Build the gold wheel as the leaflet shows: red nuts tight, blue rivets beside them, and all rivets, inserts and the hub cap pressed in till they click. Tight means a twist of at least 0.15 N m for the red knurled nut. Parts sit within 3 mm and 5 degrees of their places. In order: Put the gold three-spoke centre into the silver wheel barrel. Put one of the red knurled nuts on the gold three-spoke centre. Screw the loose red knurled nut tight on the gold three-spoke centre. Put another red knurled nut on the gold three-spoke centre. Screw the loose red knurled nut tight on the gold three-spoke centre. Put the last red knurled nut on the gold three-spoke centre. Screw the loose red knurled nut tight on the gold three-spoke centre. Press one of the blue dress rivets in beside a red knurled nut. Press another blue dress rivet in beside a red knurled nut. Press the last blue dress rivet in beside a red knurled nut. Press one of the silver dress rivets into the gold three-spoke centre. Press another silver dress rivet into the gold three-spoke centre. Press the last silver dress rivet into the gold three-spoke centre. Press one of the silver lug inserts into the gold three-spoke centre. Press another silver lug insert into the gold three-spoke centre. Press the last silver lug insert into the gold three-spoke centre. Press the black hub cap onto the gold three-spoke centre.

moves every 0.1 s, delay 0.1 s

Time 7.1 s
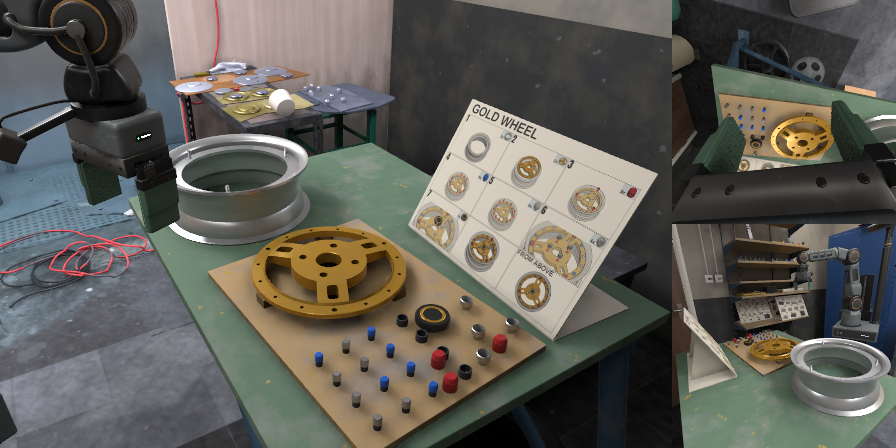C530 R444574384500600500420500560094e360524376

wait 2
R500501500e500496500
Re500492500
Re500488500
Re501486500
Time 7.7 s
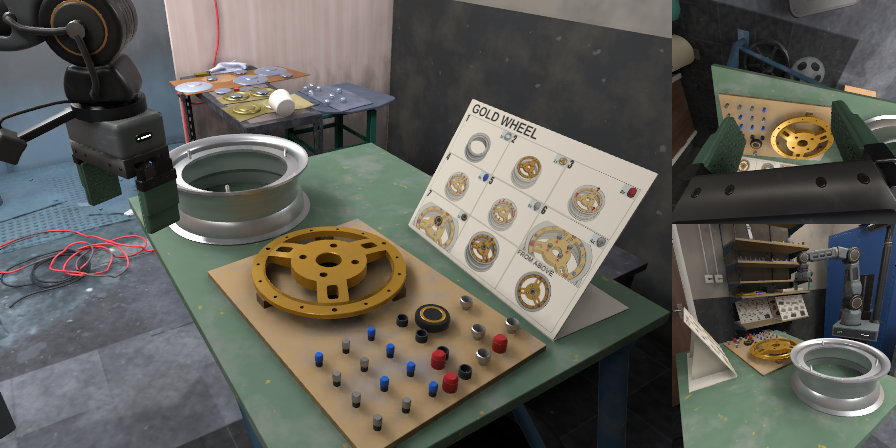C530 R444574384500600500420500560094e360522376

Re501483500
Re502481500
Re502480500
Re502481500
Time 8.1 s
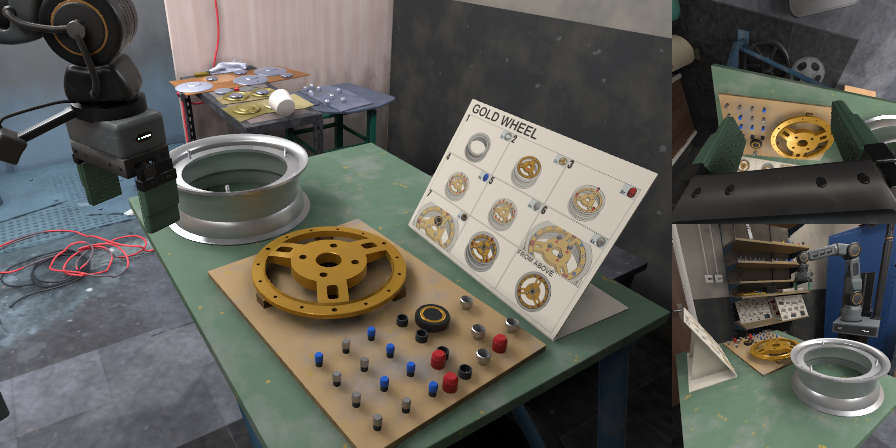C530 R444574384500600500420500560094e360515376

Re503481500
Re503482500
Re503483500
R500499500e503486500
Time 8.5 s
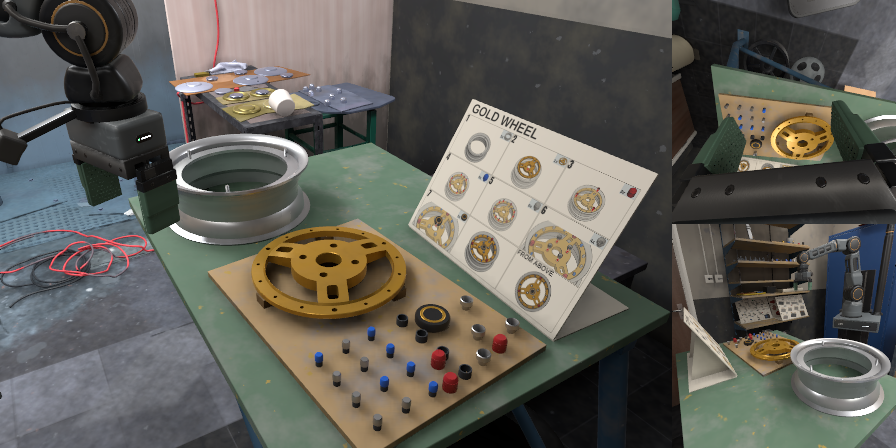C530 R444574384500600500420500560094e361507376

Re502489500
hold
hold
hold
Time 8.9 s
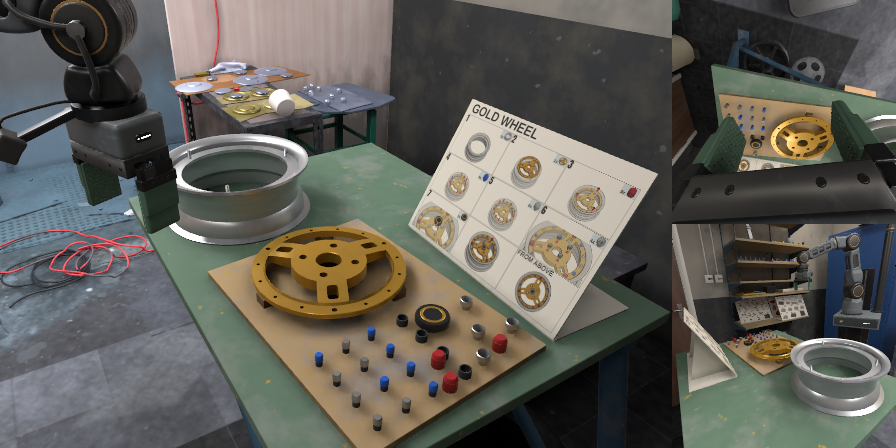C530 R444574384500600500420500560094e362502376

hold
hold
B501500500
B509500499
B521500498
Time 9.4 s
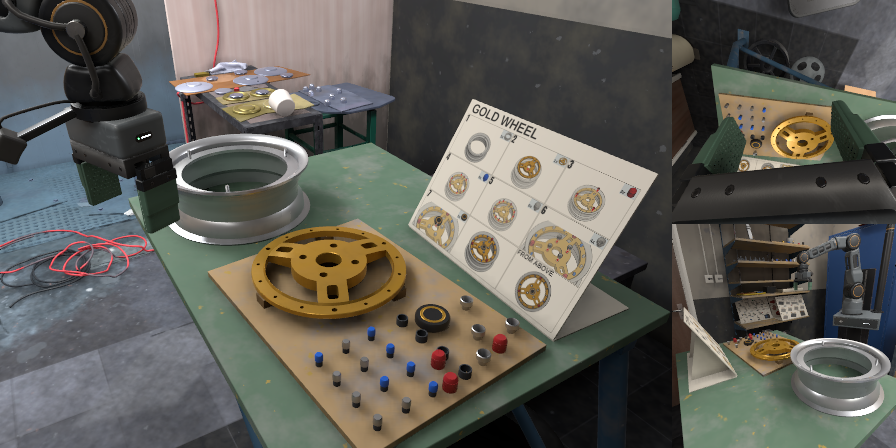C530 R444574384500600500420500560094e362503376

B533500496
B544500494
B553500493
B560500493
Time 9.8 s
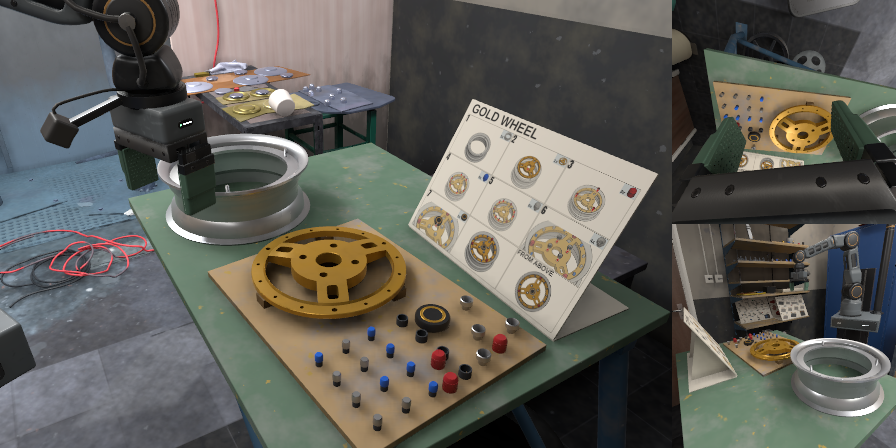C530 R453574395500600500421500561094e370503386

B563499492
B564499492
B561499493
B555500495
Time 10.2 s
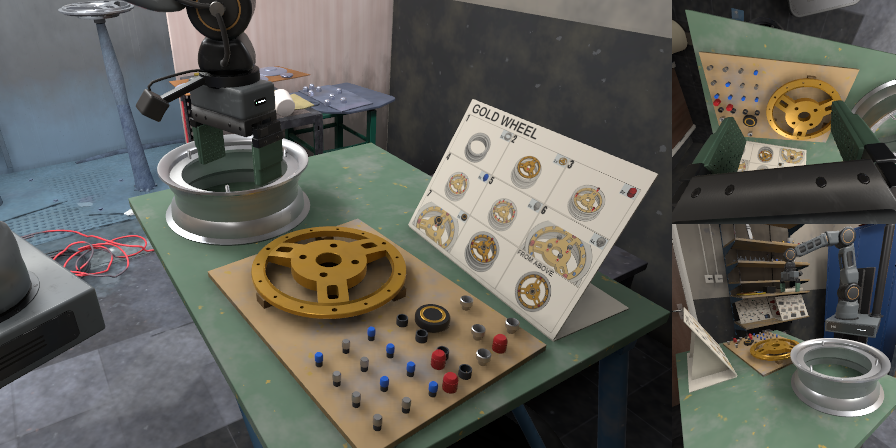C530 R471574414500600500422500563094e387503407

B548500496
B538500496
B526500496
B513500498
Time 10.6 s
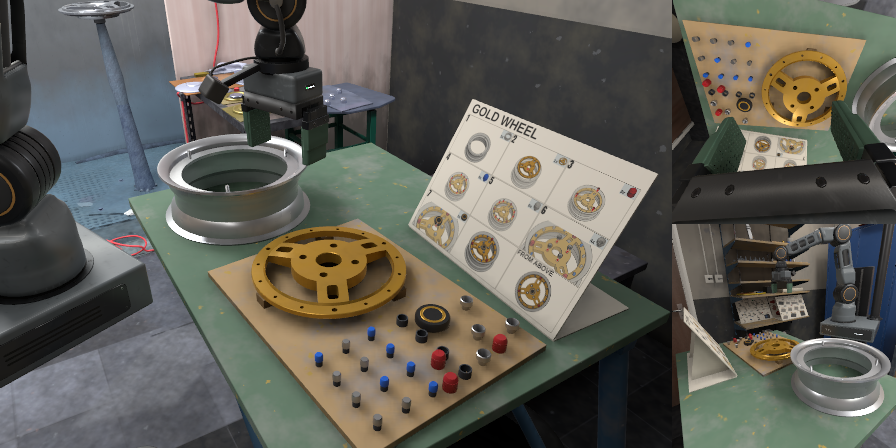C530 R484574428500600500423500564094e401503423

B509500500
B515500501
B522500501
B520500500
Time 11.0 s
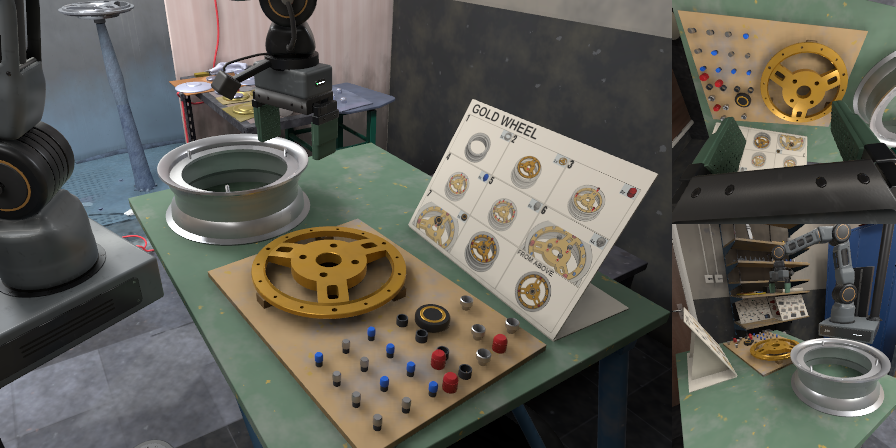C530 R487574432500600500423500564094e405503427

hold
hold
hold
hold
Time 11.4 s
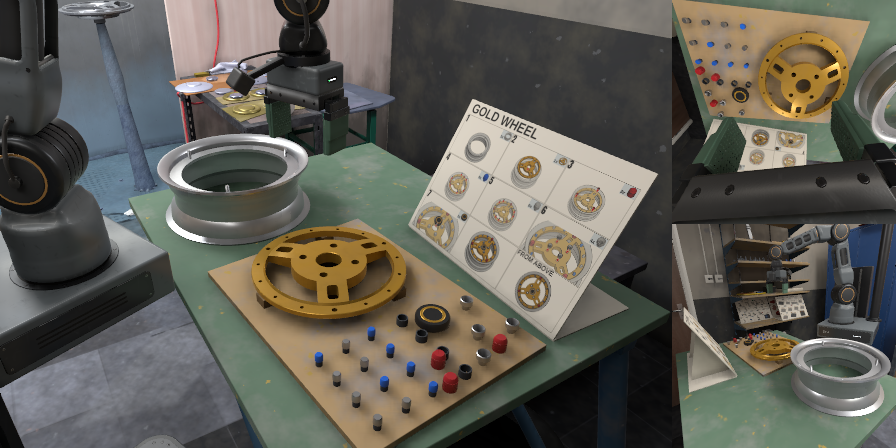C530 R489574435500600500423500564094e408503431

hold
hold
R500503502500496500500
R500508505500491500480
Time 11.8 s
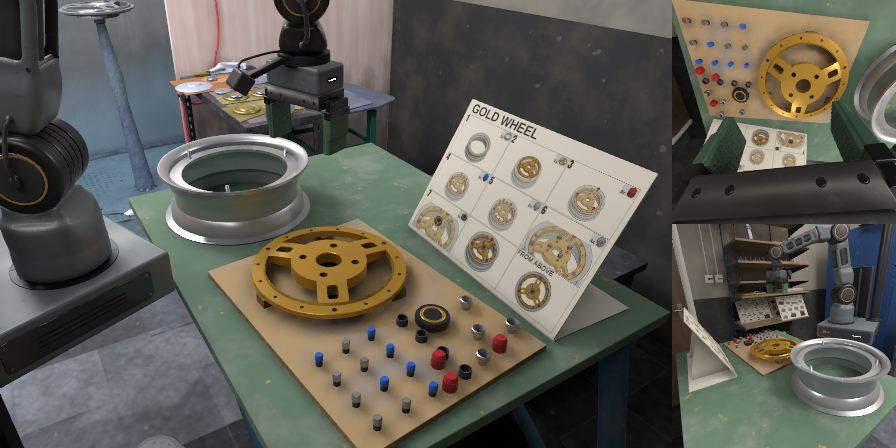C530 R490574435500600500423500564094e408503431

R499515508500484500500
R499522512500476500500
R500531516500469500500
R500537518500465500500
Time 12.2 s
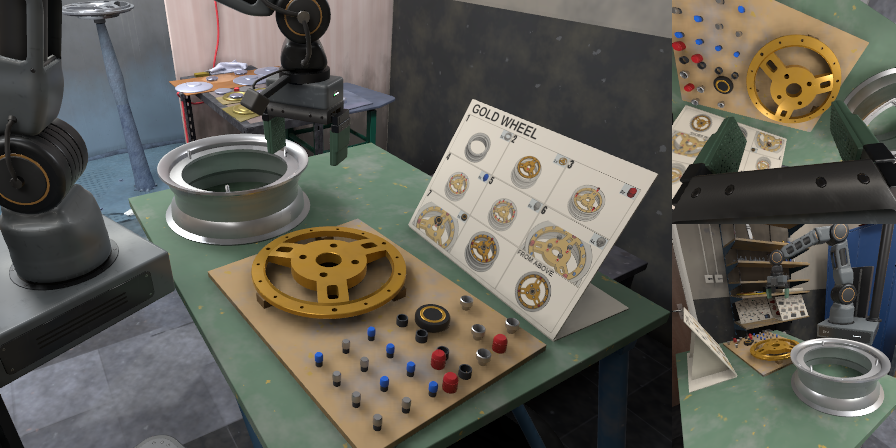C530 R489582439500600500408500539088e410503432

R499542519500463500500
R499545518500464500500
R499546517500467500500
R499546515500470499500
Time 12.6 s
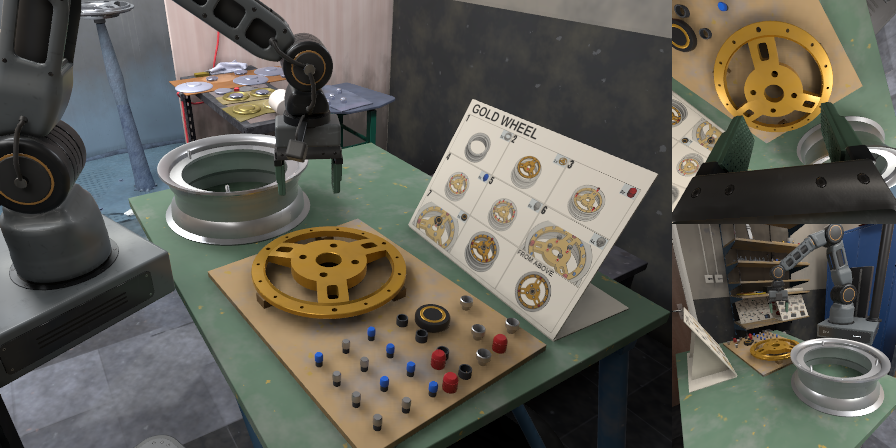C530 R489601447499600500401499486074e418505435

R499547513501474499500
R499547510501479500500
R500544507500485500500
R500539506500490500500
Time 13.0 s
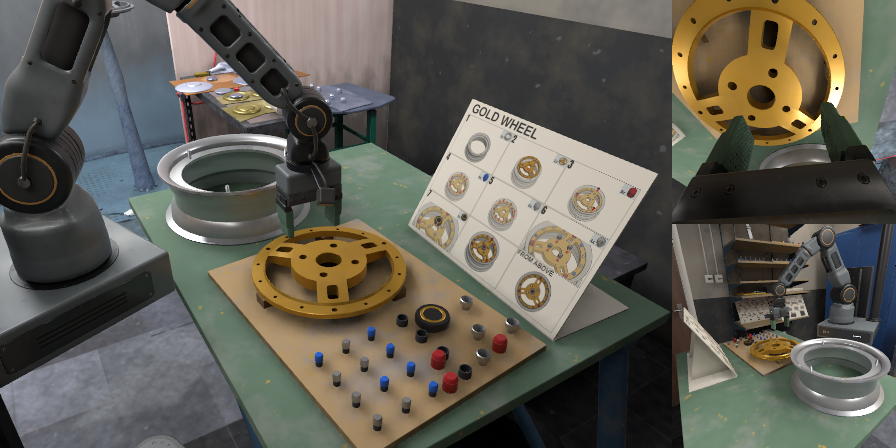C530 R489621452499600500413499451074e429510438

R499531504500494499500
R500524501500496499500
R500516500
R500509500
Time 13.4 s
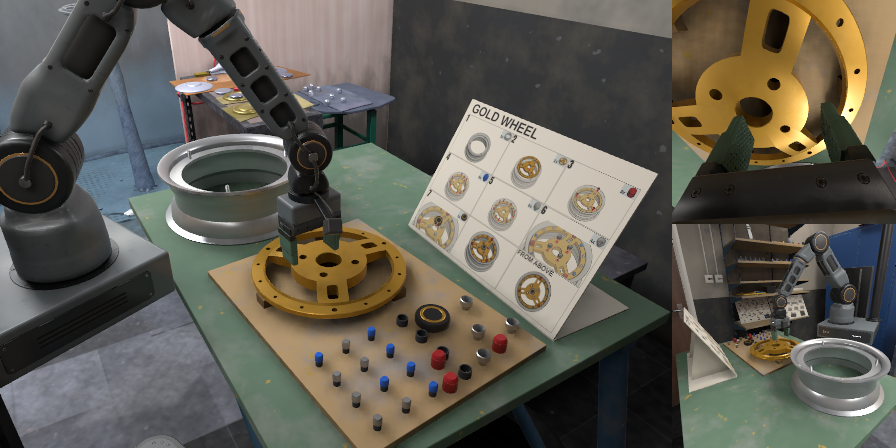C530 R489634453500600500418500443074e438516441

R500504500
hold
hold
hold
R498506501
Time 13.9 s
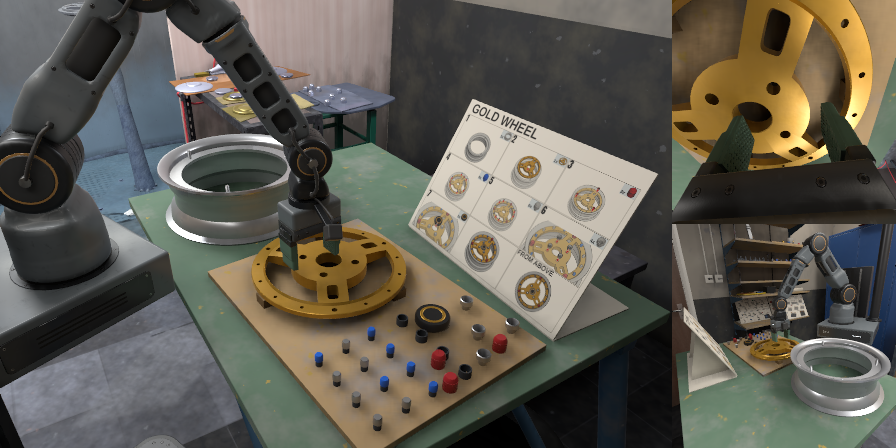C530 R489636454500600500418500443074e440518442

R497512501
R497515501
R498515500
R499514500
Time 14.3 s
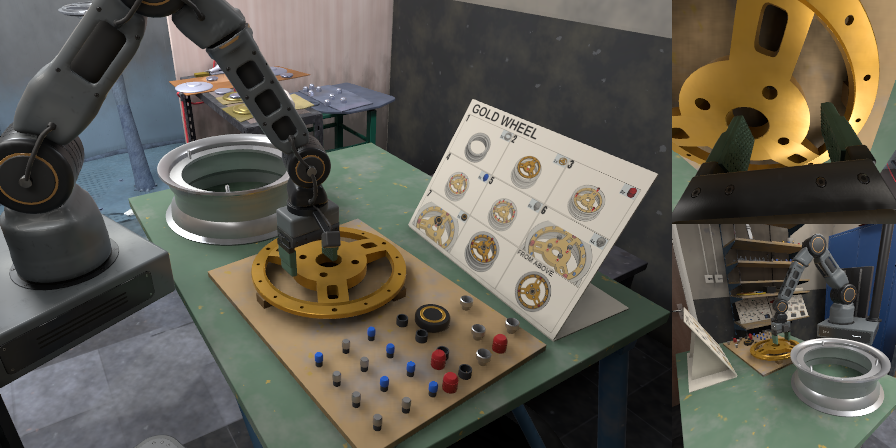C530 R488640454500600500417500444074e442520443

R500511500
R500508500
R500505500
R500503500
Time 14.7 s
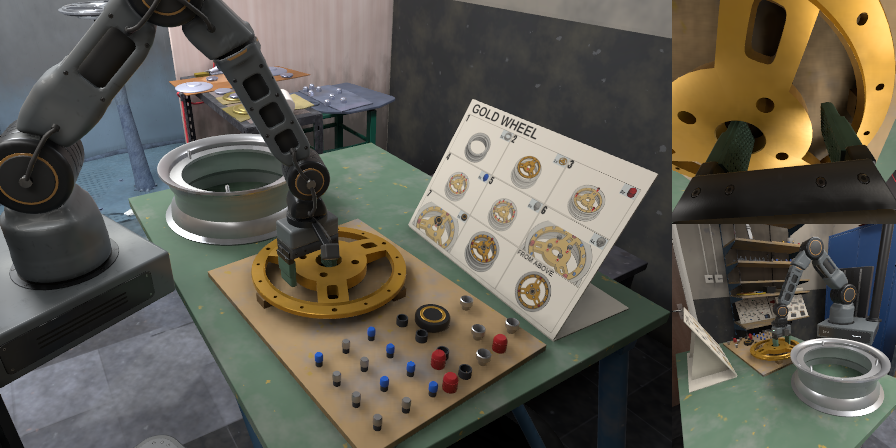C530 R488645454500600500417500444074e445522443

hold
hold
R500500500500500500460
R500500500500500500460
R500500500500500500460
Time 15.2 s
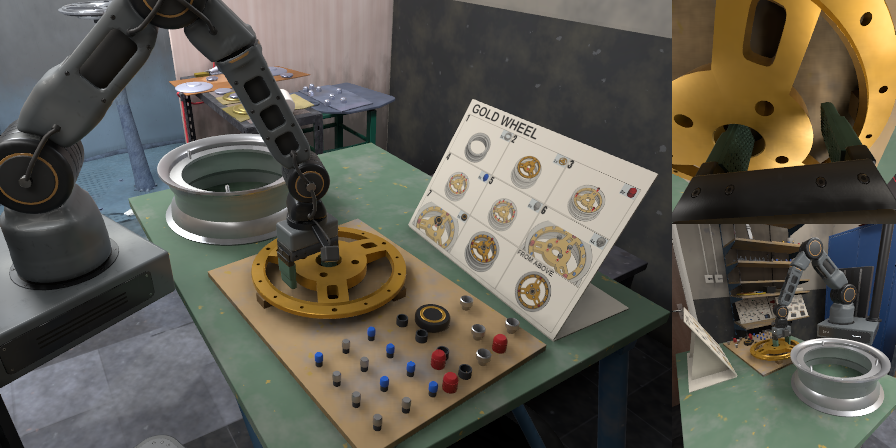C530 R488646454500600500417500444074e446523443

R500500500500500500460
R500500500500500500460
R499500500500500500460
R500500500500500500490
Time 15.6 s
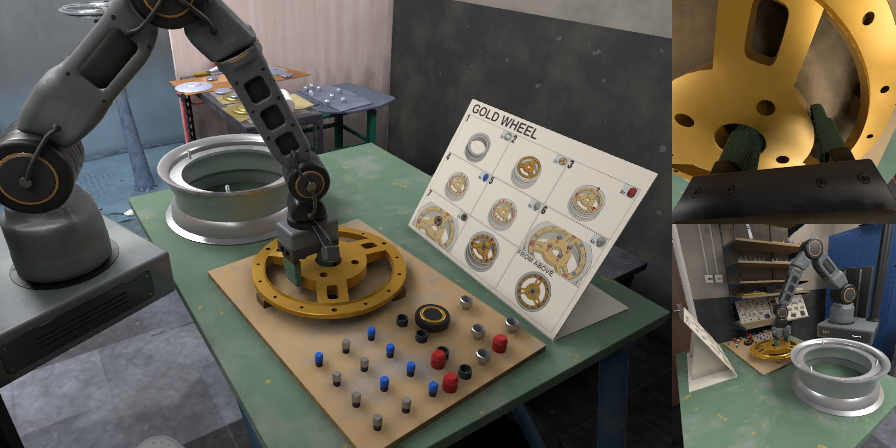C530 R488646454500600500418500443055e446523443

R500500500500500500490
R500500500500500500490
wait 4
R500498500501500500500
R500496500501500499500
R500493500
R500488500
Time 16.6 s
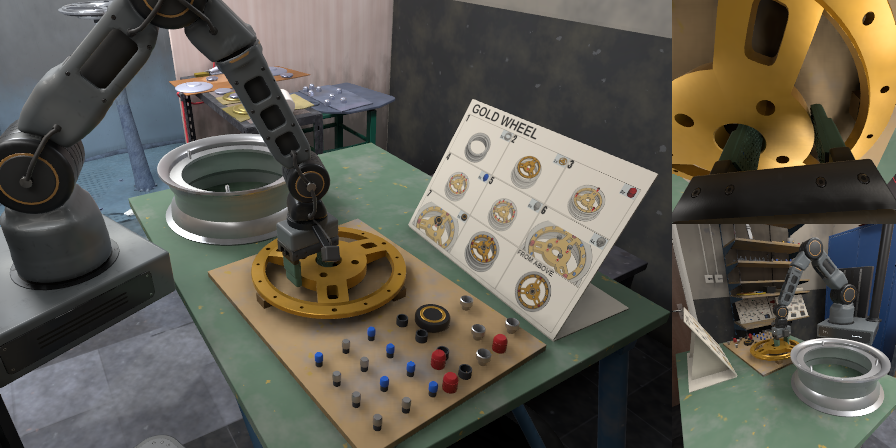C530 R488646454500600500418500443055e446523443

R501479501
R501471502
R498458504502499497500
R495453508502498498500
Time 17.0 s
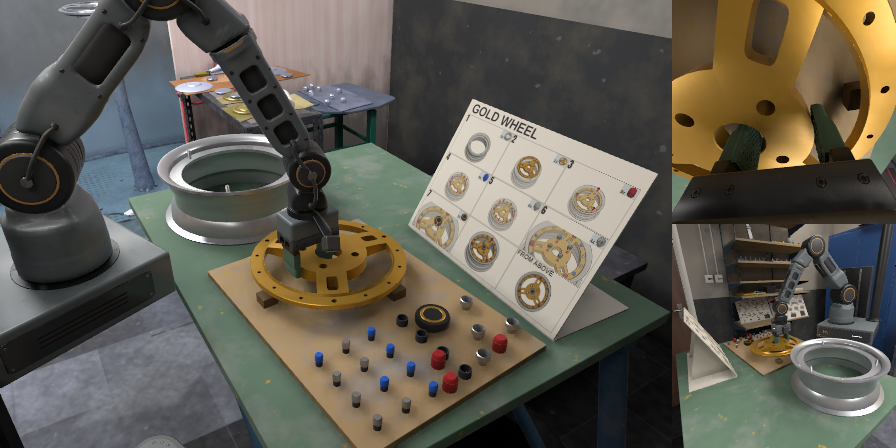C530 R488640454499600499418499443055e442519443

R491454515502497498500
R487458520501496498500
R483461525501494498500
R480466529502493498500
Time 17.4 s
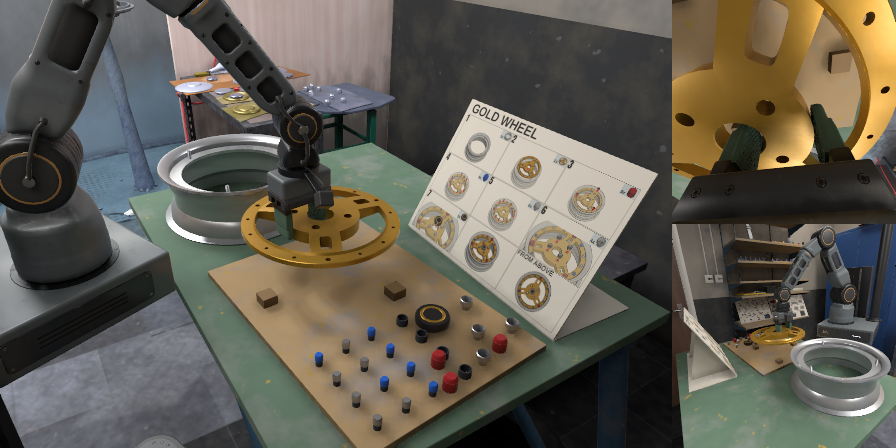C530 R484622460500600500420500440055e428510442

R478471532502493498500
R477475535502493498500
R476479536502492499500
R475482537502492499500
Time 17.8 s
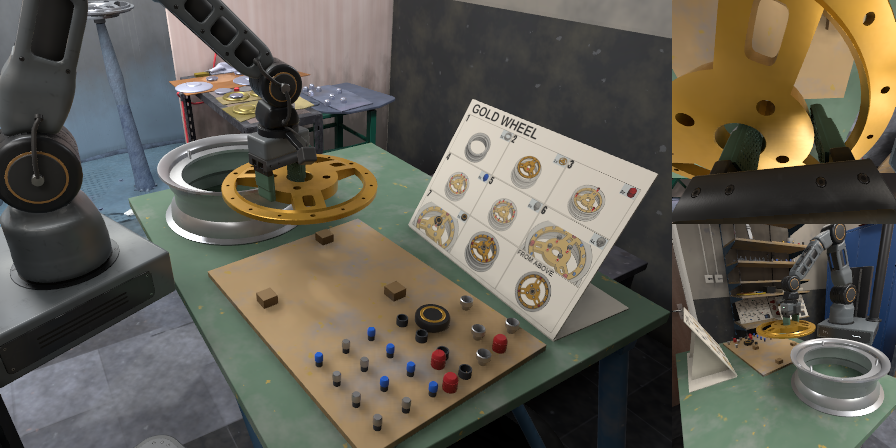C530 R474611473500600500427500432055e417506443

R475485538502492498500
R474488538502492498500
R474491539502491499500
R474493539502491499500
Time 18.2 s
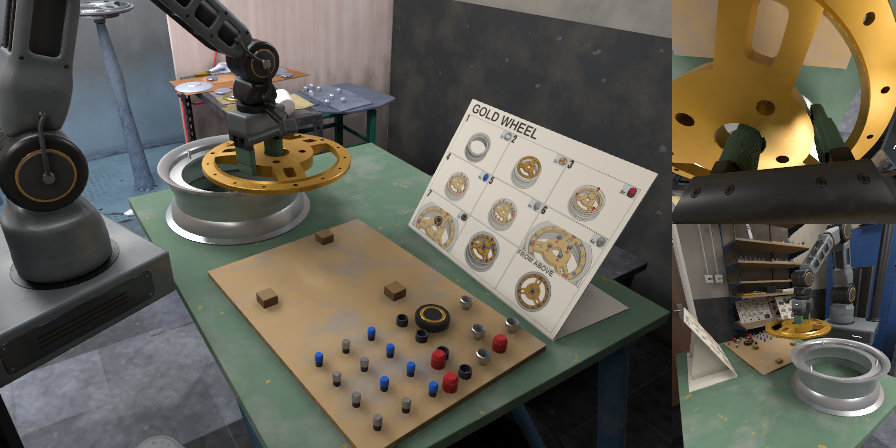C530 R463606489500600499436499423055e412505446

R474496539503491499500
R474500538503492499500
R475504537503492499500
R477507534503493498500
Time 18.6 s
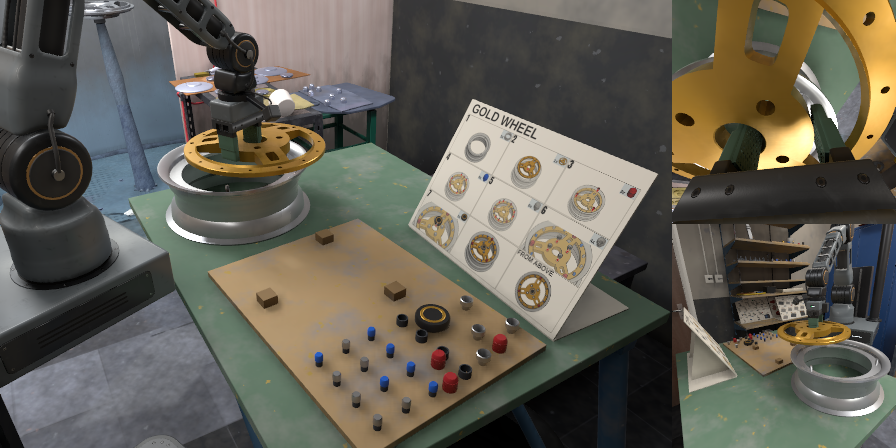C530 R452607505499600499447499415055e410506452

R482509526503495498500
R488510518502496499500
R494508510
R498504505503499499500
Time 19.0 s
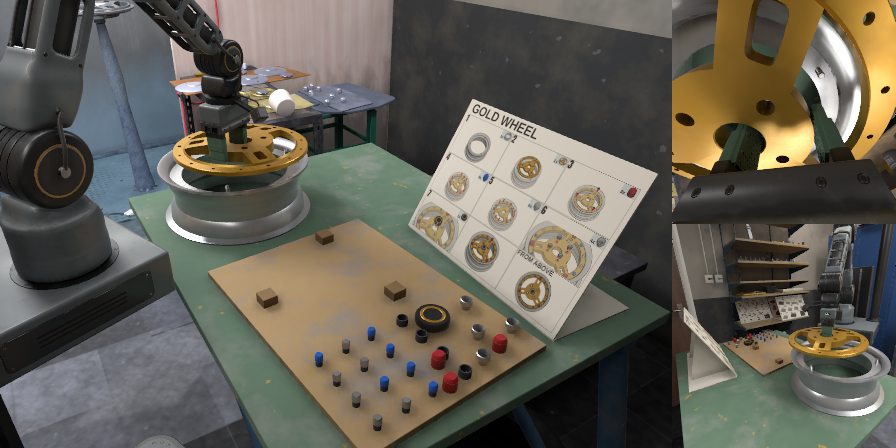C530 R444613516500600499455499411055e411509460

R500499502
hold
hold
R500495500
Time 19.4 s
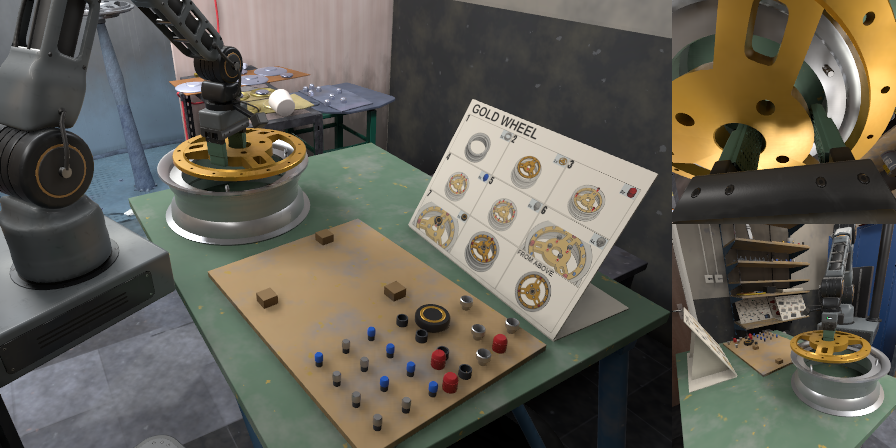C530 R443615518500600500456500410055e411510462

R499495500503500498500
R498495501503502498500
R497494503503505499500
R495495506503508499500
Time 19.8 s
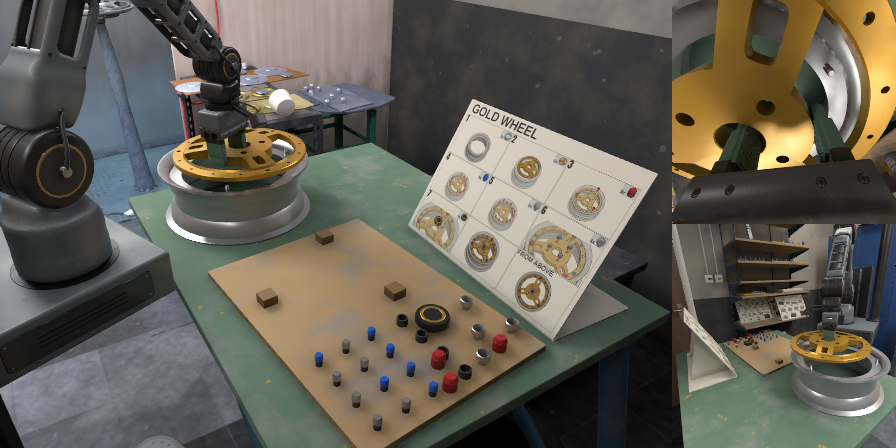C530 R443615518501600500454501411055e411510462

R493496509503511499500
R491497511503513499500
R490497511503515499500
R489498511503515499500
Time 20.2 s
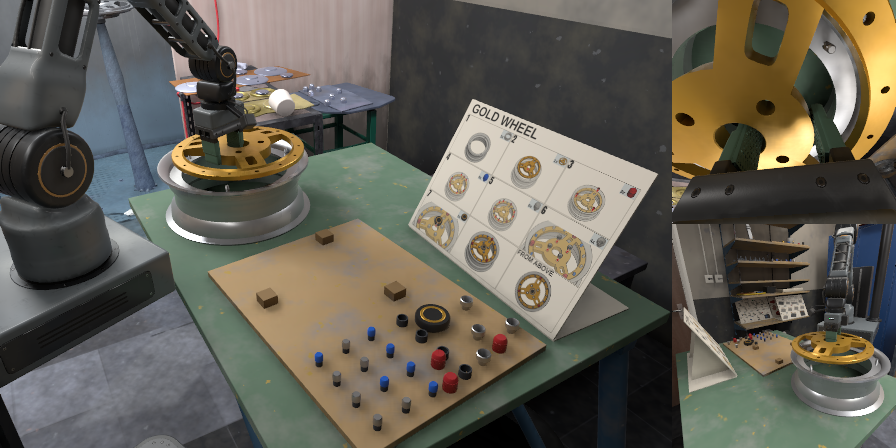C530 R440616521501600501440501420055e410511464

R490499512503515499500
R491500511503514498500
R492501509502512498500
R493501507502509499500
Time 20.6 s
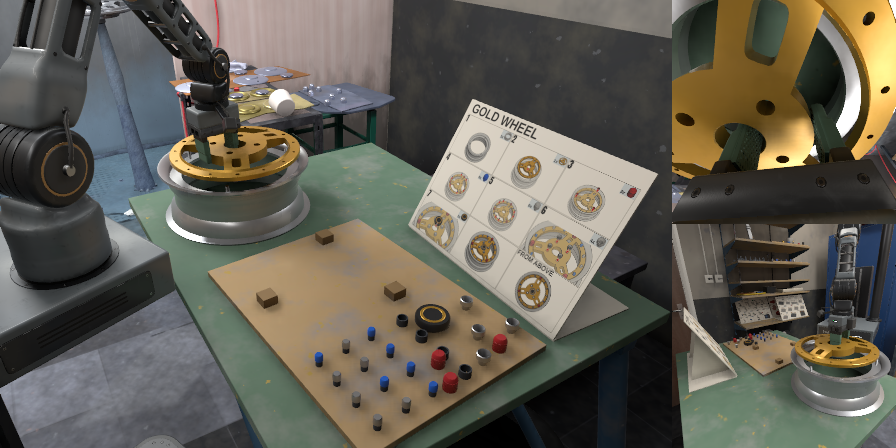C530 R436618526501600502423503437055e409512467

R495500505502506499500
R498499502502503498500
R500497500
hold
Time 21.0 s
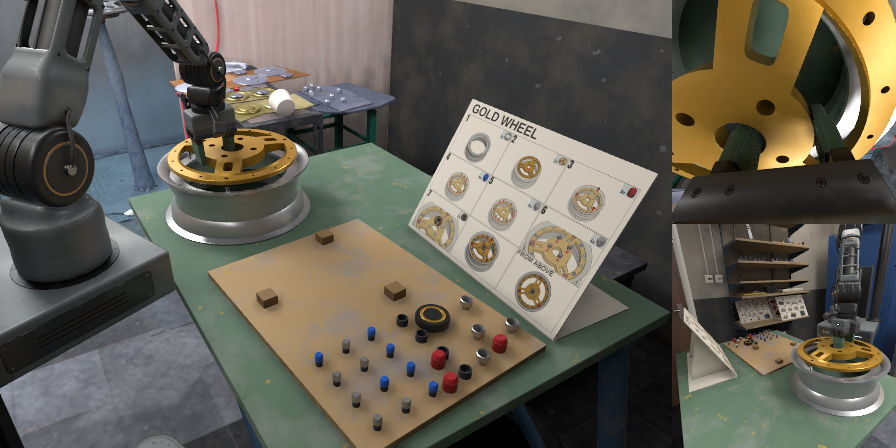C530 R434620529501600503416502445055e409513469

R501495500501500498500
hold
hold
R500495499501501497500
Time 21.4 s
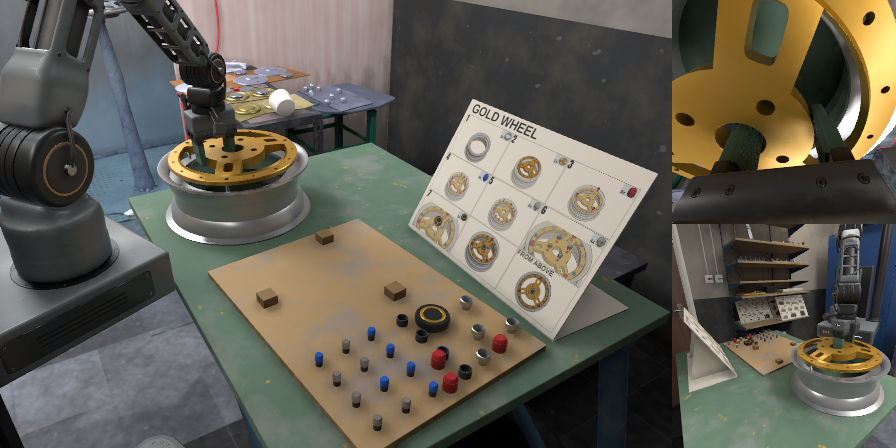C530 R434621529501600503416502445055e409513469

R500497499500501497500
R500499499499500498500
R501500500
R501500500
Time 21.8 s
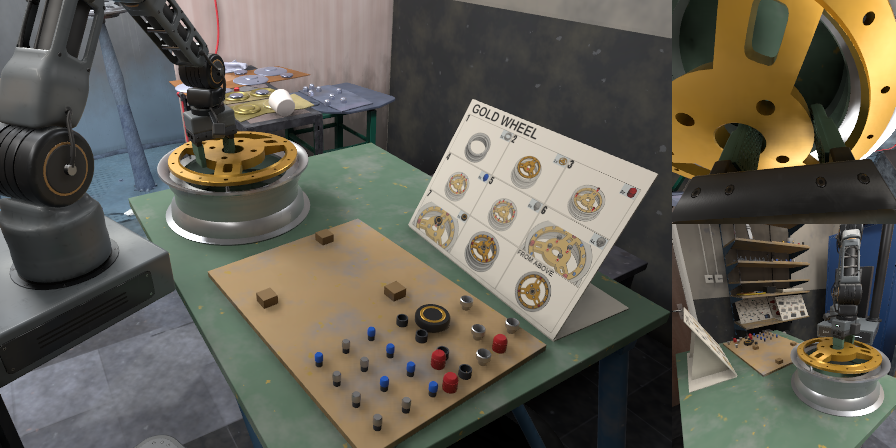C530 R434622528502600500416502446055e409514470

R500500499
R500500499
R500500500501501498500
R500500500
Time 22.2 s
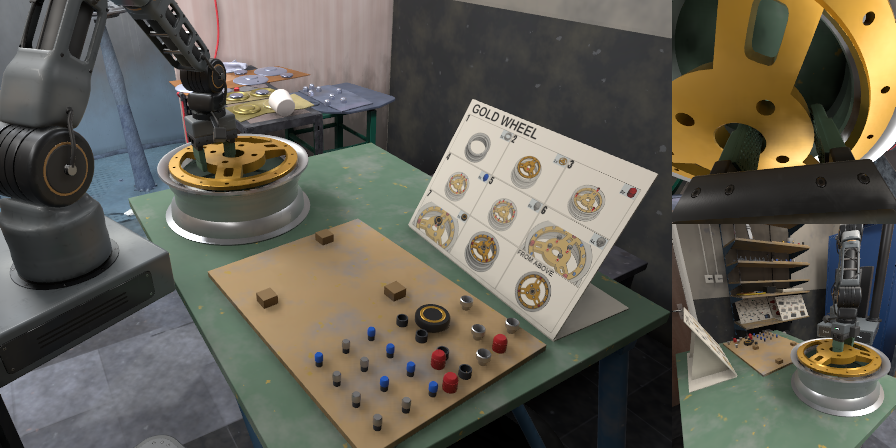C530 R434624528502600500416502446055e410515472

R500500499
R500500499
R501500499
R501500499
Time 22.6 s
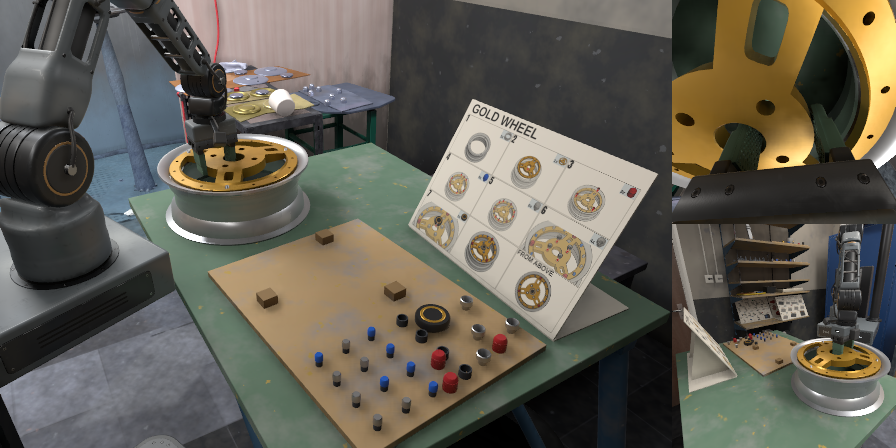C530 R434626528502600500416502446055e411516473

R500500499
R500500500
R500500500
hold
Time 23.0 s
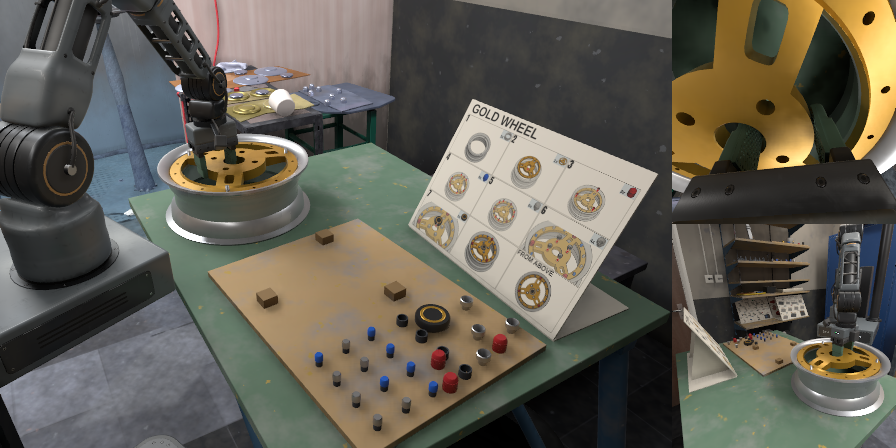C530 R434628528502600500416502446055e411517474

hold
R500502499500500500514
R500500499500500500518
hold
hold
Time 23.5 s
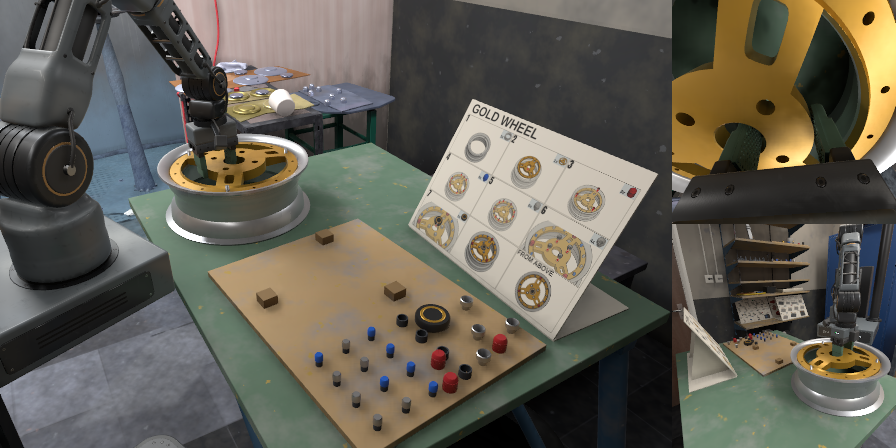C530 R434628528501600500416501446055e411517474

hold
R500498500
R500493500
R501487500
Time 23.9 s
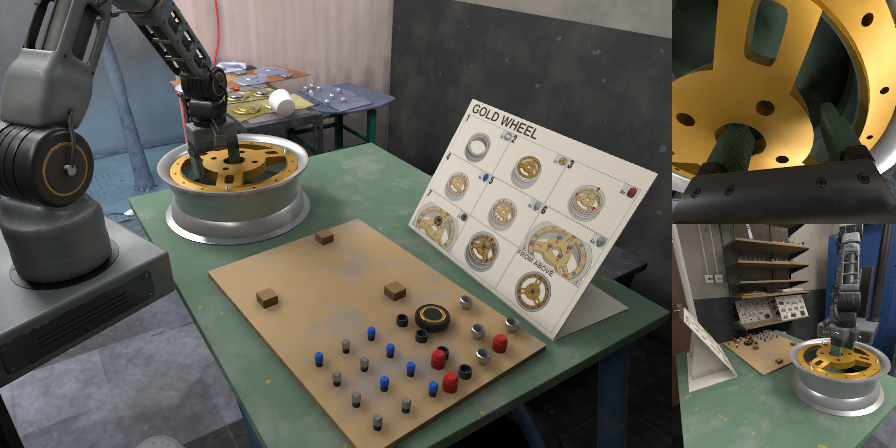C530 R434627528502600500416502446073e411516474

R502480498500501500500
R506475494500502500500
R514476482500504500500
R524479471500507500463
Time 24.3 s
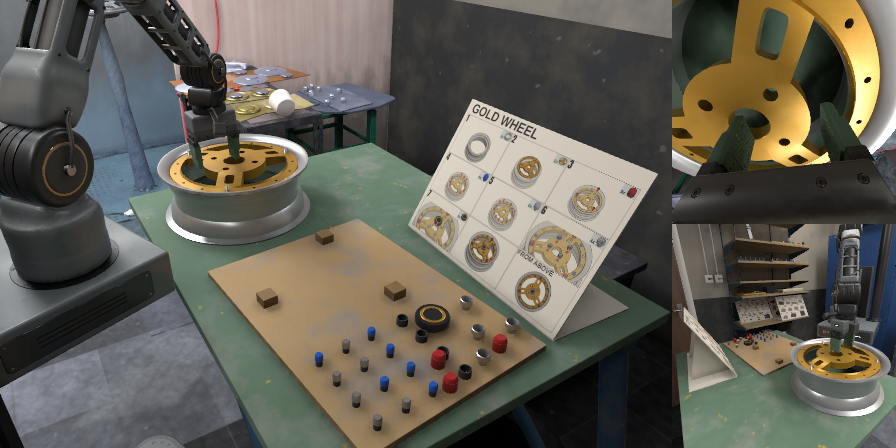C530 R435619527502600500415502447073e409513469

R531484463500509501500
R534489460499509501500
R535493459499510500500
R535496458499510499500
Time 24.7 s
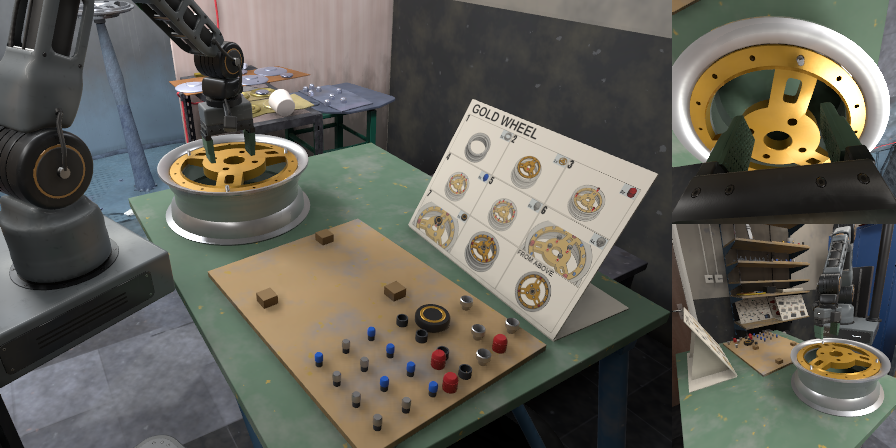C530 R447612512501600500409501458073e411508458

R535498457500510499500
R536499458500510500500
R535501458499510500500
R536502458499510500500
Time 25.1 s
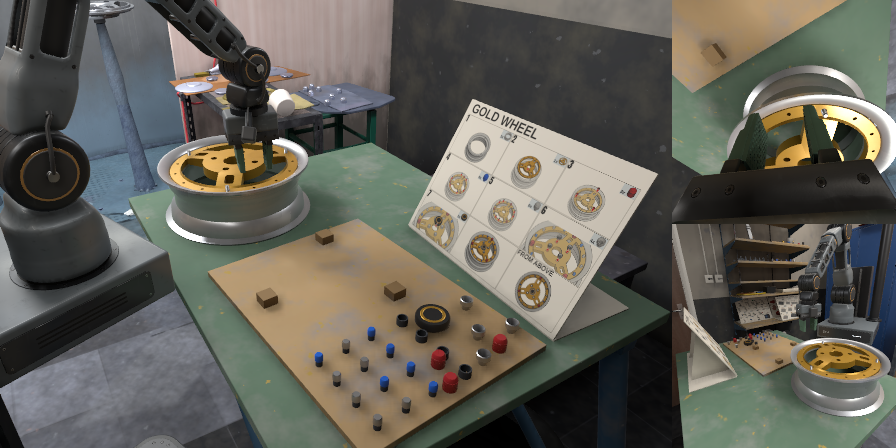C530 R462611494501600501404501472037e414507450

R535502457499510500500
R535503458500510500500
R536505458500510500500
R536505458499510499500
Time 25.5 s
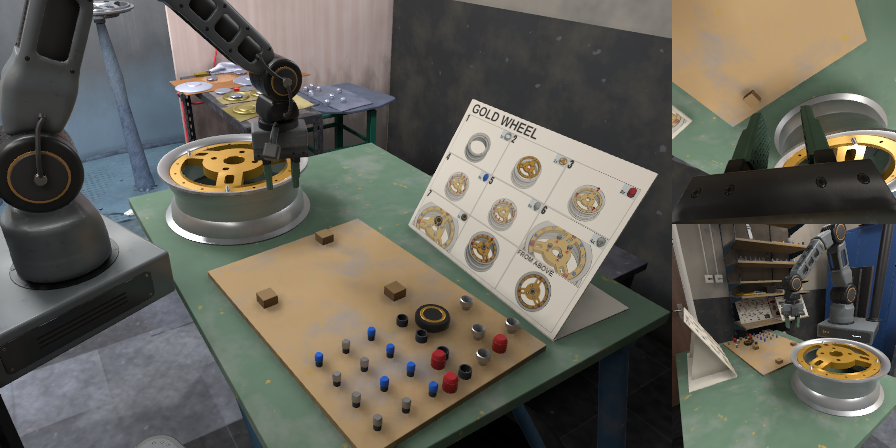C530 R477612476500600500401500487036e420507445

R536506458499510499500
R536507458500510500500
R536508458500510500500
R536509458499510500500
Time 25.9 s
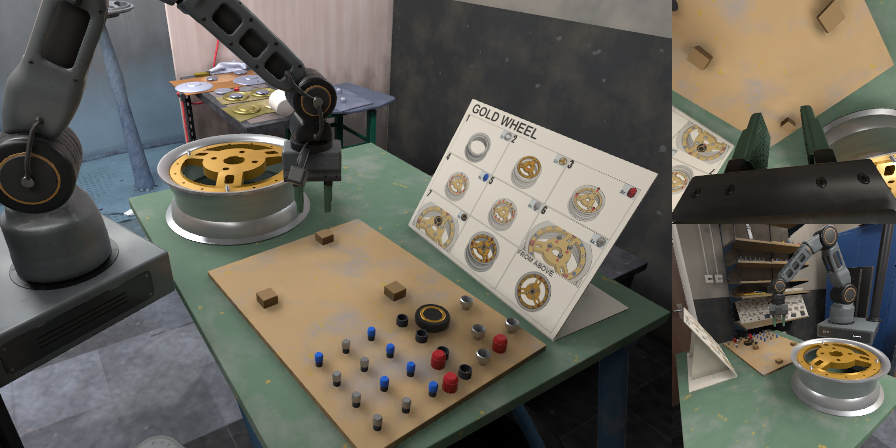C530 R492614458500600500400500501036e429511440

R535510458499510500500
R535511458500509499500
R535512459500509499500
R535513459499510500500
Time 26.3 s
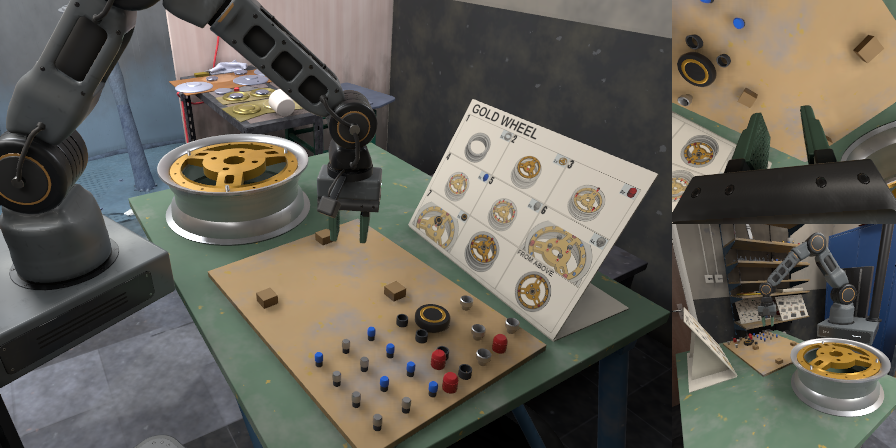C530 R507618439500600500401500516036e440517434

R535515459499510500500
R534517460500510499500
R534520460500509499500
R533522462500509500500
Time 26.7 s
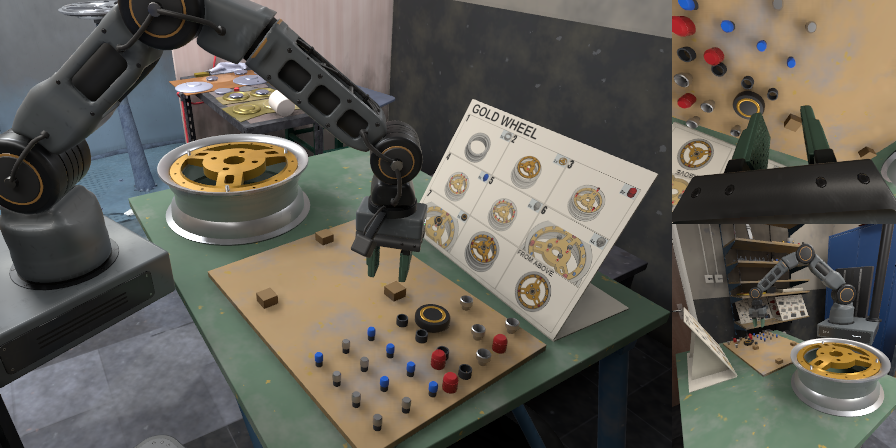C530 R522624422500600500405500530036e452527426

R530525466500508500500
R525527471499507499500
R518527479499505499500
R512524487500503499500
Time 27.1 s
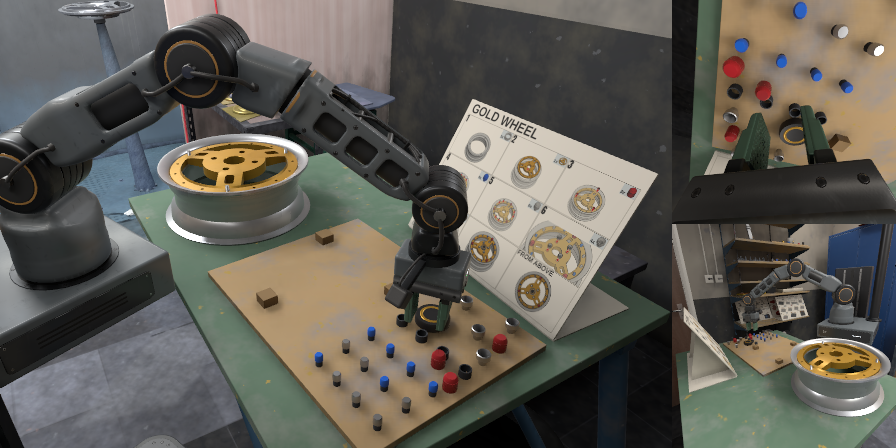C530 R534634407500600500409499541036e462543419

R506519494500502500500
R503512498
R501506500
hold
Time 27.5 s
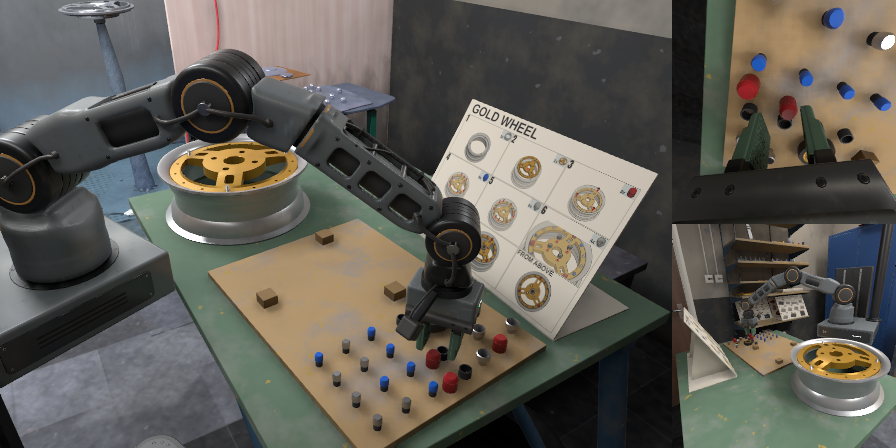C530 R538642403499600500410499544036e465552416

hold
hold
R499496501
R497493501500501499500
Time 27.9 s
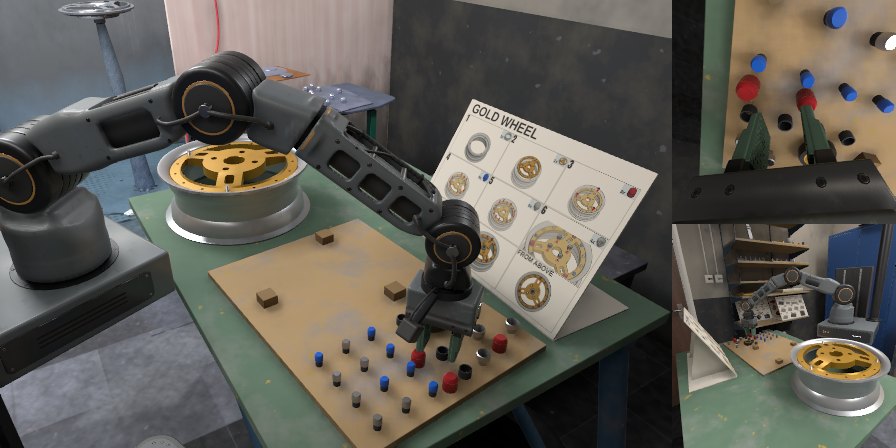C530 R538643403500600500410500544036e465552416

R491492501500504499500
R485494501500506500500
R485499501500506501500
R487505501500505500500
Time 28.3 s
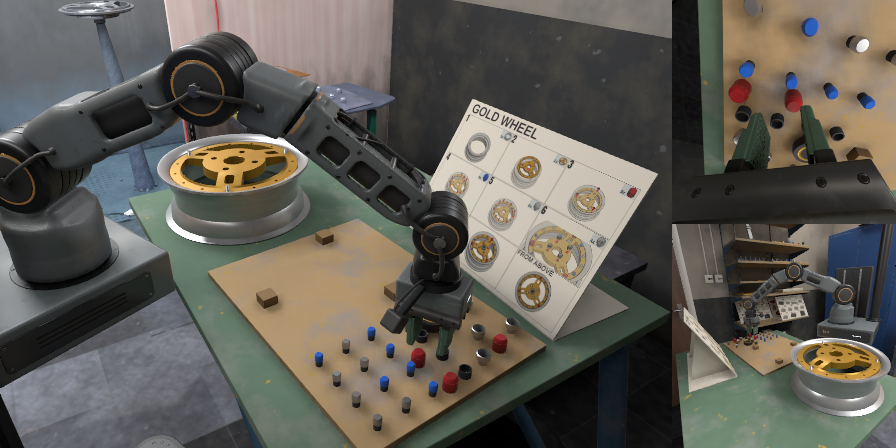C530 R533640403500600500413500550036e463546417

R492508501500503500500
R496507500
hold
R500501500
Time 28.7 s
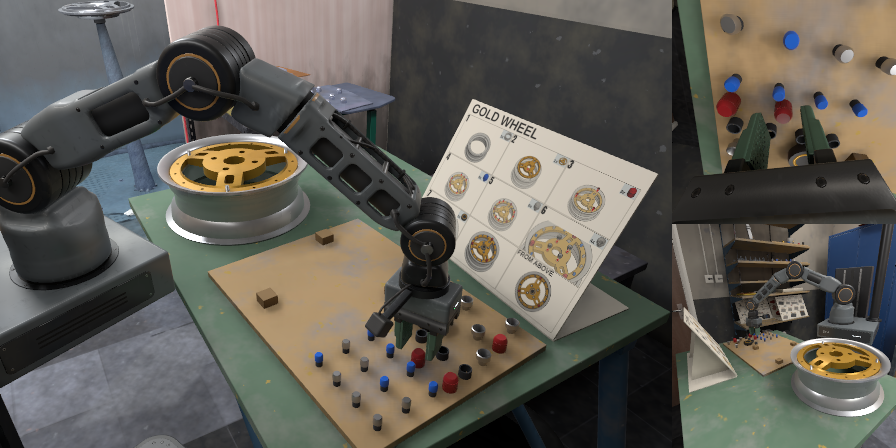C530 R530643403500600500415500553036e462544417

hold
hold
R500504501
R501508501
R501510501
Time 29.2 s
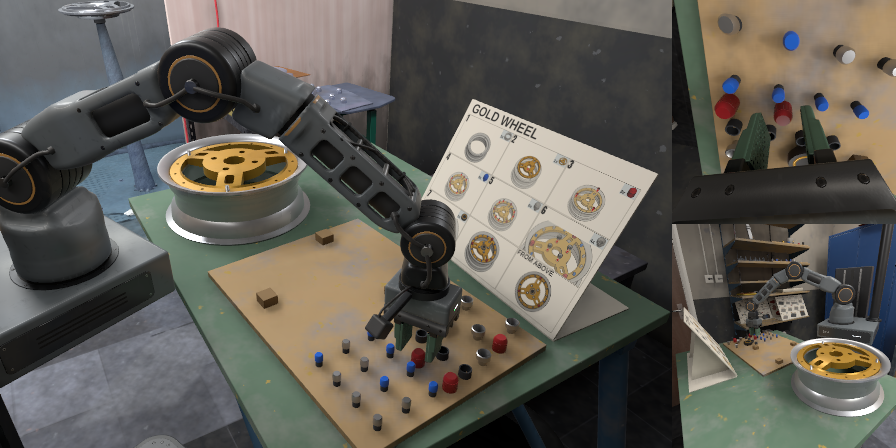C530 R530644404500600500415500553036e462545417

R501509501
R500506500
R500504500
hold
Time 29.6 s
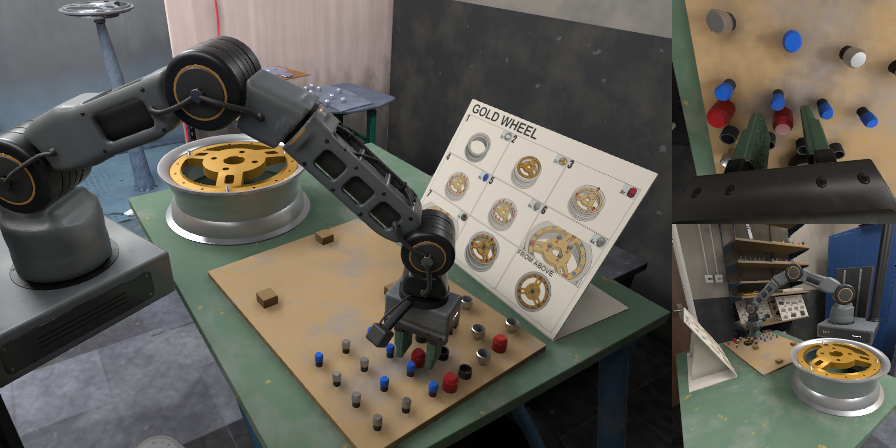C530 R531647404500600500415500553036e463547417

hold
R500500500500500500464
hold
hold
hold
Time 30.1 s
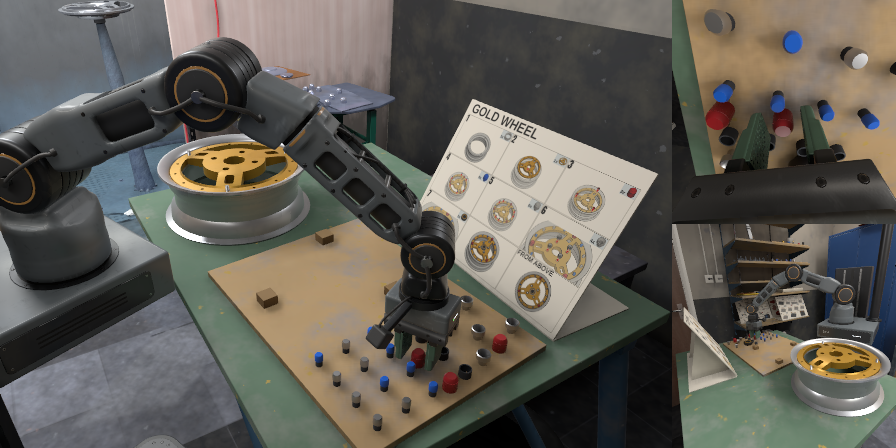C530 R531648404500600500415500553035e463548417

hold
hold
hold
hold
R500493500
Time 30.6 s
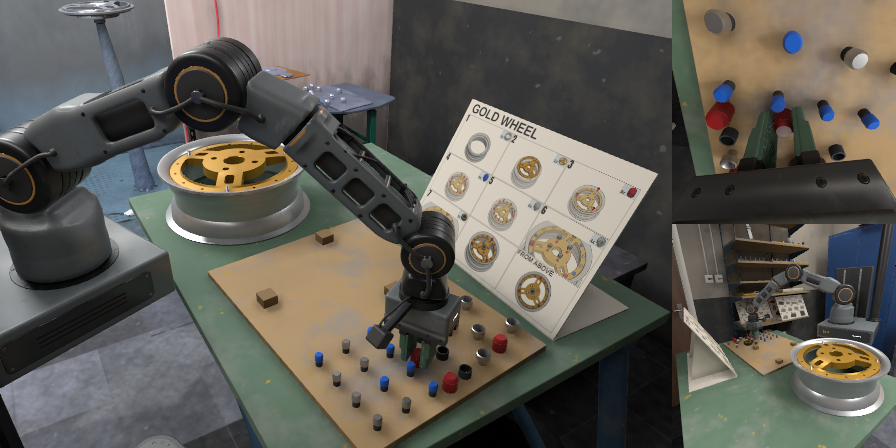C530 R531648404500600500415500553020e464548417

R499485502
R496474509500496500500
R492467518500490500500
R488465529500483500500
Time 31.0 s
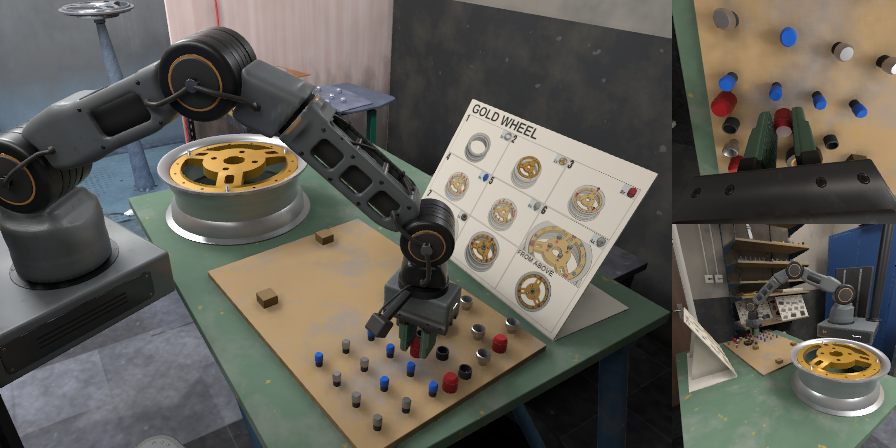C530 R530642405500600500414500551020e461543418

R484468538500478501500
R482473544500476501500
R481476547500474500500
R480479548500473500500
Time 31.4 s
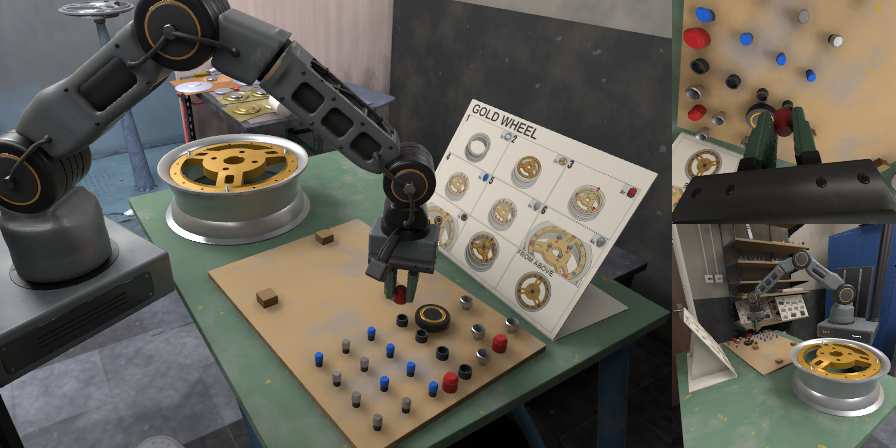C530 R524628421500600500403500523020e454530426

R480482549500472501500
R480484549500472501500
R480485550501472500500
R479486550501472500500
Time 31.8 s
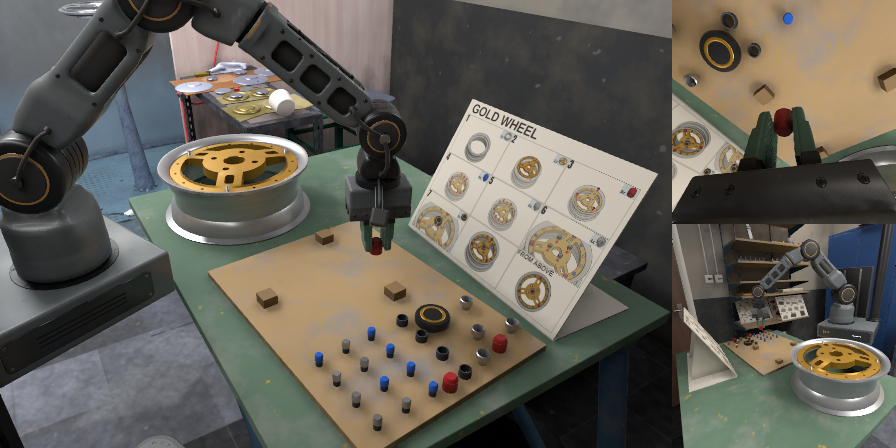C530 R515619442500600499402500482020e446521435

R479488551500472501500
R479490551500472501500
R479490551500471500500
R479491551501471500500
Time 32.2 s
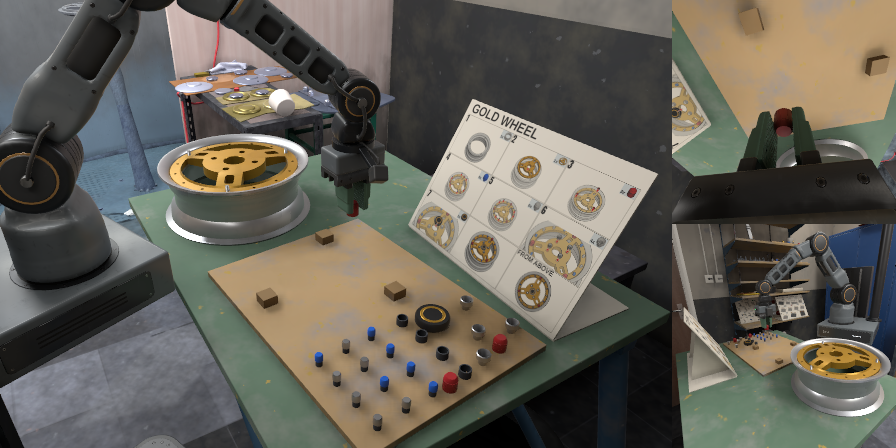C530 R506614464500600500418500443020e439517444

R479492551501472500500
R480493551500472500500
R480493552500471500500
R479495552500471501500
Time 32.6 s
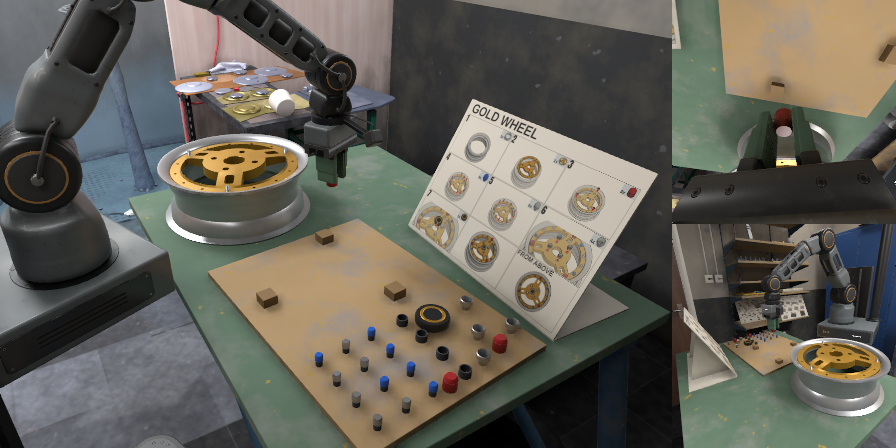C530 R497610486501600500449500414020e433516452

R479496551500471501500
R479497551501471500500
R479498552501472500500
R479499551500472500500
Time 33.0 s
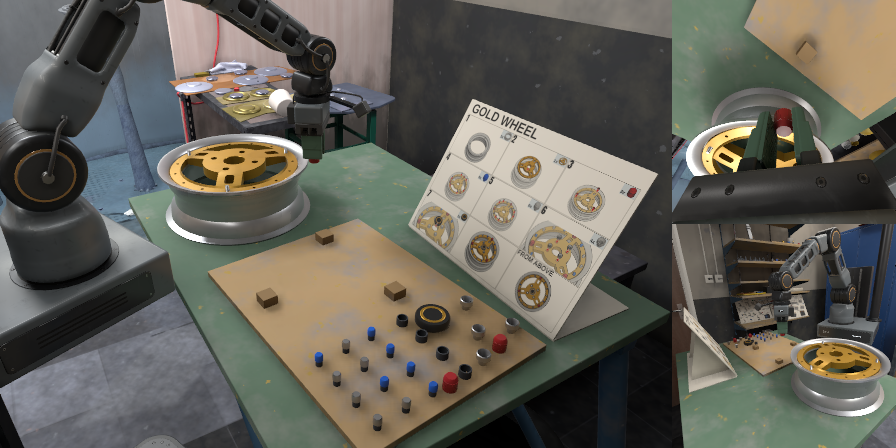C530 R488608509500600500492500400020e430518461

R479501552500471500500
R479503551501471500500
R479505550501472500500
R480508548500474500500
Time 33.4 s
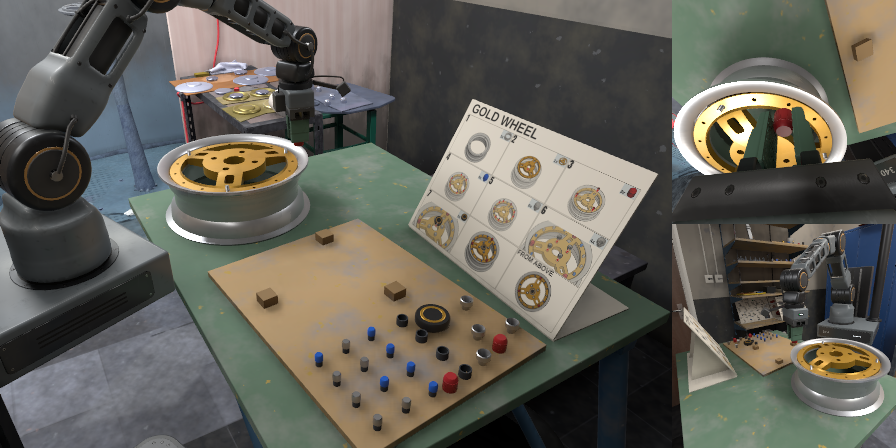C530 R479609531500600500534500406020e429523472

R483512543500476500500
R487516533501482500500
R491517522501488500500
R496515511500494500500
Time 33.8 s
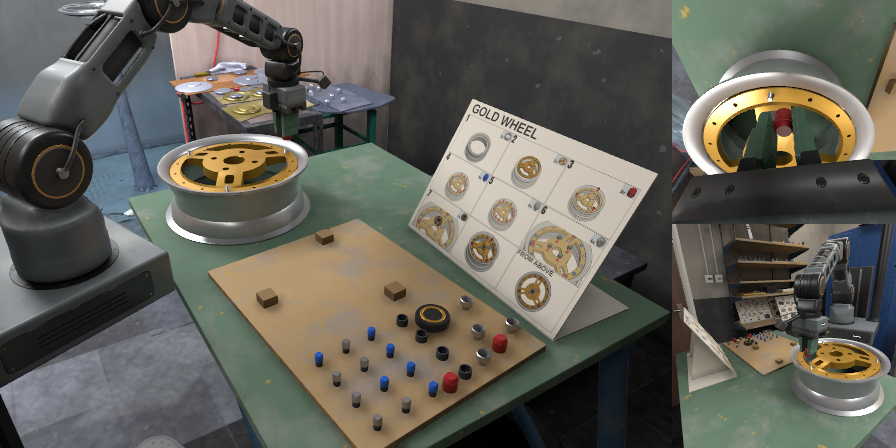C530 R471613549500600500565500424020e428533483

R499511504500498500500
hold
R500502499
hold
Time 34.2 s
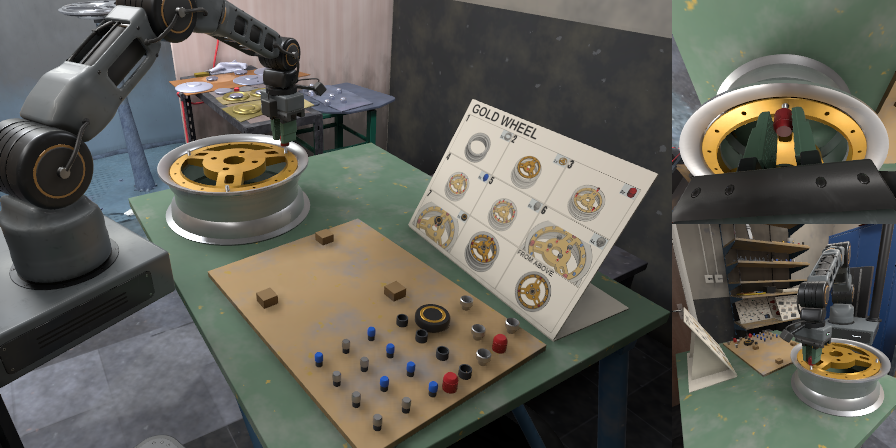C530 R470618552500600500569500428020e428536486

hold
hold
R502500499
hold
R502500499
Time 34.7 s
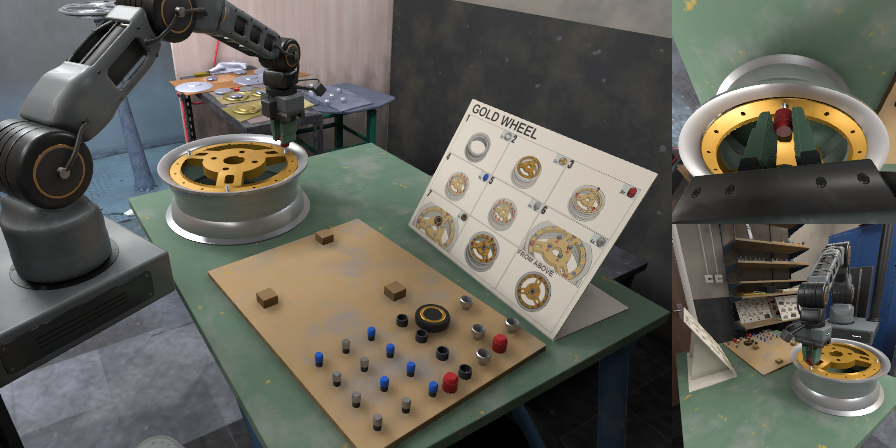C530 R470618552501600500569500427020e428536486

R501501500
R500502500
R499503500
R499504500
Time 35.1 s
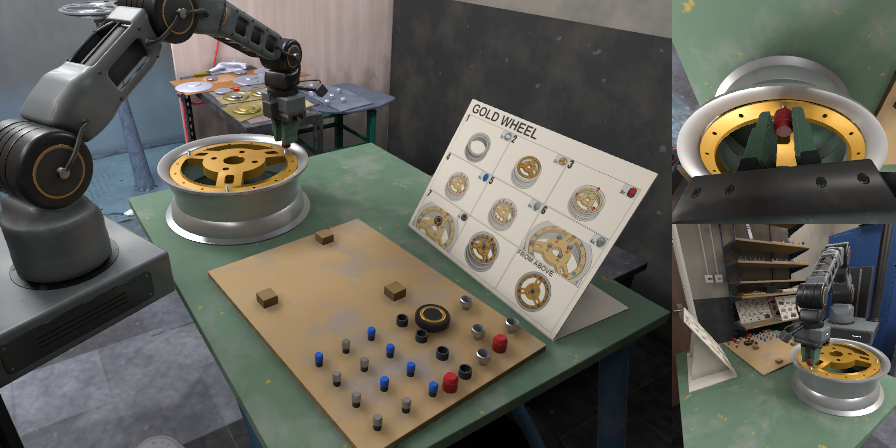C530 R471619552500600500569500427020e429537486

R500505500
R501506500
R501507499
hold
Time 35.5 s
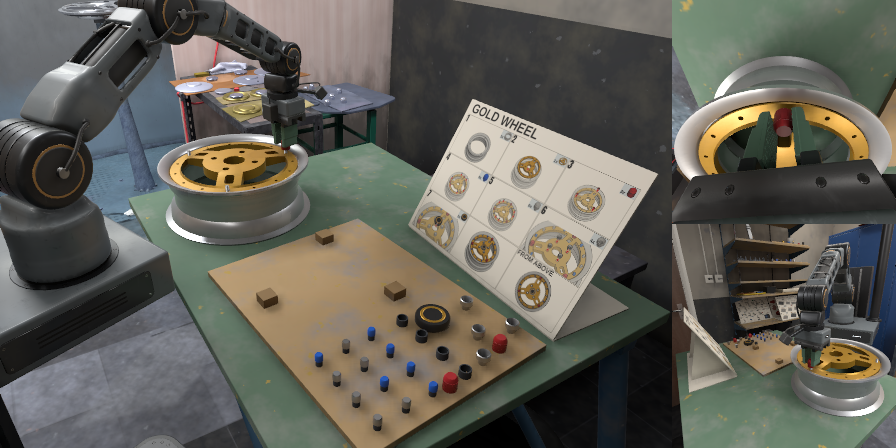C530 R470621552500600500569500427020e429537486

R501502499
hold
hold
R501502499500511500500
R501502499500524500500
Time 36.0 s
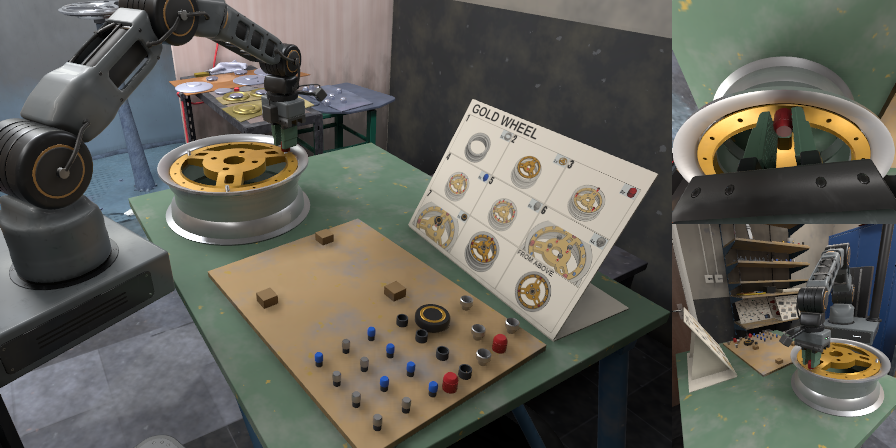C530 R470621552500600500568500426020e429538487

R501502499500538500500
R501502499500549500500
R501502499500555500500
R501502499500556501500
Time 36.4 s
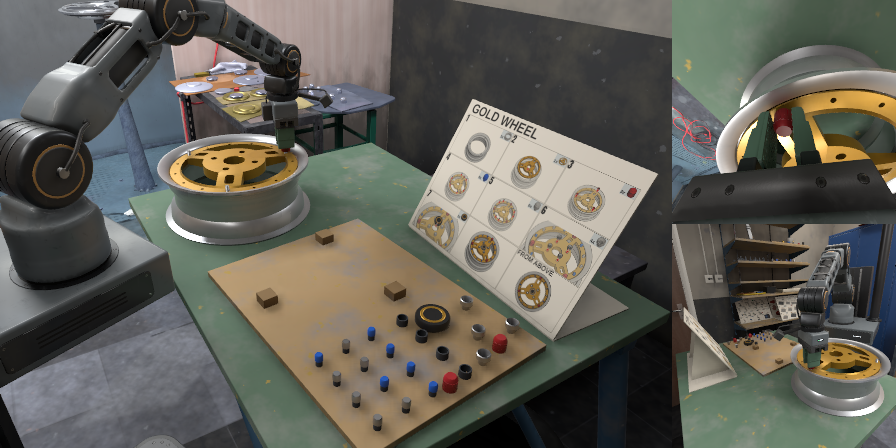C530 R470621552500600500513500401020e429538486

R501502499500556501500
R501502499500556500500
R501502499500556500500
R501502499500556500500
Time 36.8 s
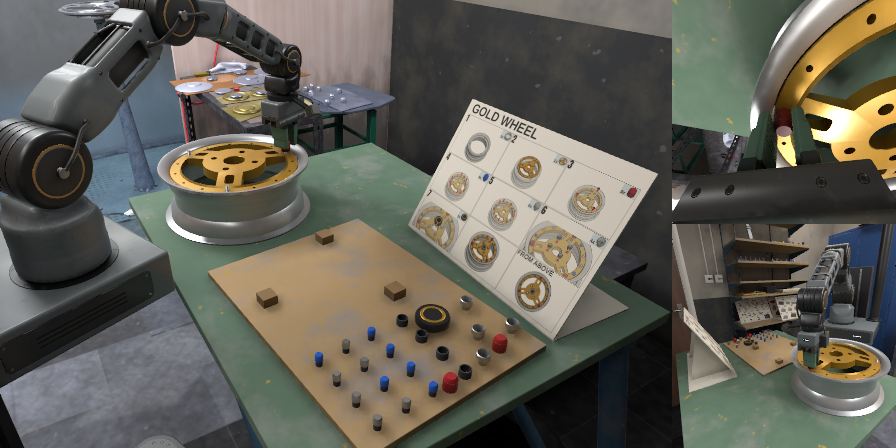C530 R470621552500600500435500424020e429538487

R501502499500556500500
R501502499500556500500
R501502498500556500500
R501502498500556500500
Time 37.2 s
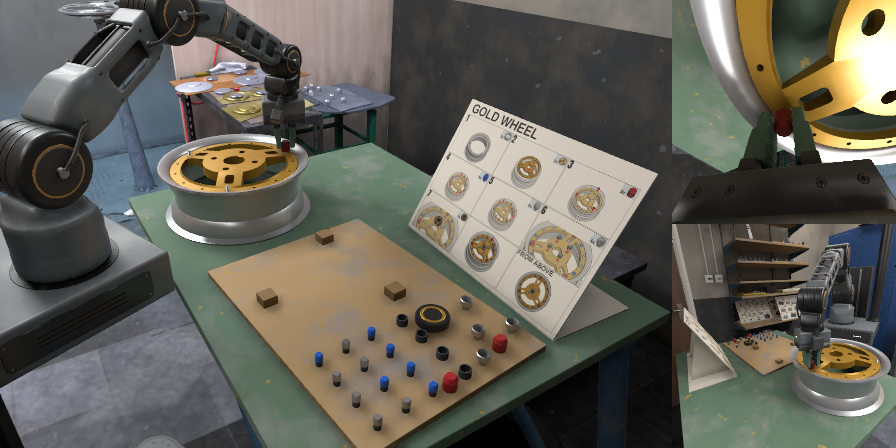C530 R470622552500600501400500496020e429538487

R501502498500556500500
R501502498500556501500
R501502499500556501500
R501502499500556500500
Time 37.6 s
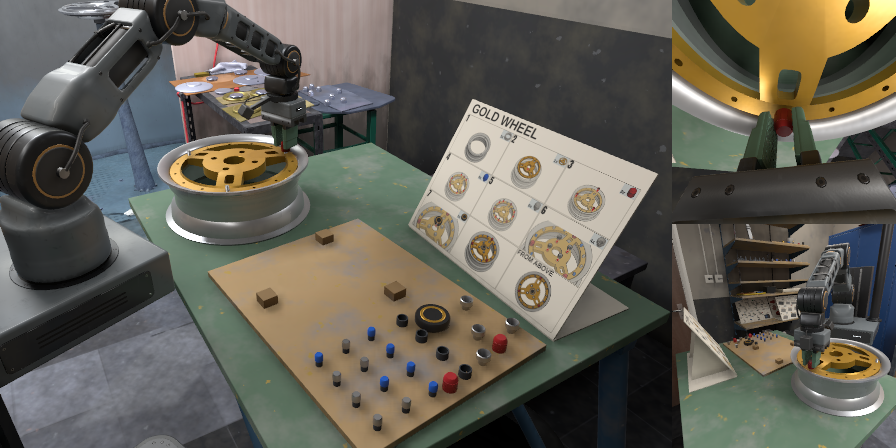C530 R470622552500600501429499571020e429538486

R501502499500557500500
R501502499500556501500
R501502499500556501500
R501502499500556500500
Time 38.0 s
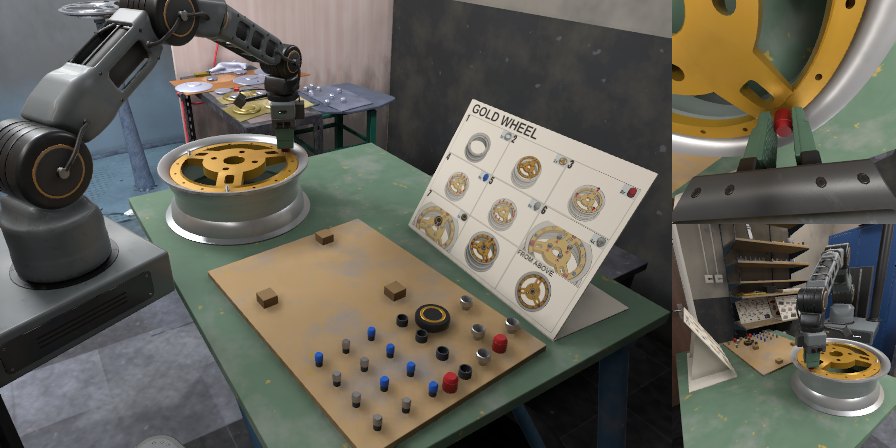C530 R470622552500600500505500600020e429538486

R501502499500556500500
R501502499500556500500
R501502499500556500500
R501502499500556500500
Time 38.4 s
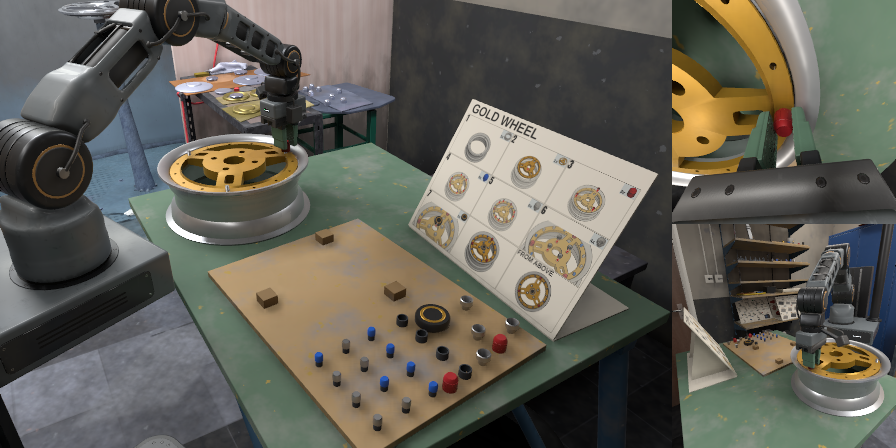C530 R470622552500600500577500564020e429538487

R501502499500556500500
R501502499500554500500
R501502499500544500500
R501502499500532500500
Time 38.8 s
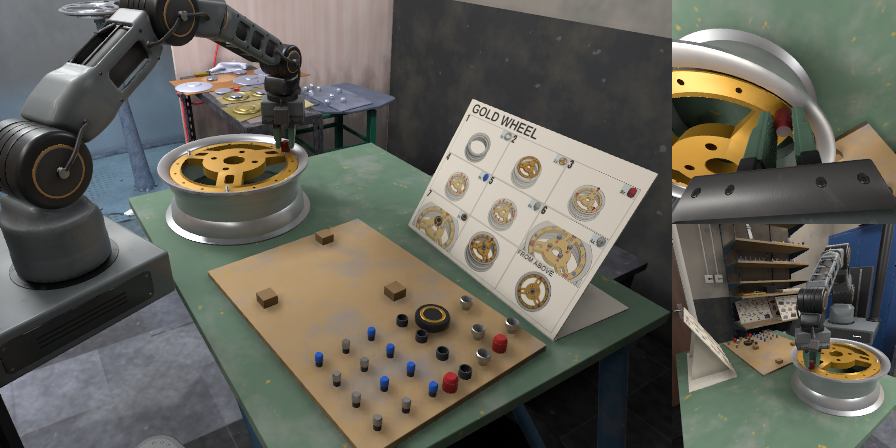C530 R470622552500600500599500489020e429538487

R501502499500517500500
R501502499500506500500
hold
hold
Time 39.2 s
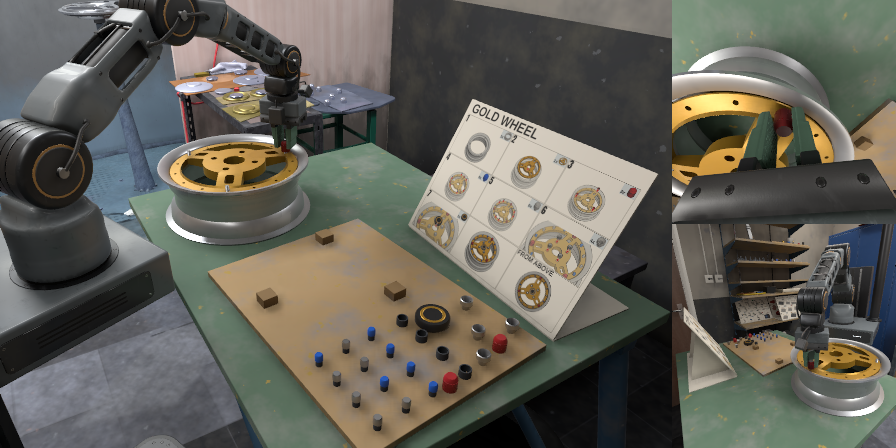C530 R470622552500600500595500468020e429538487

R500500500
hold
hold
hold
R501500500500500500514
R501500500500500500510
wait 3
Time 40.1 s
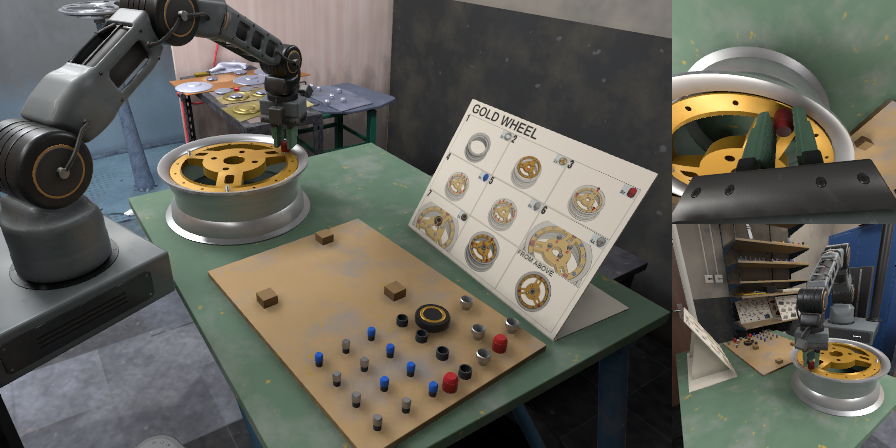C530 R470622552500600500595500468027e429538487

hold
R500500500500499500500
R500501499500493500500
R500502499500484500500
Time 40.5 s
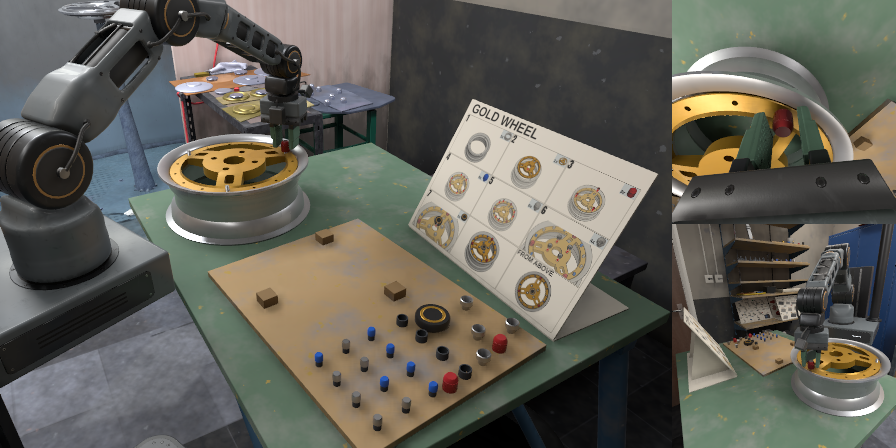C530 R470622552500600500595500470030e429538487

R500501499500469500500
R500501500500455500500
R501500500500448500500
R501500500499447500500
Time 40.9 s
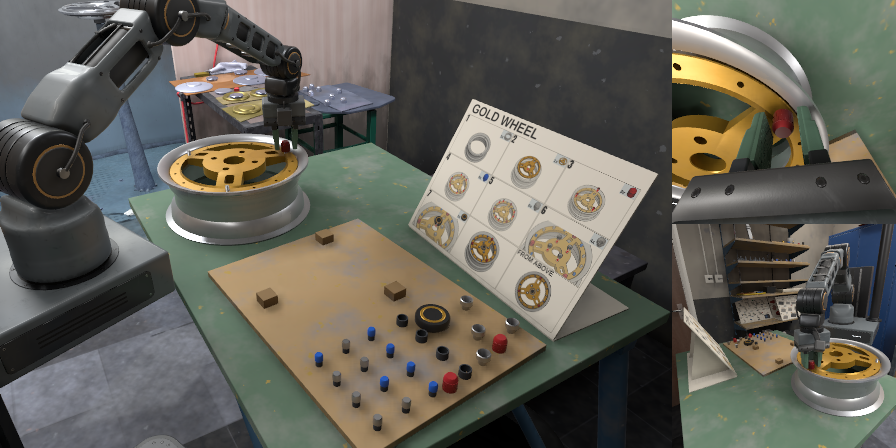C530 R470622552500600501598500522030e429538486

R500500500499446500500
R499500500500447500500
R500500500500447500500
R500500500500447500500
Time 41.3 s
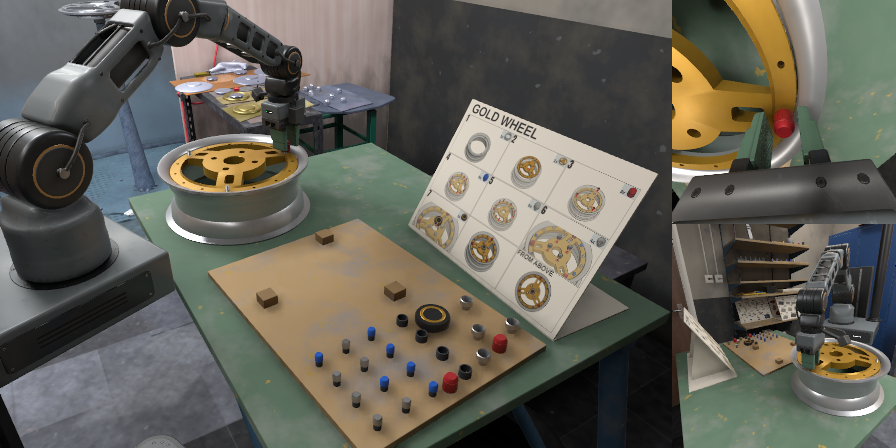C530 R470622552500600500552500585030e429538487

R500500500500446500500
R500500500500446500500
R500500500500446500500
R500500500500447500500
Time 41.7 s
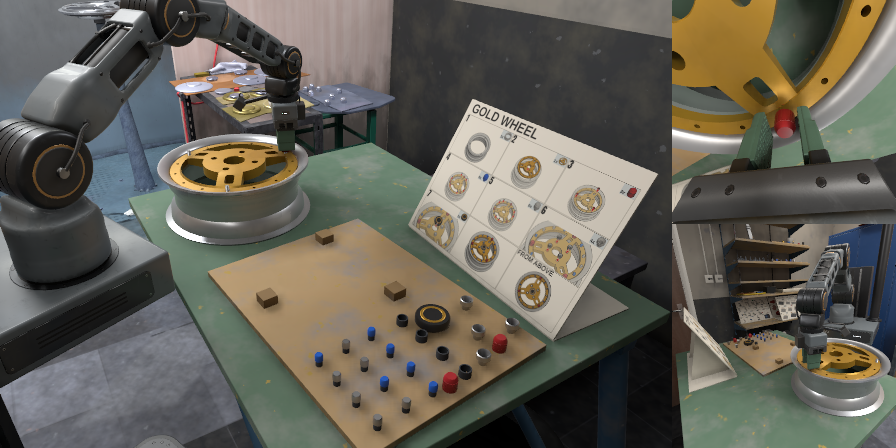C530 R470622552500600500474500597030e429538487

R500500500500447500500
R500500500500446500500
R500500500500446500500
R500500499500447500500
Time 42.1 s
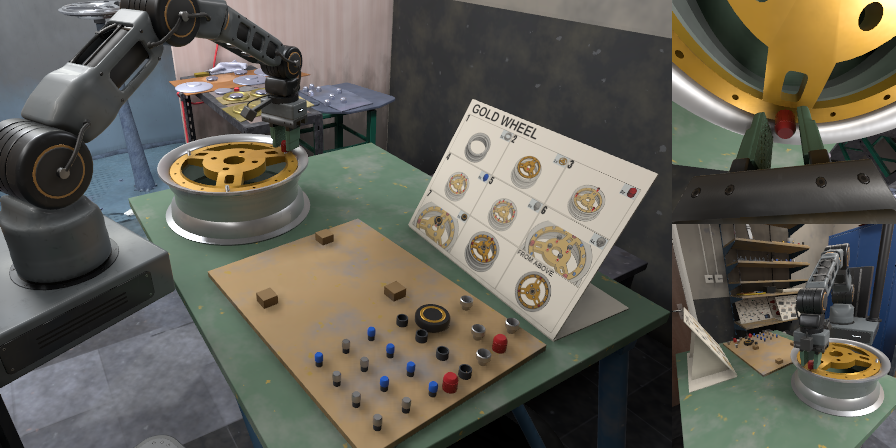C530 R470622552500600500412500548030e429538487

R500500499500447499500
R500500500500446499500
R500500501499446500500
R500500500499447500500
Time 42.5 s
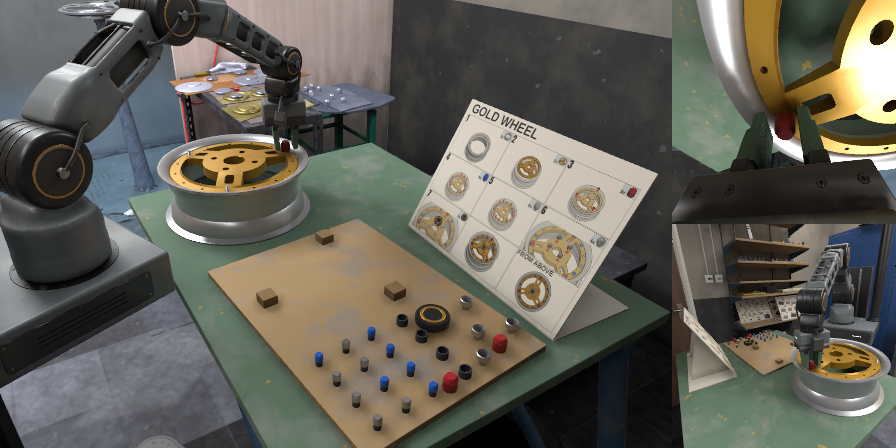C530 R470622552500600500405500470030e429538486

R500500500500447500500
R500500500500447500500
R501500500500447500500
R500500500500446500500
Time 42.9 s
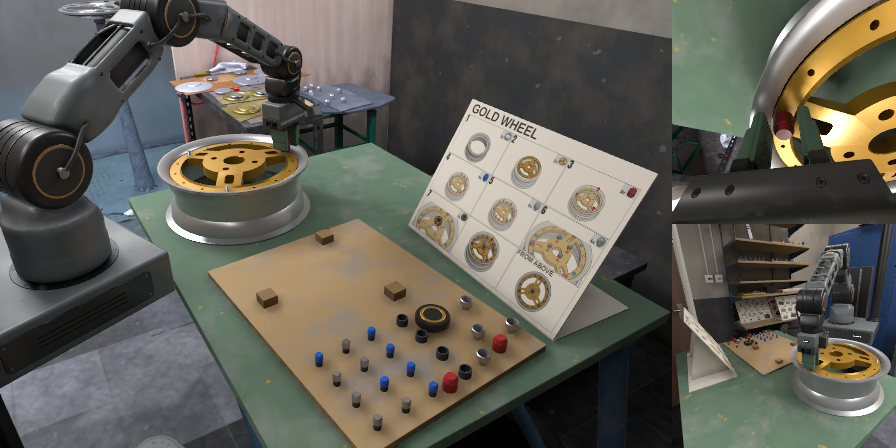C530 R470622552500600500455500411030e429538487

R500500500500446500500
R500500500500447500500
R500500500500457500500
R500500500500471500470
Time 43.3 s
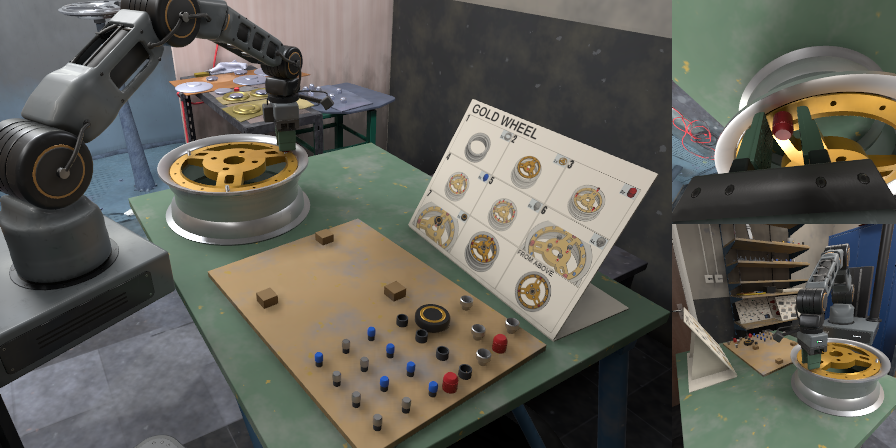C530 R471622552500600500531500405030e429538487

R500500500500484500500
hold
hold
hold
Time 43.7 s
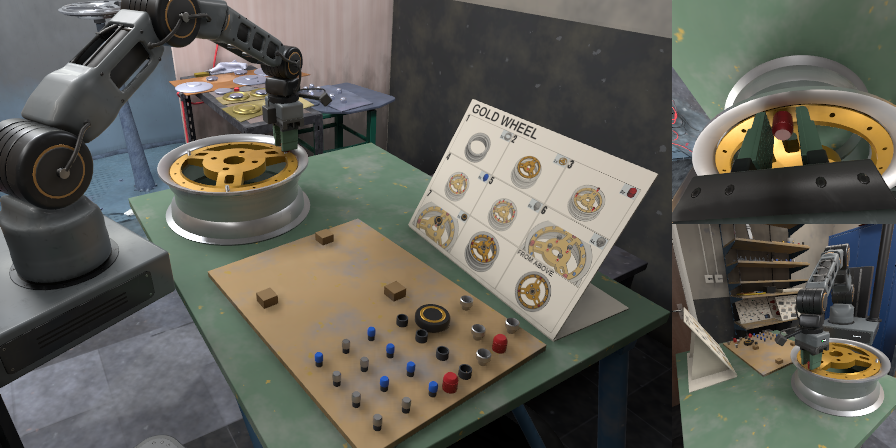C530 R471622552500600500550500413024e429538487

hold
hold
R501499498500507500500
R501499498500517500500
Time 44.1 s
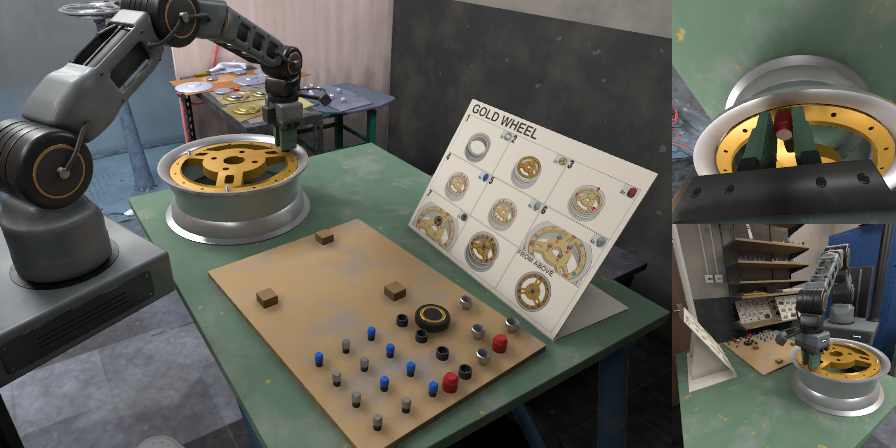C530 R470622552500600500549500413020e429538487

R500499499500532500500
R500499499500546500500
R500500499500553500500
R501500499500554500500
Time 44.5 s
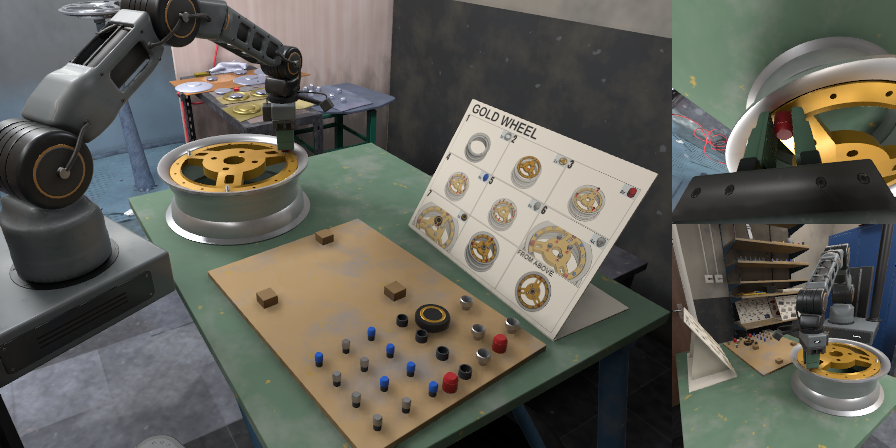C530 R470623552500600500497500400020e429538487

R501500499500553500500
R501500499500553500500
R501500499500554500500
R501500499500554500500
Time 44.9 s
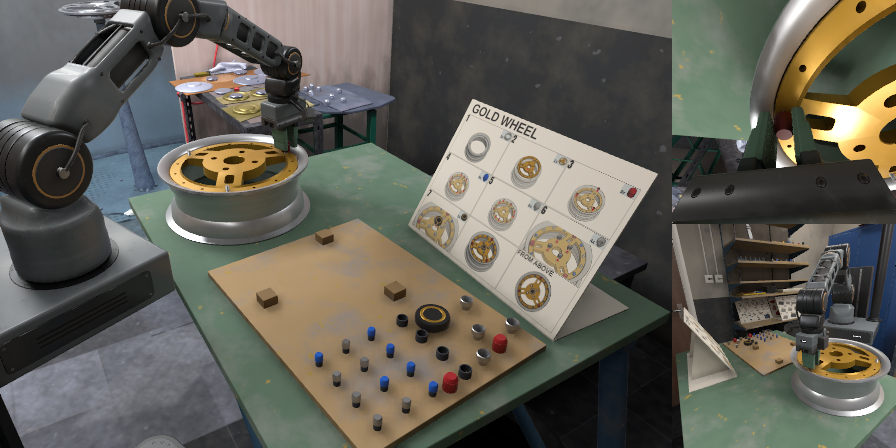C530 R470623552500600500426500433020e429538487

R501500500500553500500
R501500500500553500500
R501500500500553500500
R501500500500554500500
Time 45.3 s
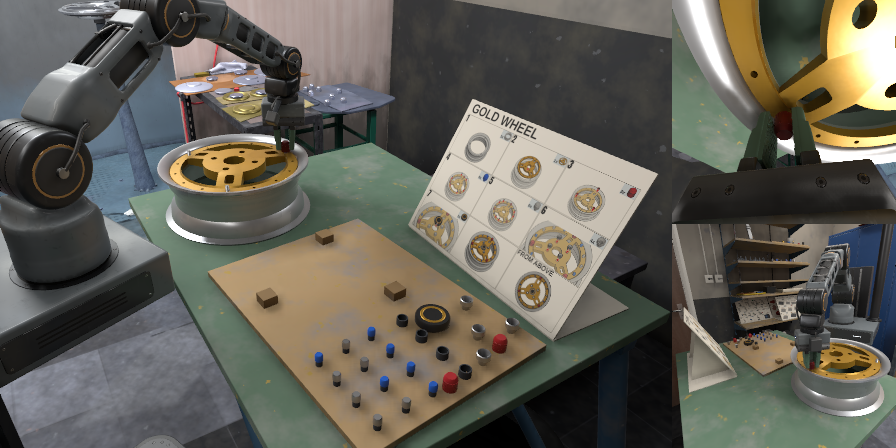C530 R470623552500600500400500507020e429538487

R502500500500554500500
R502500500500554500500
R502500500501554500500
R502500500501554500500
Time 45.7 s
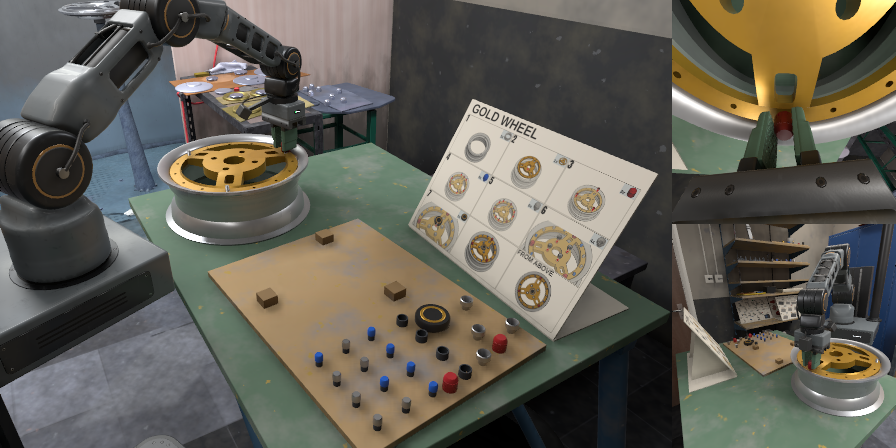C530 R470623552500600500436500577020e429538487

R502500500500553500500
R502500499500553500500
R503500499500553500500
R503500499500554500500
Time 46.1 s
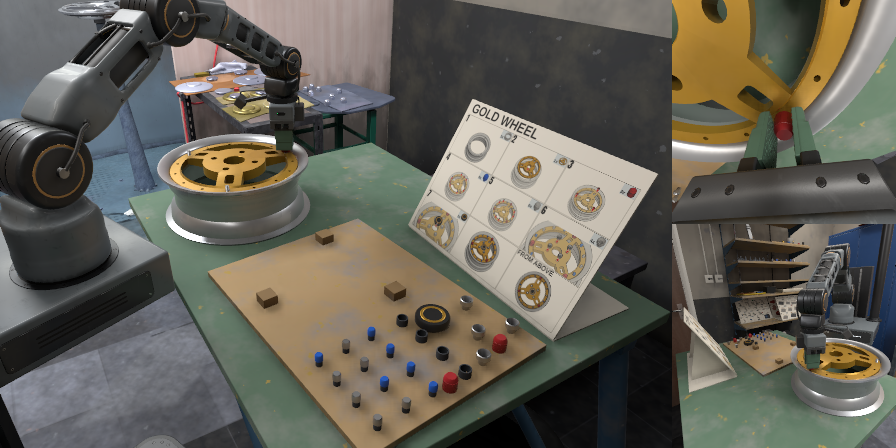C530 R470623552500600500510500599020e429538487

R503500499500554499500
R502500498500554499500
R502500498500554500500
R502500498500553500500
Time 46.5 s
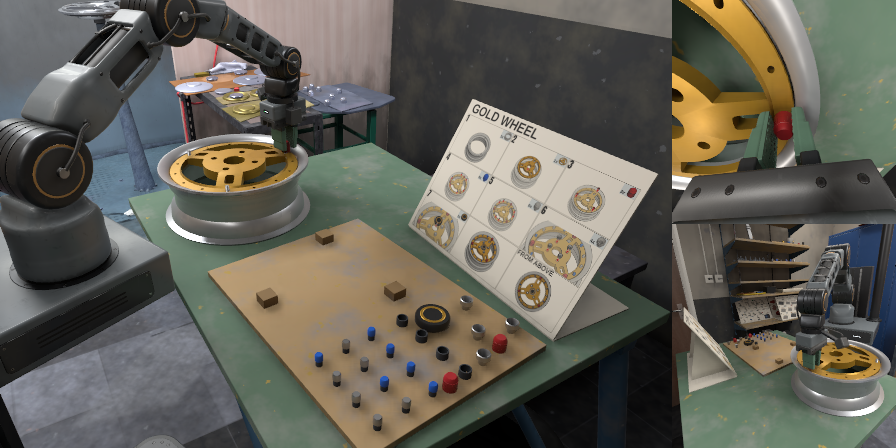C530 R470623552500600500579500561020e429538487

R502500498500553500500
R502500498500553500500
R502500498500543500500
R501500498499530500500
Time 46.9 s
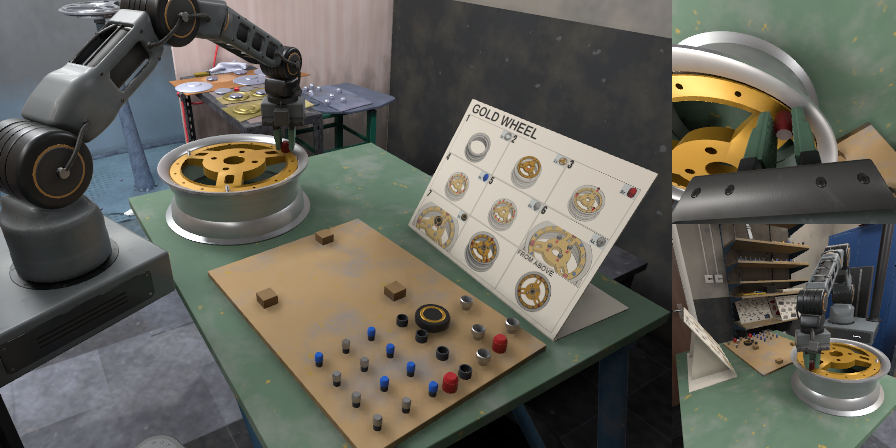C530 R470623553500600501599500488020e429538487

R501500498499516500500
hold
R501500498500501500500
hold
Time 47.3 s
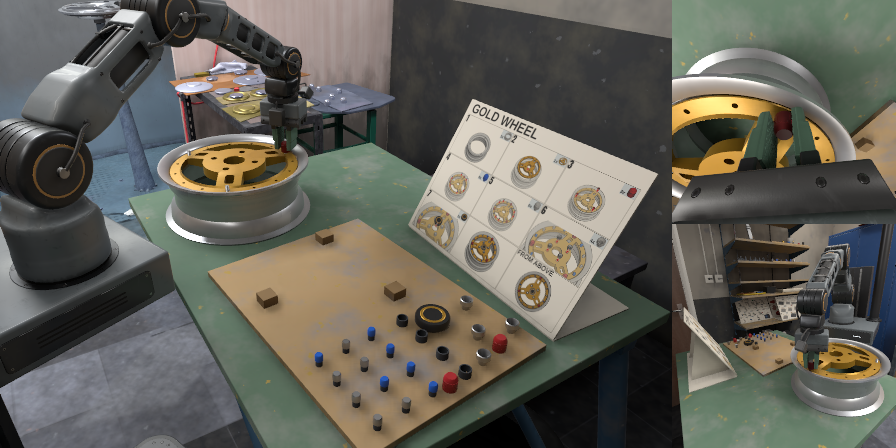C530 R470623553500600500595500468020e429538487

R500500500
hold
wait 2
R500500499500500500515
R500500499500500500510
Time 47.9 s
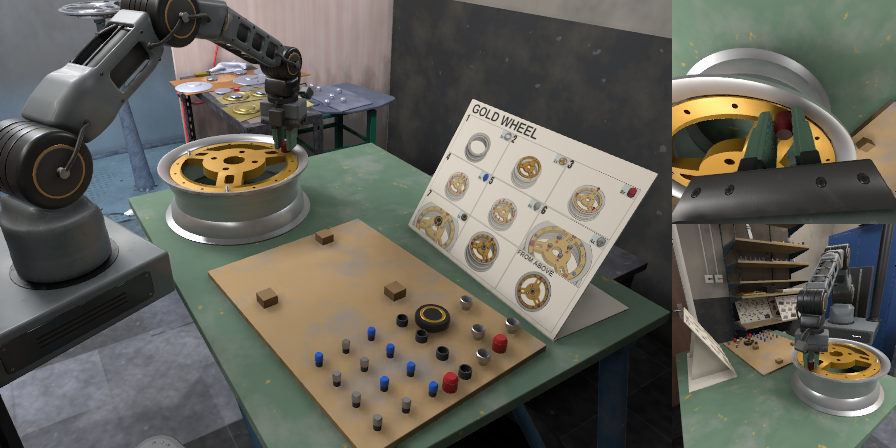C530 R470623553500600500595500467020e429538487

hold
hold
hold
R501499500500494500500
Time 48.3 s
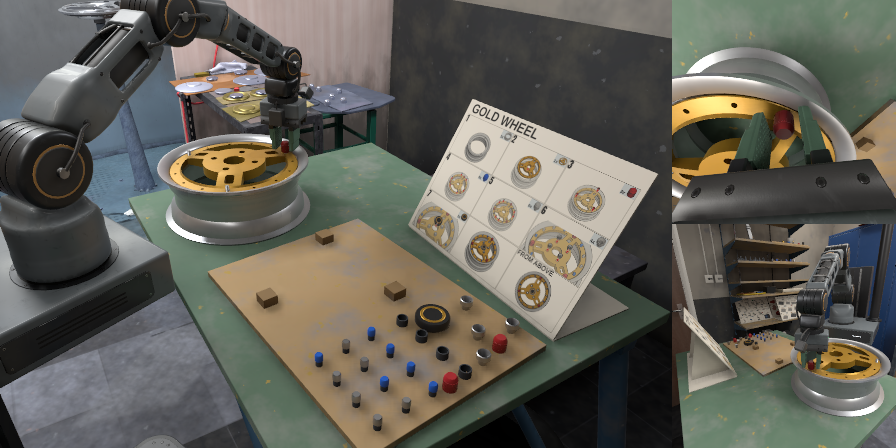C530 R470623552500600500595500467029e429538487

R501499499500485500500
R501500499500472500500
R500500499500457500500
R500499500500449500500
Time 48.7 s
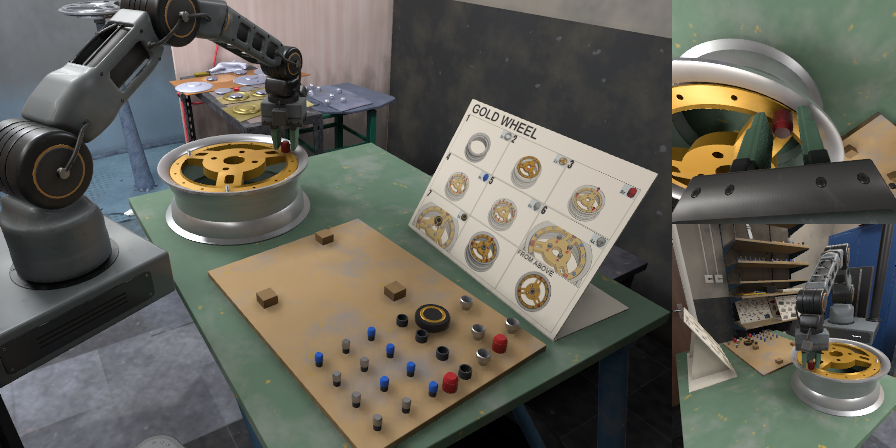C530 R471623552500600500600500490030e429538487

R500499500500447500500
R500500500500447499500
R500500500500446499500
R500500500499446500500
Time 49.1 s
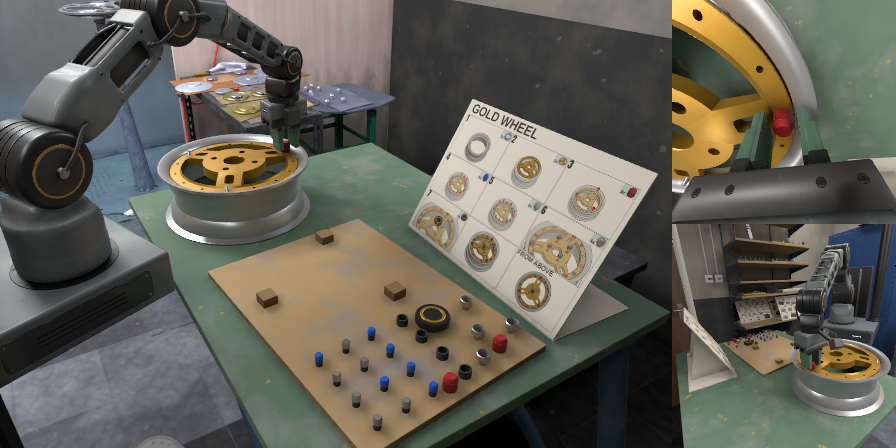C530 R471622552500600500578500563030e429538487

R500500500499446500500
R500500500500446500500
R500499500500446500500
R500500500500447500500
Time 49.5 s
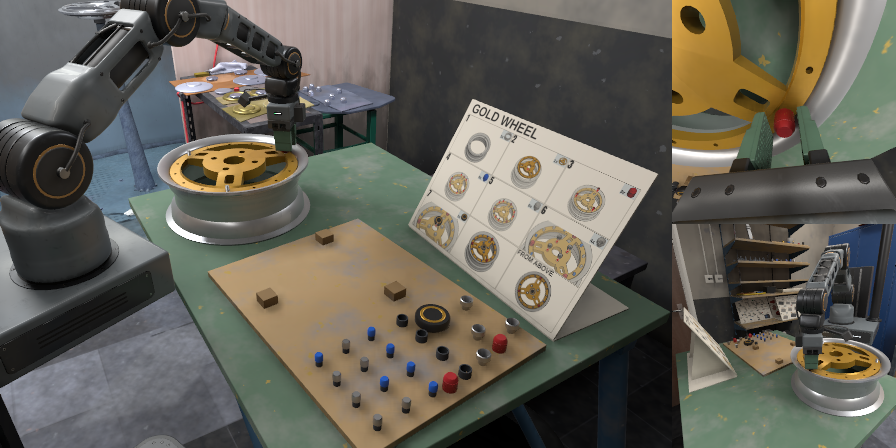C530 R470622552500600500508500600030e429538487

R500500500500447500500
R500500500500446500500
R500500500500446500500
R500500500499447500500
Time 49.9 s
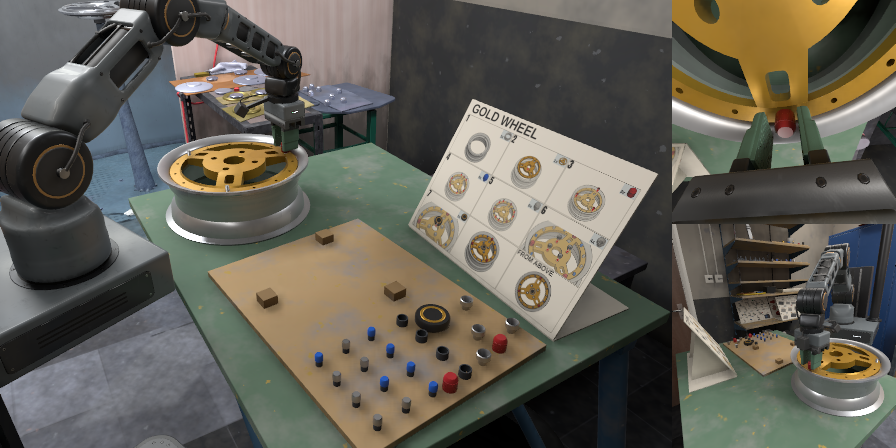C530 R470622552500600501434500575030e429538487

R500500500499447500500
R500500500500446500500
R500500500500446500500
R500500500500447500500
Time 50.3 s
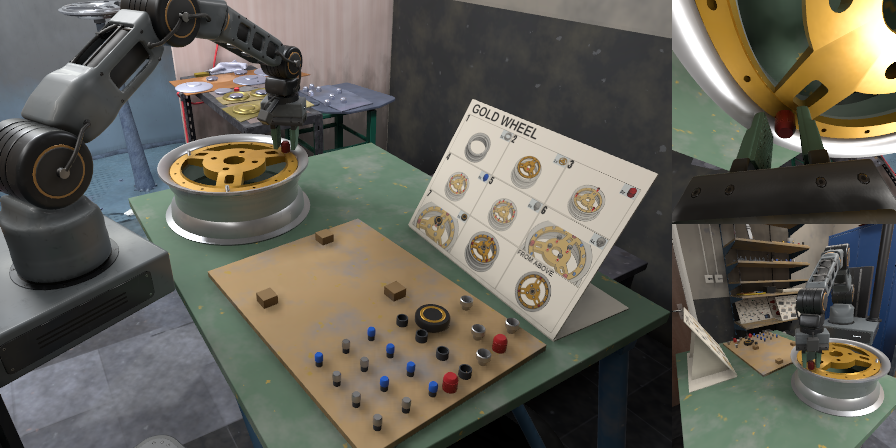C530 R470622552500600500400500504030e429538487

R500500500500447500500
R500500500500447500500
R500500500500446500500
R500500500500446500500
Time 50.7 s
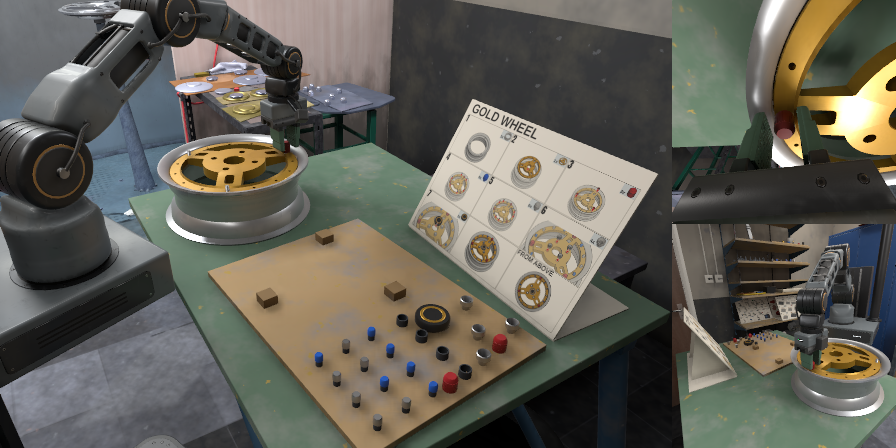C530 R470622552500600500428500431030e429538487

R500500500500447500500
R500500500500447500500
R500500500500447500500
R500500500500455500500
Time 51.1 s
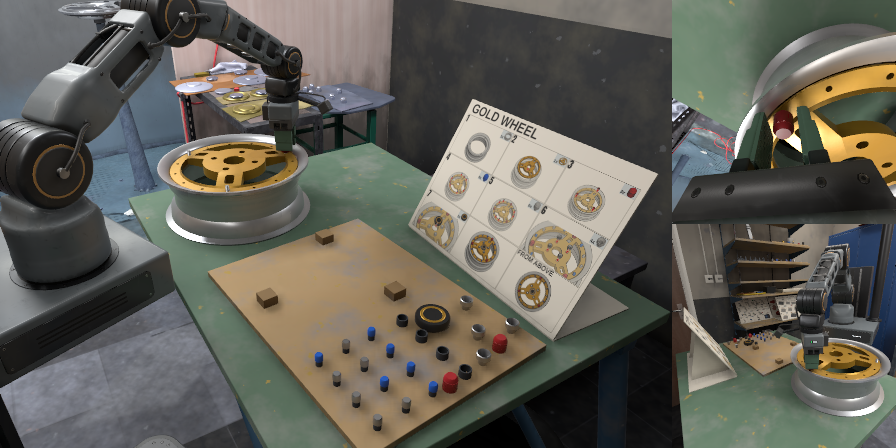C530 R470622552500600500499500400030e429538487

R500500500500468500470
R500500500501481500500
hold
R501499499500499500500
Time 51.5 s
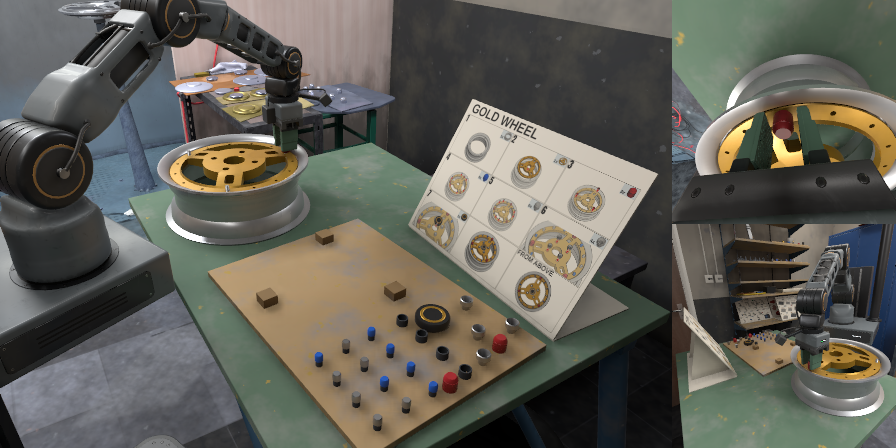C530 R470623552500600500549500413030e429538487

hold
hold
hold
R501500499500506500500
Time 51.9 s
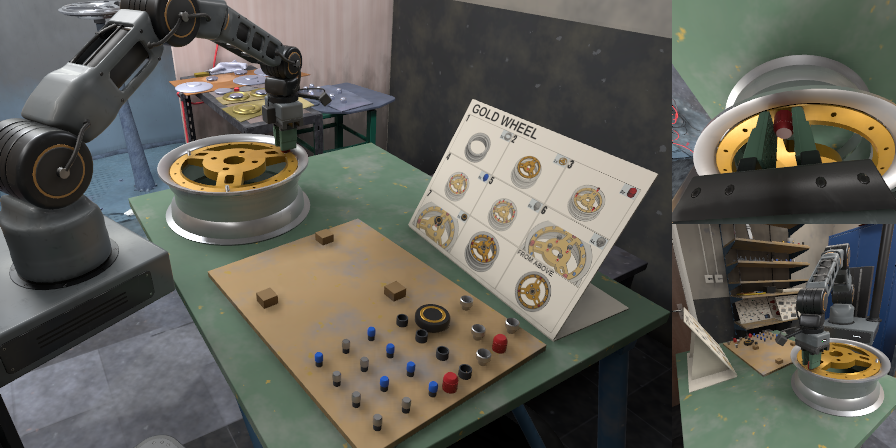C530 R470622552500600500550500413020e429538487

R501500499500515500500
R501500499500528500500
R501500499500543500500
R501500499500552500500
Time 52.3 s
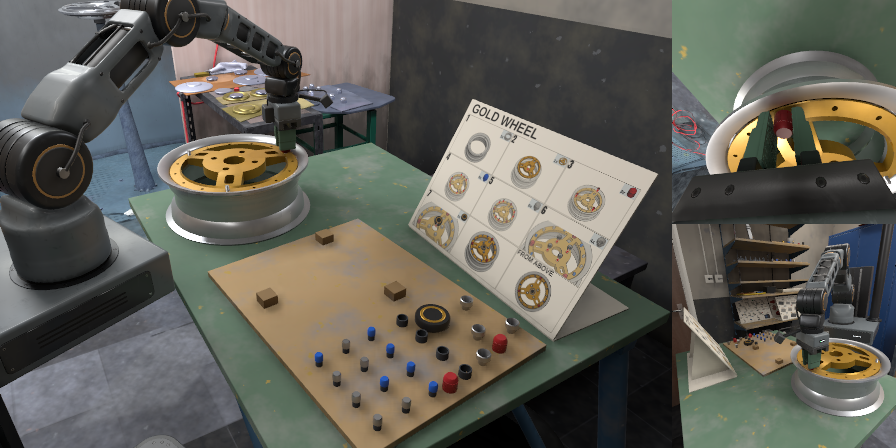C530 R470622552500600500529501404020e429538487

R501500499500554500500
R501500499500554500500
R501500499500554500500
R501500499500555500500
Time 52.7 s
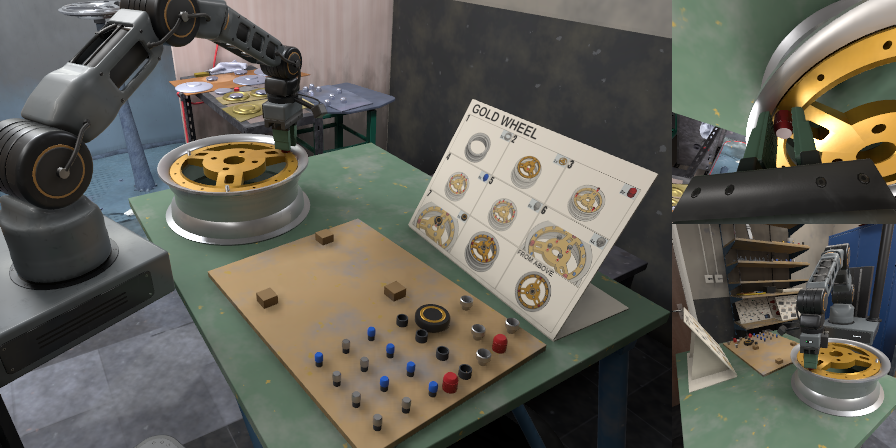C530 R470622552500600500454500411020e429538487

R501500499500555500500
R501500499500555500500
R501500499500554500500
R501500499500554500500
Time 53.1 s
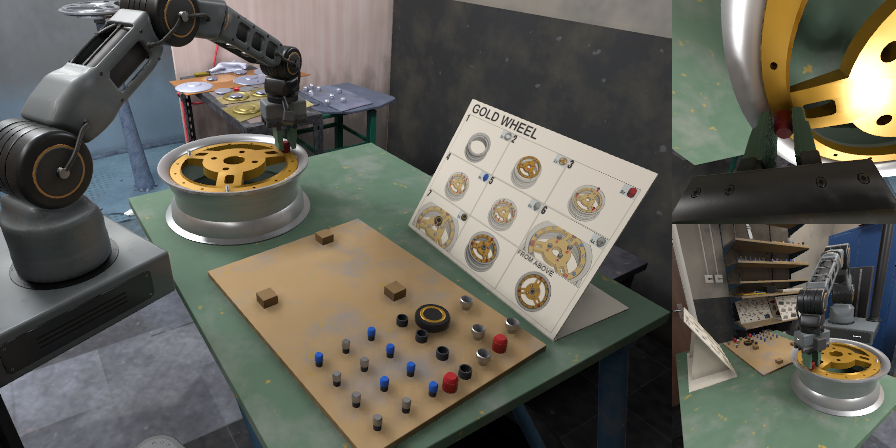C530 R470623552500600500404500472020e429538487

R501500499500554500500
R501500499500555500500
R501500499500555500500
R501500499501555500500
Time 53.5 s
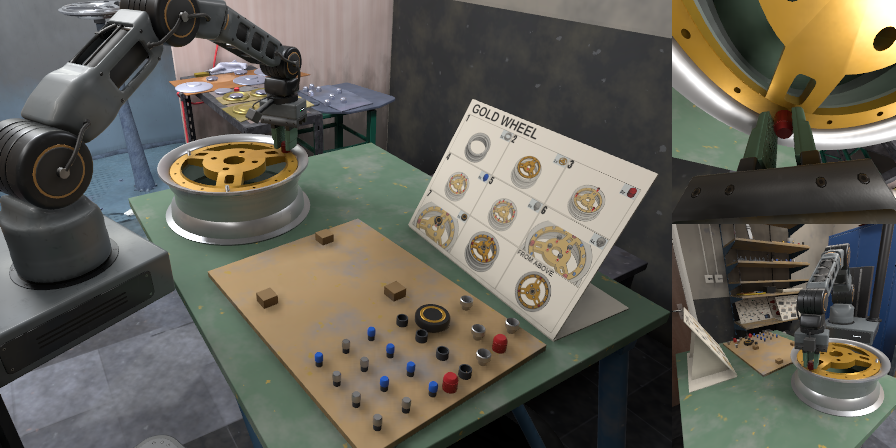C530 R470623552500600500413500550020e429538487

R502500499501554500500
R502500499500554500500
R502500499500555500500
R502500499500555500500
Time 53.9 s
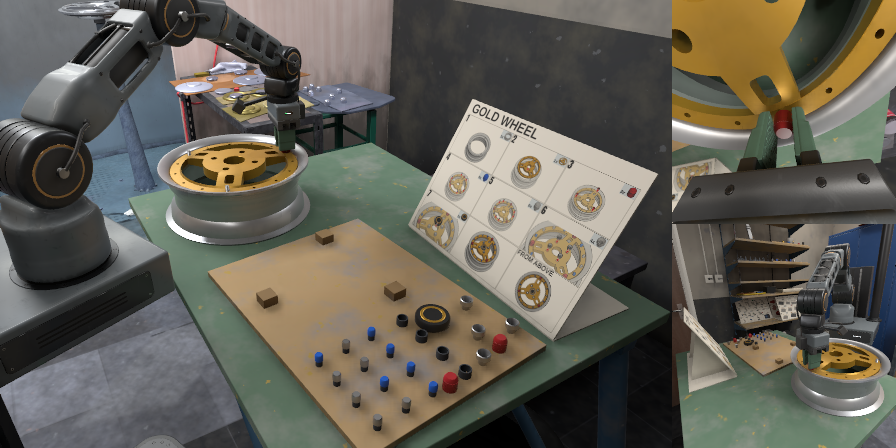C530 R470623552500600500476500597020e429538487

R502500499500555500500
R502500499500555500500
R502500499500555500500
R501500499500554500500
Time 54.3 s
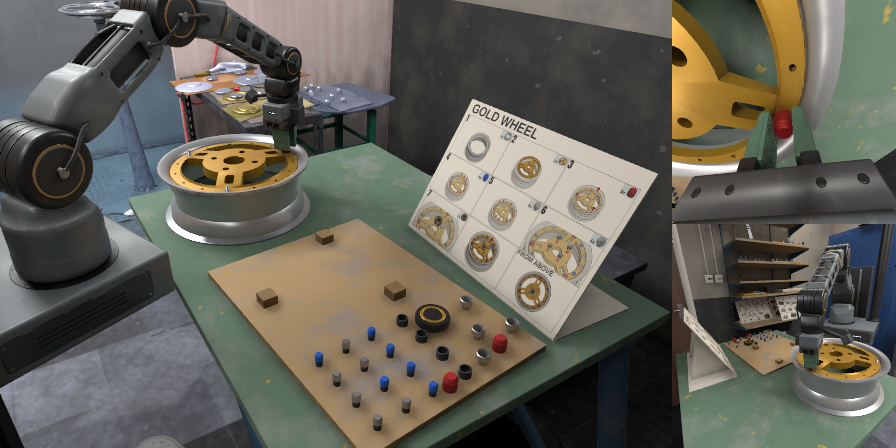C530 R470623552500600500553500585020e429538487

R501500499500554500500
R501500499500554500500
R501500498500555500500
R501500498500546500500
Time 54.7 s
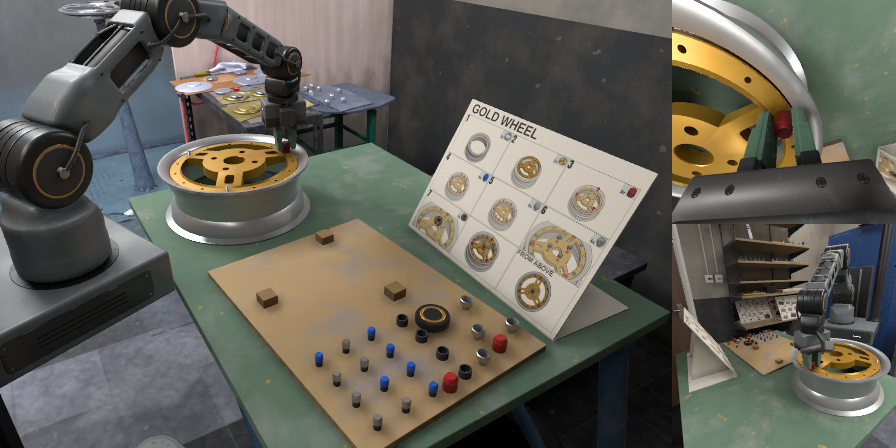C530 R470623552500600500598500520020e429538487

R501500498500533500500
R501500498500519500500
R501500498500509500500
hold
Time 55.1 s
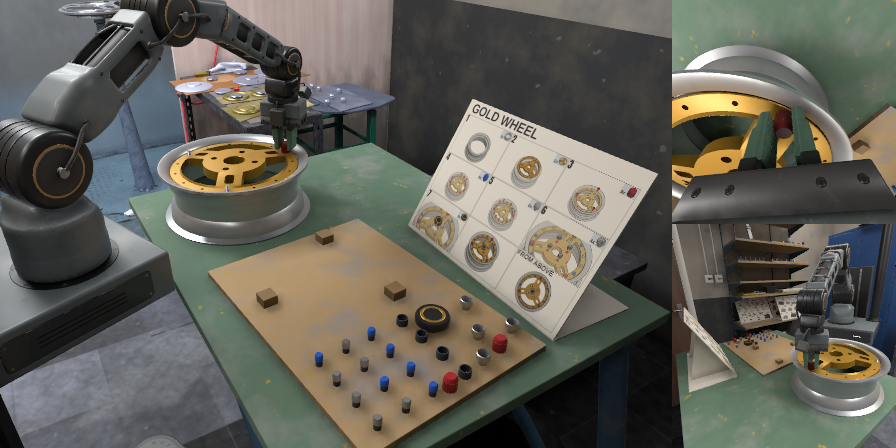C530 R470623552500600501595500470020e429538487

hold
R500500500500500500500
hold
hold
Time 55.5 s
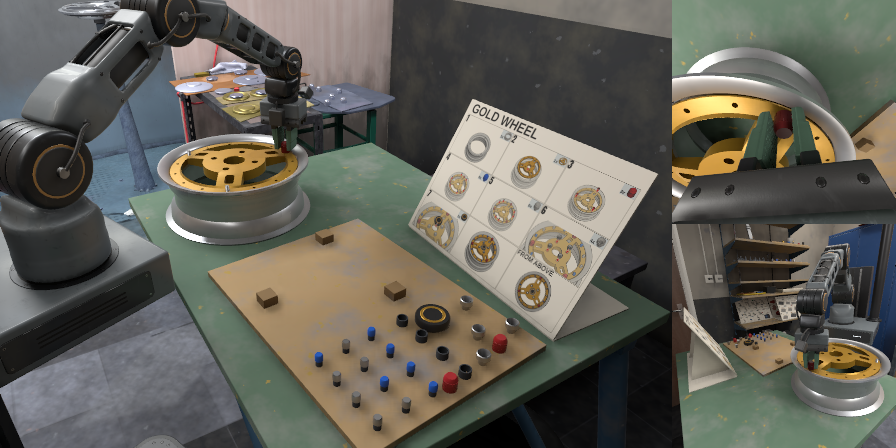C530 R470623552500600501595500468020e429538487

hold
R500500499500500500514
R500500499500500500510
hold
hold
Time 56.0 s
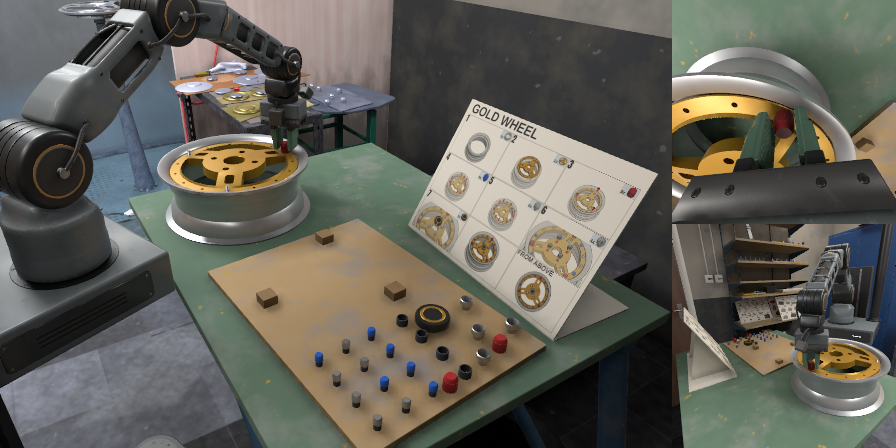C530 R470623552500600501595500468029e429538487

R501500500500499500500
R501500500500492500500
R501499499499482500500
R500499499499468500500
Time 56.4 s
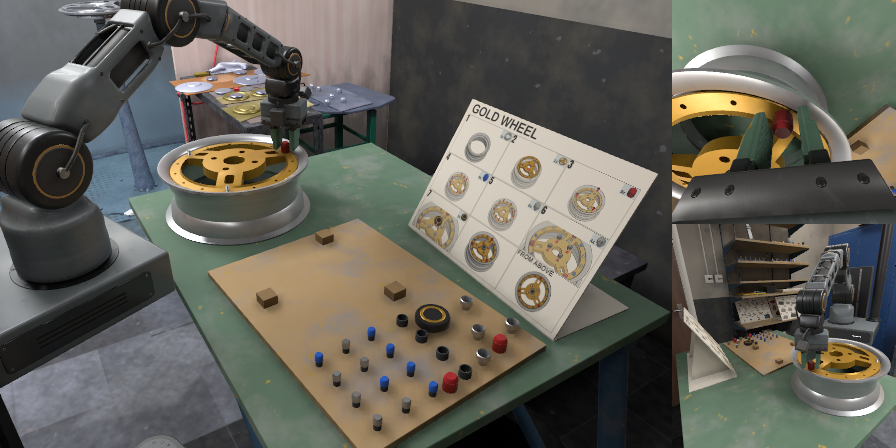C530 R470623552500600500597500476030e429538487

R500500500500455500500
R500500500500448500500
R500499500500446500500
R500499500500447500500
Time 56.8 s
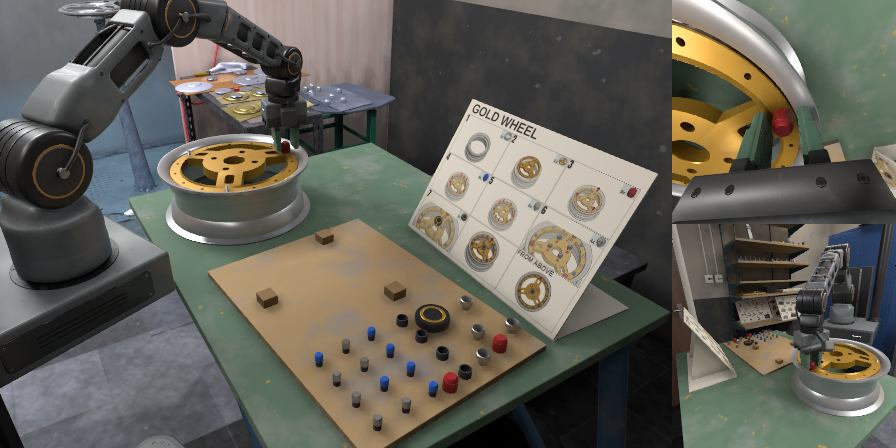C530 R470623552500600500590500543030e429538487

R500500500500447500500
R500500500500446500500
R500500500500446500500
R500500500500447500500
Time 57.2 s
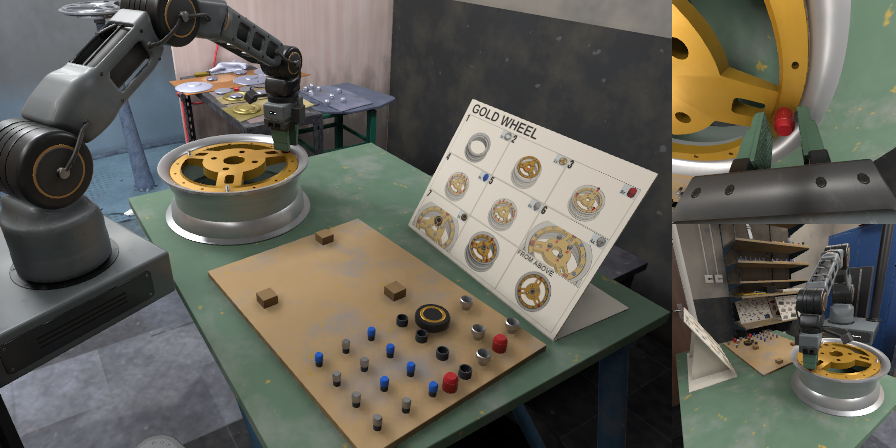C530 R470622552500600500531500595030e429538487

R500500500500447500500
R500500500500446500500
R500500500500446500500
R500500500500447500500
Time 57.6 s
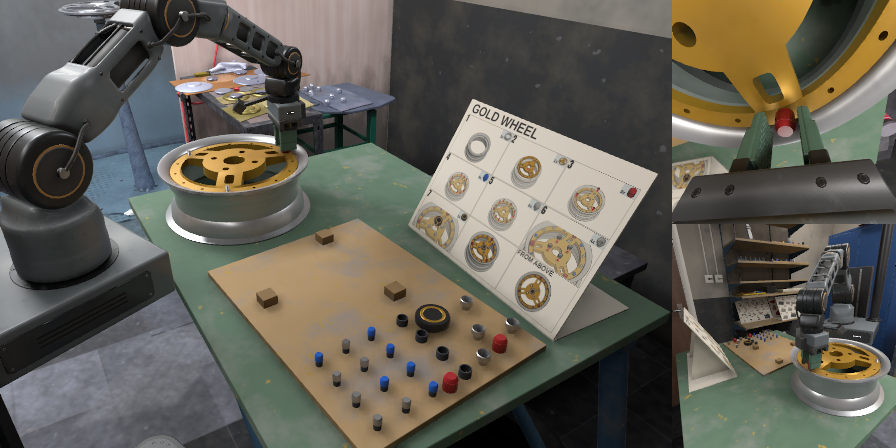C530 R470622552500600500454500589030e429538487

R500500500500447500500
R500500500500446500500
R500500500500446500500
R500500500500447499500
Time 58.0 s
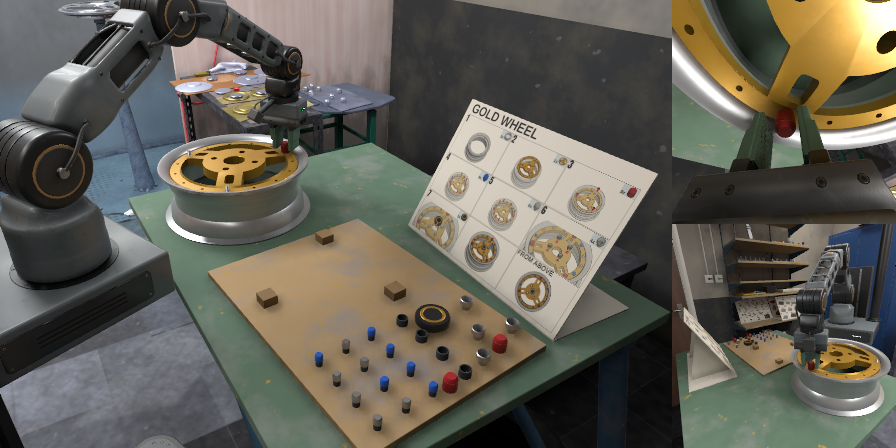C530 R470622552500600500404500528030e429538487

R500500500500447499500
R500500500499446500500
R500500500499446500500
R500500500500447500500
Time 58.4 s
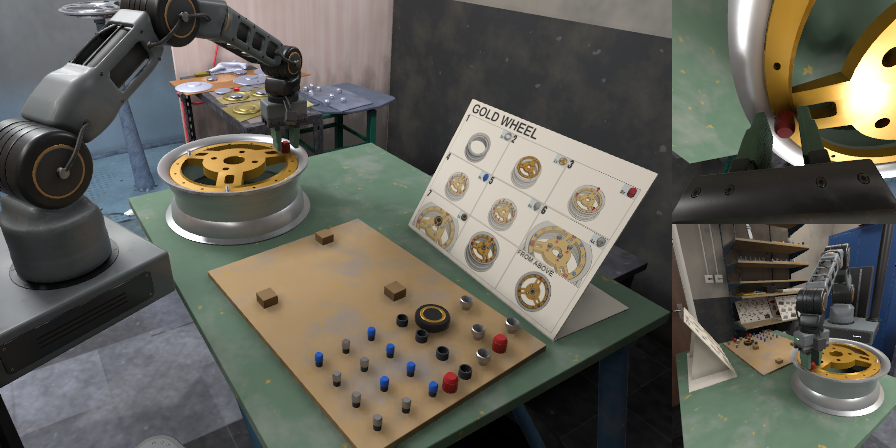C530 R470622552500600500413500450030e429538487

R500499500500447500500
R501500499500447500500
R500500500500446500500
R500500500500446500500
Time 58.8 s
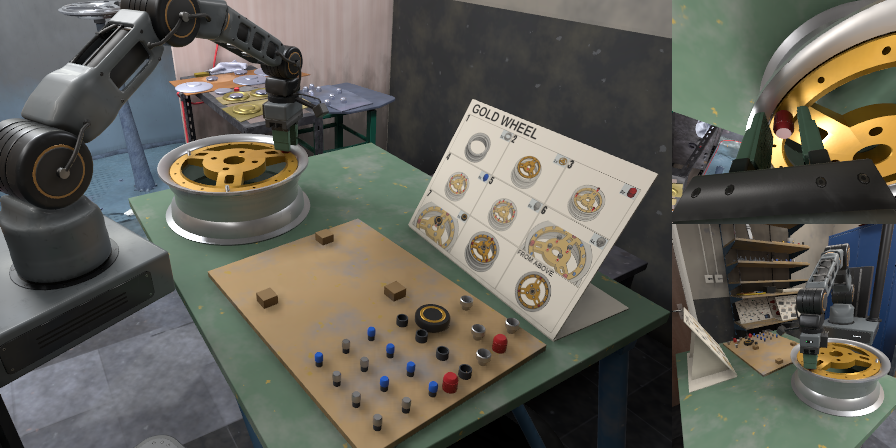C530 R471623552500600500475500403030e429538487

R500500500500448500500
R500500500500458500500
R500500500500472500470
R500500500500486500500
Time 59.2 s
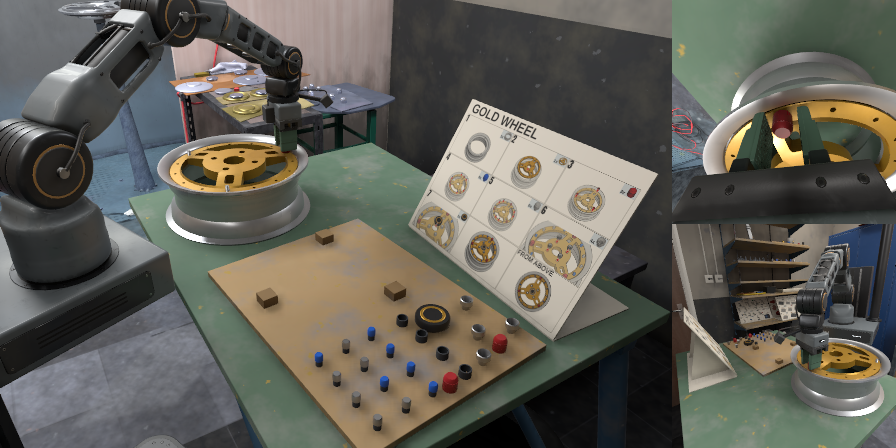C530 R471622552500600500542500409030e429538487

R500500500500495500500
hold
hold
hold
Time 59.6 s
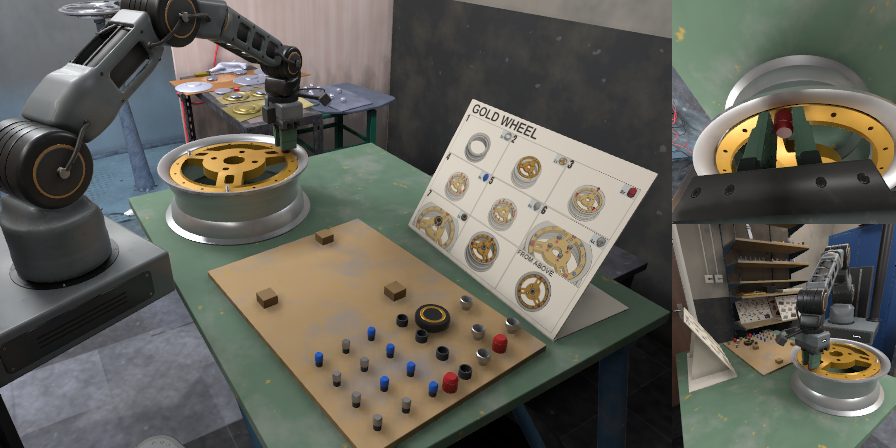C530 R470622552500600500550500413020e429538487

R501500499500502500500
R501500499500509500500
R501500499500518500500
R501500499500533500500
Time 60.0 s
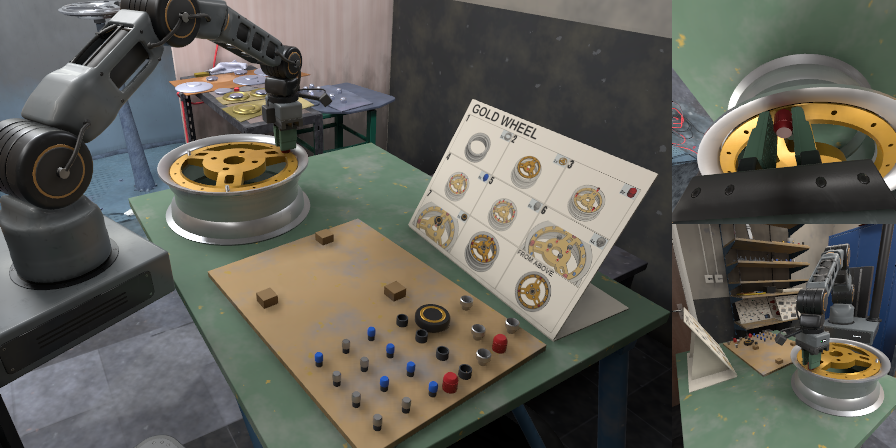C530 R470622552500600500542500409020e429538487

R501500499500546500500
R501500499500553500500
R501500499500554500500
R501500499500554500500
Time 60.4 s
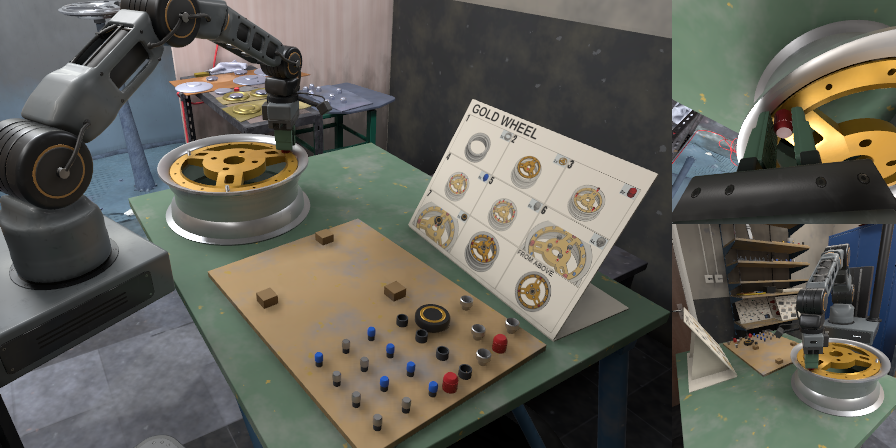C530 R470623552500600500476500403020e429538487

R501500499500555500500
R501500499500555500500
R501500499500554500500
R501500500500554500500
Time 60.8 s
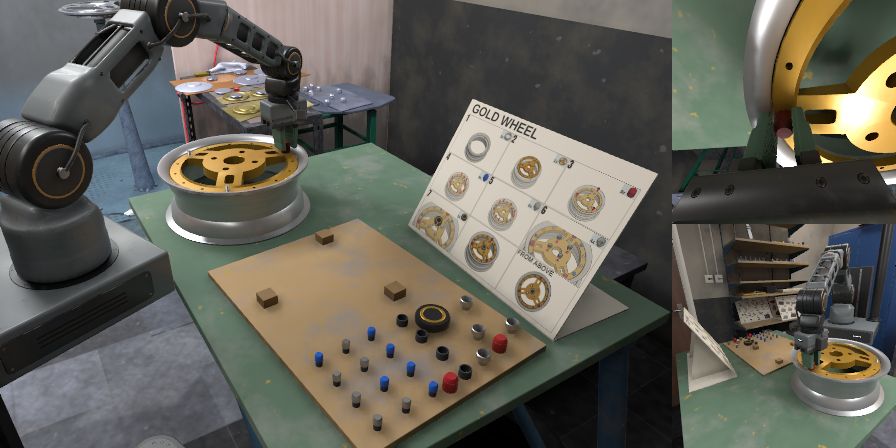C530 R470623552500600500413500450020e429538487

R501500500500554500500
R501500500500554500500
R501500500500555500500
R502500500500555500500
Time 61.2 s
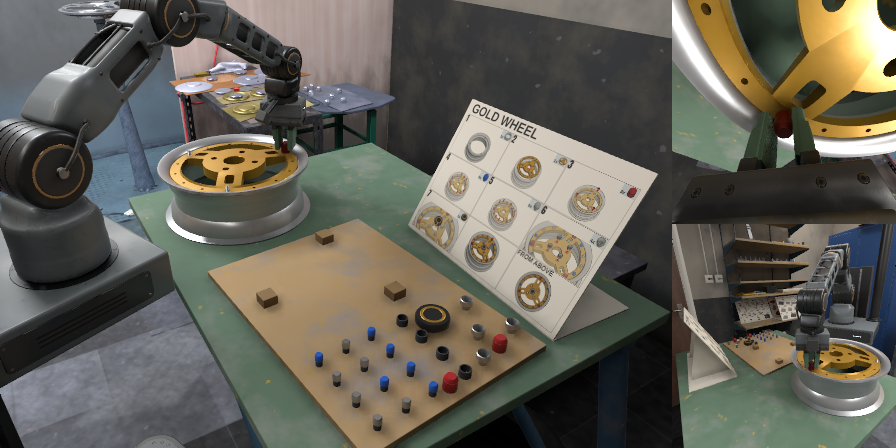C530 R470623552500600500404500528020e429538487

R502500500500554500500
R502500500500554500500
R502500500500555499500
R502500500500555499500
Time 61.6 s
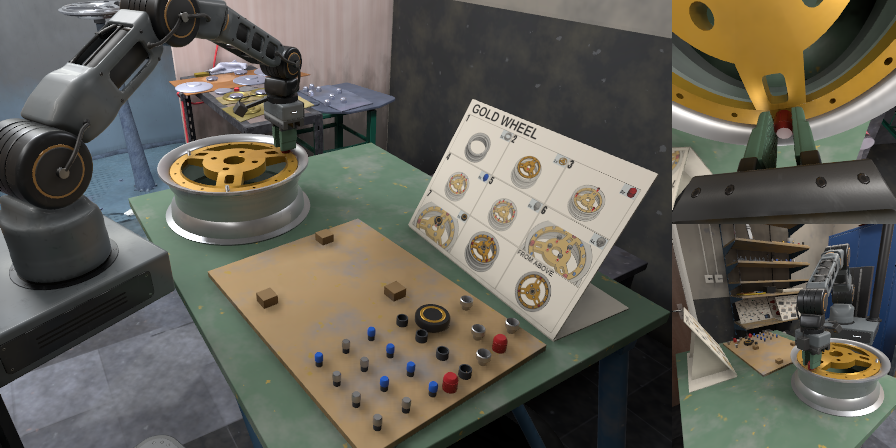C530 R470623552500600500454500589020e429538487

R502500499501554500500
R502500499501554500500
R502500499500554500500
R502500499500554500500
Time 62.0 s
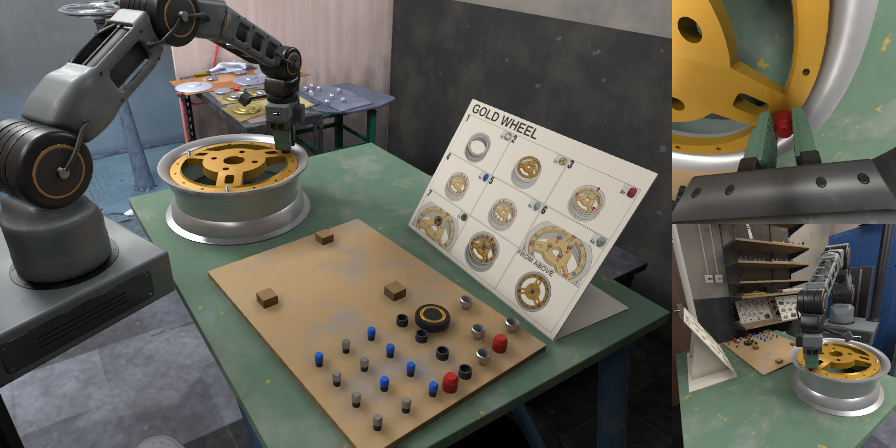C530 R470623552500600501532500595020e429538487

R502500498500555500500
R502500498500554500500
R502500498499554500500
R502500498499554500500
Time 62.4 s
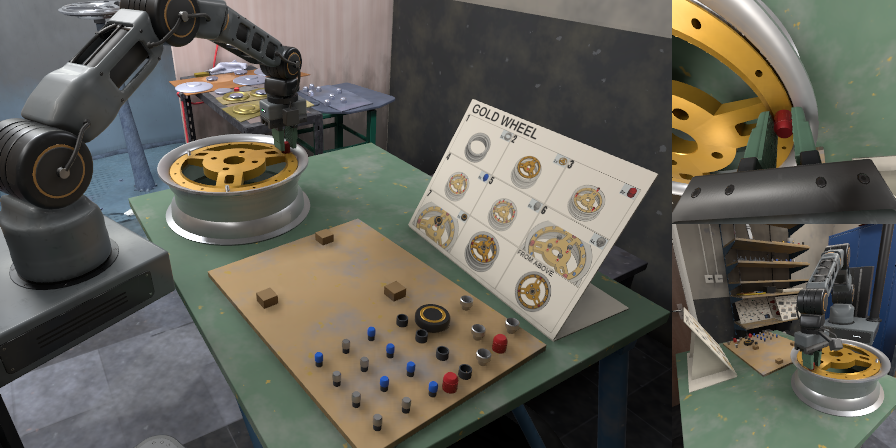C530 R470623552500600501590500543020e429538487

R502500498500553500500
R501500498500542500500
R501500498500529500500
R501500498499516500500
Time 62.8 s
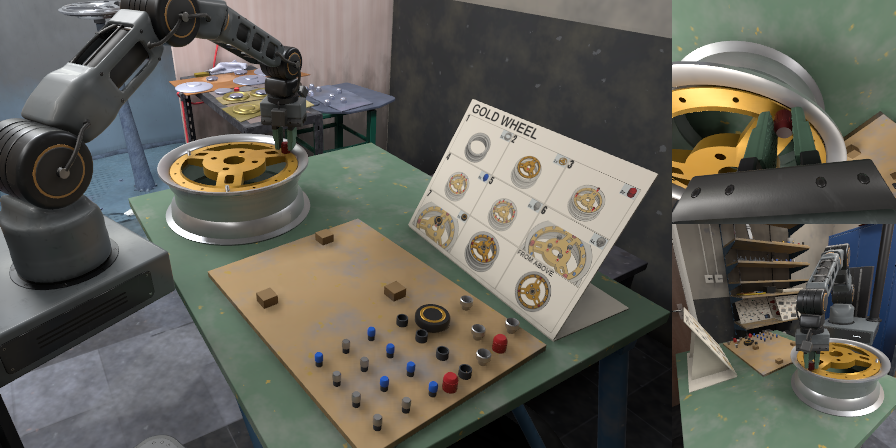C530 R470623552500600501597500476020e429538487

hold
hold
R500500499500500500500
hold
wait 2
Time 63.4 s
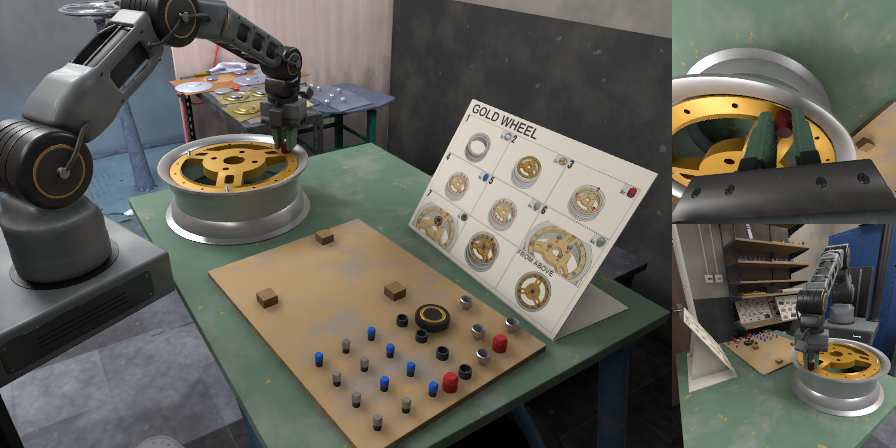C530 R470623552500600500595500468020e429538487

R500500500
hold
hold
hold
hold
R500500500500500500515
R500500500500500500510
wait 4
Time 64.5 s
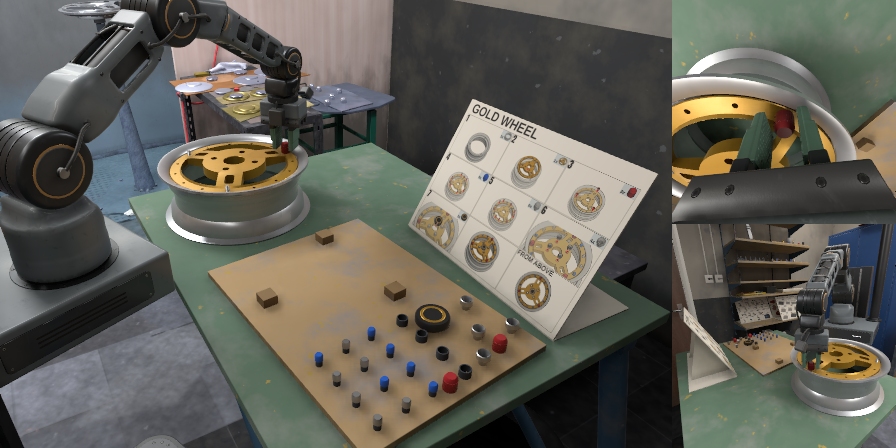C530 R470623553500600500595500468030e429538487

R500500499500495500500
R501500498500485500500
R501499498500472500500
R501499499500457500500
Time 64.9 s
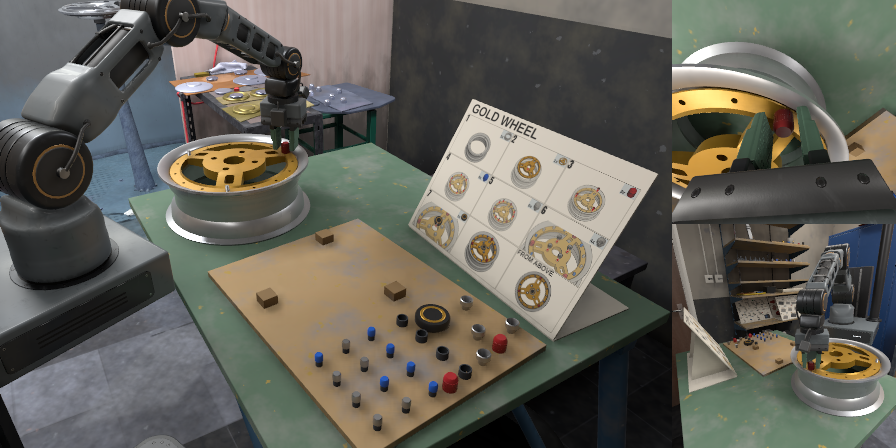C530 R470623552500600500599500483030e429538487

R500499500500448499500
R500500500500445499500
R500500500499445500500
R500500500499445500500
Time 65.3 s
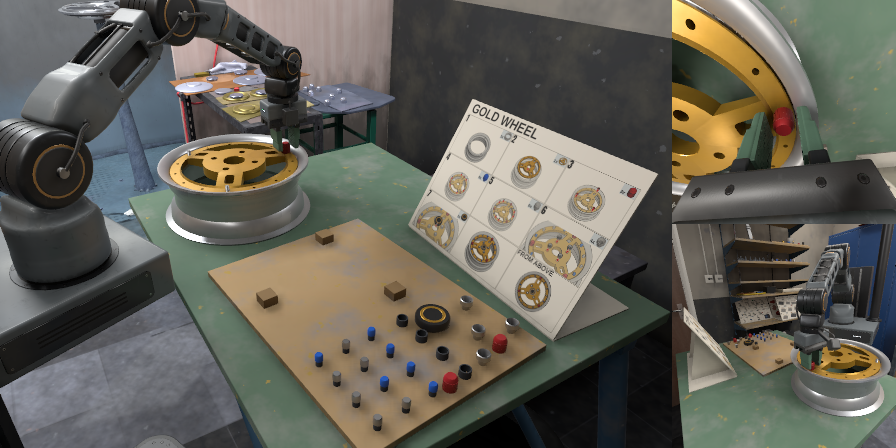C530 R470623552500600500583499556030e429538486

R500500501500445500500
R500500500500445500500
R500500500500445500500
R500500500500445500500
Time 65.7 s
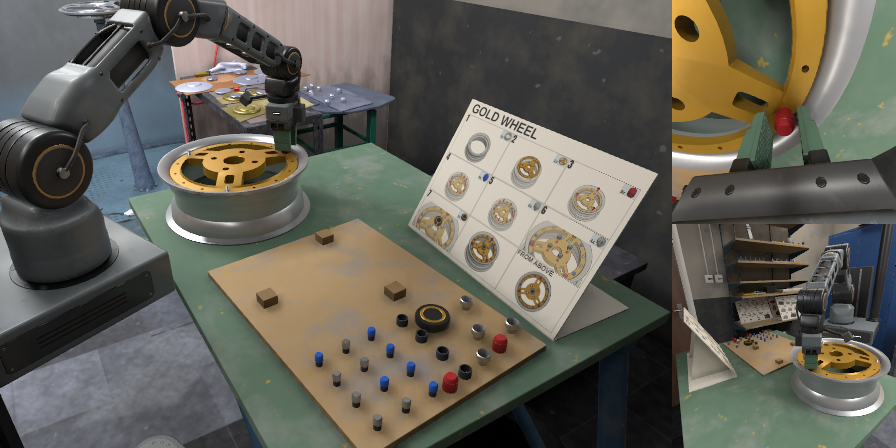C530 R470623552500600500514500599030e429538487

R500499500500445500500
R500500500500445500500
R500500500499445500500
R500500500499445500500
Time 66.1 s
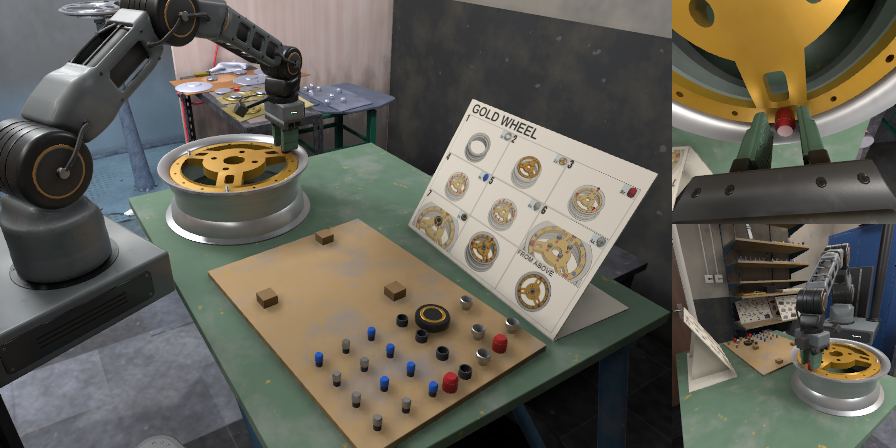C530 R470623552500600500437500578030e429538487

R500500500500445500500
R500500500500445500500
R500500500500452500500
R500500500500465500500
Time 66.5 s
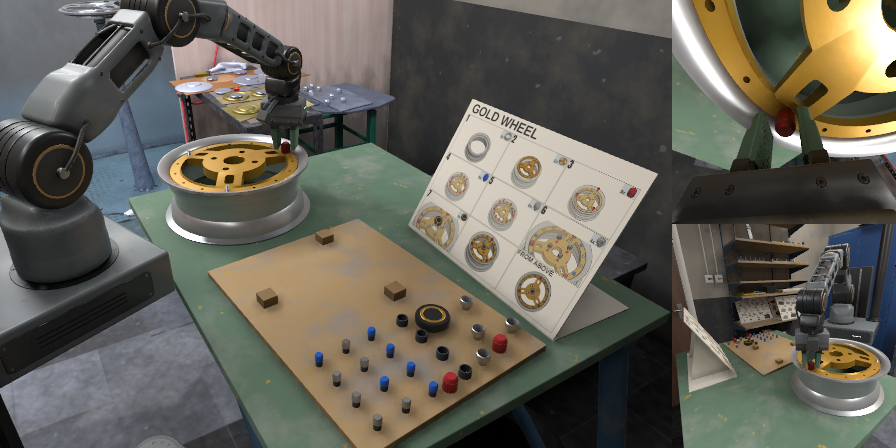C530 R470622552500600500400500507030e429538487

R500500499500479500470
R500500499500491500500
R500500500
hold
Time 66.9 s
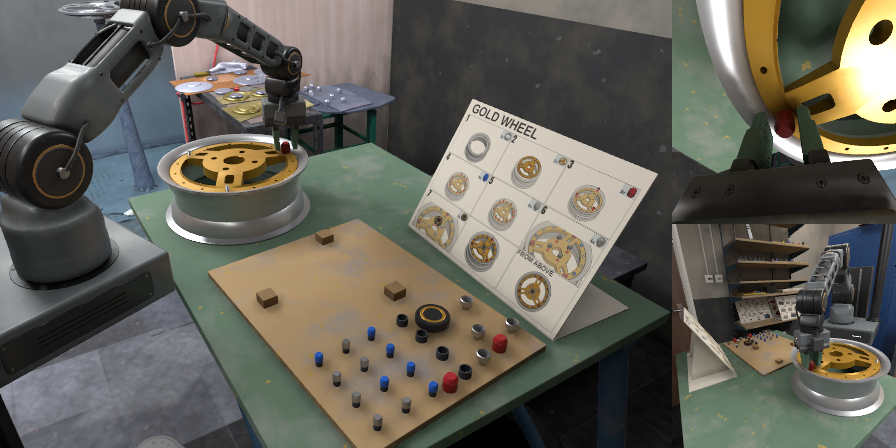C530 R470622552500600500402500480030e429538487

hold
hold
hold
hold
R501500500500505500500
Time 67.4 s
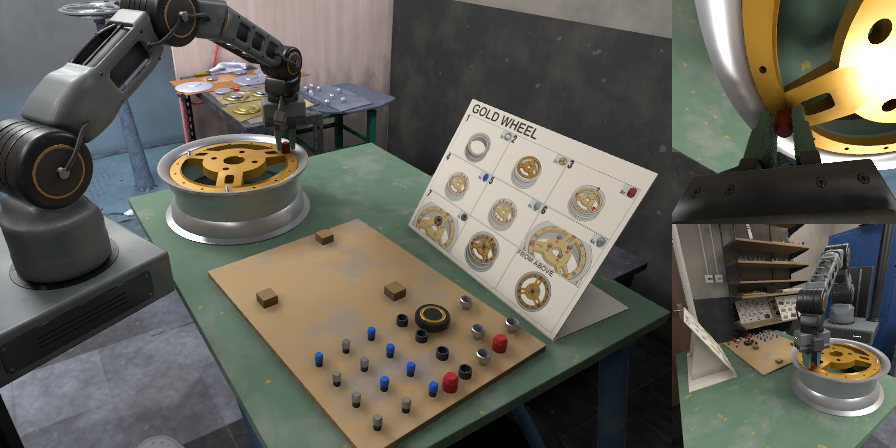C530 R470623552500600500402500480020e429538487

R501500500500513500500
R501500500500527500500
R501500500500543500500
R501500500500552500500
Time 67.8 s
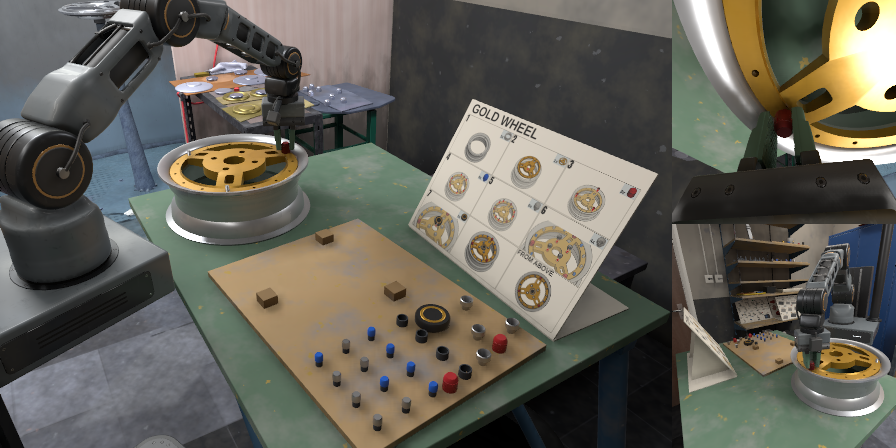C530 R470623552500600500400500501020e429538487

R501500500500555500500
R501500500500547500500
R502500500500533500500
R502500500500522500500
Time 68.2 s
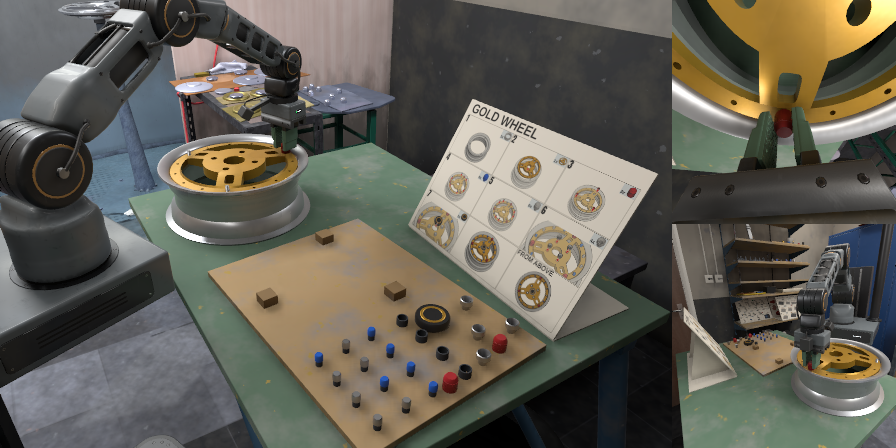C530 R470623552500600500428500569020e429538487

R502500500500519499500
R502500500500519499500
R502500500500519500500
R502500500500527500500
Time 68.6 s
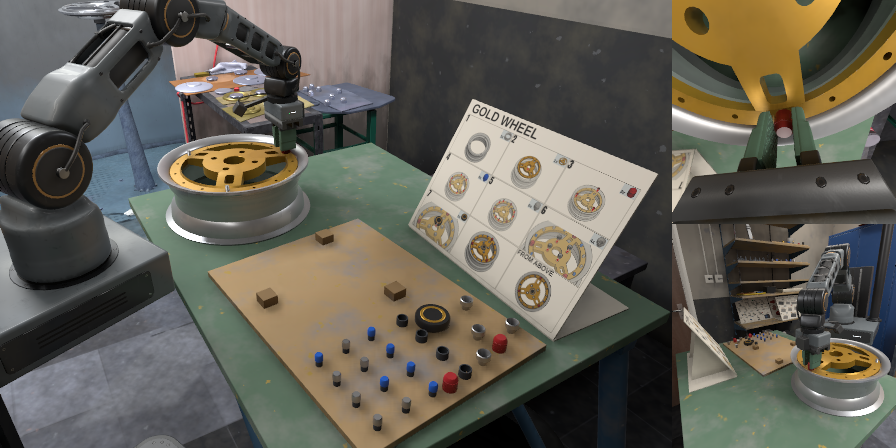C530 R470623552500600500452500588020e429538487

R502500500500541500500
R502500499500545499500
R502500499500538499500
R502500499500531500500
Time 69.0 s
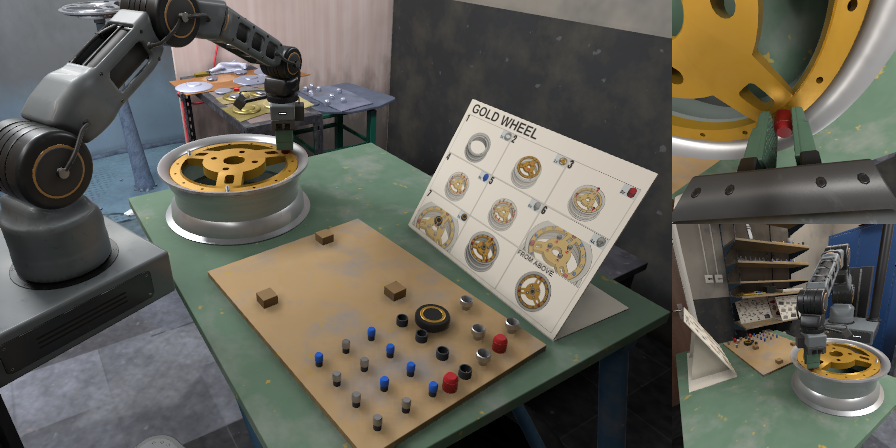C530 R470623552500600500502500600020e429538487

R502500499500528500500
R502500499500528500500
R502500499500528499500
R502500498500528499500
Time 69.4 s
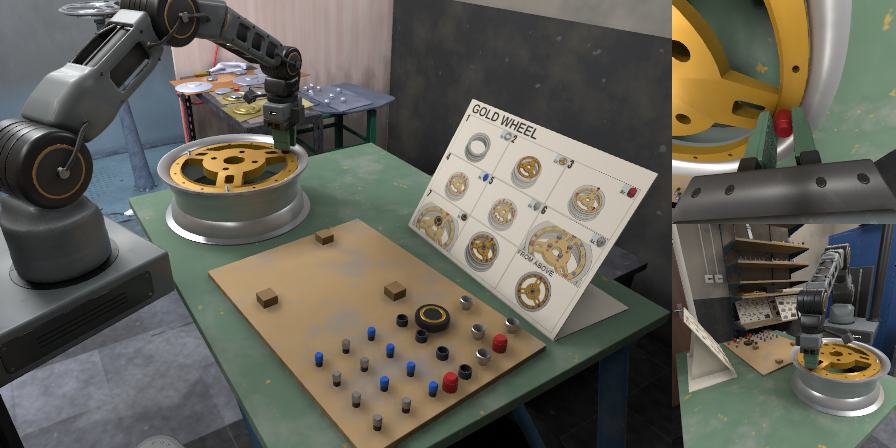C530 R470623552500600500545500589020e429538487

R502500498500528500500
R502500498500528500500
R502500498500528500500
R502500498500528500500
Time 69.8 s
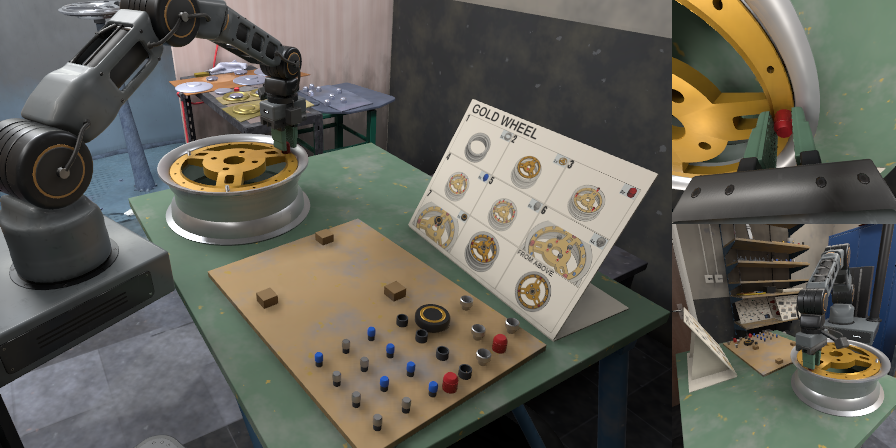C530 R470623553500600500577500564020e429538487

R502500498500528500500
R502500498499528500500
R502500498499528500500
R500500500500491500500
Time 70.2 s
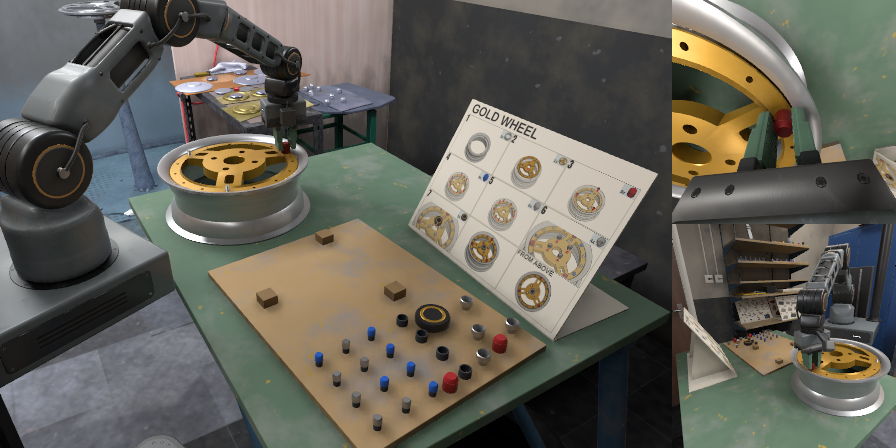C530 R470623552500600500596500528020e429538487

R500500500501479500500
hold
hold
hold
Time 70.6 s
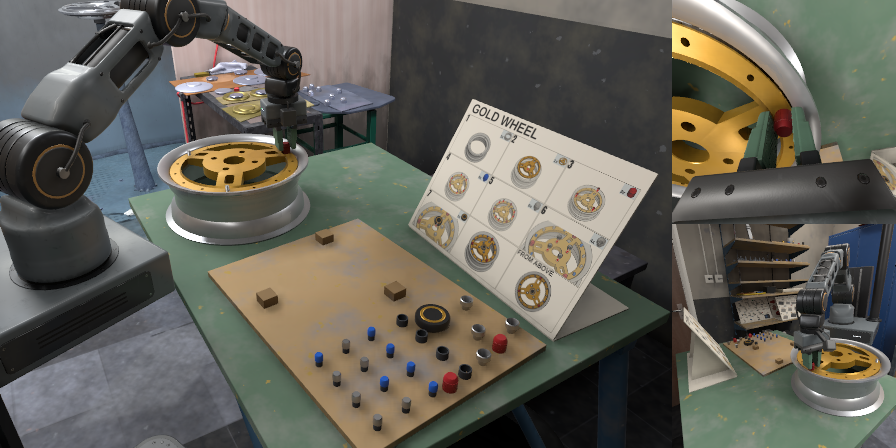C530 R470623552499600501593500536020e429538487

R501500500500510500500
R501500500500521500500
R500500500500529500500
R500500500500532500500
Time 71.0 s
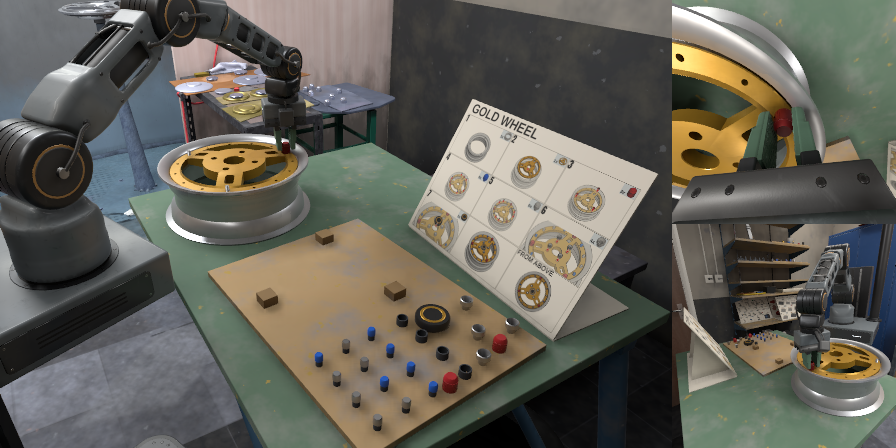C530 R470623552499600501599500517020e429538487

R500500500500530500500
R500500500500525500500
R500500500500519500500
R500500500500513500500
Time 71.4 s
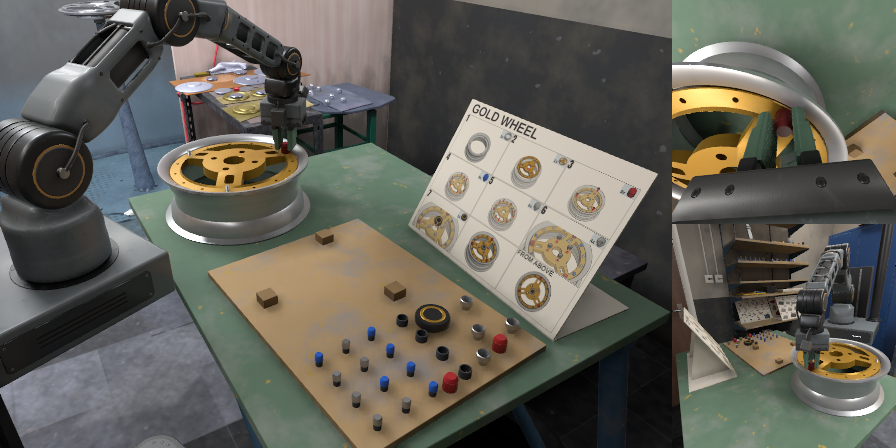C530 R470623552500600501597500476020e429538487

R500500500500507500500
hold
hold
R500500500500502500500
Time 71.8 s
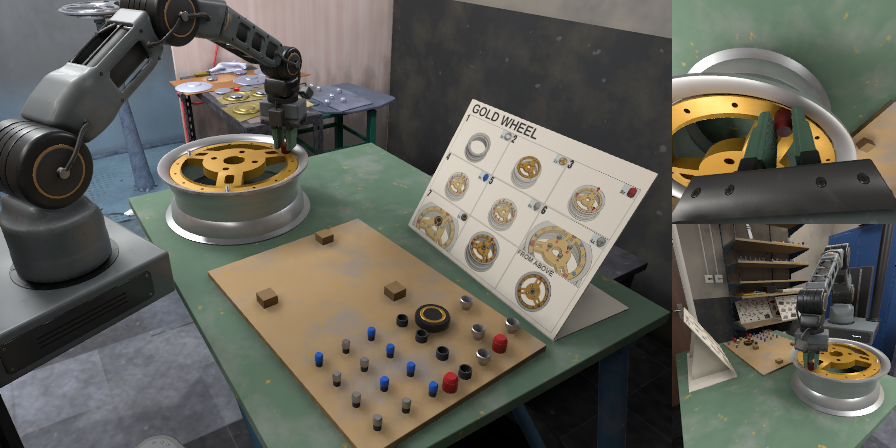C530 R470623552500600501595500467020e429538487

R500500500500505500500
hold
hold
R500500500500501500515
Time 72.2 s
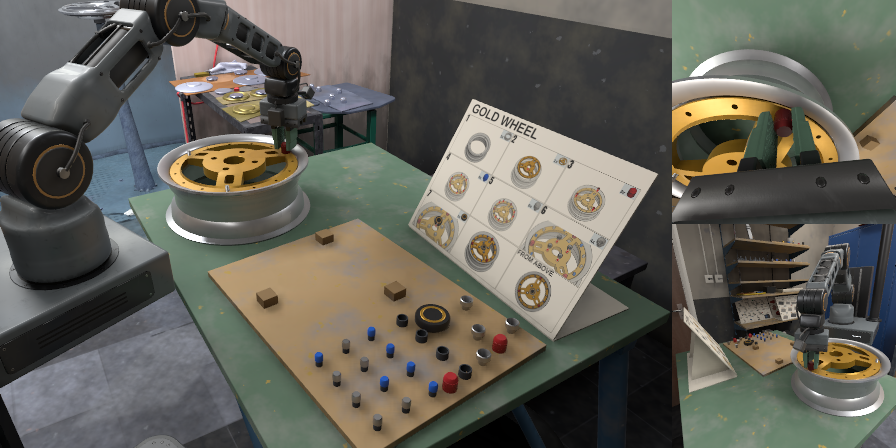C530 R470623552500600501593500464020e429538487

R500500500500501500511
hold
hold
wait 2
R500499500
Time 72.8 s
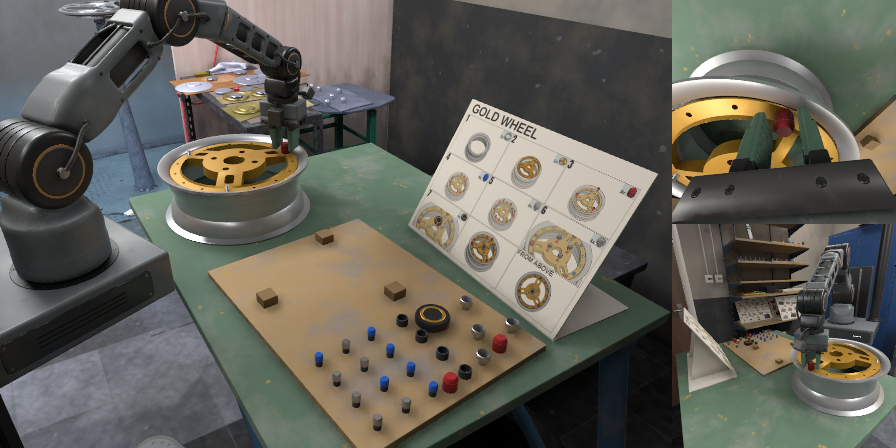C530 R470623552500600501593500463031e429538487

R500494500
R501487499500498500500
R506481491501492500500
R513478482502484500500
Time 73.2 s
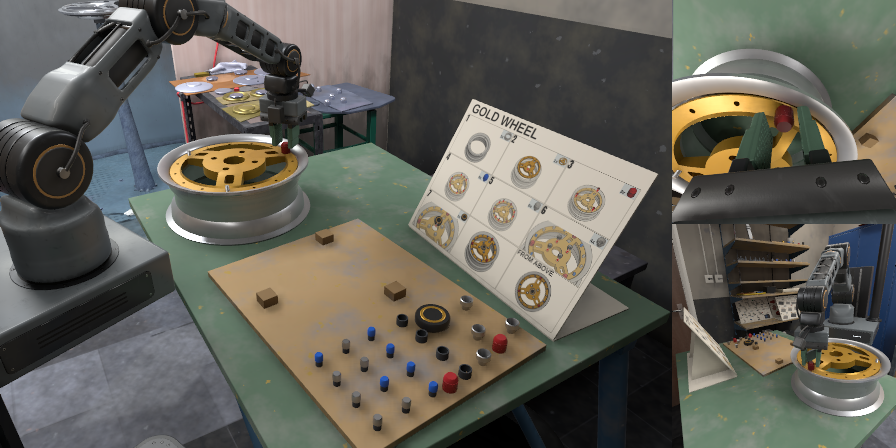C530 R470620552500600501593500464031e429537486

R521480470503474500500
R527484461504467500506
R529489456504463500500
R529492456504461500500
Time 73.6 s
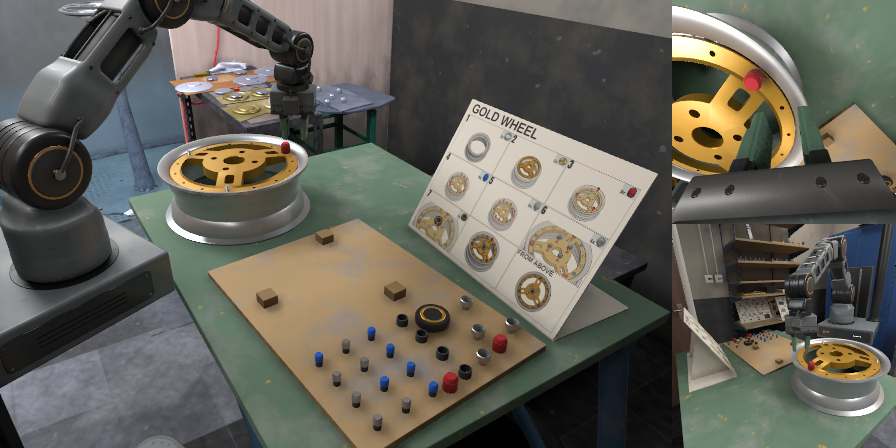C530 R478612540499600506600501499031e431528477

R529495456504460501500
R530497455504461502500
R530499454503461503500
R529500454503460503500
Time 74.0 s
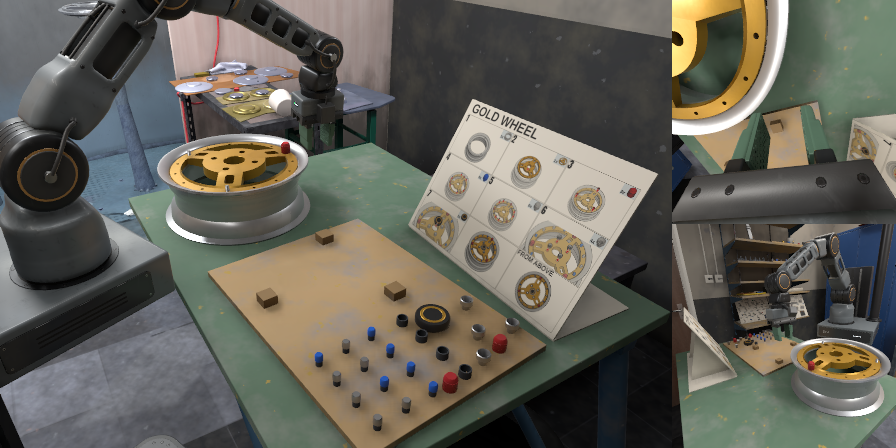C530 R491609521493599510584500554037e436524466

R529501454503460504500
R529501454502461504500
R529502454501461504500
R529503454500461505500
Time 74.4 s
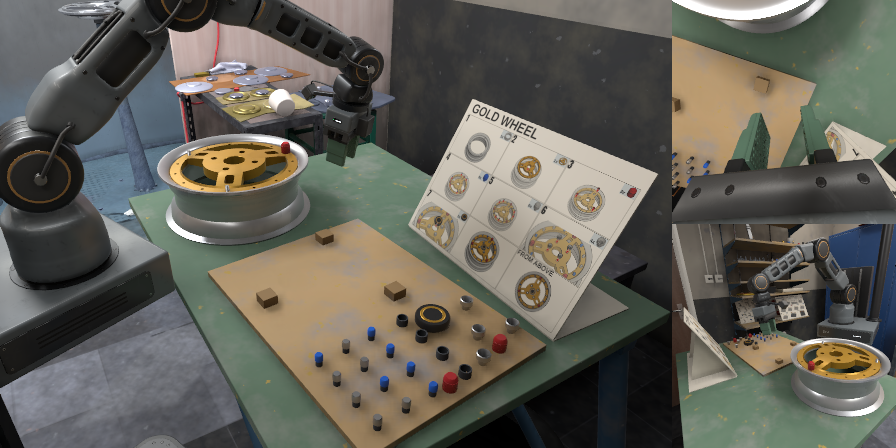C530 R504609501482598508540500592037e445528459

R529505453500461505500
R530505452499461505500
R530506452498460504500
R530507453498460504500
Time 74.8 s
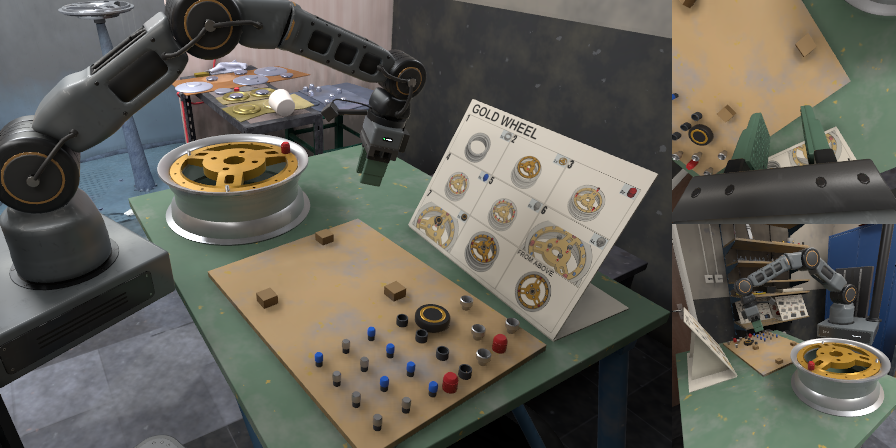C530 R516611480474596495482500598037e454536454

R530507454497461504500
R531508453496461504500
R532509453496461503500
R532510454496462502500
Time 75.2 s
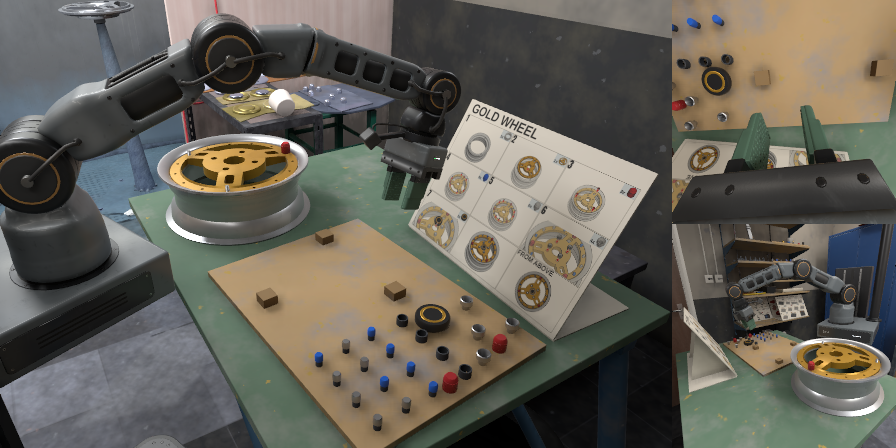C530 R530614459476594476431500572037e462547449

R532510454495462502500
R532512454495461501500
R533514456495461500500
R533515457495462499500
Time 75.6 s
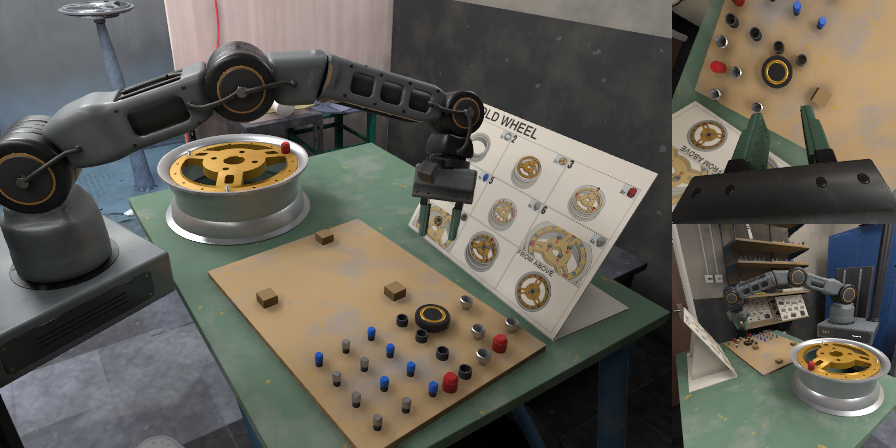C530 R543619439490592461403500523037e466555443

R533517458495463499500
R532520459495464498500
R529523464496467497500
R525525470497472497500
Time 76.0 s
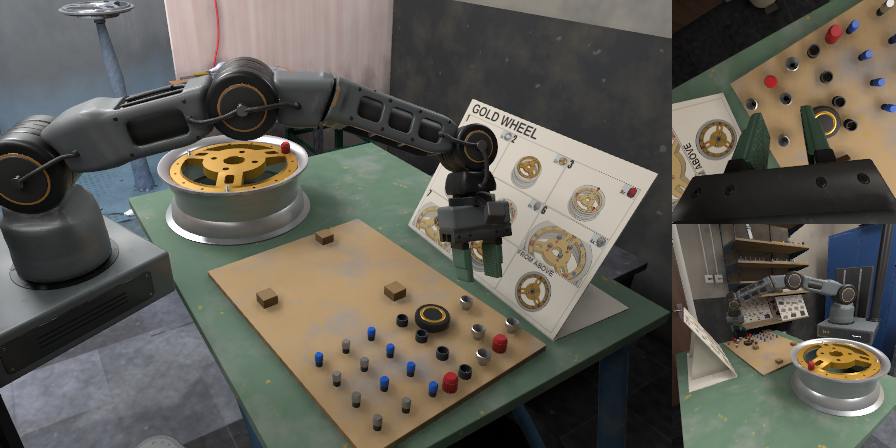C530 R557626420514589456405499469037e469559436

R519525479498479498500
R512523487498486498500
R506517495499493498500
R503511499500497499500
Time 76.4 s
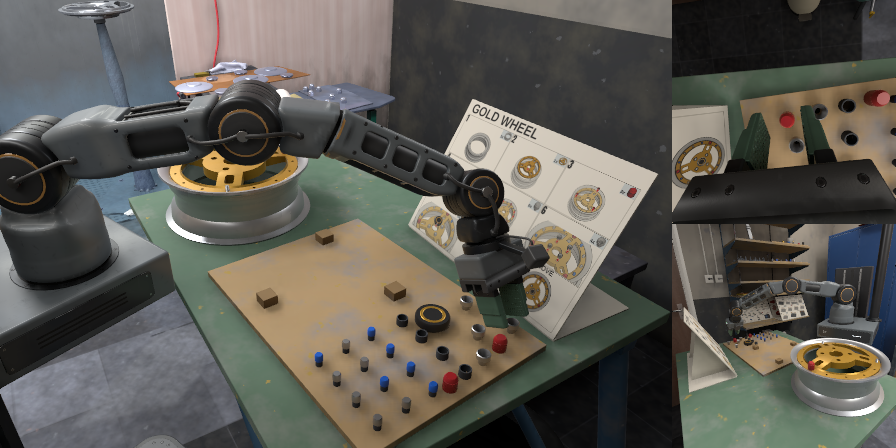C530 R565637410529587460420499440037e470565430

hold
hold
R500500501
hold
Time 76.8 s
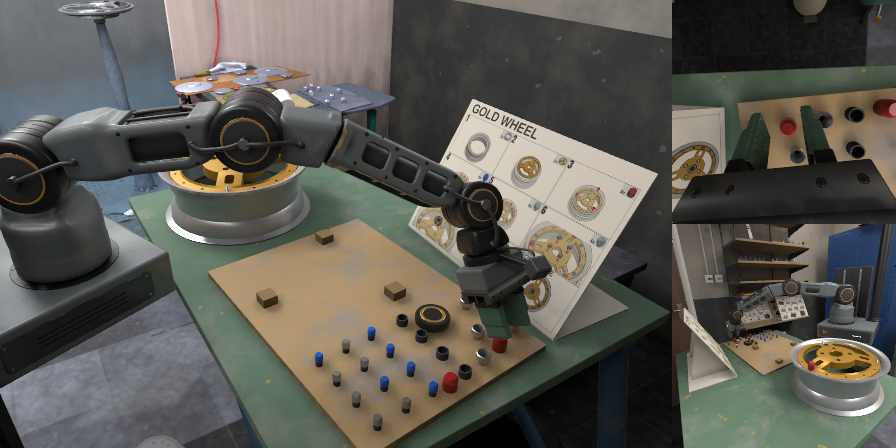C530 R566640409531587461421500438037e471567429

hold
hold
R500504499
R501509497
R501511497
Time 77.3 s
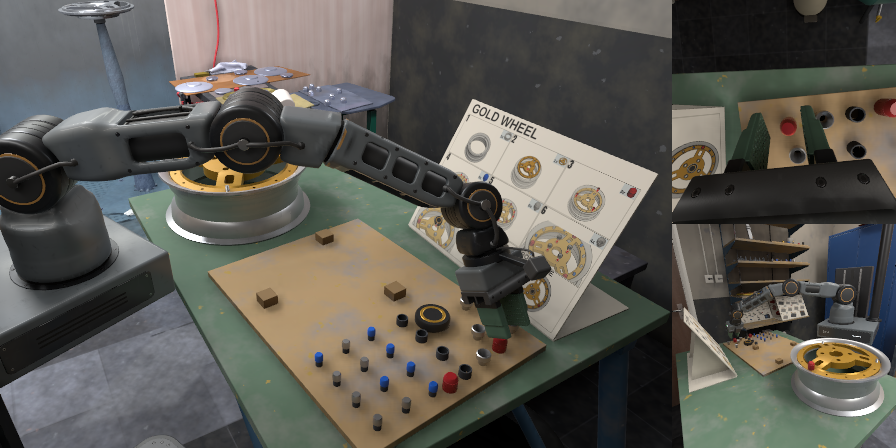C530 R566640409531587461421500438037e471568429

R500510498
R500507499
R500505500
hold
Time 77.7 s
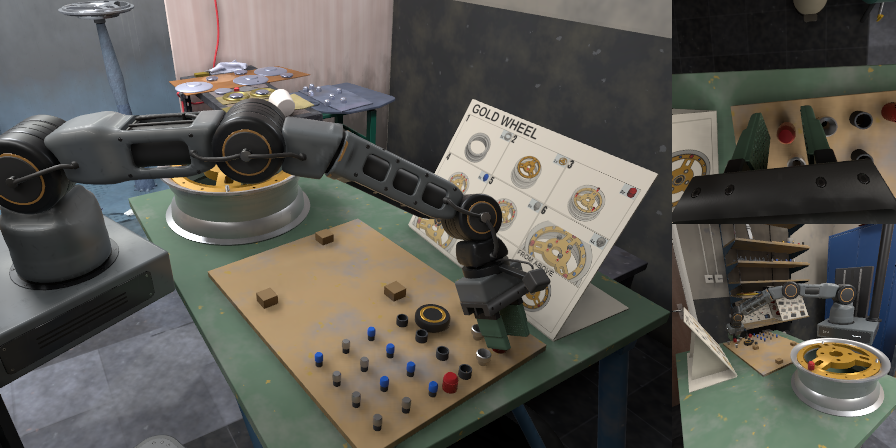C530 R566645408531587461421500438037e471571429

hold
R500500500500500500464
hold
hold
hold
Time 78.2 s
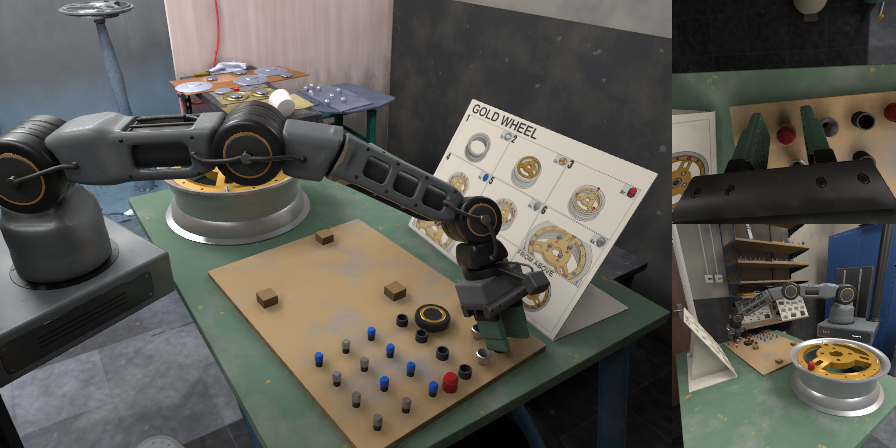C530 R566645408531587461421500438037e471572429

hold
hold
hold
hold
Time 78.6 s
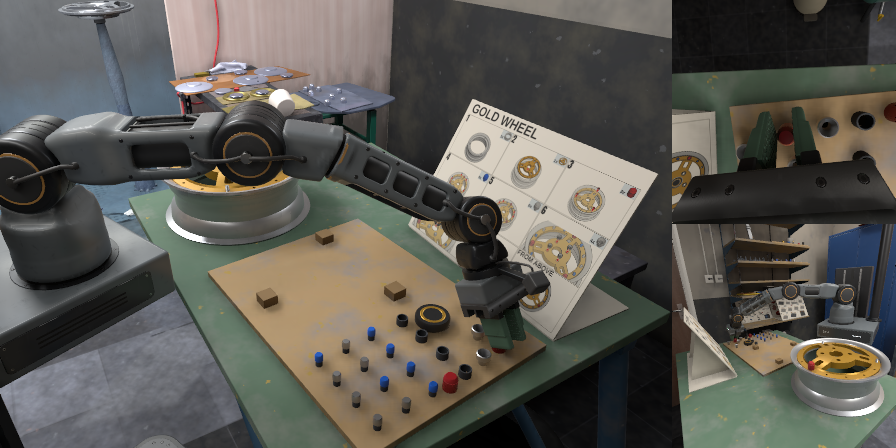C530 R566645408531587461421500438020e471572429

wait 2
R500494500
R499486501
R494475507500498500500
R486468514500496500500
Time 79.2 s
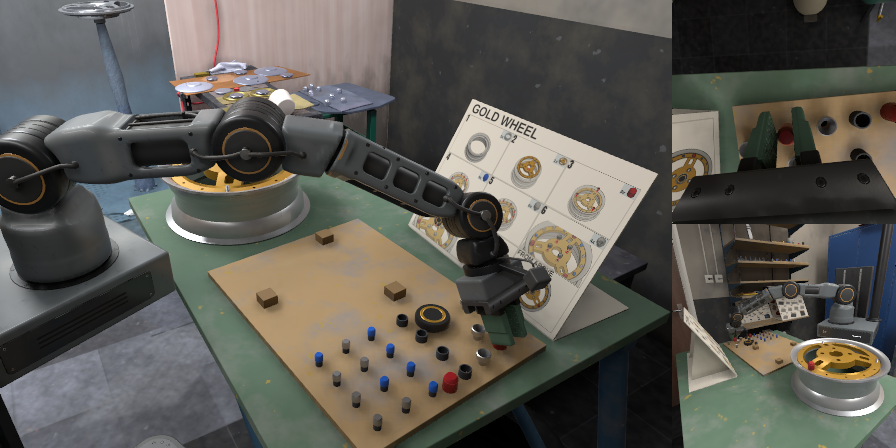C530 R566642408531587461421500438020e471569429

R477466522500494500500
R470469528500492500500
R465473533500491501500
R463477535500490501500
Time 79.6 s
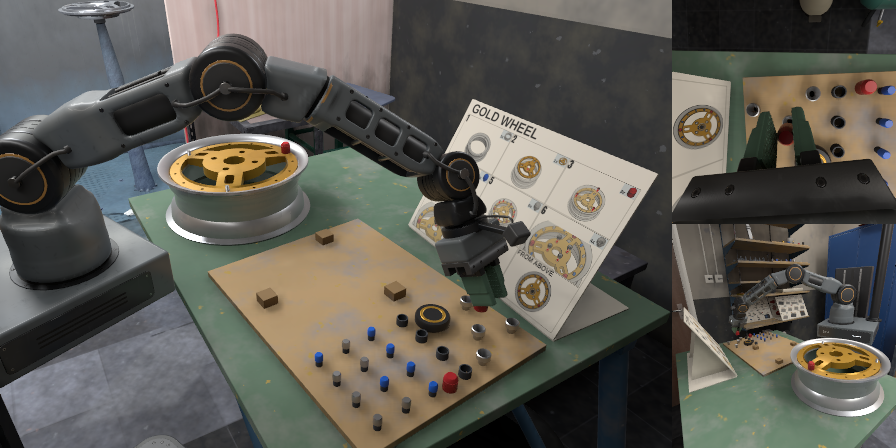C530 R557629417535586463427501432020e464547433

R463480536500490501500
R463483536500490501500
R462485536500490501500
R461486537500490501500
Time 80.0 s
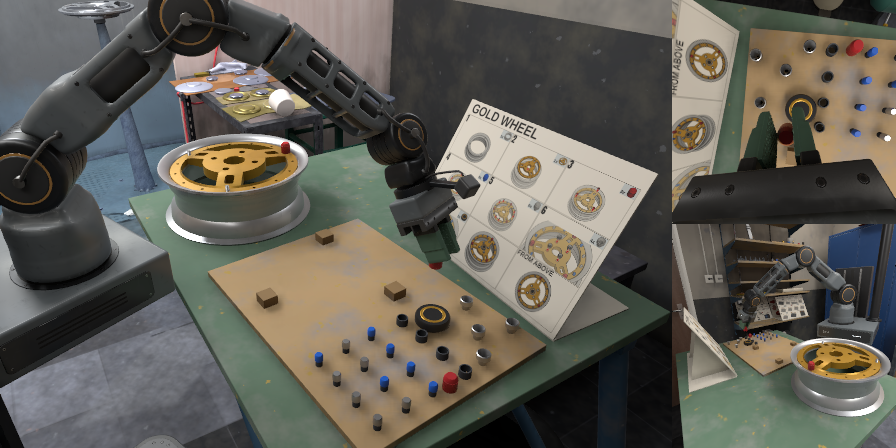C530 R541620432540586469438500421020e452528438

R461487538500489500500
R461488538500489500500
R461489538501490501500
R462490538501490501500
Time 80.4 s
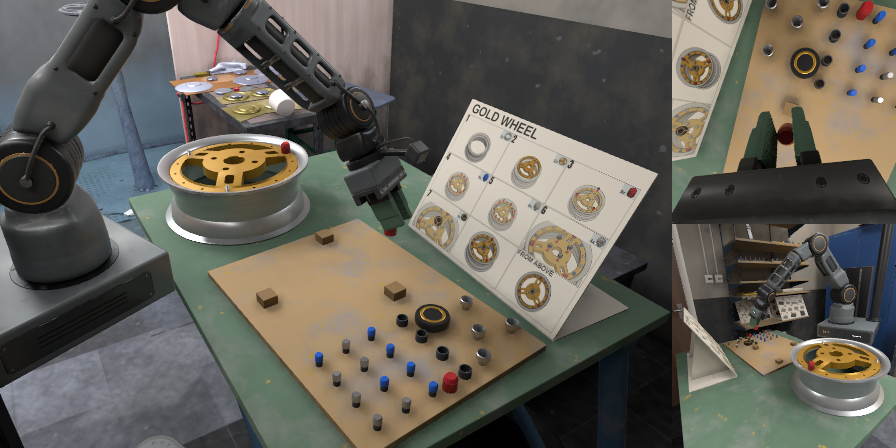C530 R524614449545586475452500413020e439517443

R461491538500489501500
R460492538500489501500
R461493538500489500500
R461493538500489500500
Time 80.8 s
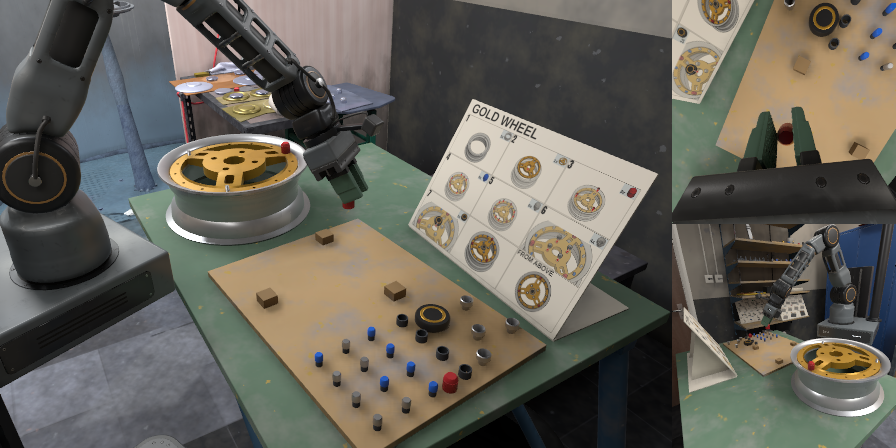C530 R507609465547586483466500406020e426510446

R461494539500489501500
R460494539500489501500
R460495539500489501500
R460495539500489500500
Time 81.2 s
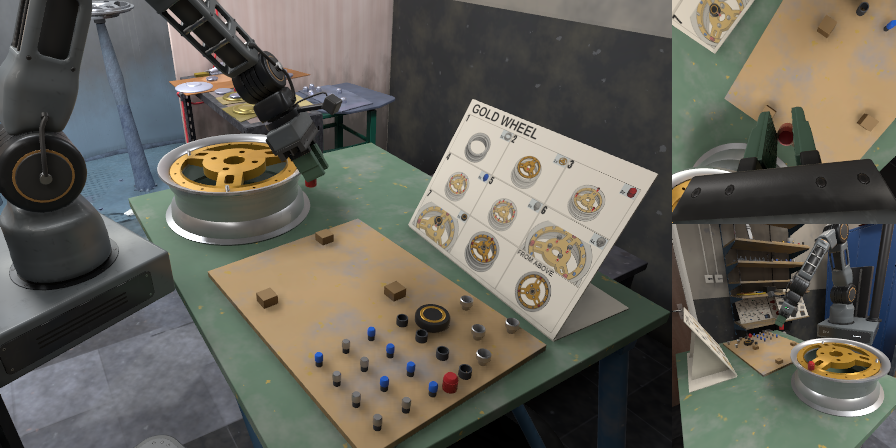C530 R490607481550586490482500402020e416506448

R460496539500489500500
R460497540500489501500
R460498540500489501500
R460498540500489500500
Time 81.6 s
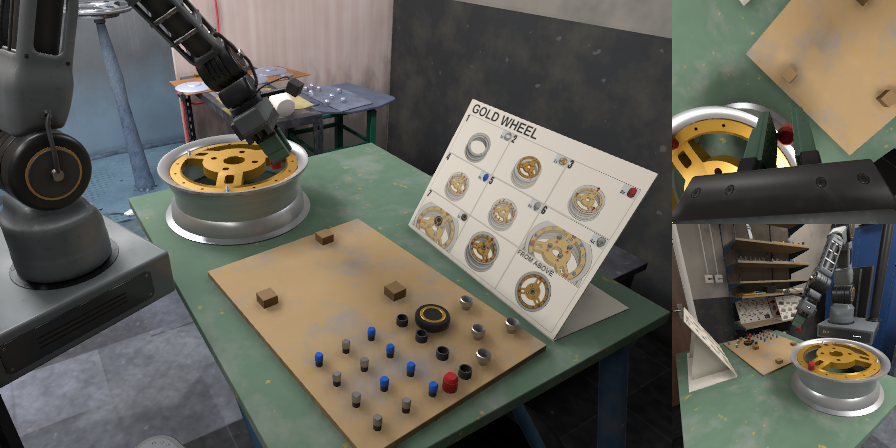C530 R472605498551586498498499400020e408505449

R460498540501489500500
R460499539501489501500
R460500539500489501500
R459501540500489501500
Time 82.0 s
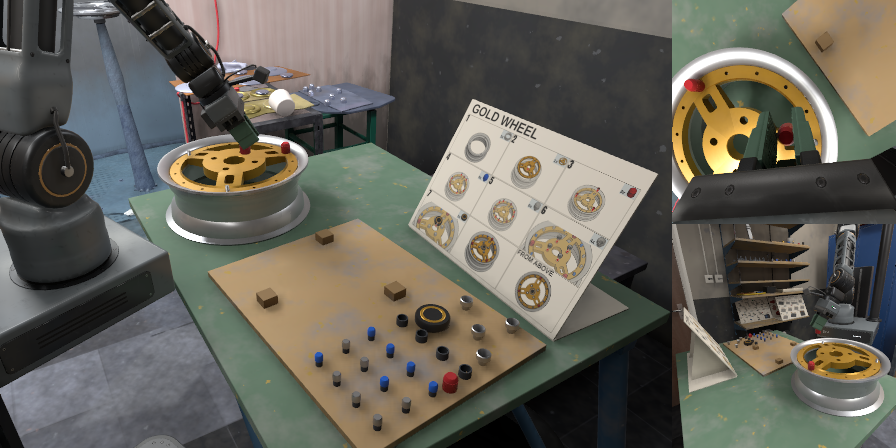C530 R455604514550586507514500401020e403505453

R459503540500489500500
R459504540500489500500
R459506540500489501500
R460508539500489501500
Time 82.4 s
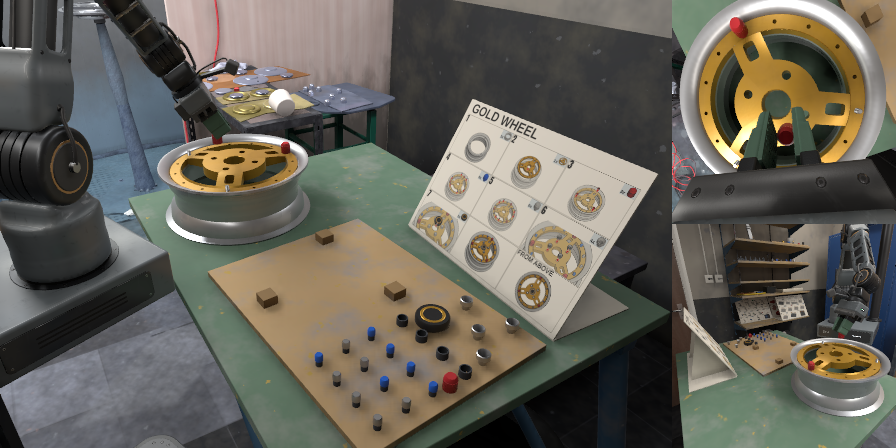C530 R437605531549586514530499405020e400507460

R462511536501489500500
R466514532501490500500
R474517525500493501500
R483518518500496501500
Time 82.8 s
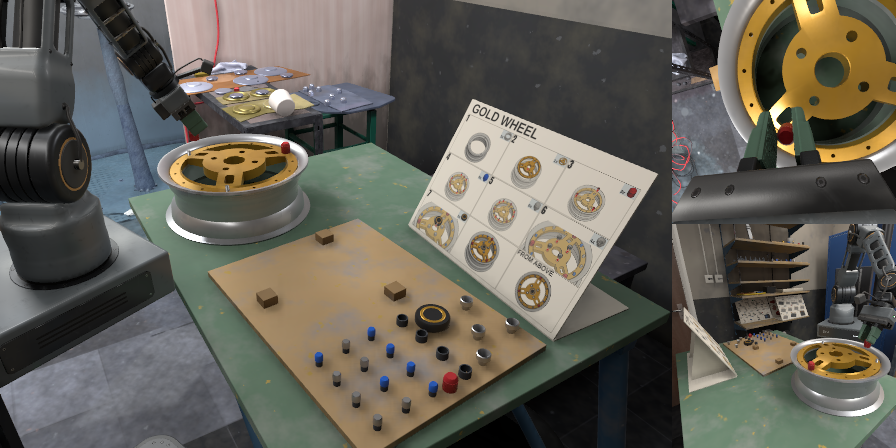C530 R421609546546586522544500410020e395512470

R492515510500497500500
R497511503
hold
R500501500
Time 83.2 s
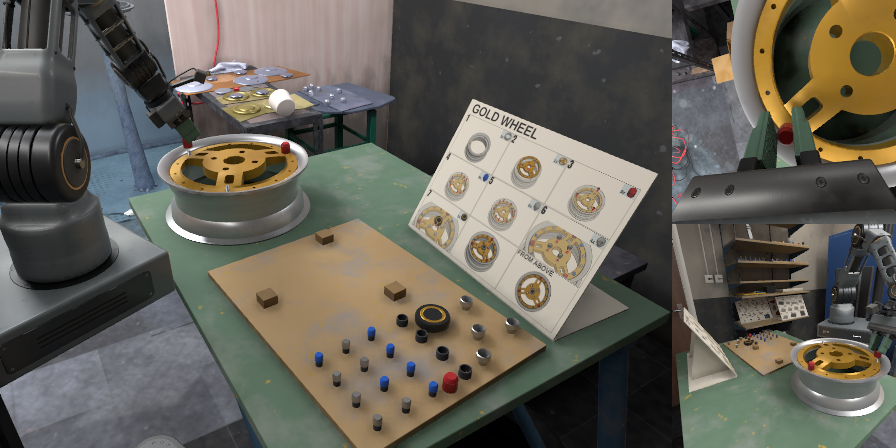C530 R417616551544587524548499412020e394516476

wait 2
R501501500
R501502500
R501504500
R501505500
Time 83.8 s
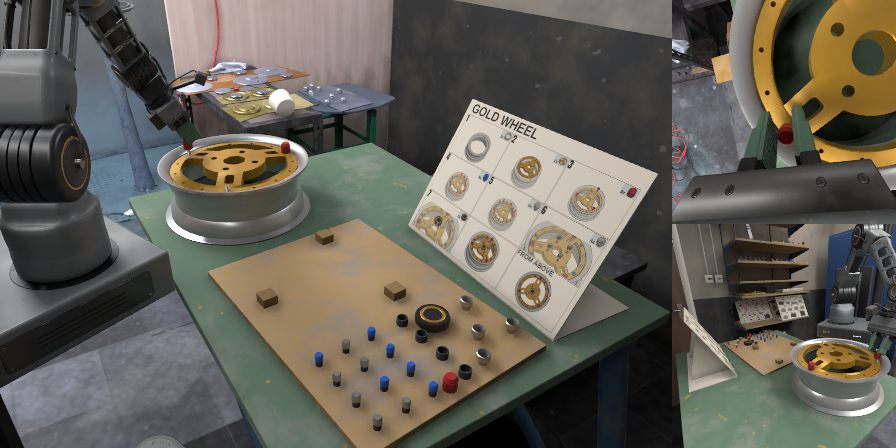C530 R417616551544587524548499412020e394516477

R500506499
R500506499
hold
R501501499500500500500
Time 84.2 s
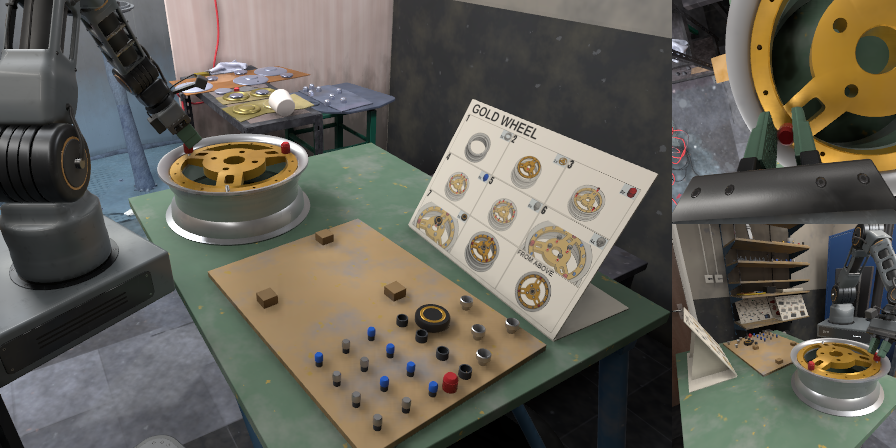C530 R417619551544587524548500412020e394517478

R501501499
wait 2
R501500499500500500515
R501500499500500500514
hold
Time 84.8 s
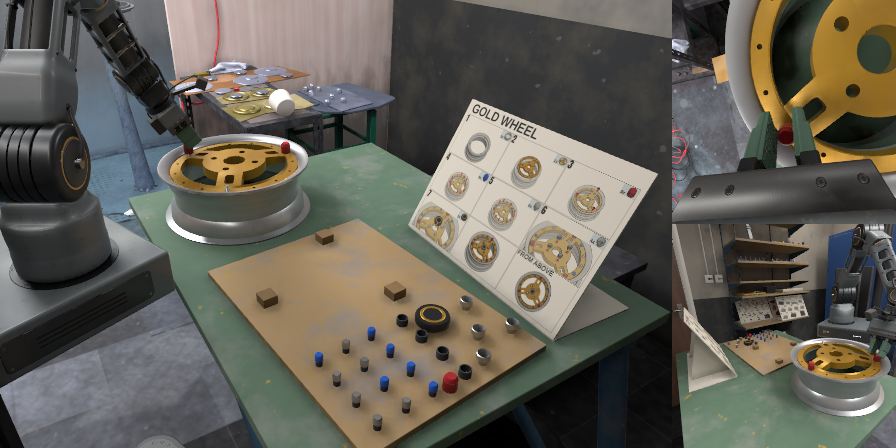C530 R417619551544587524548500412020e394517478

hold
hold
hold
R499500500499498502500
R499500500497494504500
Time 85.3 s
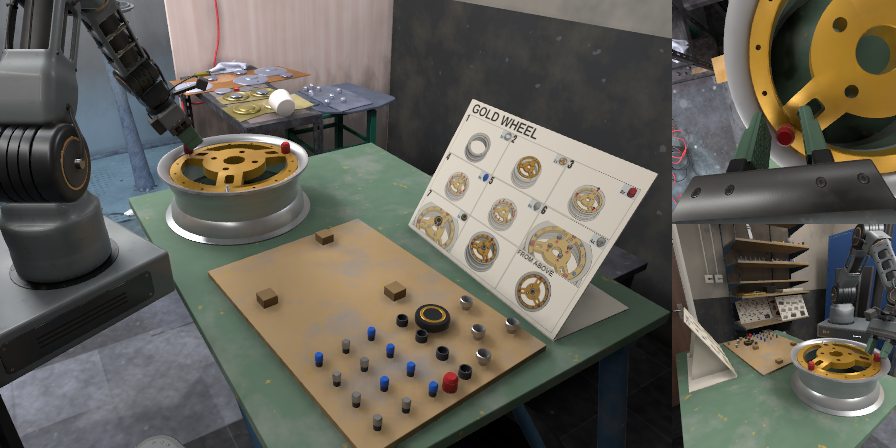C530 R417619551544587524548500412034e394517478

R499500499495489507500
R498500499494486510500
R498501498491483511500
R497502498489480511500
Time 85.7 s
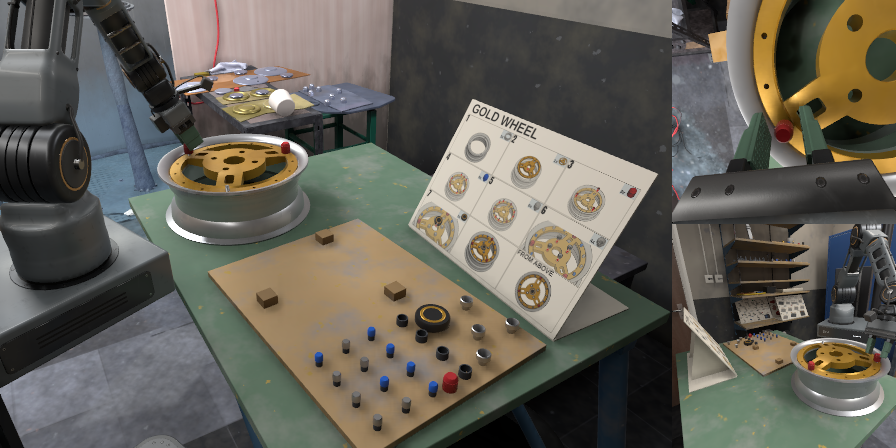C530 R416619550531592524560500420034e396516477

R497503498488479511500
R497503498487479511500
R497503498488480509500
R497503499489483507500
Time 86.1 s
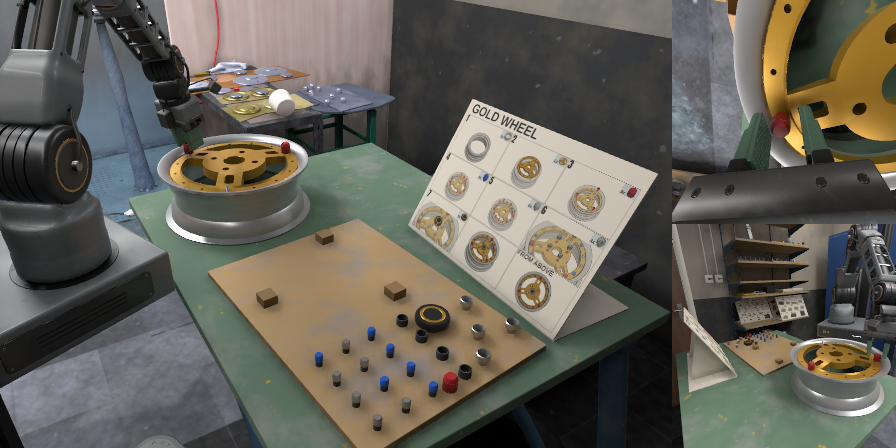C530 R415620550510599513581499442034e400518478

R497503499491488505500
R498502499494492503466
R500501499497496502500
hold
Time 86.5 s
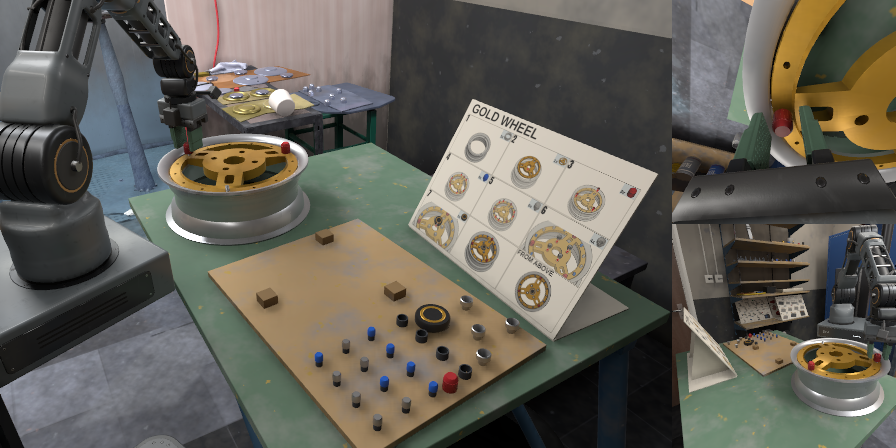C530 R414621549501600501591500459034e402521482

R500500500500500500500
hold
hold
hold
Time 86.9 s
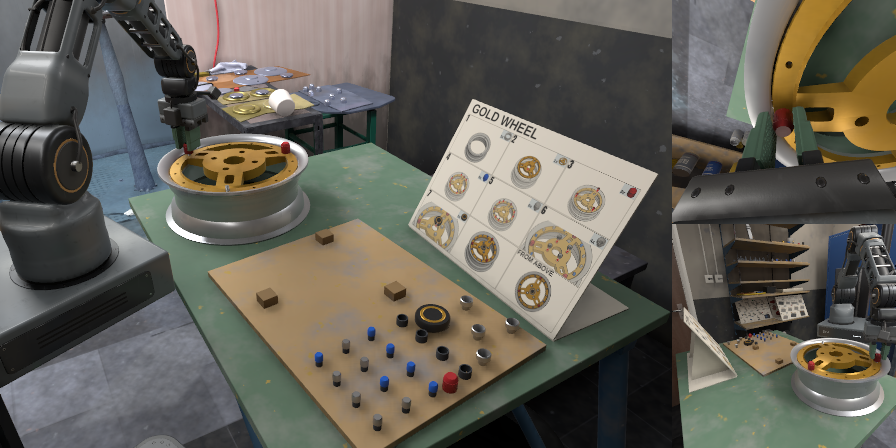C530 R413621549500600500592500460020e402521482

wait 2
R501501499
R502501499500502500500
R502502499500511500500
R502502499500523500500
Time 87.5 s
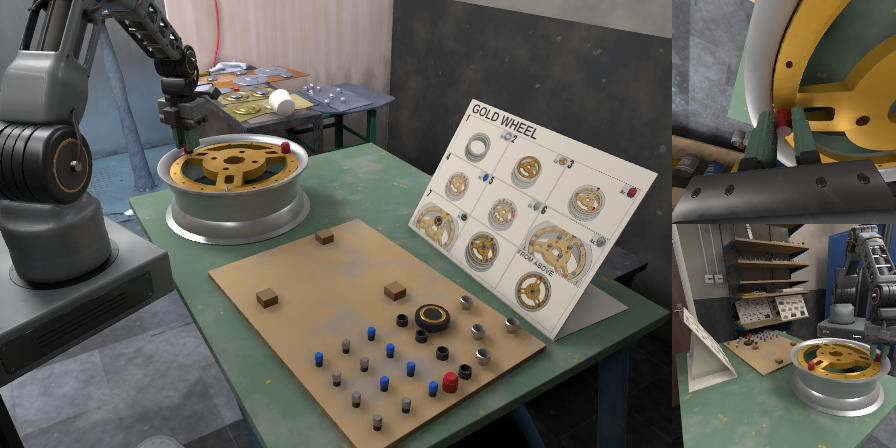C530 R413621549500600500590501457020e402521482

R502502499500538500500
R502502499500550500500
R502502499499555500500
R502502499499556500500
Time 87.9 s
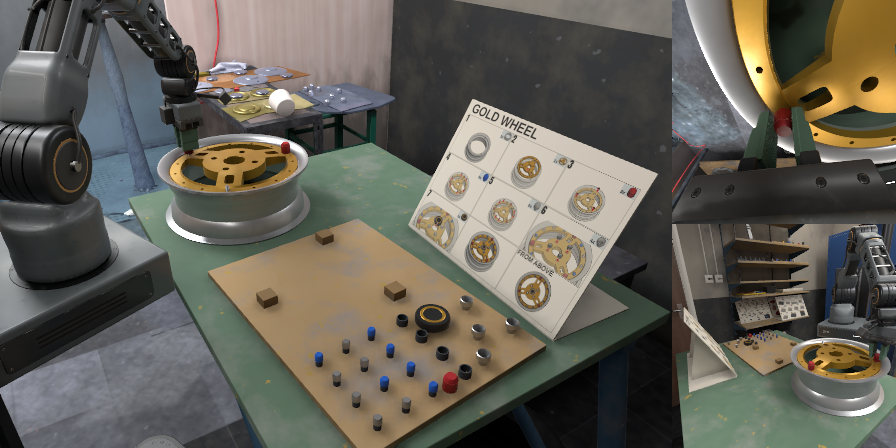C530 R413621549500600501550501413020e402521482

R502502499500556499500
R502502499500556499500
R502502499500556500500
R502502499500556500500
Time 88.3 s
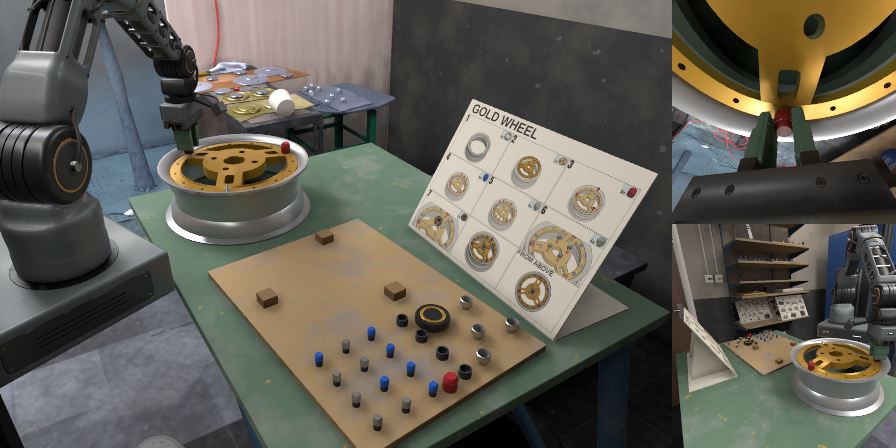C530 R413621549500600500470501405020e402521482

R502502499500556500500
R502502499500556500500
R502502499500556500500
R502502499500557500500
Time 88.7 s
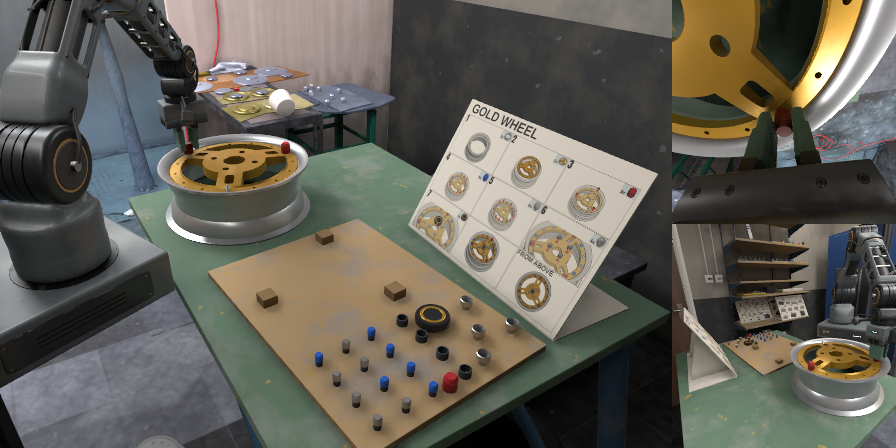C530 R413621549500600501409500458020e402521482

R502502499500556500500
R502502499500556500500
R502502499500556501500
R502502499500556501500
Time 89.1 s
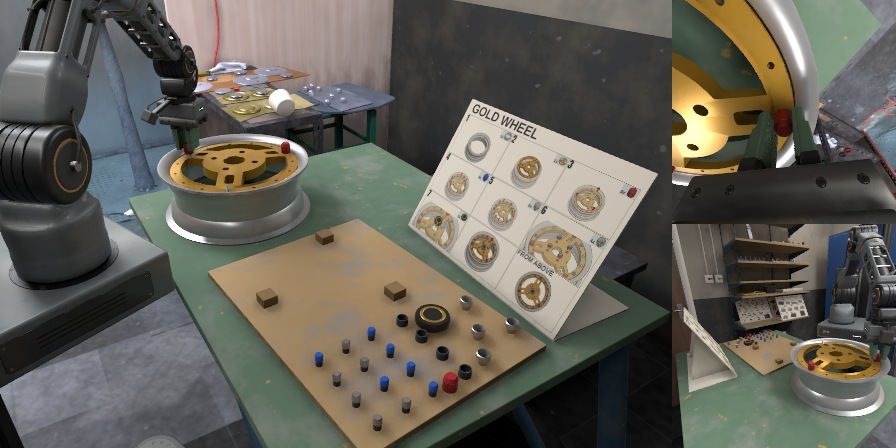C530 R413622549500600501408500539020e402521482

R502502499500556500500
R502502499499556500500
R502502499499556500500
R502502499500556500500
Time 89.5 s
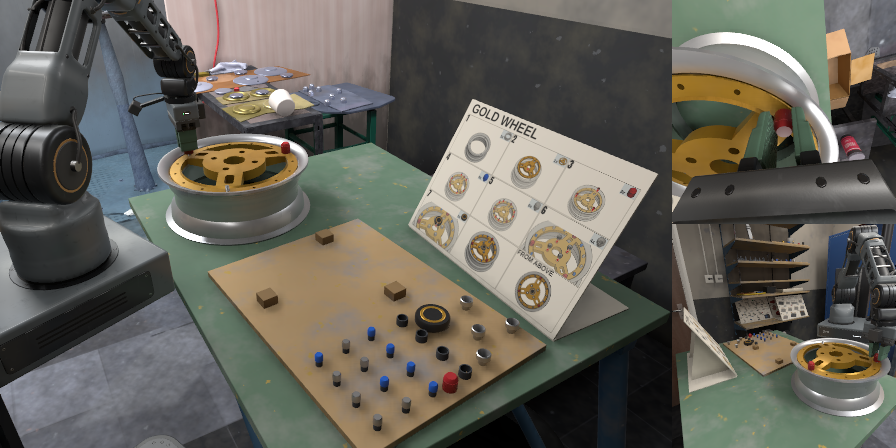C530 R413622549500600500467500594020e402521482

R502502499500556500500
R502502499500556500500
R502502499500556500500
R502502499500556500500
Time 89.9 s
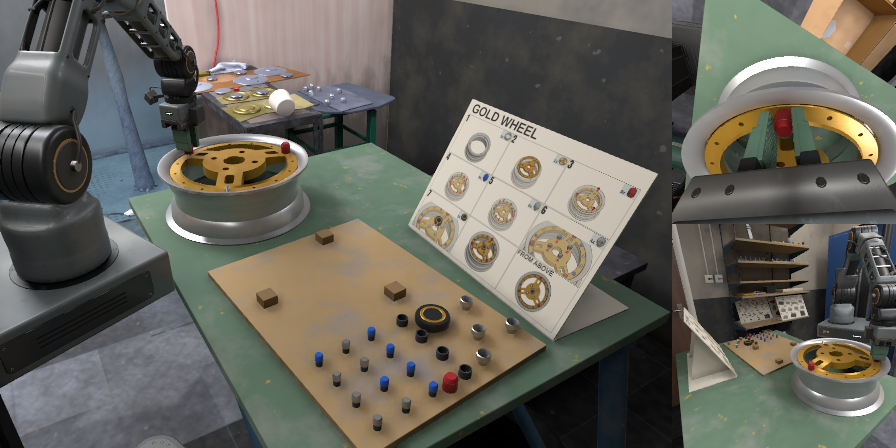C530 R413622549500600500547500588020e402521482

R502502499500556500500
R502502499499554500500
R502502499499545500500
R502502499500532499500
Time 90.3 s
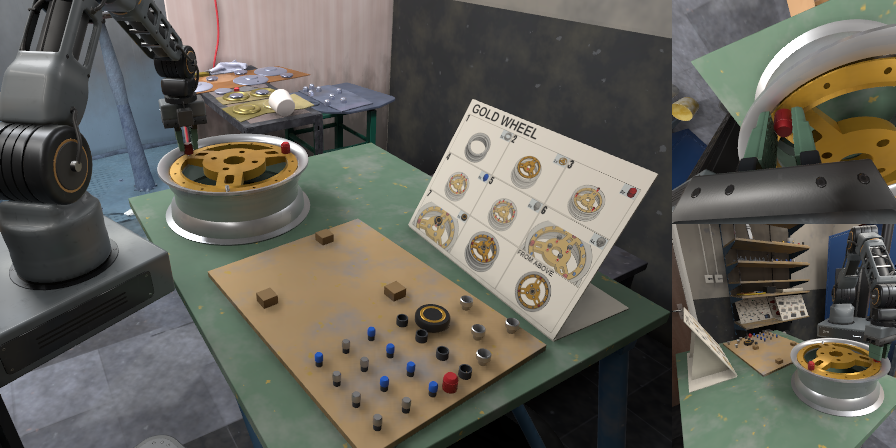C530 R413622549499600500596501528020e402521482

R502501499500517499500
hold
hold
R500500500500500500500
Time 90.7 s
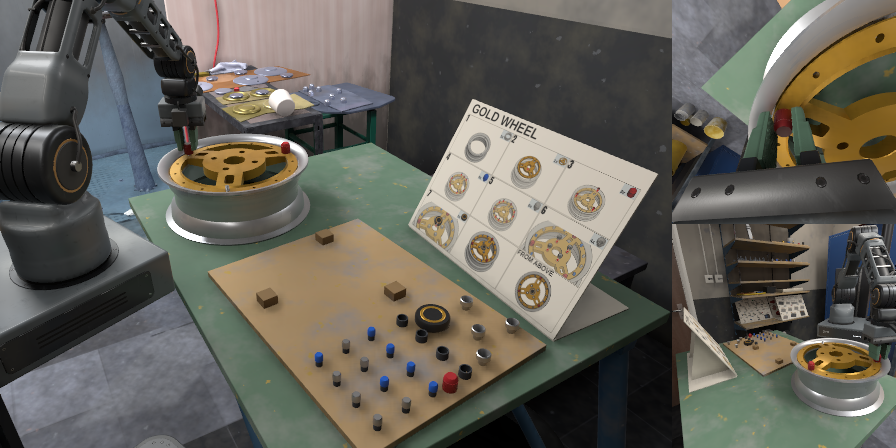C530 R413622549500600500600500507020e402521482

hold
hold
hold
R501500500500500500515
R501500500500500500510
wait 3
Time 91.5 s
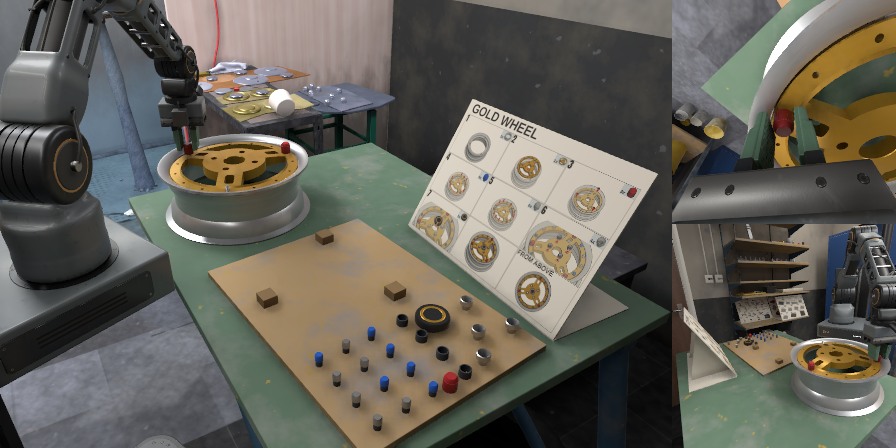C530 R414622549500600500600500507029e402521482

R500501499500493500500
R501502499500484500500
R501501499500469500500
R501501500500455500500
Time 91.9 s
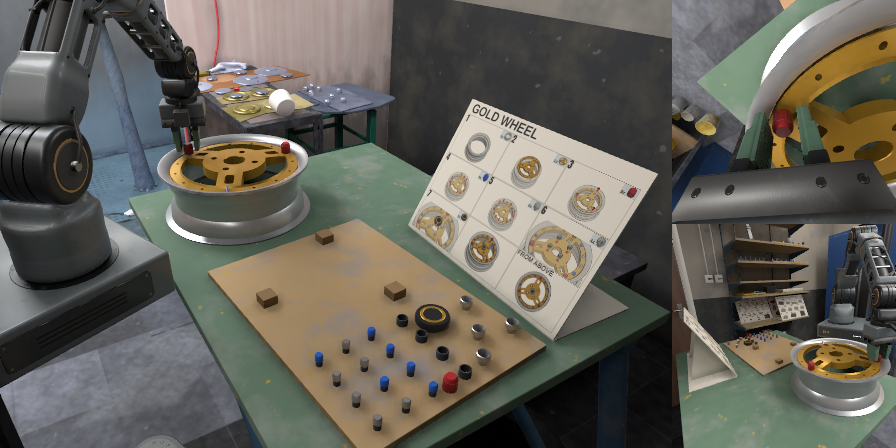C530 R414622549500600500598500518030e402521482

R500500500500448499500
R500501500500447499500
R500500500500446500500
R500500500499446500500
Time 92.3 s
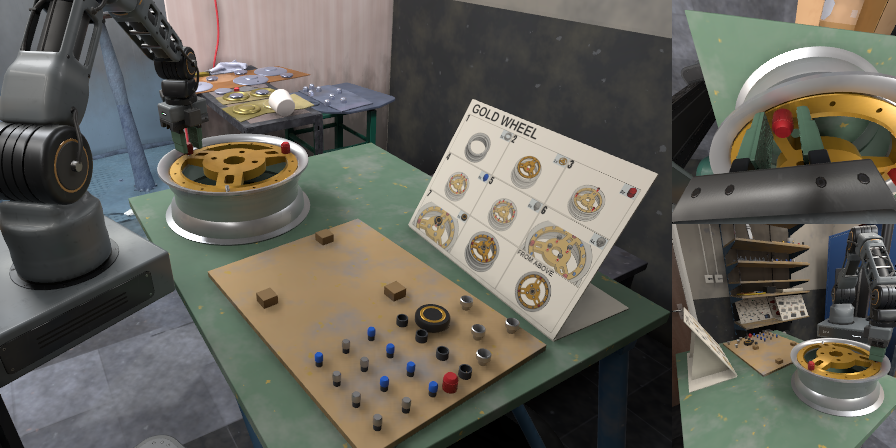C530 R414622549500600500561499579030e402521482

R500500500500447500500
R500500500500447500500
R500500499500446500500
R500500500500446500500
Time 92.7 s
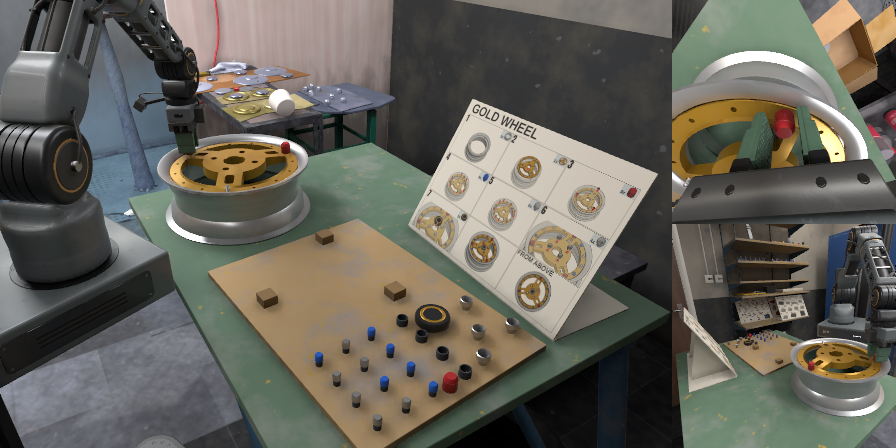C530 R414622549500600500486500599030e402521483

R500500500500446500500
R500500500500446500500
R500500500499447500500
R500500500500447499500
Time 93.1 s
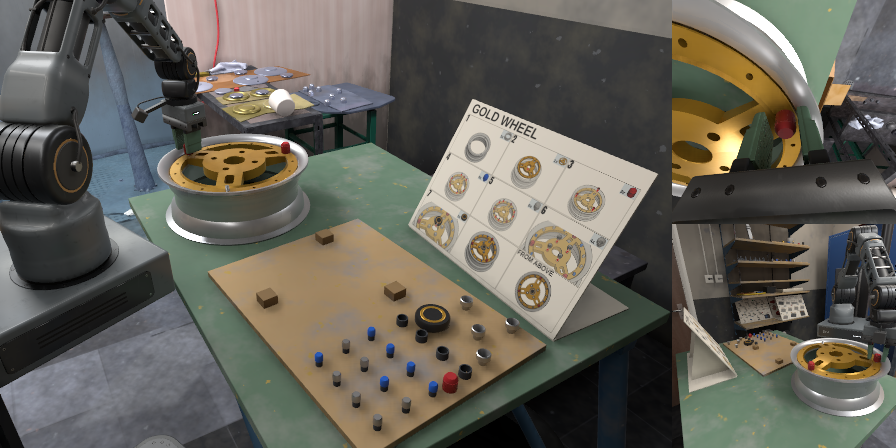C530 R414623549500600500418500558030e402521482

R500500500500447500500
R500499499500446500500
R501500500500446500500
R500500500500446500500
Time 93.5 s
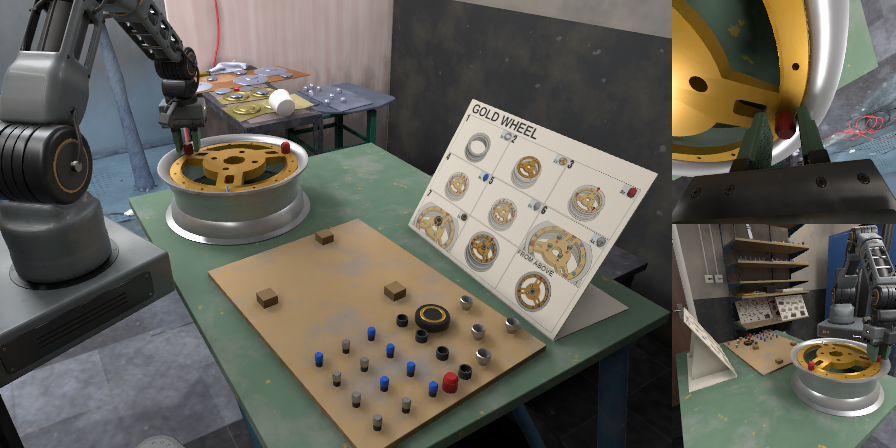C530 R414622549500600500402500481030e402521482

R500500500500447500500
R500500500500447499500
R500500500500446499500
R500500500500446500500
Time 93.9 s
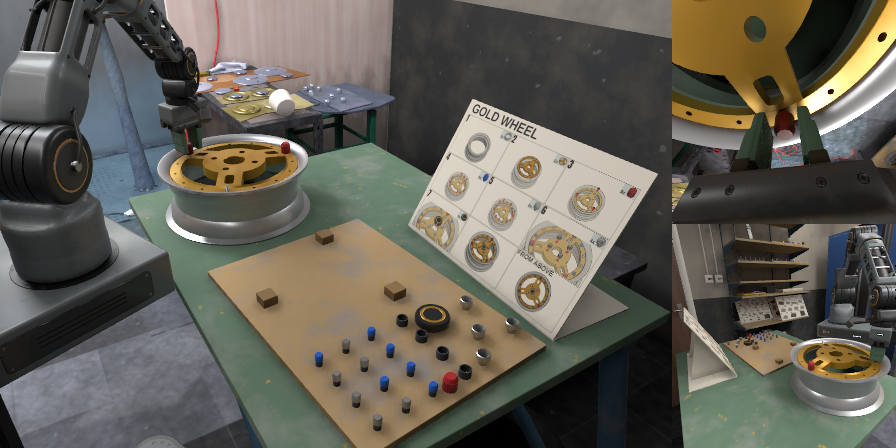C530 R414622549500600500445500416030e402521483

R500500500500447500500
R500500500500447500500
R500500500500446500500
R500500500500447500500
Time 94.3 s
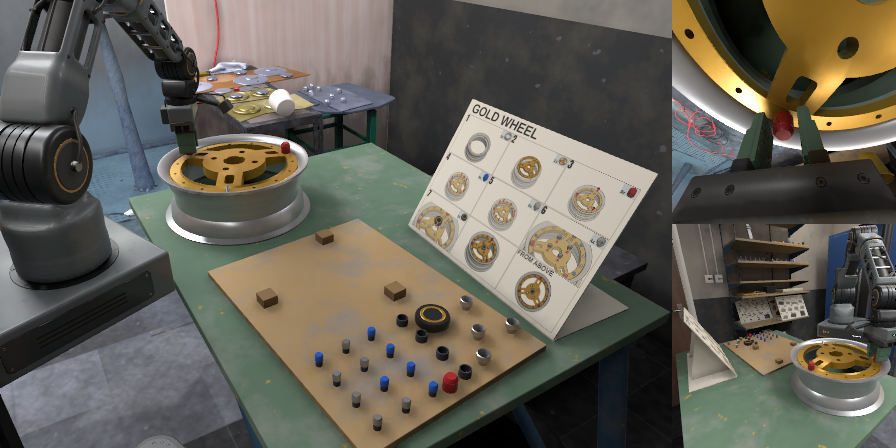C530 R414622549500600500523500403030e402521483

R501500500500457500500
R500500500500471500470
R500500500500485500500
R500500499500495500500
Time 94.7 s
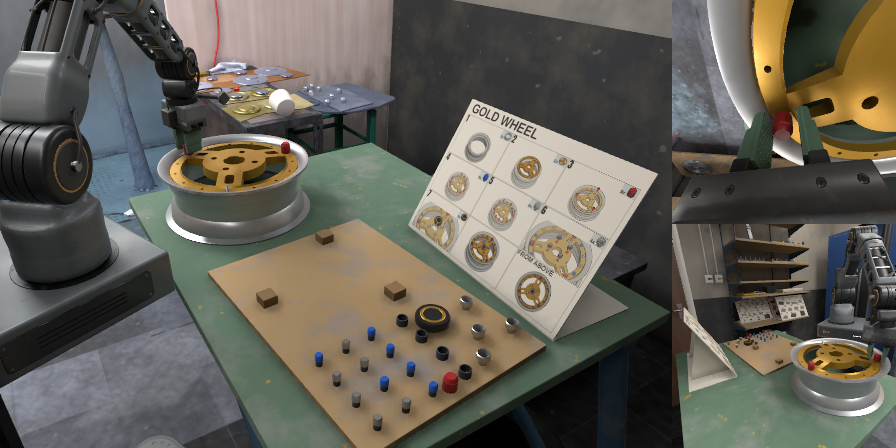C530 R414623549500600500576500435030e402522483

hold
hold
hold
hold
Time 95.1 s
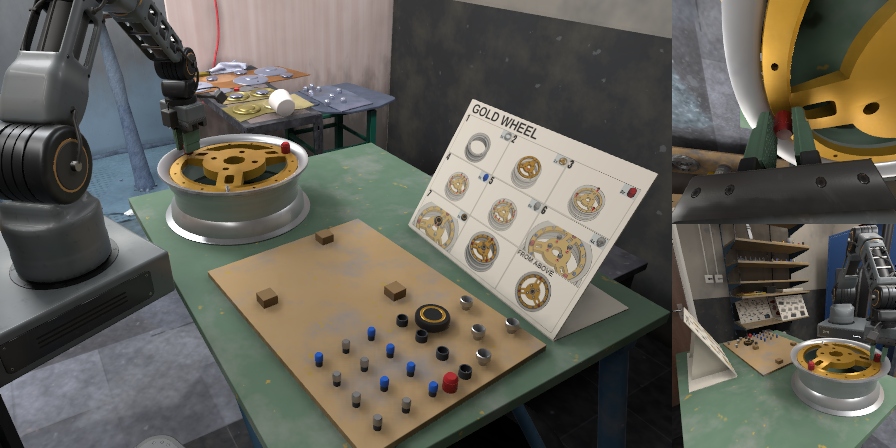C530 R413623549500600500579501439020e402522483

R501499499500507500500
R501499499500517500500
R501499499500532500500
R501499499500545500500
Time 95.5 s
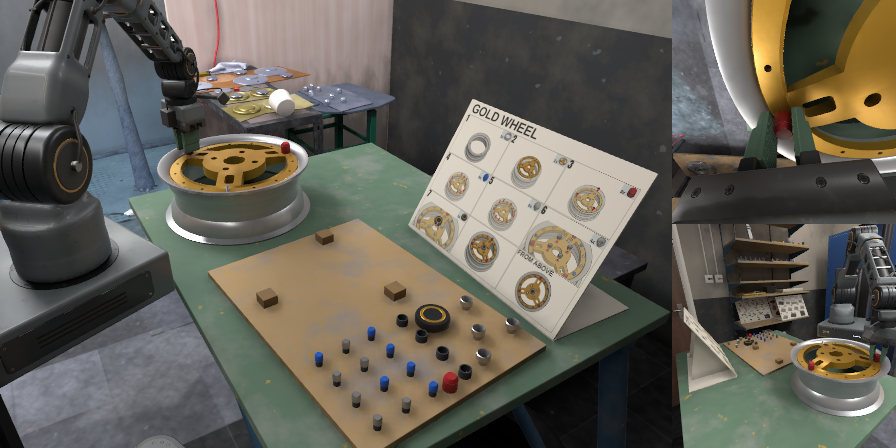C530 R413623549500600500567500426020e402522483

R501499499500552500500
R501499499500555500500
R501499499500555500500
R502499499500554500500
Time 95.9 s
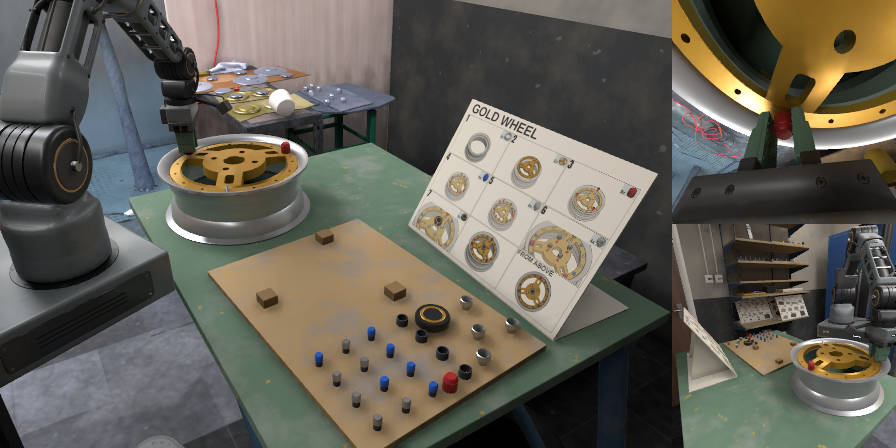C530 R413623549500600500497500400020e402522483

R502499499500555500500
R502499499500555500500
R502500499500555500500
R502500499500554500500
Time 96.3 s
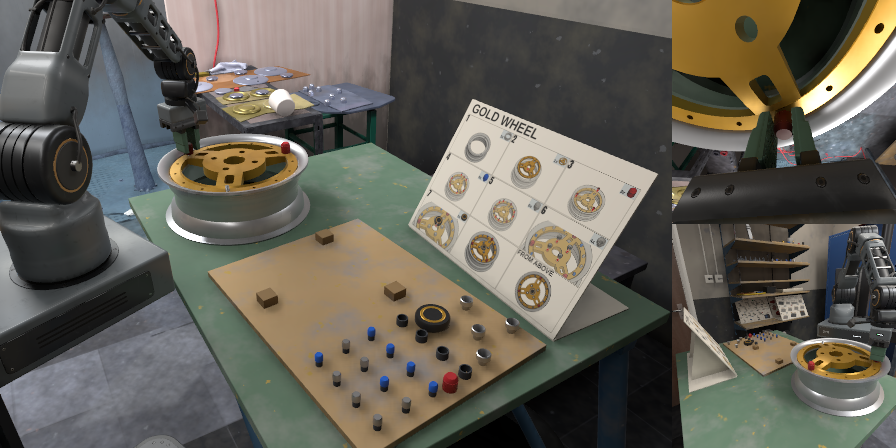C530 R413623549500600500426500433020e402522483

R502500499500555500500
R502500499500555500500
R502500499500555500500
R502500499500554500500
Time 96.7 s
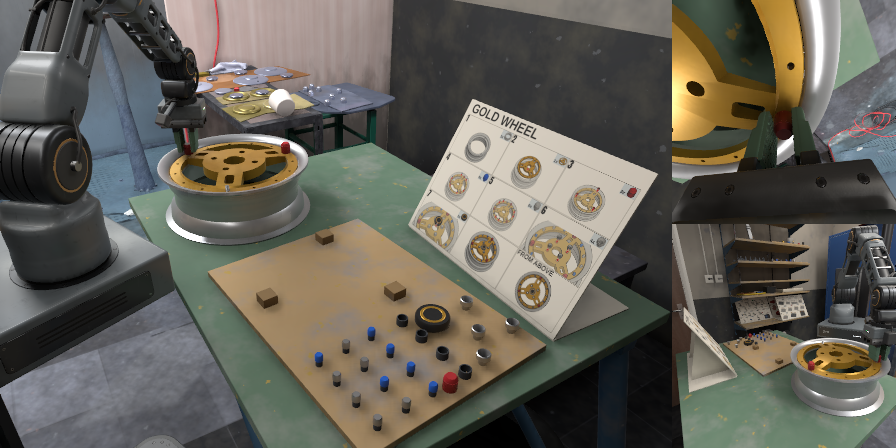C530 R413623549500600500400500507020e402522483

R502500499500554500500
R502500499500555500500
R502500499501555500500
R502500499501555500500
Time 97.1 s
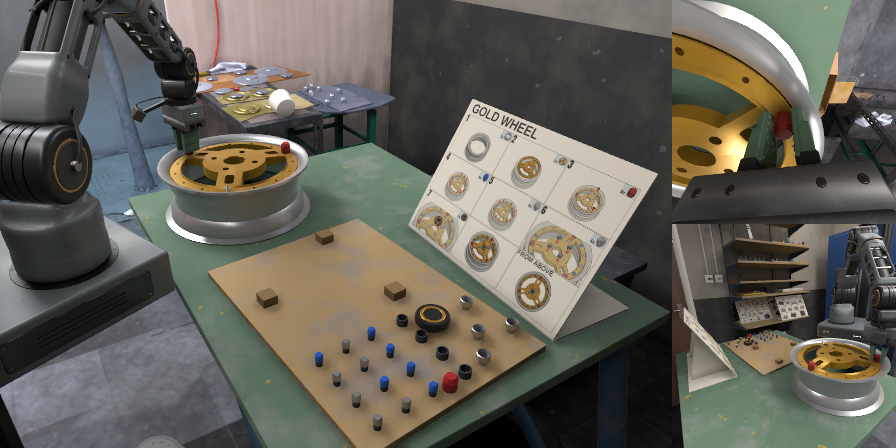C530 R413623549500600500436500577020e402522483

R502500499500555500500
R502500499500554500500
R502500499500554500500
R502500499500555500500
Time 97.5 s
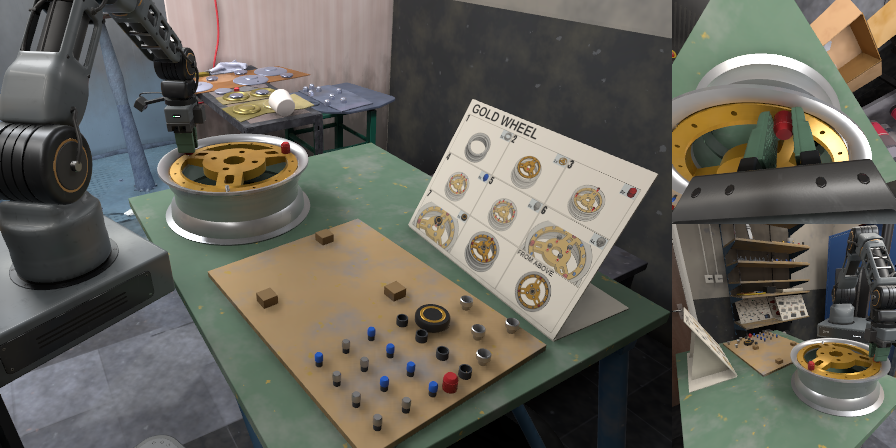C530 R413623549500600500511500599020e402522483

R502500499500555500500
R502500499500555500500
R502500499500555500500
R502500499500554500500
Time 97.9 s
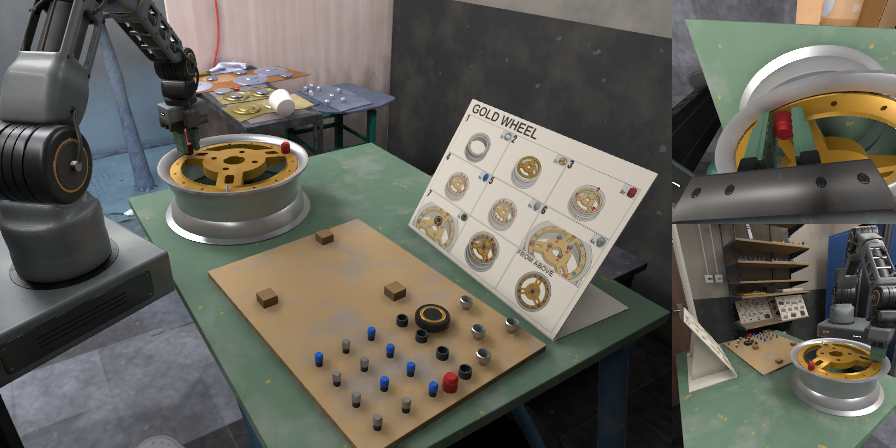C530 R413623549500600500580500561020e402522483

R502500499500544500500
R502500499500530500500
R502500499500517500500
hold
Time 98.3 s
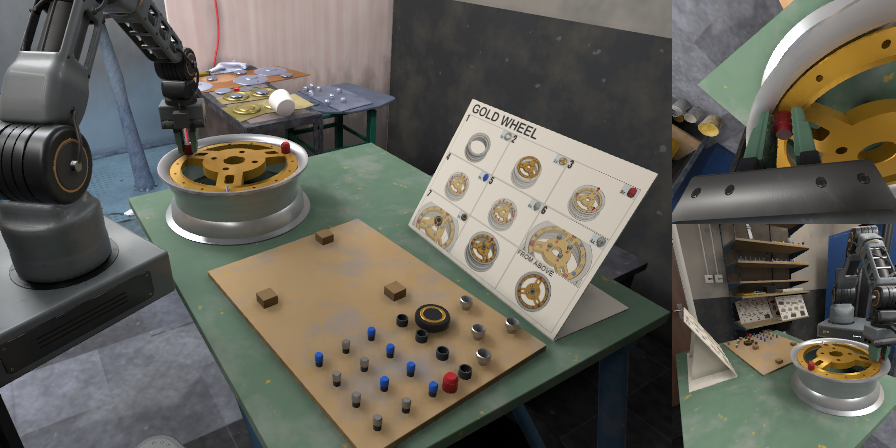C530 R413623549500600500600500509020e402522483

hold
R501500500500500500500
hold
hold
hold
R500500500
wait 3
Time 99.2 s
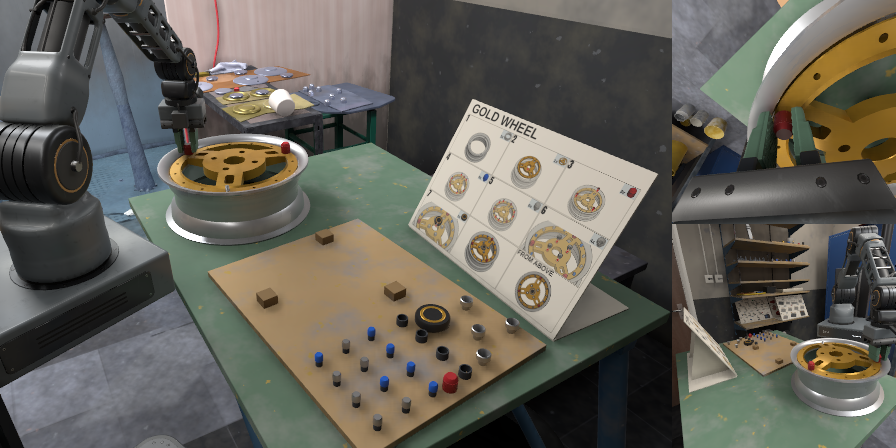C530 R413623549500600500600500507020e402522483

hold
R501500500500500500515
R501500500500500500510
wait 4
R500500500
hold
R500500500500496500500
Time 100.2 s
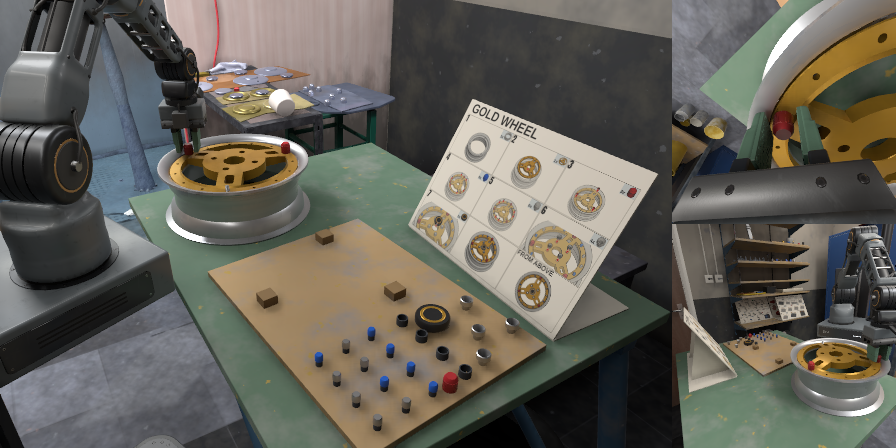C530 R414623549500600500600500506030e402522483

R501499499500488500500
R501499499500476500500
R501499499500460500500
R500500500500450500500
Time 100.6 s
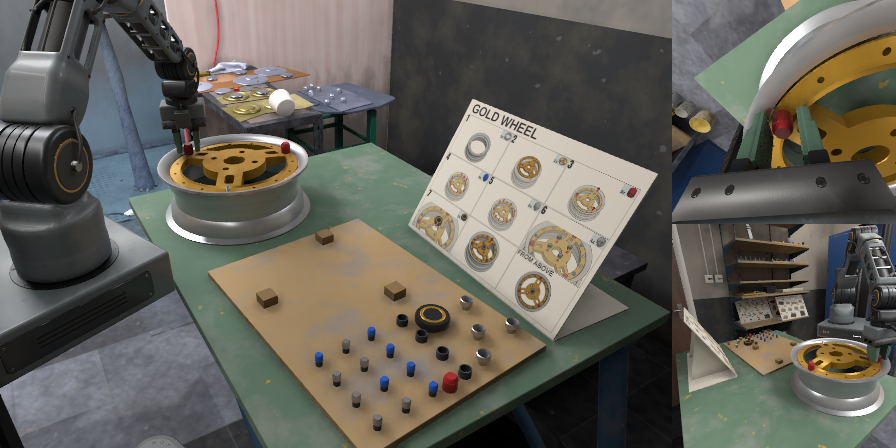C530 R414623549500600500597500525030e402522483

R500500500500447500500
R500499500500447500500
R500499500500446500500
R500500500500446500500
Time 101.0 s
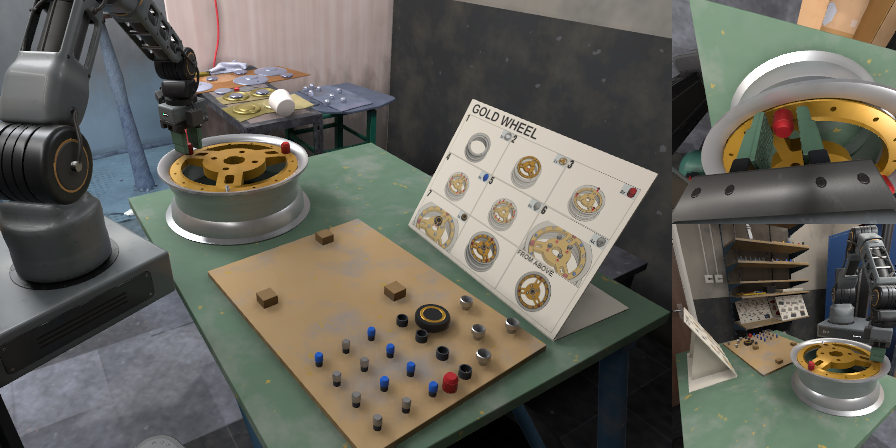C530 R414622549500600500552500585030e402521483

R500500500500447500500
R500500500500447500500
R501500500500446500500
R501500500500446500500
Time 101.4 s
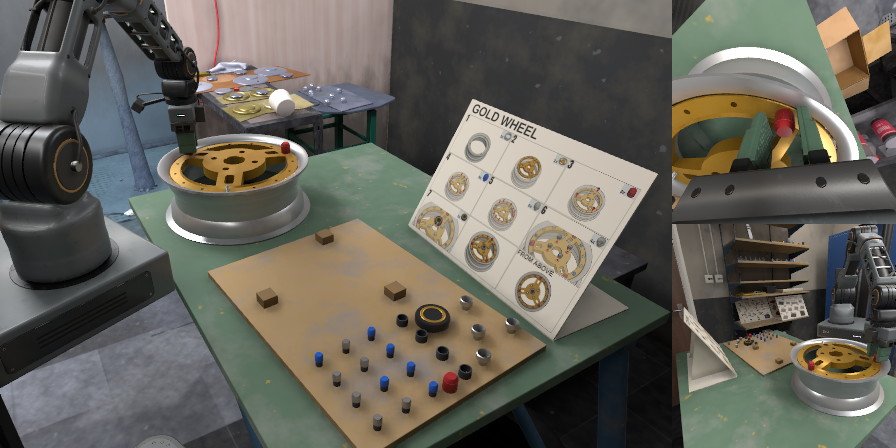C530 R414622549500600500474500597030e402521483

R500500500500447500500
R500500500500447499500
R500500500500446499500
R500500500500446500500
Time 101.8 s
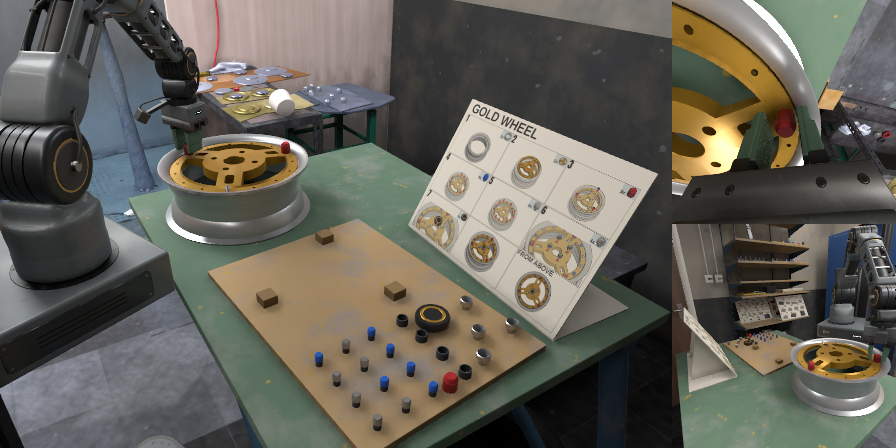C530 R414622549500600500412500548030e402521483

R500500499499447500500
R500500499499447500500
R500500500500446500500
R500500500500446500500
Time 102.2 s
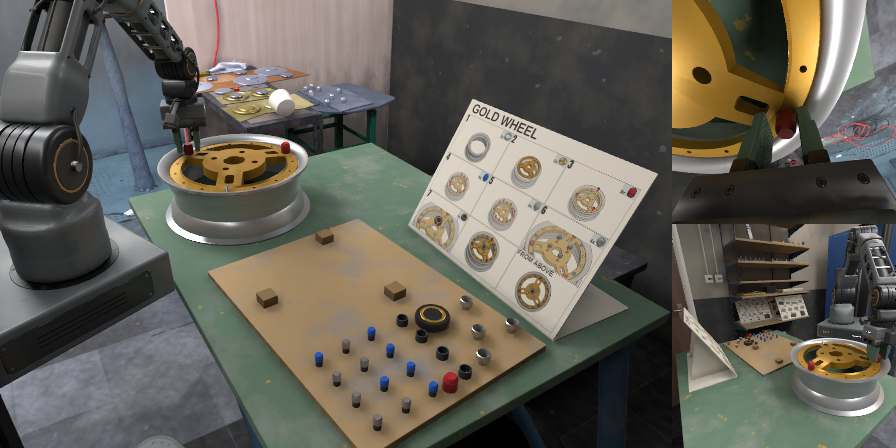C530 R414623549500600500405500470030e402522483

R500500500500446500500
R500500500500447500500
R500500500500447500500
R500500500500447500500
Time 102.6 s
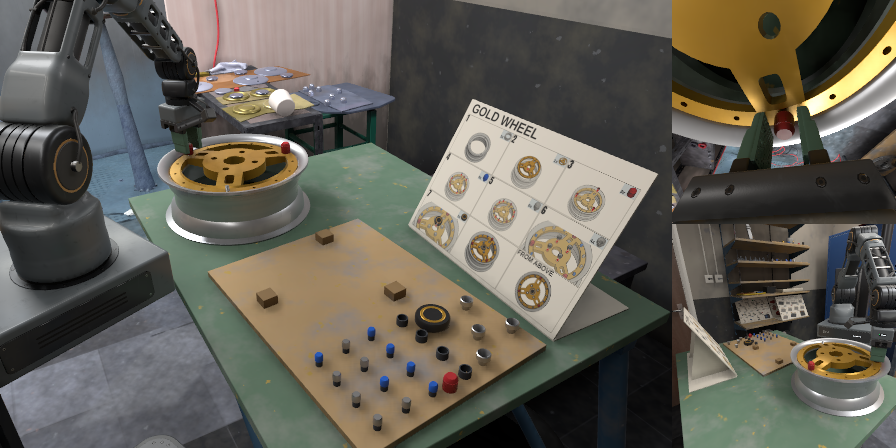C530 R414623549500600500455500411030e402522483

R500500500500447500500
R500500500500446500500
R500499500500446500500
R500499500500453500500
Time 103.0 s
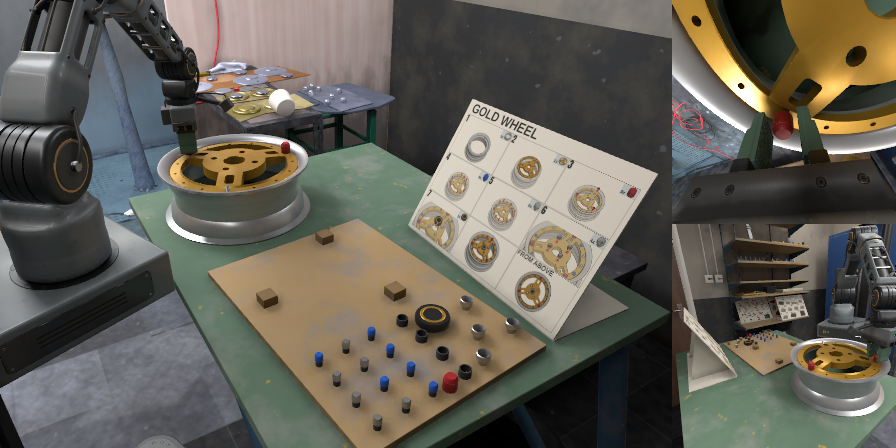C530 R414623549500600500534500406030e402522483

R500500500500466500500
R500500500500479500471
R500500500500491500500
hold
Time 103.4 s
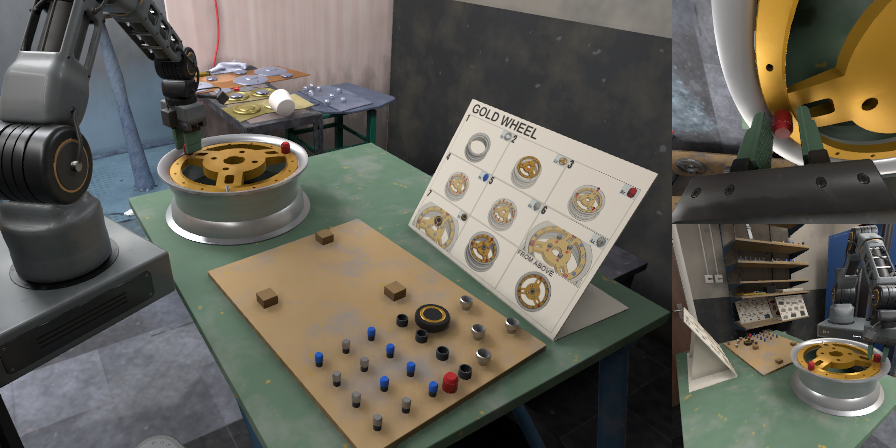C530 R414622549500600500577500437030e402522483

hold
hold
R501500499500500500500
hold
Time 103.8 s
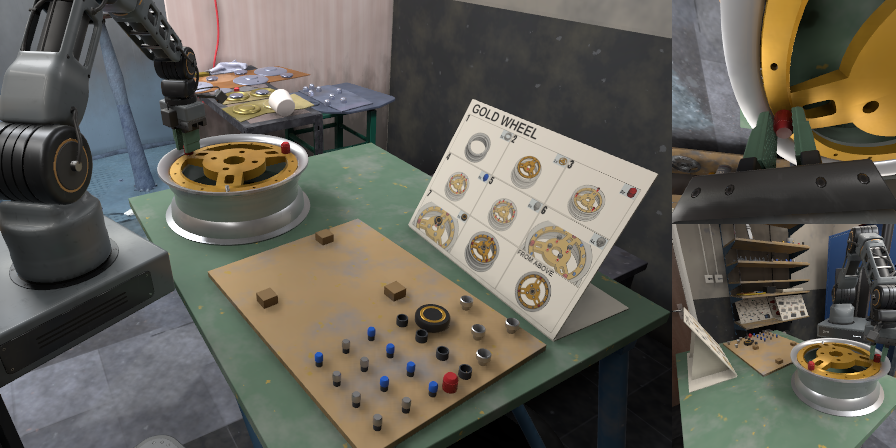C530 R413622549500600500578500438020e402522483

hold
R501500499500504500500
R501500499500513500500
R501500499500525500500
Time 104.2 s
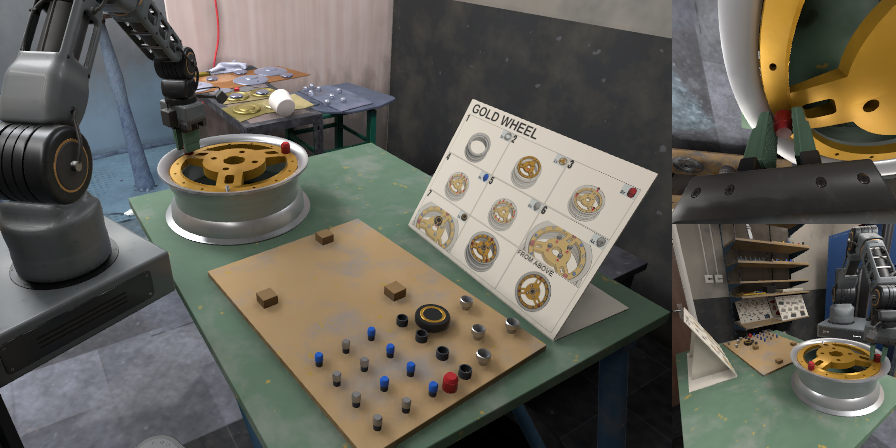C530 R413622549500600500576500435020e402522483

R501500499500540500500
R501500499500550500500
R501500499500554500500
R501500499500555500500
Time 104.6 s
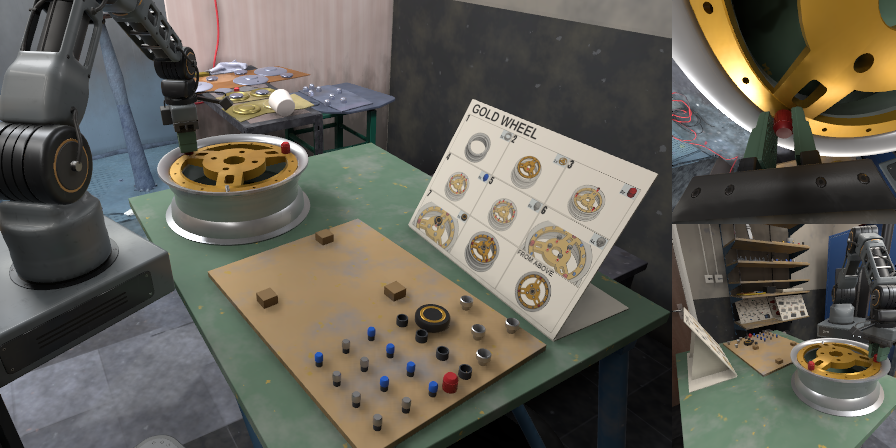C530 R413622549500600500524500403020e402522483

R501500499500554500500
R501500499500555500500
R502500499500554500500
R502500499500554500500
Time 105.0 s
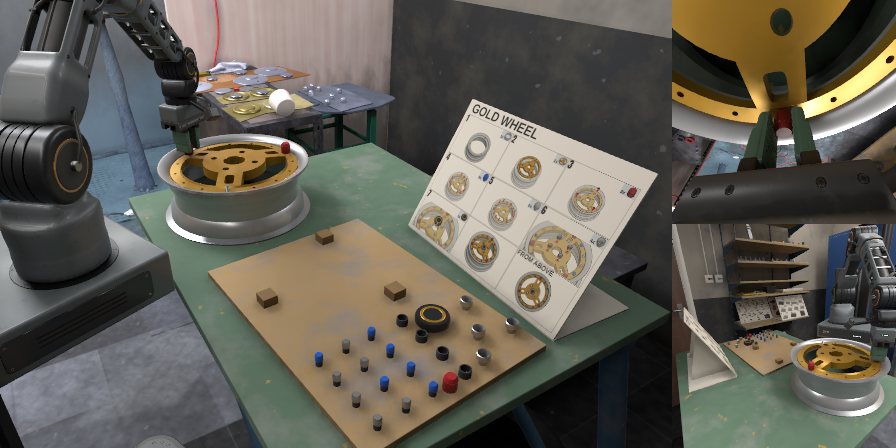C530 R413623549500600500447500416020e402522483

R502500499500554500500
R502500499500555500500
R502500499500555500500
R502500499500554500500
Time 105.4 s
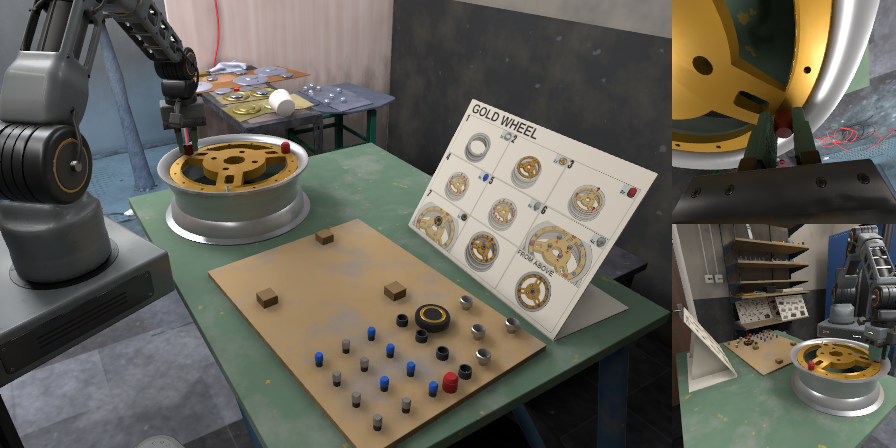C530 R413623549500600500402500480020e402522483

R502500499500554500500
R502500499500554500500
R502500499500555500500
R502500499500555500500
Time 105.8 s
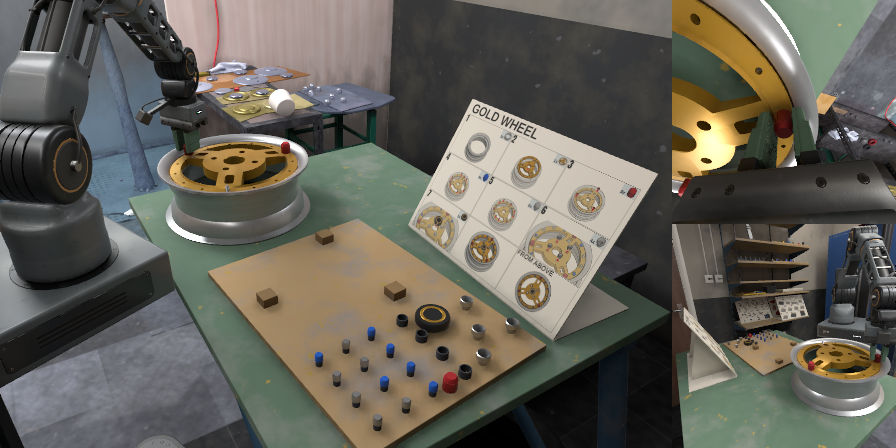C530 R413623549500600500417500556020e402522483

R502500499500554500500
R502500499500554500500
R502500499500555500500
R502500499500555500500
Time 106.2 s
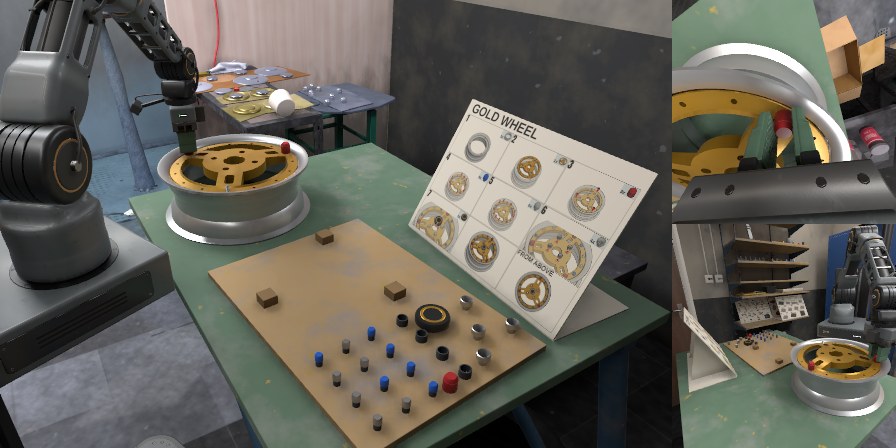C530 R413623549500600500483500599020e402522483

R502500499500555500500
R502500499500554500500
R502500499500554500500
R502500499500555500500
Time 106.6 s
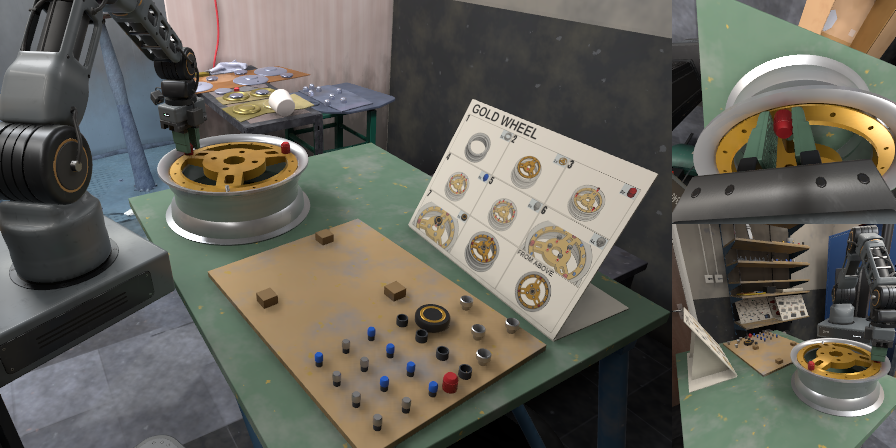C530 R413623549500600500559500580020e402522483

R502500499500555500500
R502500499500548500500
R502500499500536500500
R502500499500522500500
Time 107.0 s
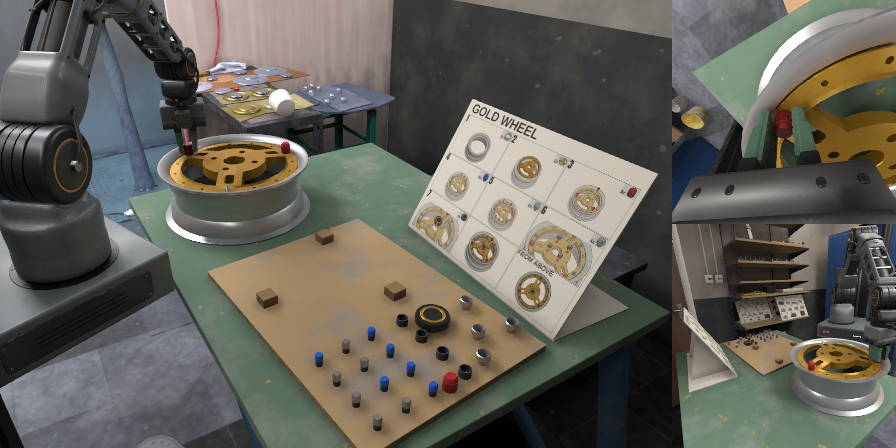C530 R413623549500600500598500520020e402522483

R502500499500510500500
hold
hold
R501500500
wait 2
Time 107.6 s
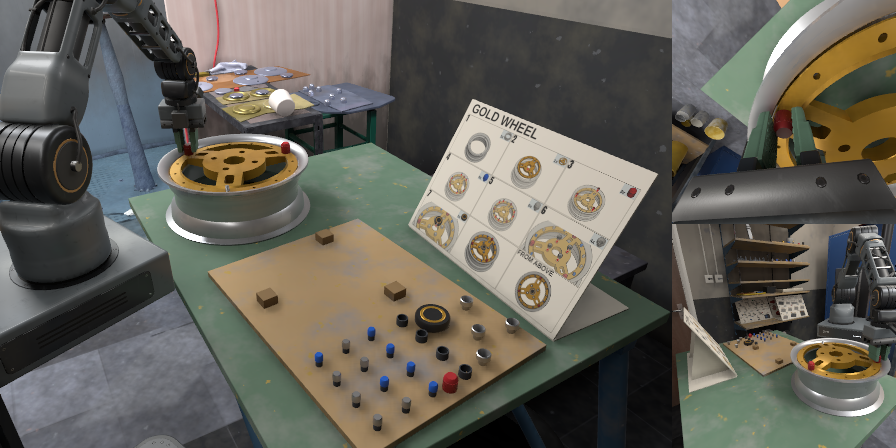C530 R413623549500600501600500506020e402522483

hold
R500500500
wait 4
R501500500500500500514
R500500500500500500510
hold
hold
hold
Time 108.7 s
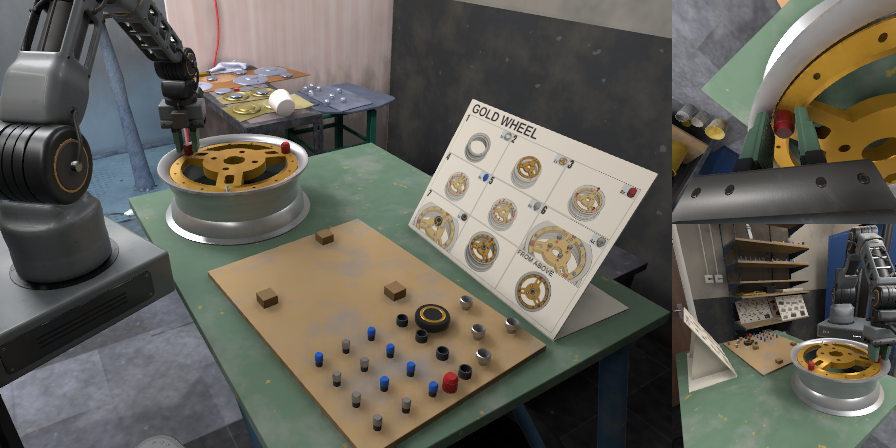C530 R413623549500600500600500506030e402522483

hold
R501500500500495500500
R502500499500487500500
R502500499500474499500
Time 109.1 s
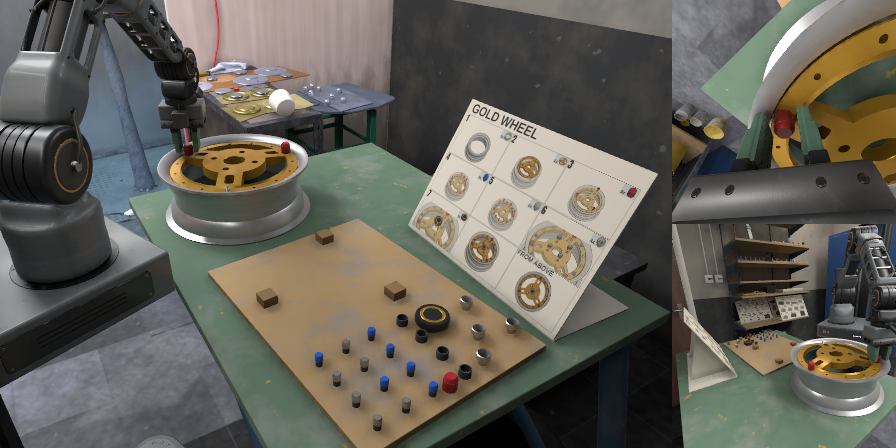C530 R413623549500600500600500509030e402522483

R501499499500459499500
R500499500499450500500
R500499500499447500500
R500500500500446500500
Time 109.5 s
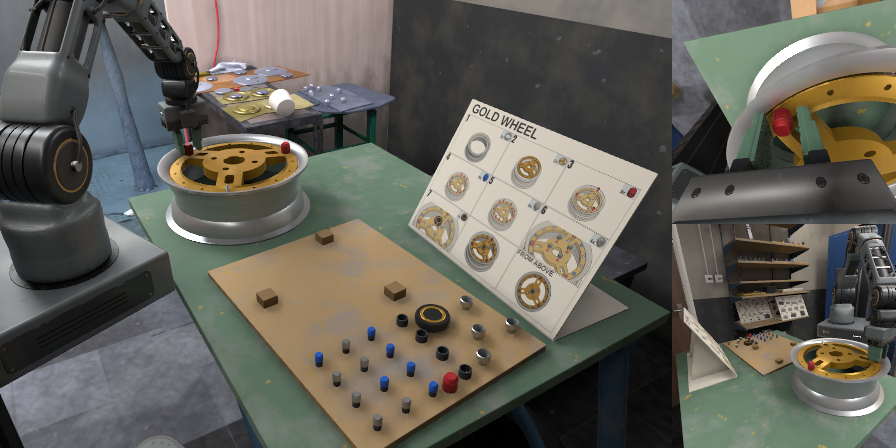C530 R414622549500600500580500560030e402522483

R500500500500446500500
R500500500500447500500
R500500500500447500500
R500500500500446500500
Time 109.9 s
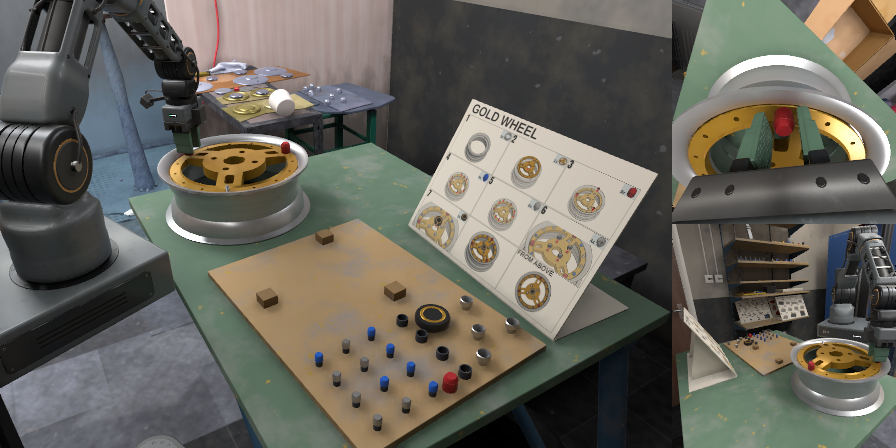C530 R414623549500600500512500599030e402522483

R500500500500446500500
R500500500500447500500
R500500499499447500500
R500500500499447500500
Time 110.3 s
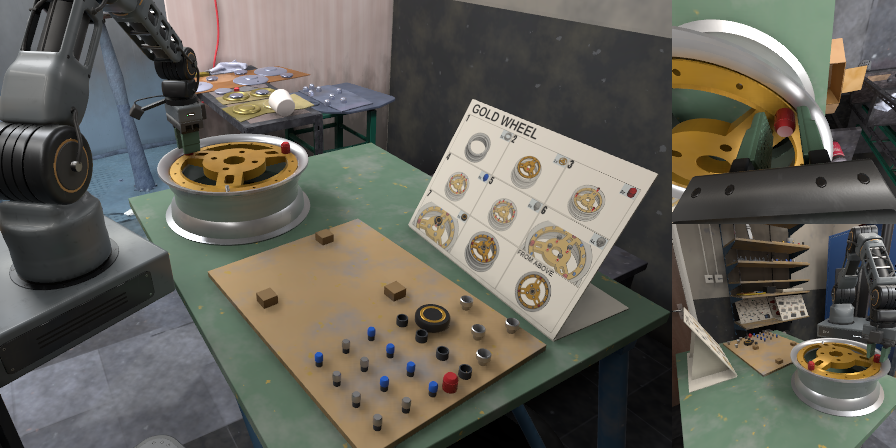C530 R414623549500600500437500577030e402521483

R500500500500446500500
R500500500500446500500
R500499500500447500500
R500500500500447500500
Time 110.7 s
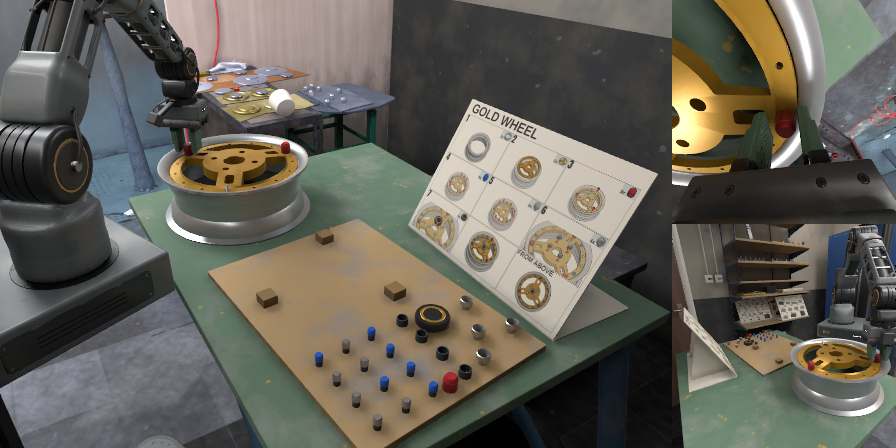C530 R414623549500600500400500508030e402522483

R500500500500446500500
R500500500500446500500
R500500500500447500500
R500500500500447500500
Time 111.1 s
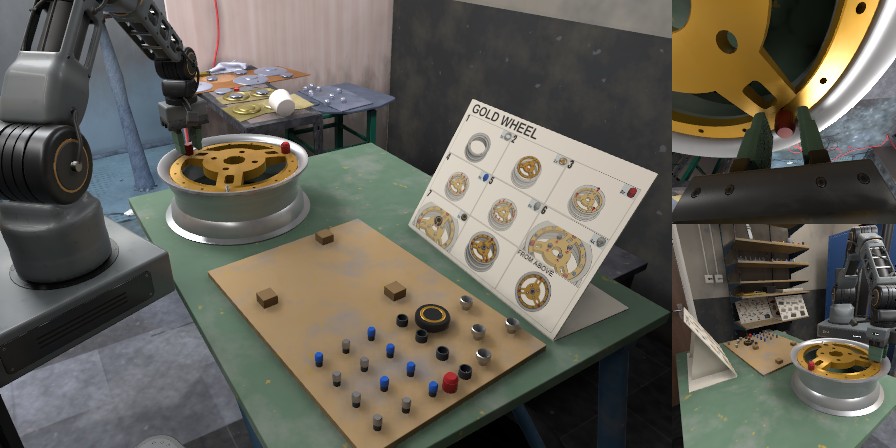C530 R414622549500600500425500433030e402522483

R500500500500446500500
R500500500500446500500
R501500500500447500500
R501500500500447500500
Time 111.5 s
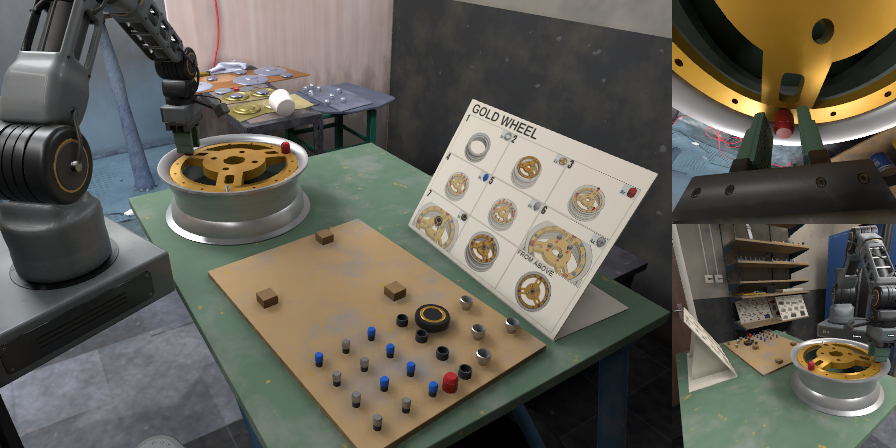C530 R414623549500600500496500400030e402522483

R500500499500447500500
R500500500500454500500
R500499500501466500500
R500500500500480500470
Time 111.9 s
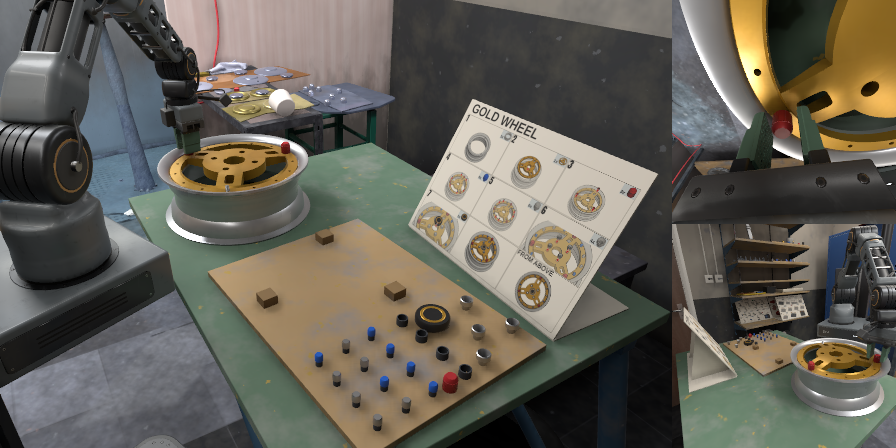C530 R414623549500600500566500425030e402522483

R500500500500492500500
R500500500
hold
hold
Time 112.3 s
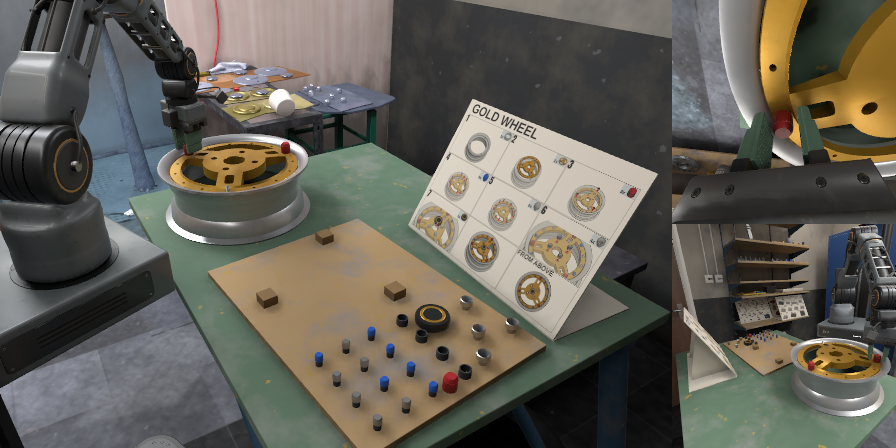C530 R414623549500600500579500438030e402522483

hold
hold
hold
R501500499500505500500
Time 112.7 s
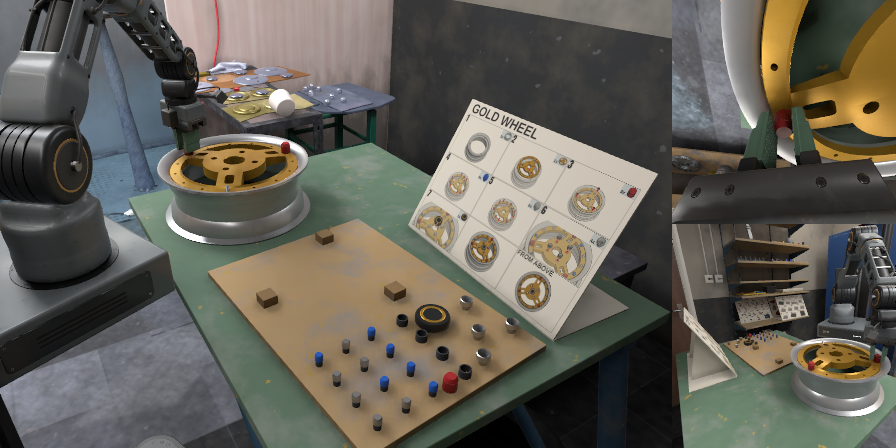C530 R413622549500600500578500438020e402522483

R501500499500513500500
R501500499500526500500
R501500499500542500500
R501500499500551500500
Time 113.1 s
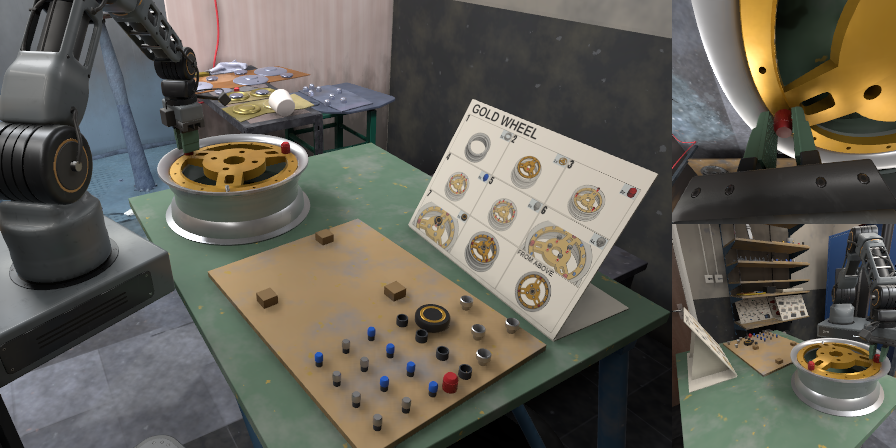C530 R413622549500600500558500418020e402522483

R501500499500554500500
R501500499500555500500
R501500499500554500500
R501500499500554500500
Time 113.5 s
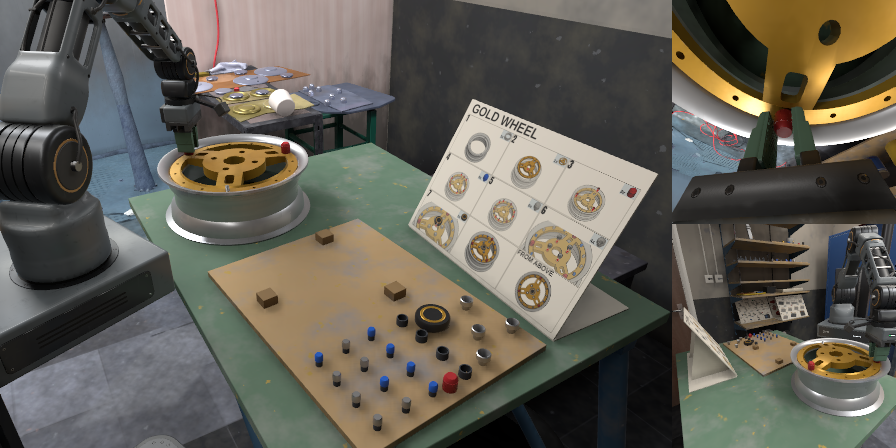C530 R413623549500600500482500402020e402521483

R501500499500554500500
R501500499500554500500
R501500499500555500500
R501500500500555500500
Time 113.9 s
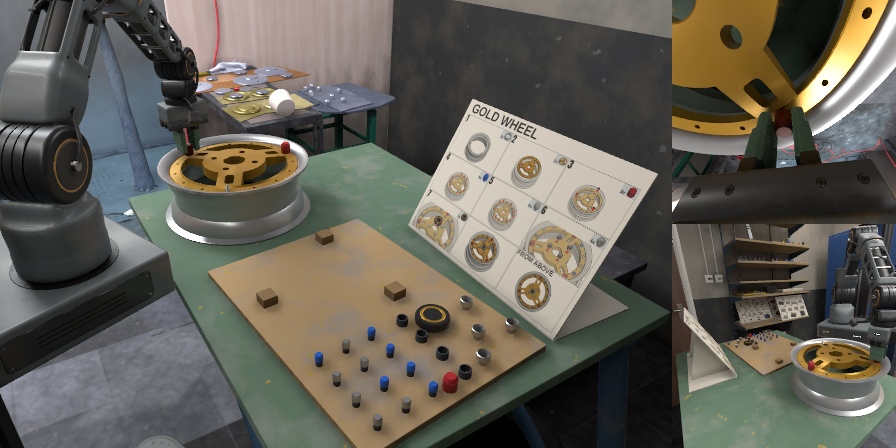C530 R413623549500600500417500445020e402521483

R501500500500554500500
R502500500500554500500
R502500500500554500500
R502500500500554500500
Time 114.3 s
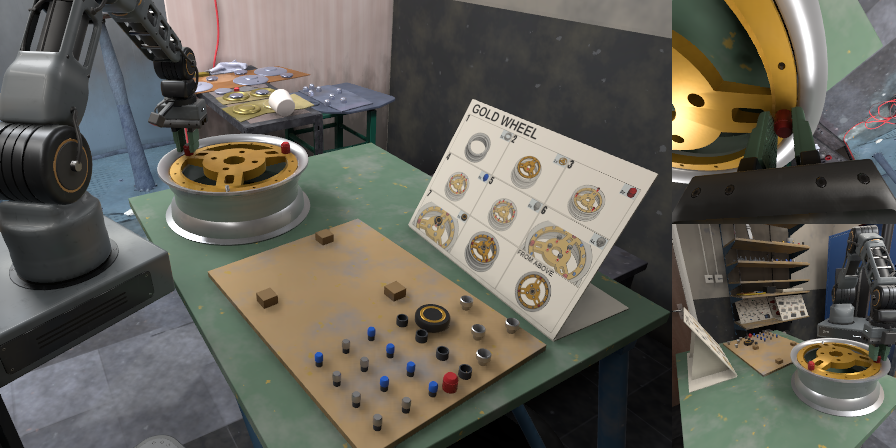C530 R413623549500600500402500521020e402522483

R502500500501555500500
R502500500501555500500
R502500500500554500500
R502500500500554500500
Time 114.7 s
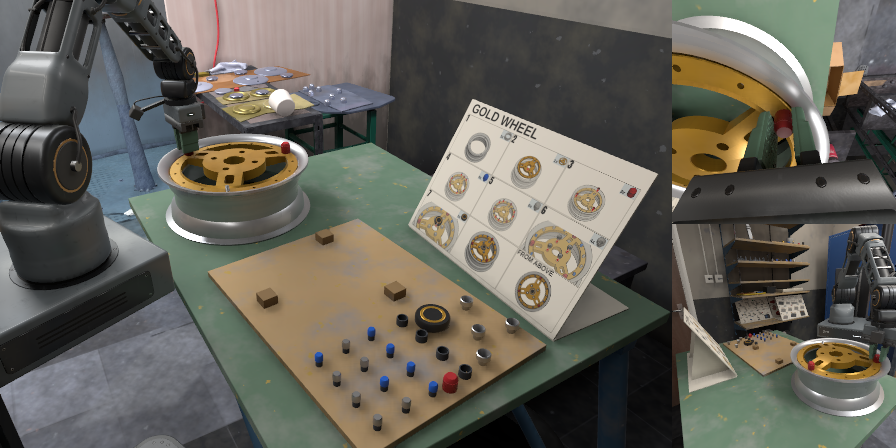C530 R413623549500600500448500586020e402522483

R502500499500554500500
R502500499500555500500
R502500499500555500500
R502500499500554500500
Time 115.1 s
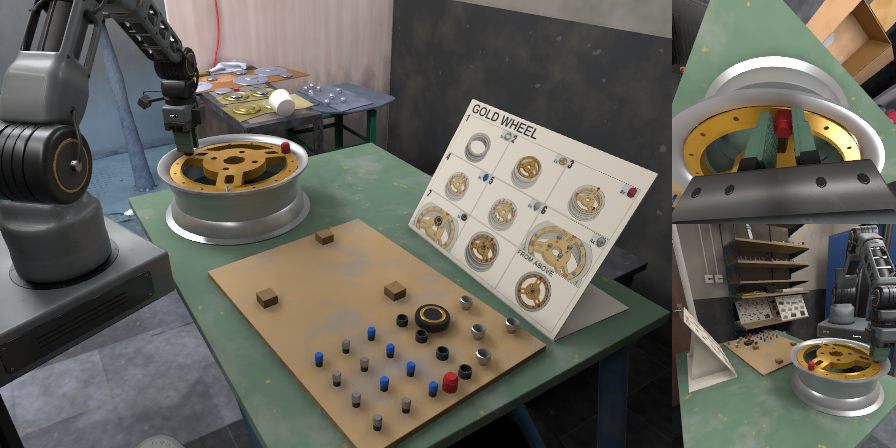C530 R413623549500600500525500597020e402522483

R502500499500554500500
R502500499500555500500
R502500499500555499500
R502500499500547499500
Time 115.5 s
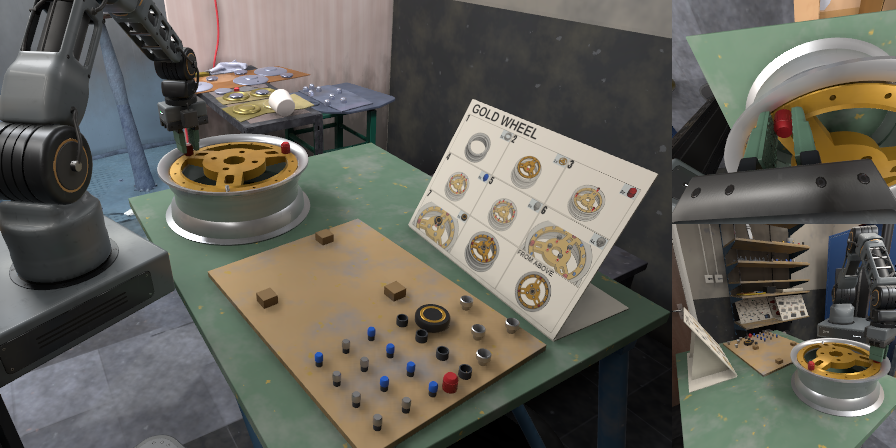C530 R413623549499600500588500548020e402522483

R502500499500534500500
R502500499500521500500
hold
hold
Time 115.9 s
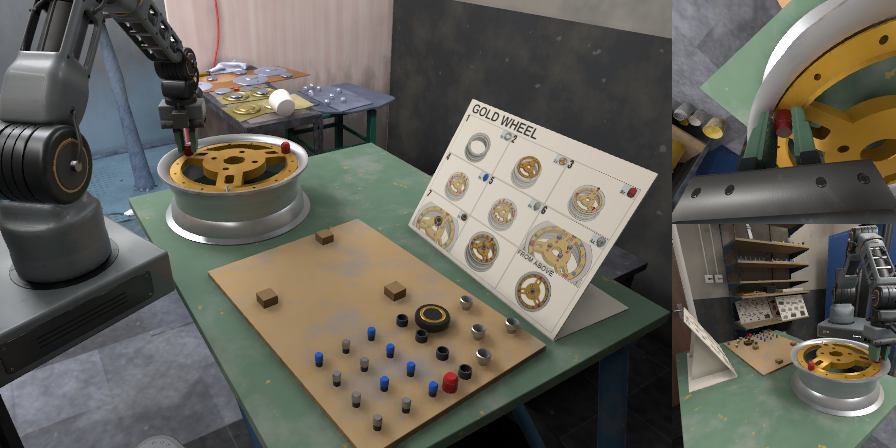C530 R413623549500600500600500507020e402522483

hold
R501500500500500500500
hold
hold
hold
R500500500
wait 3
R501500500500500500515
R501500500500500500510
hold
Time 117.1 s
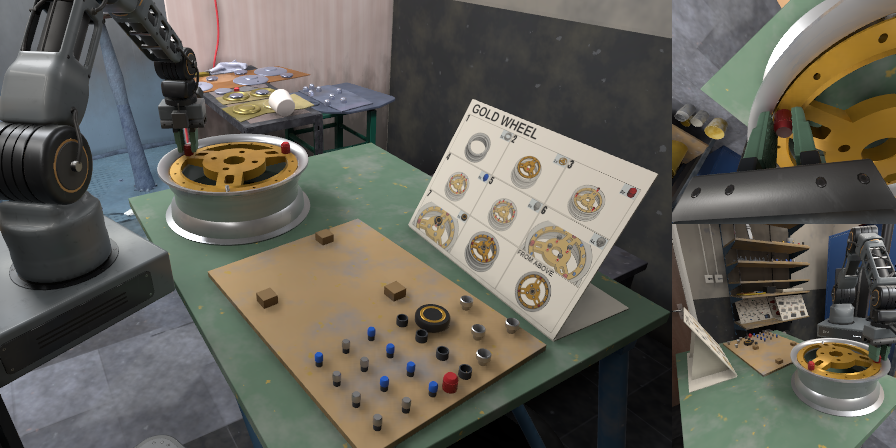C530 R413623549500600500600500507020e402522483

hold
hold
hold
R500500500500498500500
R500500499500490500500
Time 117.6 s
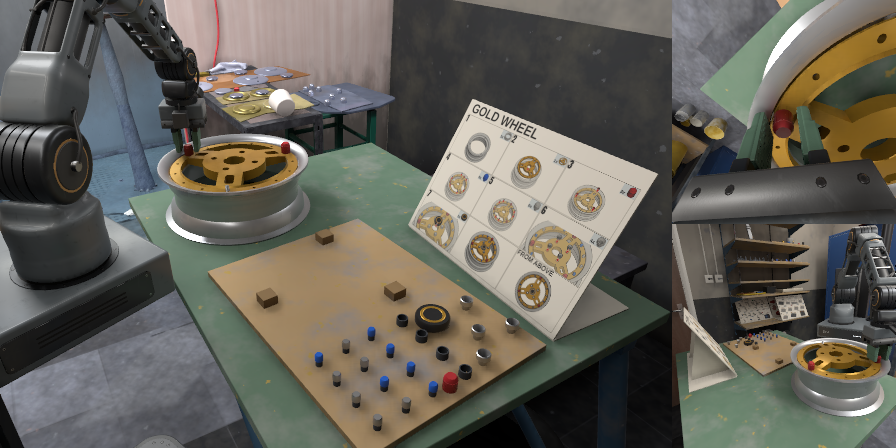C530 R414623549500600500600500507030e402522483

R501500499500479500500
R501499499500463500500
R501499500500451499500
R500499500500446499500
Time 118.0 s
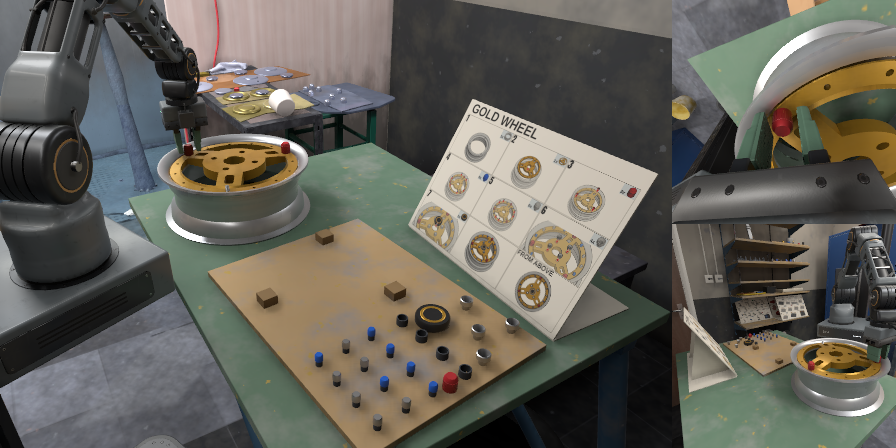C530 R414623549500600500588500547030e402522483

R500500500500444500500
R500500500499444500500
R500500500499445500500
R500500500500445500500
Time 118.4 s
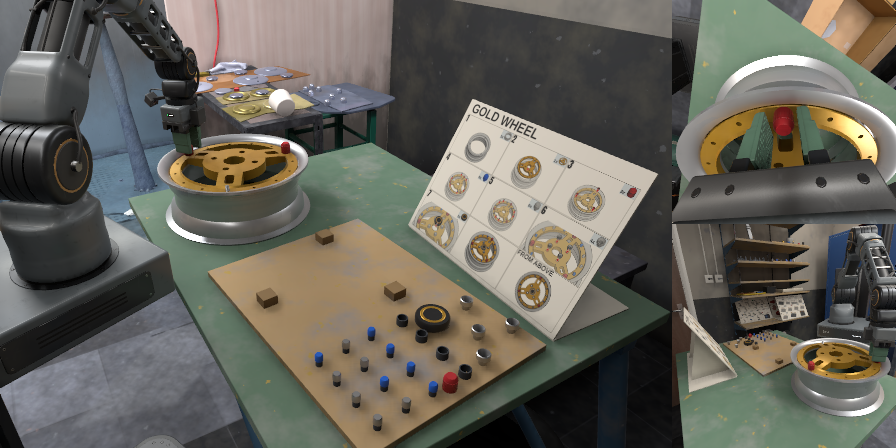C530 R414623549500600500525500597030e402522483

R500500499500445500500
R500500499500445500500
R500500500500445500500
R500500500500445500500
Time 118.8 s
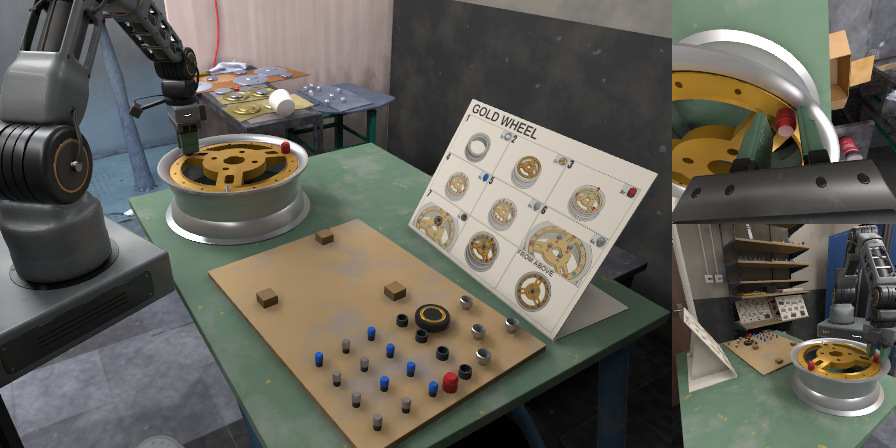C530 R414623549500600500445500584030e402521483

R500500500500445500500
R500500500500445500500
R500500500500444500500
R501500500500445500500
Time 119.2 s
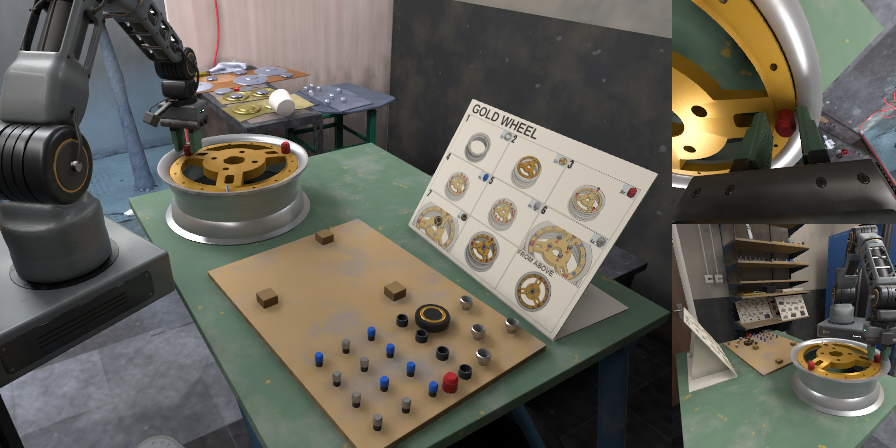C530 R414623549500600500401500517030e402521482

R501500500500448499500
R500500500500460499500
R499499500500473500470
R500499500500486500500
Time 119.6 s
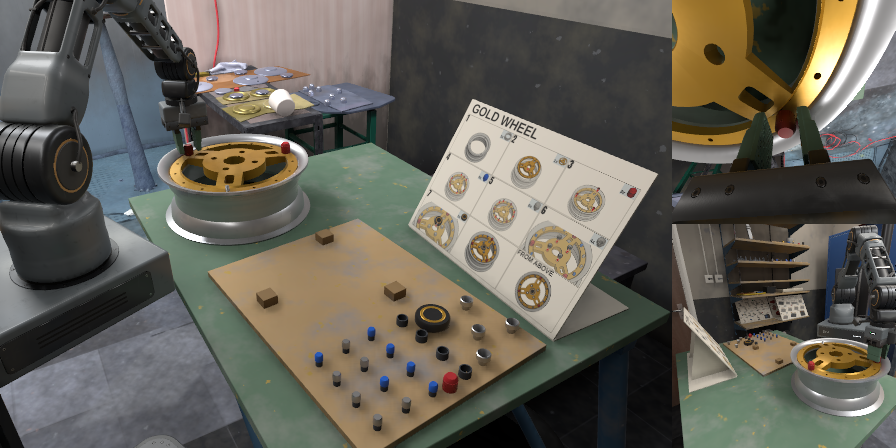C530 R414623549500600500413500451030e402521483

hold
hold
hold
hold
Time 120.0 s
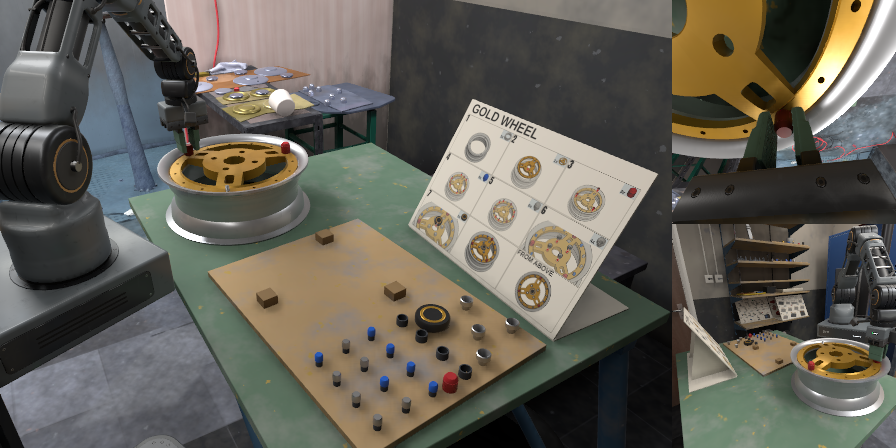C530 R414622549500600500417500444020e402521482

R501500501500503500500
R501500501500510500500
R501500501500521500500
R501500501500537500500
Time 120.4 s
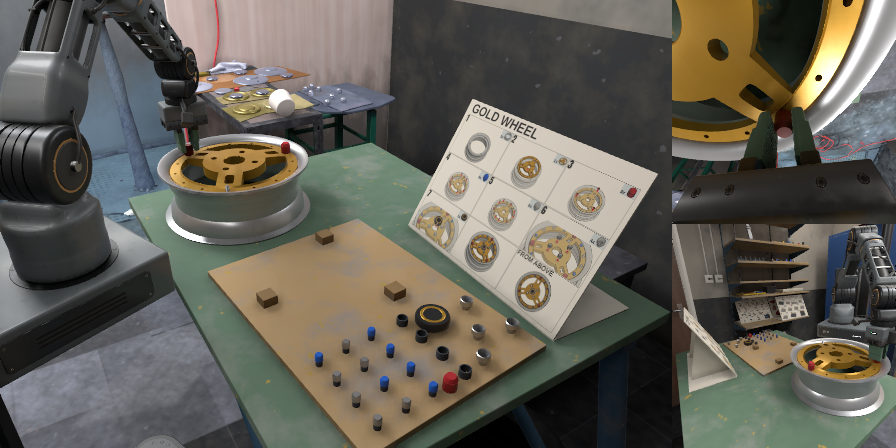C530 R414622549500600500412500453020e402521482

R501500501500546500500
R501500501500538500500
R501500501500525500500
R502500501501520500500
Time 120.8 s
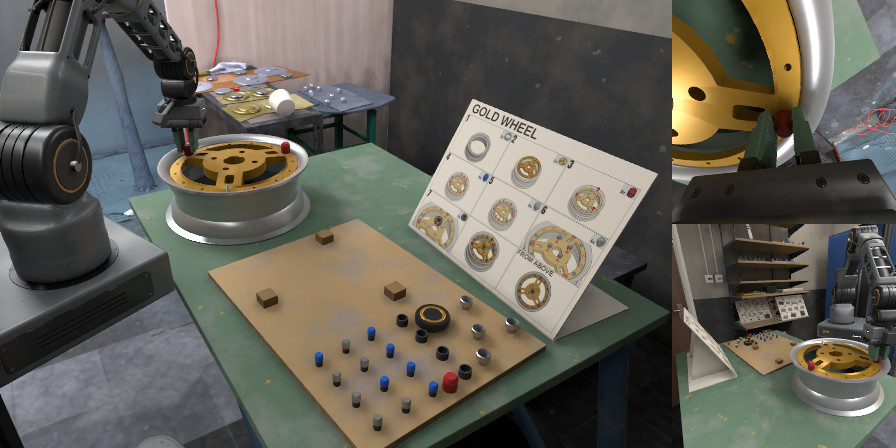C530 R413622549500600500400500506020e402522483

R502500501501519500500
R502500501500519500500
R502500501500519500500
R502500501500519500500
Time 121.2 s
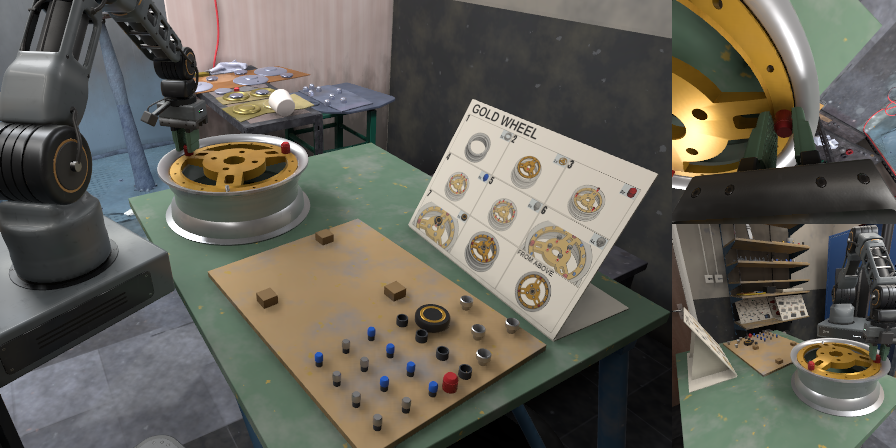C530 R413622549500600500406500533020e402522483

R502500501501519500500
R502500501501519499500
R502500501500519499500
R503500501500518500500
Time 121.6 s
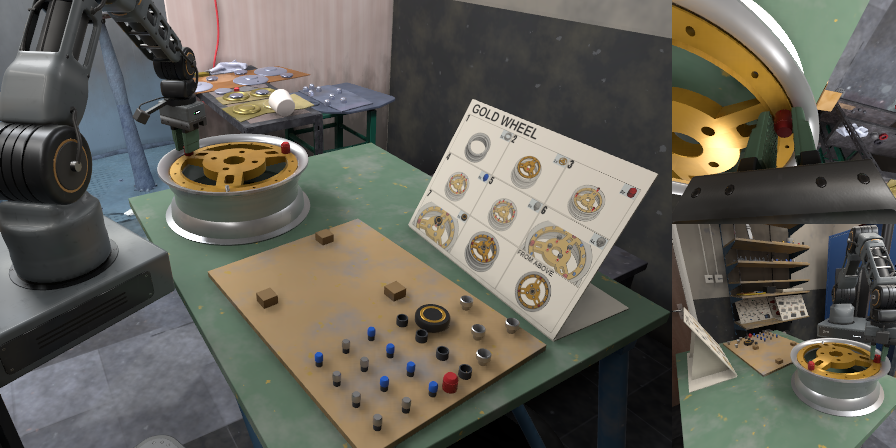C530 R413622549500600500418500558020e402521483

R503500501500522500500
R503500500500536500500
R503500500500544499500
R503500500500533499500
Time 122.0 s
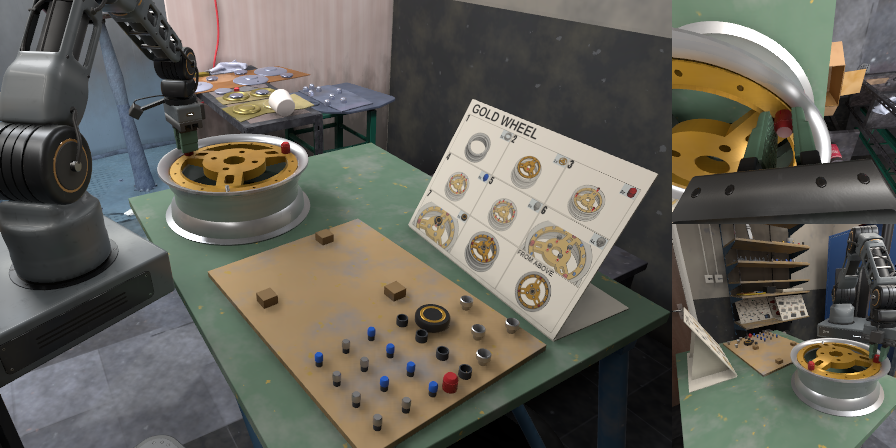C530 R413622549499600500450500587020e402522483

R503500500500518499500
R503500500500511500500
R503500500500510500500
R503500500500510499500
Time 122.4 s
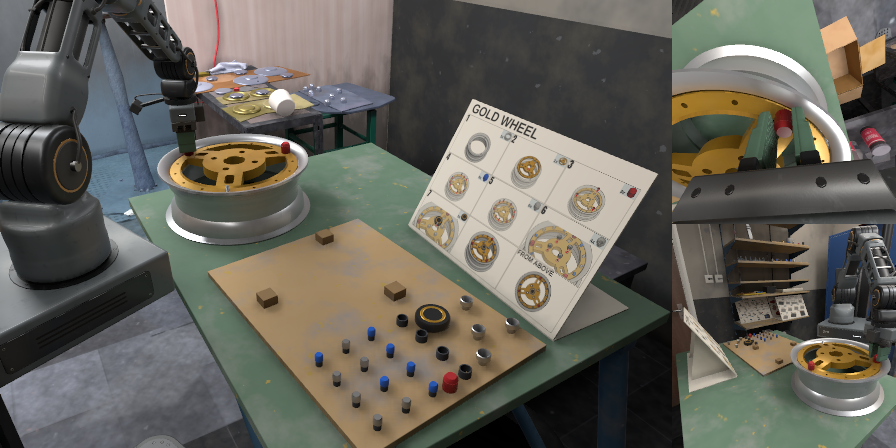C530 R413623549499600500476500597020e402522483

R503500500500511499500
R503500499500518499500
R503500499500525500500
R503500499500528500500
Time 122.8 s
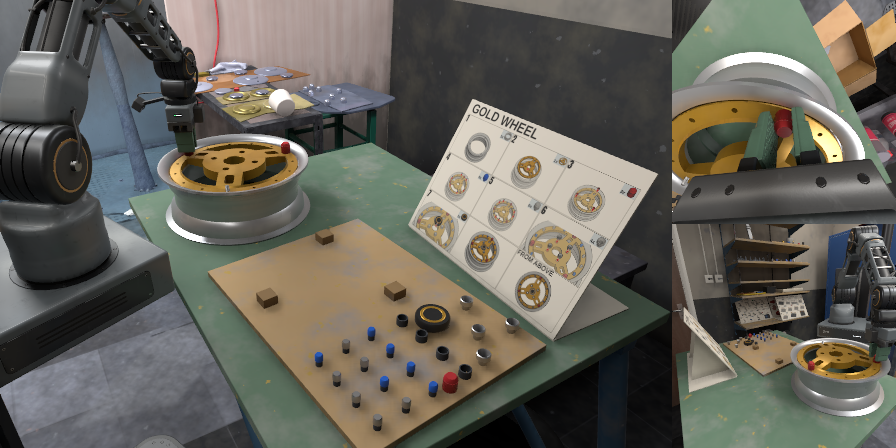C530 R413623549500600500498500600020e402522483

R503500499500528499500
R503500499500528499500
R503500499500528500500
R503500499500528500500
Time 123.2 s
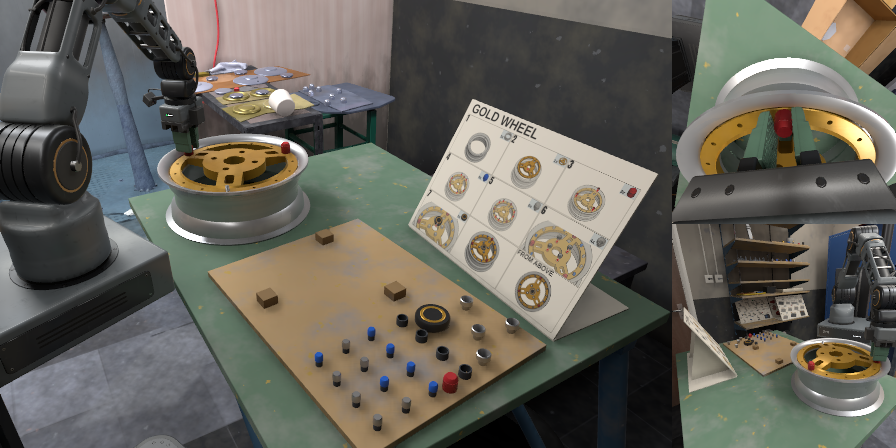C530 R413623549500600500538500593020e402522483

R503500499500528499500
R503500498500528499500
R503500498500527500500
R501500500500495500500
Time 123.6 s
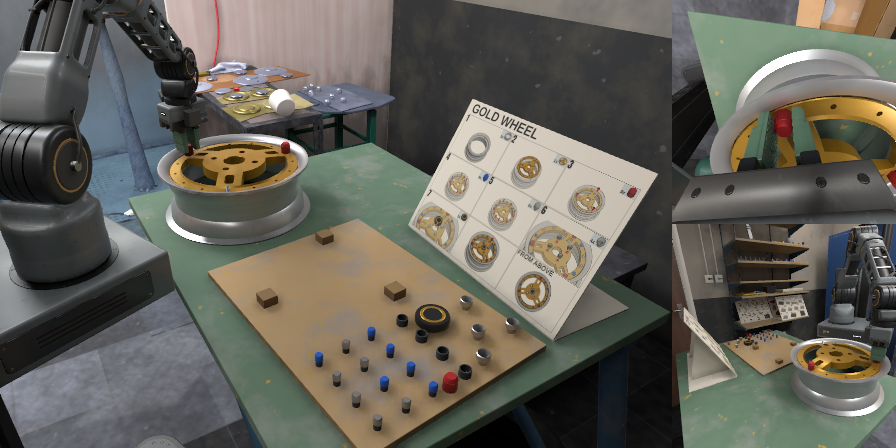C530 R413623549500600501571500570020e402522483

R500500500
hold
hold
hold
R500500500500504500500
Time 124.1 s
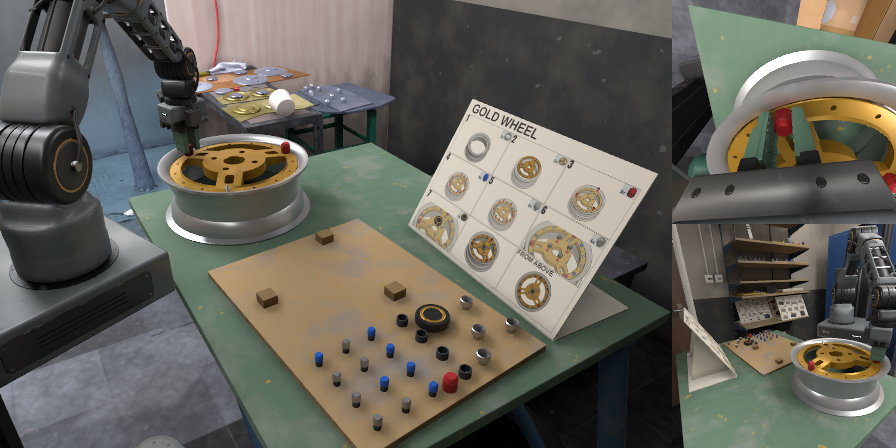C530 R413623549500600500564500576020e402522483

R500500500500508500500
R500500500500509500500
R500500500500497500500
R500500500500493500500
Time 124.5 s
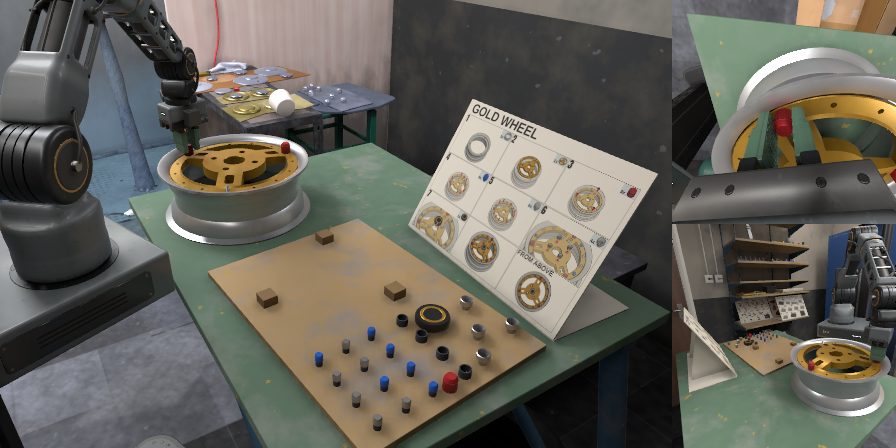C530 R413623549500600500571500571020e402522483

hold
hold
hold
R500500500500503500500
R500500500500507500500
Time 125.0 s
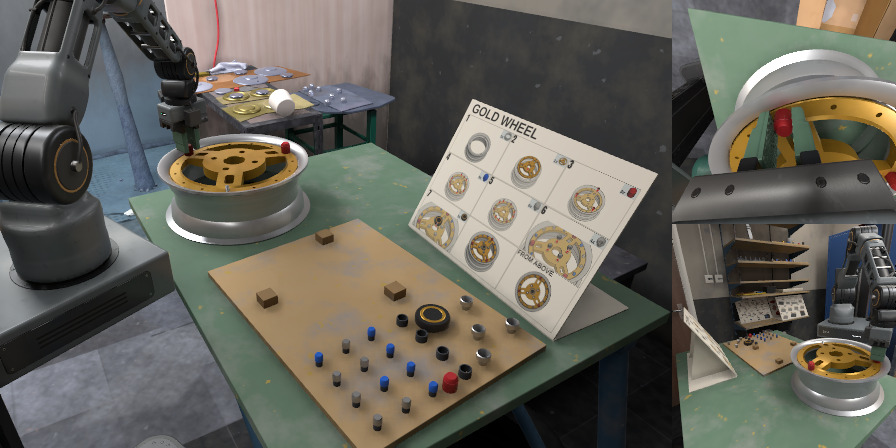C530 R413623549500600500566500575020e402522483

R500500500500509500500
R500500500500499500500
hold
hold
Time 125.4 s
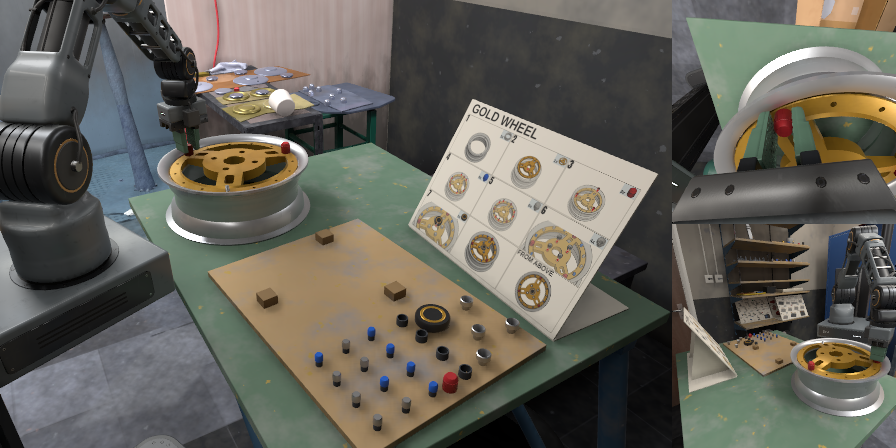C530 R413623549500600500570500571020e402522483

hold
hold
R500500500500504500500
R500500500500507500500
R500500500500509500500
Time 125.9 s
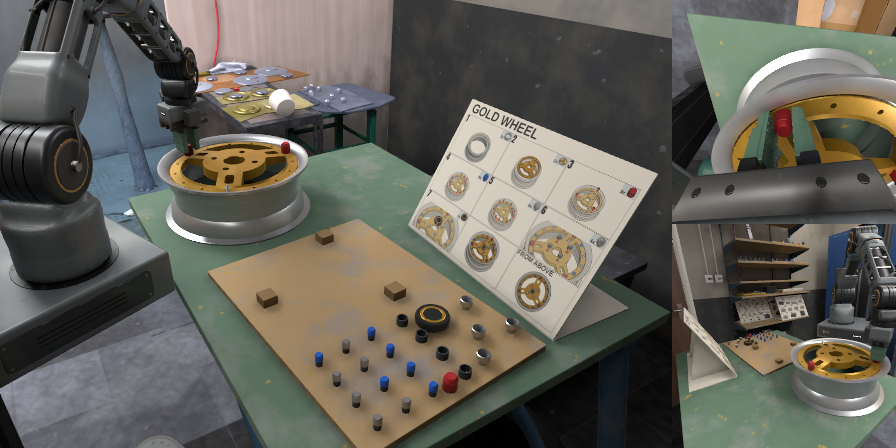C530 R413623549500600500570500571020e402522483

R500500500500497500500
hold
hold
hold
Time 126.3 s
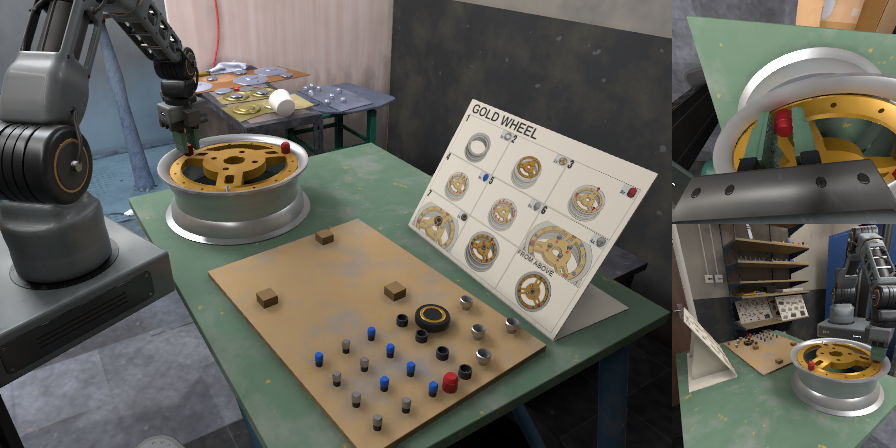C530 R413623549500600500570500571020e402522483

hold
R500500500500500500514
R500500500500500500510
hold
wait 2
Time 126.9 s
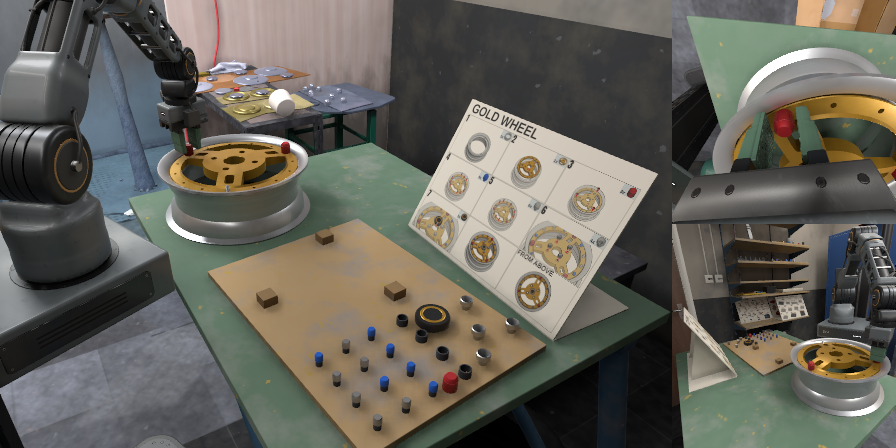C530 R413623550500600500570500571030e402522483

hold
R501500500500495500500
R501500499500486500500
R501499499500473500500
R501499499500458500500
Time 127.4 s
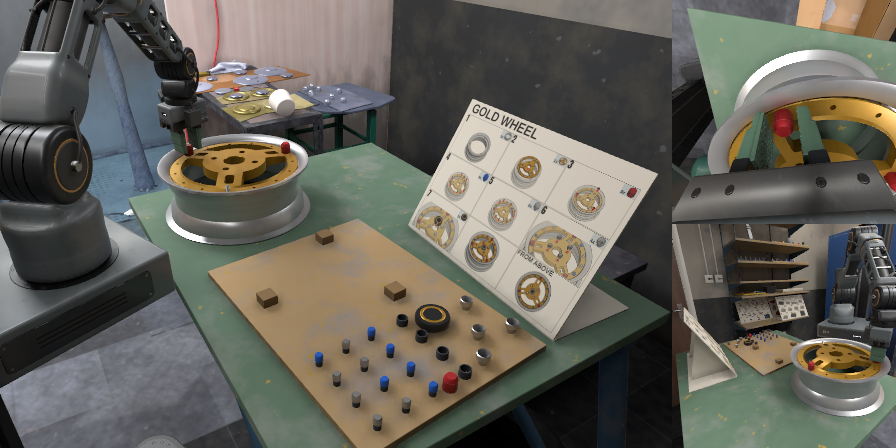C530 R413623549500600500563500578030e402522483

R501499499500449500500
R501500499500446500500
R501500500500452500500
R501500500500466499500
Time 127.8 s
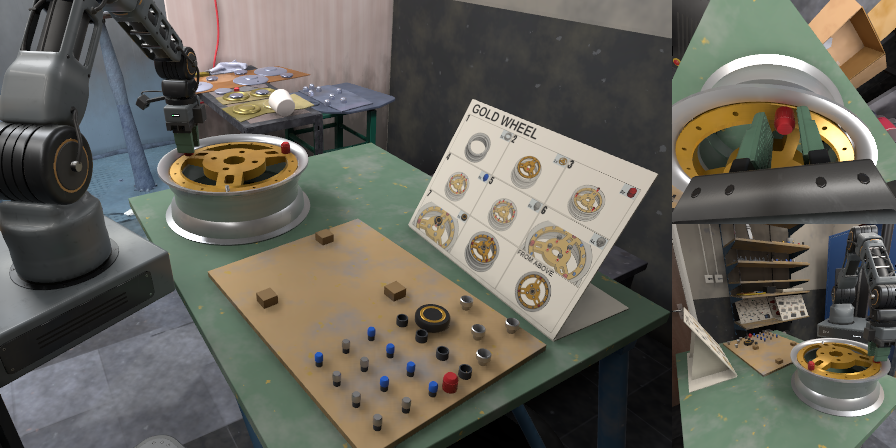C530 R414622549500600500497500600030e402521482

R500500500500480499470
R500500500500491500500
R500500500
hold
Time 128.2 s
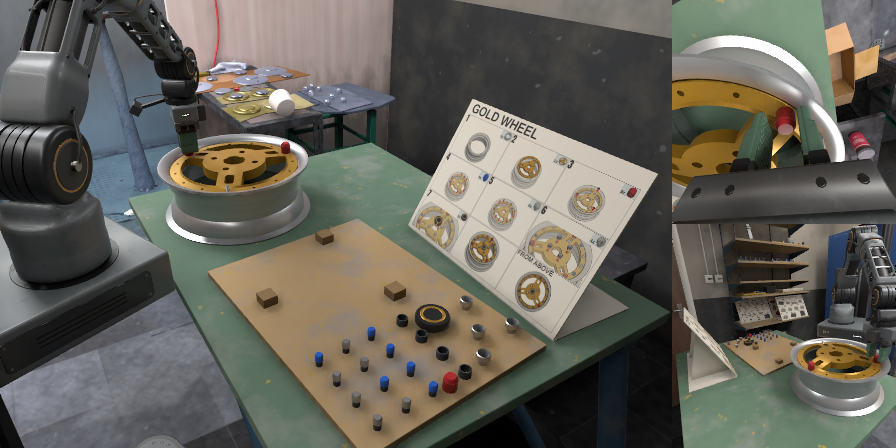C530 R414622549500600500463500593030e402521482

hold
hold
R500500498500505500500
R500500498500514500500
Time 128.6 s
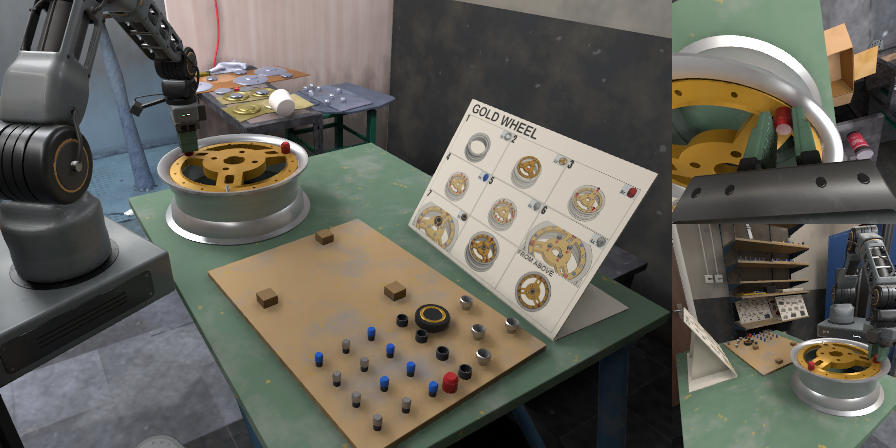C530 R414622549500600501463499593020e402521482

R501500498499528500500
R501500499499543501500
R501500499500553501500
R500500499500556500500
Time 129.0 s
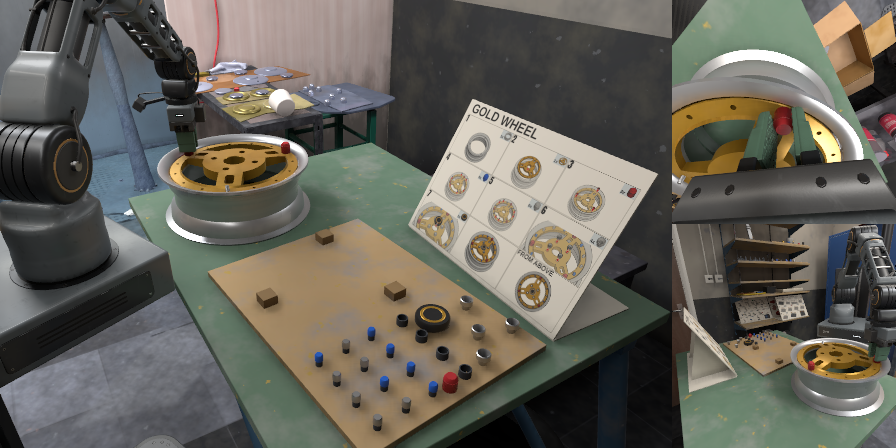C530 R414622549500600500501500600020e402521483

R500500499500545500500
R500500500500526500500
R500500500500513500500
R500500500500508500500
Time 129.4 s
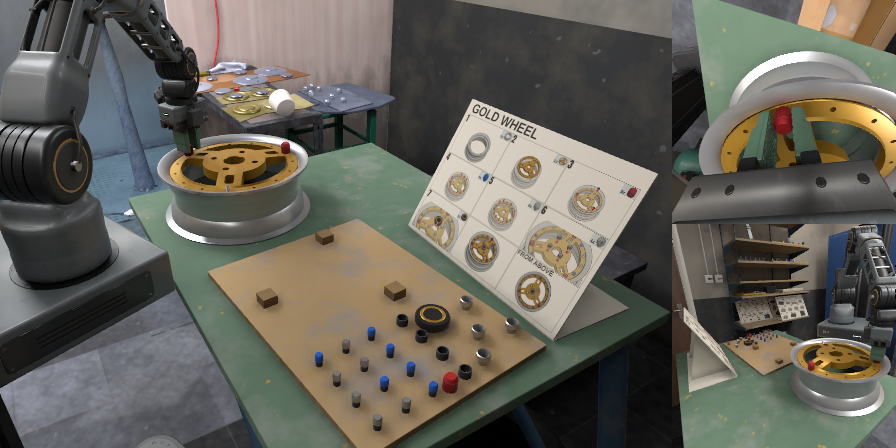C530 R414622549500600500560500580020e402521482

R500500500500508500500
R500500500500508500500
R500500500500506500500
hold
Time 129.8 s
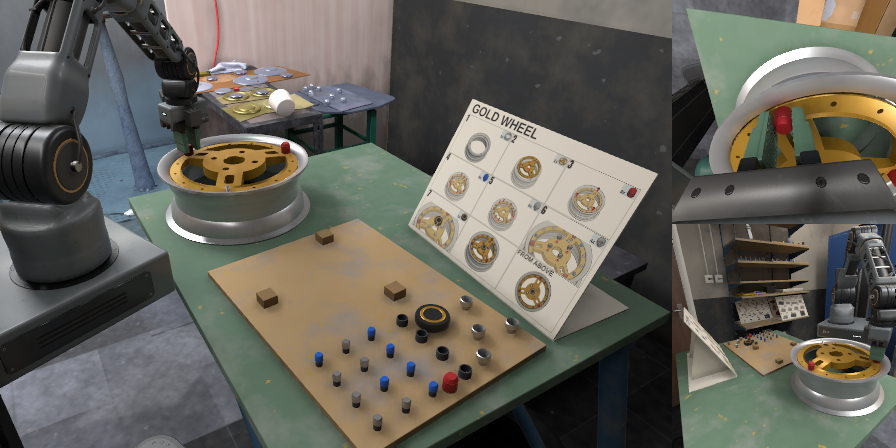C530 R414622549500600500569500573020e402521482

hold
R501500500500503500500
R500500500500505500500
hold
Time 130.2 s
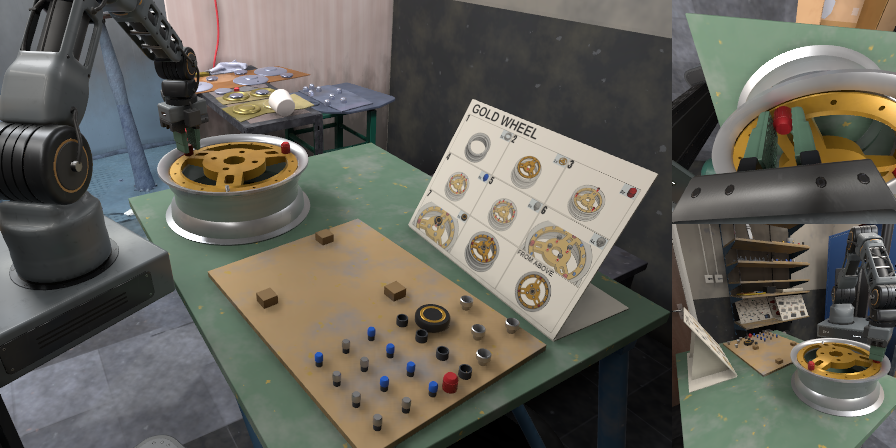C530 R414622549500600500571500570020e402521482

hold
R500500500500501500515
R500500500500501500511
hold
hold
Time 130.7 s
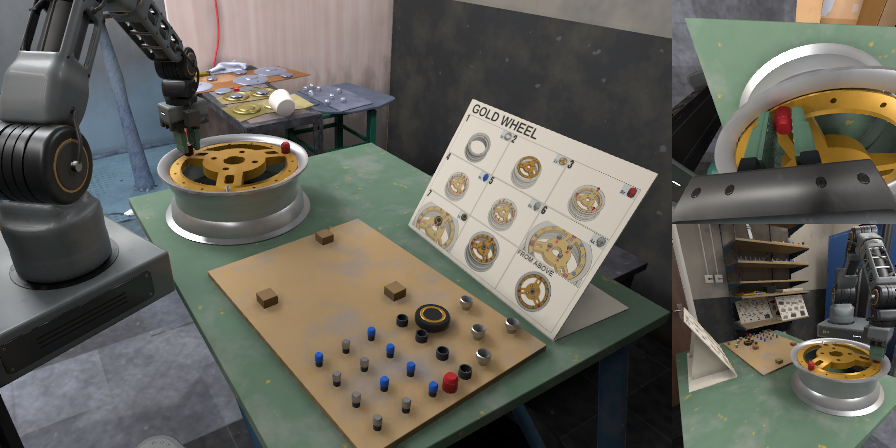C530 R414622549500600500573500568020e402521482

hold
hold
R501499500
R501494500
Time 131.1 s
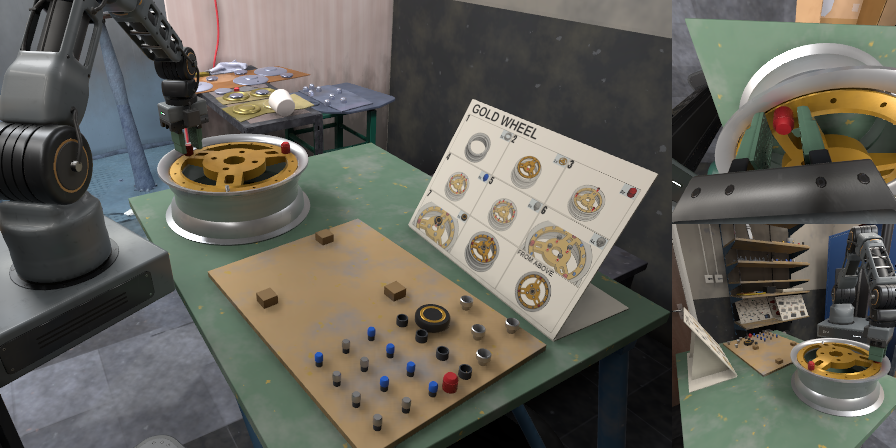C530 R414622549500600500574500568031e402521482

R501488499
R506481492500498500500
R514478483500496500500
R523479471500494500500
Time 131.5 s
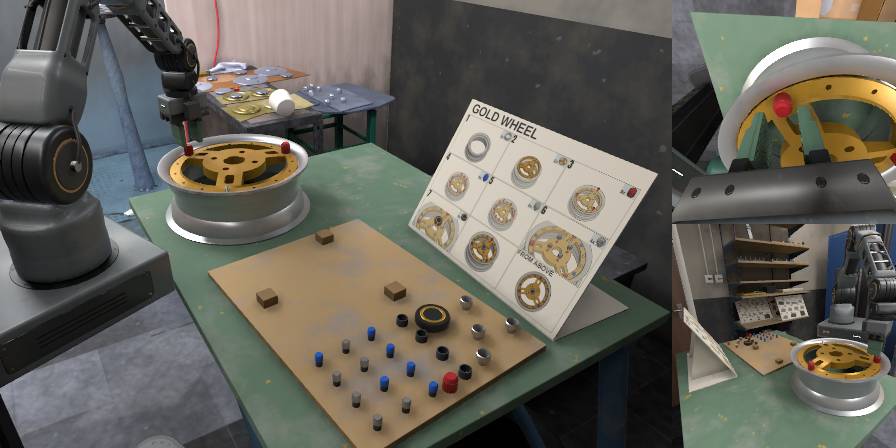C530 R416616547500600500572500569031e402519479

R530484463500492500505
R533488459500491500500
R534491458499491500500
R534494458499491500500
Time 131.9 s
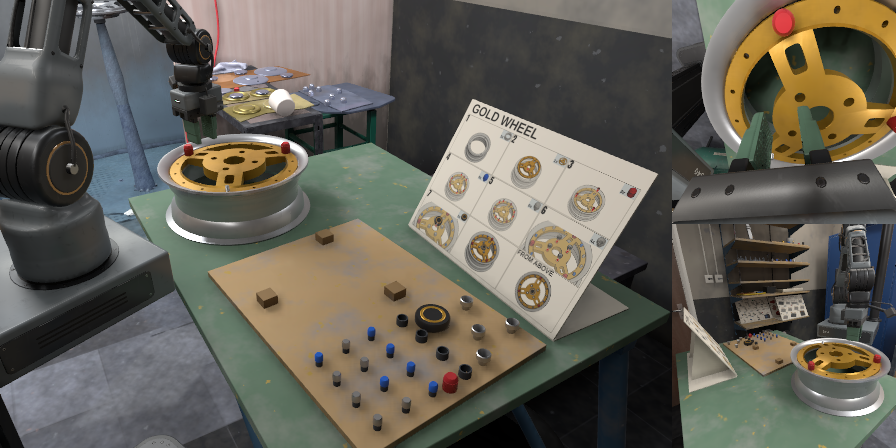C530 R428610531500600501564500577035e405511467

R534496458500491500500
R534498458500491499500
R535499457499491499500
R535499458499491500500
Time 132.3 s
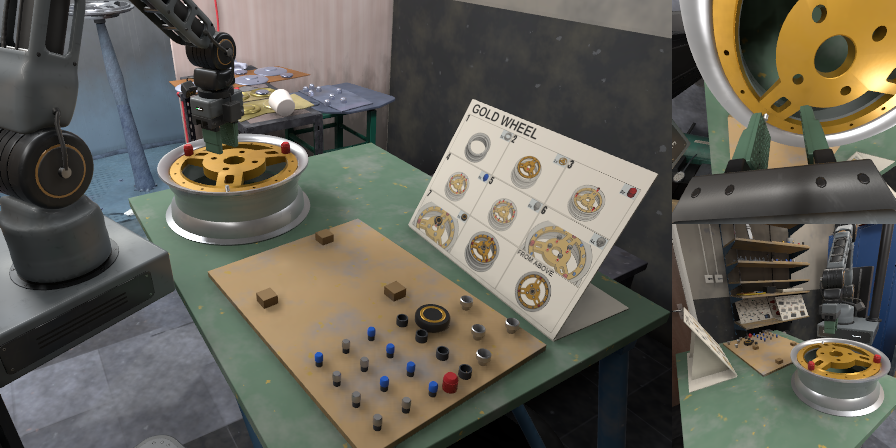C530 R443608512500600501553499585036e408507456

R535500458499491500500
R534501457499491499500
R535502457500491499500
R535503458500491500500
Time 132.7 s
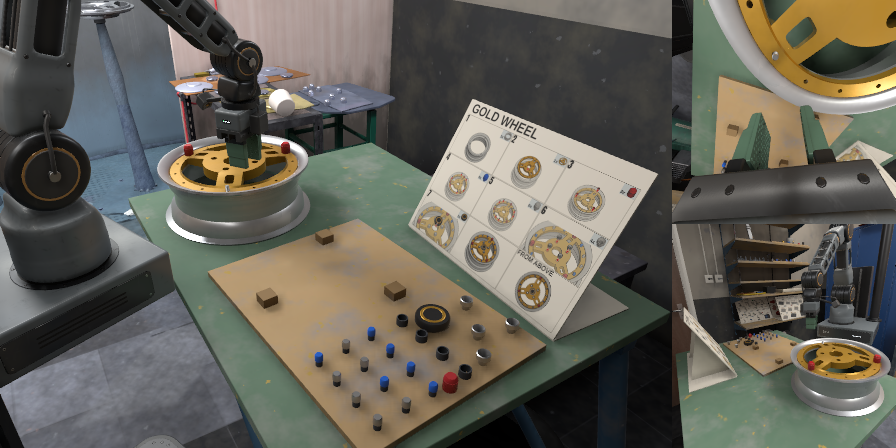C530 R458608494500600501541499591036e410505448

R535503458499491500500
R535504458499491499500
R535504457499491499500
R535505457499491499500
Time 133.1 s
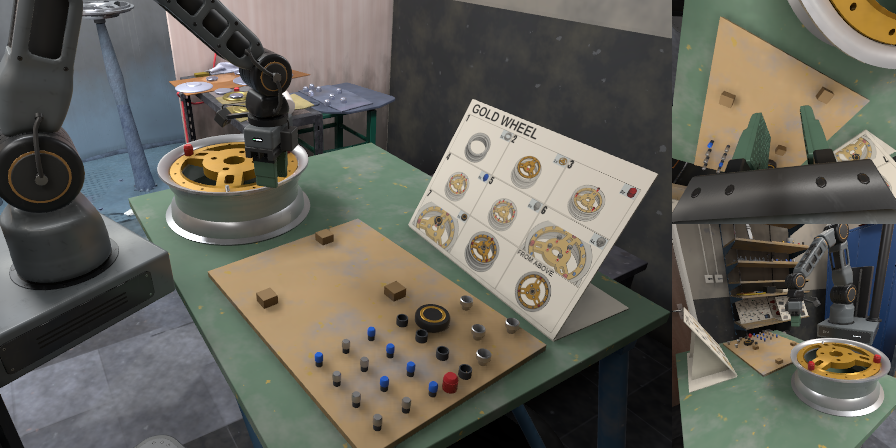C530 R472610476500600501528499596036e415506444

R535506457499490500500
R535506458499490500500
R535507458499491499500
R535507458500491499500
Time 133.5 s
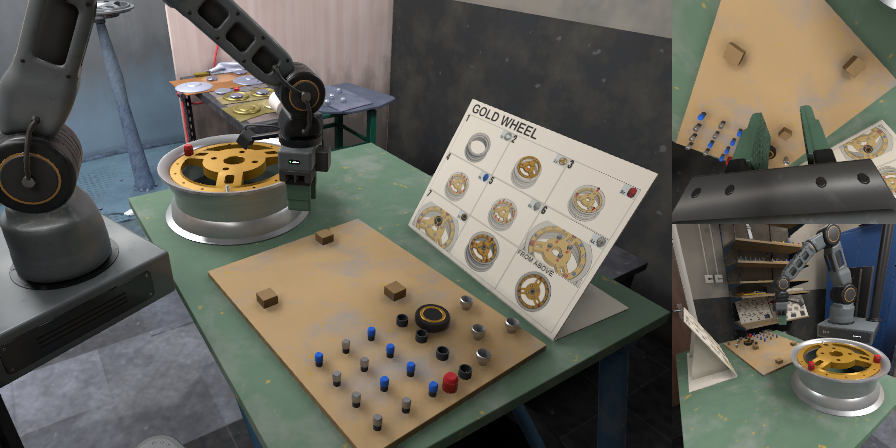C530 R487612457499600500515500599036e423508440

R534508458500491500500
R535509457499491500500
R535510458499491499500
R534511458499491499500
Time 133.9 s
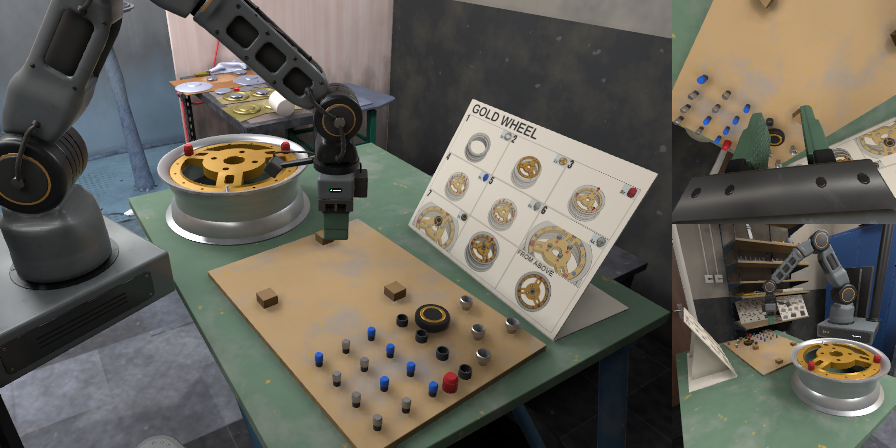C530 R502615439499600501501500600036e434513434

R534511458499491500500
R535512458500491500500
R535514458500491499500
R534516459499492499500
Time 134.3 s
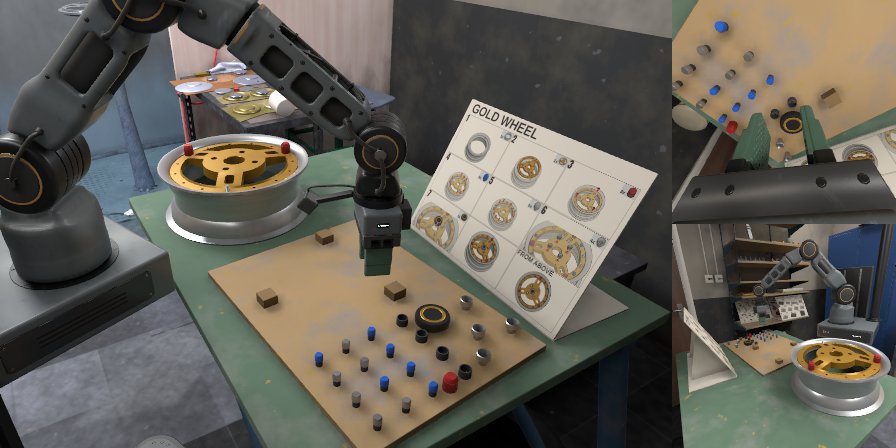C530 R516620421499600501488499599036e445521427

R533517460499492500500
R533520460500491500500
R532522461500492499500
R528525465499493499500
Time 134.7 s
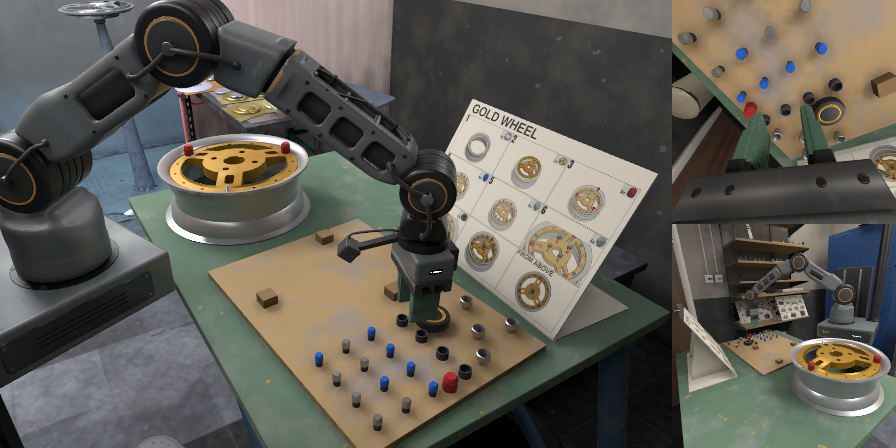C530 R530627404499600501475499597036e457535419

R524527471499493499500
R518527479500495499500
R512524486500497499500
R506518494
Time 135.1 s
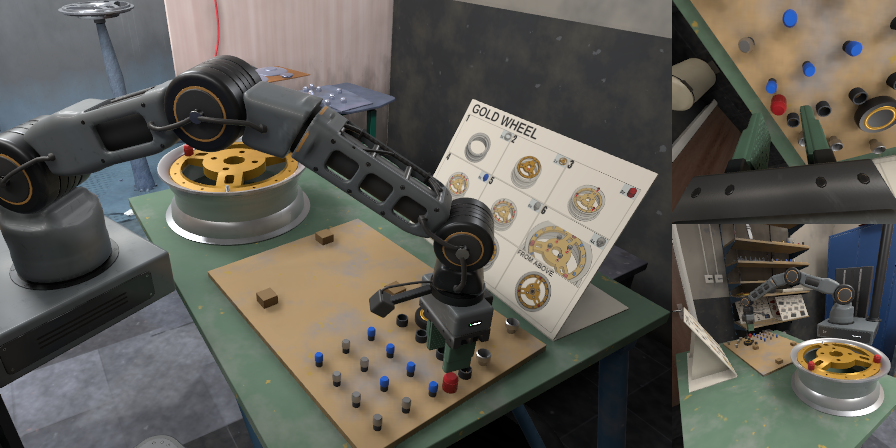C530 R539638392500600501467499595036e464552412

R502512498
R501506500
hold
hold
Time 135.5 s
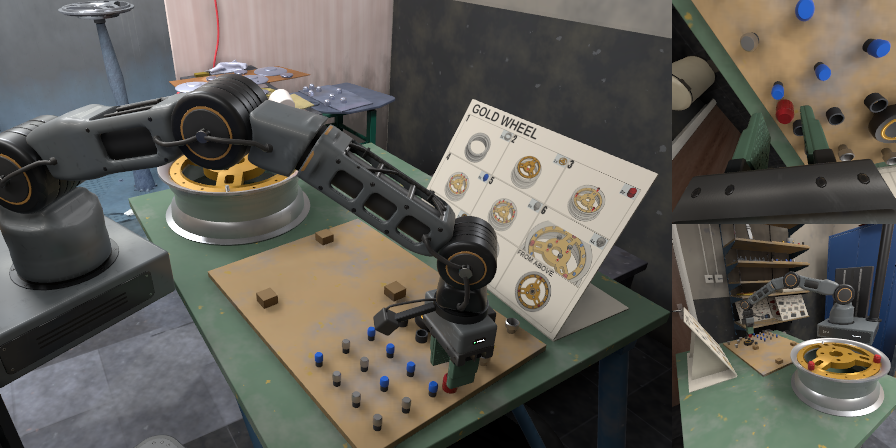C530 R540643391500600500467500594036e466558411

hold
R500504501
R500509501
R500510501
R500509501
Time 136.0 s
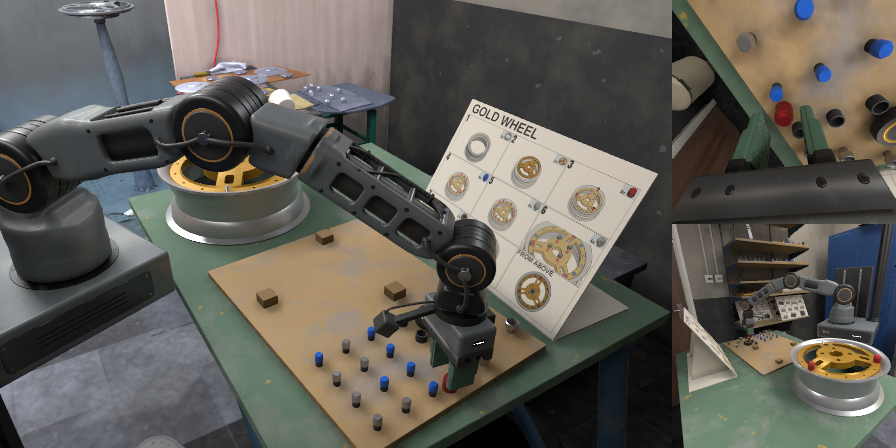C530 R540644391500600500467500594036e466559411

R500506501
R500505500
hold
R500501500500500501500
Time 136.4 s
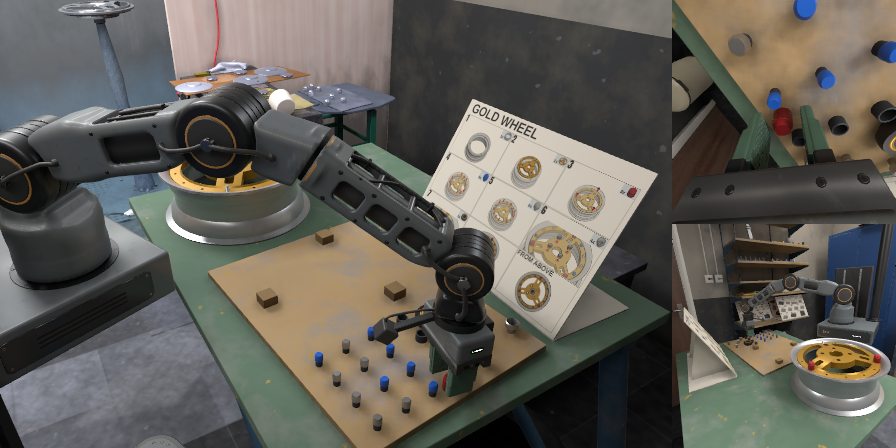C530 R541647392500600500467500594036e467560411

R500500500500500501464
hold
hold
hold
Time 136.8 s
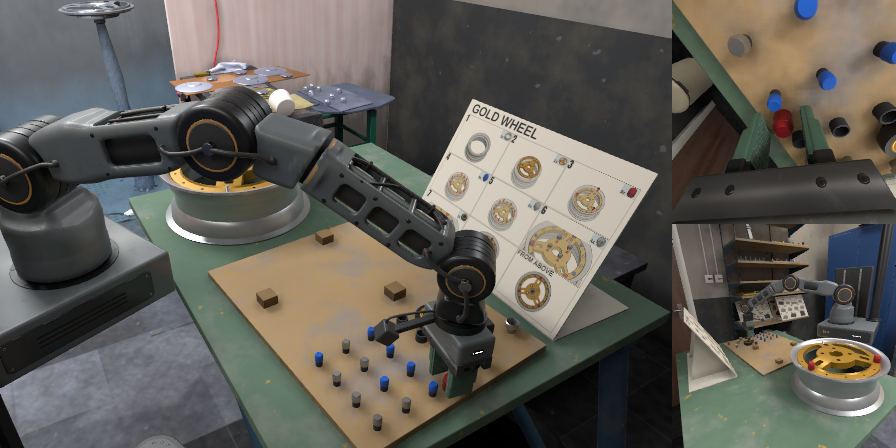C530 R540648392499600500467500594032e467561411

hold
hold
hold
hold
R500493500
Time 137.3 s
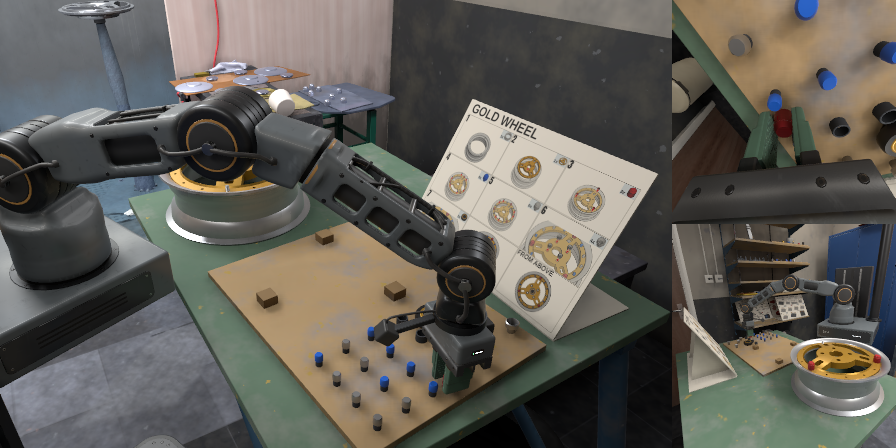C530 R540648392499600500467500594020e467561411

R499485502500499500500
R494475507500494500500
R488467514500487500500
R480464523500479500500
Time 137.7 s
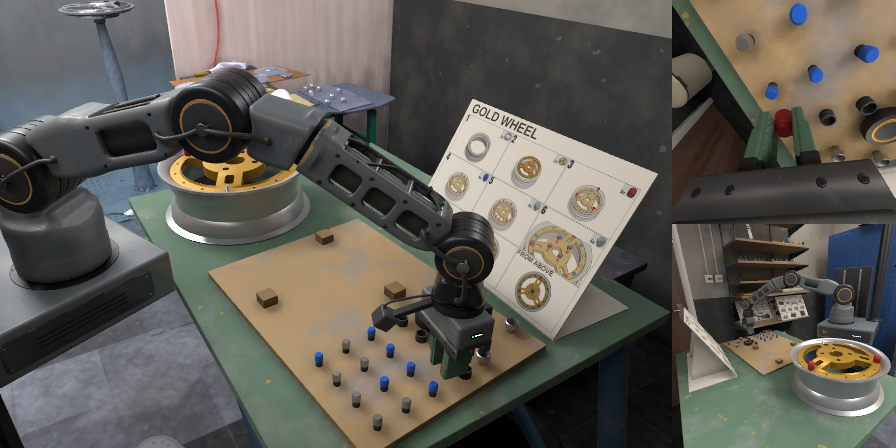C530 R539640394500600500461500592020e465556412

R473467530500473500500
R469471535500468501500
R467475537500466501500
R465479539500464501500
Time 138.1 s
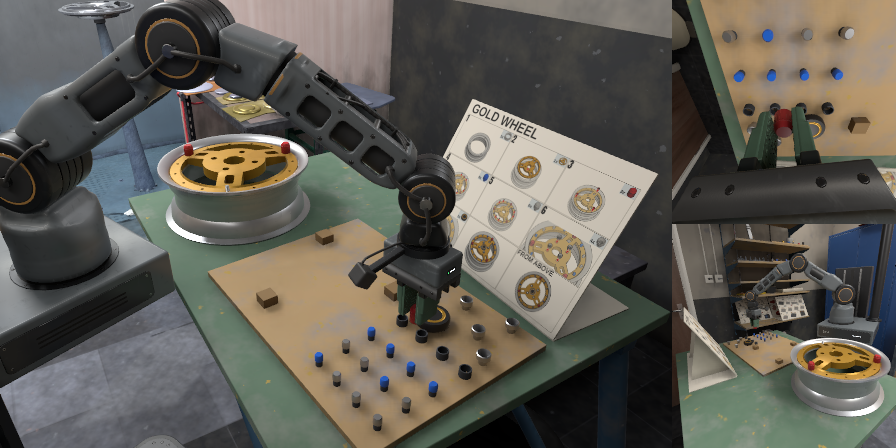C530 R527626407500600500426500568020e457535418

R465481540500463501500
R465483540500463501500
R465485540501463501500
R464487540501463501500
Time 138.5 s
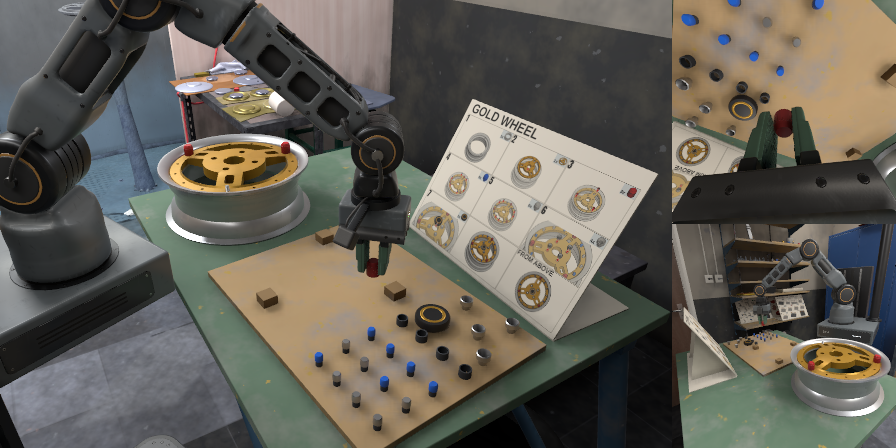C530 R512618424500600499402500520020e445521427

R464488541500463501500
R464489541500462500500
R464490542500462501500
R464491541500462501500
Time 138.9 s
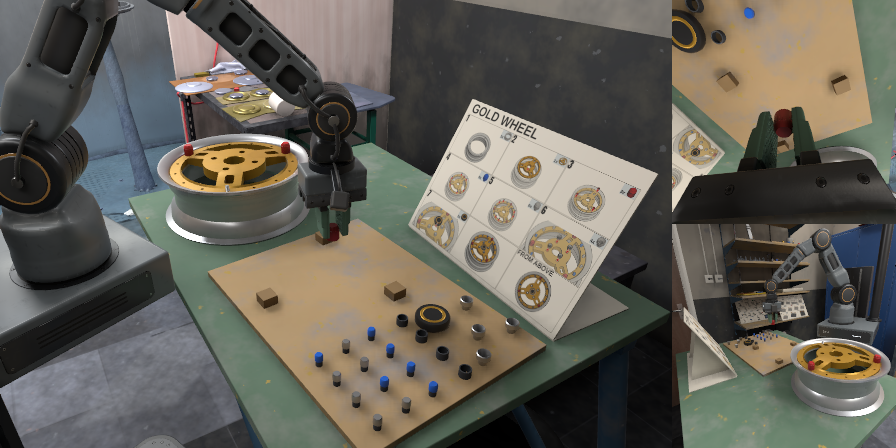C530 R497613442500600499406500465020e432512434

R464492542501462501500
R463493542501462501500
R463494542500461501500
R464495542500461500500
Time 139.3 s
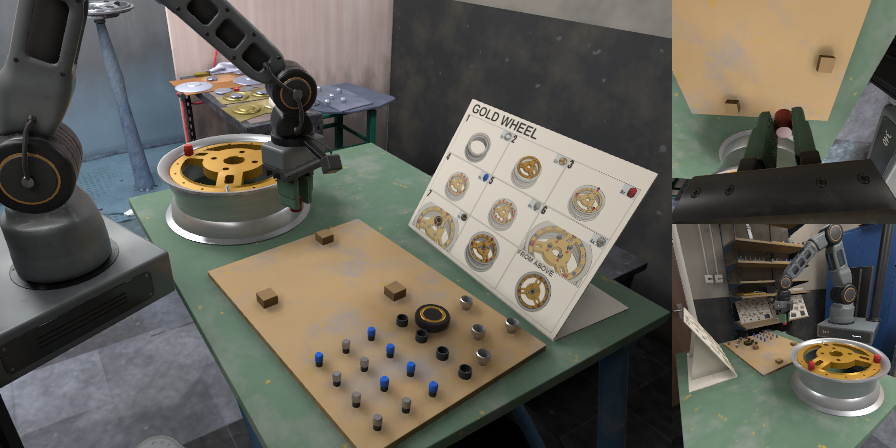C530 R481610460500600499440500420020e420506439

R464496542501462501500
R463498542501462501500
R463500542501461501500
R463502542501461501500
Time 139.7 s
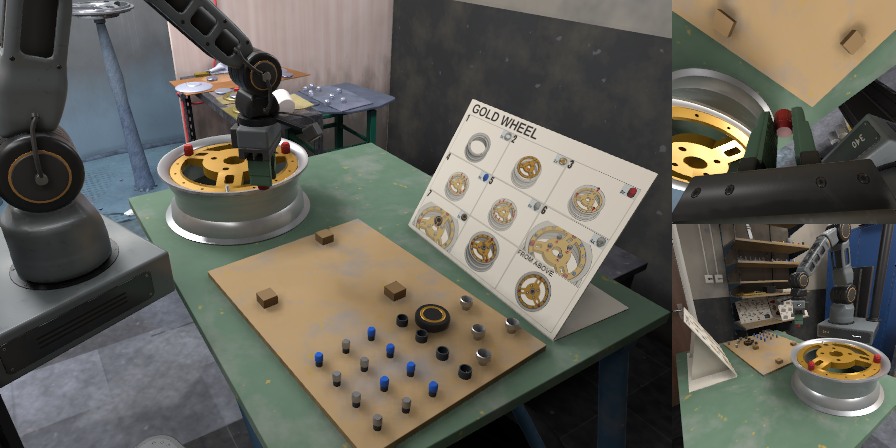C530 R465609477500600499493499400020e412504442

R464504542501462500500
R466507540500464500500
R470511535500468501500
R477515528501475501500
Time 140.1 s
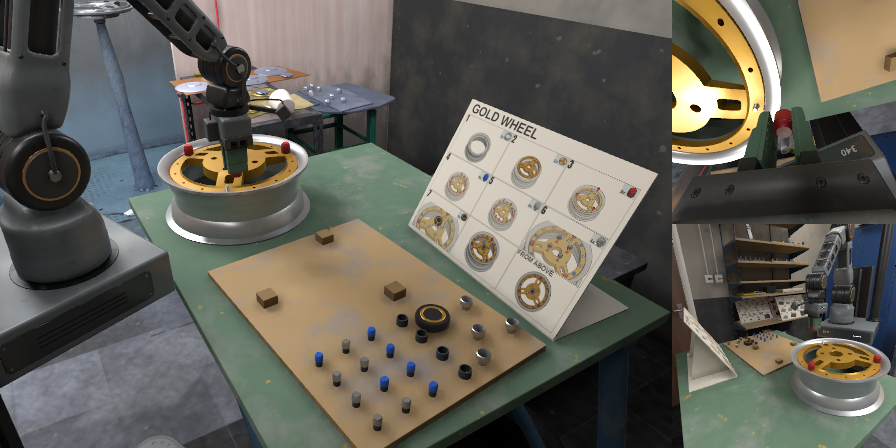C530 R450611495500600499547499412020e408504447

R484517519501483500500
R491515510500491500500
R497511504
hold
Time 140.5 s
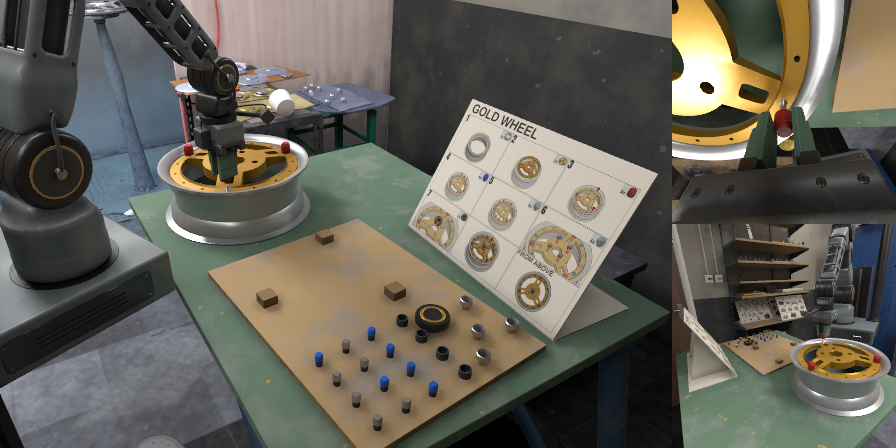C530 R444617501500600499564499424020e409506453

R501501500
hold
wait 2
R500502500
R501505500
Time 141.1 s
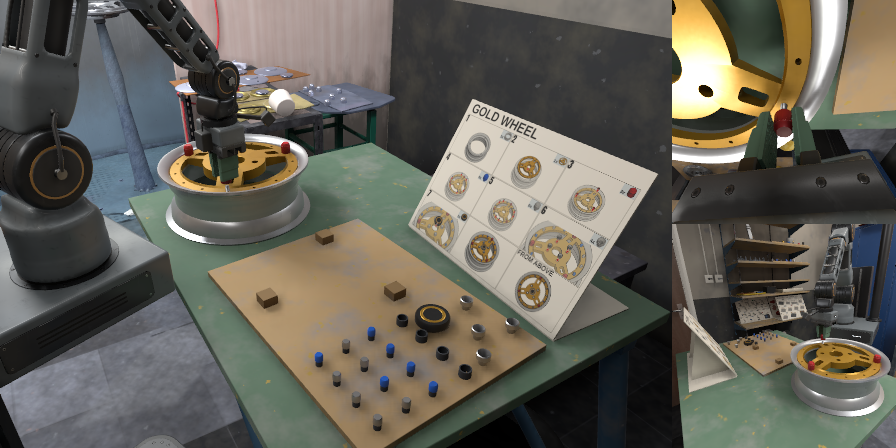C530 R444618501500600500564500423020e410507454

R501506500
R500506500
R500505500
R500505500
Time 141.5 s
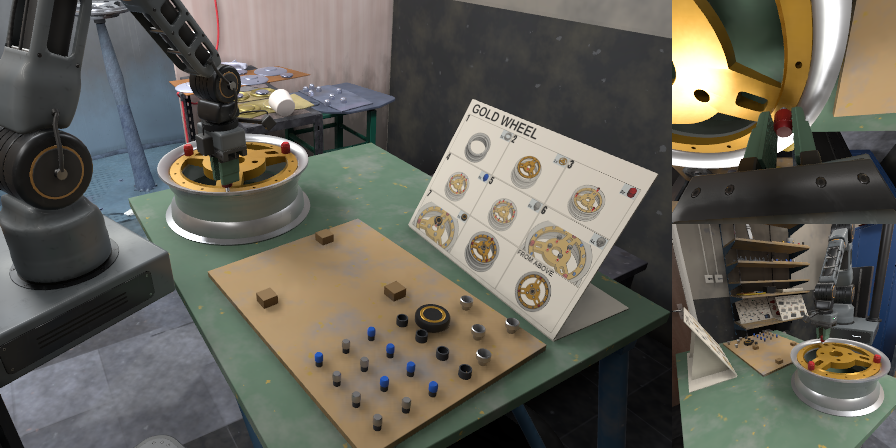C530 R444620501500600500564500423020e411508456

R500504500
hold
hold
R500502500500511500500
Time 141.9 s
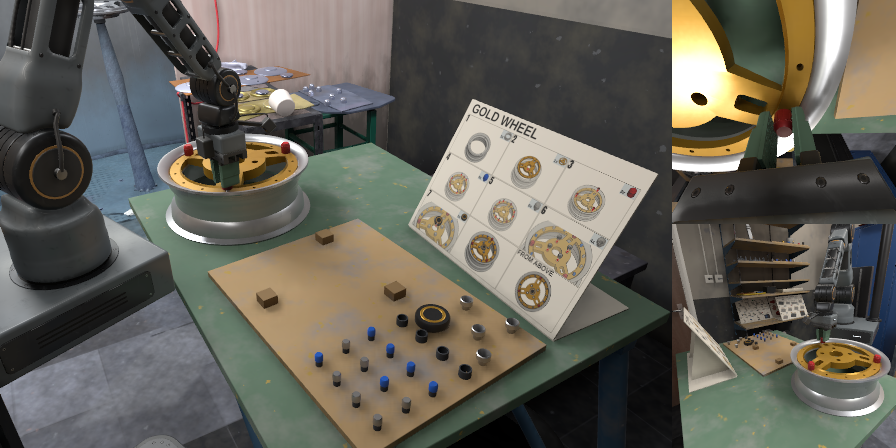C530 R444622502500600500564500423020e412508457

R500502500500524500500
R500502500500539500500
R500502500500550500500
R500502500500555500500
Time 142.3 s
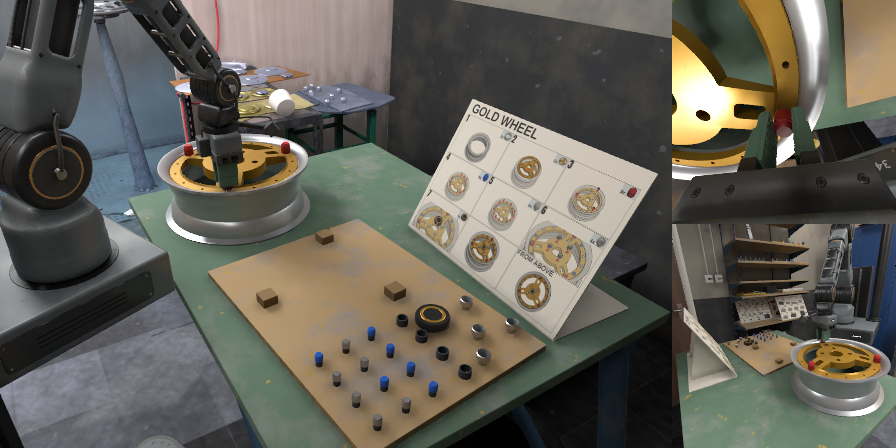C530 R444622502500600500536500407020e412508457

R500502500500556500500
R500502500500556500500
R500502500500556500500
R500502500500556500500
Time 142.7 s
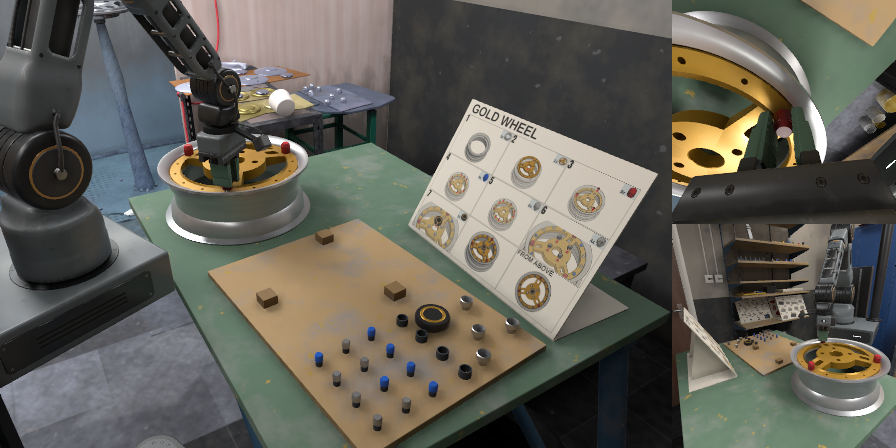C530 R444622501500600500456500410020e412508457

R500502500500556500500
R500502500500556500500
R500502500500556500500
R500502500500555500500
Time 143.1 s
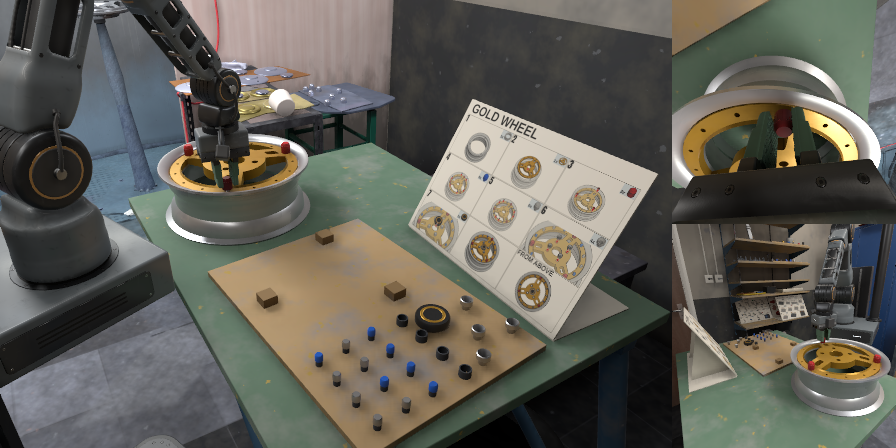C530 R444622501500600500404500472020e412508457

R500502500500556500500
R500502500500556500500
R500502500500556500500
R500502500500556500500
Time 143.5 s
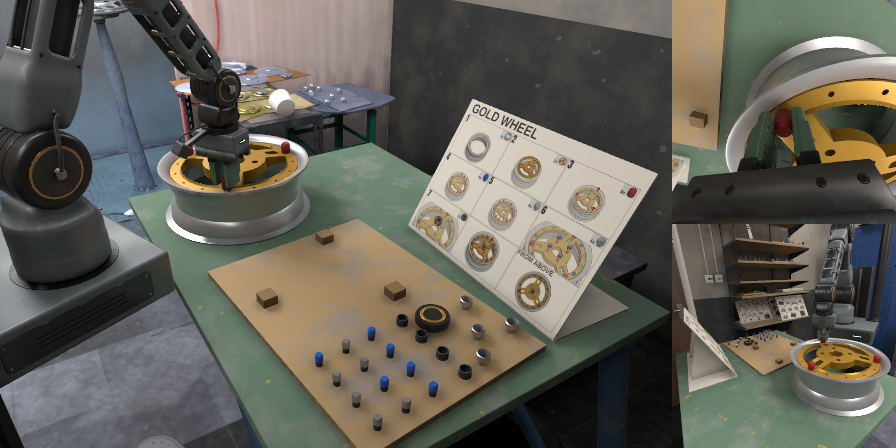C530 R444622501500600500414500552020e412508457

R500502500500556500500
R500502500500556500500
R500502500500556500500
R500502500500556500500
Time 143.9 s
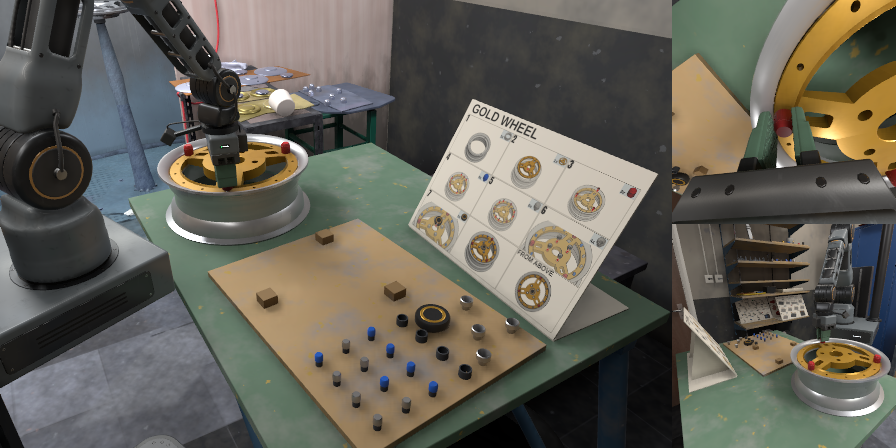C530 R444622502500600500480500598020e412508457

R500502500500556500500
R500502500500556500500
R500502500500556500500
R500502500500556500500
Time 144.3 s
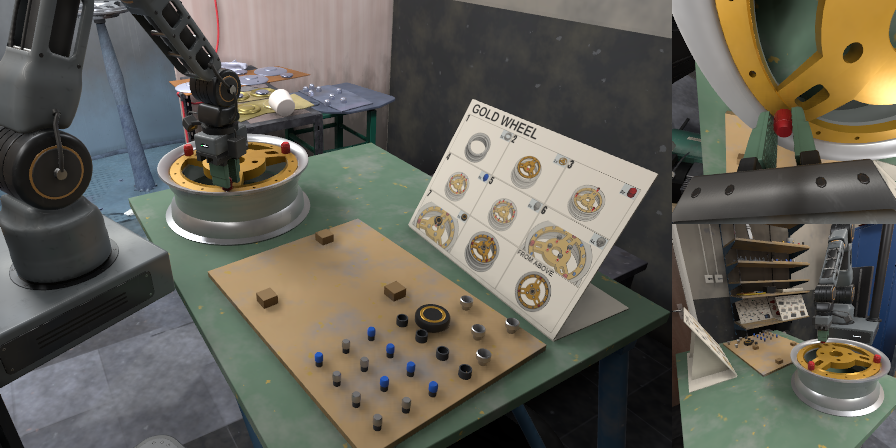C530 R444622502500600500559500581020e412508457

R500502500500556500500
R500502500500556500500
R500502500500554500500
R500502500500544500500
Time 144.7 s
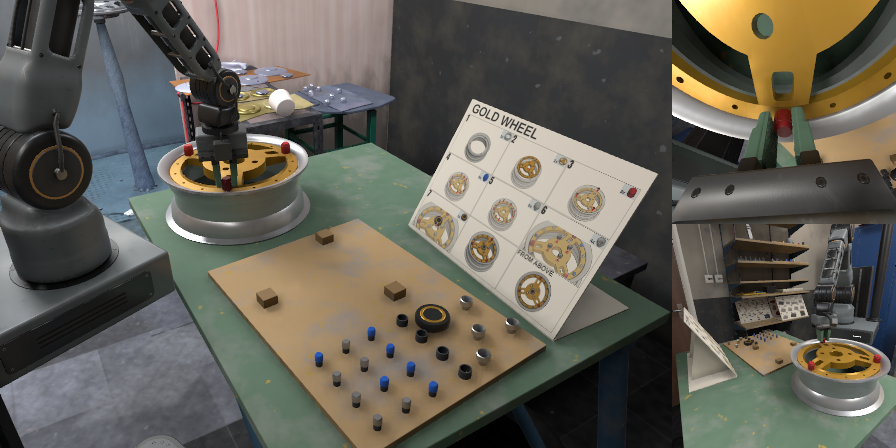C530 R444622502500600500599500511020e412508457

R500502500500532500500
R500502500500517500500
R500502500500506500500
hold
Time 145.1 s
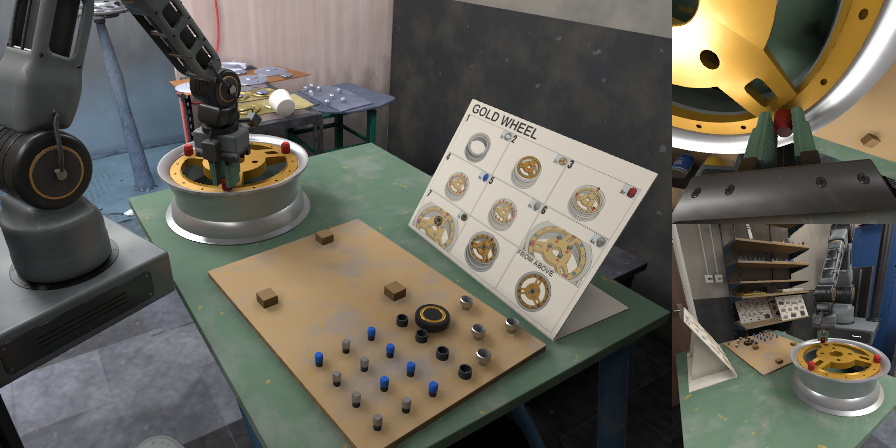C530 R444622502500600500593500463020e412508457

hold
R500500500
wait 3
R500500500500500500515
R500500500500500500510
hold
hold
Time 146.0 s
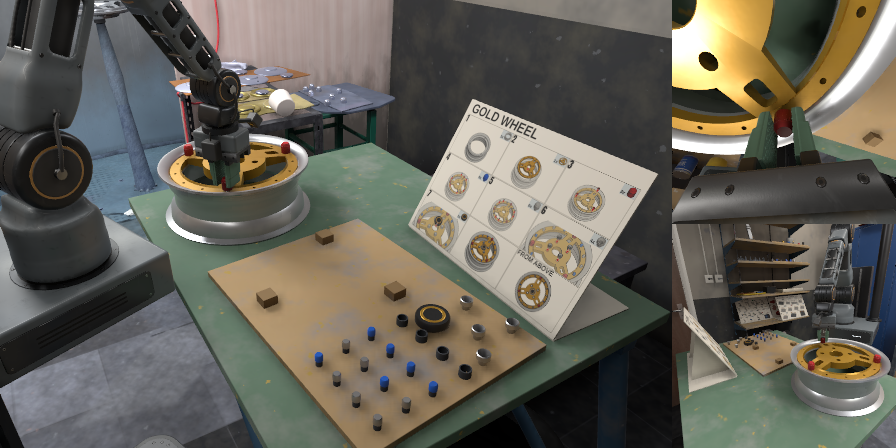C530 R444622502500600500593500462020e412508457

hold
hold
R500500500500497500500
R500501500500488500500
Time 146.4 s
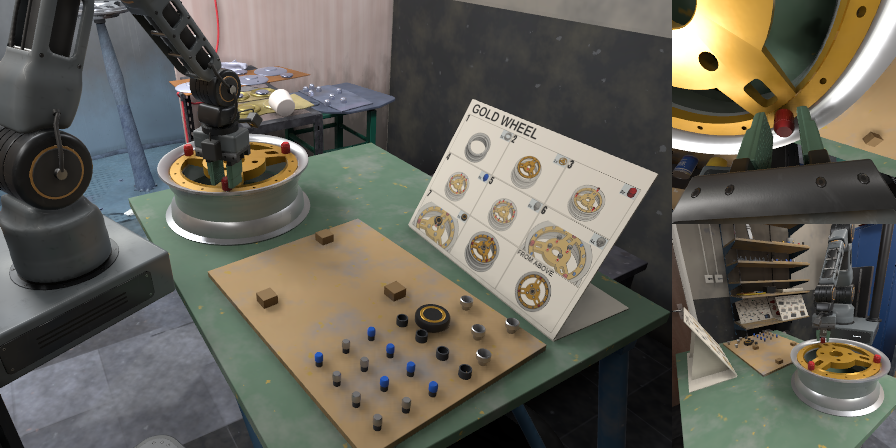C530 R444622502500600500593500462030e412508457

R500502499500476500500
R500502499500462500500
R500501500500451500500
R500500500500447500500
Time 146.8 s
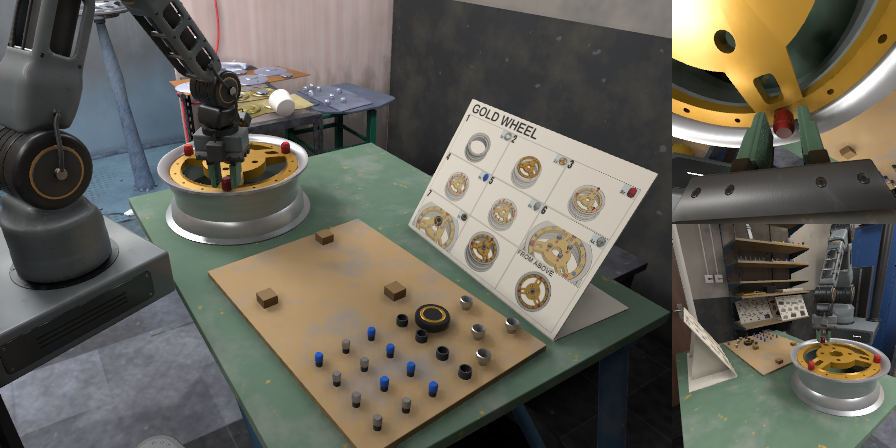C530 R444622501500600500600500496030e412508457

R500500500500446500500
R501500499500446500500
R500500500500447500500
R500500500500447500500
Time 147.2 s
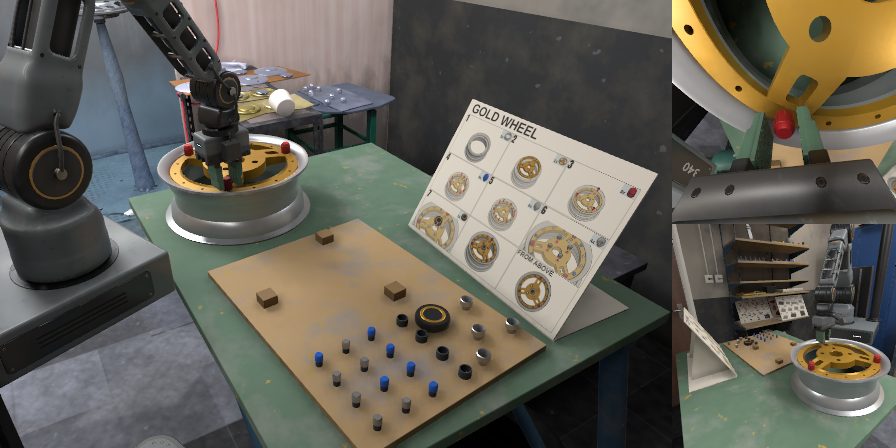C530 R444623501500600500572500570030e412508457

R500500500500446500500
R500500500500447500500
R500500500500447500500
R500500500499446500500
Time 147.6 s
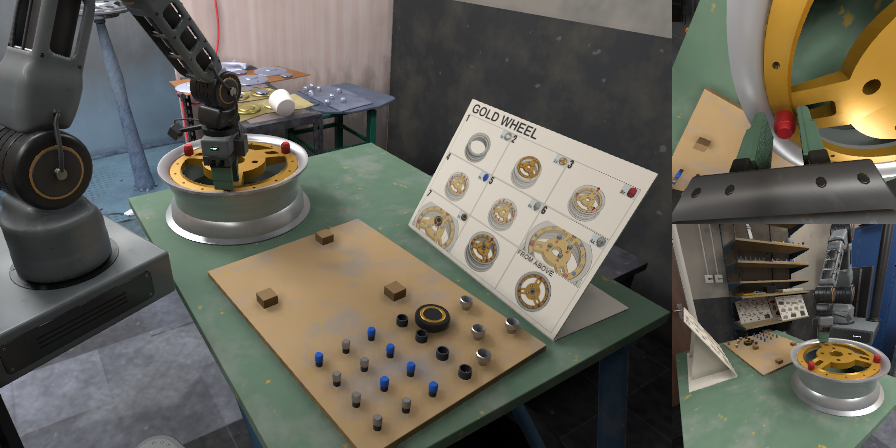C530 R444623501500600500500500600030e412508457

R500500500499446500500
R500500500500446500500
R500500500500447500500
R500500500500447500500
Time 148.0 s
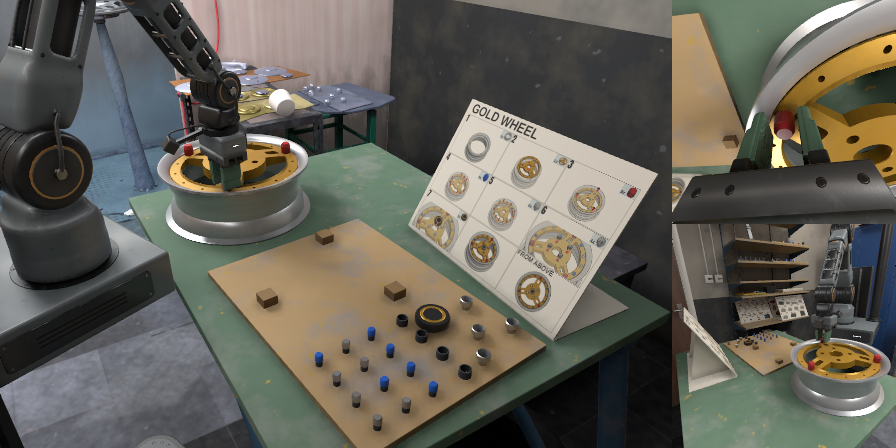C530 R444623501500600500428500569030e412508457

R500500500500447500500
R500500500500446500500
R500500500500446500500
R500500500500447500500
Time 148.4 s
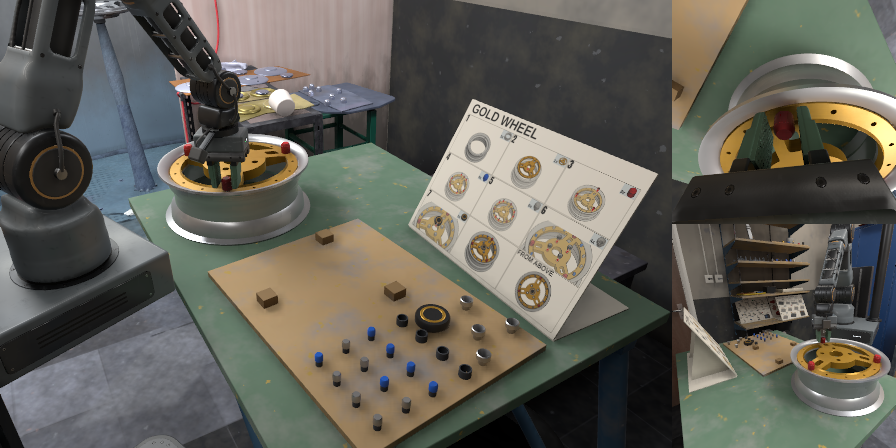C530 R444623501500600500400500496030e412508457

R501500500500447500500
R500500500500446500500
R500500500500446500500
R500500500500447500500
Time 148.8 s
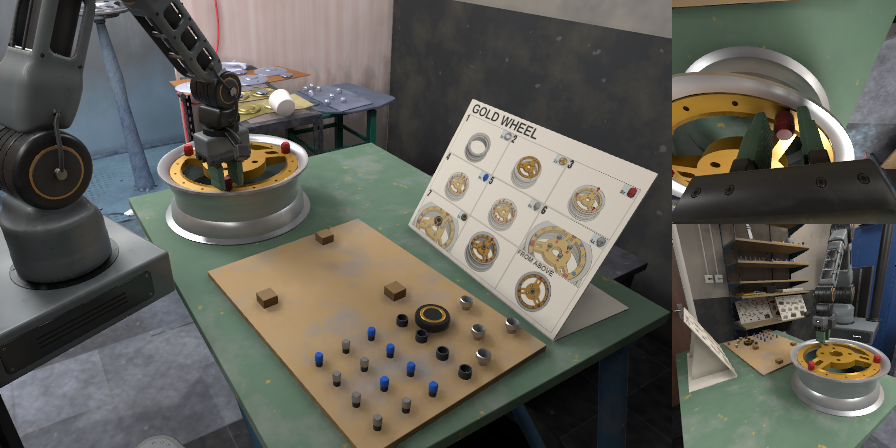C530 R444623501500600500433500425030e412508457

R500499500500447500500
R500500500500446500500
R500500500500451500500
R500500500500464500500
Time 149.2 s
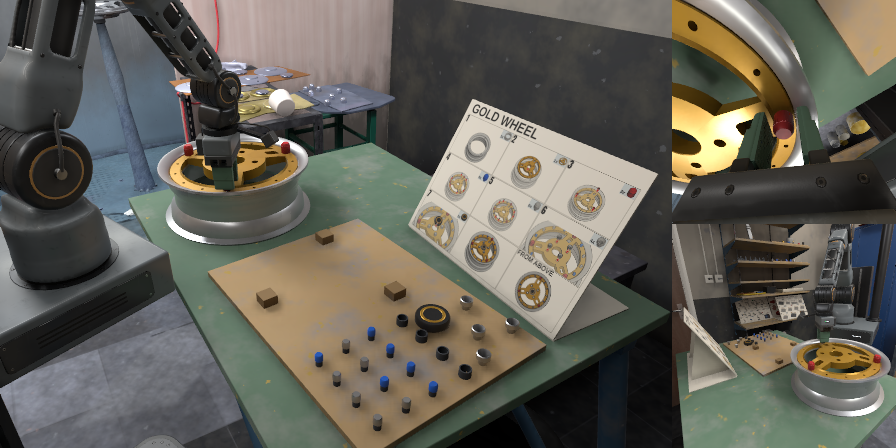C530 R444623501500600500507500400030e412508457

R500500500500478500470
R500500500500490500500
hold
R500500500500500500500
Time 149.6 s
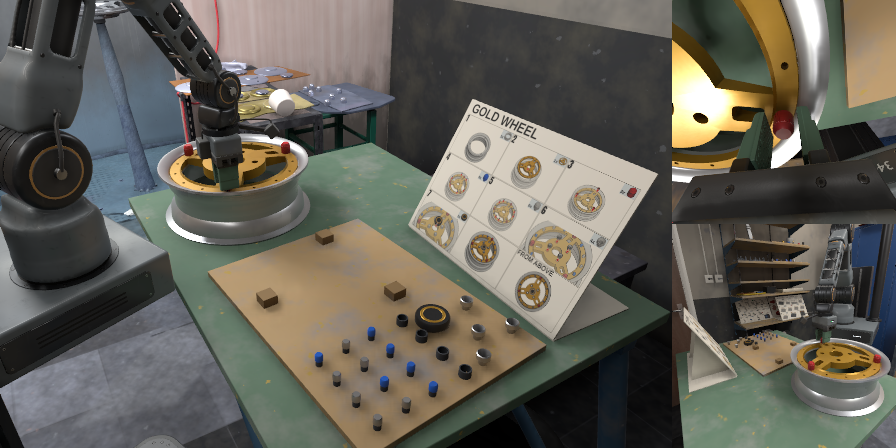C530 R444623501500600500544500410030e412508457

hold
hold
R500500499500503500500
R500500499500512500500
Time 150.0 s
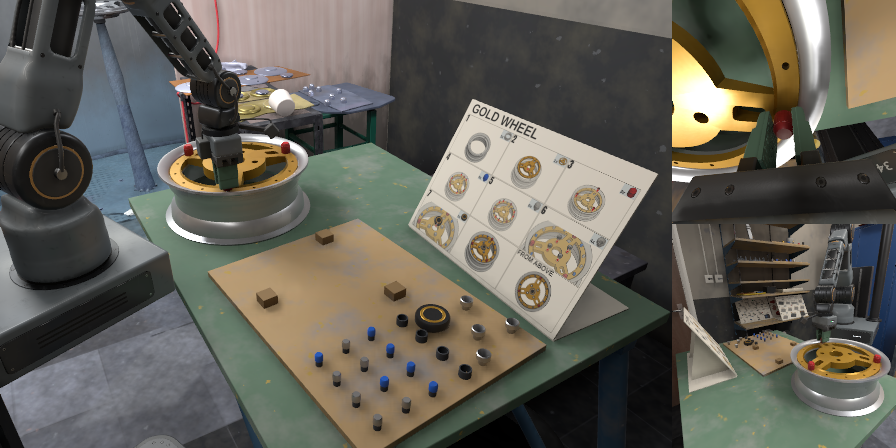C530 R444623502500600500544500410020e412508457

R500500499500524500500
R500500499500539500500
R500500499500549500500
R500500499500553500500
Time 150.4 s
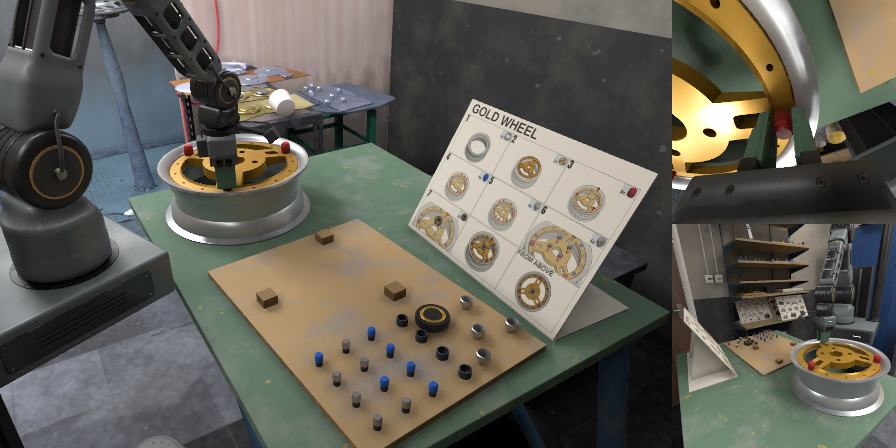C530 R444623502500600500510500401020e412508457

R500500499500554500500
R500500499500554500500
R500500499500554500500
R500500499500554500500
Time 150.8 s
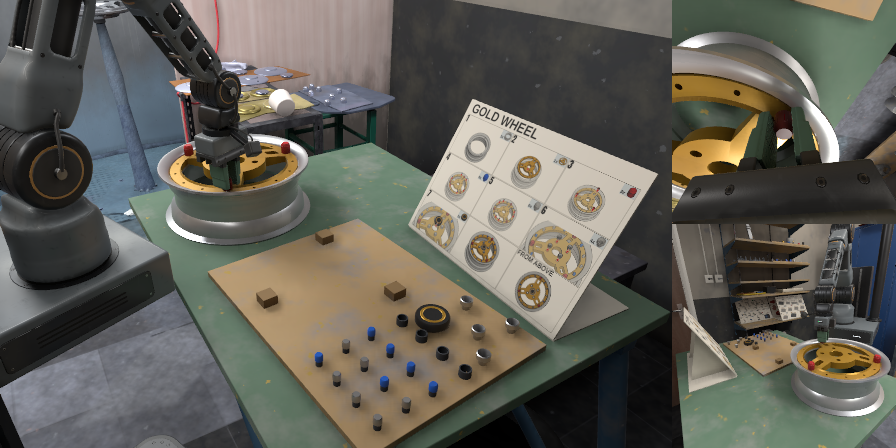C530 R444623502500600500436500423020e412508457

R500500499500554500500
R500500499500554500500
R500500499500554500500
R500500499500554500500
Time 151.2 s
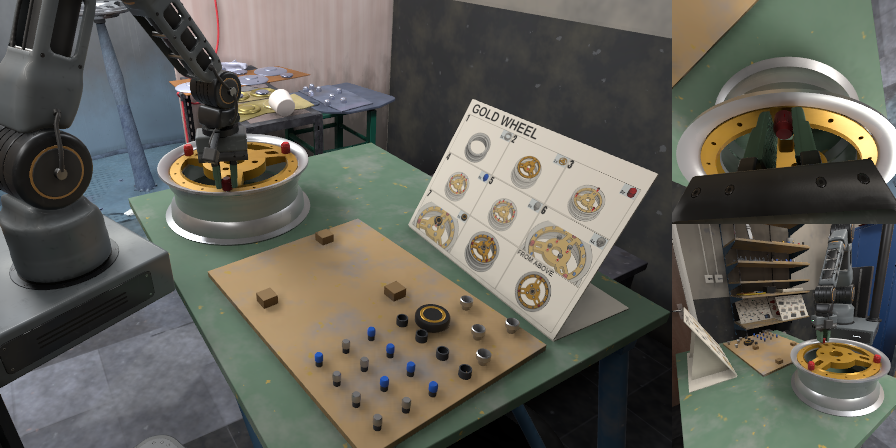C530 R444623502500600500400500493020e412508457

R500500499500553500500
R500500499500554500500
R500500499500554500500
R500500499500554500500
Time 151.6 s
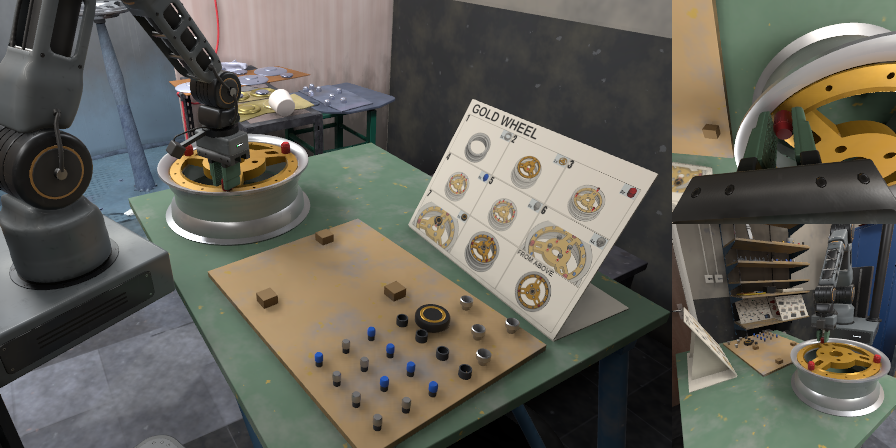C530 R444623502500600500425500567020e412508457

R500500499500554500500
R500500499500554500500
R500500499500554500500
R500500499500554500500
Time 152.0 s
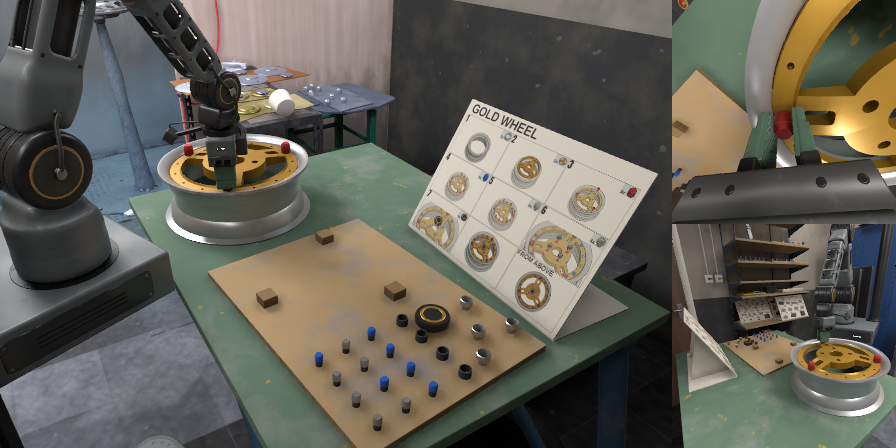C530 R444623502500600500496500600020e412508457

R500500499500554500500
R500500499500554500500
R500500499500554500500
R500500499500554500500
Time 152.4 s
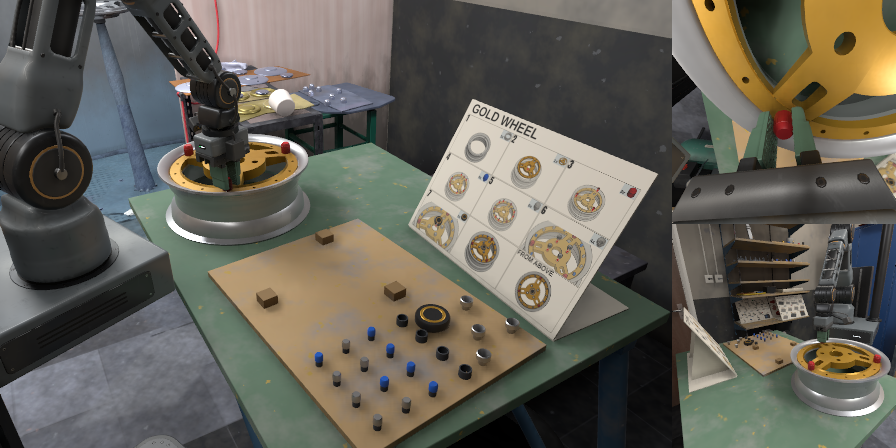C530 R444623502500600500569500572020e412508457

R500500499500554500500
R500500499500555500500
R500500499500549500500
R500500499500536500500
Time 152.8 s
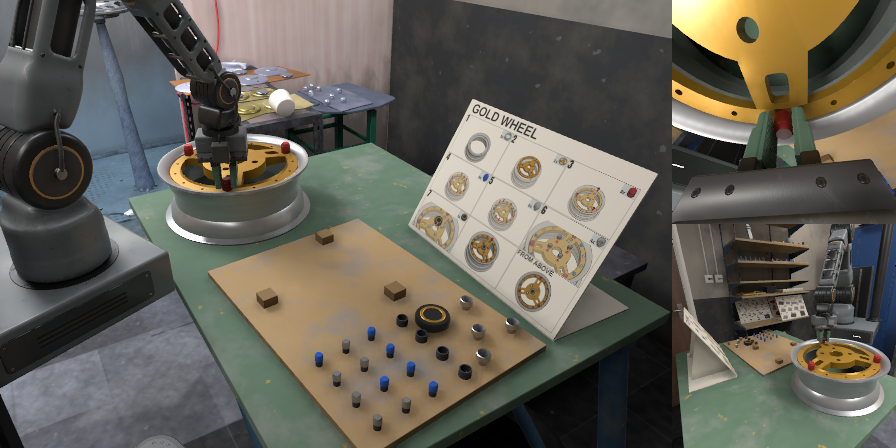C530 R444623502500600500600500499020e412508457

R500500499500523500500
R500500499500511500500
hold
hold
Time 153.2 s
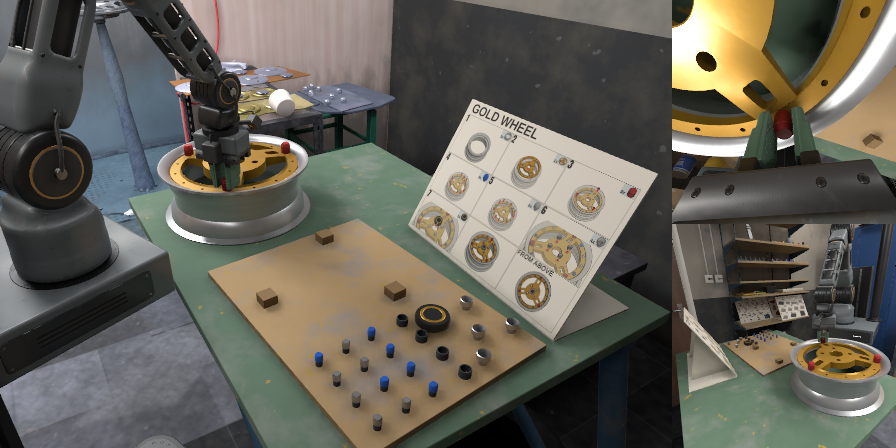C530 R444623502500600500593500463020e412508457

R500500499500500500515
R500500499500500500510
hold
hold
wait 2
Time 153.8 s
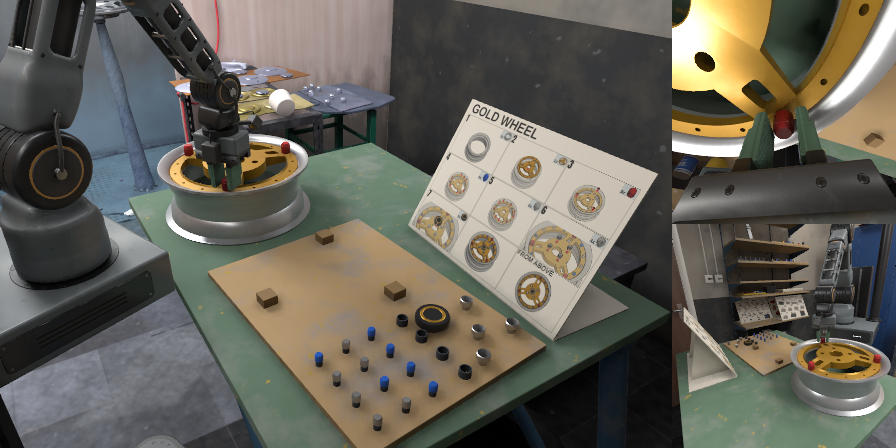C530 R444623501500600500593500462030e412508457

R500500500500497500500
R500500500500488500500
R500499500500476500500
R500499500500462500500
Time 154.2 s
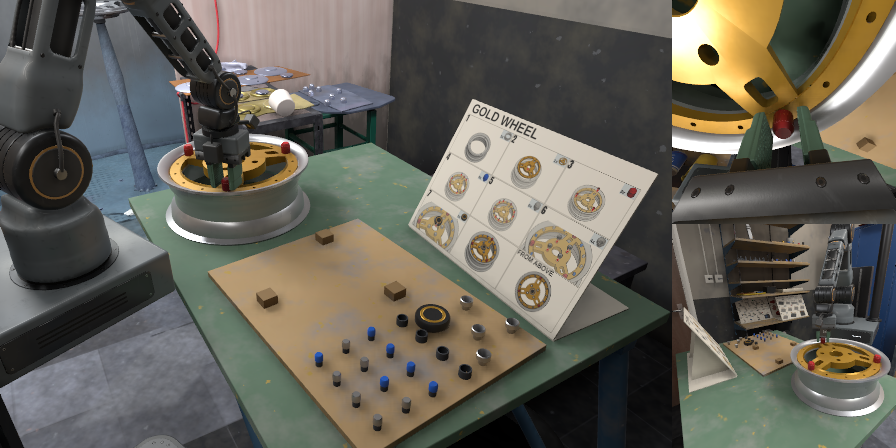C530 R444623501500600500597500474030e412508457

R500499500500451500500
R501500500500447500500
R501500500500446500500
R500500500500447500500
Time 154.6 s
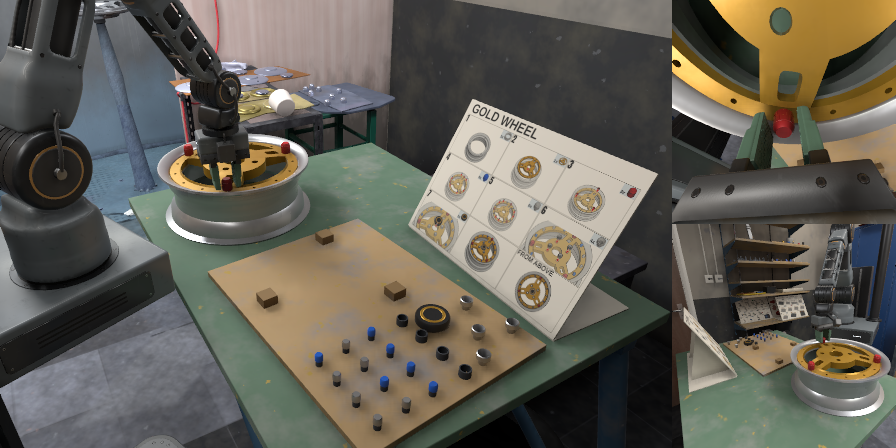C530 R444623501500600500589500545030e412508457

R500500500500447500500
R500500500500446500500
R500500500500446500500
R500500500500447500500
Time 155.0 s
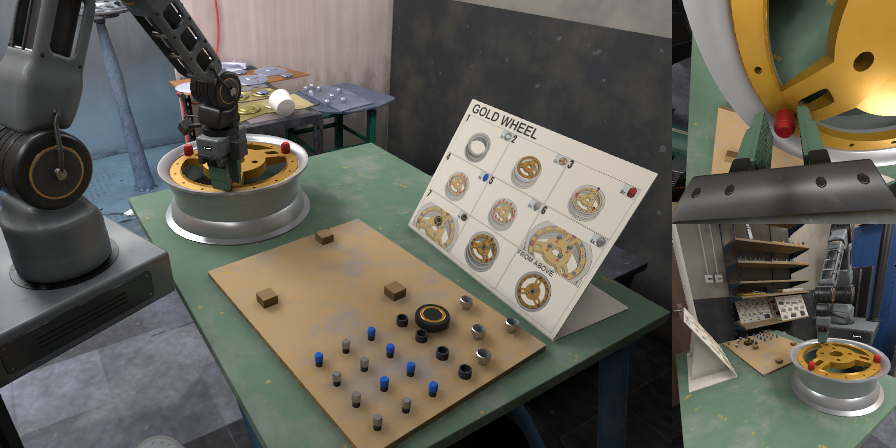C530 R444623501500600500530500595030e412508457

R500500500500447500500
R500500500500447500500
R500500500500446500500
R500500500500446500500
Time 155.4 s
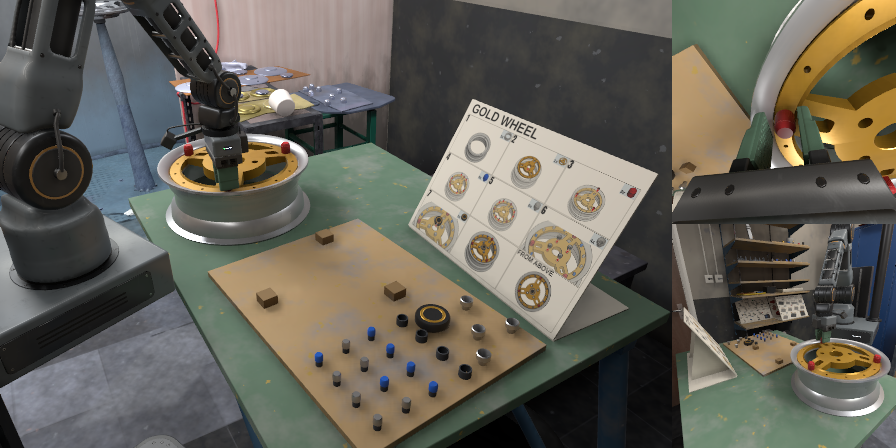C530 R444623501500600500452500588030e412508457

R500500500500446500500
R500500500500447500500
R500499500500447500500
R500499500500446500500
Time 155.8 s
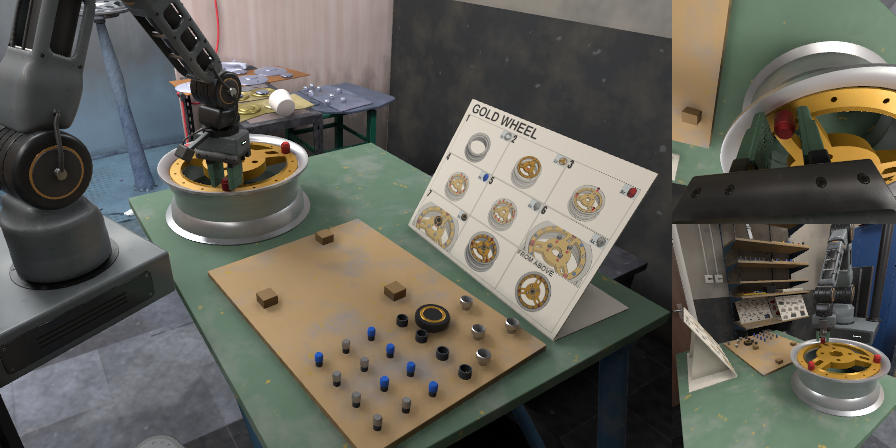C530 R444623501500600500403499526030e412508457

R500500500500446500500
R500500500500447499500
R500500500500447499500
R500500500500446500500
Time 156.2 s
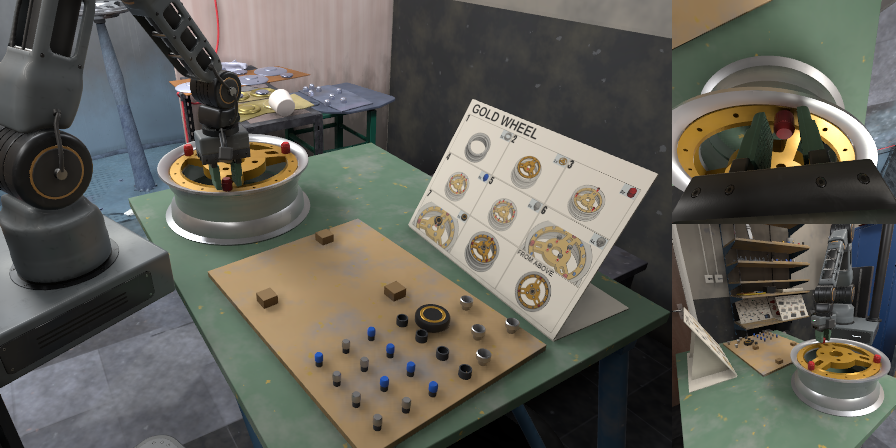C530 R444623501500600500414500448030e412508457

R500500500500447500500
R500500500500447500500
R500500500500446500500
R500500500500447500500
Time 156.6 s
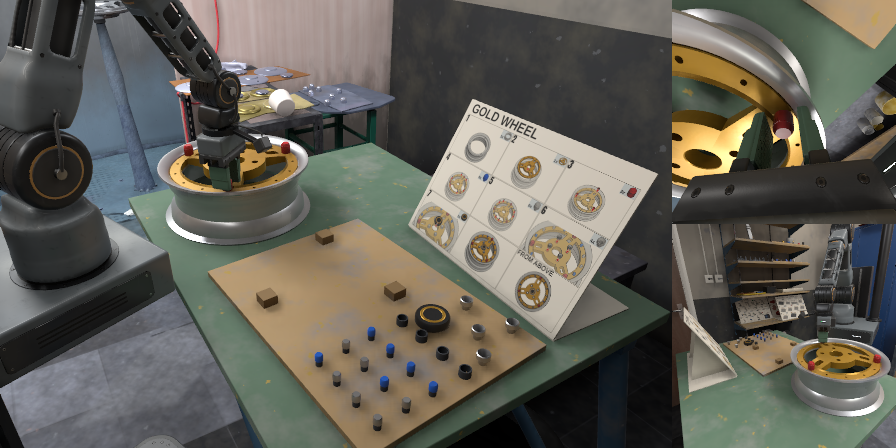C530 R444623501500600500478500403030e412508457

R500500500500452500500
R500500500500464500500
R500500500500477500470
R500500500500490500500
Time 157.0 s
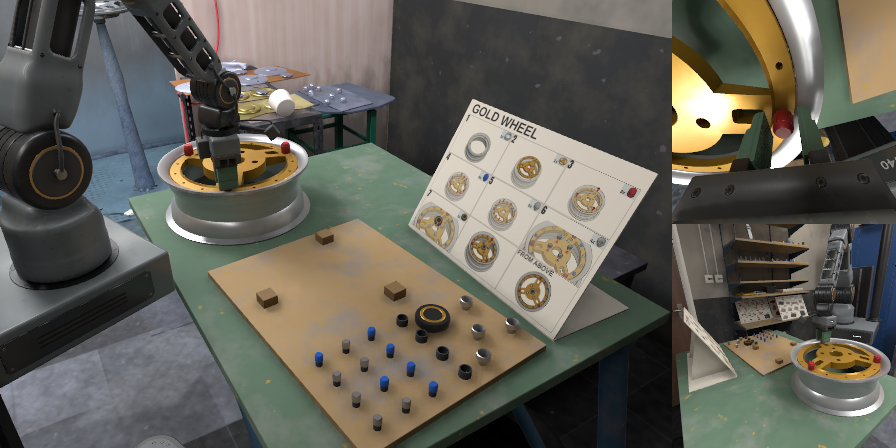C530 R444623501500600500539500408030e412508457

hold
hold
hold
hold
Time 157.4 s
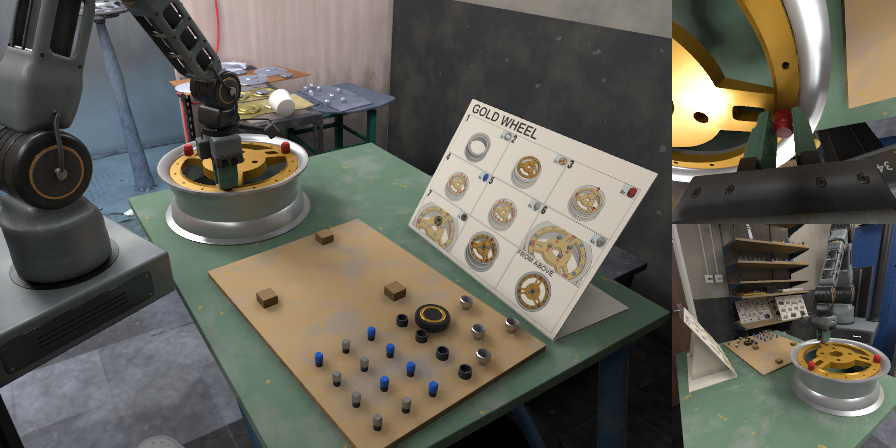C530 R444623501500600500544500410020e412508457

R501500499500503500500
R501500499500511500500
R501500499500524500500
R501500499500539500500
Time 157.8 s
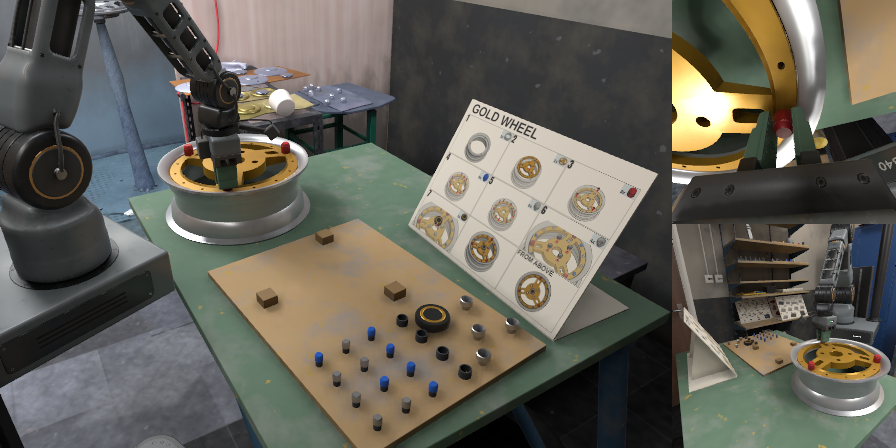C530 R444623501500600500533500406020e412508457

R501500499500550500500
R501500499500553500500
R500500499500554500500
R500500499499555500500
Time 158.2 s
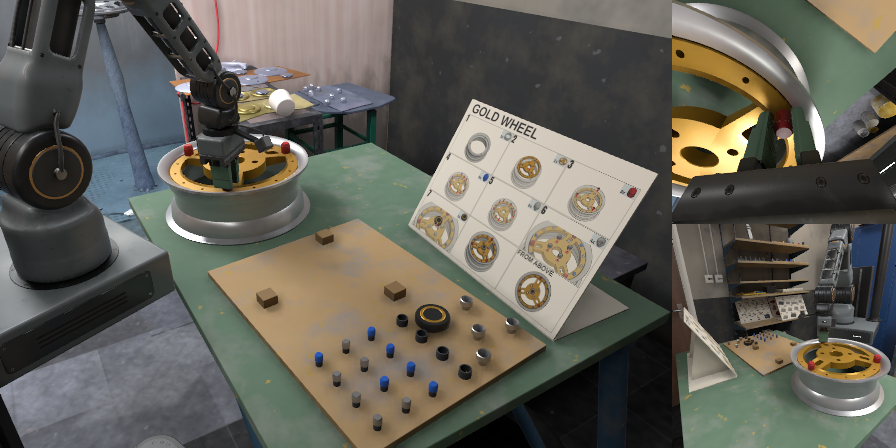C530 R444623502500600500463500407020e412508457

R500500499499555500500
R500500499500554500500
R500500499500554500500
R500500499500554500500
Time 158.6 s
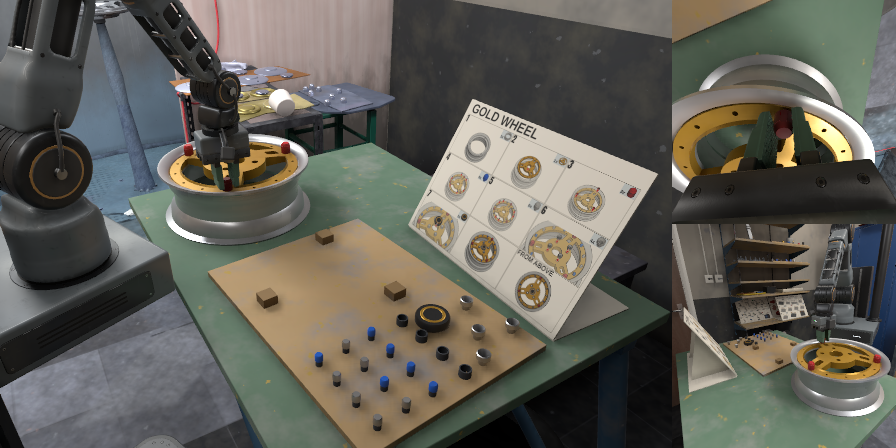C530 R444623502500600500407500464020e412508457

R500500499500553500500
R500500499500553500500
R500500499500554500500
R500500499500554500500
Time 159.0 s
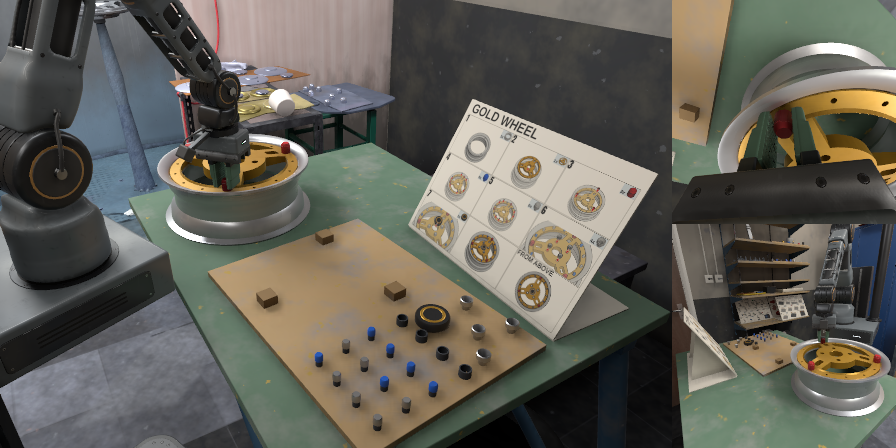C530 R444623502500600500409500542020e412508457

R501500499500554500500
R501500499500553500500
R500500499500553500500
R500500499500554500500
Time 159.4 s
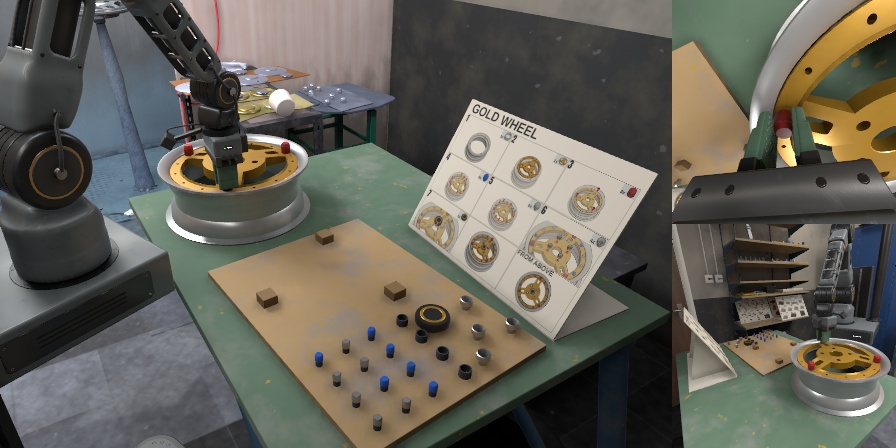C530 R444623502500600500467500594020e412508457

R500500499500554500500
R500500499500554500500
R500500499500554500500
R500500499500553500500
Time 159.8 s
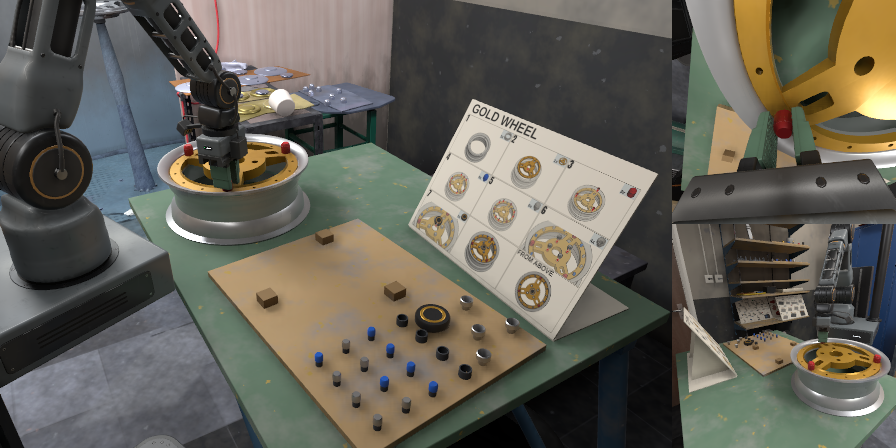C530 R444623502500600500546500589020e412508457

R500500499500553500500
R500500499500554500500
R500500499500554500500
R500500499500554500500
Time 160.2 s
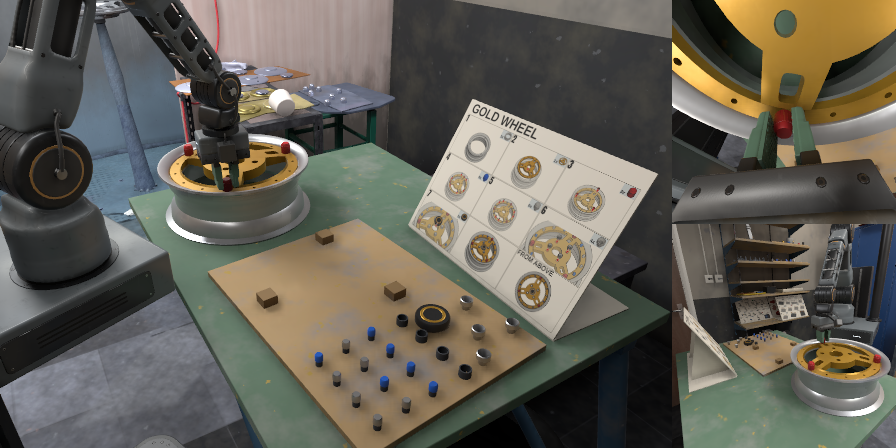C530 R444623502500600500596500528020e412508457

R500500499500548500500
R500500499500536500500
R500500499500523500500
R500500499500510500500
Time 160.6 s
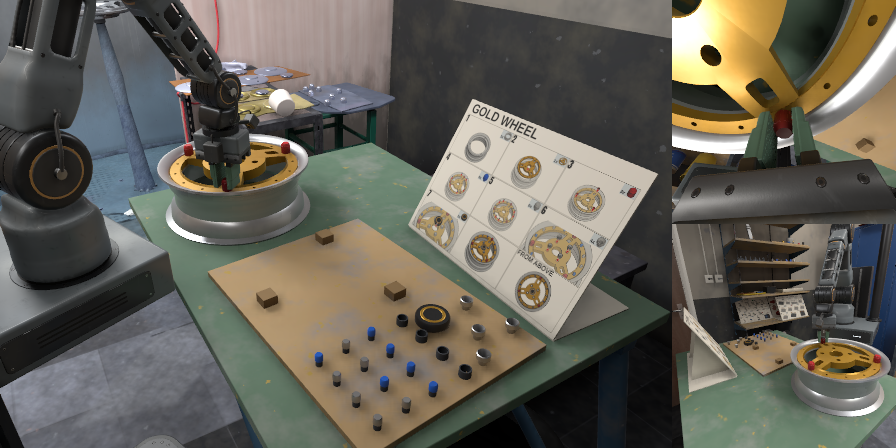C530 R444623502500600500594500467020e412508457

hold
hold
R500500499500500500514
R500500499500500500510
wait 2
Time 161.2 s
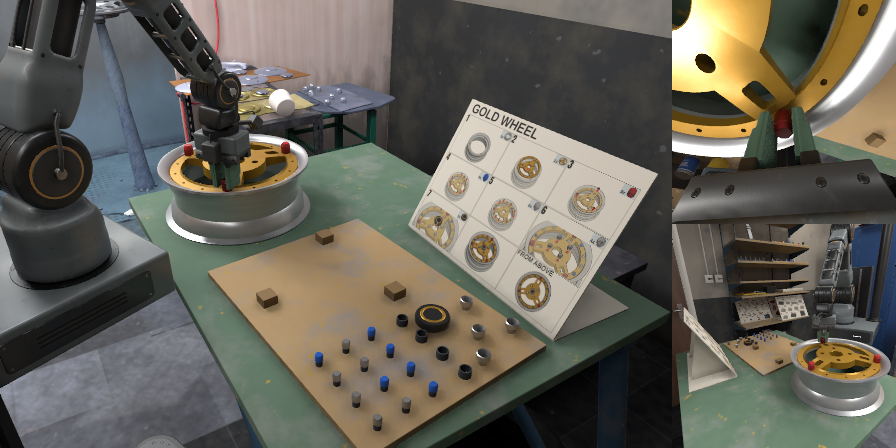C530 R444623502500600500592500461020e412508457

hold
hold
R500500500500496500500
R500500500500488500500
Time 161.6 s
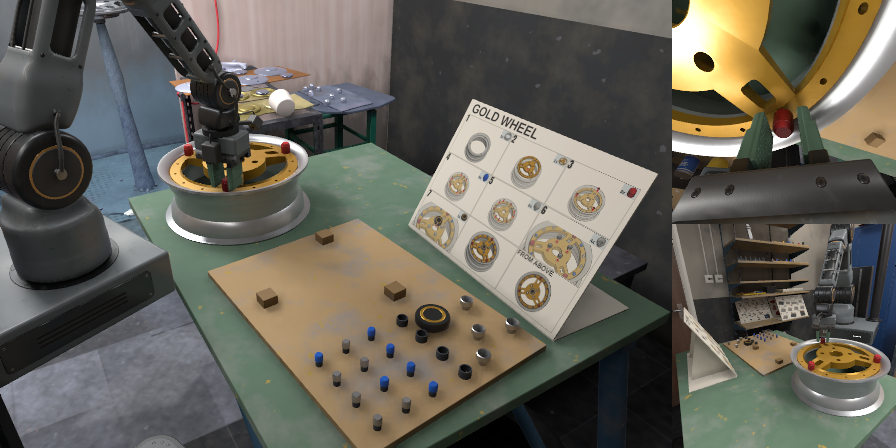C530 R444623501500600500592500461030e412508457

R500500500500477500500
R500499500500462500500
R500499500500451500500
R501499500500447500500
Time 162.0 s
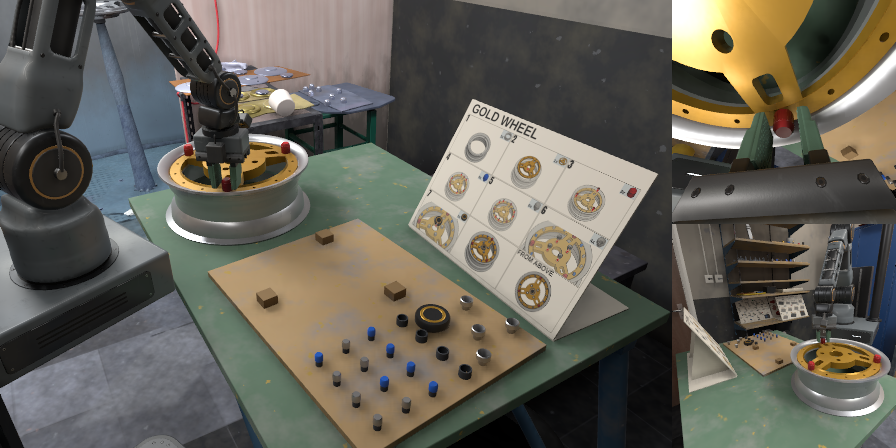C530 R444623501500600500600500496030e412508457

R501500500500446500500
R500500500500446500500
R500500500500446500500
R500500500500447500500
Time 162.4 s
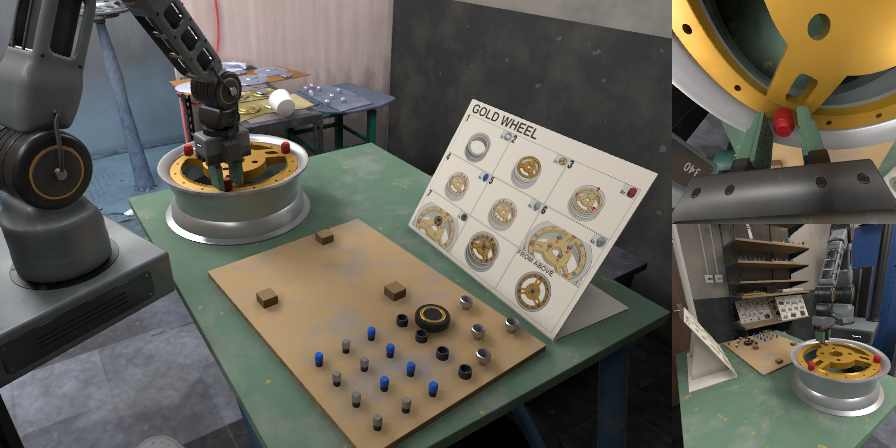C530 R444623501500600500573500569030e412508457

R500500500500447500500
R500500500500446500500
R500500500500446500500
R500500500500447500500
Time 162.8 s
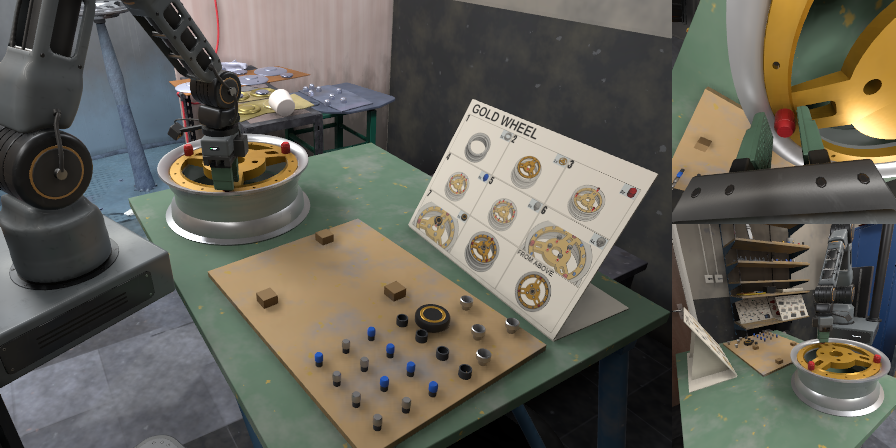C530 R444623501500600500500500600030e412508457

R500500500500447500500
R500500500500447500500
R500500500500446500500
R500500500500446500500
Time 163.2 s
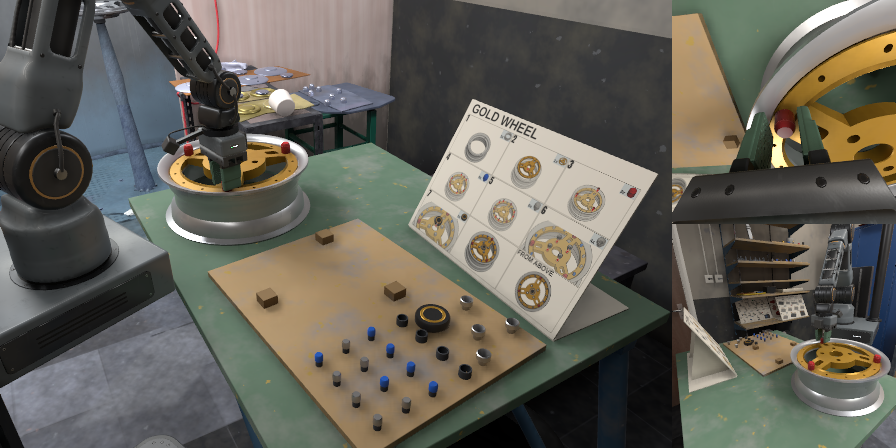C530 R444623501500600500429500570030e412508457

R500500500500447500500
R500500500500447500500
R500500500500446500500
R500500500500446500500
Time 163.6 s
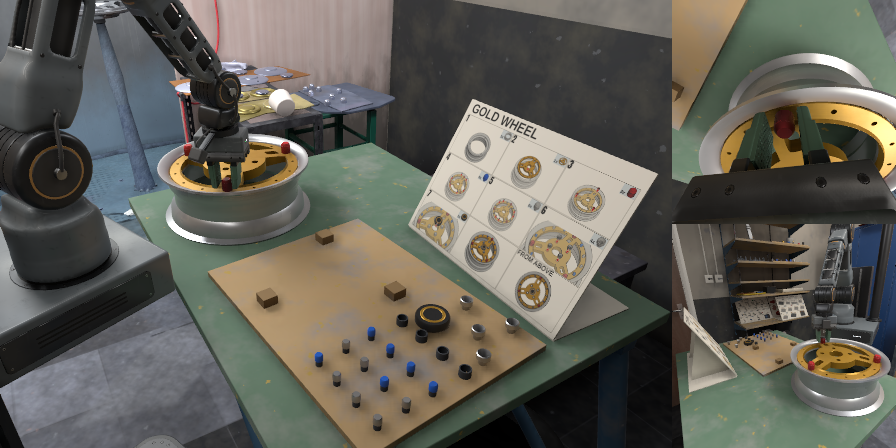C530 R444623501500600500400500497030e412508457

R500500500500447500500
R500499500500447500500
R500499500500447500500
R500500500500447499500
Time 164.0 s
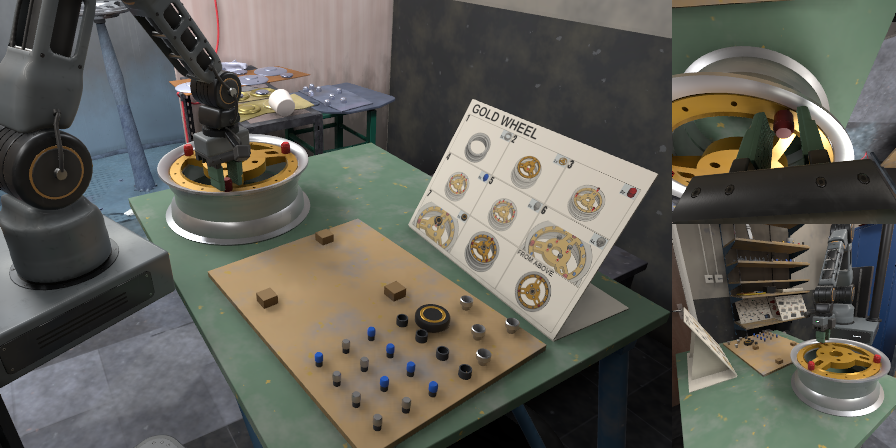C530 R444623501499600500433500426030e412508457

R500500500500446499500
R500500500500446500500
R500500500500452500500
R501500500500464500500
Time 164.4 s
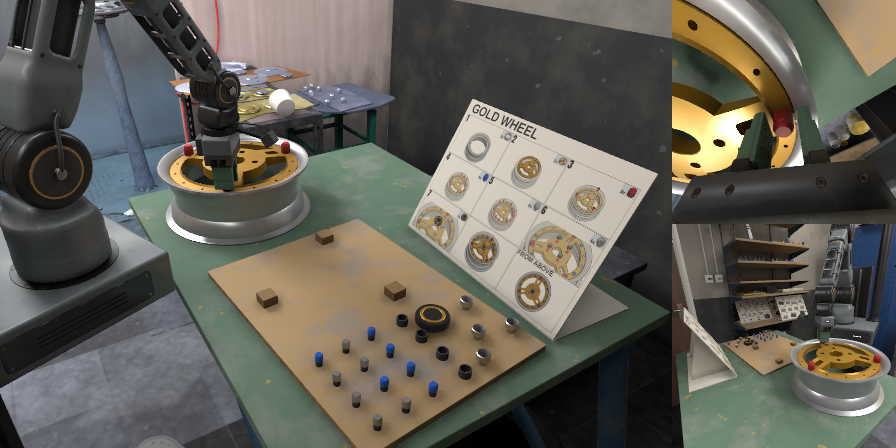C530 R444623501500600500507500400030e412508457

R500500500500477500470
R500500500500490500500
hold
hold
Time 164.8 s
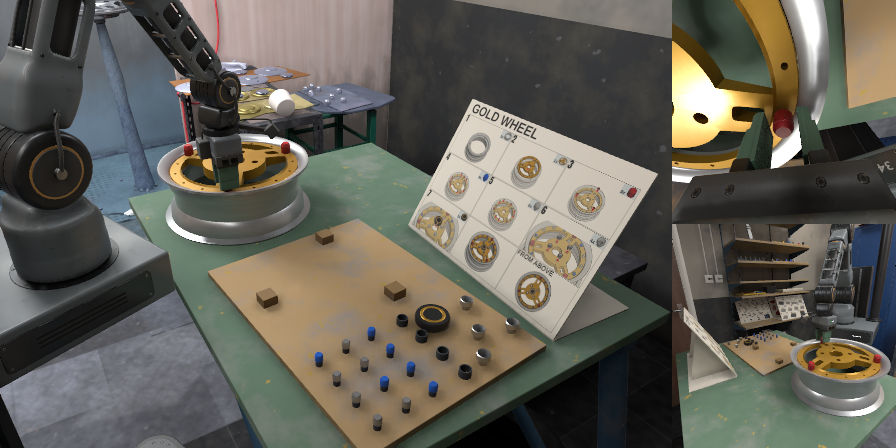C530 R444623501500600500544500410030e412508457

hold
hold
hold
hold
R500500499500503500500
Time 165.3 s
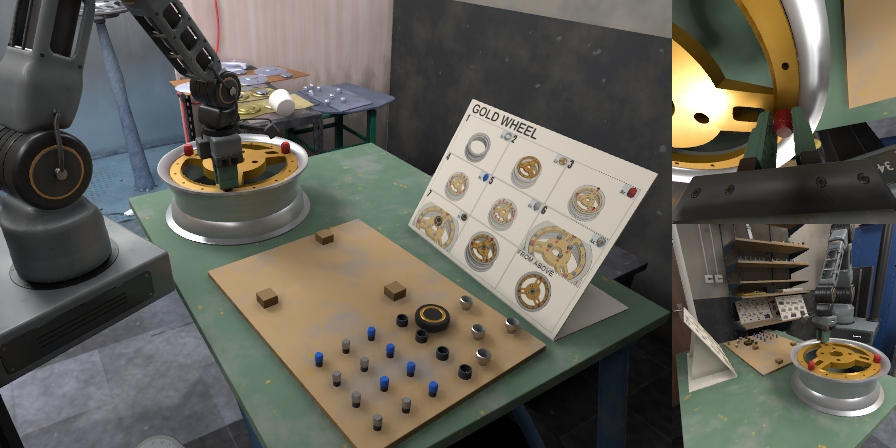C530 R444623502500600500543500410020e412508457

R500500499500511500500
R500500499500523500500
R500500499500539500500
R500500499500550500500
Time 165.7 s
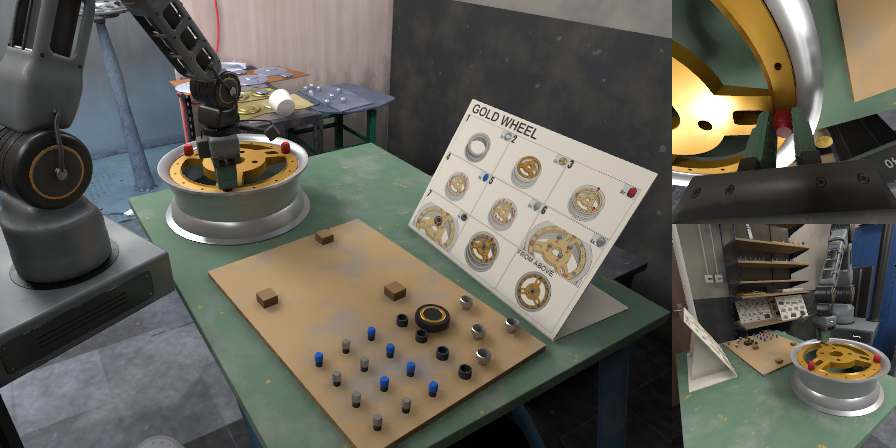C530 R444623502500600500527500404020e412508457

R500500499500553500500
R500500499500554500500
R500500499500554500500
R500500499500554500500
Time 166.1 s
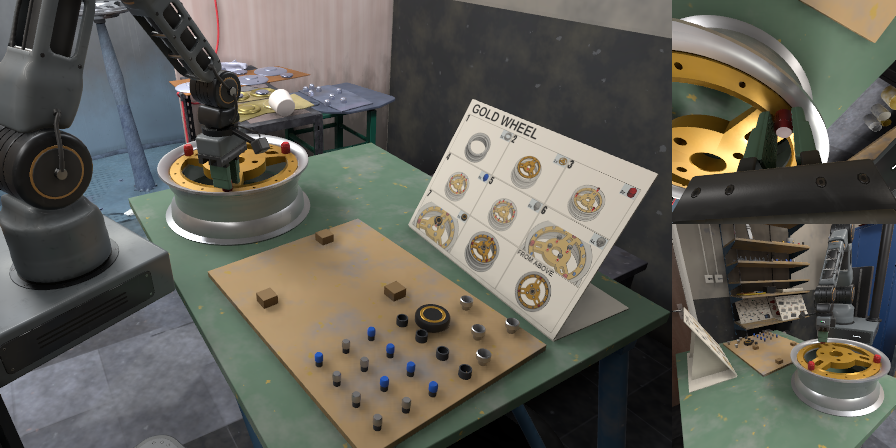C530 R444623502500600500453500412020e412508457

R500500499500554500500
R500500499500555500500
R500500499500554500500
R500500499500554500500
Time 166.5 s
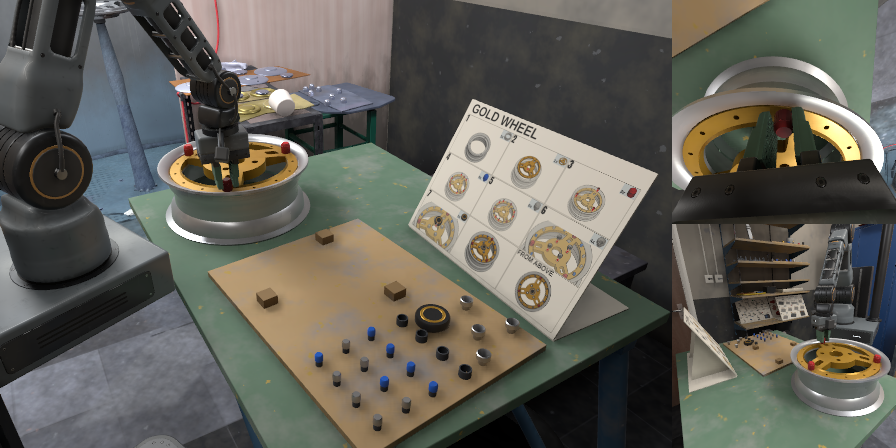C530 R444623501500600500404500473020e412508457

R500500499500554500500
R500500499500555500500
R500500499500555500500
R501500499500554500500
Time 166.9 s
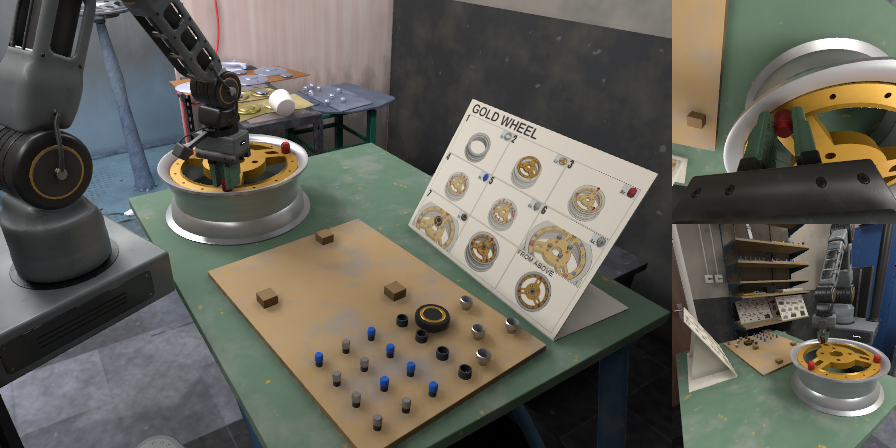C530 R444623501500600500414500551020e412508457

R501500499500554500500
R501500499500555500500
R501500499500554500500
R500500499500554500500
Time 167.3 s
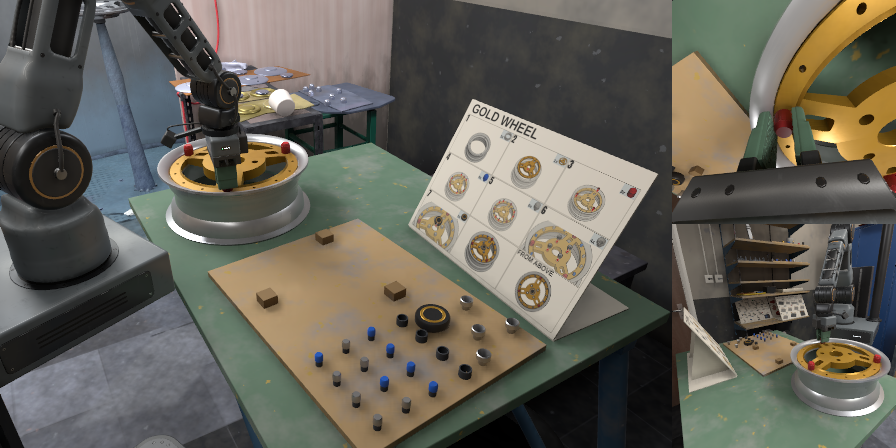C530 R444623502500600500477500597020e412508457

R500500499500554500500
R501500499500554500500
R501500499500554500500
R501500499500554500500
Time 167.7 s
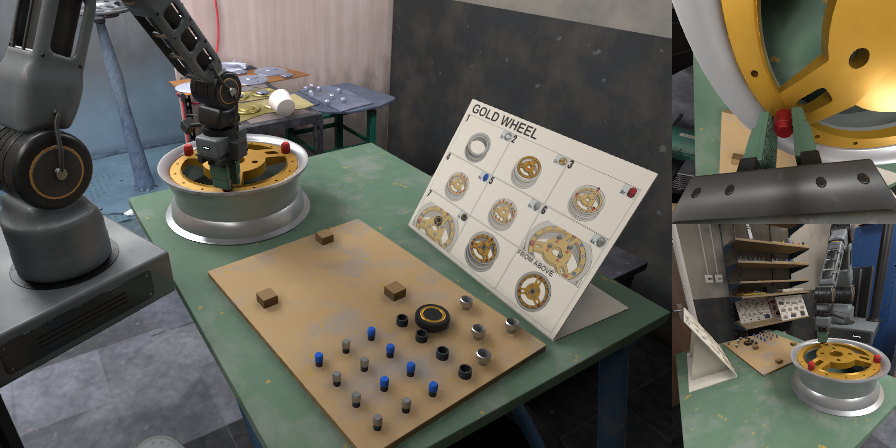C530 R444623502500600500554500584020e412508457

R501500499500554500500
R500500499499554500500
R500500499499554500500
R500500499500549500500
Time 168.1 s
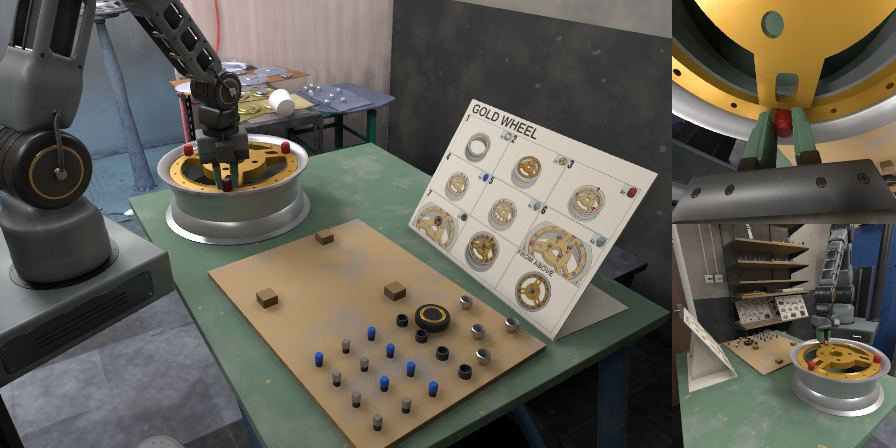C530 R444623502500600500598500519020e412508457

R500500499500537500500
R500500499500523500500
R500500499500511500500
hold
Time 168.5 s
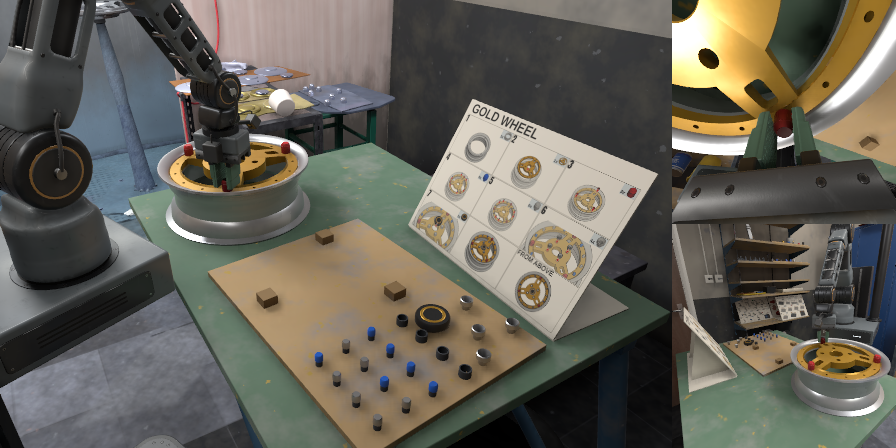C530 R444623502500600500593500464020e412508457

hold
R500500499499499500514
R500500499499499500510
R500500499500500500500
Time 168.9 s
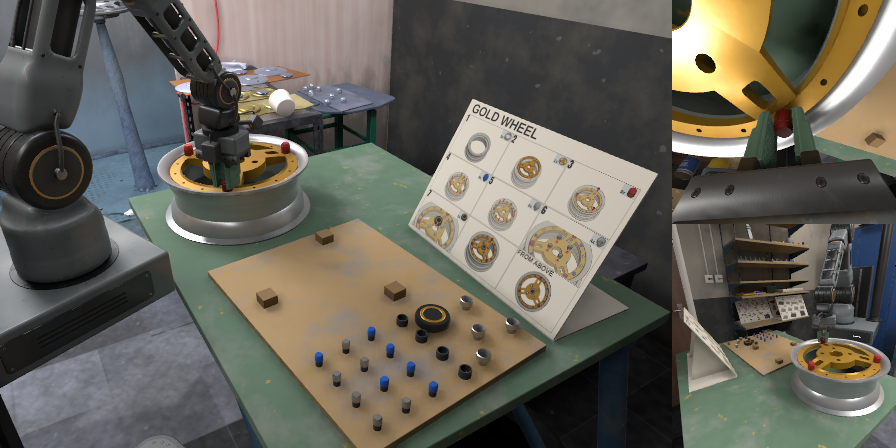C530 R444623502500600500592500461020e412508457

hold
hold
hold
R500500500500499500500
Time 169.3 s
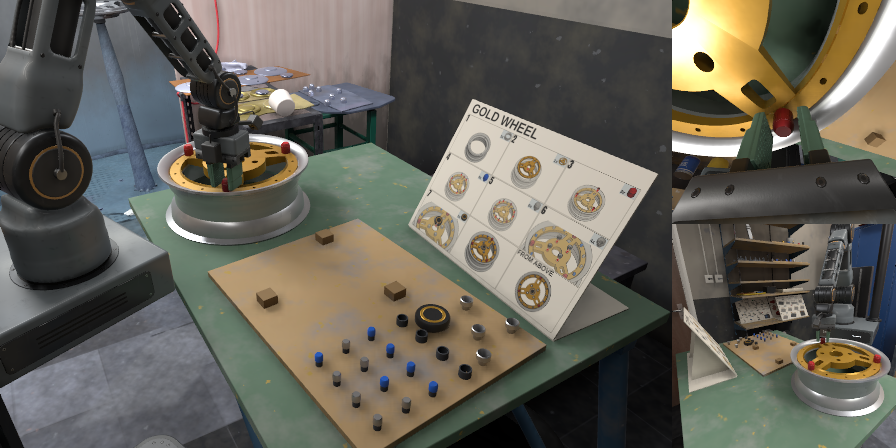C530 R444623501500600500592500461030e412508457

R500500500500492500500
R500500500500482500500
R500499500500467500500
R500499500500453500500
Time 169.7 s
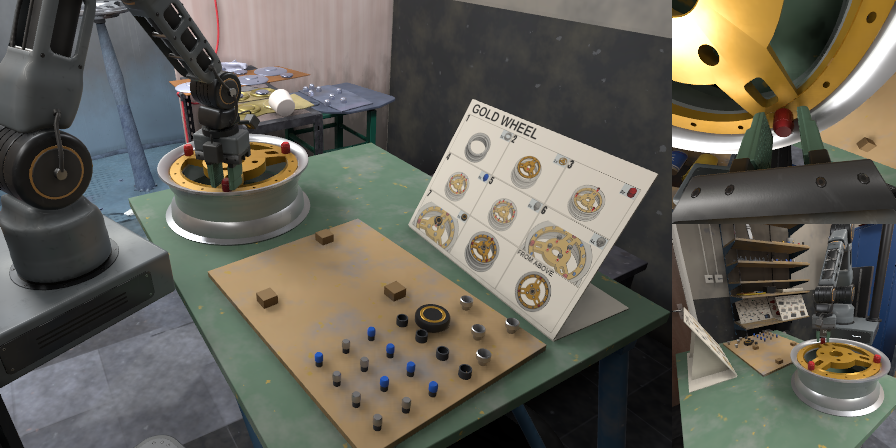C530 R444623501500600500596500474030e412508457

R501500500500446500500
R501500500500445500500
R500500500500445500500
R500499500500445500500
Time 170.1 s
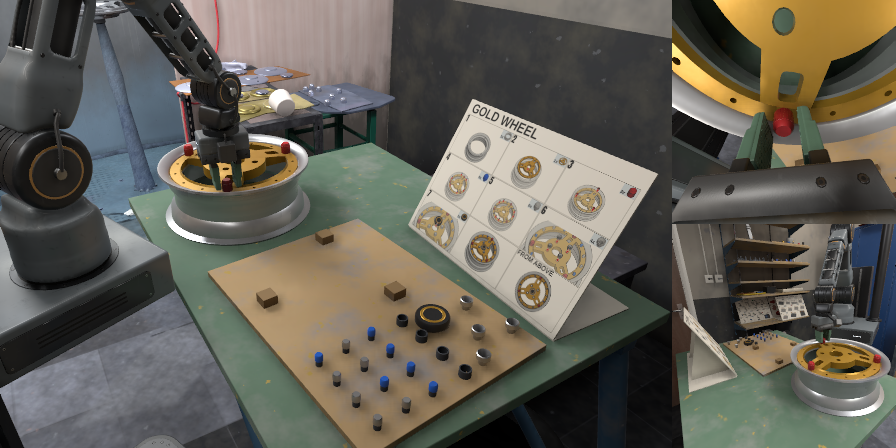C530 R444623501500600500588500547030e412508457

R500500500500445500500
R500500500500445500500
R500500500500445500500
R500500500500445500500
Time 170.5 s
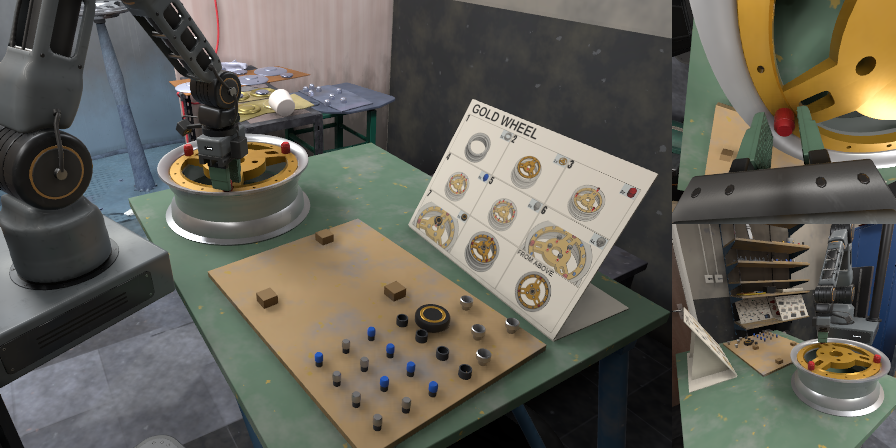C530 R444623501500600500525500597030e412508457

R500500500500445500500
R500500500500445500500
R500500500500445500500
R500500500500444500500
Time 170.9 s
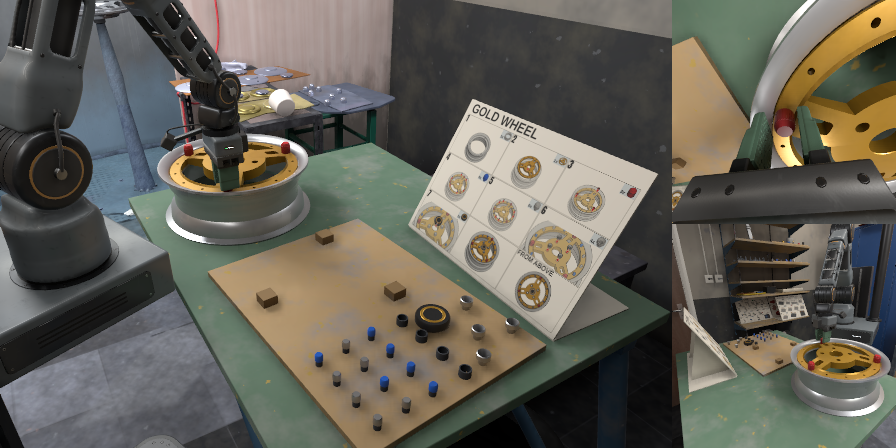C530 R444623501500600500446500584030e412508457

R500500500499445500500
R500500500499446500500
R500500500500456500500
R500500500500469500470
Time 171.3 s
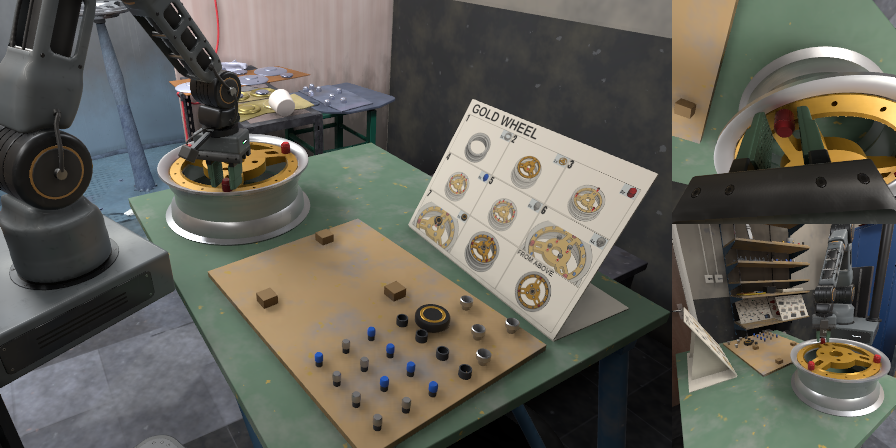C530 R444623501500600499401500517030e412508457

R500500500500483500500
hold
R500500500500499500500
hold
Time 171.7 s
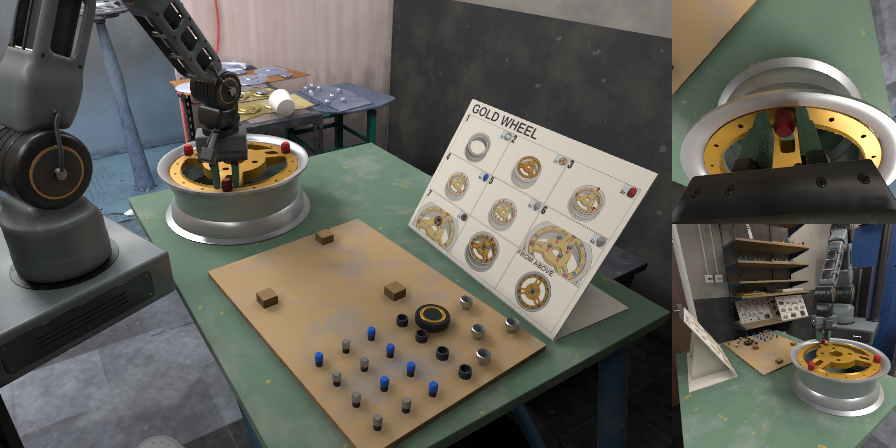C530 R444623501500600500401500487022e412508457

hold
R500499500500501500500
R500499500500508500500
R500499500500517500500
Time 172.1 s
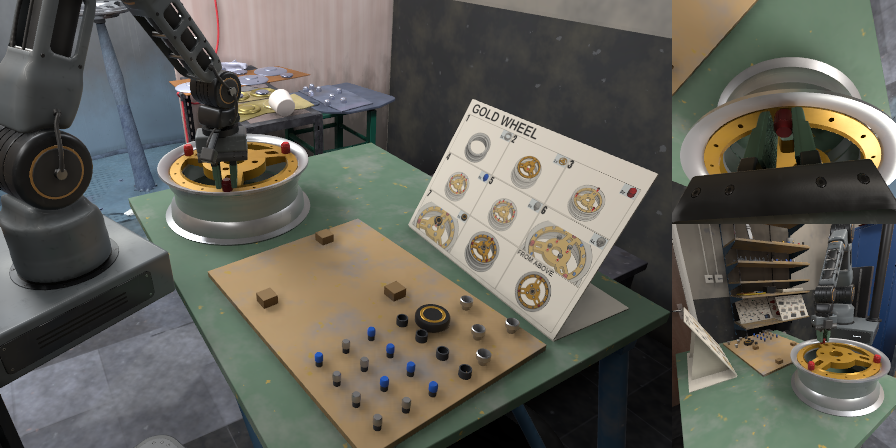C530 R444623501500600500401500487020e412508457

R500500500500532500500
R500500500500546500500
R501500500500552500500
R501500500500554500500
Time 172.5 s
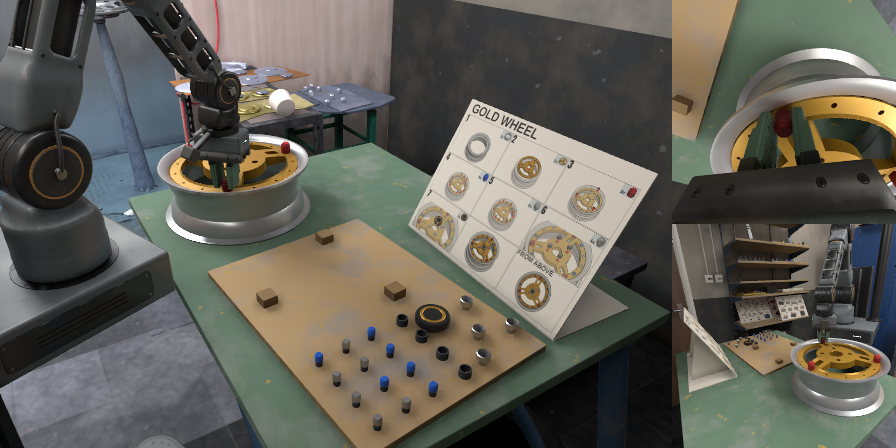C530 R444623501500600500405500532020e412508457

R501500500500555500500
R501500500500555500500
R501500500500555499500
R501500500500554499500
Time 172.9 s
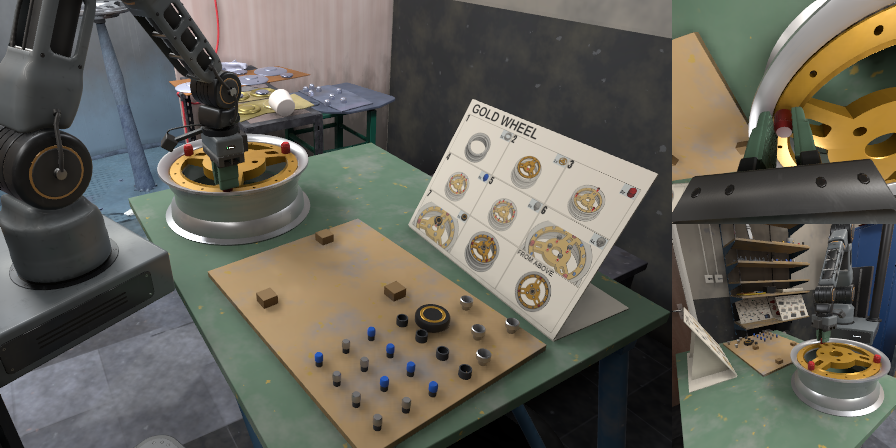C530 R444623501499600500459500591020e412508457

R501500499500546500500
R501500499500535500500
R501500499500529500500
R501499499500527500500
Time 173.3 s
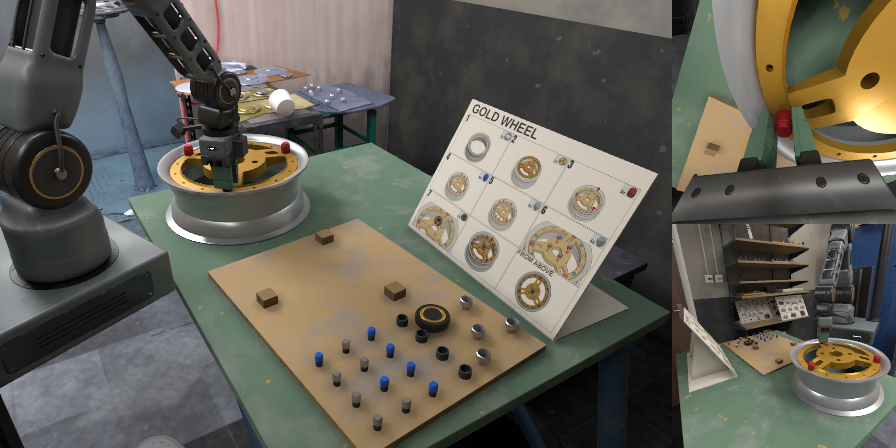C530 R444623502500600500525500597020e412508457

R501499499500527500500
R501499499500527500500
R501499499500527500500
R501499499500528500500
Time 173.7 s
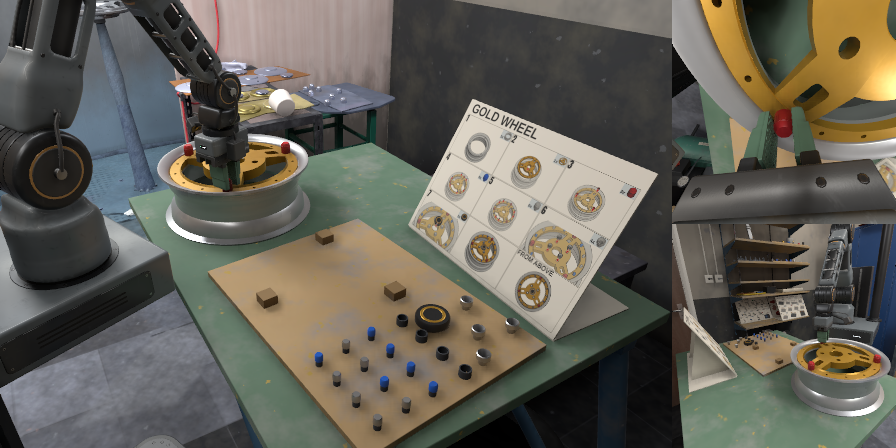C530 R444623502500600500562500579020e412508457

R501499499500527500500
R501499499500527500500
R501499499500527500500
R501499499499527500500
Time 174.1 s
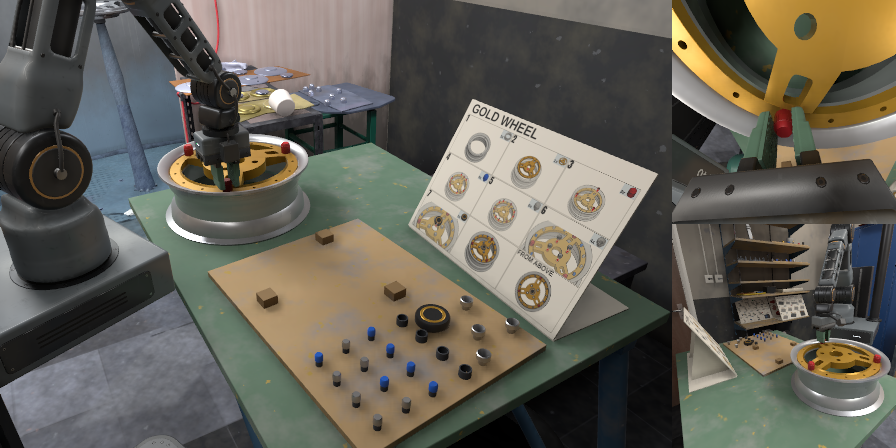C530 R444623502499600500588500548020e413508457

R500500500500494500500
hold
hold
hold
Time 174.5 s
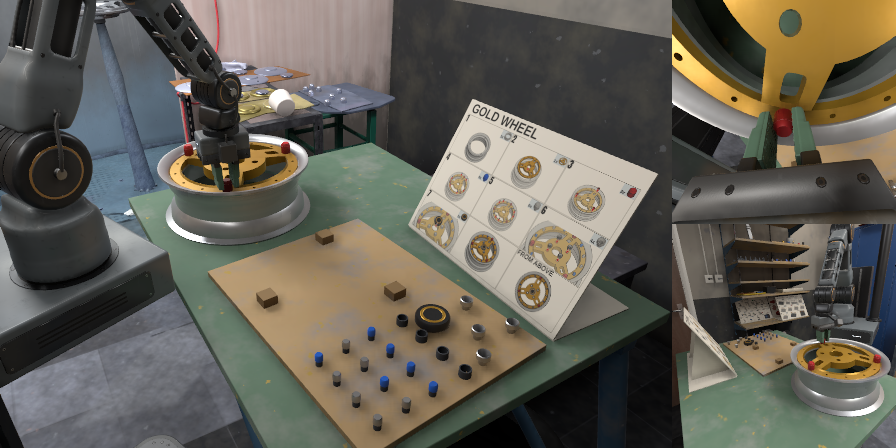C530 R444623501499600500590500543020e413508457

hold
R500500500500512500500
R500500500500525500500
R500500500500533500500
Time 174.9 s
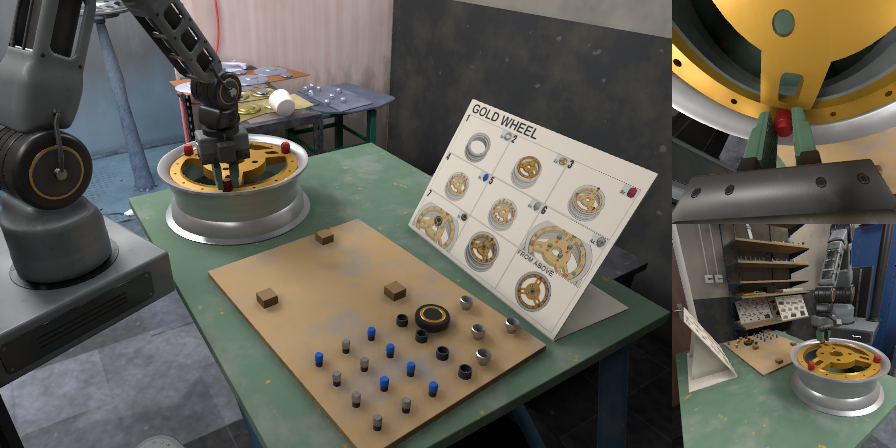C530 R444623501499600500595500532020e413508457

R500500500500535500500
R500500500500533500500
R500500500500529500500
R500500500500522500500
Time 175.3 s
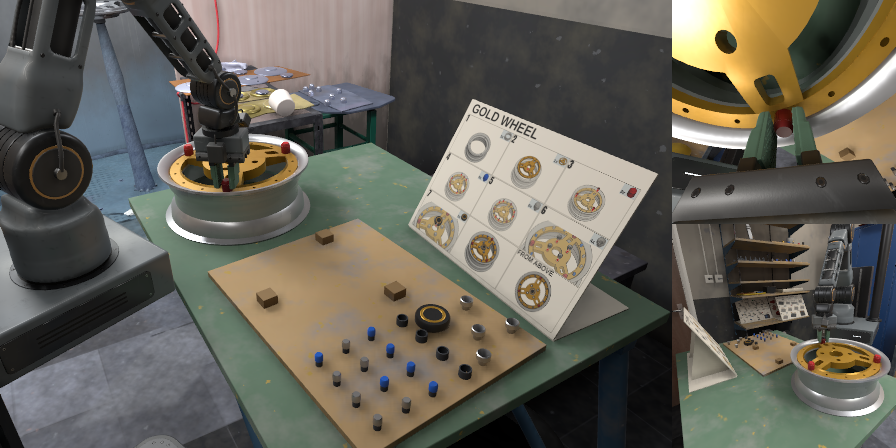C530 R444623502500600501599500484020e412508457

R500500500500515501500
R500500500500508501500
hold
hold
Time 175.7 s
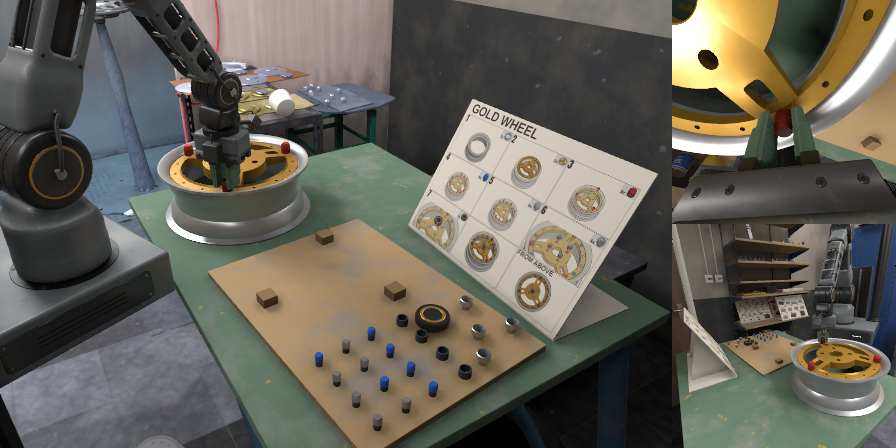C530 R444623502499600501594501465020e413508457

R500500500500503500500
R500500500500505500500
hold
hold
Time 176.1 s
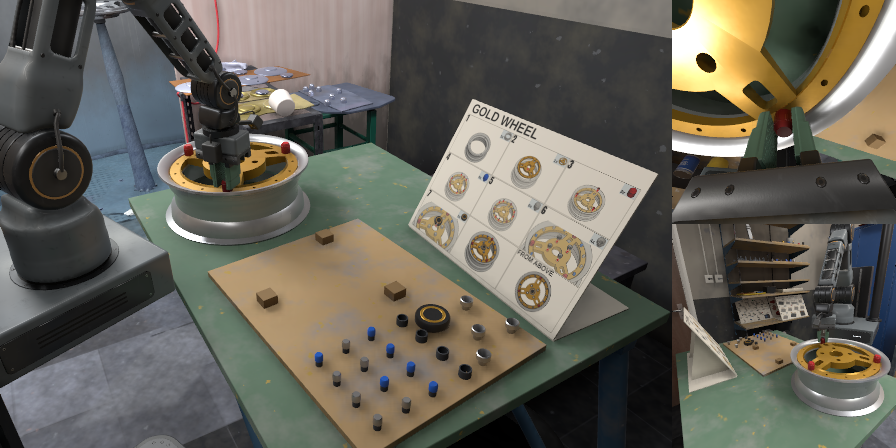C530 R444623502499600501592501461020e413508457

R500500500500503500500
R500500500500505500500
R500500500500504500500
hold
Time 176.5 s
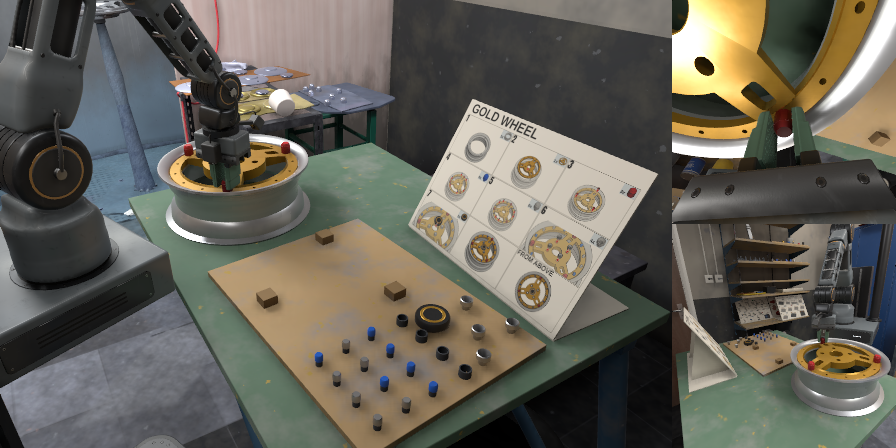C530 R444623502499600501591501458020e413508457

hold
R500500500500500500514
R500500500500500500511
hold
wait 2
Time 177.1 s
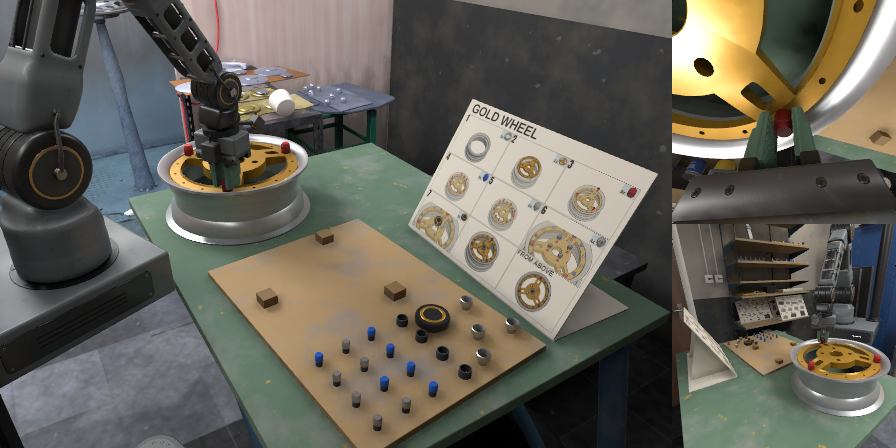C530 R444623502499600501590501457024e413508457

hold
R500499500
R500494499
R501488498500499500500
R505484494501492499500
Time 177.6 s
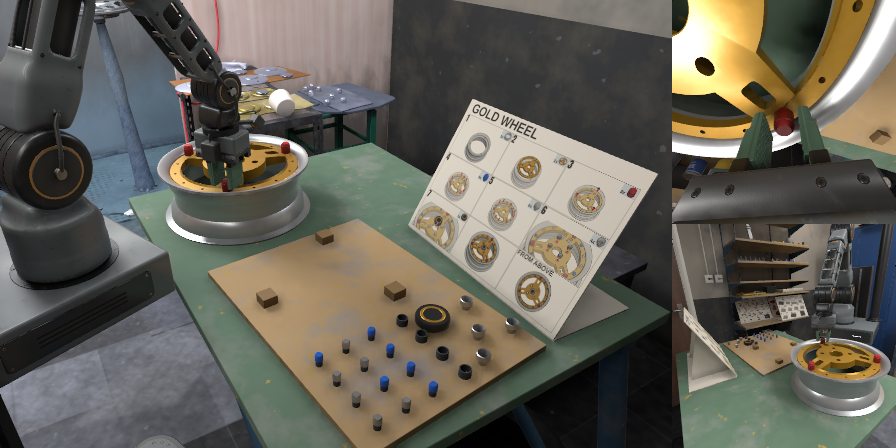C530 R444622502499600501590501457031e412508456

R511482488502482499500
R517484481503472499500
R521488476504465499503
R523493474504461500500
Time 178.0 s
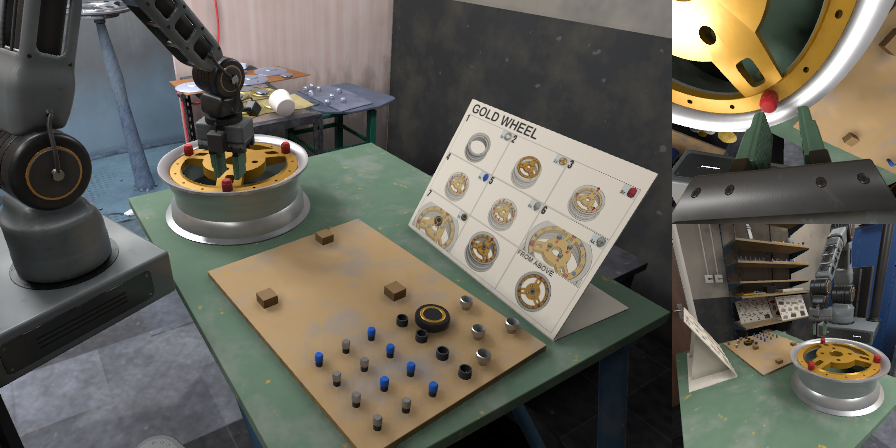C530 R449615496500600504598501481031e409505449

R523496473504460501500
R523497472505459501496
R523498472505459502500
R522500472504459502500
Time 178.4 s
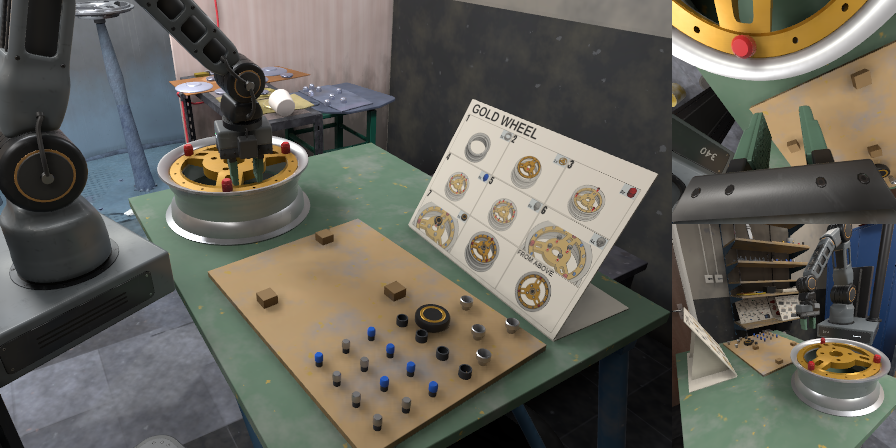C530 R458612485495599510592501539034e411504444

R523502472503459503500
R522503471502459504500
R522503471502459504500
R522503471502459504500
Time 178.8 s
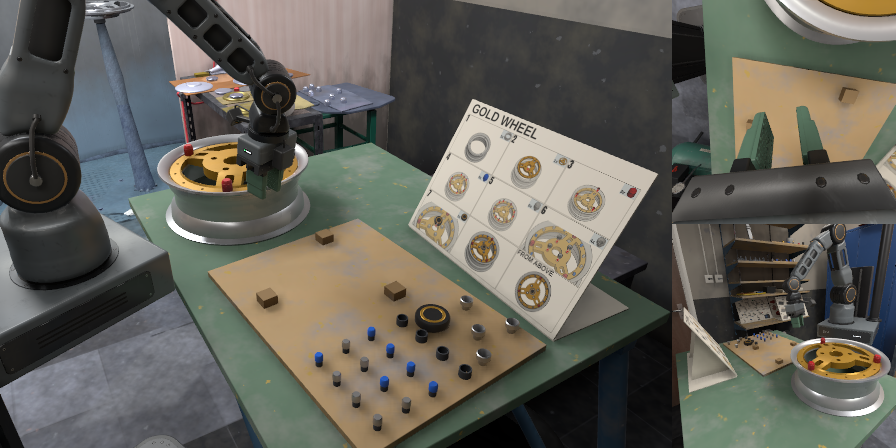C530 R468613472484598509553501585029e419507442

R523504470501459505500
R523505470500460505500
R523506470499460505500
R523507469498459504500
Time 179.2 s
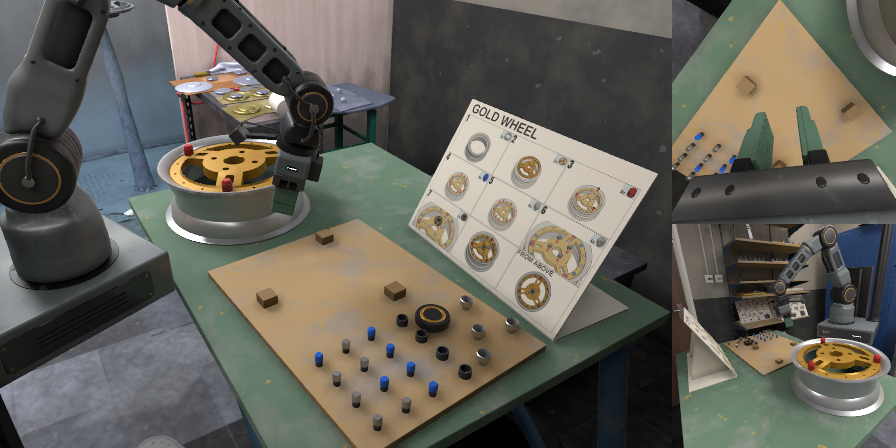C530 R478614459474597499495500600029e429511441

R524507470498459504500
R525507469497459504500
R525508469496459503500
R525510470495459503500
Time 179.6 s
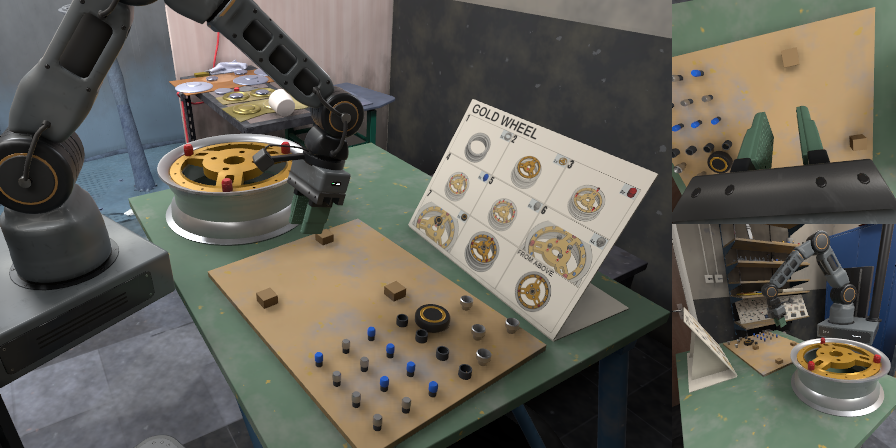C530 R488617446473594480439499579029e438516441

R526511471495459502500
R527512470495459501500
R527513470495460501500
R527515472495459500500
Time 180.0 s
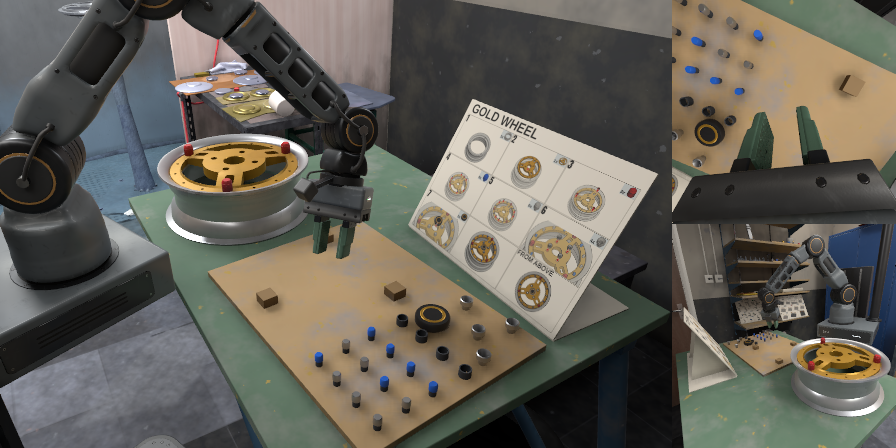C530 R499622432488592462405500530029e443520440

R528518473495459499500
R526521475495462498500
R523523478496466498500
R517524485497474498500
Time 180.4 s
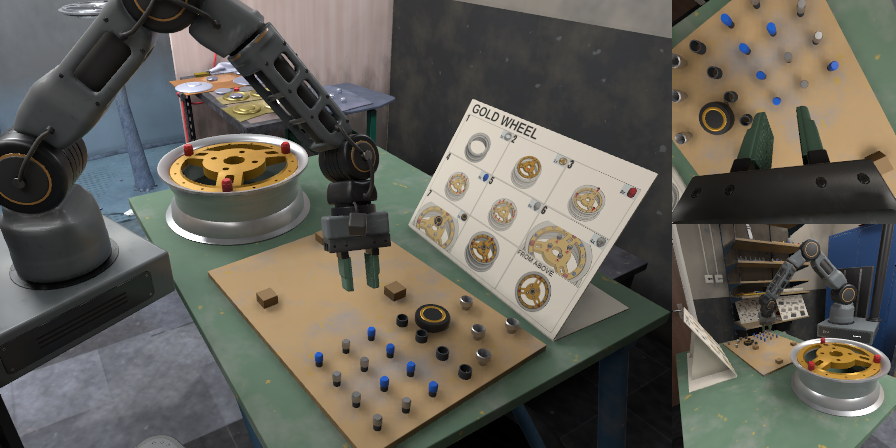C530 R511630420512589455404499473029e448523436

R511523491498483498500
R506517496499490498500
R502511500
R500505501
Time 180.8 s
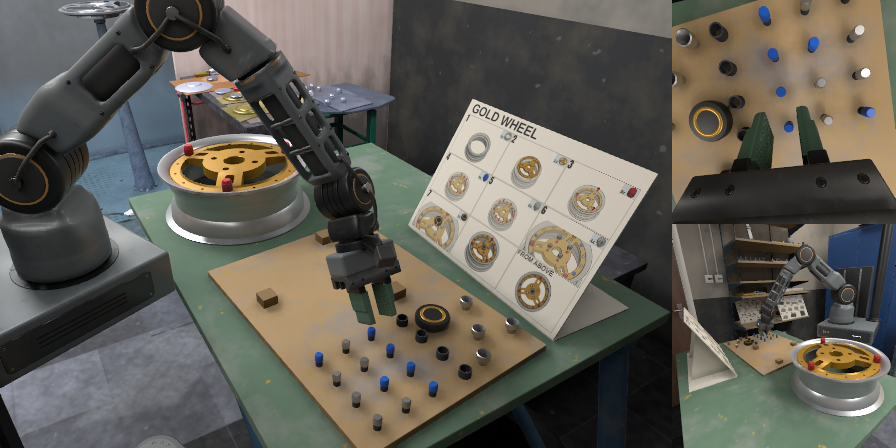C530 R516639415526587458415499447029e452528433

hold
R500500500
hold
hold
R500504499
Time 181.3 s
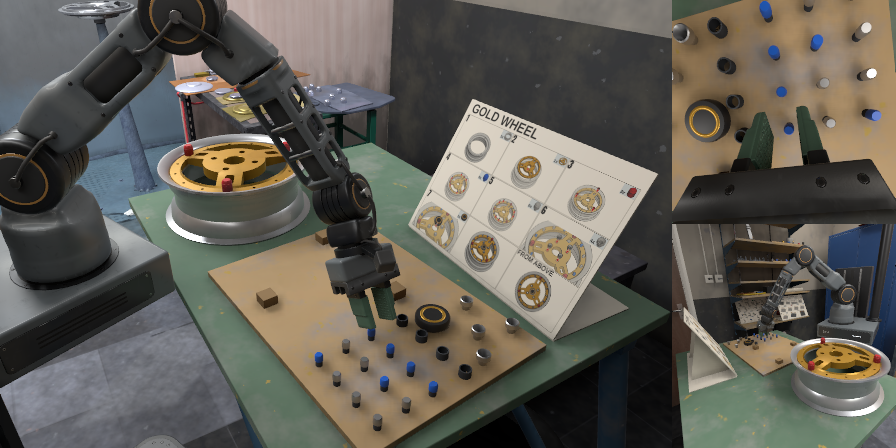C530 R516640415527587458416500446029e453529433

R499508498
R499509498
R499508499
R500507500
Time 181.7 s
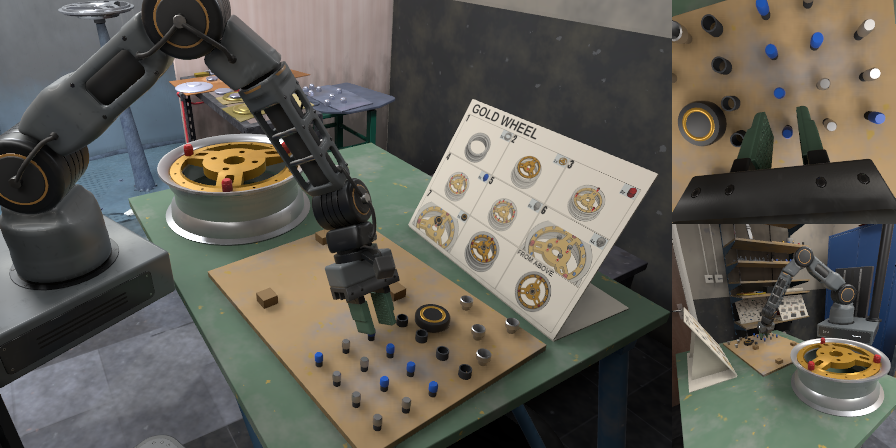C530 R516643414527587458416500446029e454530433

R500505500
hold
hold
R500500500500500500471
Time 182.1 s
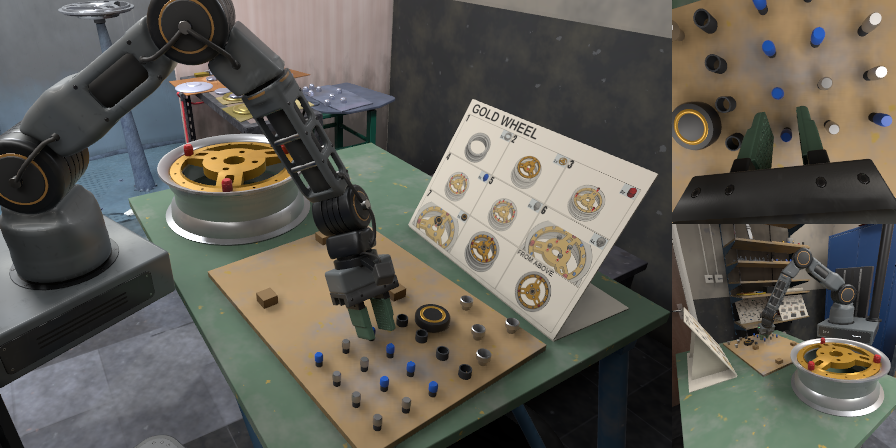C530 R516645414527587458416500446029e455532433

hold
hold
hold
hold
hold
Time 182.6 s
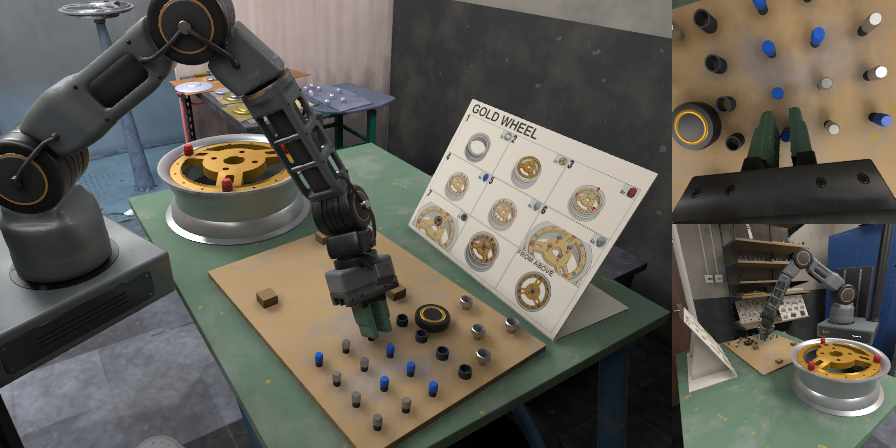C530 R516645414527587458416500446013e455532433

hold
hold
R500494500
R499486501
R497475503
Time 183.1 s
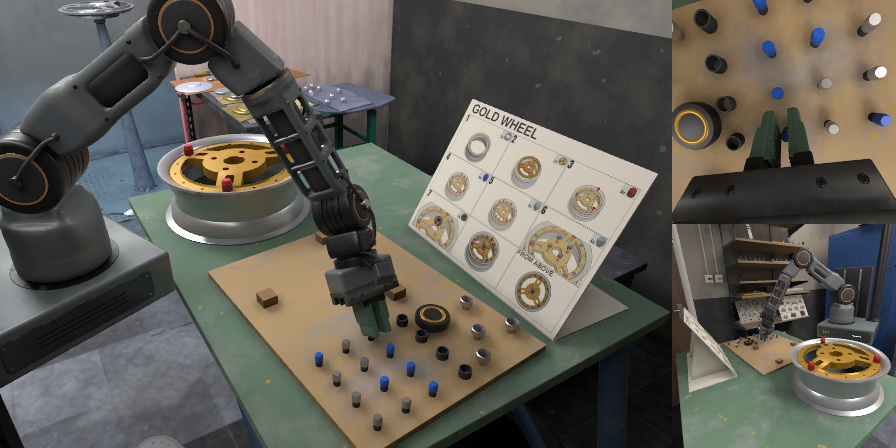C530 R516644414527587458416500446012e455531433

R495467508500499500500
R489463519500497500500
R482465530500495500500
R477470537500494501500
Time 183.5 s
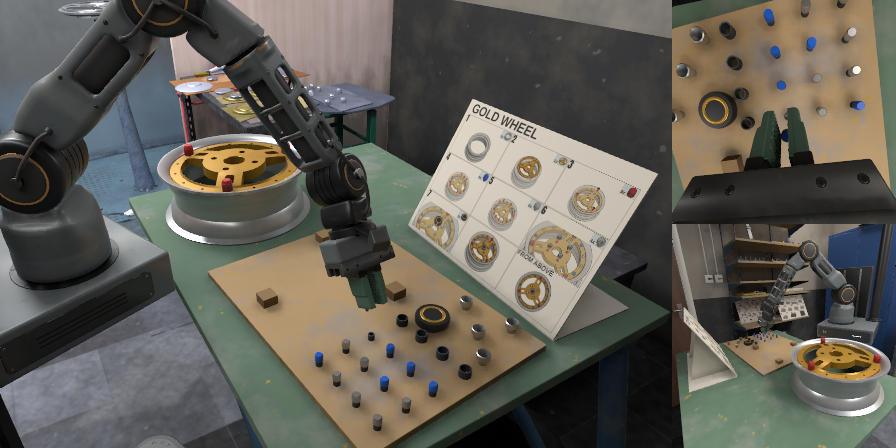C530 R513631418528587459417501444012e446522435

R475475540500494501500
R474480542500494500500
R473483544500494500500
R473485544500494501500
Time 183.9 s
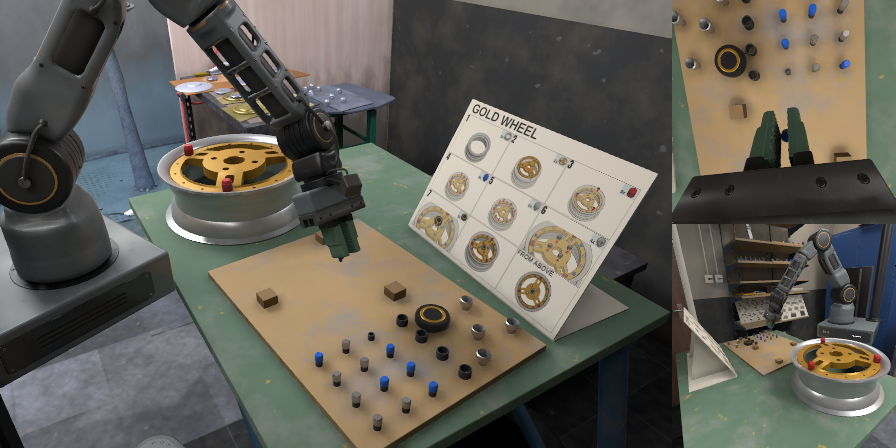C530 R503620435532586461422500437012e433513441

R473487545500494501500
R472489545500493500500
R472490545500493500500
R472492545501493501500
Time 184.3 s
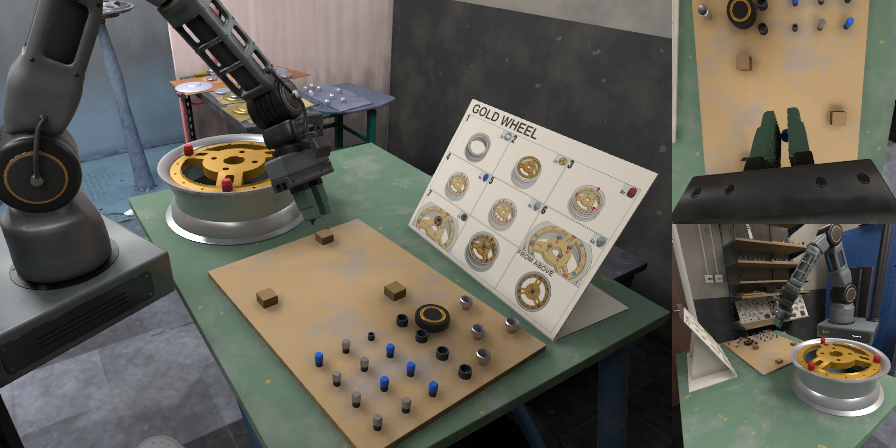C530 R491614455536586464429500430012e422508446

R472494546501494501500
R471496547500494500500
R471498547500493500500
R472500546500493501500
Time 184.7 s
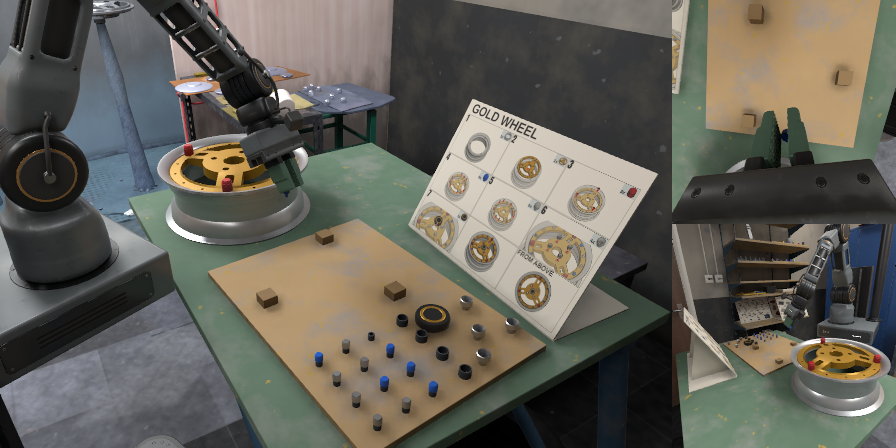C530 R478610474539586468436500423012e415507450

R472503546501493501500
R474506544501494500500
R477510539500495500500
R482514529500495500500
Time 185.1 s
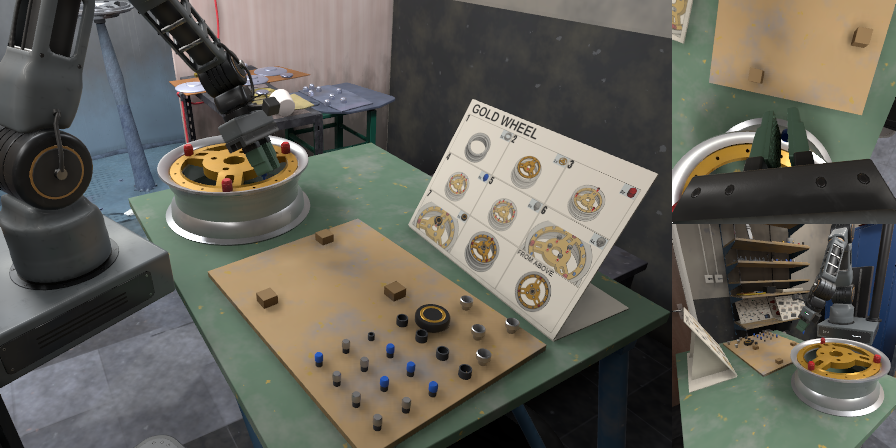C530 R466611494542586472444500417012e412508458

R488517520
R494515510
R498511504501499501500
hold
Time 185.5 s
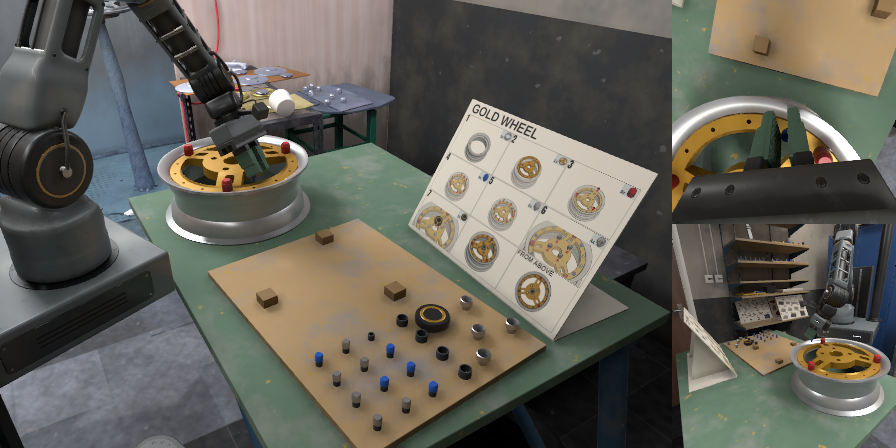C530 R461617503543586473448500415012e412512466

R500502499500500500500
hold
hold
hold
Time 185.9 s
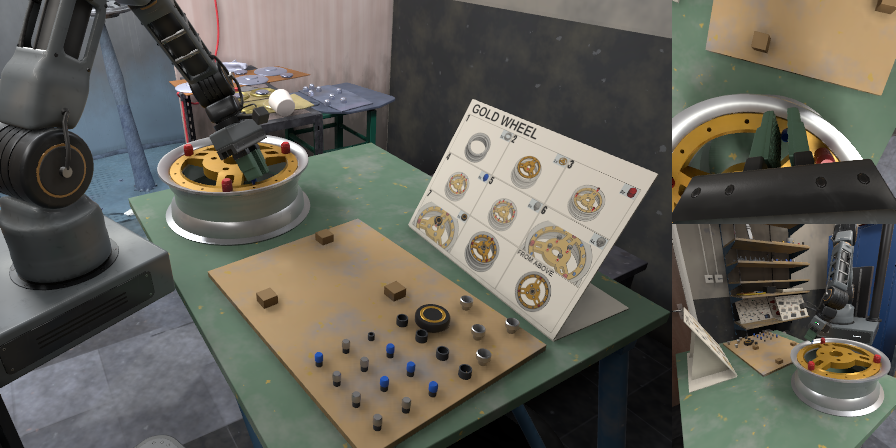C530 R461619503543587474448500415012e413512466

R500502500
R500504500
R500505500
R500506500
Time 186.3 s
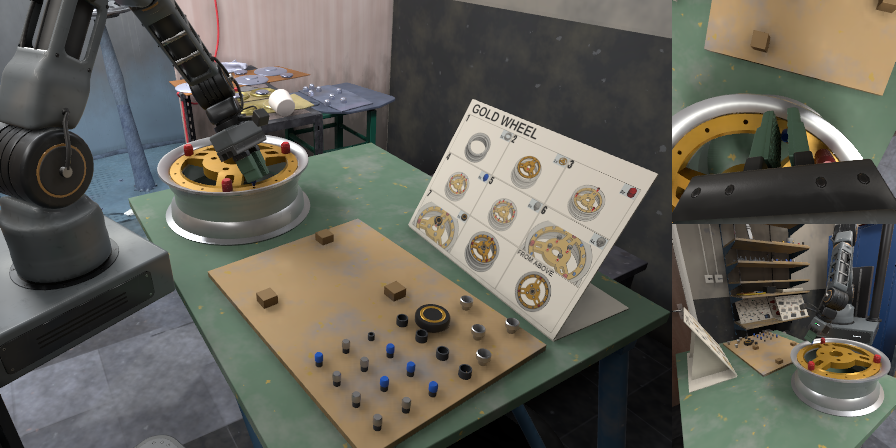C530 R461620503543587474448500415012e413513467

R500506500
R500505500
R500505500
R500505500
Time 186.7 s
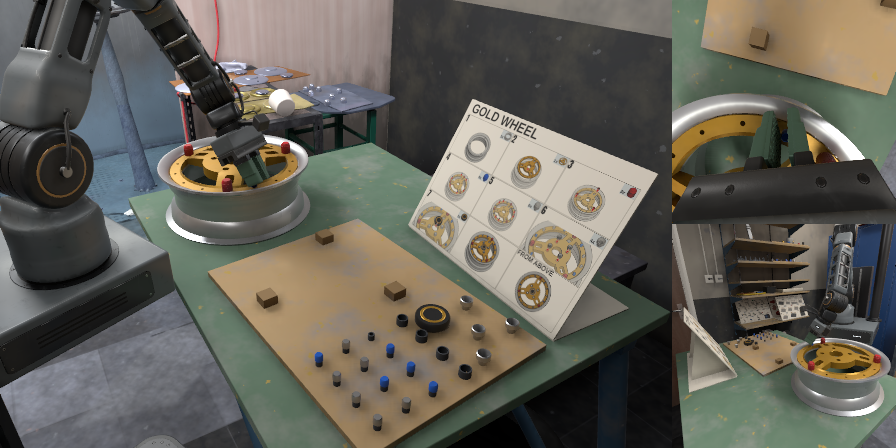C530 R461622503543587474448500415012e414514468

R500503500
hold
hold
R500502500500500500514
R500501500500500500508
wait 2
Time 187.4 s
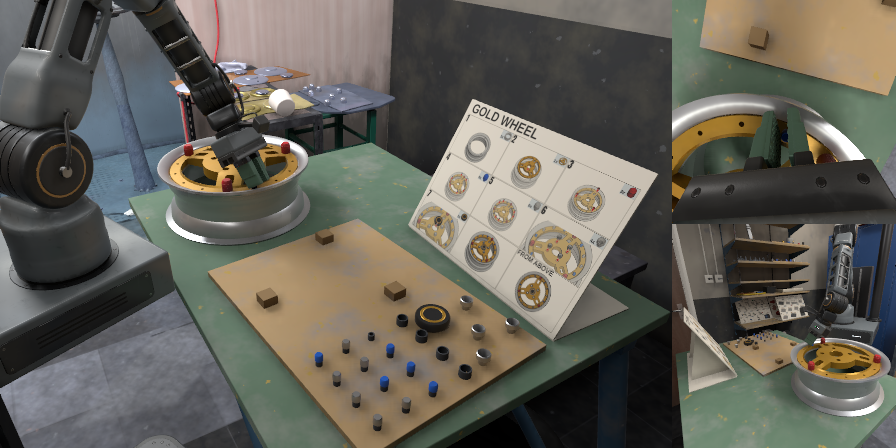C530 R461623503543587474448500415012e414514469

hold
R500498500
R500493500
R501488498
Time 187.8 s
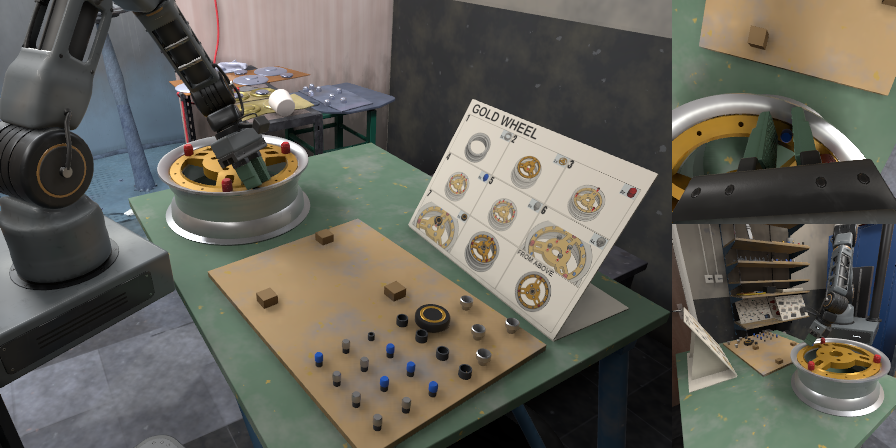C530 R461623503543587474448500415020e414514469

R504483490500502500500
R507480479500504500509
R511482465500506500500
R515487455499508500500
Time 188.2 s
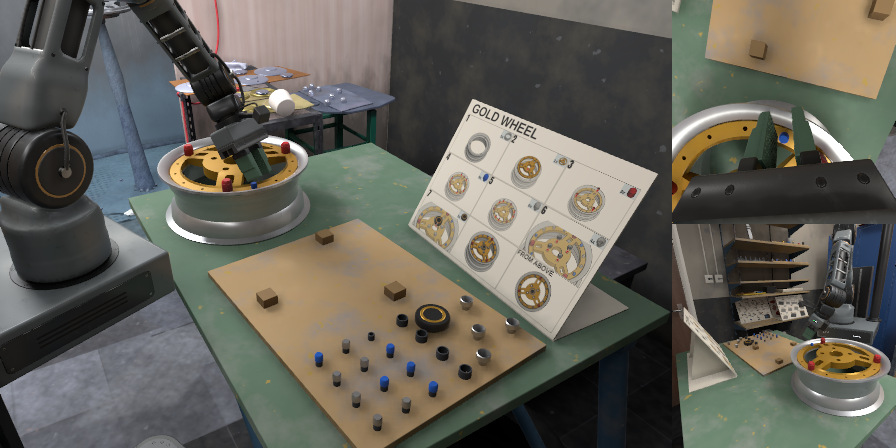C530 R462616499542587473446500416020e412511463

R517493450499508500500
R518497449500509500500
R518500448500509500500
R517502448499509500500
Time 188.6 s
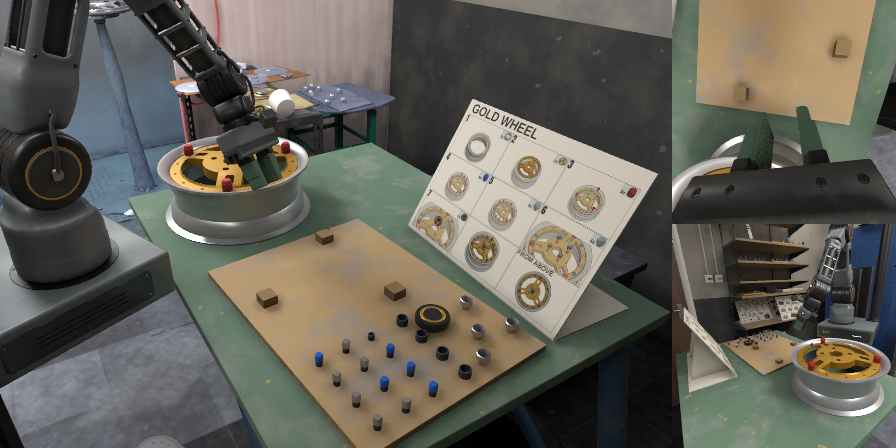C530 R469613478538587468436500423029e412506451

R517504449499509500500
R517505449500509500500
R517507448500509500500
R518508448499509499500
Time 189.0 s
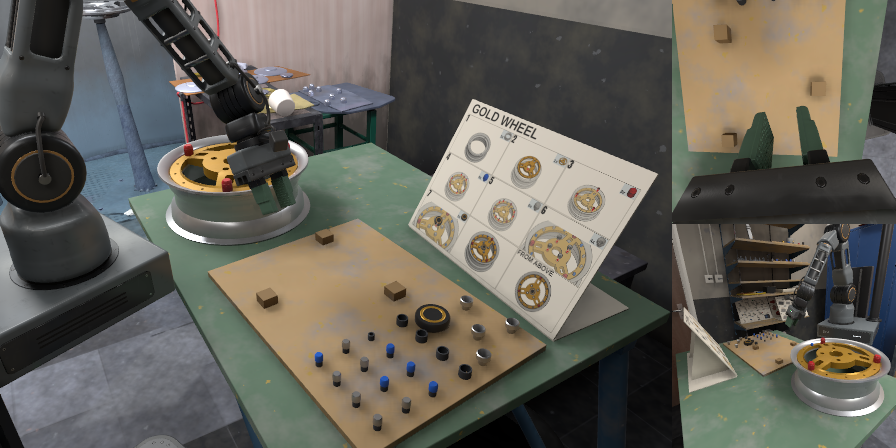C530 R476614455533587463426500433029e415505444

R518510449499509499500
R517512450500509500500
R517514450500508500500
R517515450499508500500
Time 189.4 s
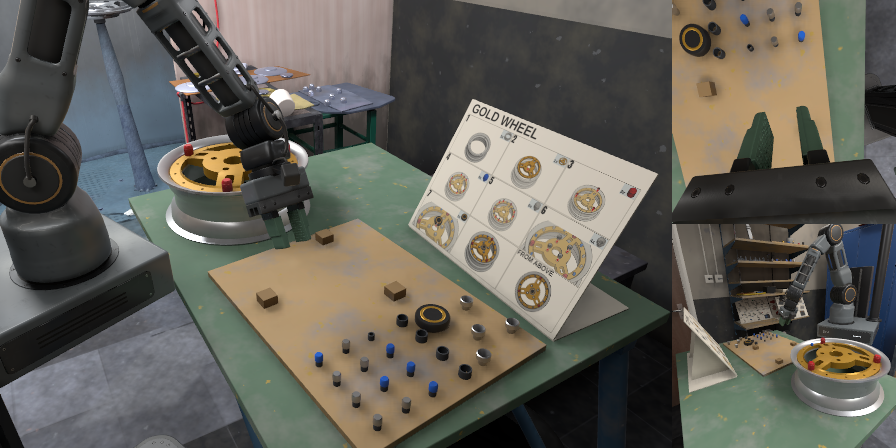C530 R484618433528587459418500443029e421507439

R516518452499509500500
R516521454500508499500
R515525459500507499500
R512527464499506500500
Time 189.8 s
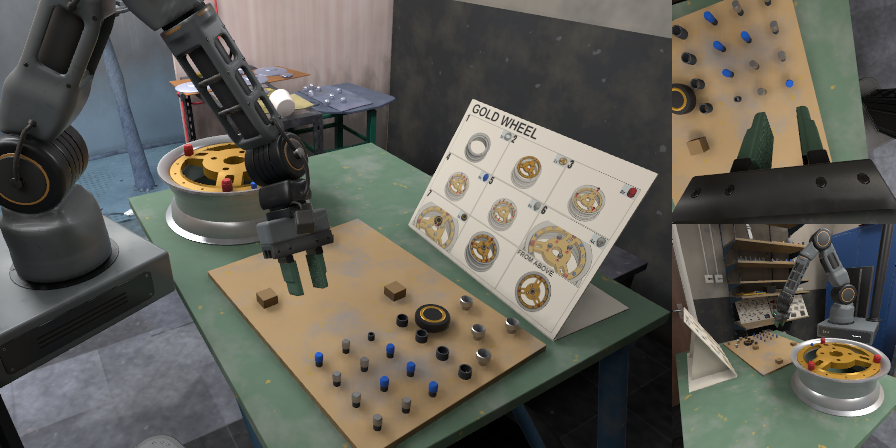C530 R491626412523587456411500454029e433512432

R508526475499504500500
R505524485500503499500
R503518493
R502512497
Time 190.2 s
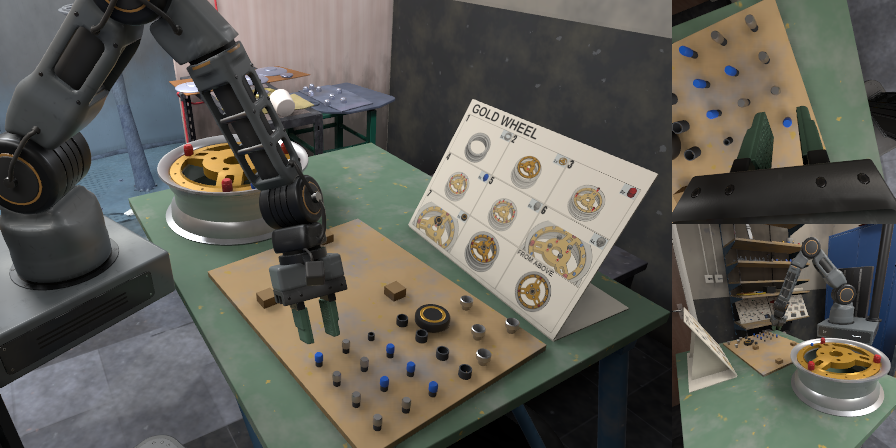C530 R494637401520587454408500460029e443520426

hold
hold
hold
R500505500
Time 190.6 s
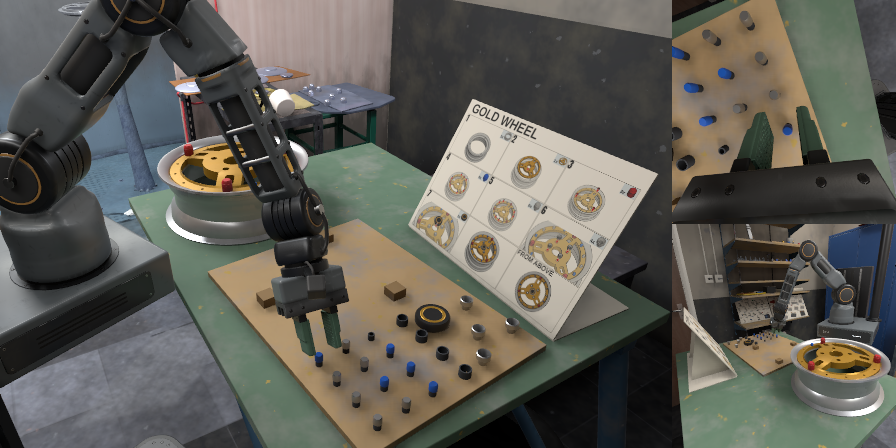C530 R495640400520587454408500461029e446522426

R500509500
R500510500
R500509500
R500507500
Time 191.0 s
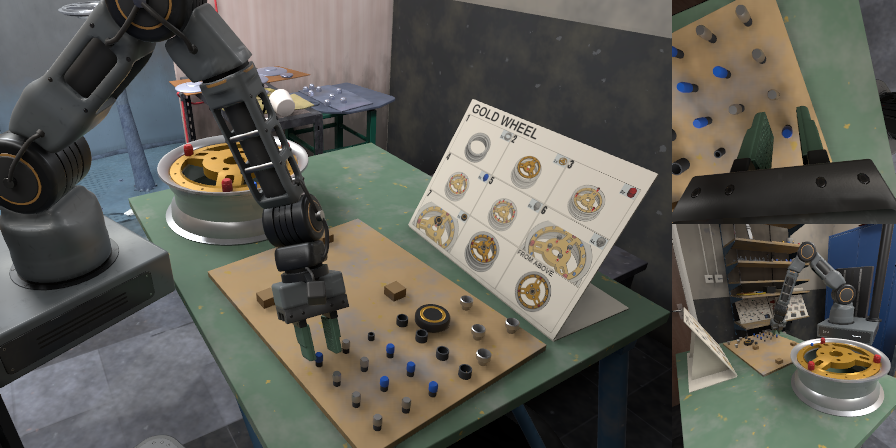C530 R495643400520587454408500461029e448524426

R500505500
hold
hold
hold
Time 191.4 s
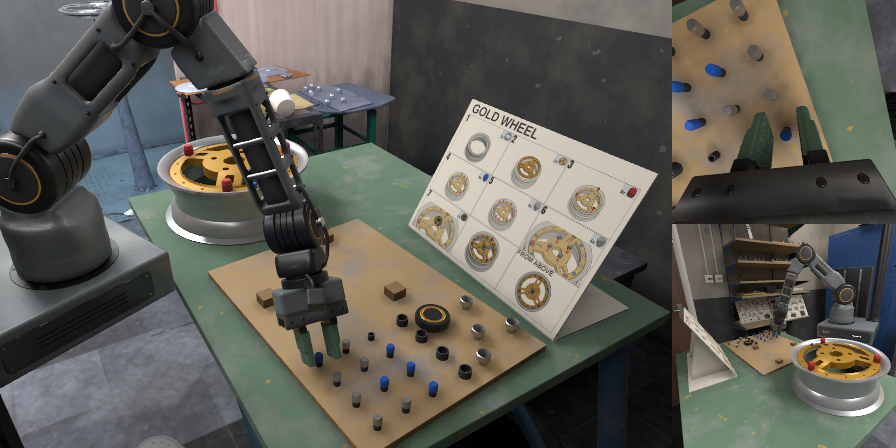C530 R495645400520587454408500461029e449525425

R500500500500500501471
hold
hold
hold
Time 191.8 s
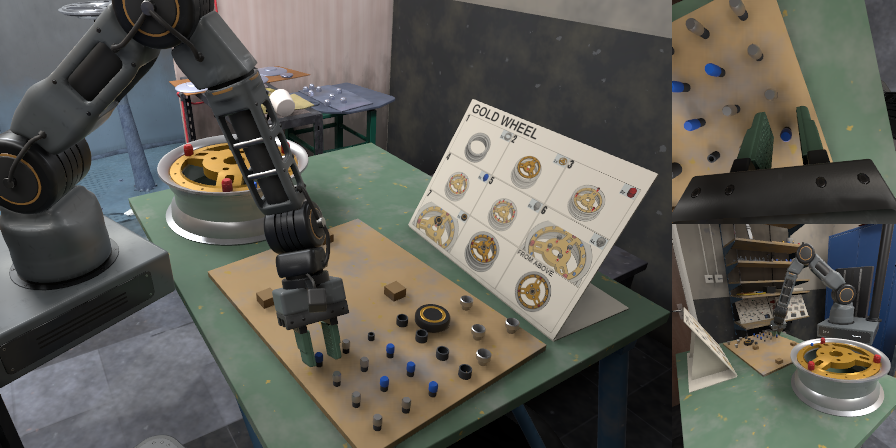C530 R495645400519587454408500461029e449525425

hold
hold
hold
hold
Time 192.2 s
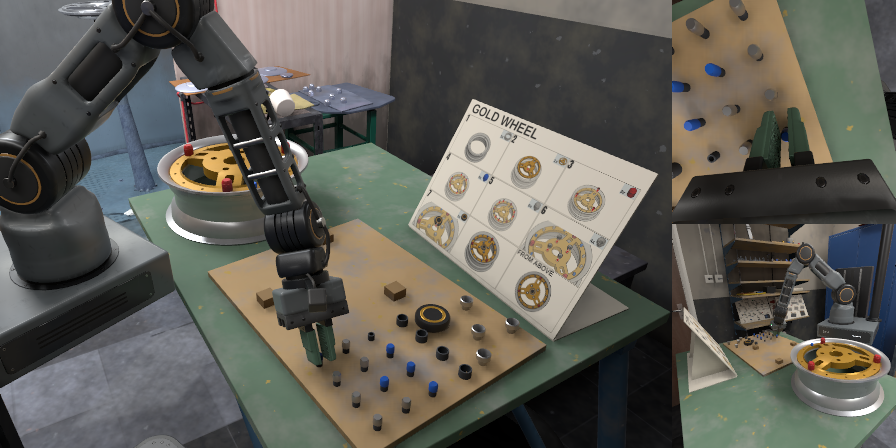C530 R495645400519587454408500461012e449525425

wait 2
R500494500
R500486500
R499476504500499500500
R499468510500498500500
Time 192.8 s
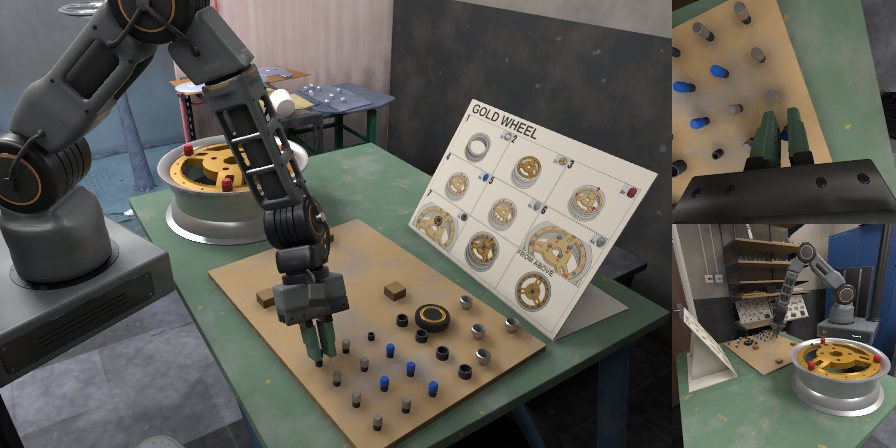C530 R495642400519587454408500461012e448523426

R498465523500495500500
R496467535500492500500
R495472543500490500500
R495476548500489500500
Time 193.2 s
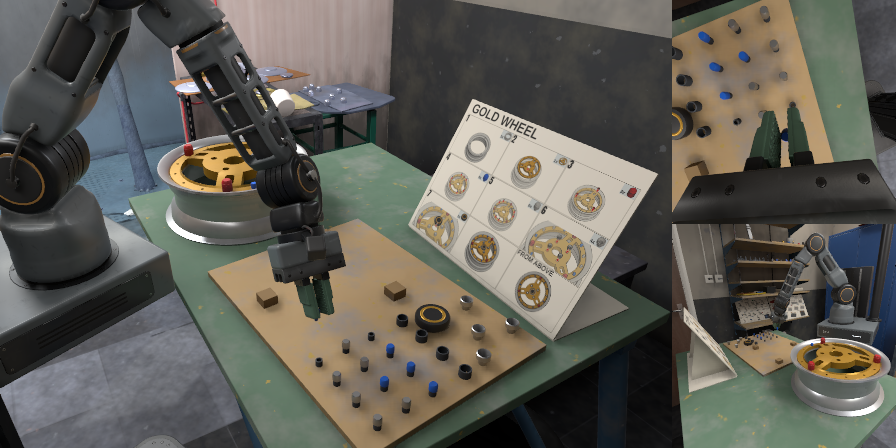C530 R494628409523587456411500454012e436514431

R495480550500489500500
R494483551500489500500
R494486552500489501500
R494488552500488501500
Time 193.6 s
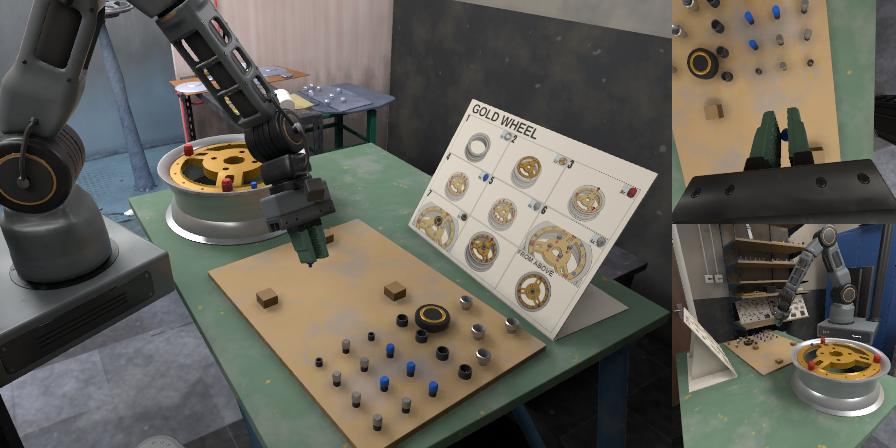C530 R491619430530586460420500440012e426509438

R495489553501488500500
R495489553501488500500
R494490554500488500500
R494492554500488500500
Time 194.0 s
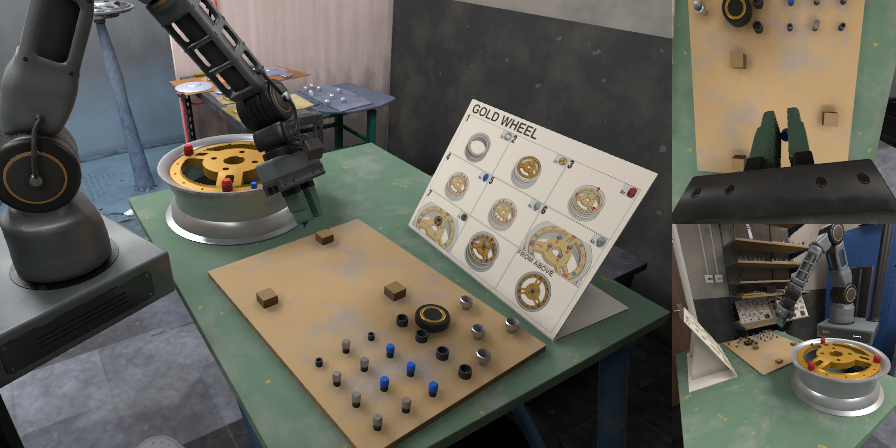C530 R489613453537586466432500427012e420507444

R494494554500488500500
R494495554501488500500
R494496555501487500500
R495496555501487500500
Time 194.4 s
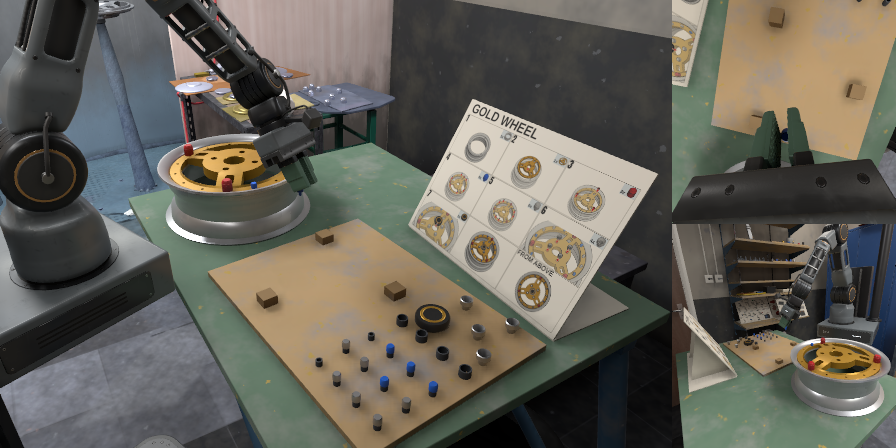C530 R486610476542586473446500416012e418508451

R495497555500488501500
R494499554500488501500
R493501555500488500500
R493502554501488499500
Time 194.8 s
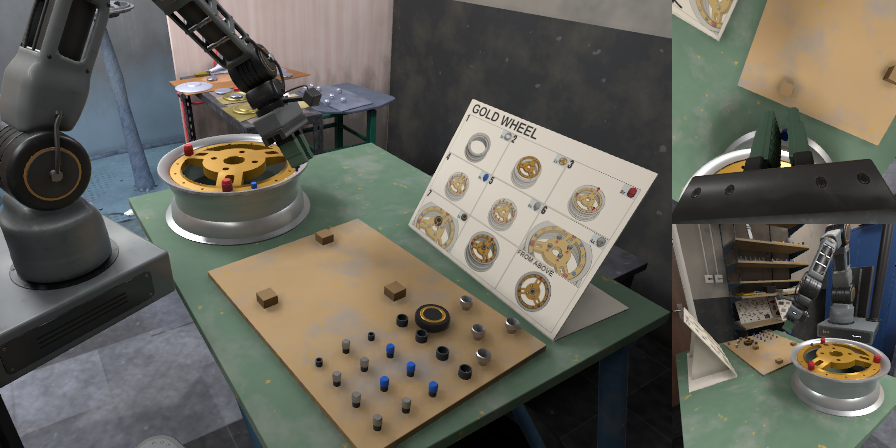C530 R484609500546587481462499407012e418511460

R494503554501487500500
R494506554501487500500
R495509550500489500500
R495512544500490500500
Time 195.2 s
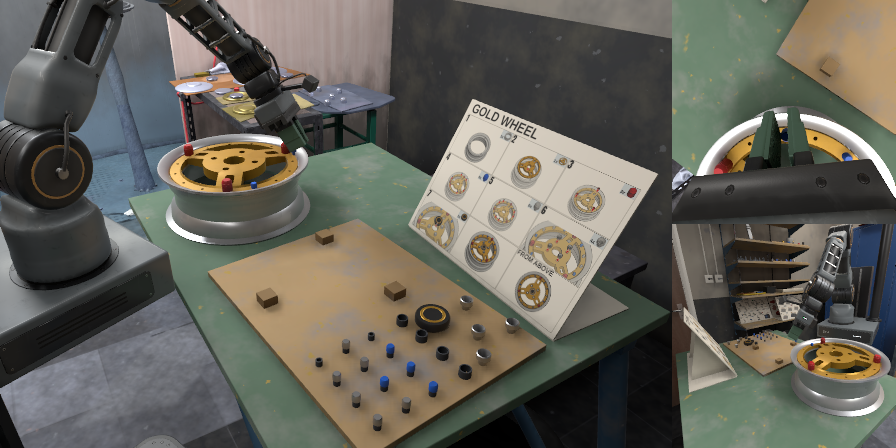C530 R481610523549587490480500402012e419517470

R496516533501493500500
R498518522501495500500
R499515511
R500510504
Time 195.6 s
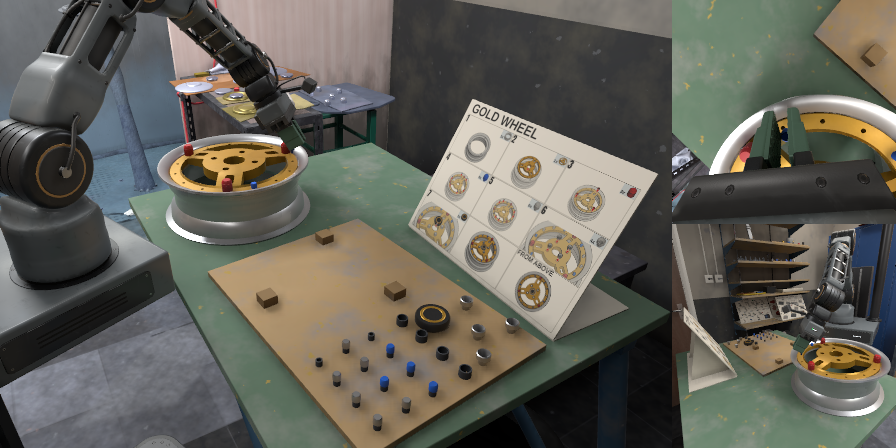C530 R479616538549587495491500400012e421525479

R500505500
hold
hold
hold
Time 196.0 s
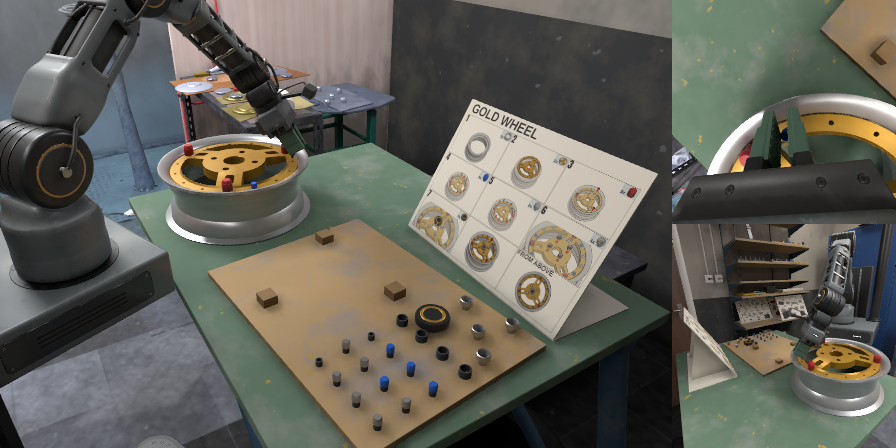C530 R479619539550587496492500400012e421526481

R500501500
R500504500
R500505500
R500506500
R500505500
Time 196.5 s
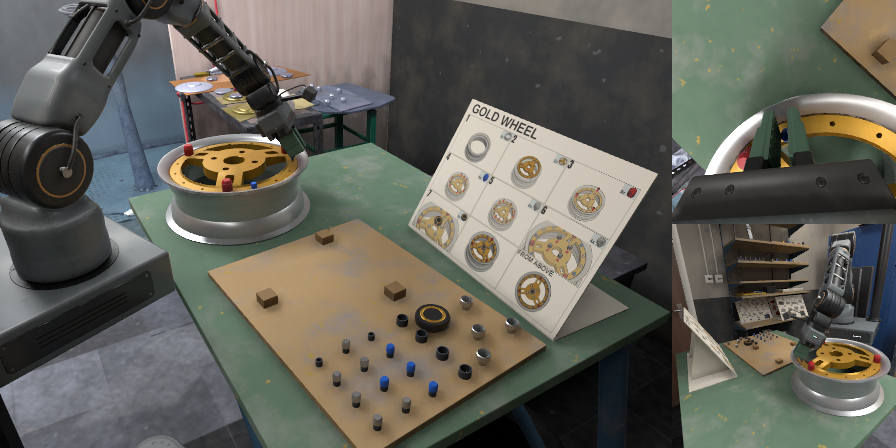C530 R479620539549587496492500400012e421527481

R500505500
R500505500
R500506500
R500504500
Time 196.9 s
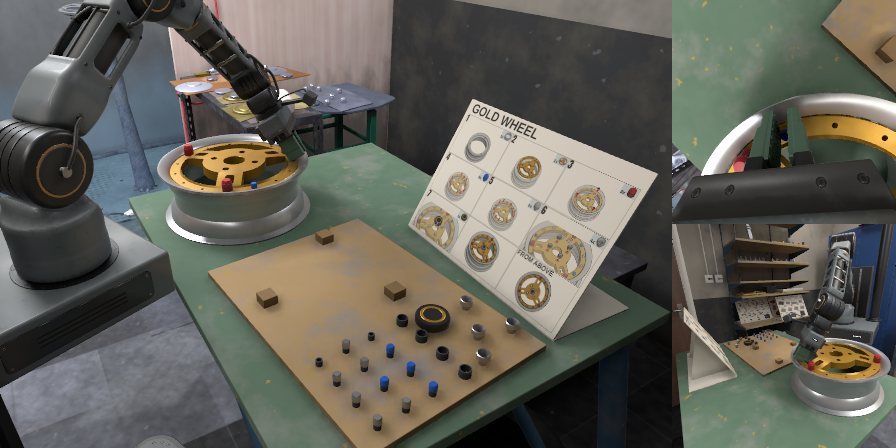C530 R479623539550587496492500400012e422528482

hold
hold
R500502499500500500514
R500501499500500500509
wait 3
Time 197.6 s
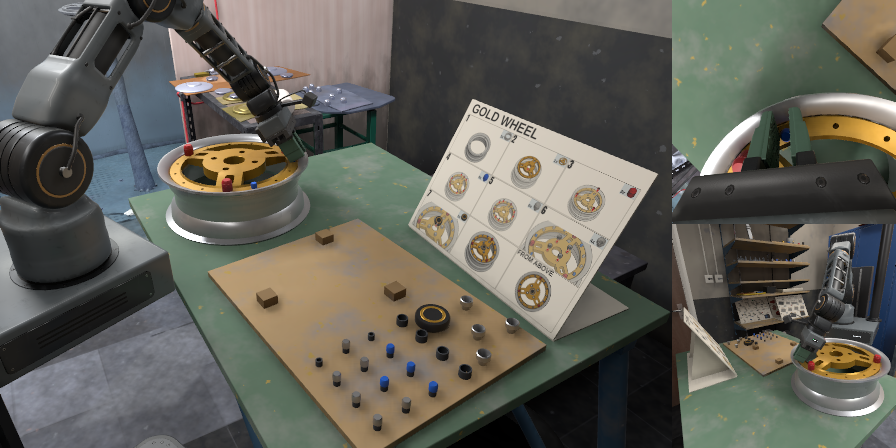C530 R479623539550587496492500400019e422528482

R500499500
R500494500
R500488499
R503482491500502500500
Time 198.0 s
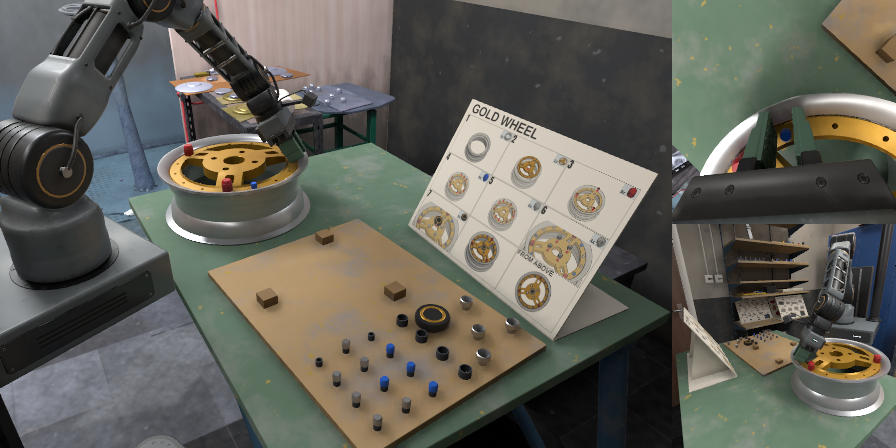C530 R479622539550587496492500400021e422528482

R507479480500504500500
R512481467500507500500
R515485456500509500508
R516490451500510500500
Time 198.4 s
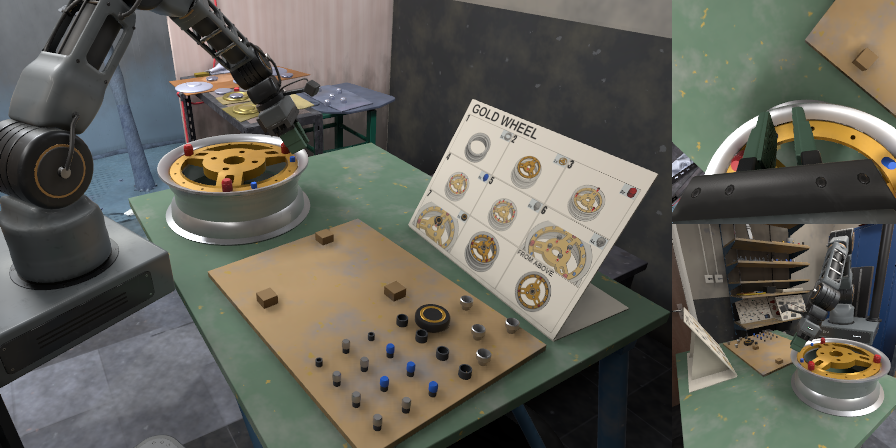C530 R481614530549587493486500401021e421522475

R517494449499511500500
R517497449499511500500
R517498449500511500500
R517499449500511500500
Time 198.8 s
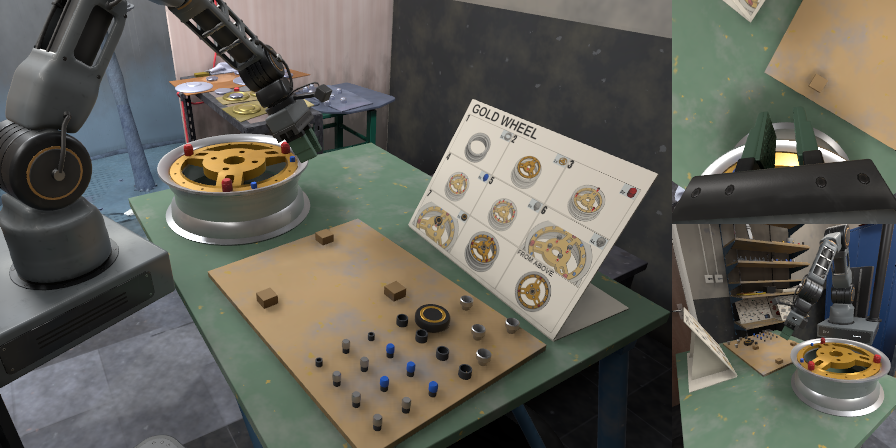C530 R489611509548587485471500404027e422515465

R517501449499511500500
R517502449499512500500
R517503449500511500500
R517504449500511500500
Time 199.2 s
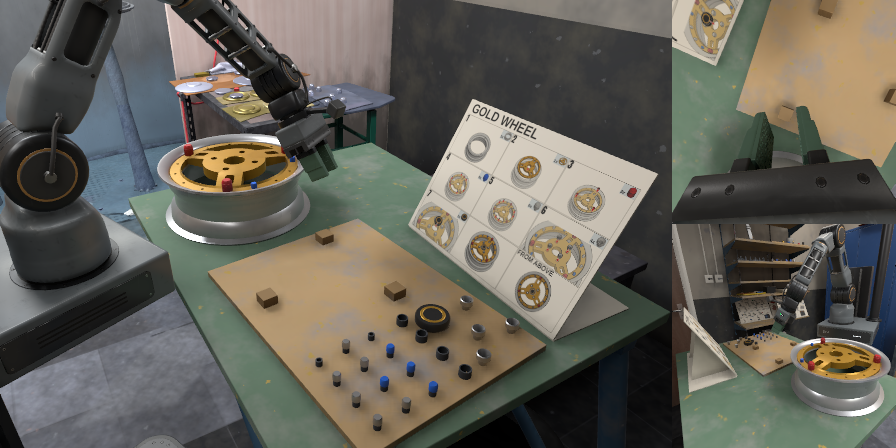C530 R496612486544587478455500411029e425513457

R517505449499511500500
R516506450499511500500
R516507450500511499500
R516509450500511499500
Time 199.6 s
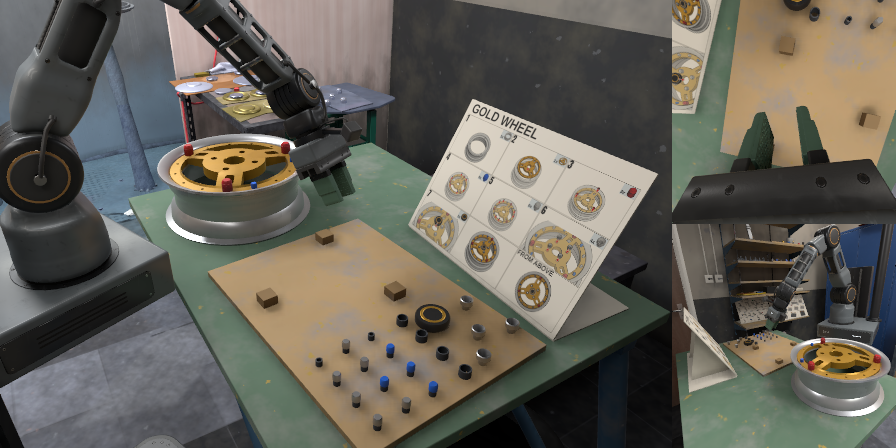C530 R503614464540587471441500419029e429512450

R516510450499511500500
R517510451499511500500
R517511451500510500500
R516513451500510500500
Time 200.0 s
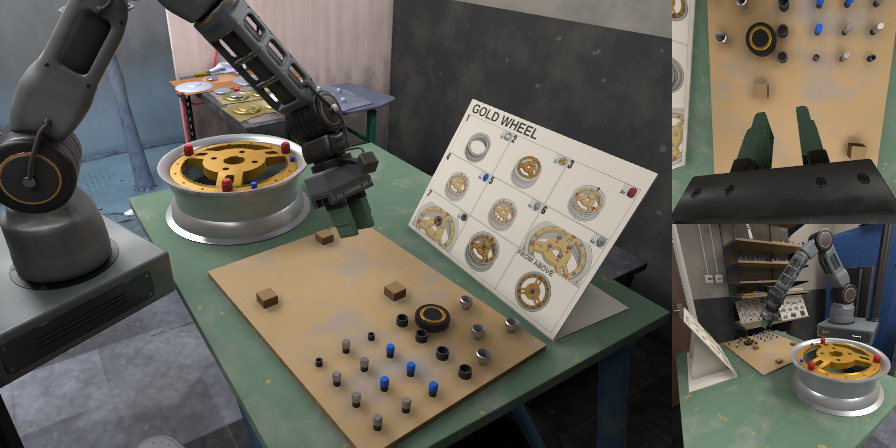C530 R510618442535587464428500430029e435515443

R516515452499510500500
R515518453499510500500
R515521454500510499500
R514523460500509499500
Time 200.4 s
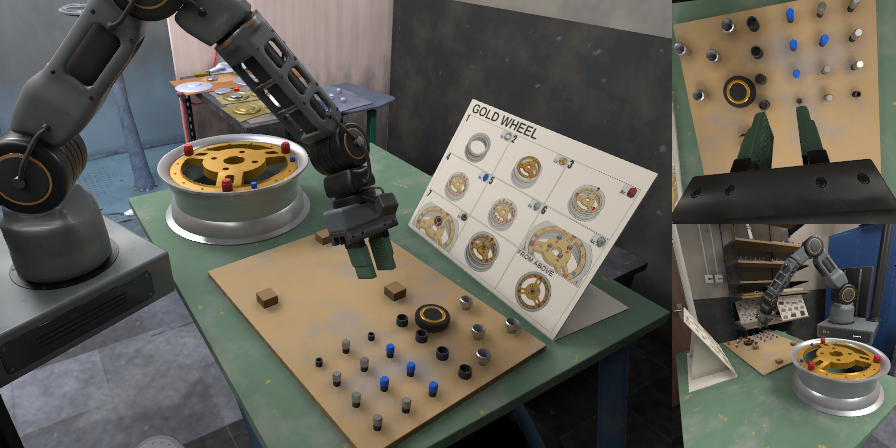C530 R517625421528587459419499442029e444520435

R512524467500507500500
R508524476499505500500
R505522485499503499500
R503517493500502499500
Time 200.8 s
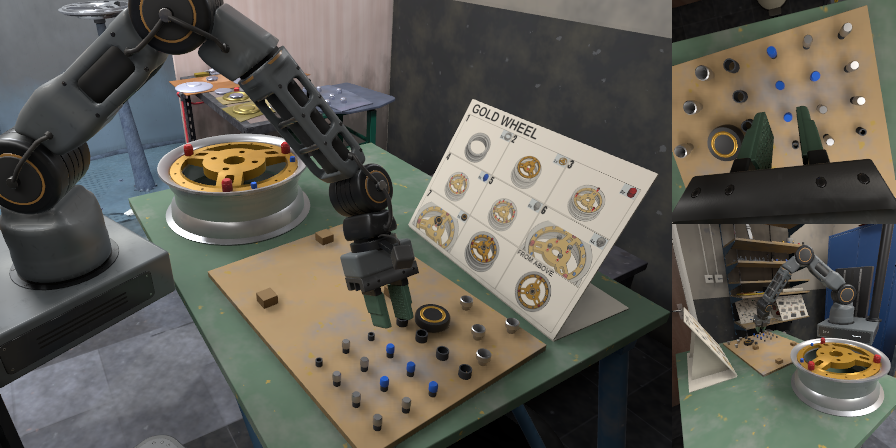C530 R521635406524587456413499451029e453529429

R501511498
hold
R500501501
hold
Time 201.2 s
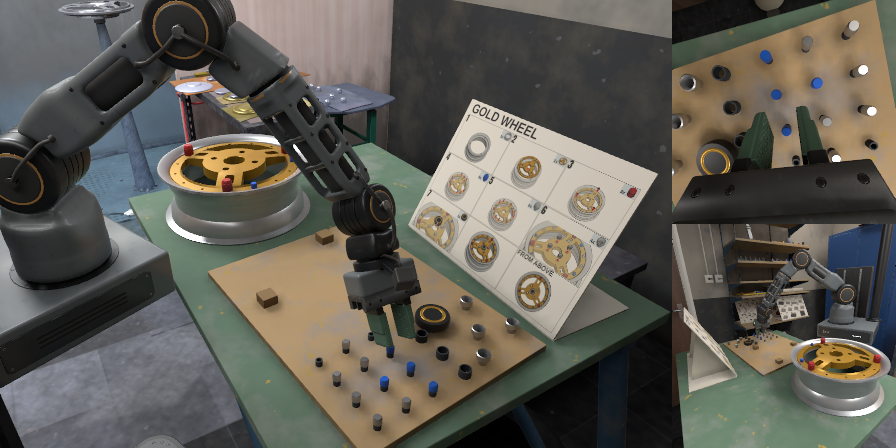C530 R522640404524587456412500453029e456532428

hold
R500505500
R500509500
R501510500
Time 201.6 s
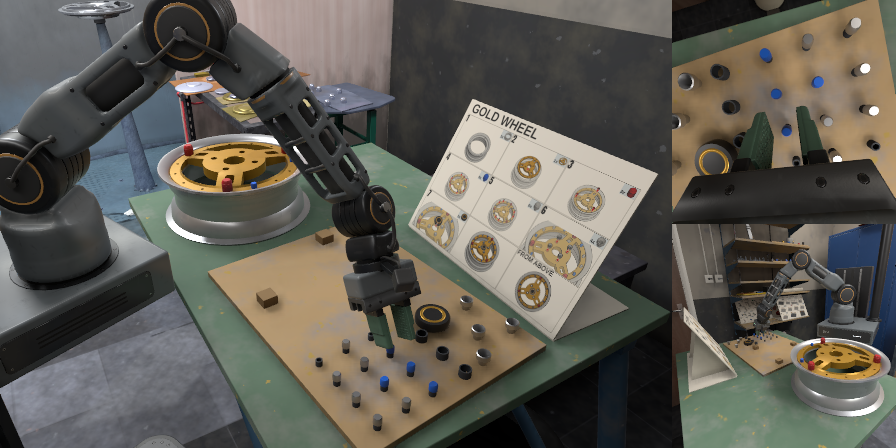C530 R522642404524587456412500453029e456533428

R500508500
R500507500
R500505500
hold
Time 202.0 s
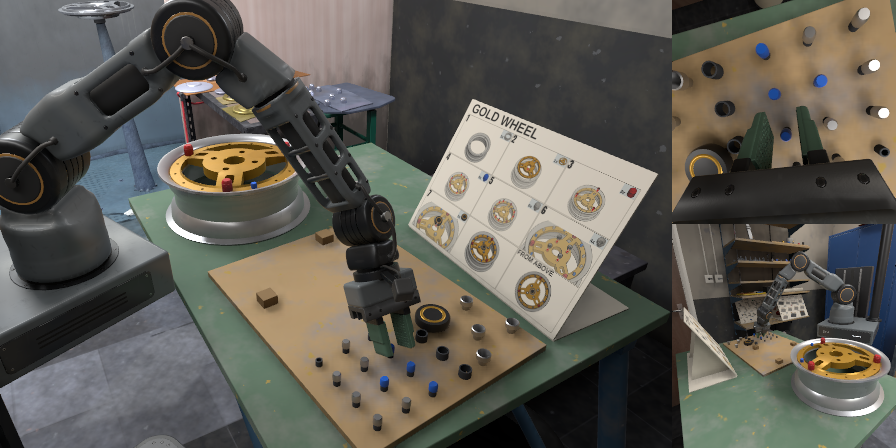C530 R522645404524587456412500453029e458535428

hold
R500500500500500500471
hold
hold
hold
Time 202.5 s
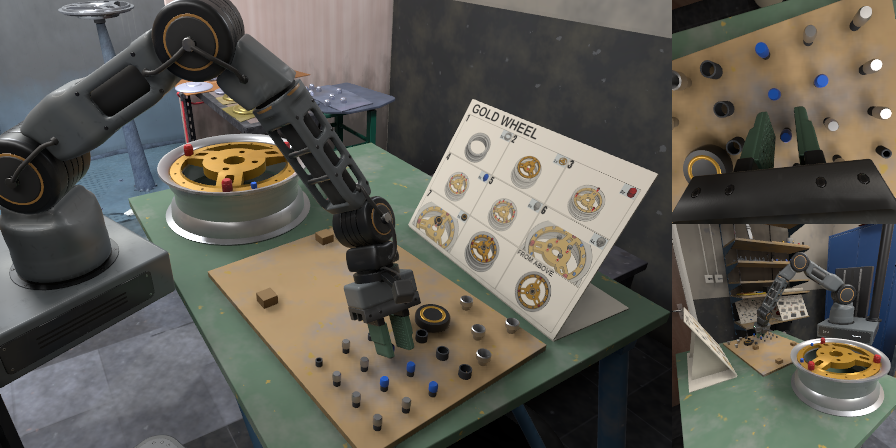C530 R522645404524587456412500453020e458536428

hold
hold
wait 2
R500494500
R499486501
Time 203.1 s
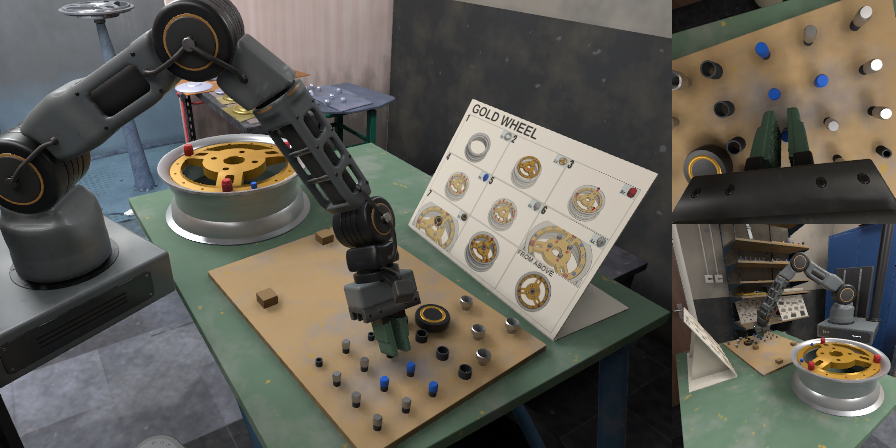C530 R522645404524587456412500453011e458536428

R498474505500499500500
R496466512500497501500
R492463524500493501500
R487466535500490500500
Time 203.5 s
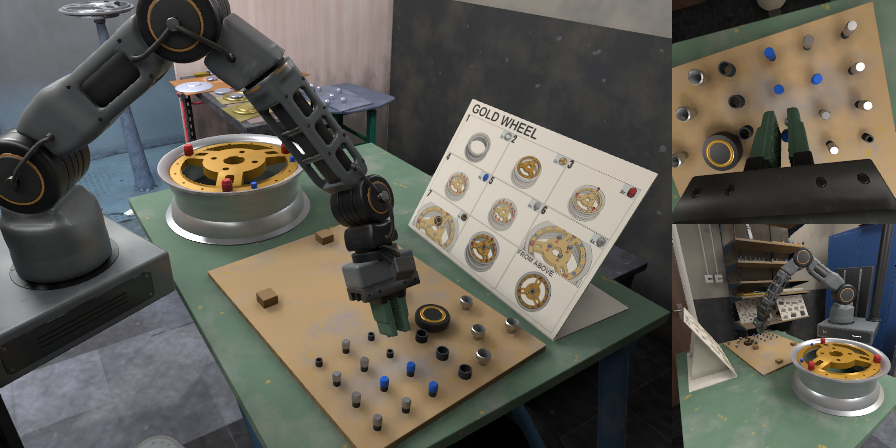C530 R521635407525587456413500451011e453529429

R484471543500489500500
R483475547500488500500
R483479549500487501500
R482481550500487501500
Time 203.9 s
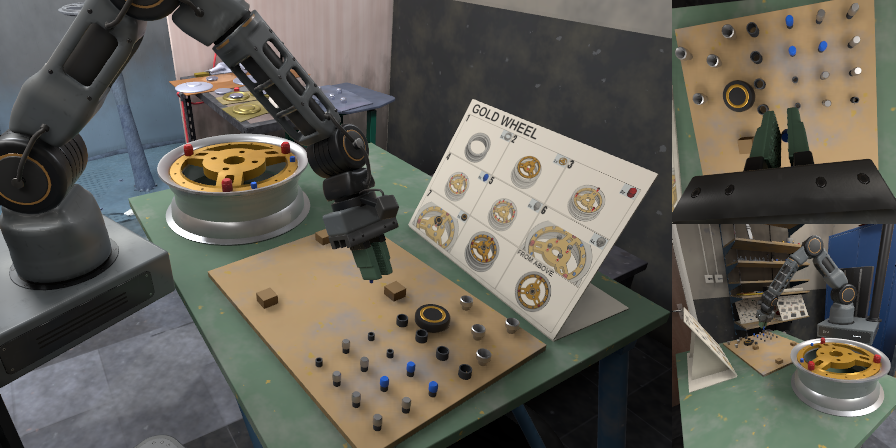C530 R515622424532586461422500437011e441518436

R482484551500487500500
R482486551500486500500
R482487551501486501500
R482488552501486501500
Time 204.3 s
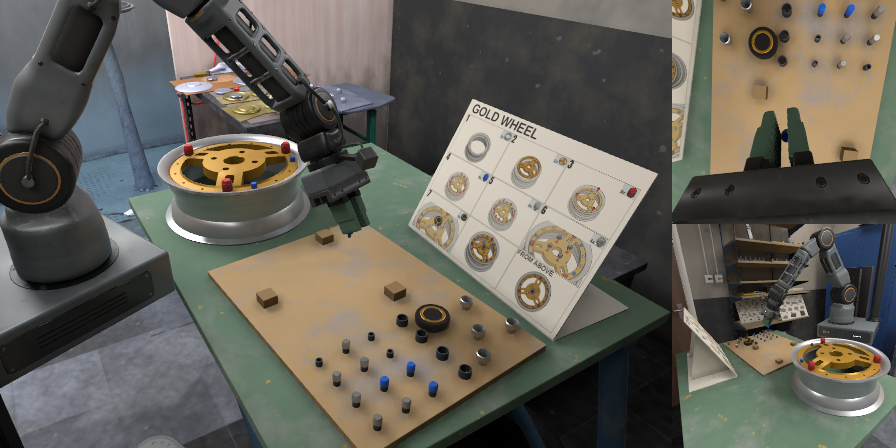C530 R507614446539586467436499423011e431512443

R481489552500486500500
R481490553500486500500
R481491553501486500500
R481492553501486500500
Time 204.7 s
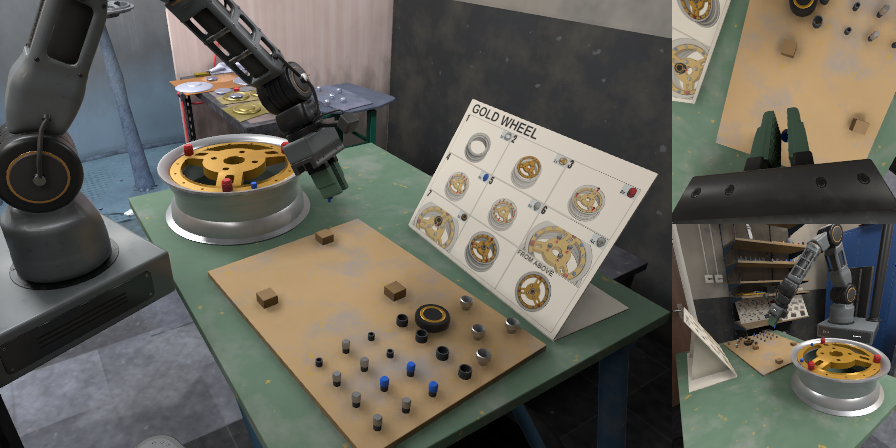C530 R499609468544586476453499411011e423509448

R481493554500486500500
R481494554500485501500
R481496554501485501500
R481496554501486500500
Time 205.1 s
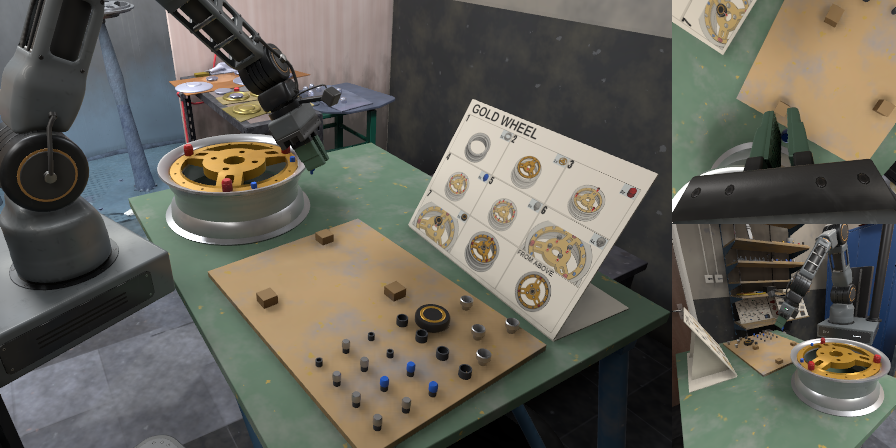C530 R491606491548587486473499404011e419509454

R481497554500486500500
R480498553500486500500
R480499553501486500500
R480501554501485500500
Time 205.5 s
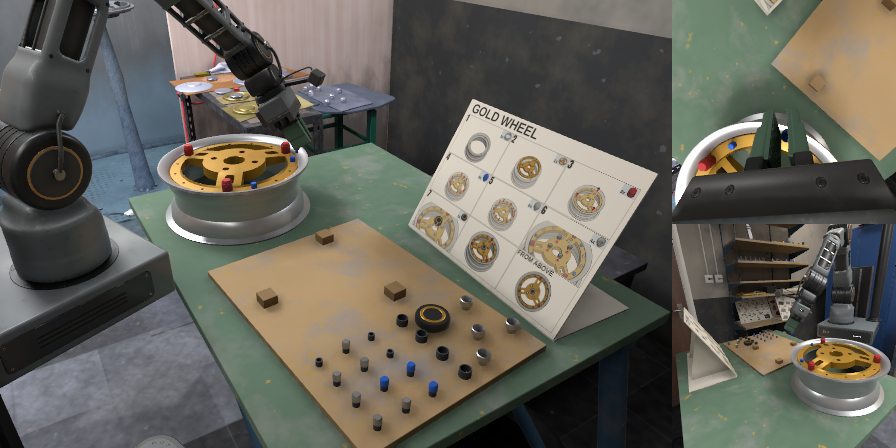C530 R483604514550587496494499400011e417511461

R480503555500485500500
R480504554500486500500
R481507553501486500500
R481510552501486501500
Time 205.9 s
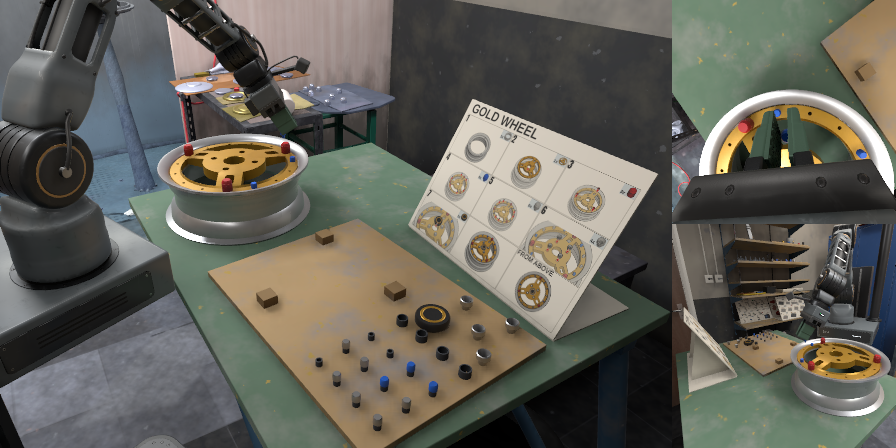C530 R474605537550587507515499401011e415516471

R482515547500487500500
R484519541501489500500
R489522530501491500500
R494522518501494500500
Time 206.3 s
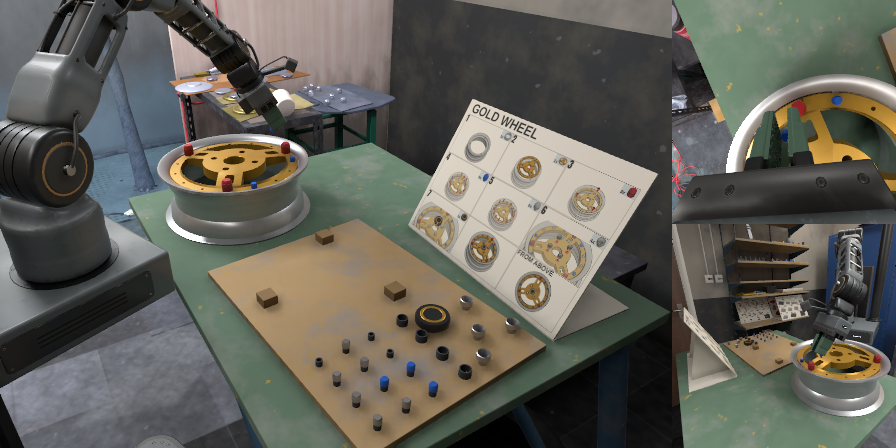C530 R466611558547587516533500406011e415525482

R497518508
R499512503
R500506500
hold
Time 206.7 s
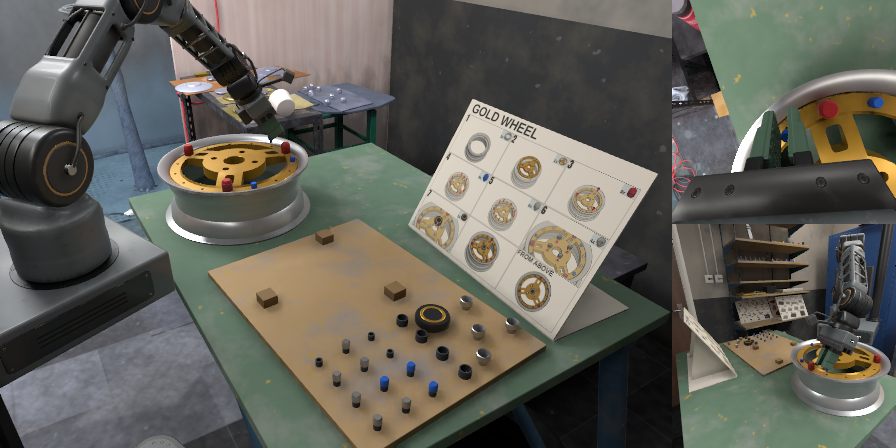C530 R464619563546587519538500408011e415530487

hold
hold
R500501500
R501503500
R501505501
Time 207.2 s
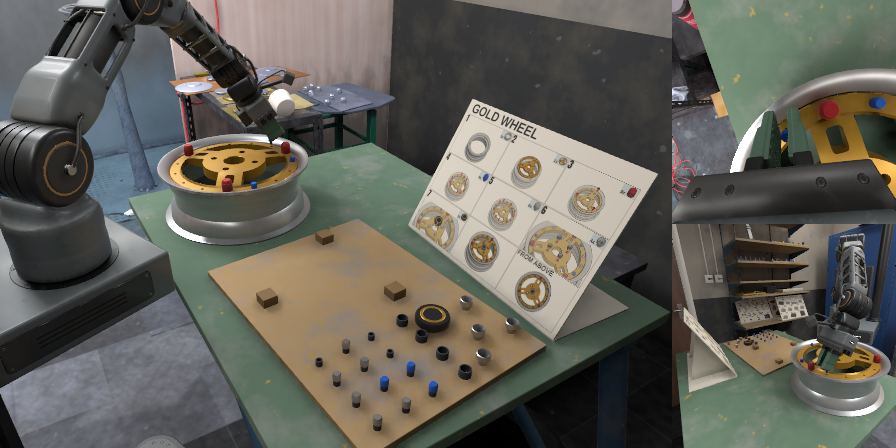C530 R464619563546587519538500408011e415530487

R500506500
R500505500
R500505500
R500505500
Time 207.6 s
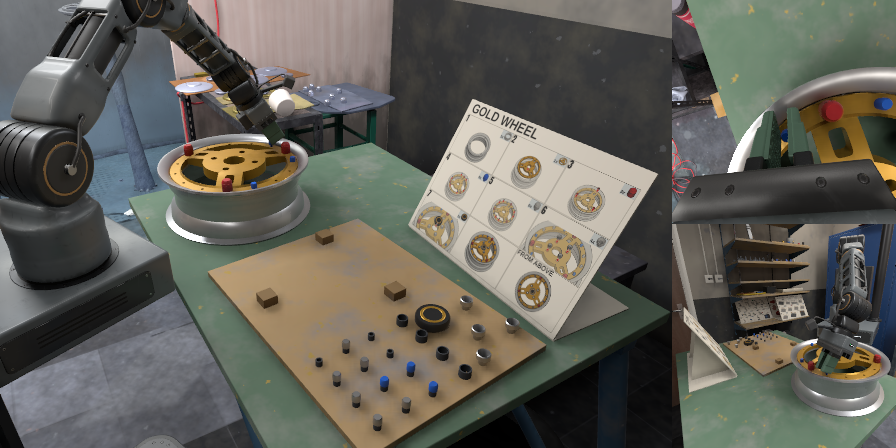C530 R464622563546587519538500408011e416531488

R500506500
R500504499
hold
hold
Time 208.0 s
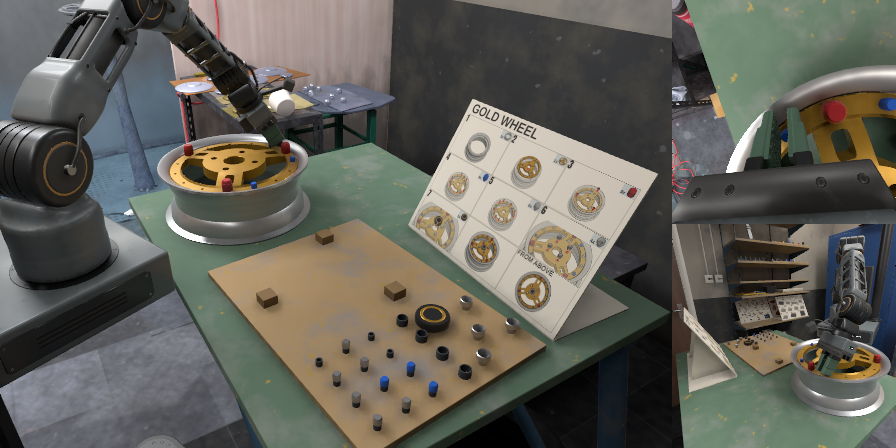C530 R464623563546586520538501408011e416532489

R501502499499500500514
R501502499499500500509
hold
hold
R500501500
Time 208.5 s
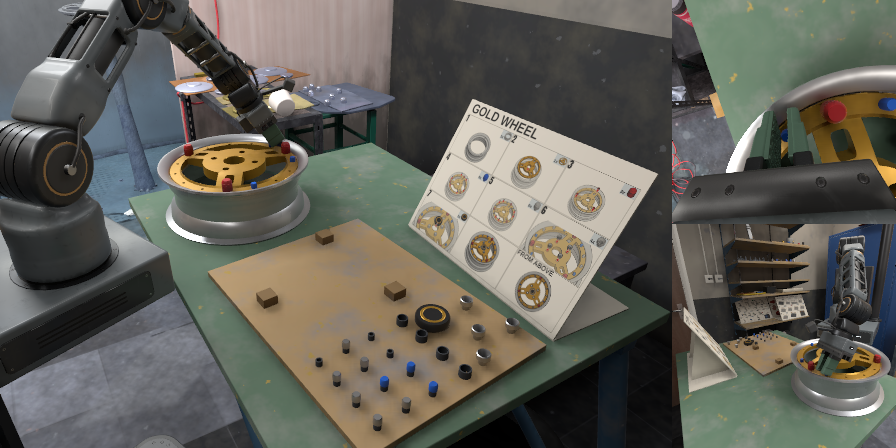C530 R464623563546587519538500408015e416532489

R500498500
R500494500
R501488498
R504482490500502500500
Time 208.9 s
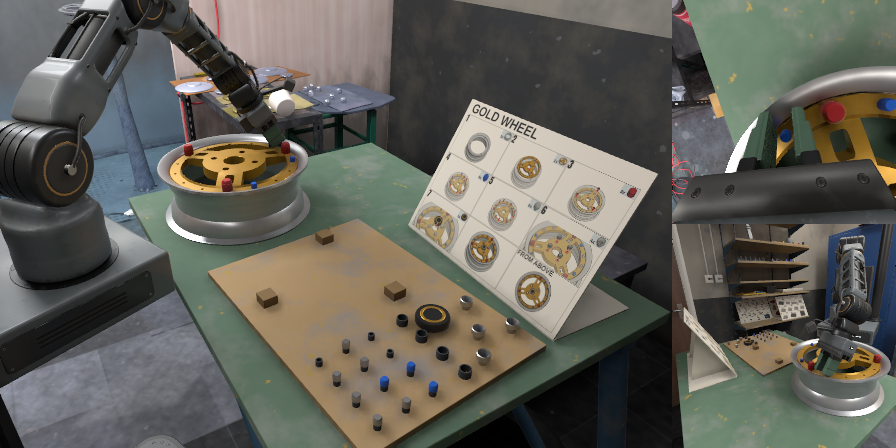C530 R464622563546587519538500408020e416532488

R508478480500505500500
R514479467500509500500
R518483456500512500509
R520489451500513500500
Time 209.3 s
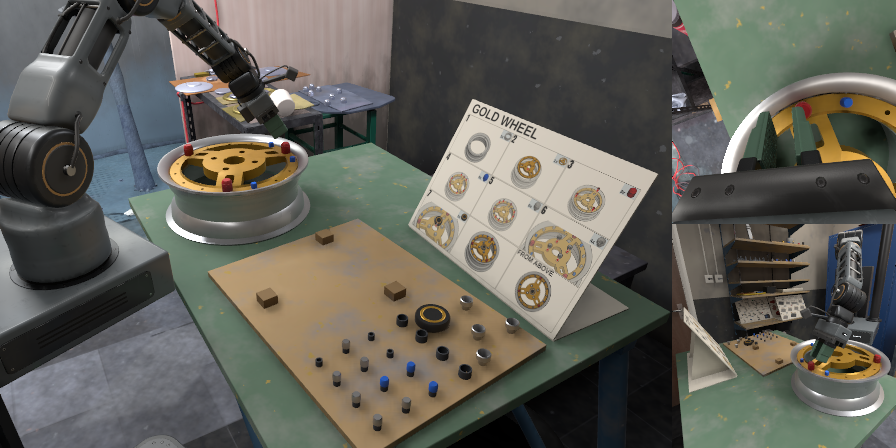C530 R468614554548587516531500405020e416525482

R520492450500513500500
R521495449499514500500
R521496449499514500500
R520497449500514500500
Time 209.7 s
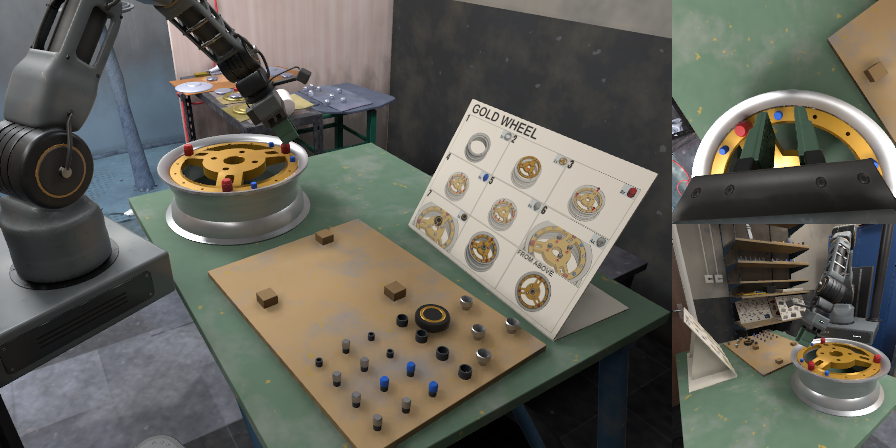C530 R476610533550587506512500401029e417517471

R520499448500514500500
R520500448499513500500
R520501449499513500500
R520501449500514500500
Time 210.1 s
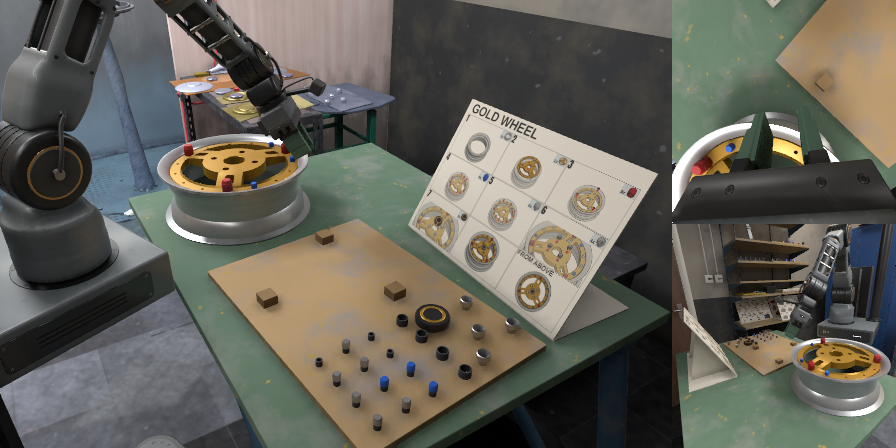C530 R485610511550587496492500400029e419512462

R520502449500514500500
R520503449499514500500
R520504449499513500500
R520504449500513500500
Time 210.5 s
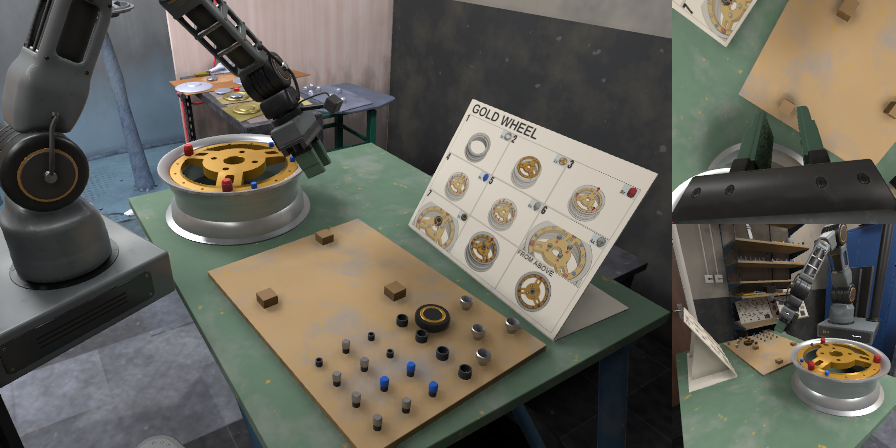C530 R493610488548587486472500404029e422511455

R519504449500513500500
R519505450499513500500
R520506450499513500500
R520507450500514499500
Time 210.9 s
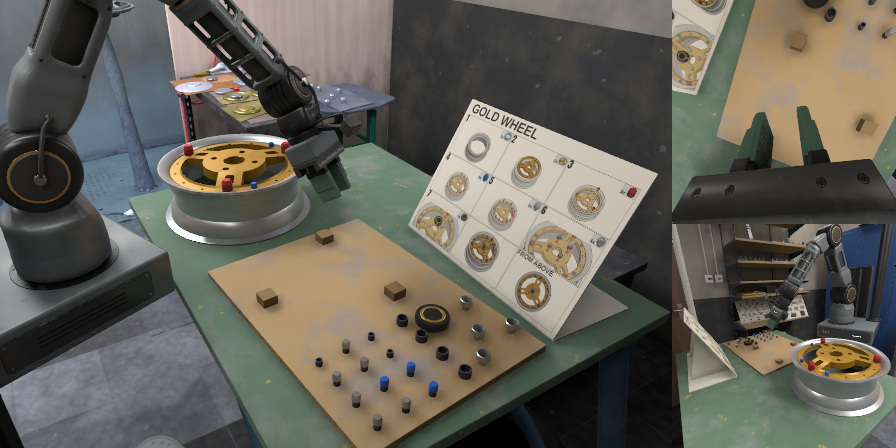C530 R502612466544587477454500411029e426511448

R519508450500514499500
R519509450499513500500
R520510450499513500500
R520511451499513500500
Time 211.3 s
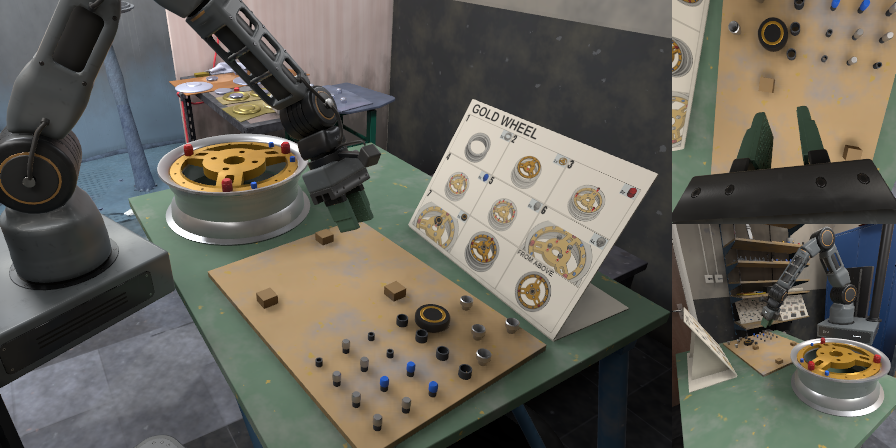C530 R510616444538587469437500423029e433513442

R519511451500513500500
R519513451500513500500
R519515452499513500500
R518518453499512499500
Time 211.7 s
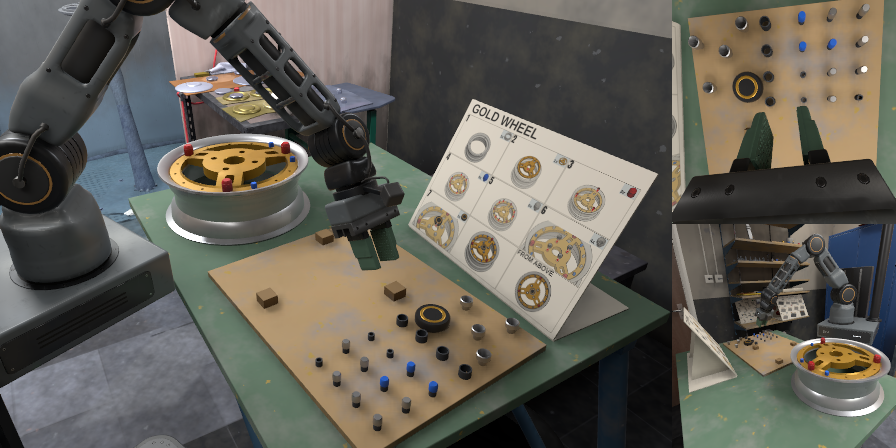C530 R518621422531587462423500437029e442519435

R517520454500512499500
R516522459500511500500
R514524465499509500500
R510525475499506500500
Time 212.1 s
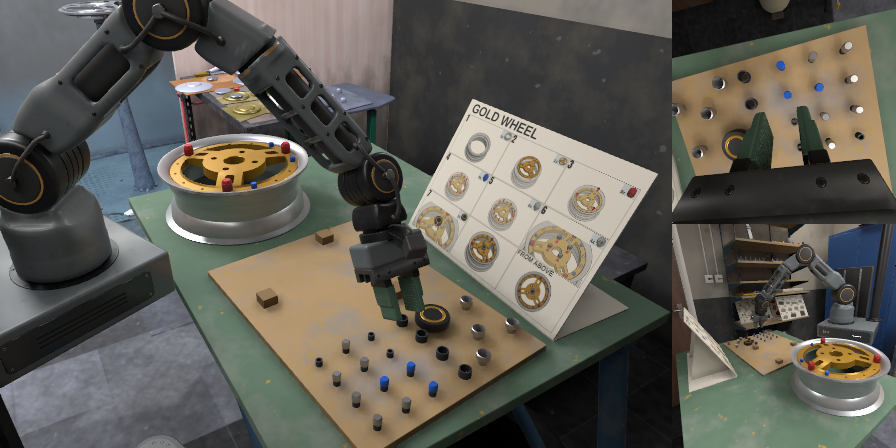C530 R525629403524587457413500452029e452528427

R507523485500504499500
R504517493500502499500
R502511498
hold
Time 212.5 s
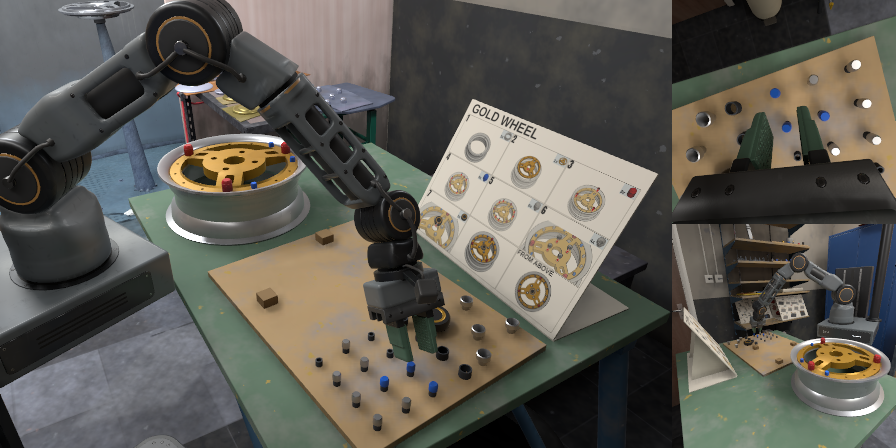C530 R528639395521587455409500458029e458536423

R500501500
R500500500500500500500
hold
hold
R500504500
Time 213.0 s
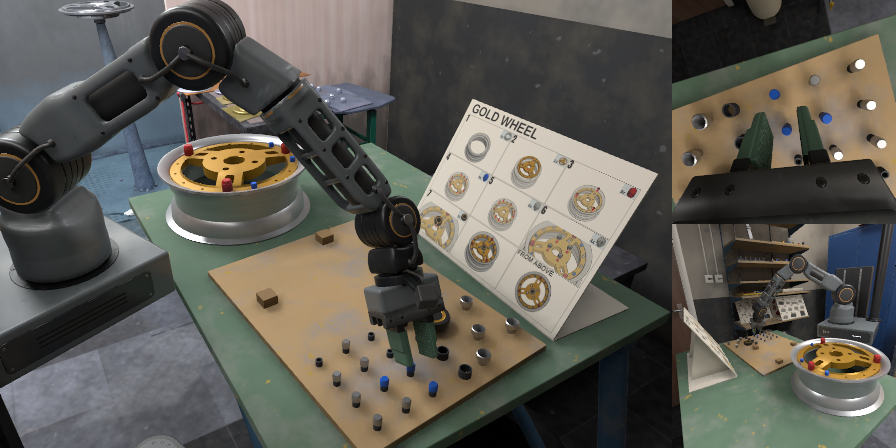C530 R529640395521587455409500458029e459537423

R500508500
R500510500
R500509500
R500507500
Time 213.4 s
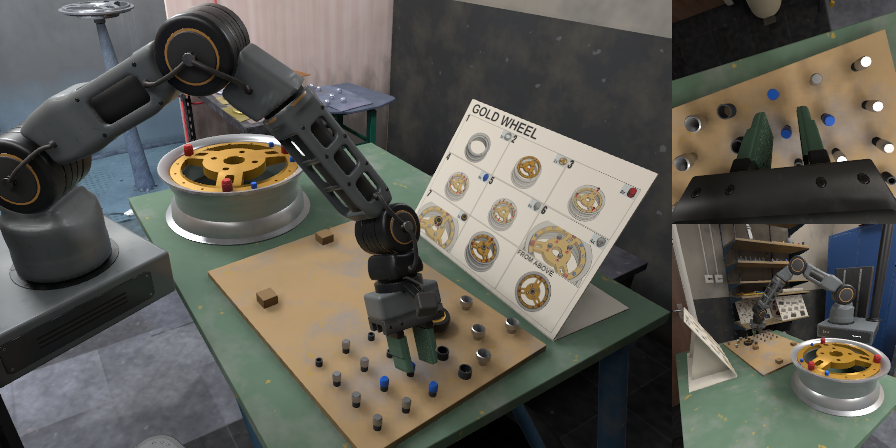C530 R529644395521587455409500458029e460539423

R500505500
hold
hold
R500500500500500500471
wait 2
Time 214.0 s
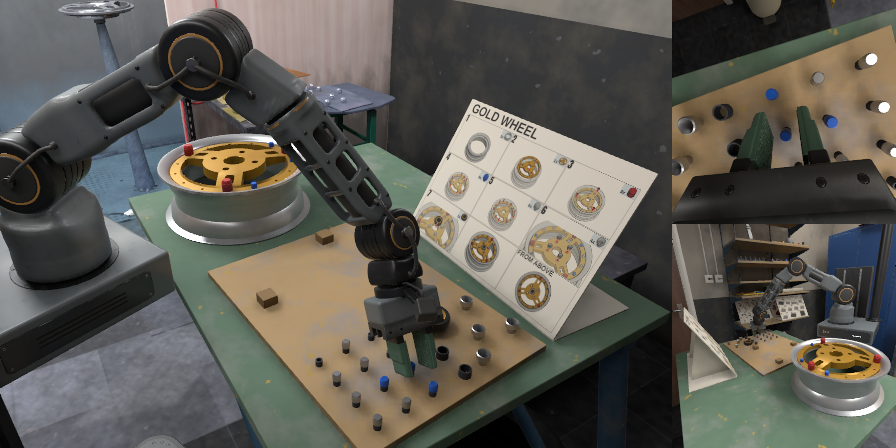C530 R529645395521587455409500458029e461540423

hold
hold
hold
hold
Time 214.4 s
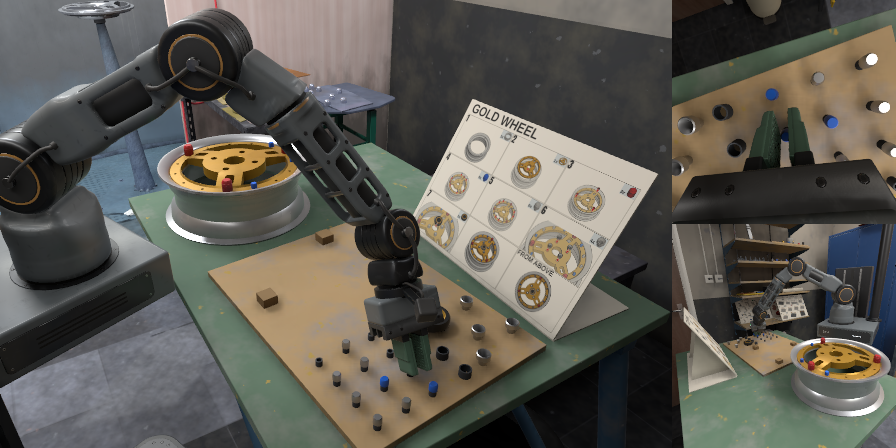C530 R529645395521587455409500458012e461540423

hold
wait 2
R500493500
R500485501
R497475505
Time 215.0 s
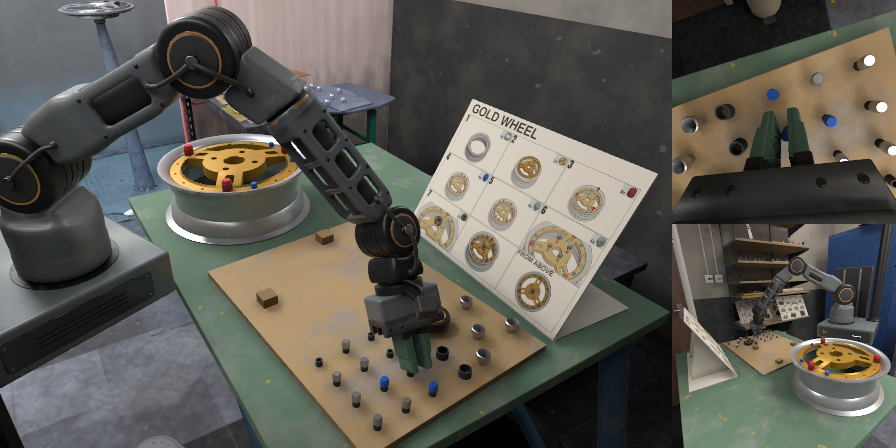C530 R529643395521587455409500458012e460540423

R493468510500499500500
R486465522500496500500
R479467533500495500500
R475472540500494500500
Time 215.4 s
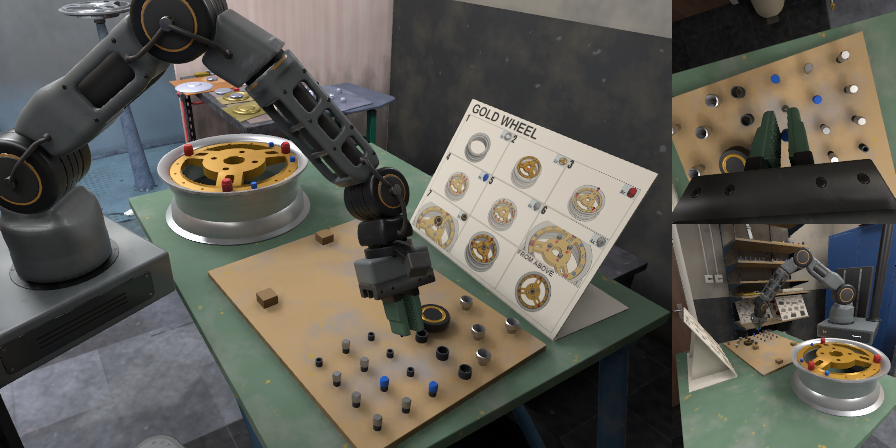C530 R524630402523587456411500454012e453530426

R474477542500493501500
R473481543500493501500
R472484545500493501500
R471486547500493500500
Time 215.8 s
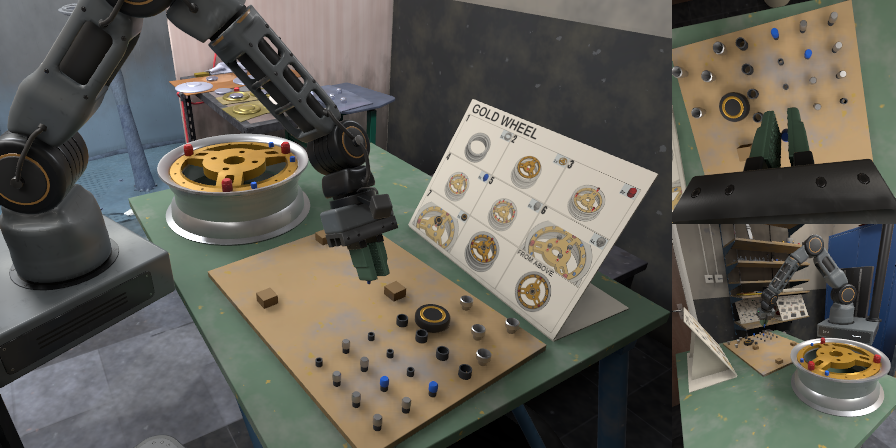C530 R513620420527586458416500446012e441518434

R471487546500493500500
R471489546500493501500
R471490547501493501500
R471491547501493501500
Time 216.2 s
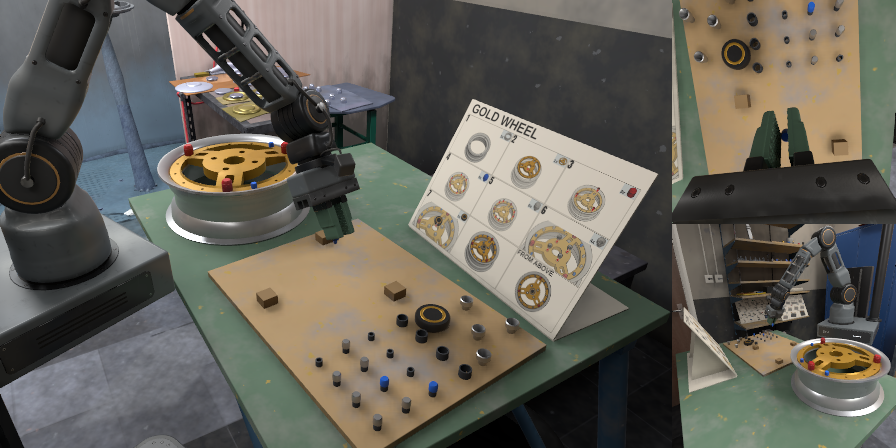C530 R500614440532586461422500437012e430511441

R471491547500493501500
R471492547500493500500
R471493547501493500500
R470494548501493501500
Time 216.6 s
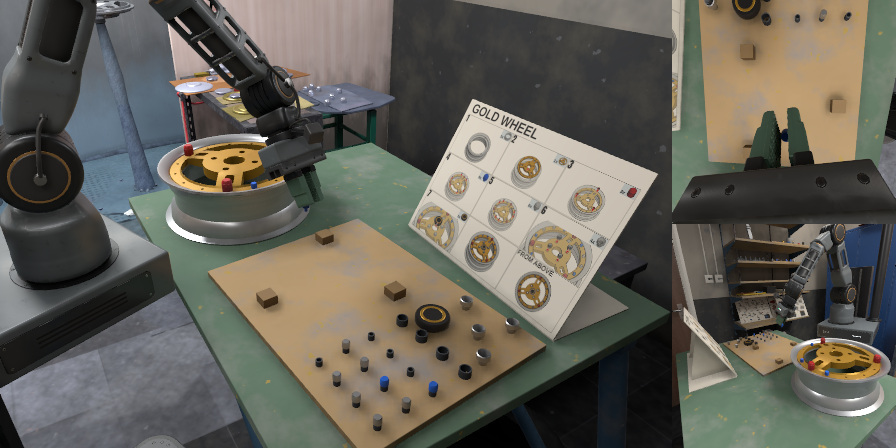C530 R488610460536586464429500429012e420508446

R471495548500493501500
R471496548500493500500
R470496548500492500500
R470496548501492500500
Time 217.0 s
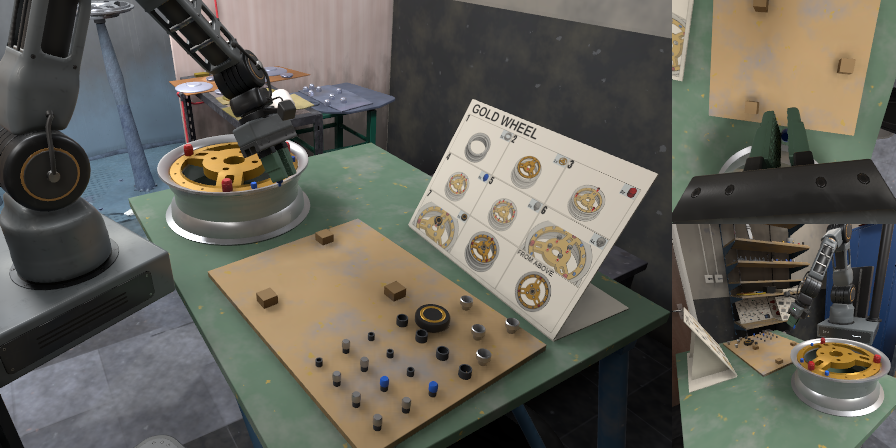C530 R475608481539586468437500422012e414507451

R470497548501493501500
R471498548500493501500
R470499549500493500500
R470500549500493500500
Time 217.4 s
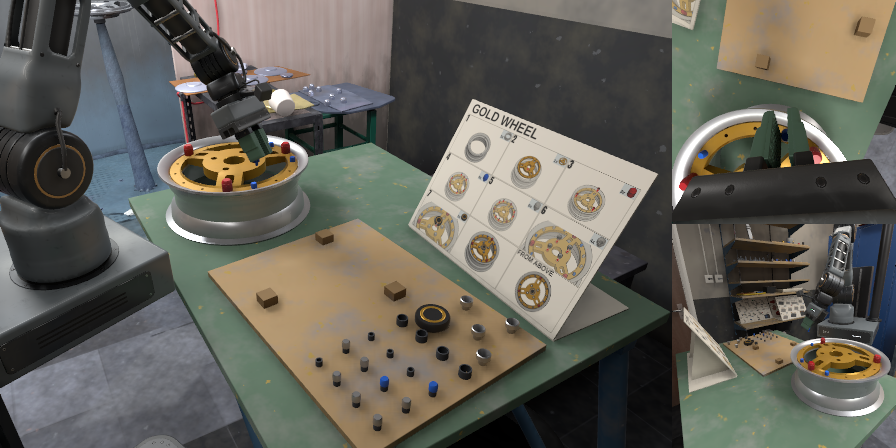C530 R462606501542586473447500415012e410508458

R470500549501492501500
R471501548501492501500
R470502548500493500500
R470504549500493500500
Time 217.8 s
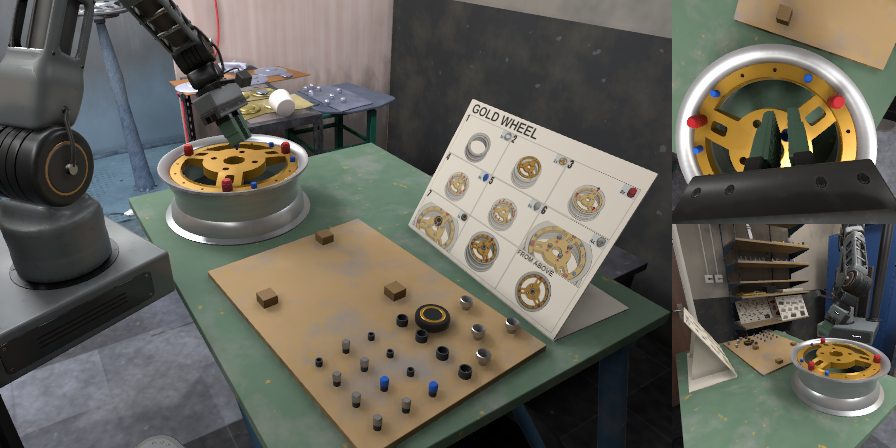C530 R449606522545587478456500410012e406511467

R470505548500492500500
R471506547501492500500
R471509547501493500500
R472512544500493501500
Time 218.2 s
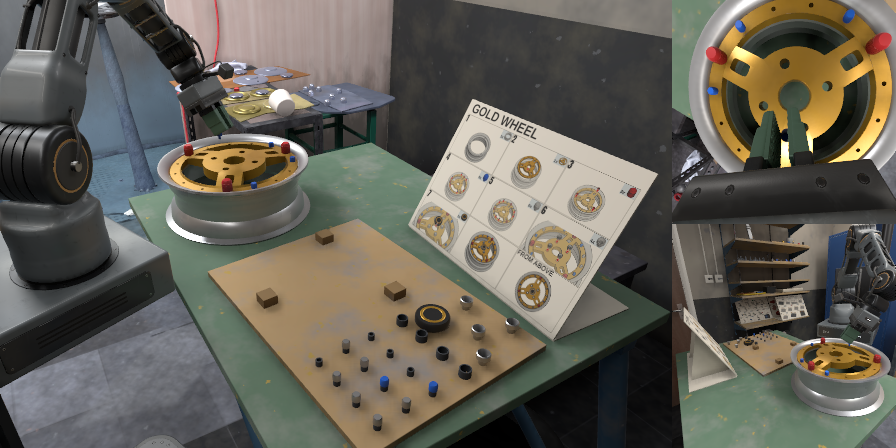C530 R436608542547586483466500406012e402518479

R476515539500494501500
R482517530501495500500
R487519520501496500500
R494516510
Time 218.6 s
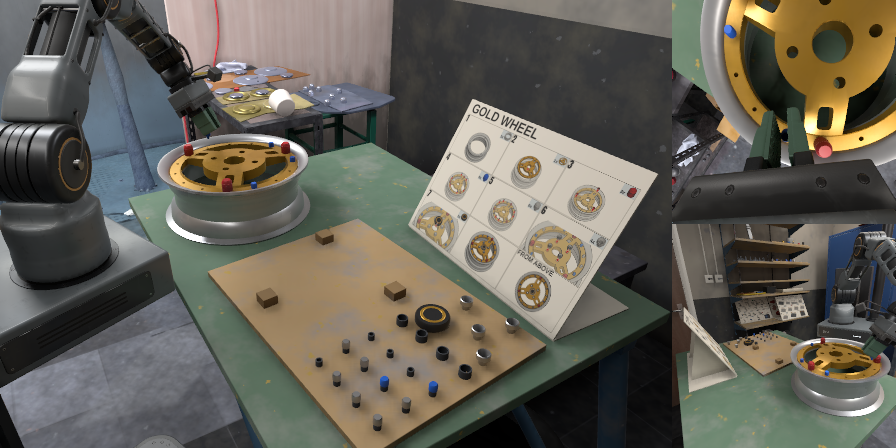C530 R427615557548587487474499403012e398528490

R498511504
R500506501
hold
hold
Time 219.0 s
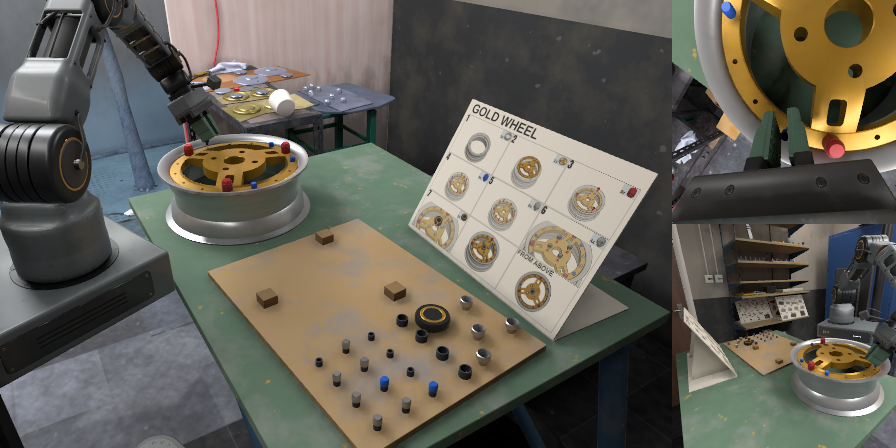C530 R426619559548587488475500403012e397532493

hold
R500501500
R500503499
R500505499
R500505500
R500505500
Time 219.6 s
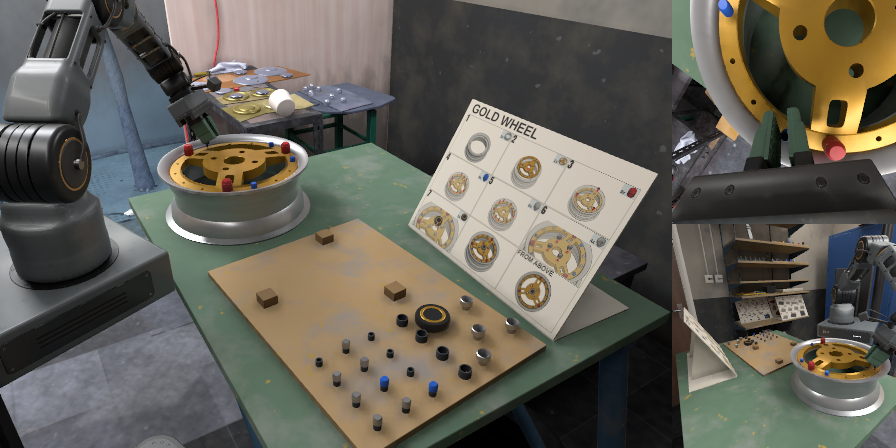C530 R426620559548587488475500403012e397532493

R500505500
R500505500
R500505500
R500504500
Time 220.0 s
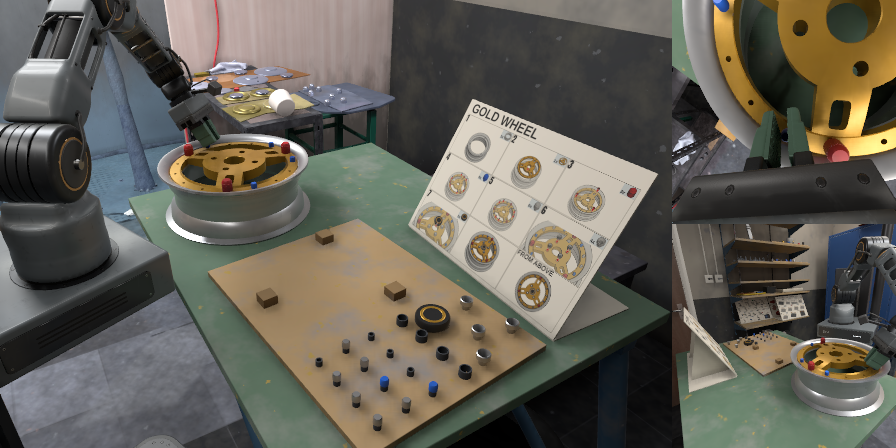C530 R426623559548587487475500403012e397534494

hold
R500502500
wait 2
R500502500500500500514
R500501500500500500509
hold
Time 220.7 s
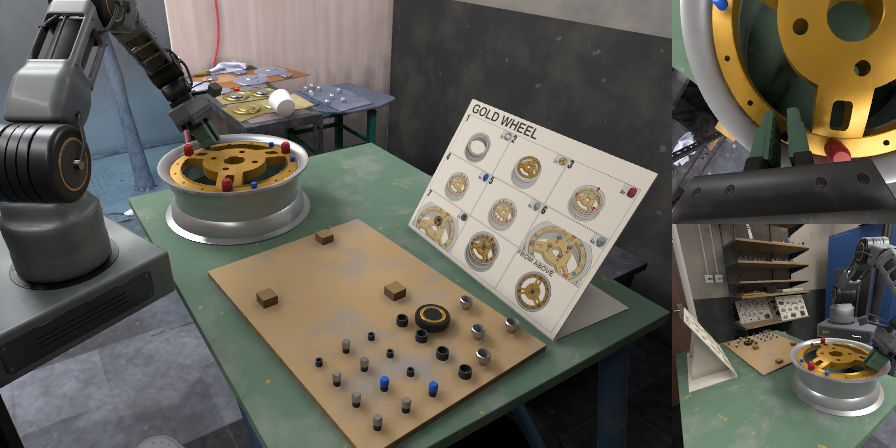C530 R426623559548587487475500403012e397534494

hold
hold
R500499500
R500494500
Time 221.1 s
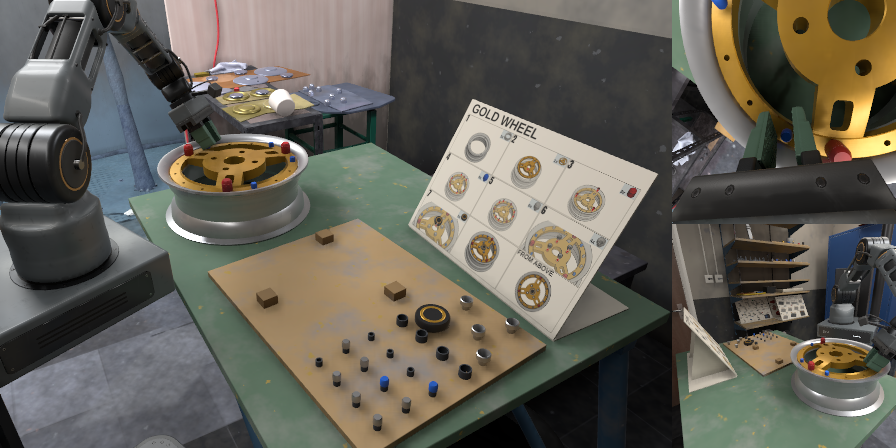C530 R426623559548587487475500403021e397534494

R501487498
R506481490500502500500
R512477479500503500500
R518479467500505500500
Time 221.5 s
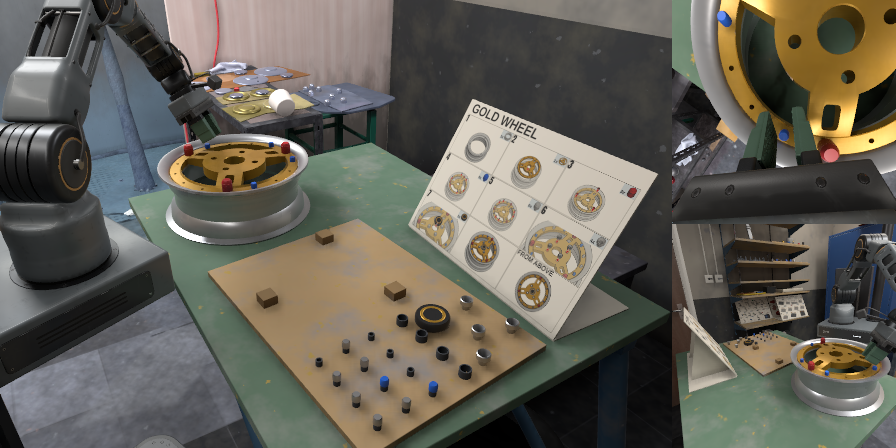C530 R427617556548587487473500404021e398531492

R523483458500507500508
R526488453500508500500
R527491452499508500500
R526494452499508500500
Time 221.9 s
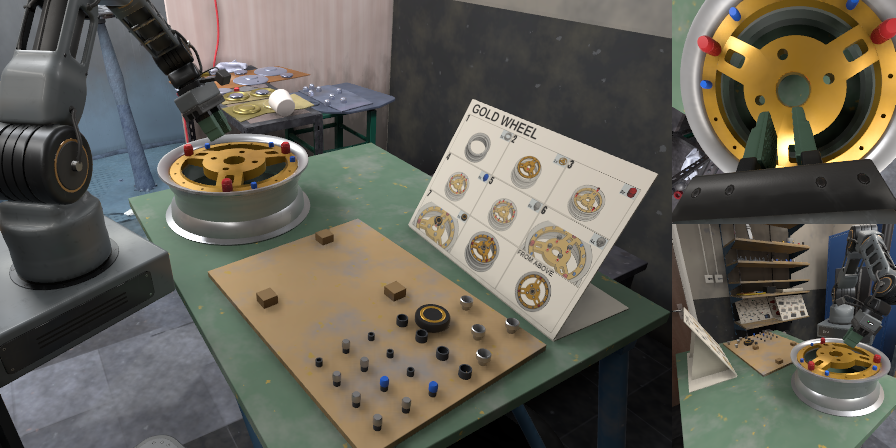C530 R437611538546587482464500407024e401519480

R526495451500508500500
R527497451500508500500
R527498451499508500500
R527499452499508500500
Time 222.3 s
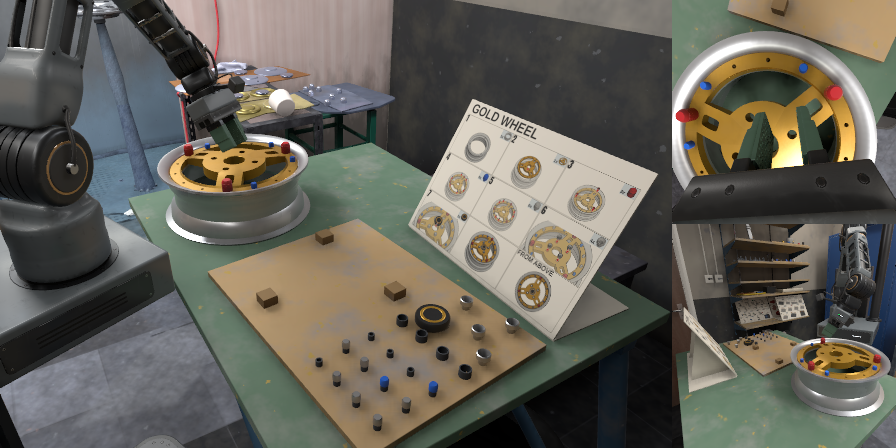C530 R449609516544587477453500412029e405512468

R527499452500508500500
R527500451500508500500
R526501451499508499500
R526502452499508499500
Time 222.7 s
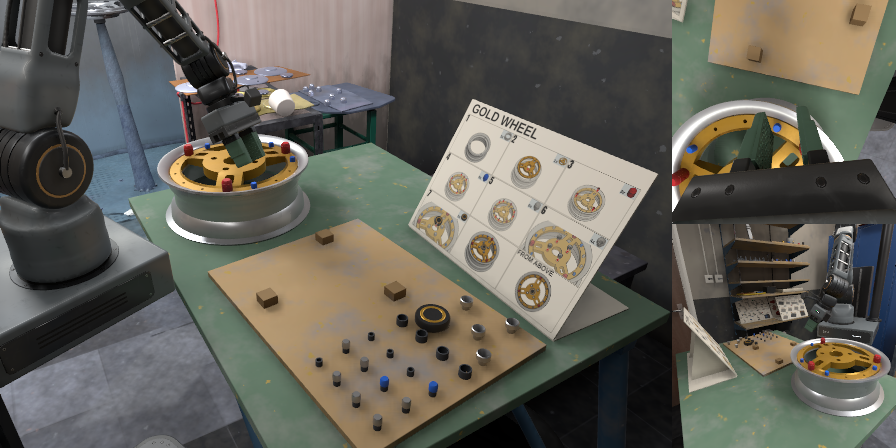C530 R460609495541587472443500418029e408507458

R526503452499508500500
R527503451500508500500
R527504452500508499500
R527504452499508499500
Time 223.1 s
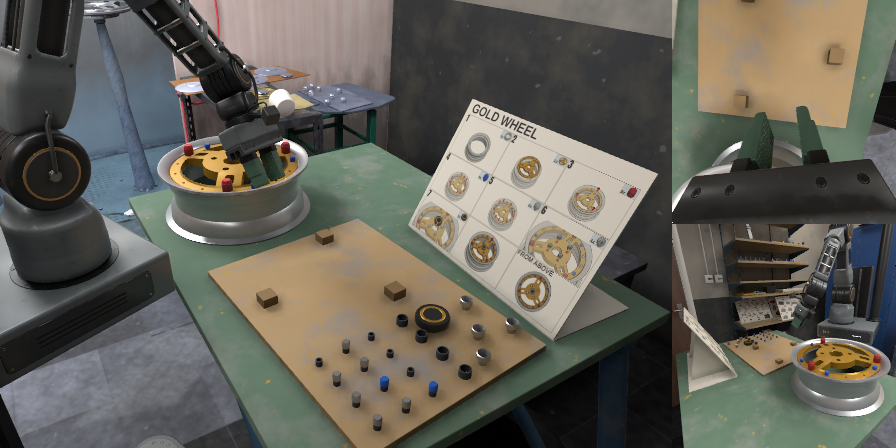C530 R471610474537587467434500425029e411506450

R527505452499508500500
R527506452500507500500
R526506452500507500500
R526507452499508500500
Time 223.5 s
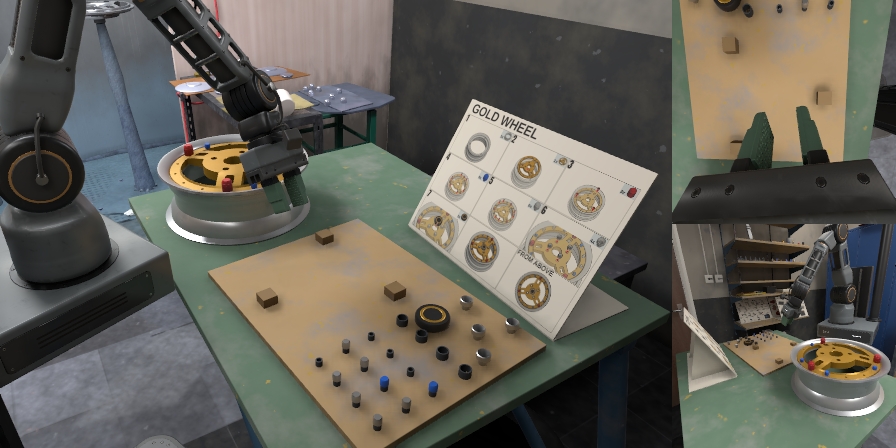C530 R482613453533587463426500433029e416506445

R527508452499508499500
R528509452500508499500
R527509452500508499500
R526511453499507500500
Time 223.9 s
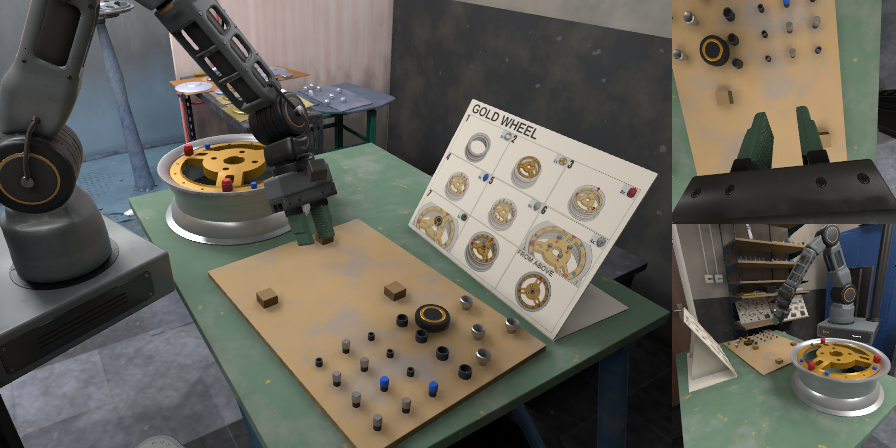C530 R494616433528587460418500442029e425508440

R527512453499507500500
R527513453500508500500
R526515453500508499500
R526518454499507499500
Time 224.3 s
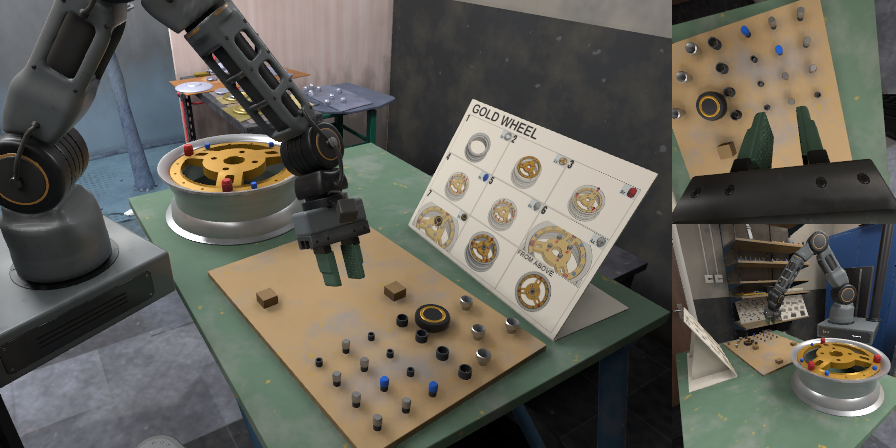C530 R505621412523587457412500452029e436514433

R525520456499507500500
R523522460500507500500
R520524465500505499500
R515525475499504499500
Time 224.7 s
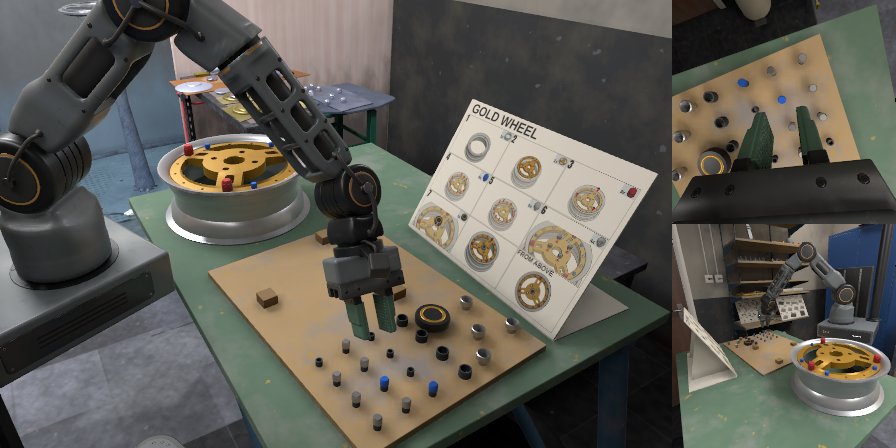C530 R514630394519587454408500462029e447523424

R510523484
R506518492
R502512497
R501506499500501500500
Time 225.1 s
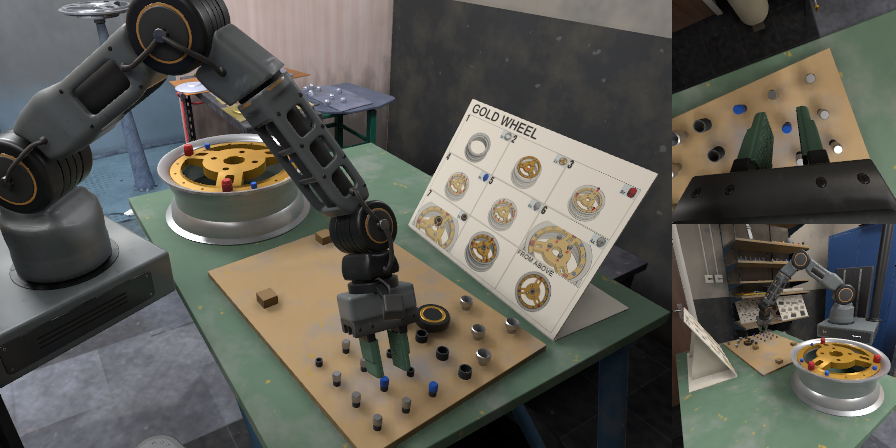C530 R518639388518587453407500464029e454532420

R500502500
hold
hold
R501504500
R501508500
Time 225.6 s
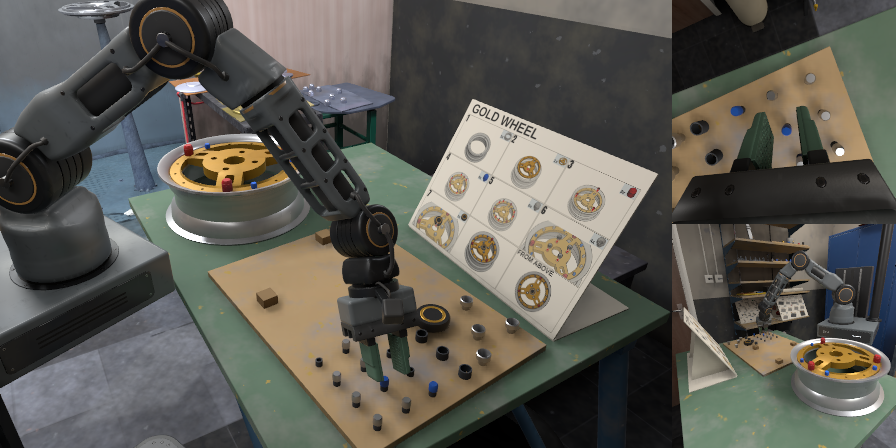C530 R518640387517587453406499465029e455533420

R500510500
R500509500
R500507500
R500504500
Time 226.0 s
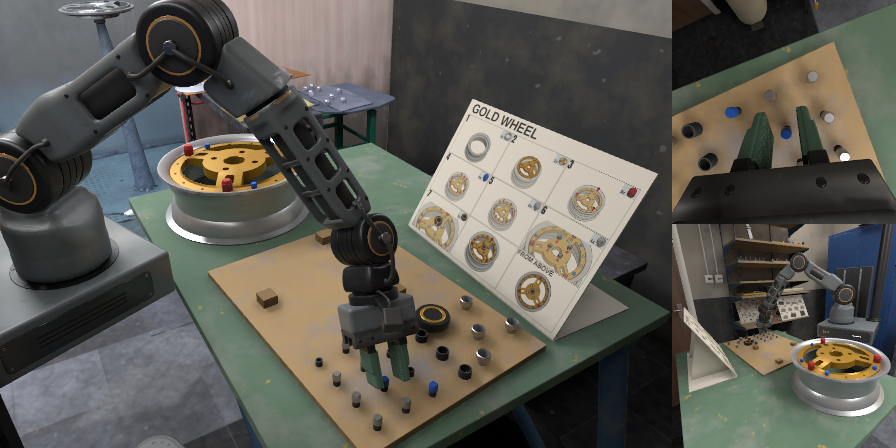C530 R518644387517587453406499465029e457535420

R500502500
R500501500
hold
R499500500500500500471
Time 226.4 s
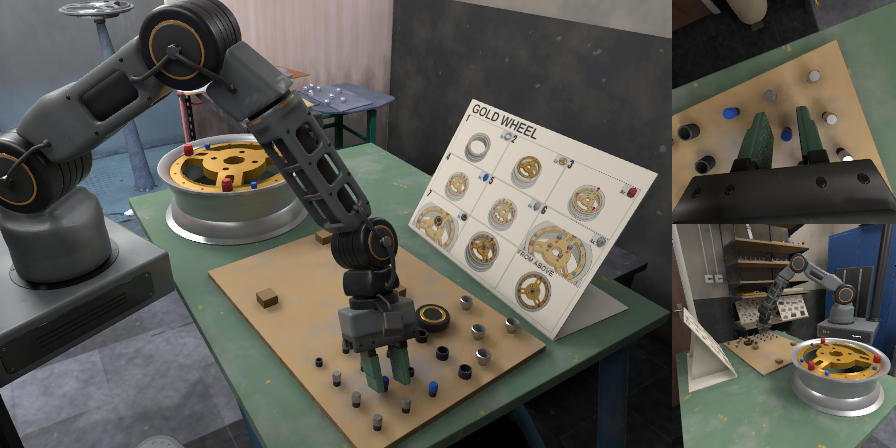C530 R518645387517587453406499465029e457536419

hold
R500500500
hold
hold
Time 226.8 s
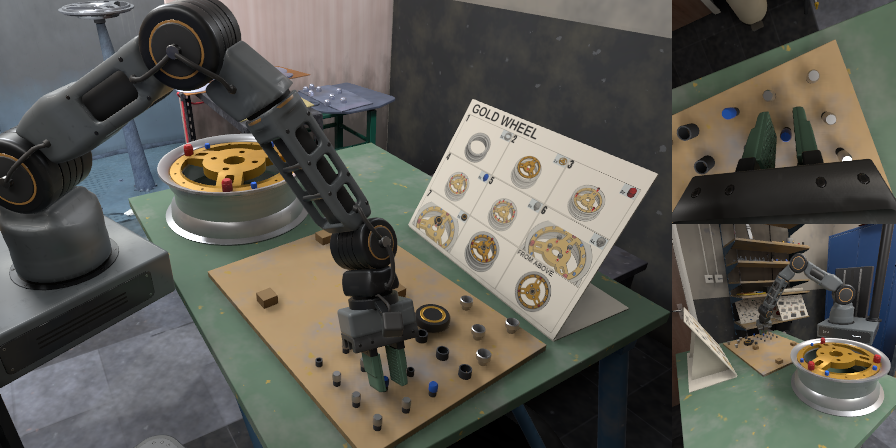C530 R518645387517587453406500465017e457536419

hold
hold
hold
R500493500
R500486501
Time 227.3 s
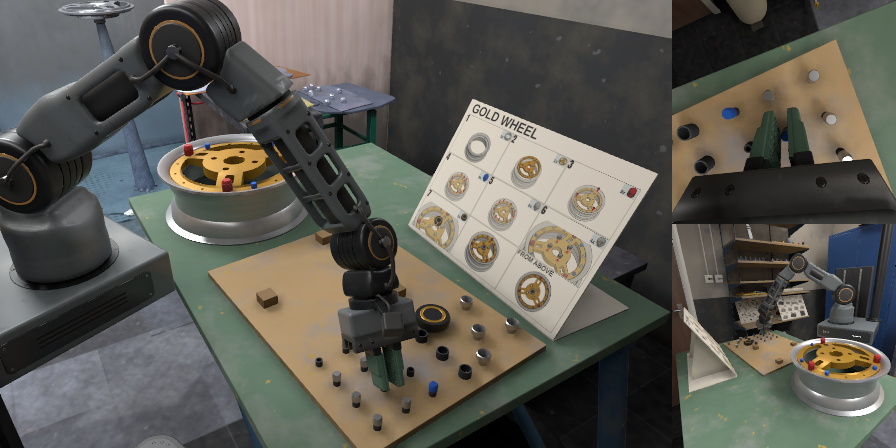C530 R518645387517587453406499465012e457536419

R497475504500498499500
R493467510500496500500
R485464521500493500500
R478467532500490500500
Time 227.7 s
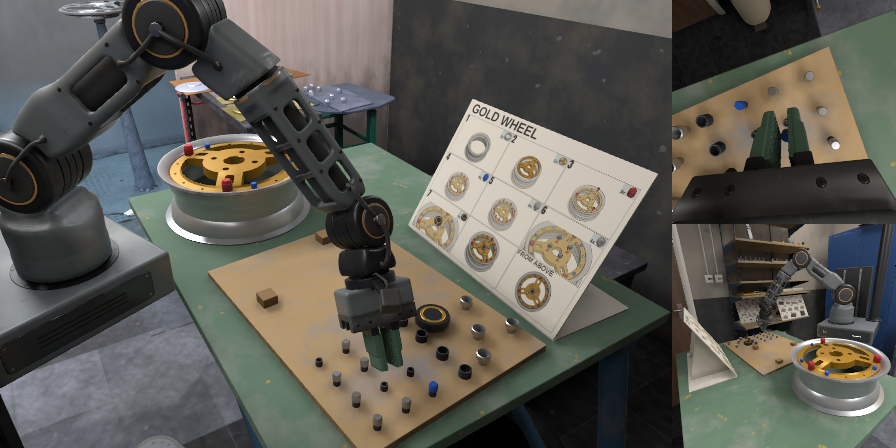C530 R517635389519586454407500462012e452529421

R474472538500488500500
R472477541500486501500
R470481543500485501500
R469484544501486501500
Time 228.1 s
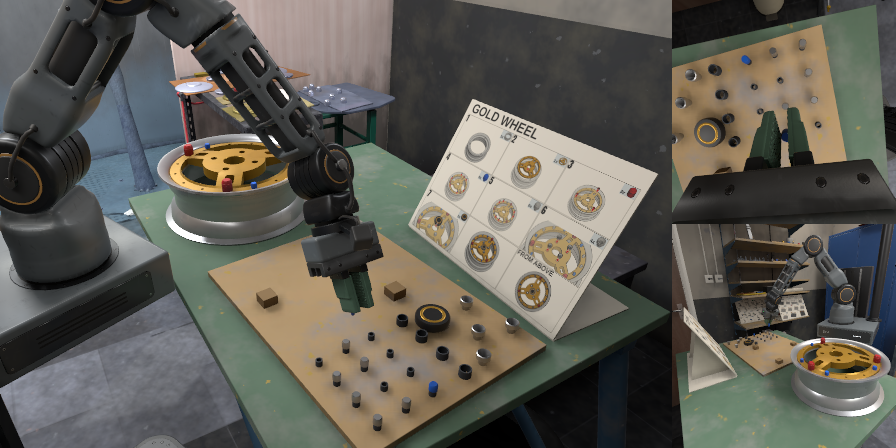C530 R506623405527586457416500446012e438515428

R469486544501486501500
R470487545500485500500
R469488546500485500500
R469490546501485501500
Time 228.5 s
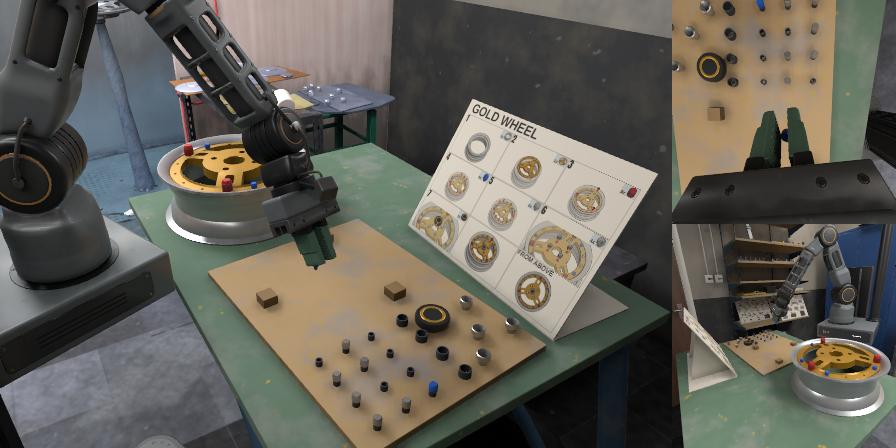C530 R493616424536586464429500429012e422507435

R469491545501485501500
R469492545500485500500
R468493546500485500500
R468494547501485501500
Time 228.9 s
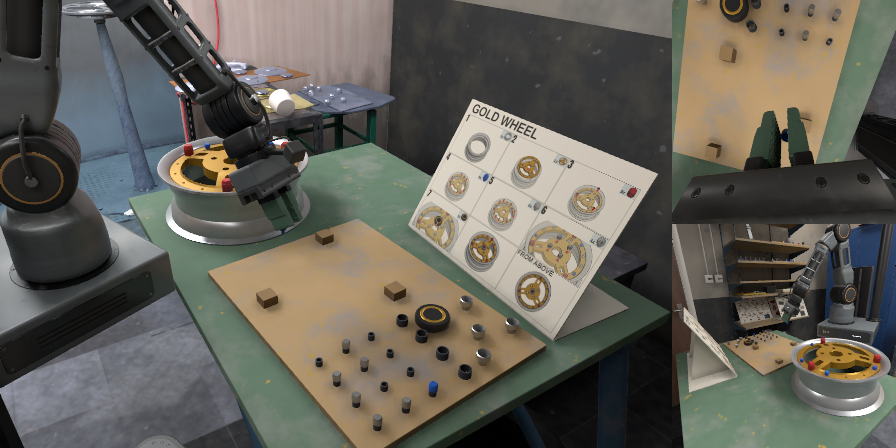C530 R480611444543586473447500415012e408503437

R468494546501484501500
R468495547501484501500
R468496547500485501500
R468496547500485501500
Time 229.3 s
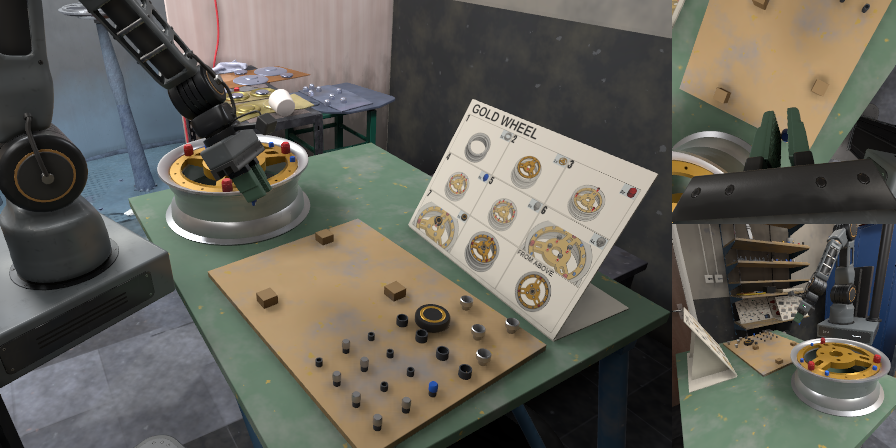C530 R466608464548586483467500405012e399502436

R468497547501485501500
R467498547501484500500
R467499547500484500500
R467499548500484501500
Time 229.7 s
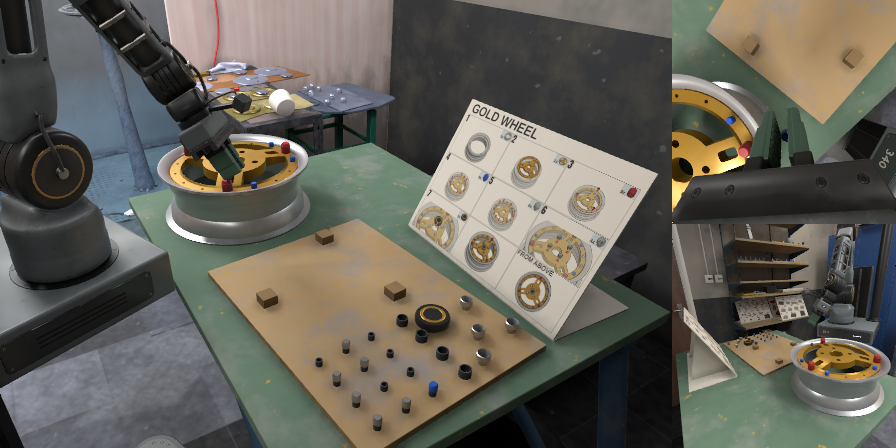C530 R452607483550586494489500401012e397502437

R467500548501485501500
R467501547501485501500
R467503547500484501500
R467504548500484501500
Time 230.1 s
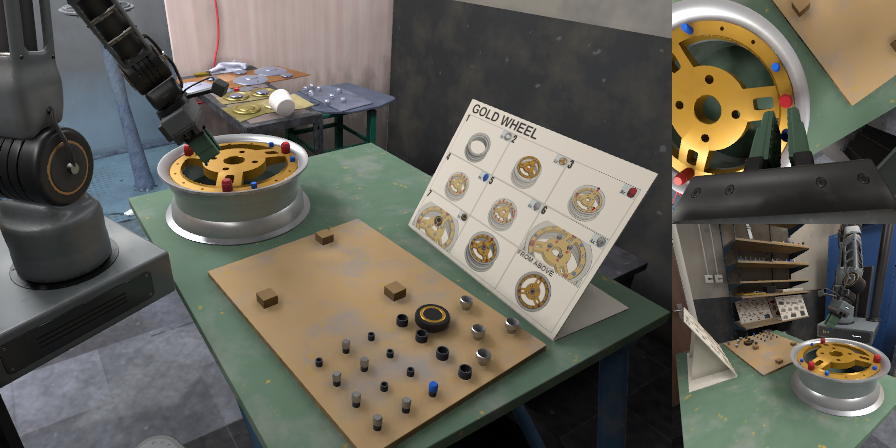C530 R437607504550586506512500401012e397502444

R467506548501485500500
R467508547501485500500
R469511544500485501500
R472514539500487501500
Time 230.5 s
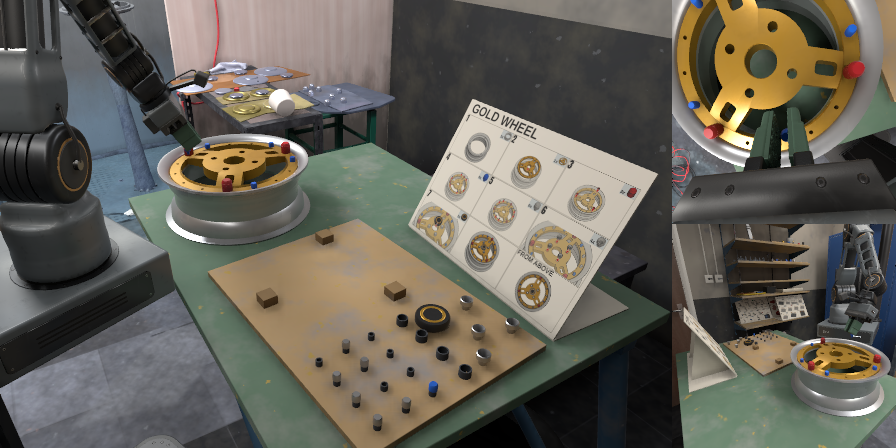C530 R423609524547586517534500406012e395505456

R478517530501490500500
R485519521501493500500
R493516511
R498511504
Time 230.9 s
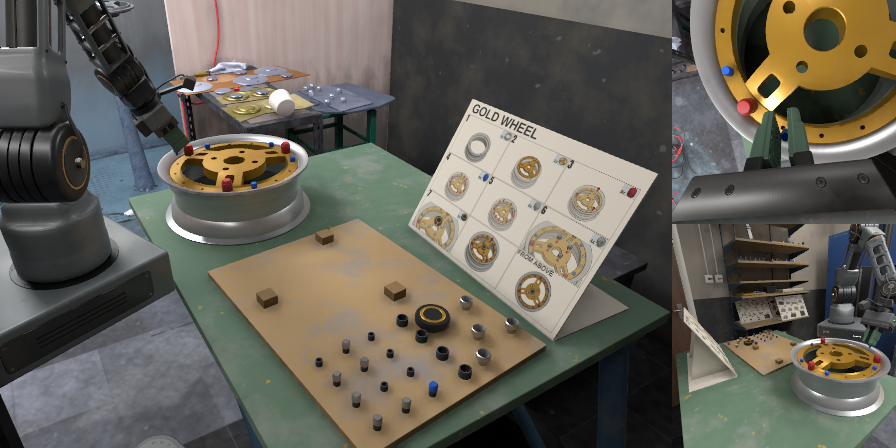C530 R414616537544587524548500412012e393510467

R499505501
R500502500
hold
hold
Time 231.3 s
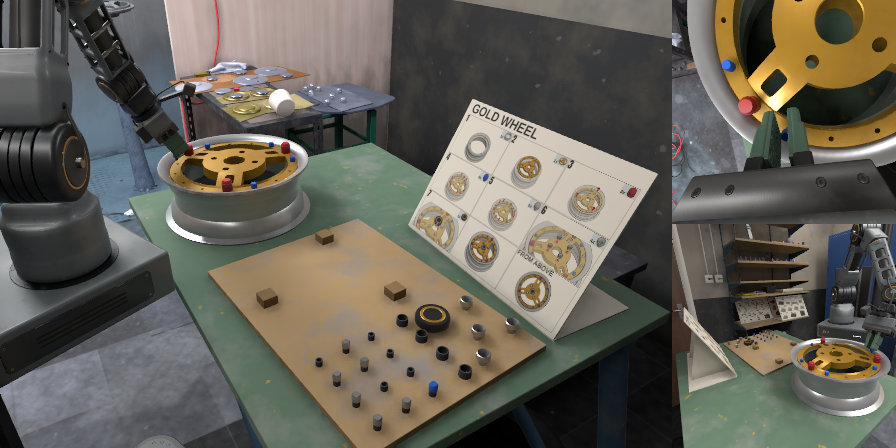C530 R413619538544587524549500413012e392512470

hold
R500502500
R500504500
R501505500
R501505499
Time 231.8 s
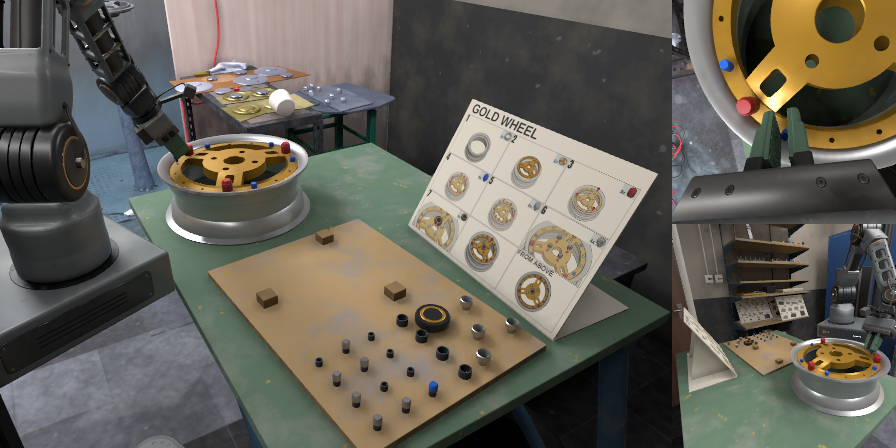C530 R413620538544587524549500413012e393512471

R500506499
R500506500
R500505500
R500504500
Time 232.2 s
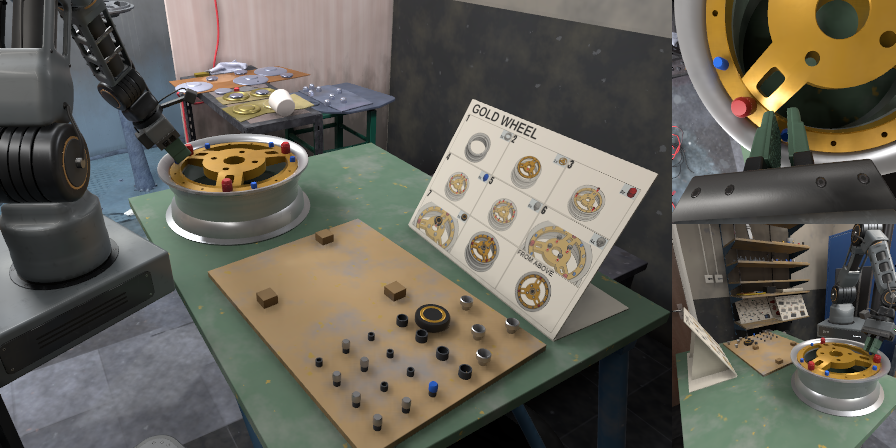C530 R413622538544587524549500413012e393513472

R500503500
hold
hold
R500501500500500500515
R500500500500500500509
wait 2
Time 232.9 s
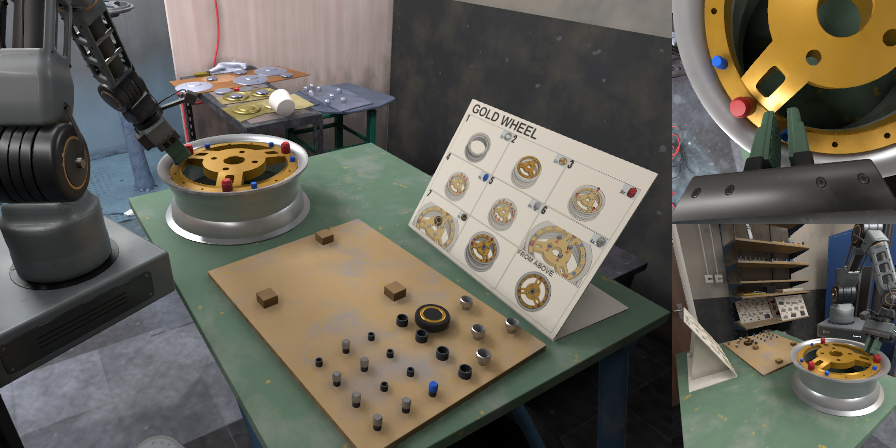C530 R413623538544587524549500413012e392514473

hold
hold
hold
R500499500
R500494499
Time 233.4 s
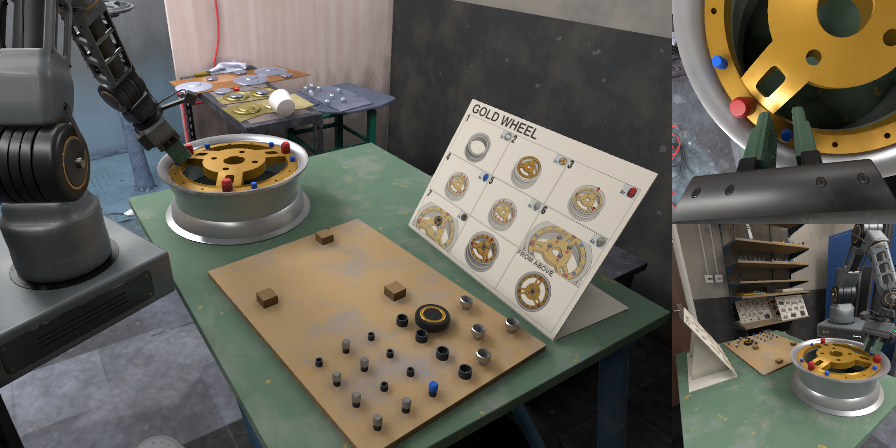C530 R413623538544587525549500413021e393514473

R502488498
R508481491500502500500
R515478482500506500500
R524479471500510500500
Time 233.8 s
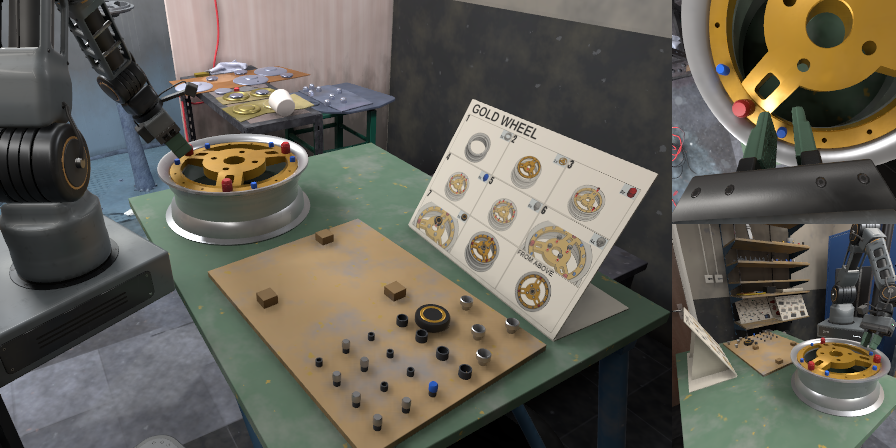C530 R415617535544587524547500412021e393511469

R531483463500513500508
R535488458499514500500
R536492457499515500500
R535494457500515500500
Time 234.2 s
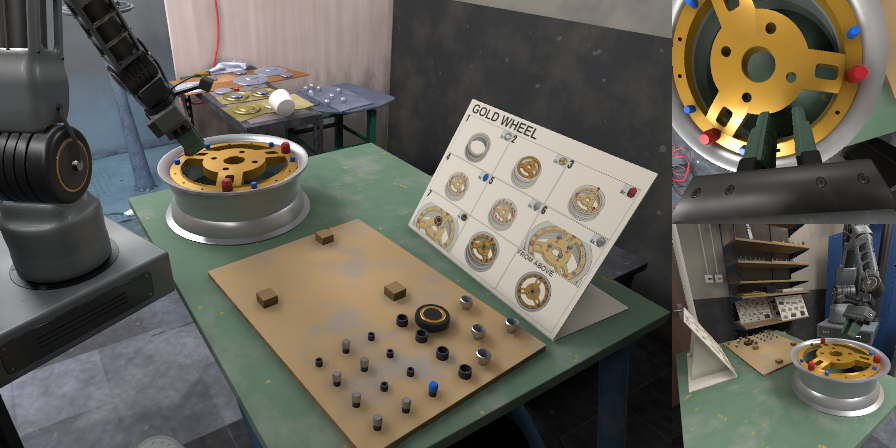C530 R429610519548587515529500404021e396505456

R535496457500515500500
R536497456499515499500
R536498456499515499500
R535499456500515500500
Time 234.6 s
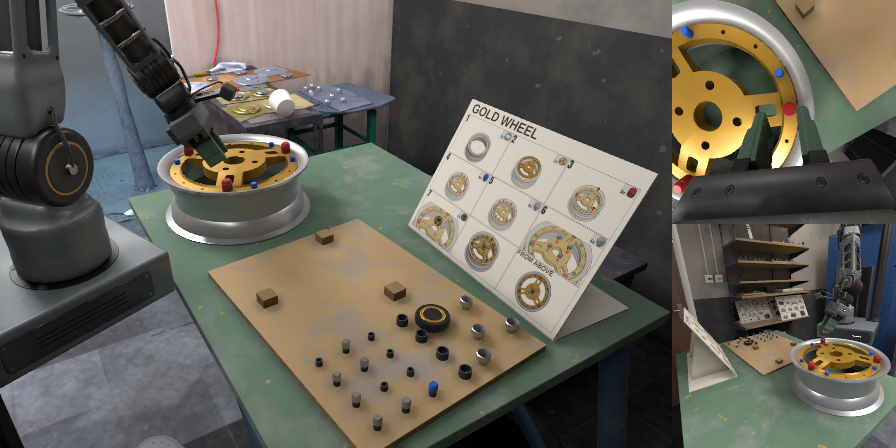C530 R444609500550587504507500400029e399503446

R535500456500515500500
R536501456499515499500
R536501457499515499500
R535502456499515499500
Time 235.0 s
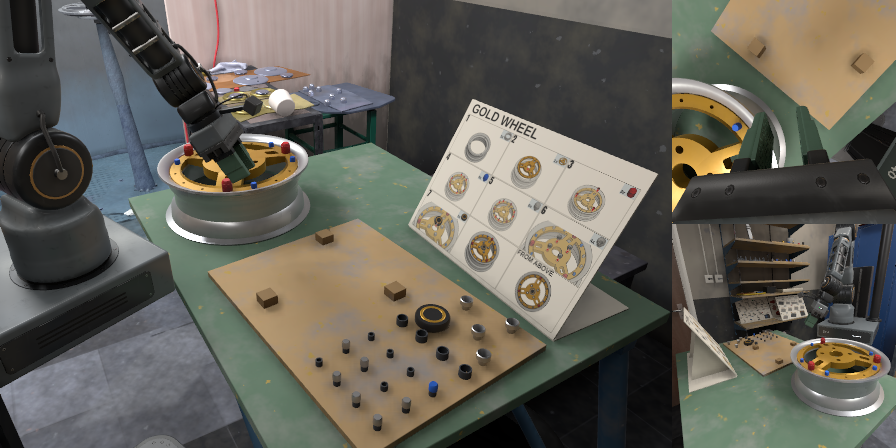C530 R459609481549587493485500401029e400502440

R535502456500515500500
R535503457500515500500
R536504456499515499500
R536505457499515499500
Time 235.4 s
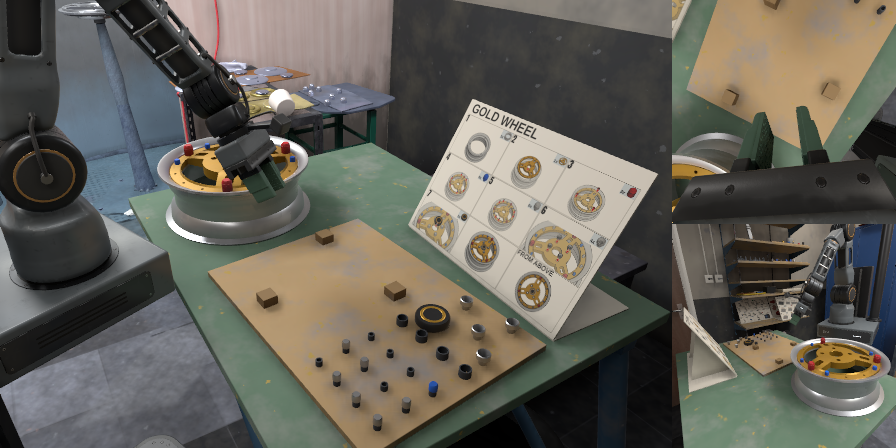C530 R474610462546587482464500407029e405502439

R535505457499515500500
R534506457499515500500
R534506457500515499500
R535507456500515499500
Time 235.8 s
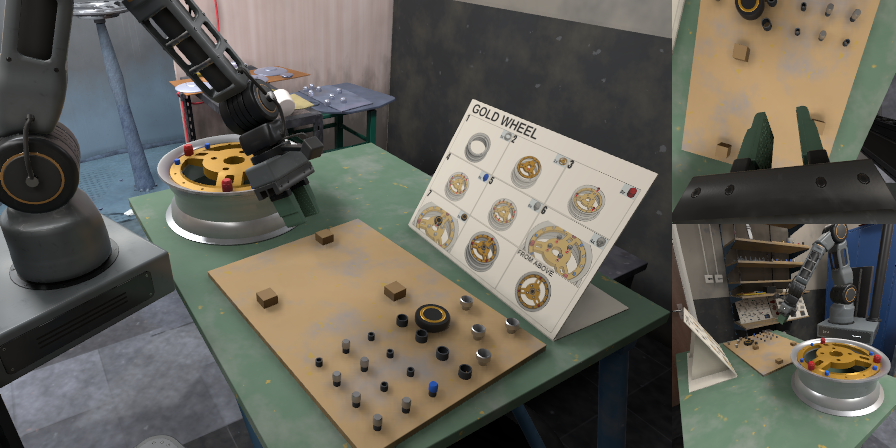C530 R489613444541587472444500417029e415505439

R535508456499515500500
R535509457499515500500
R535510458499514499500
R535511457499514499500
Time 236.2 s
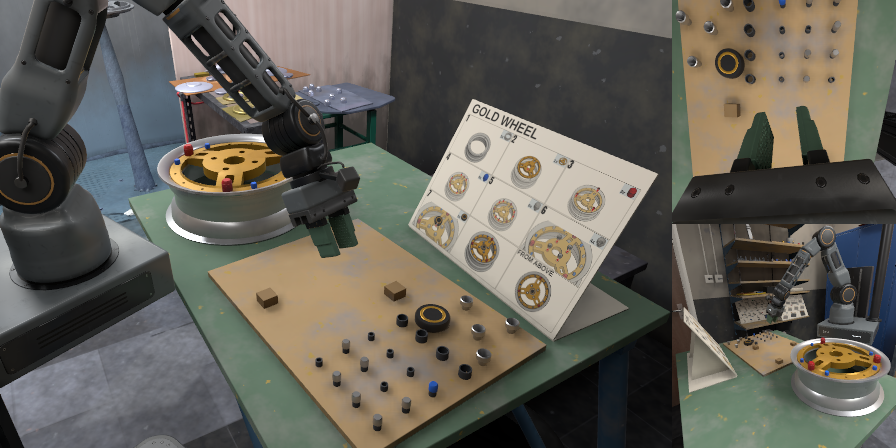C530 R503616425534587464427500432029e428509436

R534512458500514500500
R534514458500515500500
R533516459499514499500
R533518460499514499500
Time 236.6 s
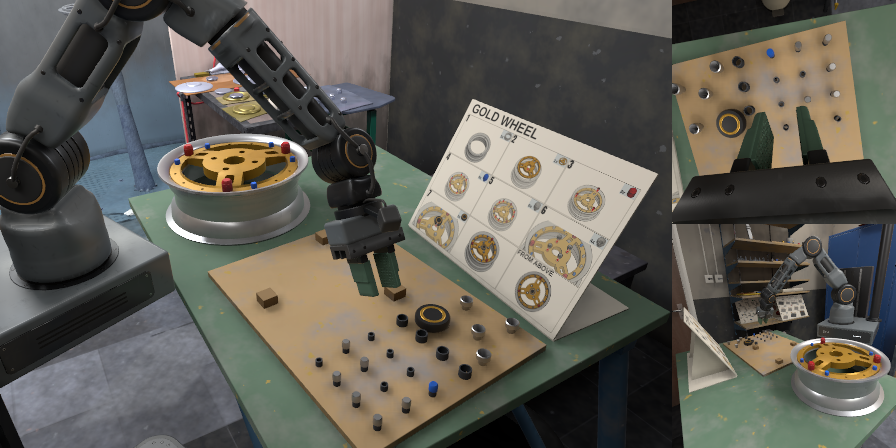C530 R518621407525587457414500449029e442518430

R532520460500514500500
R529523464500512500500
R525526469499510499500
R518526478499508499500
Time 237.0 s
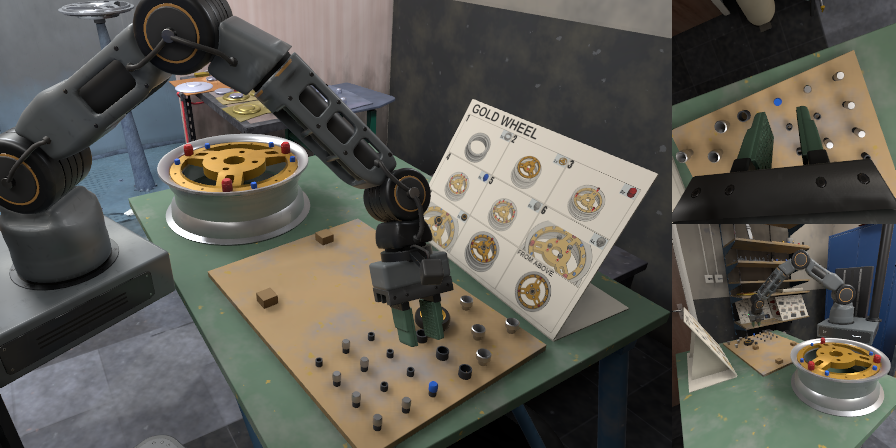C530 R530630390516587453406500466029e455532423

R512524486500505500500
R507518493
R503512497499501499500
hold
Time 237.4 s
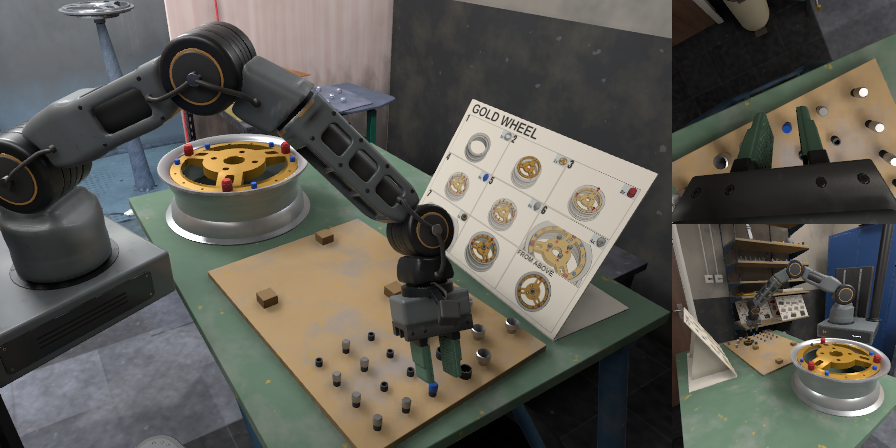C530 R535639385513587452404499472029e462544419

R500502500500500500500
hold
R500500500
R500500501
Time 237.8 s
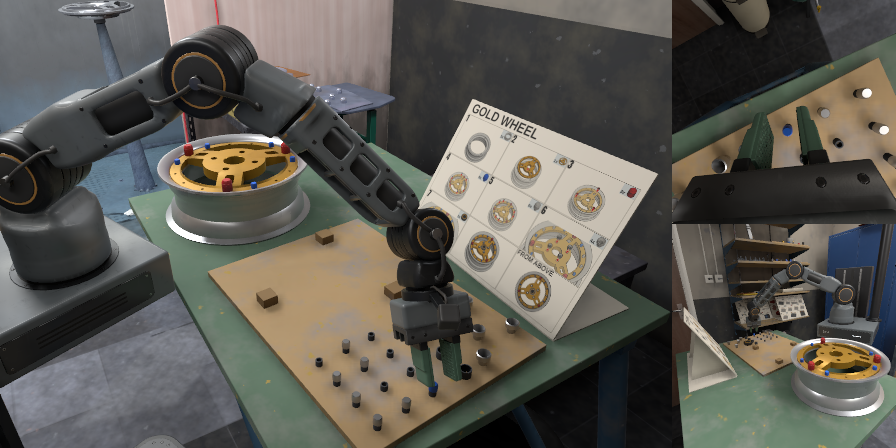C530 R535640385513587452404500473029e462545419

R500504500
R500508500
R500510500
R500509500
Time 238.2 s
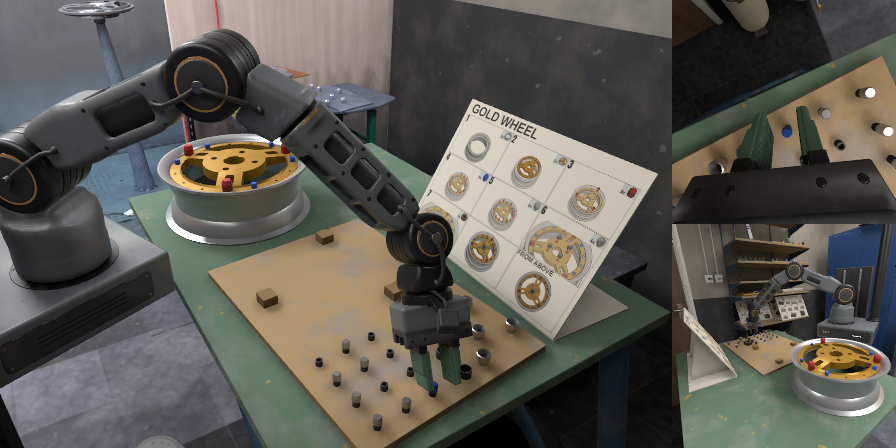C530 R535642385513587452404500473029e463546419

R500507500
R500504500
R500502500
hold
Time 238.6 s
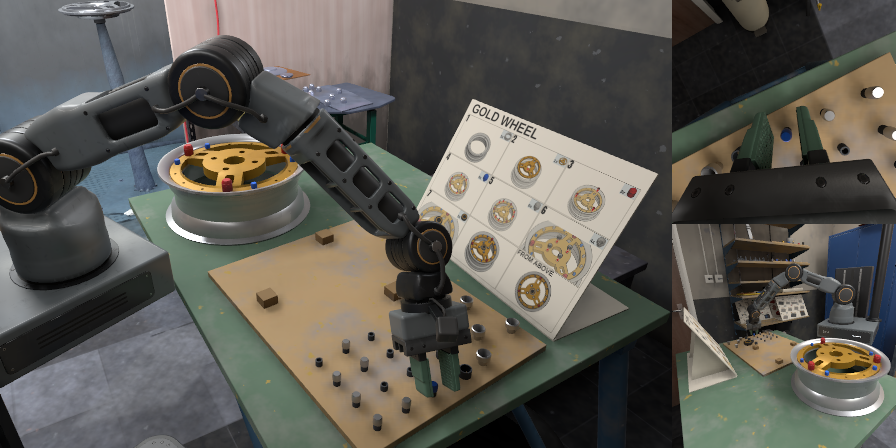C530 R535645385513587452404500472029e464548419

hold
R500499500500500500471
hold
R500500500
hold
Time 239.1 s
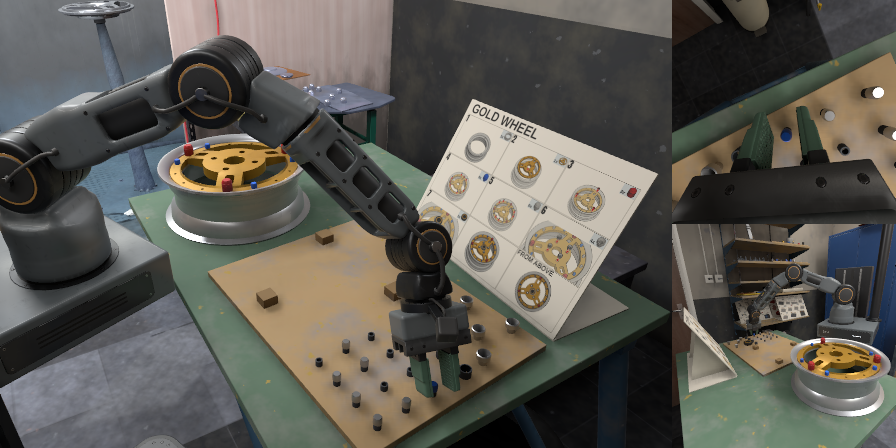C530 R535645385514587452404500472029e464548419

hold
hold
hold
hold
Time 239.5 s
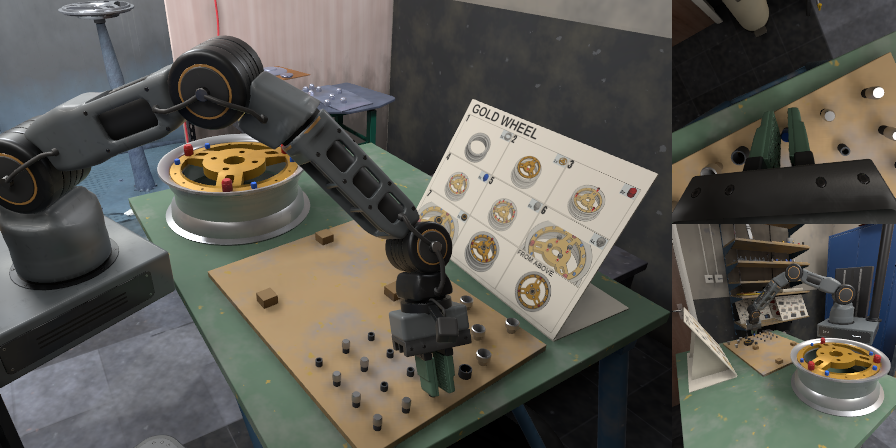C530 R535645385514587452404500472012e464548419

hold
hold
R500494500
R499486501
R497475504
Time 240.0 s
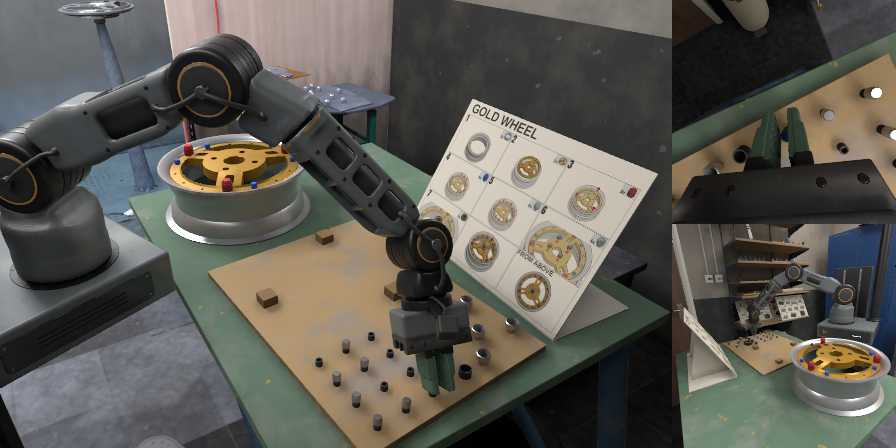C530 R535643385514587452404500472012e464547419

R492467509
R484464518
R475467527
R469472534
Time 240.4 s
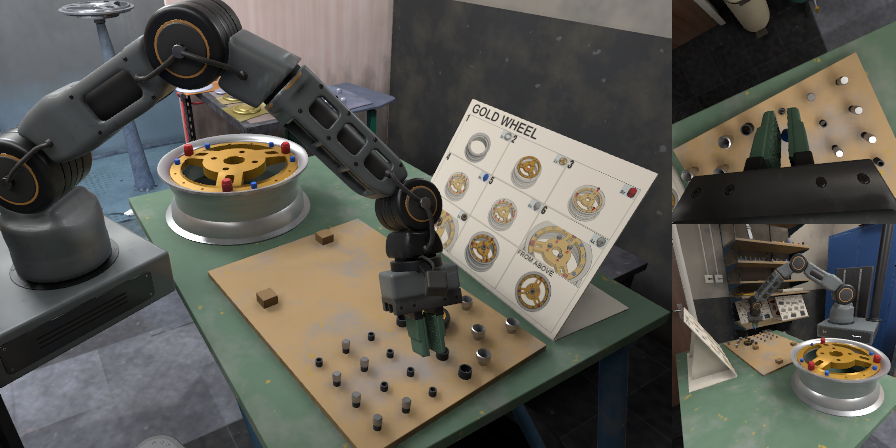C530 R530629390514587452404500472012e458536422

R467476537
R466480538
R465484538
R464486539
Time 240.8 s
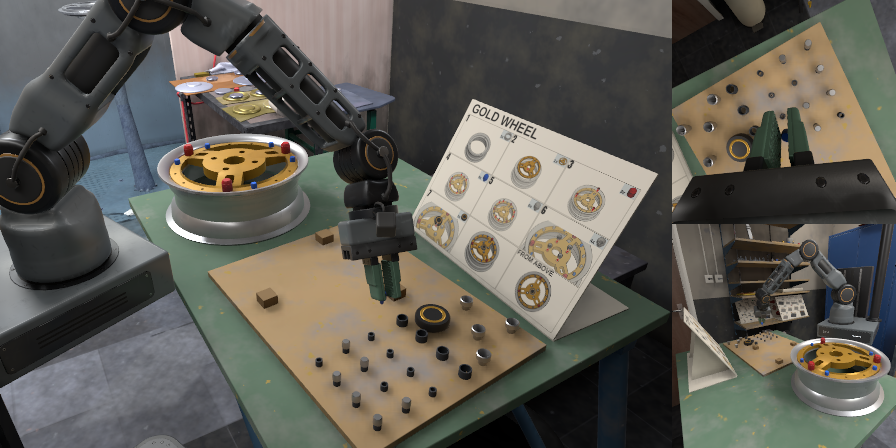C530 R516619406514586452404500472012e446522429

R464487540
R464488540
R464490541
R463491541
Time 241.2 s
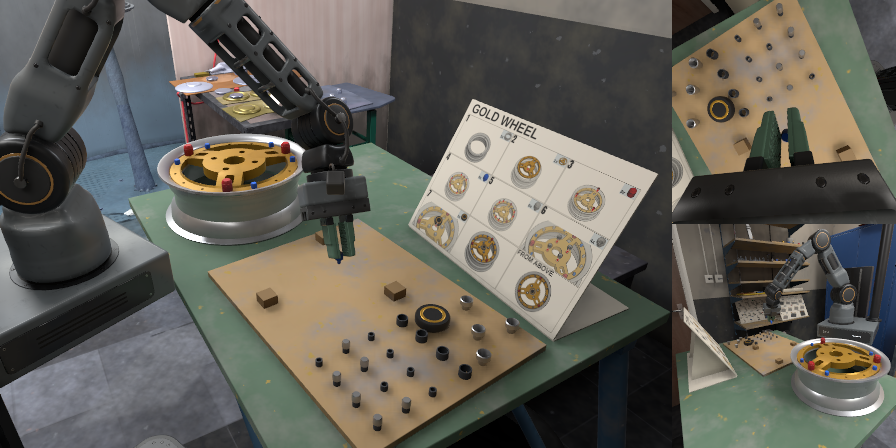C530 R500614424514586452404500472012e434513437

R463492541500501500500
R463493540
R464494540
R464495541
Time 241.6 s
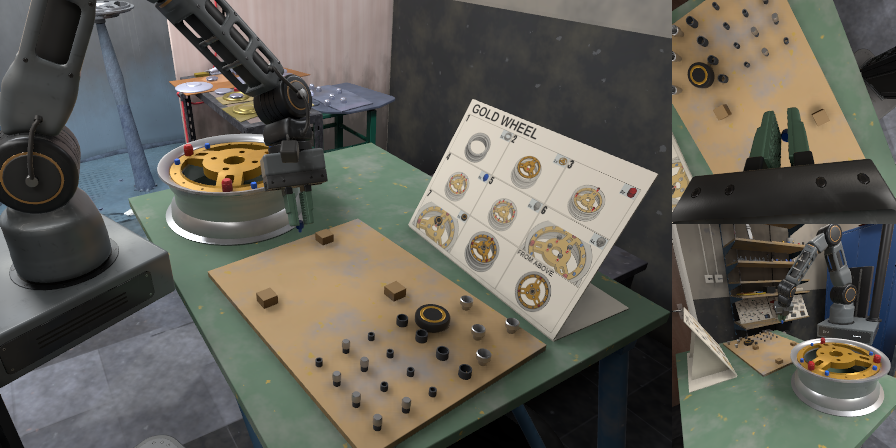C530 R484610441514586451404501473012e423508442

R463495542501501501500
R463496542
R463497541
R463499541
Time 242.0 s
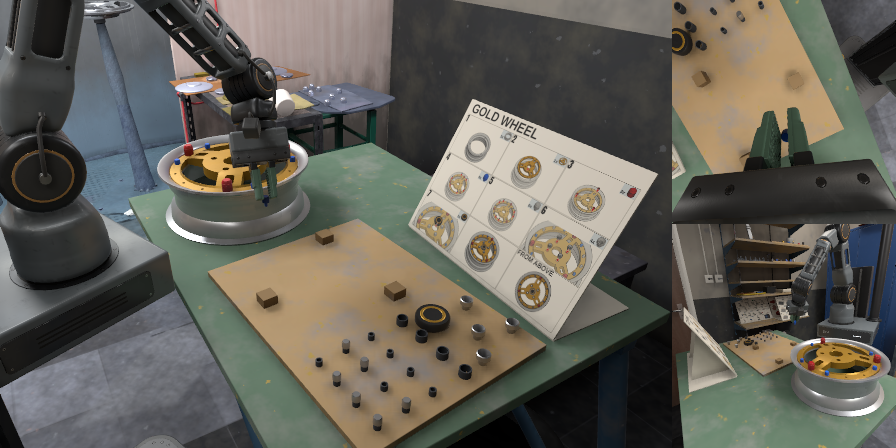C530 R468608459514586452404501473012e414506446

R463500541
R463501542
R463503542
R463505541
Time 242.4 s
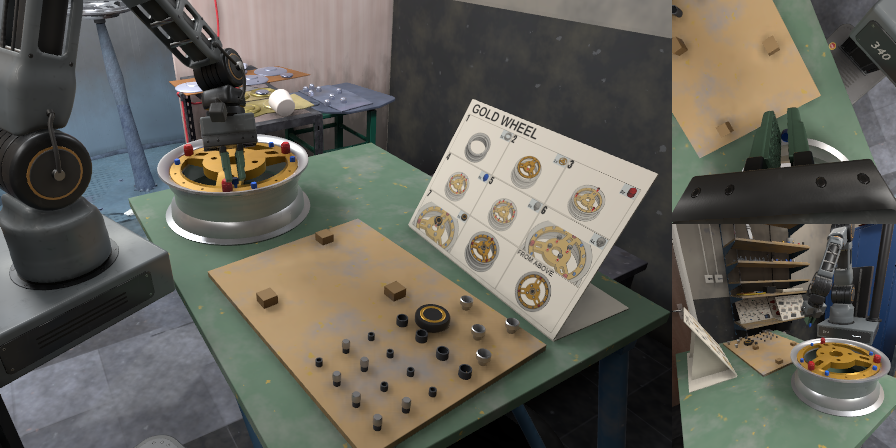C530 R453608477514586452404501473012e410506451

R464507541
R466510539
R470513534500501501500
R477517526
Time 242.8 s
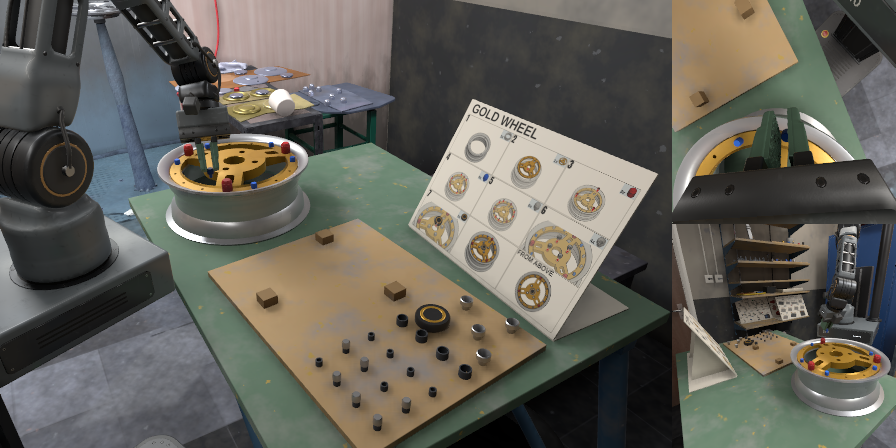C530 R437611493514586451404500474012e407508460

R485518518
R492516509
R497511503
R500506501
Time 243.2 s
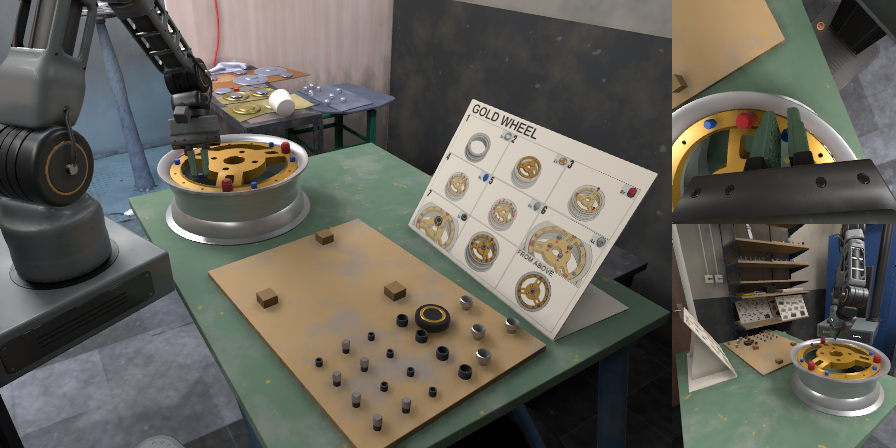C530 R432618500513586451403500474012e407513469

hold
R500500500
hold
hold
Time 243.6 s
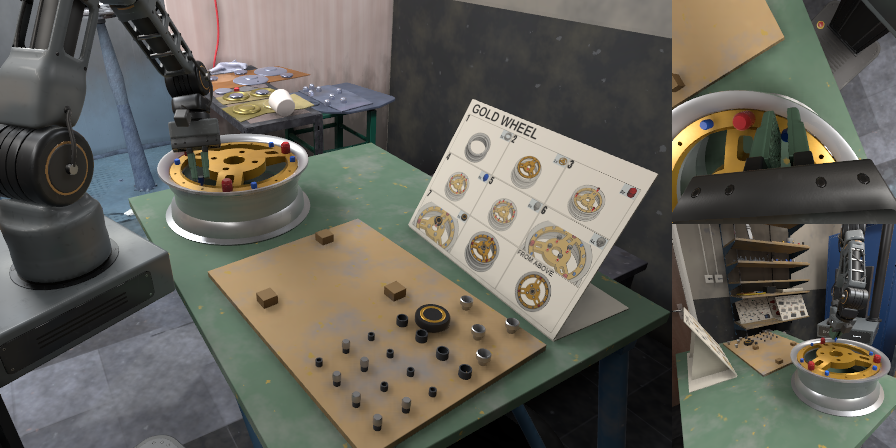C530 R432619500513587452403500474012e407513470

R500502500
R499505500
R499506500
R500505500
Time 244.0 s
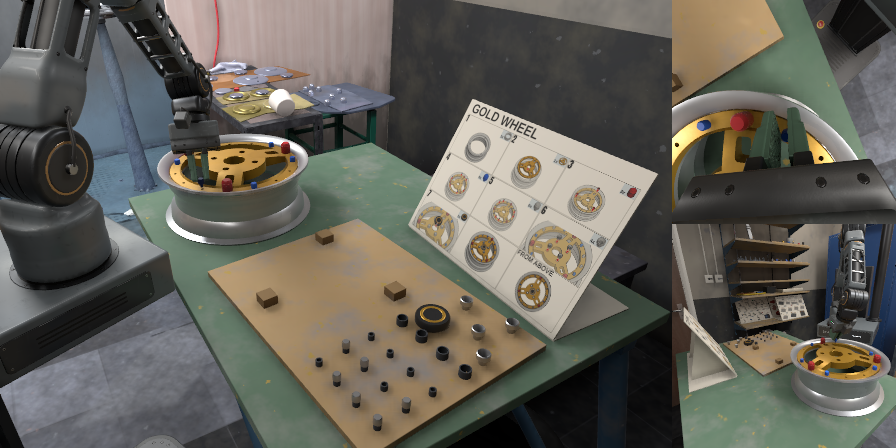C530 R432620500513587452403500474012e407514471

R500505500
R500506500
R500506500
R500505500
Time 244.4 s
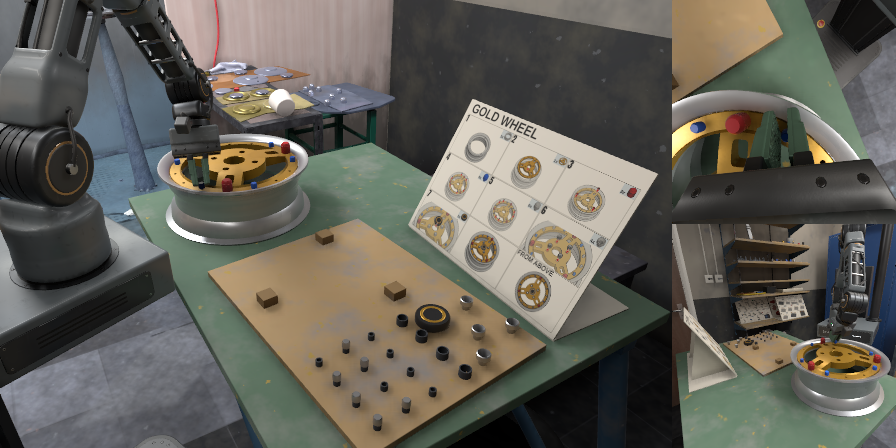C530 R432622500513587452403500474012e408515472

hold
hold
R499502500500500500514
R500501500500500500509
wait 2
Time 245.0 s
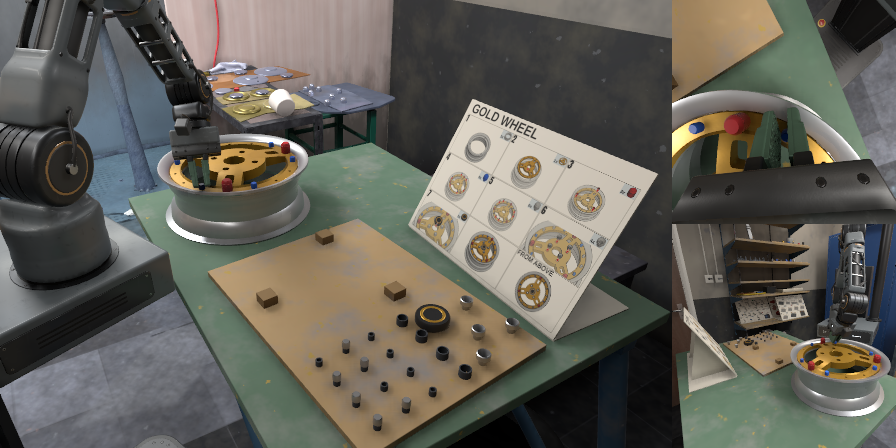C530 R432623500513587452403500474012e408515473

hold
R500499499
R500494499
R500488498
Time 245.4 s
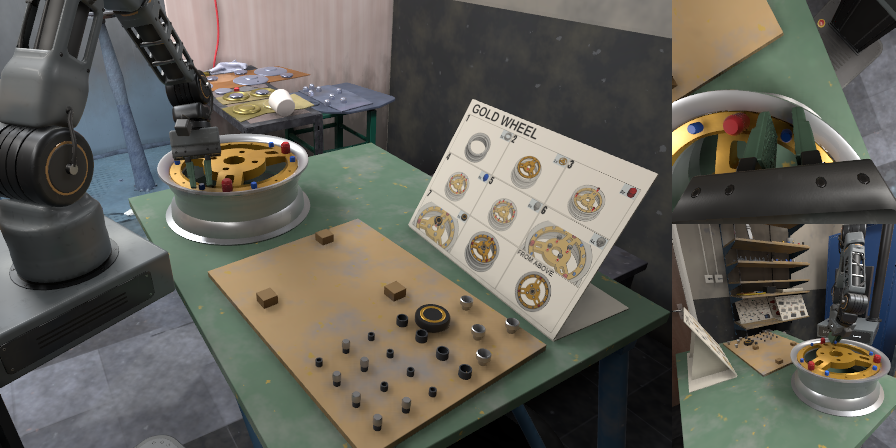C530 R432623500513587452403500474021e408515473

R503482490500499500500
R507479479500499500508
R513482465500498500500
R517487455500497500500
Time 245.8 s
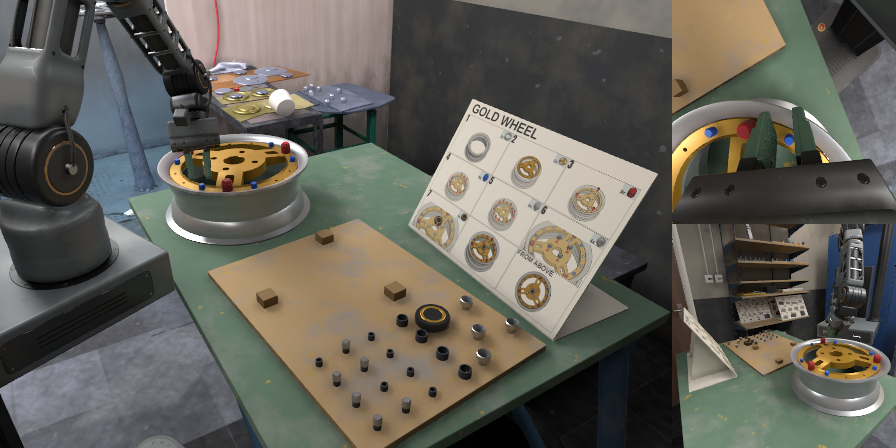C530 R433616495513587452404500473021e406511466

R520492451500497500500
R522495450499497500500
R524498452499497500500
R526500452500497500500
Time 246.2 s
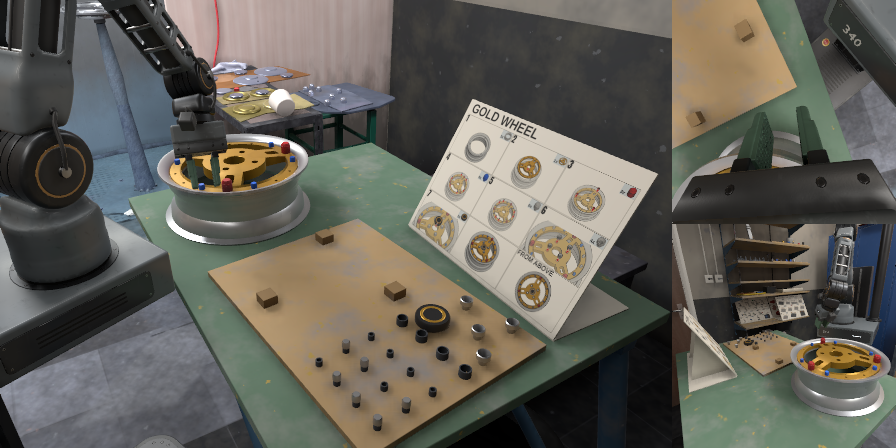C530 R441612475515587453405500469029e405505451

R528502453500497499500
R530503454499497499500
R532505456499497500500
R533506457500497500500
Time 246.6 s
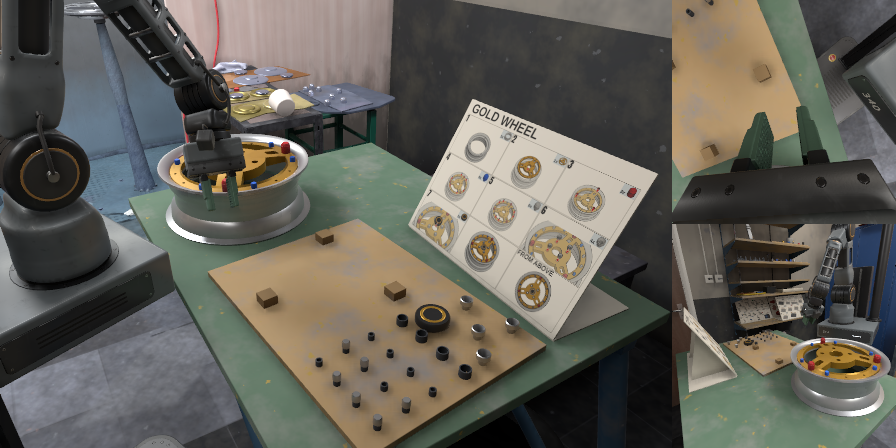C530 R453613454517587453406500465029e406503442

R535507458500496499500
R536509460499496499500
R538511462499497499500
R540512463500497499500
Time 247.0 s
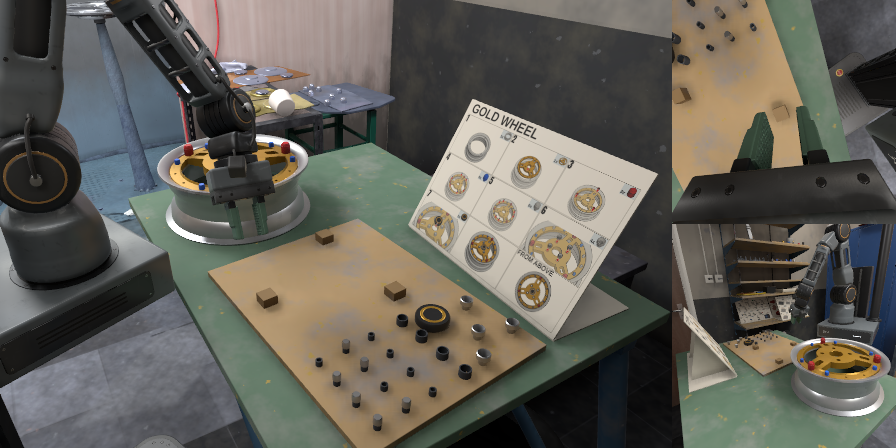C530 R468616436519587454408500461029e413504439

R541513465500497499500
R541515467499497499500
R542518469499497500500
R542521470500497500500
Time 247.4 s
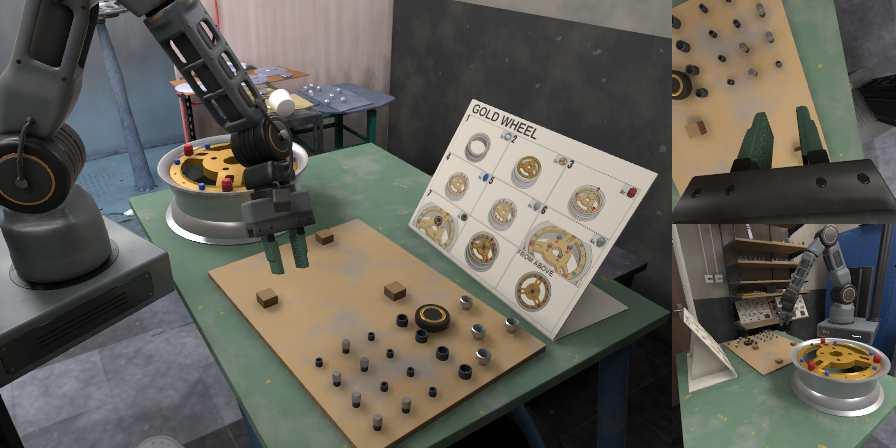C530 R485622421521587455410500457029e427509436

R539524475500497499500
R533526480
R525526486500498499500
R516524491
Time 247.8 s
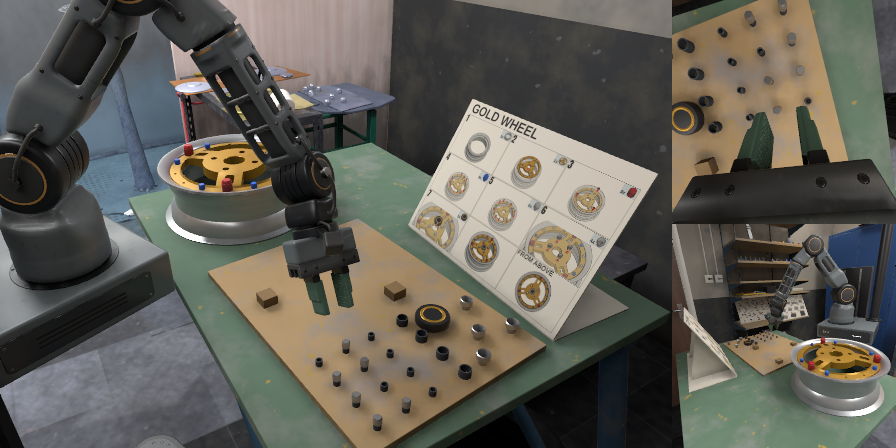C530 R501632409523587456411500454029e442518431

R509518496
R504511499
R501505500
R500502500
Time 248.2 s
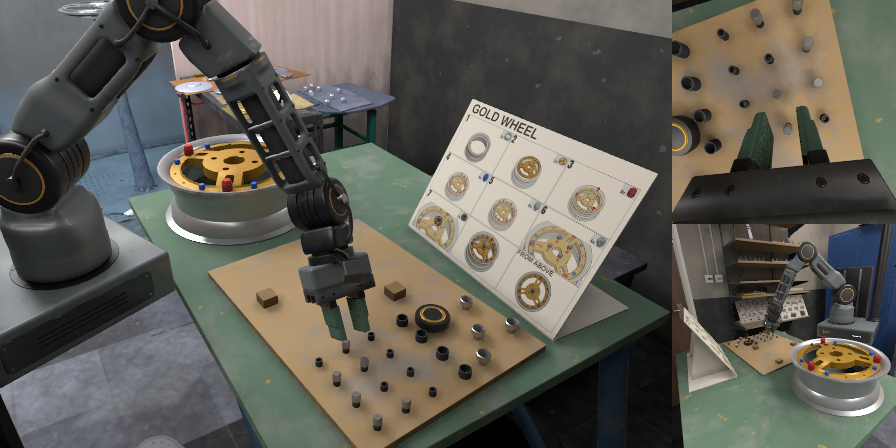C530 R505640407524587456412500453029e449524429

hold
hold
R500504500
R499509500
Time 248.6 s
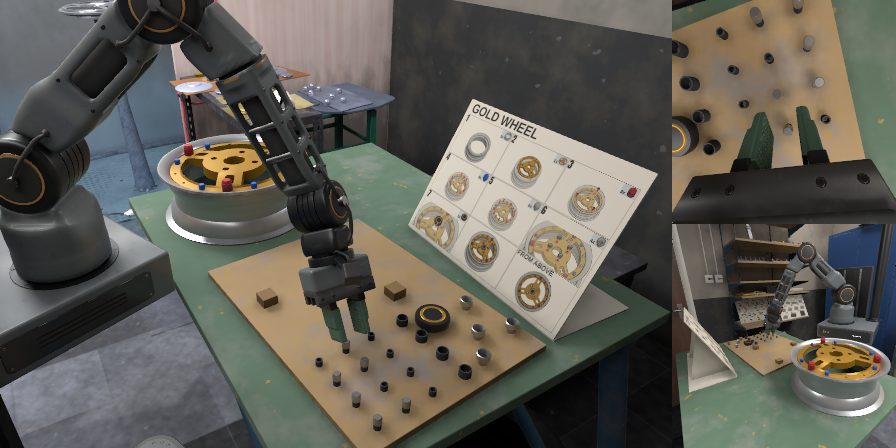C530 R505640407524587456412500453029e449525429

R499510501
R500509501
R500507500
R500505500
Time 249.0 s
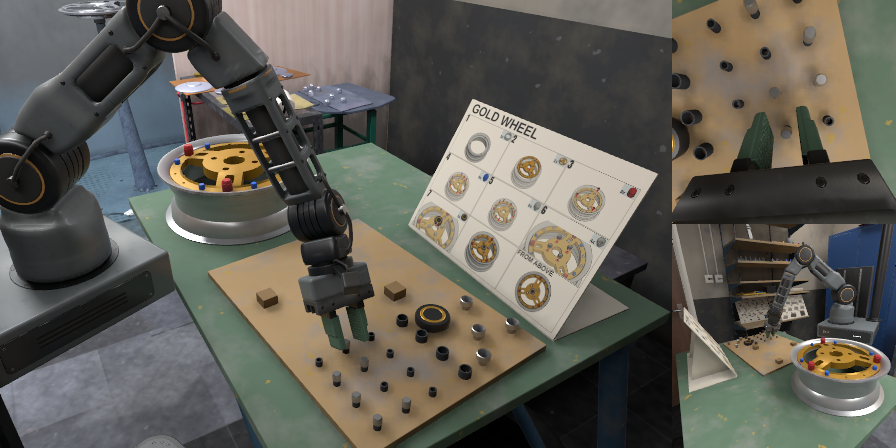C530 R505644407524587456412500453029e451527429

hold
hold
hold
R500500500500500500471
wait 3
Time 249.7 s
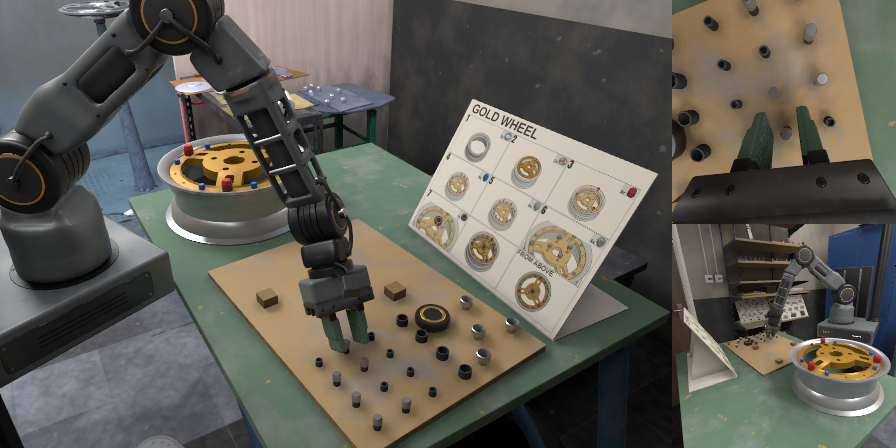C530 R505645407524587456412500453029e452528429

hold
hold
hold
hold
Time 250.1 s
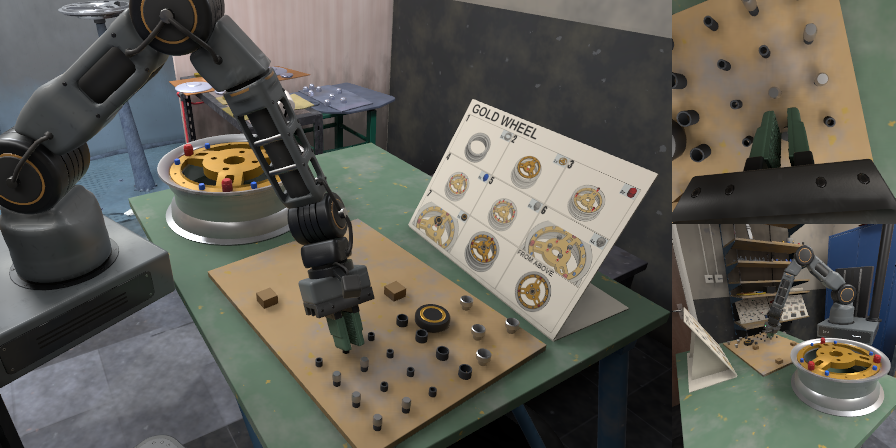C530 R505645407524587456412500453012e452528429

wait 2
R500494500
R500486500
R498474504500499500500
R496465511500497500500
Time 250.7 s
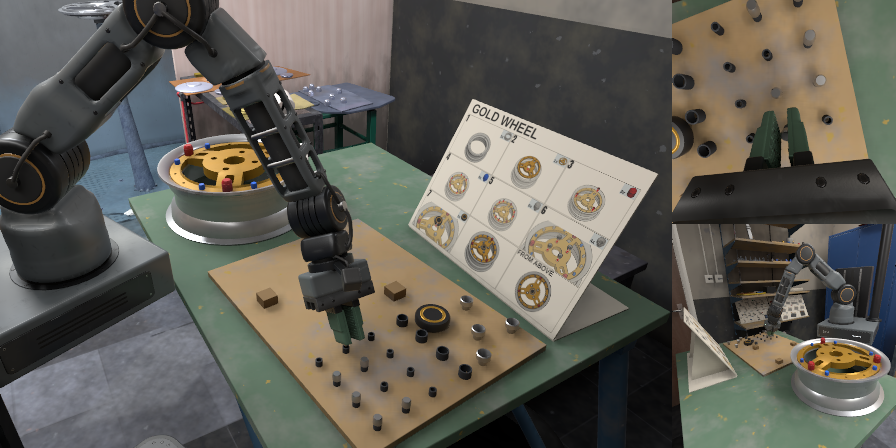C530 R505641407524587456412500453012e451526429

R493462525500493500500
R489465537500490501500
R486470544499488501500
R485476548500487500500
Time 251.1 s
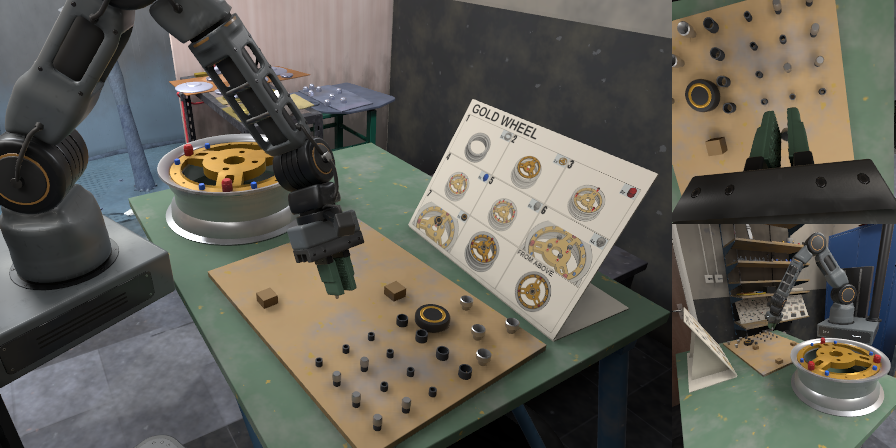C530 R501625419529587459418500443012e438516434

R484480550500486500500
R484483551500486501500
R484485552500486501500
R484487553501485500500
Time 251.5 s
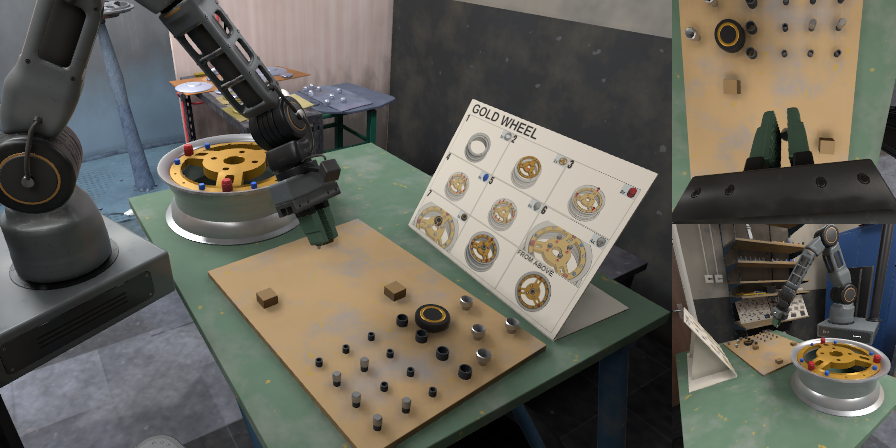C530 R495617441536586465431499427012e426509440

R483489553501485500500
R483491553500485500500
R484493554500485500500
R483494555501485501500
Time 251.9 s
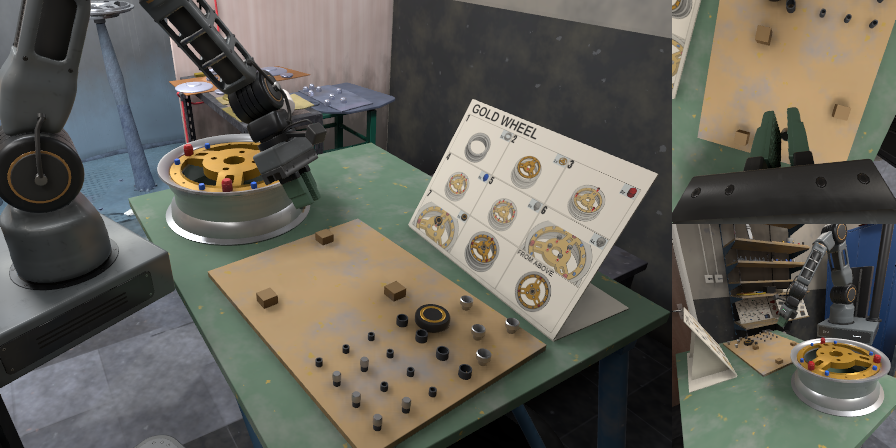C530 R487612464544586474449500414012e418507445

R483496555501485501500
R483497555500485500500
R483500556500485500500
R482503555501485500500
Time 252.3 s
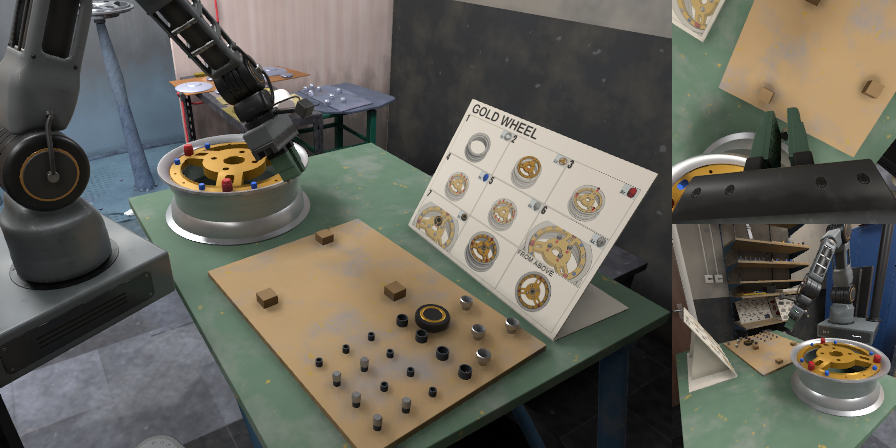C530 R480610487548586484469499405012e414507451

R484506551501486500500
R486510546500487500500
R489515536500490501500
R492517525501493501500
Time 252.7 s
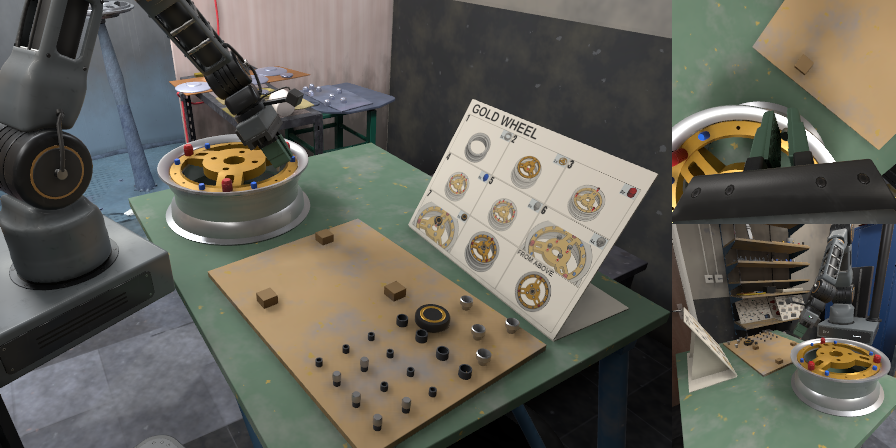C530 R473613508550586494489499401012e414510460

R496515513501496500500
R498511505
R499506501
hold
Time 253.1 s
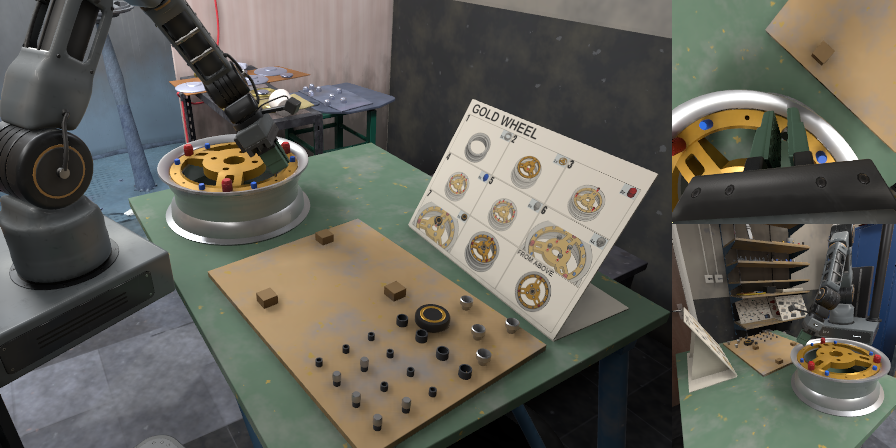C530 R471619513550587497493500400012e416513466

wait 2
R501502500
R501505500
R500506500
R500505500
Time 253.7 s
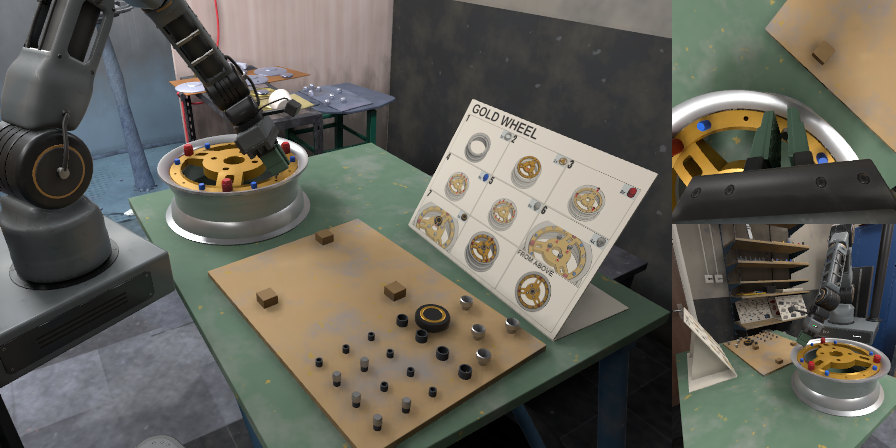C530 R472620513550587497493500400012e416514467

R500505500
R500505500
R500505500
R500505499
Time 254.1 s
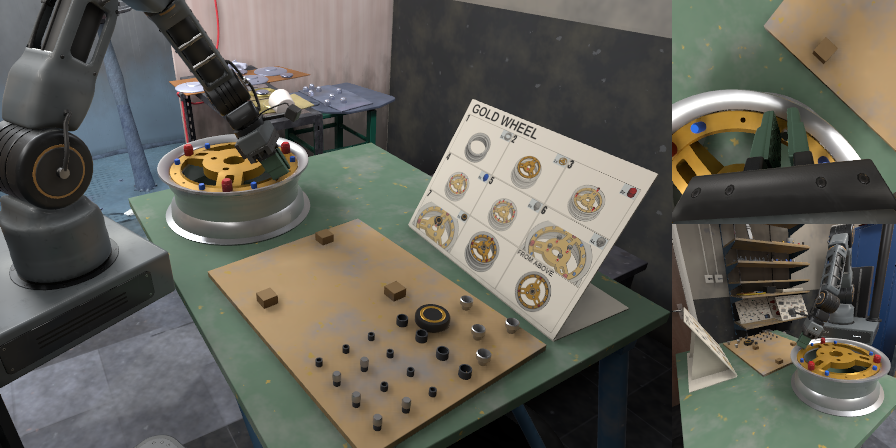C530 R472622513550587497493500400012e417515468

hold
hold
R500501499500500500515
R500501499500500500509
hold
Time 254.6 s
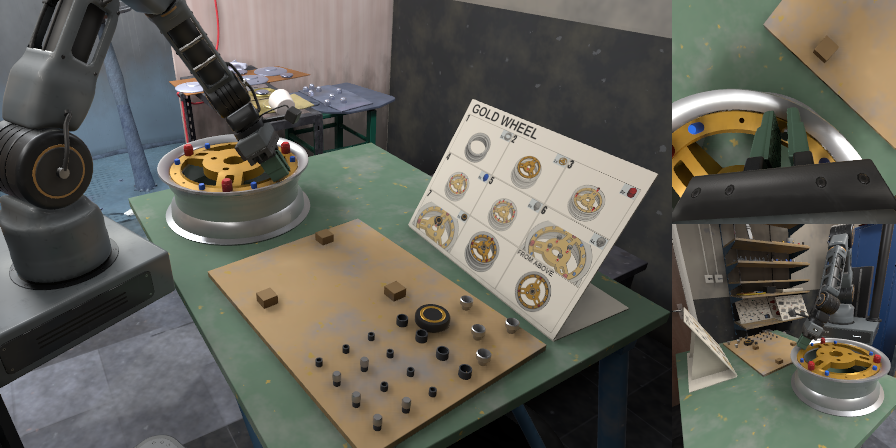C530 R472623513550587497493501400011e417515468

hold
hold
hold
hold
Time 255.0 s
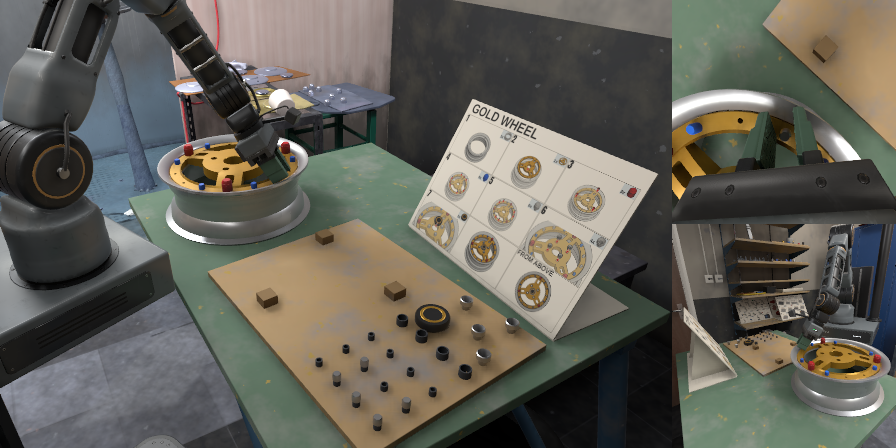C530 R472623513550587497493500400020e417515468

R500498500
R500494500
R501488498
R504482490499503500500
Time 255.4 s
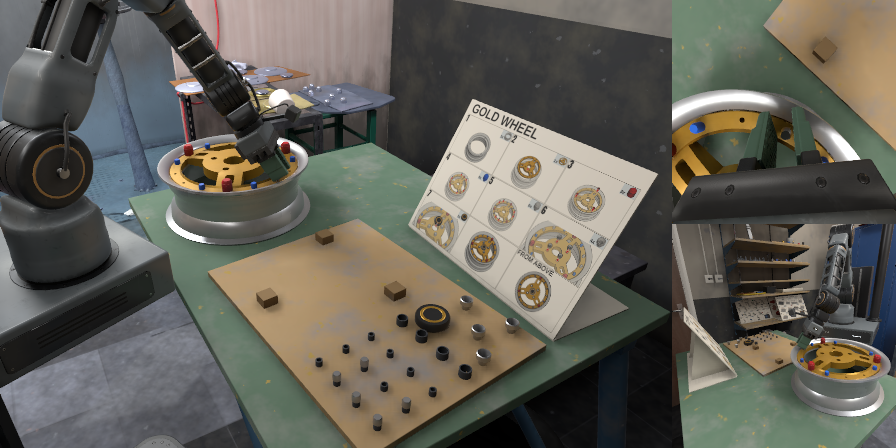C530 R472622513550587497493500400020e417515468

R508479479499506500509
R513482465500509500500
R516487454500512500500
R518492449500514500500
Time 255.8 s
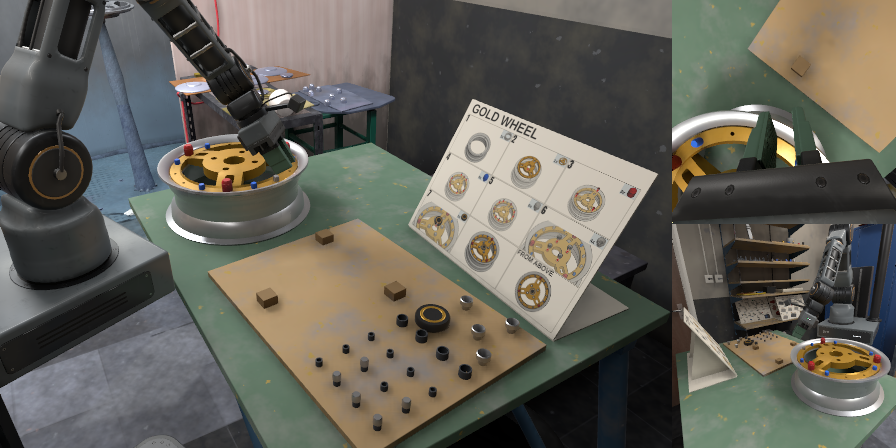C530 R476614501549587492483500401020e415510460

R519495448500514500500
R519498447500514500500
R519500447499514500500
R519502448499514500500
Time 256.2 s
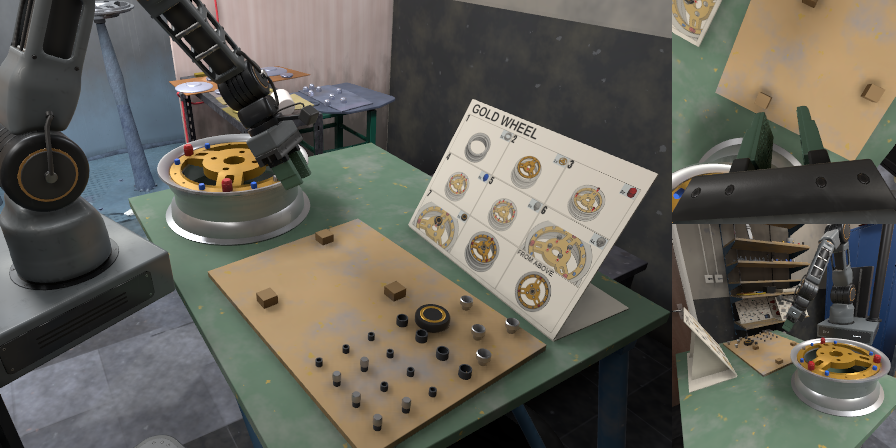C530 R484612479546587482463500407029e416507451

R518504448500515500500
R518505448500515500500
R518506448499514500500
R519508448499514499500
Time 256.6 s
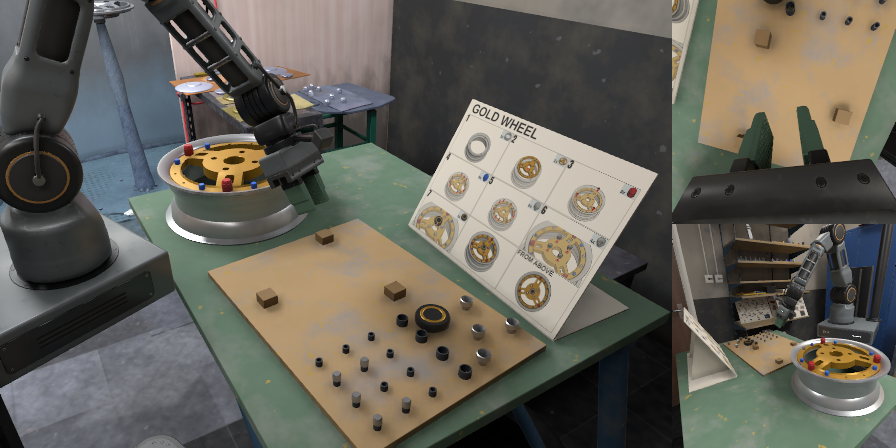C530 R491614456541587473444500417029e420507445

R518509448499514499500
R518510449499514500500
R518512449500514500500
R518514449500514500500
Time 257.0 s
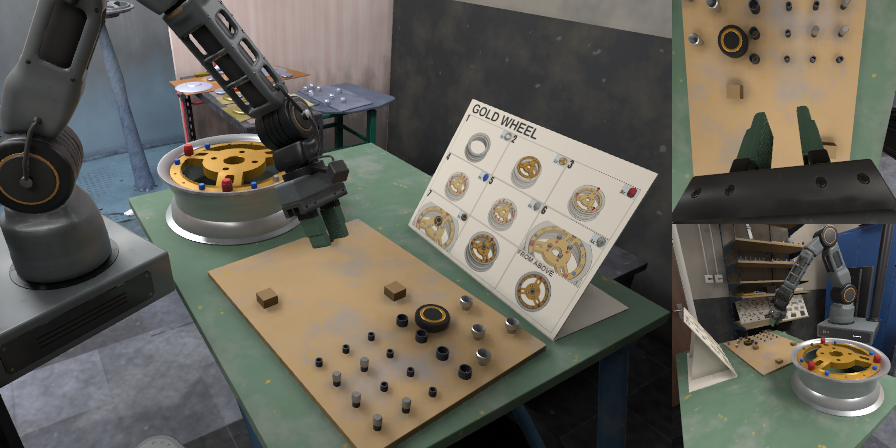C530 R499618434534587464428500431029e427510440

R518516450499513500500
R518518451499513499500
R517521453500513499500
R515524458500512500500
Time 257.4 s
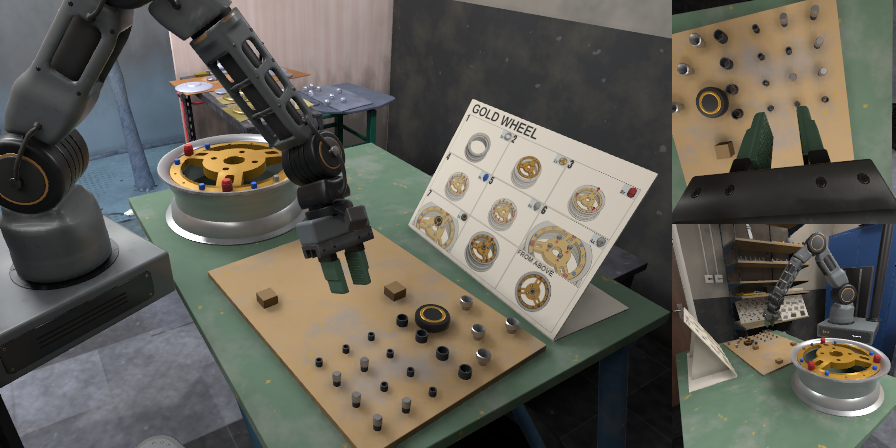C530 R506625412527587458416500446029e438515433

R513527464499510500500
R509526474499507500500
R506524484500504499500
R503518492500502499500
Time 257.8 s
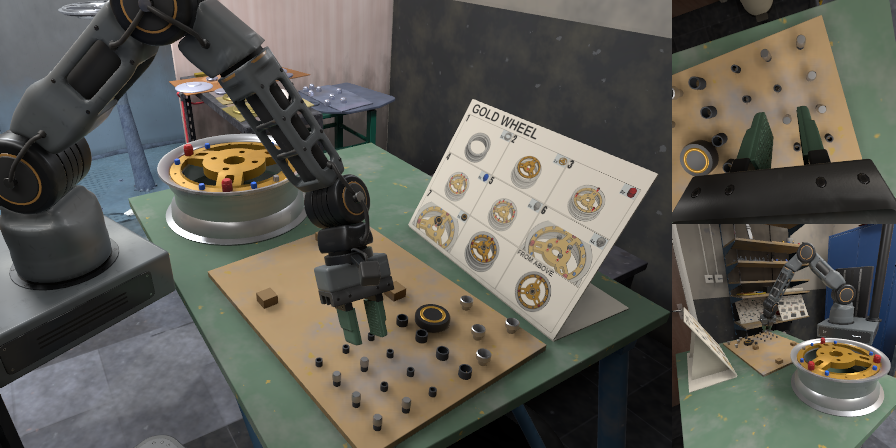C530 R511636398520587455409499458029e449524426

R502512497
hold
hold
hold
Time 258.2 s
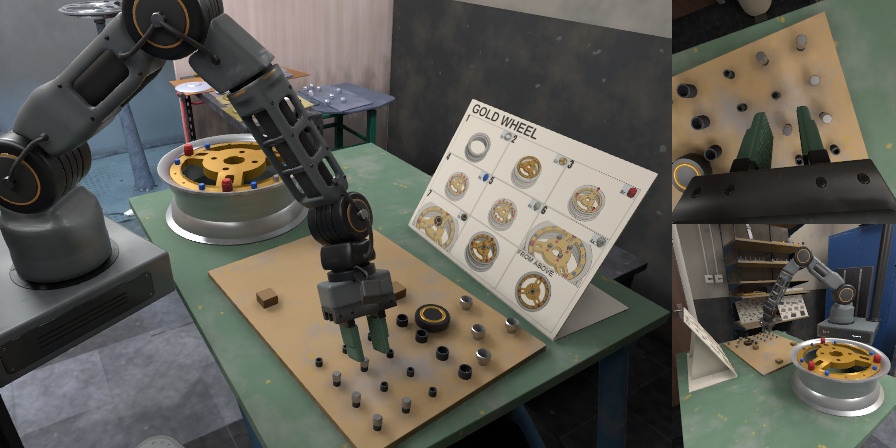C530 R512640397521587455409500459029e452528424

R500505500
R500509501
R500510501
R500508500
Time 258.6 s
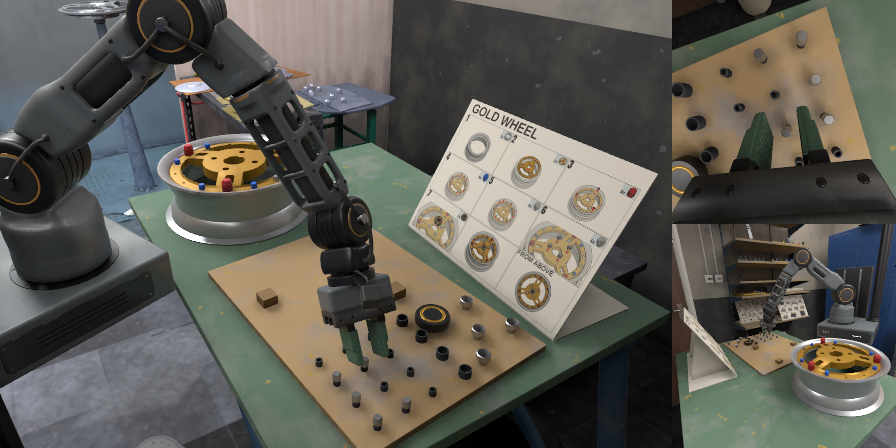C530 R512643397521587454409500459029e453529424

R500507500
R500505500
hold
hold
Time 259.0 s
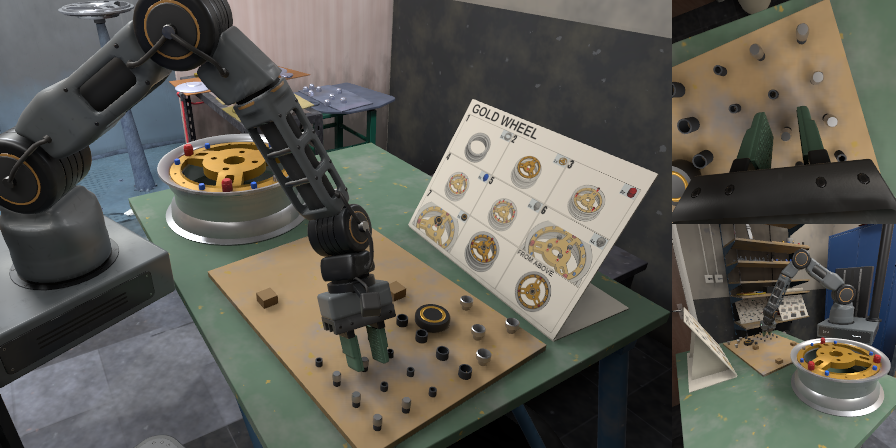C530 R512645397521587454409500459029e455531424

hold
R500500500500500500471
hold
hold
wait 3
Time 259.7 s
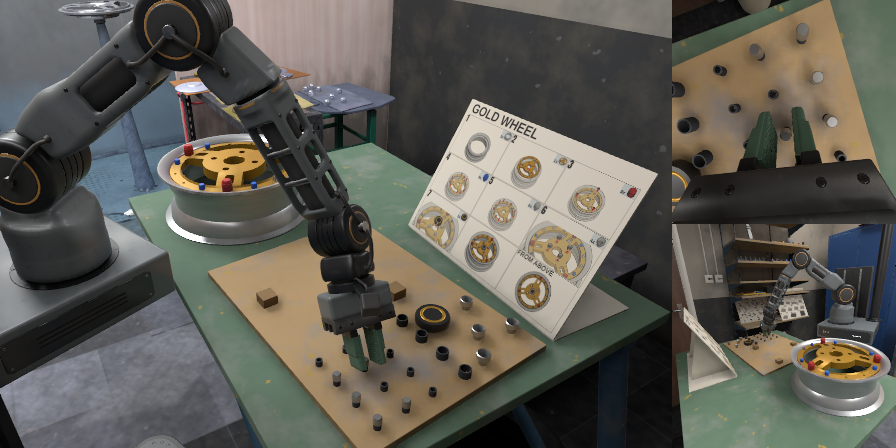C530 R512645397521587454409500459016e455531424

hold
hold
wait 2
R500494500
R500486501
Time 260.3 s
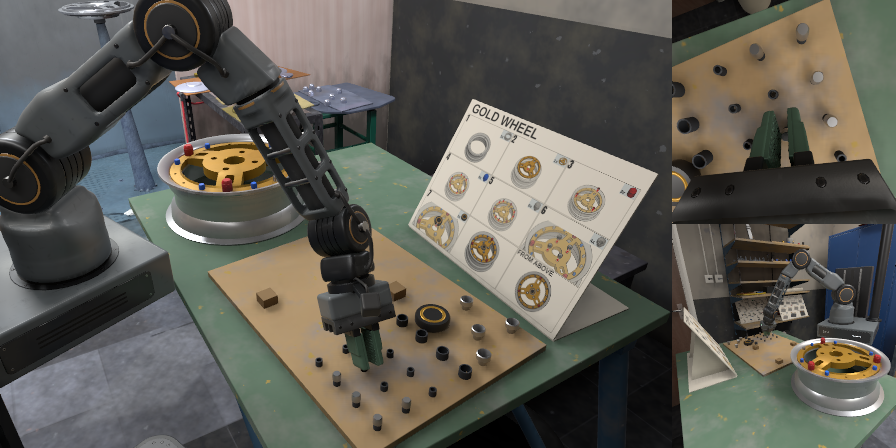C530 R512645397521587454409500459012e455531424

R499475505500499500500
R497467511500497500500
R493464523500494500500
R491466535500492501500
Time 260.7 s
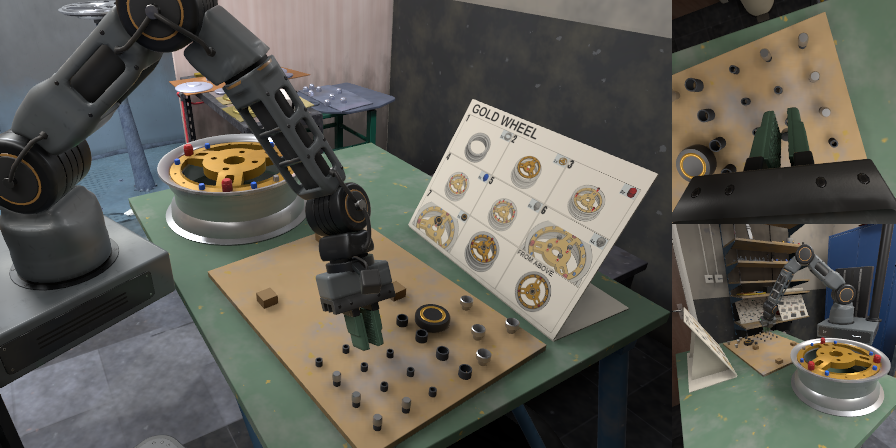C530 R511635400522587455410500457012e449525426

R489471544500490501500
R488476547500488500500
R487480549500487500500
R487483551500487500500
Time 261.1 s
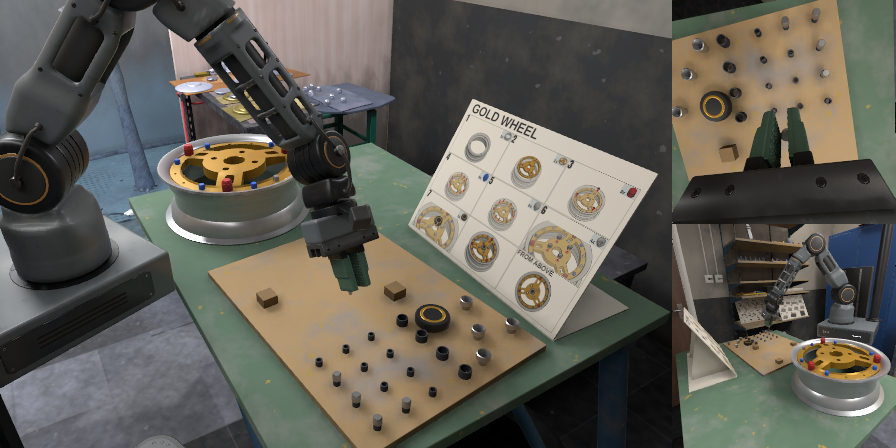C530 R507622417528586458417500444012e437515434

R487486552500487501500
R486487552501487501500
R486489553501487500500
R486490553500487500500
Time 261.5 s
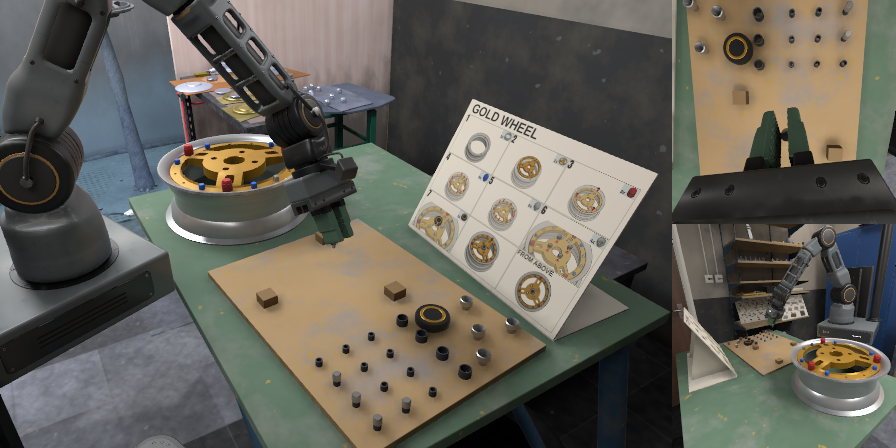C530 R501615439535587465430500429012e428510441

R486491553500487500500
R486492554501487500500
R486494554501486500500
R487495555500486501500
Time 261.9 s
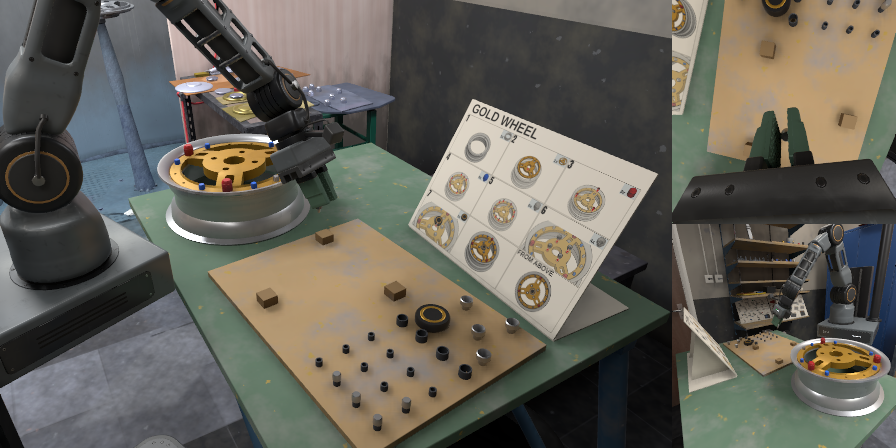C530 R495611462542586472445500417012e422508447

R486496555500486501500
R486498554500486500500
R486499554501487500500
R486501555501487500500
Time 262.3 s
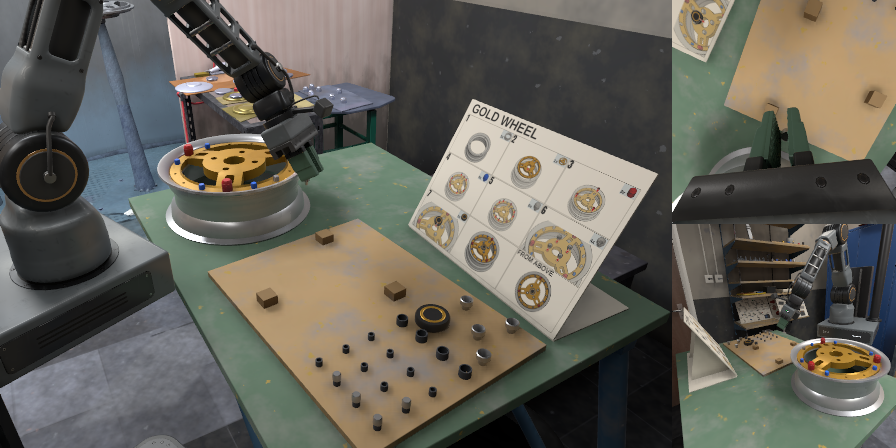C530 R488609485546586481463499407012e419509453

R486503555501486500500
R486505554500486500500
R487508551500487500500
R488512545501489500500
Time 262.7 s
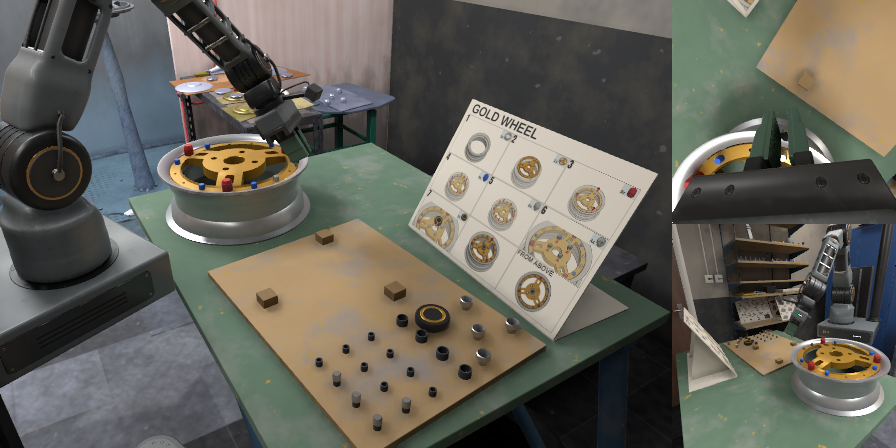C530 R482610509549586491482500402012e418512462

R491516534501492500500
R494517523500494500500
R497515512
R499511505
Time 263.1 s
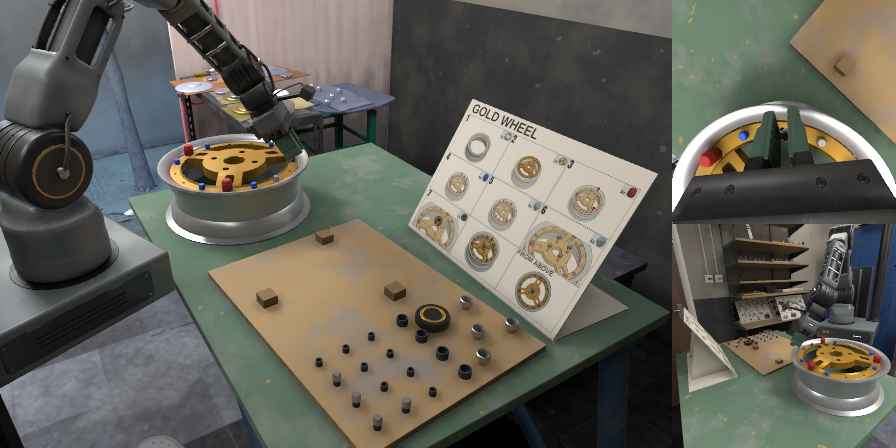C530 R478616524550586497495499400012e419518471

R500505501501499500500
hold
R500500499
hold
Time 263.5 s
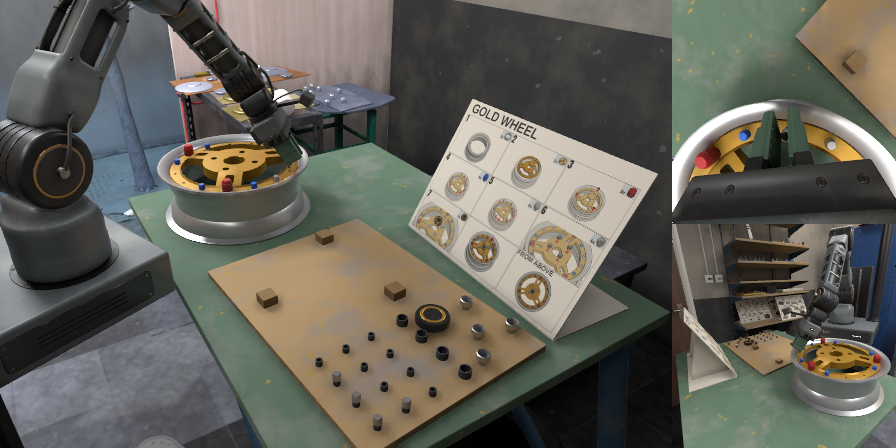C530 R478619525550587498497500400012e420519473

hold
R500502500
R501505500
R501506501
R500505500
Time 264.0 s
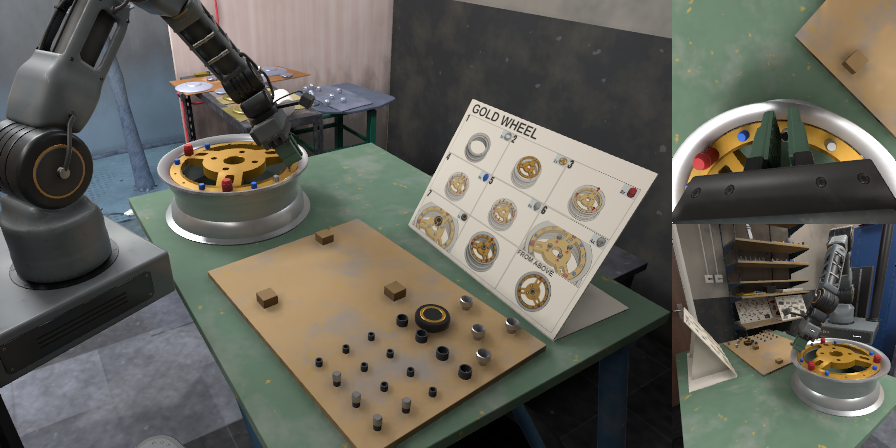C530 R478620525550586498496500400012e420519473

R499505500
R500506500
R500506500
R500505500
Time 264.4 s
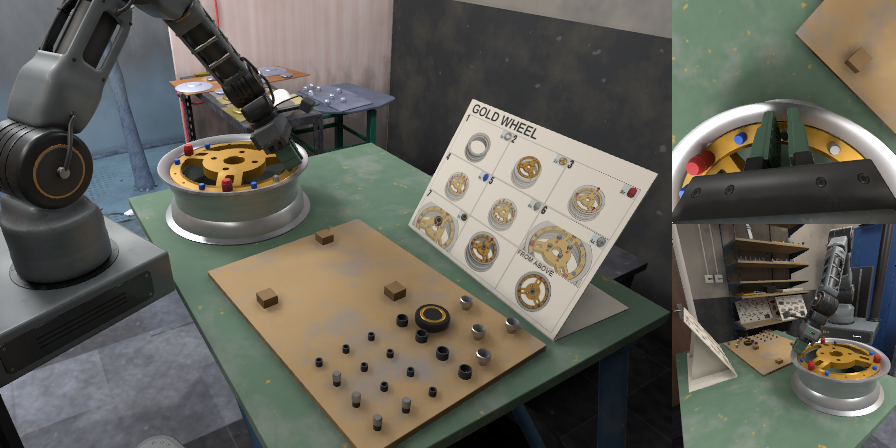C530 R478622525550586498496500400012e421521474

hold
R500503499
hold
hold
R500502499499500501515
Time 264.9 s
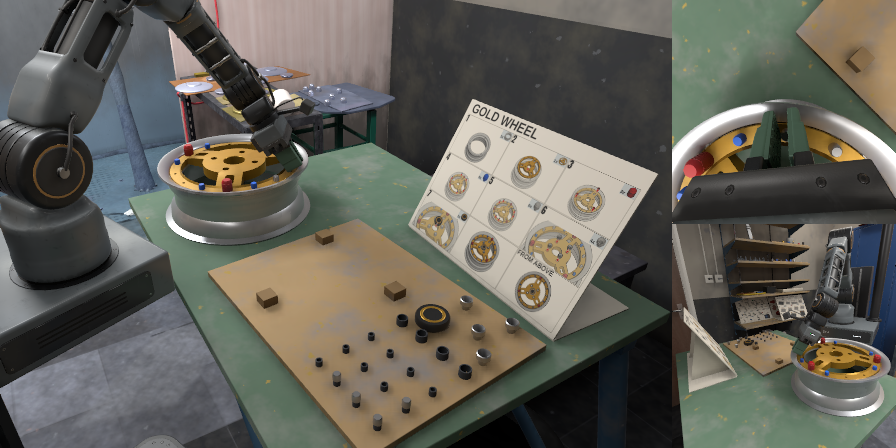C530 R478623525550586499496501400012e421521475

R500501499499500501509
hold
hold
hold
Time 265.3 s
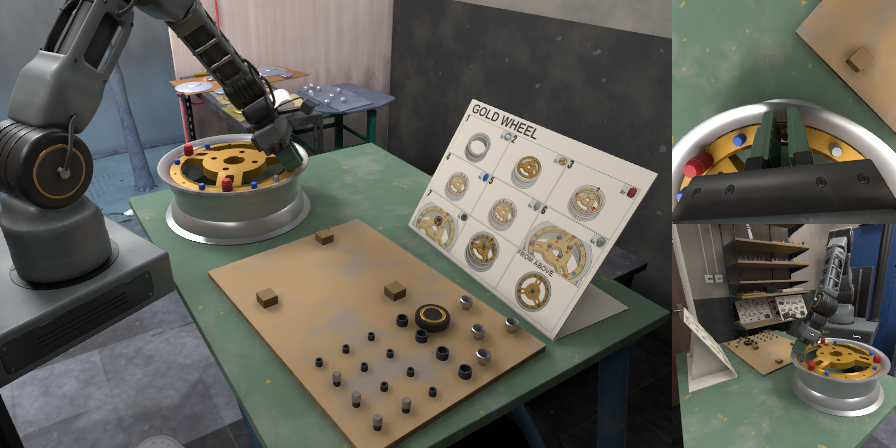C530 R478623525550587498496500400012e421521475

hold
hold
R500498500
R500493500
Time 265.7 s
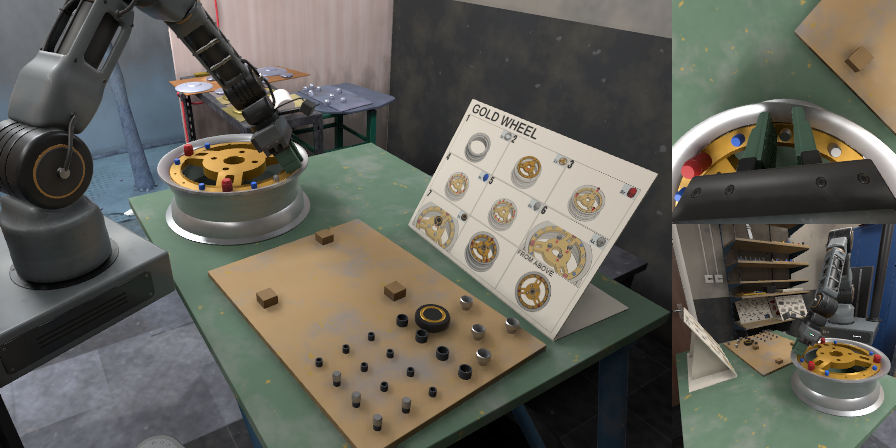C530 R478623525550587498496500400021e421521475

R501487498500501500500
R502482489500503500500
R504479477500506500508
R507481462500509499500
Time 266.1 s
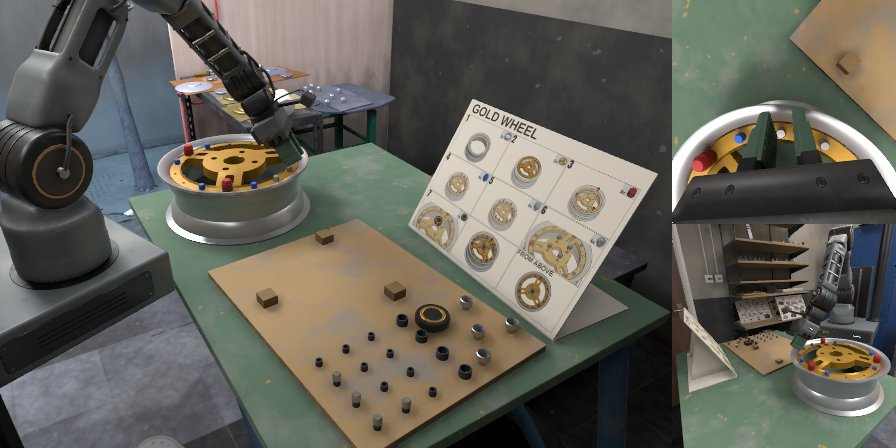C530 R479617522550587496493500400021e420518472

R510486451500512500500
R510491446500514500500
R510494445500514500500
R510497445500514500500
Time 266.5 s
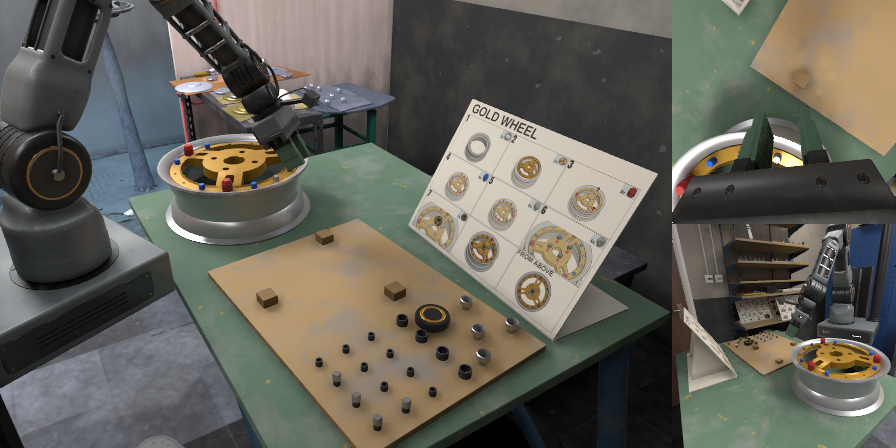C530 R482612501548587488475500403029e418512461

R510500444499515500500
R510502444499515500500
R510502445499514500500
R510503445500514500500
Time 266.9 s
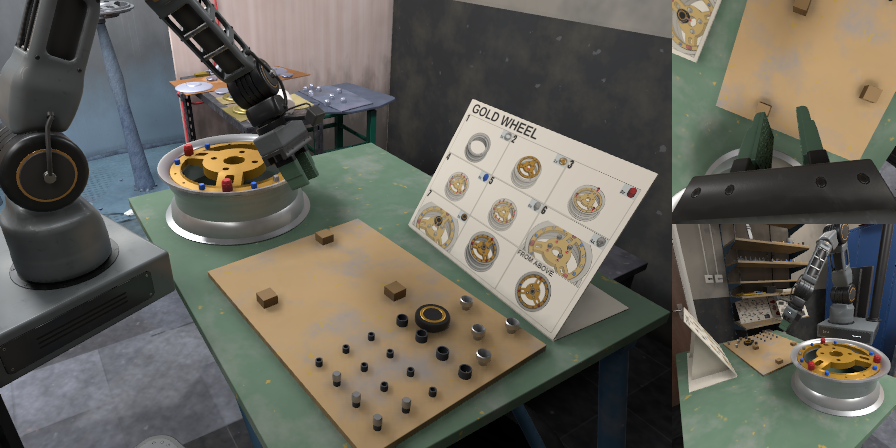C530 R487612477545587478455500411029e418508452

R510505444500514500500
R510506444499514500500
R510506445499514500500
R510508445499514500500
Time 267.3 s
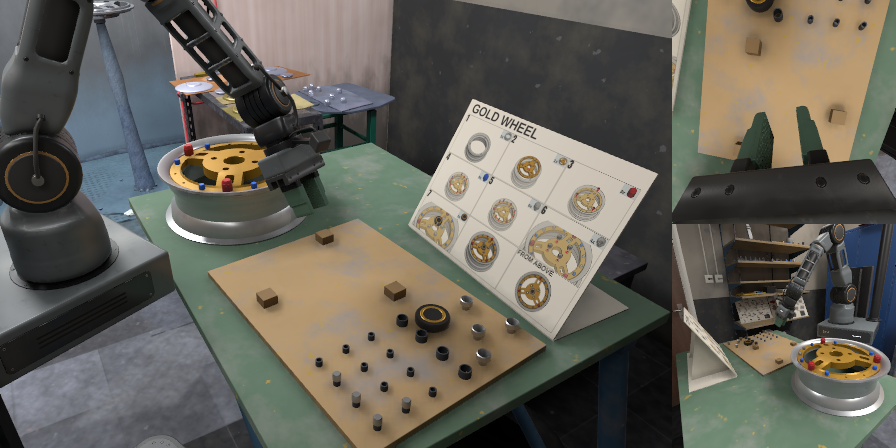C530 R491614453539587469438500422029e420507444

R509509445500515500500
R509511446500514500500
R510512446499514500500
R510514446499514499500
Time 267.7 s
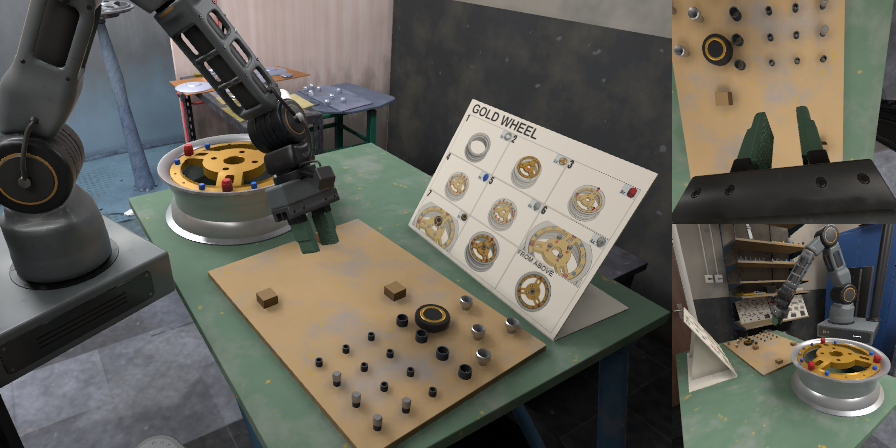C530 R494618429531587462423500436029e425508438

R509515447499513499500
R509518448499513500500
R509521450500513500500
R508524455500512500500
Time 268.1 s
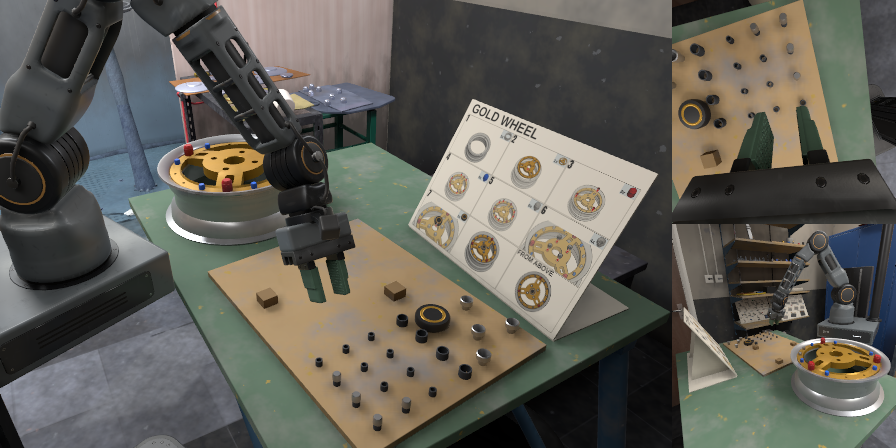C530 R498625406523587456412500453029e435513431

R507526461499510500500
R505526471499507500500
R504524482500505500500
R502518491
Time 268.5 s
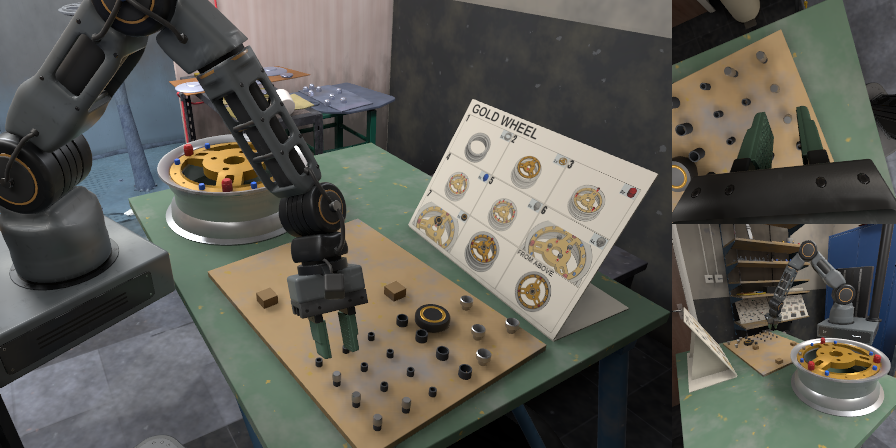C530 R501636391517587453406499465029e445521423

R501512497
hold
R500502500
hold
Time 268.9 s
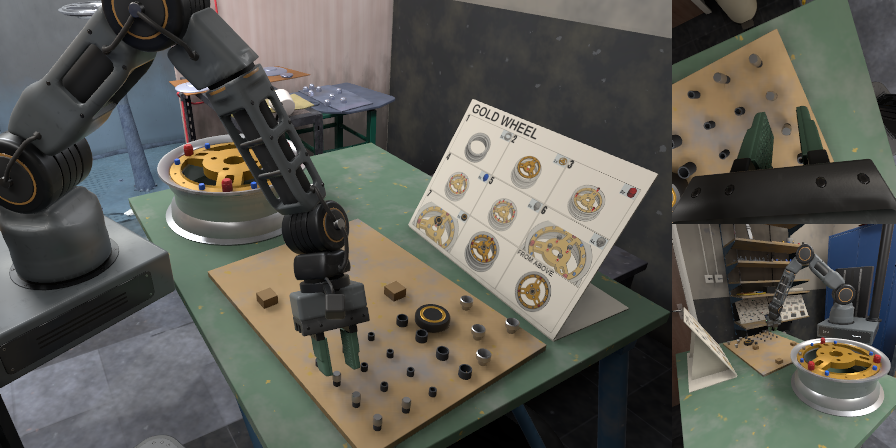C530 R501640390516587453406499467029e449525421

hold
R500504501
R500508501
R500510500
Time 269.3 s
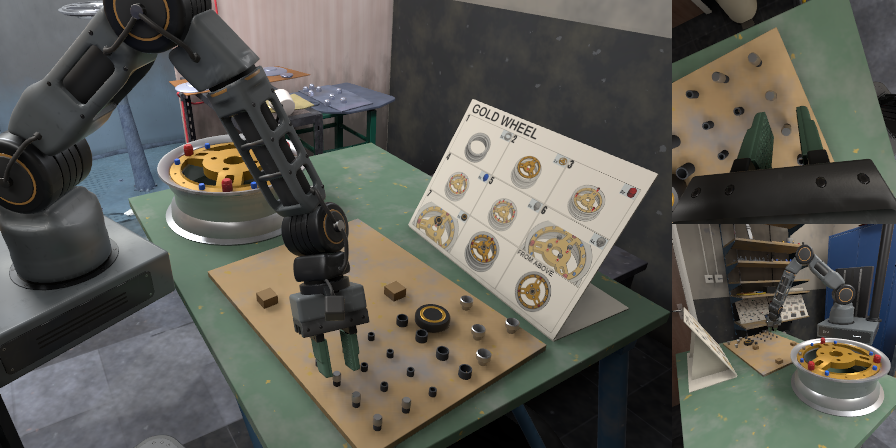C530 R501641390516587453406500467029e449526421

R500509500
R500507500
R500504500
R500502500
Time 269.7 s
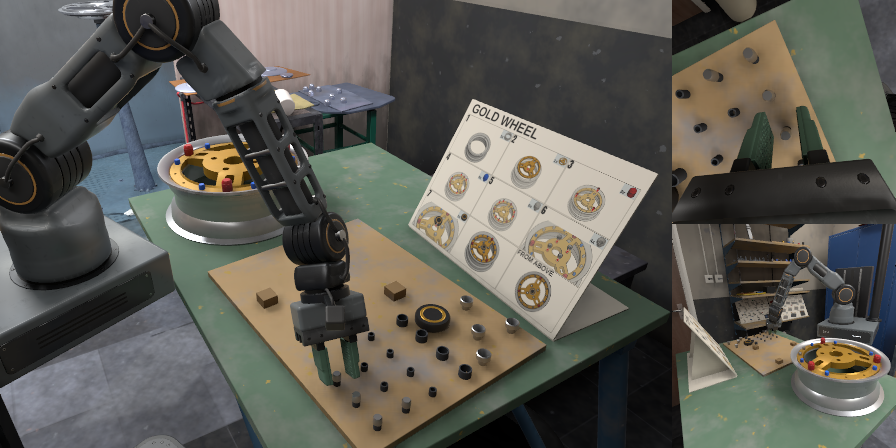C530 R501645390516587453406500467029e451528420

hold
hold
R500500500500500500471
hold
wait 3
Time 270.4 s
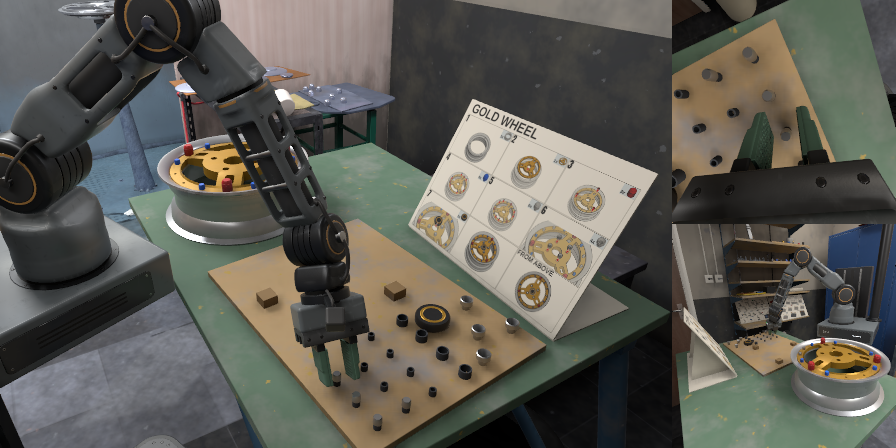C530 R501645390516587453406500467026e452528420

hold
hold
hold
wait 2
R500494500
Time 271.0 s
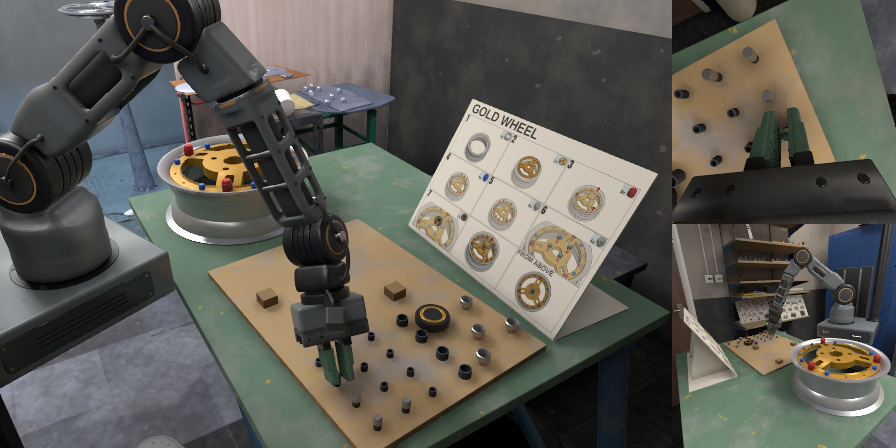C530 R501645390516587453406500467012e452528420

R500486501
R498475505500499500500
R497466512500496500500
R493465525500492500500
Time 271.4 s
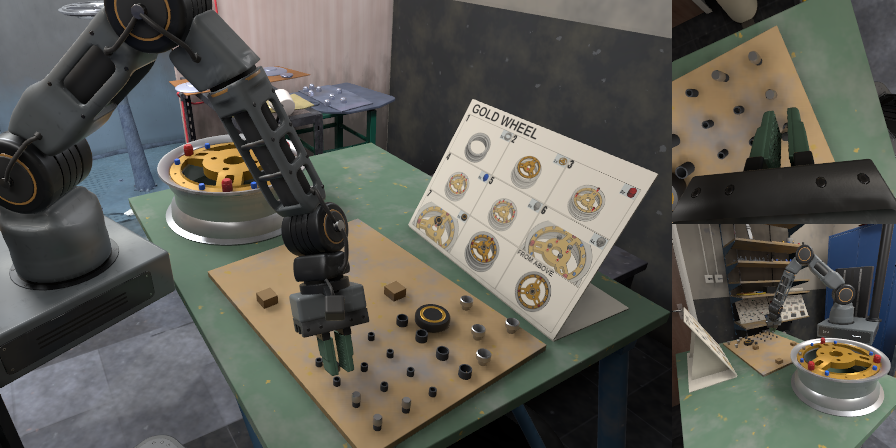C530 R501639391517587453406500466012e448524421

R490467538500488500500
R488472546500486500500
R487477549500485500500
R487481551500484500500
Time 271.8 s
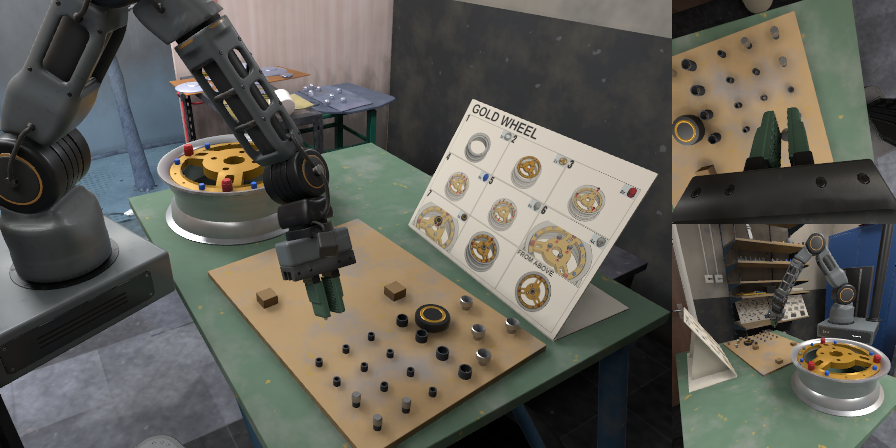C530 R497625406524587456413500451012e435513429

R486484552500484501500
R486486552500484501500
R486488553501483500500
R486489554501483500500
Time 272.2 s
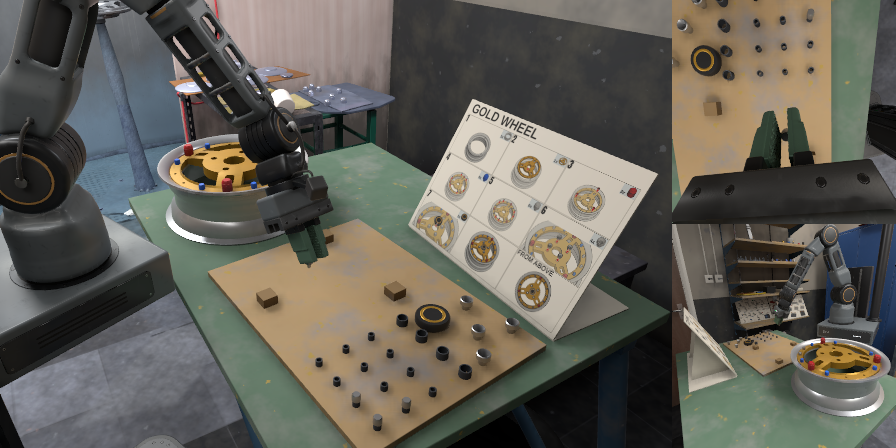C530 R491617428534586462427499432012e423507436

R485490554500483500500
R485491554500483501500
R486492555501483501500
R486493555501483500500
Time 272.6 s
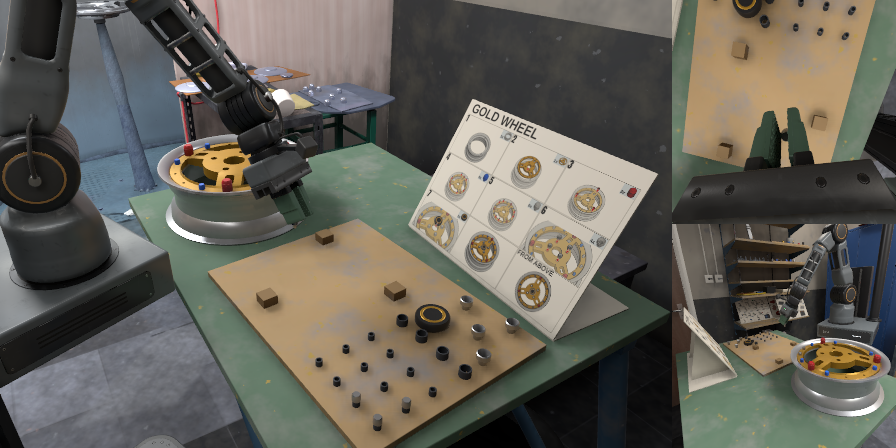C530 R485612451542586472446499416012e414505441

R485493555501483500500
R485494556501483500500
R485495556500483500500
R485496556500483501500
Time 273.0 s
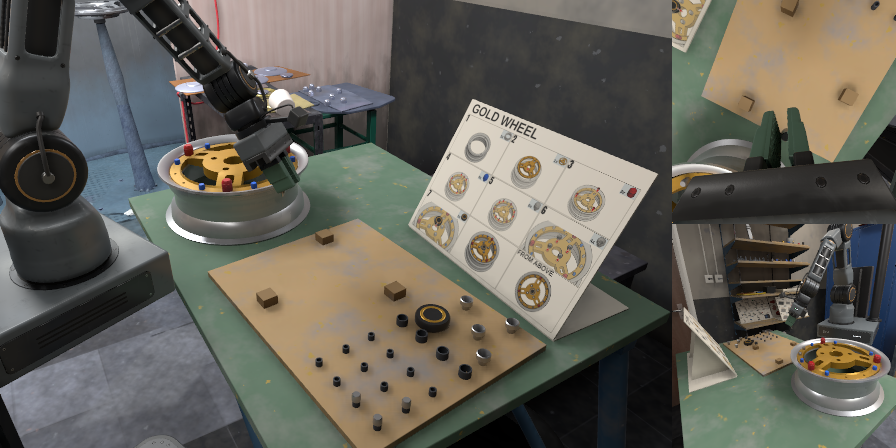C530 R478609475548586484468500405012e410504445

R485496556501483501500
R485497556501483500500
R484498556500482500500
R484498557500482500500
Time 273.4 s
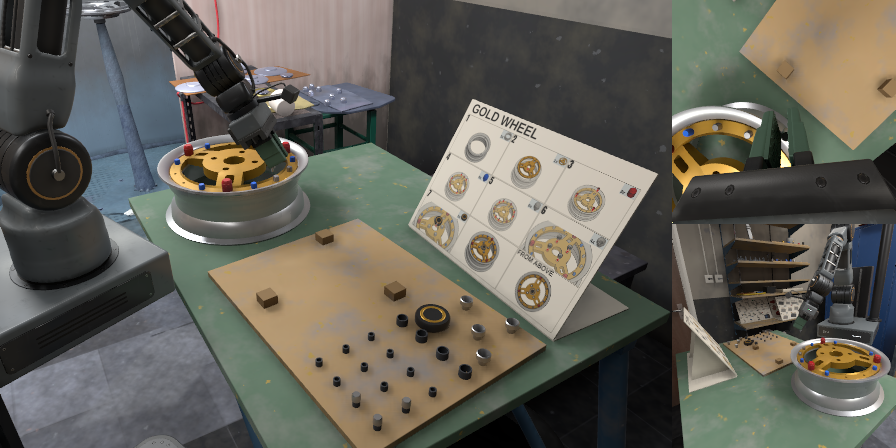C530 R472607498550587496493500400012e409506452

R485499556501483500500
R484501556501483501500
R484502556501483500500
R484502557501482500500
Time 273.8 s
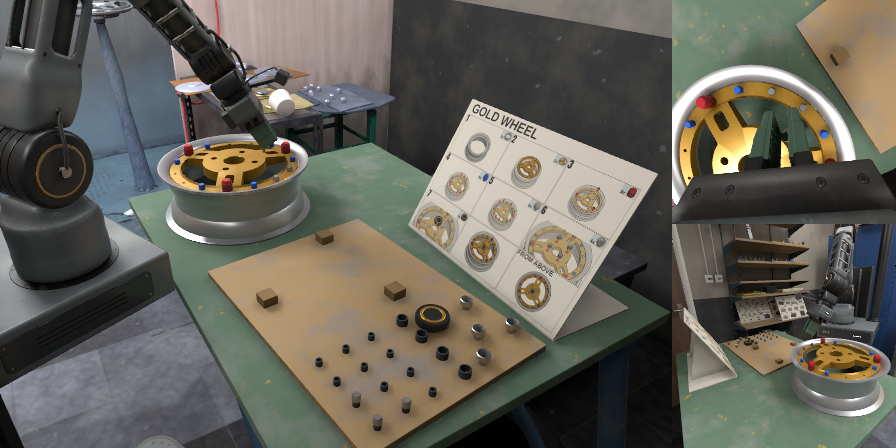C530 R465607522549587509518499402012e410509461

R484504556500482500500
R483506556500483500500
R483508555501483500500
R485511551501484500500
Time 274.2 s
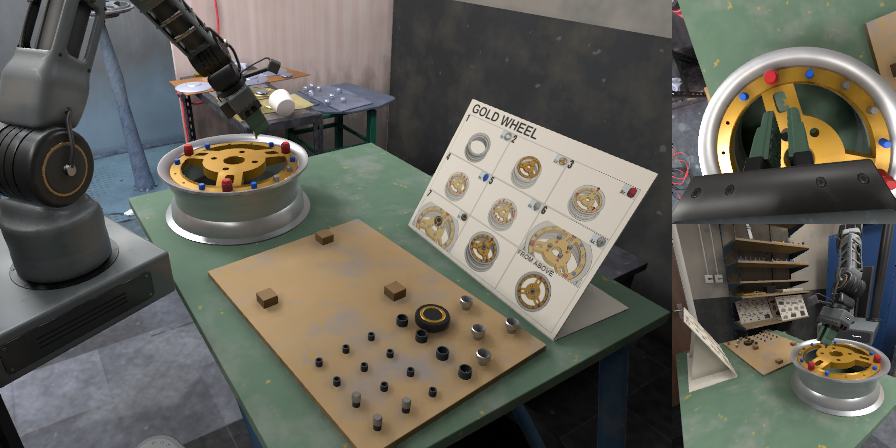C530 R457608546545587521543499410012e410515472

R487514546501486500500
R490518536500489500500
R493519524500492500500
R497516512
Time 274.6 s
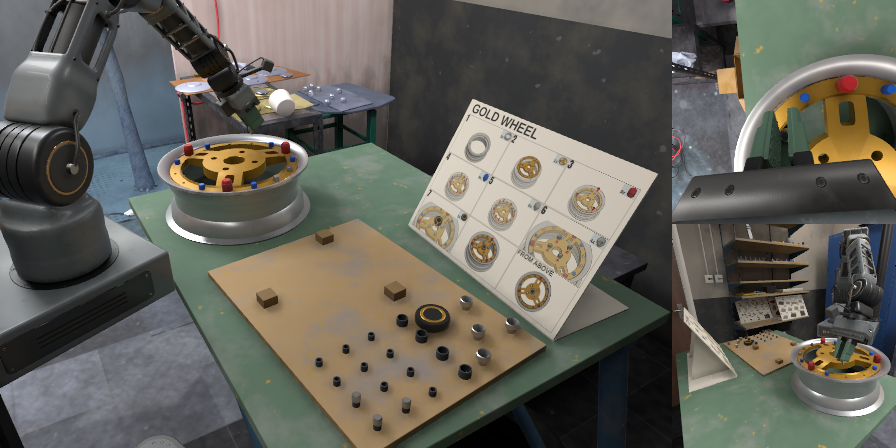C530 R452614566540587529560499420012e410524483

R499511504
R500506501
hold
hold
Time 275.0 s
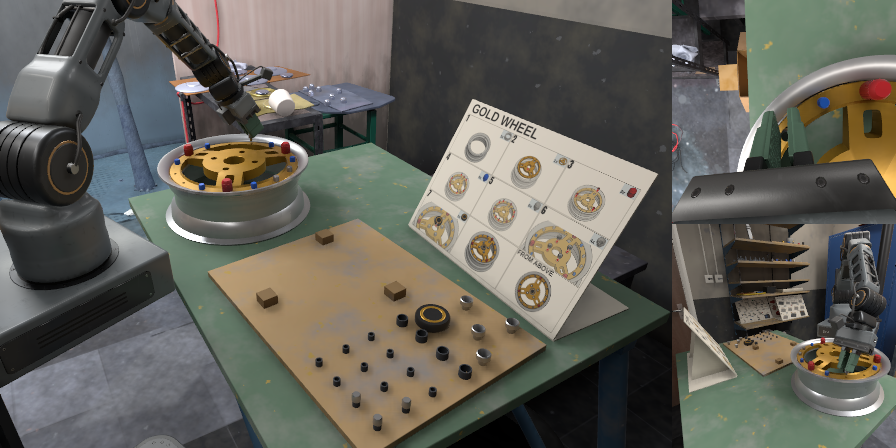C530 R451619569539587531563500422012e411527487

hold
R500502500
R500504500
R501505500
R501505500500499500500
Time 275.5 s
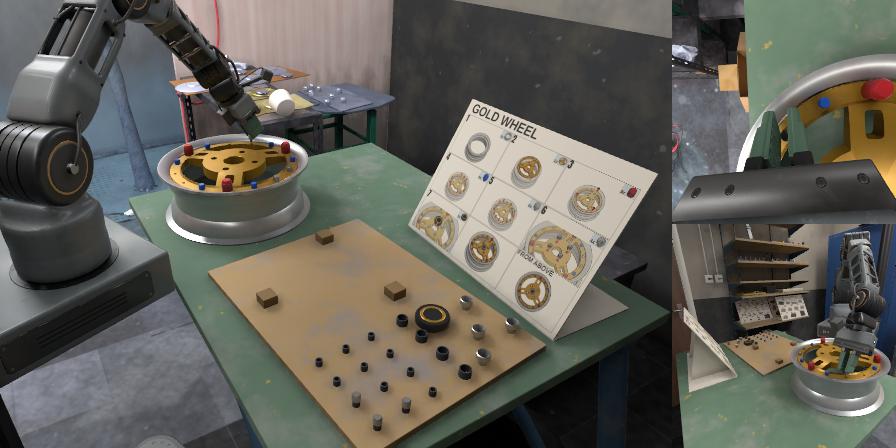C530 R451620569539587531563500422012e411528487

R500505500
R500505500
R500506500
R500506500
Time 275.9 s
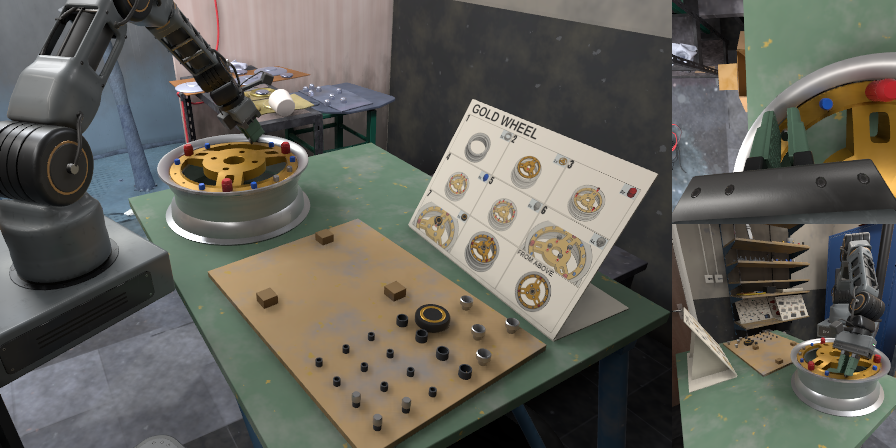C530 R451622569539587532563500423012e411529488

R500504499
hold
hold
R501502499500500500514
R501502499500500500509
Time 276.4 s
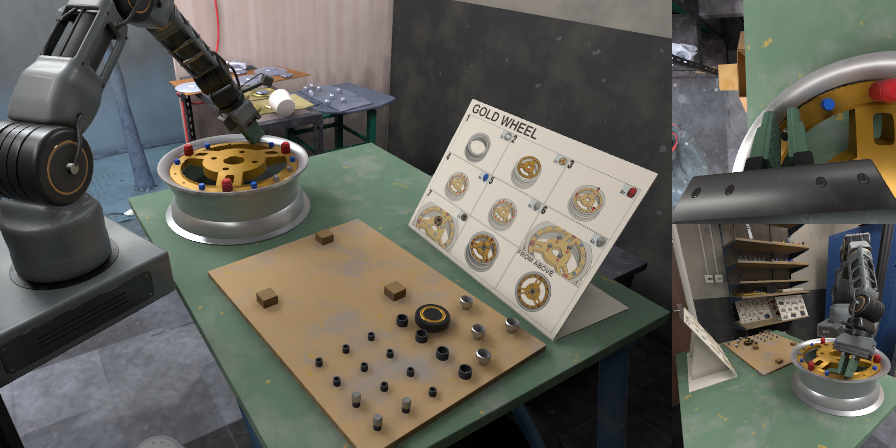C530 R451623569539586532564500423012e411529488

hold
hold
R500499500
hold
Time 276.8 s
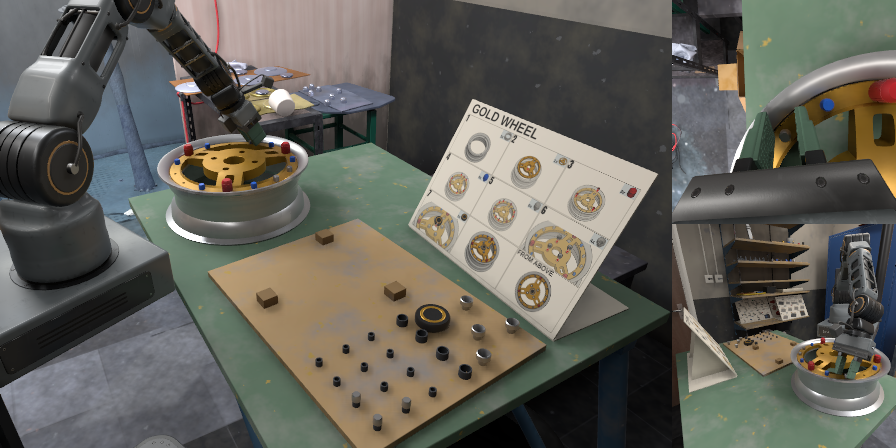C530 R451623569539586532564500423024e412529488

hold
R500499500
R500494500
R501488498500501500500
R504481489500504500500
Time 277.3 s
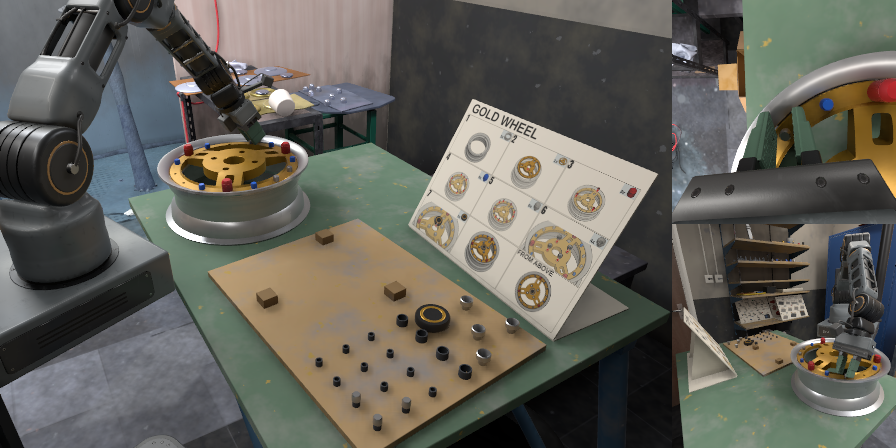C530 R451622569539586532564500423021e411529488

R507478478500507500500
R512479464500511500500
R515484454499514501508
R517488449499515501500
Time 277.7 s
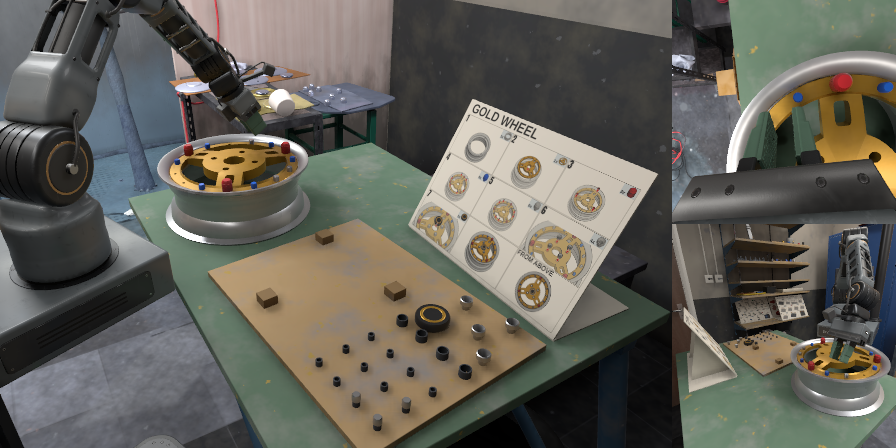C530 R454614559542586528555500417021e411521480

R517491448500516500500
R517494447500516499500
R518496446499516500500
R518498446499517500500
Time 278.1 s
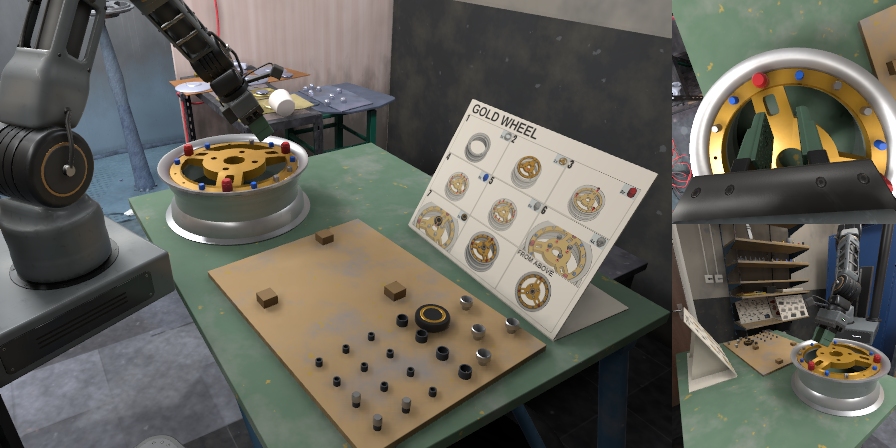C530 R461609537547586518535501406029e410513468

R517499446499517500500
R517499446500516500500
R517500446500516500500
R517501446499517500500
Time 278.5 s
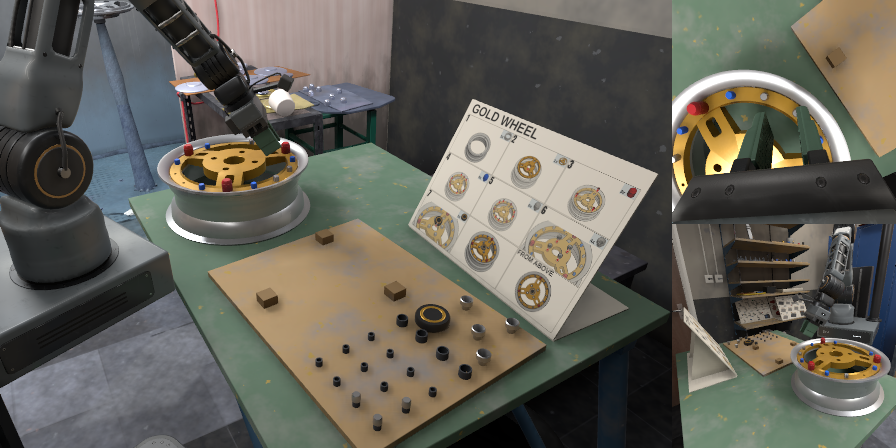C530 R468609514550587506511500401029e410508458

R517502446499517500500
R517503446499516500500
R517503445499516500500
R517503446500517500500
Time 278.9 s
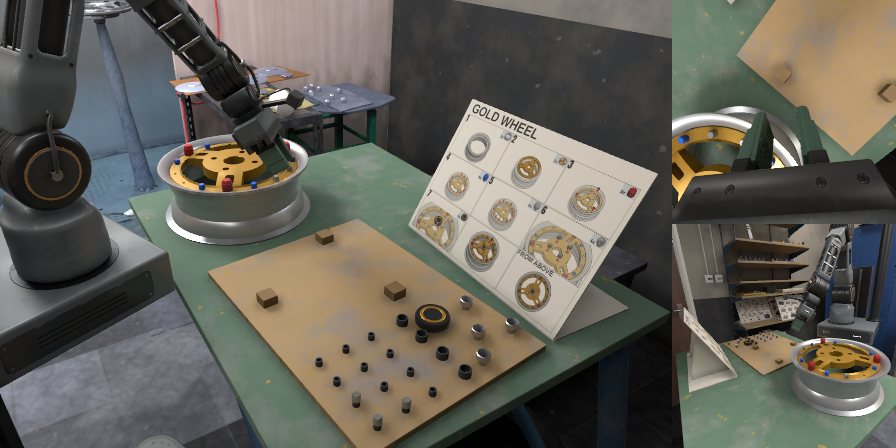C530 R476609490549587494487500401029e411506450

R517504446500517500500
R516505446499516500500
R516505446499516500500
R516506446499516499500
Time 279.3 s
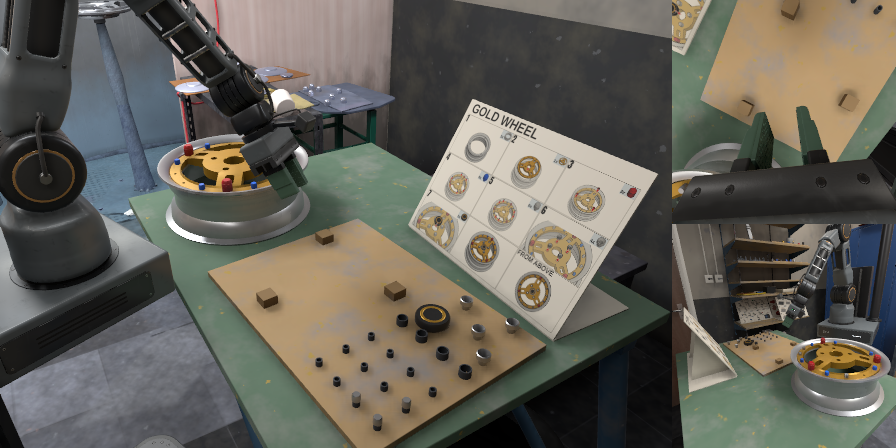C530 R482611467546587482464500407029e413505444

R516507446499517500500
R517507447500517500500
R517508447500516500500
R516509447499516500500
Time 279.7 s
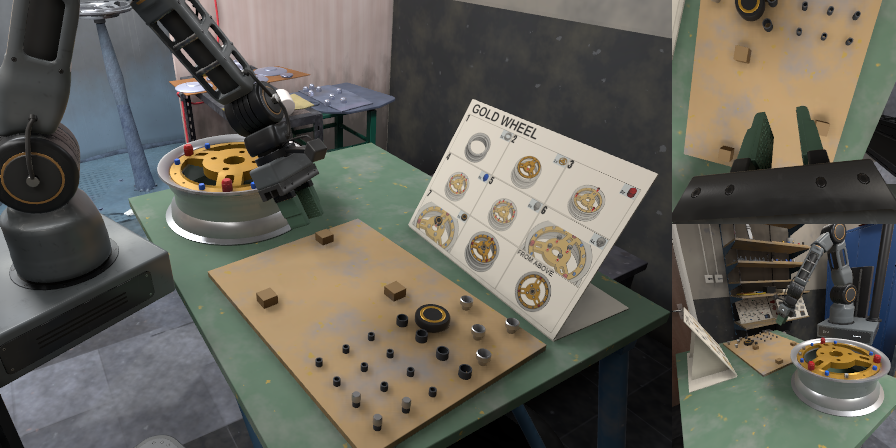C530 R489614444540587471442500419029e418506440

R516510447499516500500
R516511447499516499500
R515512448499516499500
R515513448500516500500
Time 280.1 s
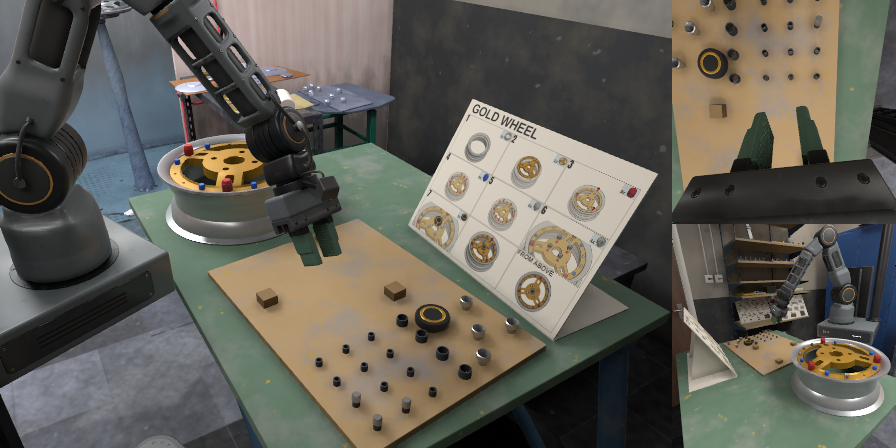C530 R496618421533587462424500435029e427509434

R516515448500516500500
R516518449499515500500
R514520451499515500500
R513523456500514500500
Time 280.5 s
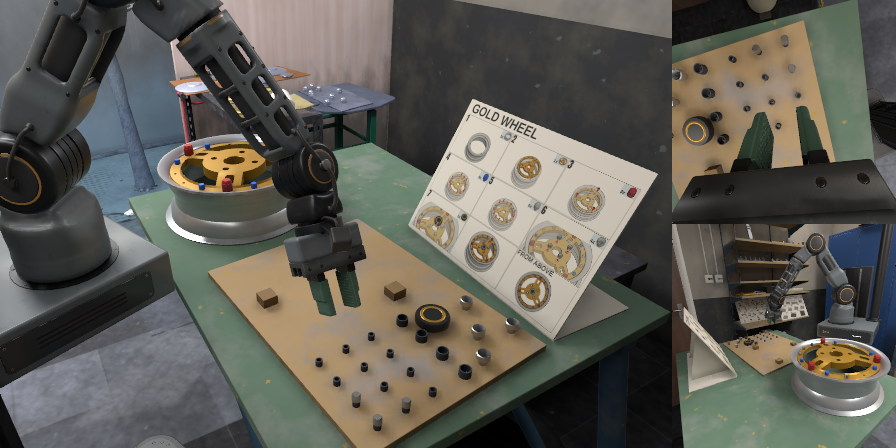C530 R502624399523587456411500454029e438515426

R512525462500511499500
R509525472499508499500
R505523482499505500500
R503517491500503500500
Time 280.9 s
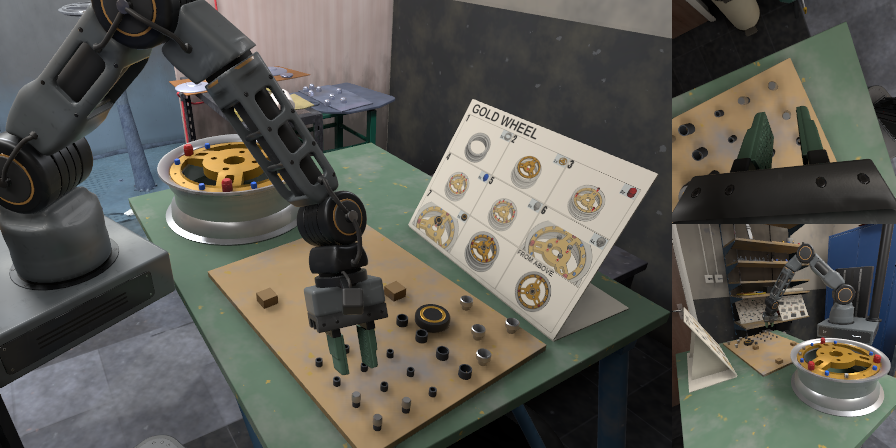C530 R507635383515587452405500470029e448525418

R502512497
hold
R500502500
hold
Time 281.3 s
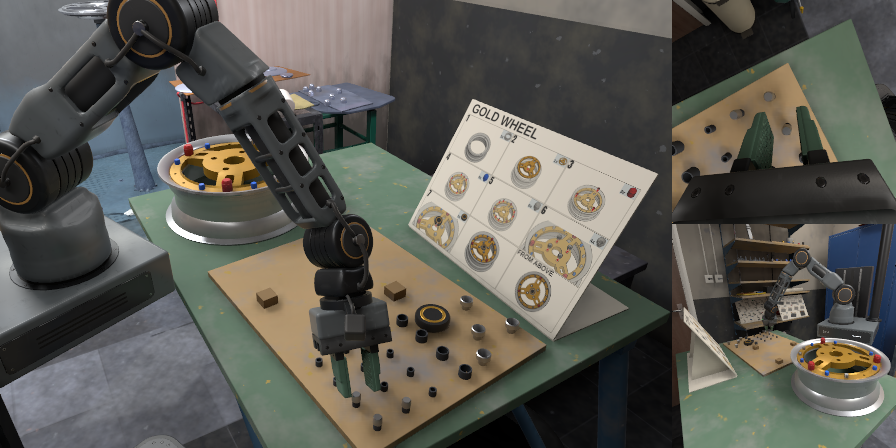C530 R507640380514587452404500472029e451529416

hold
R500504500
R500508500
R501510500
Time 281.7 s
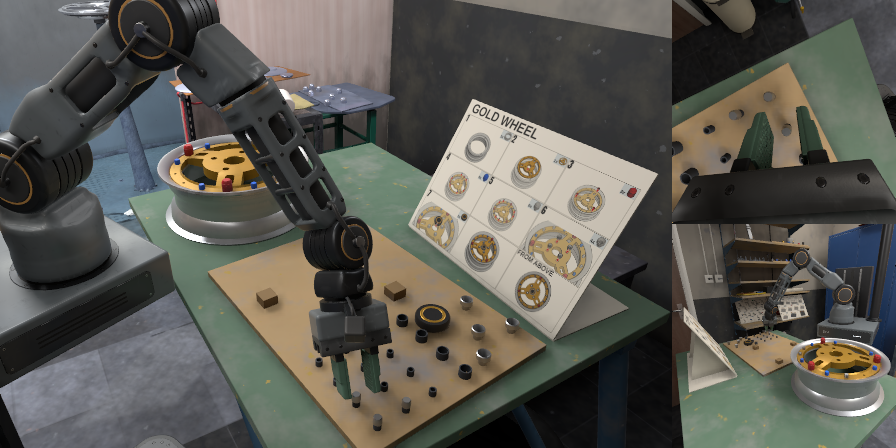C530 R507641380514587452404500472029e452529416

R500510500
R500507500
R500504500
R500502500
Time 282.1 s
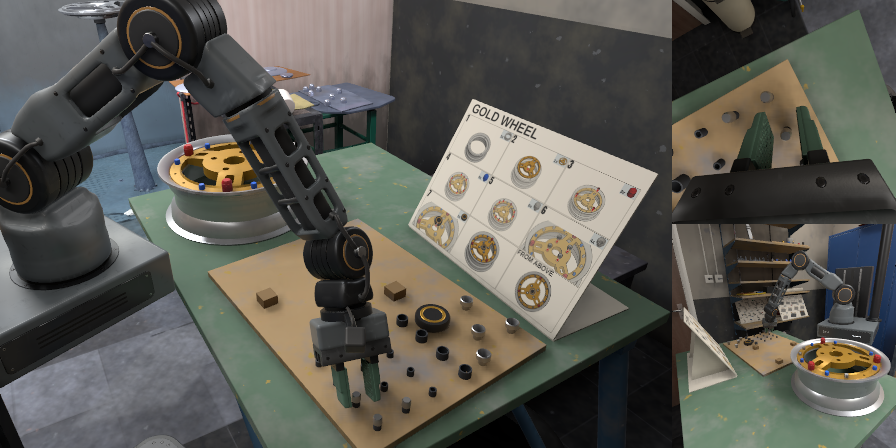C530 R508645380514587452404500472029e454532415

hold
hold
R500500500500500500471
hold
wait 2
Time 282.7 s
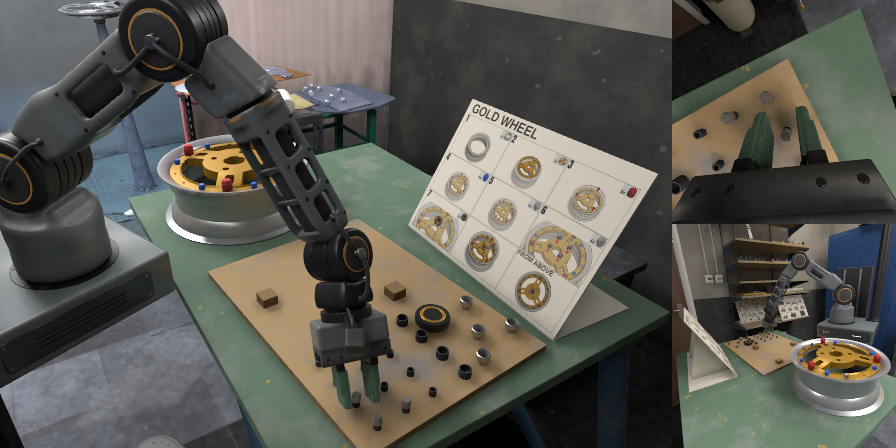C530 R508645380514587452404500472023e454532415

hold
hold
hold
hold
R500494500
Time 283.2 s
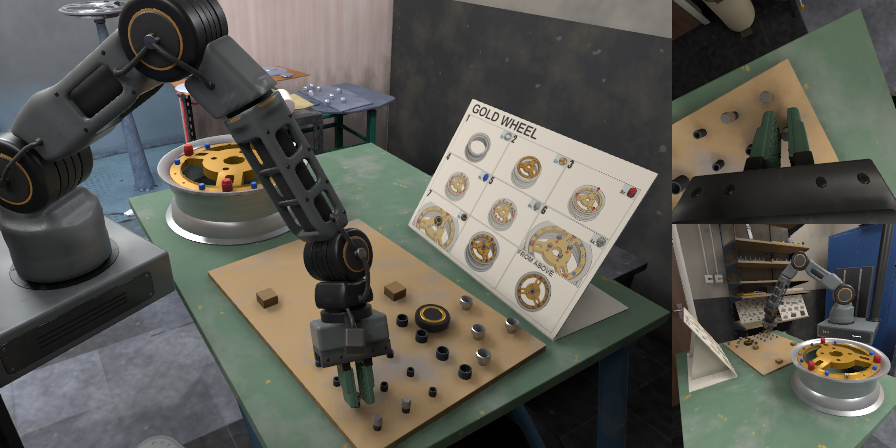C530 R508645380514587452404500472012e454532415

R500487501
R498476504
R496468510500499500500
R492466522500498500500
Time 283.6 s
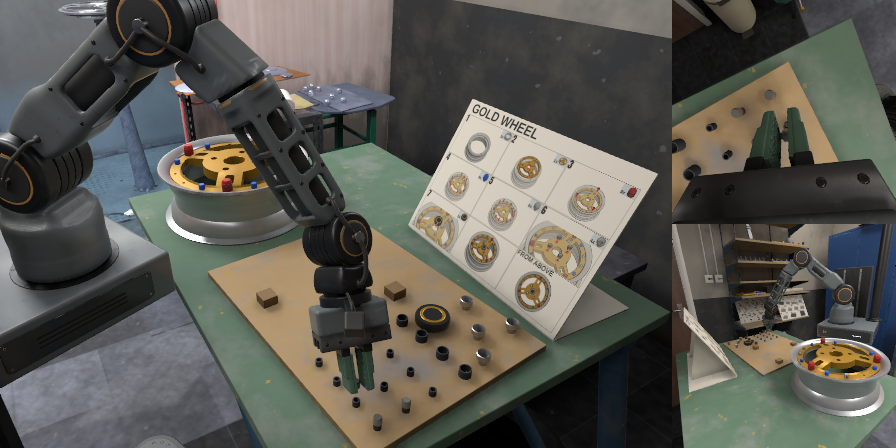C530 R507638381514587452404500472012e451529416

R487468534500497500500
R484473541500497501500
R483478544500496501500
R482481547500496500500
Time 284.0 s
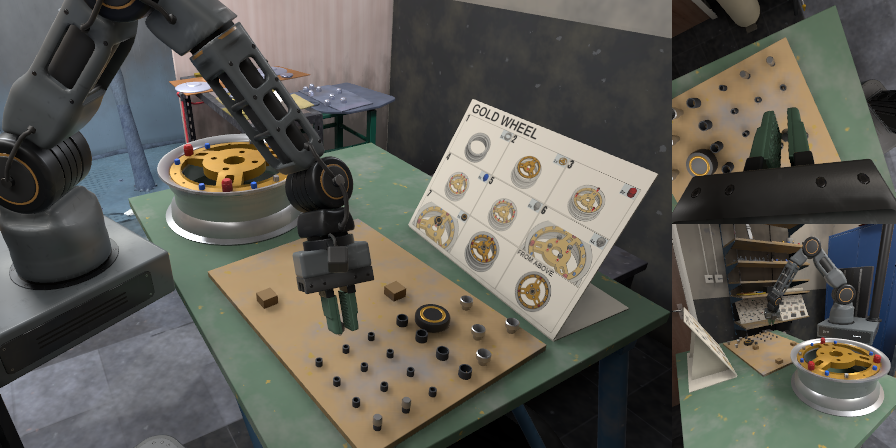C530 R501625396516587453405500468012e441518424

R481483548500496500500
R481486548500496501500
R482488548500496501500
R482489550501496500500
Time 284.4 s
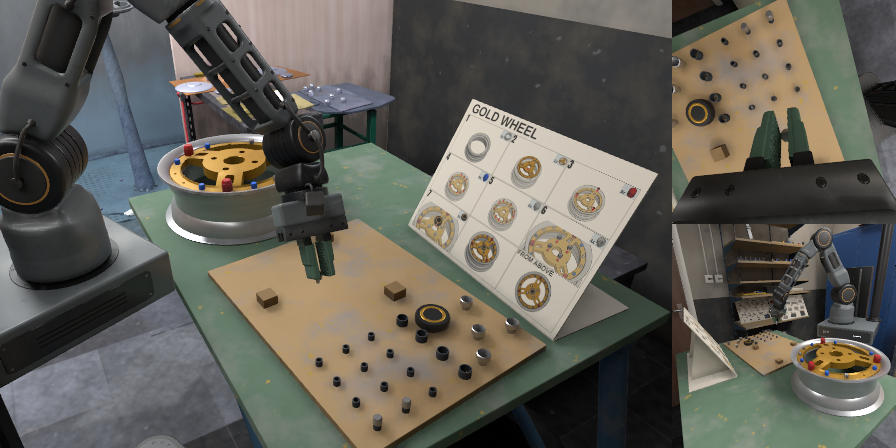C530 R493618417519586453408500462012e430511433

R481489550501496500500
R480490549500496501500
R481492550500495501500
R481493550501495500500
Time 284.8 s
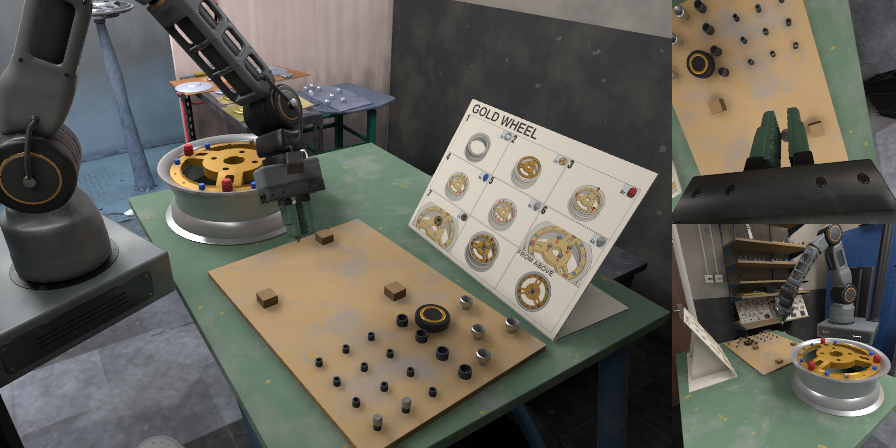C530 R485613438522586455410500456012e422507440

R481493550501496500500
R481494550500496500500
R481494551500496501500
R481495551500496501500
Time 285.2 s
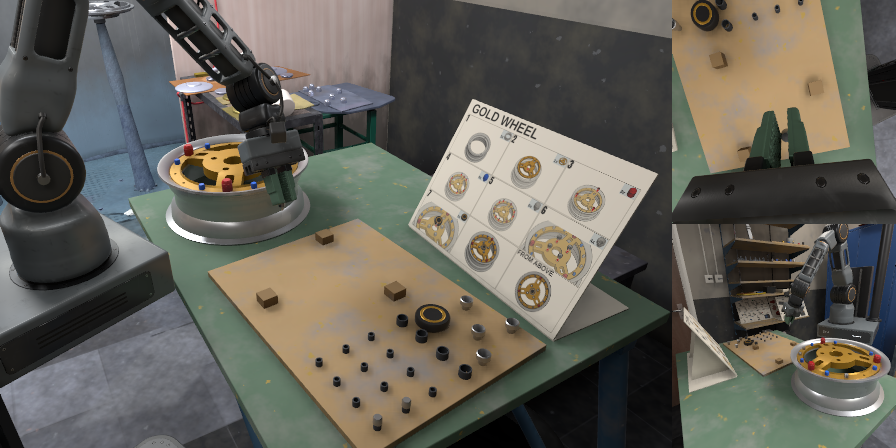C530 R477610460526586456414500450012e416506446

R481496550501496500500
R481497550501495500500
R481497551500495500500
R481497551500496500500
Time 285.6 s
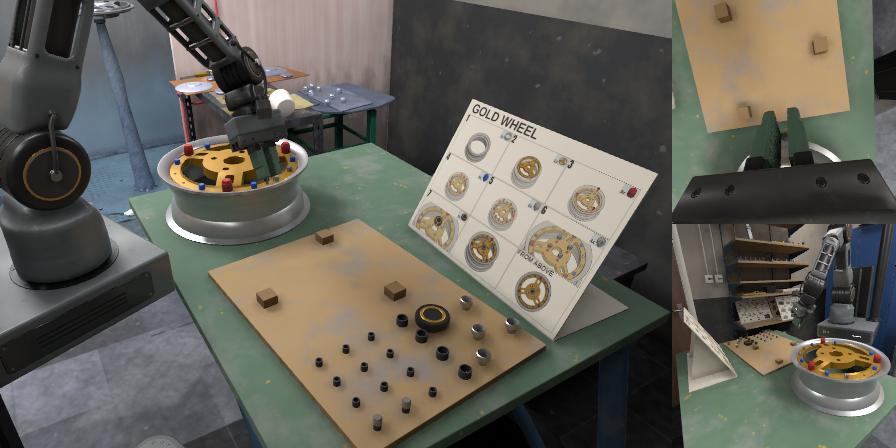C530 R469607481528586458417500444012e414507453

R481498551500496501500
R481499551501496501500
R481499551501496500500
R481500551500495500500
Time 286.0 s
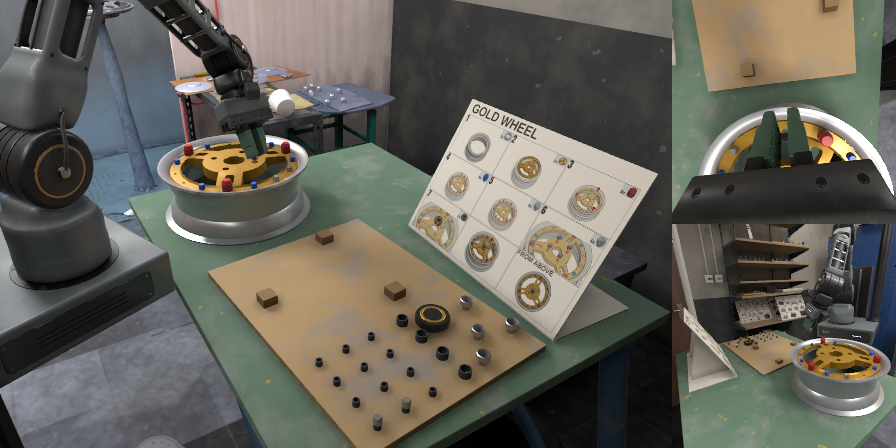C530 R460606503530587460421500439012e413511463

R480501551500495500500
R480502551501496500500
R481503551501496500500
R481504550500495500500
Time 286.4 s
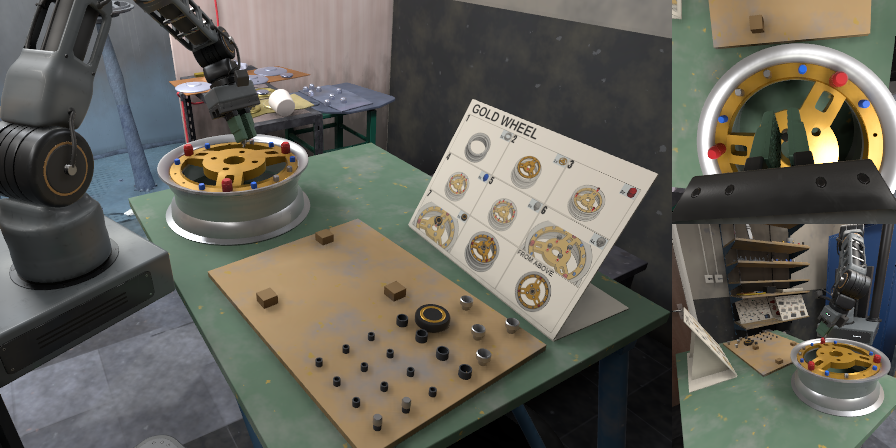C530 R452606525533587462425500434012e411517475

R481505550500495500500
R481507550500495500500
R481510549501496500500
R483513545501496500500
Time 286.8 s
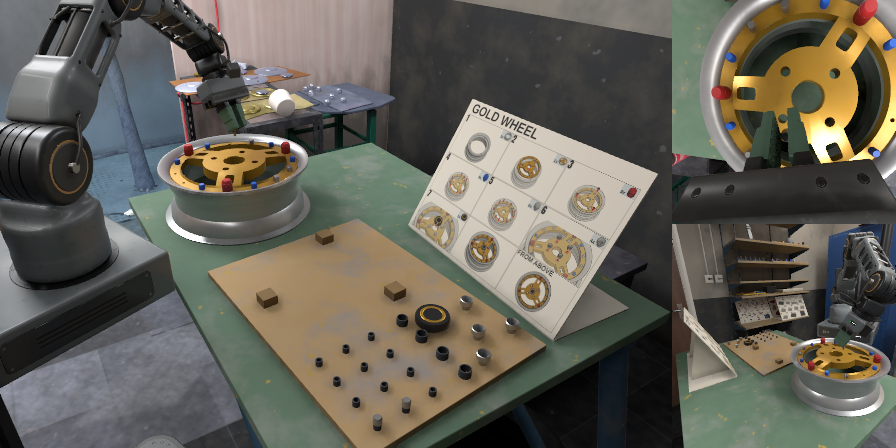C530 R444609547536586464430499429012e408528488

R485515539500496500500
R489517529500497500500
R493518520
R497515510501499500500
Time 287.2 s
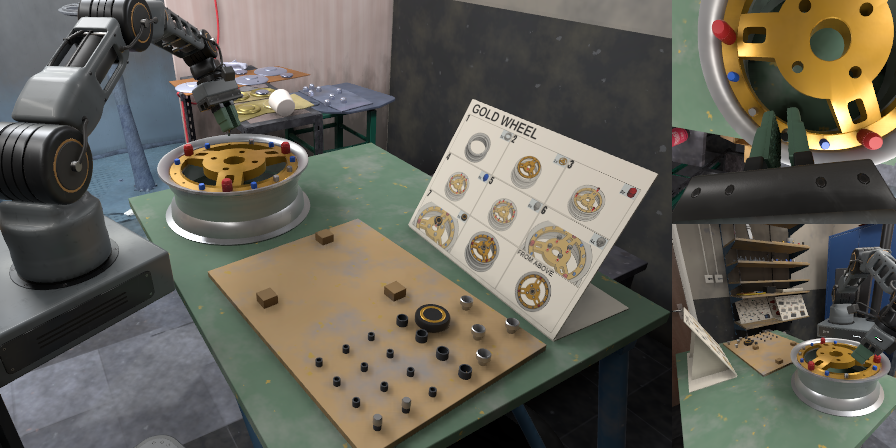C530 R438615562537586466433499426012e406543499

R500511503
R501506500
hold
R500500500
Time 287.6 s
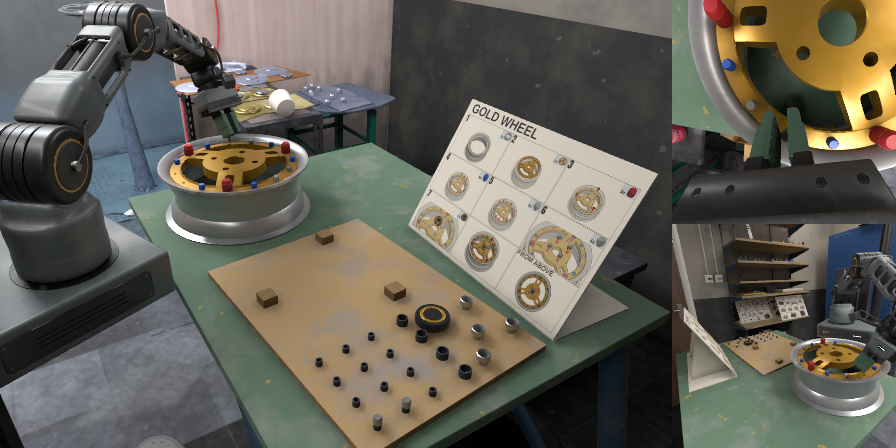C530 R437619563537587467434500425012e405548501

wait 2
R500502500
R499504500
R499505500
R500505500
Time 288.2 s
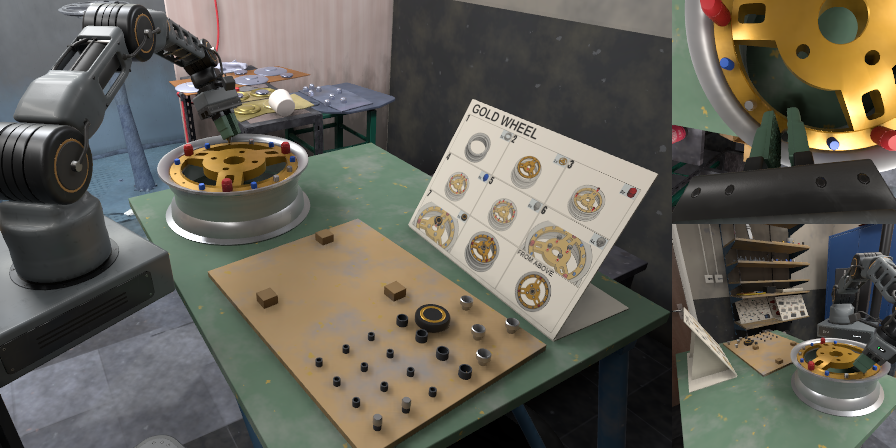C530 R437620564537587467434500425012e405548502

R500505500
R500505500
R500505500
R500505499
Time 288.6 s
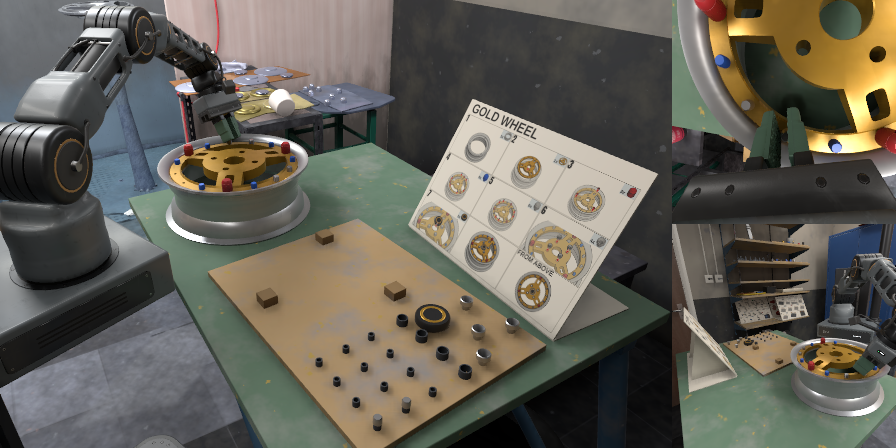C530 R437622564537587467434500425012e405549502

hold
hold
R500502500500500500515
R500501500500500500509
hold
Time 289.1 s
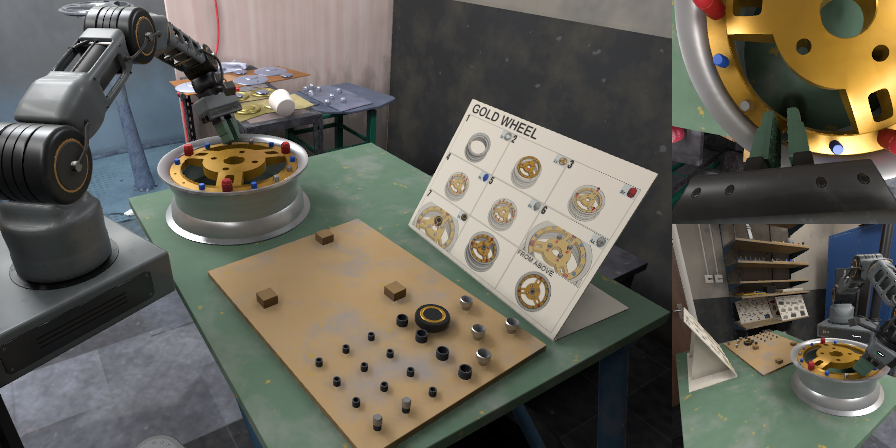C530 R437623564537587467434500425012e406549502

hold
hold
hold
hold
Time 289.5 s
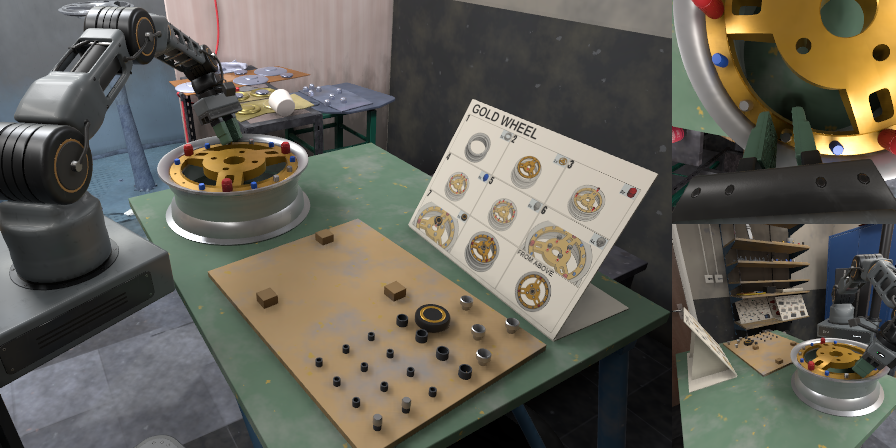C530 R437623564537587467434500425021e405550502

R500499500
R500494499
R501487498
R505481490500501500500
R510478479500502500500
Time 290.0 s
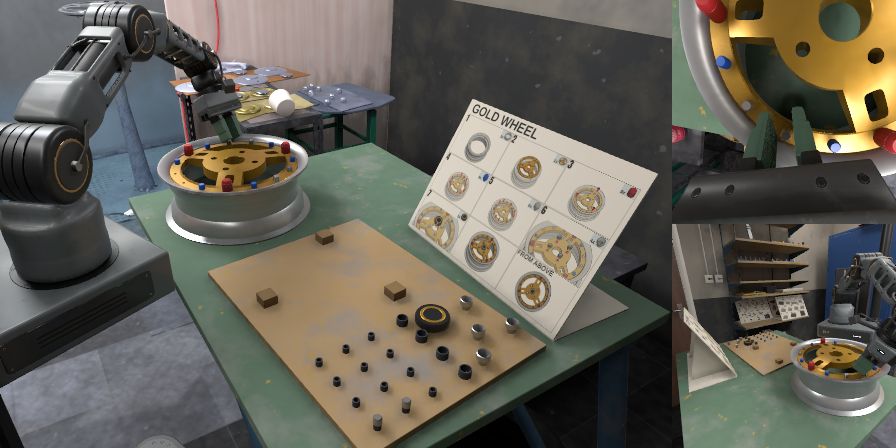C530 R437621563537587467434500425021e405548501

R516479466500503500500
R521482457500504500508
R523487453499504500500
R524490451499504500500
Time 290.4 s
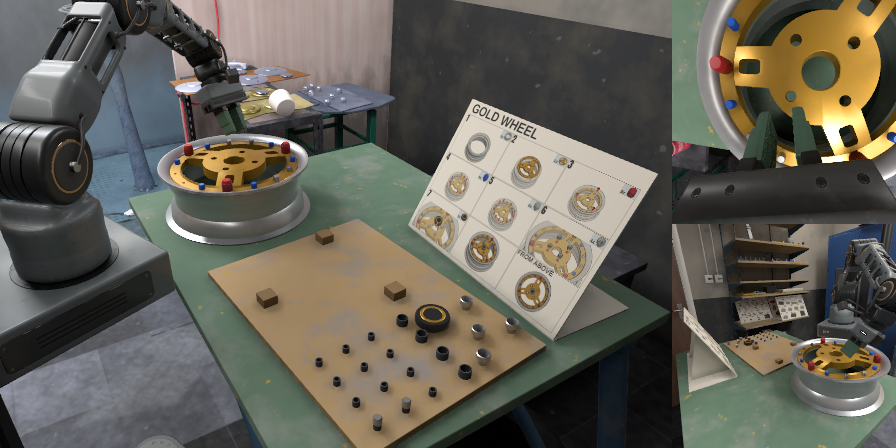C530 R443612550536587466431501428021e408533492

R523493451500504500500
R523495450500504500500
R524496450499505500500
R524497451499505500500
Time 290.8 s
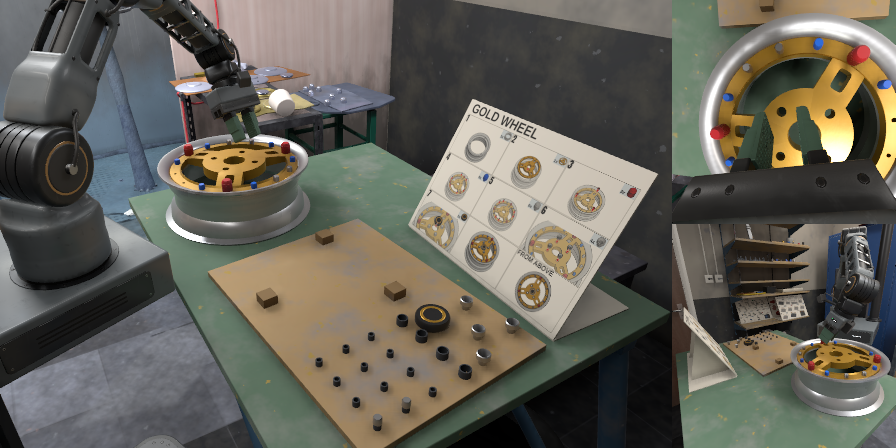C530 R453609528534587464427500432029e411521479

R524499451500504500500
R524499450500504500500
R524500450499504500500
R524500451499504500500
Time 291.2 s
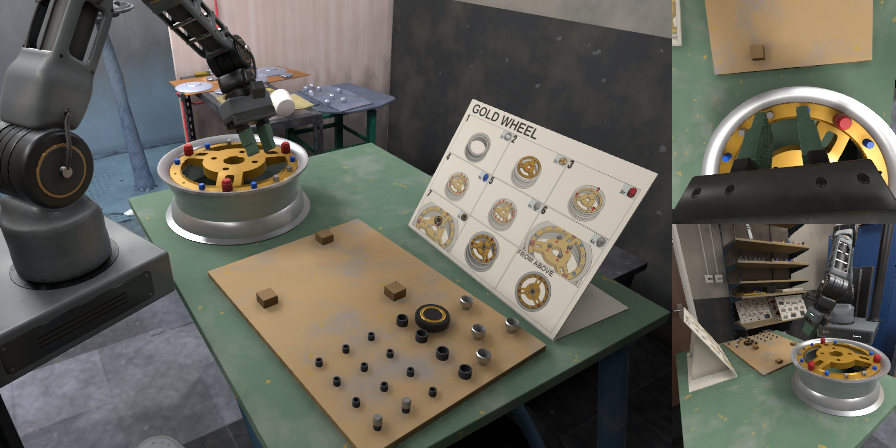C530 R464608507531587462422500437029e415514468

R523501451500504500500
R523501450500504500500
R524502450499504500500
R524503451499504499500
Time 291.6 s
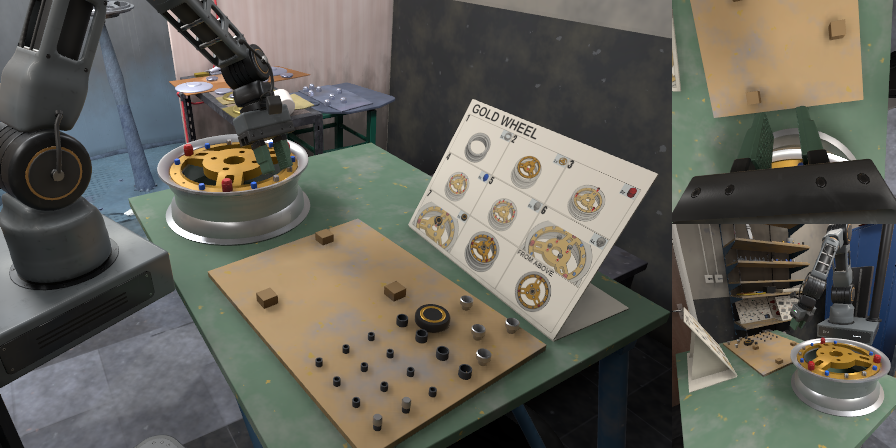C530 R474609485529587460419500442029e417510457

R524504451500505499500
R524504451500504500500
R524505451500504500500
R524505451499504500500
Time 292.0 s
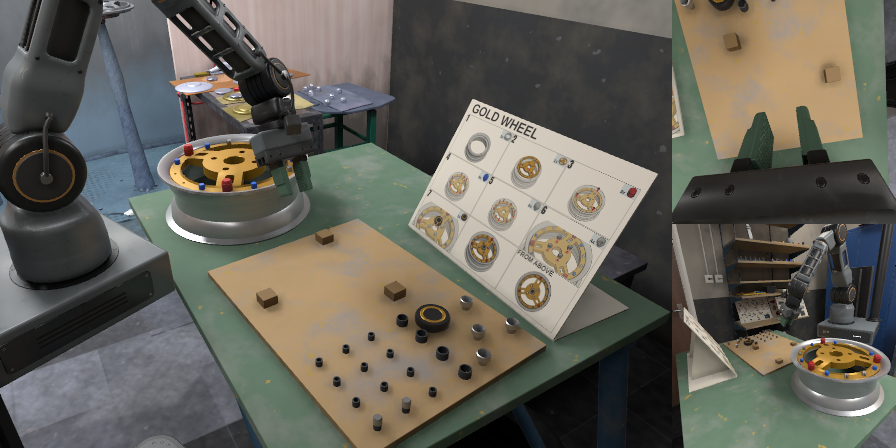C530 R484610464526587458415500447029e421509450

R524506451499504500500
R524506451500504499500
R524507451500504499500
R524508451499504500500
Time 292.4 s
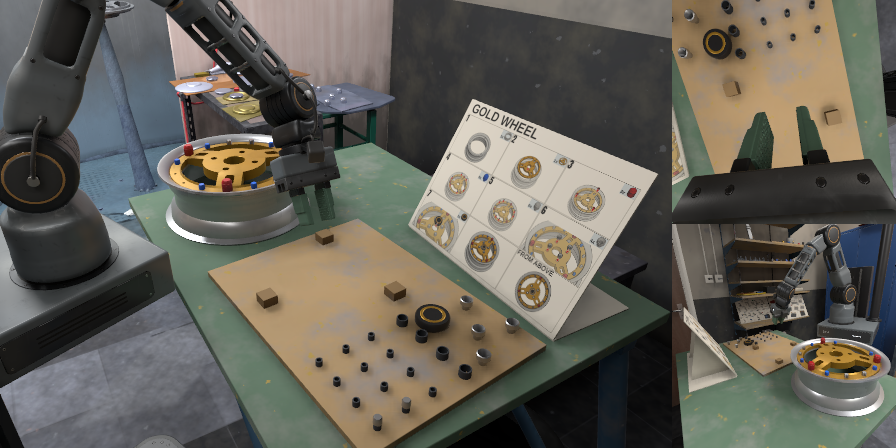C530 R494613442523587457412500452029e426510443

R524509452499504500500
R525509452500504499500
R524510452500504499500
R524512451499504500500
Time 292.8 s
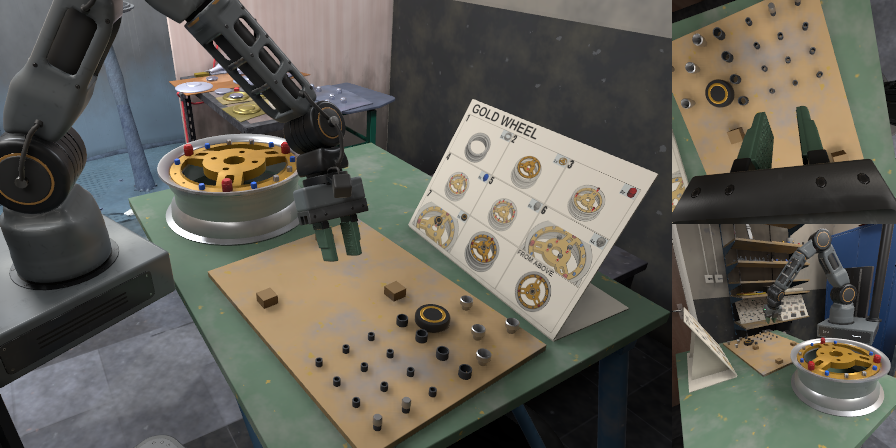C530 R504617421521587455409500458029e434513436

R524514452499504500500
R524515453499504499500
R524517453500504499500
R523520454500503500500
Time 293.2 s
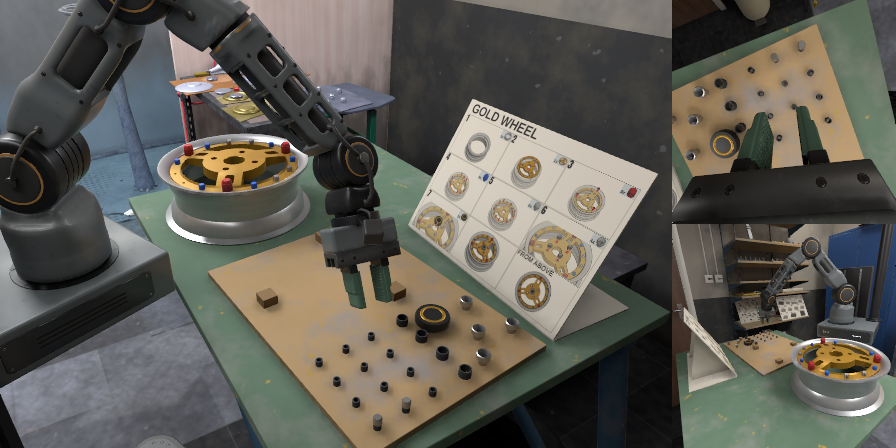C530 R513623400518587453407500464029e444520427

R521523458499503500500
R518524465499503499500
R513524475500502499500
R509523484
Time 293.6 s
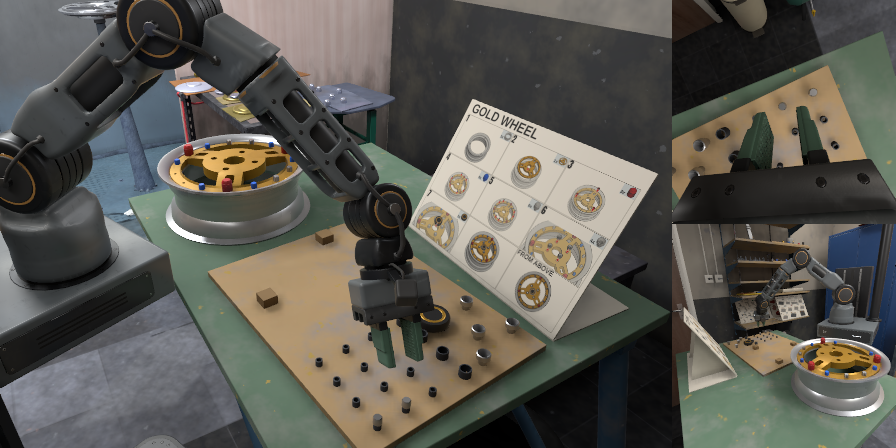C530 R522632382515587453405500468029e453531418

R506518491
R503511497
R501505500
hold
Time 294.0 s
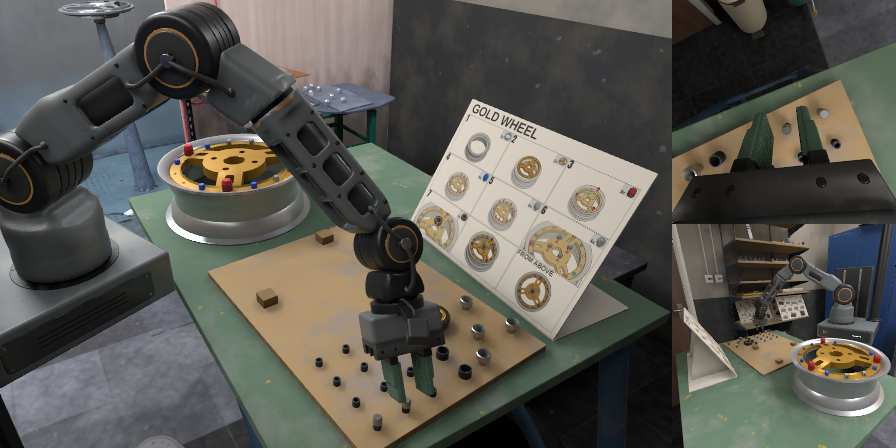C530 R524640378515587453405500469029e457538415

R500501500500501500500
hold
R500500500
R500500500
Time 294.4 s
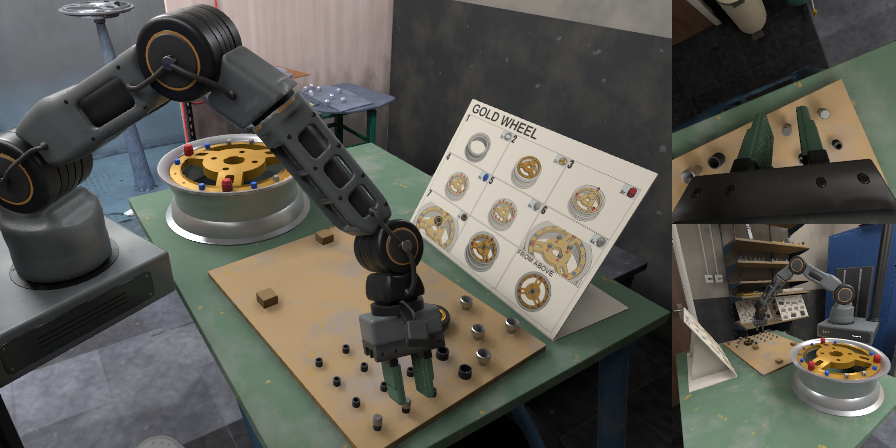C530 R525640378515587453405500470029e458538415

R500504500
R500508501
R500510501
R500509500
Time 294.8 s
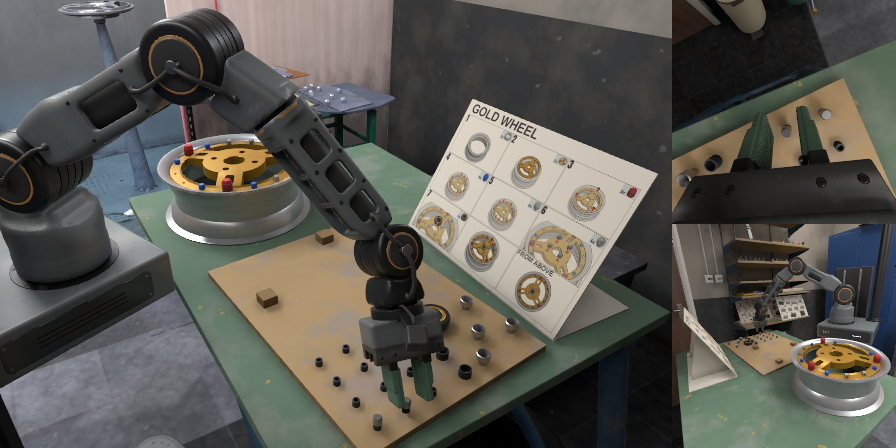C530 R525642378515587453405500470029e458539415

R500507500
R500505500
hold
hold
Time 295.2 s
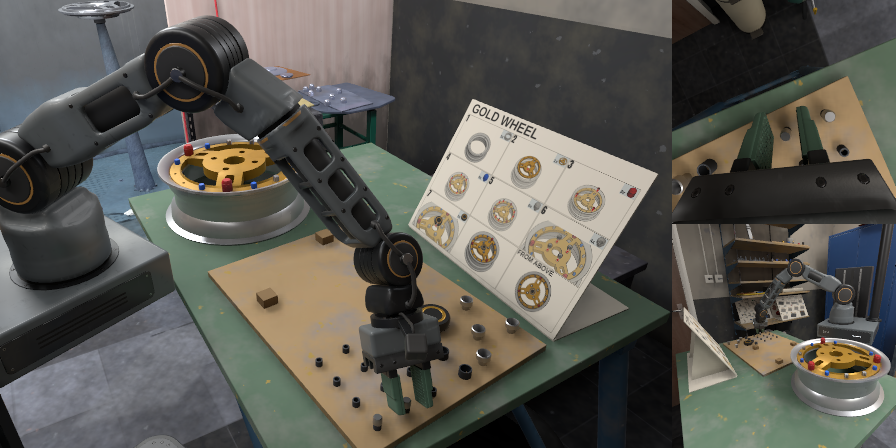C530 R525645378515587453405500470029e460541415

R500499500500500500471
hold
R500500500
hold
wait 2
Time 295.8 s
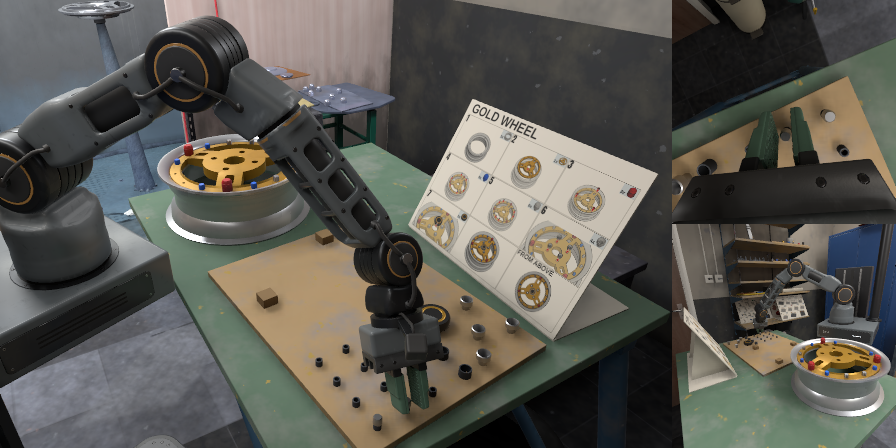C530 R525645378515587453405500470013e460541415

hold
hold
R500494500
R500487501
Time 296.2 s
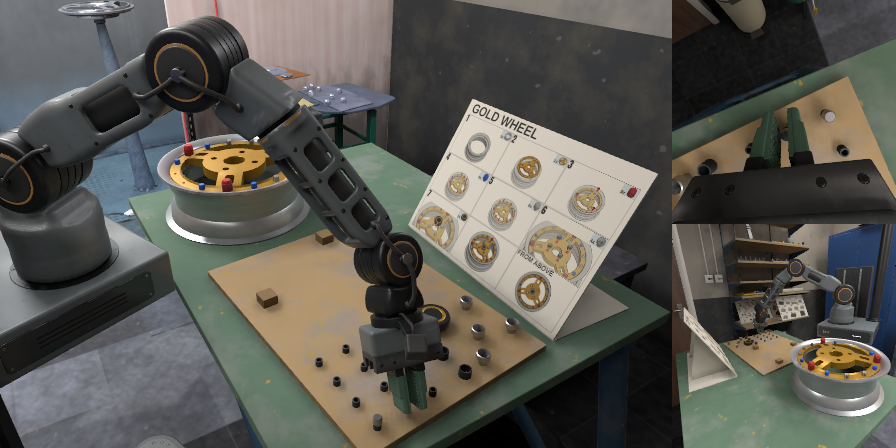C530 R525645378515587453405500470012e460541415

R498477504500499500500
R496469510500497500500
R493466522500494500500
R488468533500490500500
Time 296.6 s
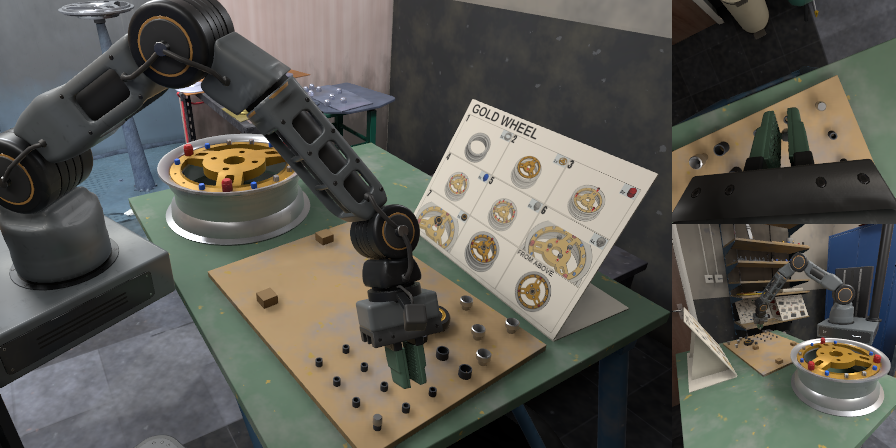C530 R524634381517587453406500467012e456534416

R484473541500488500500
R482477544500488501500
R481481546500487501500
R480483547500486500500
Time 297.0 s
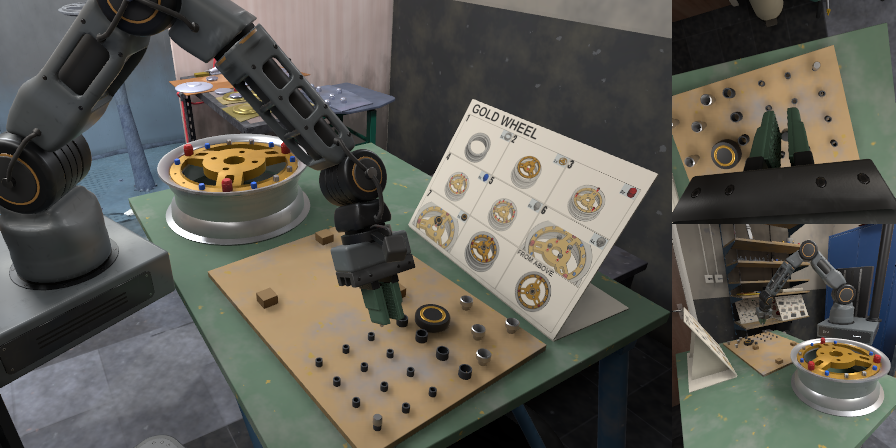C530 R517622399525586456413500451012e445521425

R478485547500486500500
R478487547500486501500
R477489547501486501500
R475490547501486500500
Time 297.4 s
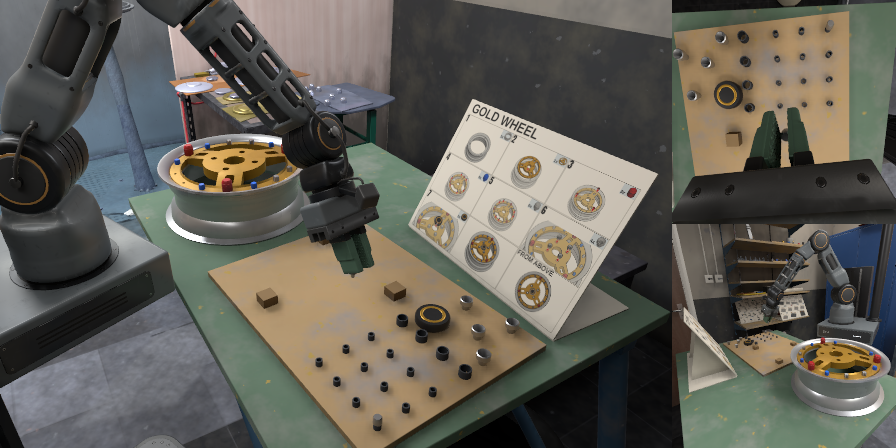C530 R507616419533586462425500433012e434513433

R474491546500486500500
R473491546500485501500
R473492546500485501500
R472493545501486500500
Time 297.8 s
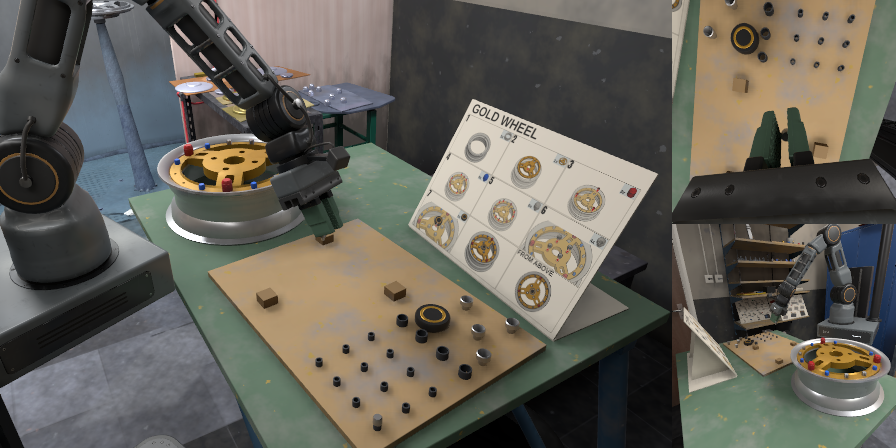C530 R496612439541586470441500419012e422507438

R471494545501486500500
R469494545500485501500
R468495544500485501500
R467496544501485500500
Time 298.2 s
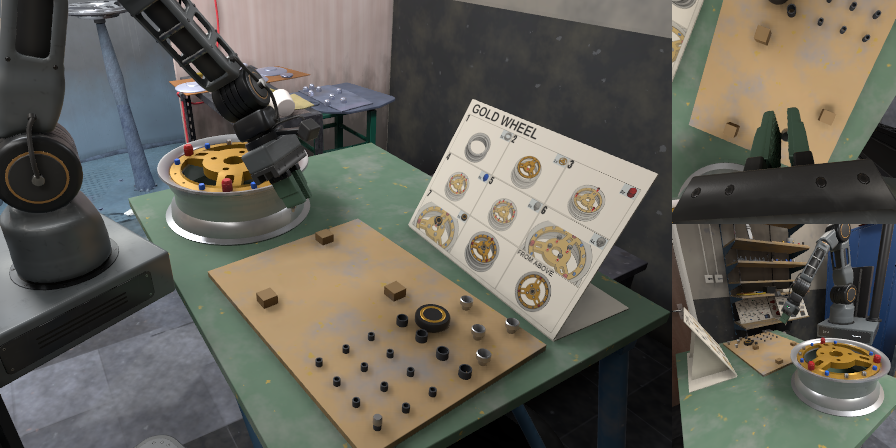C530 R483609458546586479460499408012e411504440

R467497543501485500500
R466497542500485501500
R465498541500485501500
R464499541501485501500
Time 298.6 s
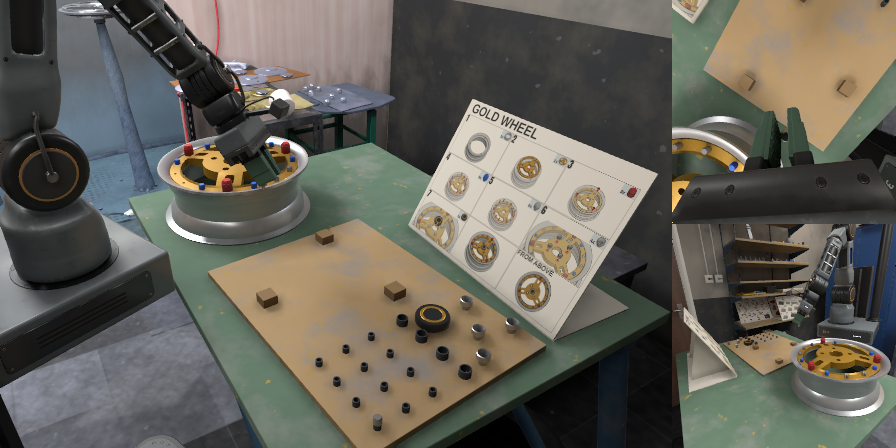C530 R468607476550586490481499402012e403502440

R463499541501485501500
R462500540500485501500
R461501539500485500500
R460502538500485500500
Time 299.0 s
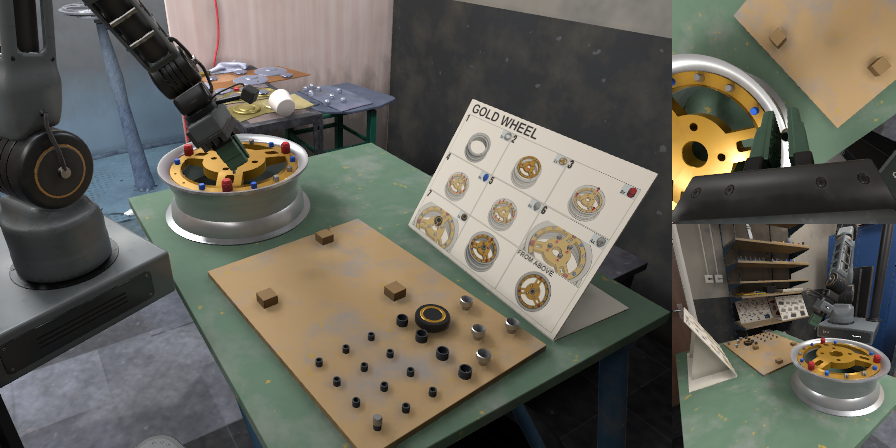C530 R452607494550586501503499400012e400502441

R459503537501485501500
R459505537501486501500
R458507536500486501500
R458509535500485501500
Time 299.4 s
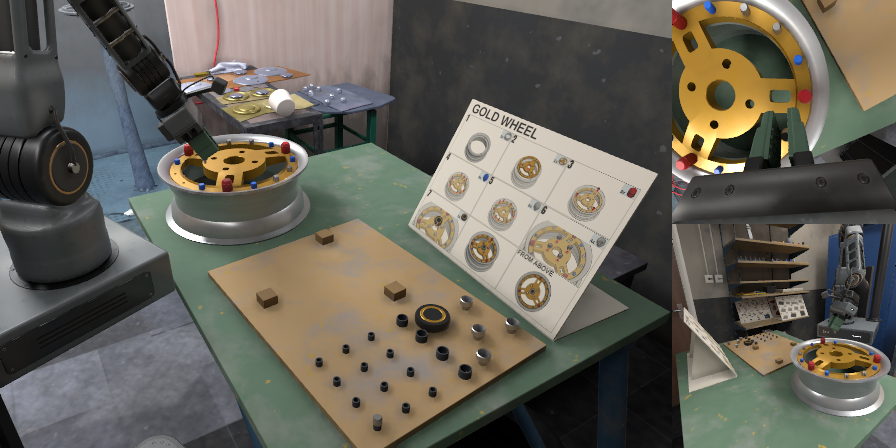C530 R435608509549586512524500403012e397503446

R461511531500486501500
R465513526500489500500
R473517520501492500500
R482518514501494501500
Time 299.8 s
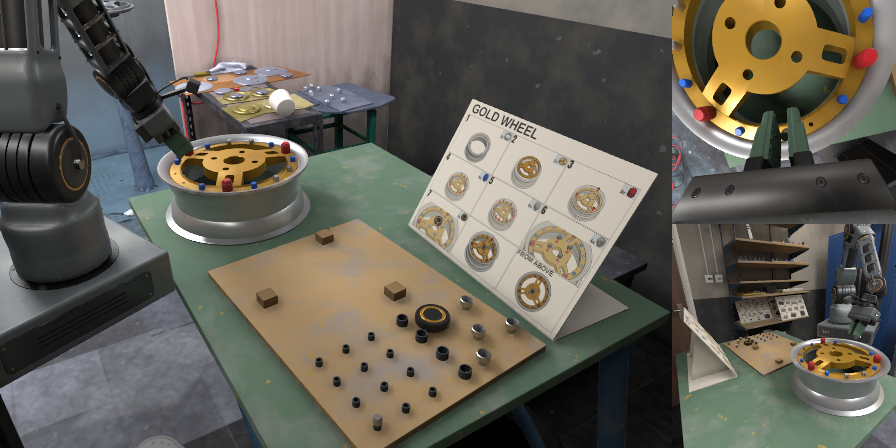C530 R419613521546586520541499409012e394505455

R491515507
R497510503
R499505501500499500500
hold
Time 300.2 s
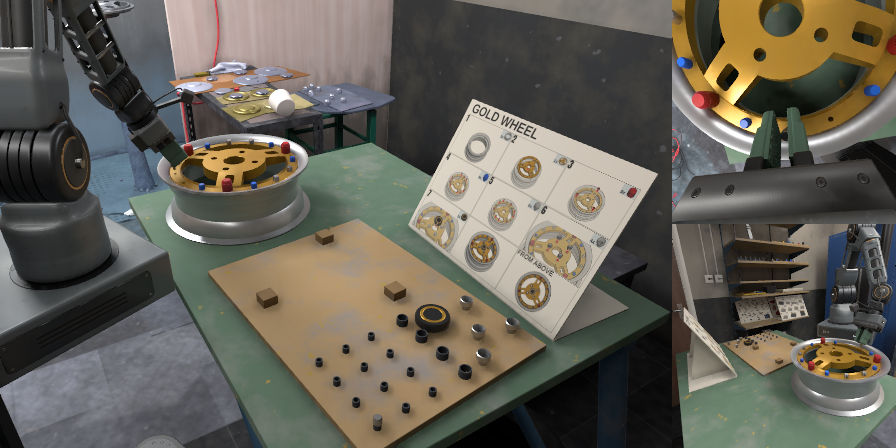C530 R415619524544587523545500411012e393508462

hold
hold
R501503499
R501505499
R500505500
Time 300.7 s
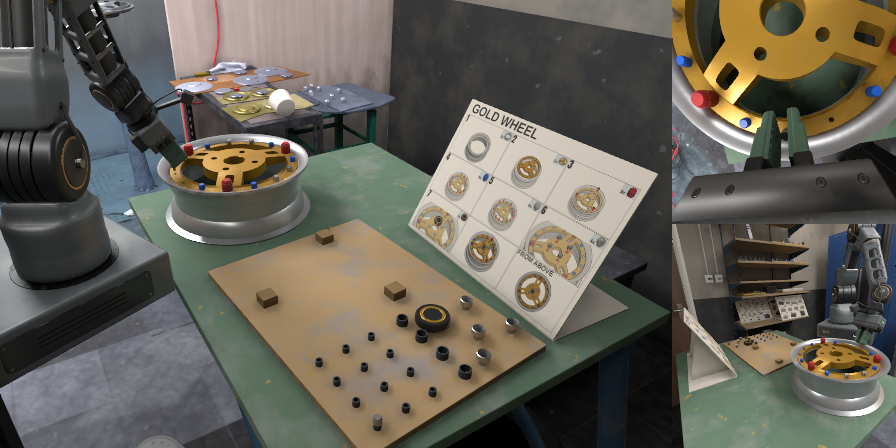C530 R415619524544587523546500411012e393508462

R500505500
R500505500
R500506500
R500506500
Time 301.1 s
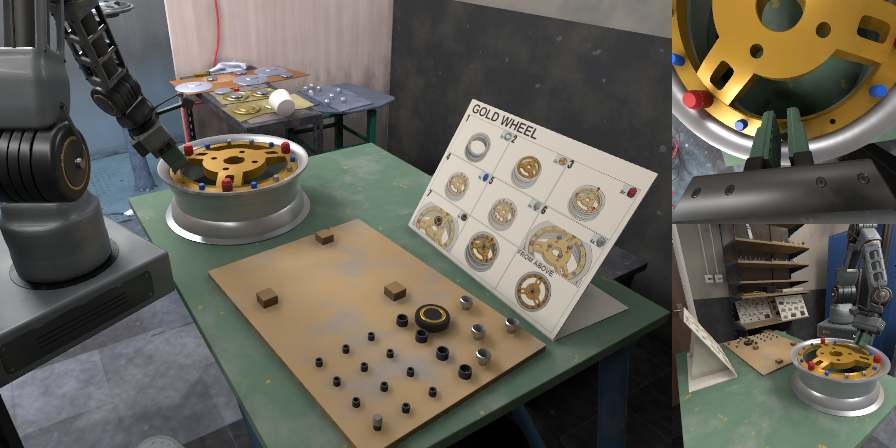C530 R415621524544587523546500411012e393509464

R500505500
hold
hold
R501502499500500500514
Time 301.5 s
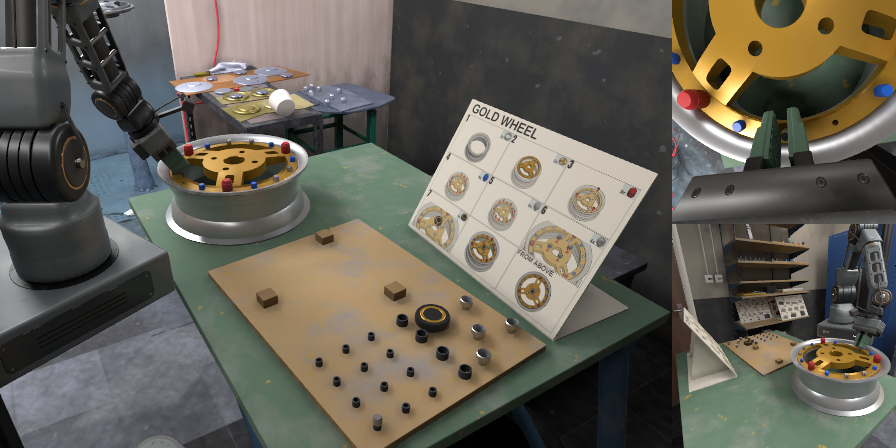C530 R415623524545587523546500411012e393509466

R501501499500501500509
hold
hold
hold
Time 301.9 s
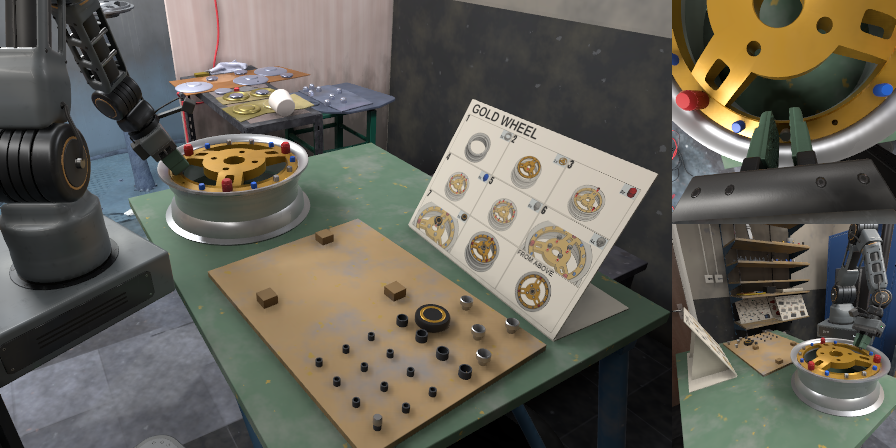C530 R415623524545587523545500411020e393510466

hold
hold
R500498500
R500493500
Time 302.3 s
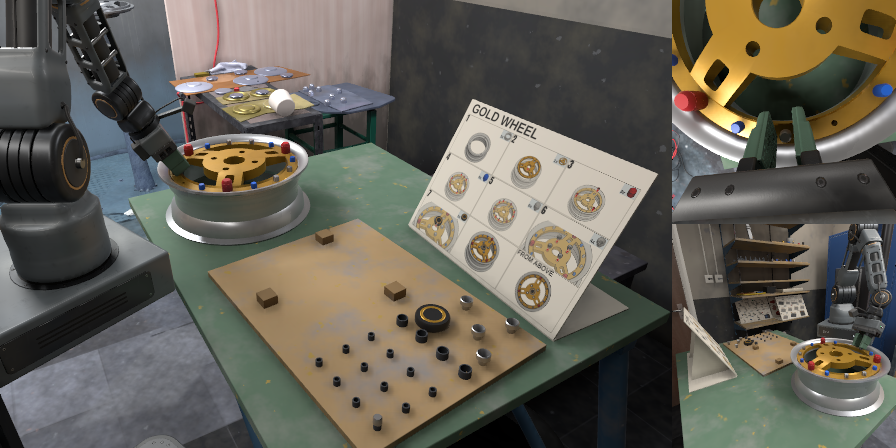C530 R416623524545587522545500411021e393510466

R501488499
R509482493500503500500
R519478485500506500500
R530480475500510500500
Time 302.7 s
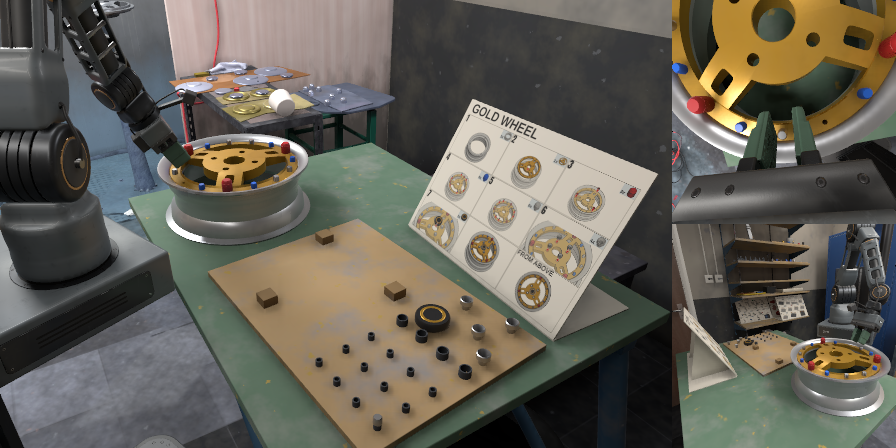C530 R418617522545587521542500409021e394507461

R537484467500514500508
R540489464499515500500
R541492462499515500500
R541494461500516499500
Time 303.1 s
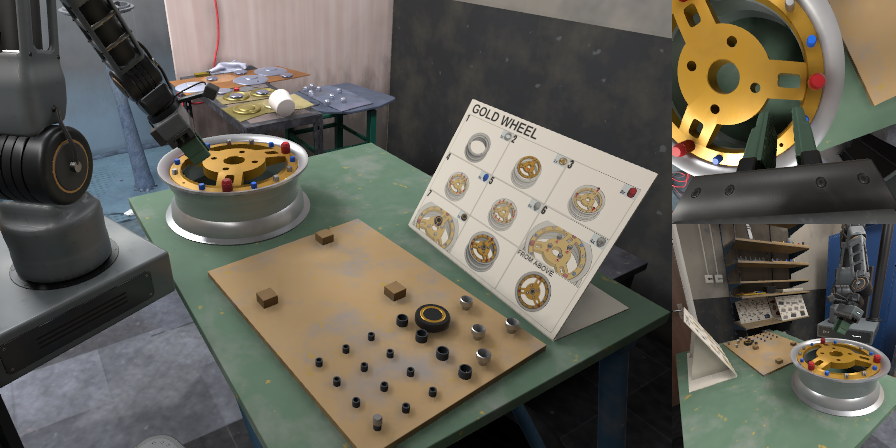C530 R434611508548587512524500403023e397503449

R540496459500516499500
R539497459499516499500
R538498458499516500500
R537500457500516500500
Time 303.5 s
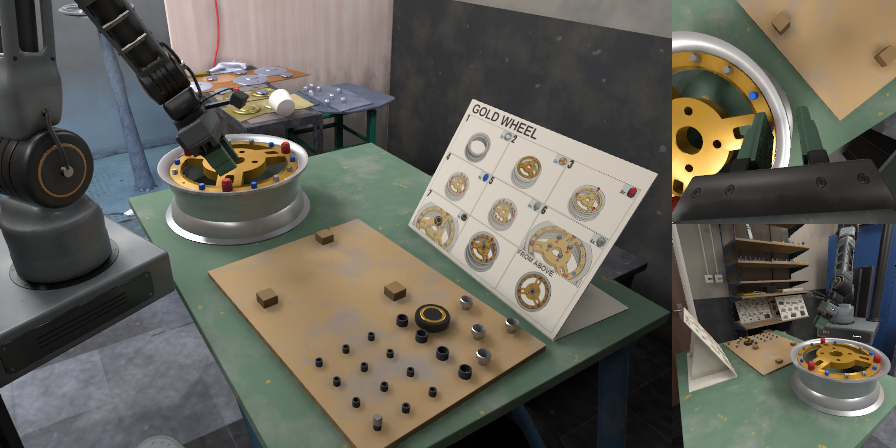C530 R451609490550587500501500400029e399502442

R536501456500516499500
R536501455499517499500
R535502455499517499500
R534502455499516499500
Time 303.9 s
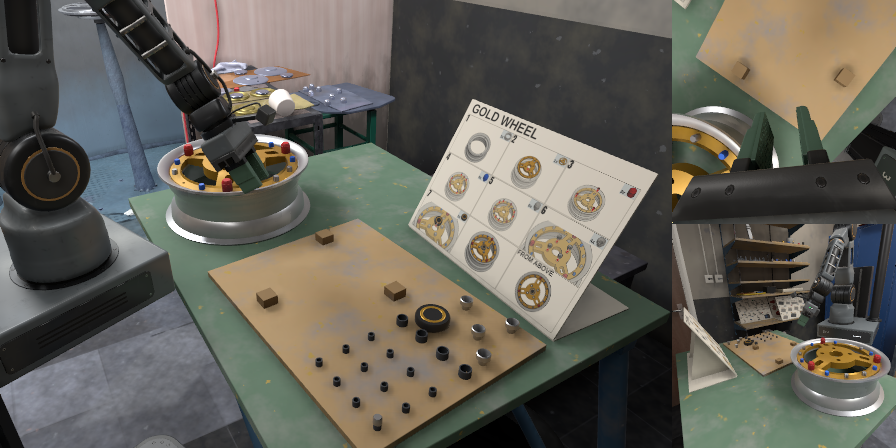C530 R466609471548587488477500403029e401502439

R532503454500516500500
R531504453500516500500
R531505452499516499500
R529506452499516499500
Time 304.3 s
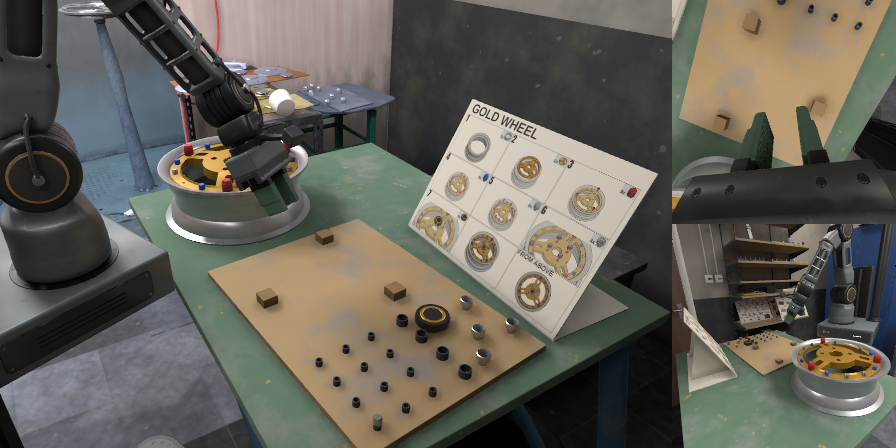C530 R480611451544587478455500411029e408503438

R528506452499516500500
R527507451499516500500
R526508451500516499500
R525509450500516499500
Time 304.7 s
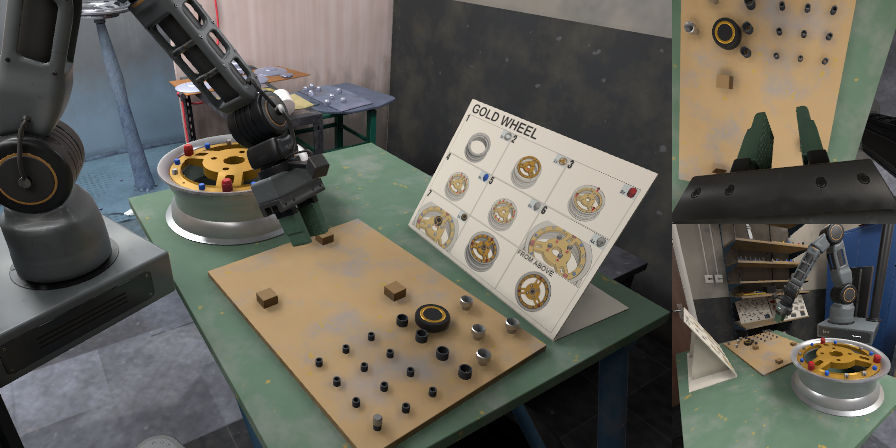C530 R492614430538587468435500424029e418505436

R523510450499516500500
R522511449499516500500
R522512449499516500500
R521514450500516500500
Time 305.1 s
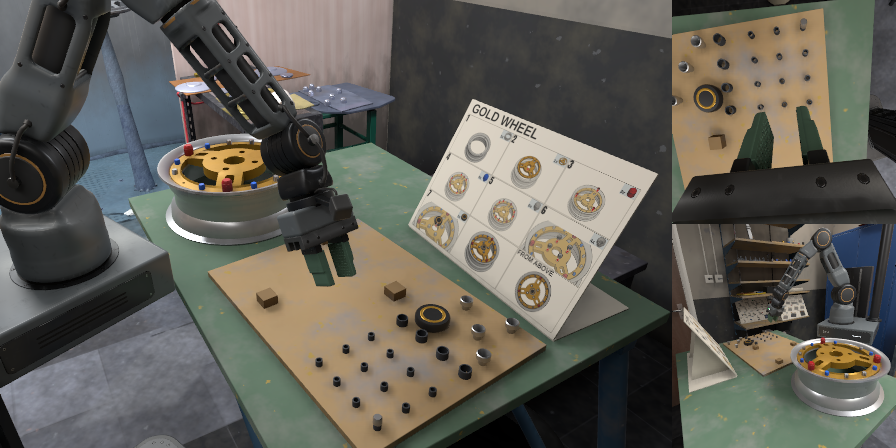C530 R501618408529587460419500442029e430510431

R519516450500515499500
R518518450499515499500
R516520452499514500500
R514523456499513500500
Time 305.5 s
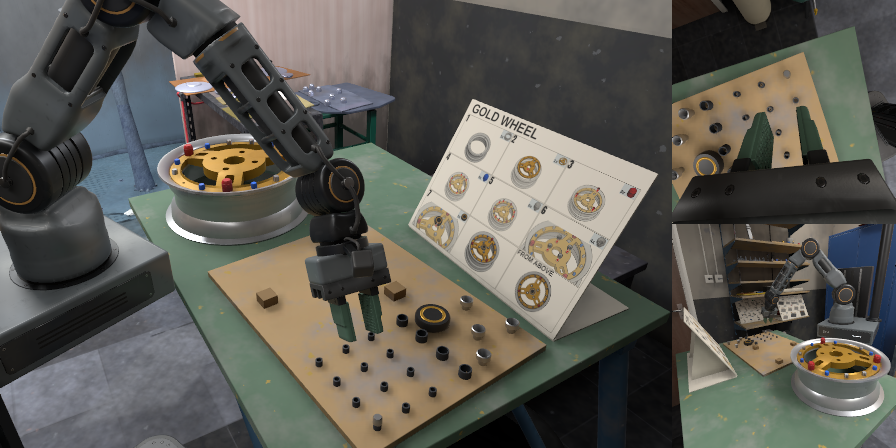C530 R509625387519587454408500461029e442519422

R512525461500511500500
R509525471500508499500
R505523482499505499500
R503518491499503500500
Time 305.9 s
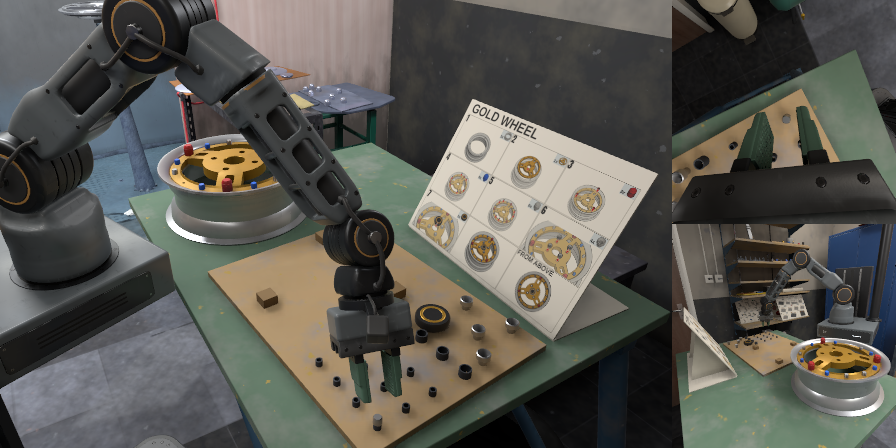C530 R513635372512587452403500475029e451529413

R502512497
R500506499
hold
hold
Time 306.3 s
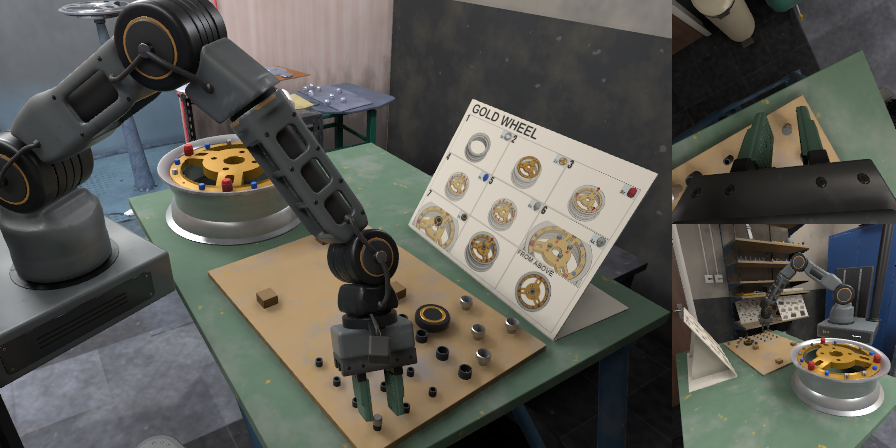C530 R514640370511587451403500477029e454534411

hold
R501505500
R501509501
R501510501
R500509500
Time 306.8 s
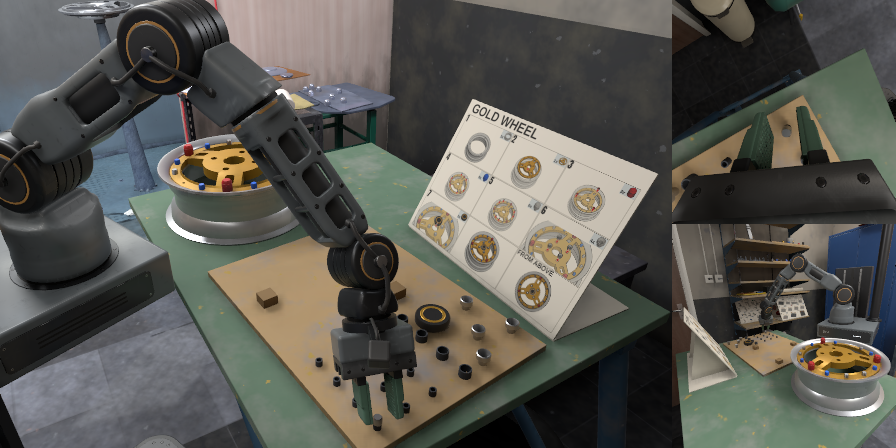C530 R514642370511587451403500477029e455535411

R499507500
R500505500
hold
hold
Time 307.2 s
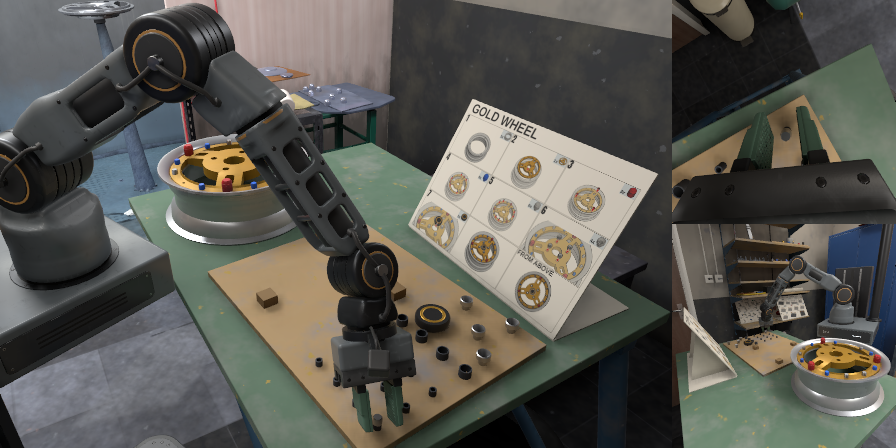C530 R514645371511587451403500477029e456537411

R500499500500500500471
hold
R500500500
hold
hold
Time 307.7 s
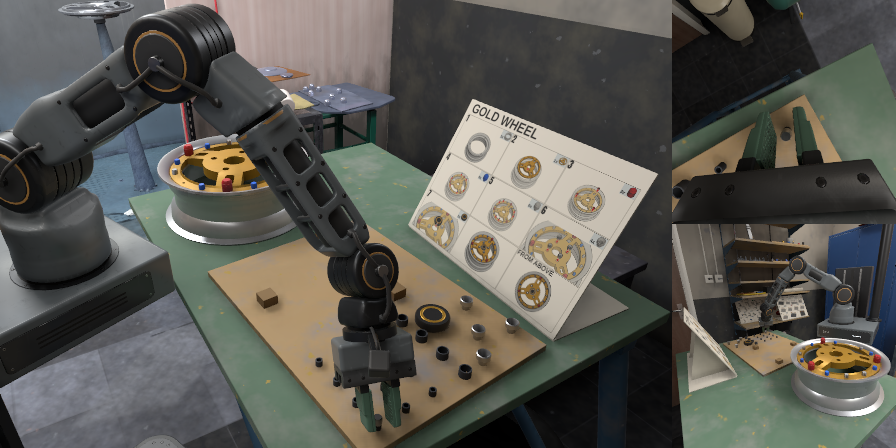C530 R514645371511587451403500477017e456537411

hold
hold
hold
R500494500
R499486501
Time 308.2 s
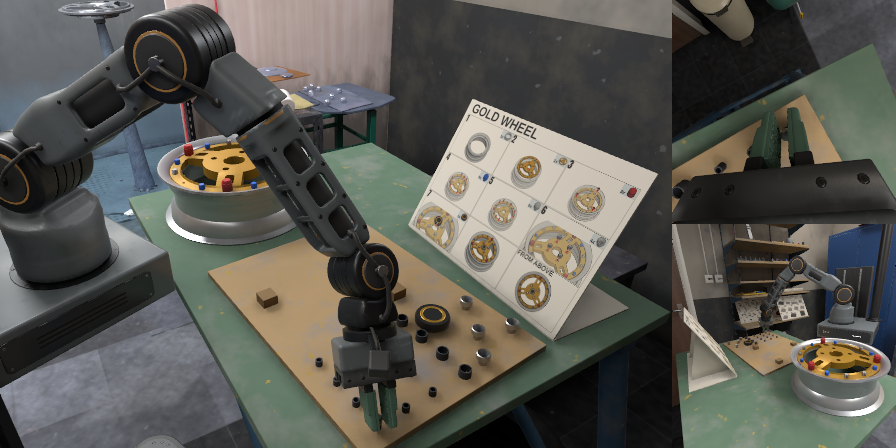C530 R514645371511587451403500477012e456537411

R498475505500499500500
R497467512500497500500
R493465525500493500500
R489468537500489500500
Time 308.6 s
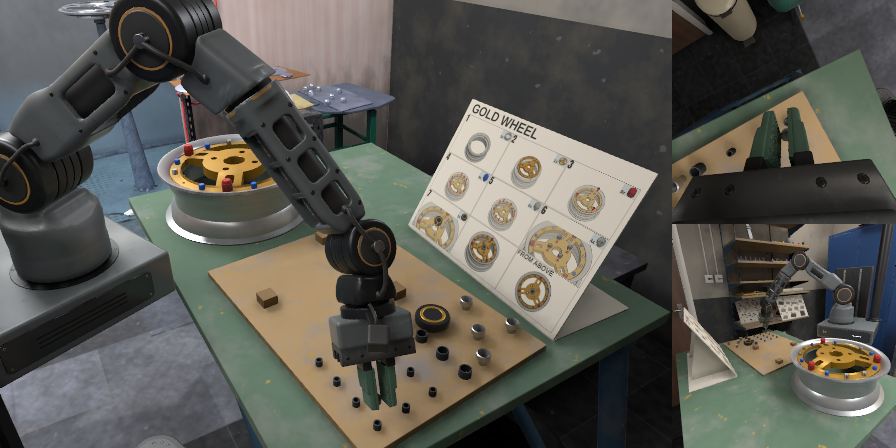C530 R514635373513586451403500475012e452530413

R486472545500487500500
R484477548500486501500
R483481549500485501500
R482484550501485500500
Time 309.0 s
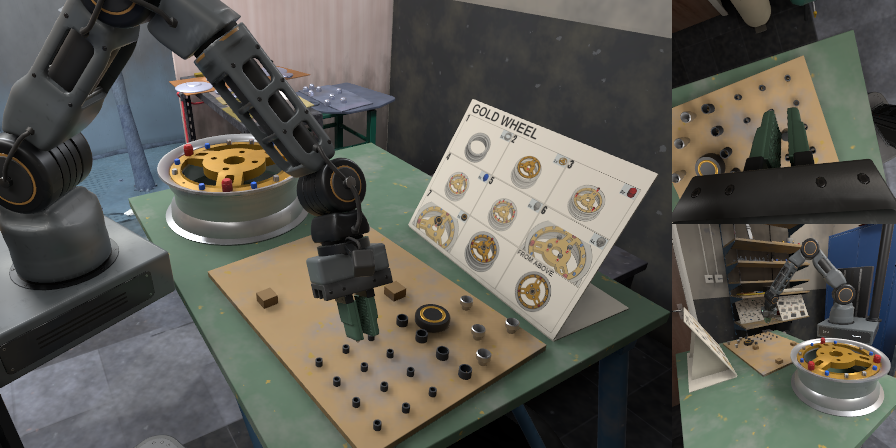C530 R508623391522586454410500457012e440517423

R480486551501485500500
R479487550500484501500
R478488550500484501500
R476490550501484500500
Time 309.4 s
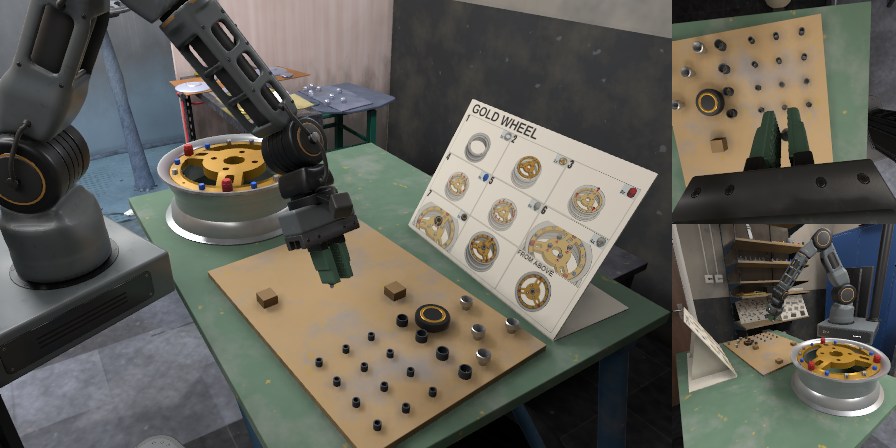C530 R499616413531586460422500438012e428509431

R475491550501484500500
R474492549501484501500
R473493549500484501500
R472494549500484500500
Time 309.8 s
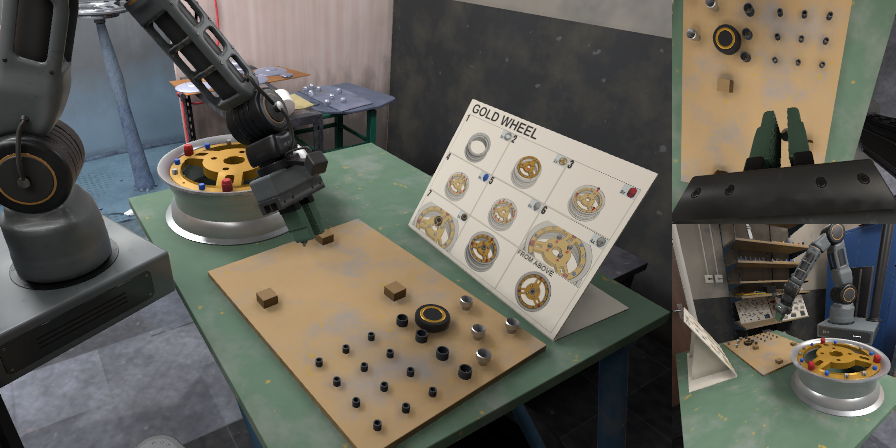C530 R489611434540586469439500421012e415504436

R471494548501483500500
R469495547501483501500
R468496546501484501500
R467497547500484500500
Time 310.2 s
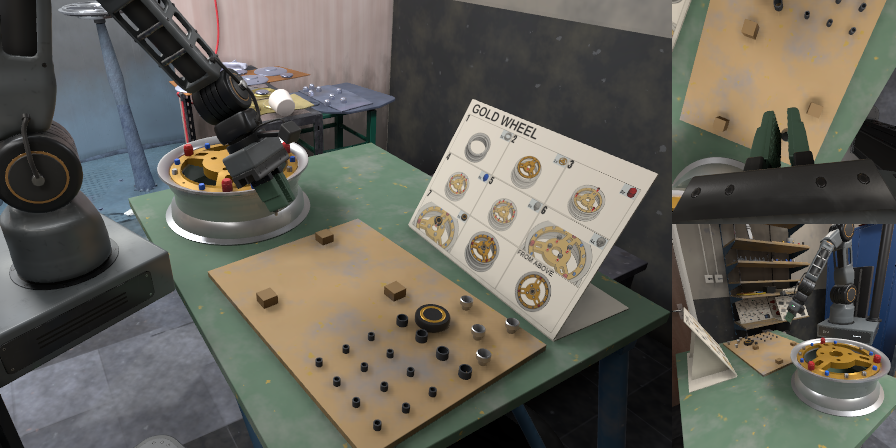C530 R476609455546586479460500409012e404502437

R466498546500483500500
R465499545501483501500
R463500544501484501500
R462501544500484501500
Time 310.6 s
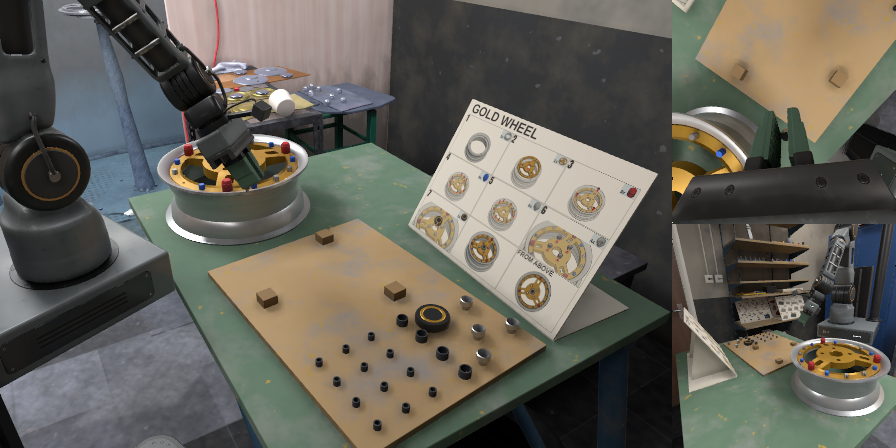C530 R461607474550586491483500401012e398502437

R461502543500483501500
R461503542501483501500
R460505540501484501500
R459508539500485501500
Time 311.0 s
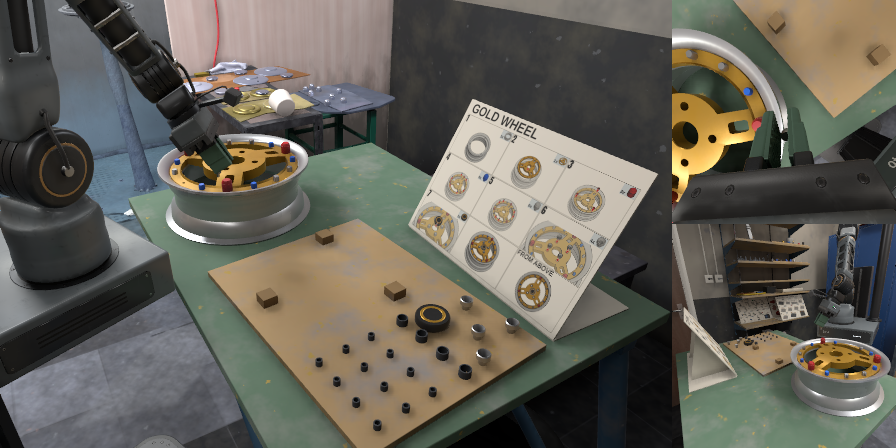C530 R445608492550586503507500400012e397502439

R461511537500485500500
R464514532500486500500
R472517524501490501500
R481518517501493501500
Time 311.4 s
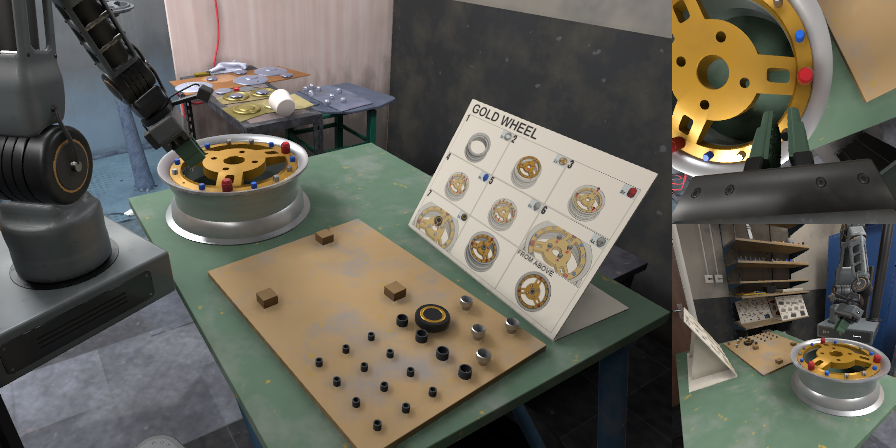C530 R428612508549586513528499404012e396503448

R490515510
R496511504
R499506500
hold
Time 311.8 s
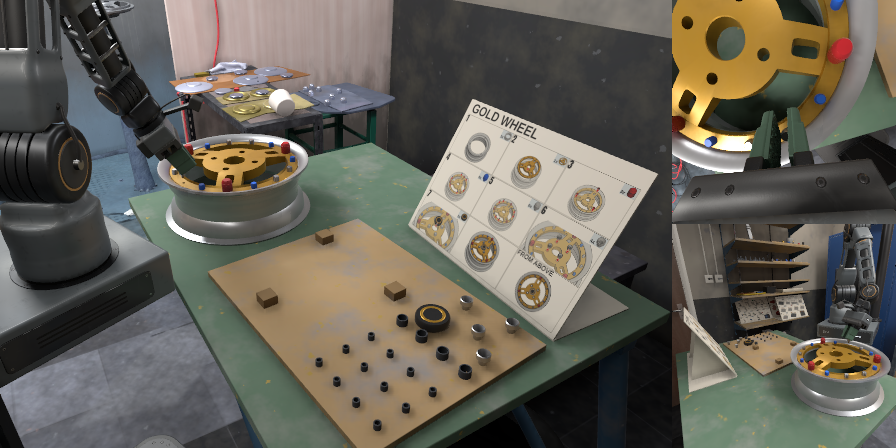C530 R423618512547586517534500406012e395505456

R500500500500499500500
hold
hold
hold
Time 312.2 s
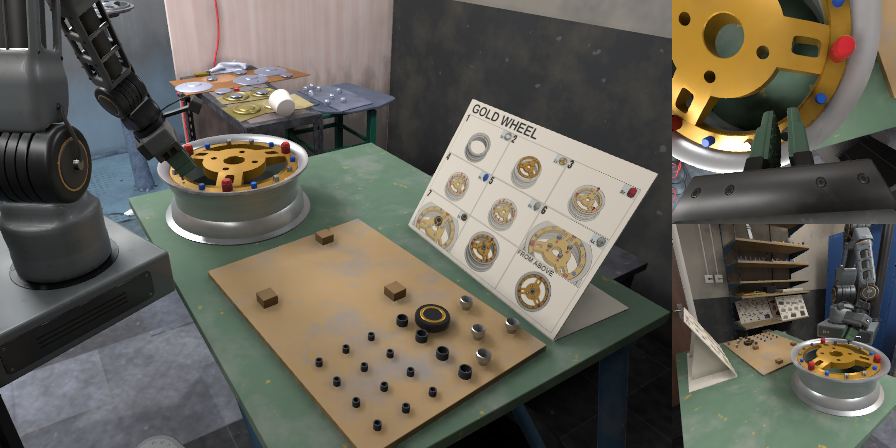C530 R423619512547587518535500406012e395506456

R501502500
R501504500
R500506500
R500506500
R500505500
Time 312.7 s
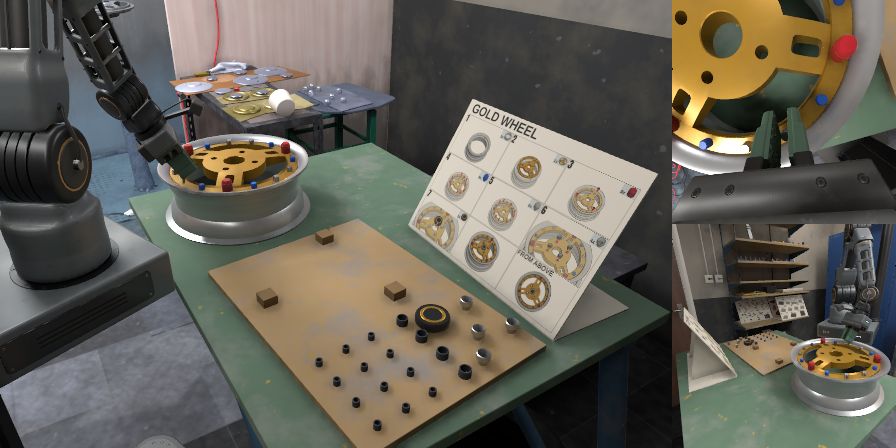C530 R423620512547586517535500406012e396506458

R500505500
R500505500
R500505500
hold
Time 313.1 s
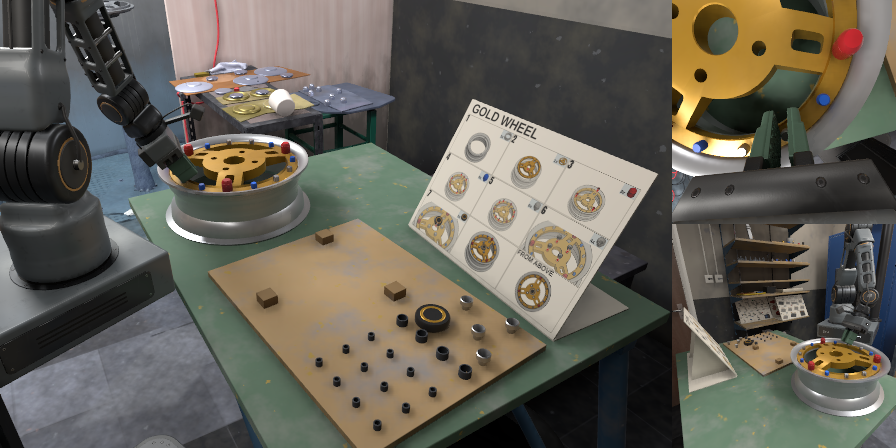C530 R423623512547586517535500406012e396507460

R500503500
hold
hold
R500502500500501500514
R501500500500501500509
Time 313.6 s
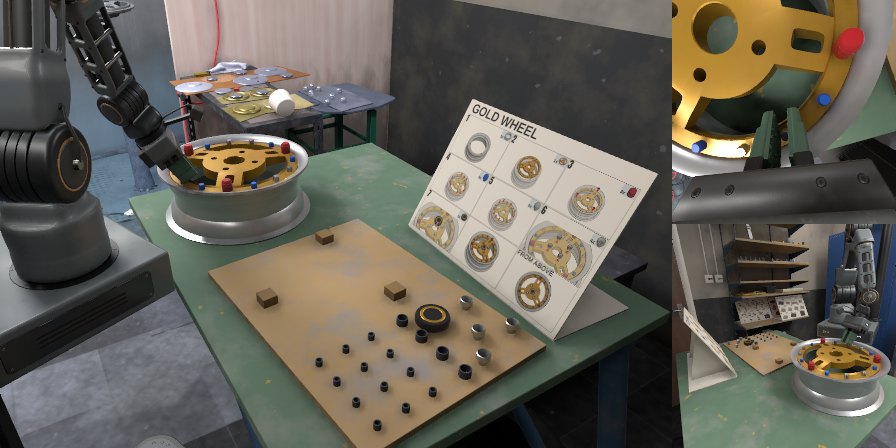C530 R423623512547586518535500406012e396507460

hold
hold
R500500500
R500499500
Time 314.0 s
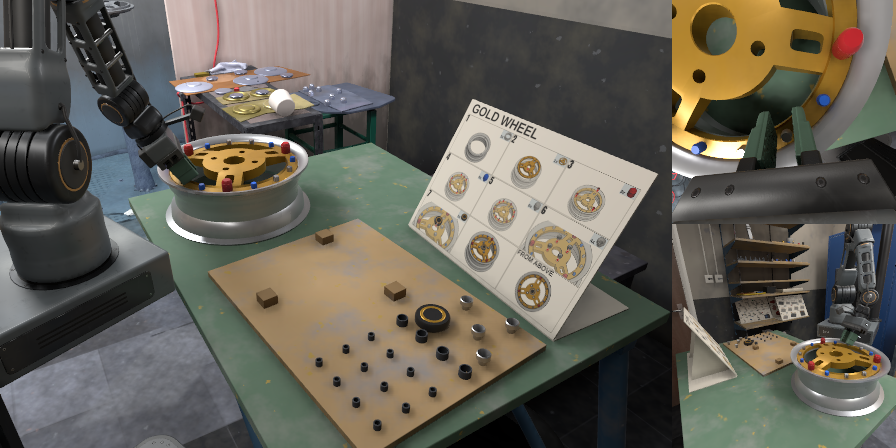C530 R423623512547586517534500406021e396507460

R500494500
R501488499
R509482494500502500500
R520478488500505500500
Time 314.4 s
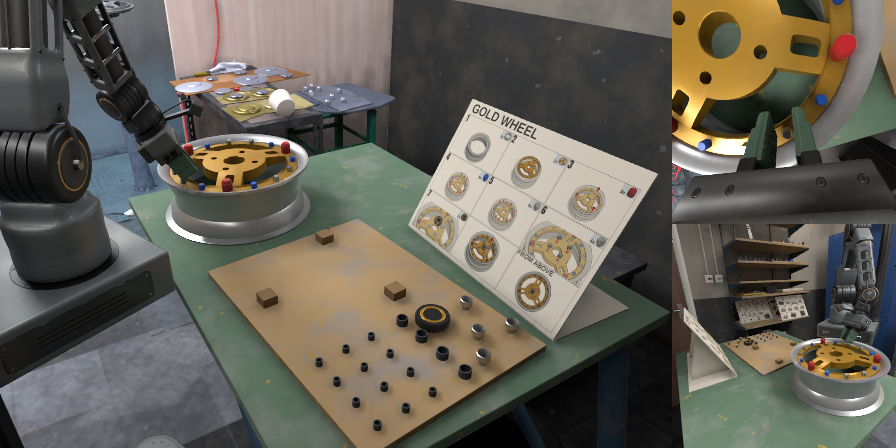C530 R423619512547586517534500406021e396506458

R533480482500508500500
R542485477499510500515
R546490474499512500500
R547493472500513500500
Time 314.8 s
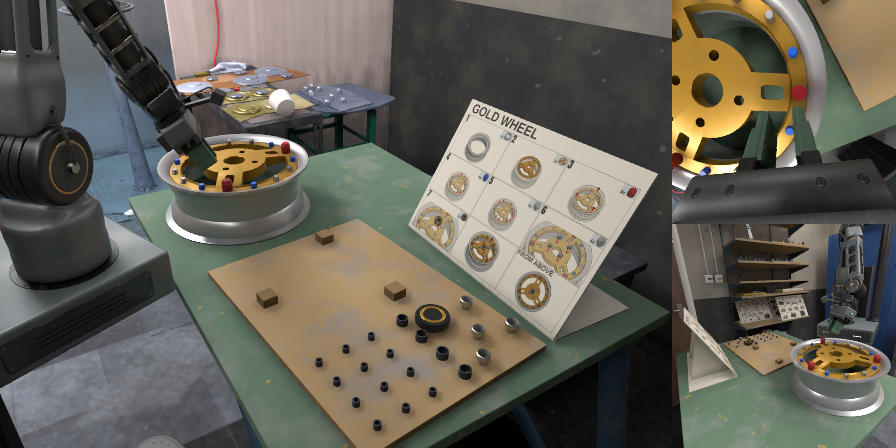C530 R439612503549587511522500402021e398503448

R548495472500512500500
R548497473500512499500
R548499473500513499500
R548500473499513499500
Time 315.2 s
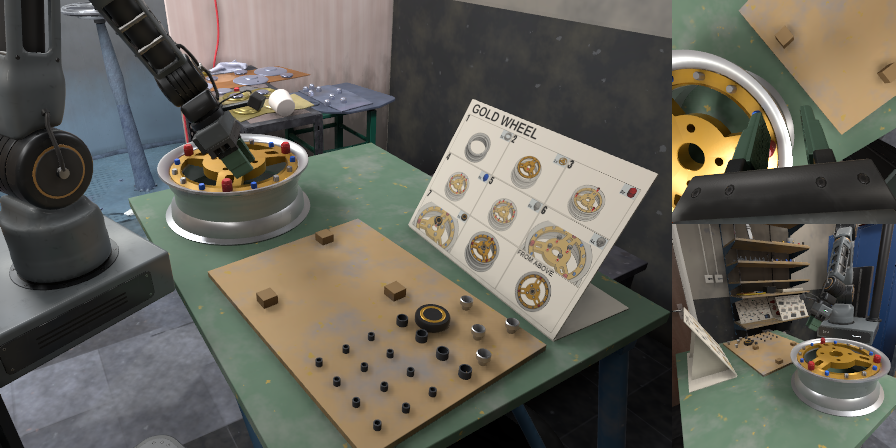C530 R459610491550587502503500400036e402503444

R548502472499512500500
R548502472500512500500
R548503472500512499500
R547504473499512499500
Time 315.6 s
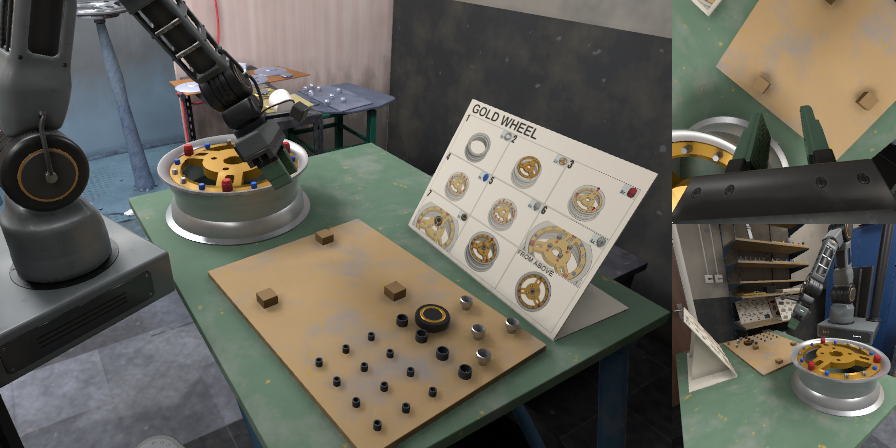C530 R480611479549587493485500401036e410505446

R547505473499513499500
R548506473500513499500
R548507473500512500500
R547508473500512500500
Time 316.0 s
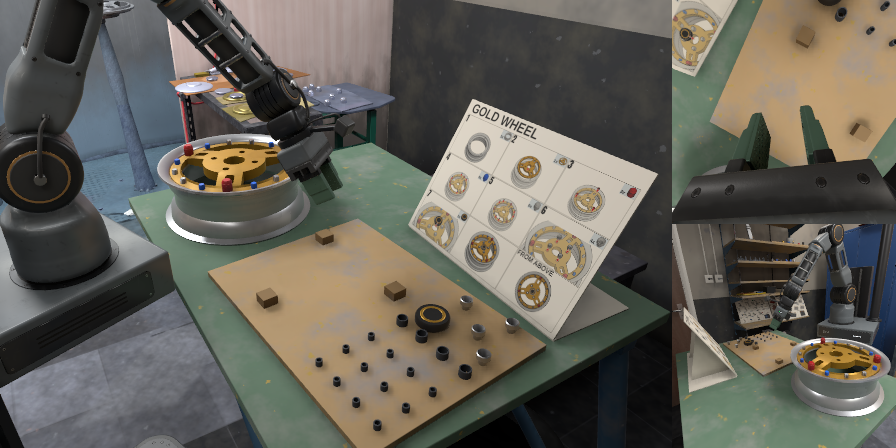C530 R500613467547587484467500406036e422509447

R547509473500512499500
R547510473499512499500
R547511473499512499500
R546513474500512500500
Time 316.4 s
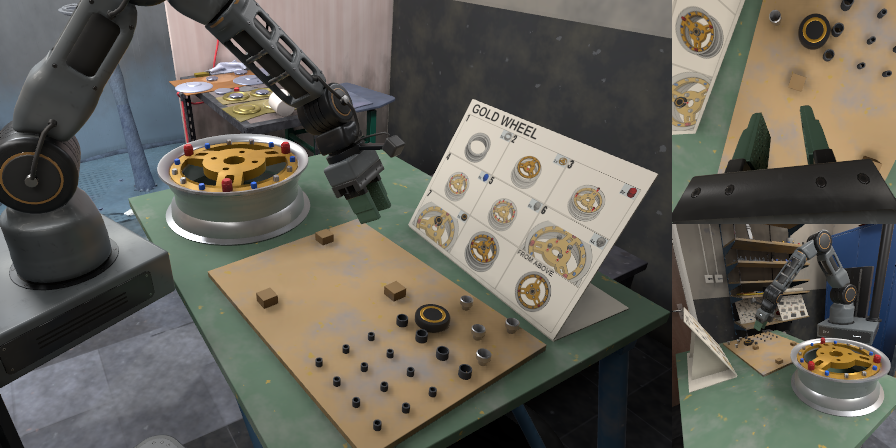C530 R520617456543587475451500413036e437516447

R546515474500512500500
R546516474500512499500
R544519475500512499500
R543521476500511499500
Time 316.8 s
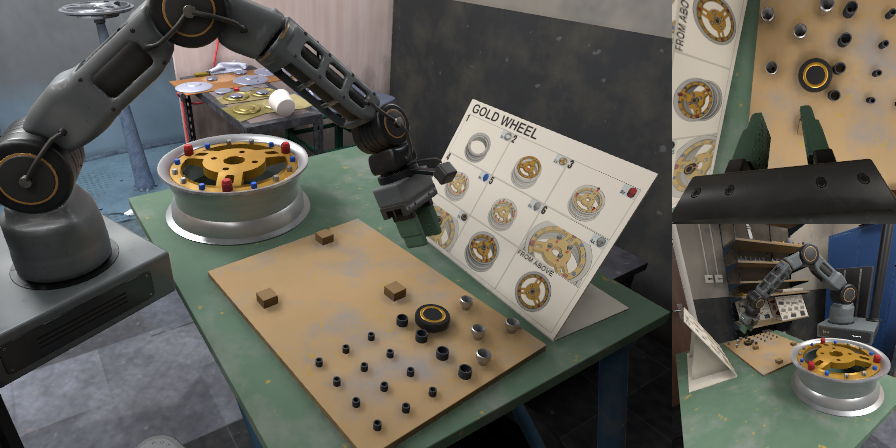C530 R540623444538587468436500423036e451529445

R539524479499510499500
R533526481499509500500
R524527487500506500500
R515524492500503499500
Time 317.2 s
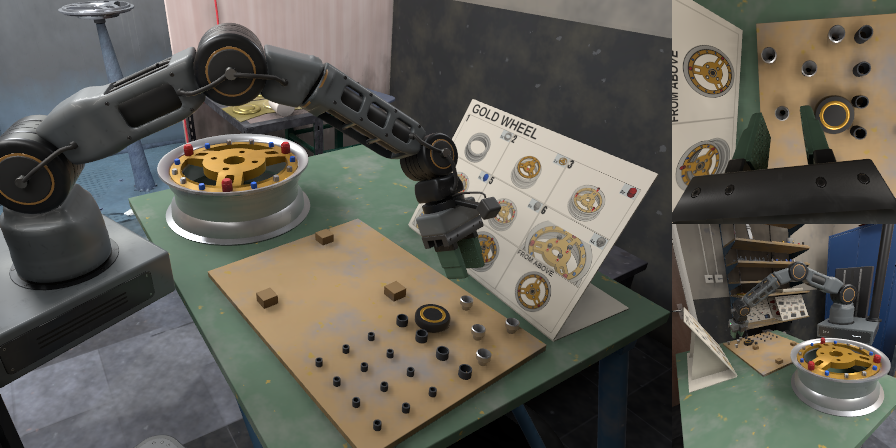C530 R555633435532587463425499433036e464548442

R508518497500502499500
R503512499
R501507500
hold
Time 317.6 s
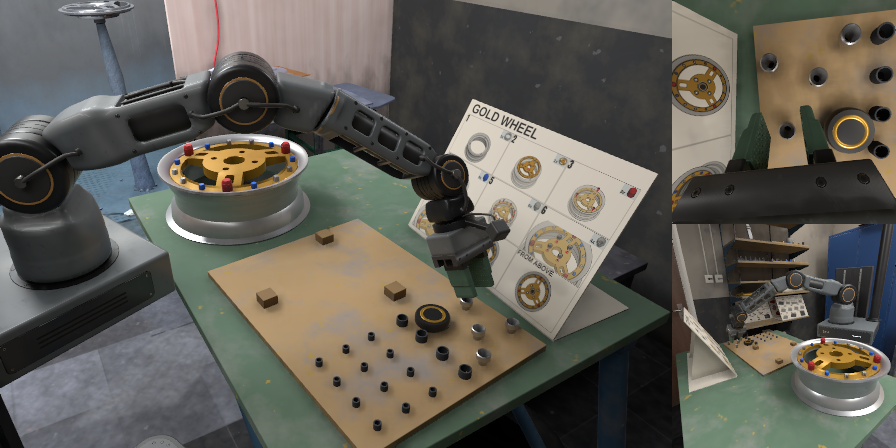C530 R558640433532587462424500435036e468557441

hold
hold
R500504501
R500508501
R500510500
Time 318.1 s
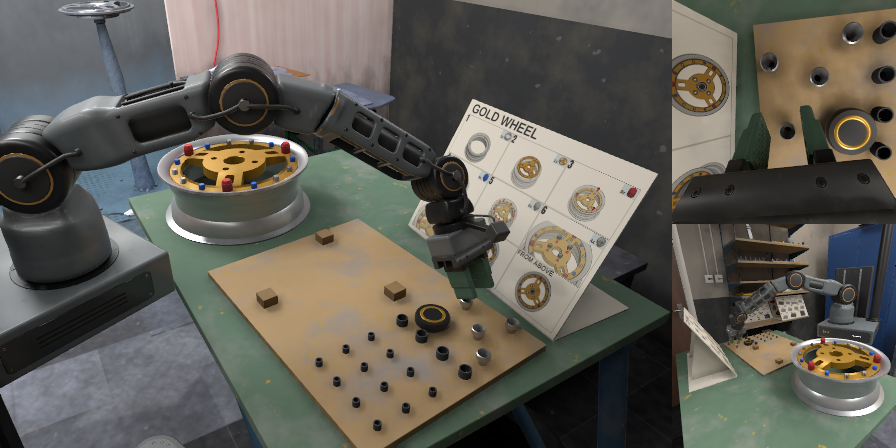C530 R558641433532587462424500435036e468558441

R500509500
R499507500
R500505500
hold
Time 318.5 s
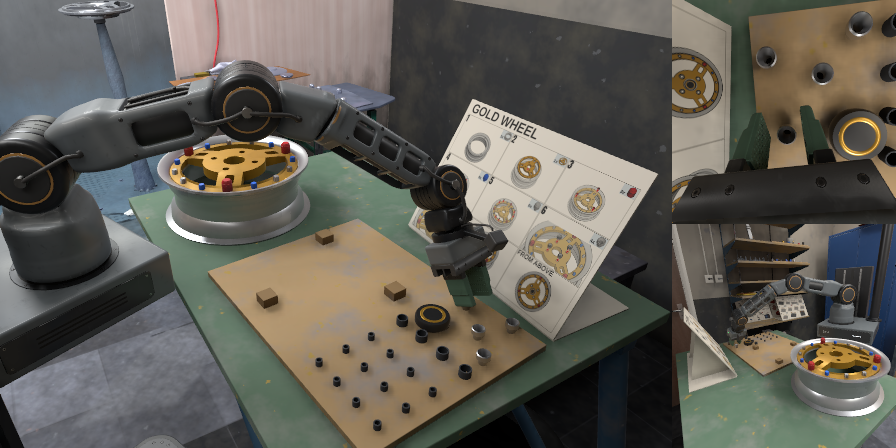C530 R558644434532587462424500435036e469561441

hold
hold
R499500500500500500464
hold
hold
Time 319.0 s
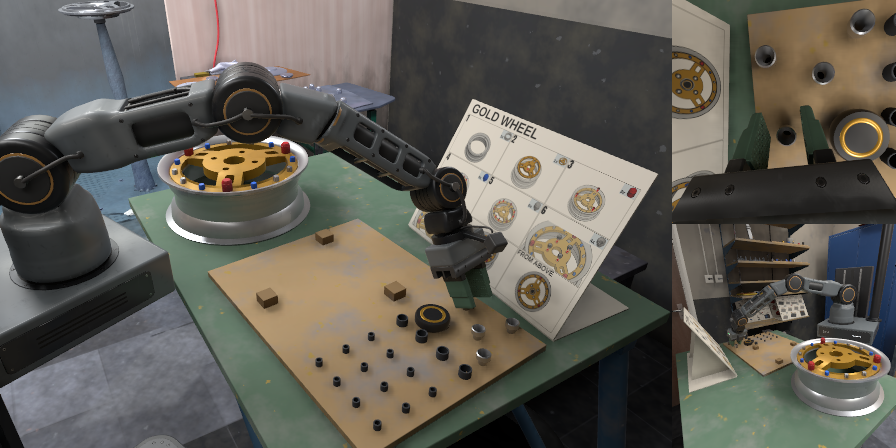C530 R558645434532587462424500435036e469561441

hold
hold
hold
hold
hold
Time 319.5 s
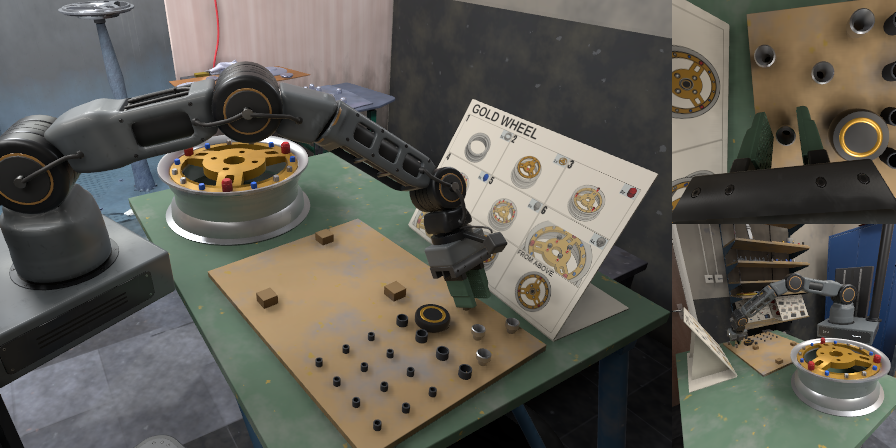C530 R558645434532587462424500435024e469561441

hold
hold
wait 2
R500494500
R499487501
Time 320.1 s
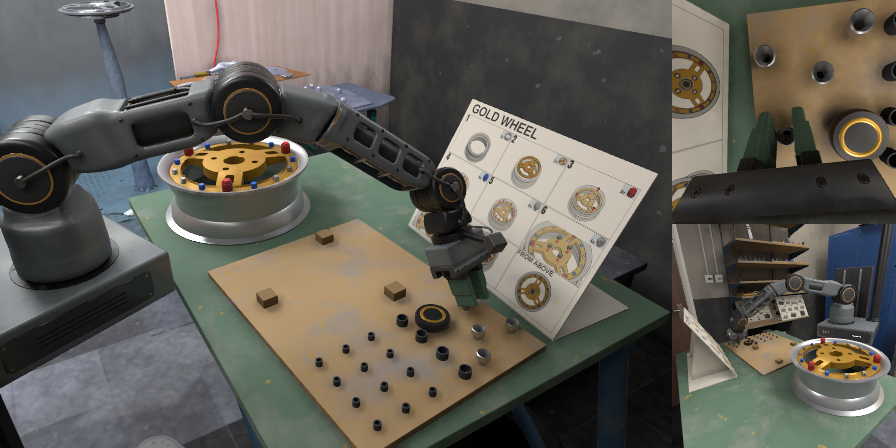C530 R558645434532587462424500435020e469561441

R495476506500498500500
R489468511500496500500
R480465519500495500500
R473467527500493500500
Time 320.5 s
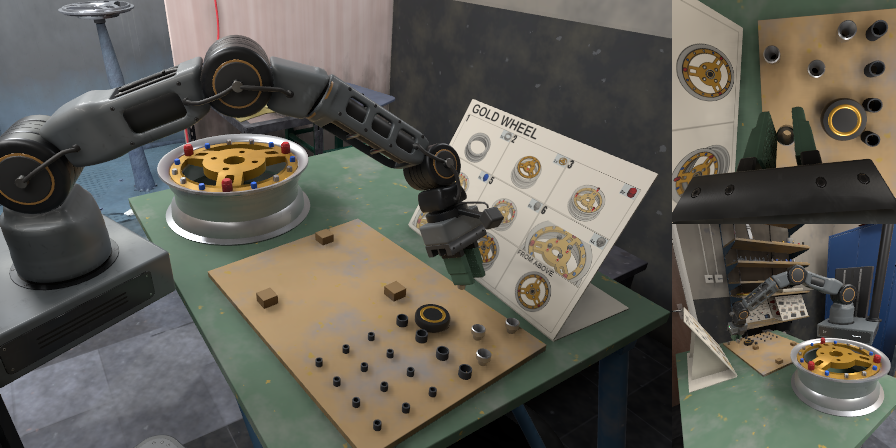C530 R555634437534587463426500432020e466552442

R469471531500491501500
R466475533500490501500
R465479534500490501500
R464481536500490500500
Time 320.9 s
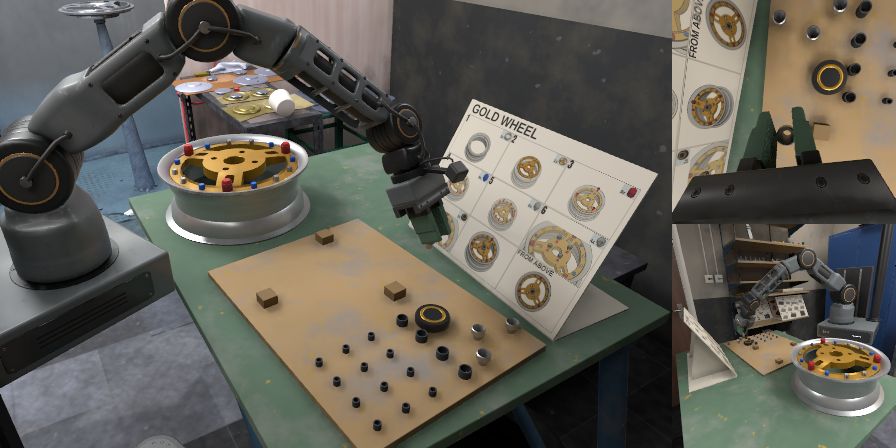C530 R541622450539587468436500423020e455534447

R463484536500490500500
R463486537500490501500
R464487537500490501500
R463488537500489501500
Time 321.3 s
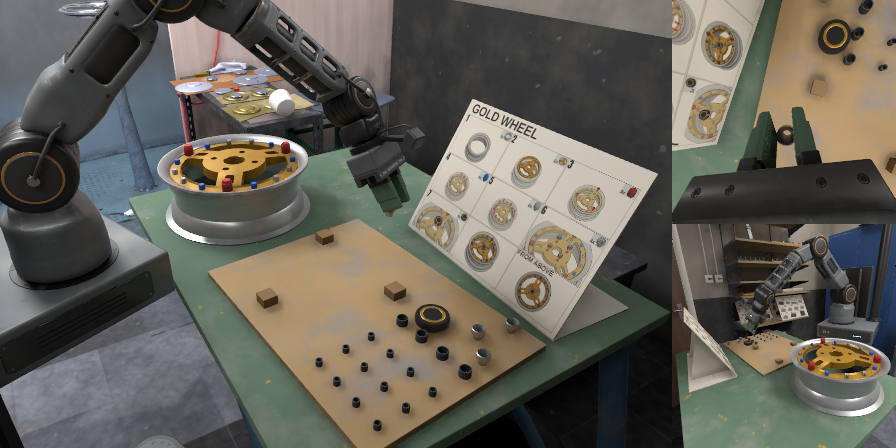C530 R525615466543586474449500414020e443522451

R462489537500489500500
R462490538500490500500
R462491538500489501500
R462493538500489501500
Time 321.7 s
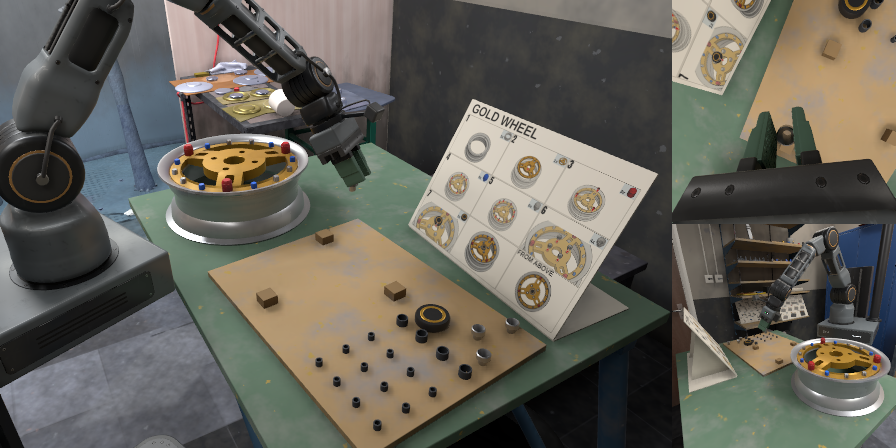C530 R509610482547586481463500407020e431515454

R462494538501489501500
R462495538501490500500
R462495538500489500500
R461496538500489501500
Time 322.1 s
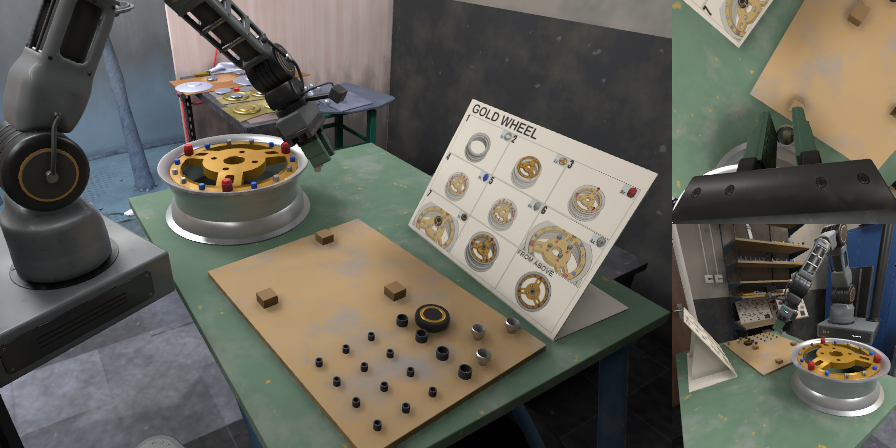C530 R492607498549586489478500402020e422512457

R461499538500489501500
R462500539500489500500
R462502538500489500500
R462504537501489501500
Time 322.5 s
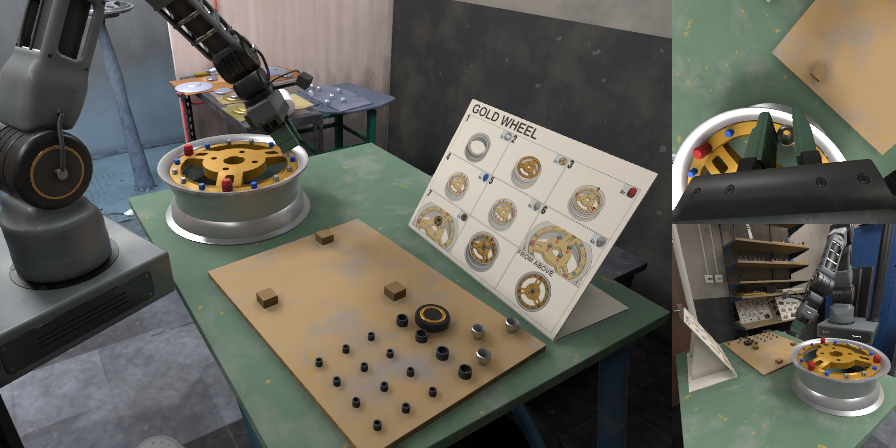C530 R476606515550586497495499400020e415510461

R465507535501490501500
R469511531500491500500
R476515523500493500500
R484517515500496501500
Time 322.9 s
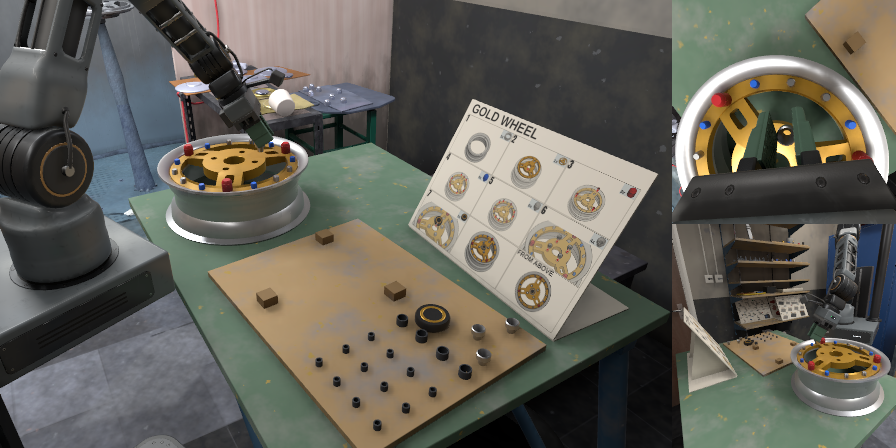C530 R461610529550586504509500400020e410512467

R493514508500498501500
R498510503
hold
R500501499
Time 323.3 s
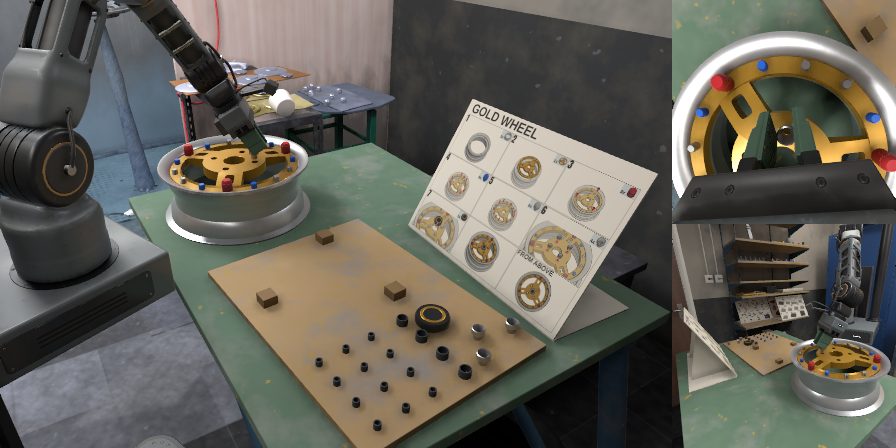C530 R458615532549587506512500401020e410515471

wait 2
R500501500
R500502500
R500504500
R500505500
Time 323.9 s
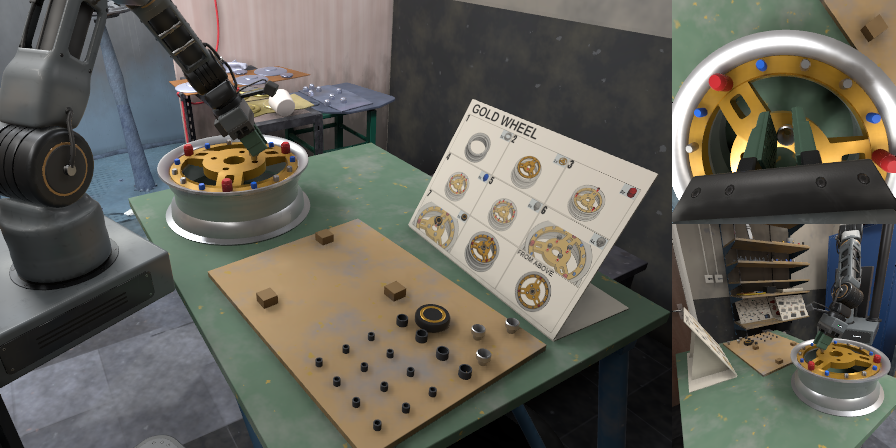C530 R458616532549587506512500401020e410515472

R500505500
R500505500
R500505500
R500505500
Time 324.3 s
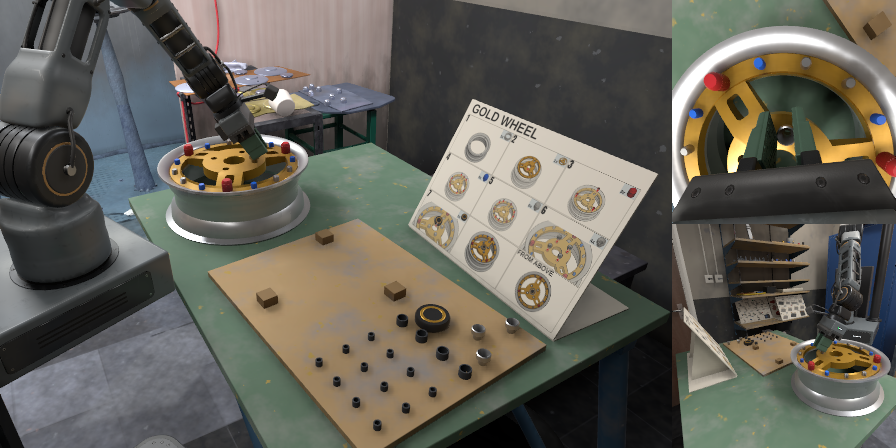C530 R458618532549587505512500401020e411516473

R500505500
R500505500
R500504500
hold
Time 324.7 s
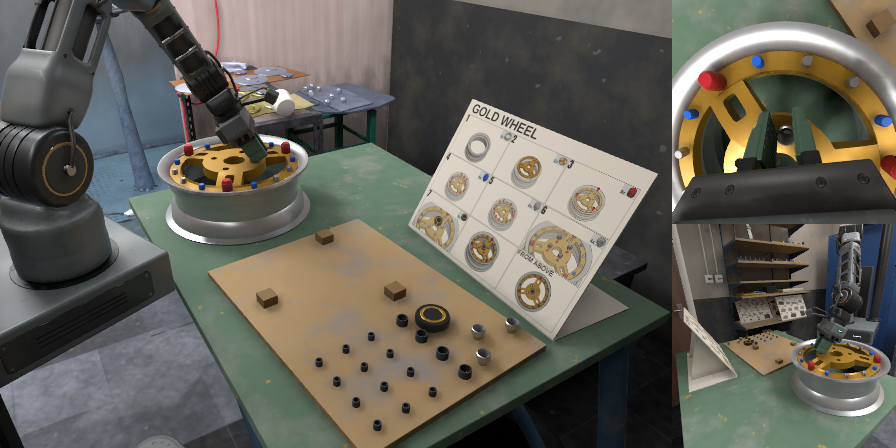C530 R458620532549587506512500401020e411517474

R500504500500500500500
hold
hold
R500502500500500500515
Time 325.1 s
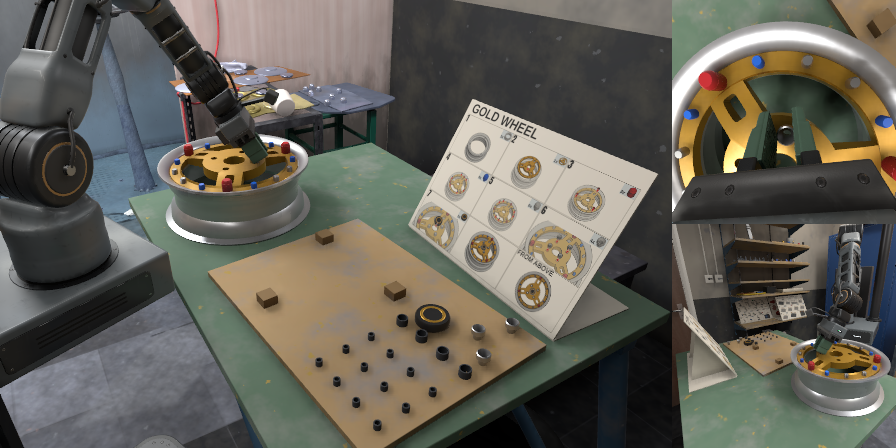C530 R458620532550587506512500401020e411517474

R500501500500500500509
hold
hold
hold
R500498499
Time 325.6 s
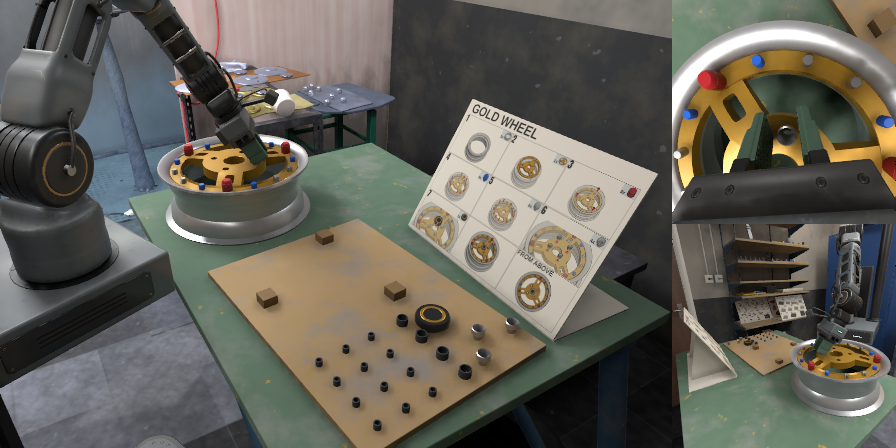C530 R458621532550587506512500401029e411517474

R500494500
R501488498500501500500
R507482492500503500500
R515479484500505500500
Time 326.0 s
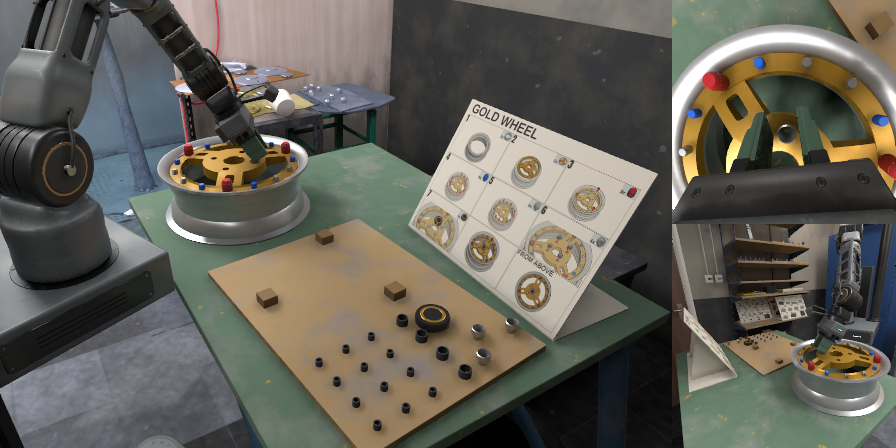C530 R458618532550587506512500401029e411516473

R524481473500507500500
R531485464500509500507
R535490460500511500500
R536494459500511500500
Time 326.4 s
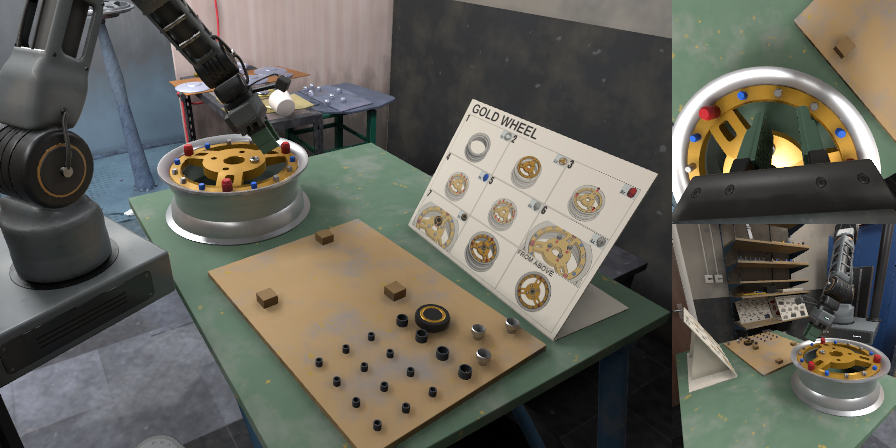C530 R468610521550587501502500400029e412511464

R536496459499511500500
R535498459499511500500
R535500459500511500500
R536501459500511499500
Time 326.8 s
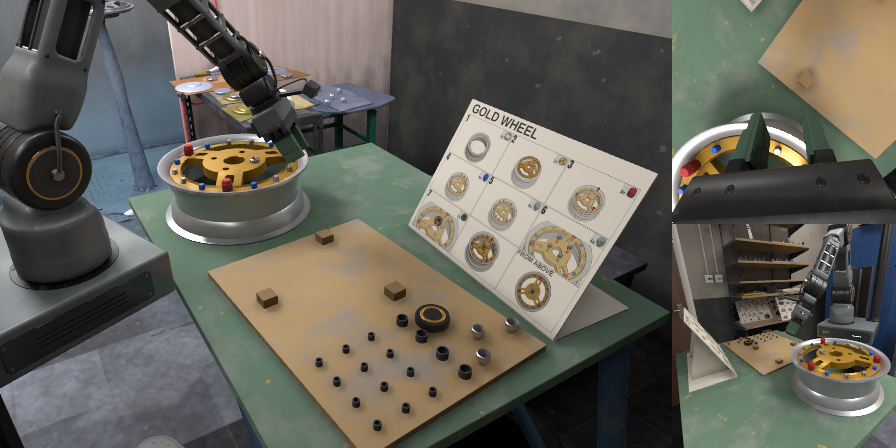C530 R483608503549587493485500401036e417510458

R536502459499511499500
R535503459499511500500
R535504459500512500500
R536505459500512499500
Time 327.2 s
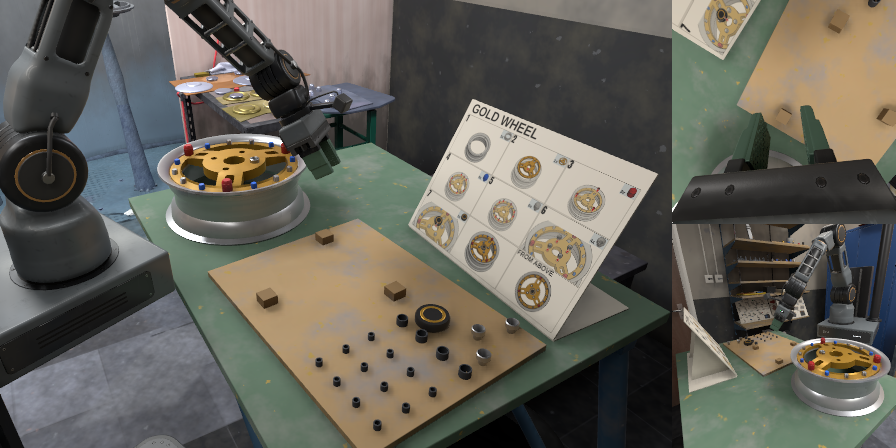C530 R498609485547587485469500405036e423511453

R536506460500511499500
R535507460500511500500
R535507459499511500500
R535508460499511499500
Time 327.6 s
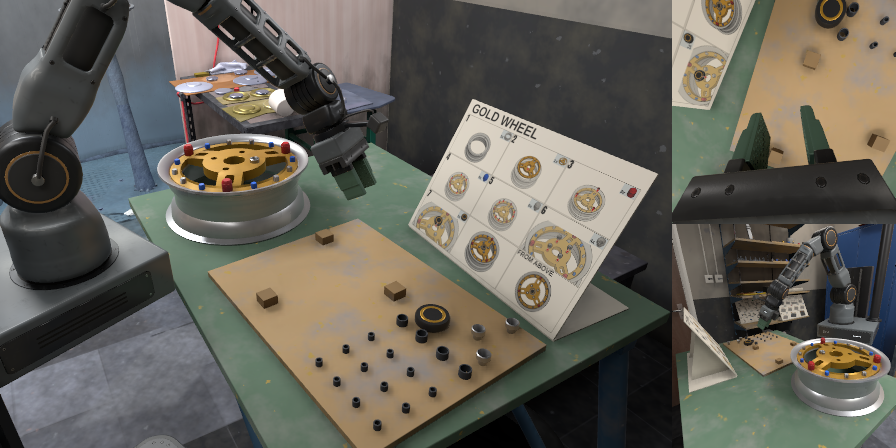C530 R514611467544587477453500412036e433515450

R535509460500511499500
R535511460500511500500
R535512460500511500500
R535513461500510499500
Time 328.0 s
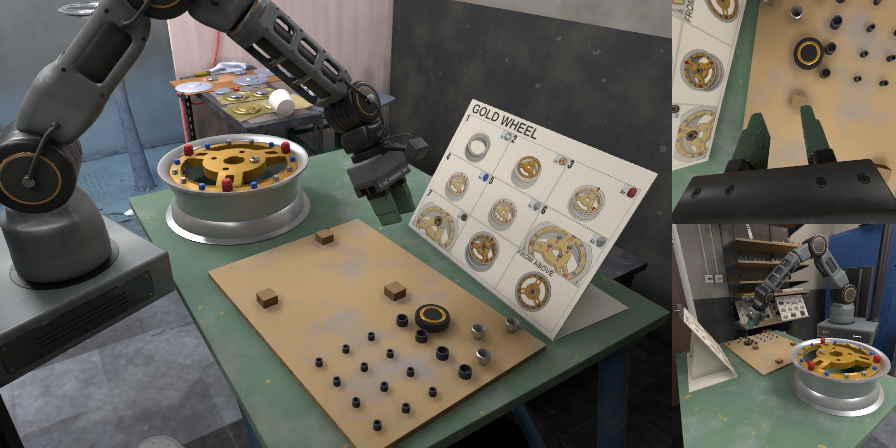C530 R529615449539587470439500421036e444522445

R534515461499510499500
R533517462499511500500
R533520463500510500500
R532522464500510499500
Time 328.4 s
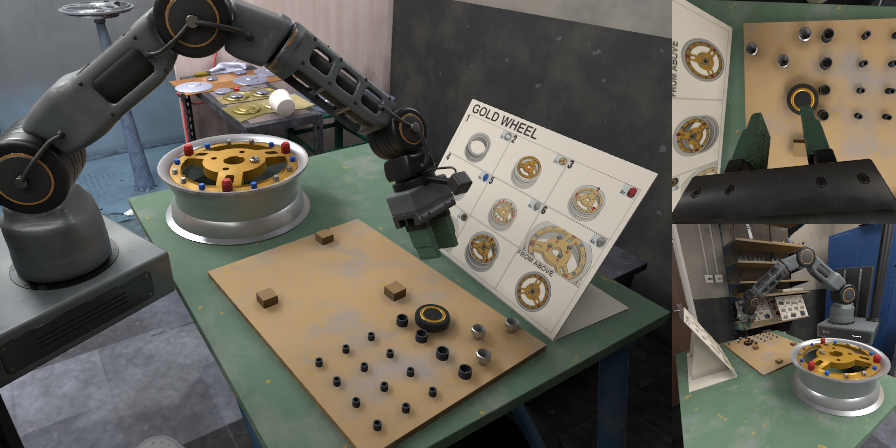C530 R543622432534587464427499431036e456533440

R528525468500509499500
R524526473499507499500
R517526481499505499500
R511524489500503500500
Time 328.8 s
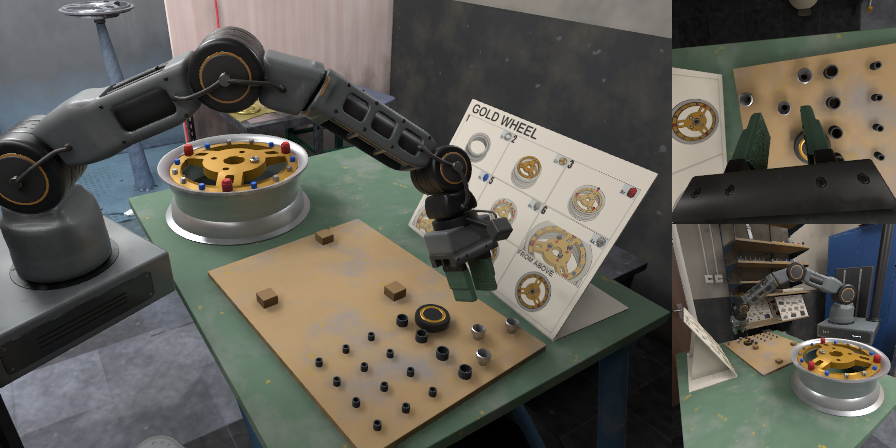C530 R555632418529587459419500442036e466550434

R506518496
R502511499
R501505500500500499500
hold
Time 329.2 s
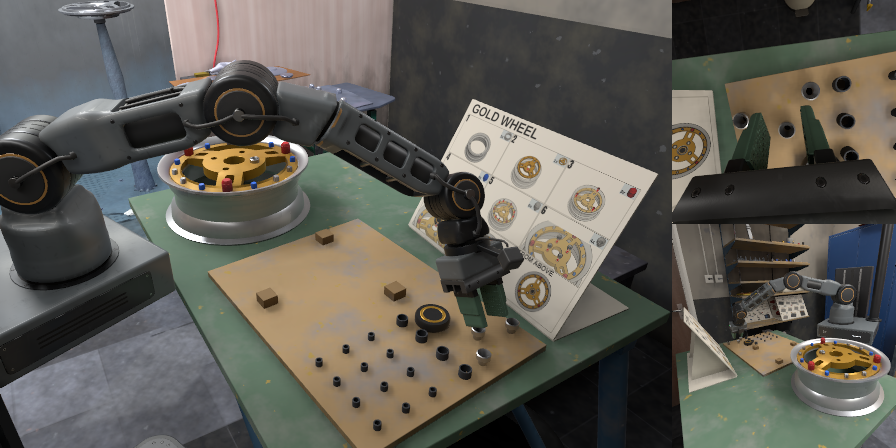C530 R558640415528587459417500444036e469559433

hold
hold
R500504501
R500508501
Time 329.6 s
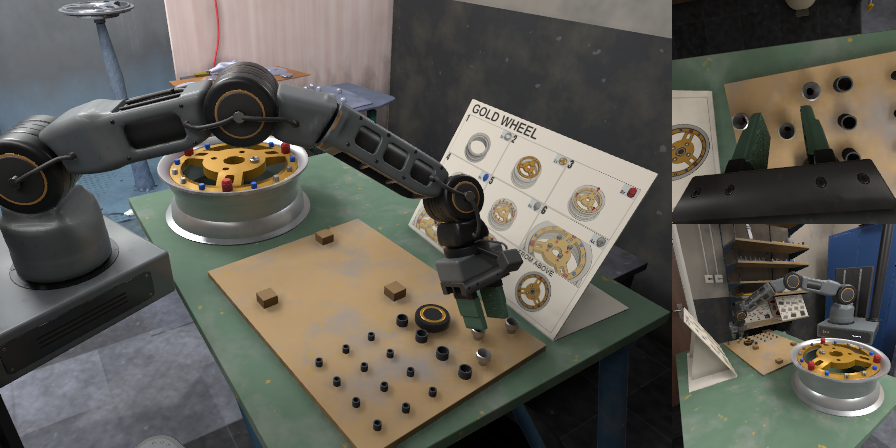C530 R559640415528587459417500444036e469559433

R500510500
R500508500
R500507500
R500504500
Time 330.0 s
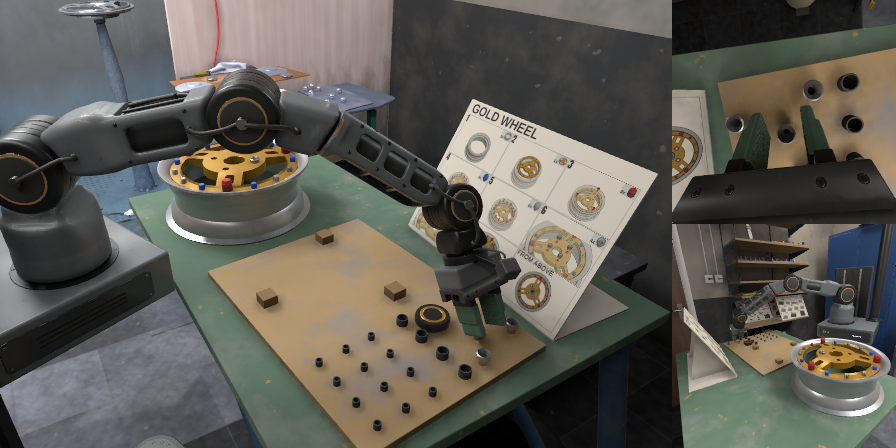C530 R558644415528587459417500444036e469561433

R500502500
hold
R500500500500500500464
hold
hold
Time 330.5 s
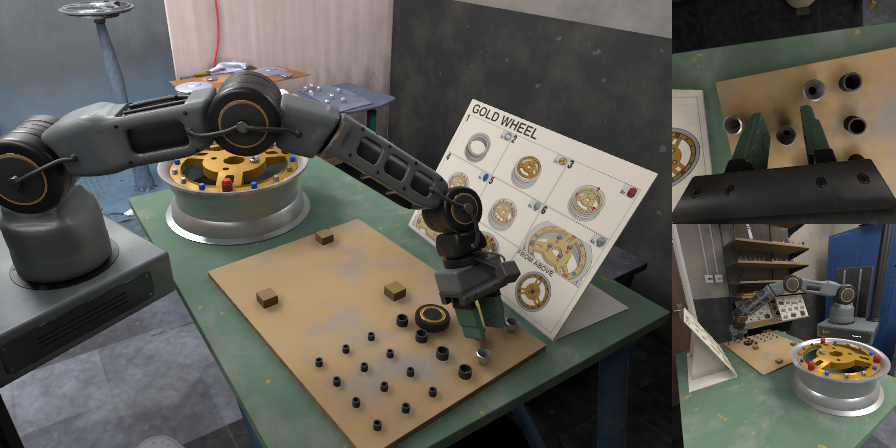C530 R559645415528587459417500444036e470562433

hold
hold
hold
hold
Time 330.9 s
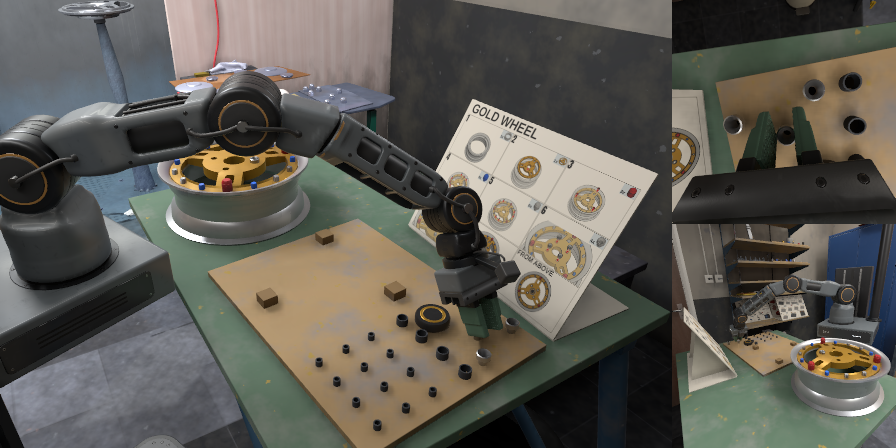C530 R559645415528587459417500444021e470562433

hold
R500494500
R499486501
R494475507500498500500
R487467515500496500500
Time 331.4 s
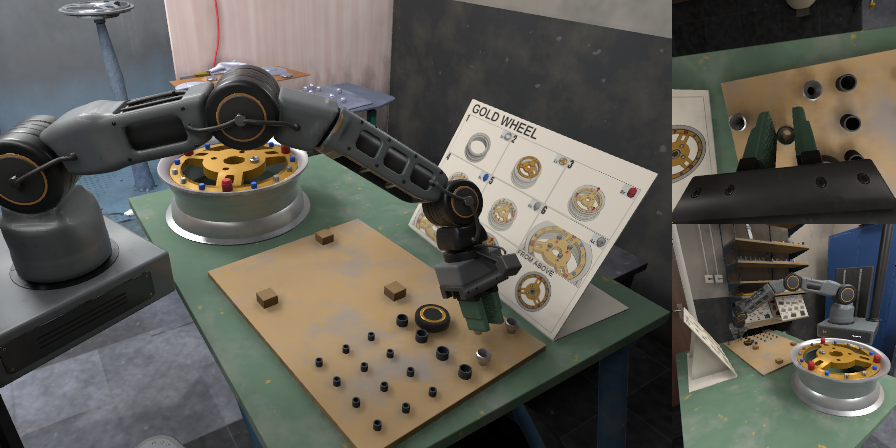C530 R558641415528587459417500444021e469560433

R480465524500494500500
R474467532500492501500
R470472537500491501500
R468476539500490500500
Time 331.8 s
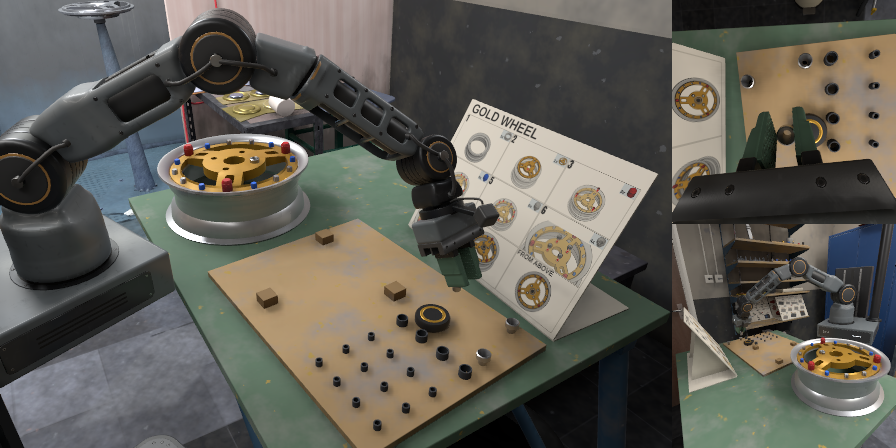C530 R549626426533587462424500435021e462542437

R467480540500489500500
R466482540500489501500
R466484541500489501500
R466486542500489501500
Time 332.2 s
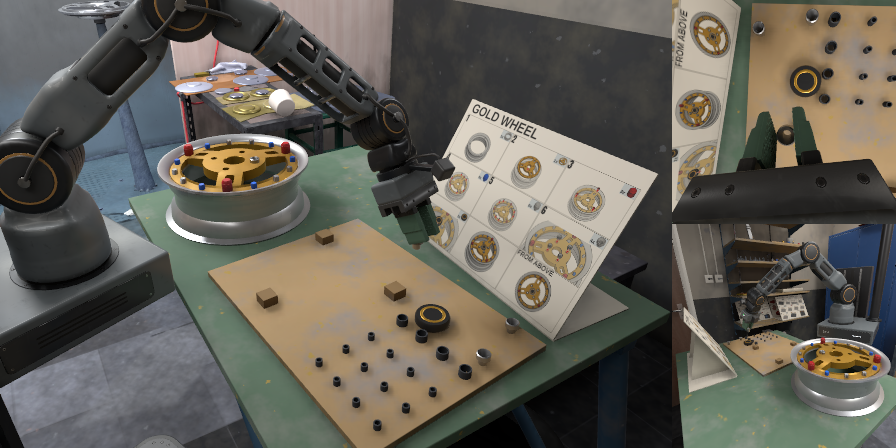C530 R534618444538586467435500424021e450527443

R466487542500489501500
R465488542500489500500
R464489542500489500500
R464491543500489501500
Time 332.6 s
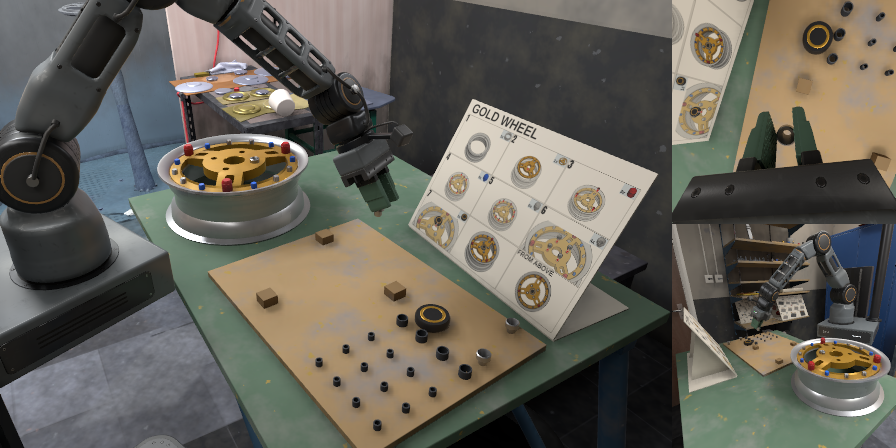C530 R520612462544586474449500414021e438518448

R465492543500489501500
R465492543501489501500
R465493543501489500500
R465494543500488500500
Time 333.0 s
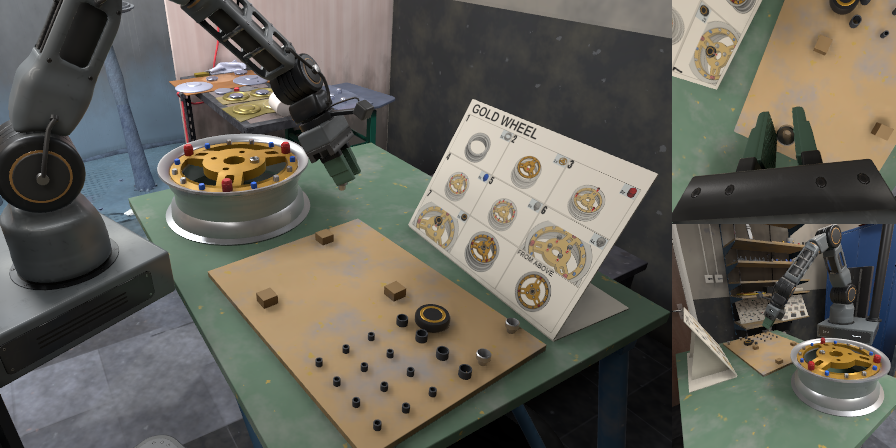C530 R504608480547586482464500407021e427512452

R465494544500488501500
R464495544500489501500
R464496544500489500500
R464497544500488500500
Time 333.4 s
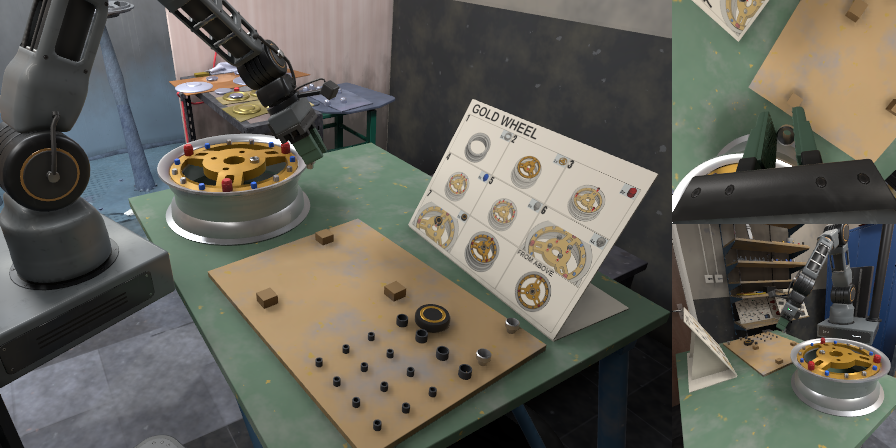C530 R489606499549586490480500402021e419510456

R464498544500488501500
R464499543501489501500
R464501543501489501500
R464502544500488500500
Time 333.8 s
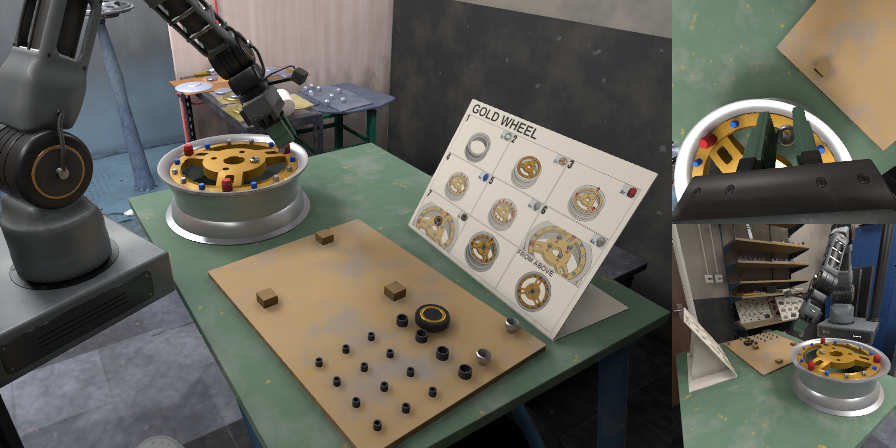C530 R473605517550587498497500400021e413510461

R463504545500488500500
R464506543500488500500
R466510540500489501500
R470513536501491501500
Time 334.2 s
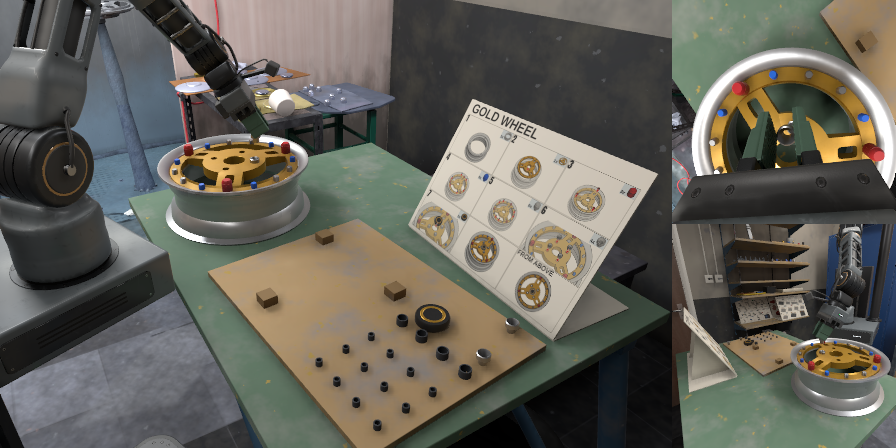C530 R458607536550586507514499401021e409513468

R478516528501493500500
R485517519500495500500
R492515509500497500500
R497511503
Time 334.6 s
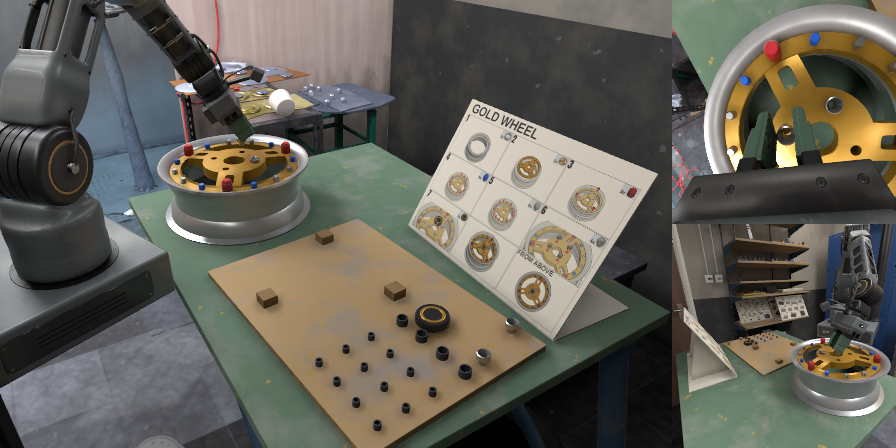C530 R449613547549587511523499403021e407517477

R500506500
hold
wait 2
R500501500
R500503500
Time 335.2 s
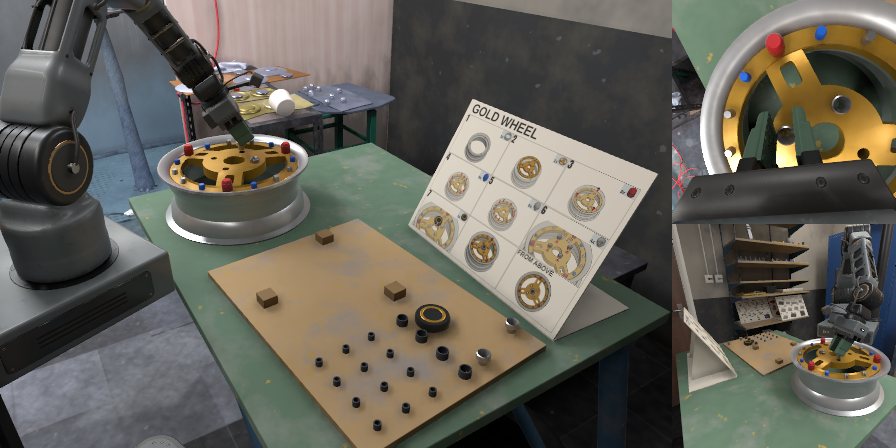C530 R449616547549587512524500403021e407519478

R501504500
R501505499
R500505499
R500505500
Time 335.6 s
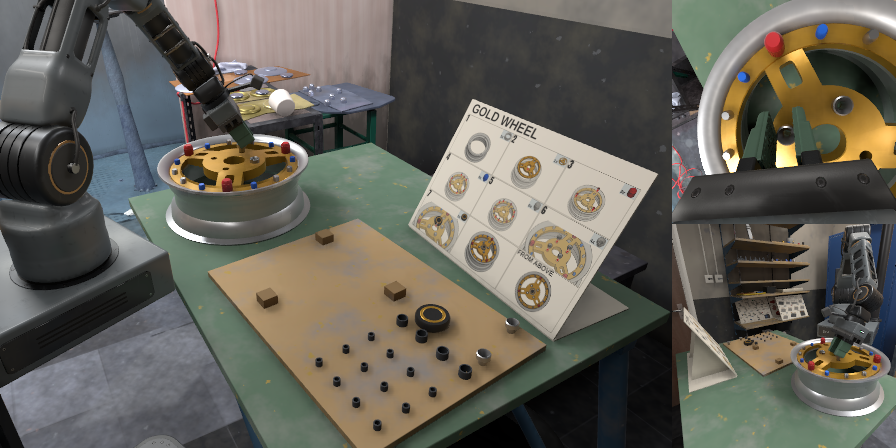C530 R449617547549586512524500403021e407519479

R500504500
R500504500
R500505500
R500505500
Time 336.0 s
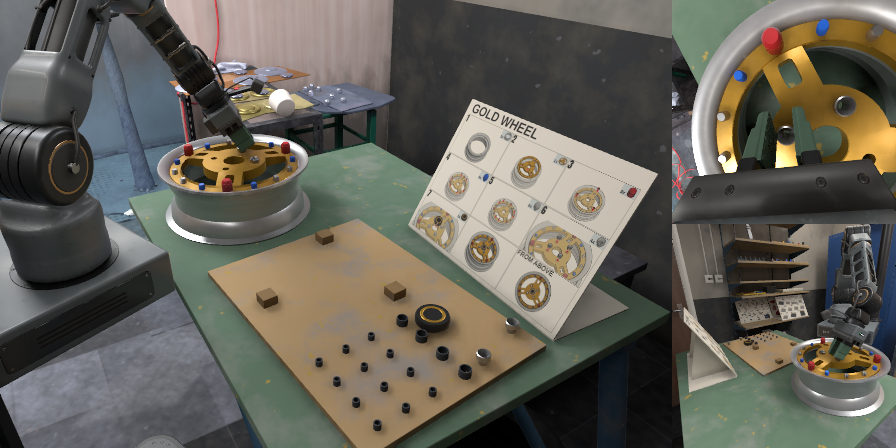C530 R449619547549587512524500403021e407520480

R500504500
hold
hold
R500502500500500501514
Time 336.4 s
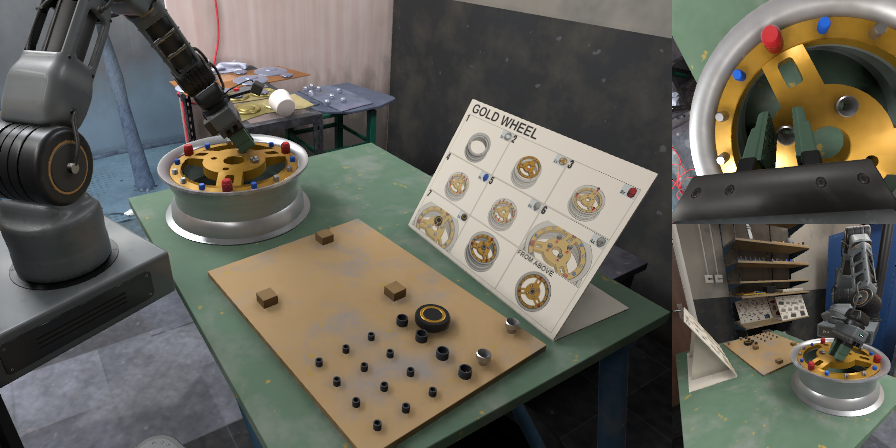C530 R449620547549586512524500403021e407521480

R500501500500500500508
R500501500500500500500
hold
hold
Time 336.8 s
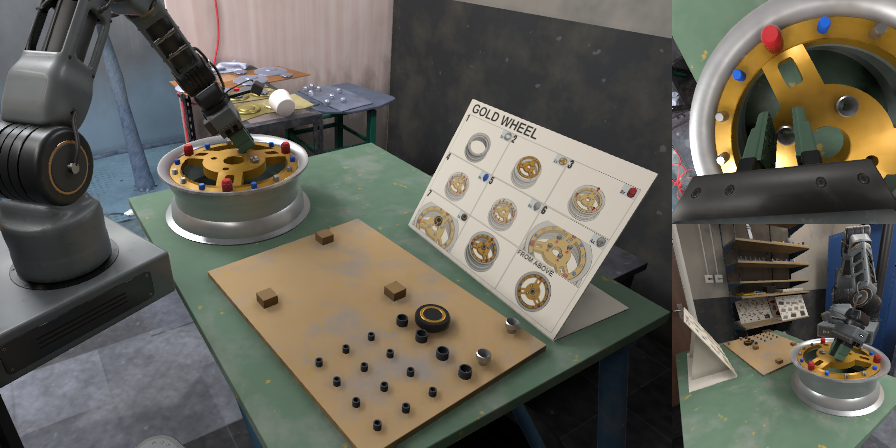C530 R449620547548587512524500403024e407521480

R500499500
R500493500
R501487498
R508482492500501500500
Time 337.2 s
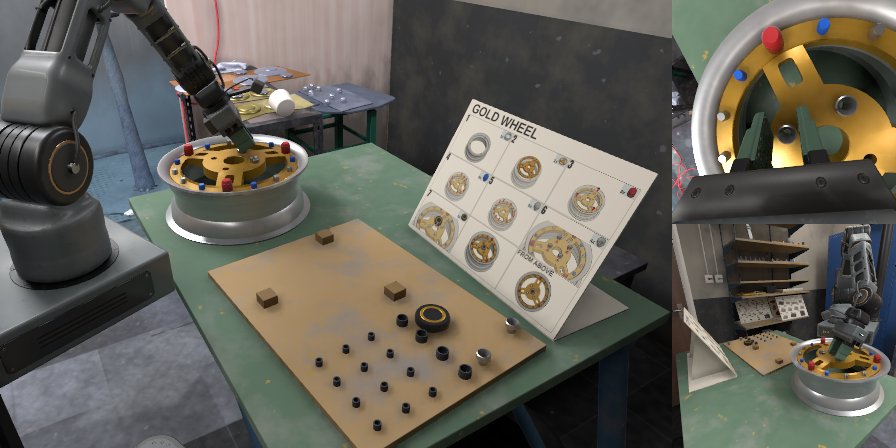C530 R449618547548587512524500403029e407520480

R516479484500503500500
R526480475500504500500
R533484467500505500507
R537489463500506500500
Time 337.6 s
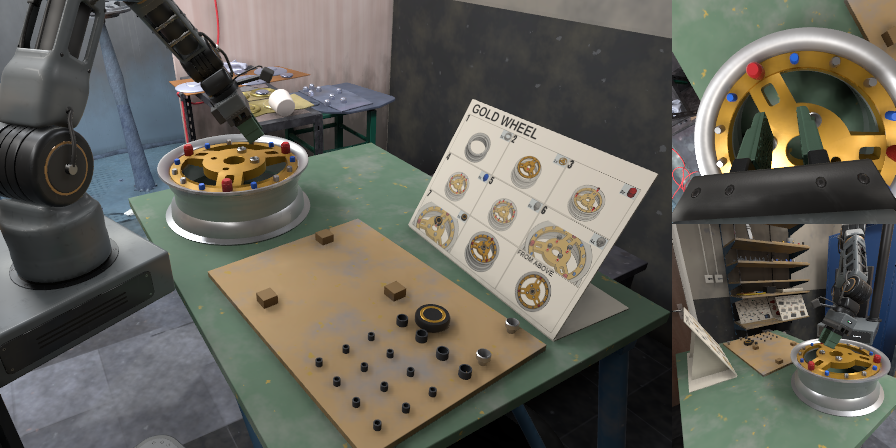C530 R457610539549587510520500402029e409515473

R538492462500506500500
R538495462500506500500
R538497462499506500500
R539498462499506499500
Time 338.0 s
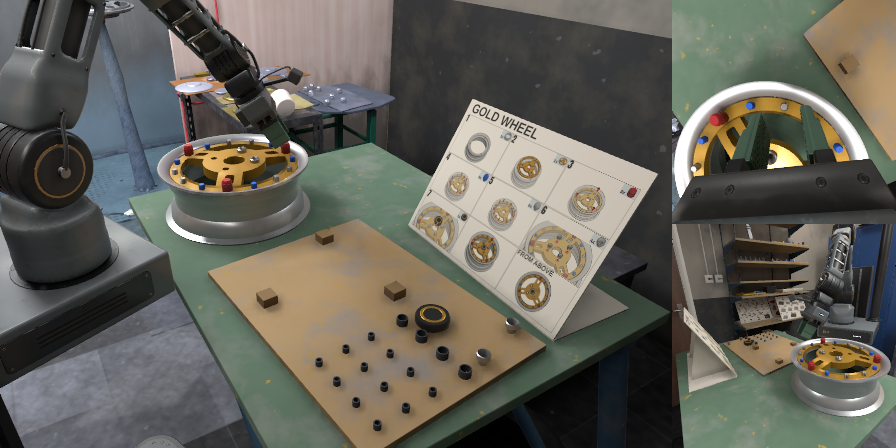C530 R474607522549587506511501401036e413511464

R539499461500506499500
R538500461500507500500
R538501462500507500500
R538502463500506500500
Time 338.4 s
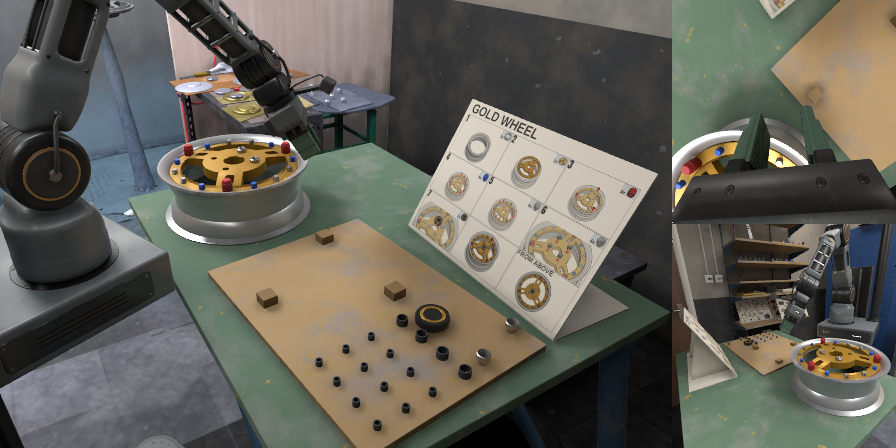C530 R490607505550587501501500400036e419511458

R538503462500506500500
R538504461499506499500
R538504461499506499500
R538504462500506500500
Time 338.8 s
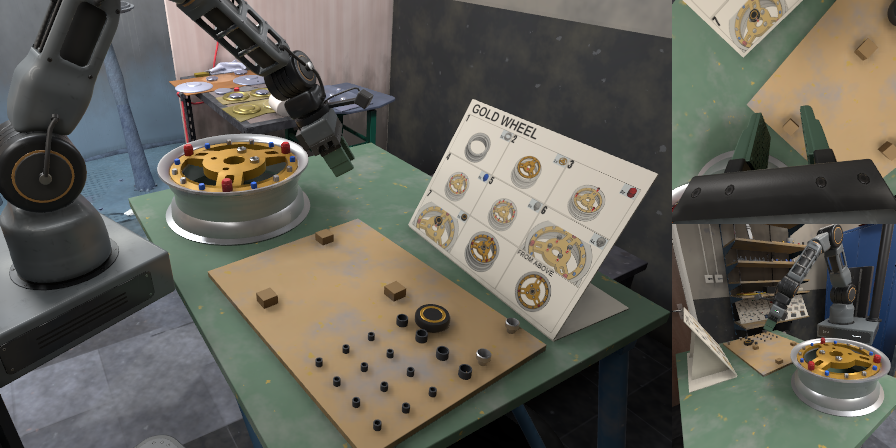C530 R507608488550587496493500400036e426512454

R539505462500506500500
R538507462500506499500
R538507462500506499500
R538507462500506500500
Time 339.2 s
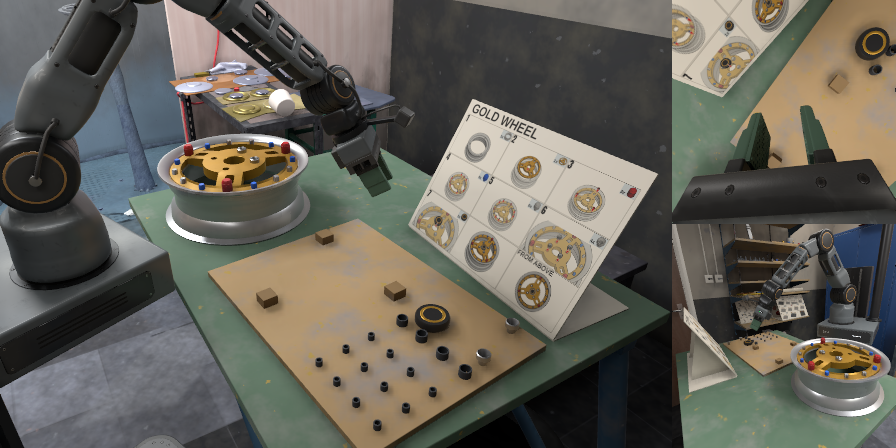C530 R523611472549587492484500401036e435516449

R538508462499506500500
R538510463499506499500
R537511463500506499500
R537512463500506500500
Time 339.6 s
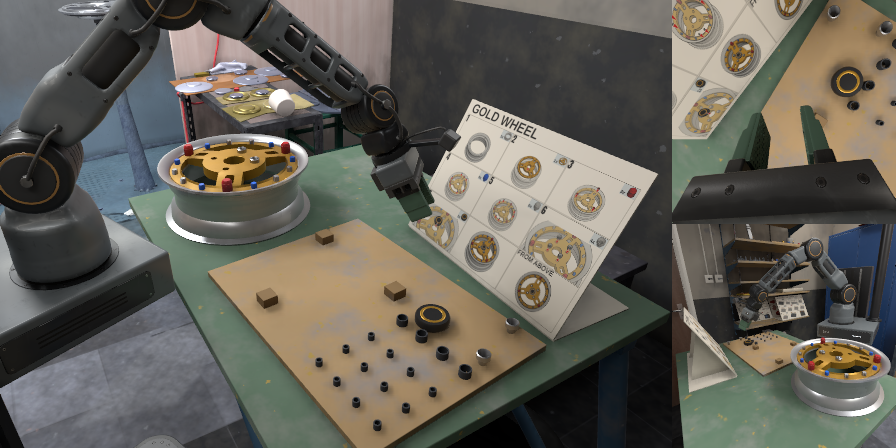C530 R540615455548587487475500403036e446524445

R537512463500506500500
R537514464500506499500
R536516464500506499500
R535519464500506500500
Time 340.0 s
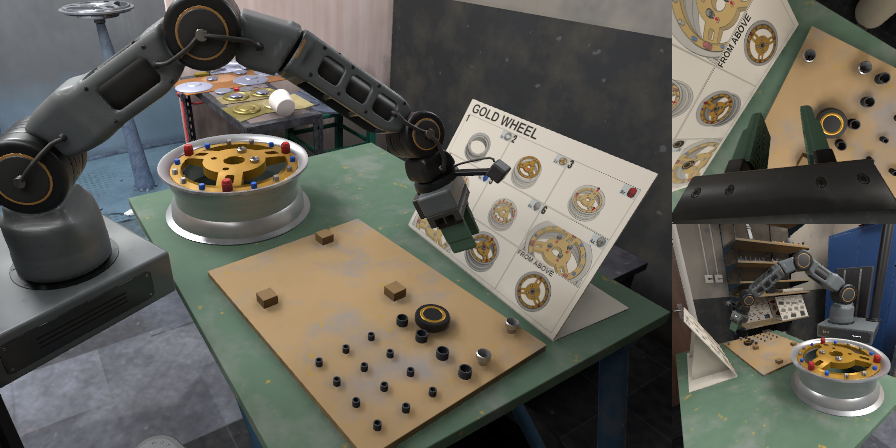C530 R556621439547587483466500406036e457535439

R535522466499506500500
R531525470499505499500
R526526475500504499500
R519524482500503499500
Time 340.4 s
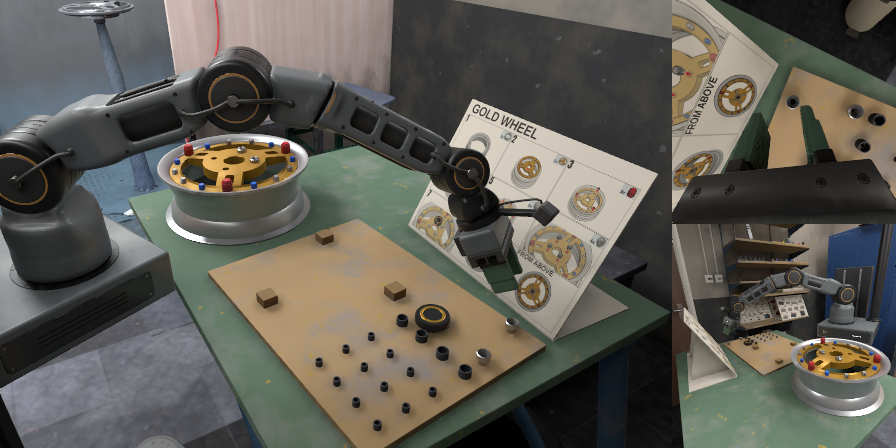C530 R570631424545587479459500409036e467554433

R512523489
R506518496
R503511499500501500500
R501505501
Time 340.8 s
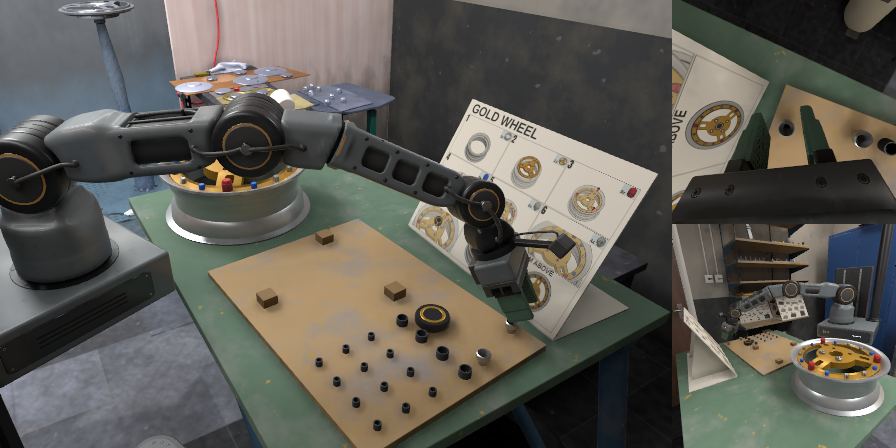C530 R574639420545587478457500410036e471569430

R500502501
hold
hold
R501504500
R501508499
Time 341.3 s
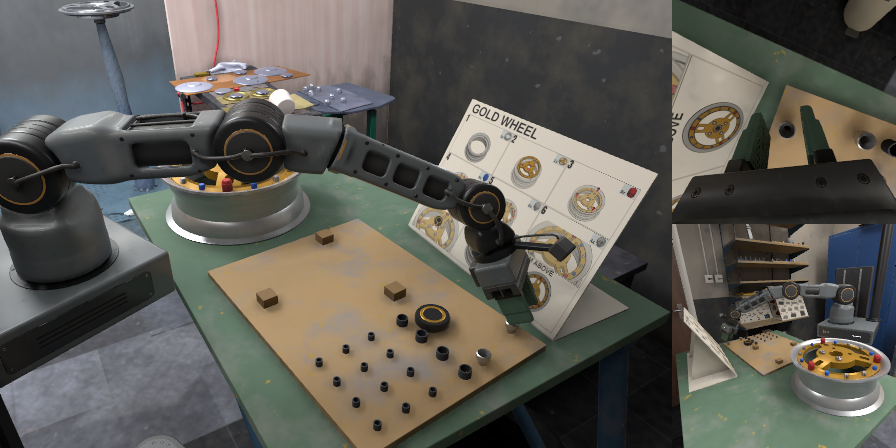C530 R574640420545587478456500410036e471571430

R500510499
R500509500
R500507500
R500505500
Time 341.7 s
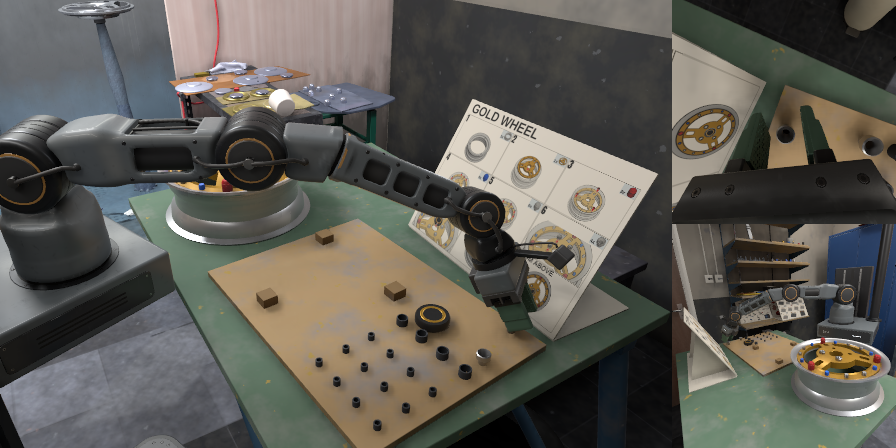C530 R575644420545587478456500410036e472575430

hold
hold
R501500500500500500464
hold
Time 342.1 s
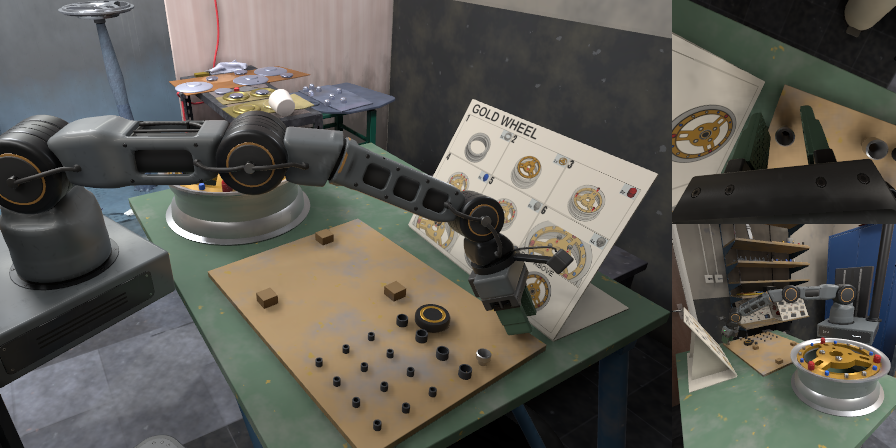C530 R575645419545587478456500410036e472576430

R500500500
hold
hold
hold
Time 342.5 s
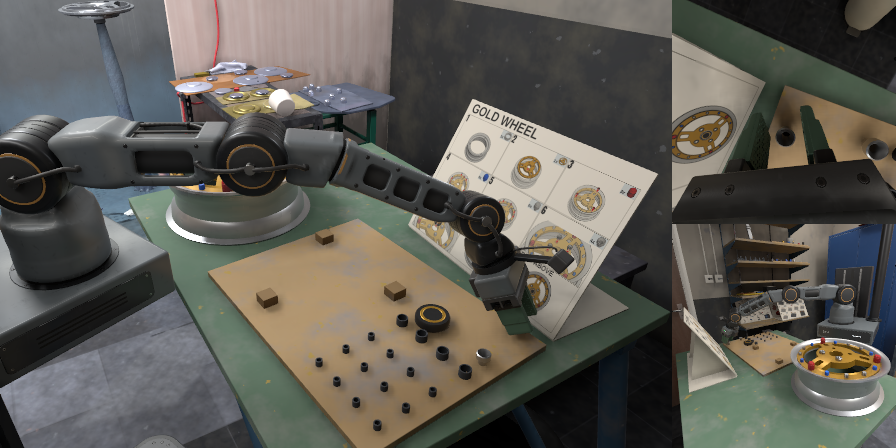C530 R575645419545587478456500410036e472576430

hold
hold
hold
hold
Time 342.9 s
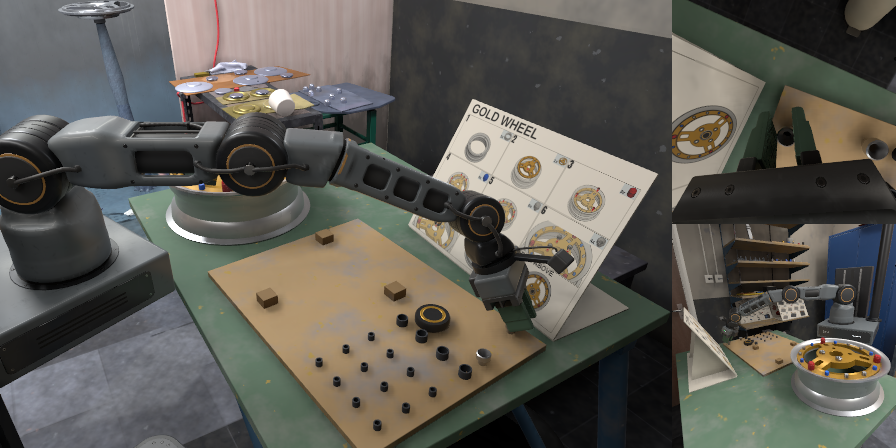C530 R575645419545587478456500410020e472576430

hold
hold
R499496501
R498492502500499500500
R492490507500498500500
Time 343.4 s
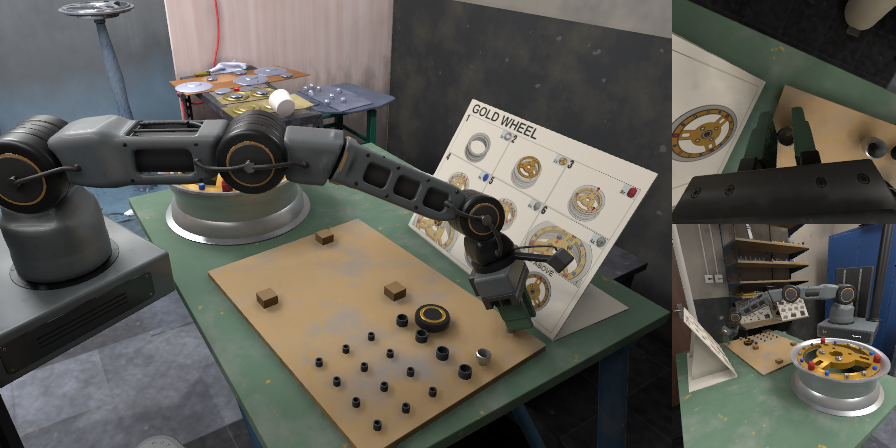C530 R575644420545587478456500410020e472575430

R484491514500497500500
R474488523500496500500
R465486529500495500500
R460484533500494500500
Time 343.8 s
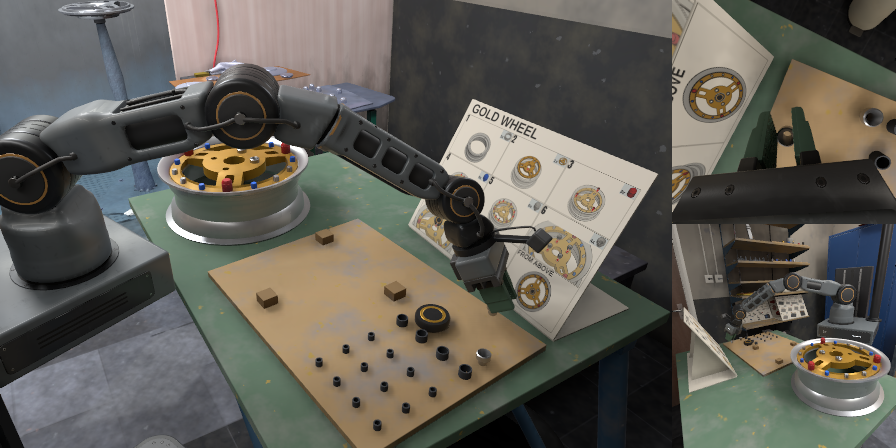C530 R566639427546586480461500408020e469560433

R459484534500493501500
R459485534500494501500
R459485534500494501500
R459485535500493501500
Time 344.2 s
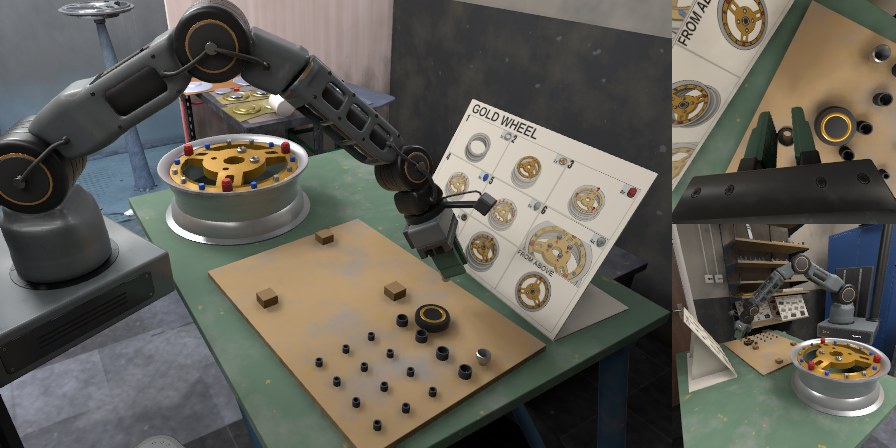C530 R548632442548586485470500405020e460539439

R459486535500493501500
R459486535500494500500
R459486535500494500500
R459486535500493501500
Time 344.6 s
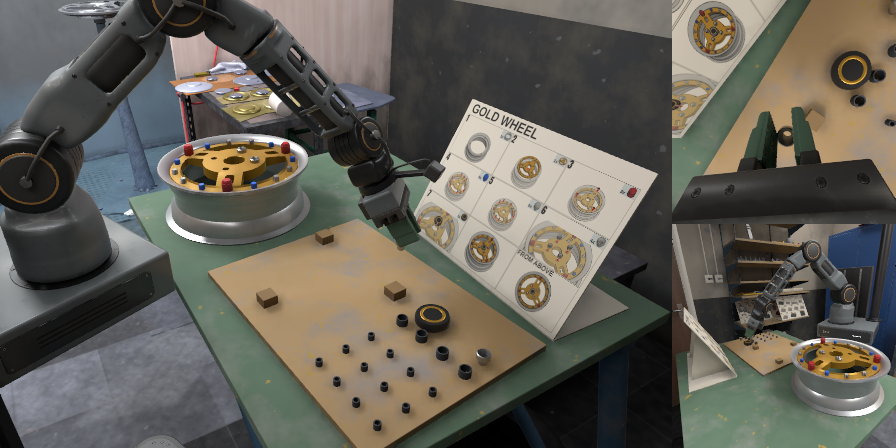C530 R531626457550586489479500402020e448526445

R459486535500493501500
R459487535500494501500
R459487535500494500500
R459487535500493500500
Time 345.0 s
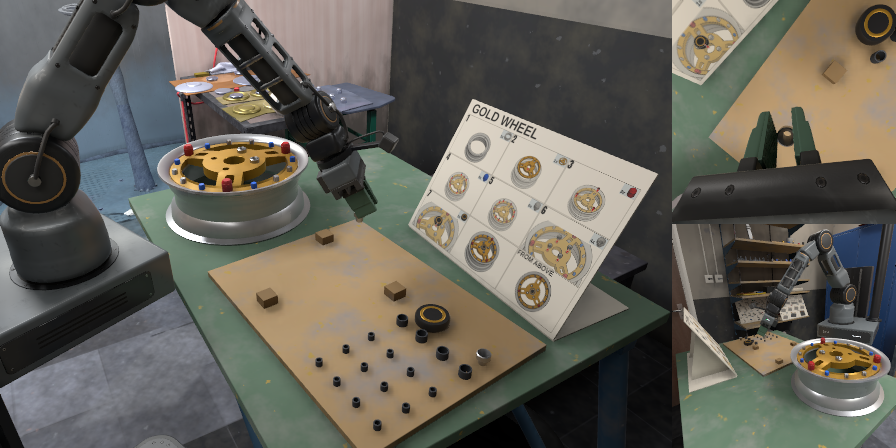C530 R513620472550587494489500401020e436517449

R459487535500493501500
R459488536500493501500
R459488536500494500500
R459489536500494500500
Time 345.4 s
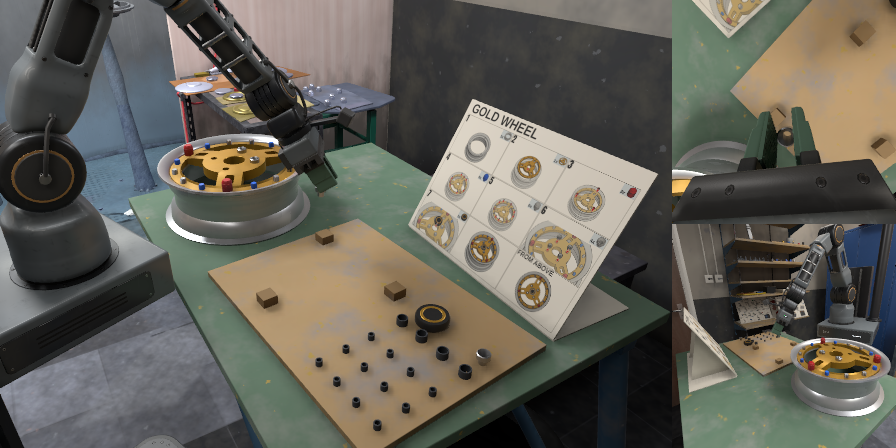C530 R494614487550587500500500400020e424511452

R459489536500493500500
R459490536500493501500
R459490536501493501500
R458491536500493500500
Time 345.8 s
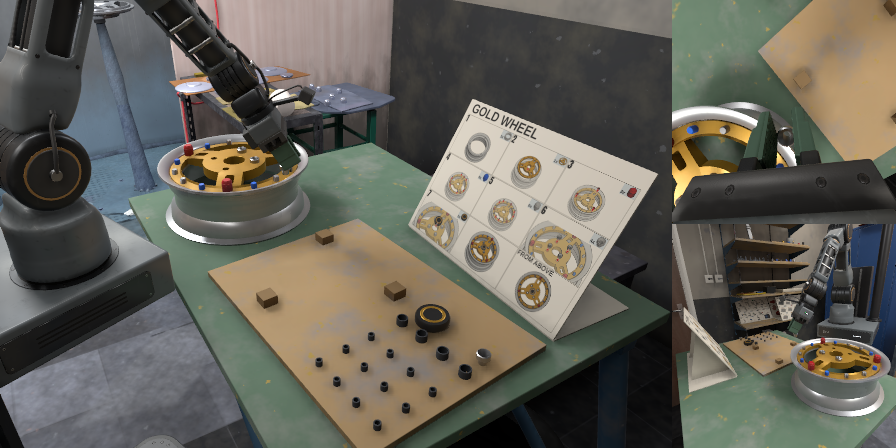C530 R476610502550587505510500400020e414507454

R458492536500494500500
R458494537500493501500
R458495538500493501500
R458497538500493500500
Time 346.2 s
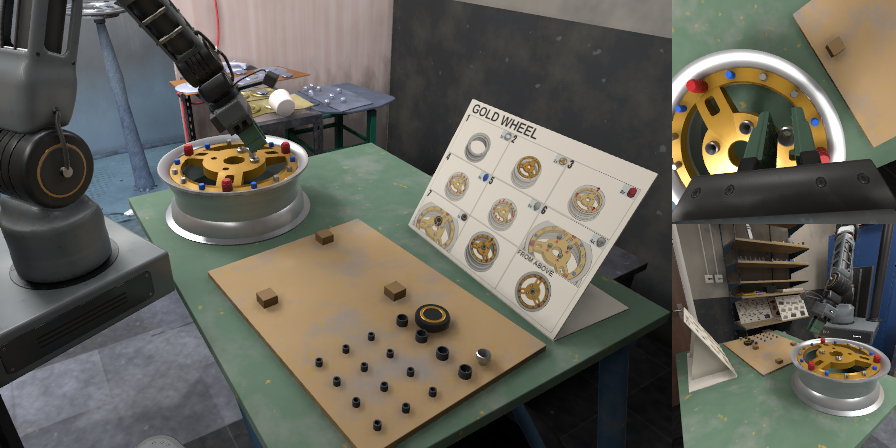C530 R458607517549587510520500402020e407507456

R457500537500493500500
R460505534500494500500
R465510530501495501500
R474516523501496501500
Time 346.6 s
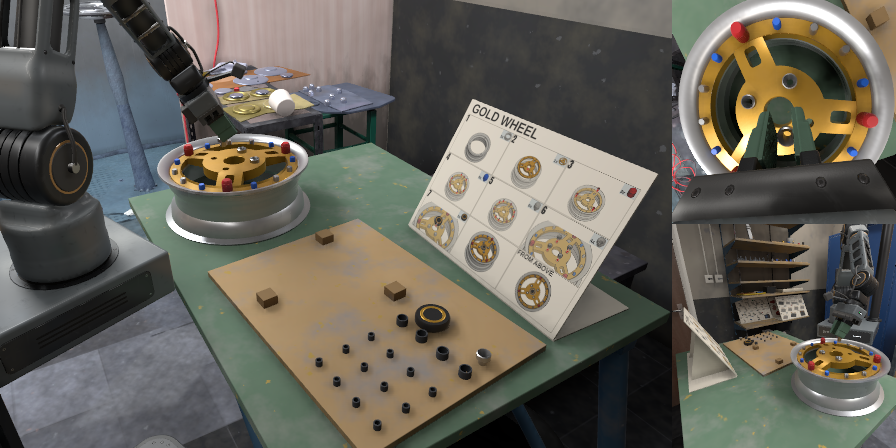C530 R440607532548586514529499404020e402508462

R484519515500497500500
R493516507500498500500
R498511502
R500505500
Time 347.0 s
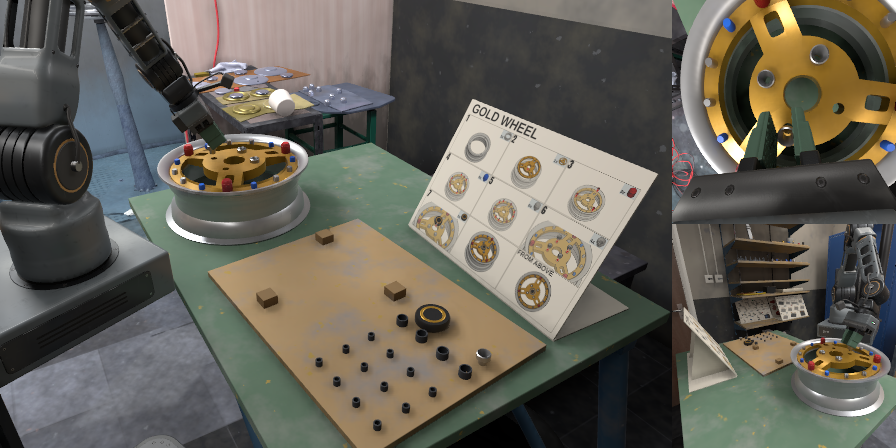C530 R434614538547587516532500405020e400512470

R500502500
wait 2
R500500500
R501502500
R501504500
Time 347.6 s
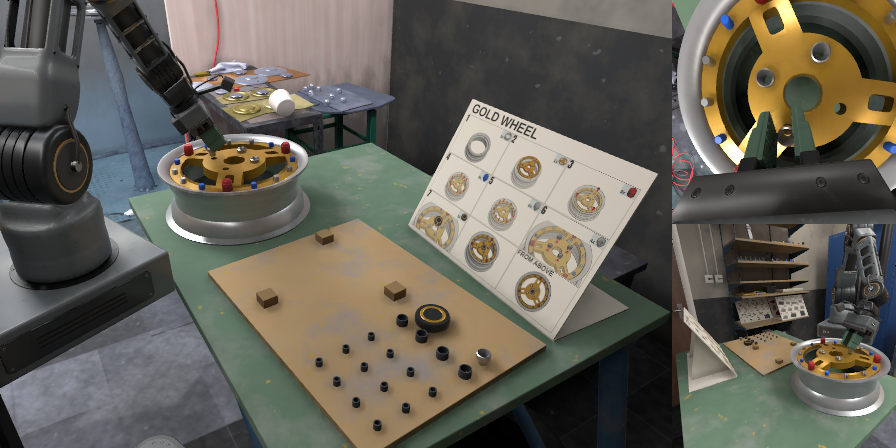C530 R434615538547587516532500405020e400512471

R501505500
R500505500
R500505500
R500505500
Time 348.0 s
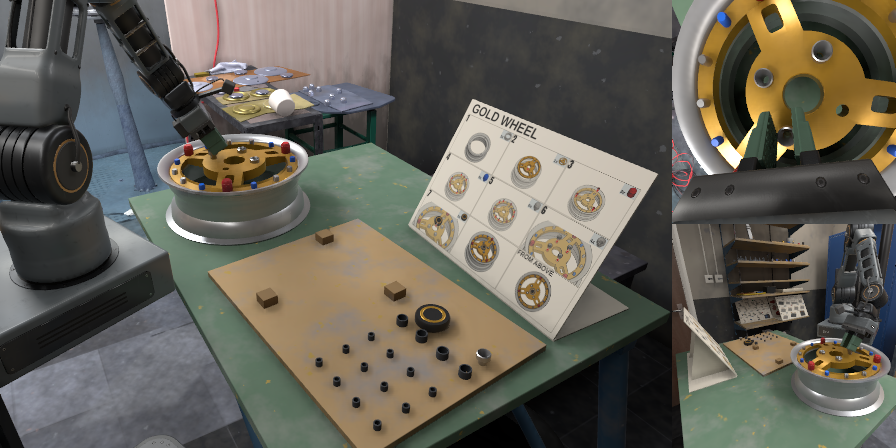C530 R434617538547587516532500405020e401513472

R500505500
R500505500
R500505500
R500504500
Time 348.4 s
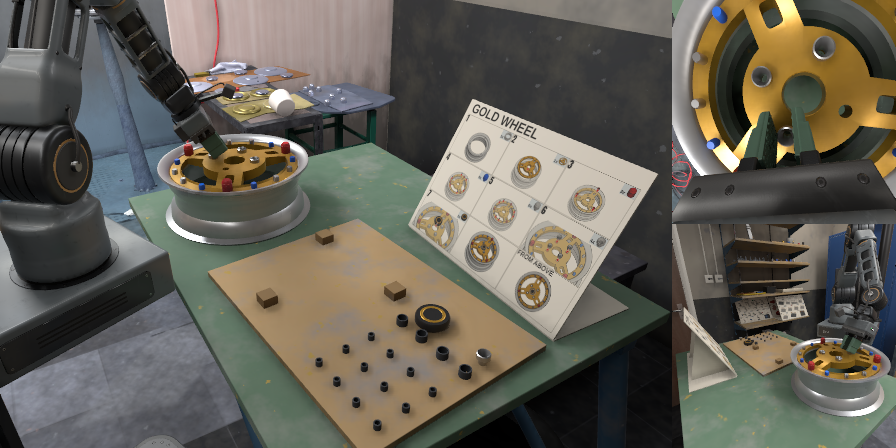C530 R434620538547587516532500405020e401514473

hold
R500503500
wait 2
R500502500500500500514
R500501500500500500509
hold
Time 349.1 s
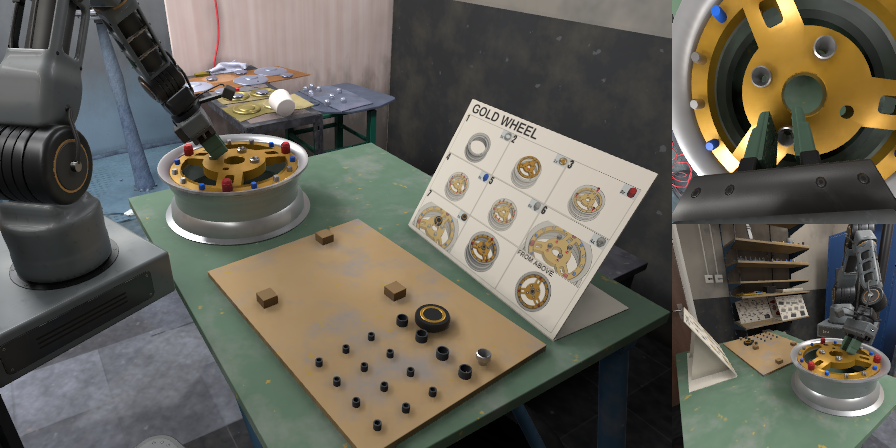C530 R434620538548586516532500405020e401514474

hold
R500500500
R500498500
R500493500
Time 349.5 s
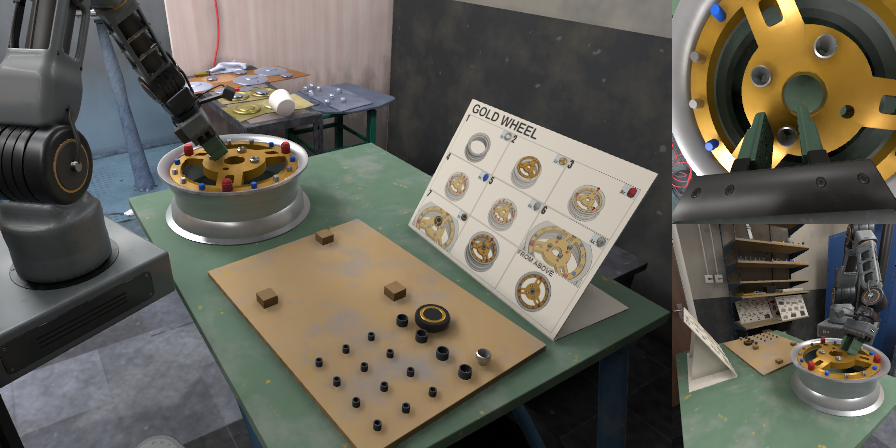C530 R434620538547586516532500405029e401515474

R501487498
R508481491500503500500
R517479482500506500500
R526481472500510500500
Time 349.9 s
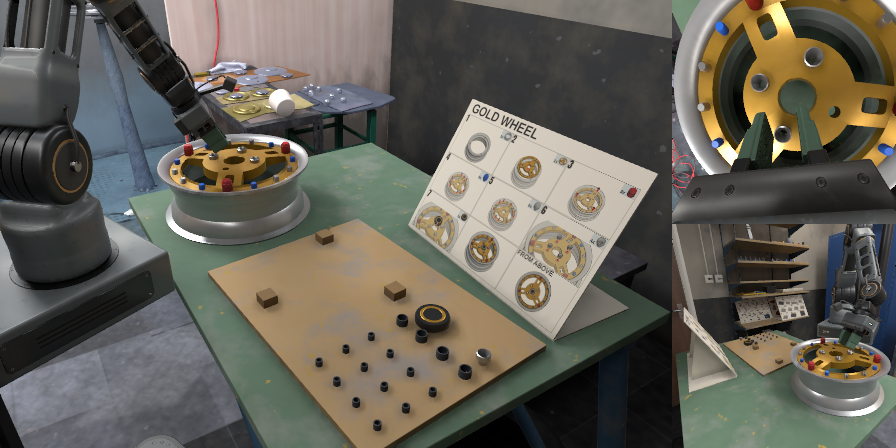C530 R437614535548586515530500404029e401512470

R533484464500512500508
R537489460499513500500
R538492458499514500500
R538495458500514500500
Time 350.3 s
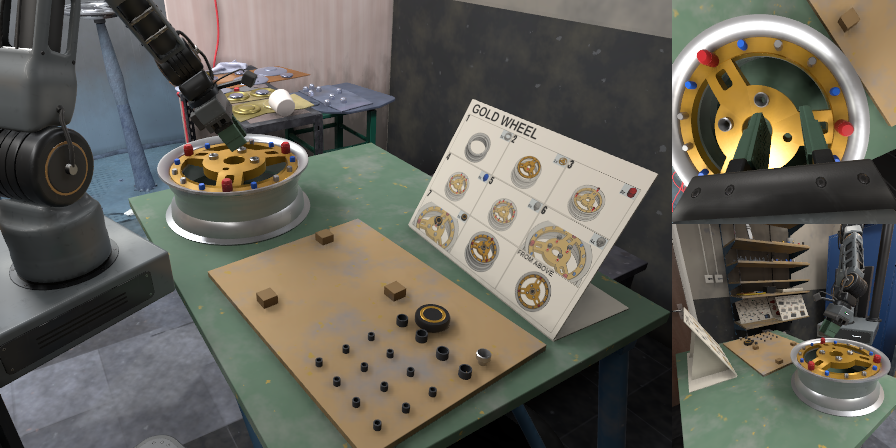C530 R451608520549587506512500401037e404507460

R537497458500514500500
R537498458499514500500
R538499458499514499500
R538501458499514499500
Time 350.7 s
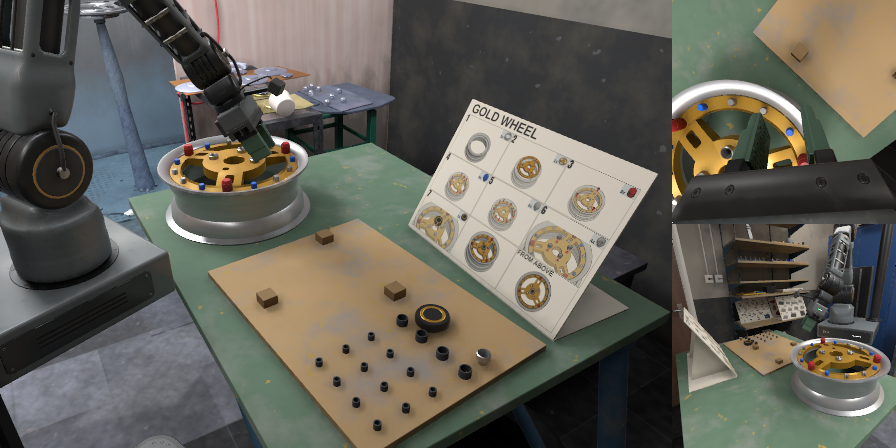C530 R467606502549587496491500400037e407506453

R537501458500514500500
R537502459500514500500
R538503458500514499500
R538504458499514499500
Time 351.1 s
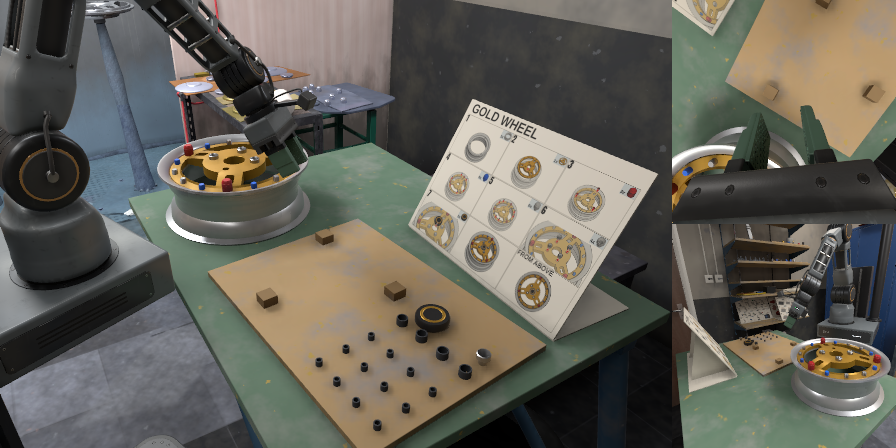C530 R483607483547587486471500404037e413506449

R537504459499514500500
R537505459499514500500
R538506458500514499500
R537507458500514499500
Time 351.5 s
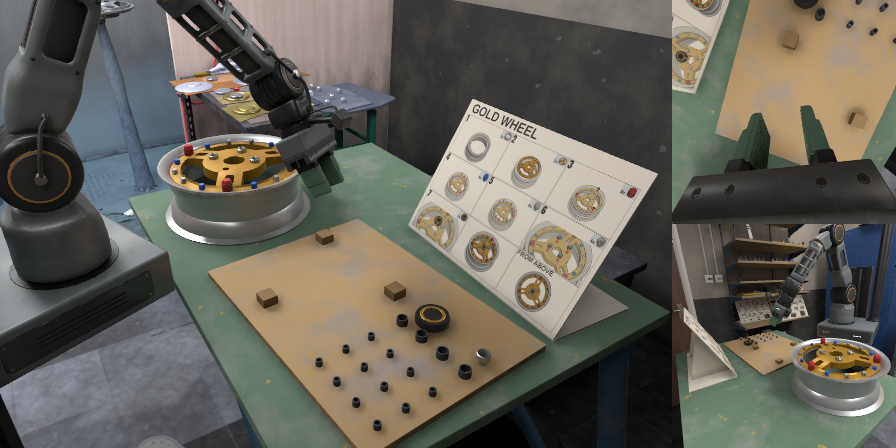C530 R499609465543587476452500412037e421508447

R537507459500514500500
R537508459499514500500
R537509459499514499500
R537510459500514499500
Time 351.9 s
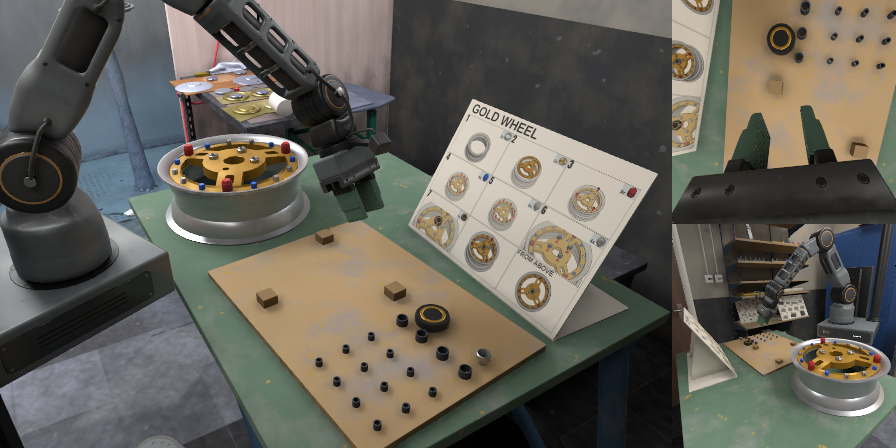C530 R515612447537587467434500425037e433513444

R537511460500514500500
R537512460499513500500
R536514460499513499500
R535515460500513499500
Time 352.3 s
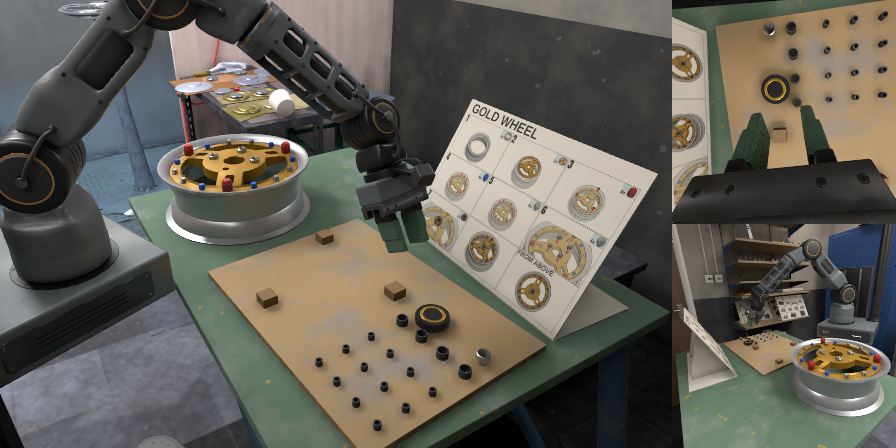C530 R530617430530587460420500439037e446523440

R535517461500513500500
R535519462500513500500
R534522463499513499500
R531525466499511499500
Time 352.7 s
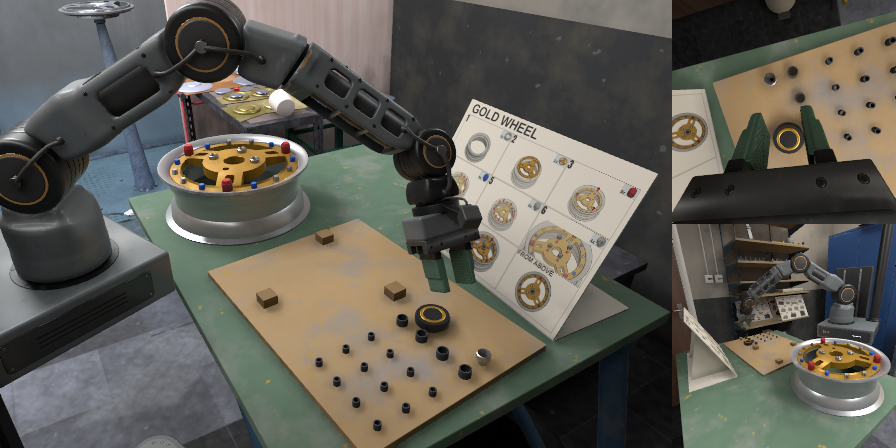C530 R545624413521587455410500456037e459537433

R526527471500510499500
R519527479500507499500
R512525487499504500500
R507519494499502500500
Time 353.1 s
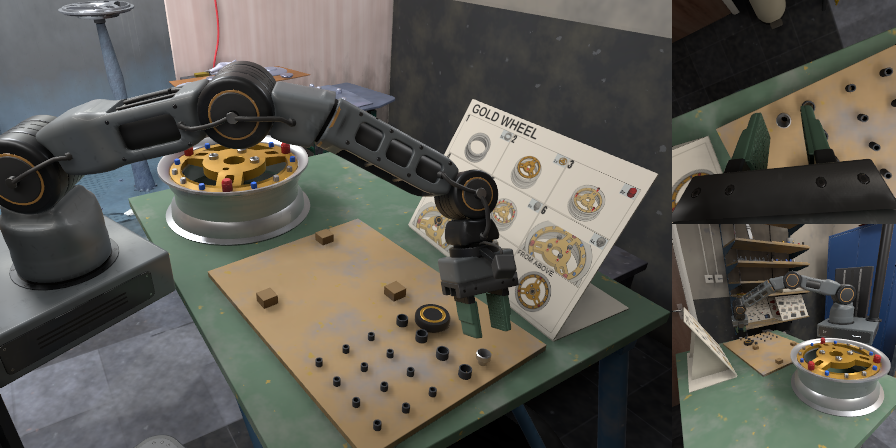C530 R555635401515587453405500469037e468558428

R503513498
R501506500500500499500
hold
hold
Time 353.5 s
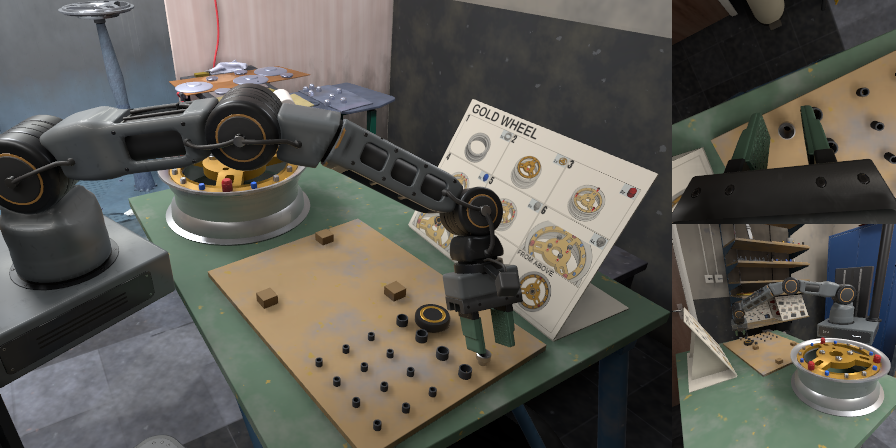C530 R556640400515587452405500470037e470565427

R501504500
R501508500
R500511499
R500509499
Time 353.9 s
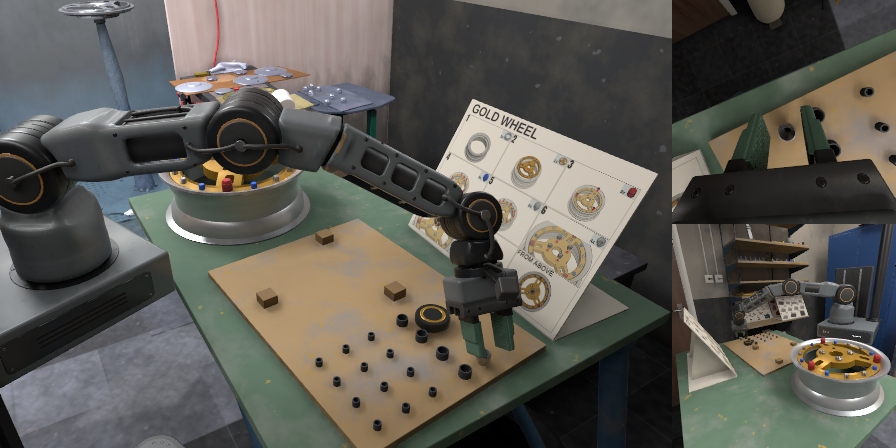C530 R556642400515587452405500470037e470567427

R500507500
R500505500
hold
R500500500
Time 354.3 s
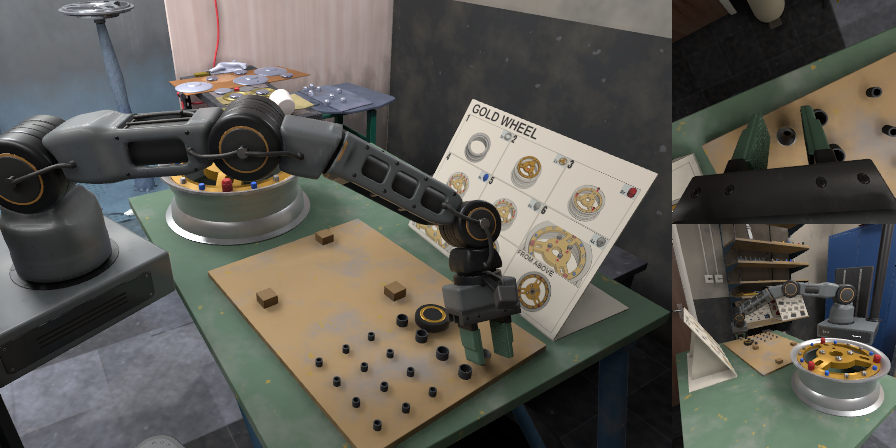C530 R556645400515587452405500470037e471569427

R500499500500500500464
hold
R500500500
hold
hold
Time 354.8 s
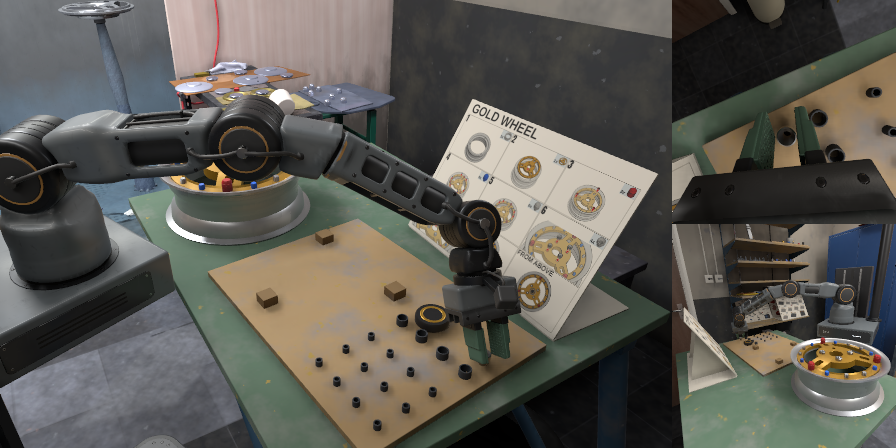C530 R556645400515587452405500470021e471569427

hold
hold
hold
R500494500
R499486501
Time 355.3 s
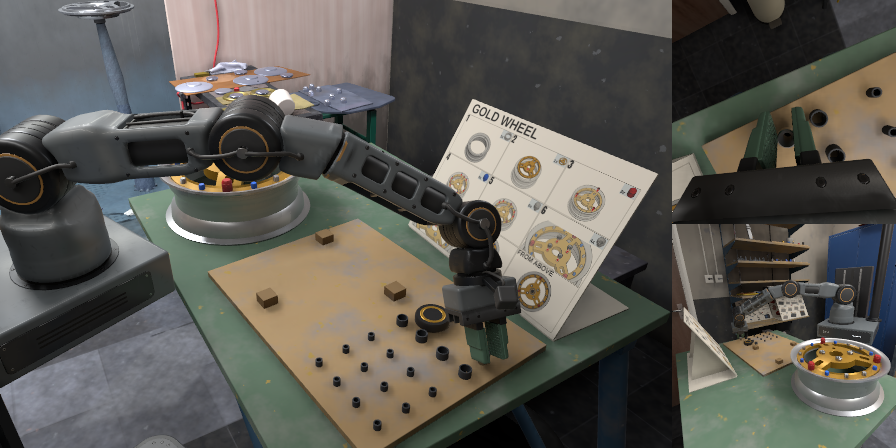C530 R556645400515587452405500470020e471569427

R494476506500498500500
R488468513500495500500
R481465522500493500500
R474467530500491501500
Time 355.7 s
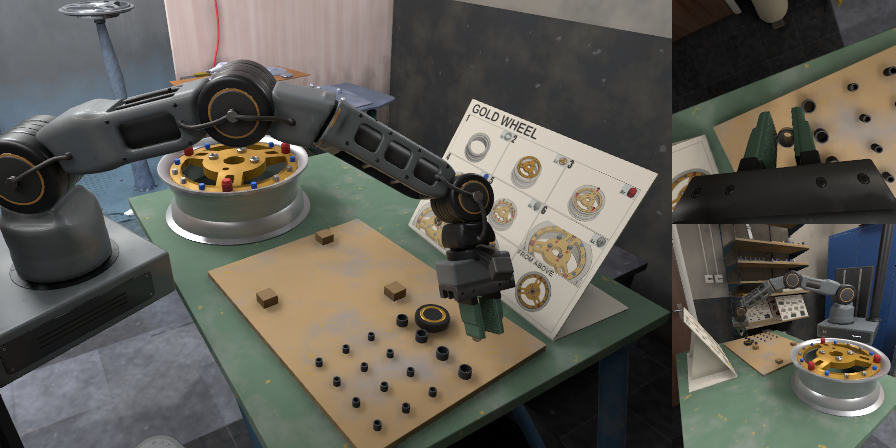C530 R553633404518586453406500465020e468557428

R469472534500489501500
R467476536501488500500
R466480536501487500500
R465482537500487501500
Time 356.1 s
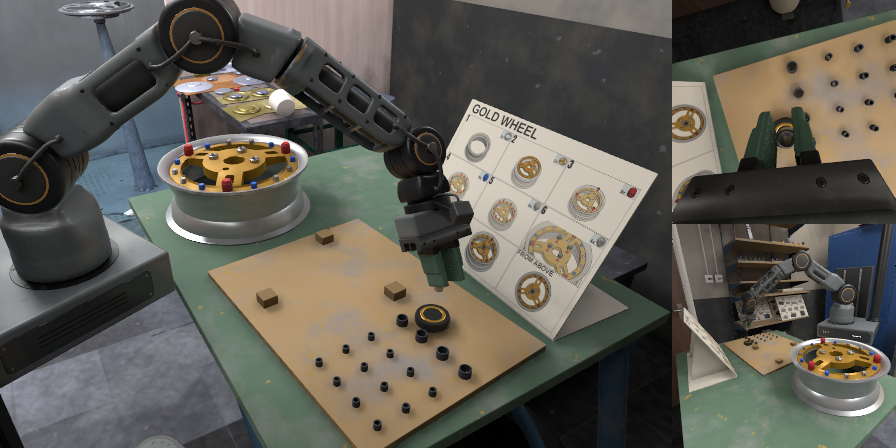C530 R540622419526586457414501450020e458535434

R465484538500487501500
R465485539500487501500
R465487539500487501500
R465488539500487500500
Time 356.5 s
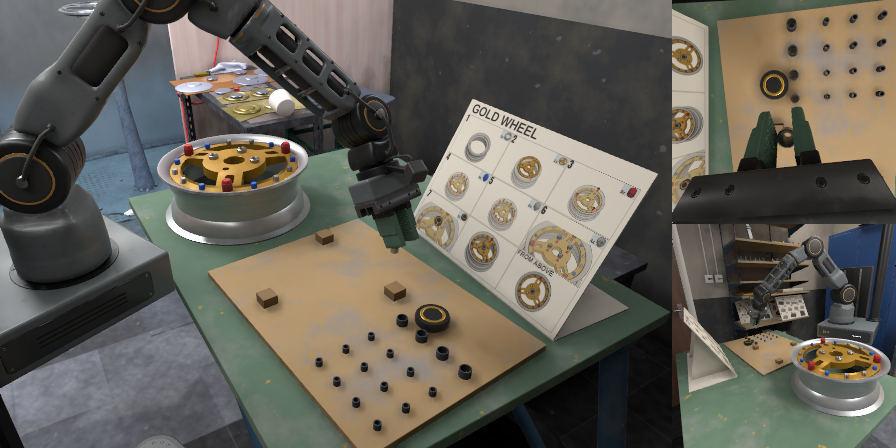C530 R524615435533586462425500433020e444521440

R464489539500487500500
R464490540500487501500
R465491540501487501500
R465492540501486501500
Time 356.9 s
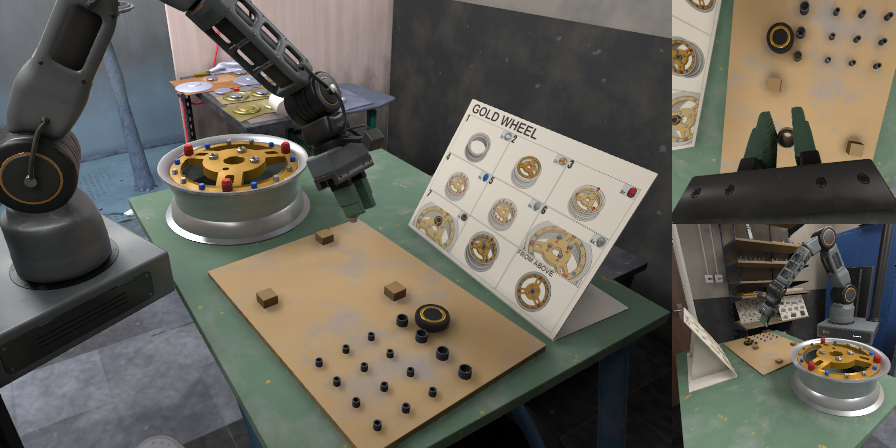C530 R509610452540586470440500420020e431512444

R464493540500486500500
R463494541500486500500
R463495541500486501500
R464495541500486501500
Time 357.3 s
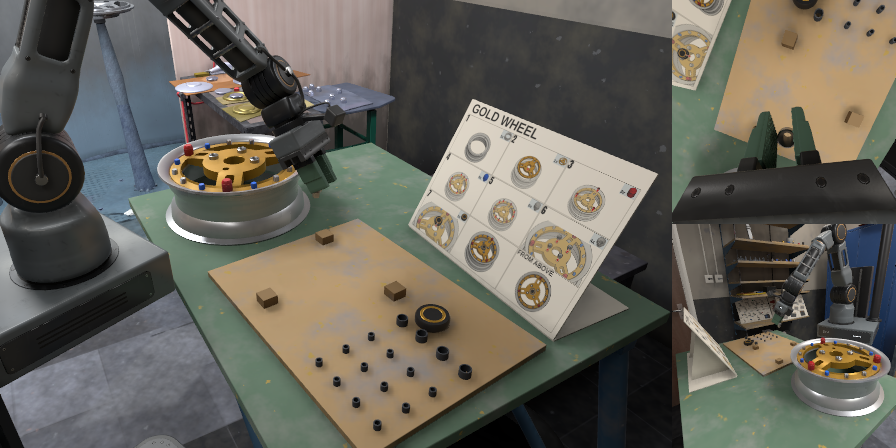C530 R493607469546586479458500409020e419507446

R464496541500486500500
R464497541501487500500
R463498542501486501500
R463499542500486501500
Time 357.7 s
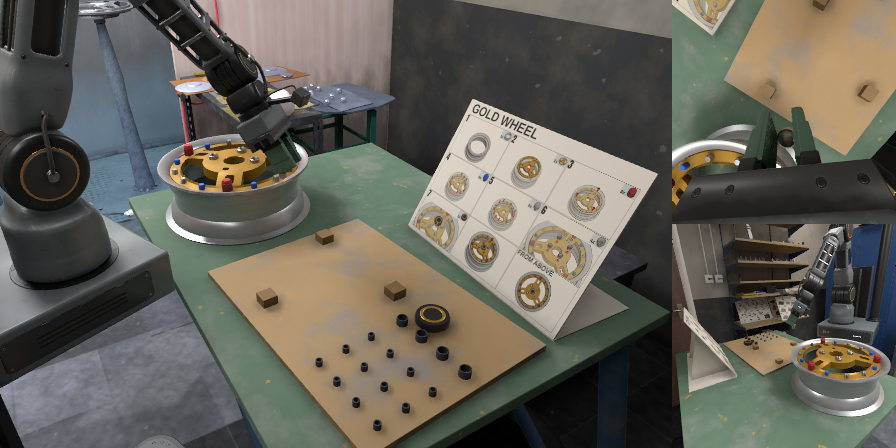C530 R477605487549586488477500403020e410505447

R463500542500486501500
R463502542500486500500
R463504541500486500500
R463506541501487501500
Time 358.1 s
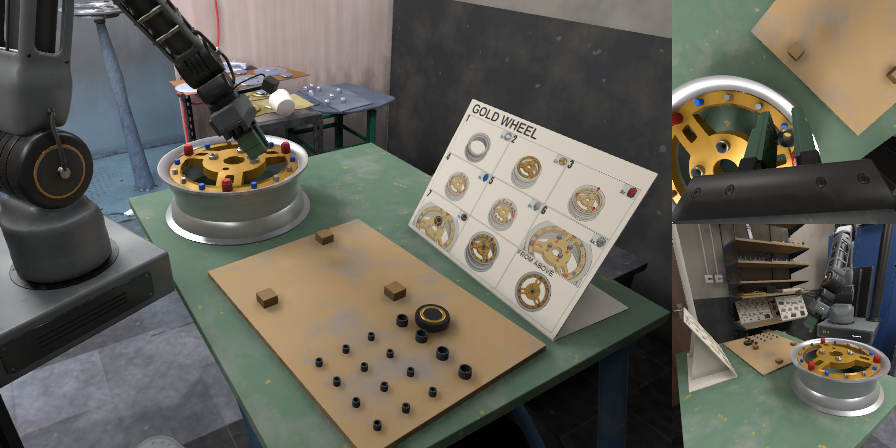C530 R461606504551586498498499400020e405505450

R465509539501487501500
R469512534500488500500
R477515526500491500500
R485518518500494501500
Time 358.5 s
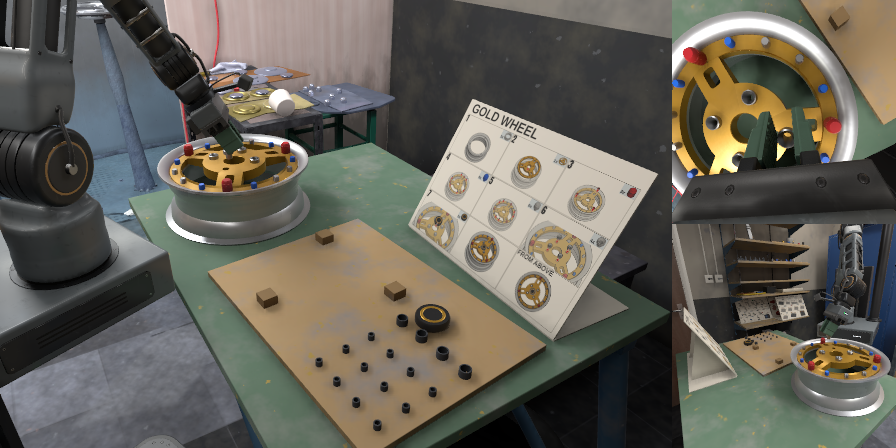C530 R447610519550586507516499401020e403507457

R493515510
R498511504
R499505501
hold
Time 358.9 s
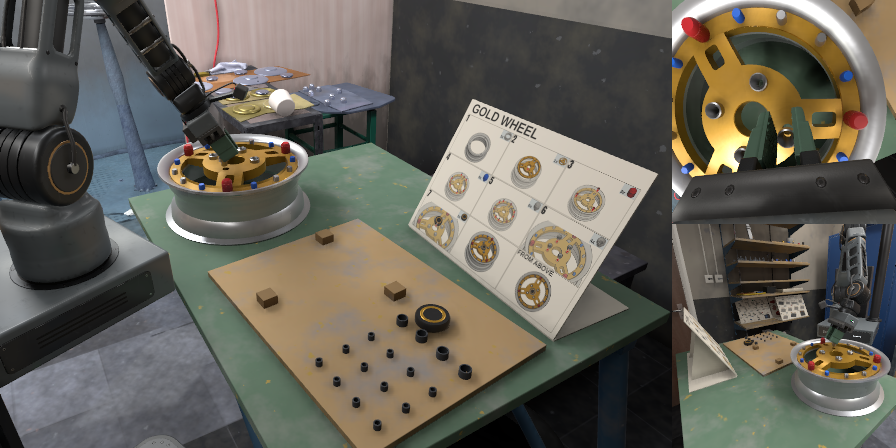C530 R444615523549587509519500402020e403509464

R500500500
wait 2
R501500500
R502500500
R502501500
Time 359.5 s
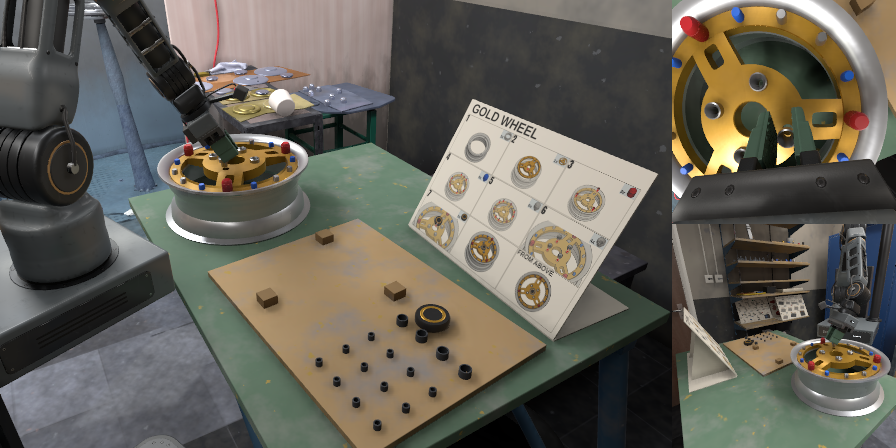C530 R444616523549587509519500402020e403509464

hold
R500502500
R500504500
R500505500
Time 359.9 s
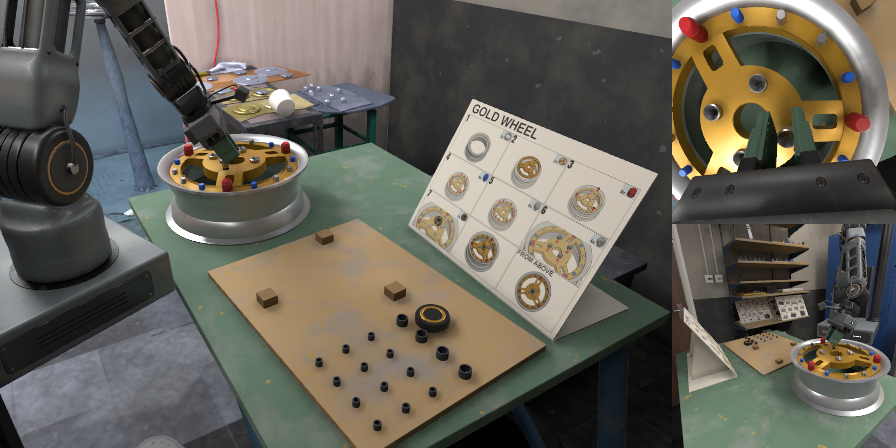C530 R444616523549587509519500402020e404510464

R500505500
R500505500
R500504500
R501504500
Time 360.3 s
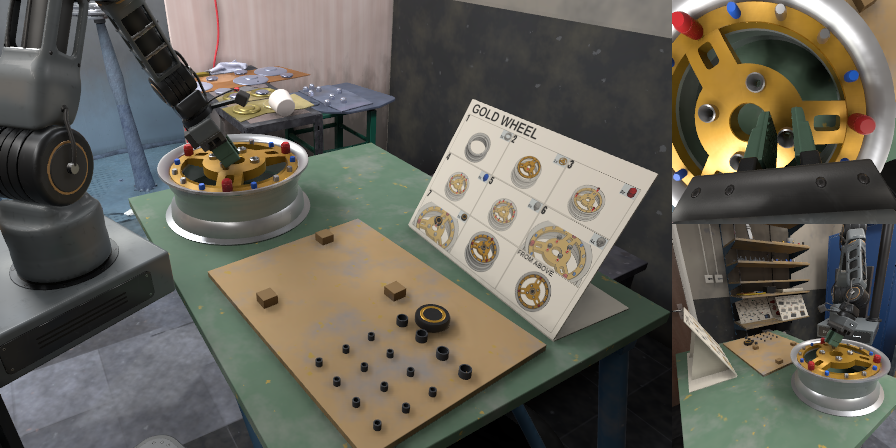C530 R444619523549587509519500402020e404510466

R500504500
R500505500
R500505500
hold
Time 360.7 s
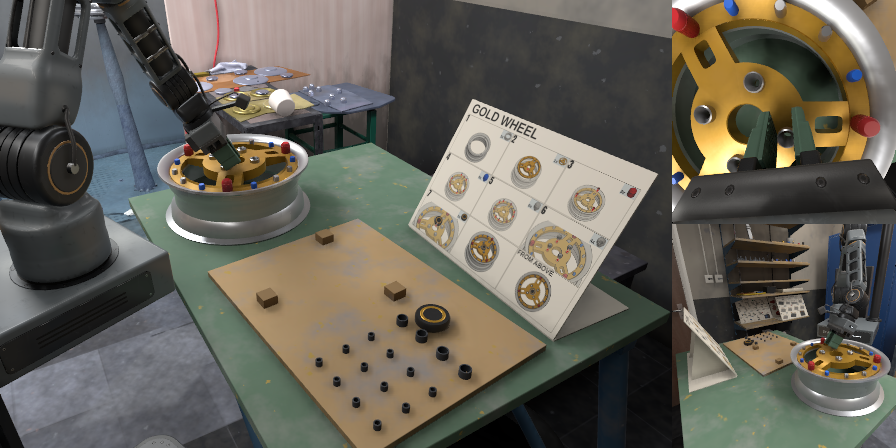C530 R444620523549587509519500402020e404511467

hold
R500502500500500500515
R500501500500500500509
hold
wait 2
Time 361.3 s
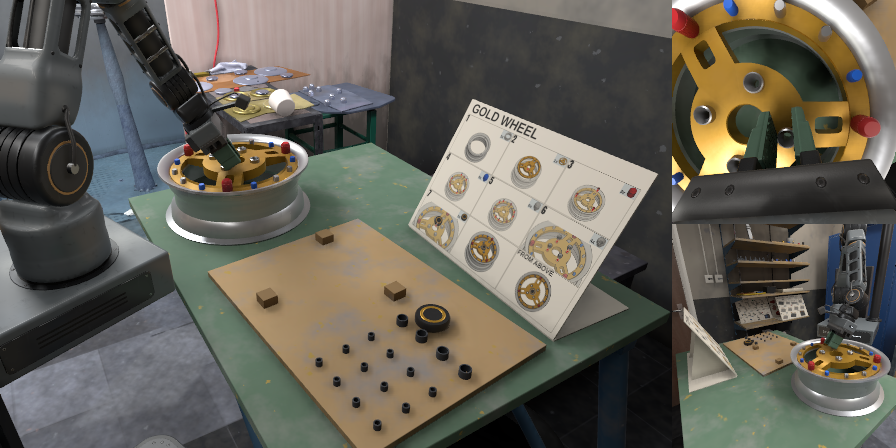C530 R444620523549587509519500402022e404511467

R500500500
hold
R500499500
R500494500
R501488498
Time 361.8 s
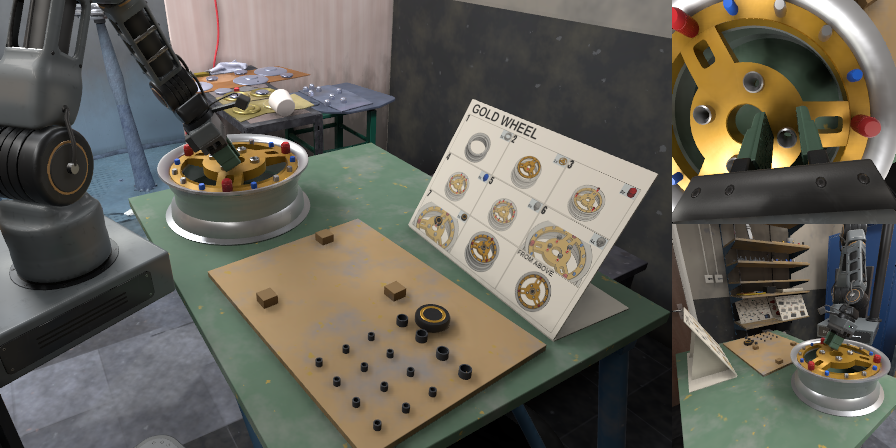C530 R444620523549587509519500402029e404511467

R507483492500502500500
R515480485500506500500
R525481476500510500500
R533486468500512500540
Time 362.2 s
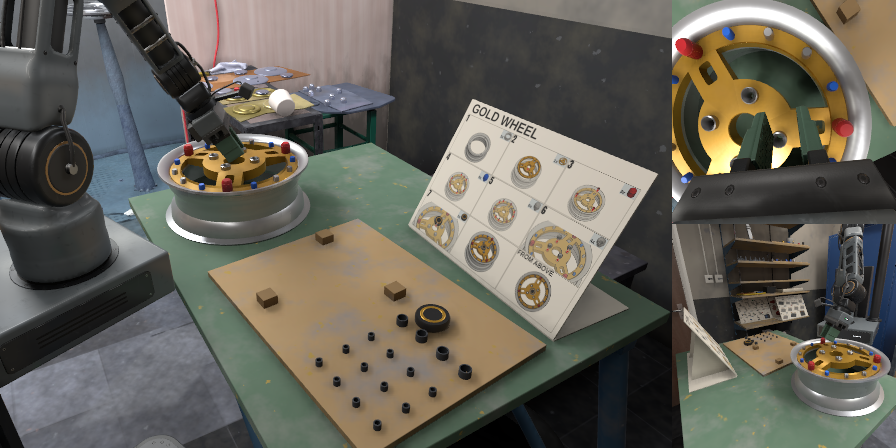C530 R449612518549587507513500401029e404508461

R537491463500514500540
R537495462500515500540
R538497462500515499540
R538499462499514499535
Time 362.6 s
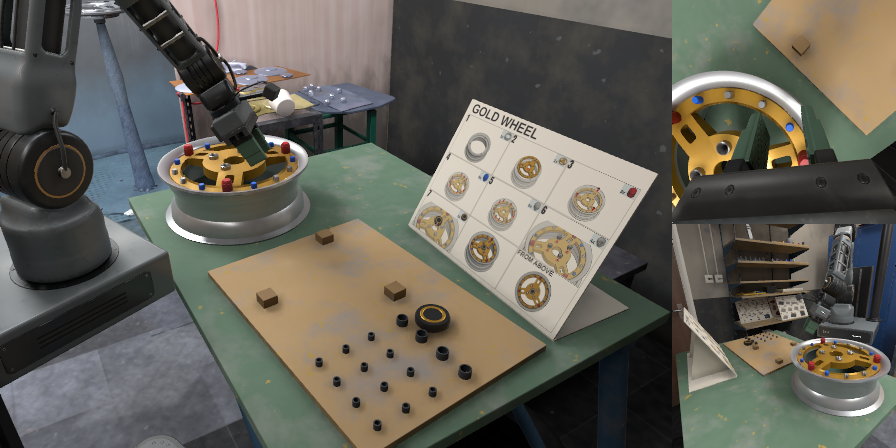C530 R464609502549587497492501400042e407506454

R538501461499514500500
R538502462500515500500
R538504462500515499500
R537505462500515499500
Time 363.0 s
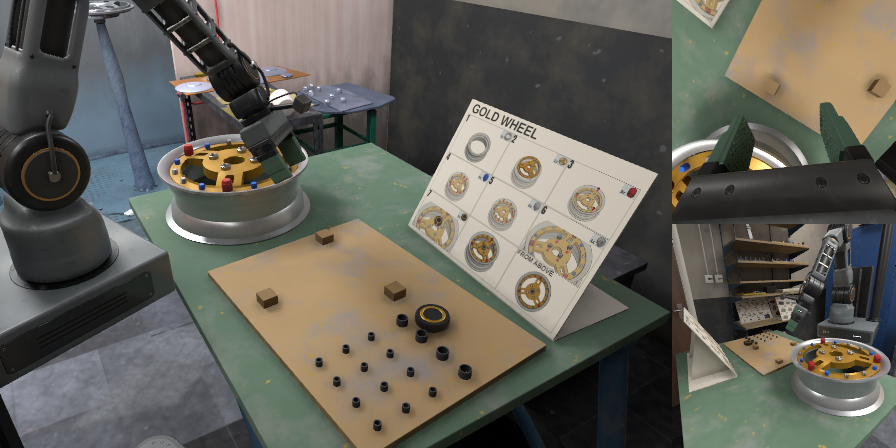C530 R481609486548587486471500404072e413506451

R537506462500515500500
R537506462499515500500
R537508462499514500500
R537509463500514499500
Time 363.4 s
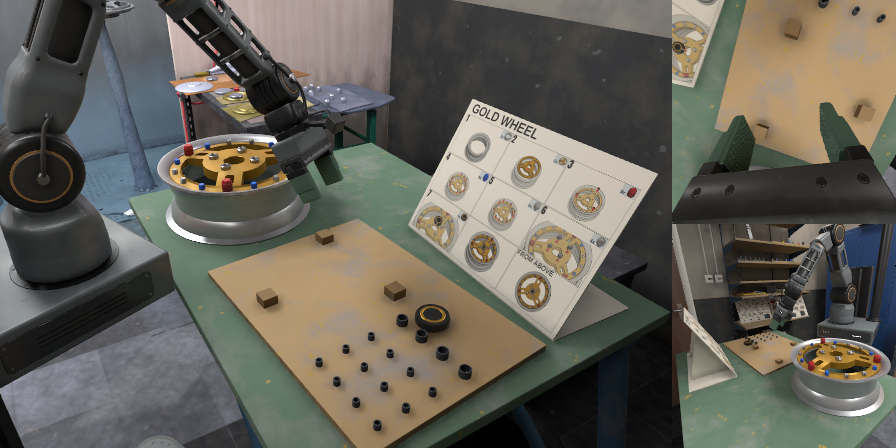C530 R497612469543587476451500413072e422509449

R537510463500514499500
R537511463499515500500
R537512463499515500500
R537514463500514499500
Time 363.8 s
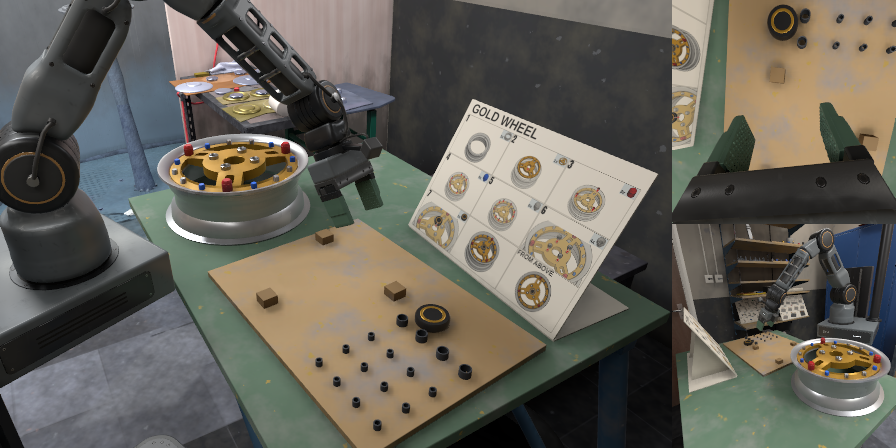C530 R512616453536587467433499426072e434515447

R535516464500514499500
R535518464500514499500
R535520465499513500500
R533523467499513500500
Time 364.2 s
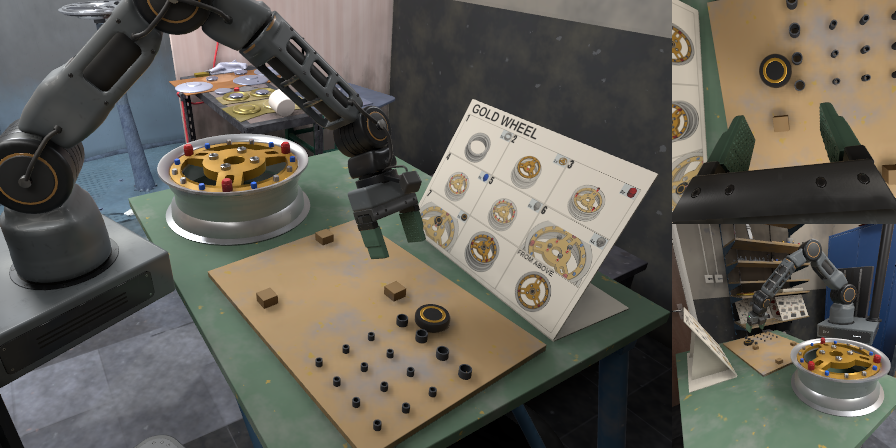C530 R528623437529587460419500441072e448525443

R529526471500511499500
R524528476500509499500
R517526483500506499500
R511524490500504499500
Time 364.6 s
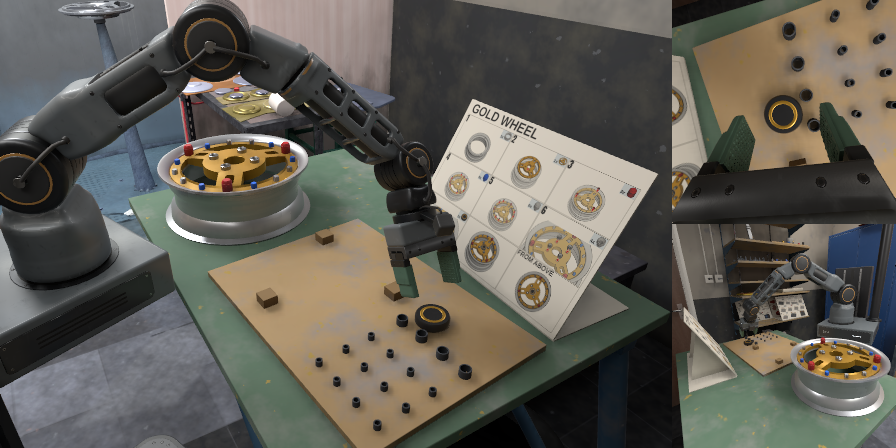C530 R539634425522587456411500455072e460539439

R506518496
R502511499499501500500
R500505500
R500502500500500500500
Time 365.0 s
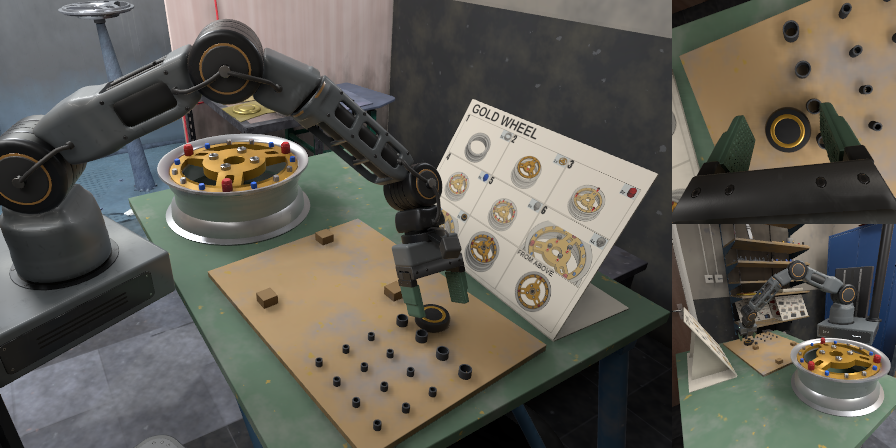C530 R541641423521586455410500457072e464546438

hold
hold
R500504500
R500508500
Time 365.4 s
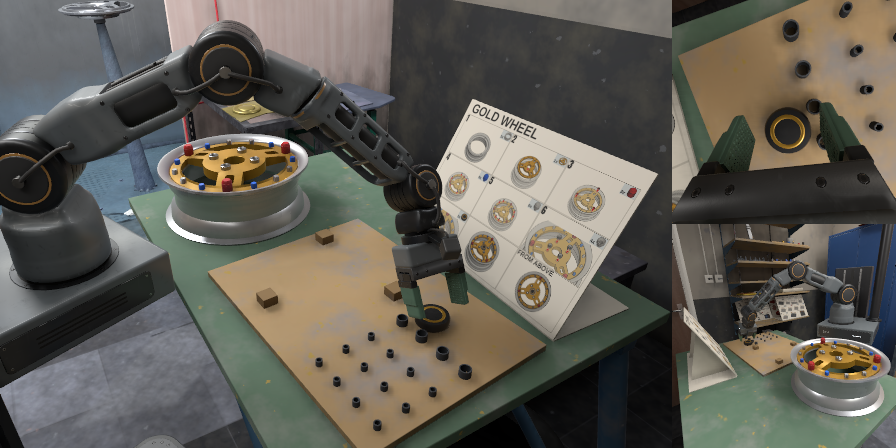C530 R541641423521587455410500457072e464546438

R500510500
R500509500
R500506500
R500504500
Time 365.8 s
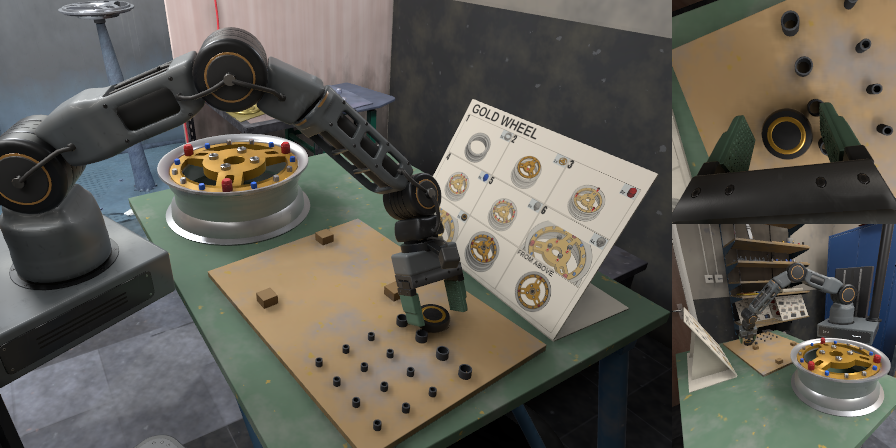C530 R541645423521587455410500457072e465549438

hold
hold
R499500500500500500460
R499500500500500500460
R500500500500500500460
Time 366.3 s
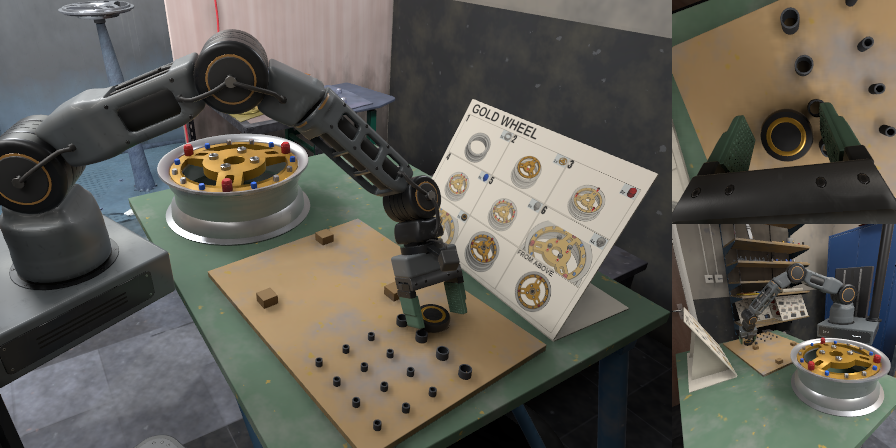C530 R541646423521587455410500457072e465549438

hold
hold
hold
hold
R500500500500500500460
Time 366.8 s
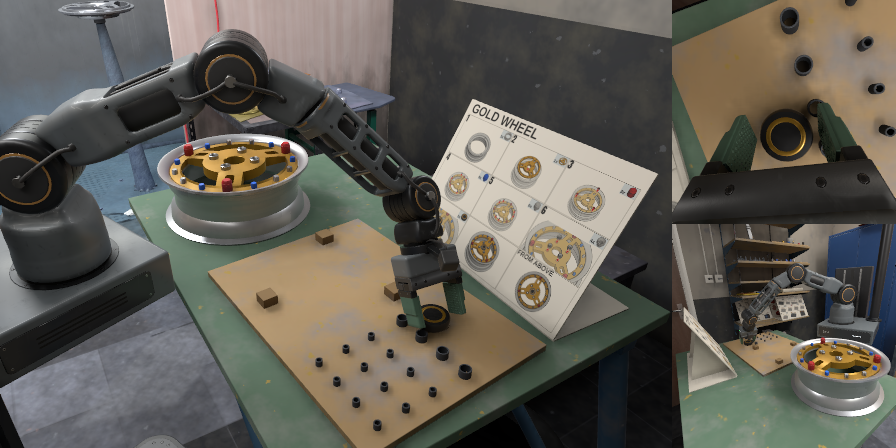C530 R541646423521587455410500457064e465549438

R500500500500500500460
R500500500500500500490
R500500500500500500490
R500500500500500500490
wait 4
R500494500
R499486501500499500500
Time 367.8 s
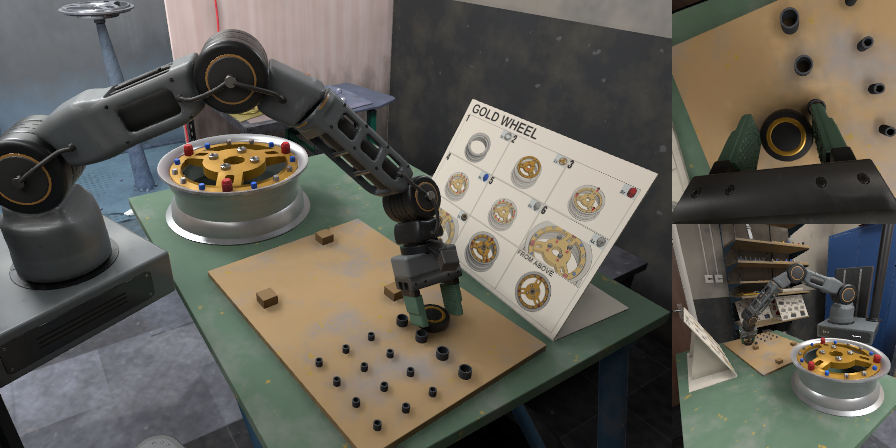C530 R541646423521587455410500457056e465549438

R494475507500497500500
R488467514500496500500
R481464523500493500500
R475467530500489500500
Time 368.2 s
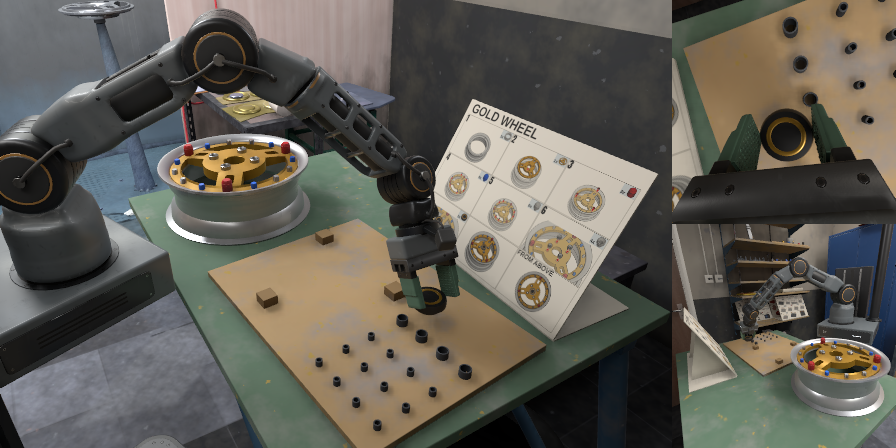C530 R539636426523586456411500454056e461541439

R470471535500487500500
R468475538500487501500
R467479539500487501500
R466482540500486501500
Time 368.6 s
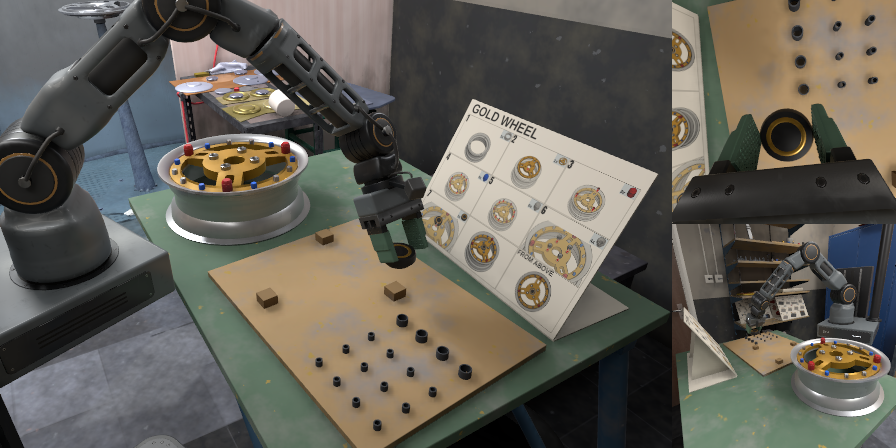C530 R526623440531586460421500439056e448525444

R466484541500486501500
R466485541500486500500
R465486541500486500500
R465488541500486501500
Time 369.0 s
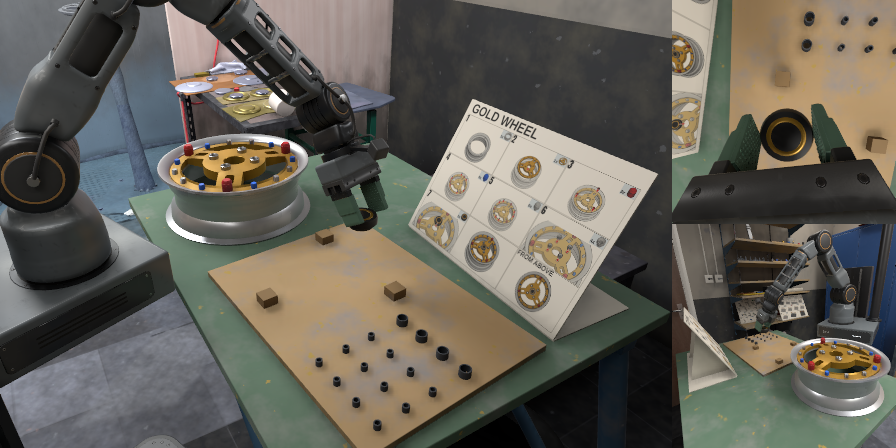C530 R512616458539586467435500424056e435516449

R465489543501486501500
R464490543501485500500
R464491542500485500500
R464493543500485501500
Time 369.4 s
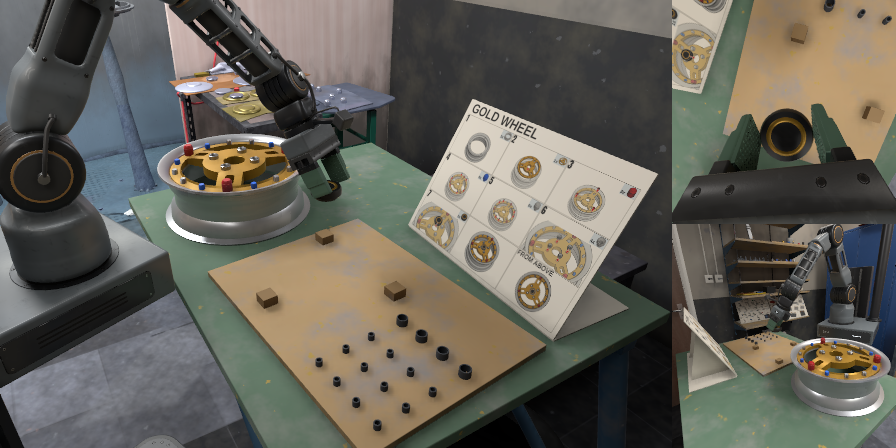C530 R497611476545586477453500412056e423510452

R464494543500485501500
R464495543500485501500
R464495543501485500500
R463497544501485500500
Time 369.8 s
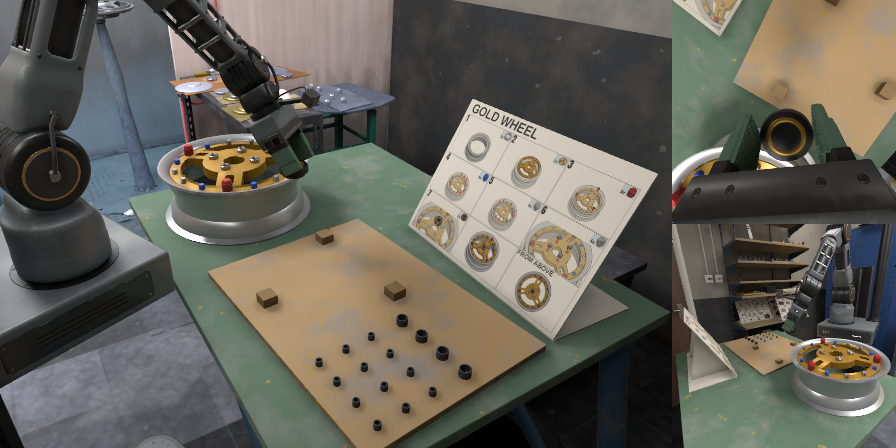C530 R481608494548586486474499403056e415508454

R463499543500485501500
R463500544500485501500
R463502544500485500500
R464504543500486500500
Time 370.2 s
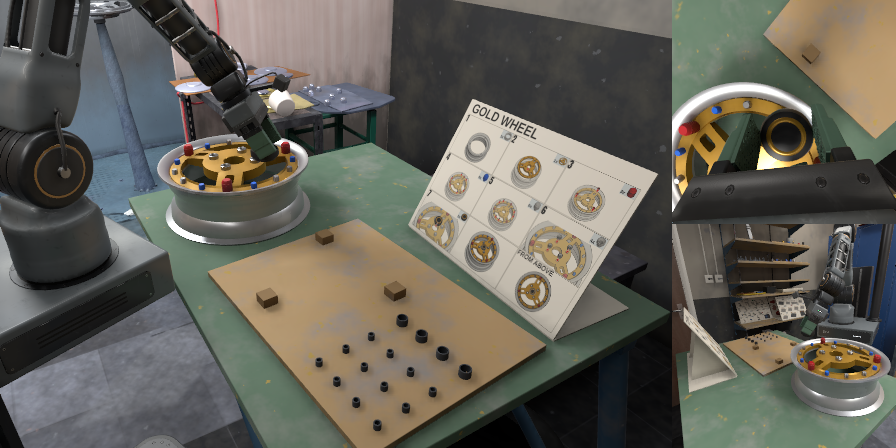C530 R465607513550587498496500400056e409508458

R466508540501486501500
R469511536501487501500
R476515528500490500500
R484517520500494500500
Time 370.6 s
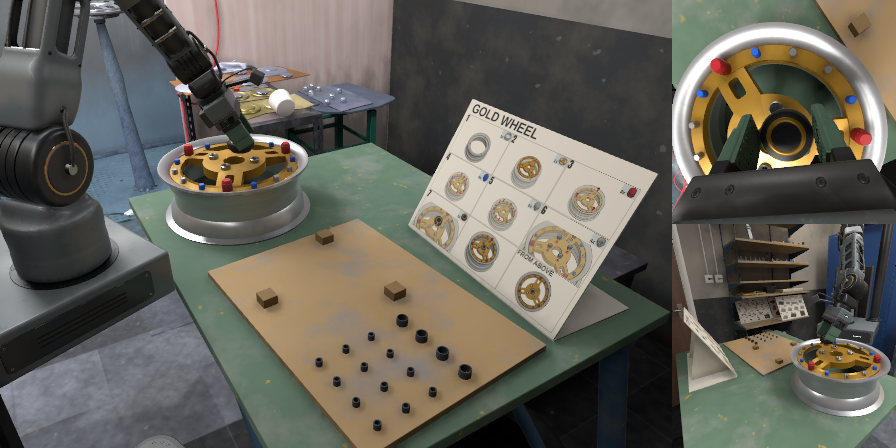C530 R451610529549587508516500401056e405510465

R492515510
R497511503501499501500
hold
R500502500500499500500
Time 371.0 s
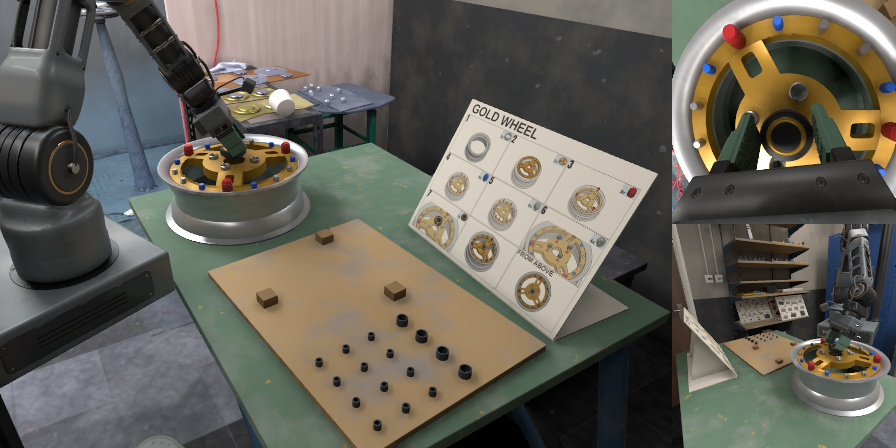C530 R446616535549587511522500402056e405513471

hold
R500500500
hold
R501502500
R501504500
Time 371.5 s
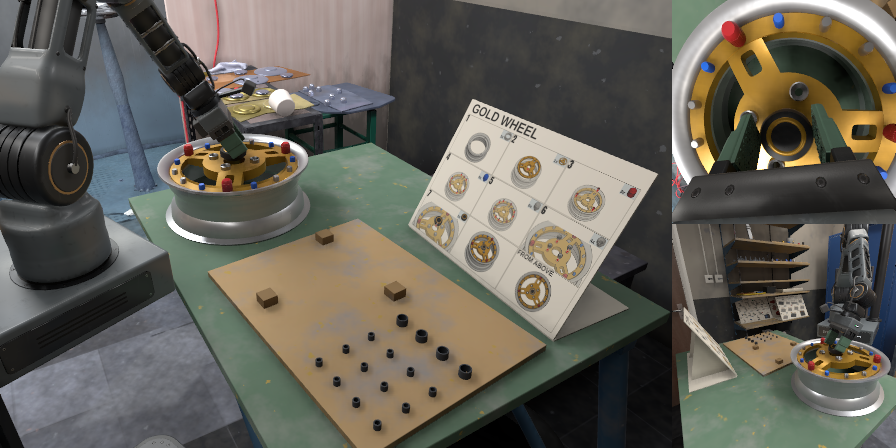C530 R446616535549587511522500403056e405514471

R500504500
R500504500
R500505500
R500505500
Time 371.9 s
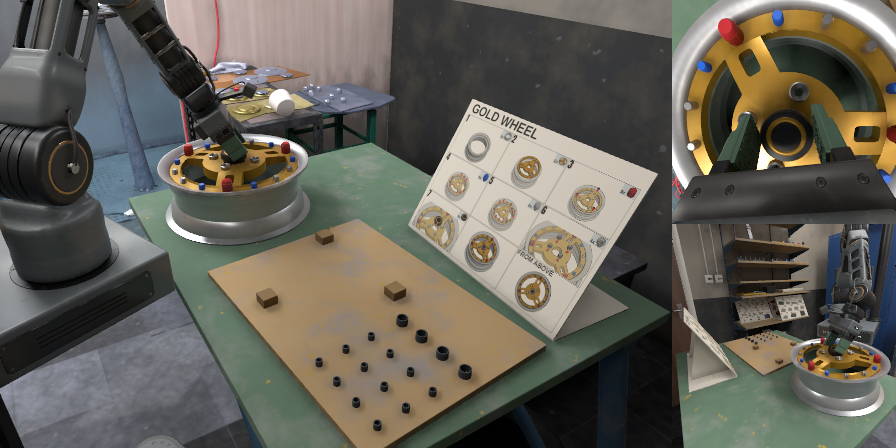C530 R446618535549587511522500403056e406514472

R500504500
R500504500
R500505500
R500507500
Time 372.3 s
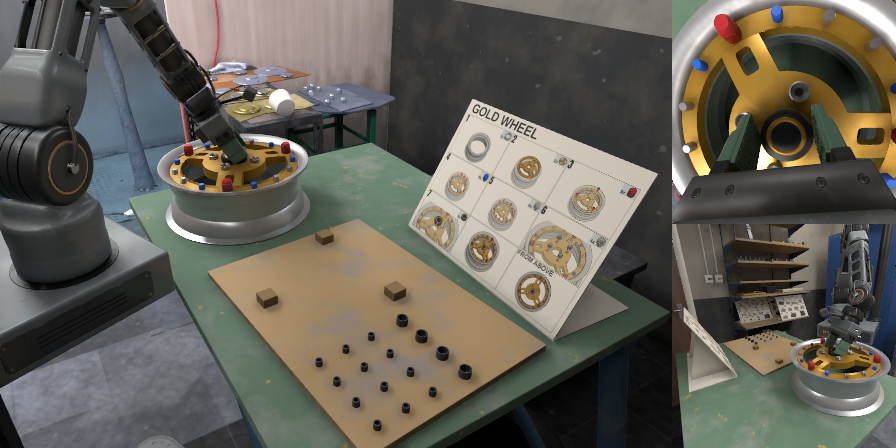C530 R446620535549587511522500403056e406515473

hold
hold
R500504500500500500515
R500502500500500500508
hold
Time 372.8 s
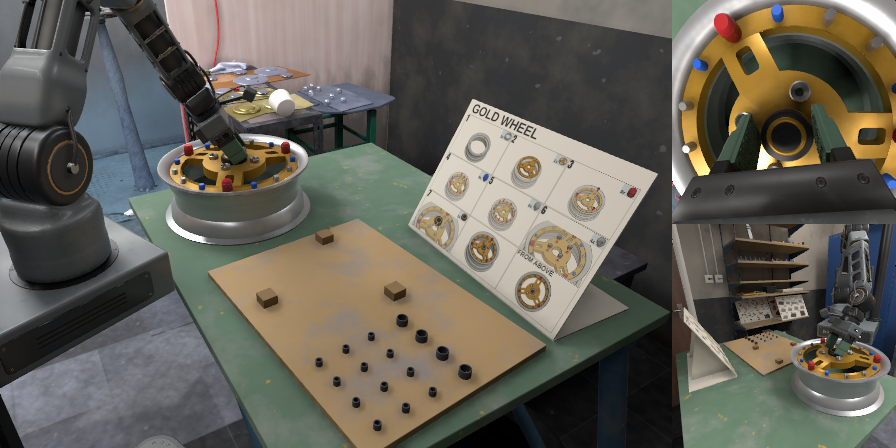C530 R446620535549586511522500403056e406515474

hold
hold
R501499499
R501494499
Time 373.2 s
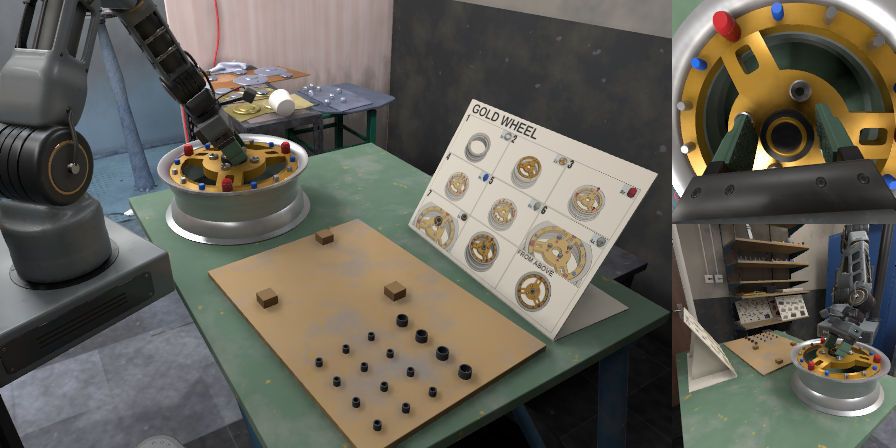C530 R446620535549586511522500403064e406515474

R499488500500500500530
R498481500
R497474499
R494469498
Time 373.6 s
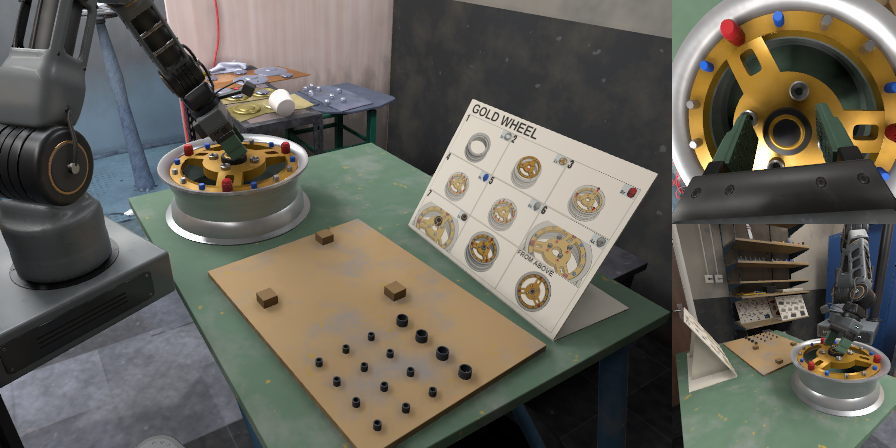C530 R446616535549586511522500403064e405513471

R491467498
R489467498
R488470497
R489476497
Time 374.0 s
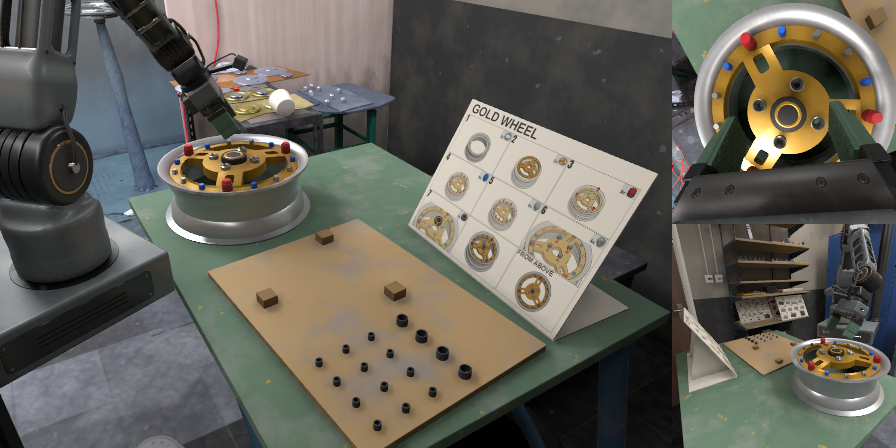C530 R442602534549586512522500403094e401508462

R491483498
R494489499
R496494500
R498497500
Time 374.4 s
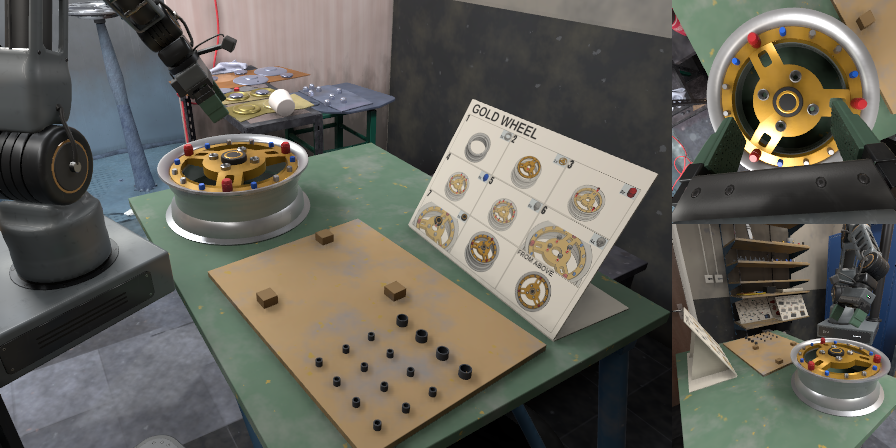C530 R438593533549586511523500403094e399506457

hold
hold
hold
hold
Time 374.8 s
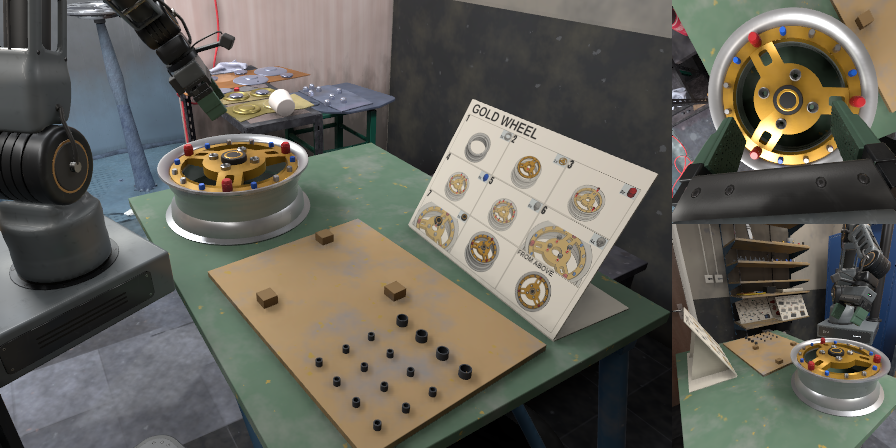C530 R438593533549587511522500403094e399506456

hold
hold
hold
hold
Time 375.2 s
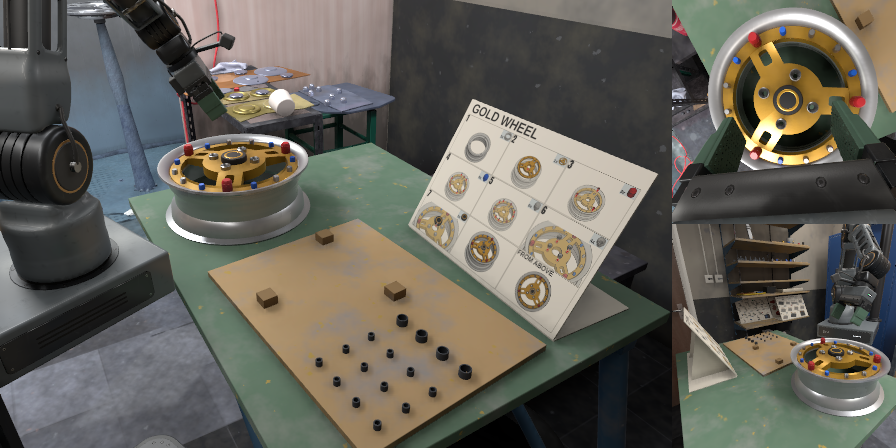C530 R438593533549587511522500403094e399506456

hold
hold
hold
hold
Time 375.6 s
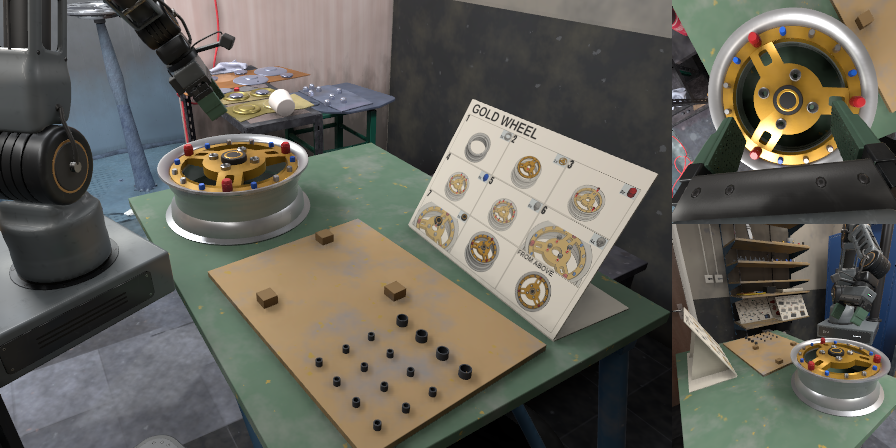C530 R438593533549587511522500403094e399506456

done
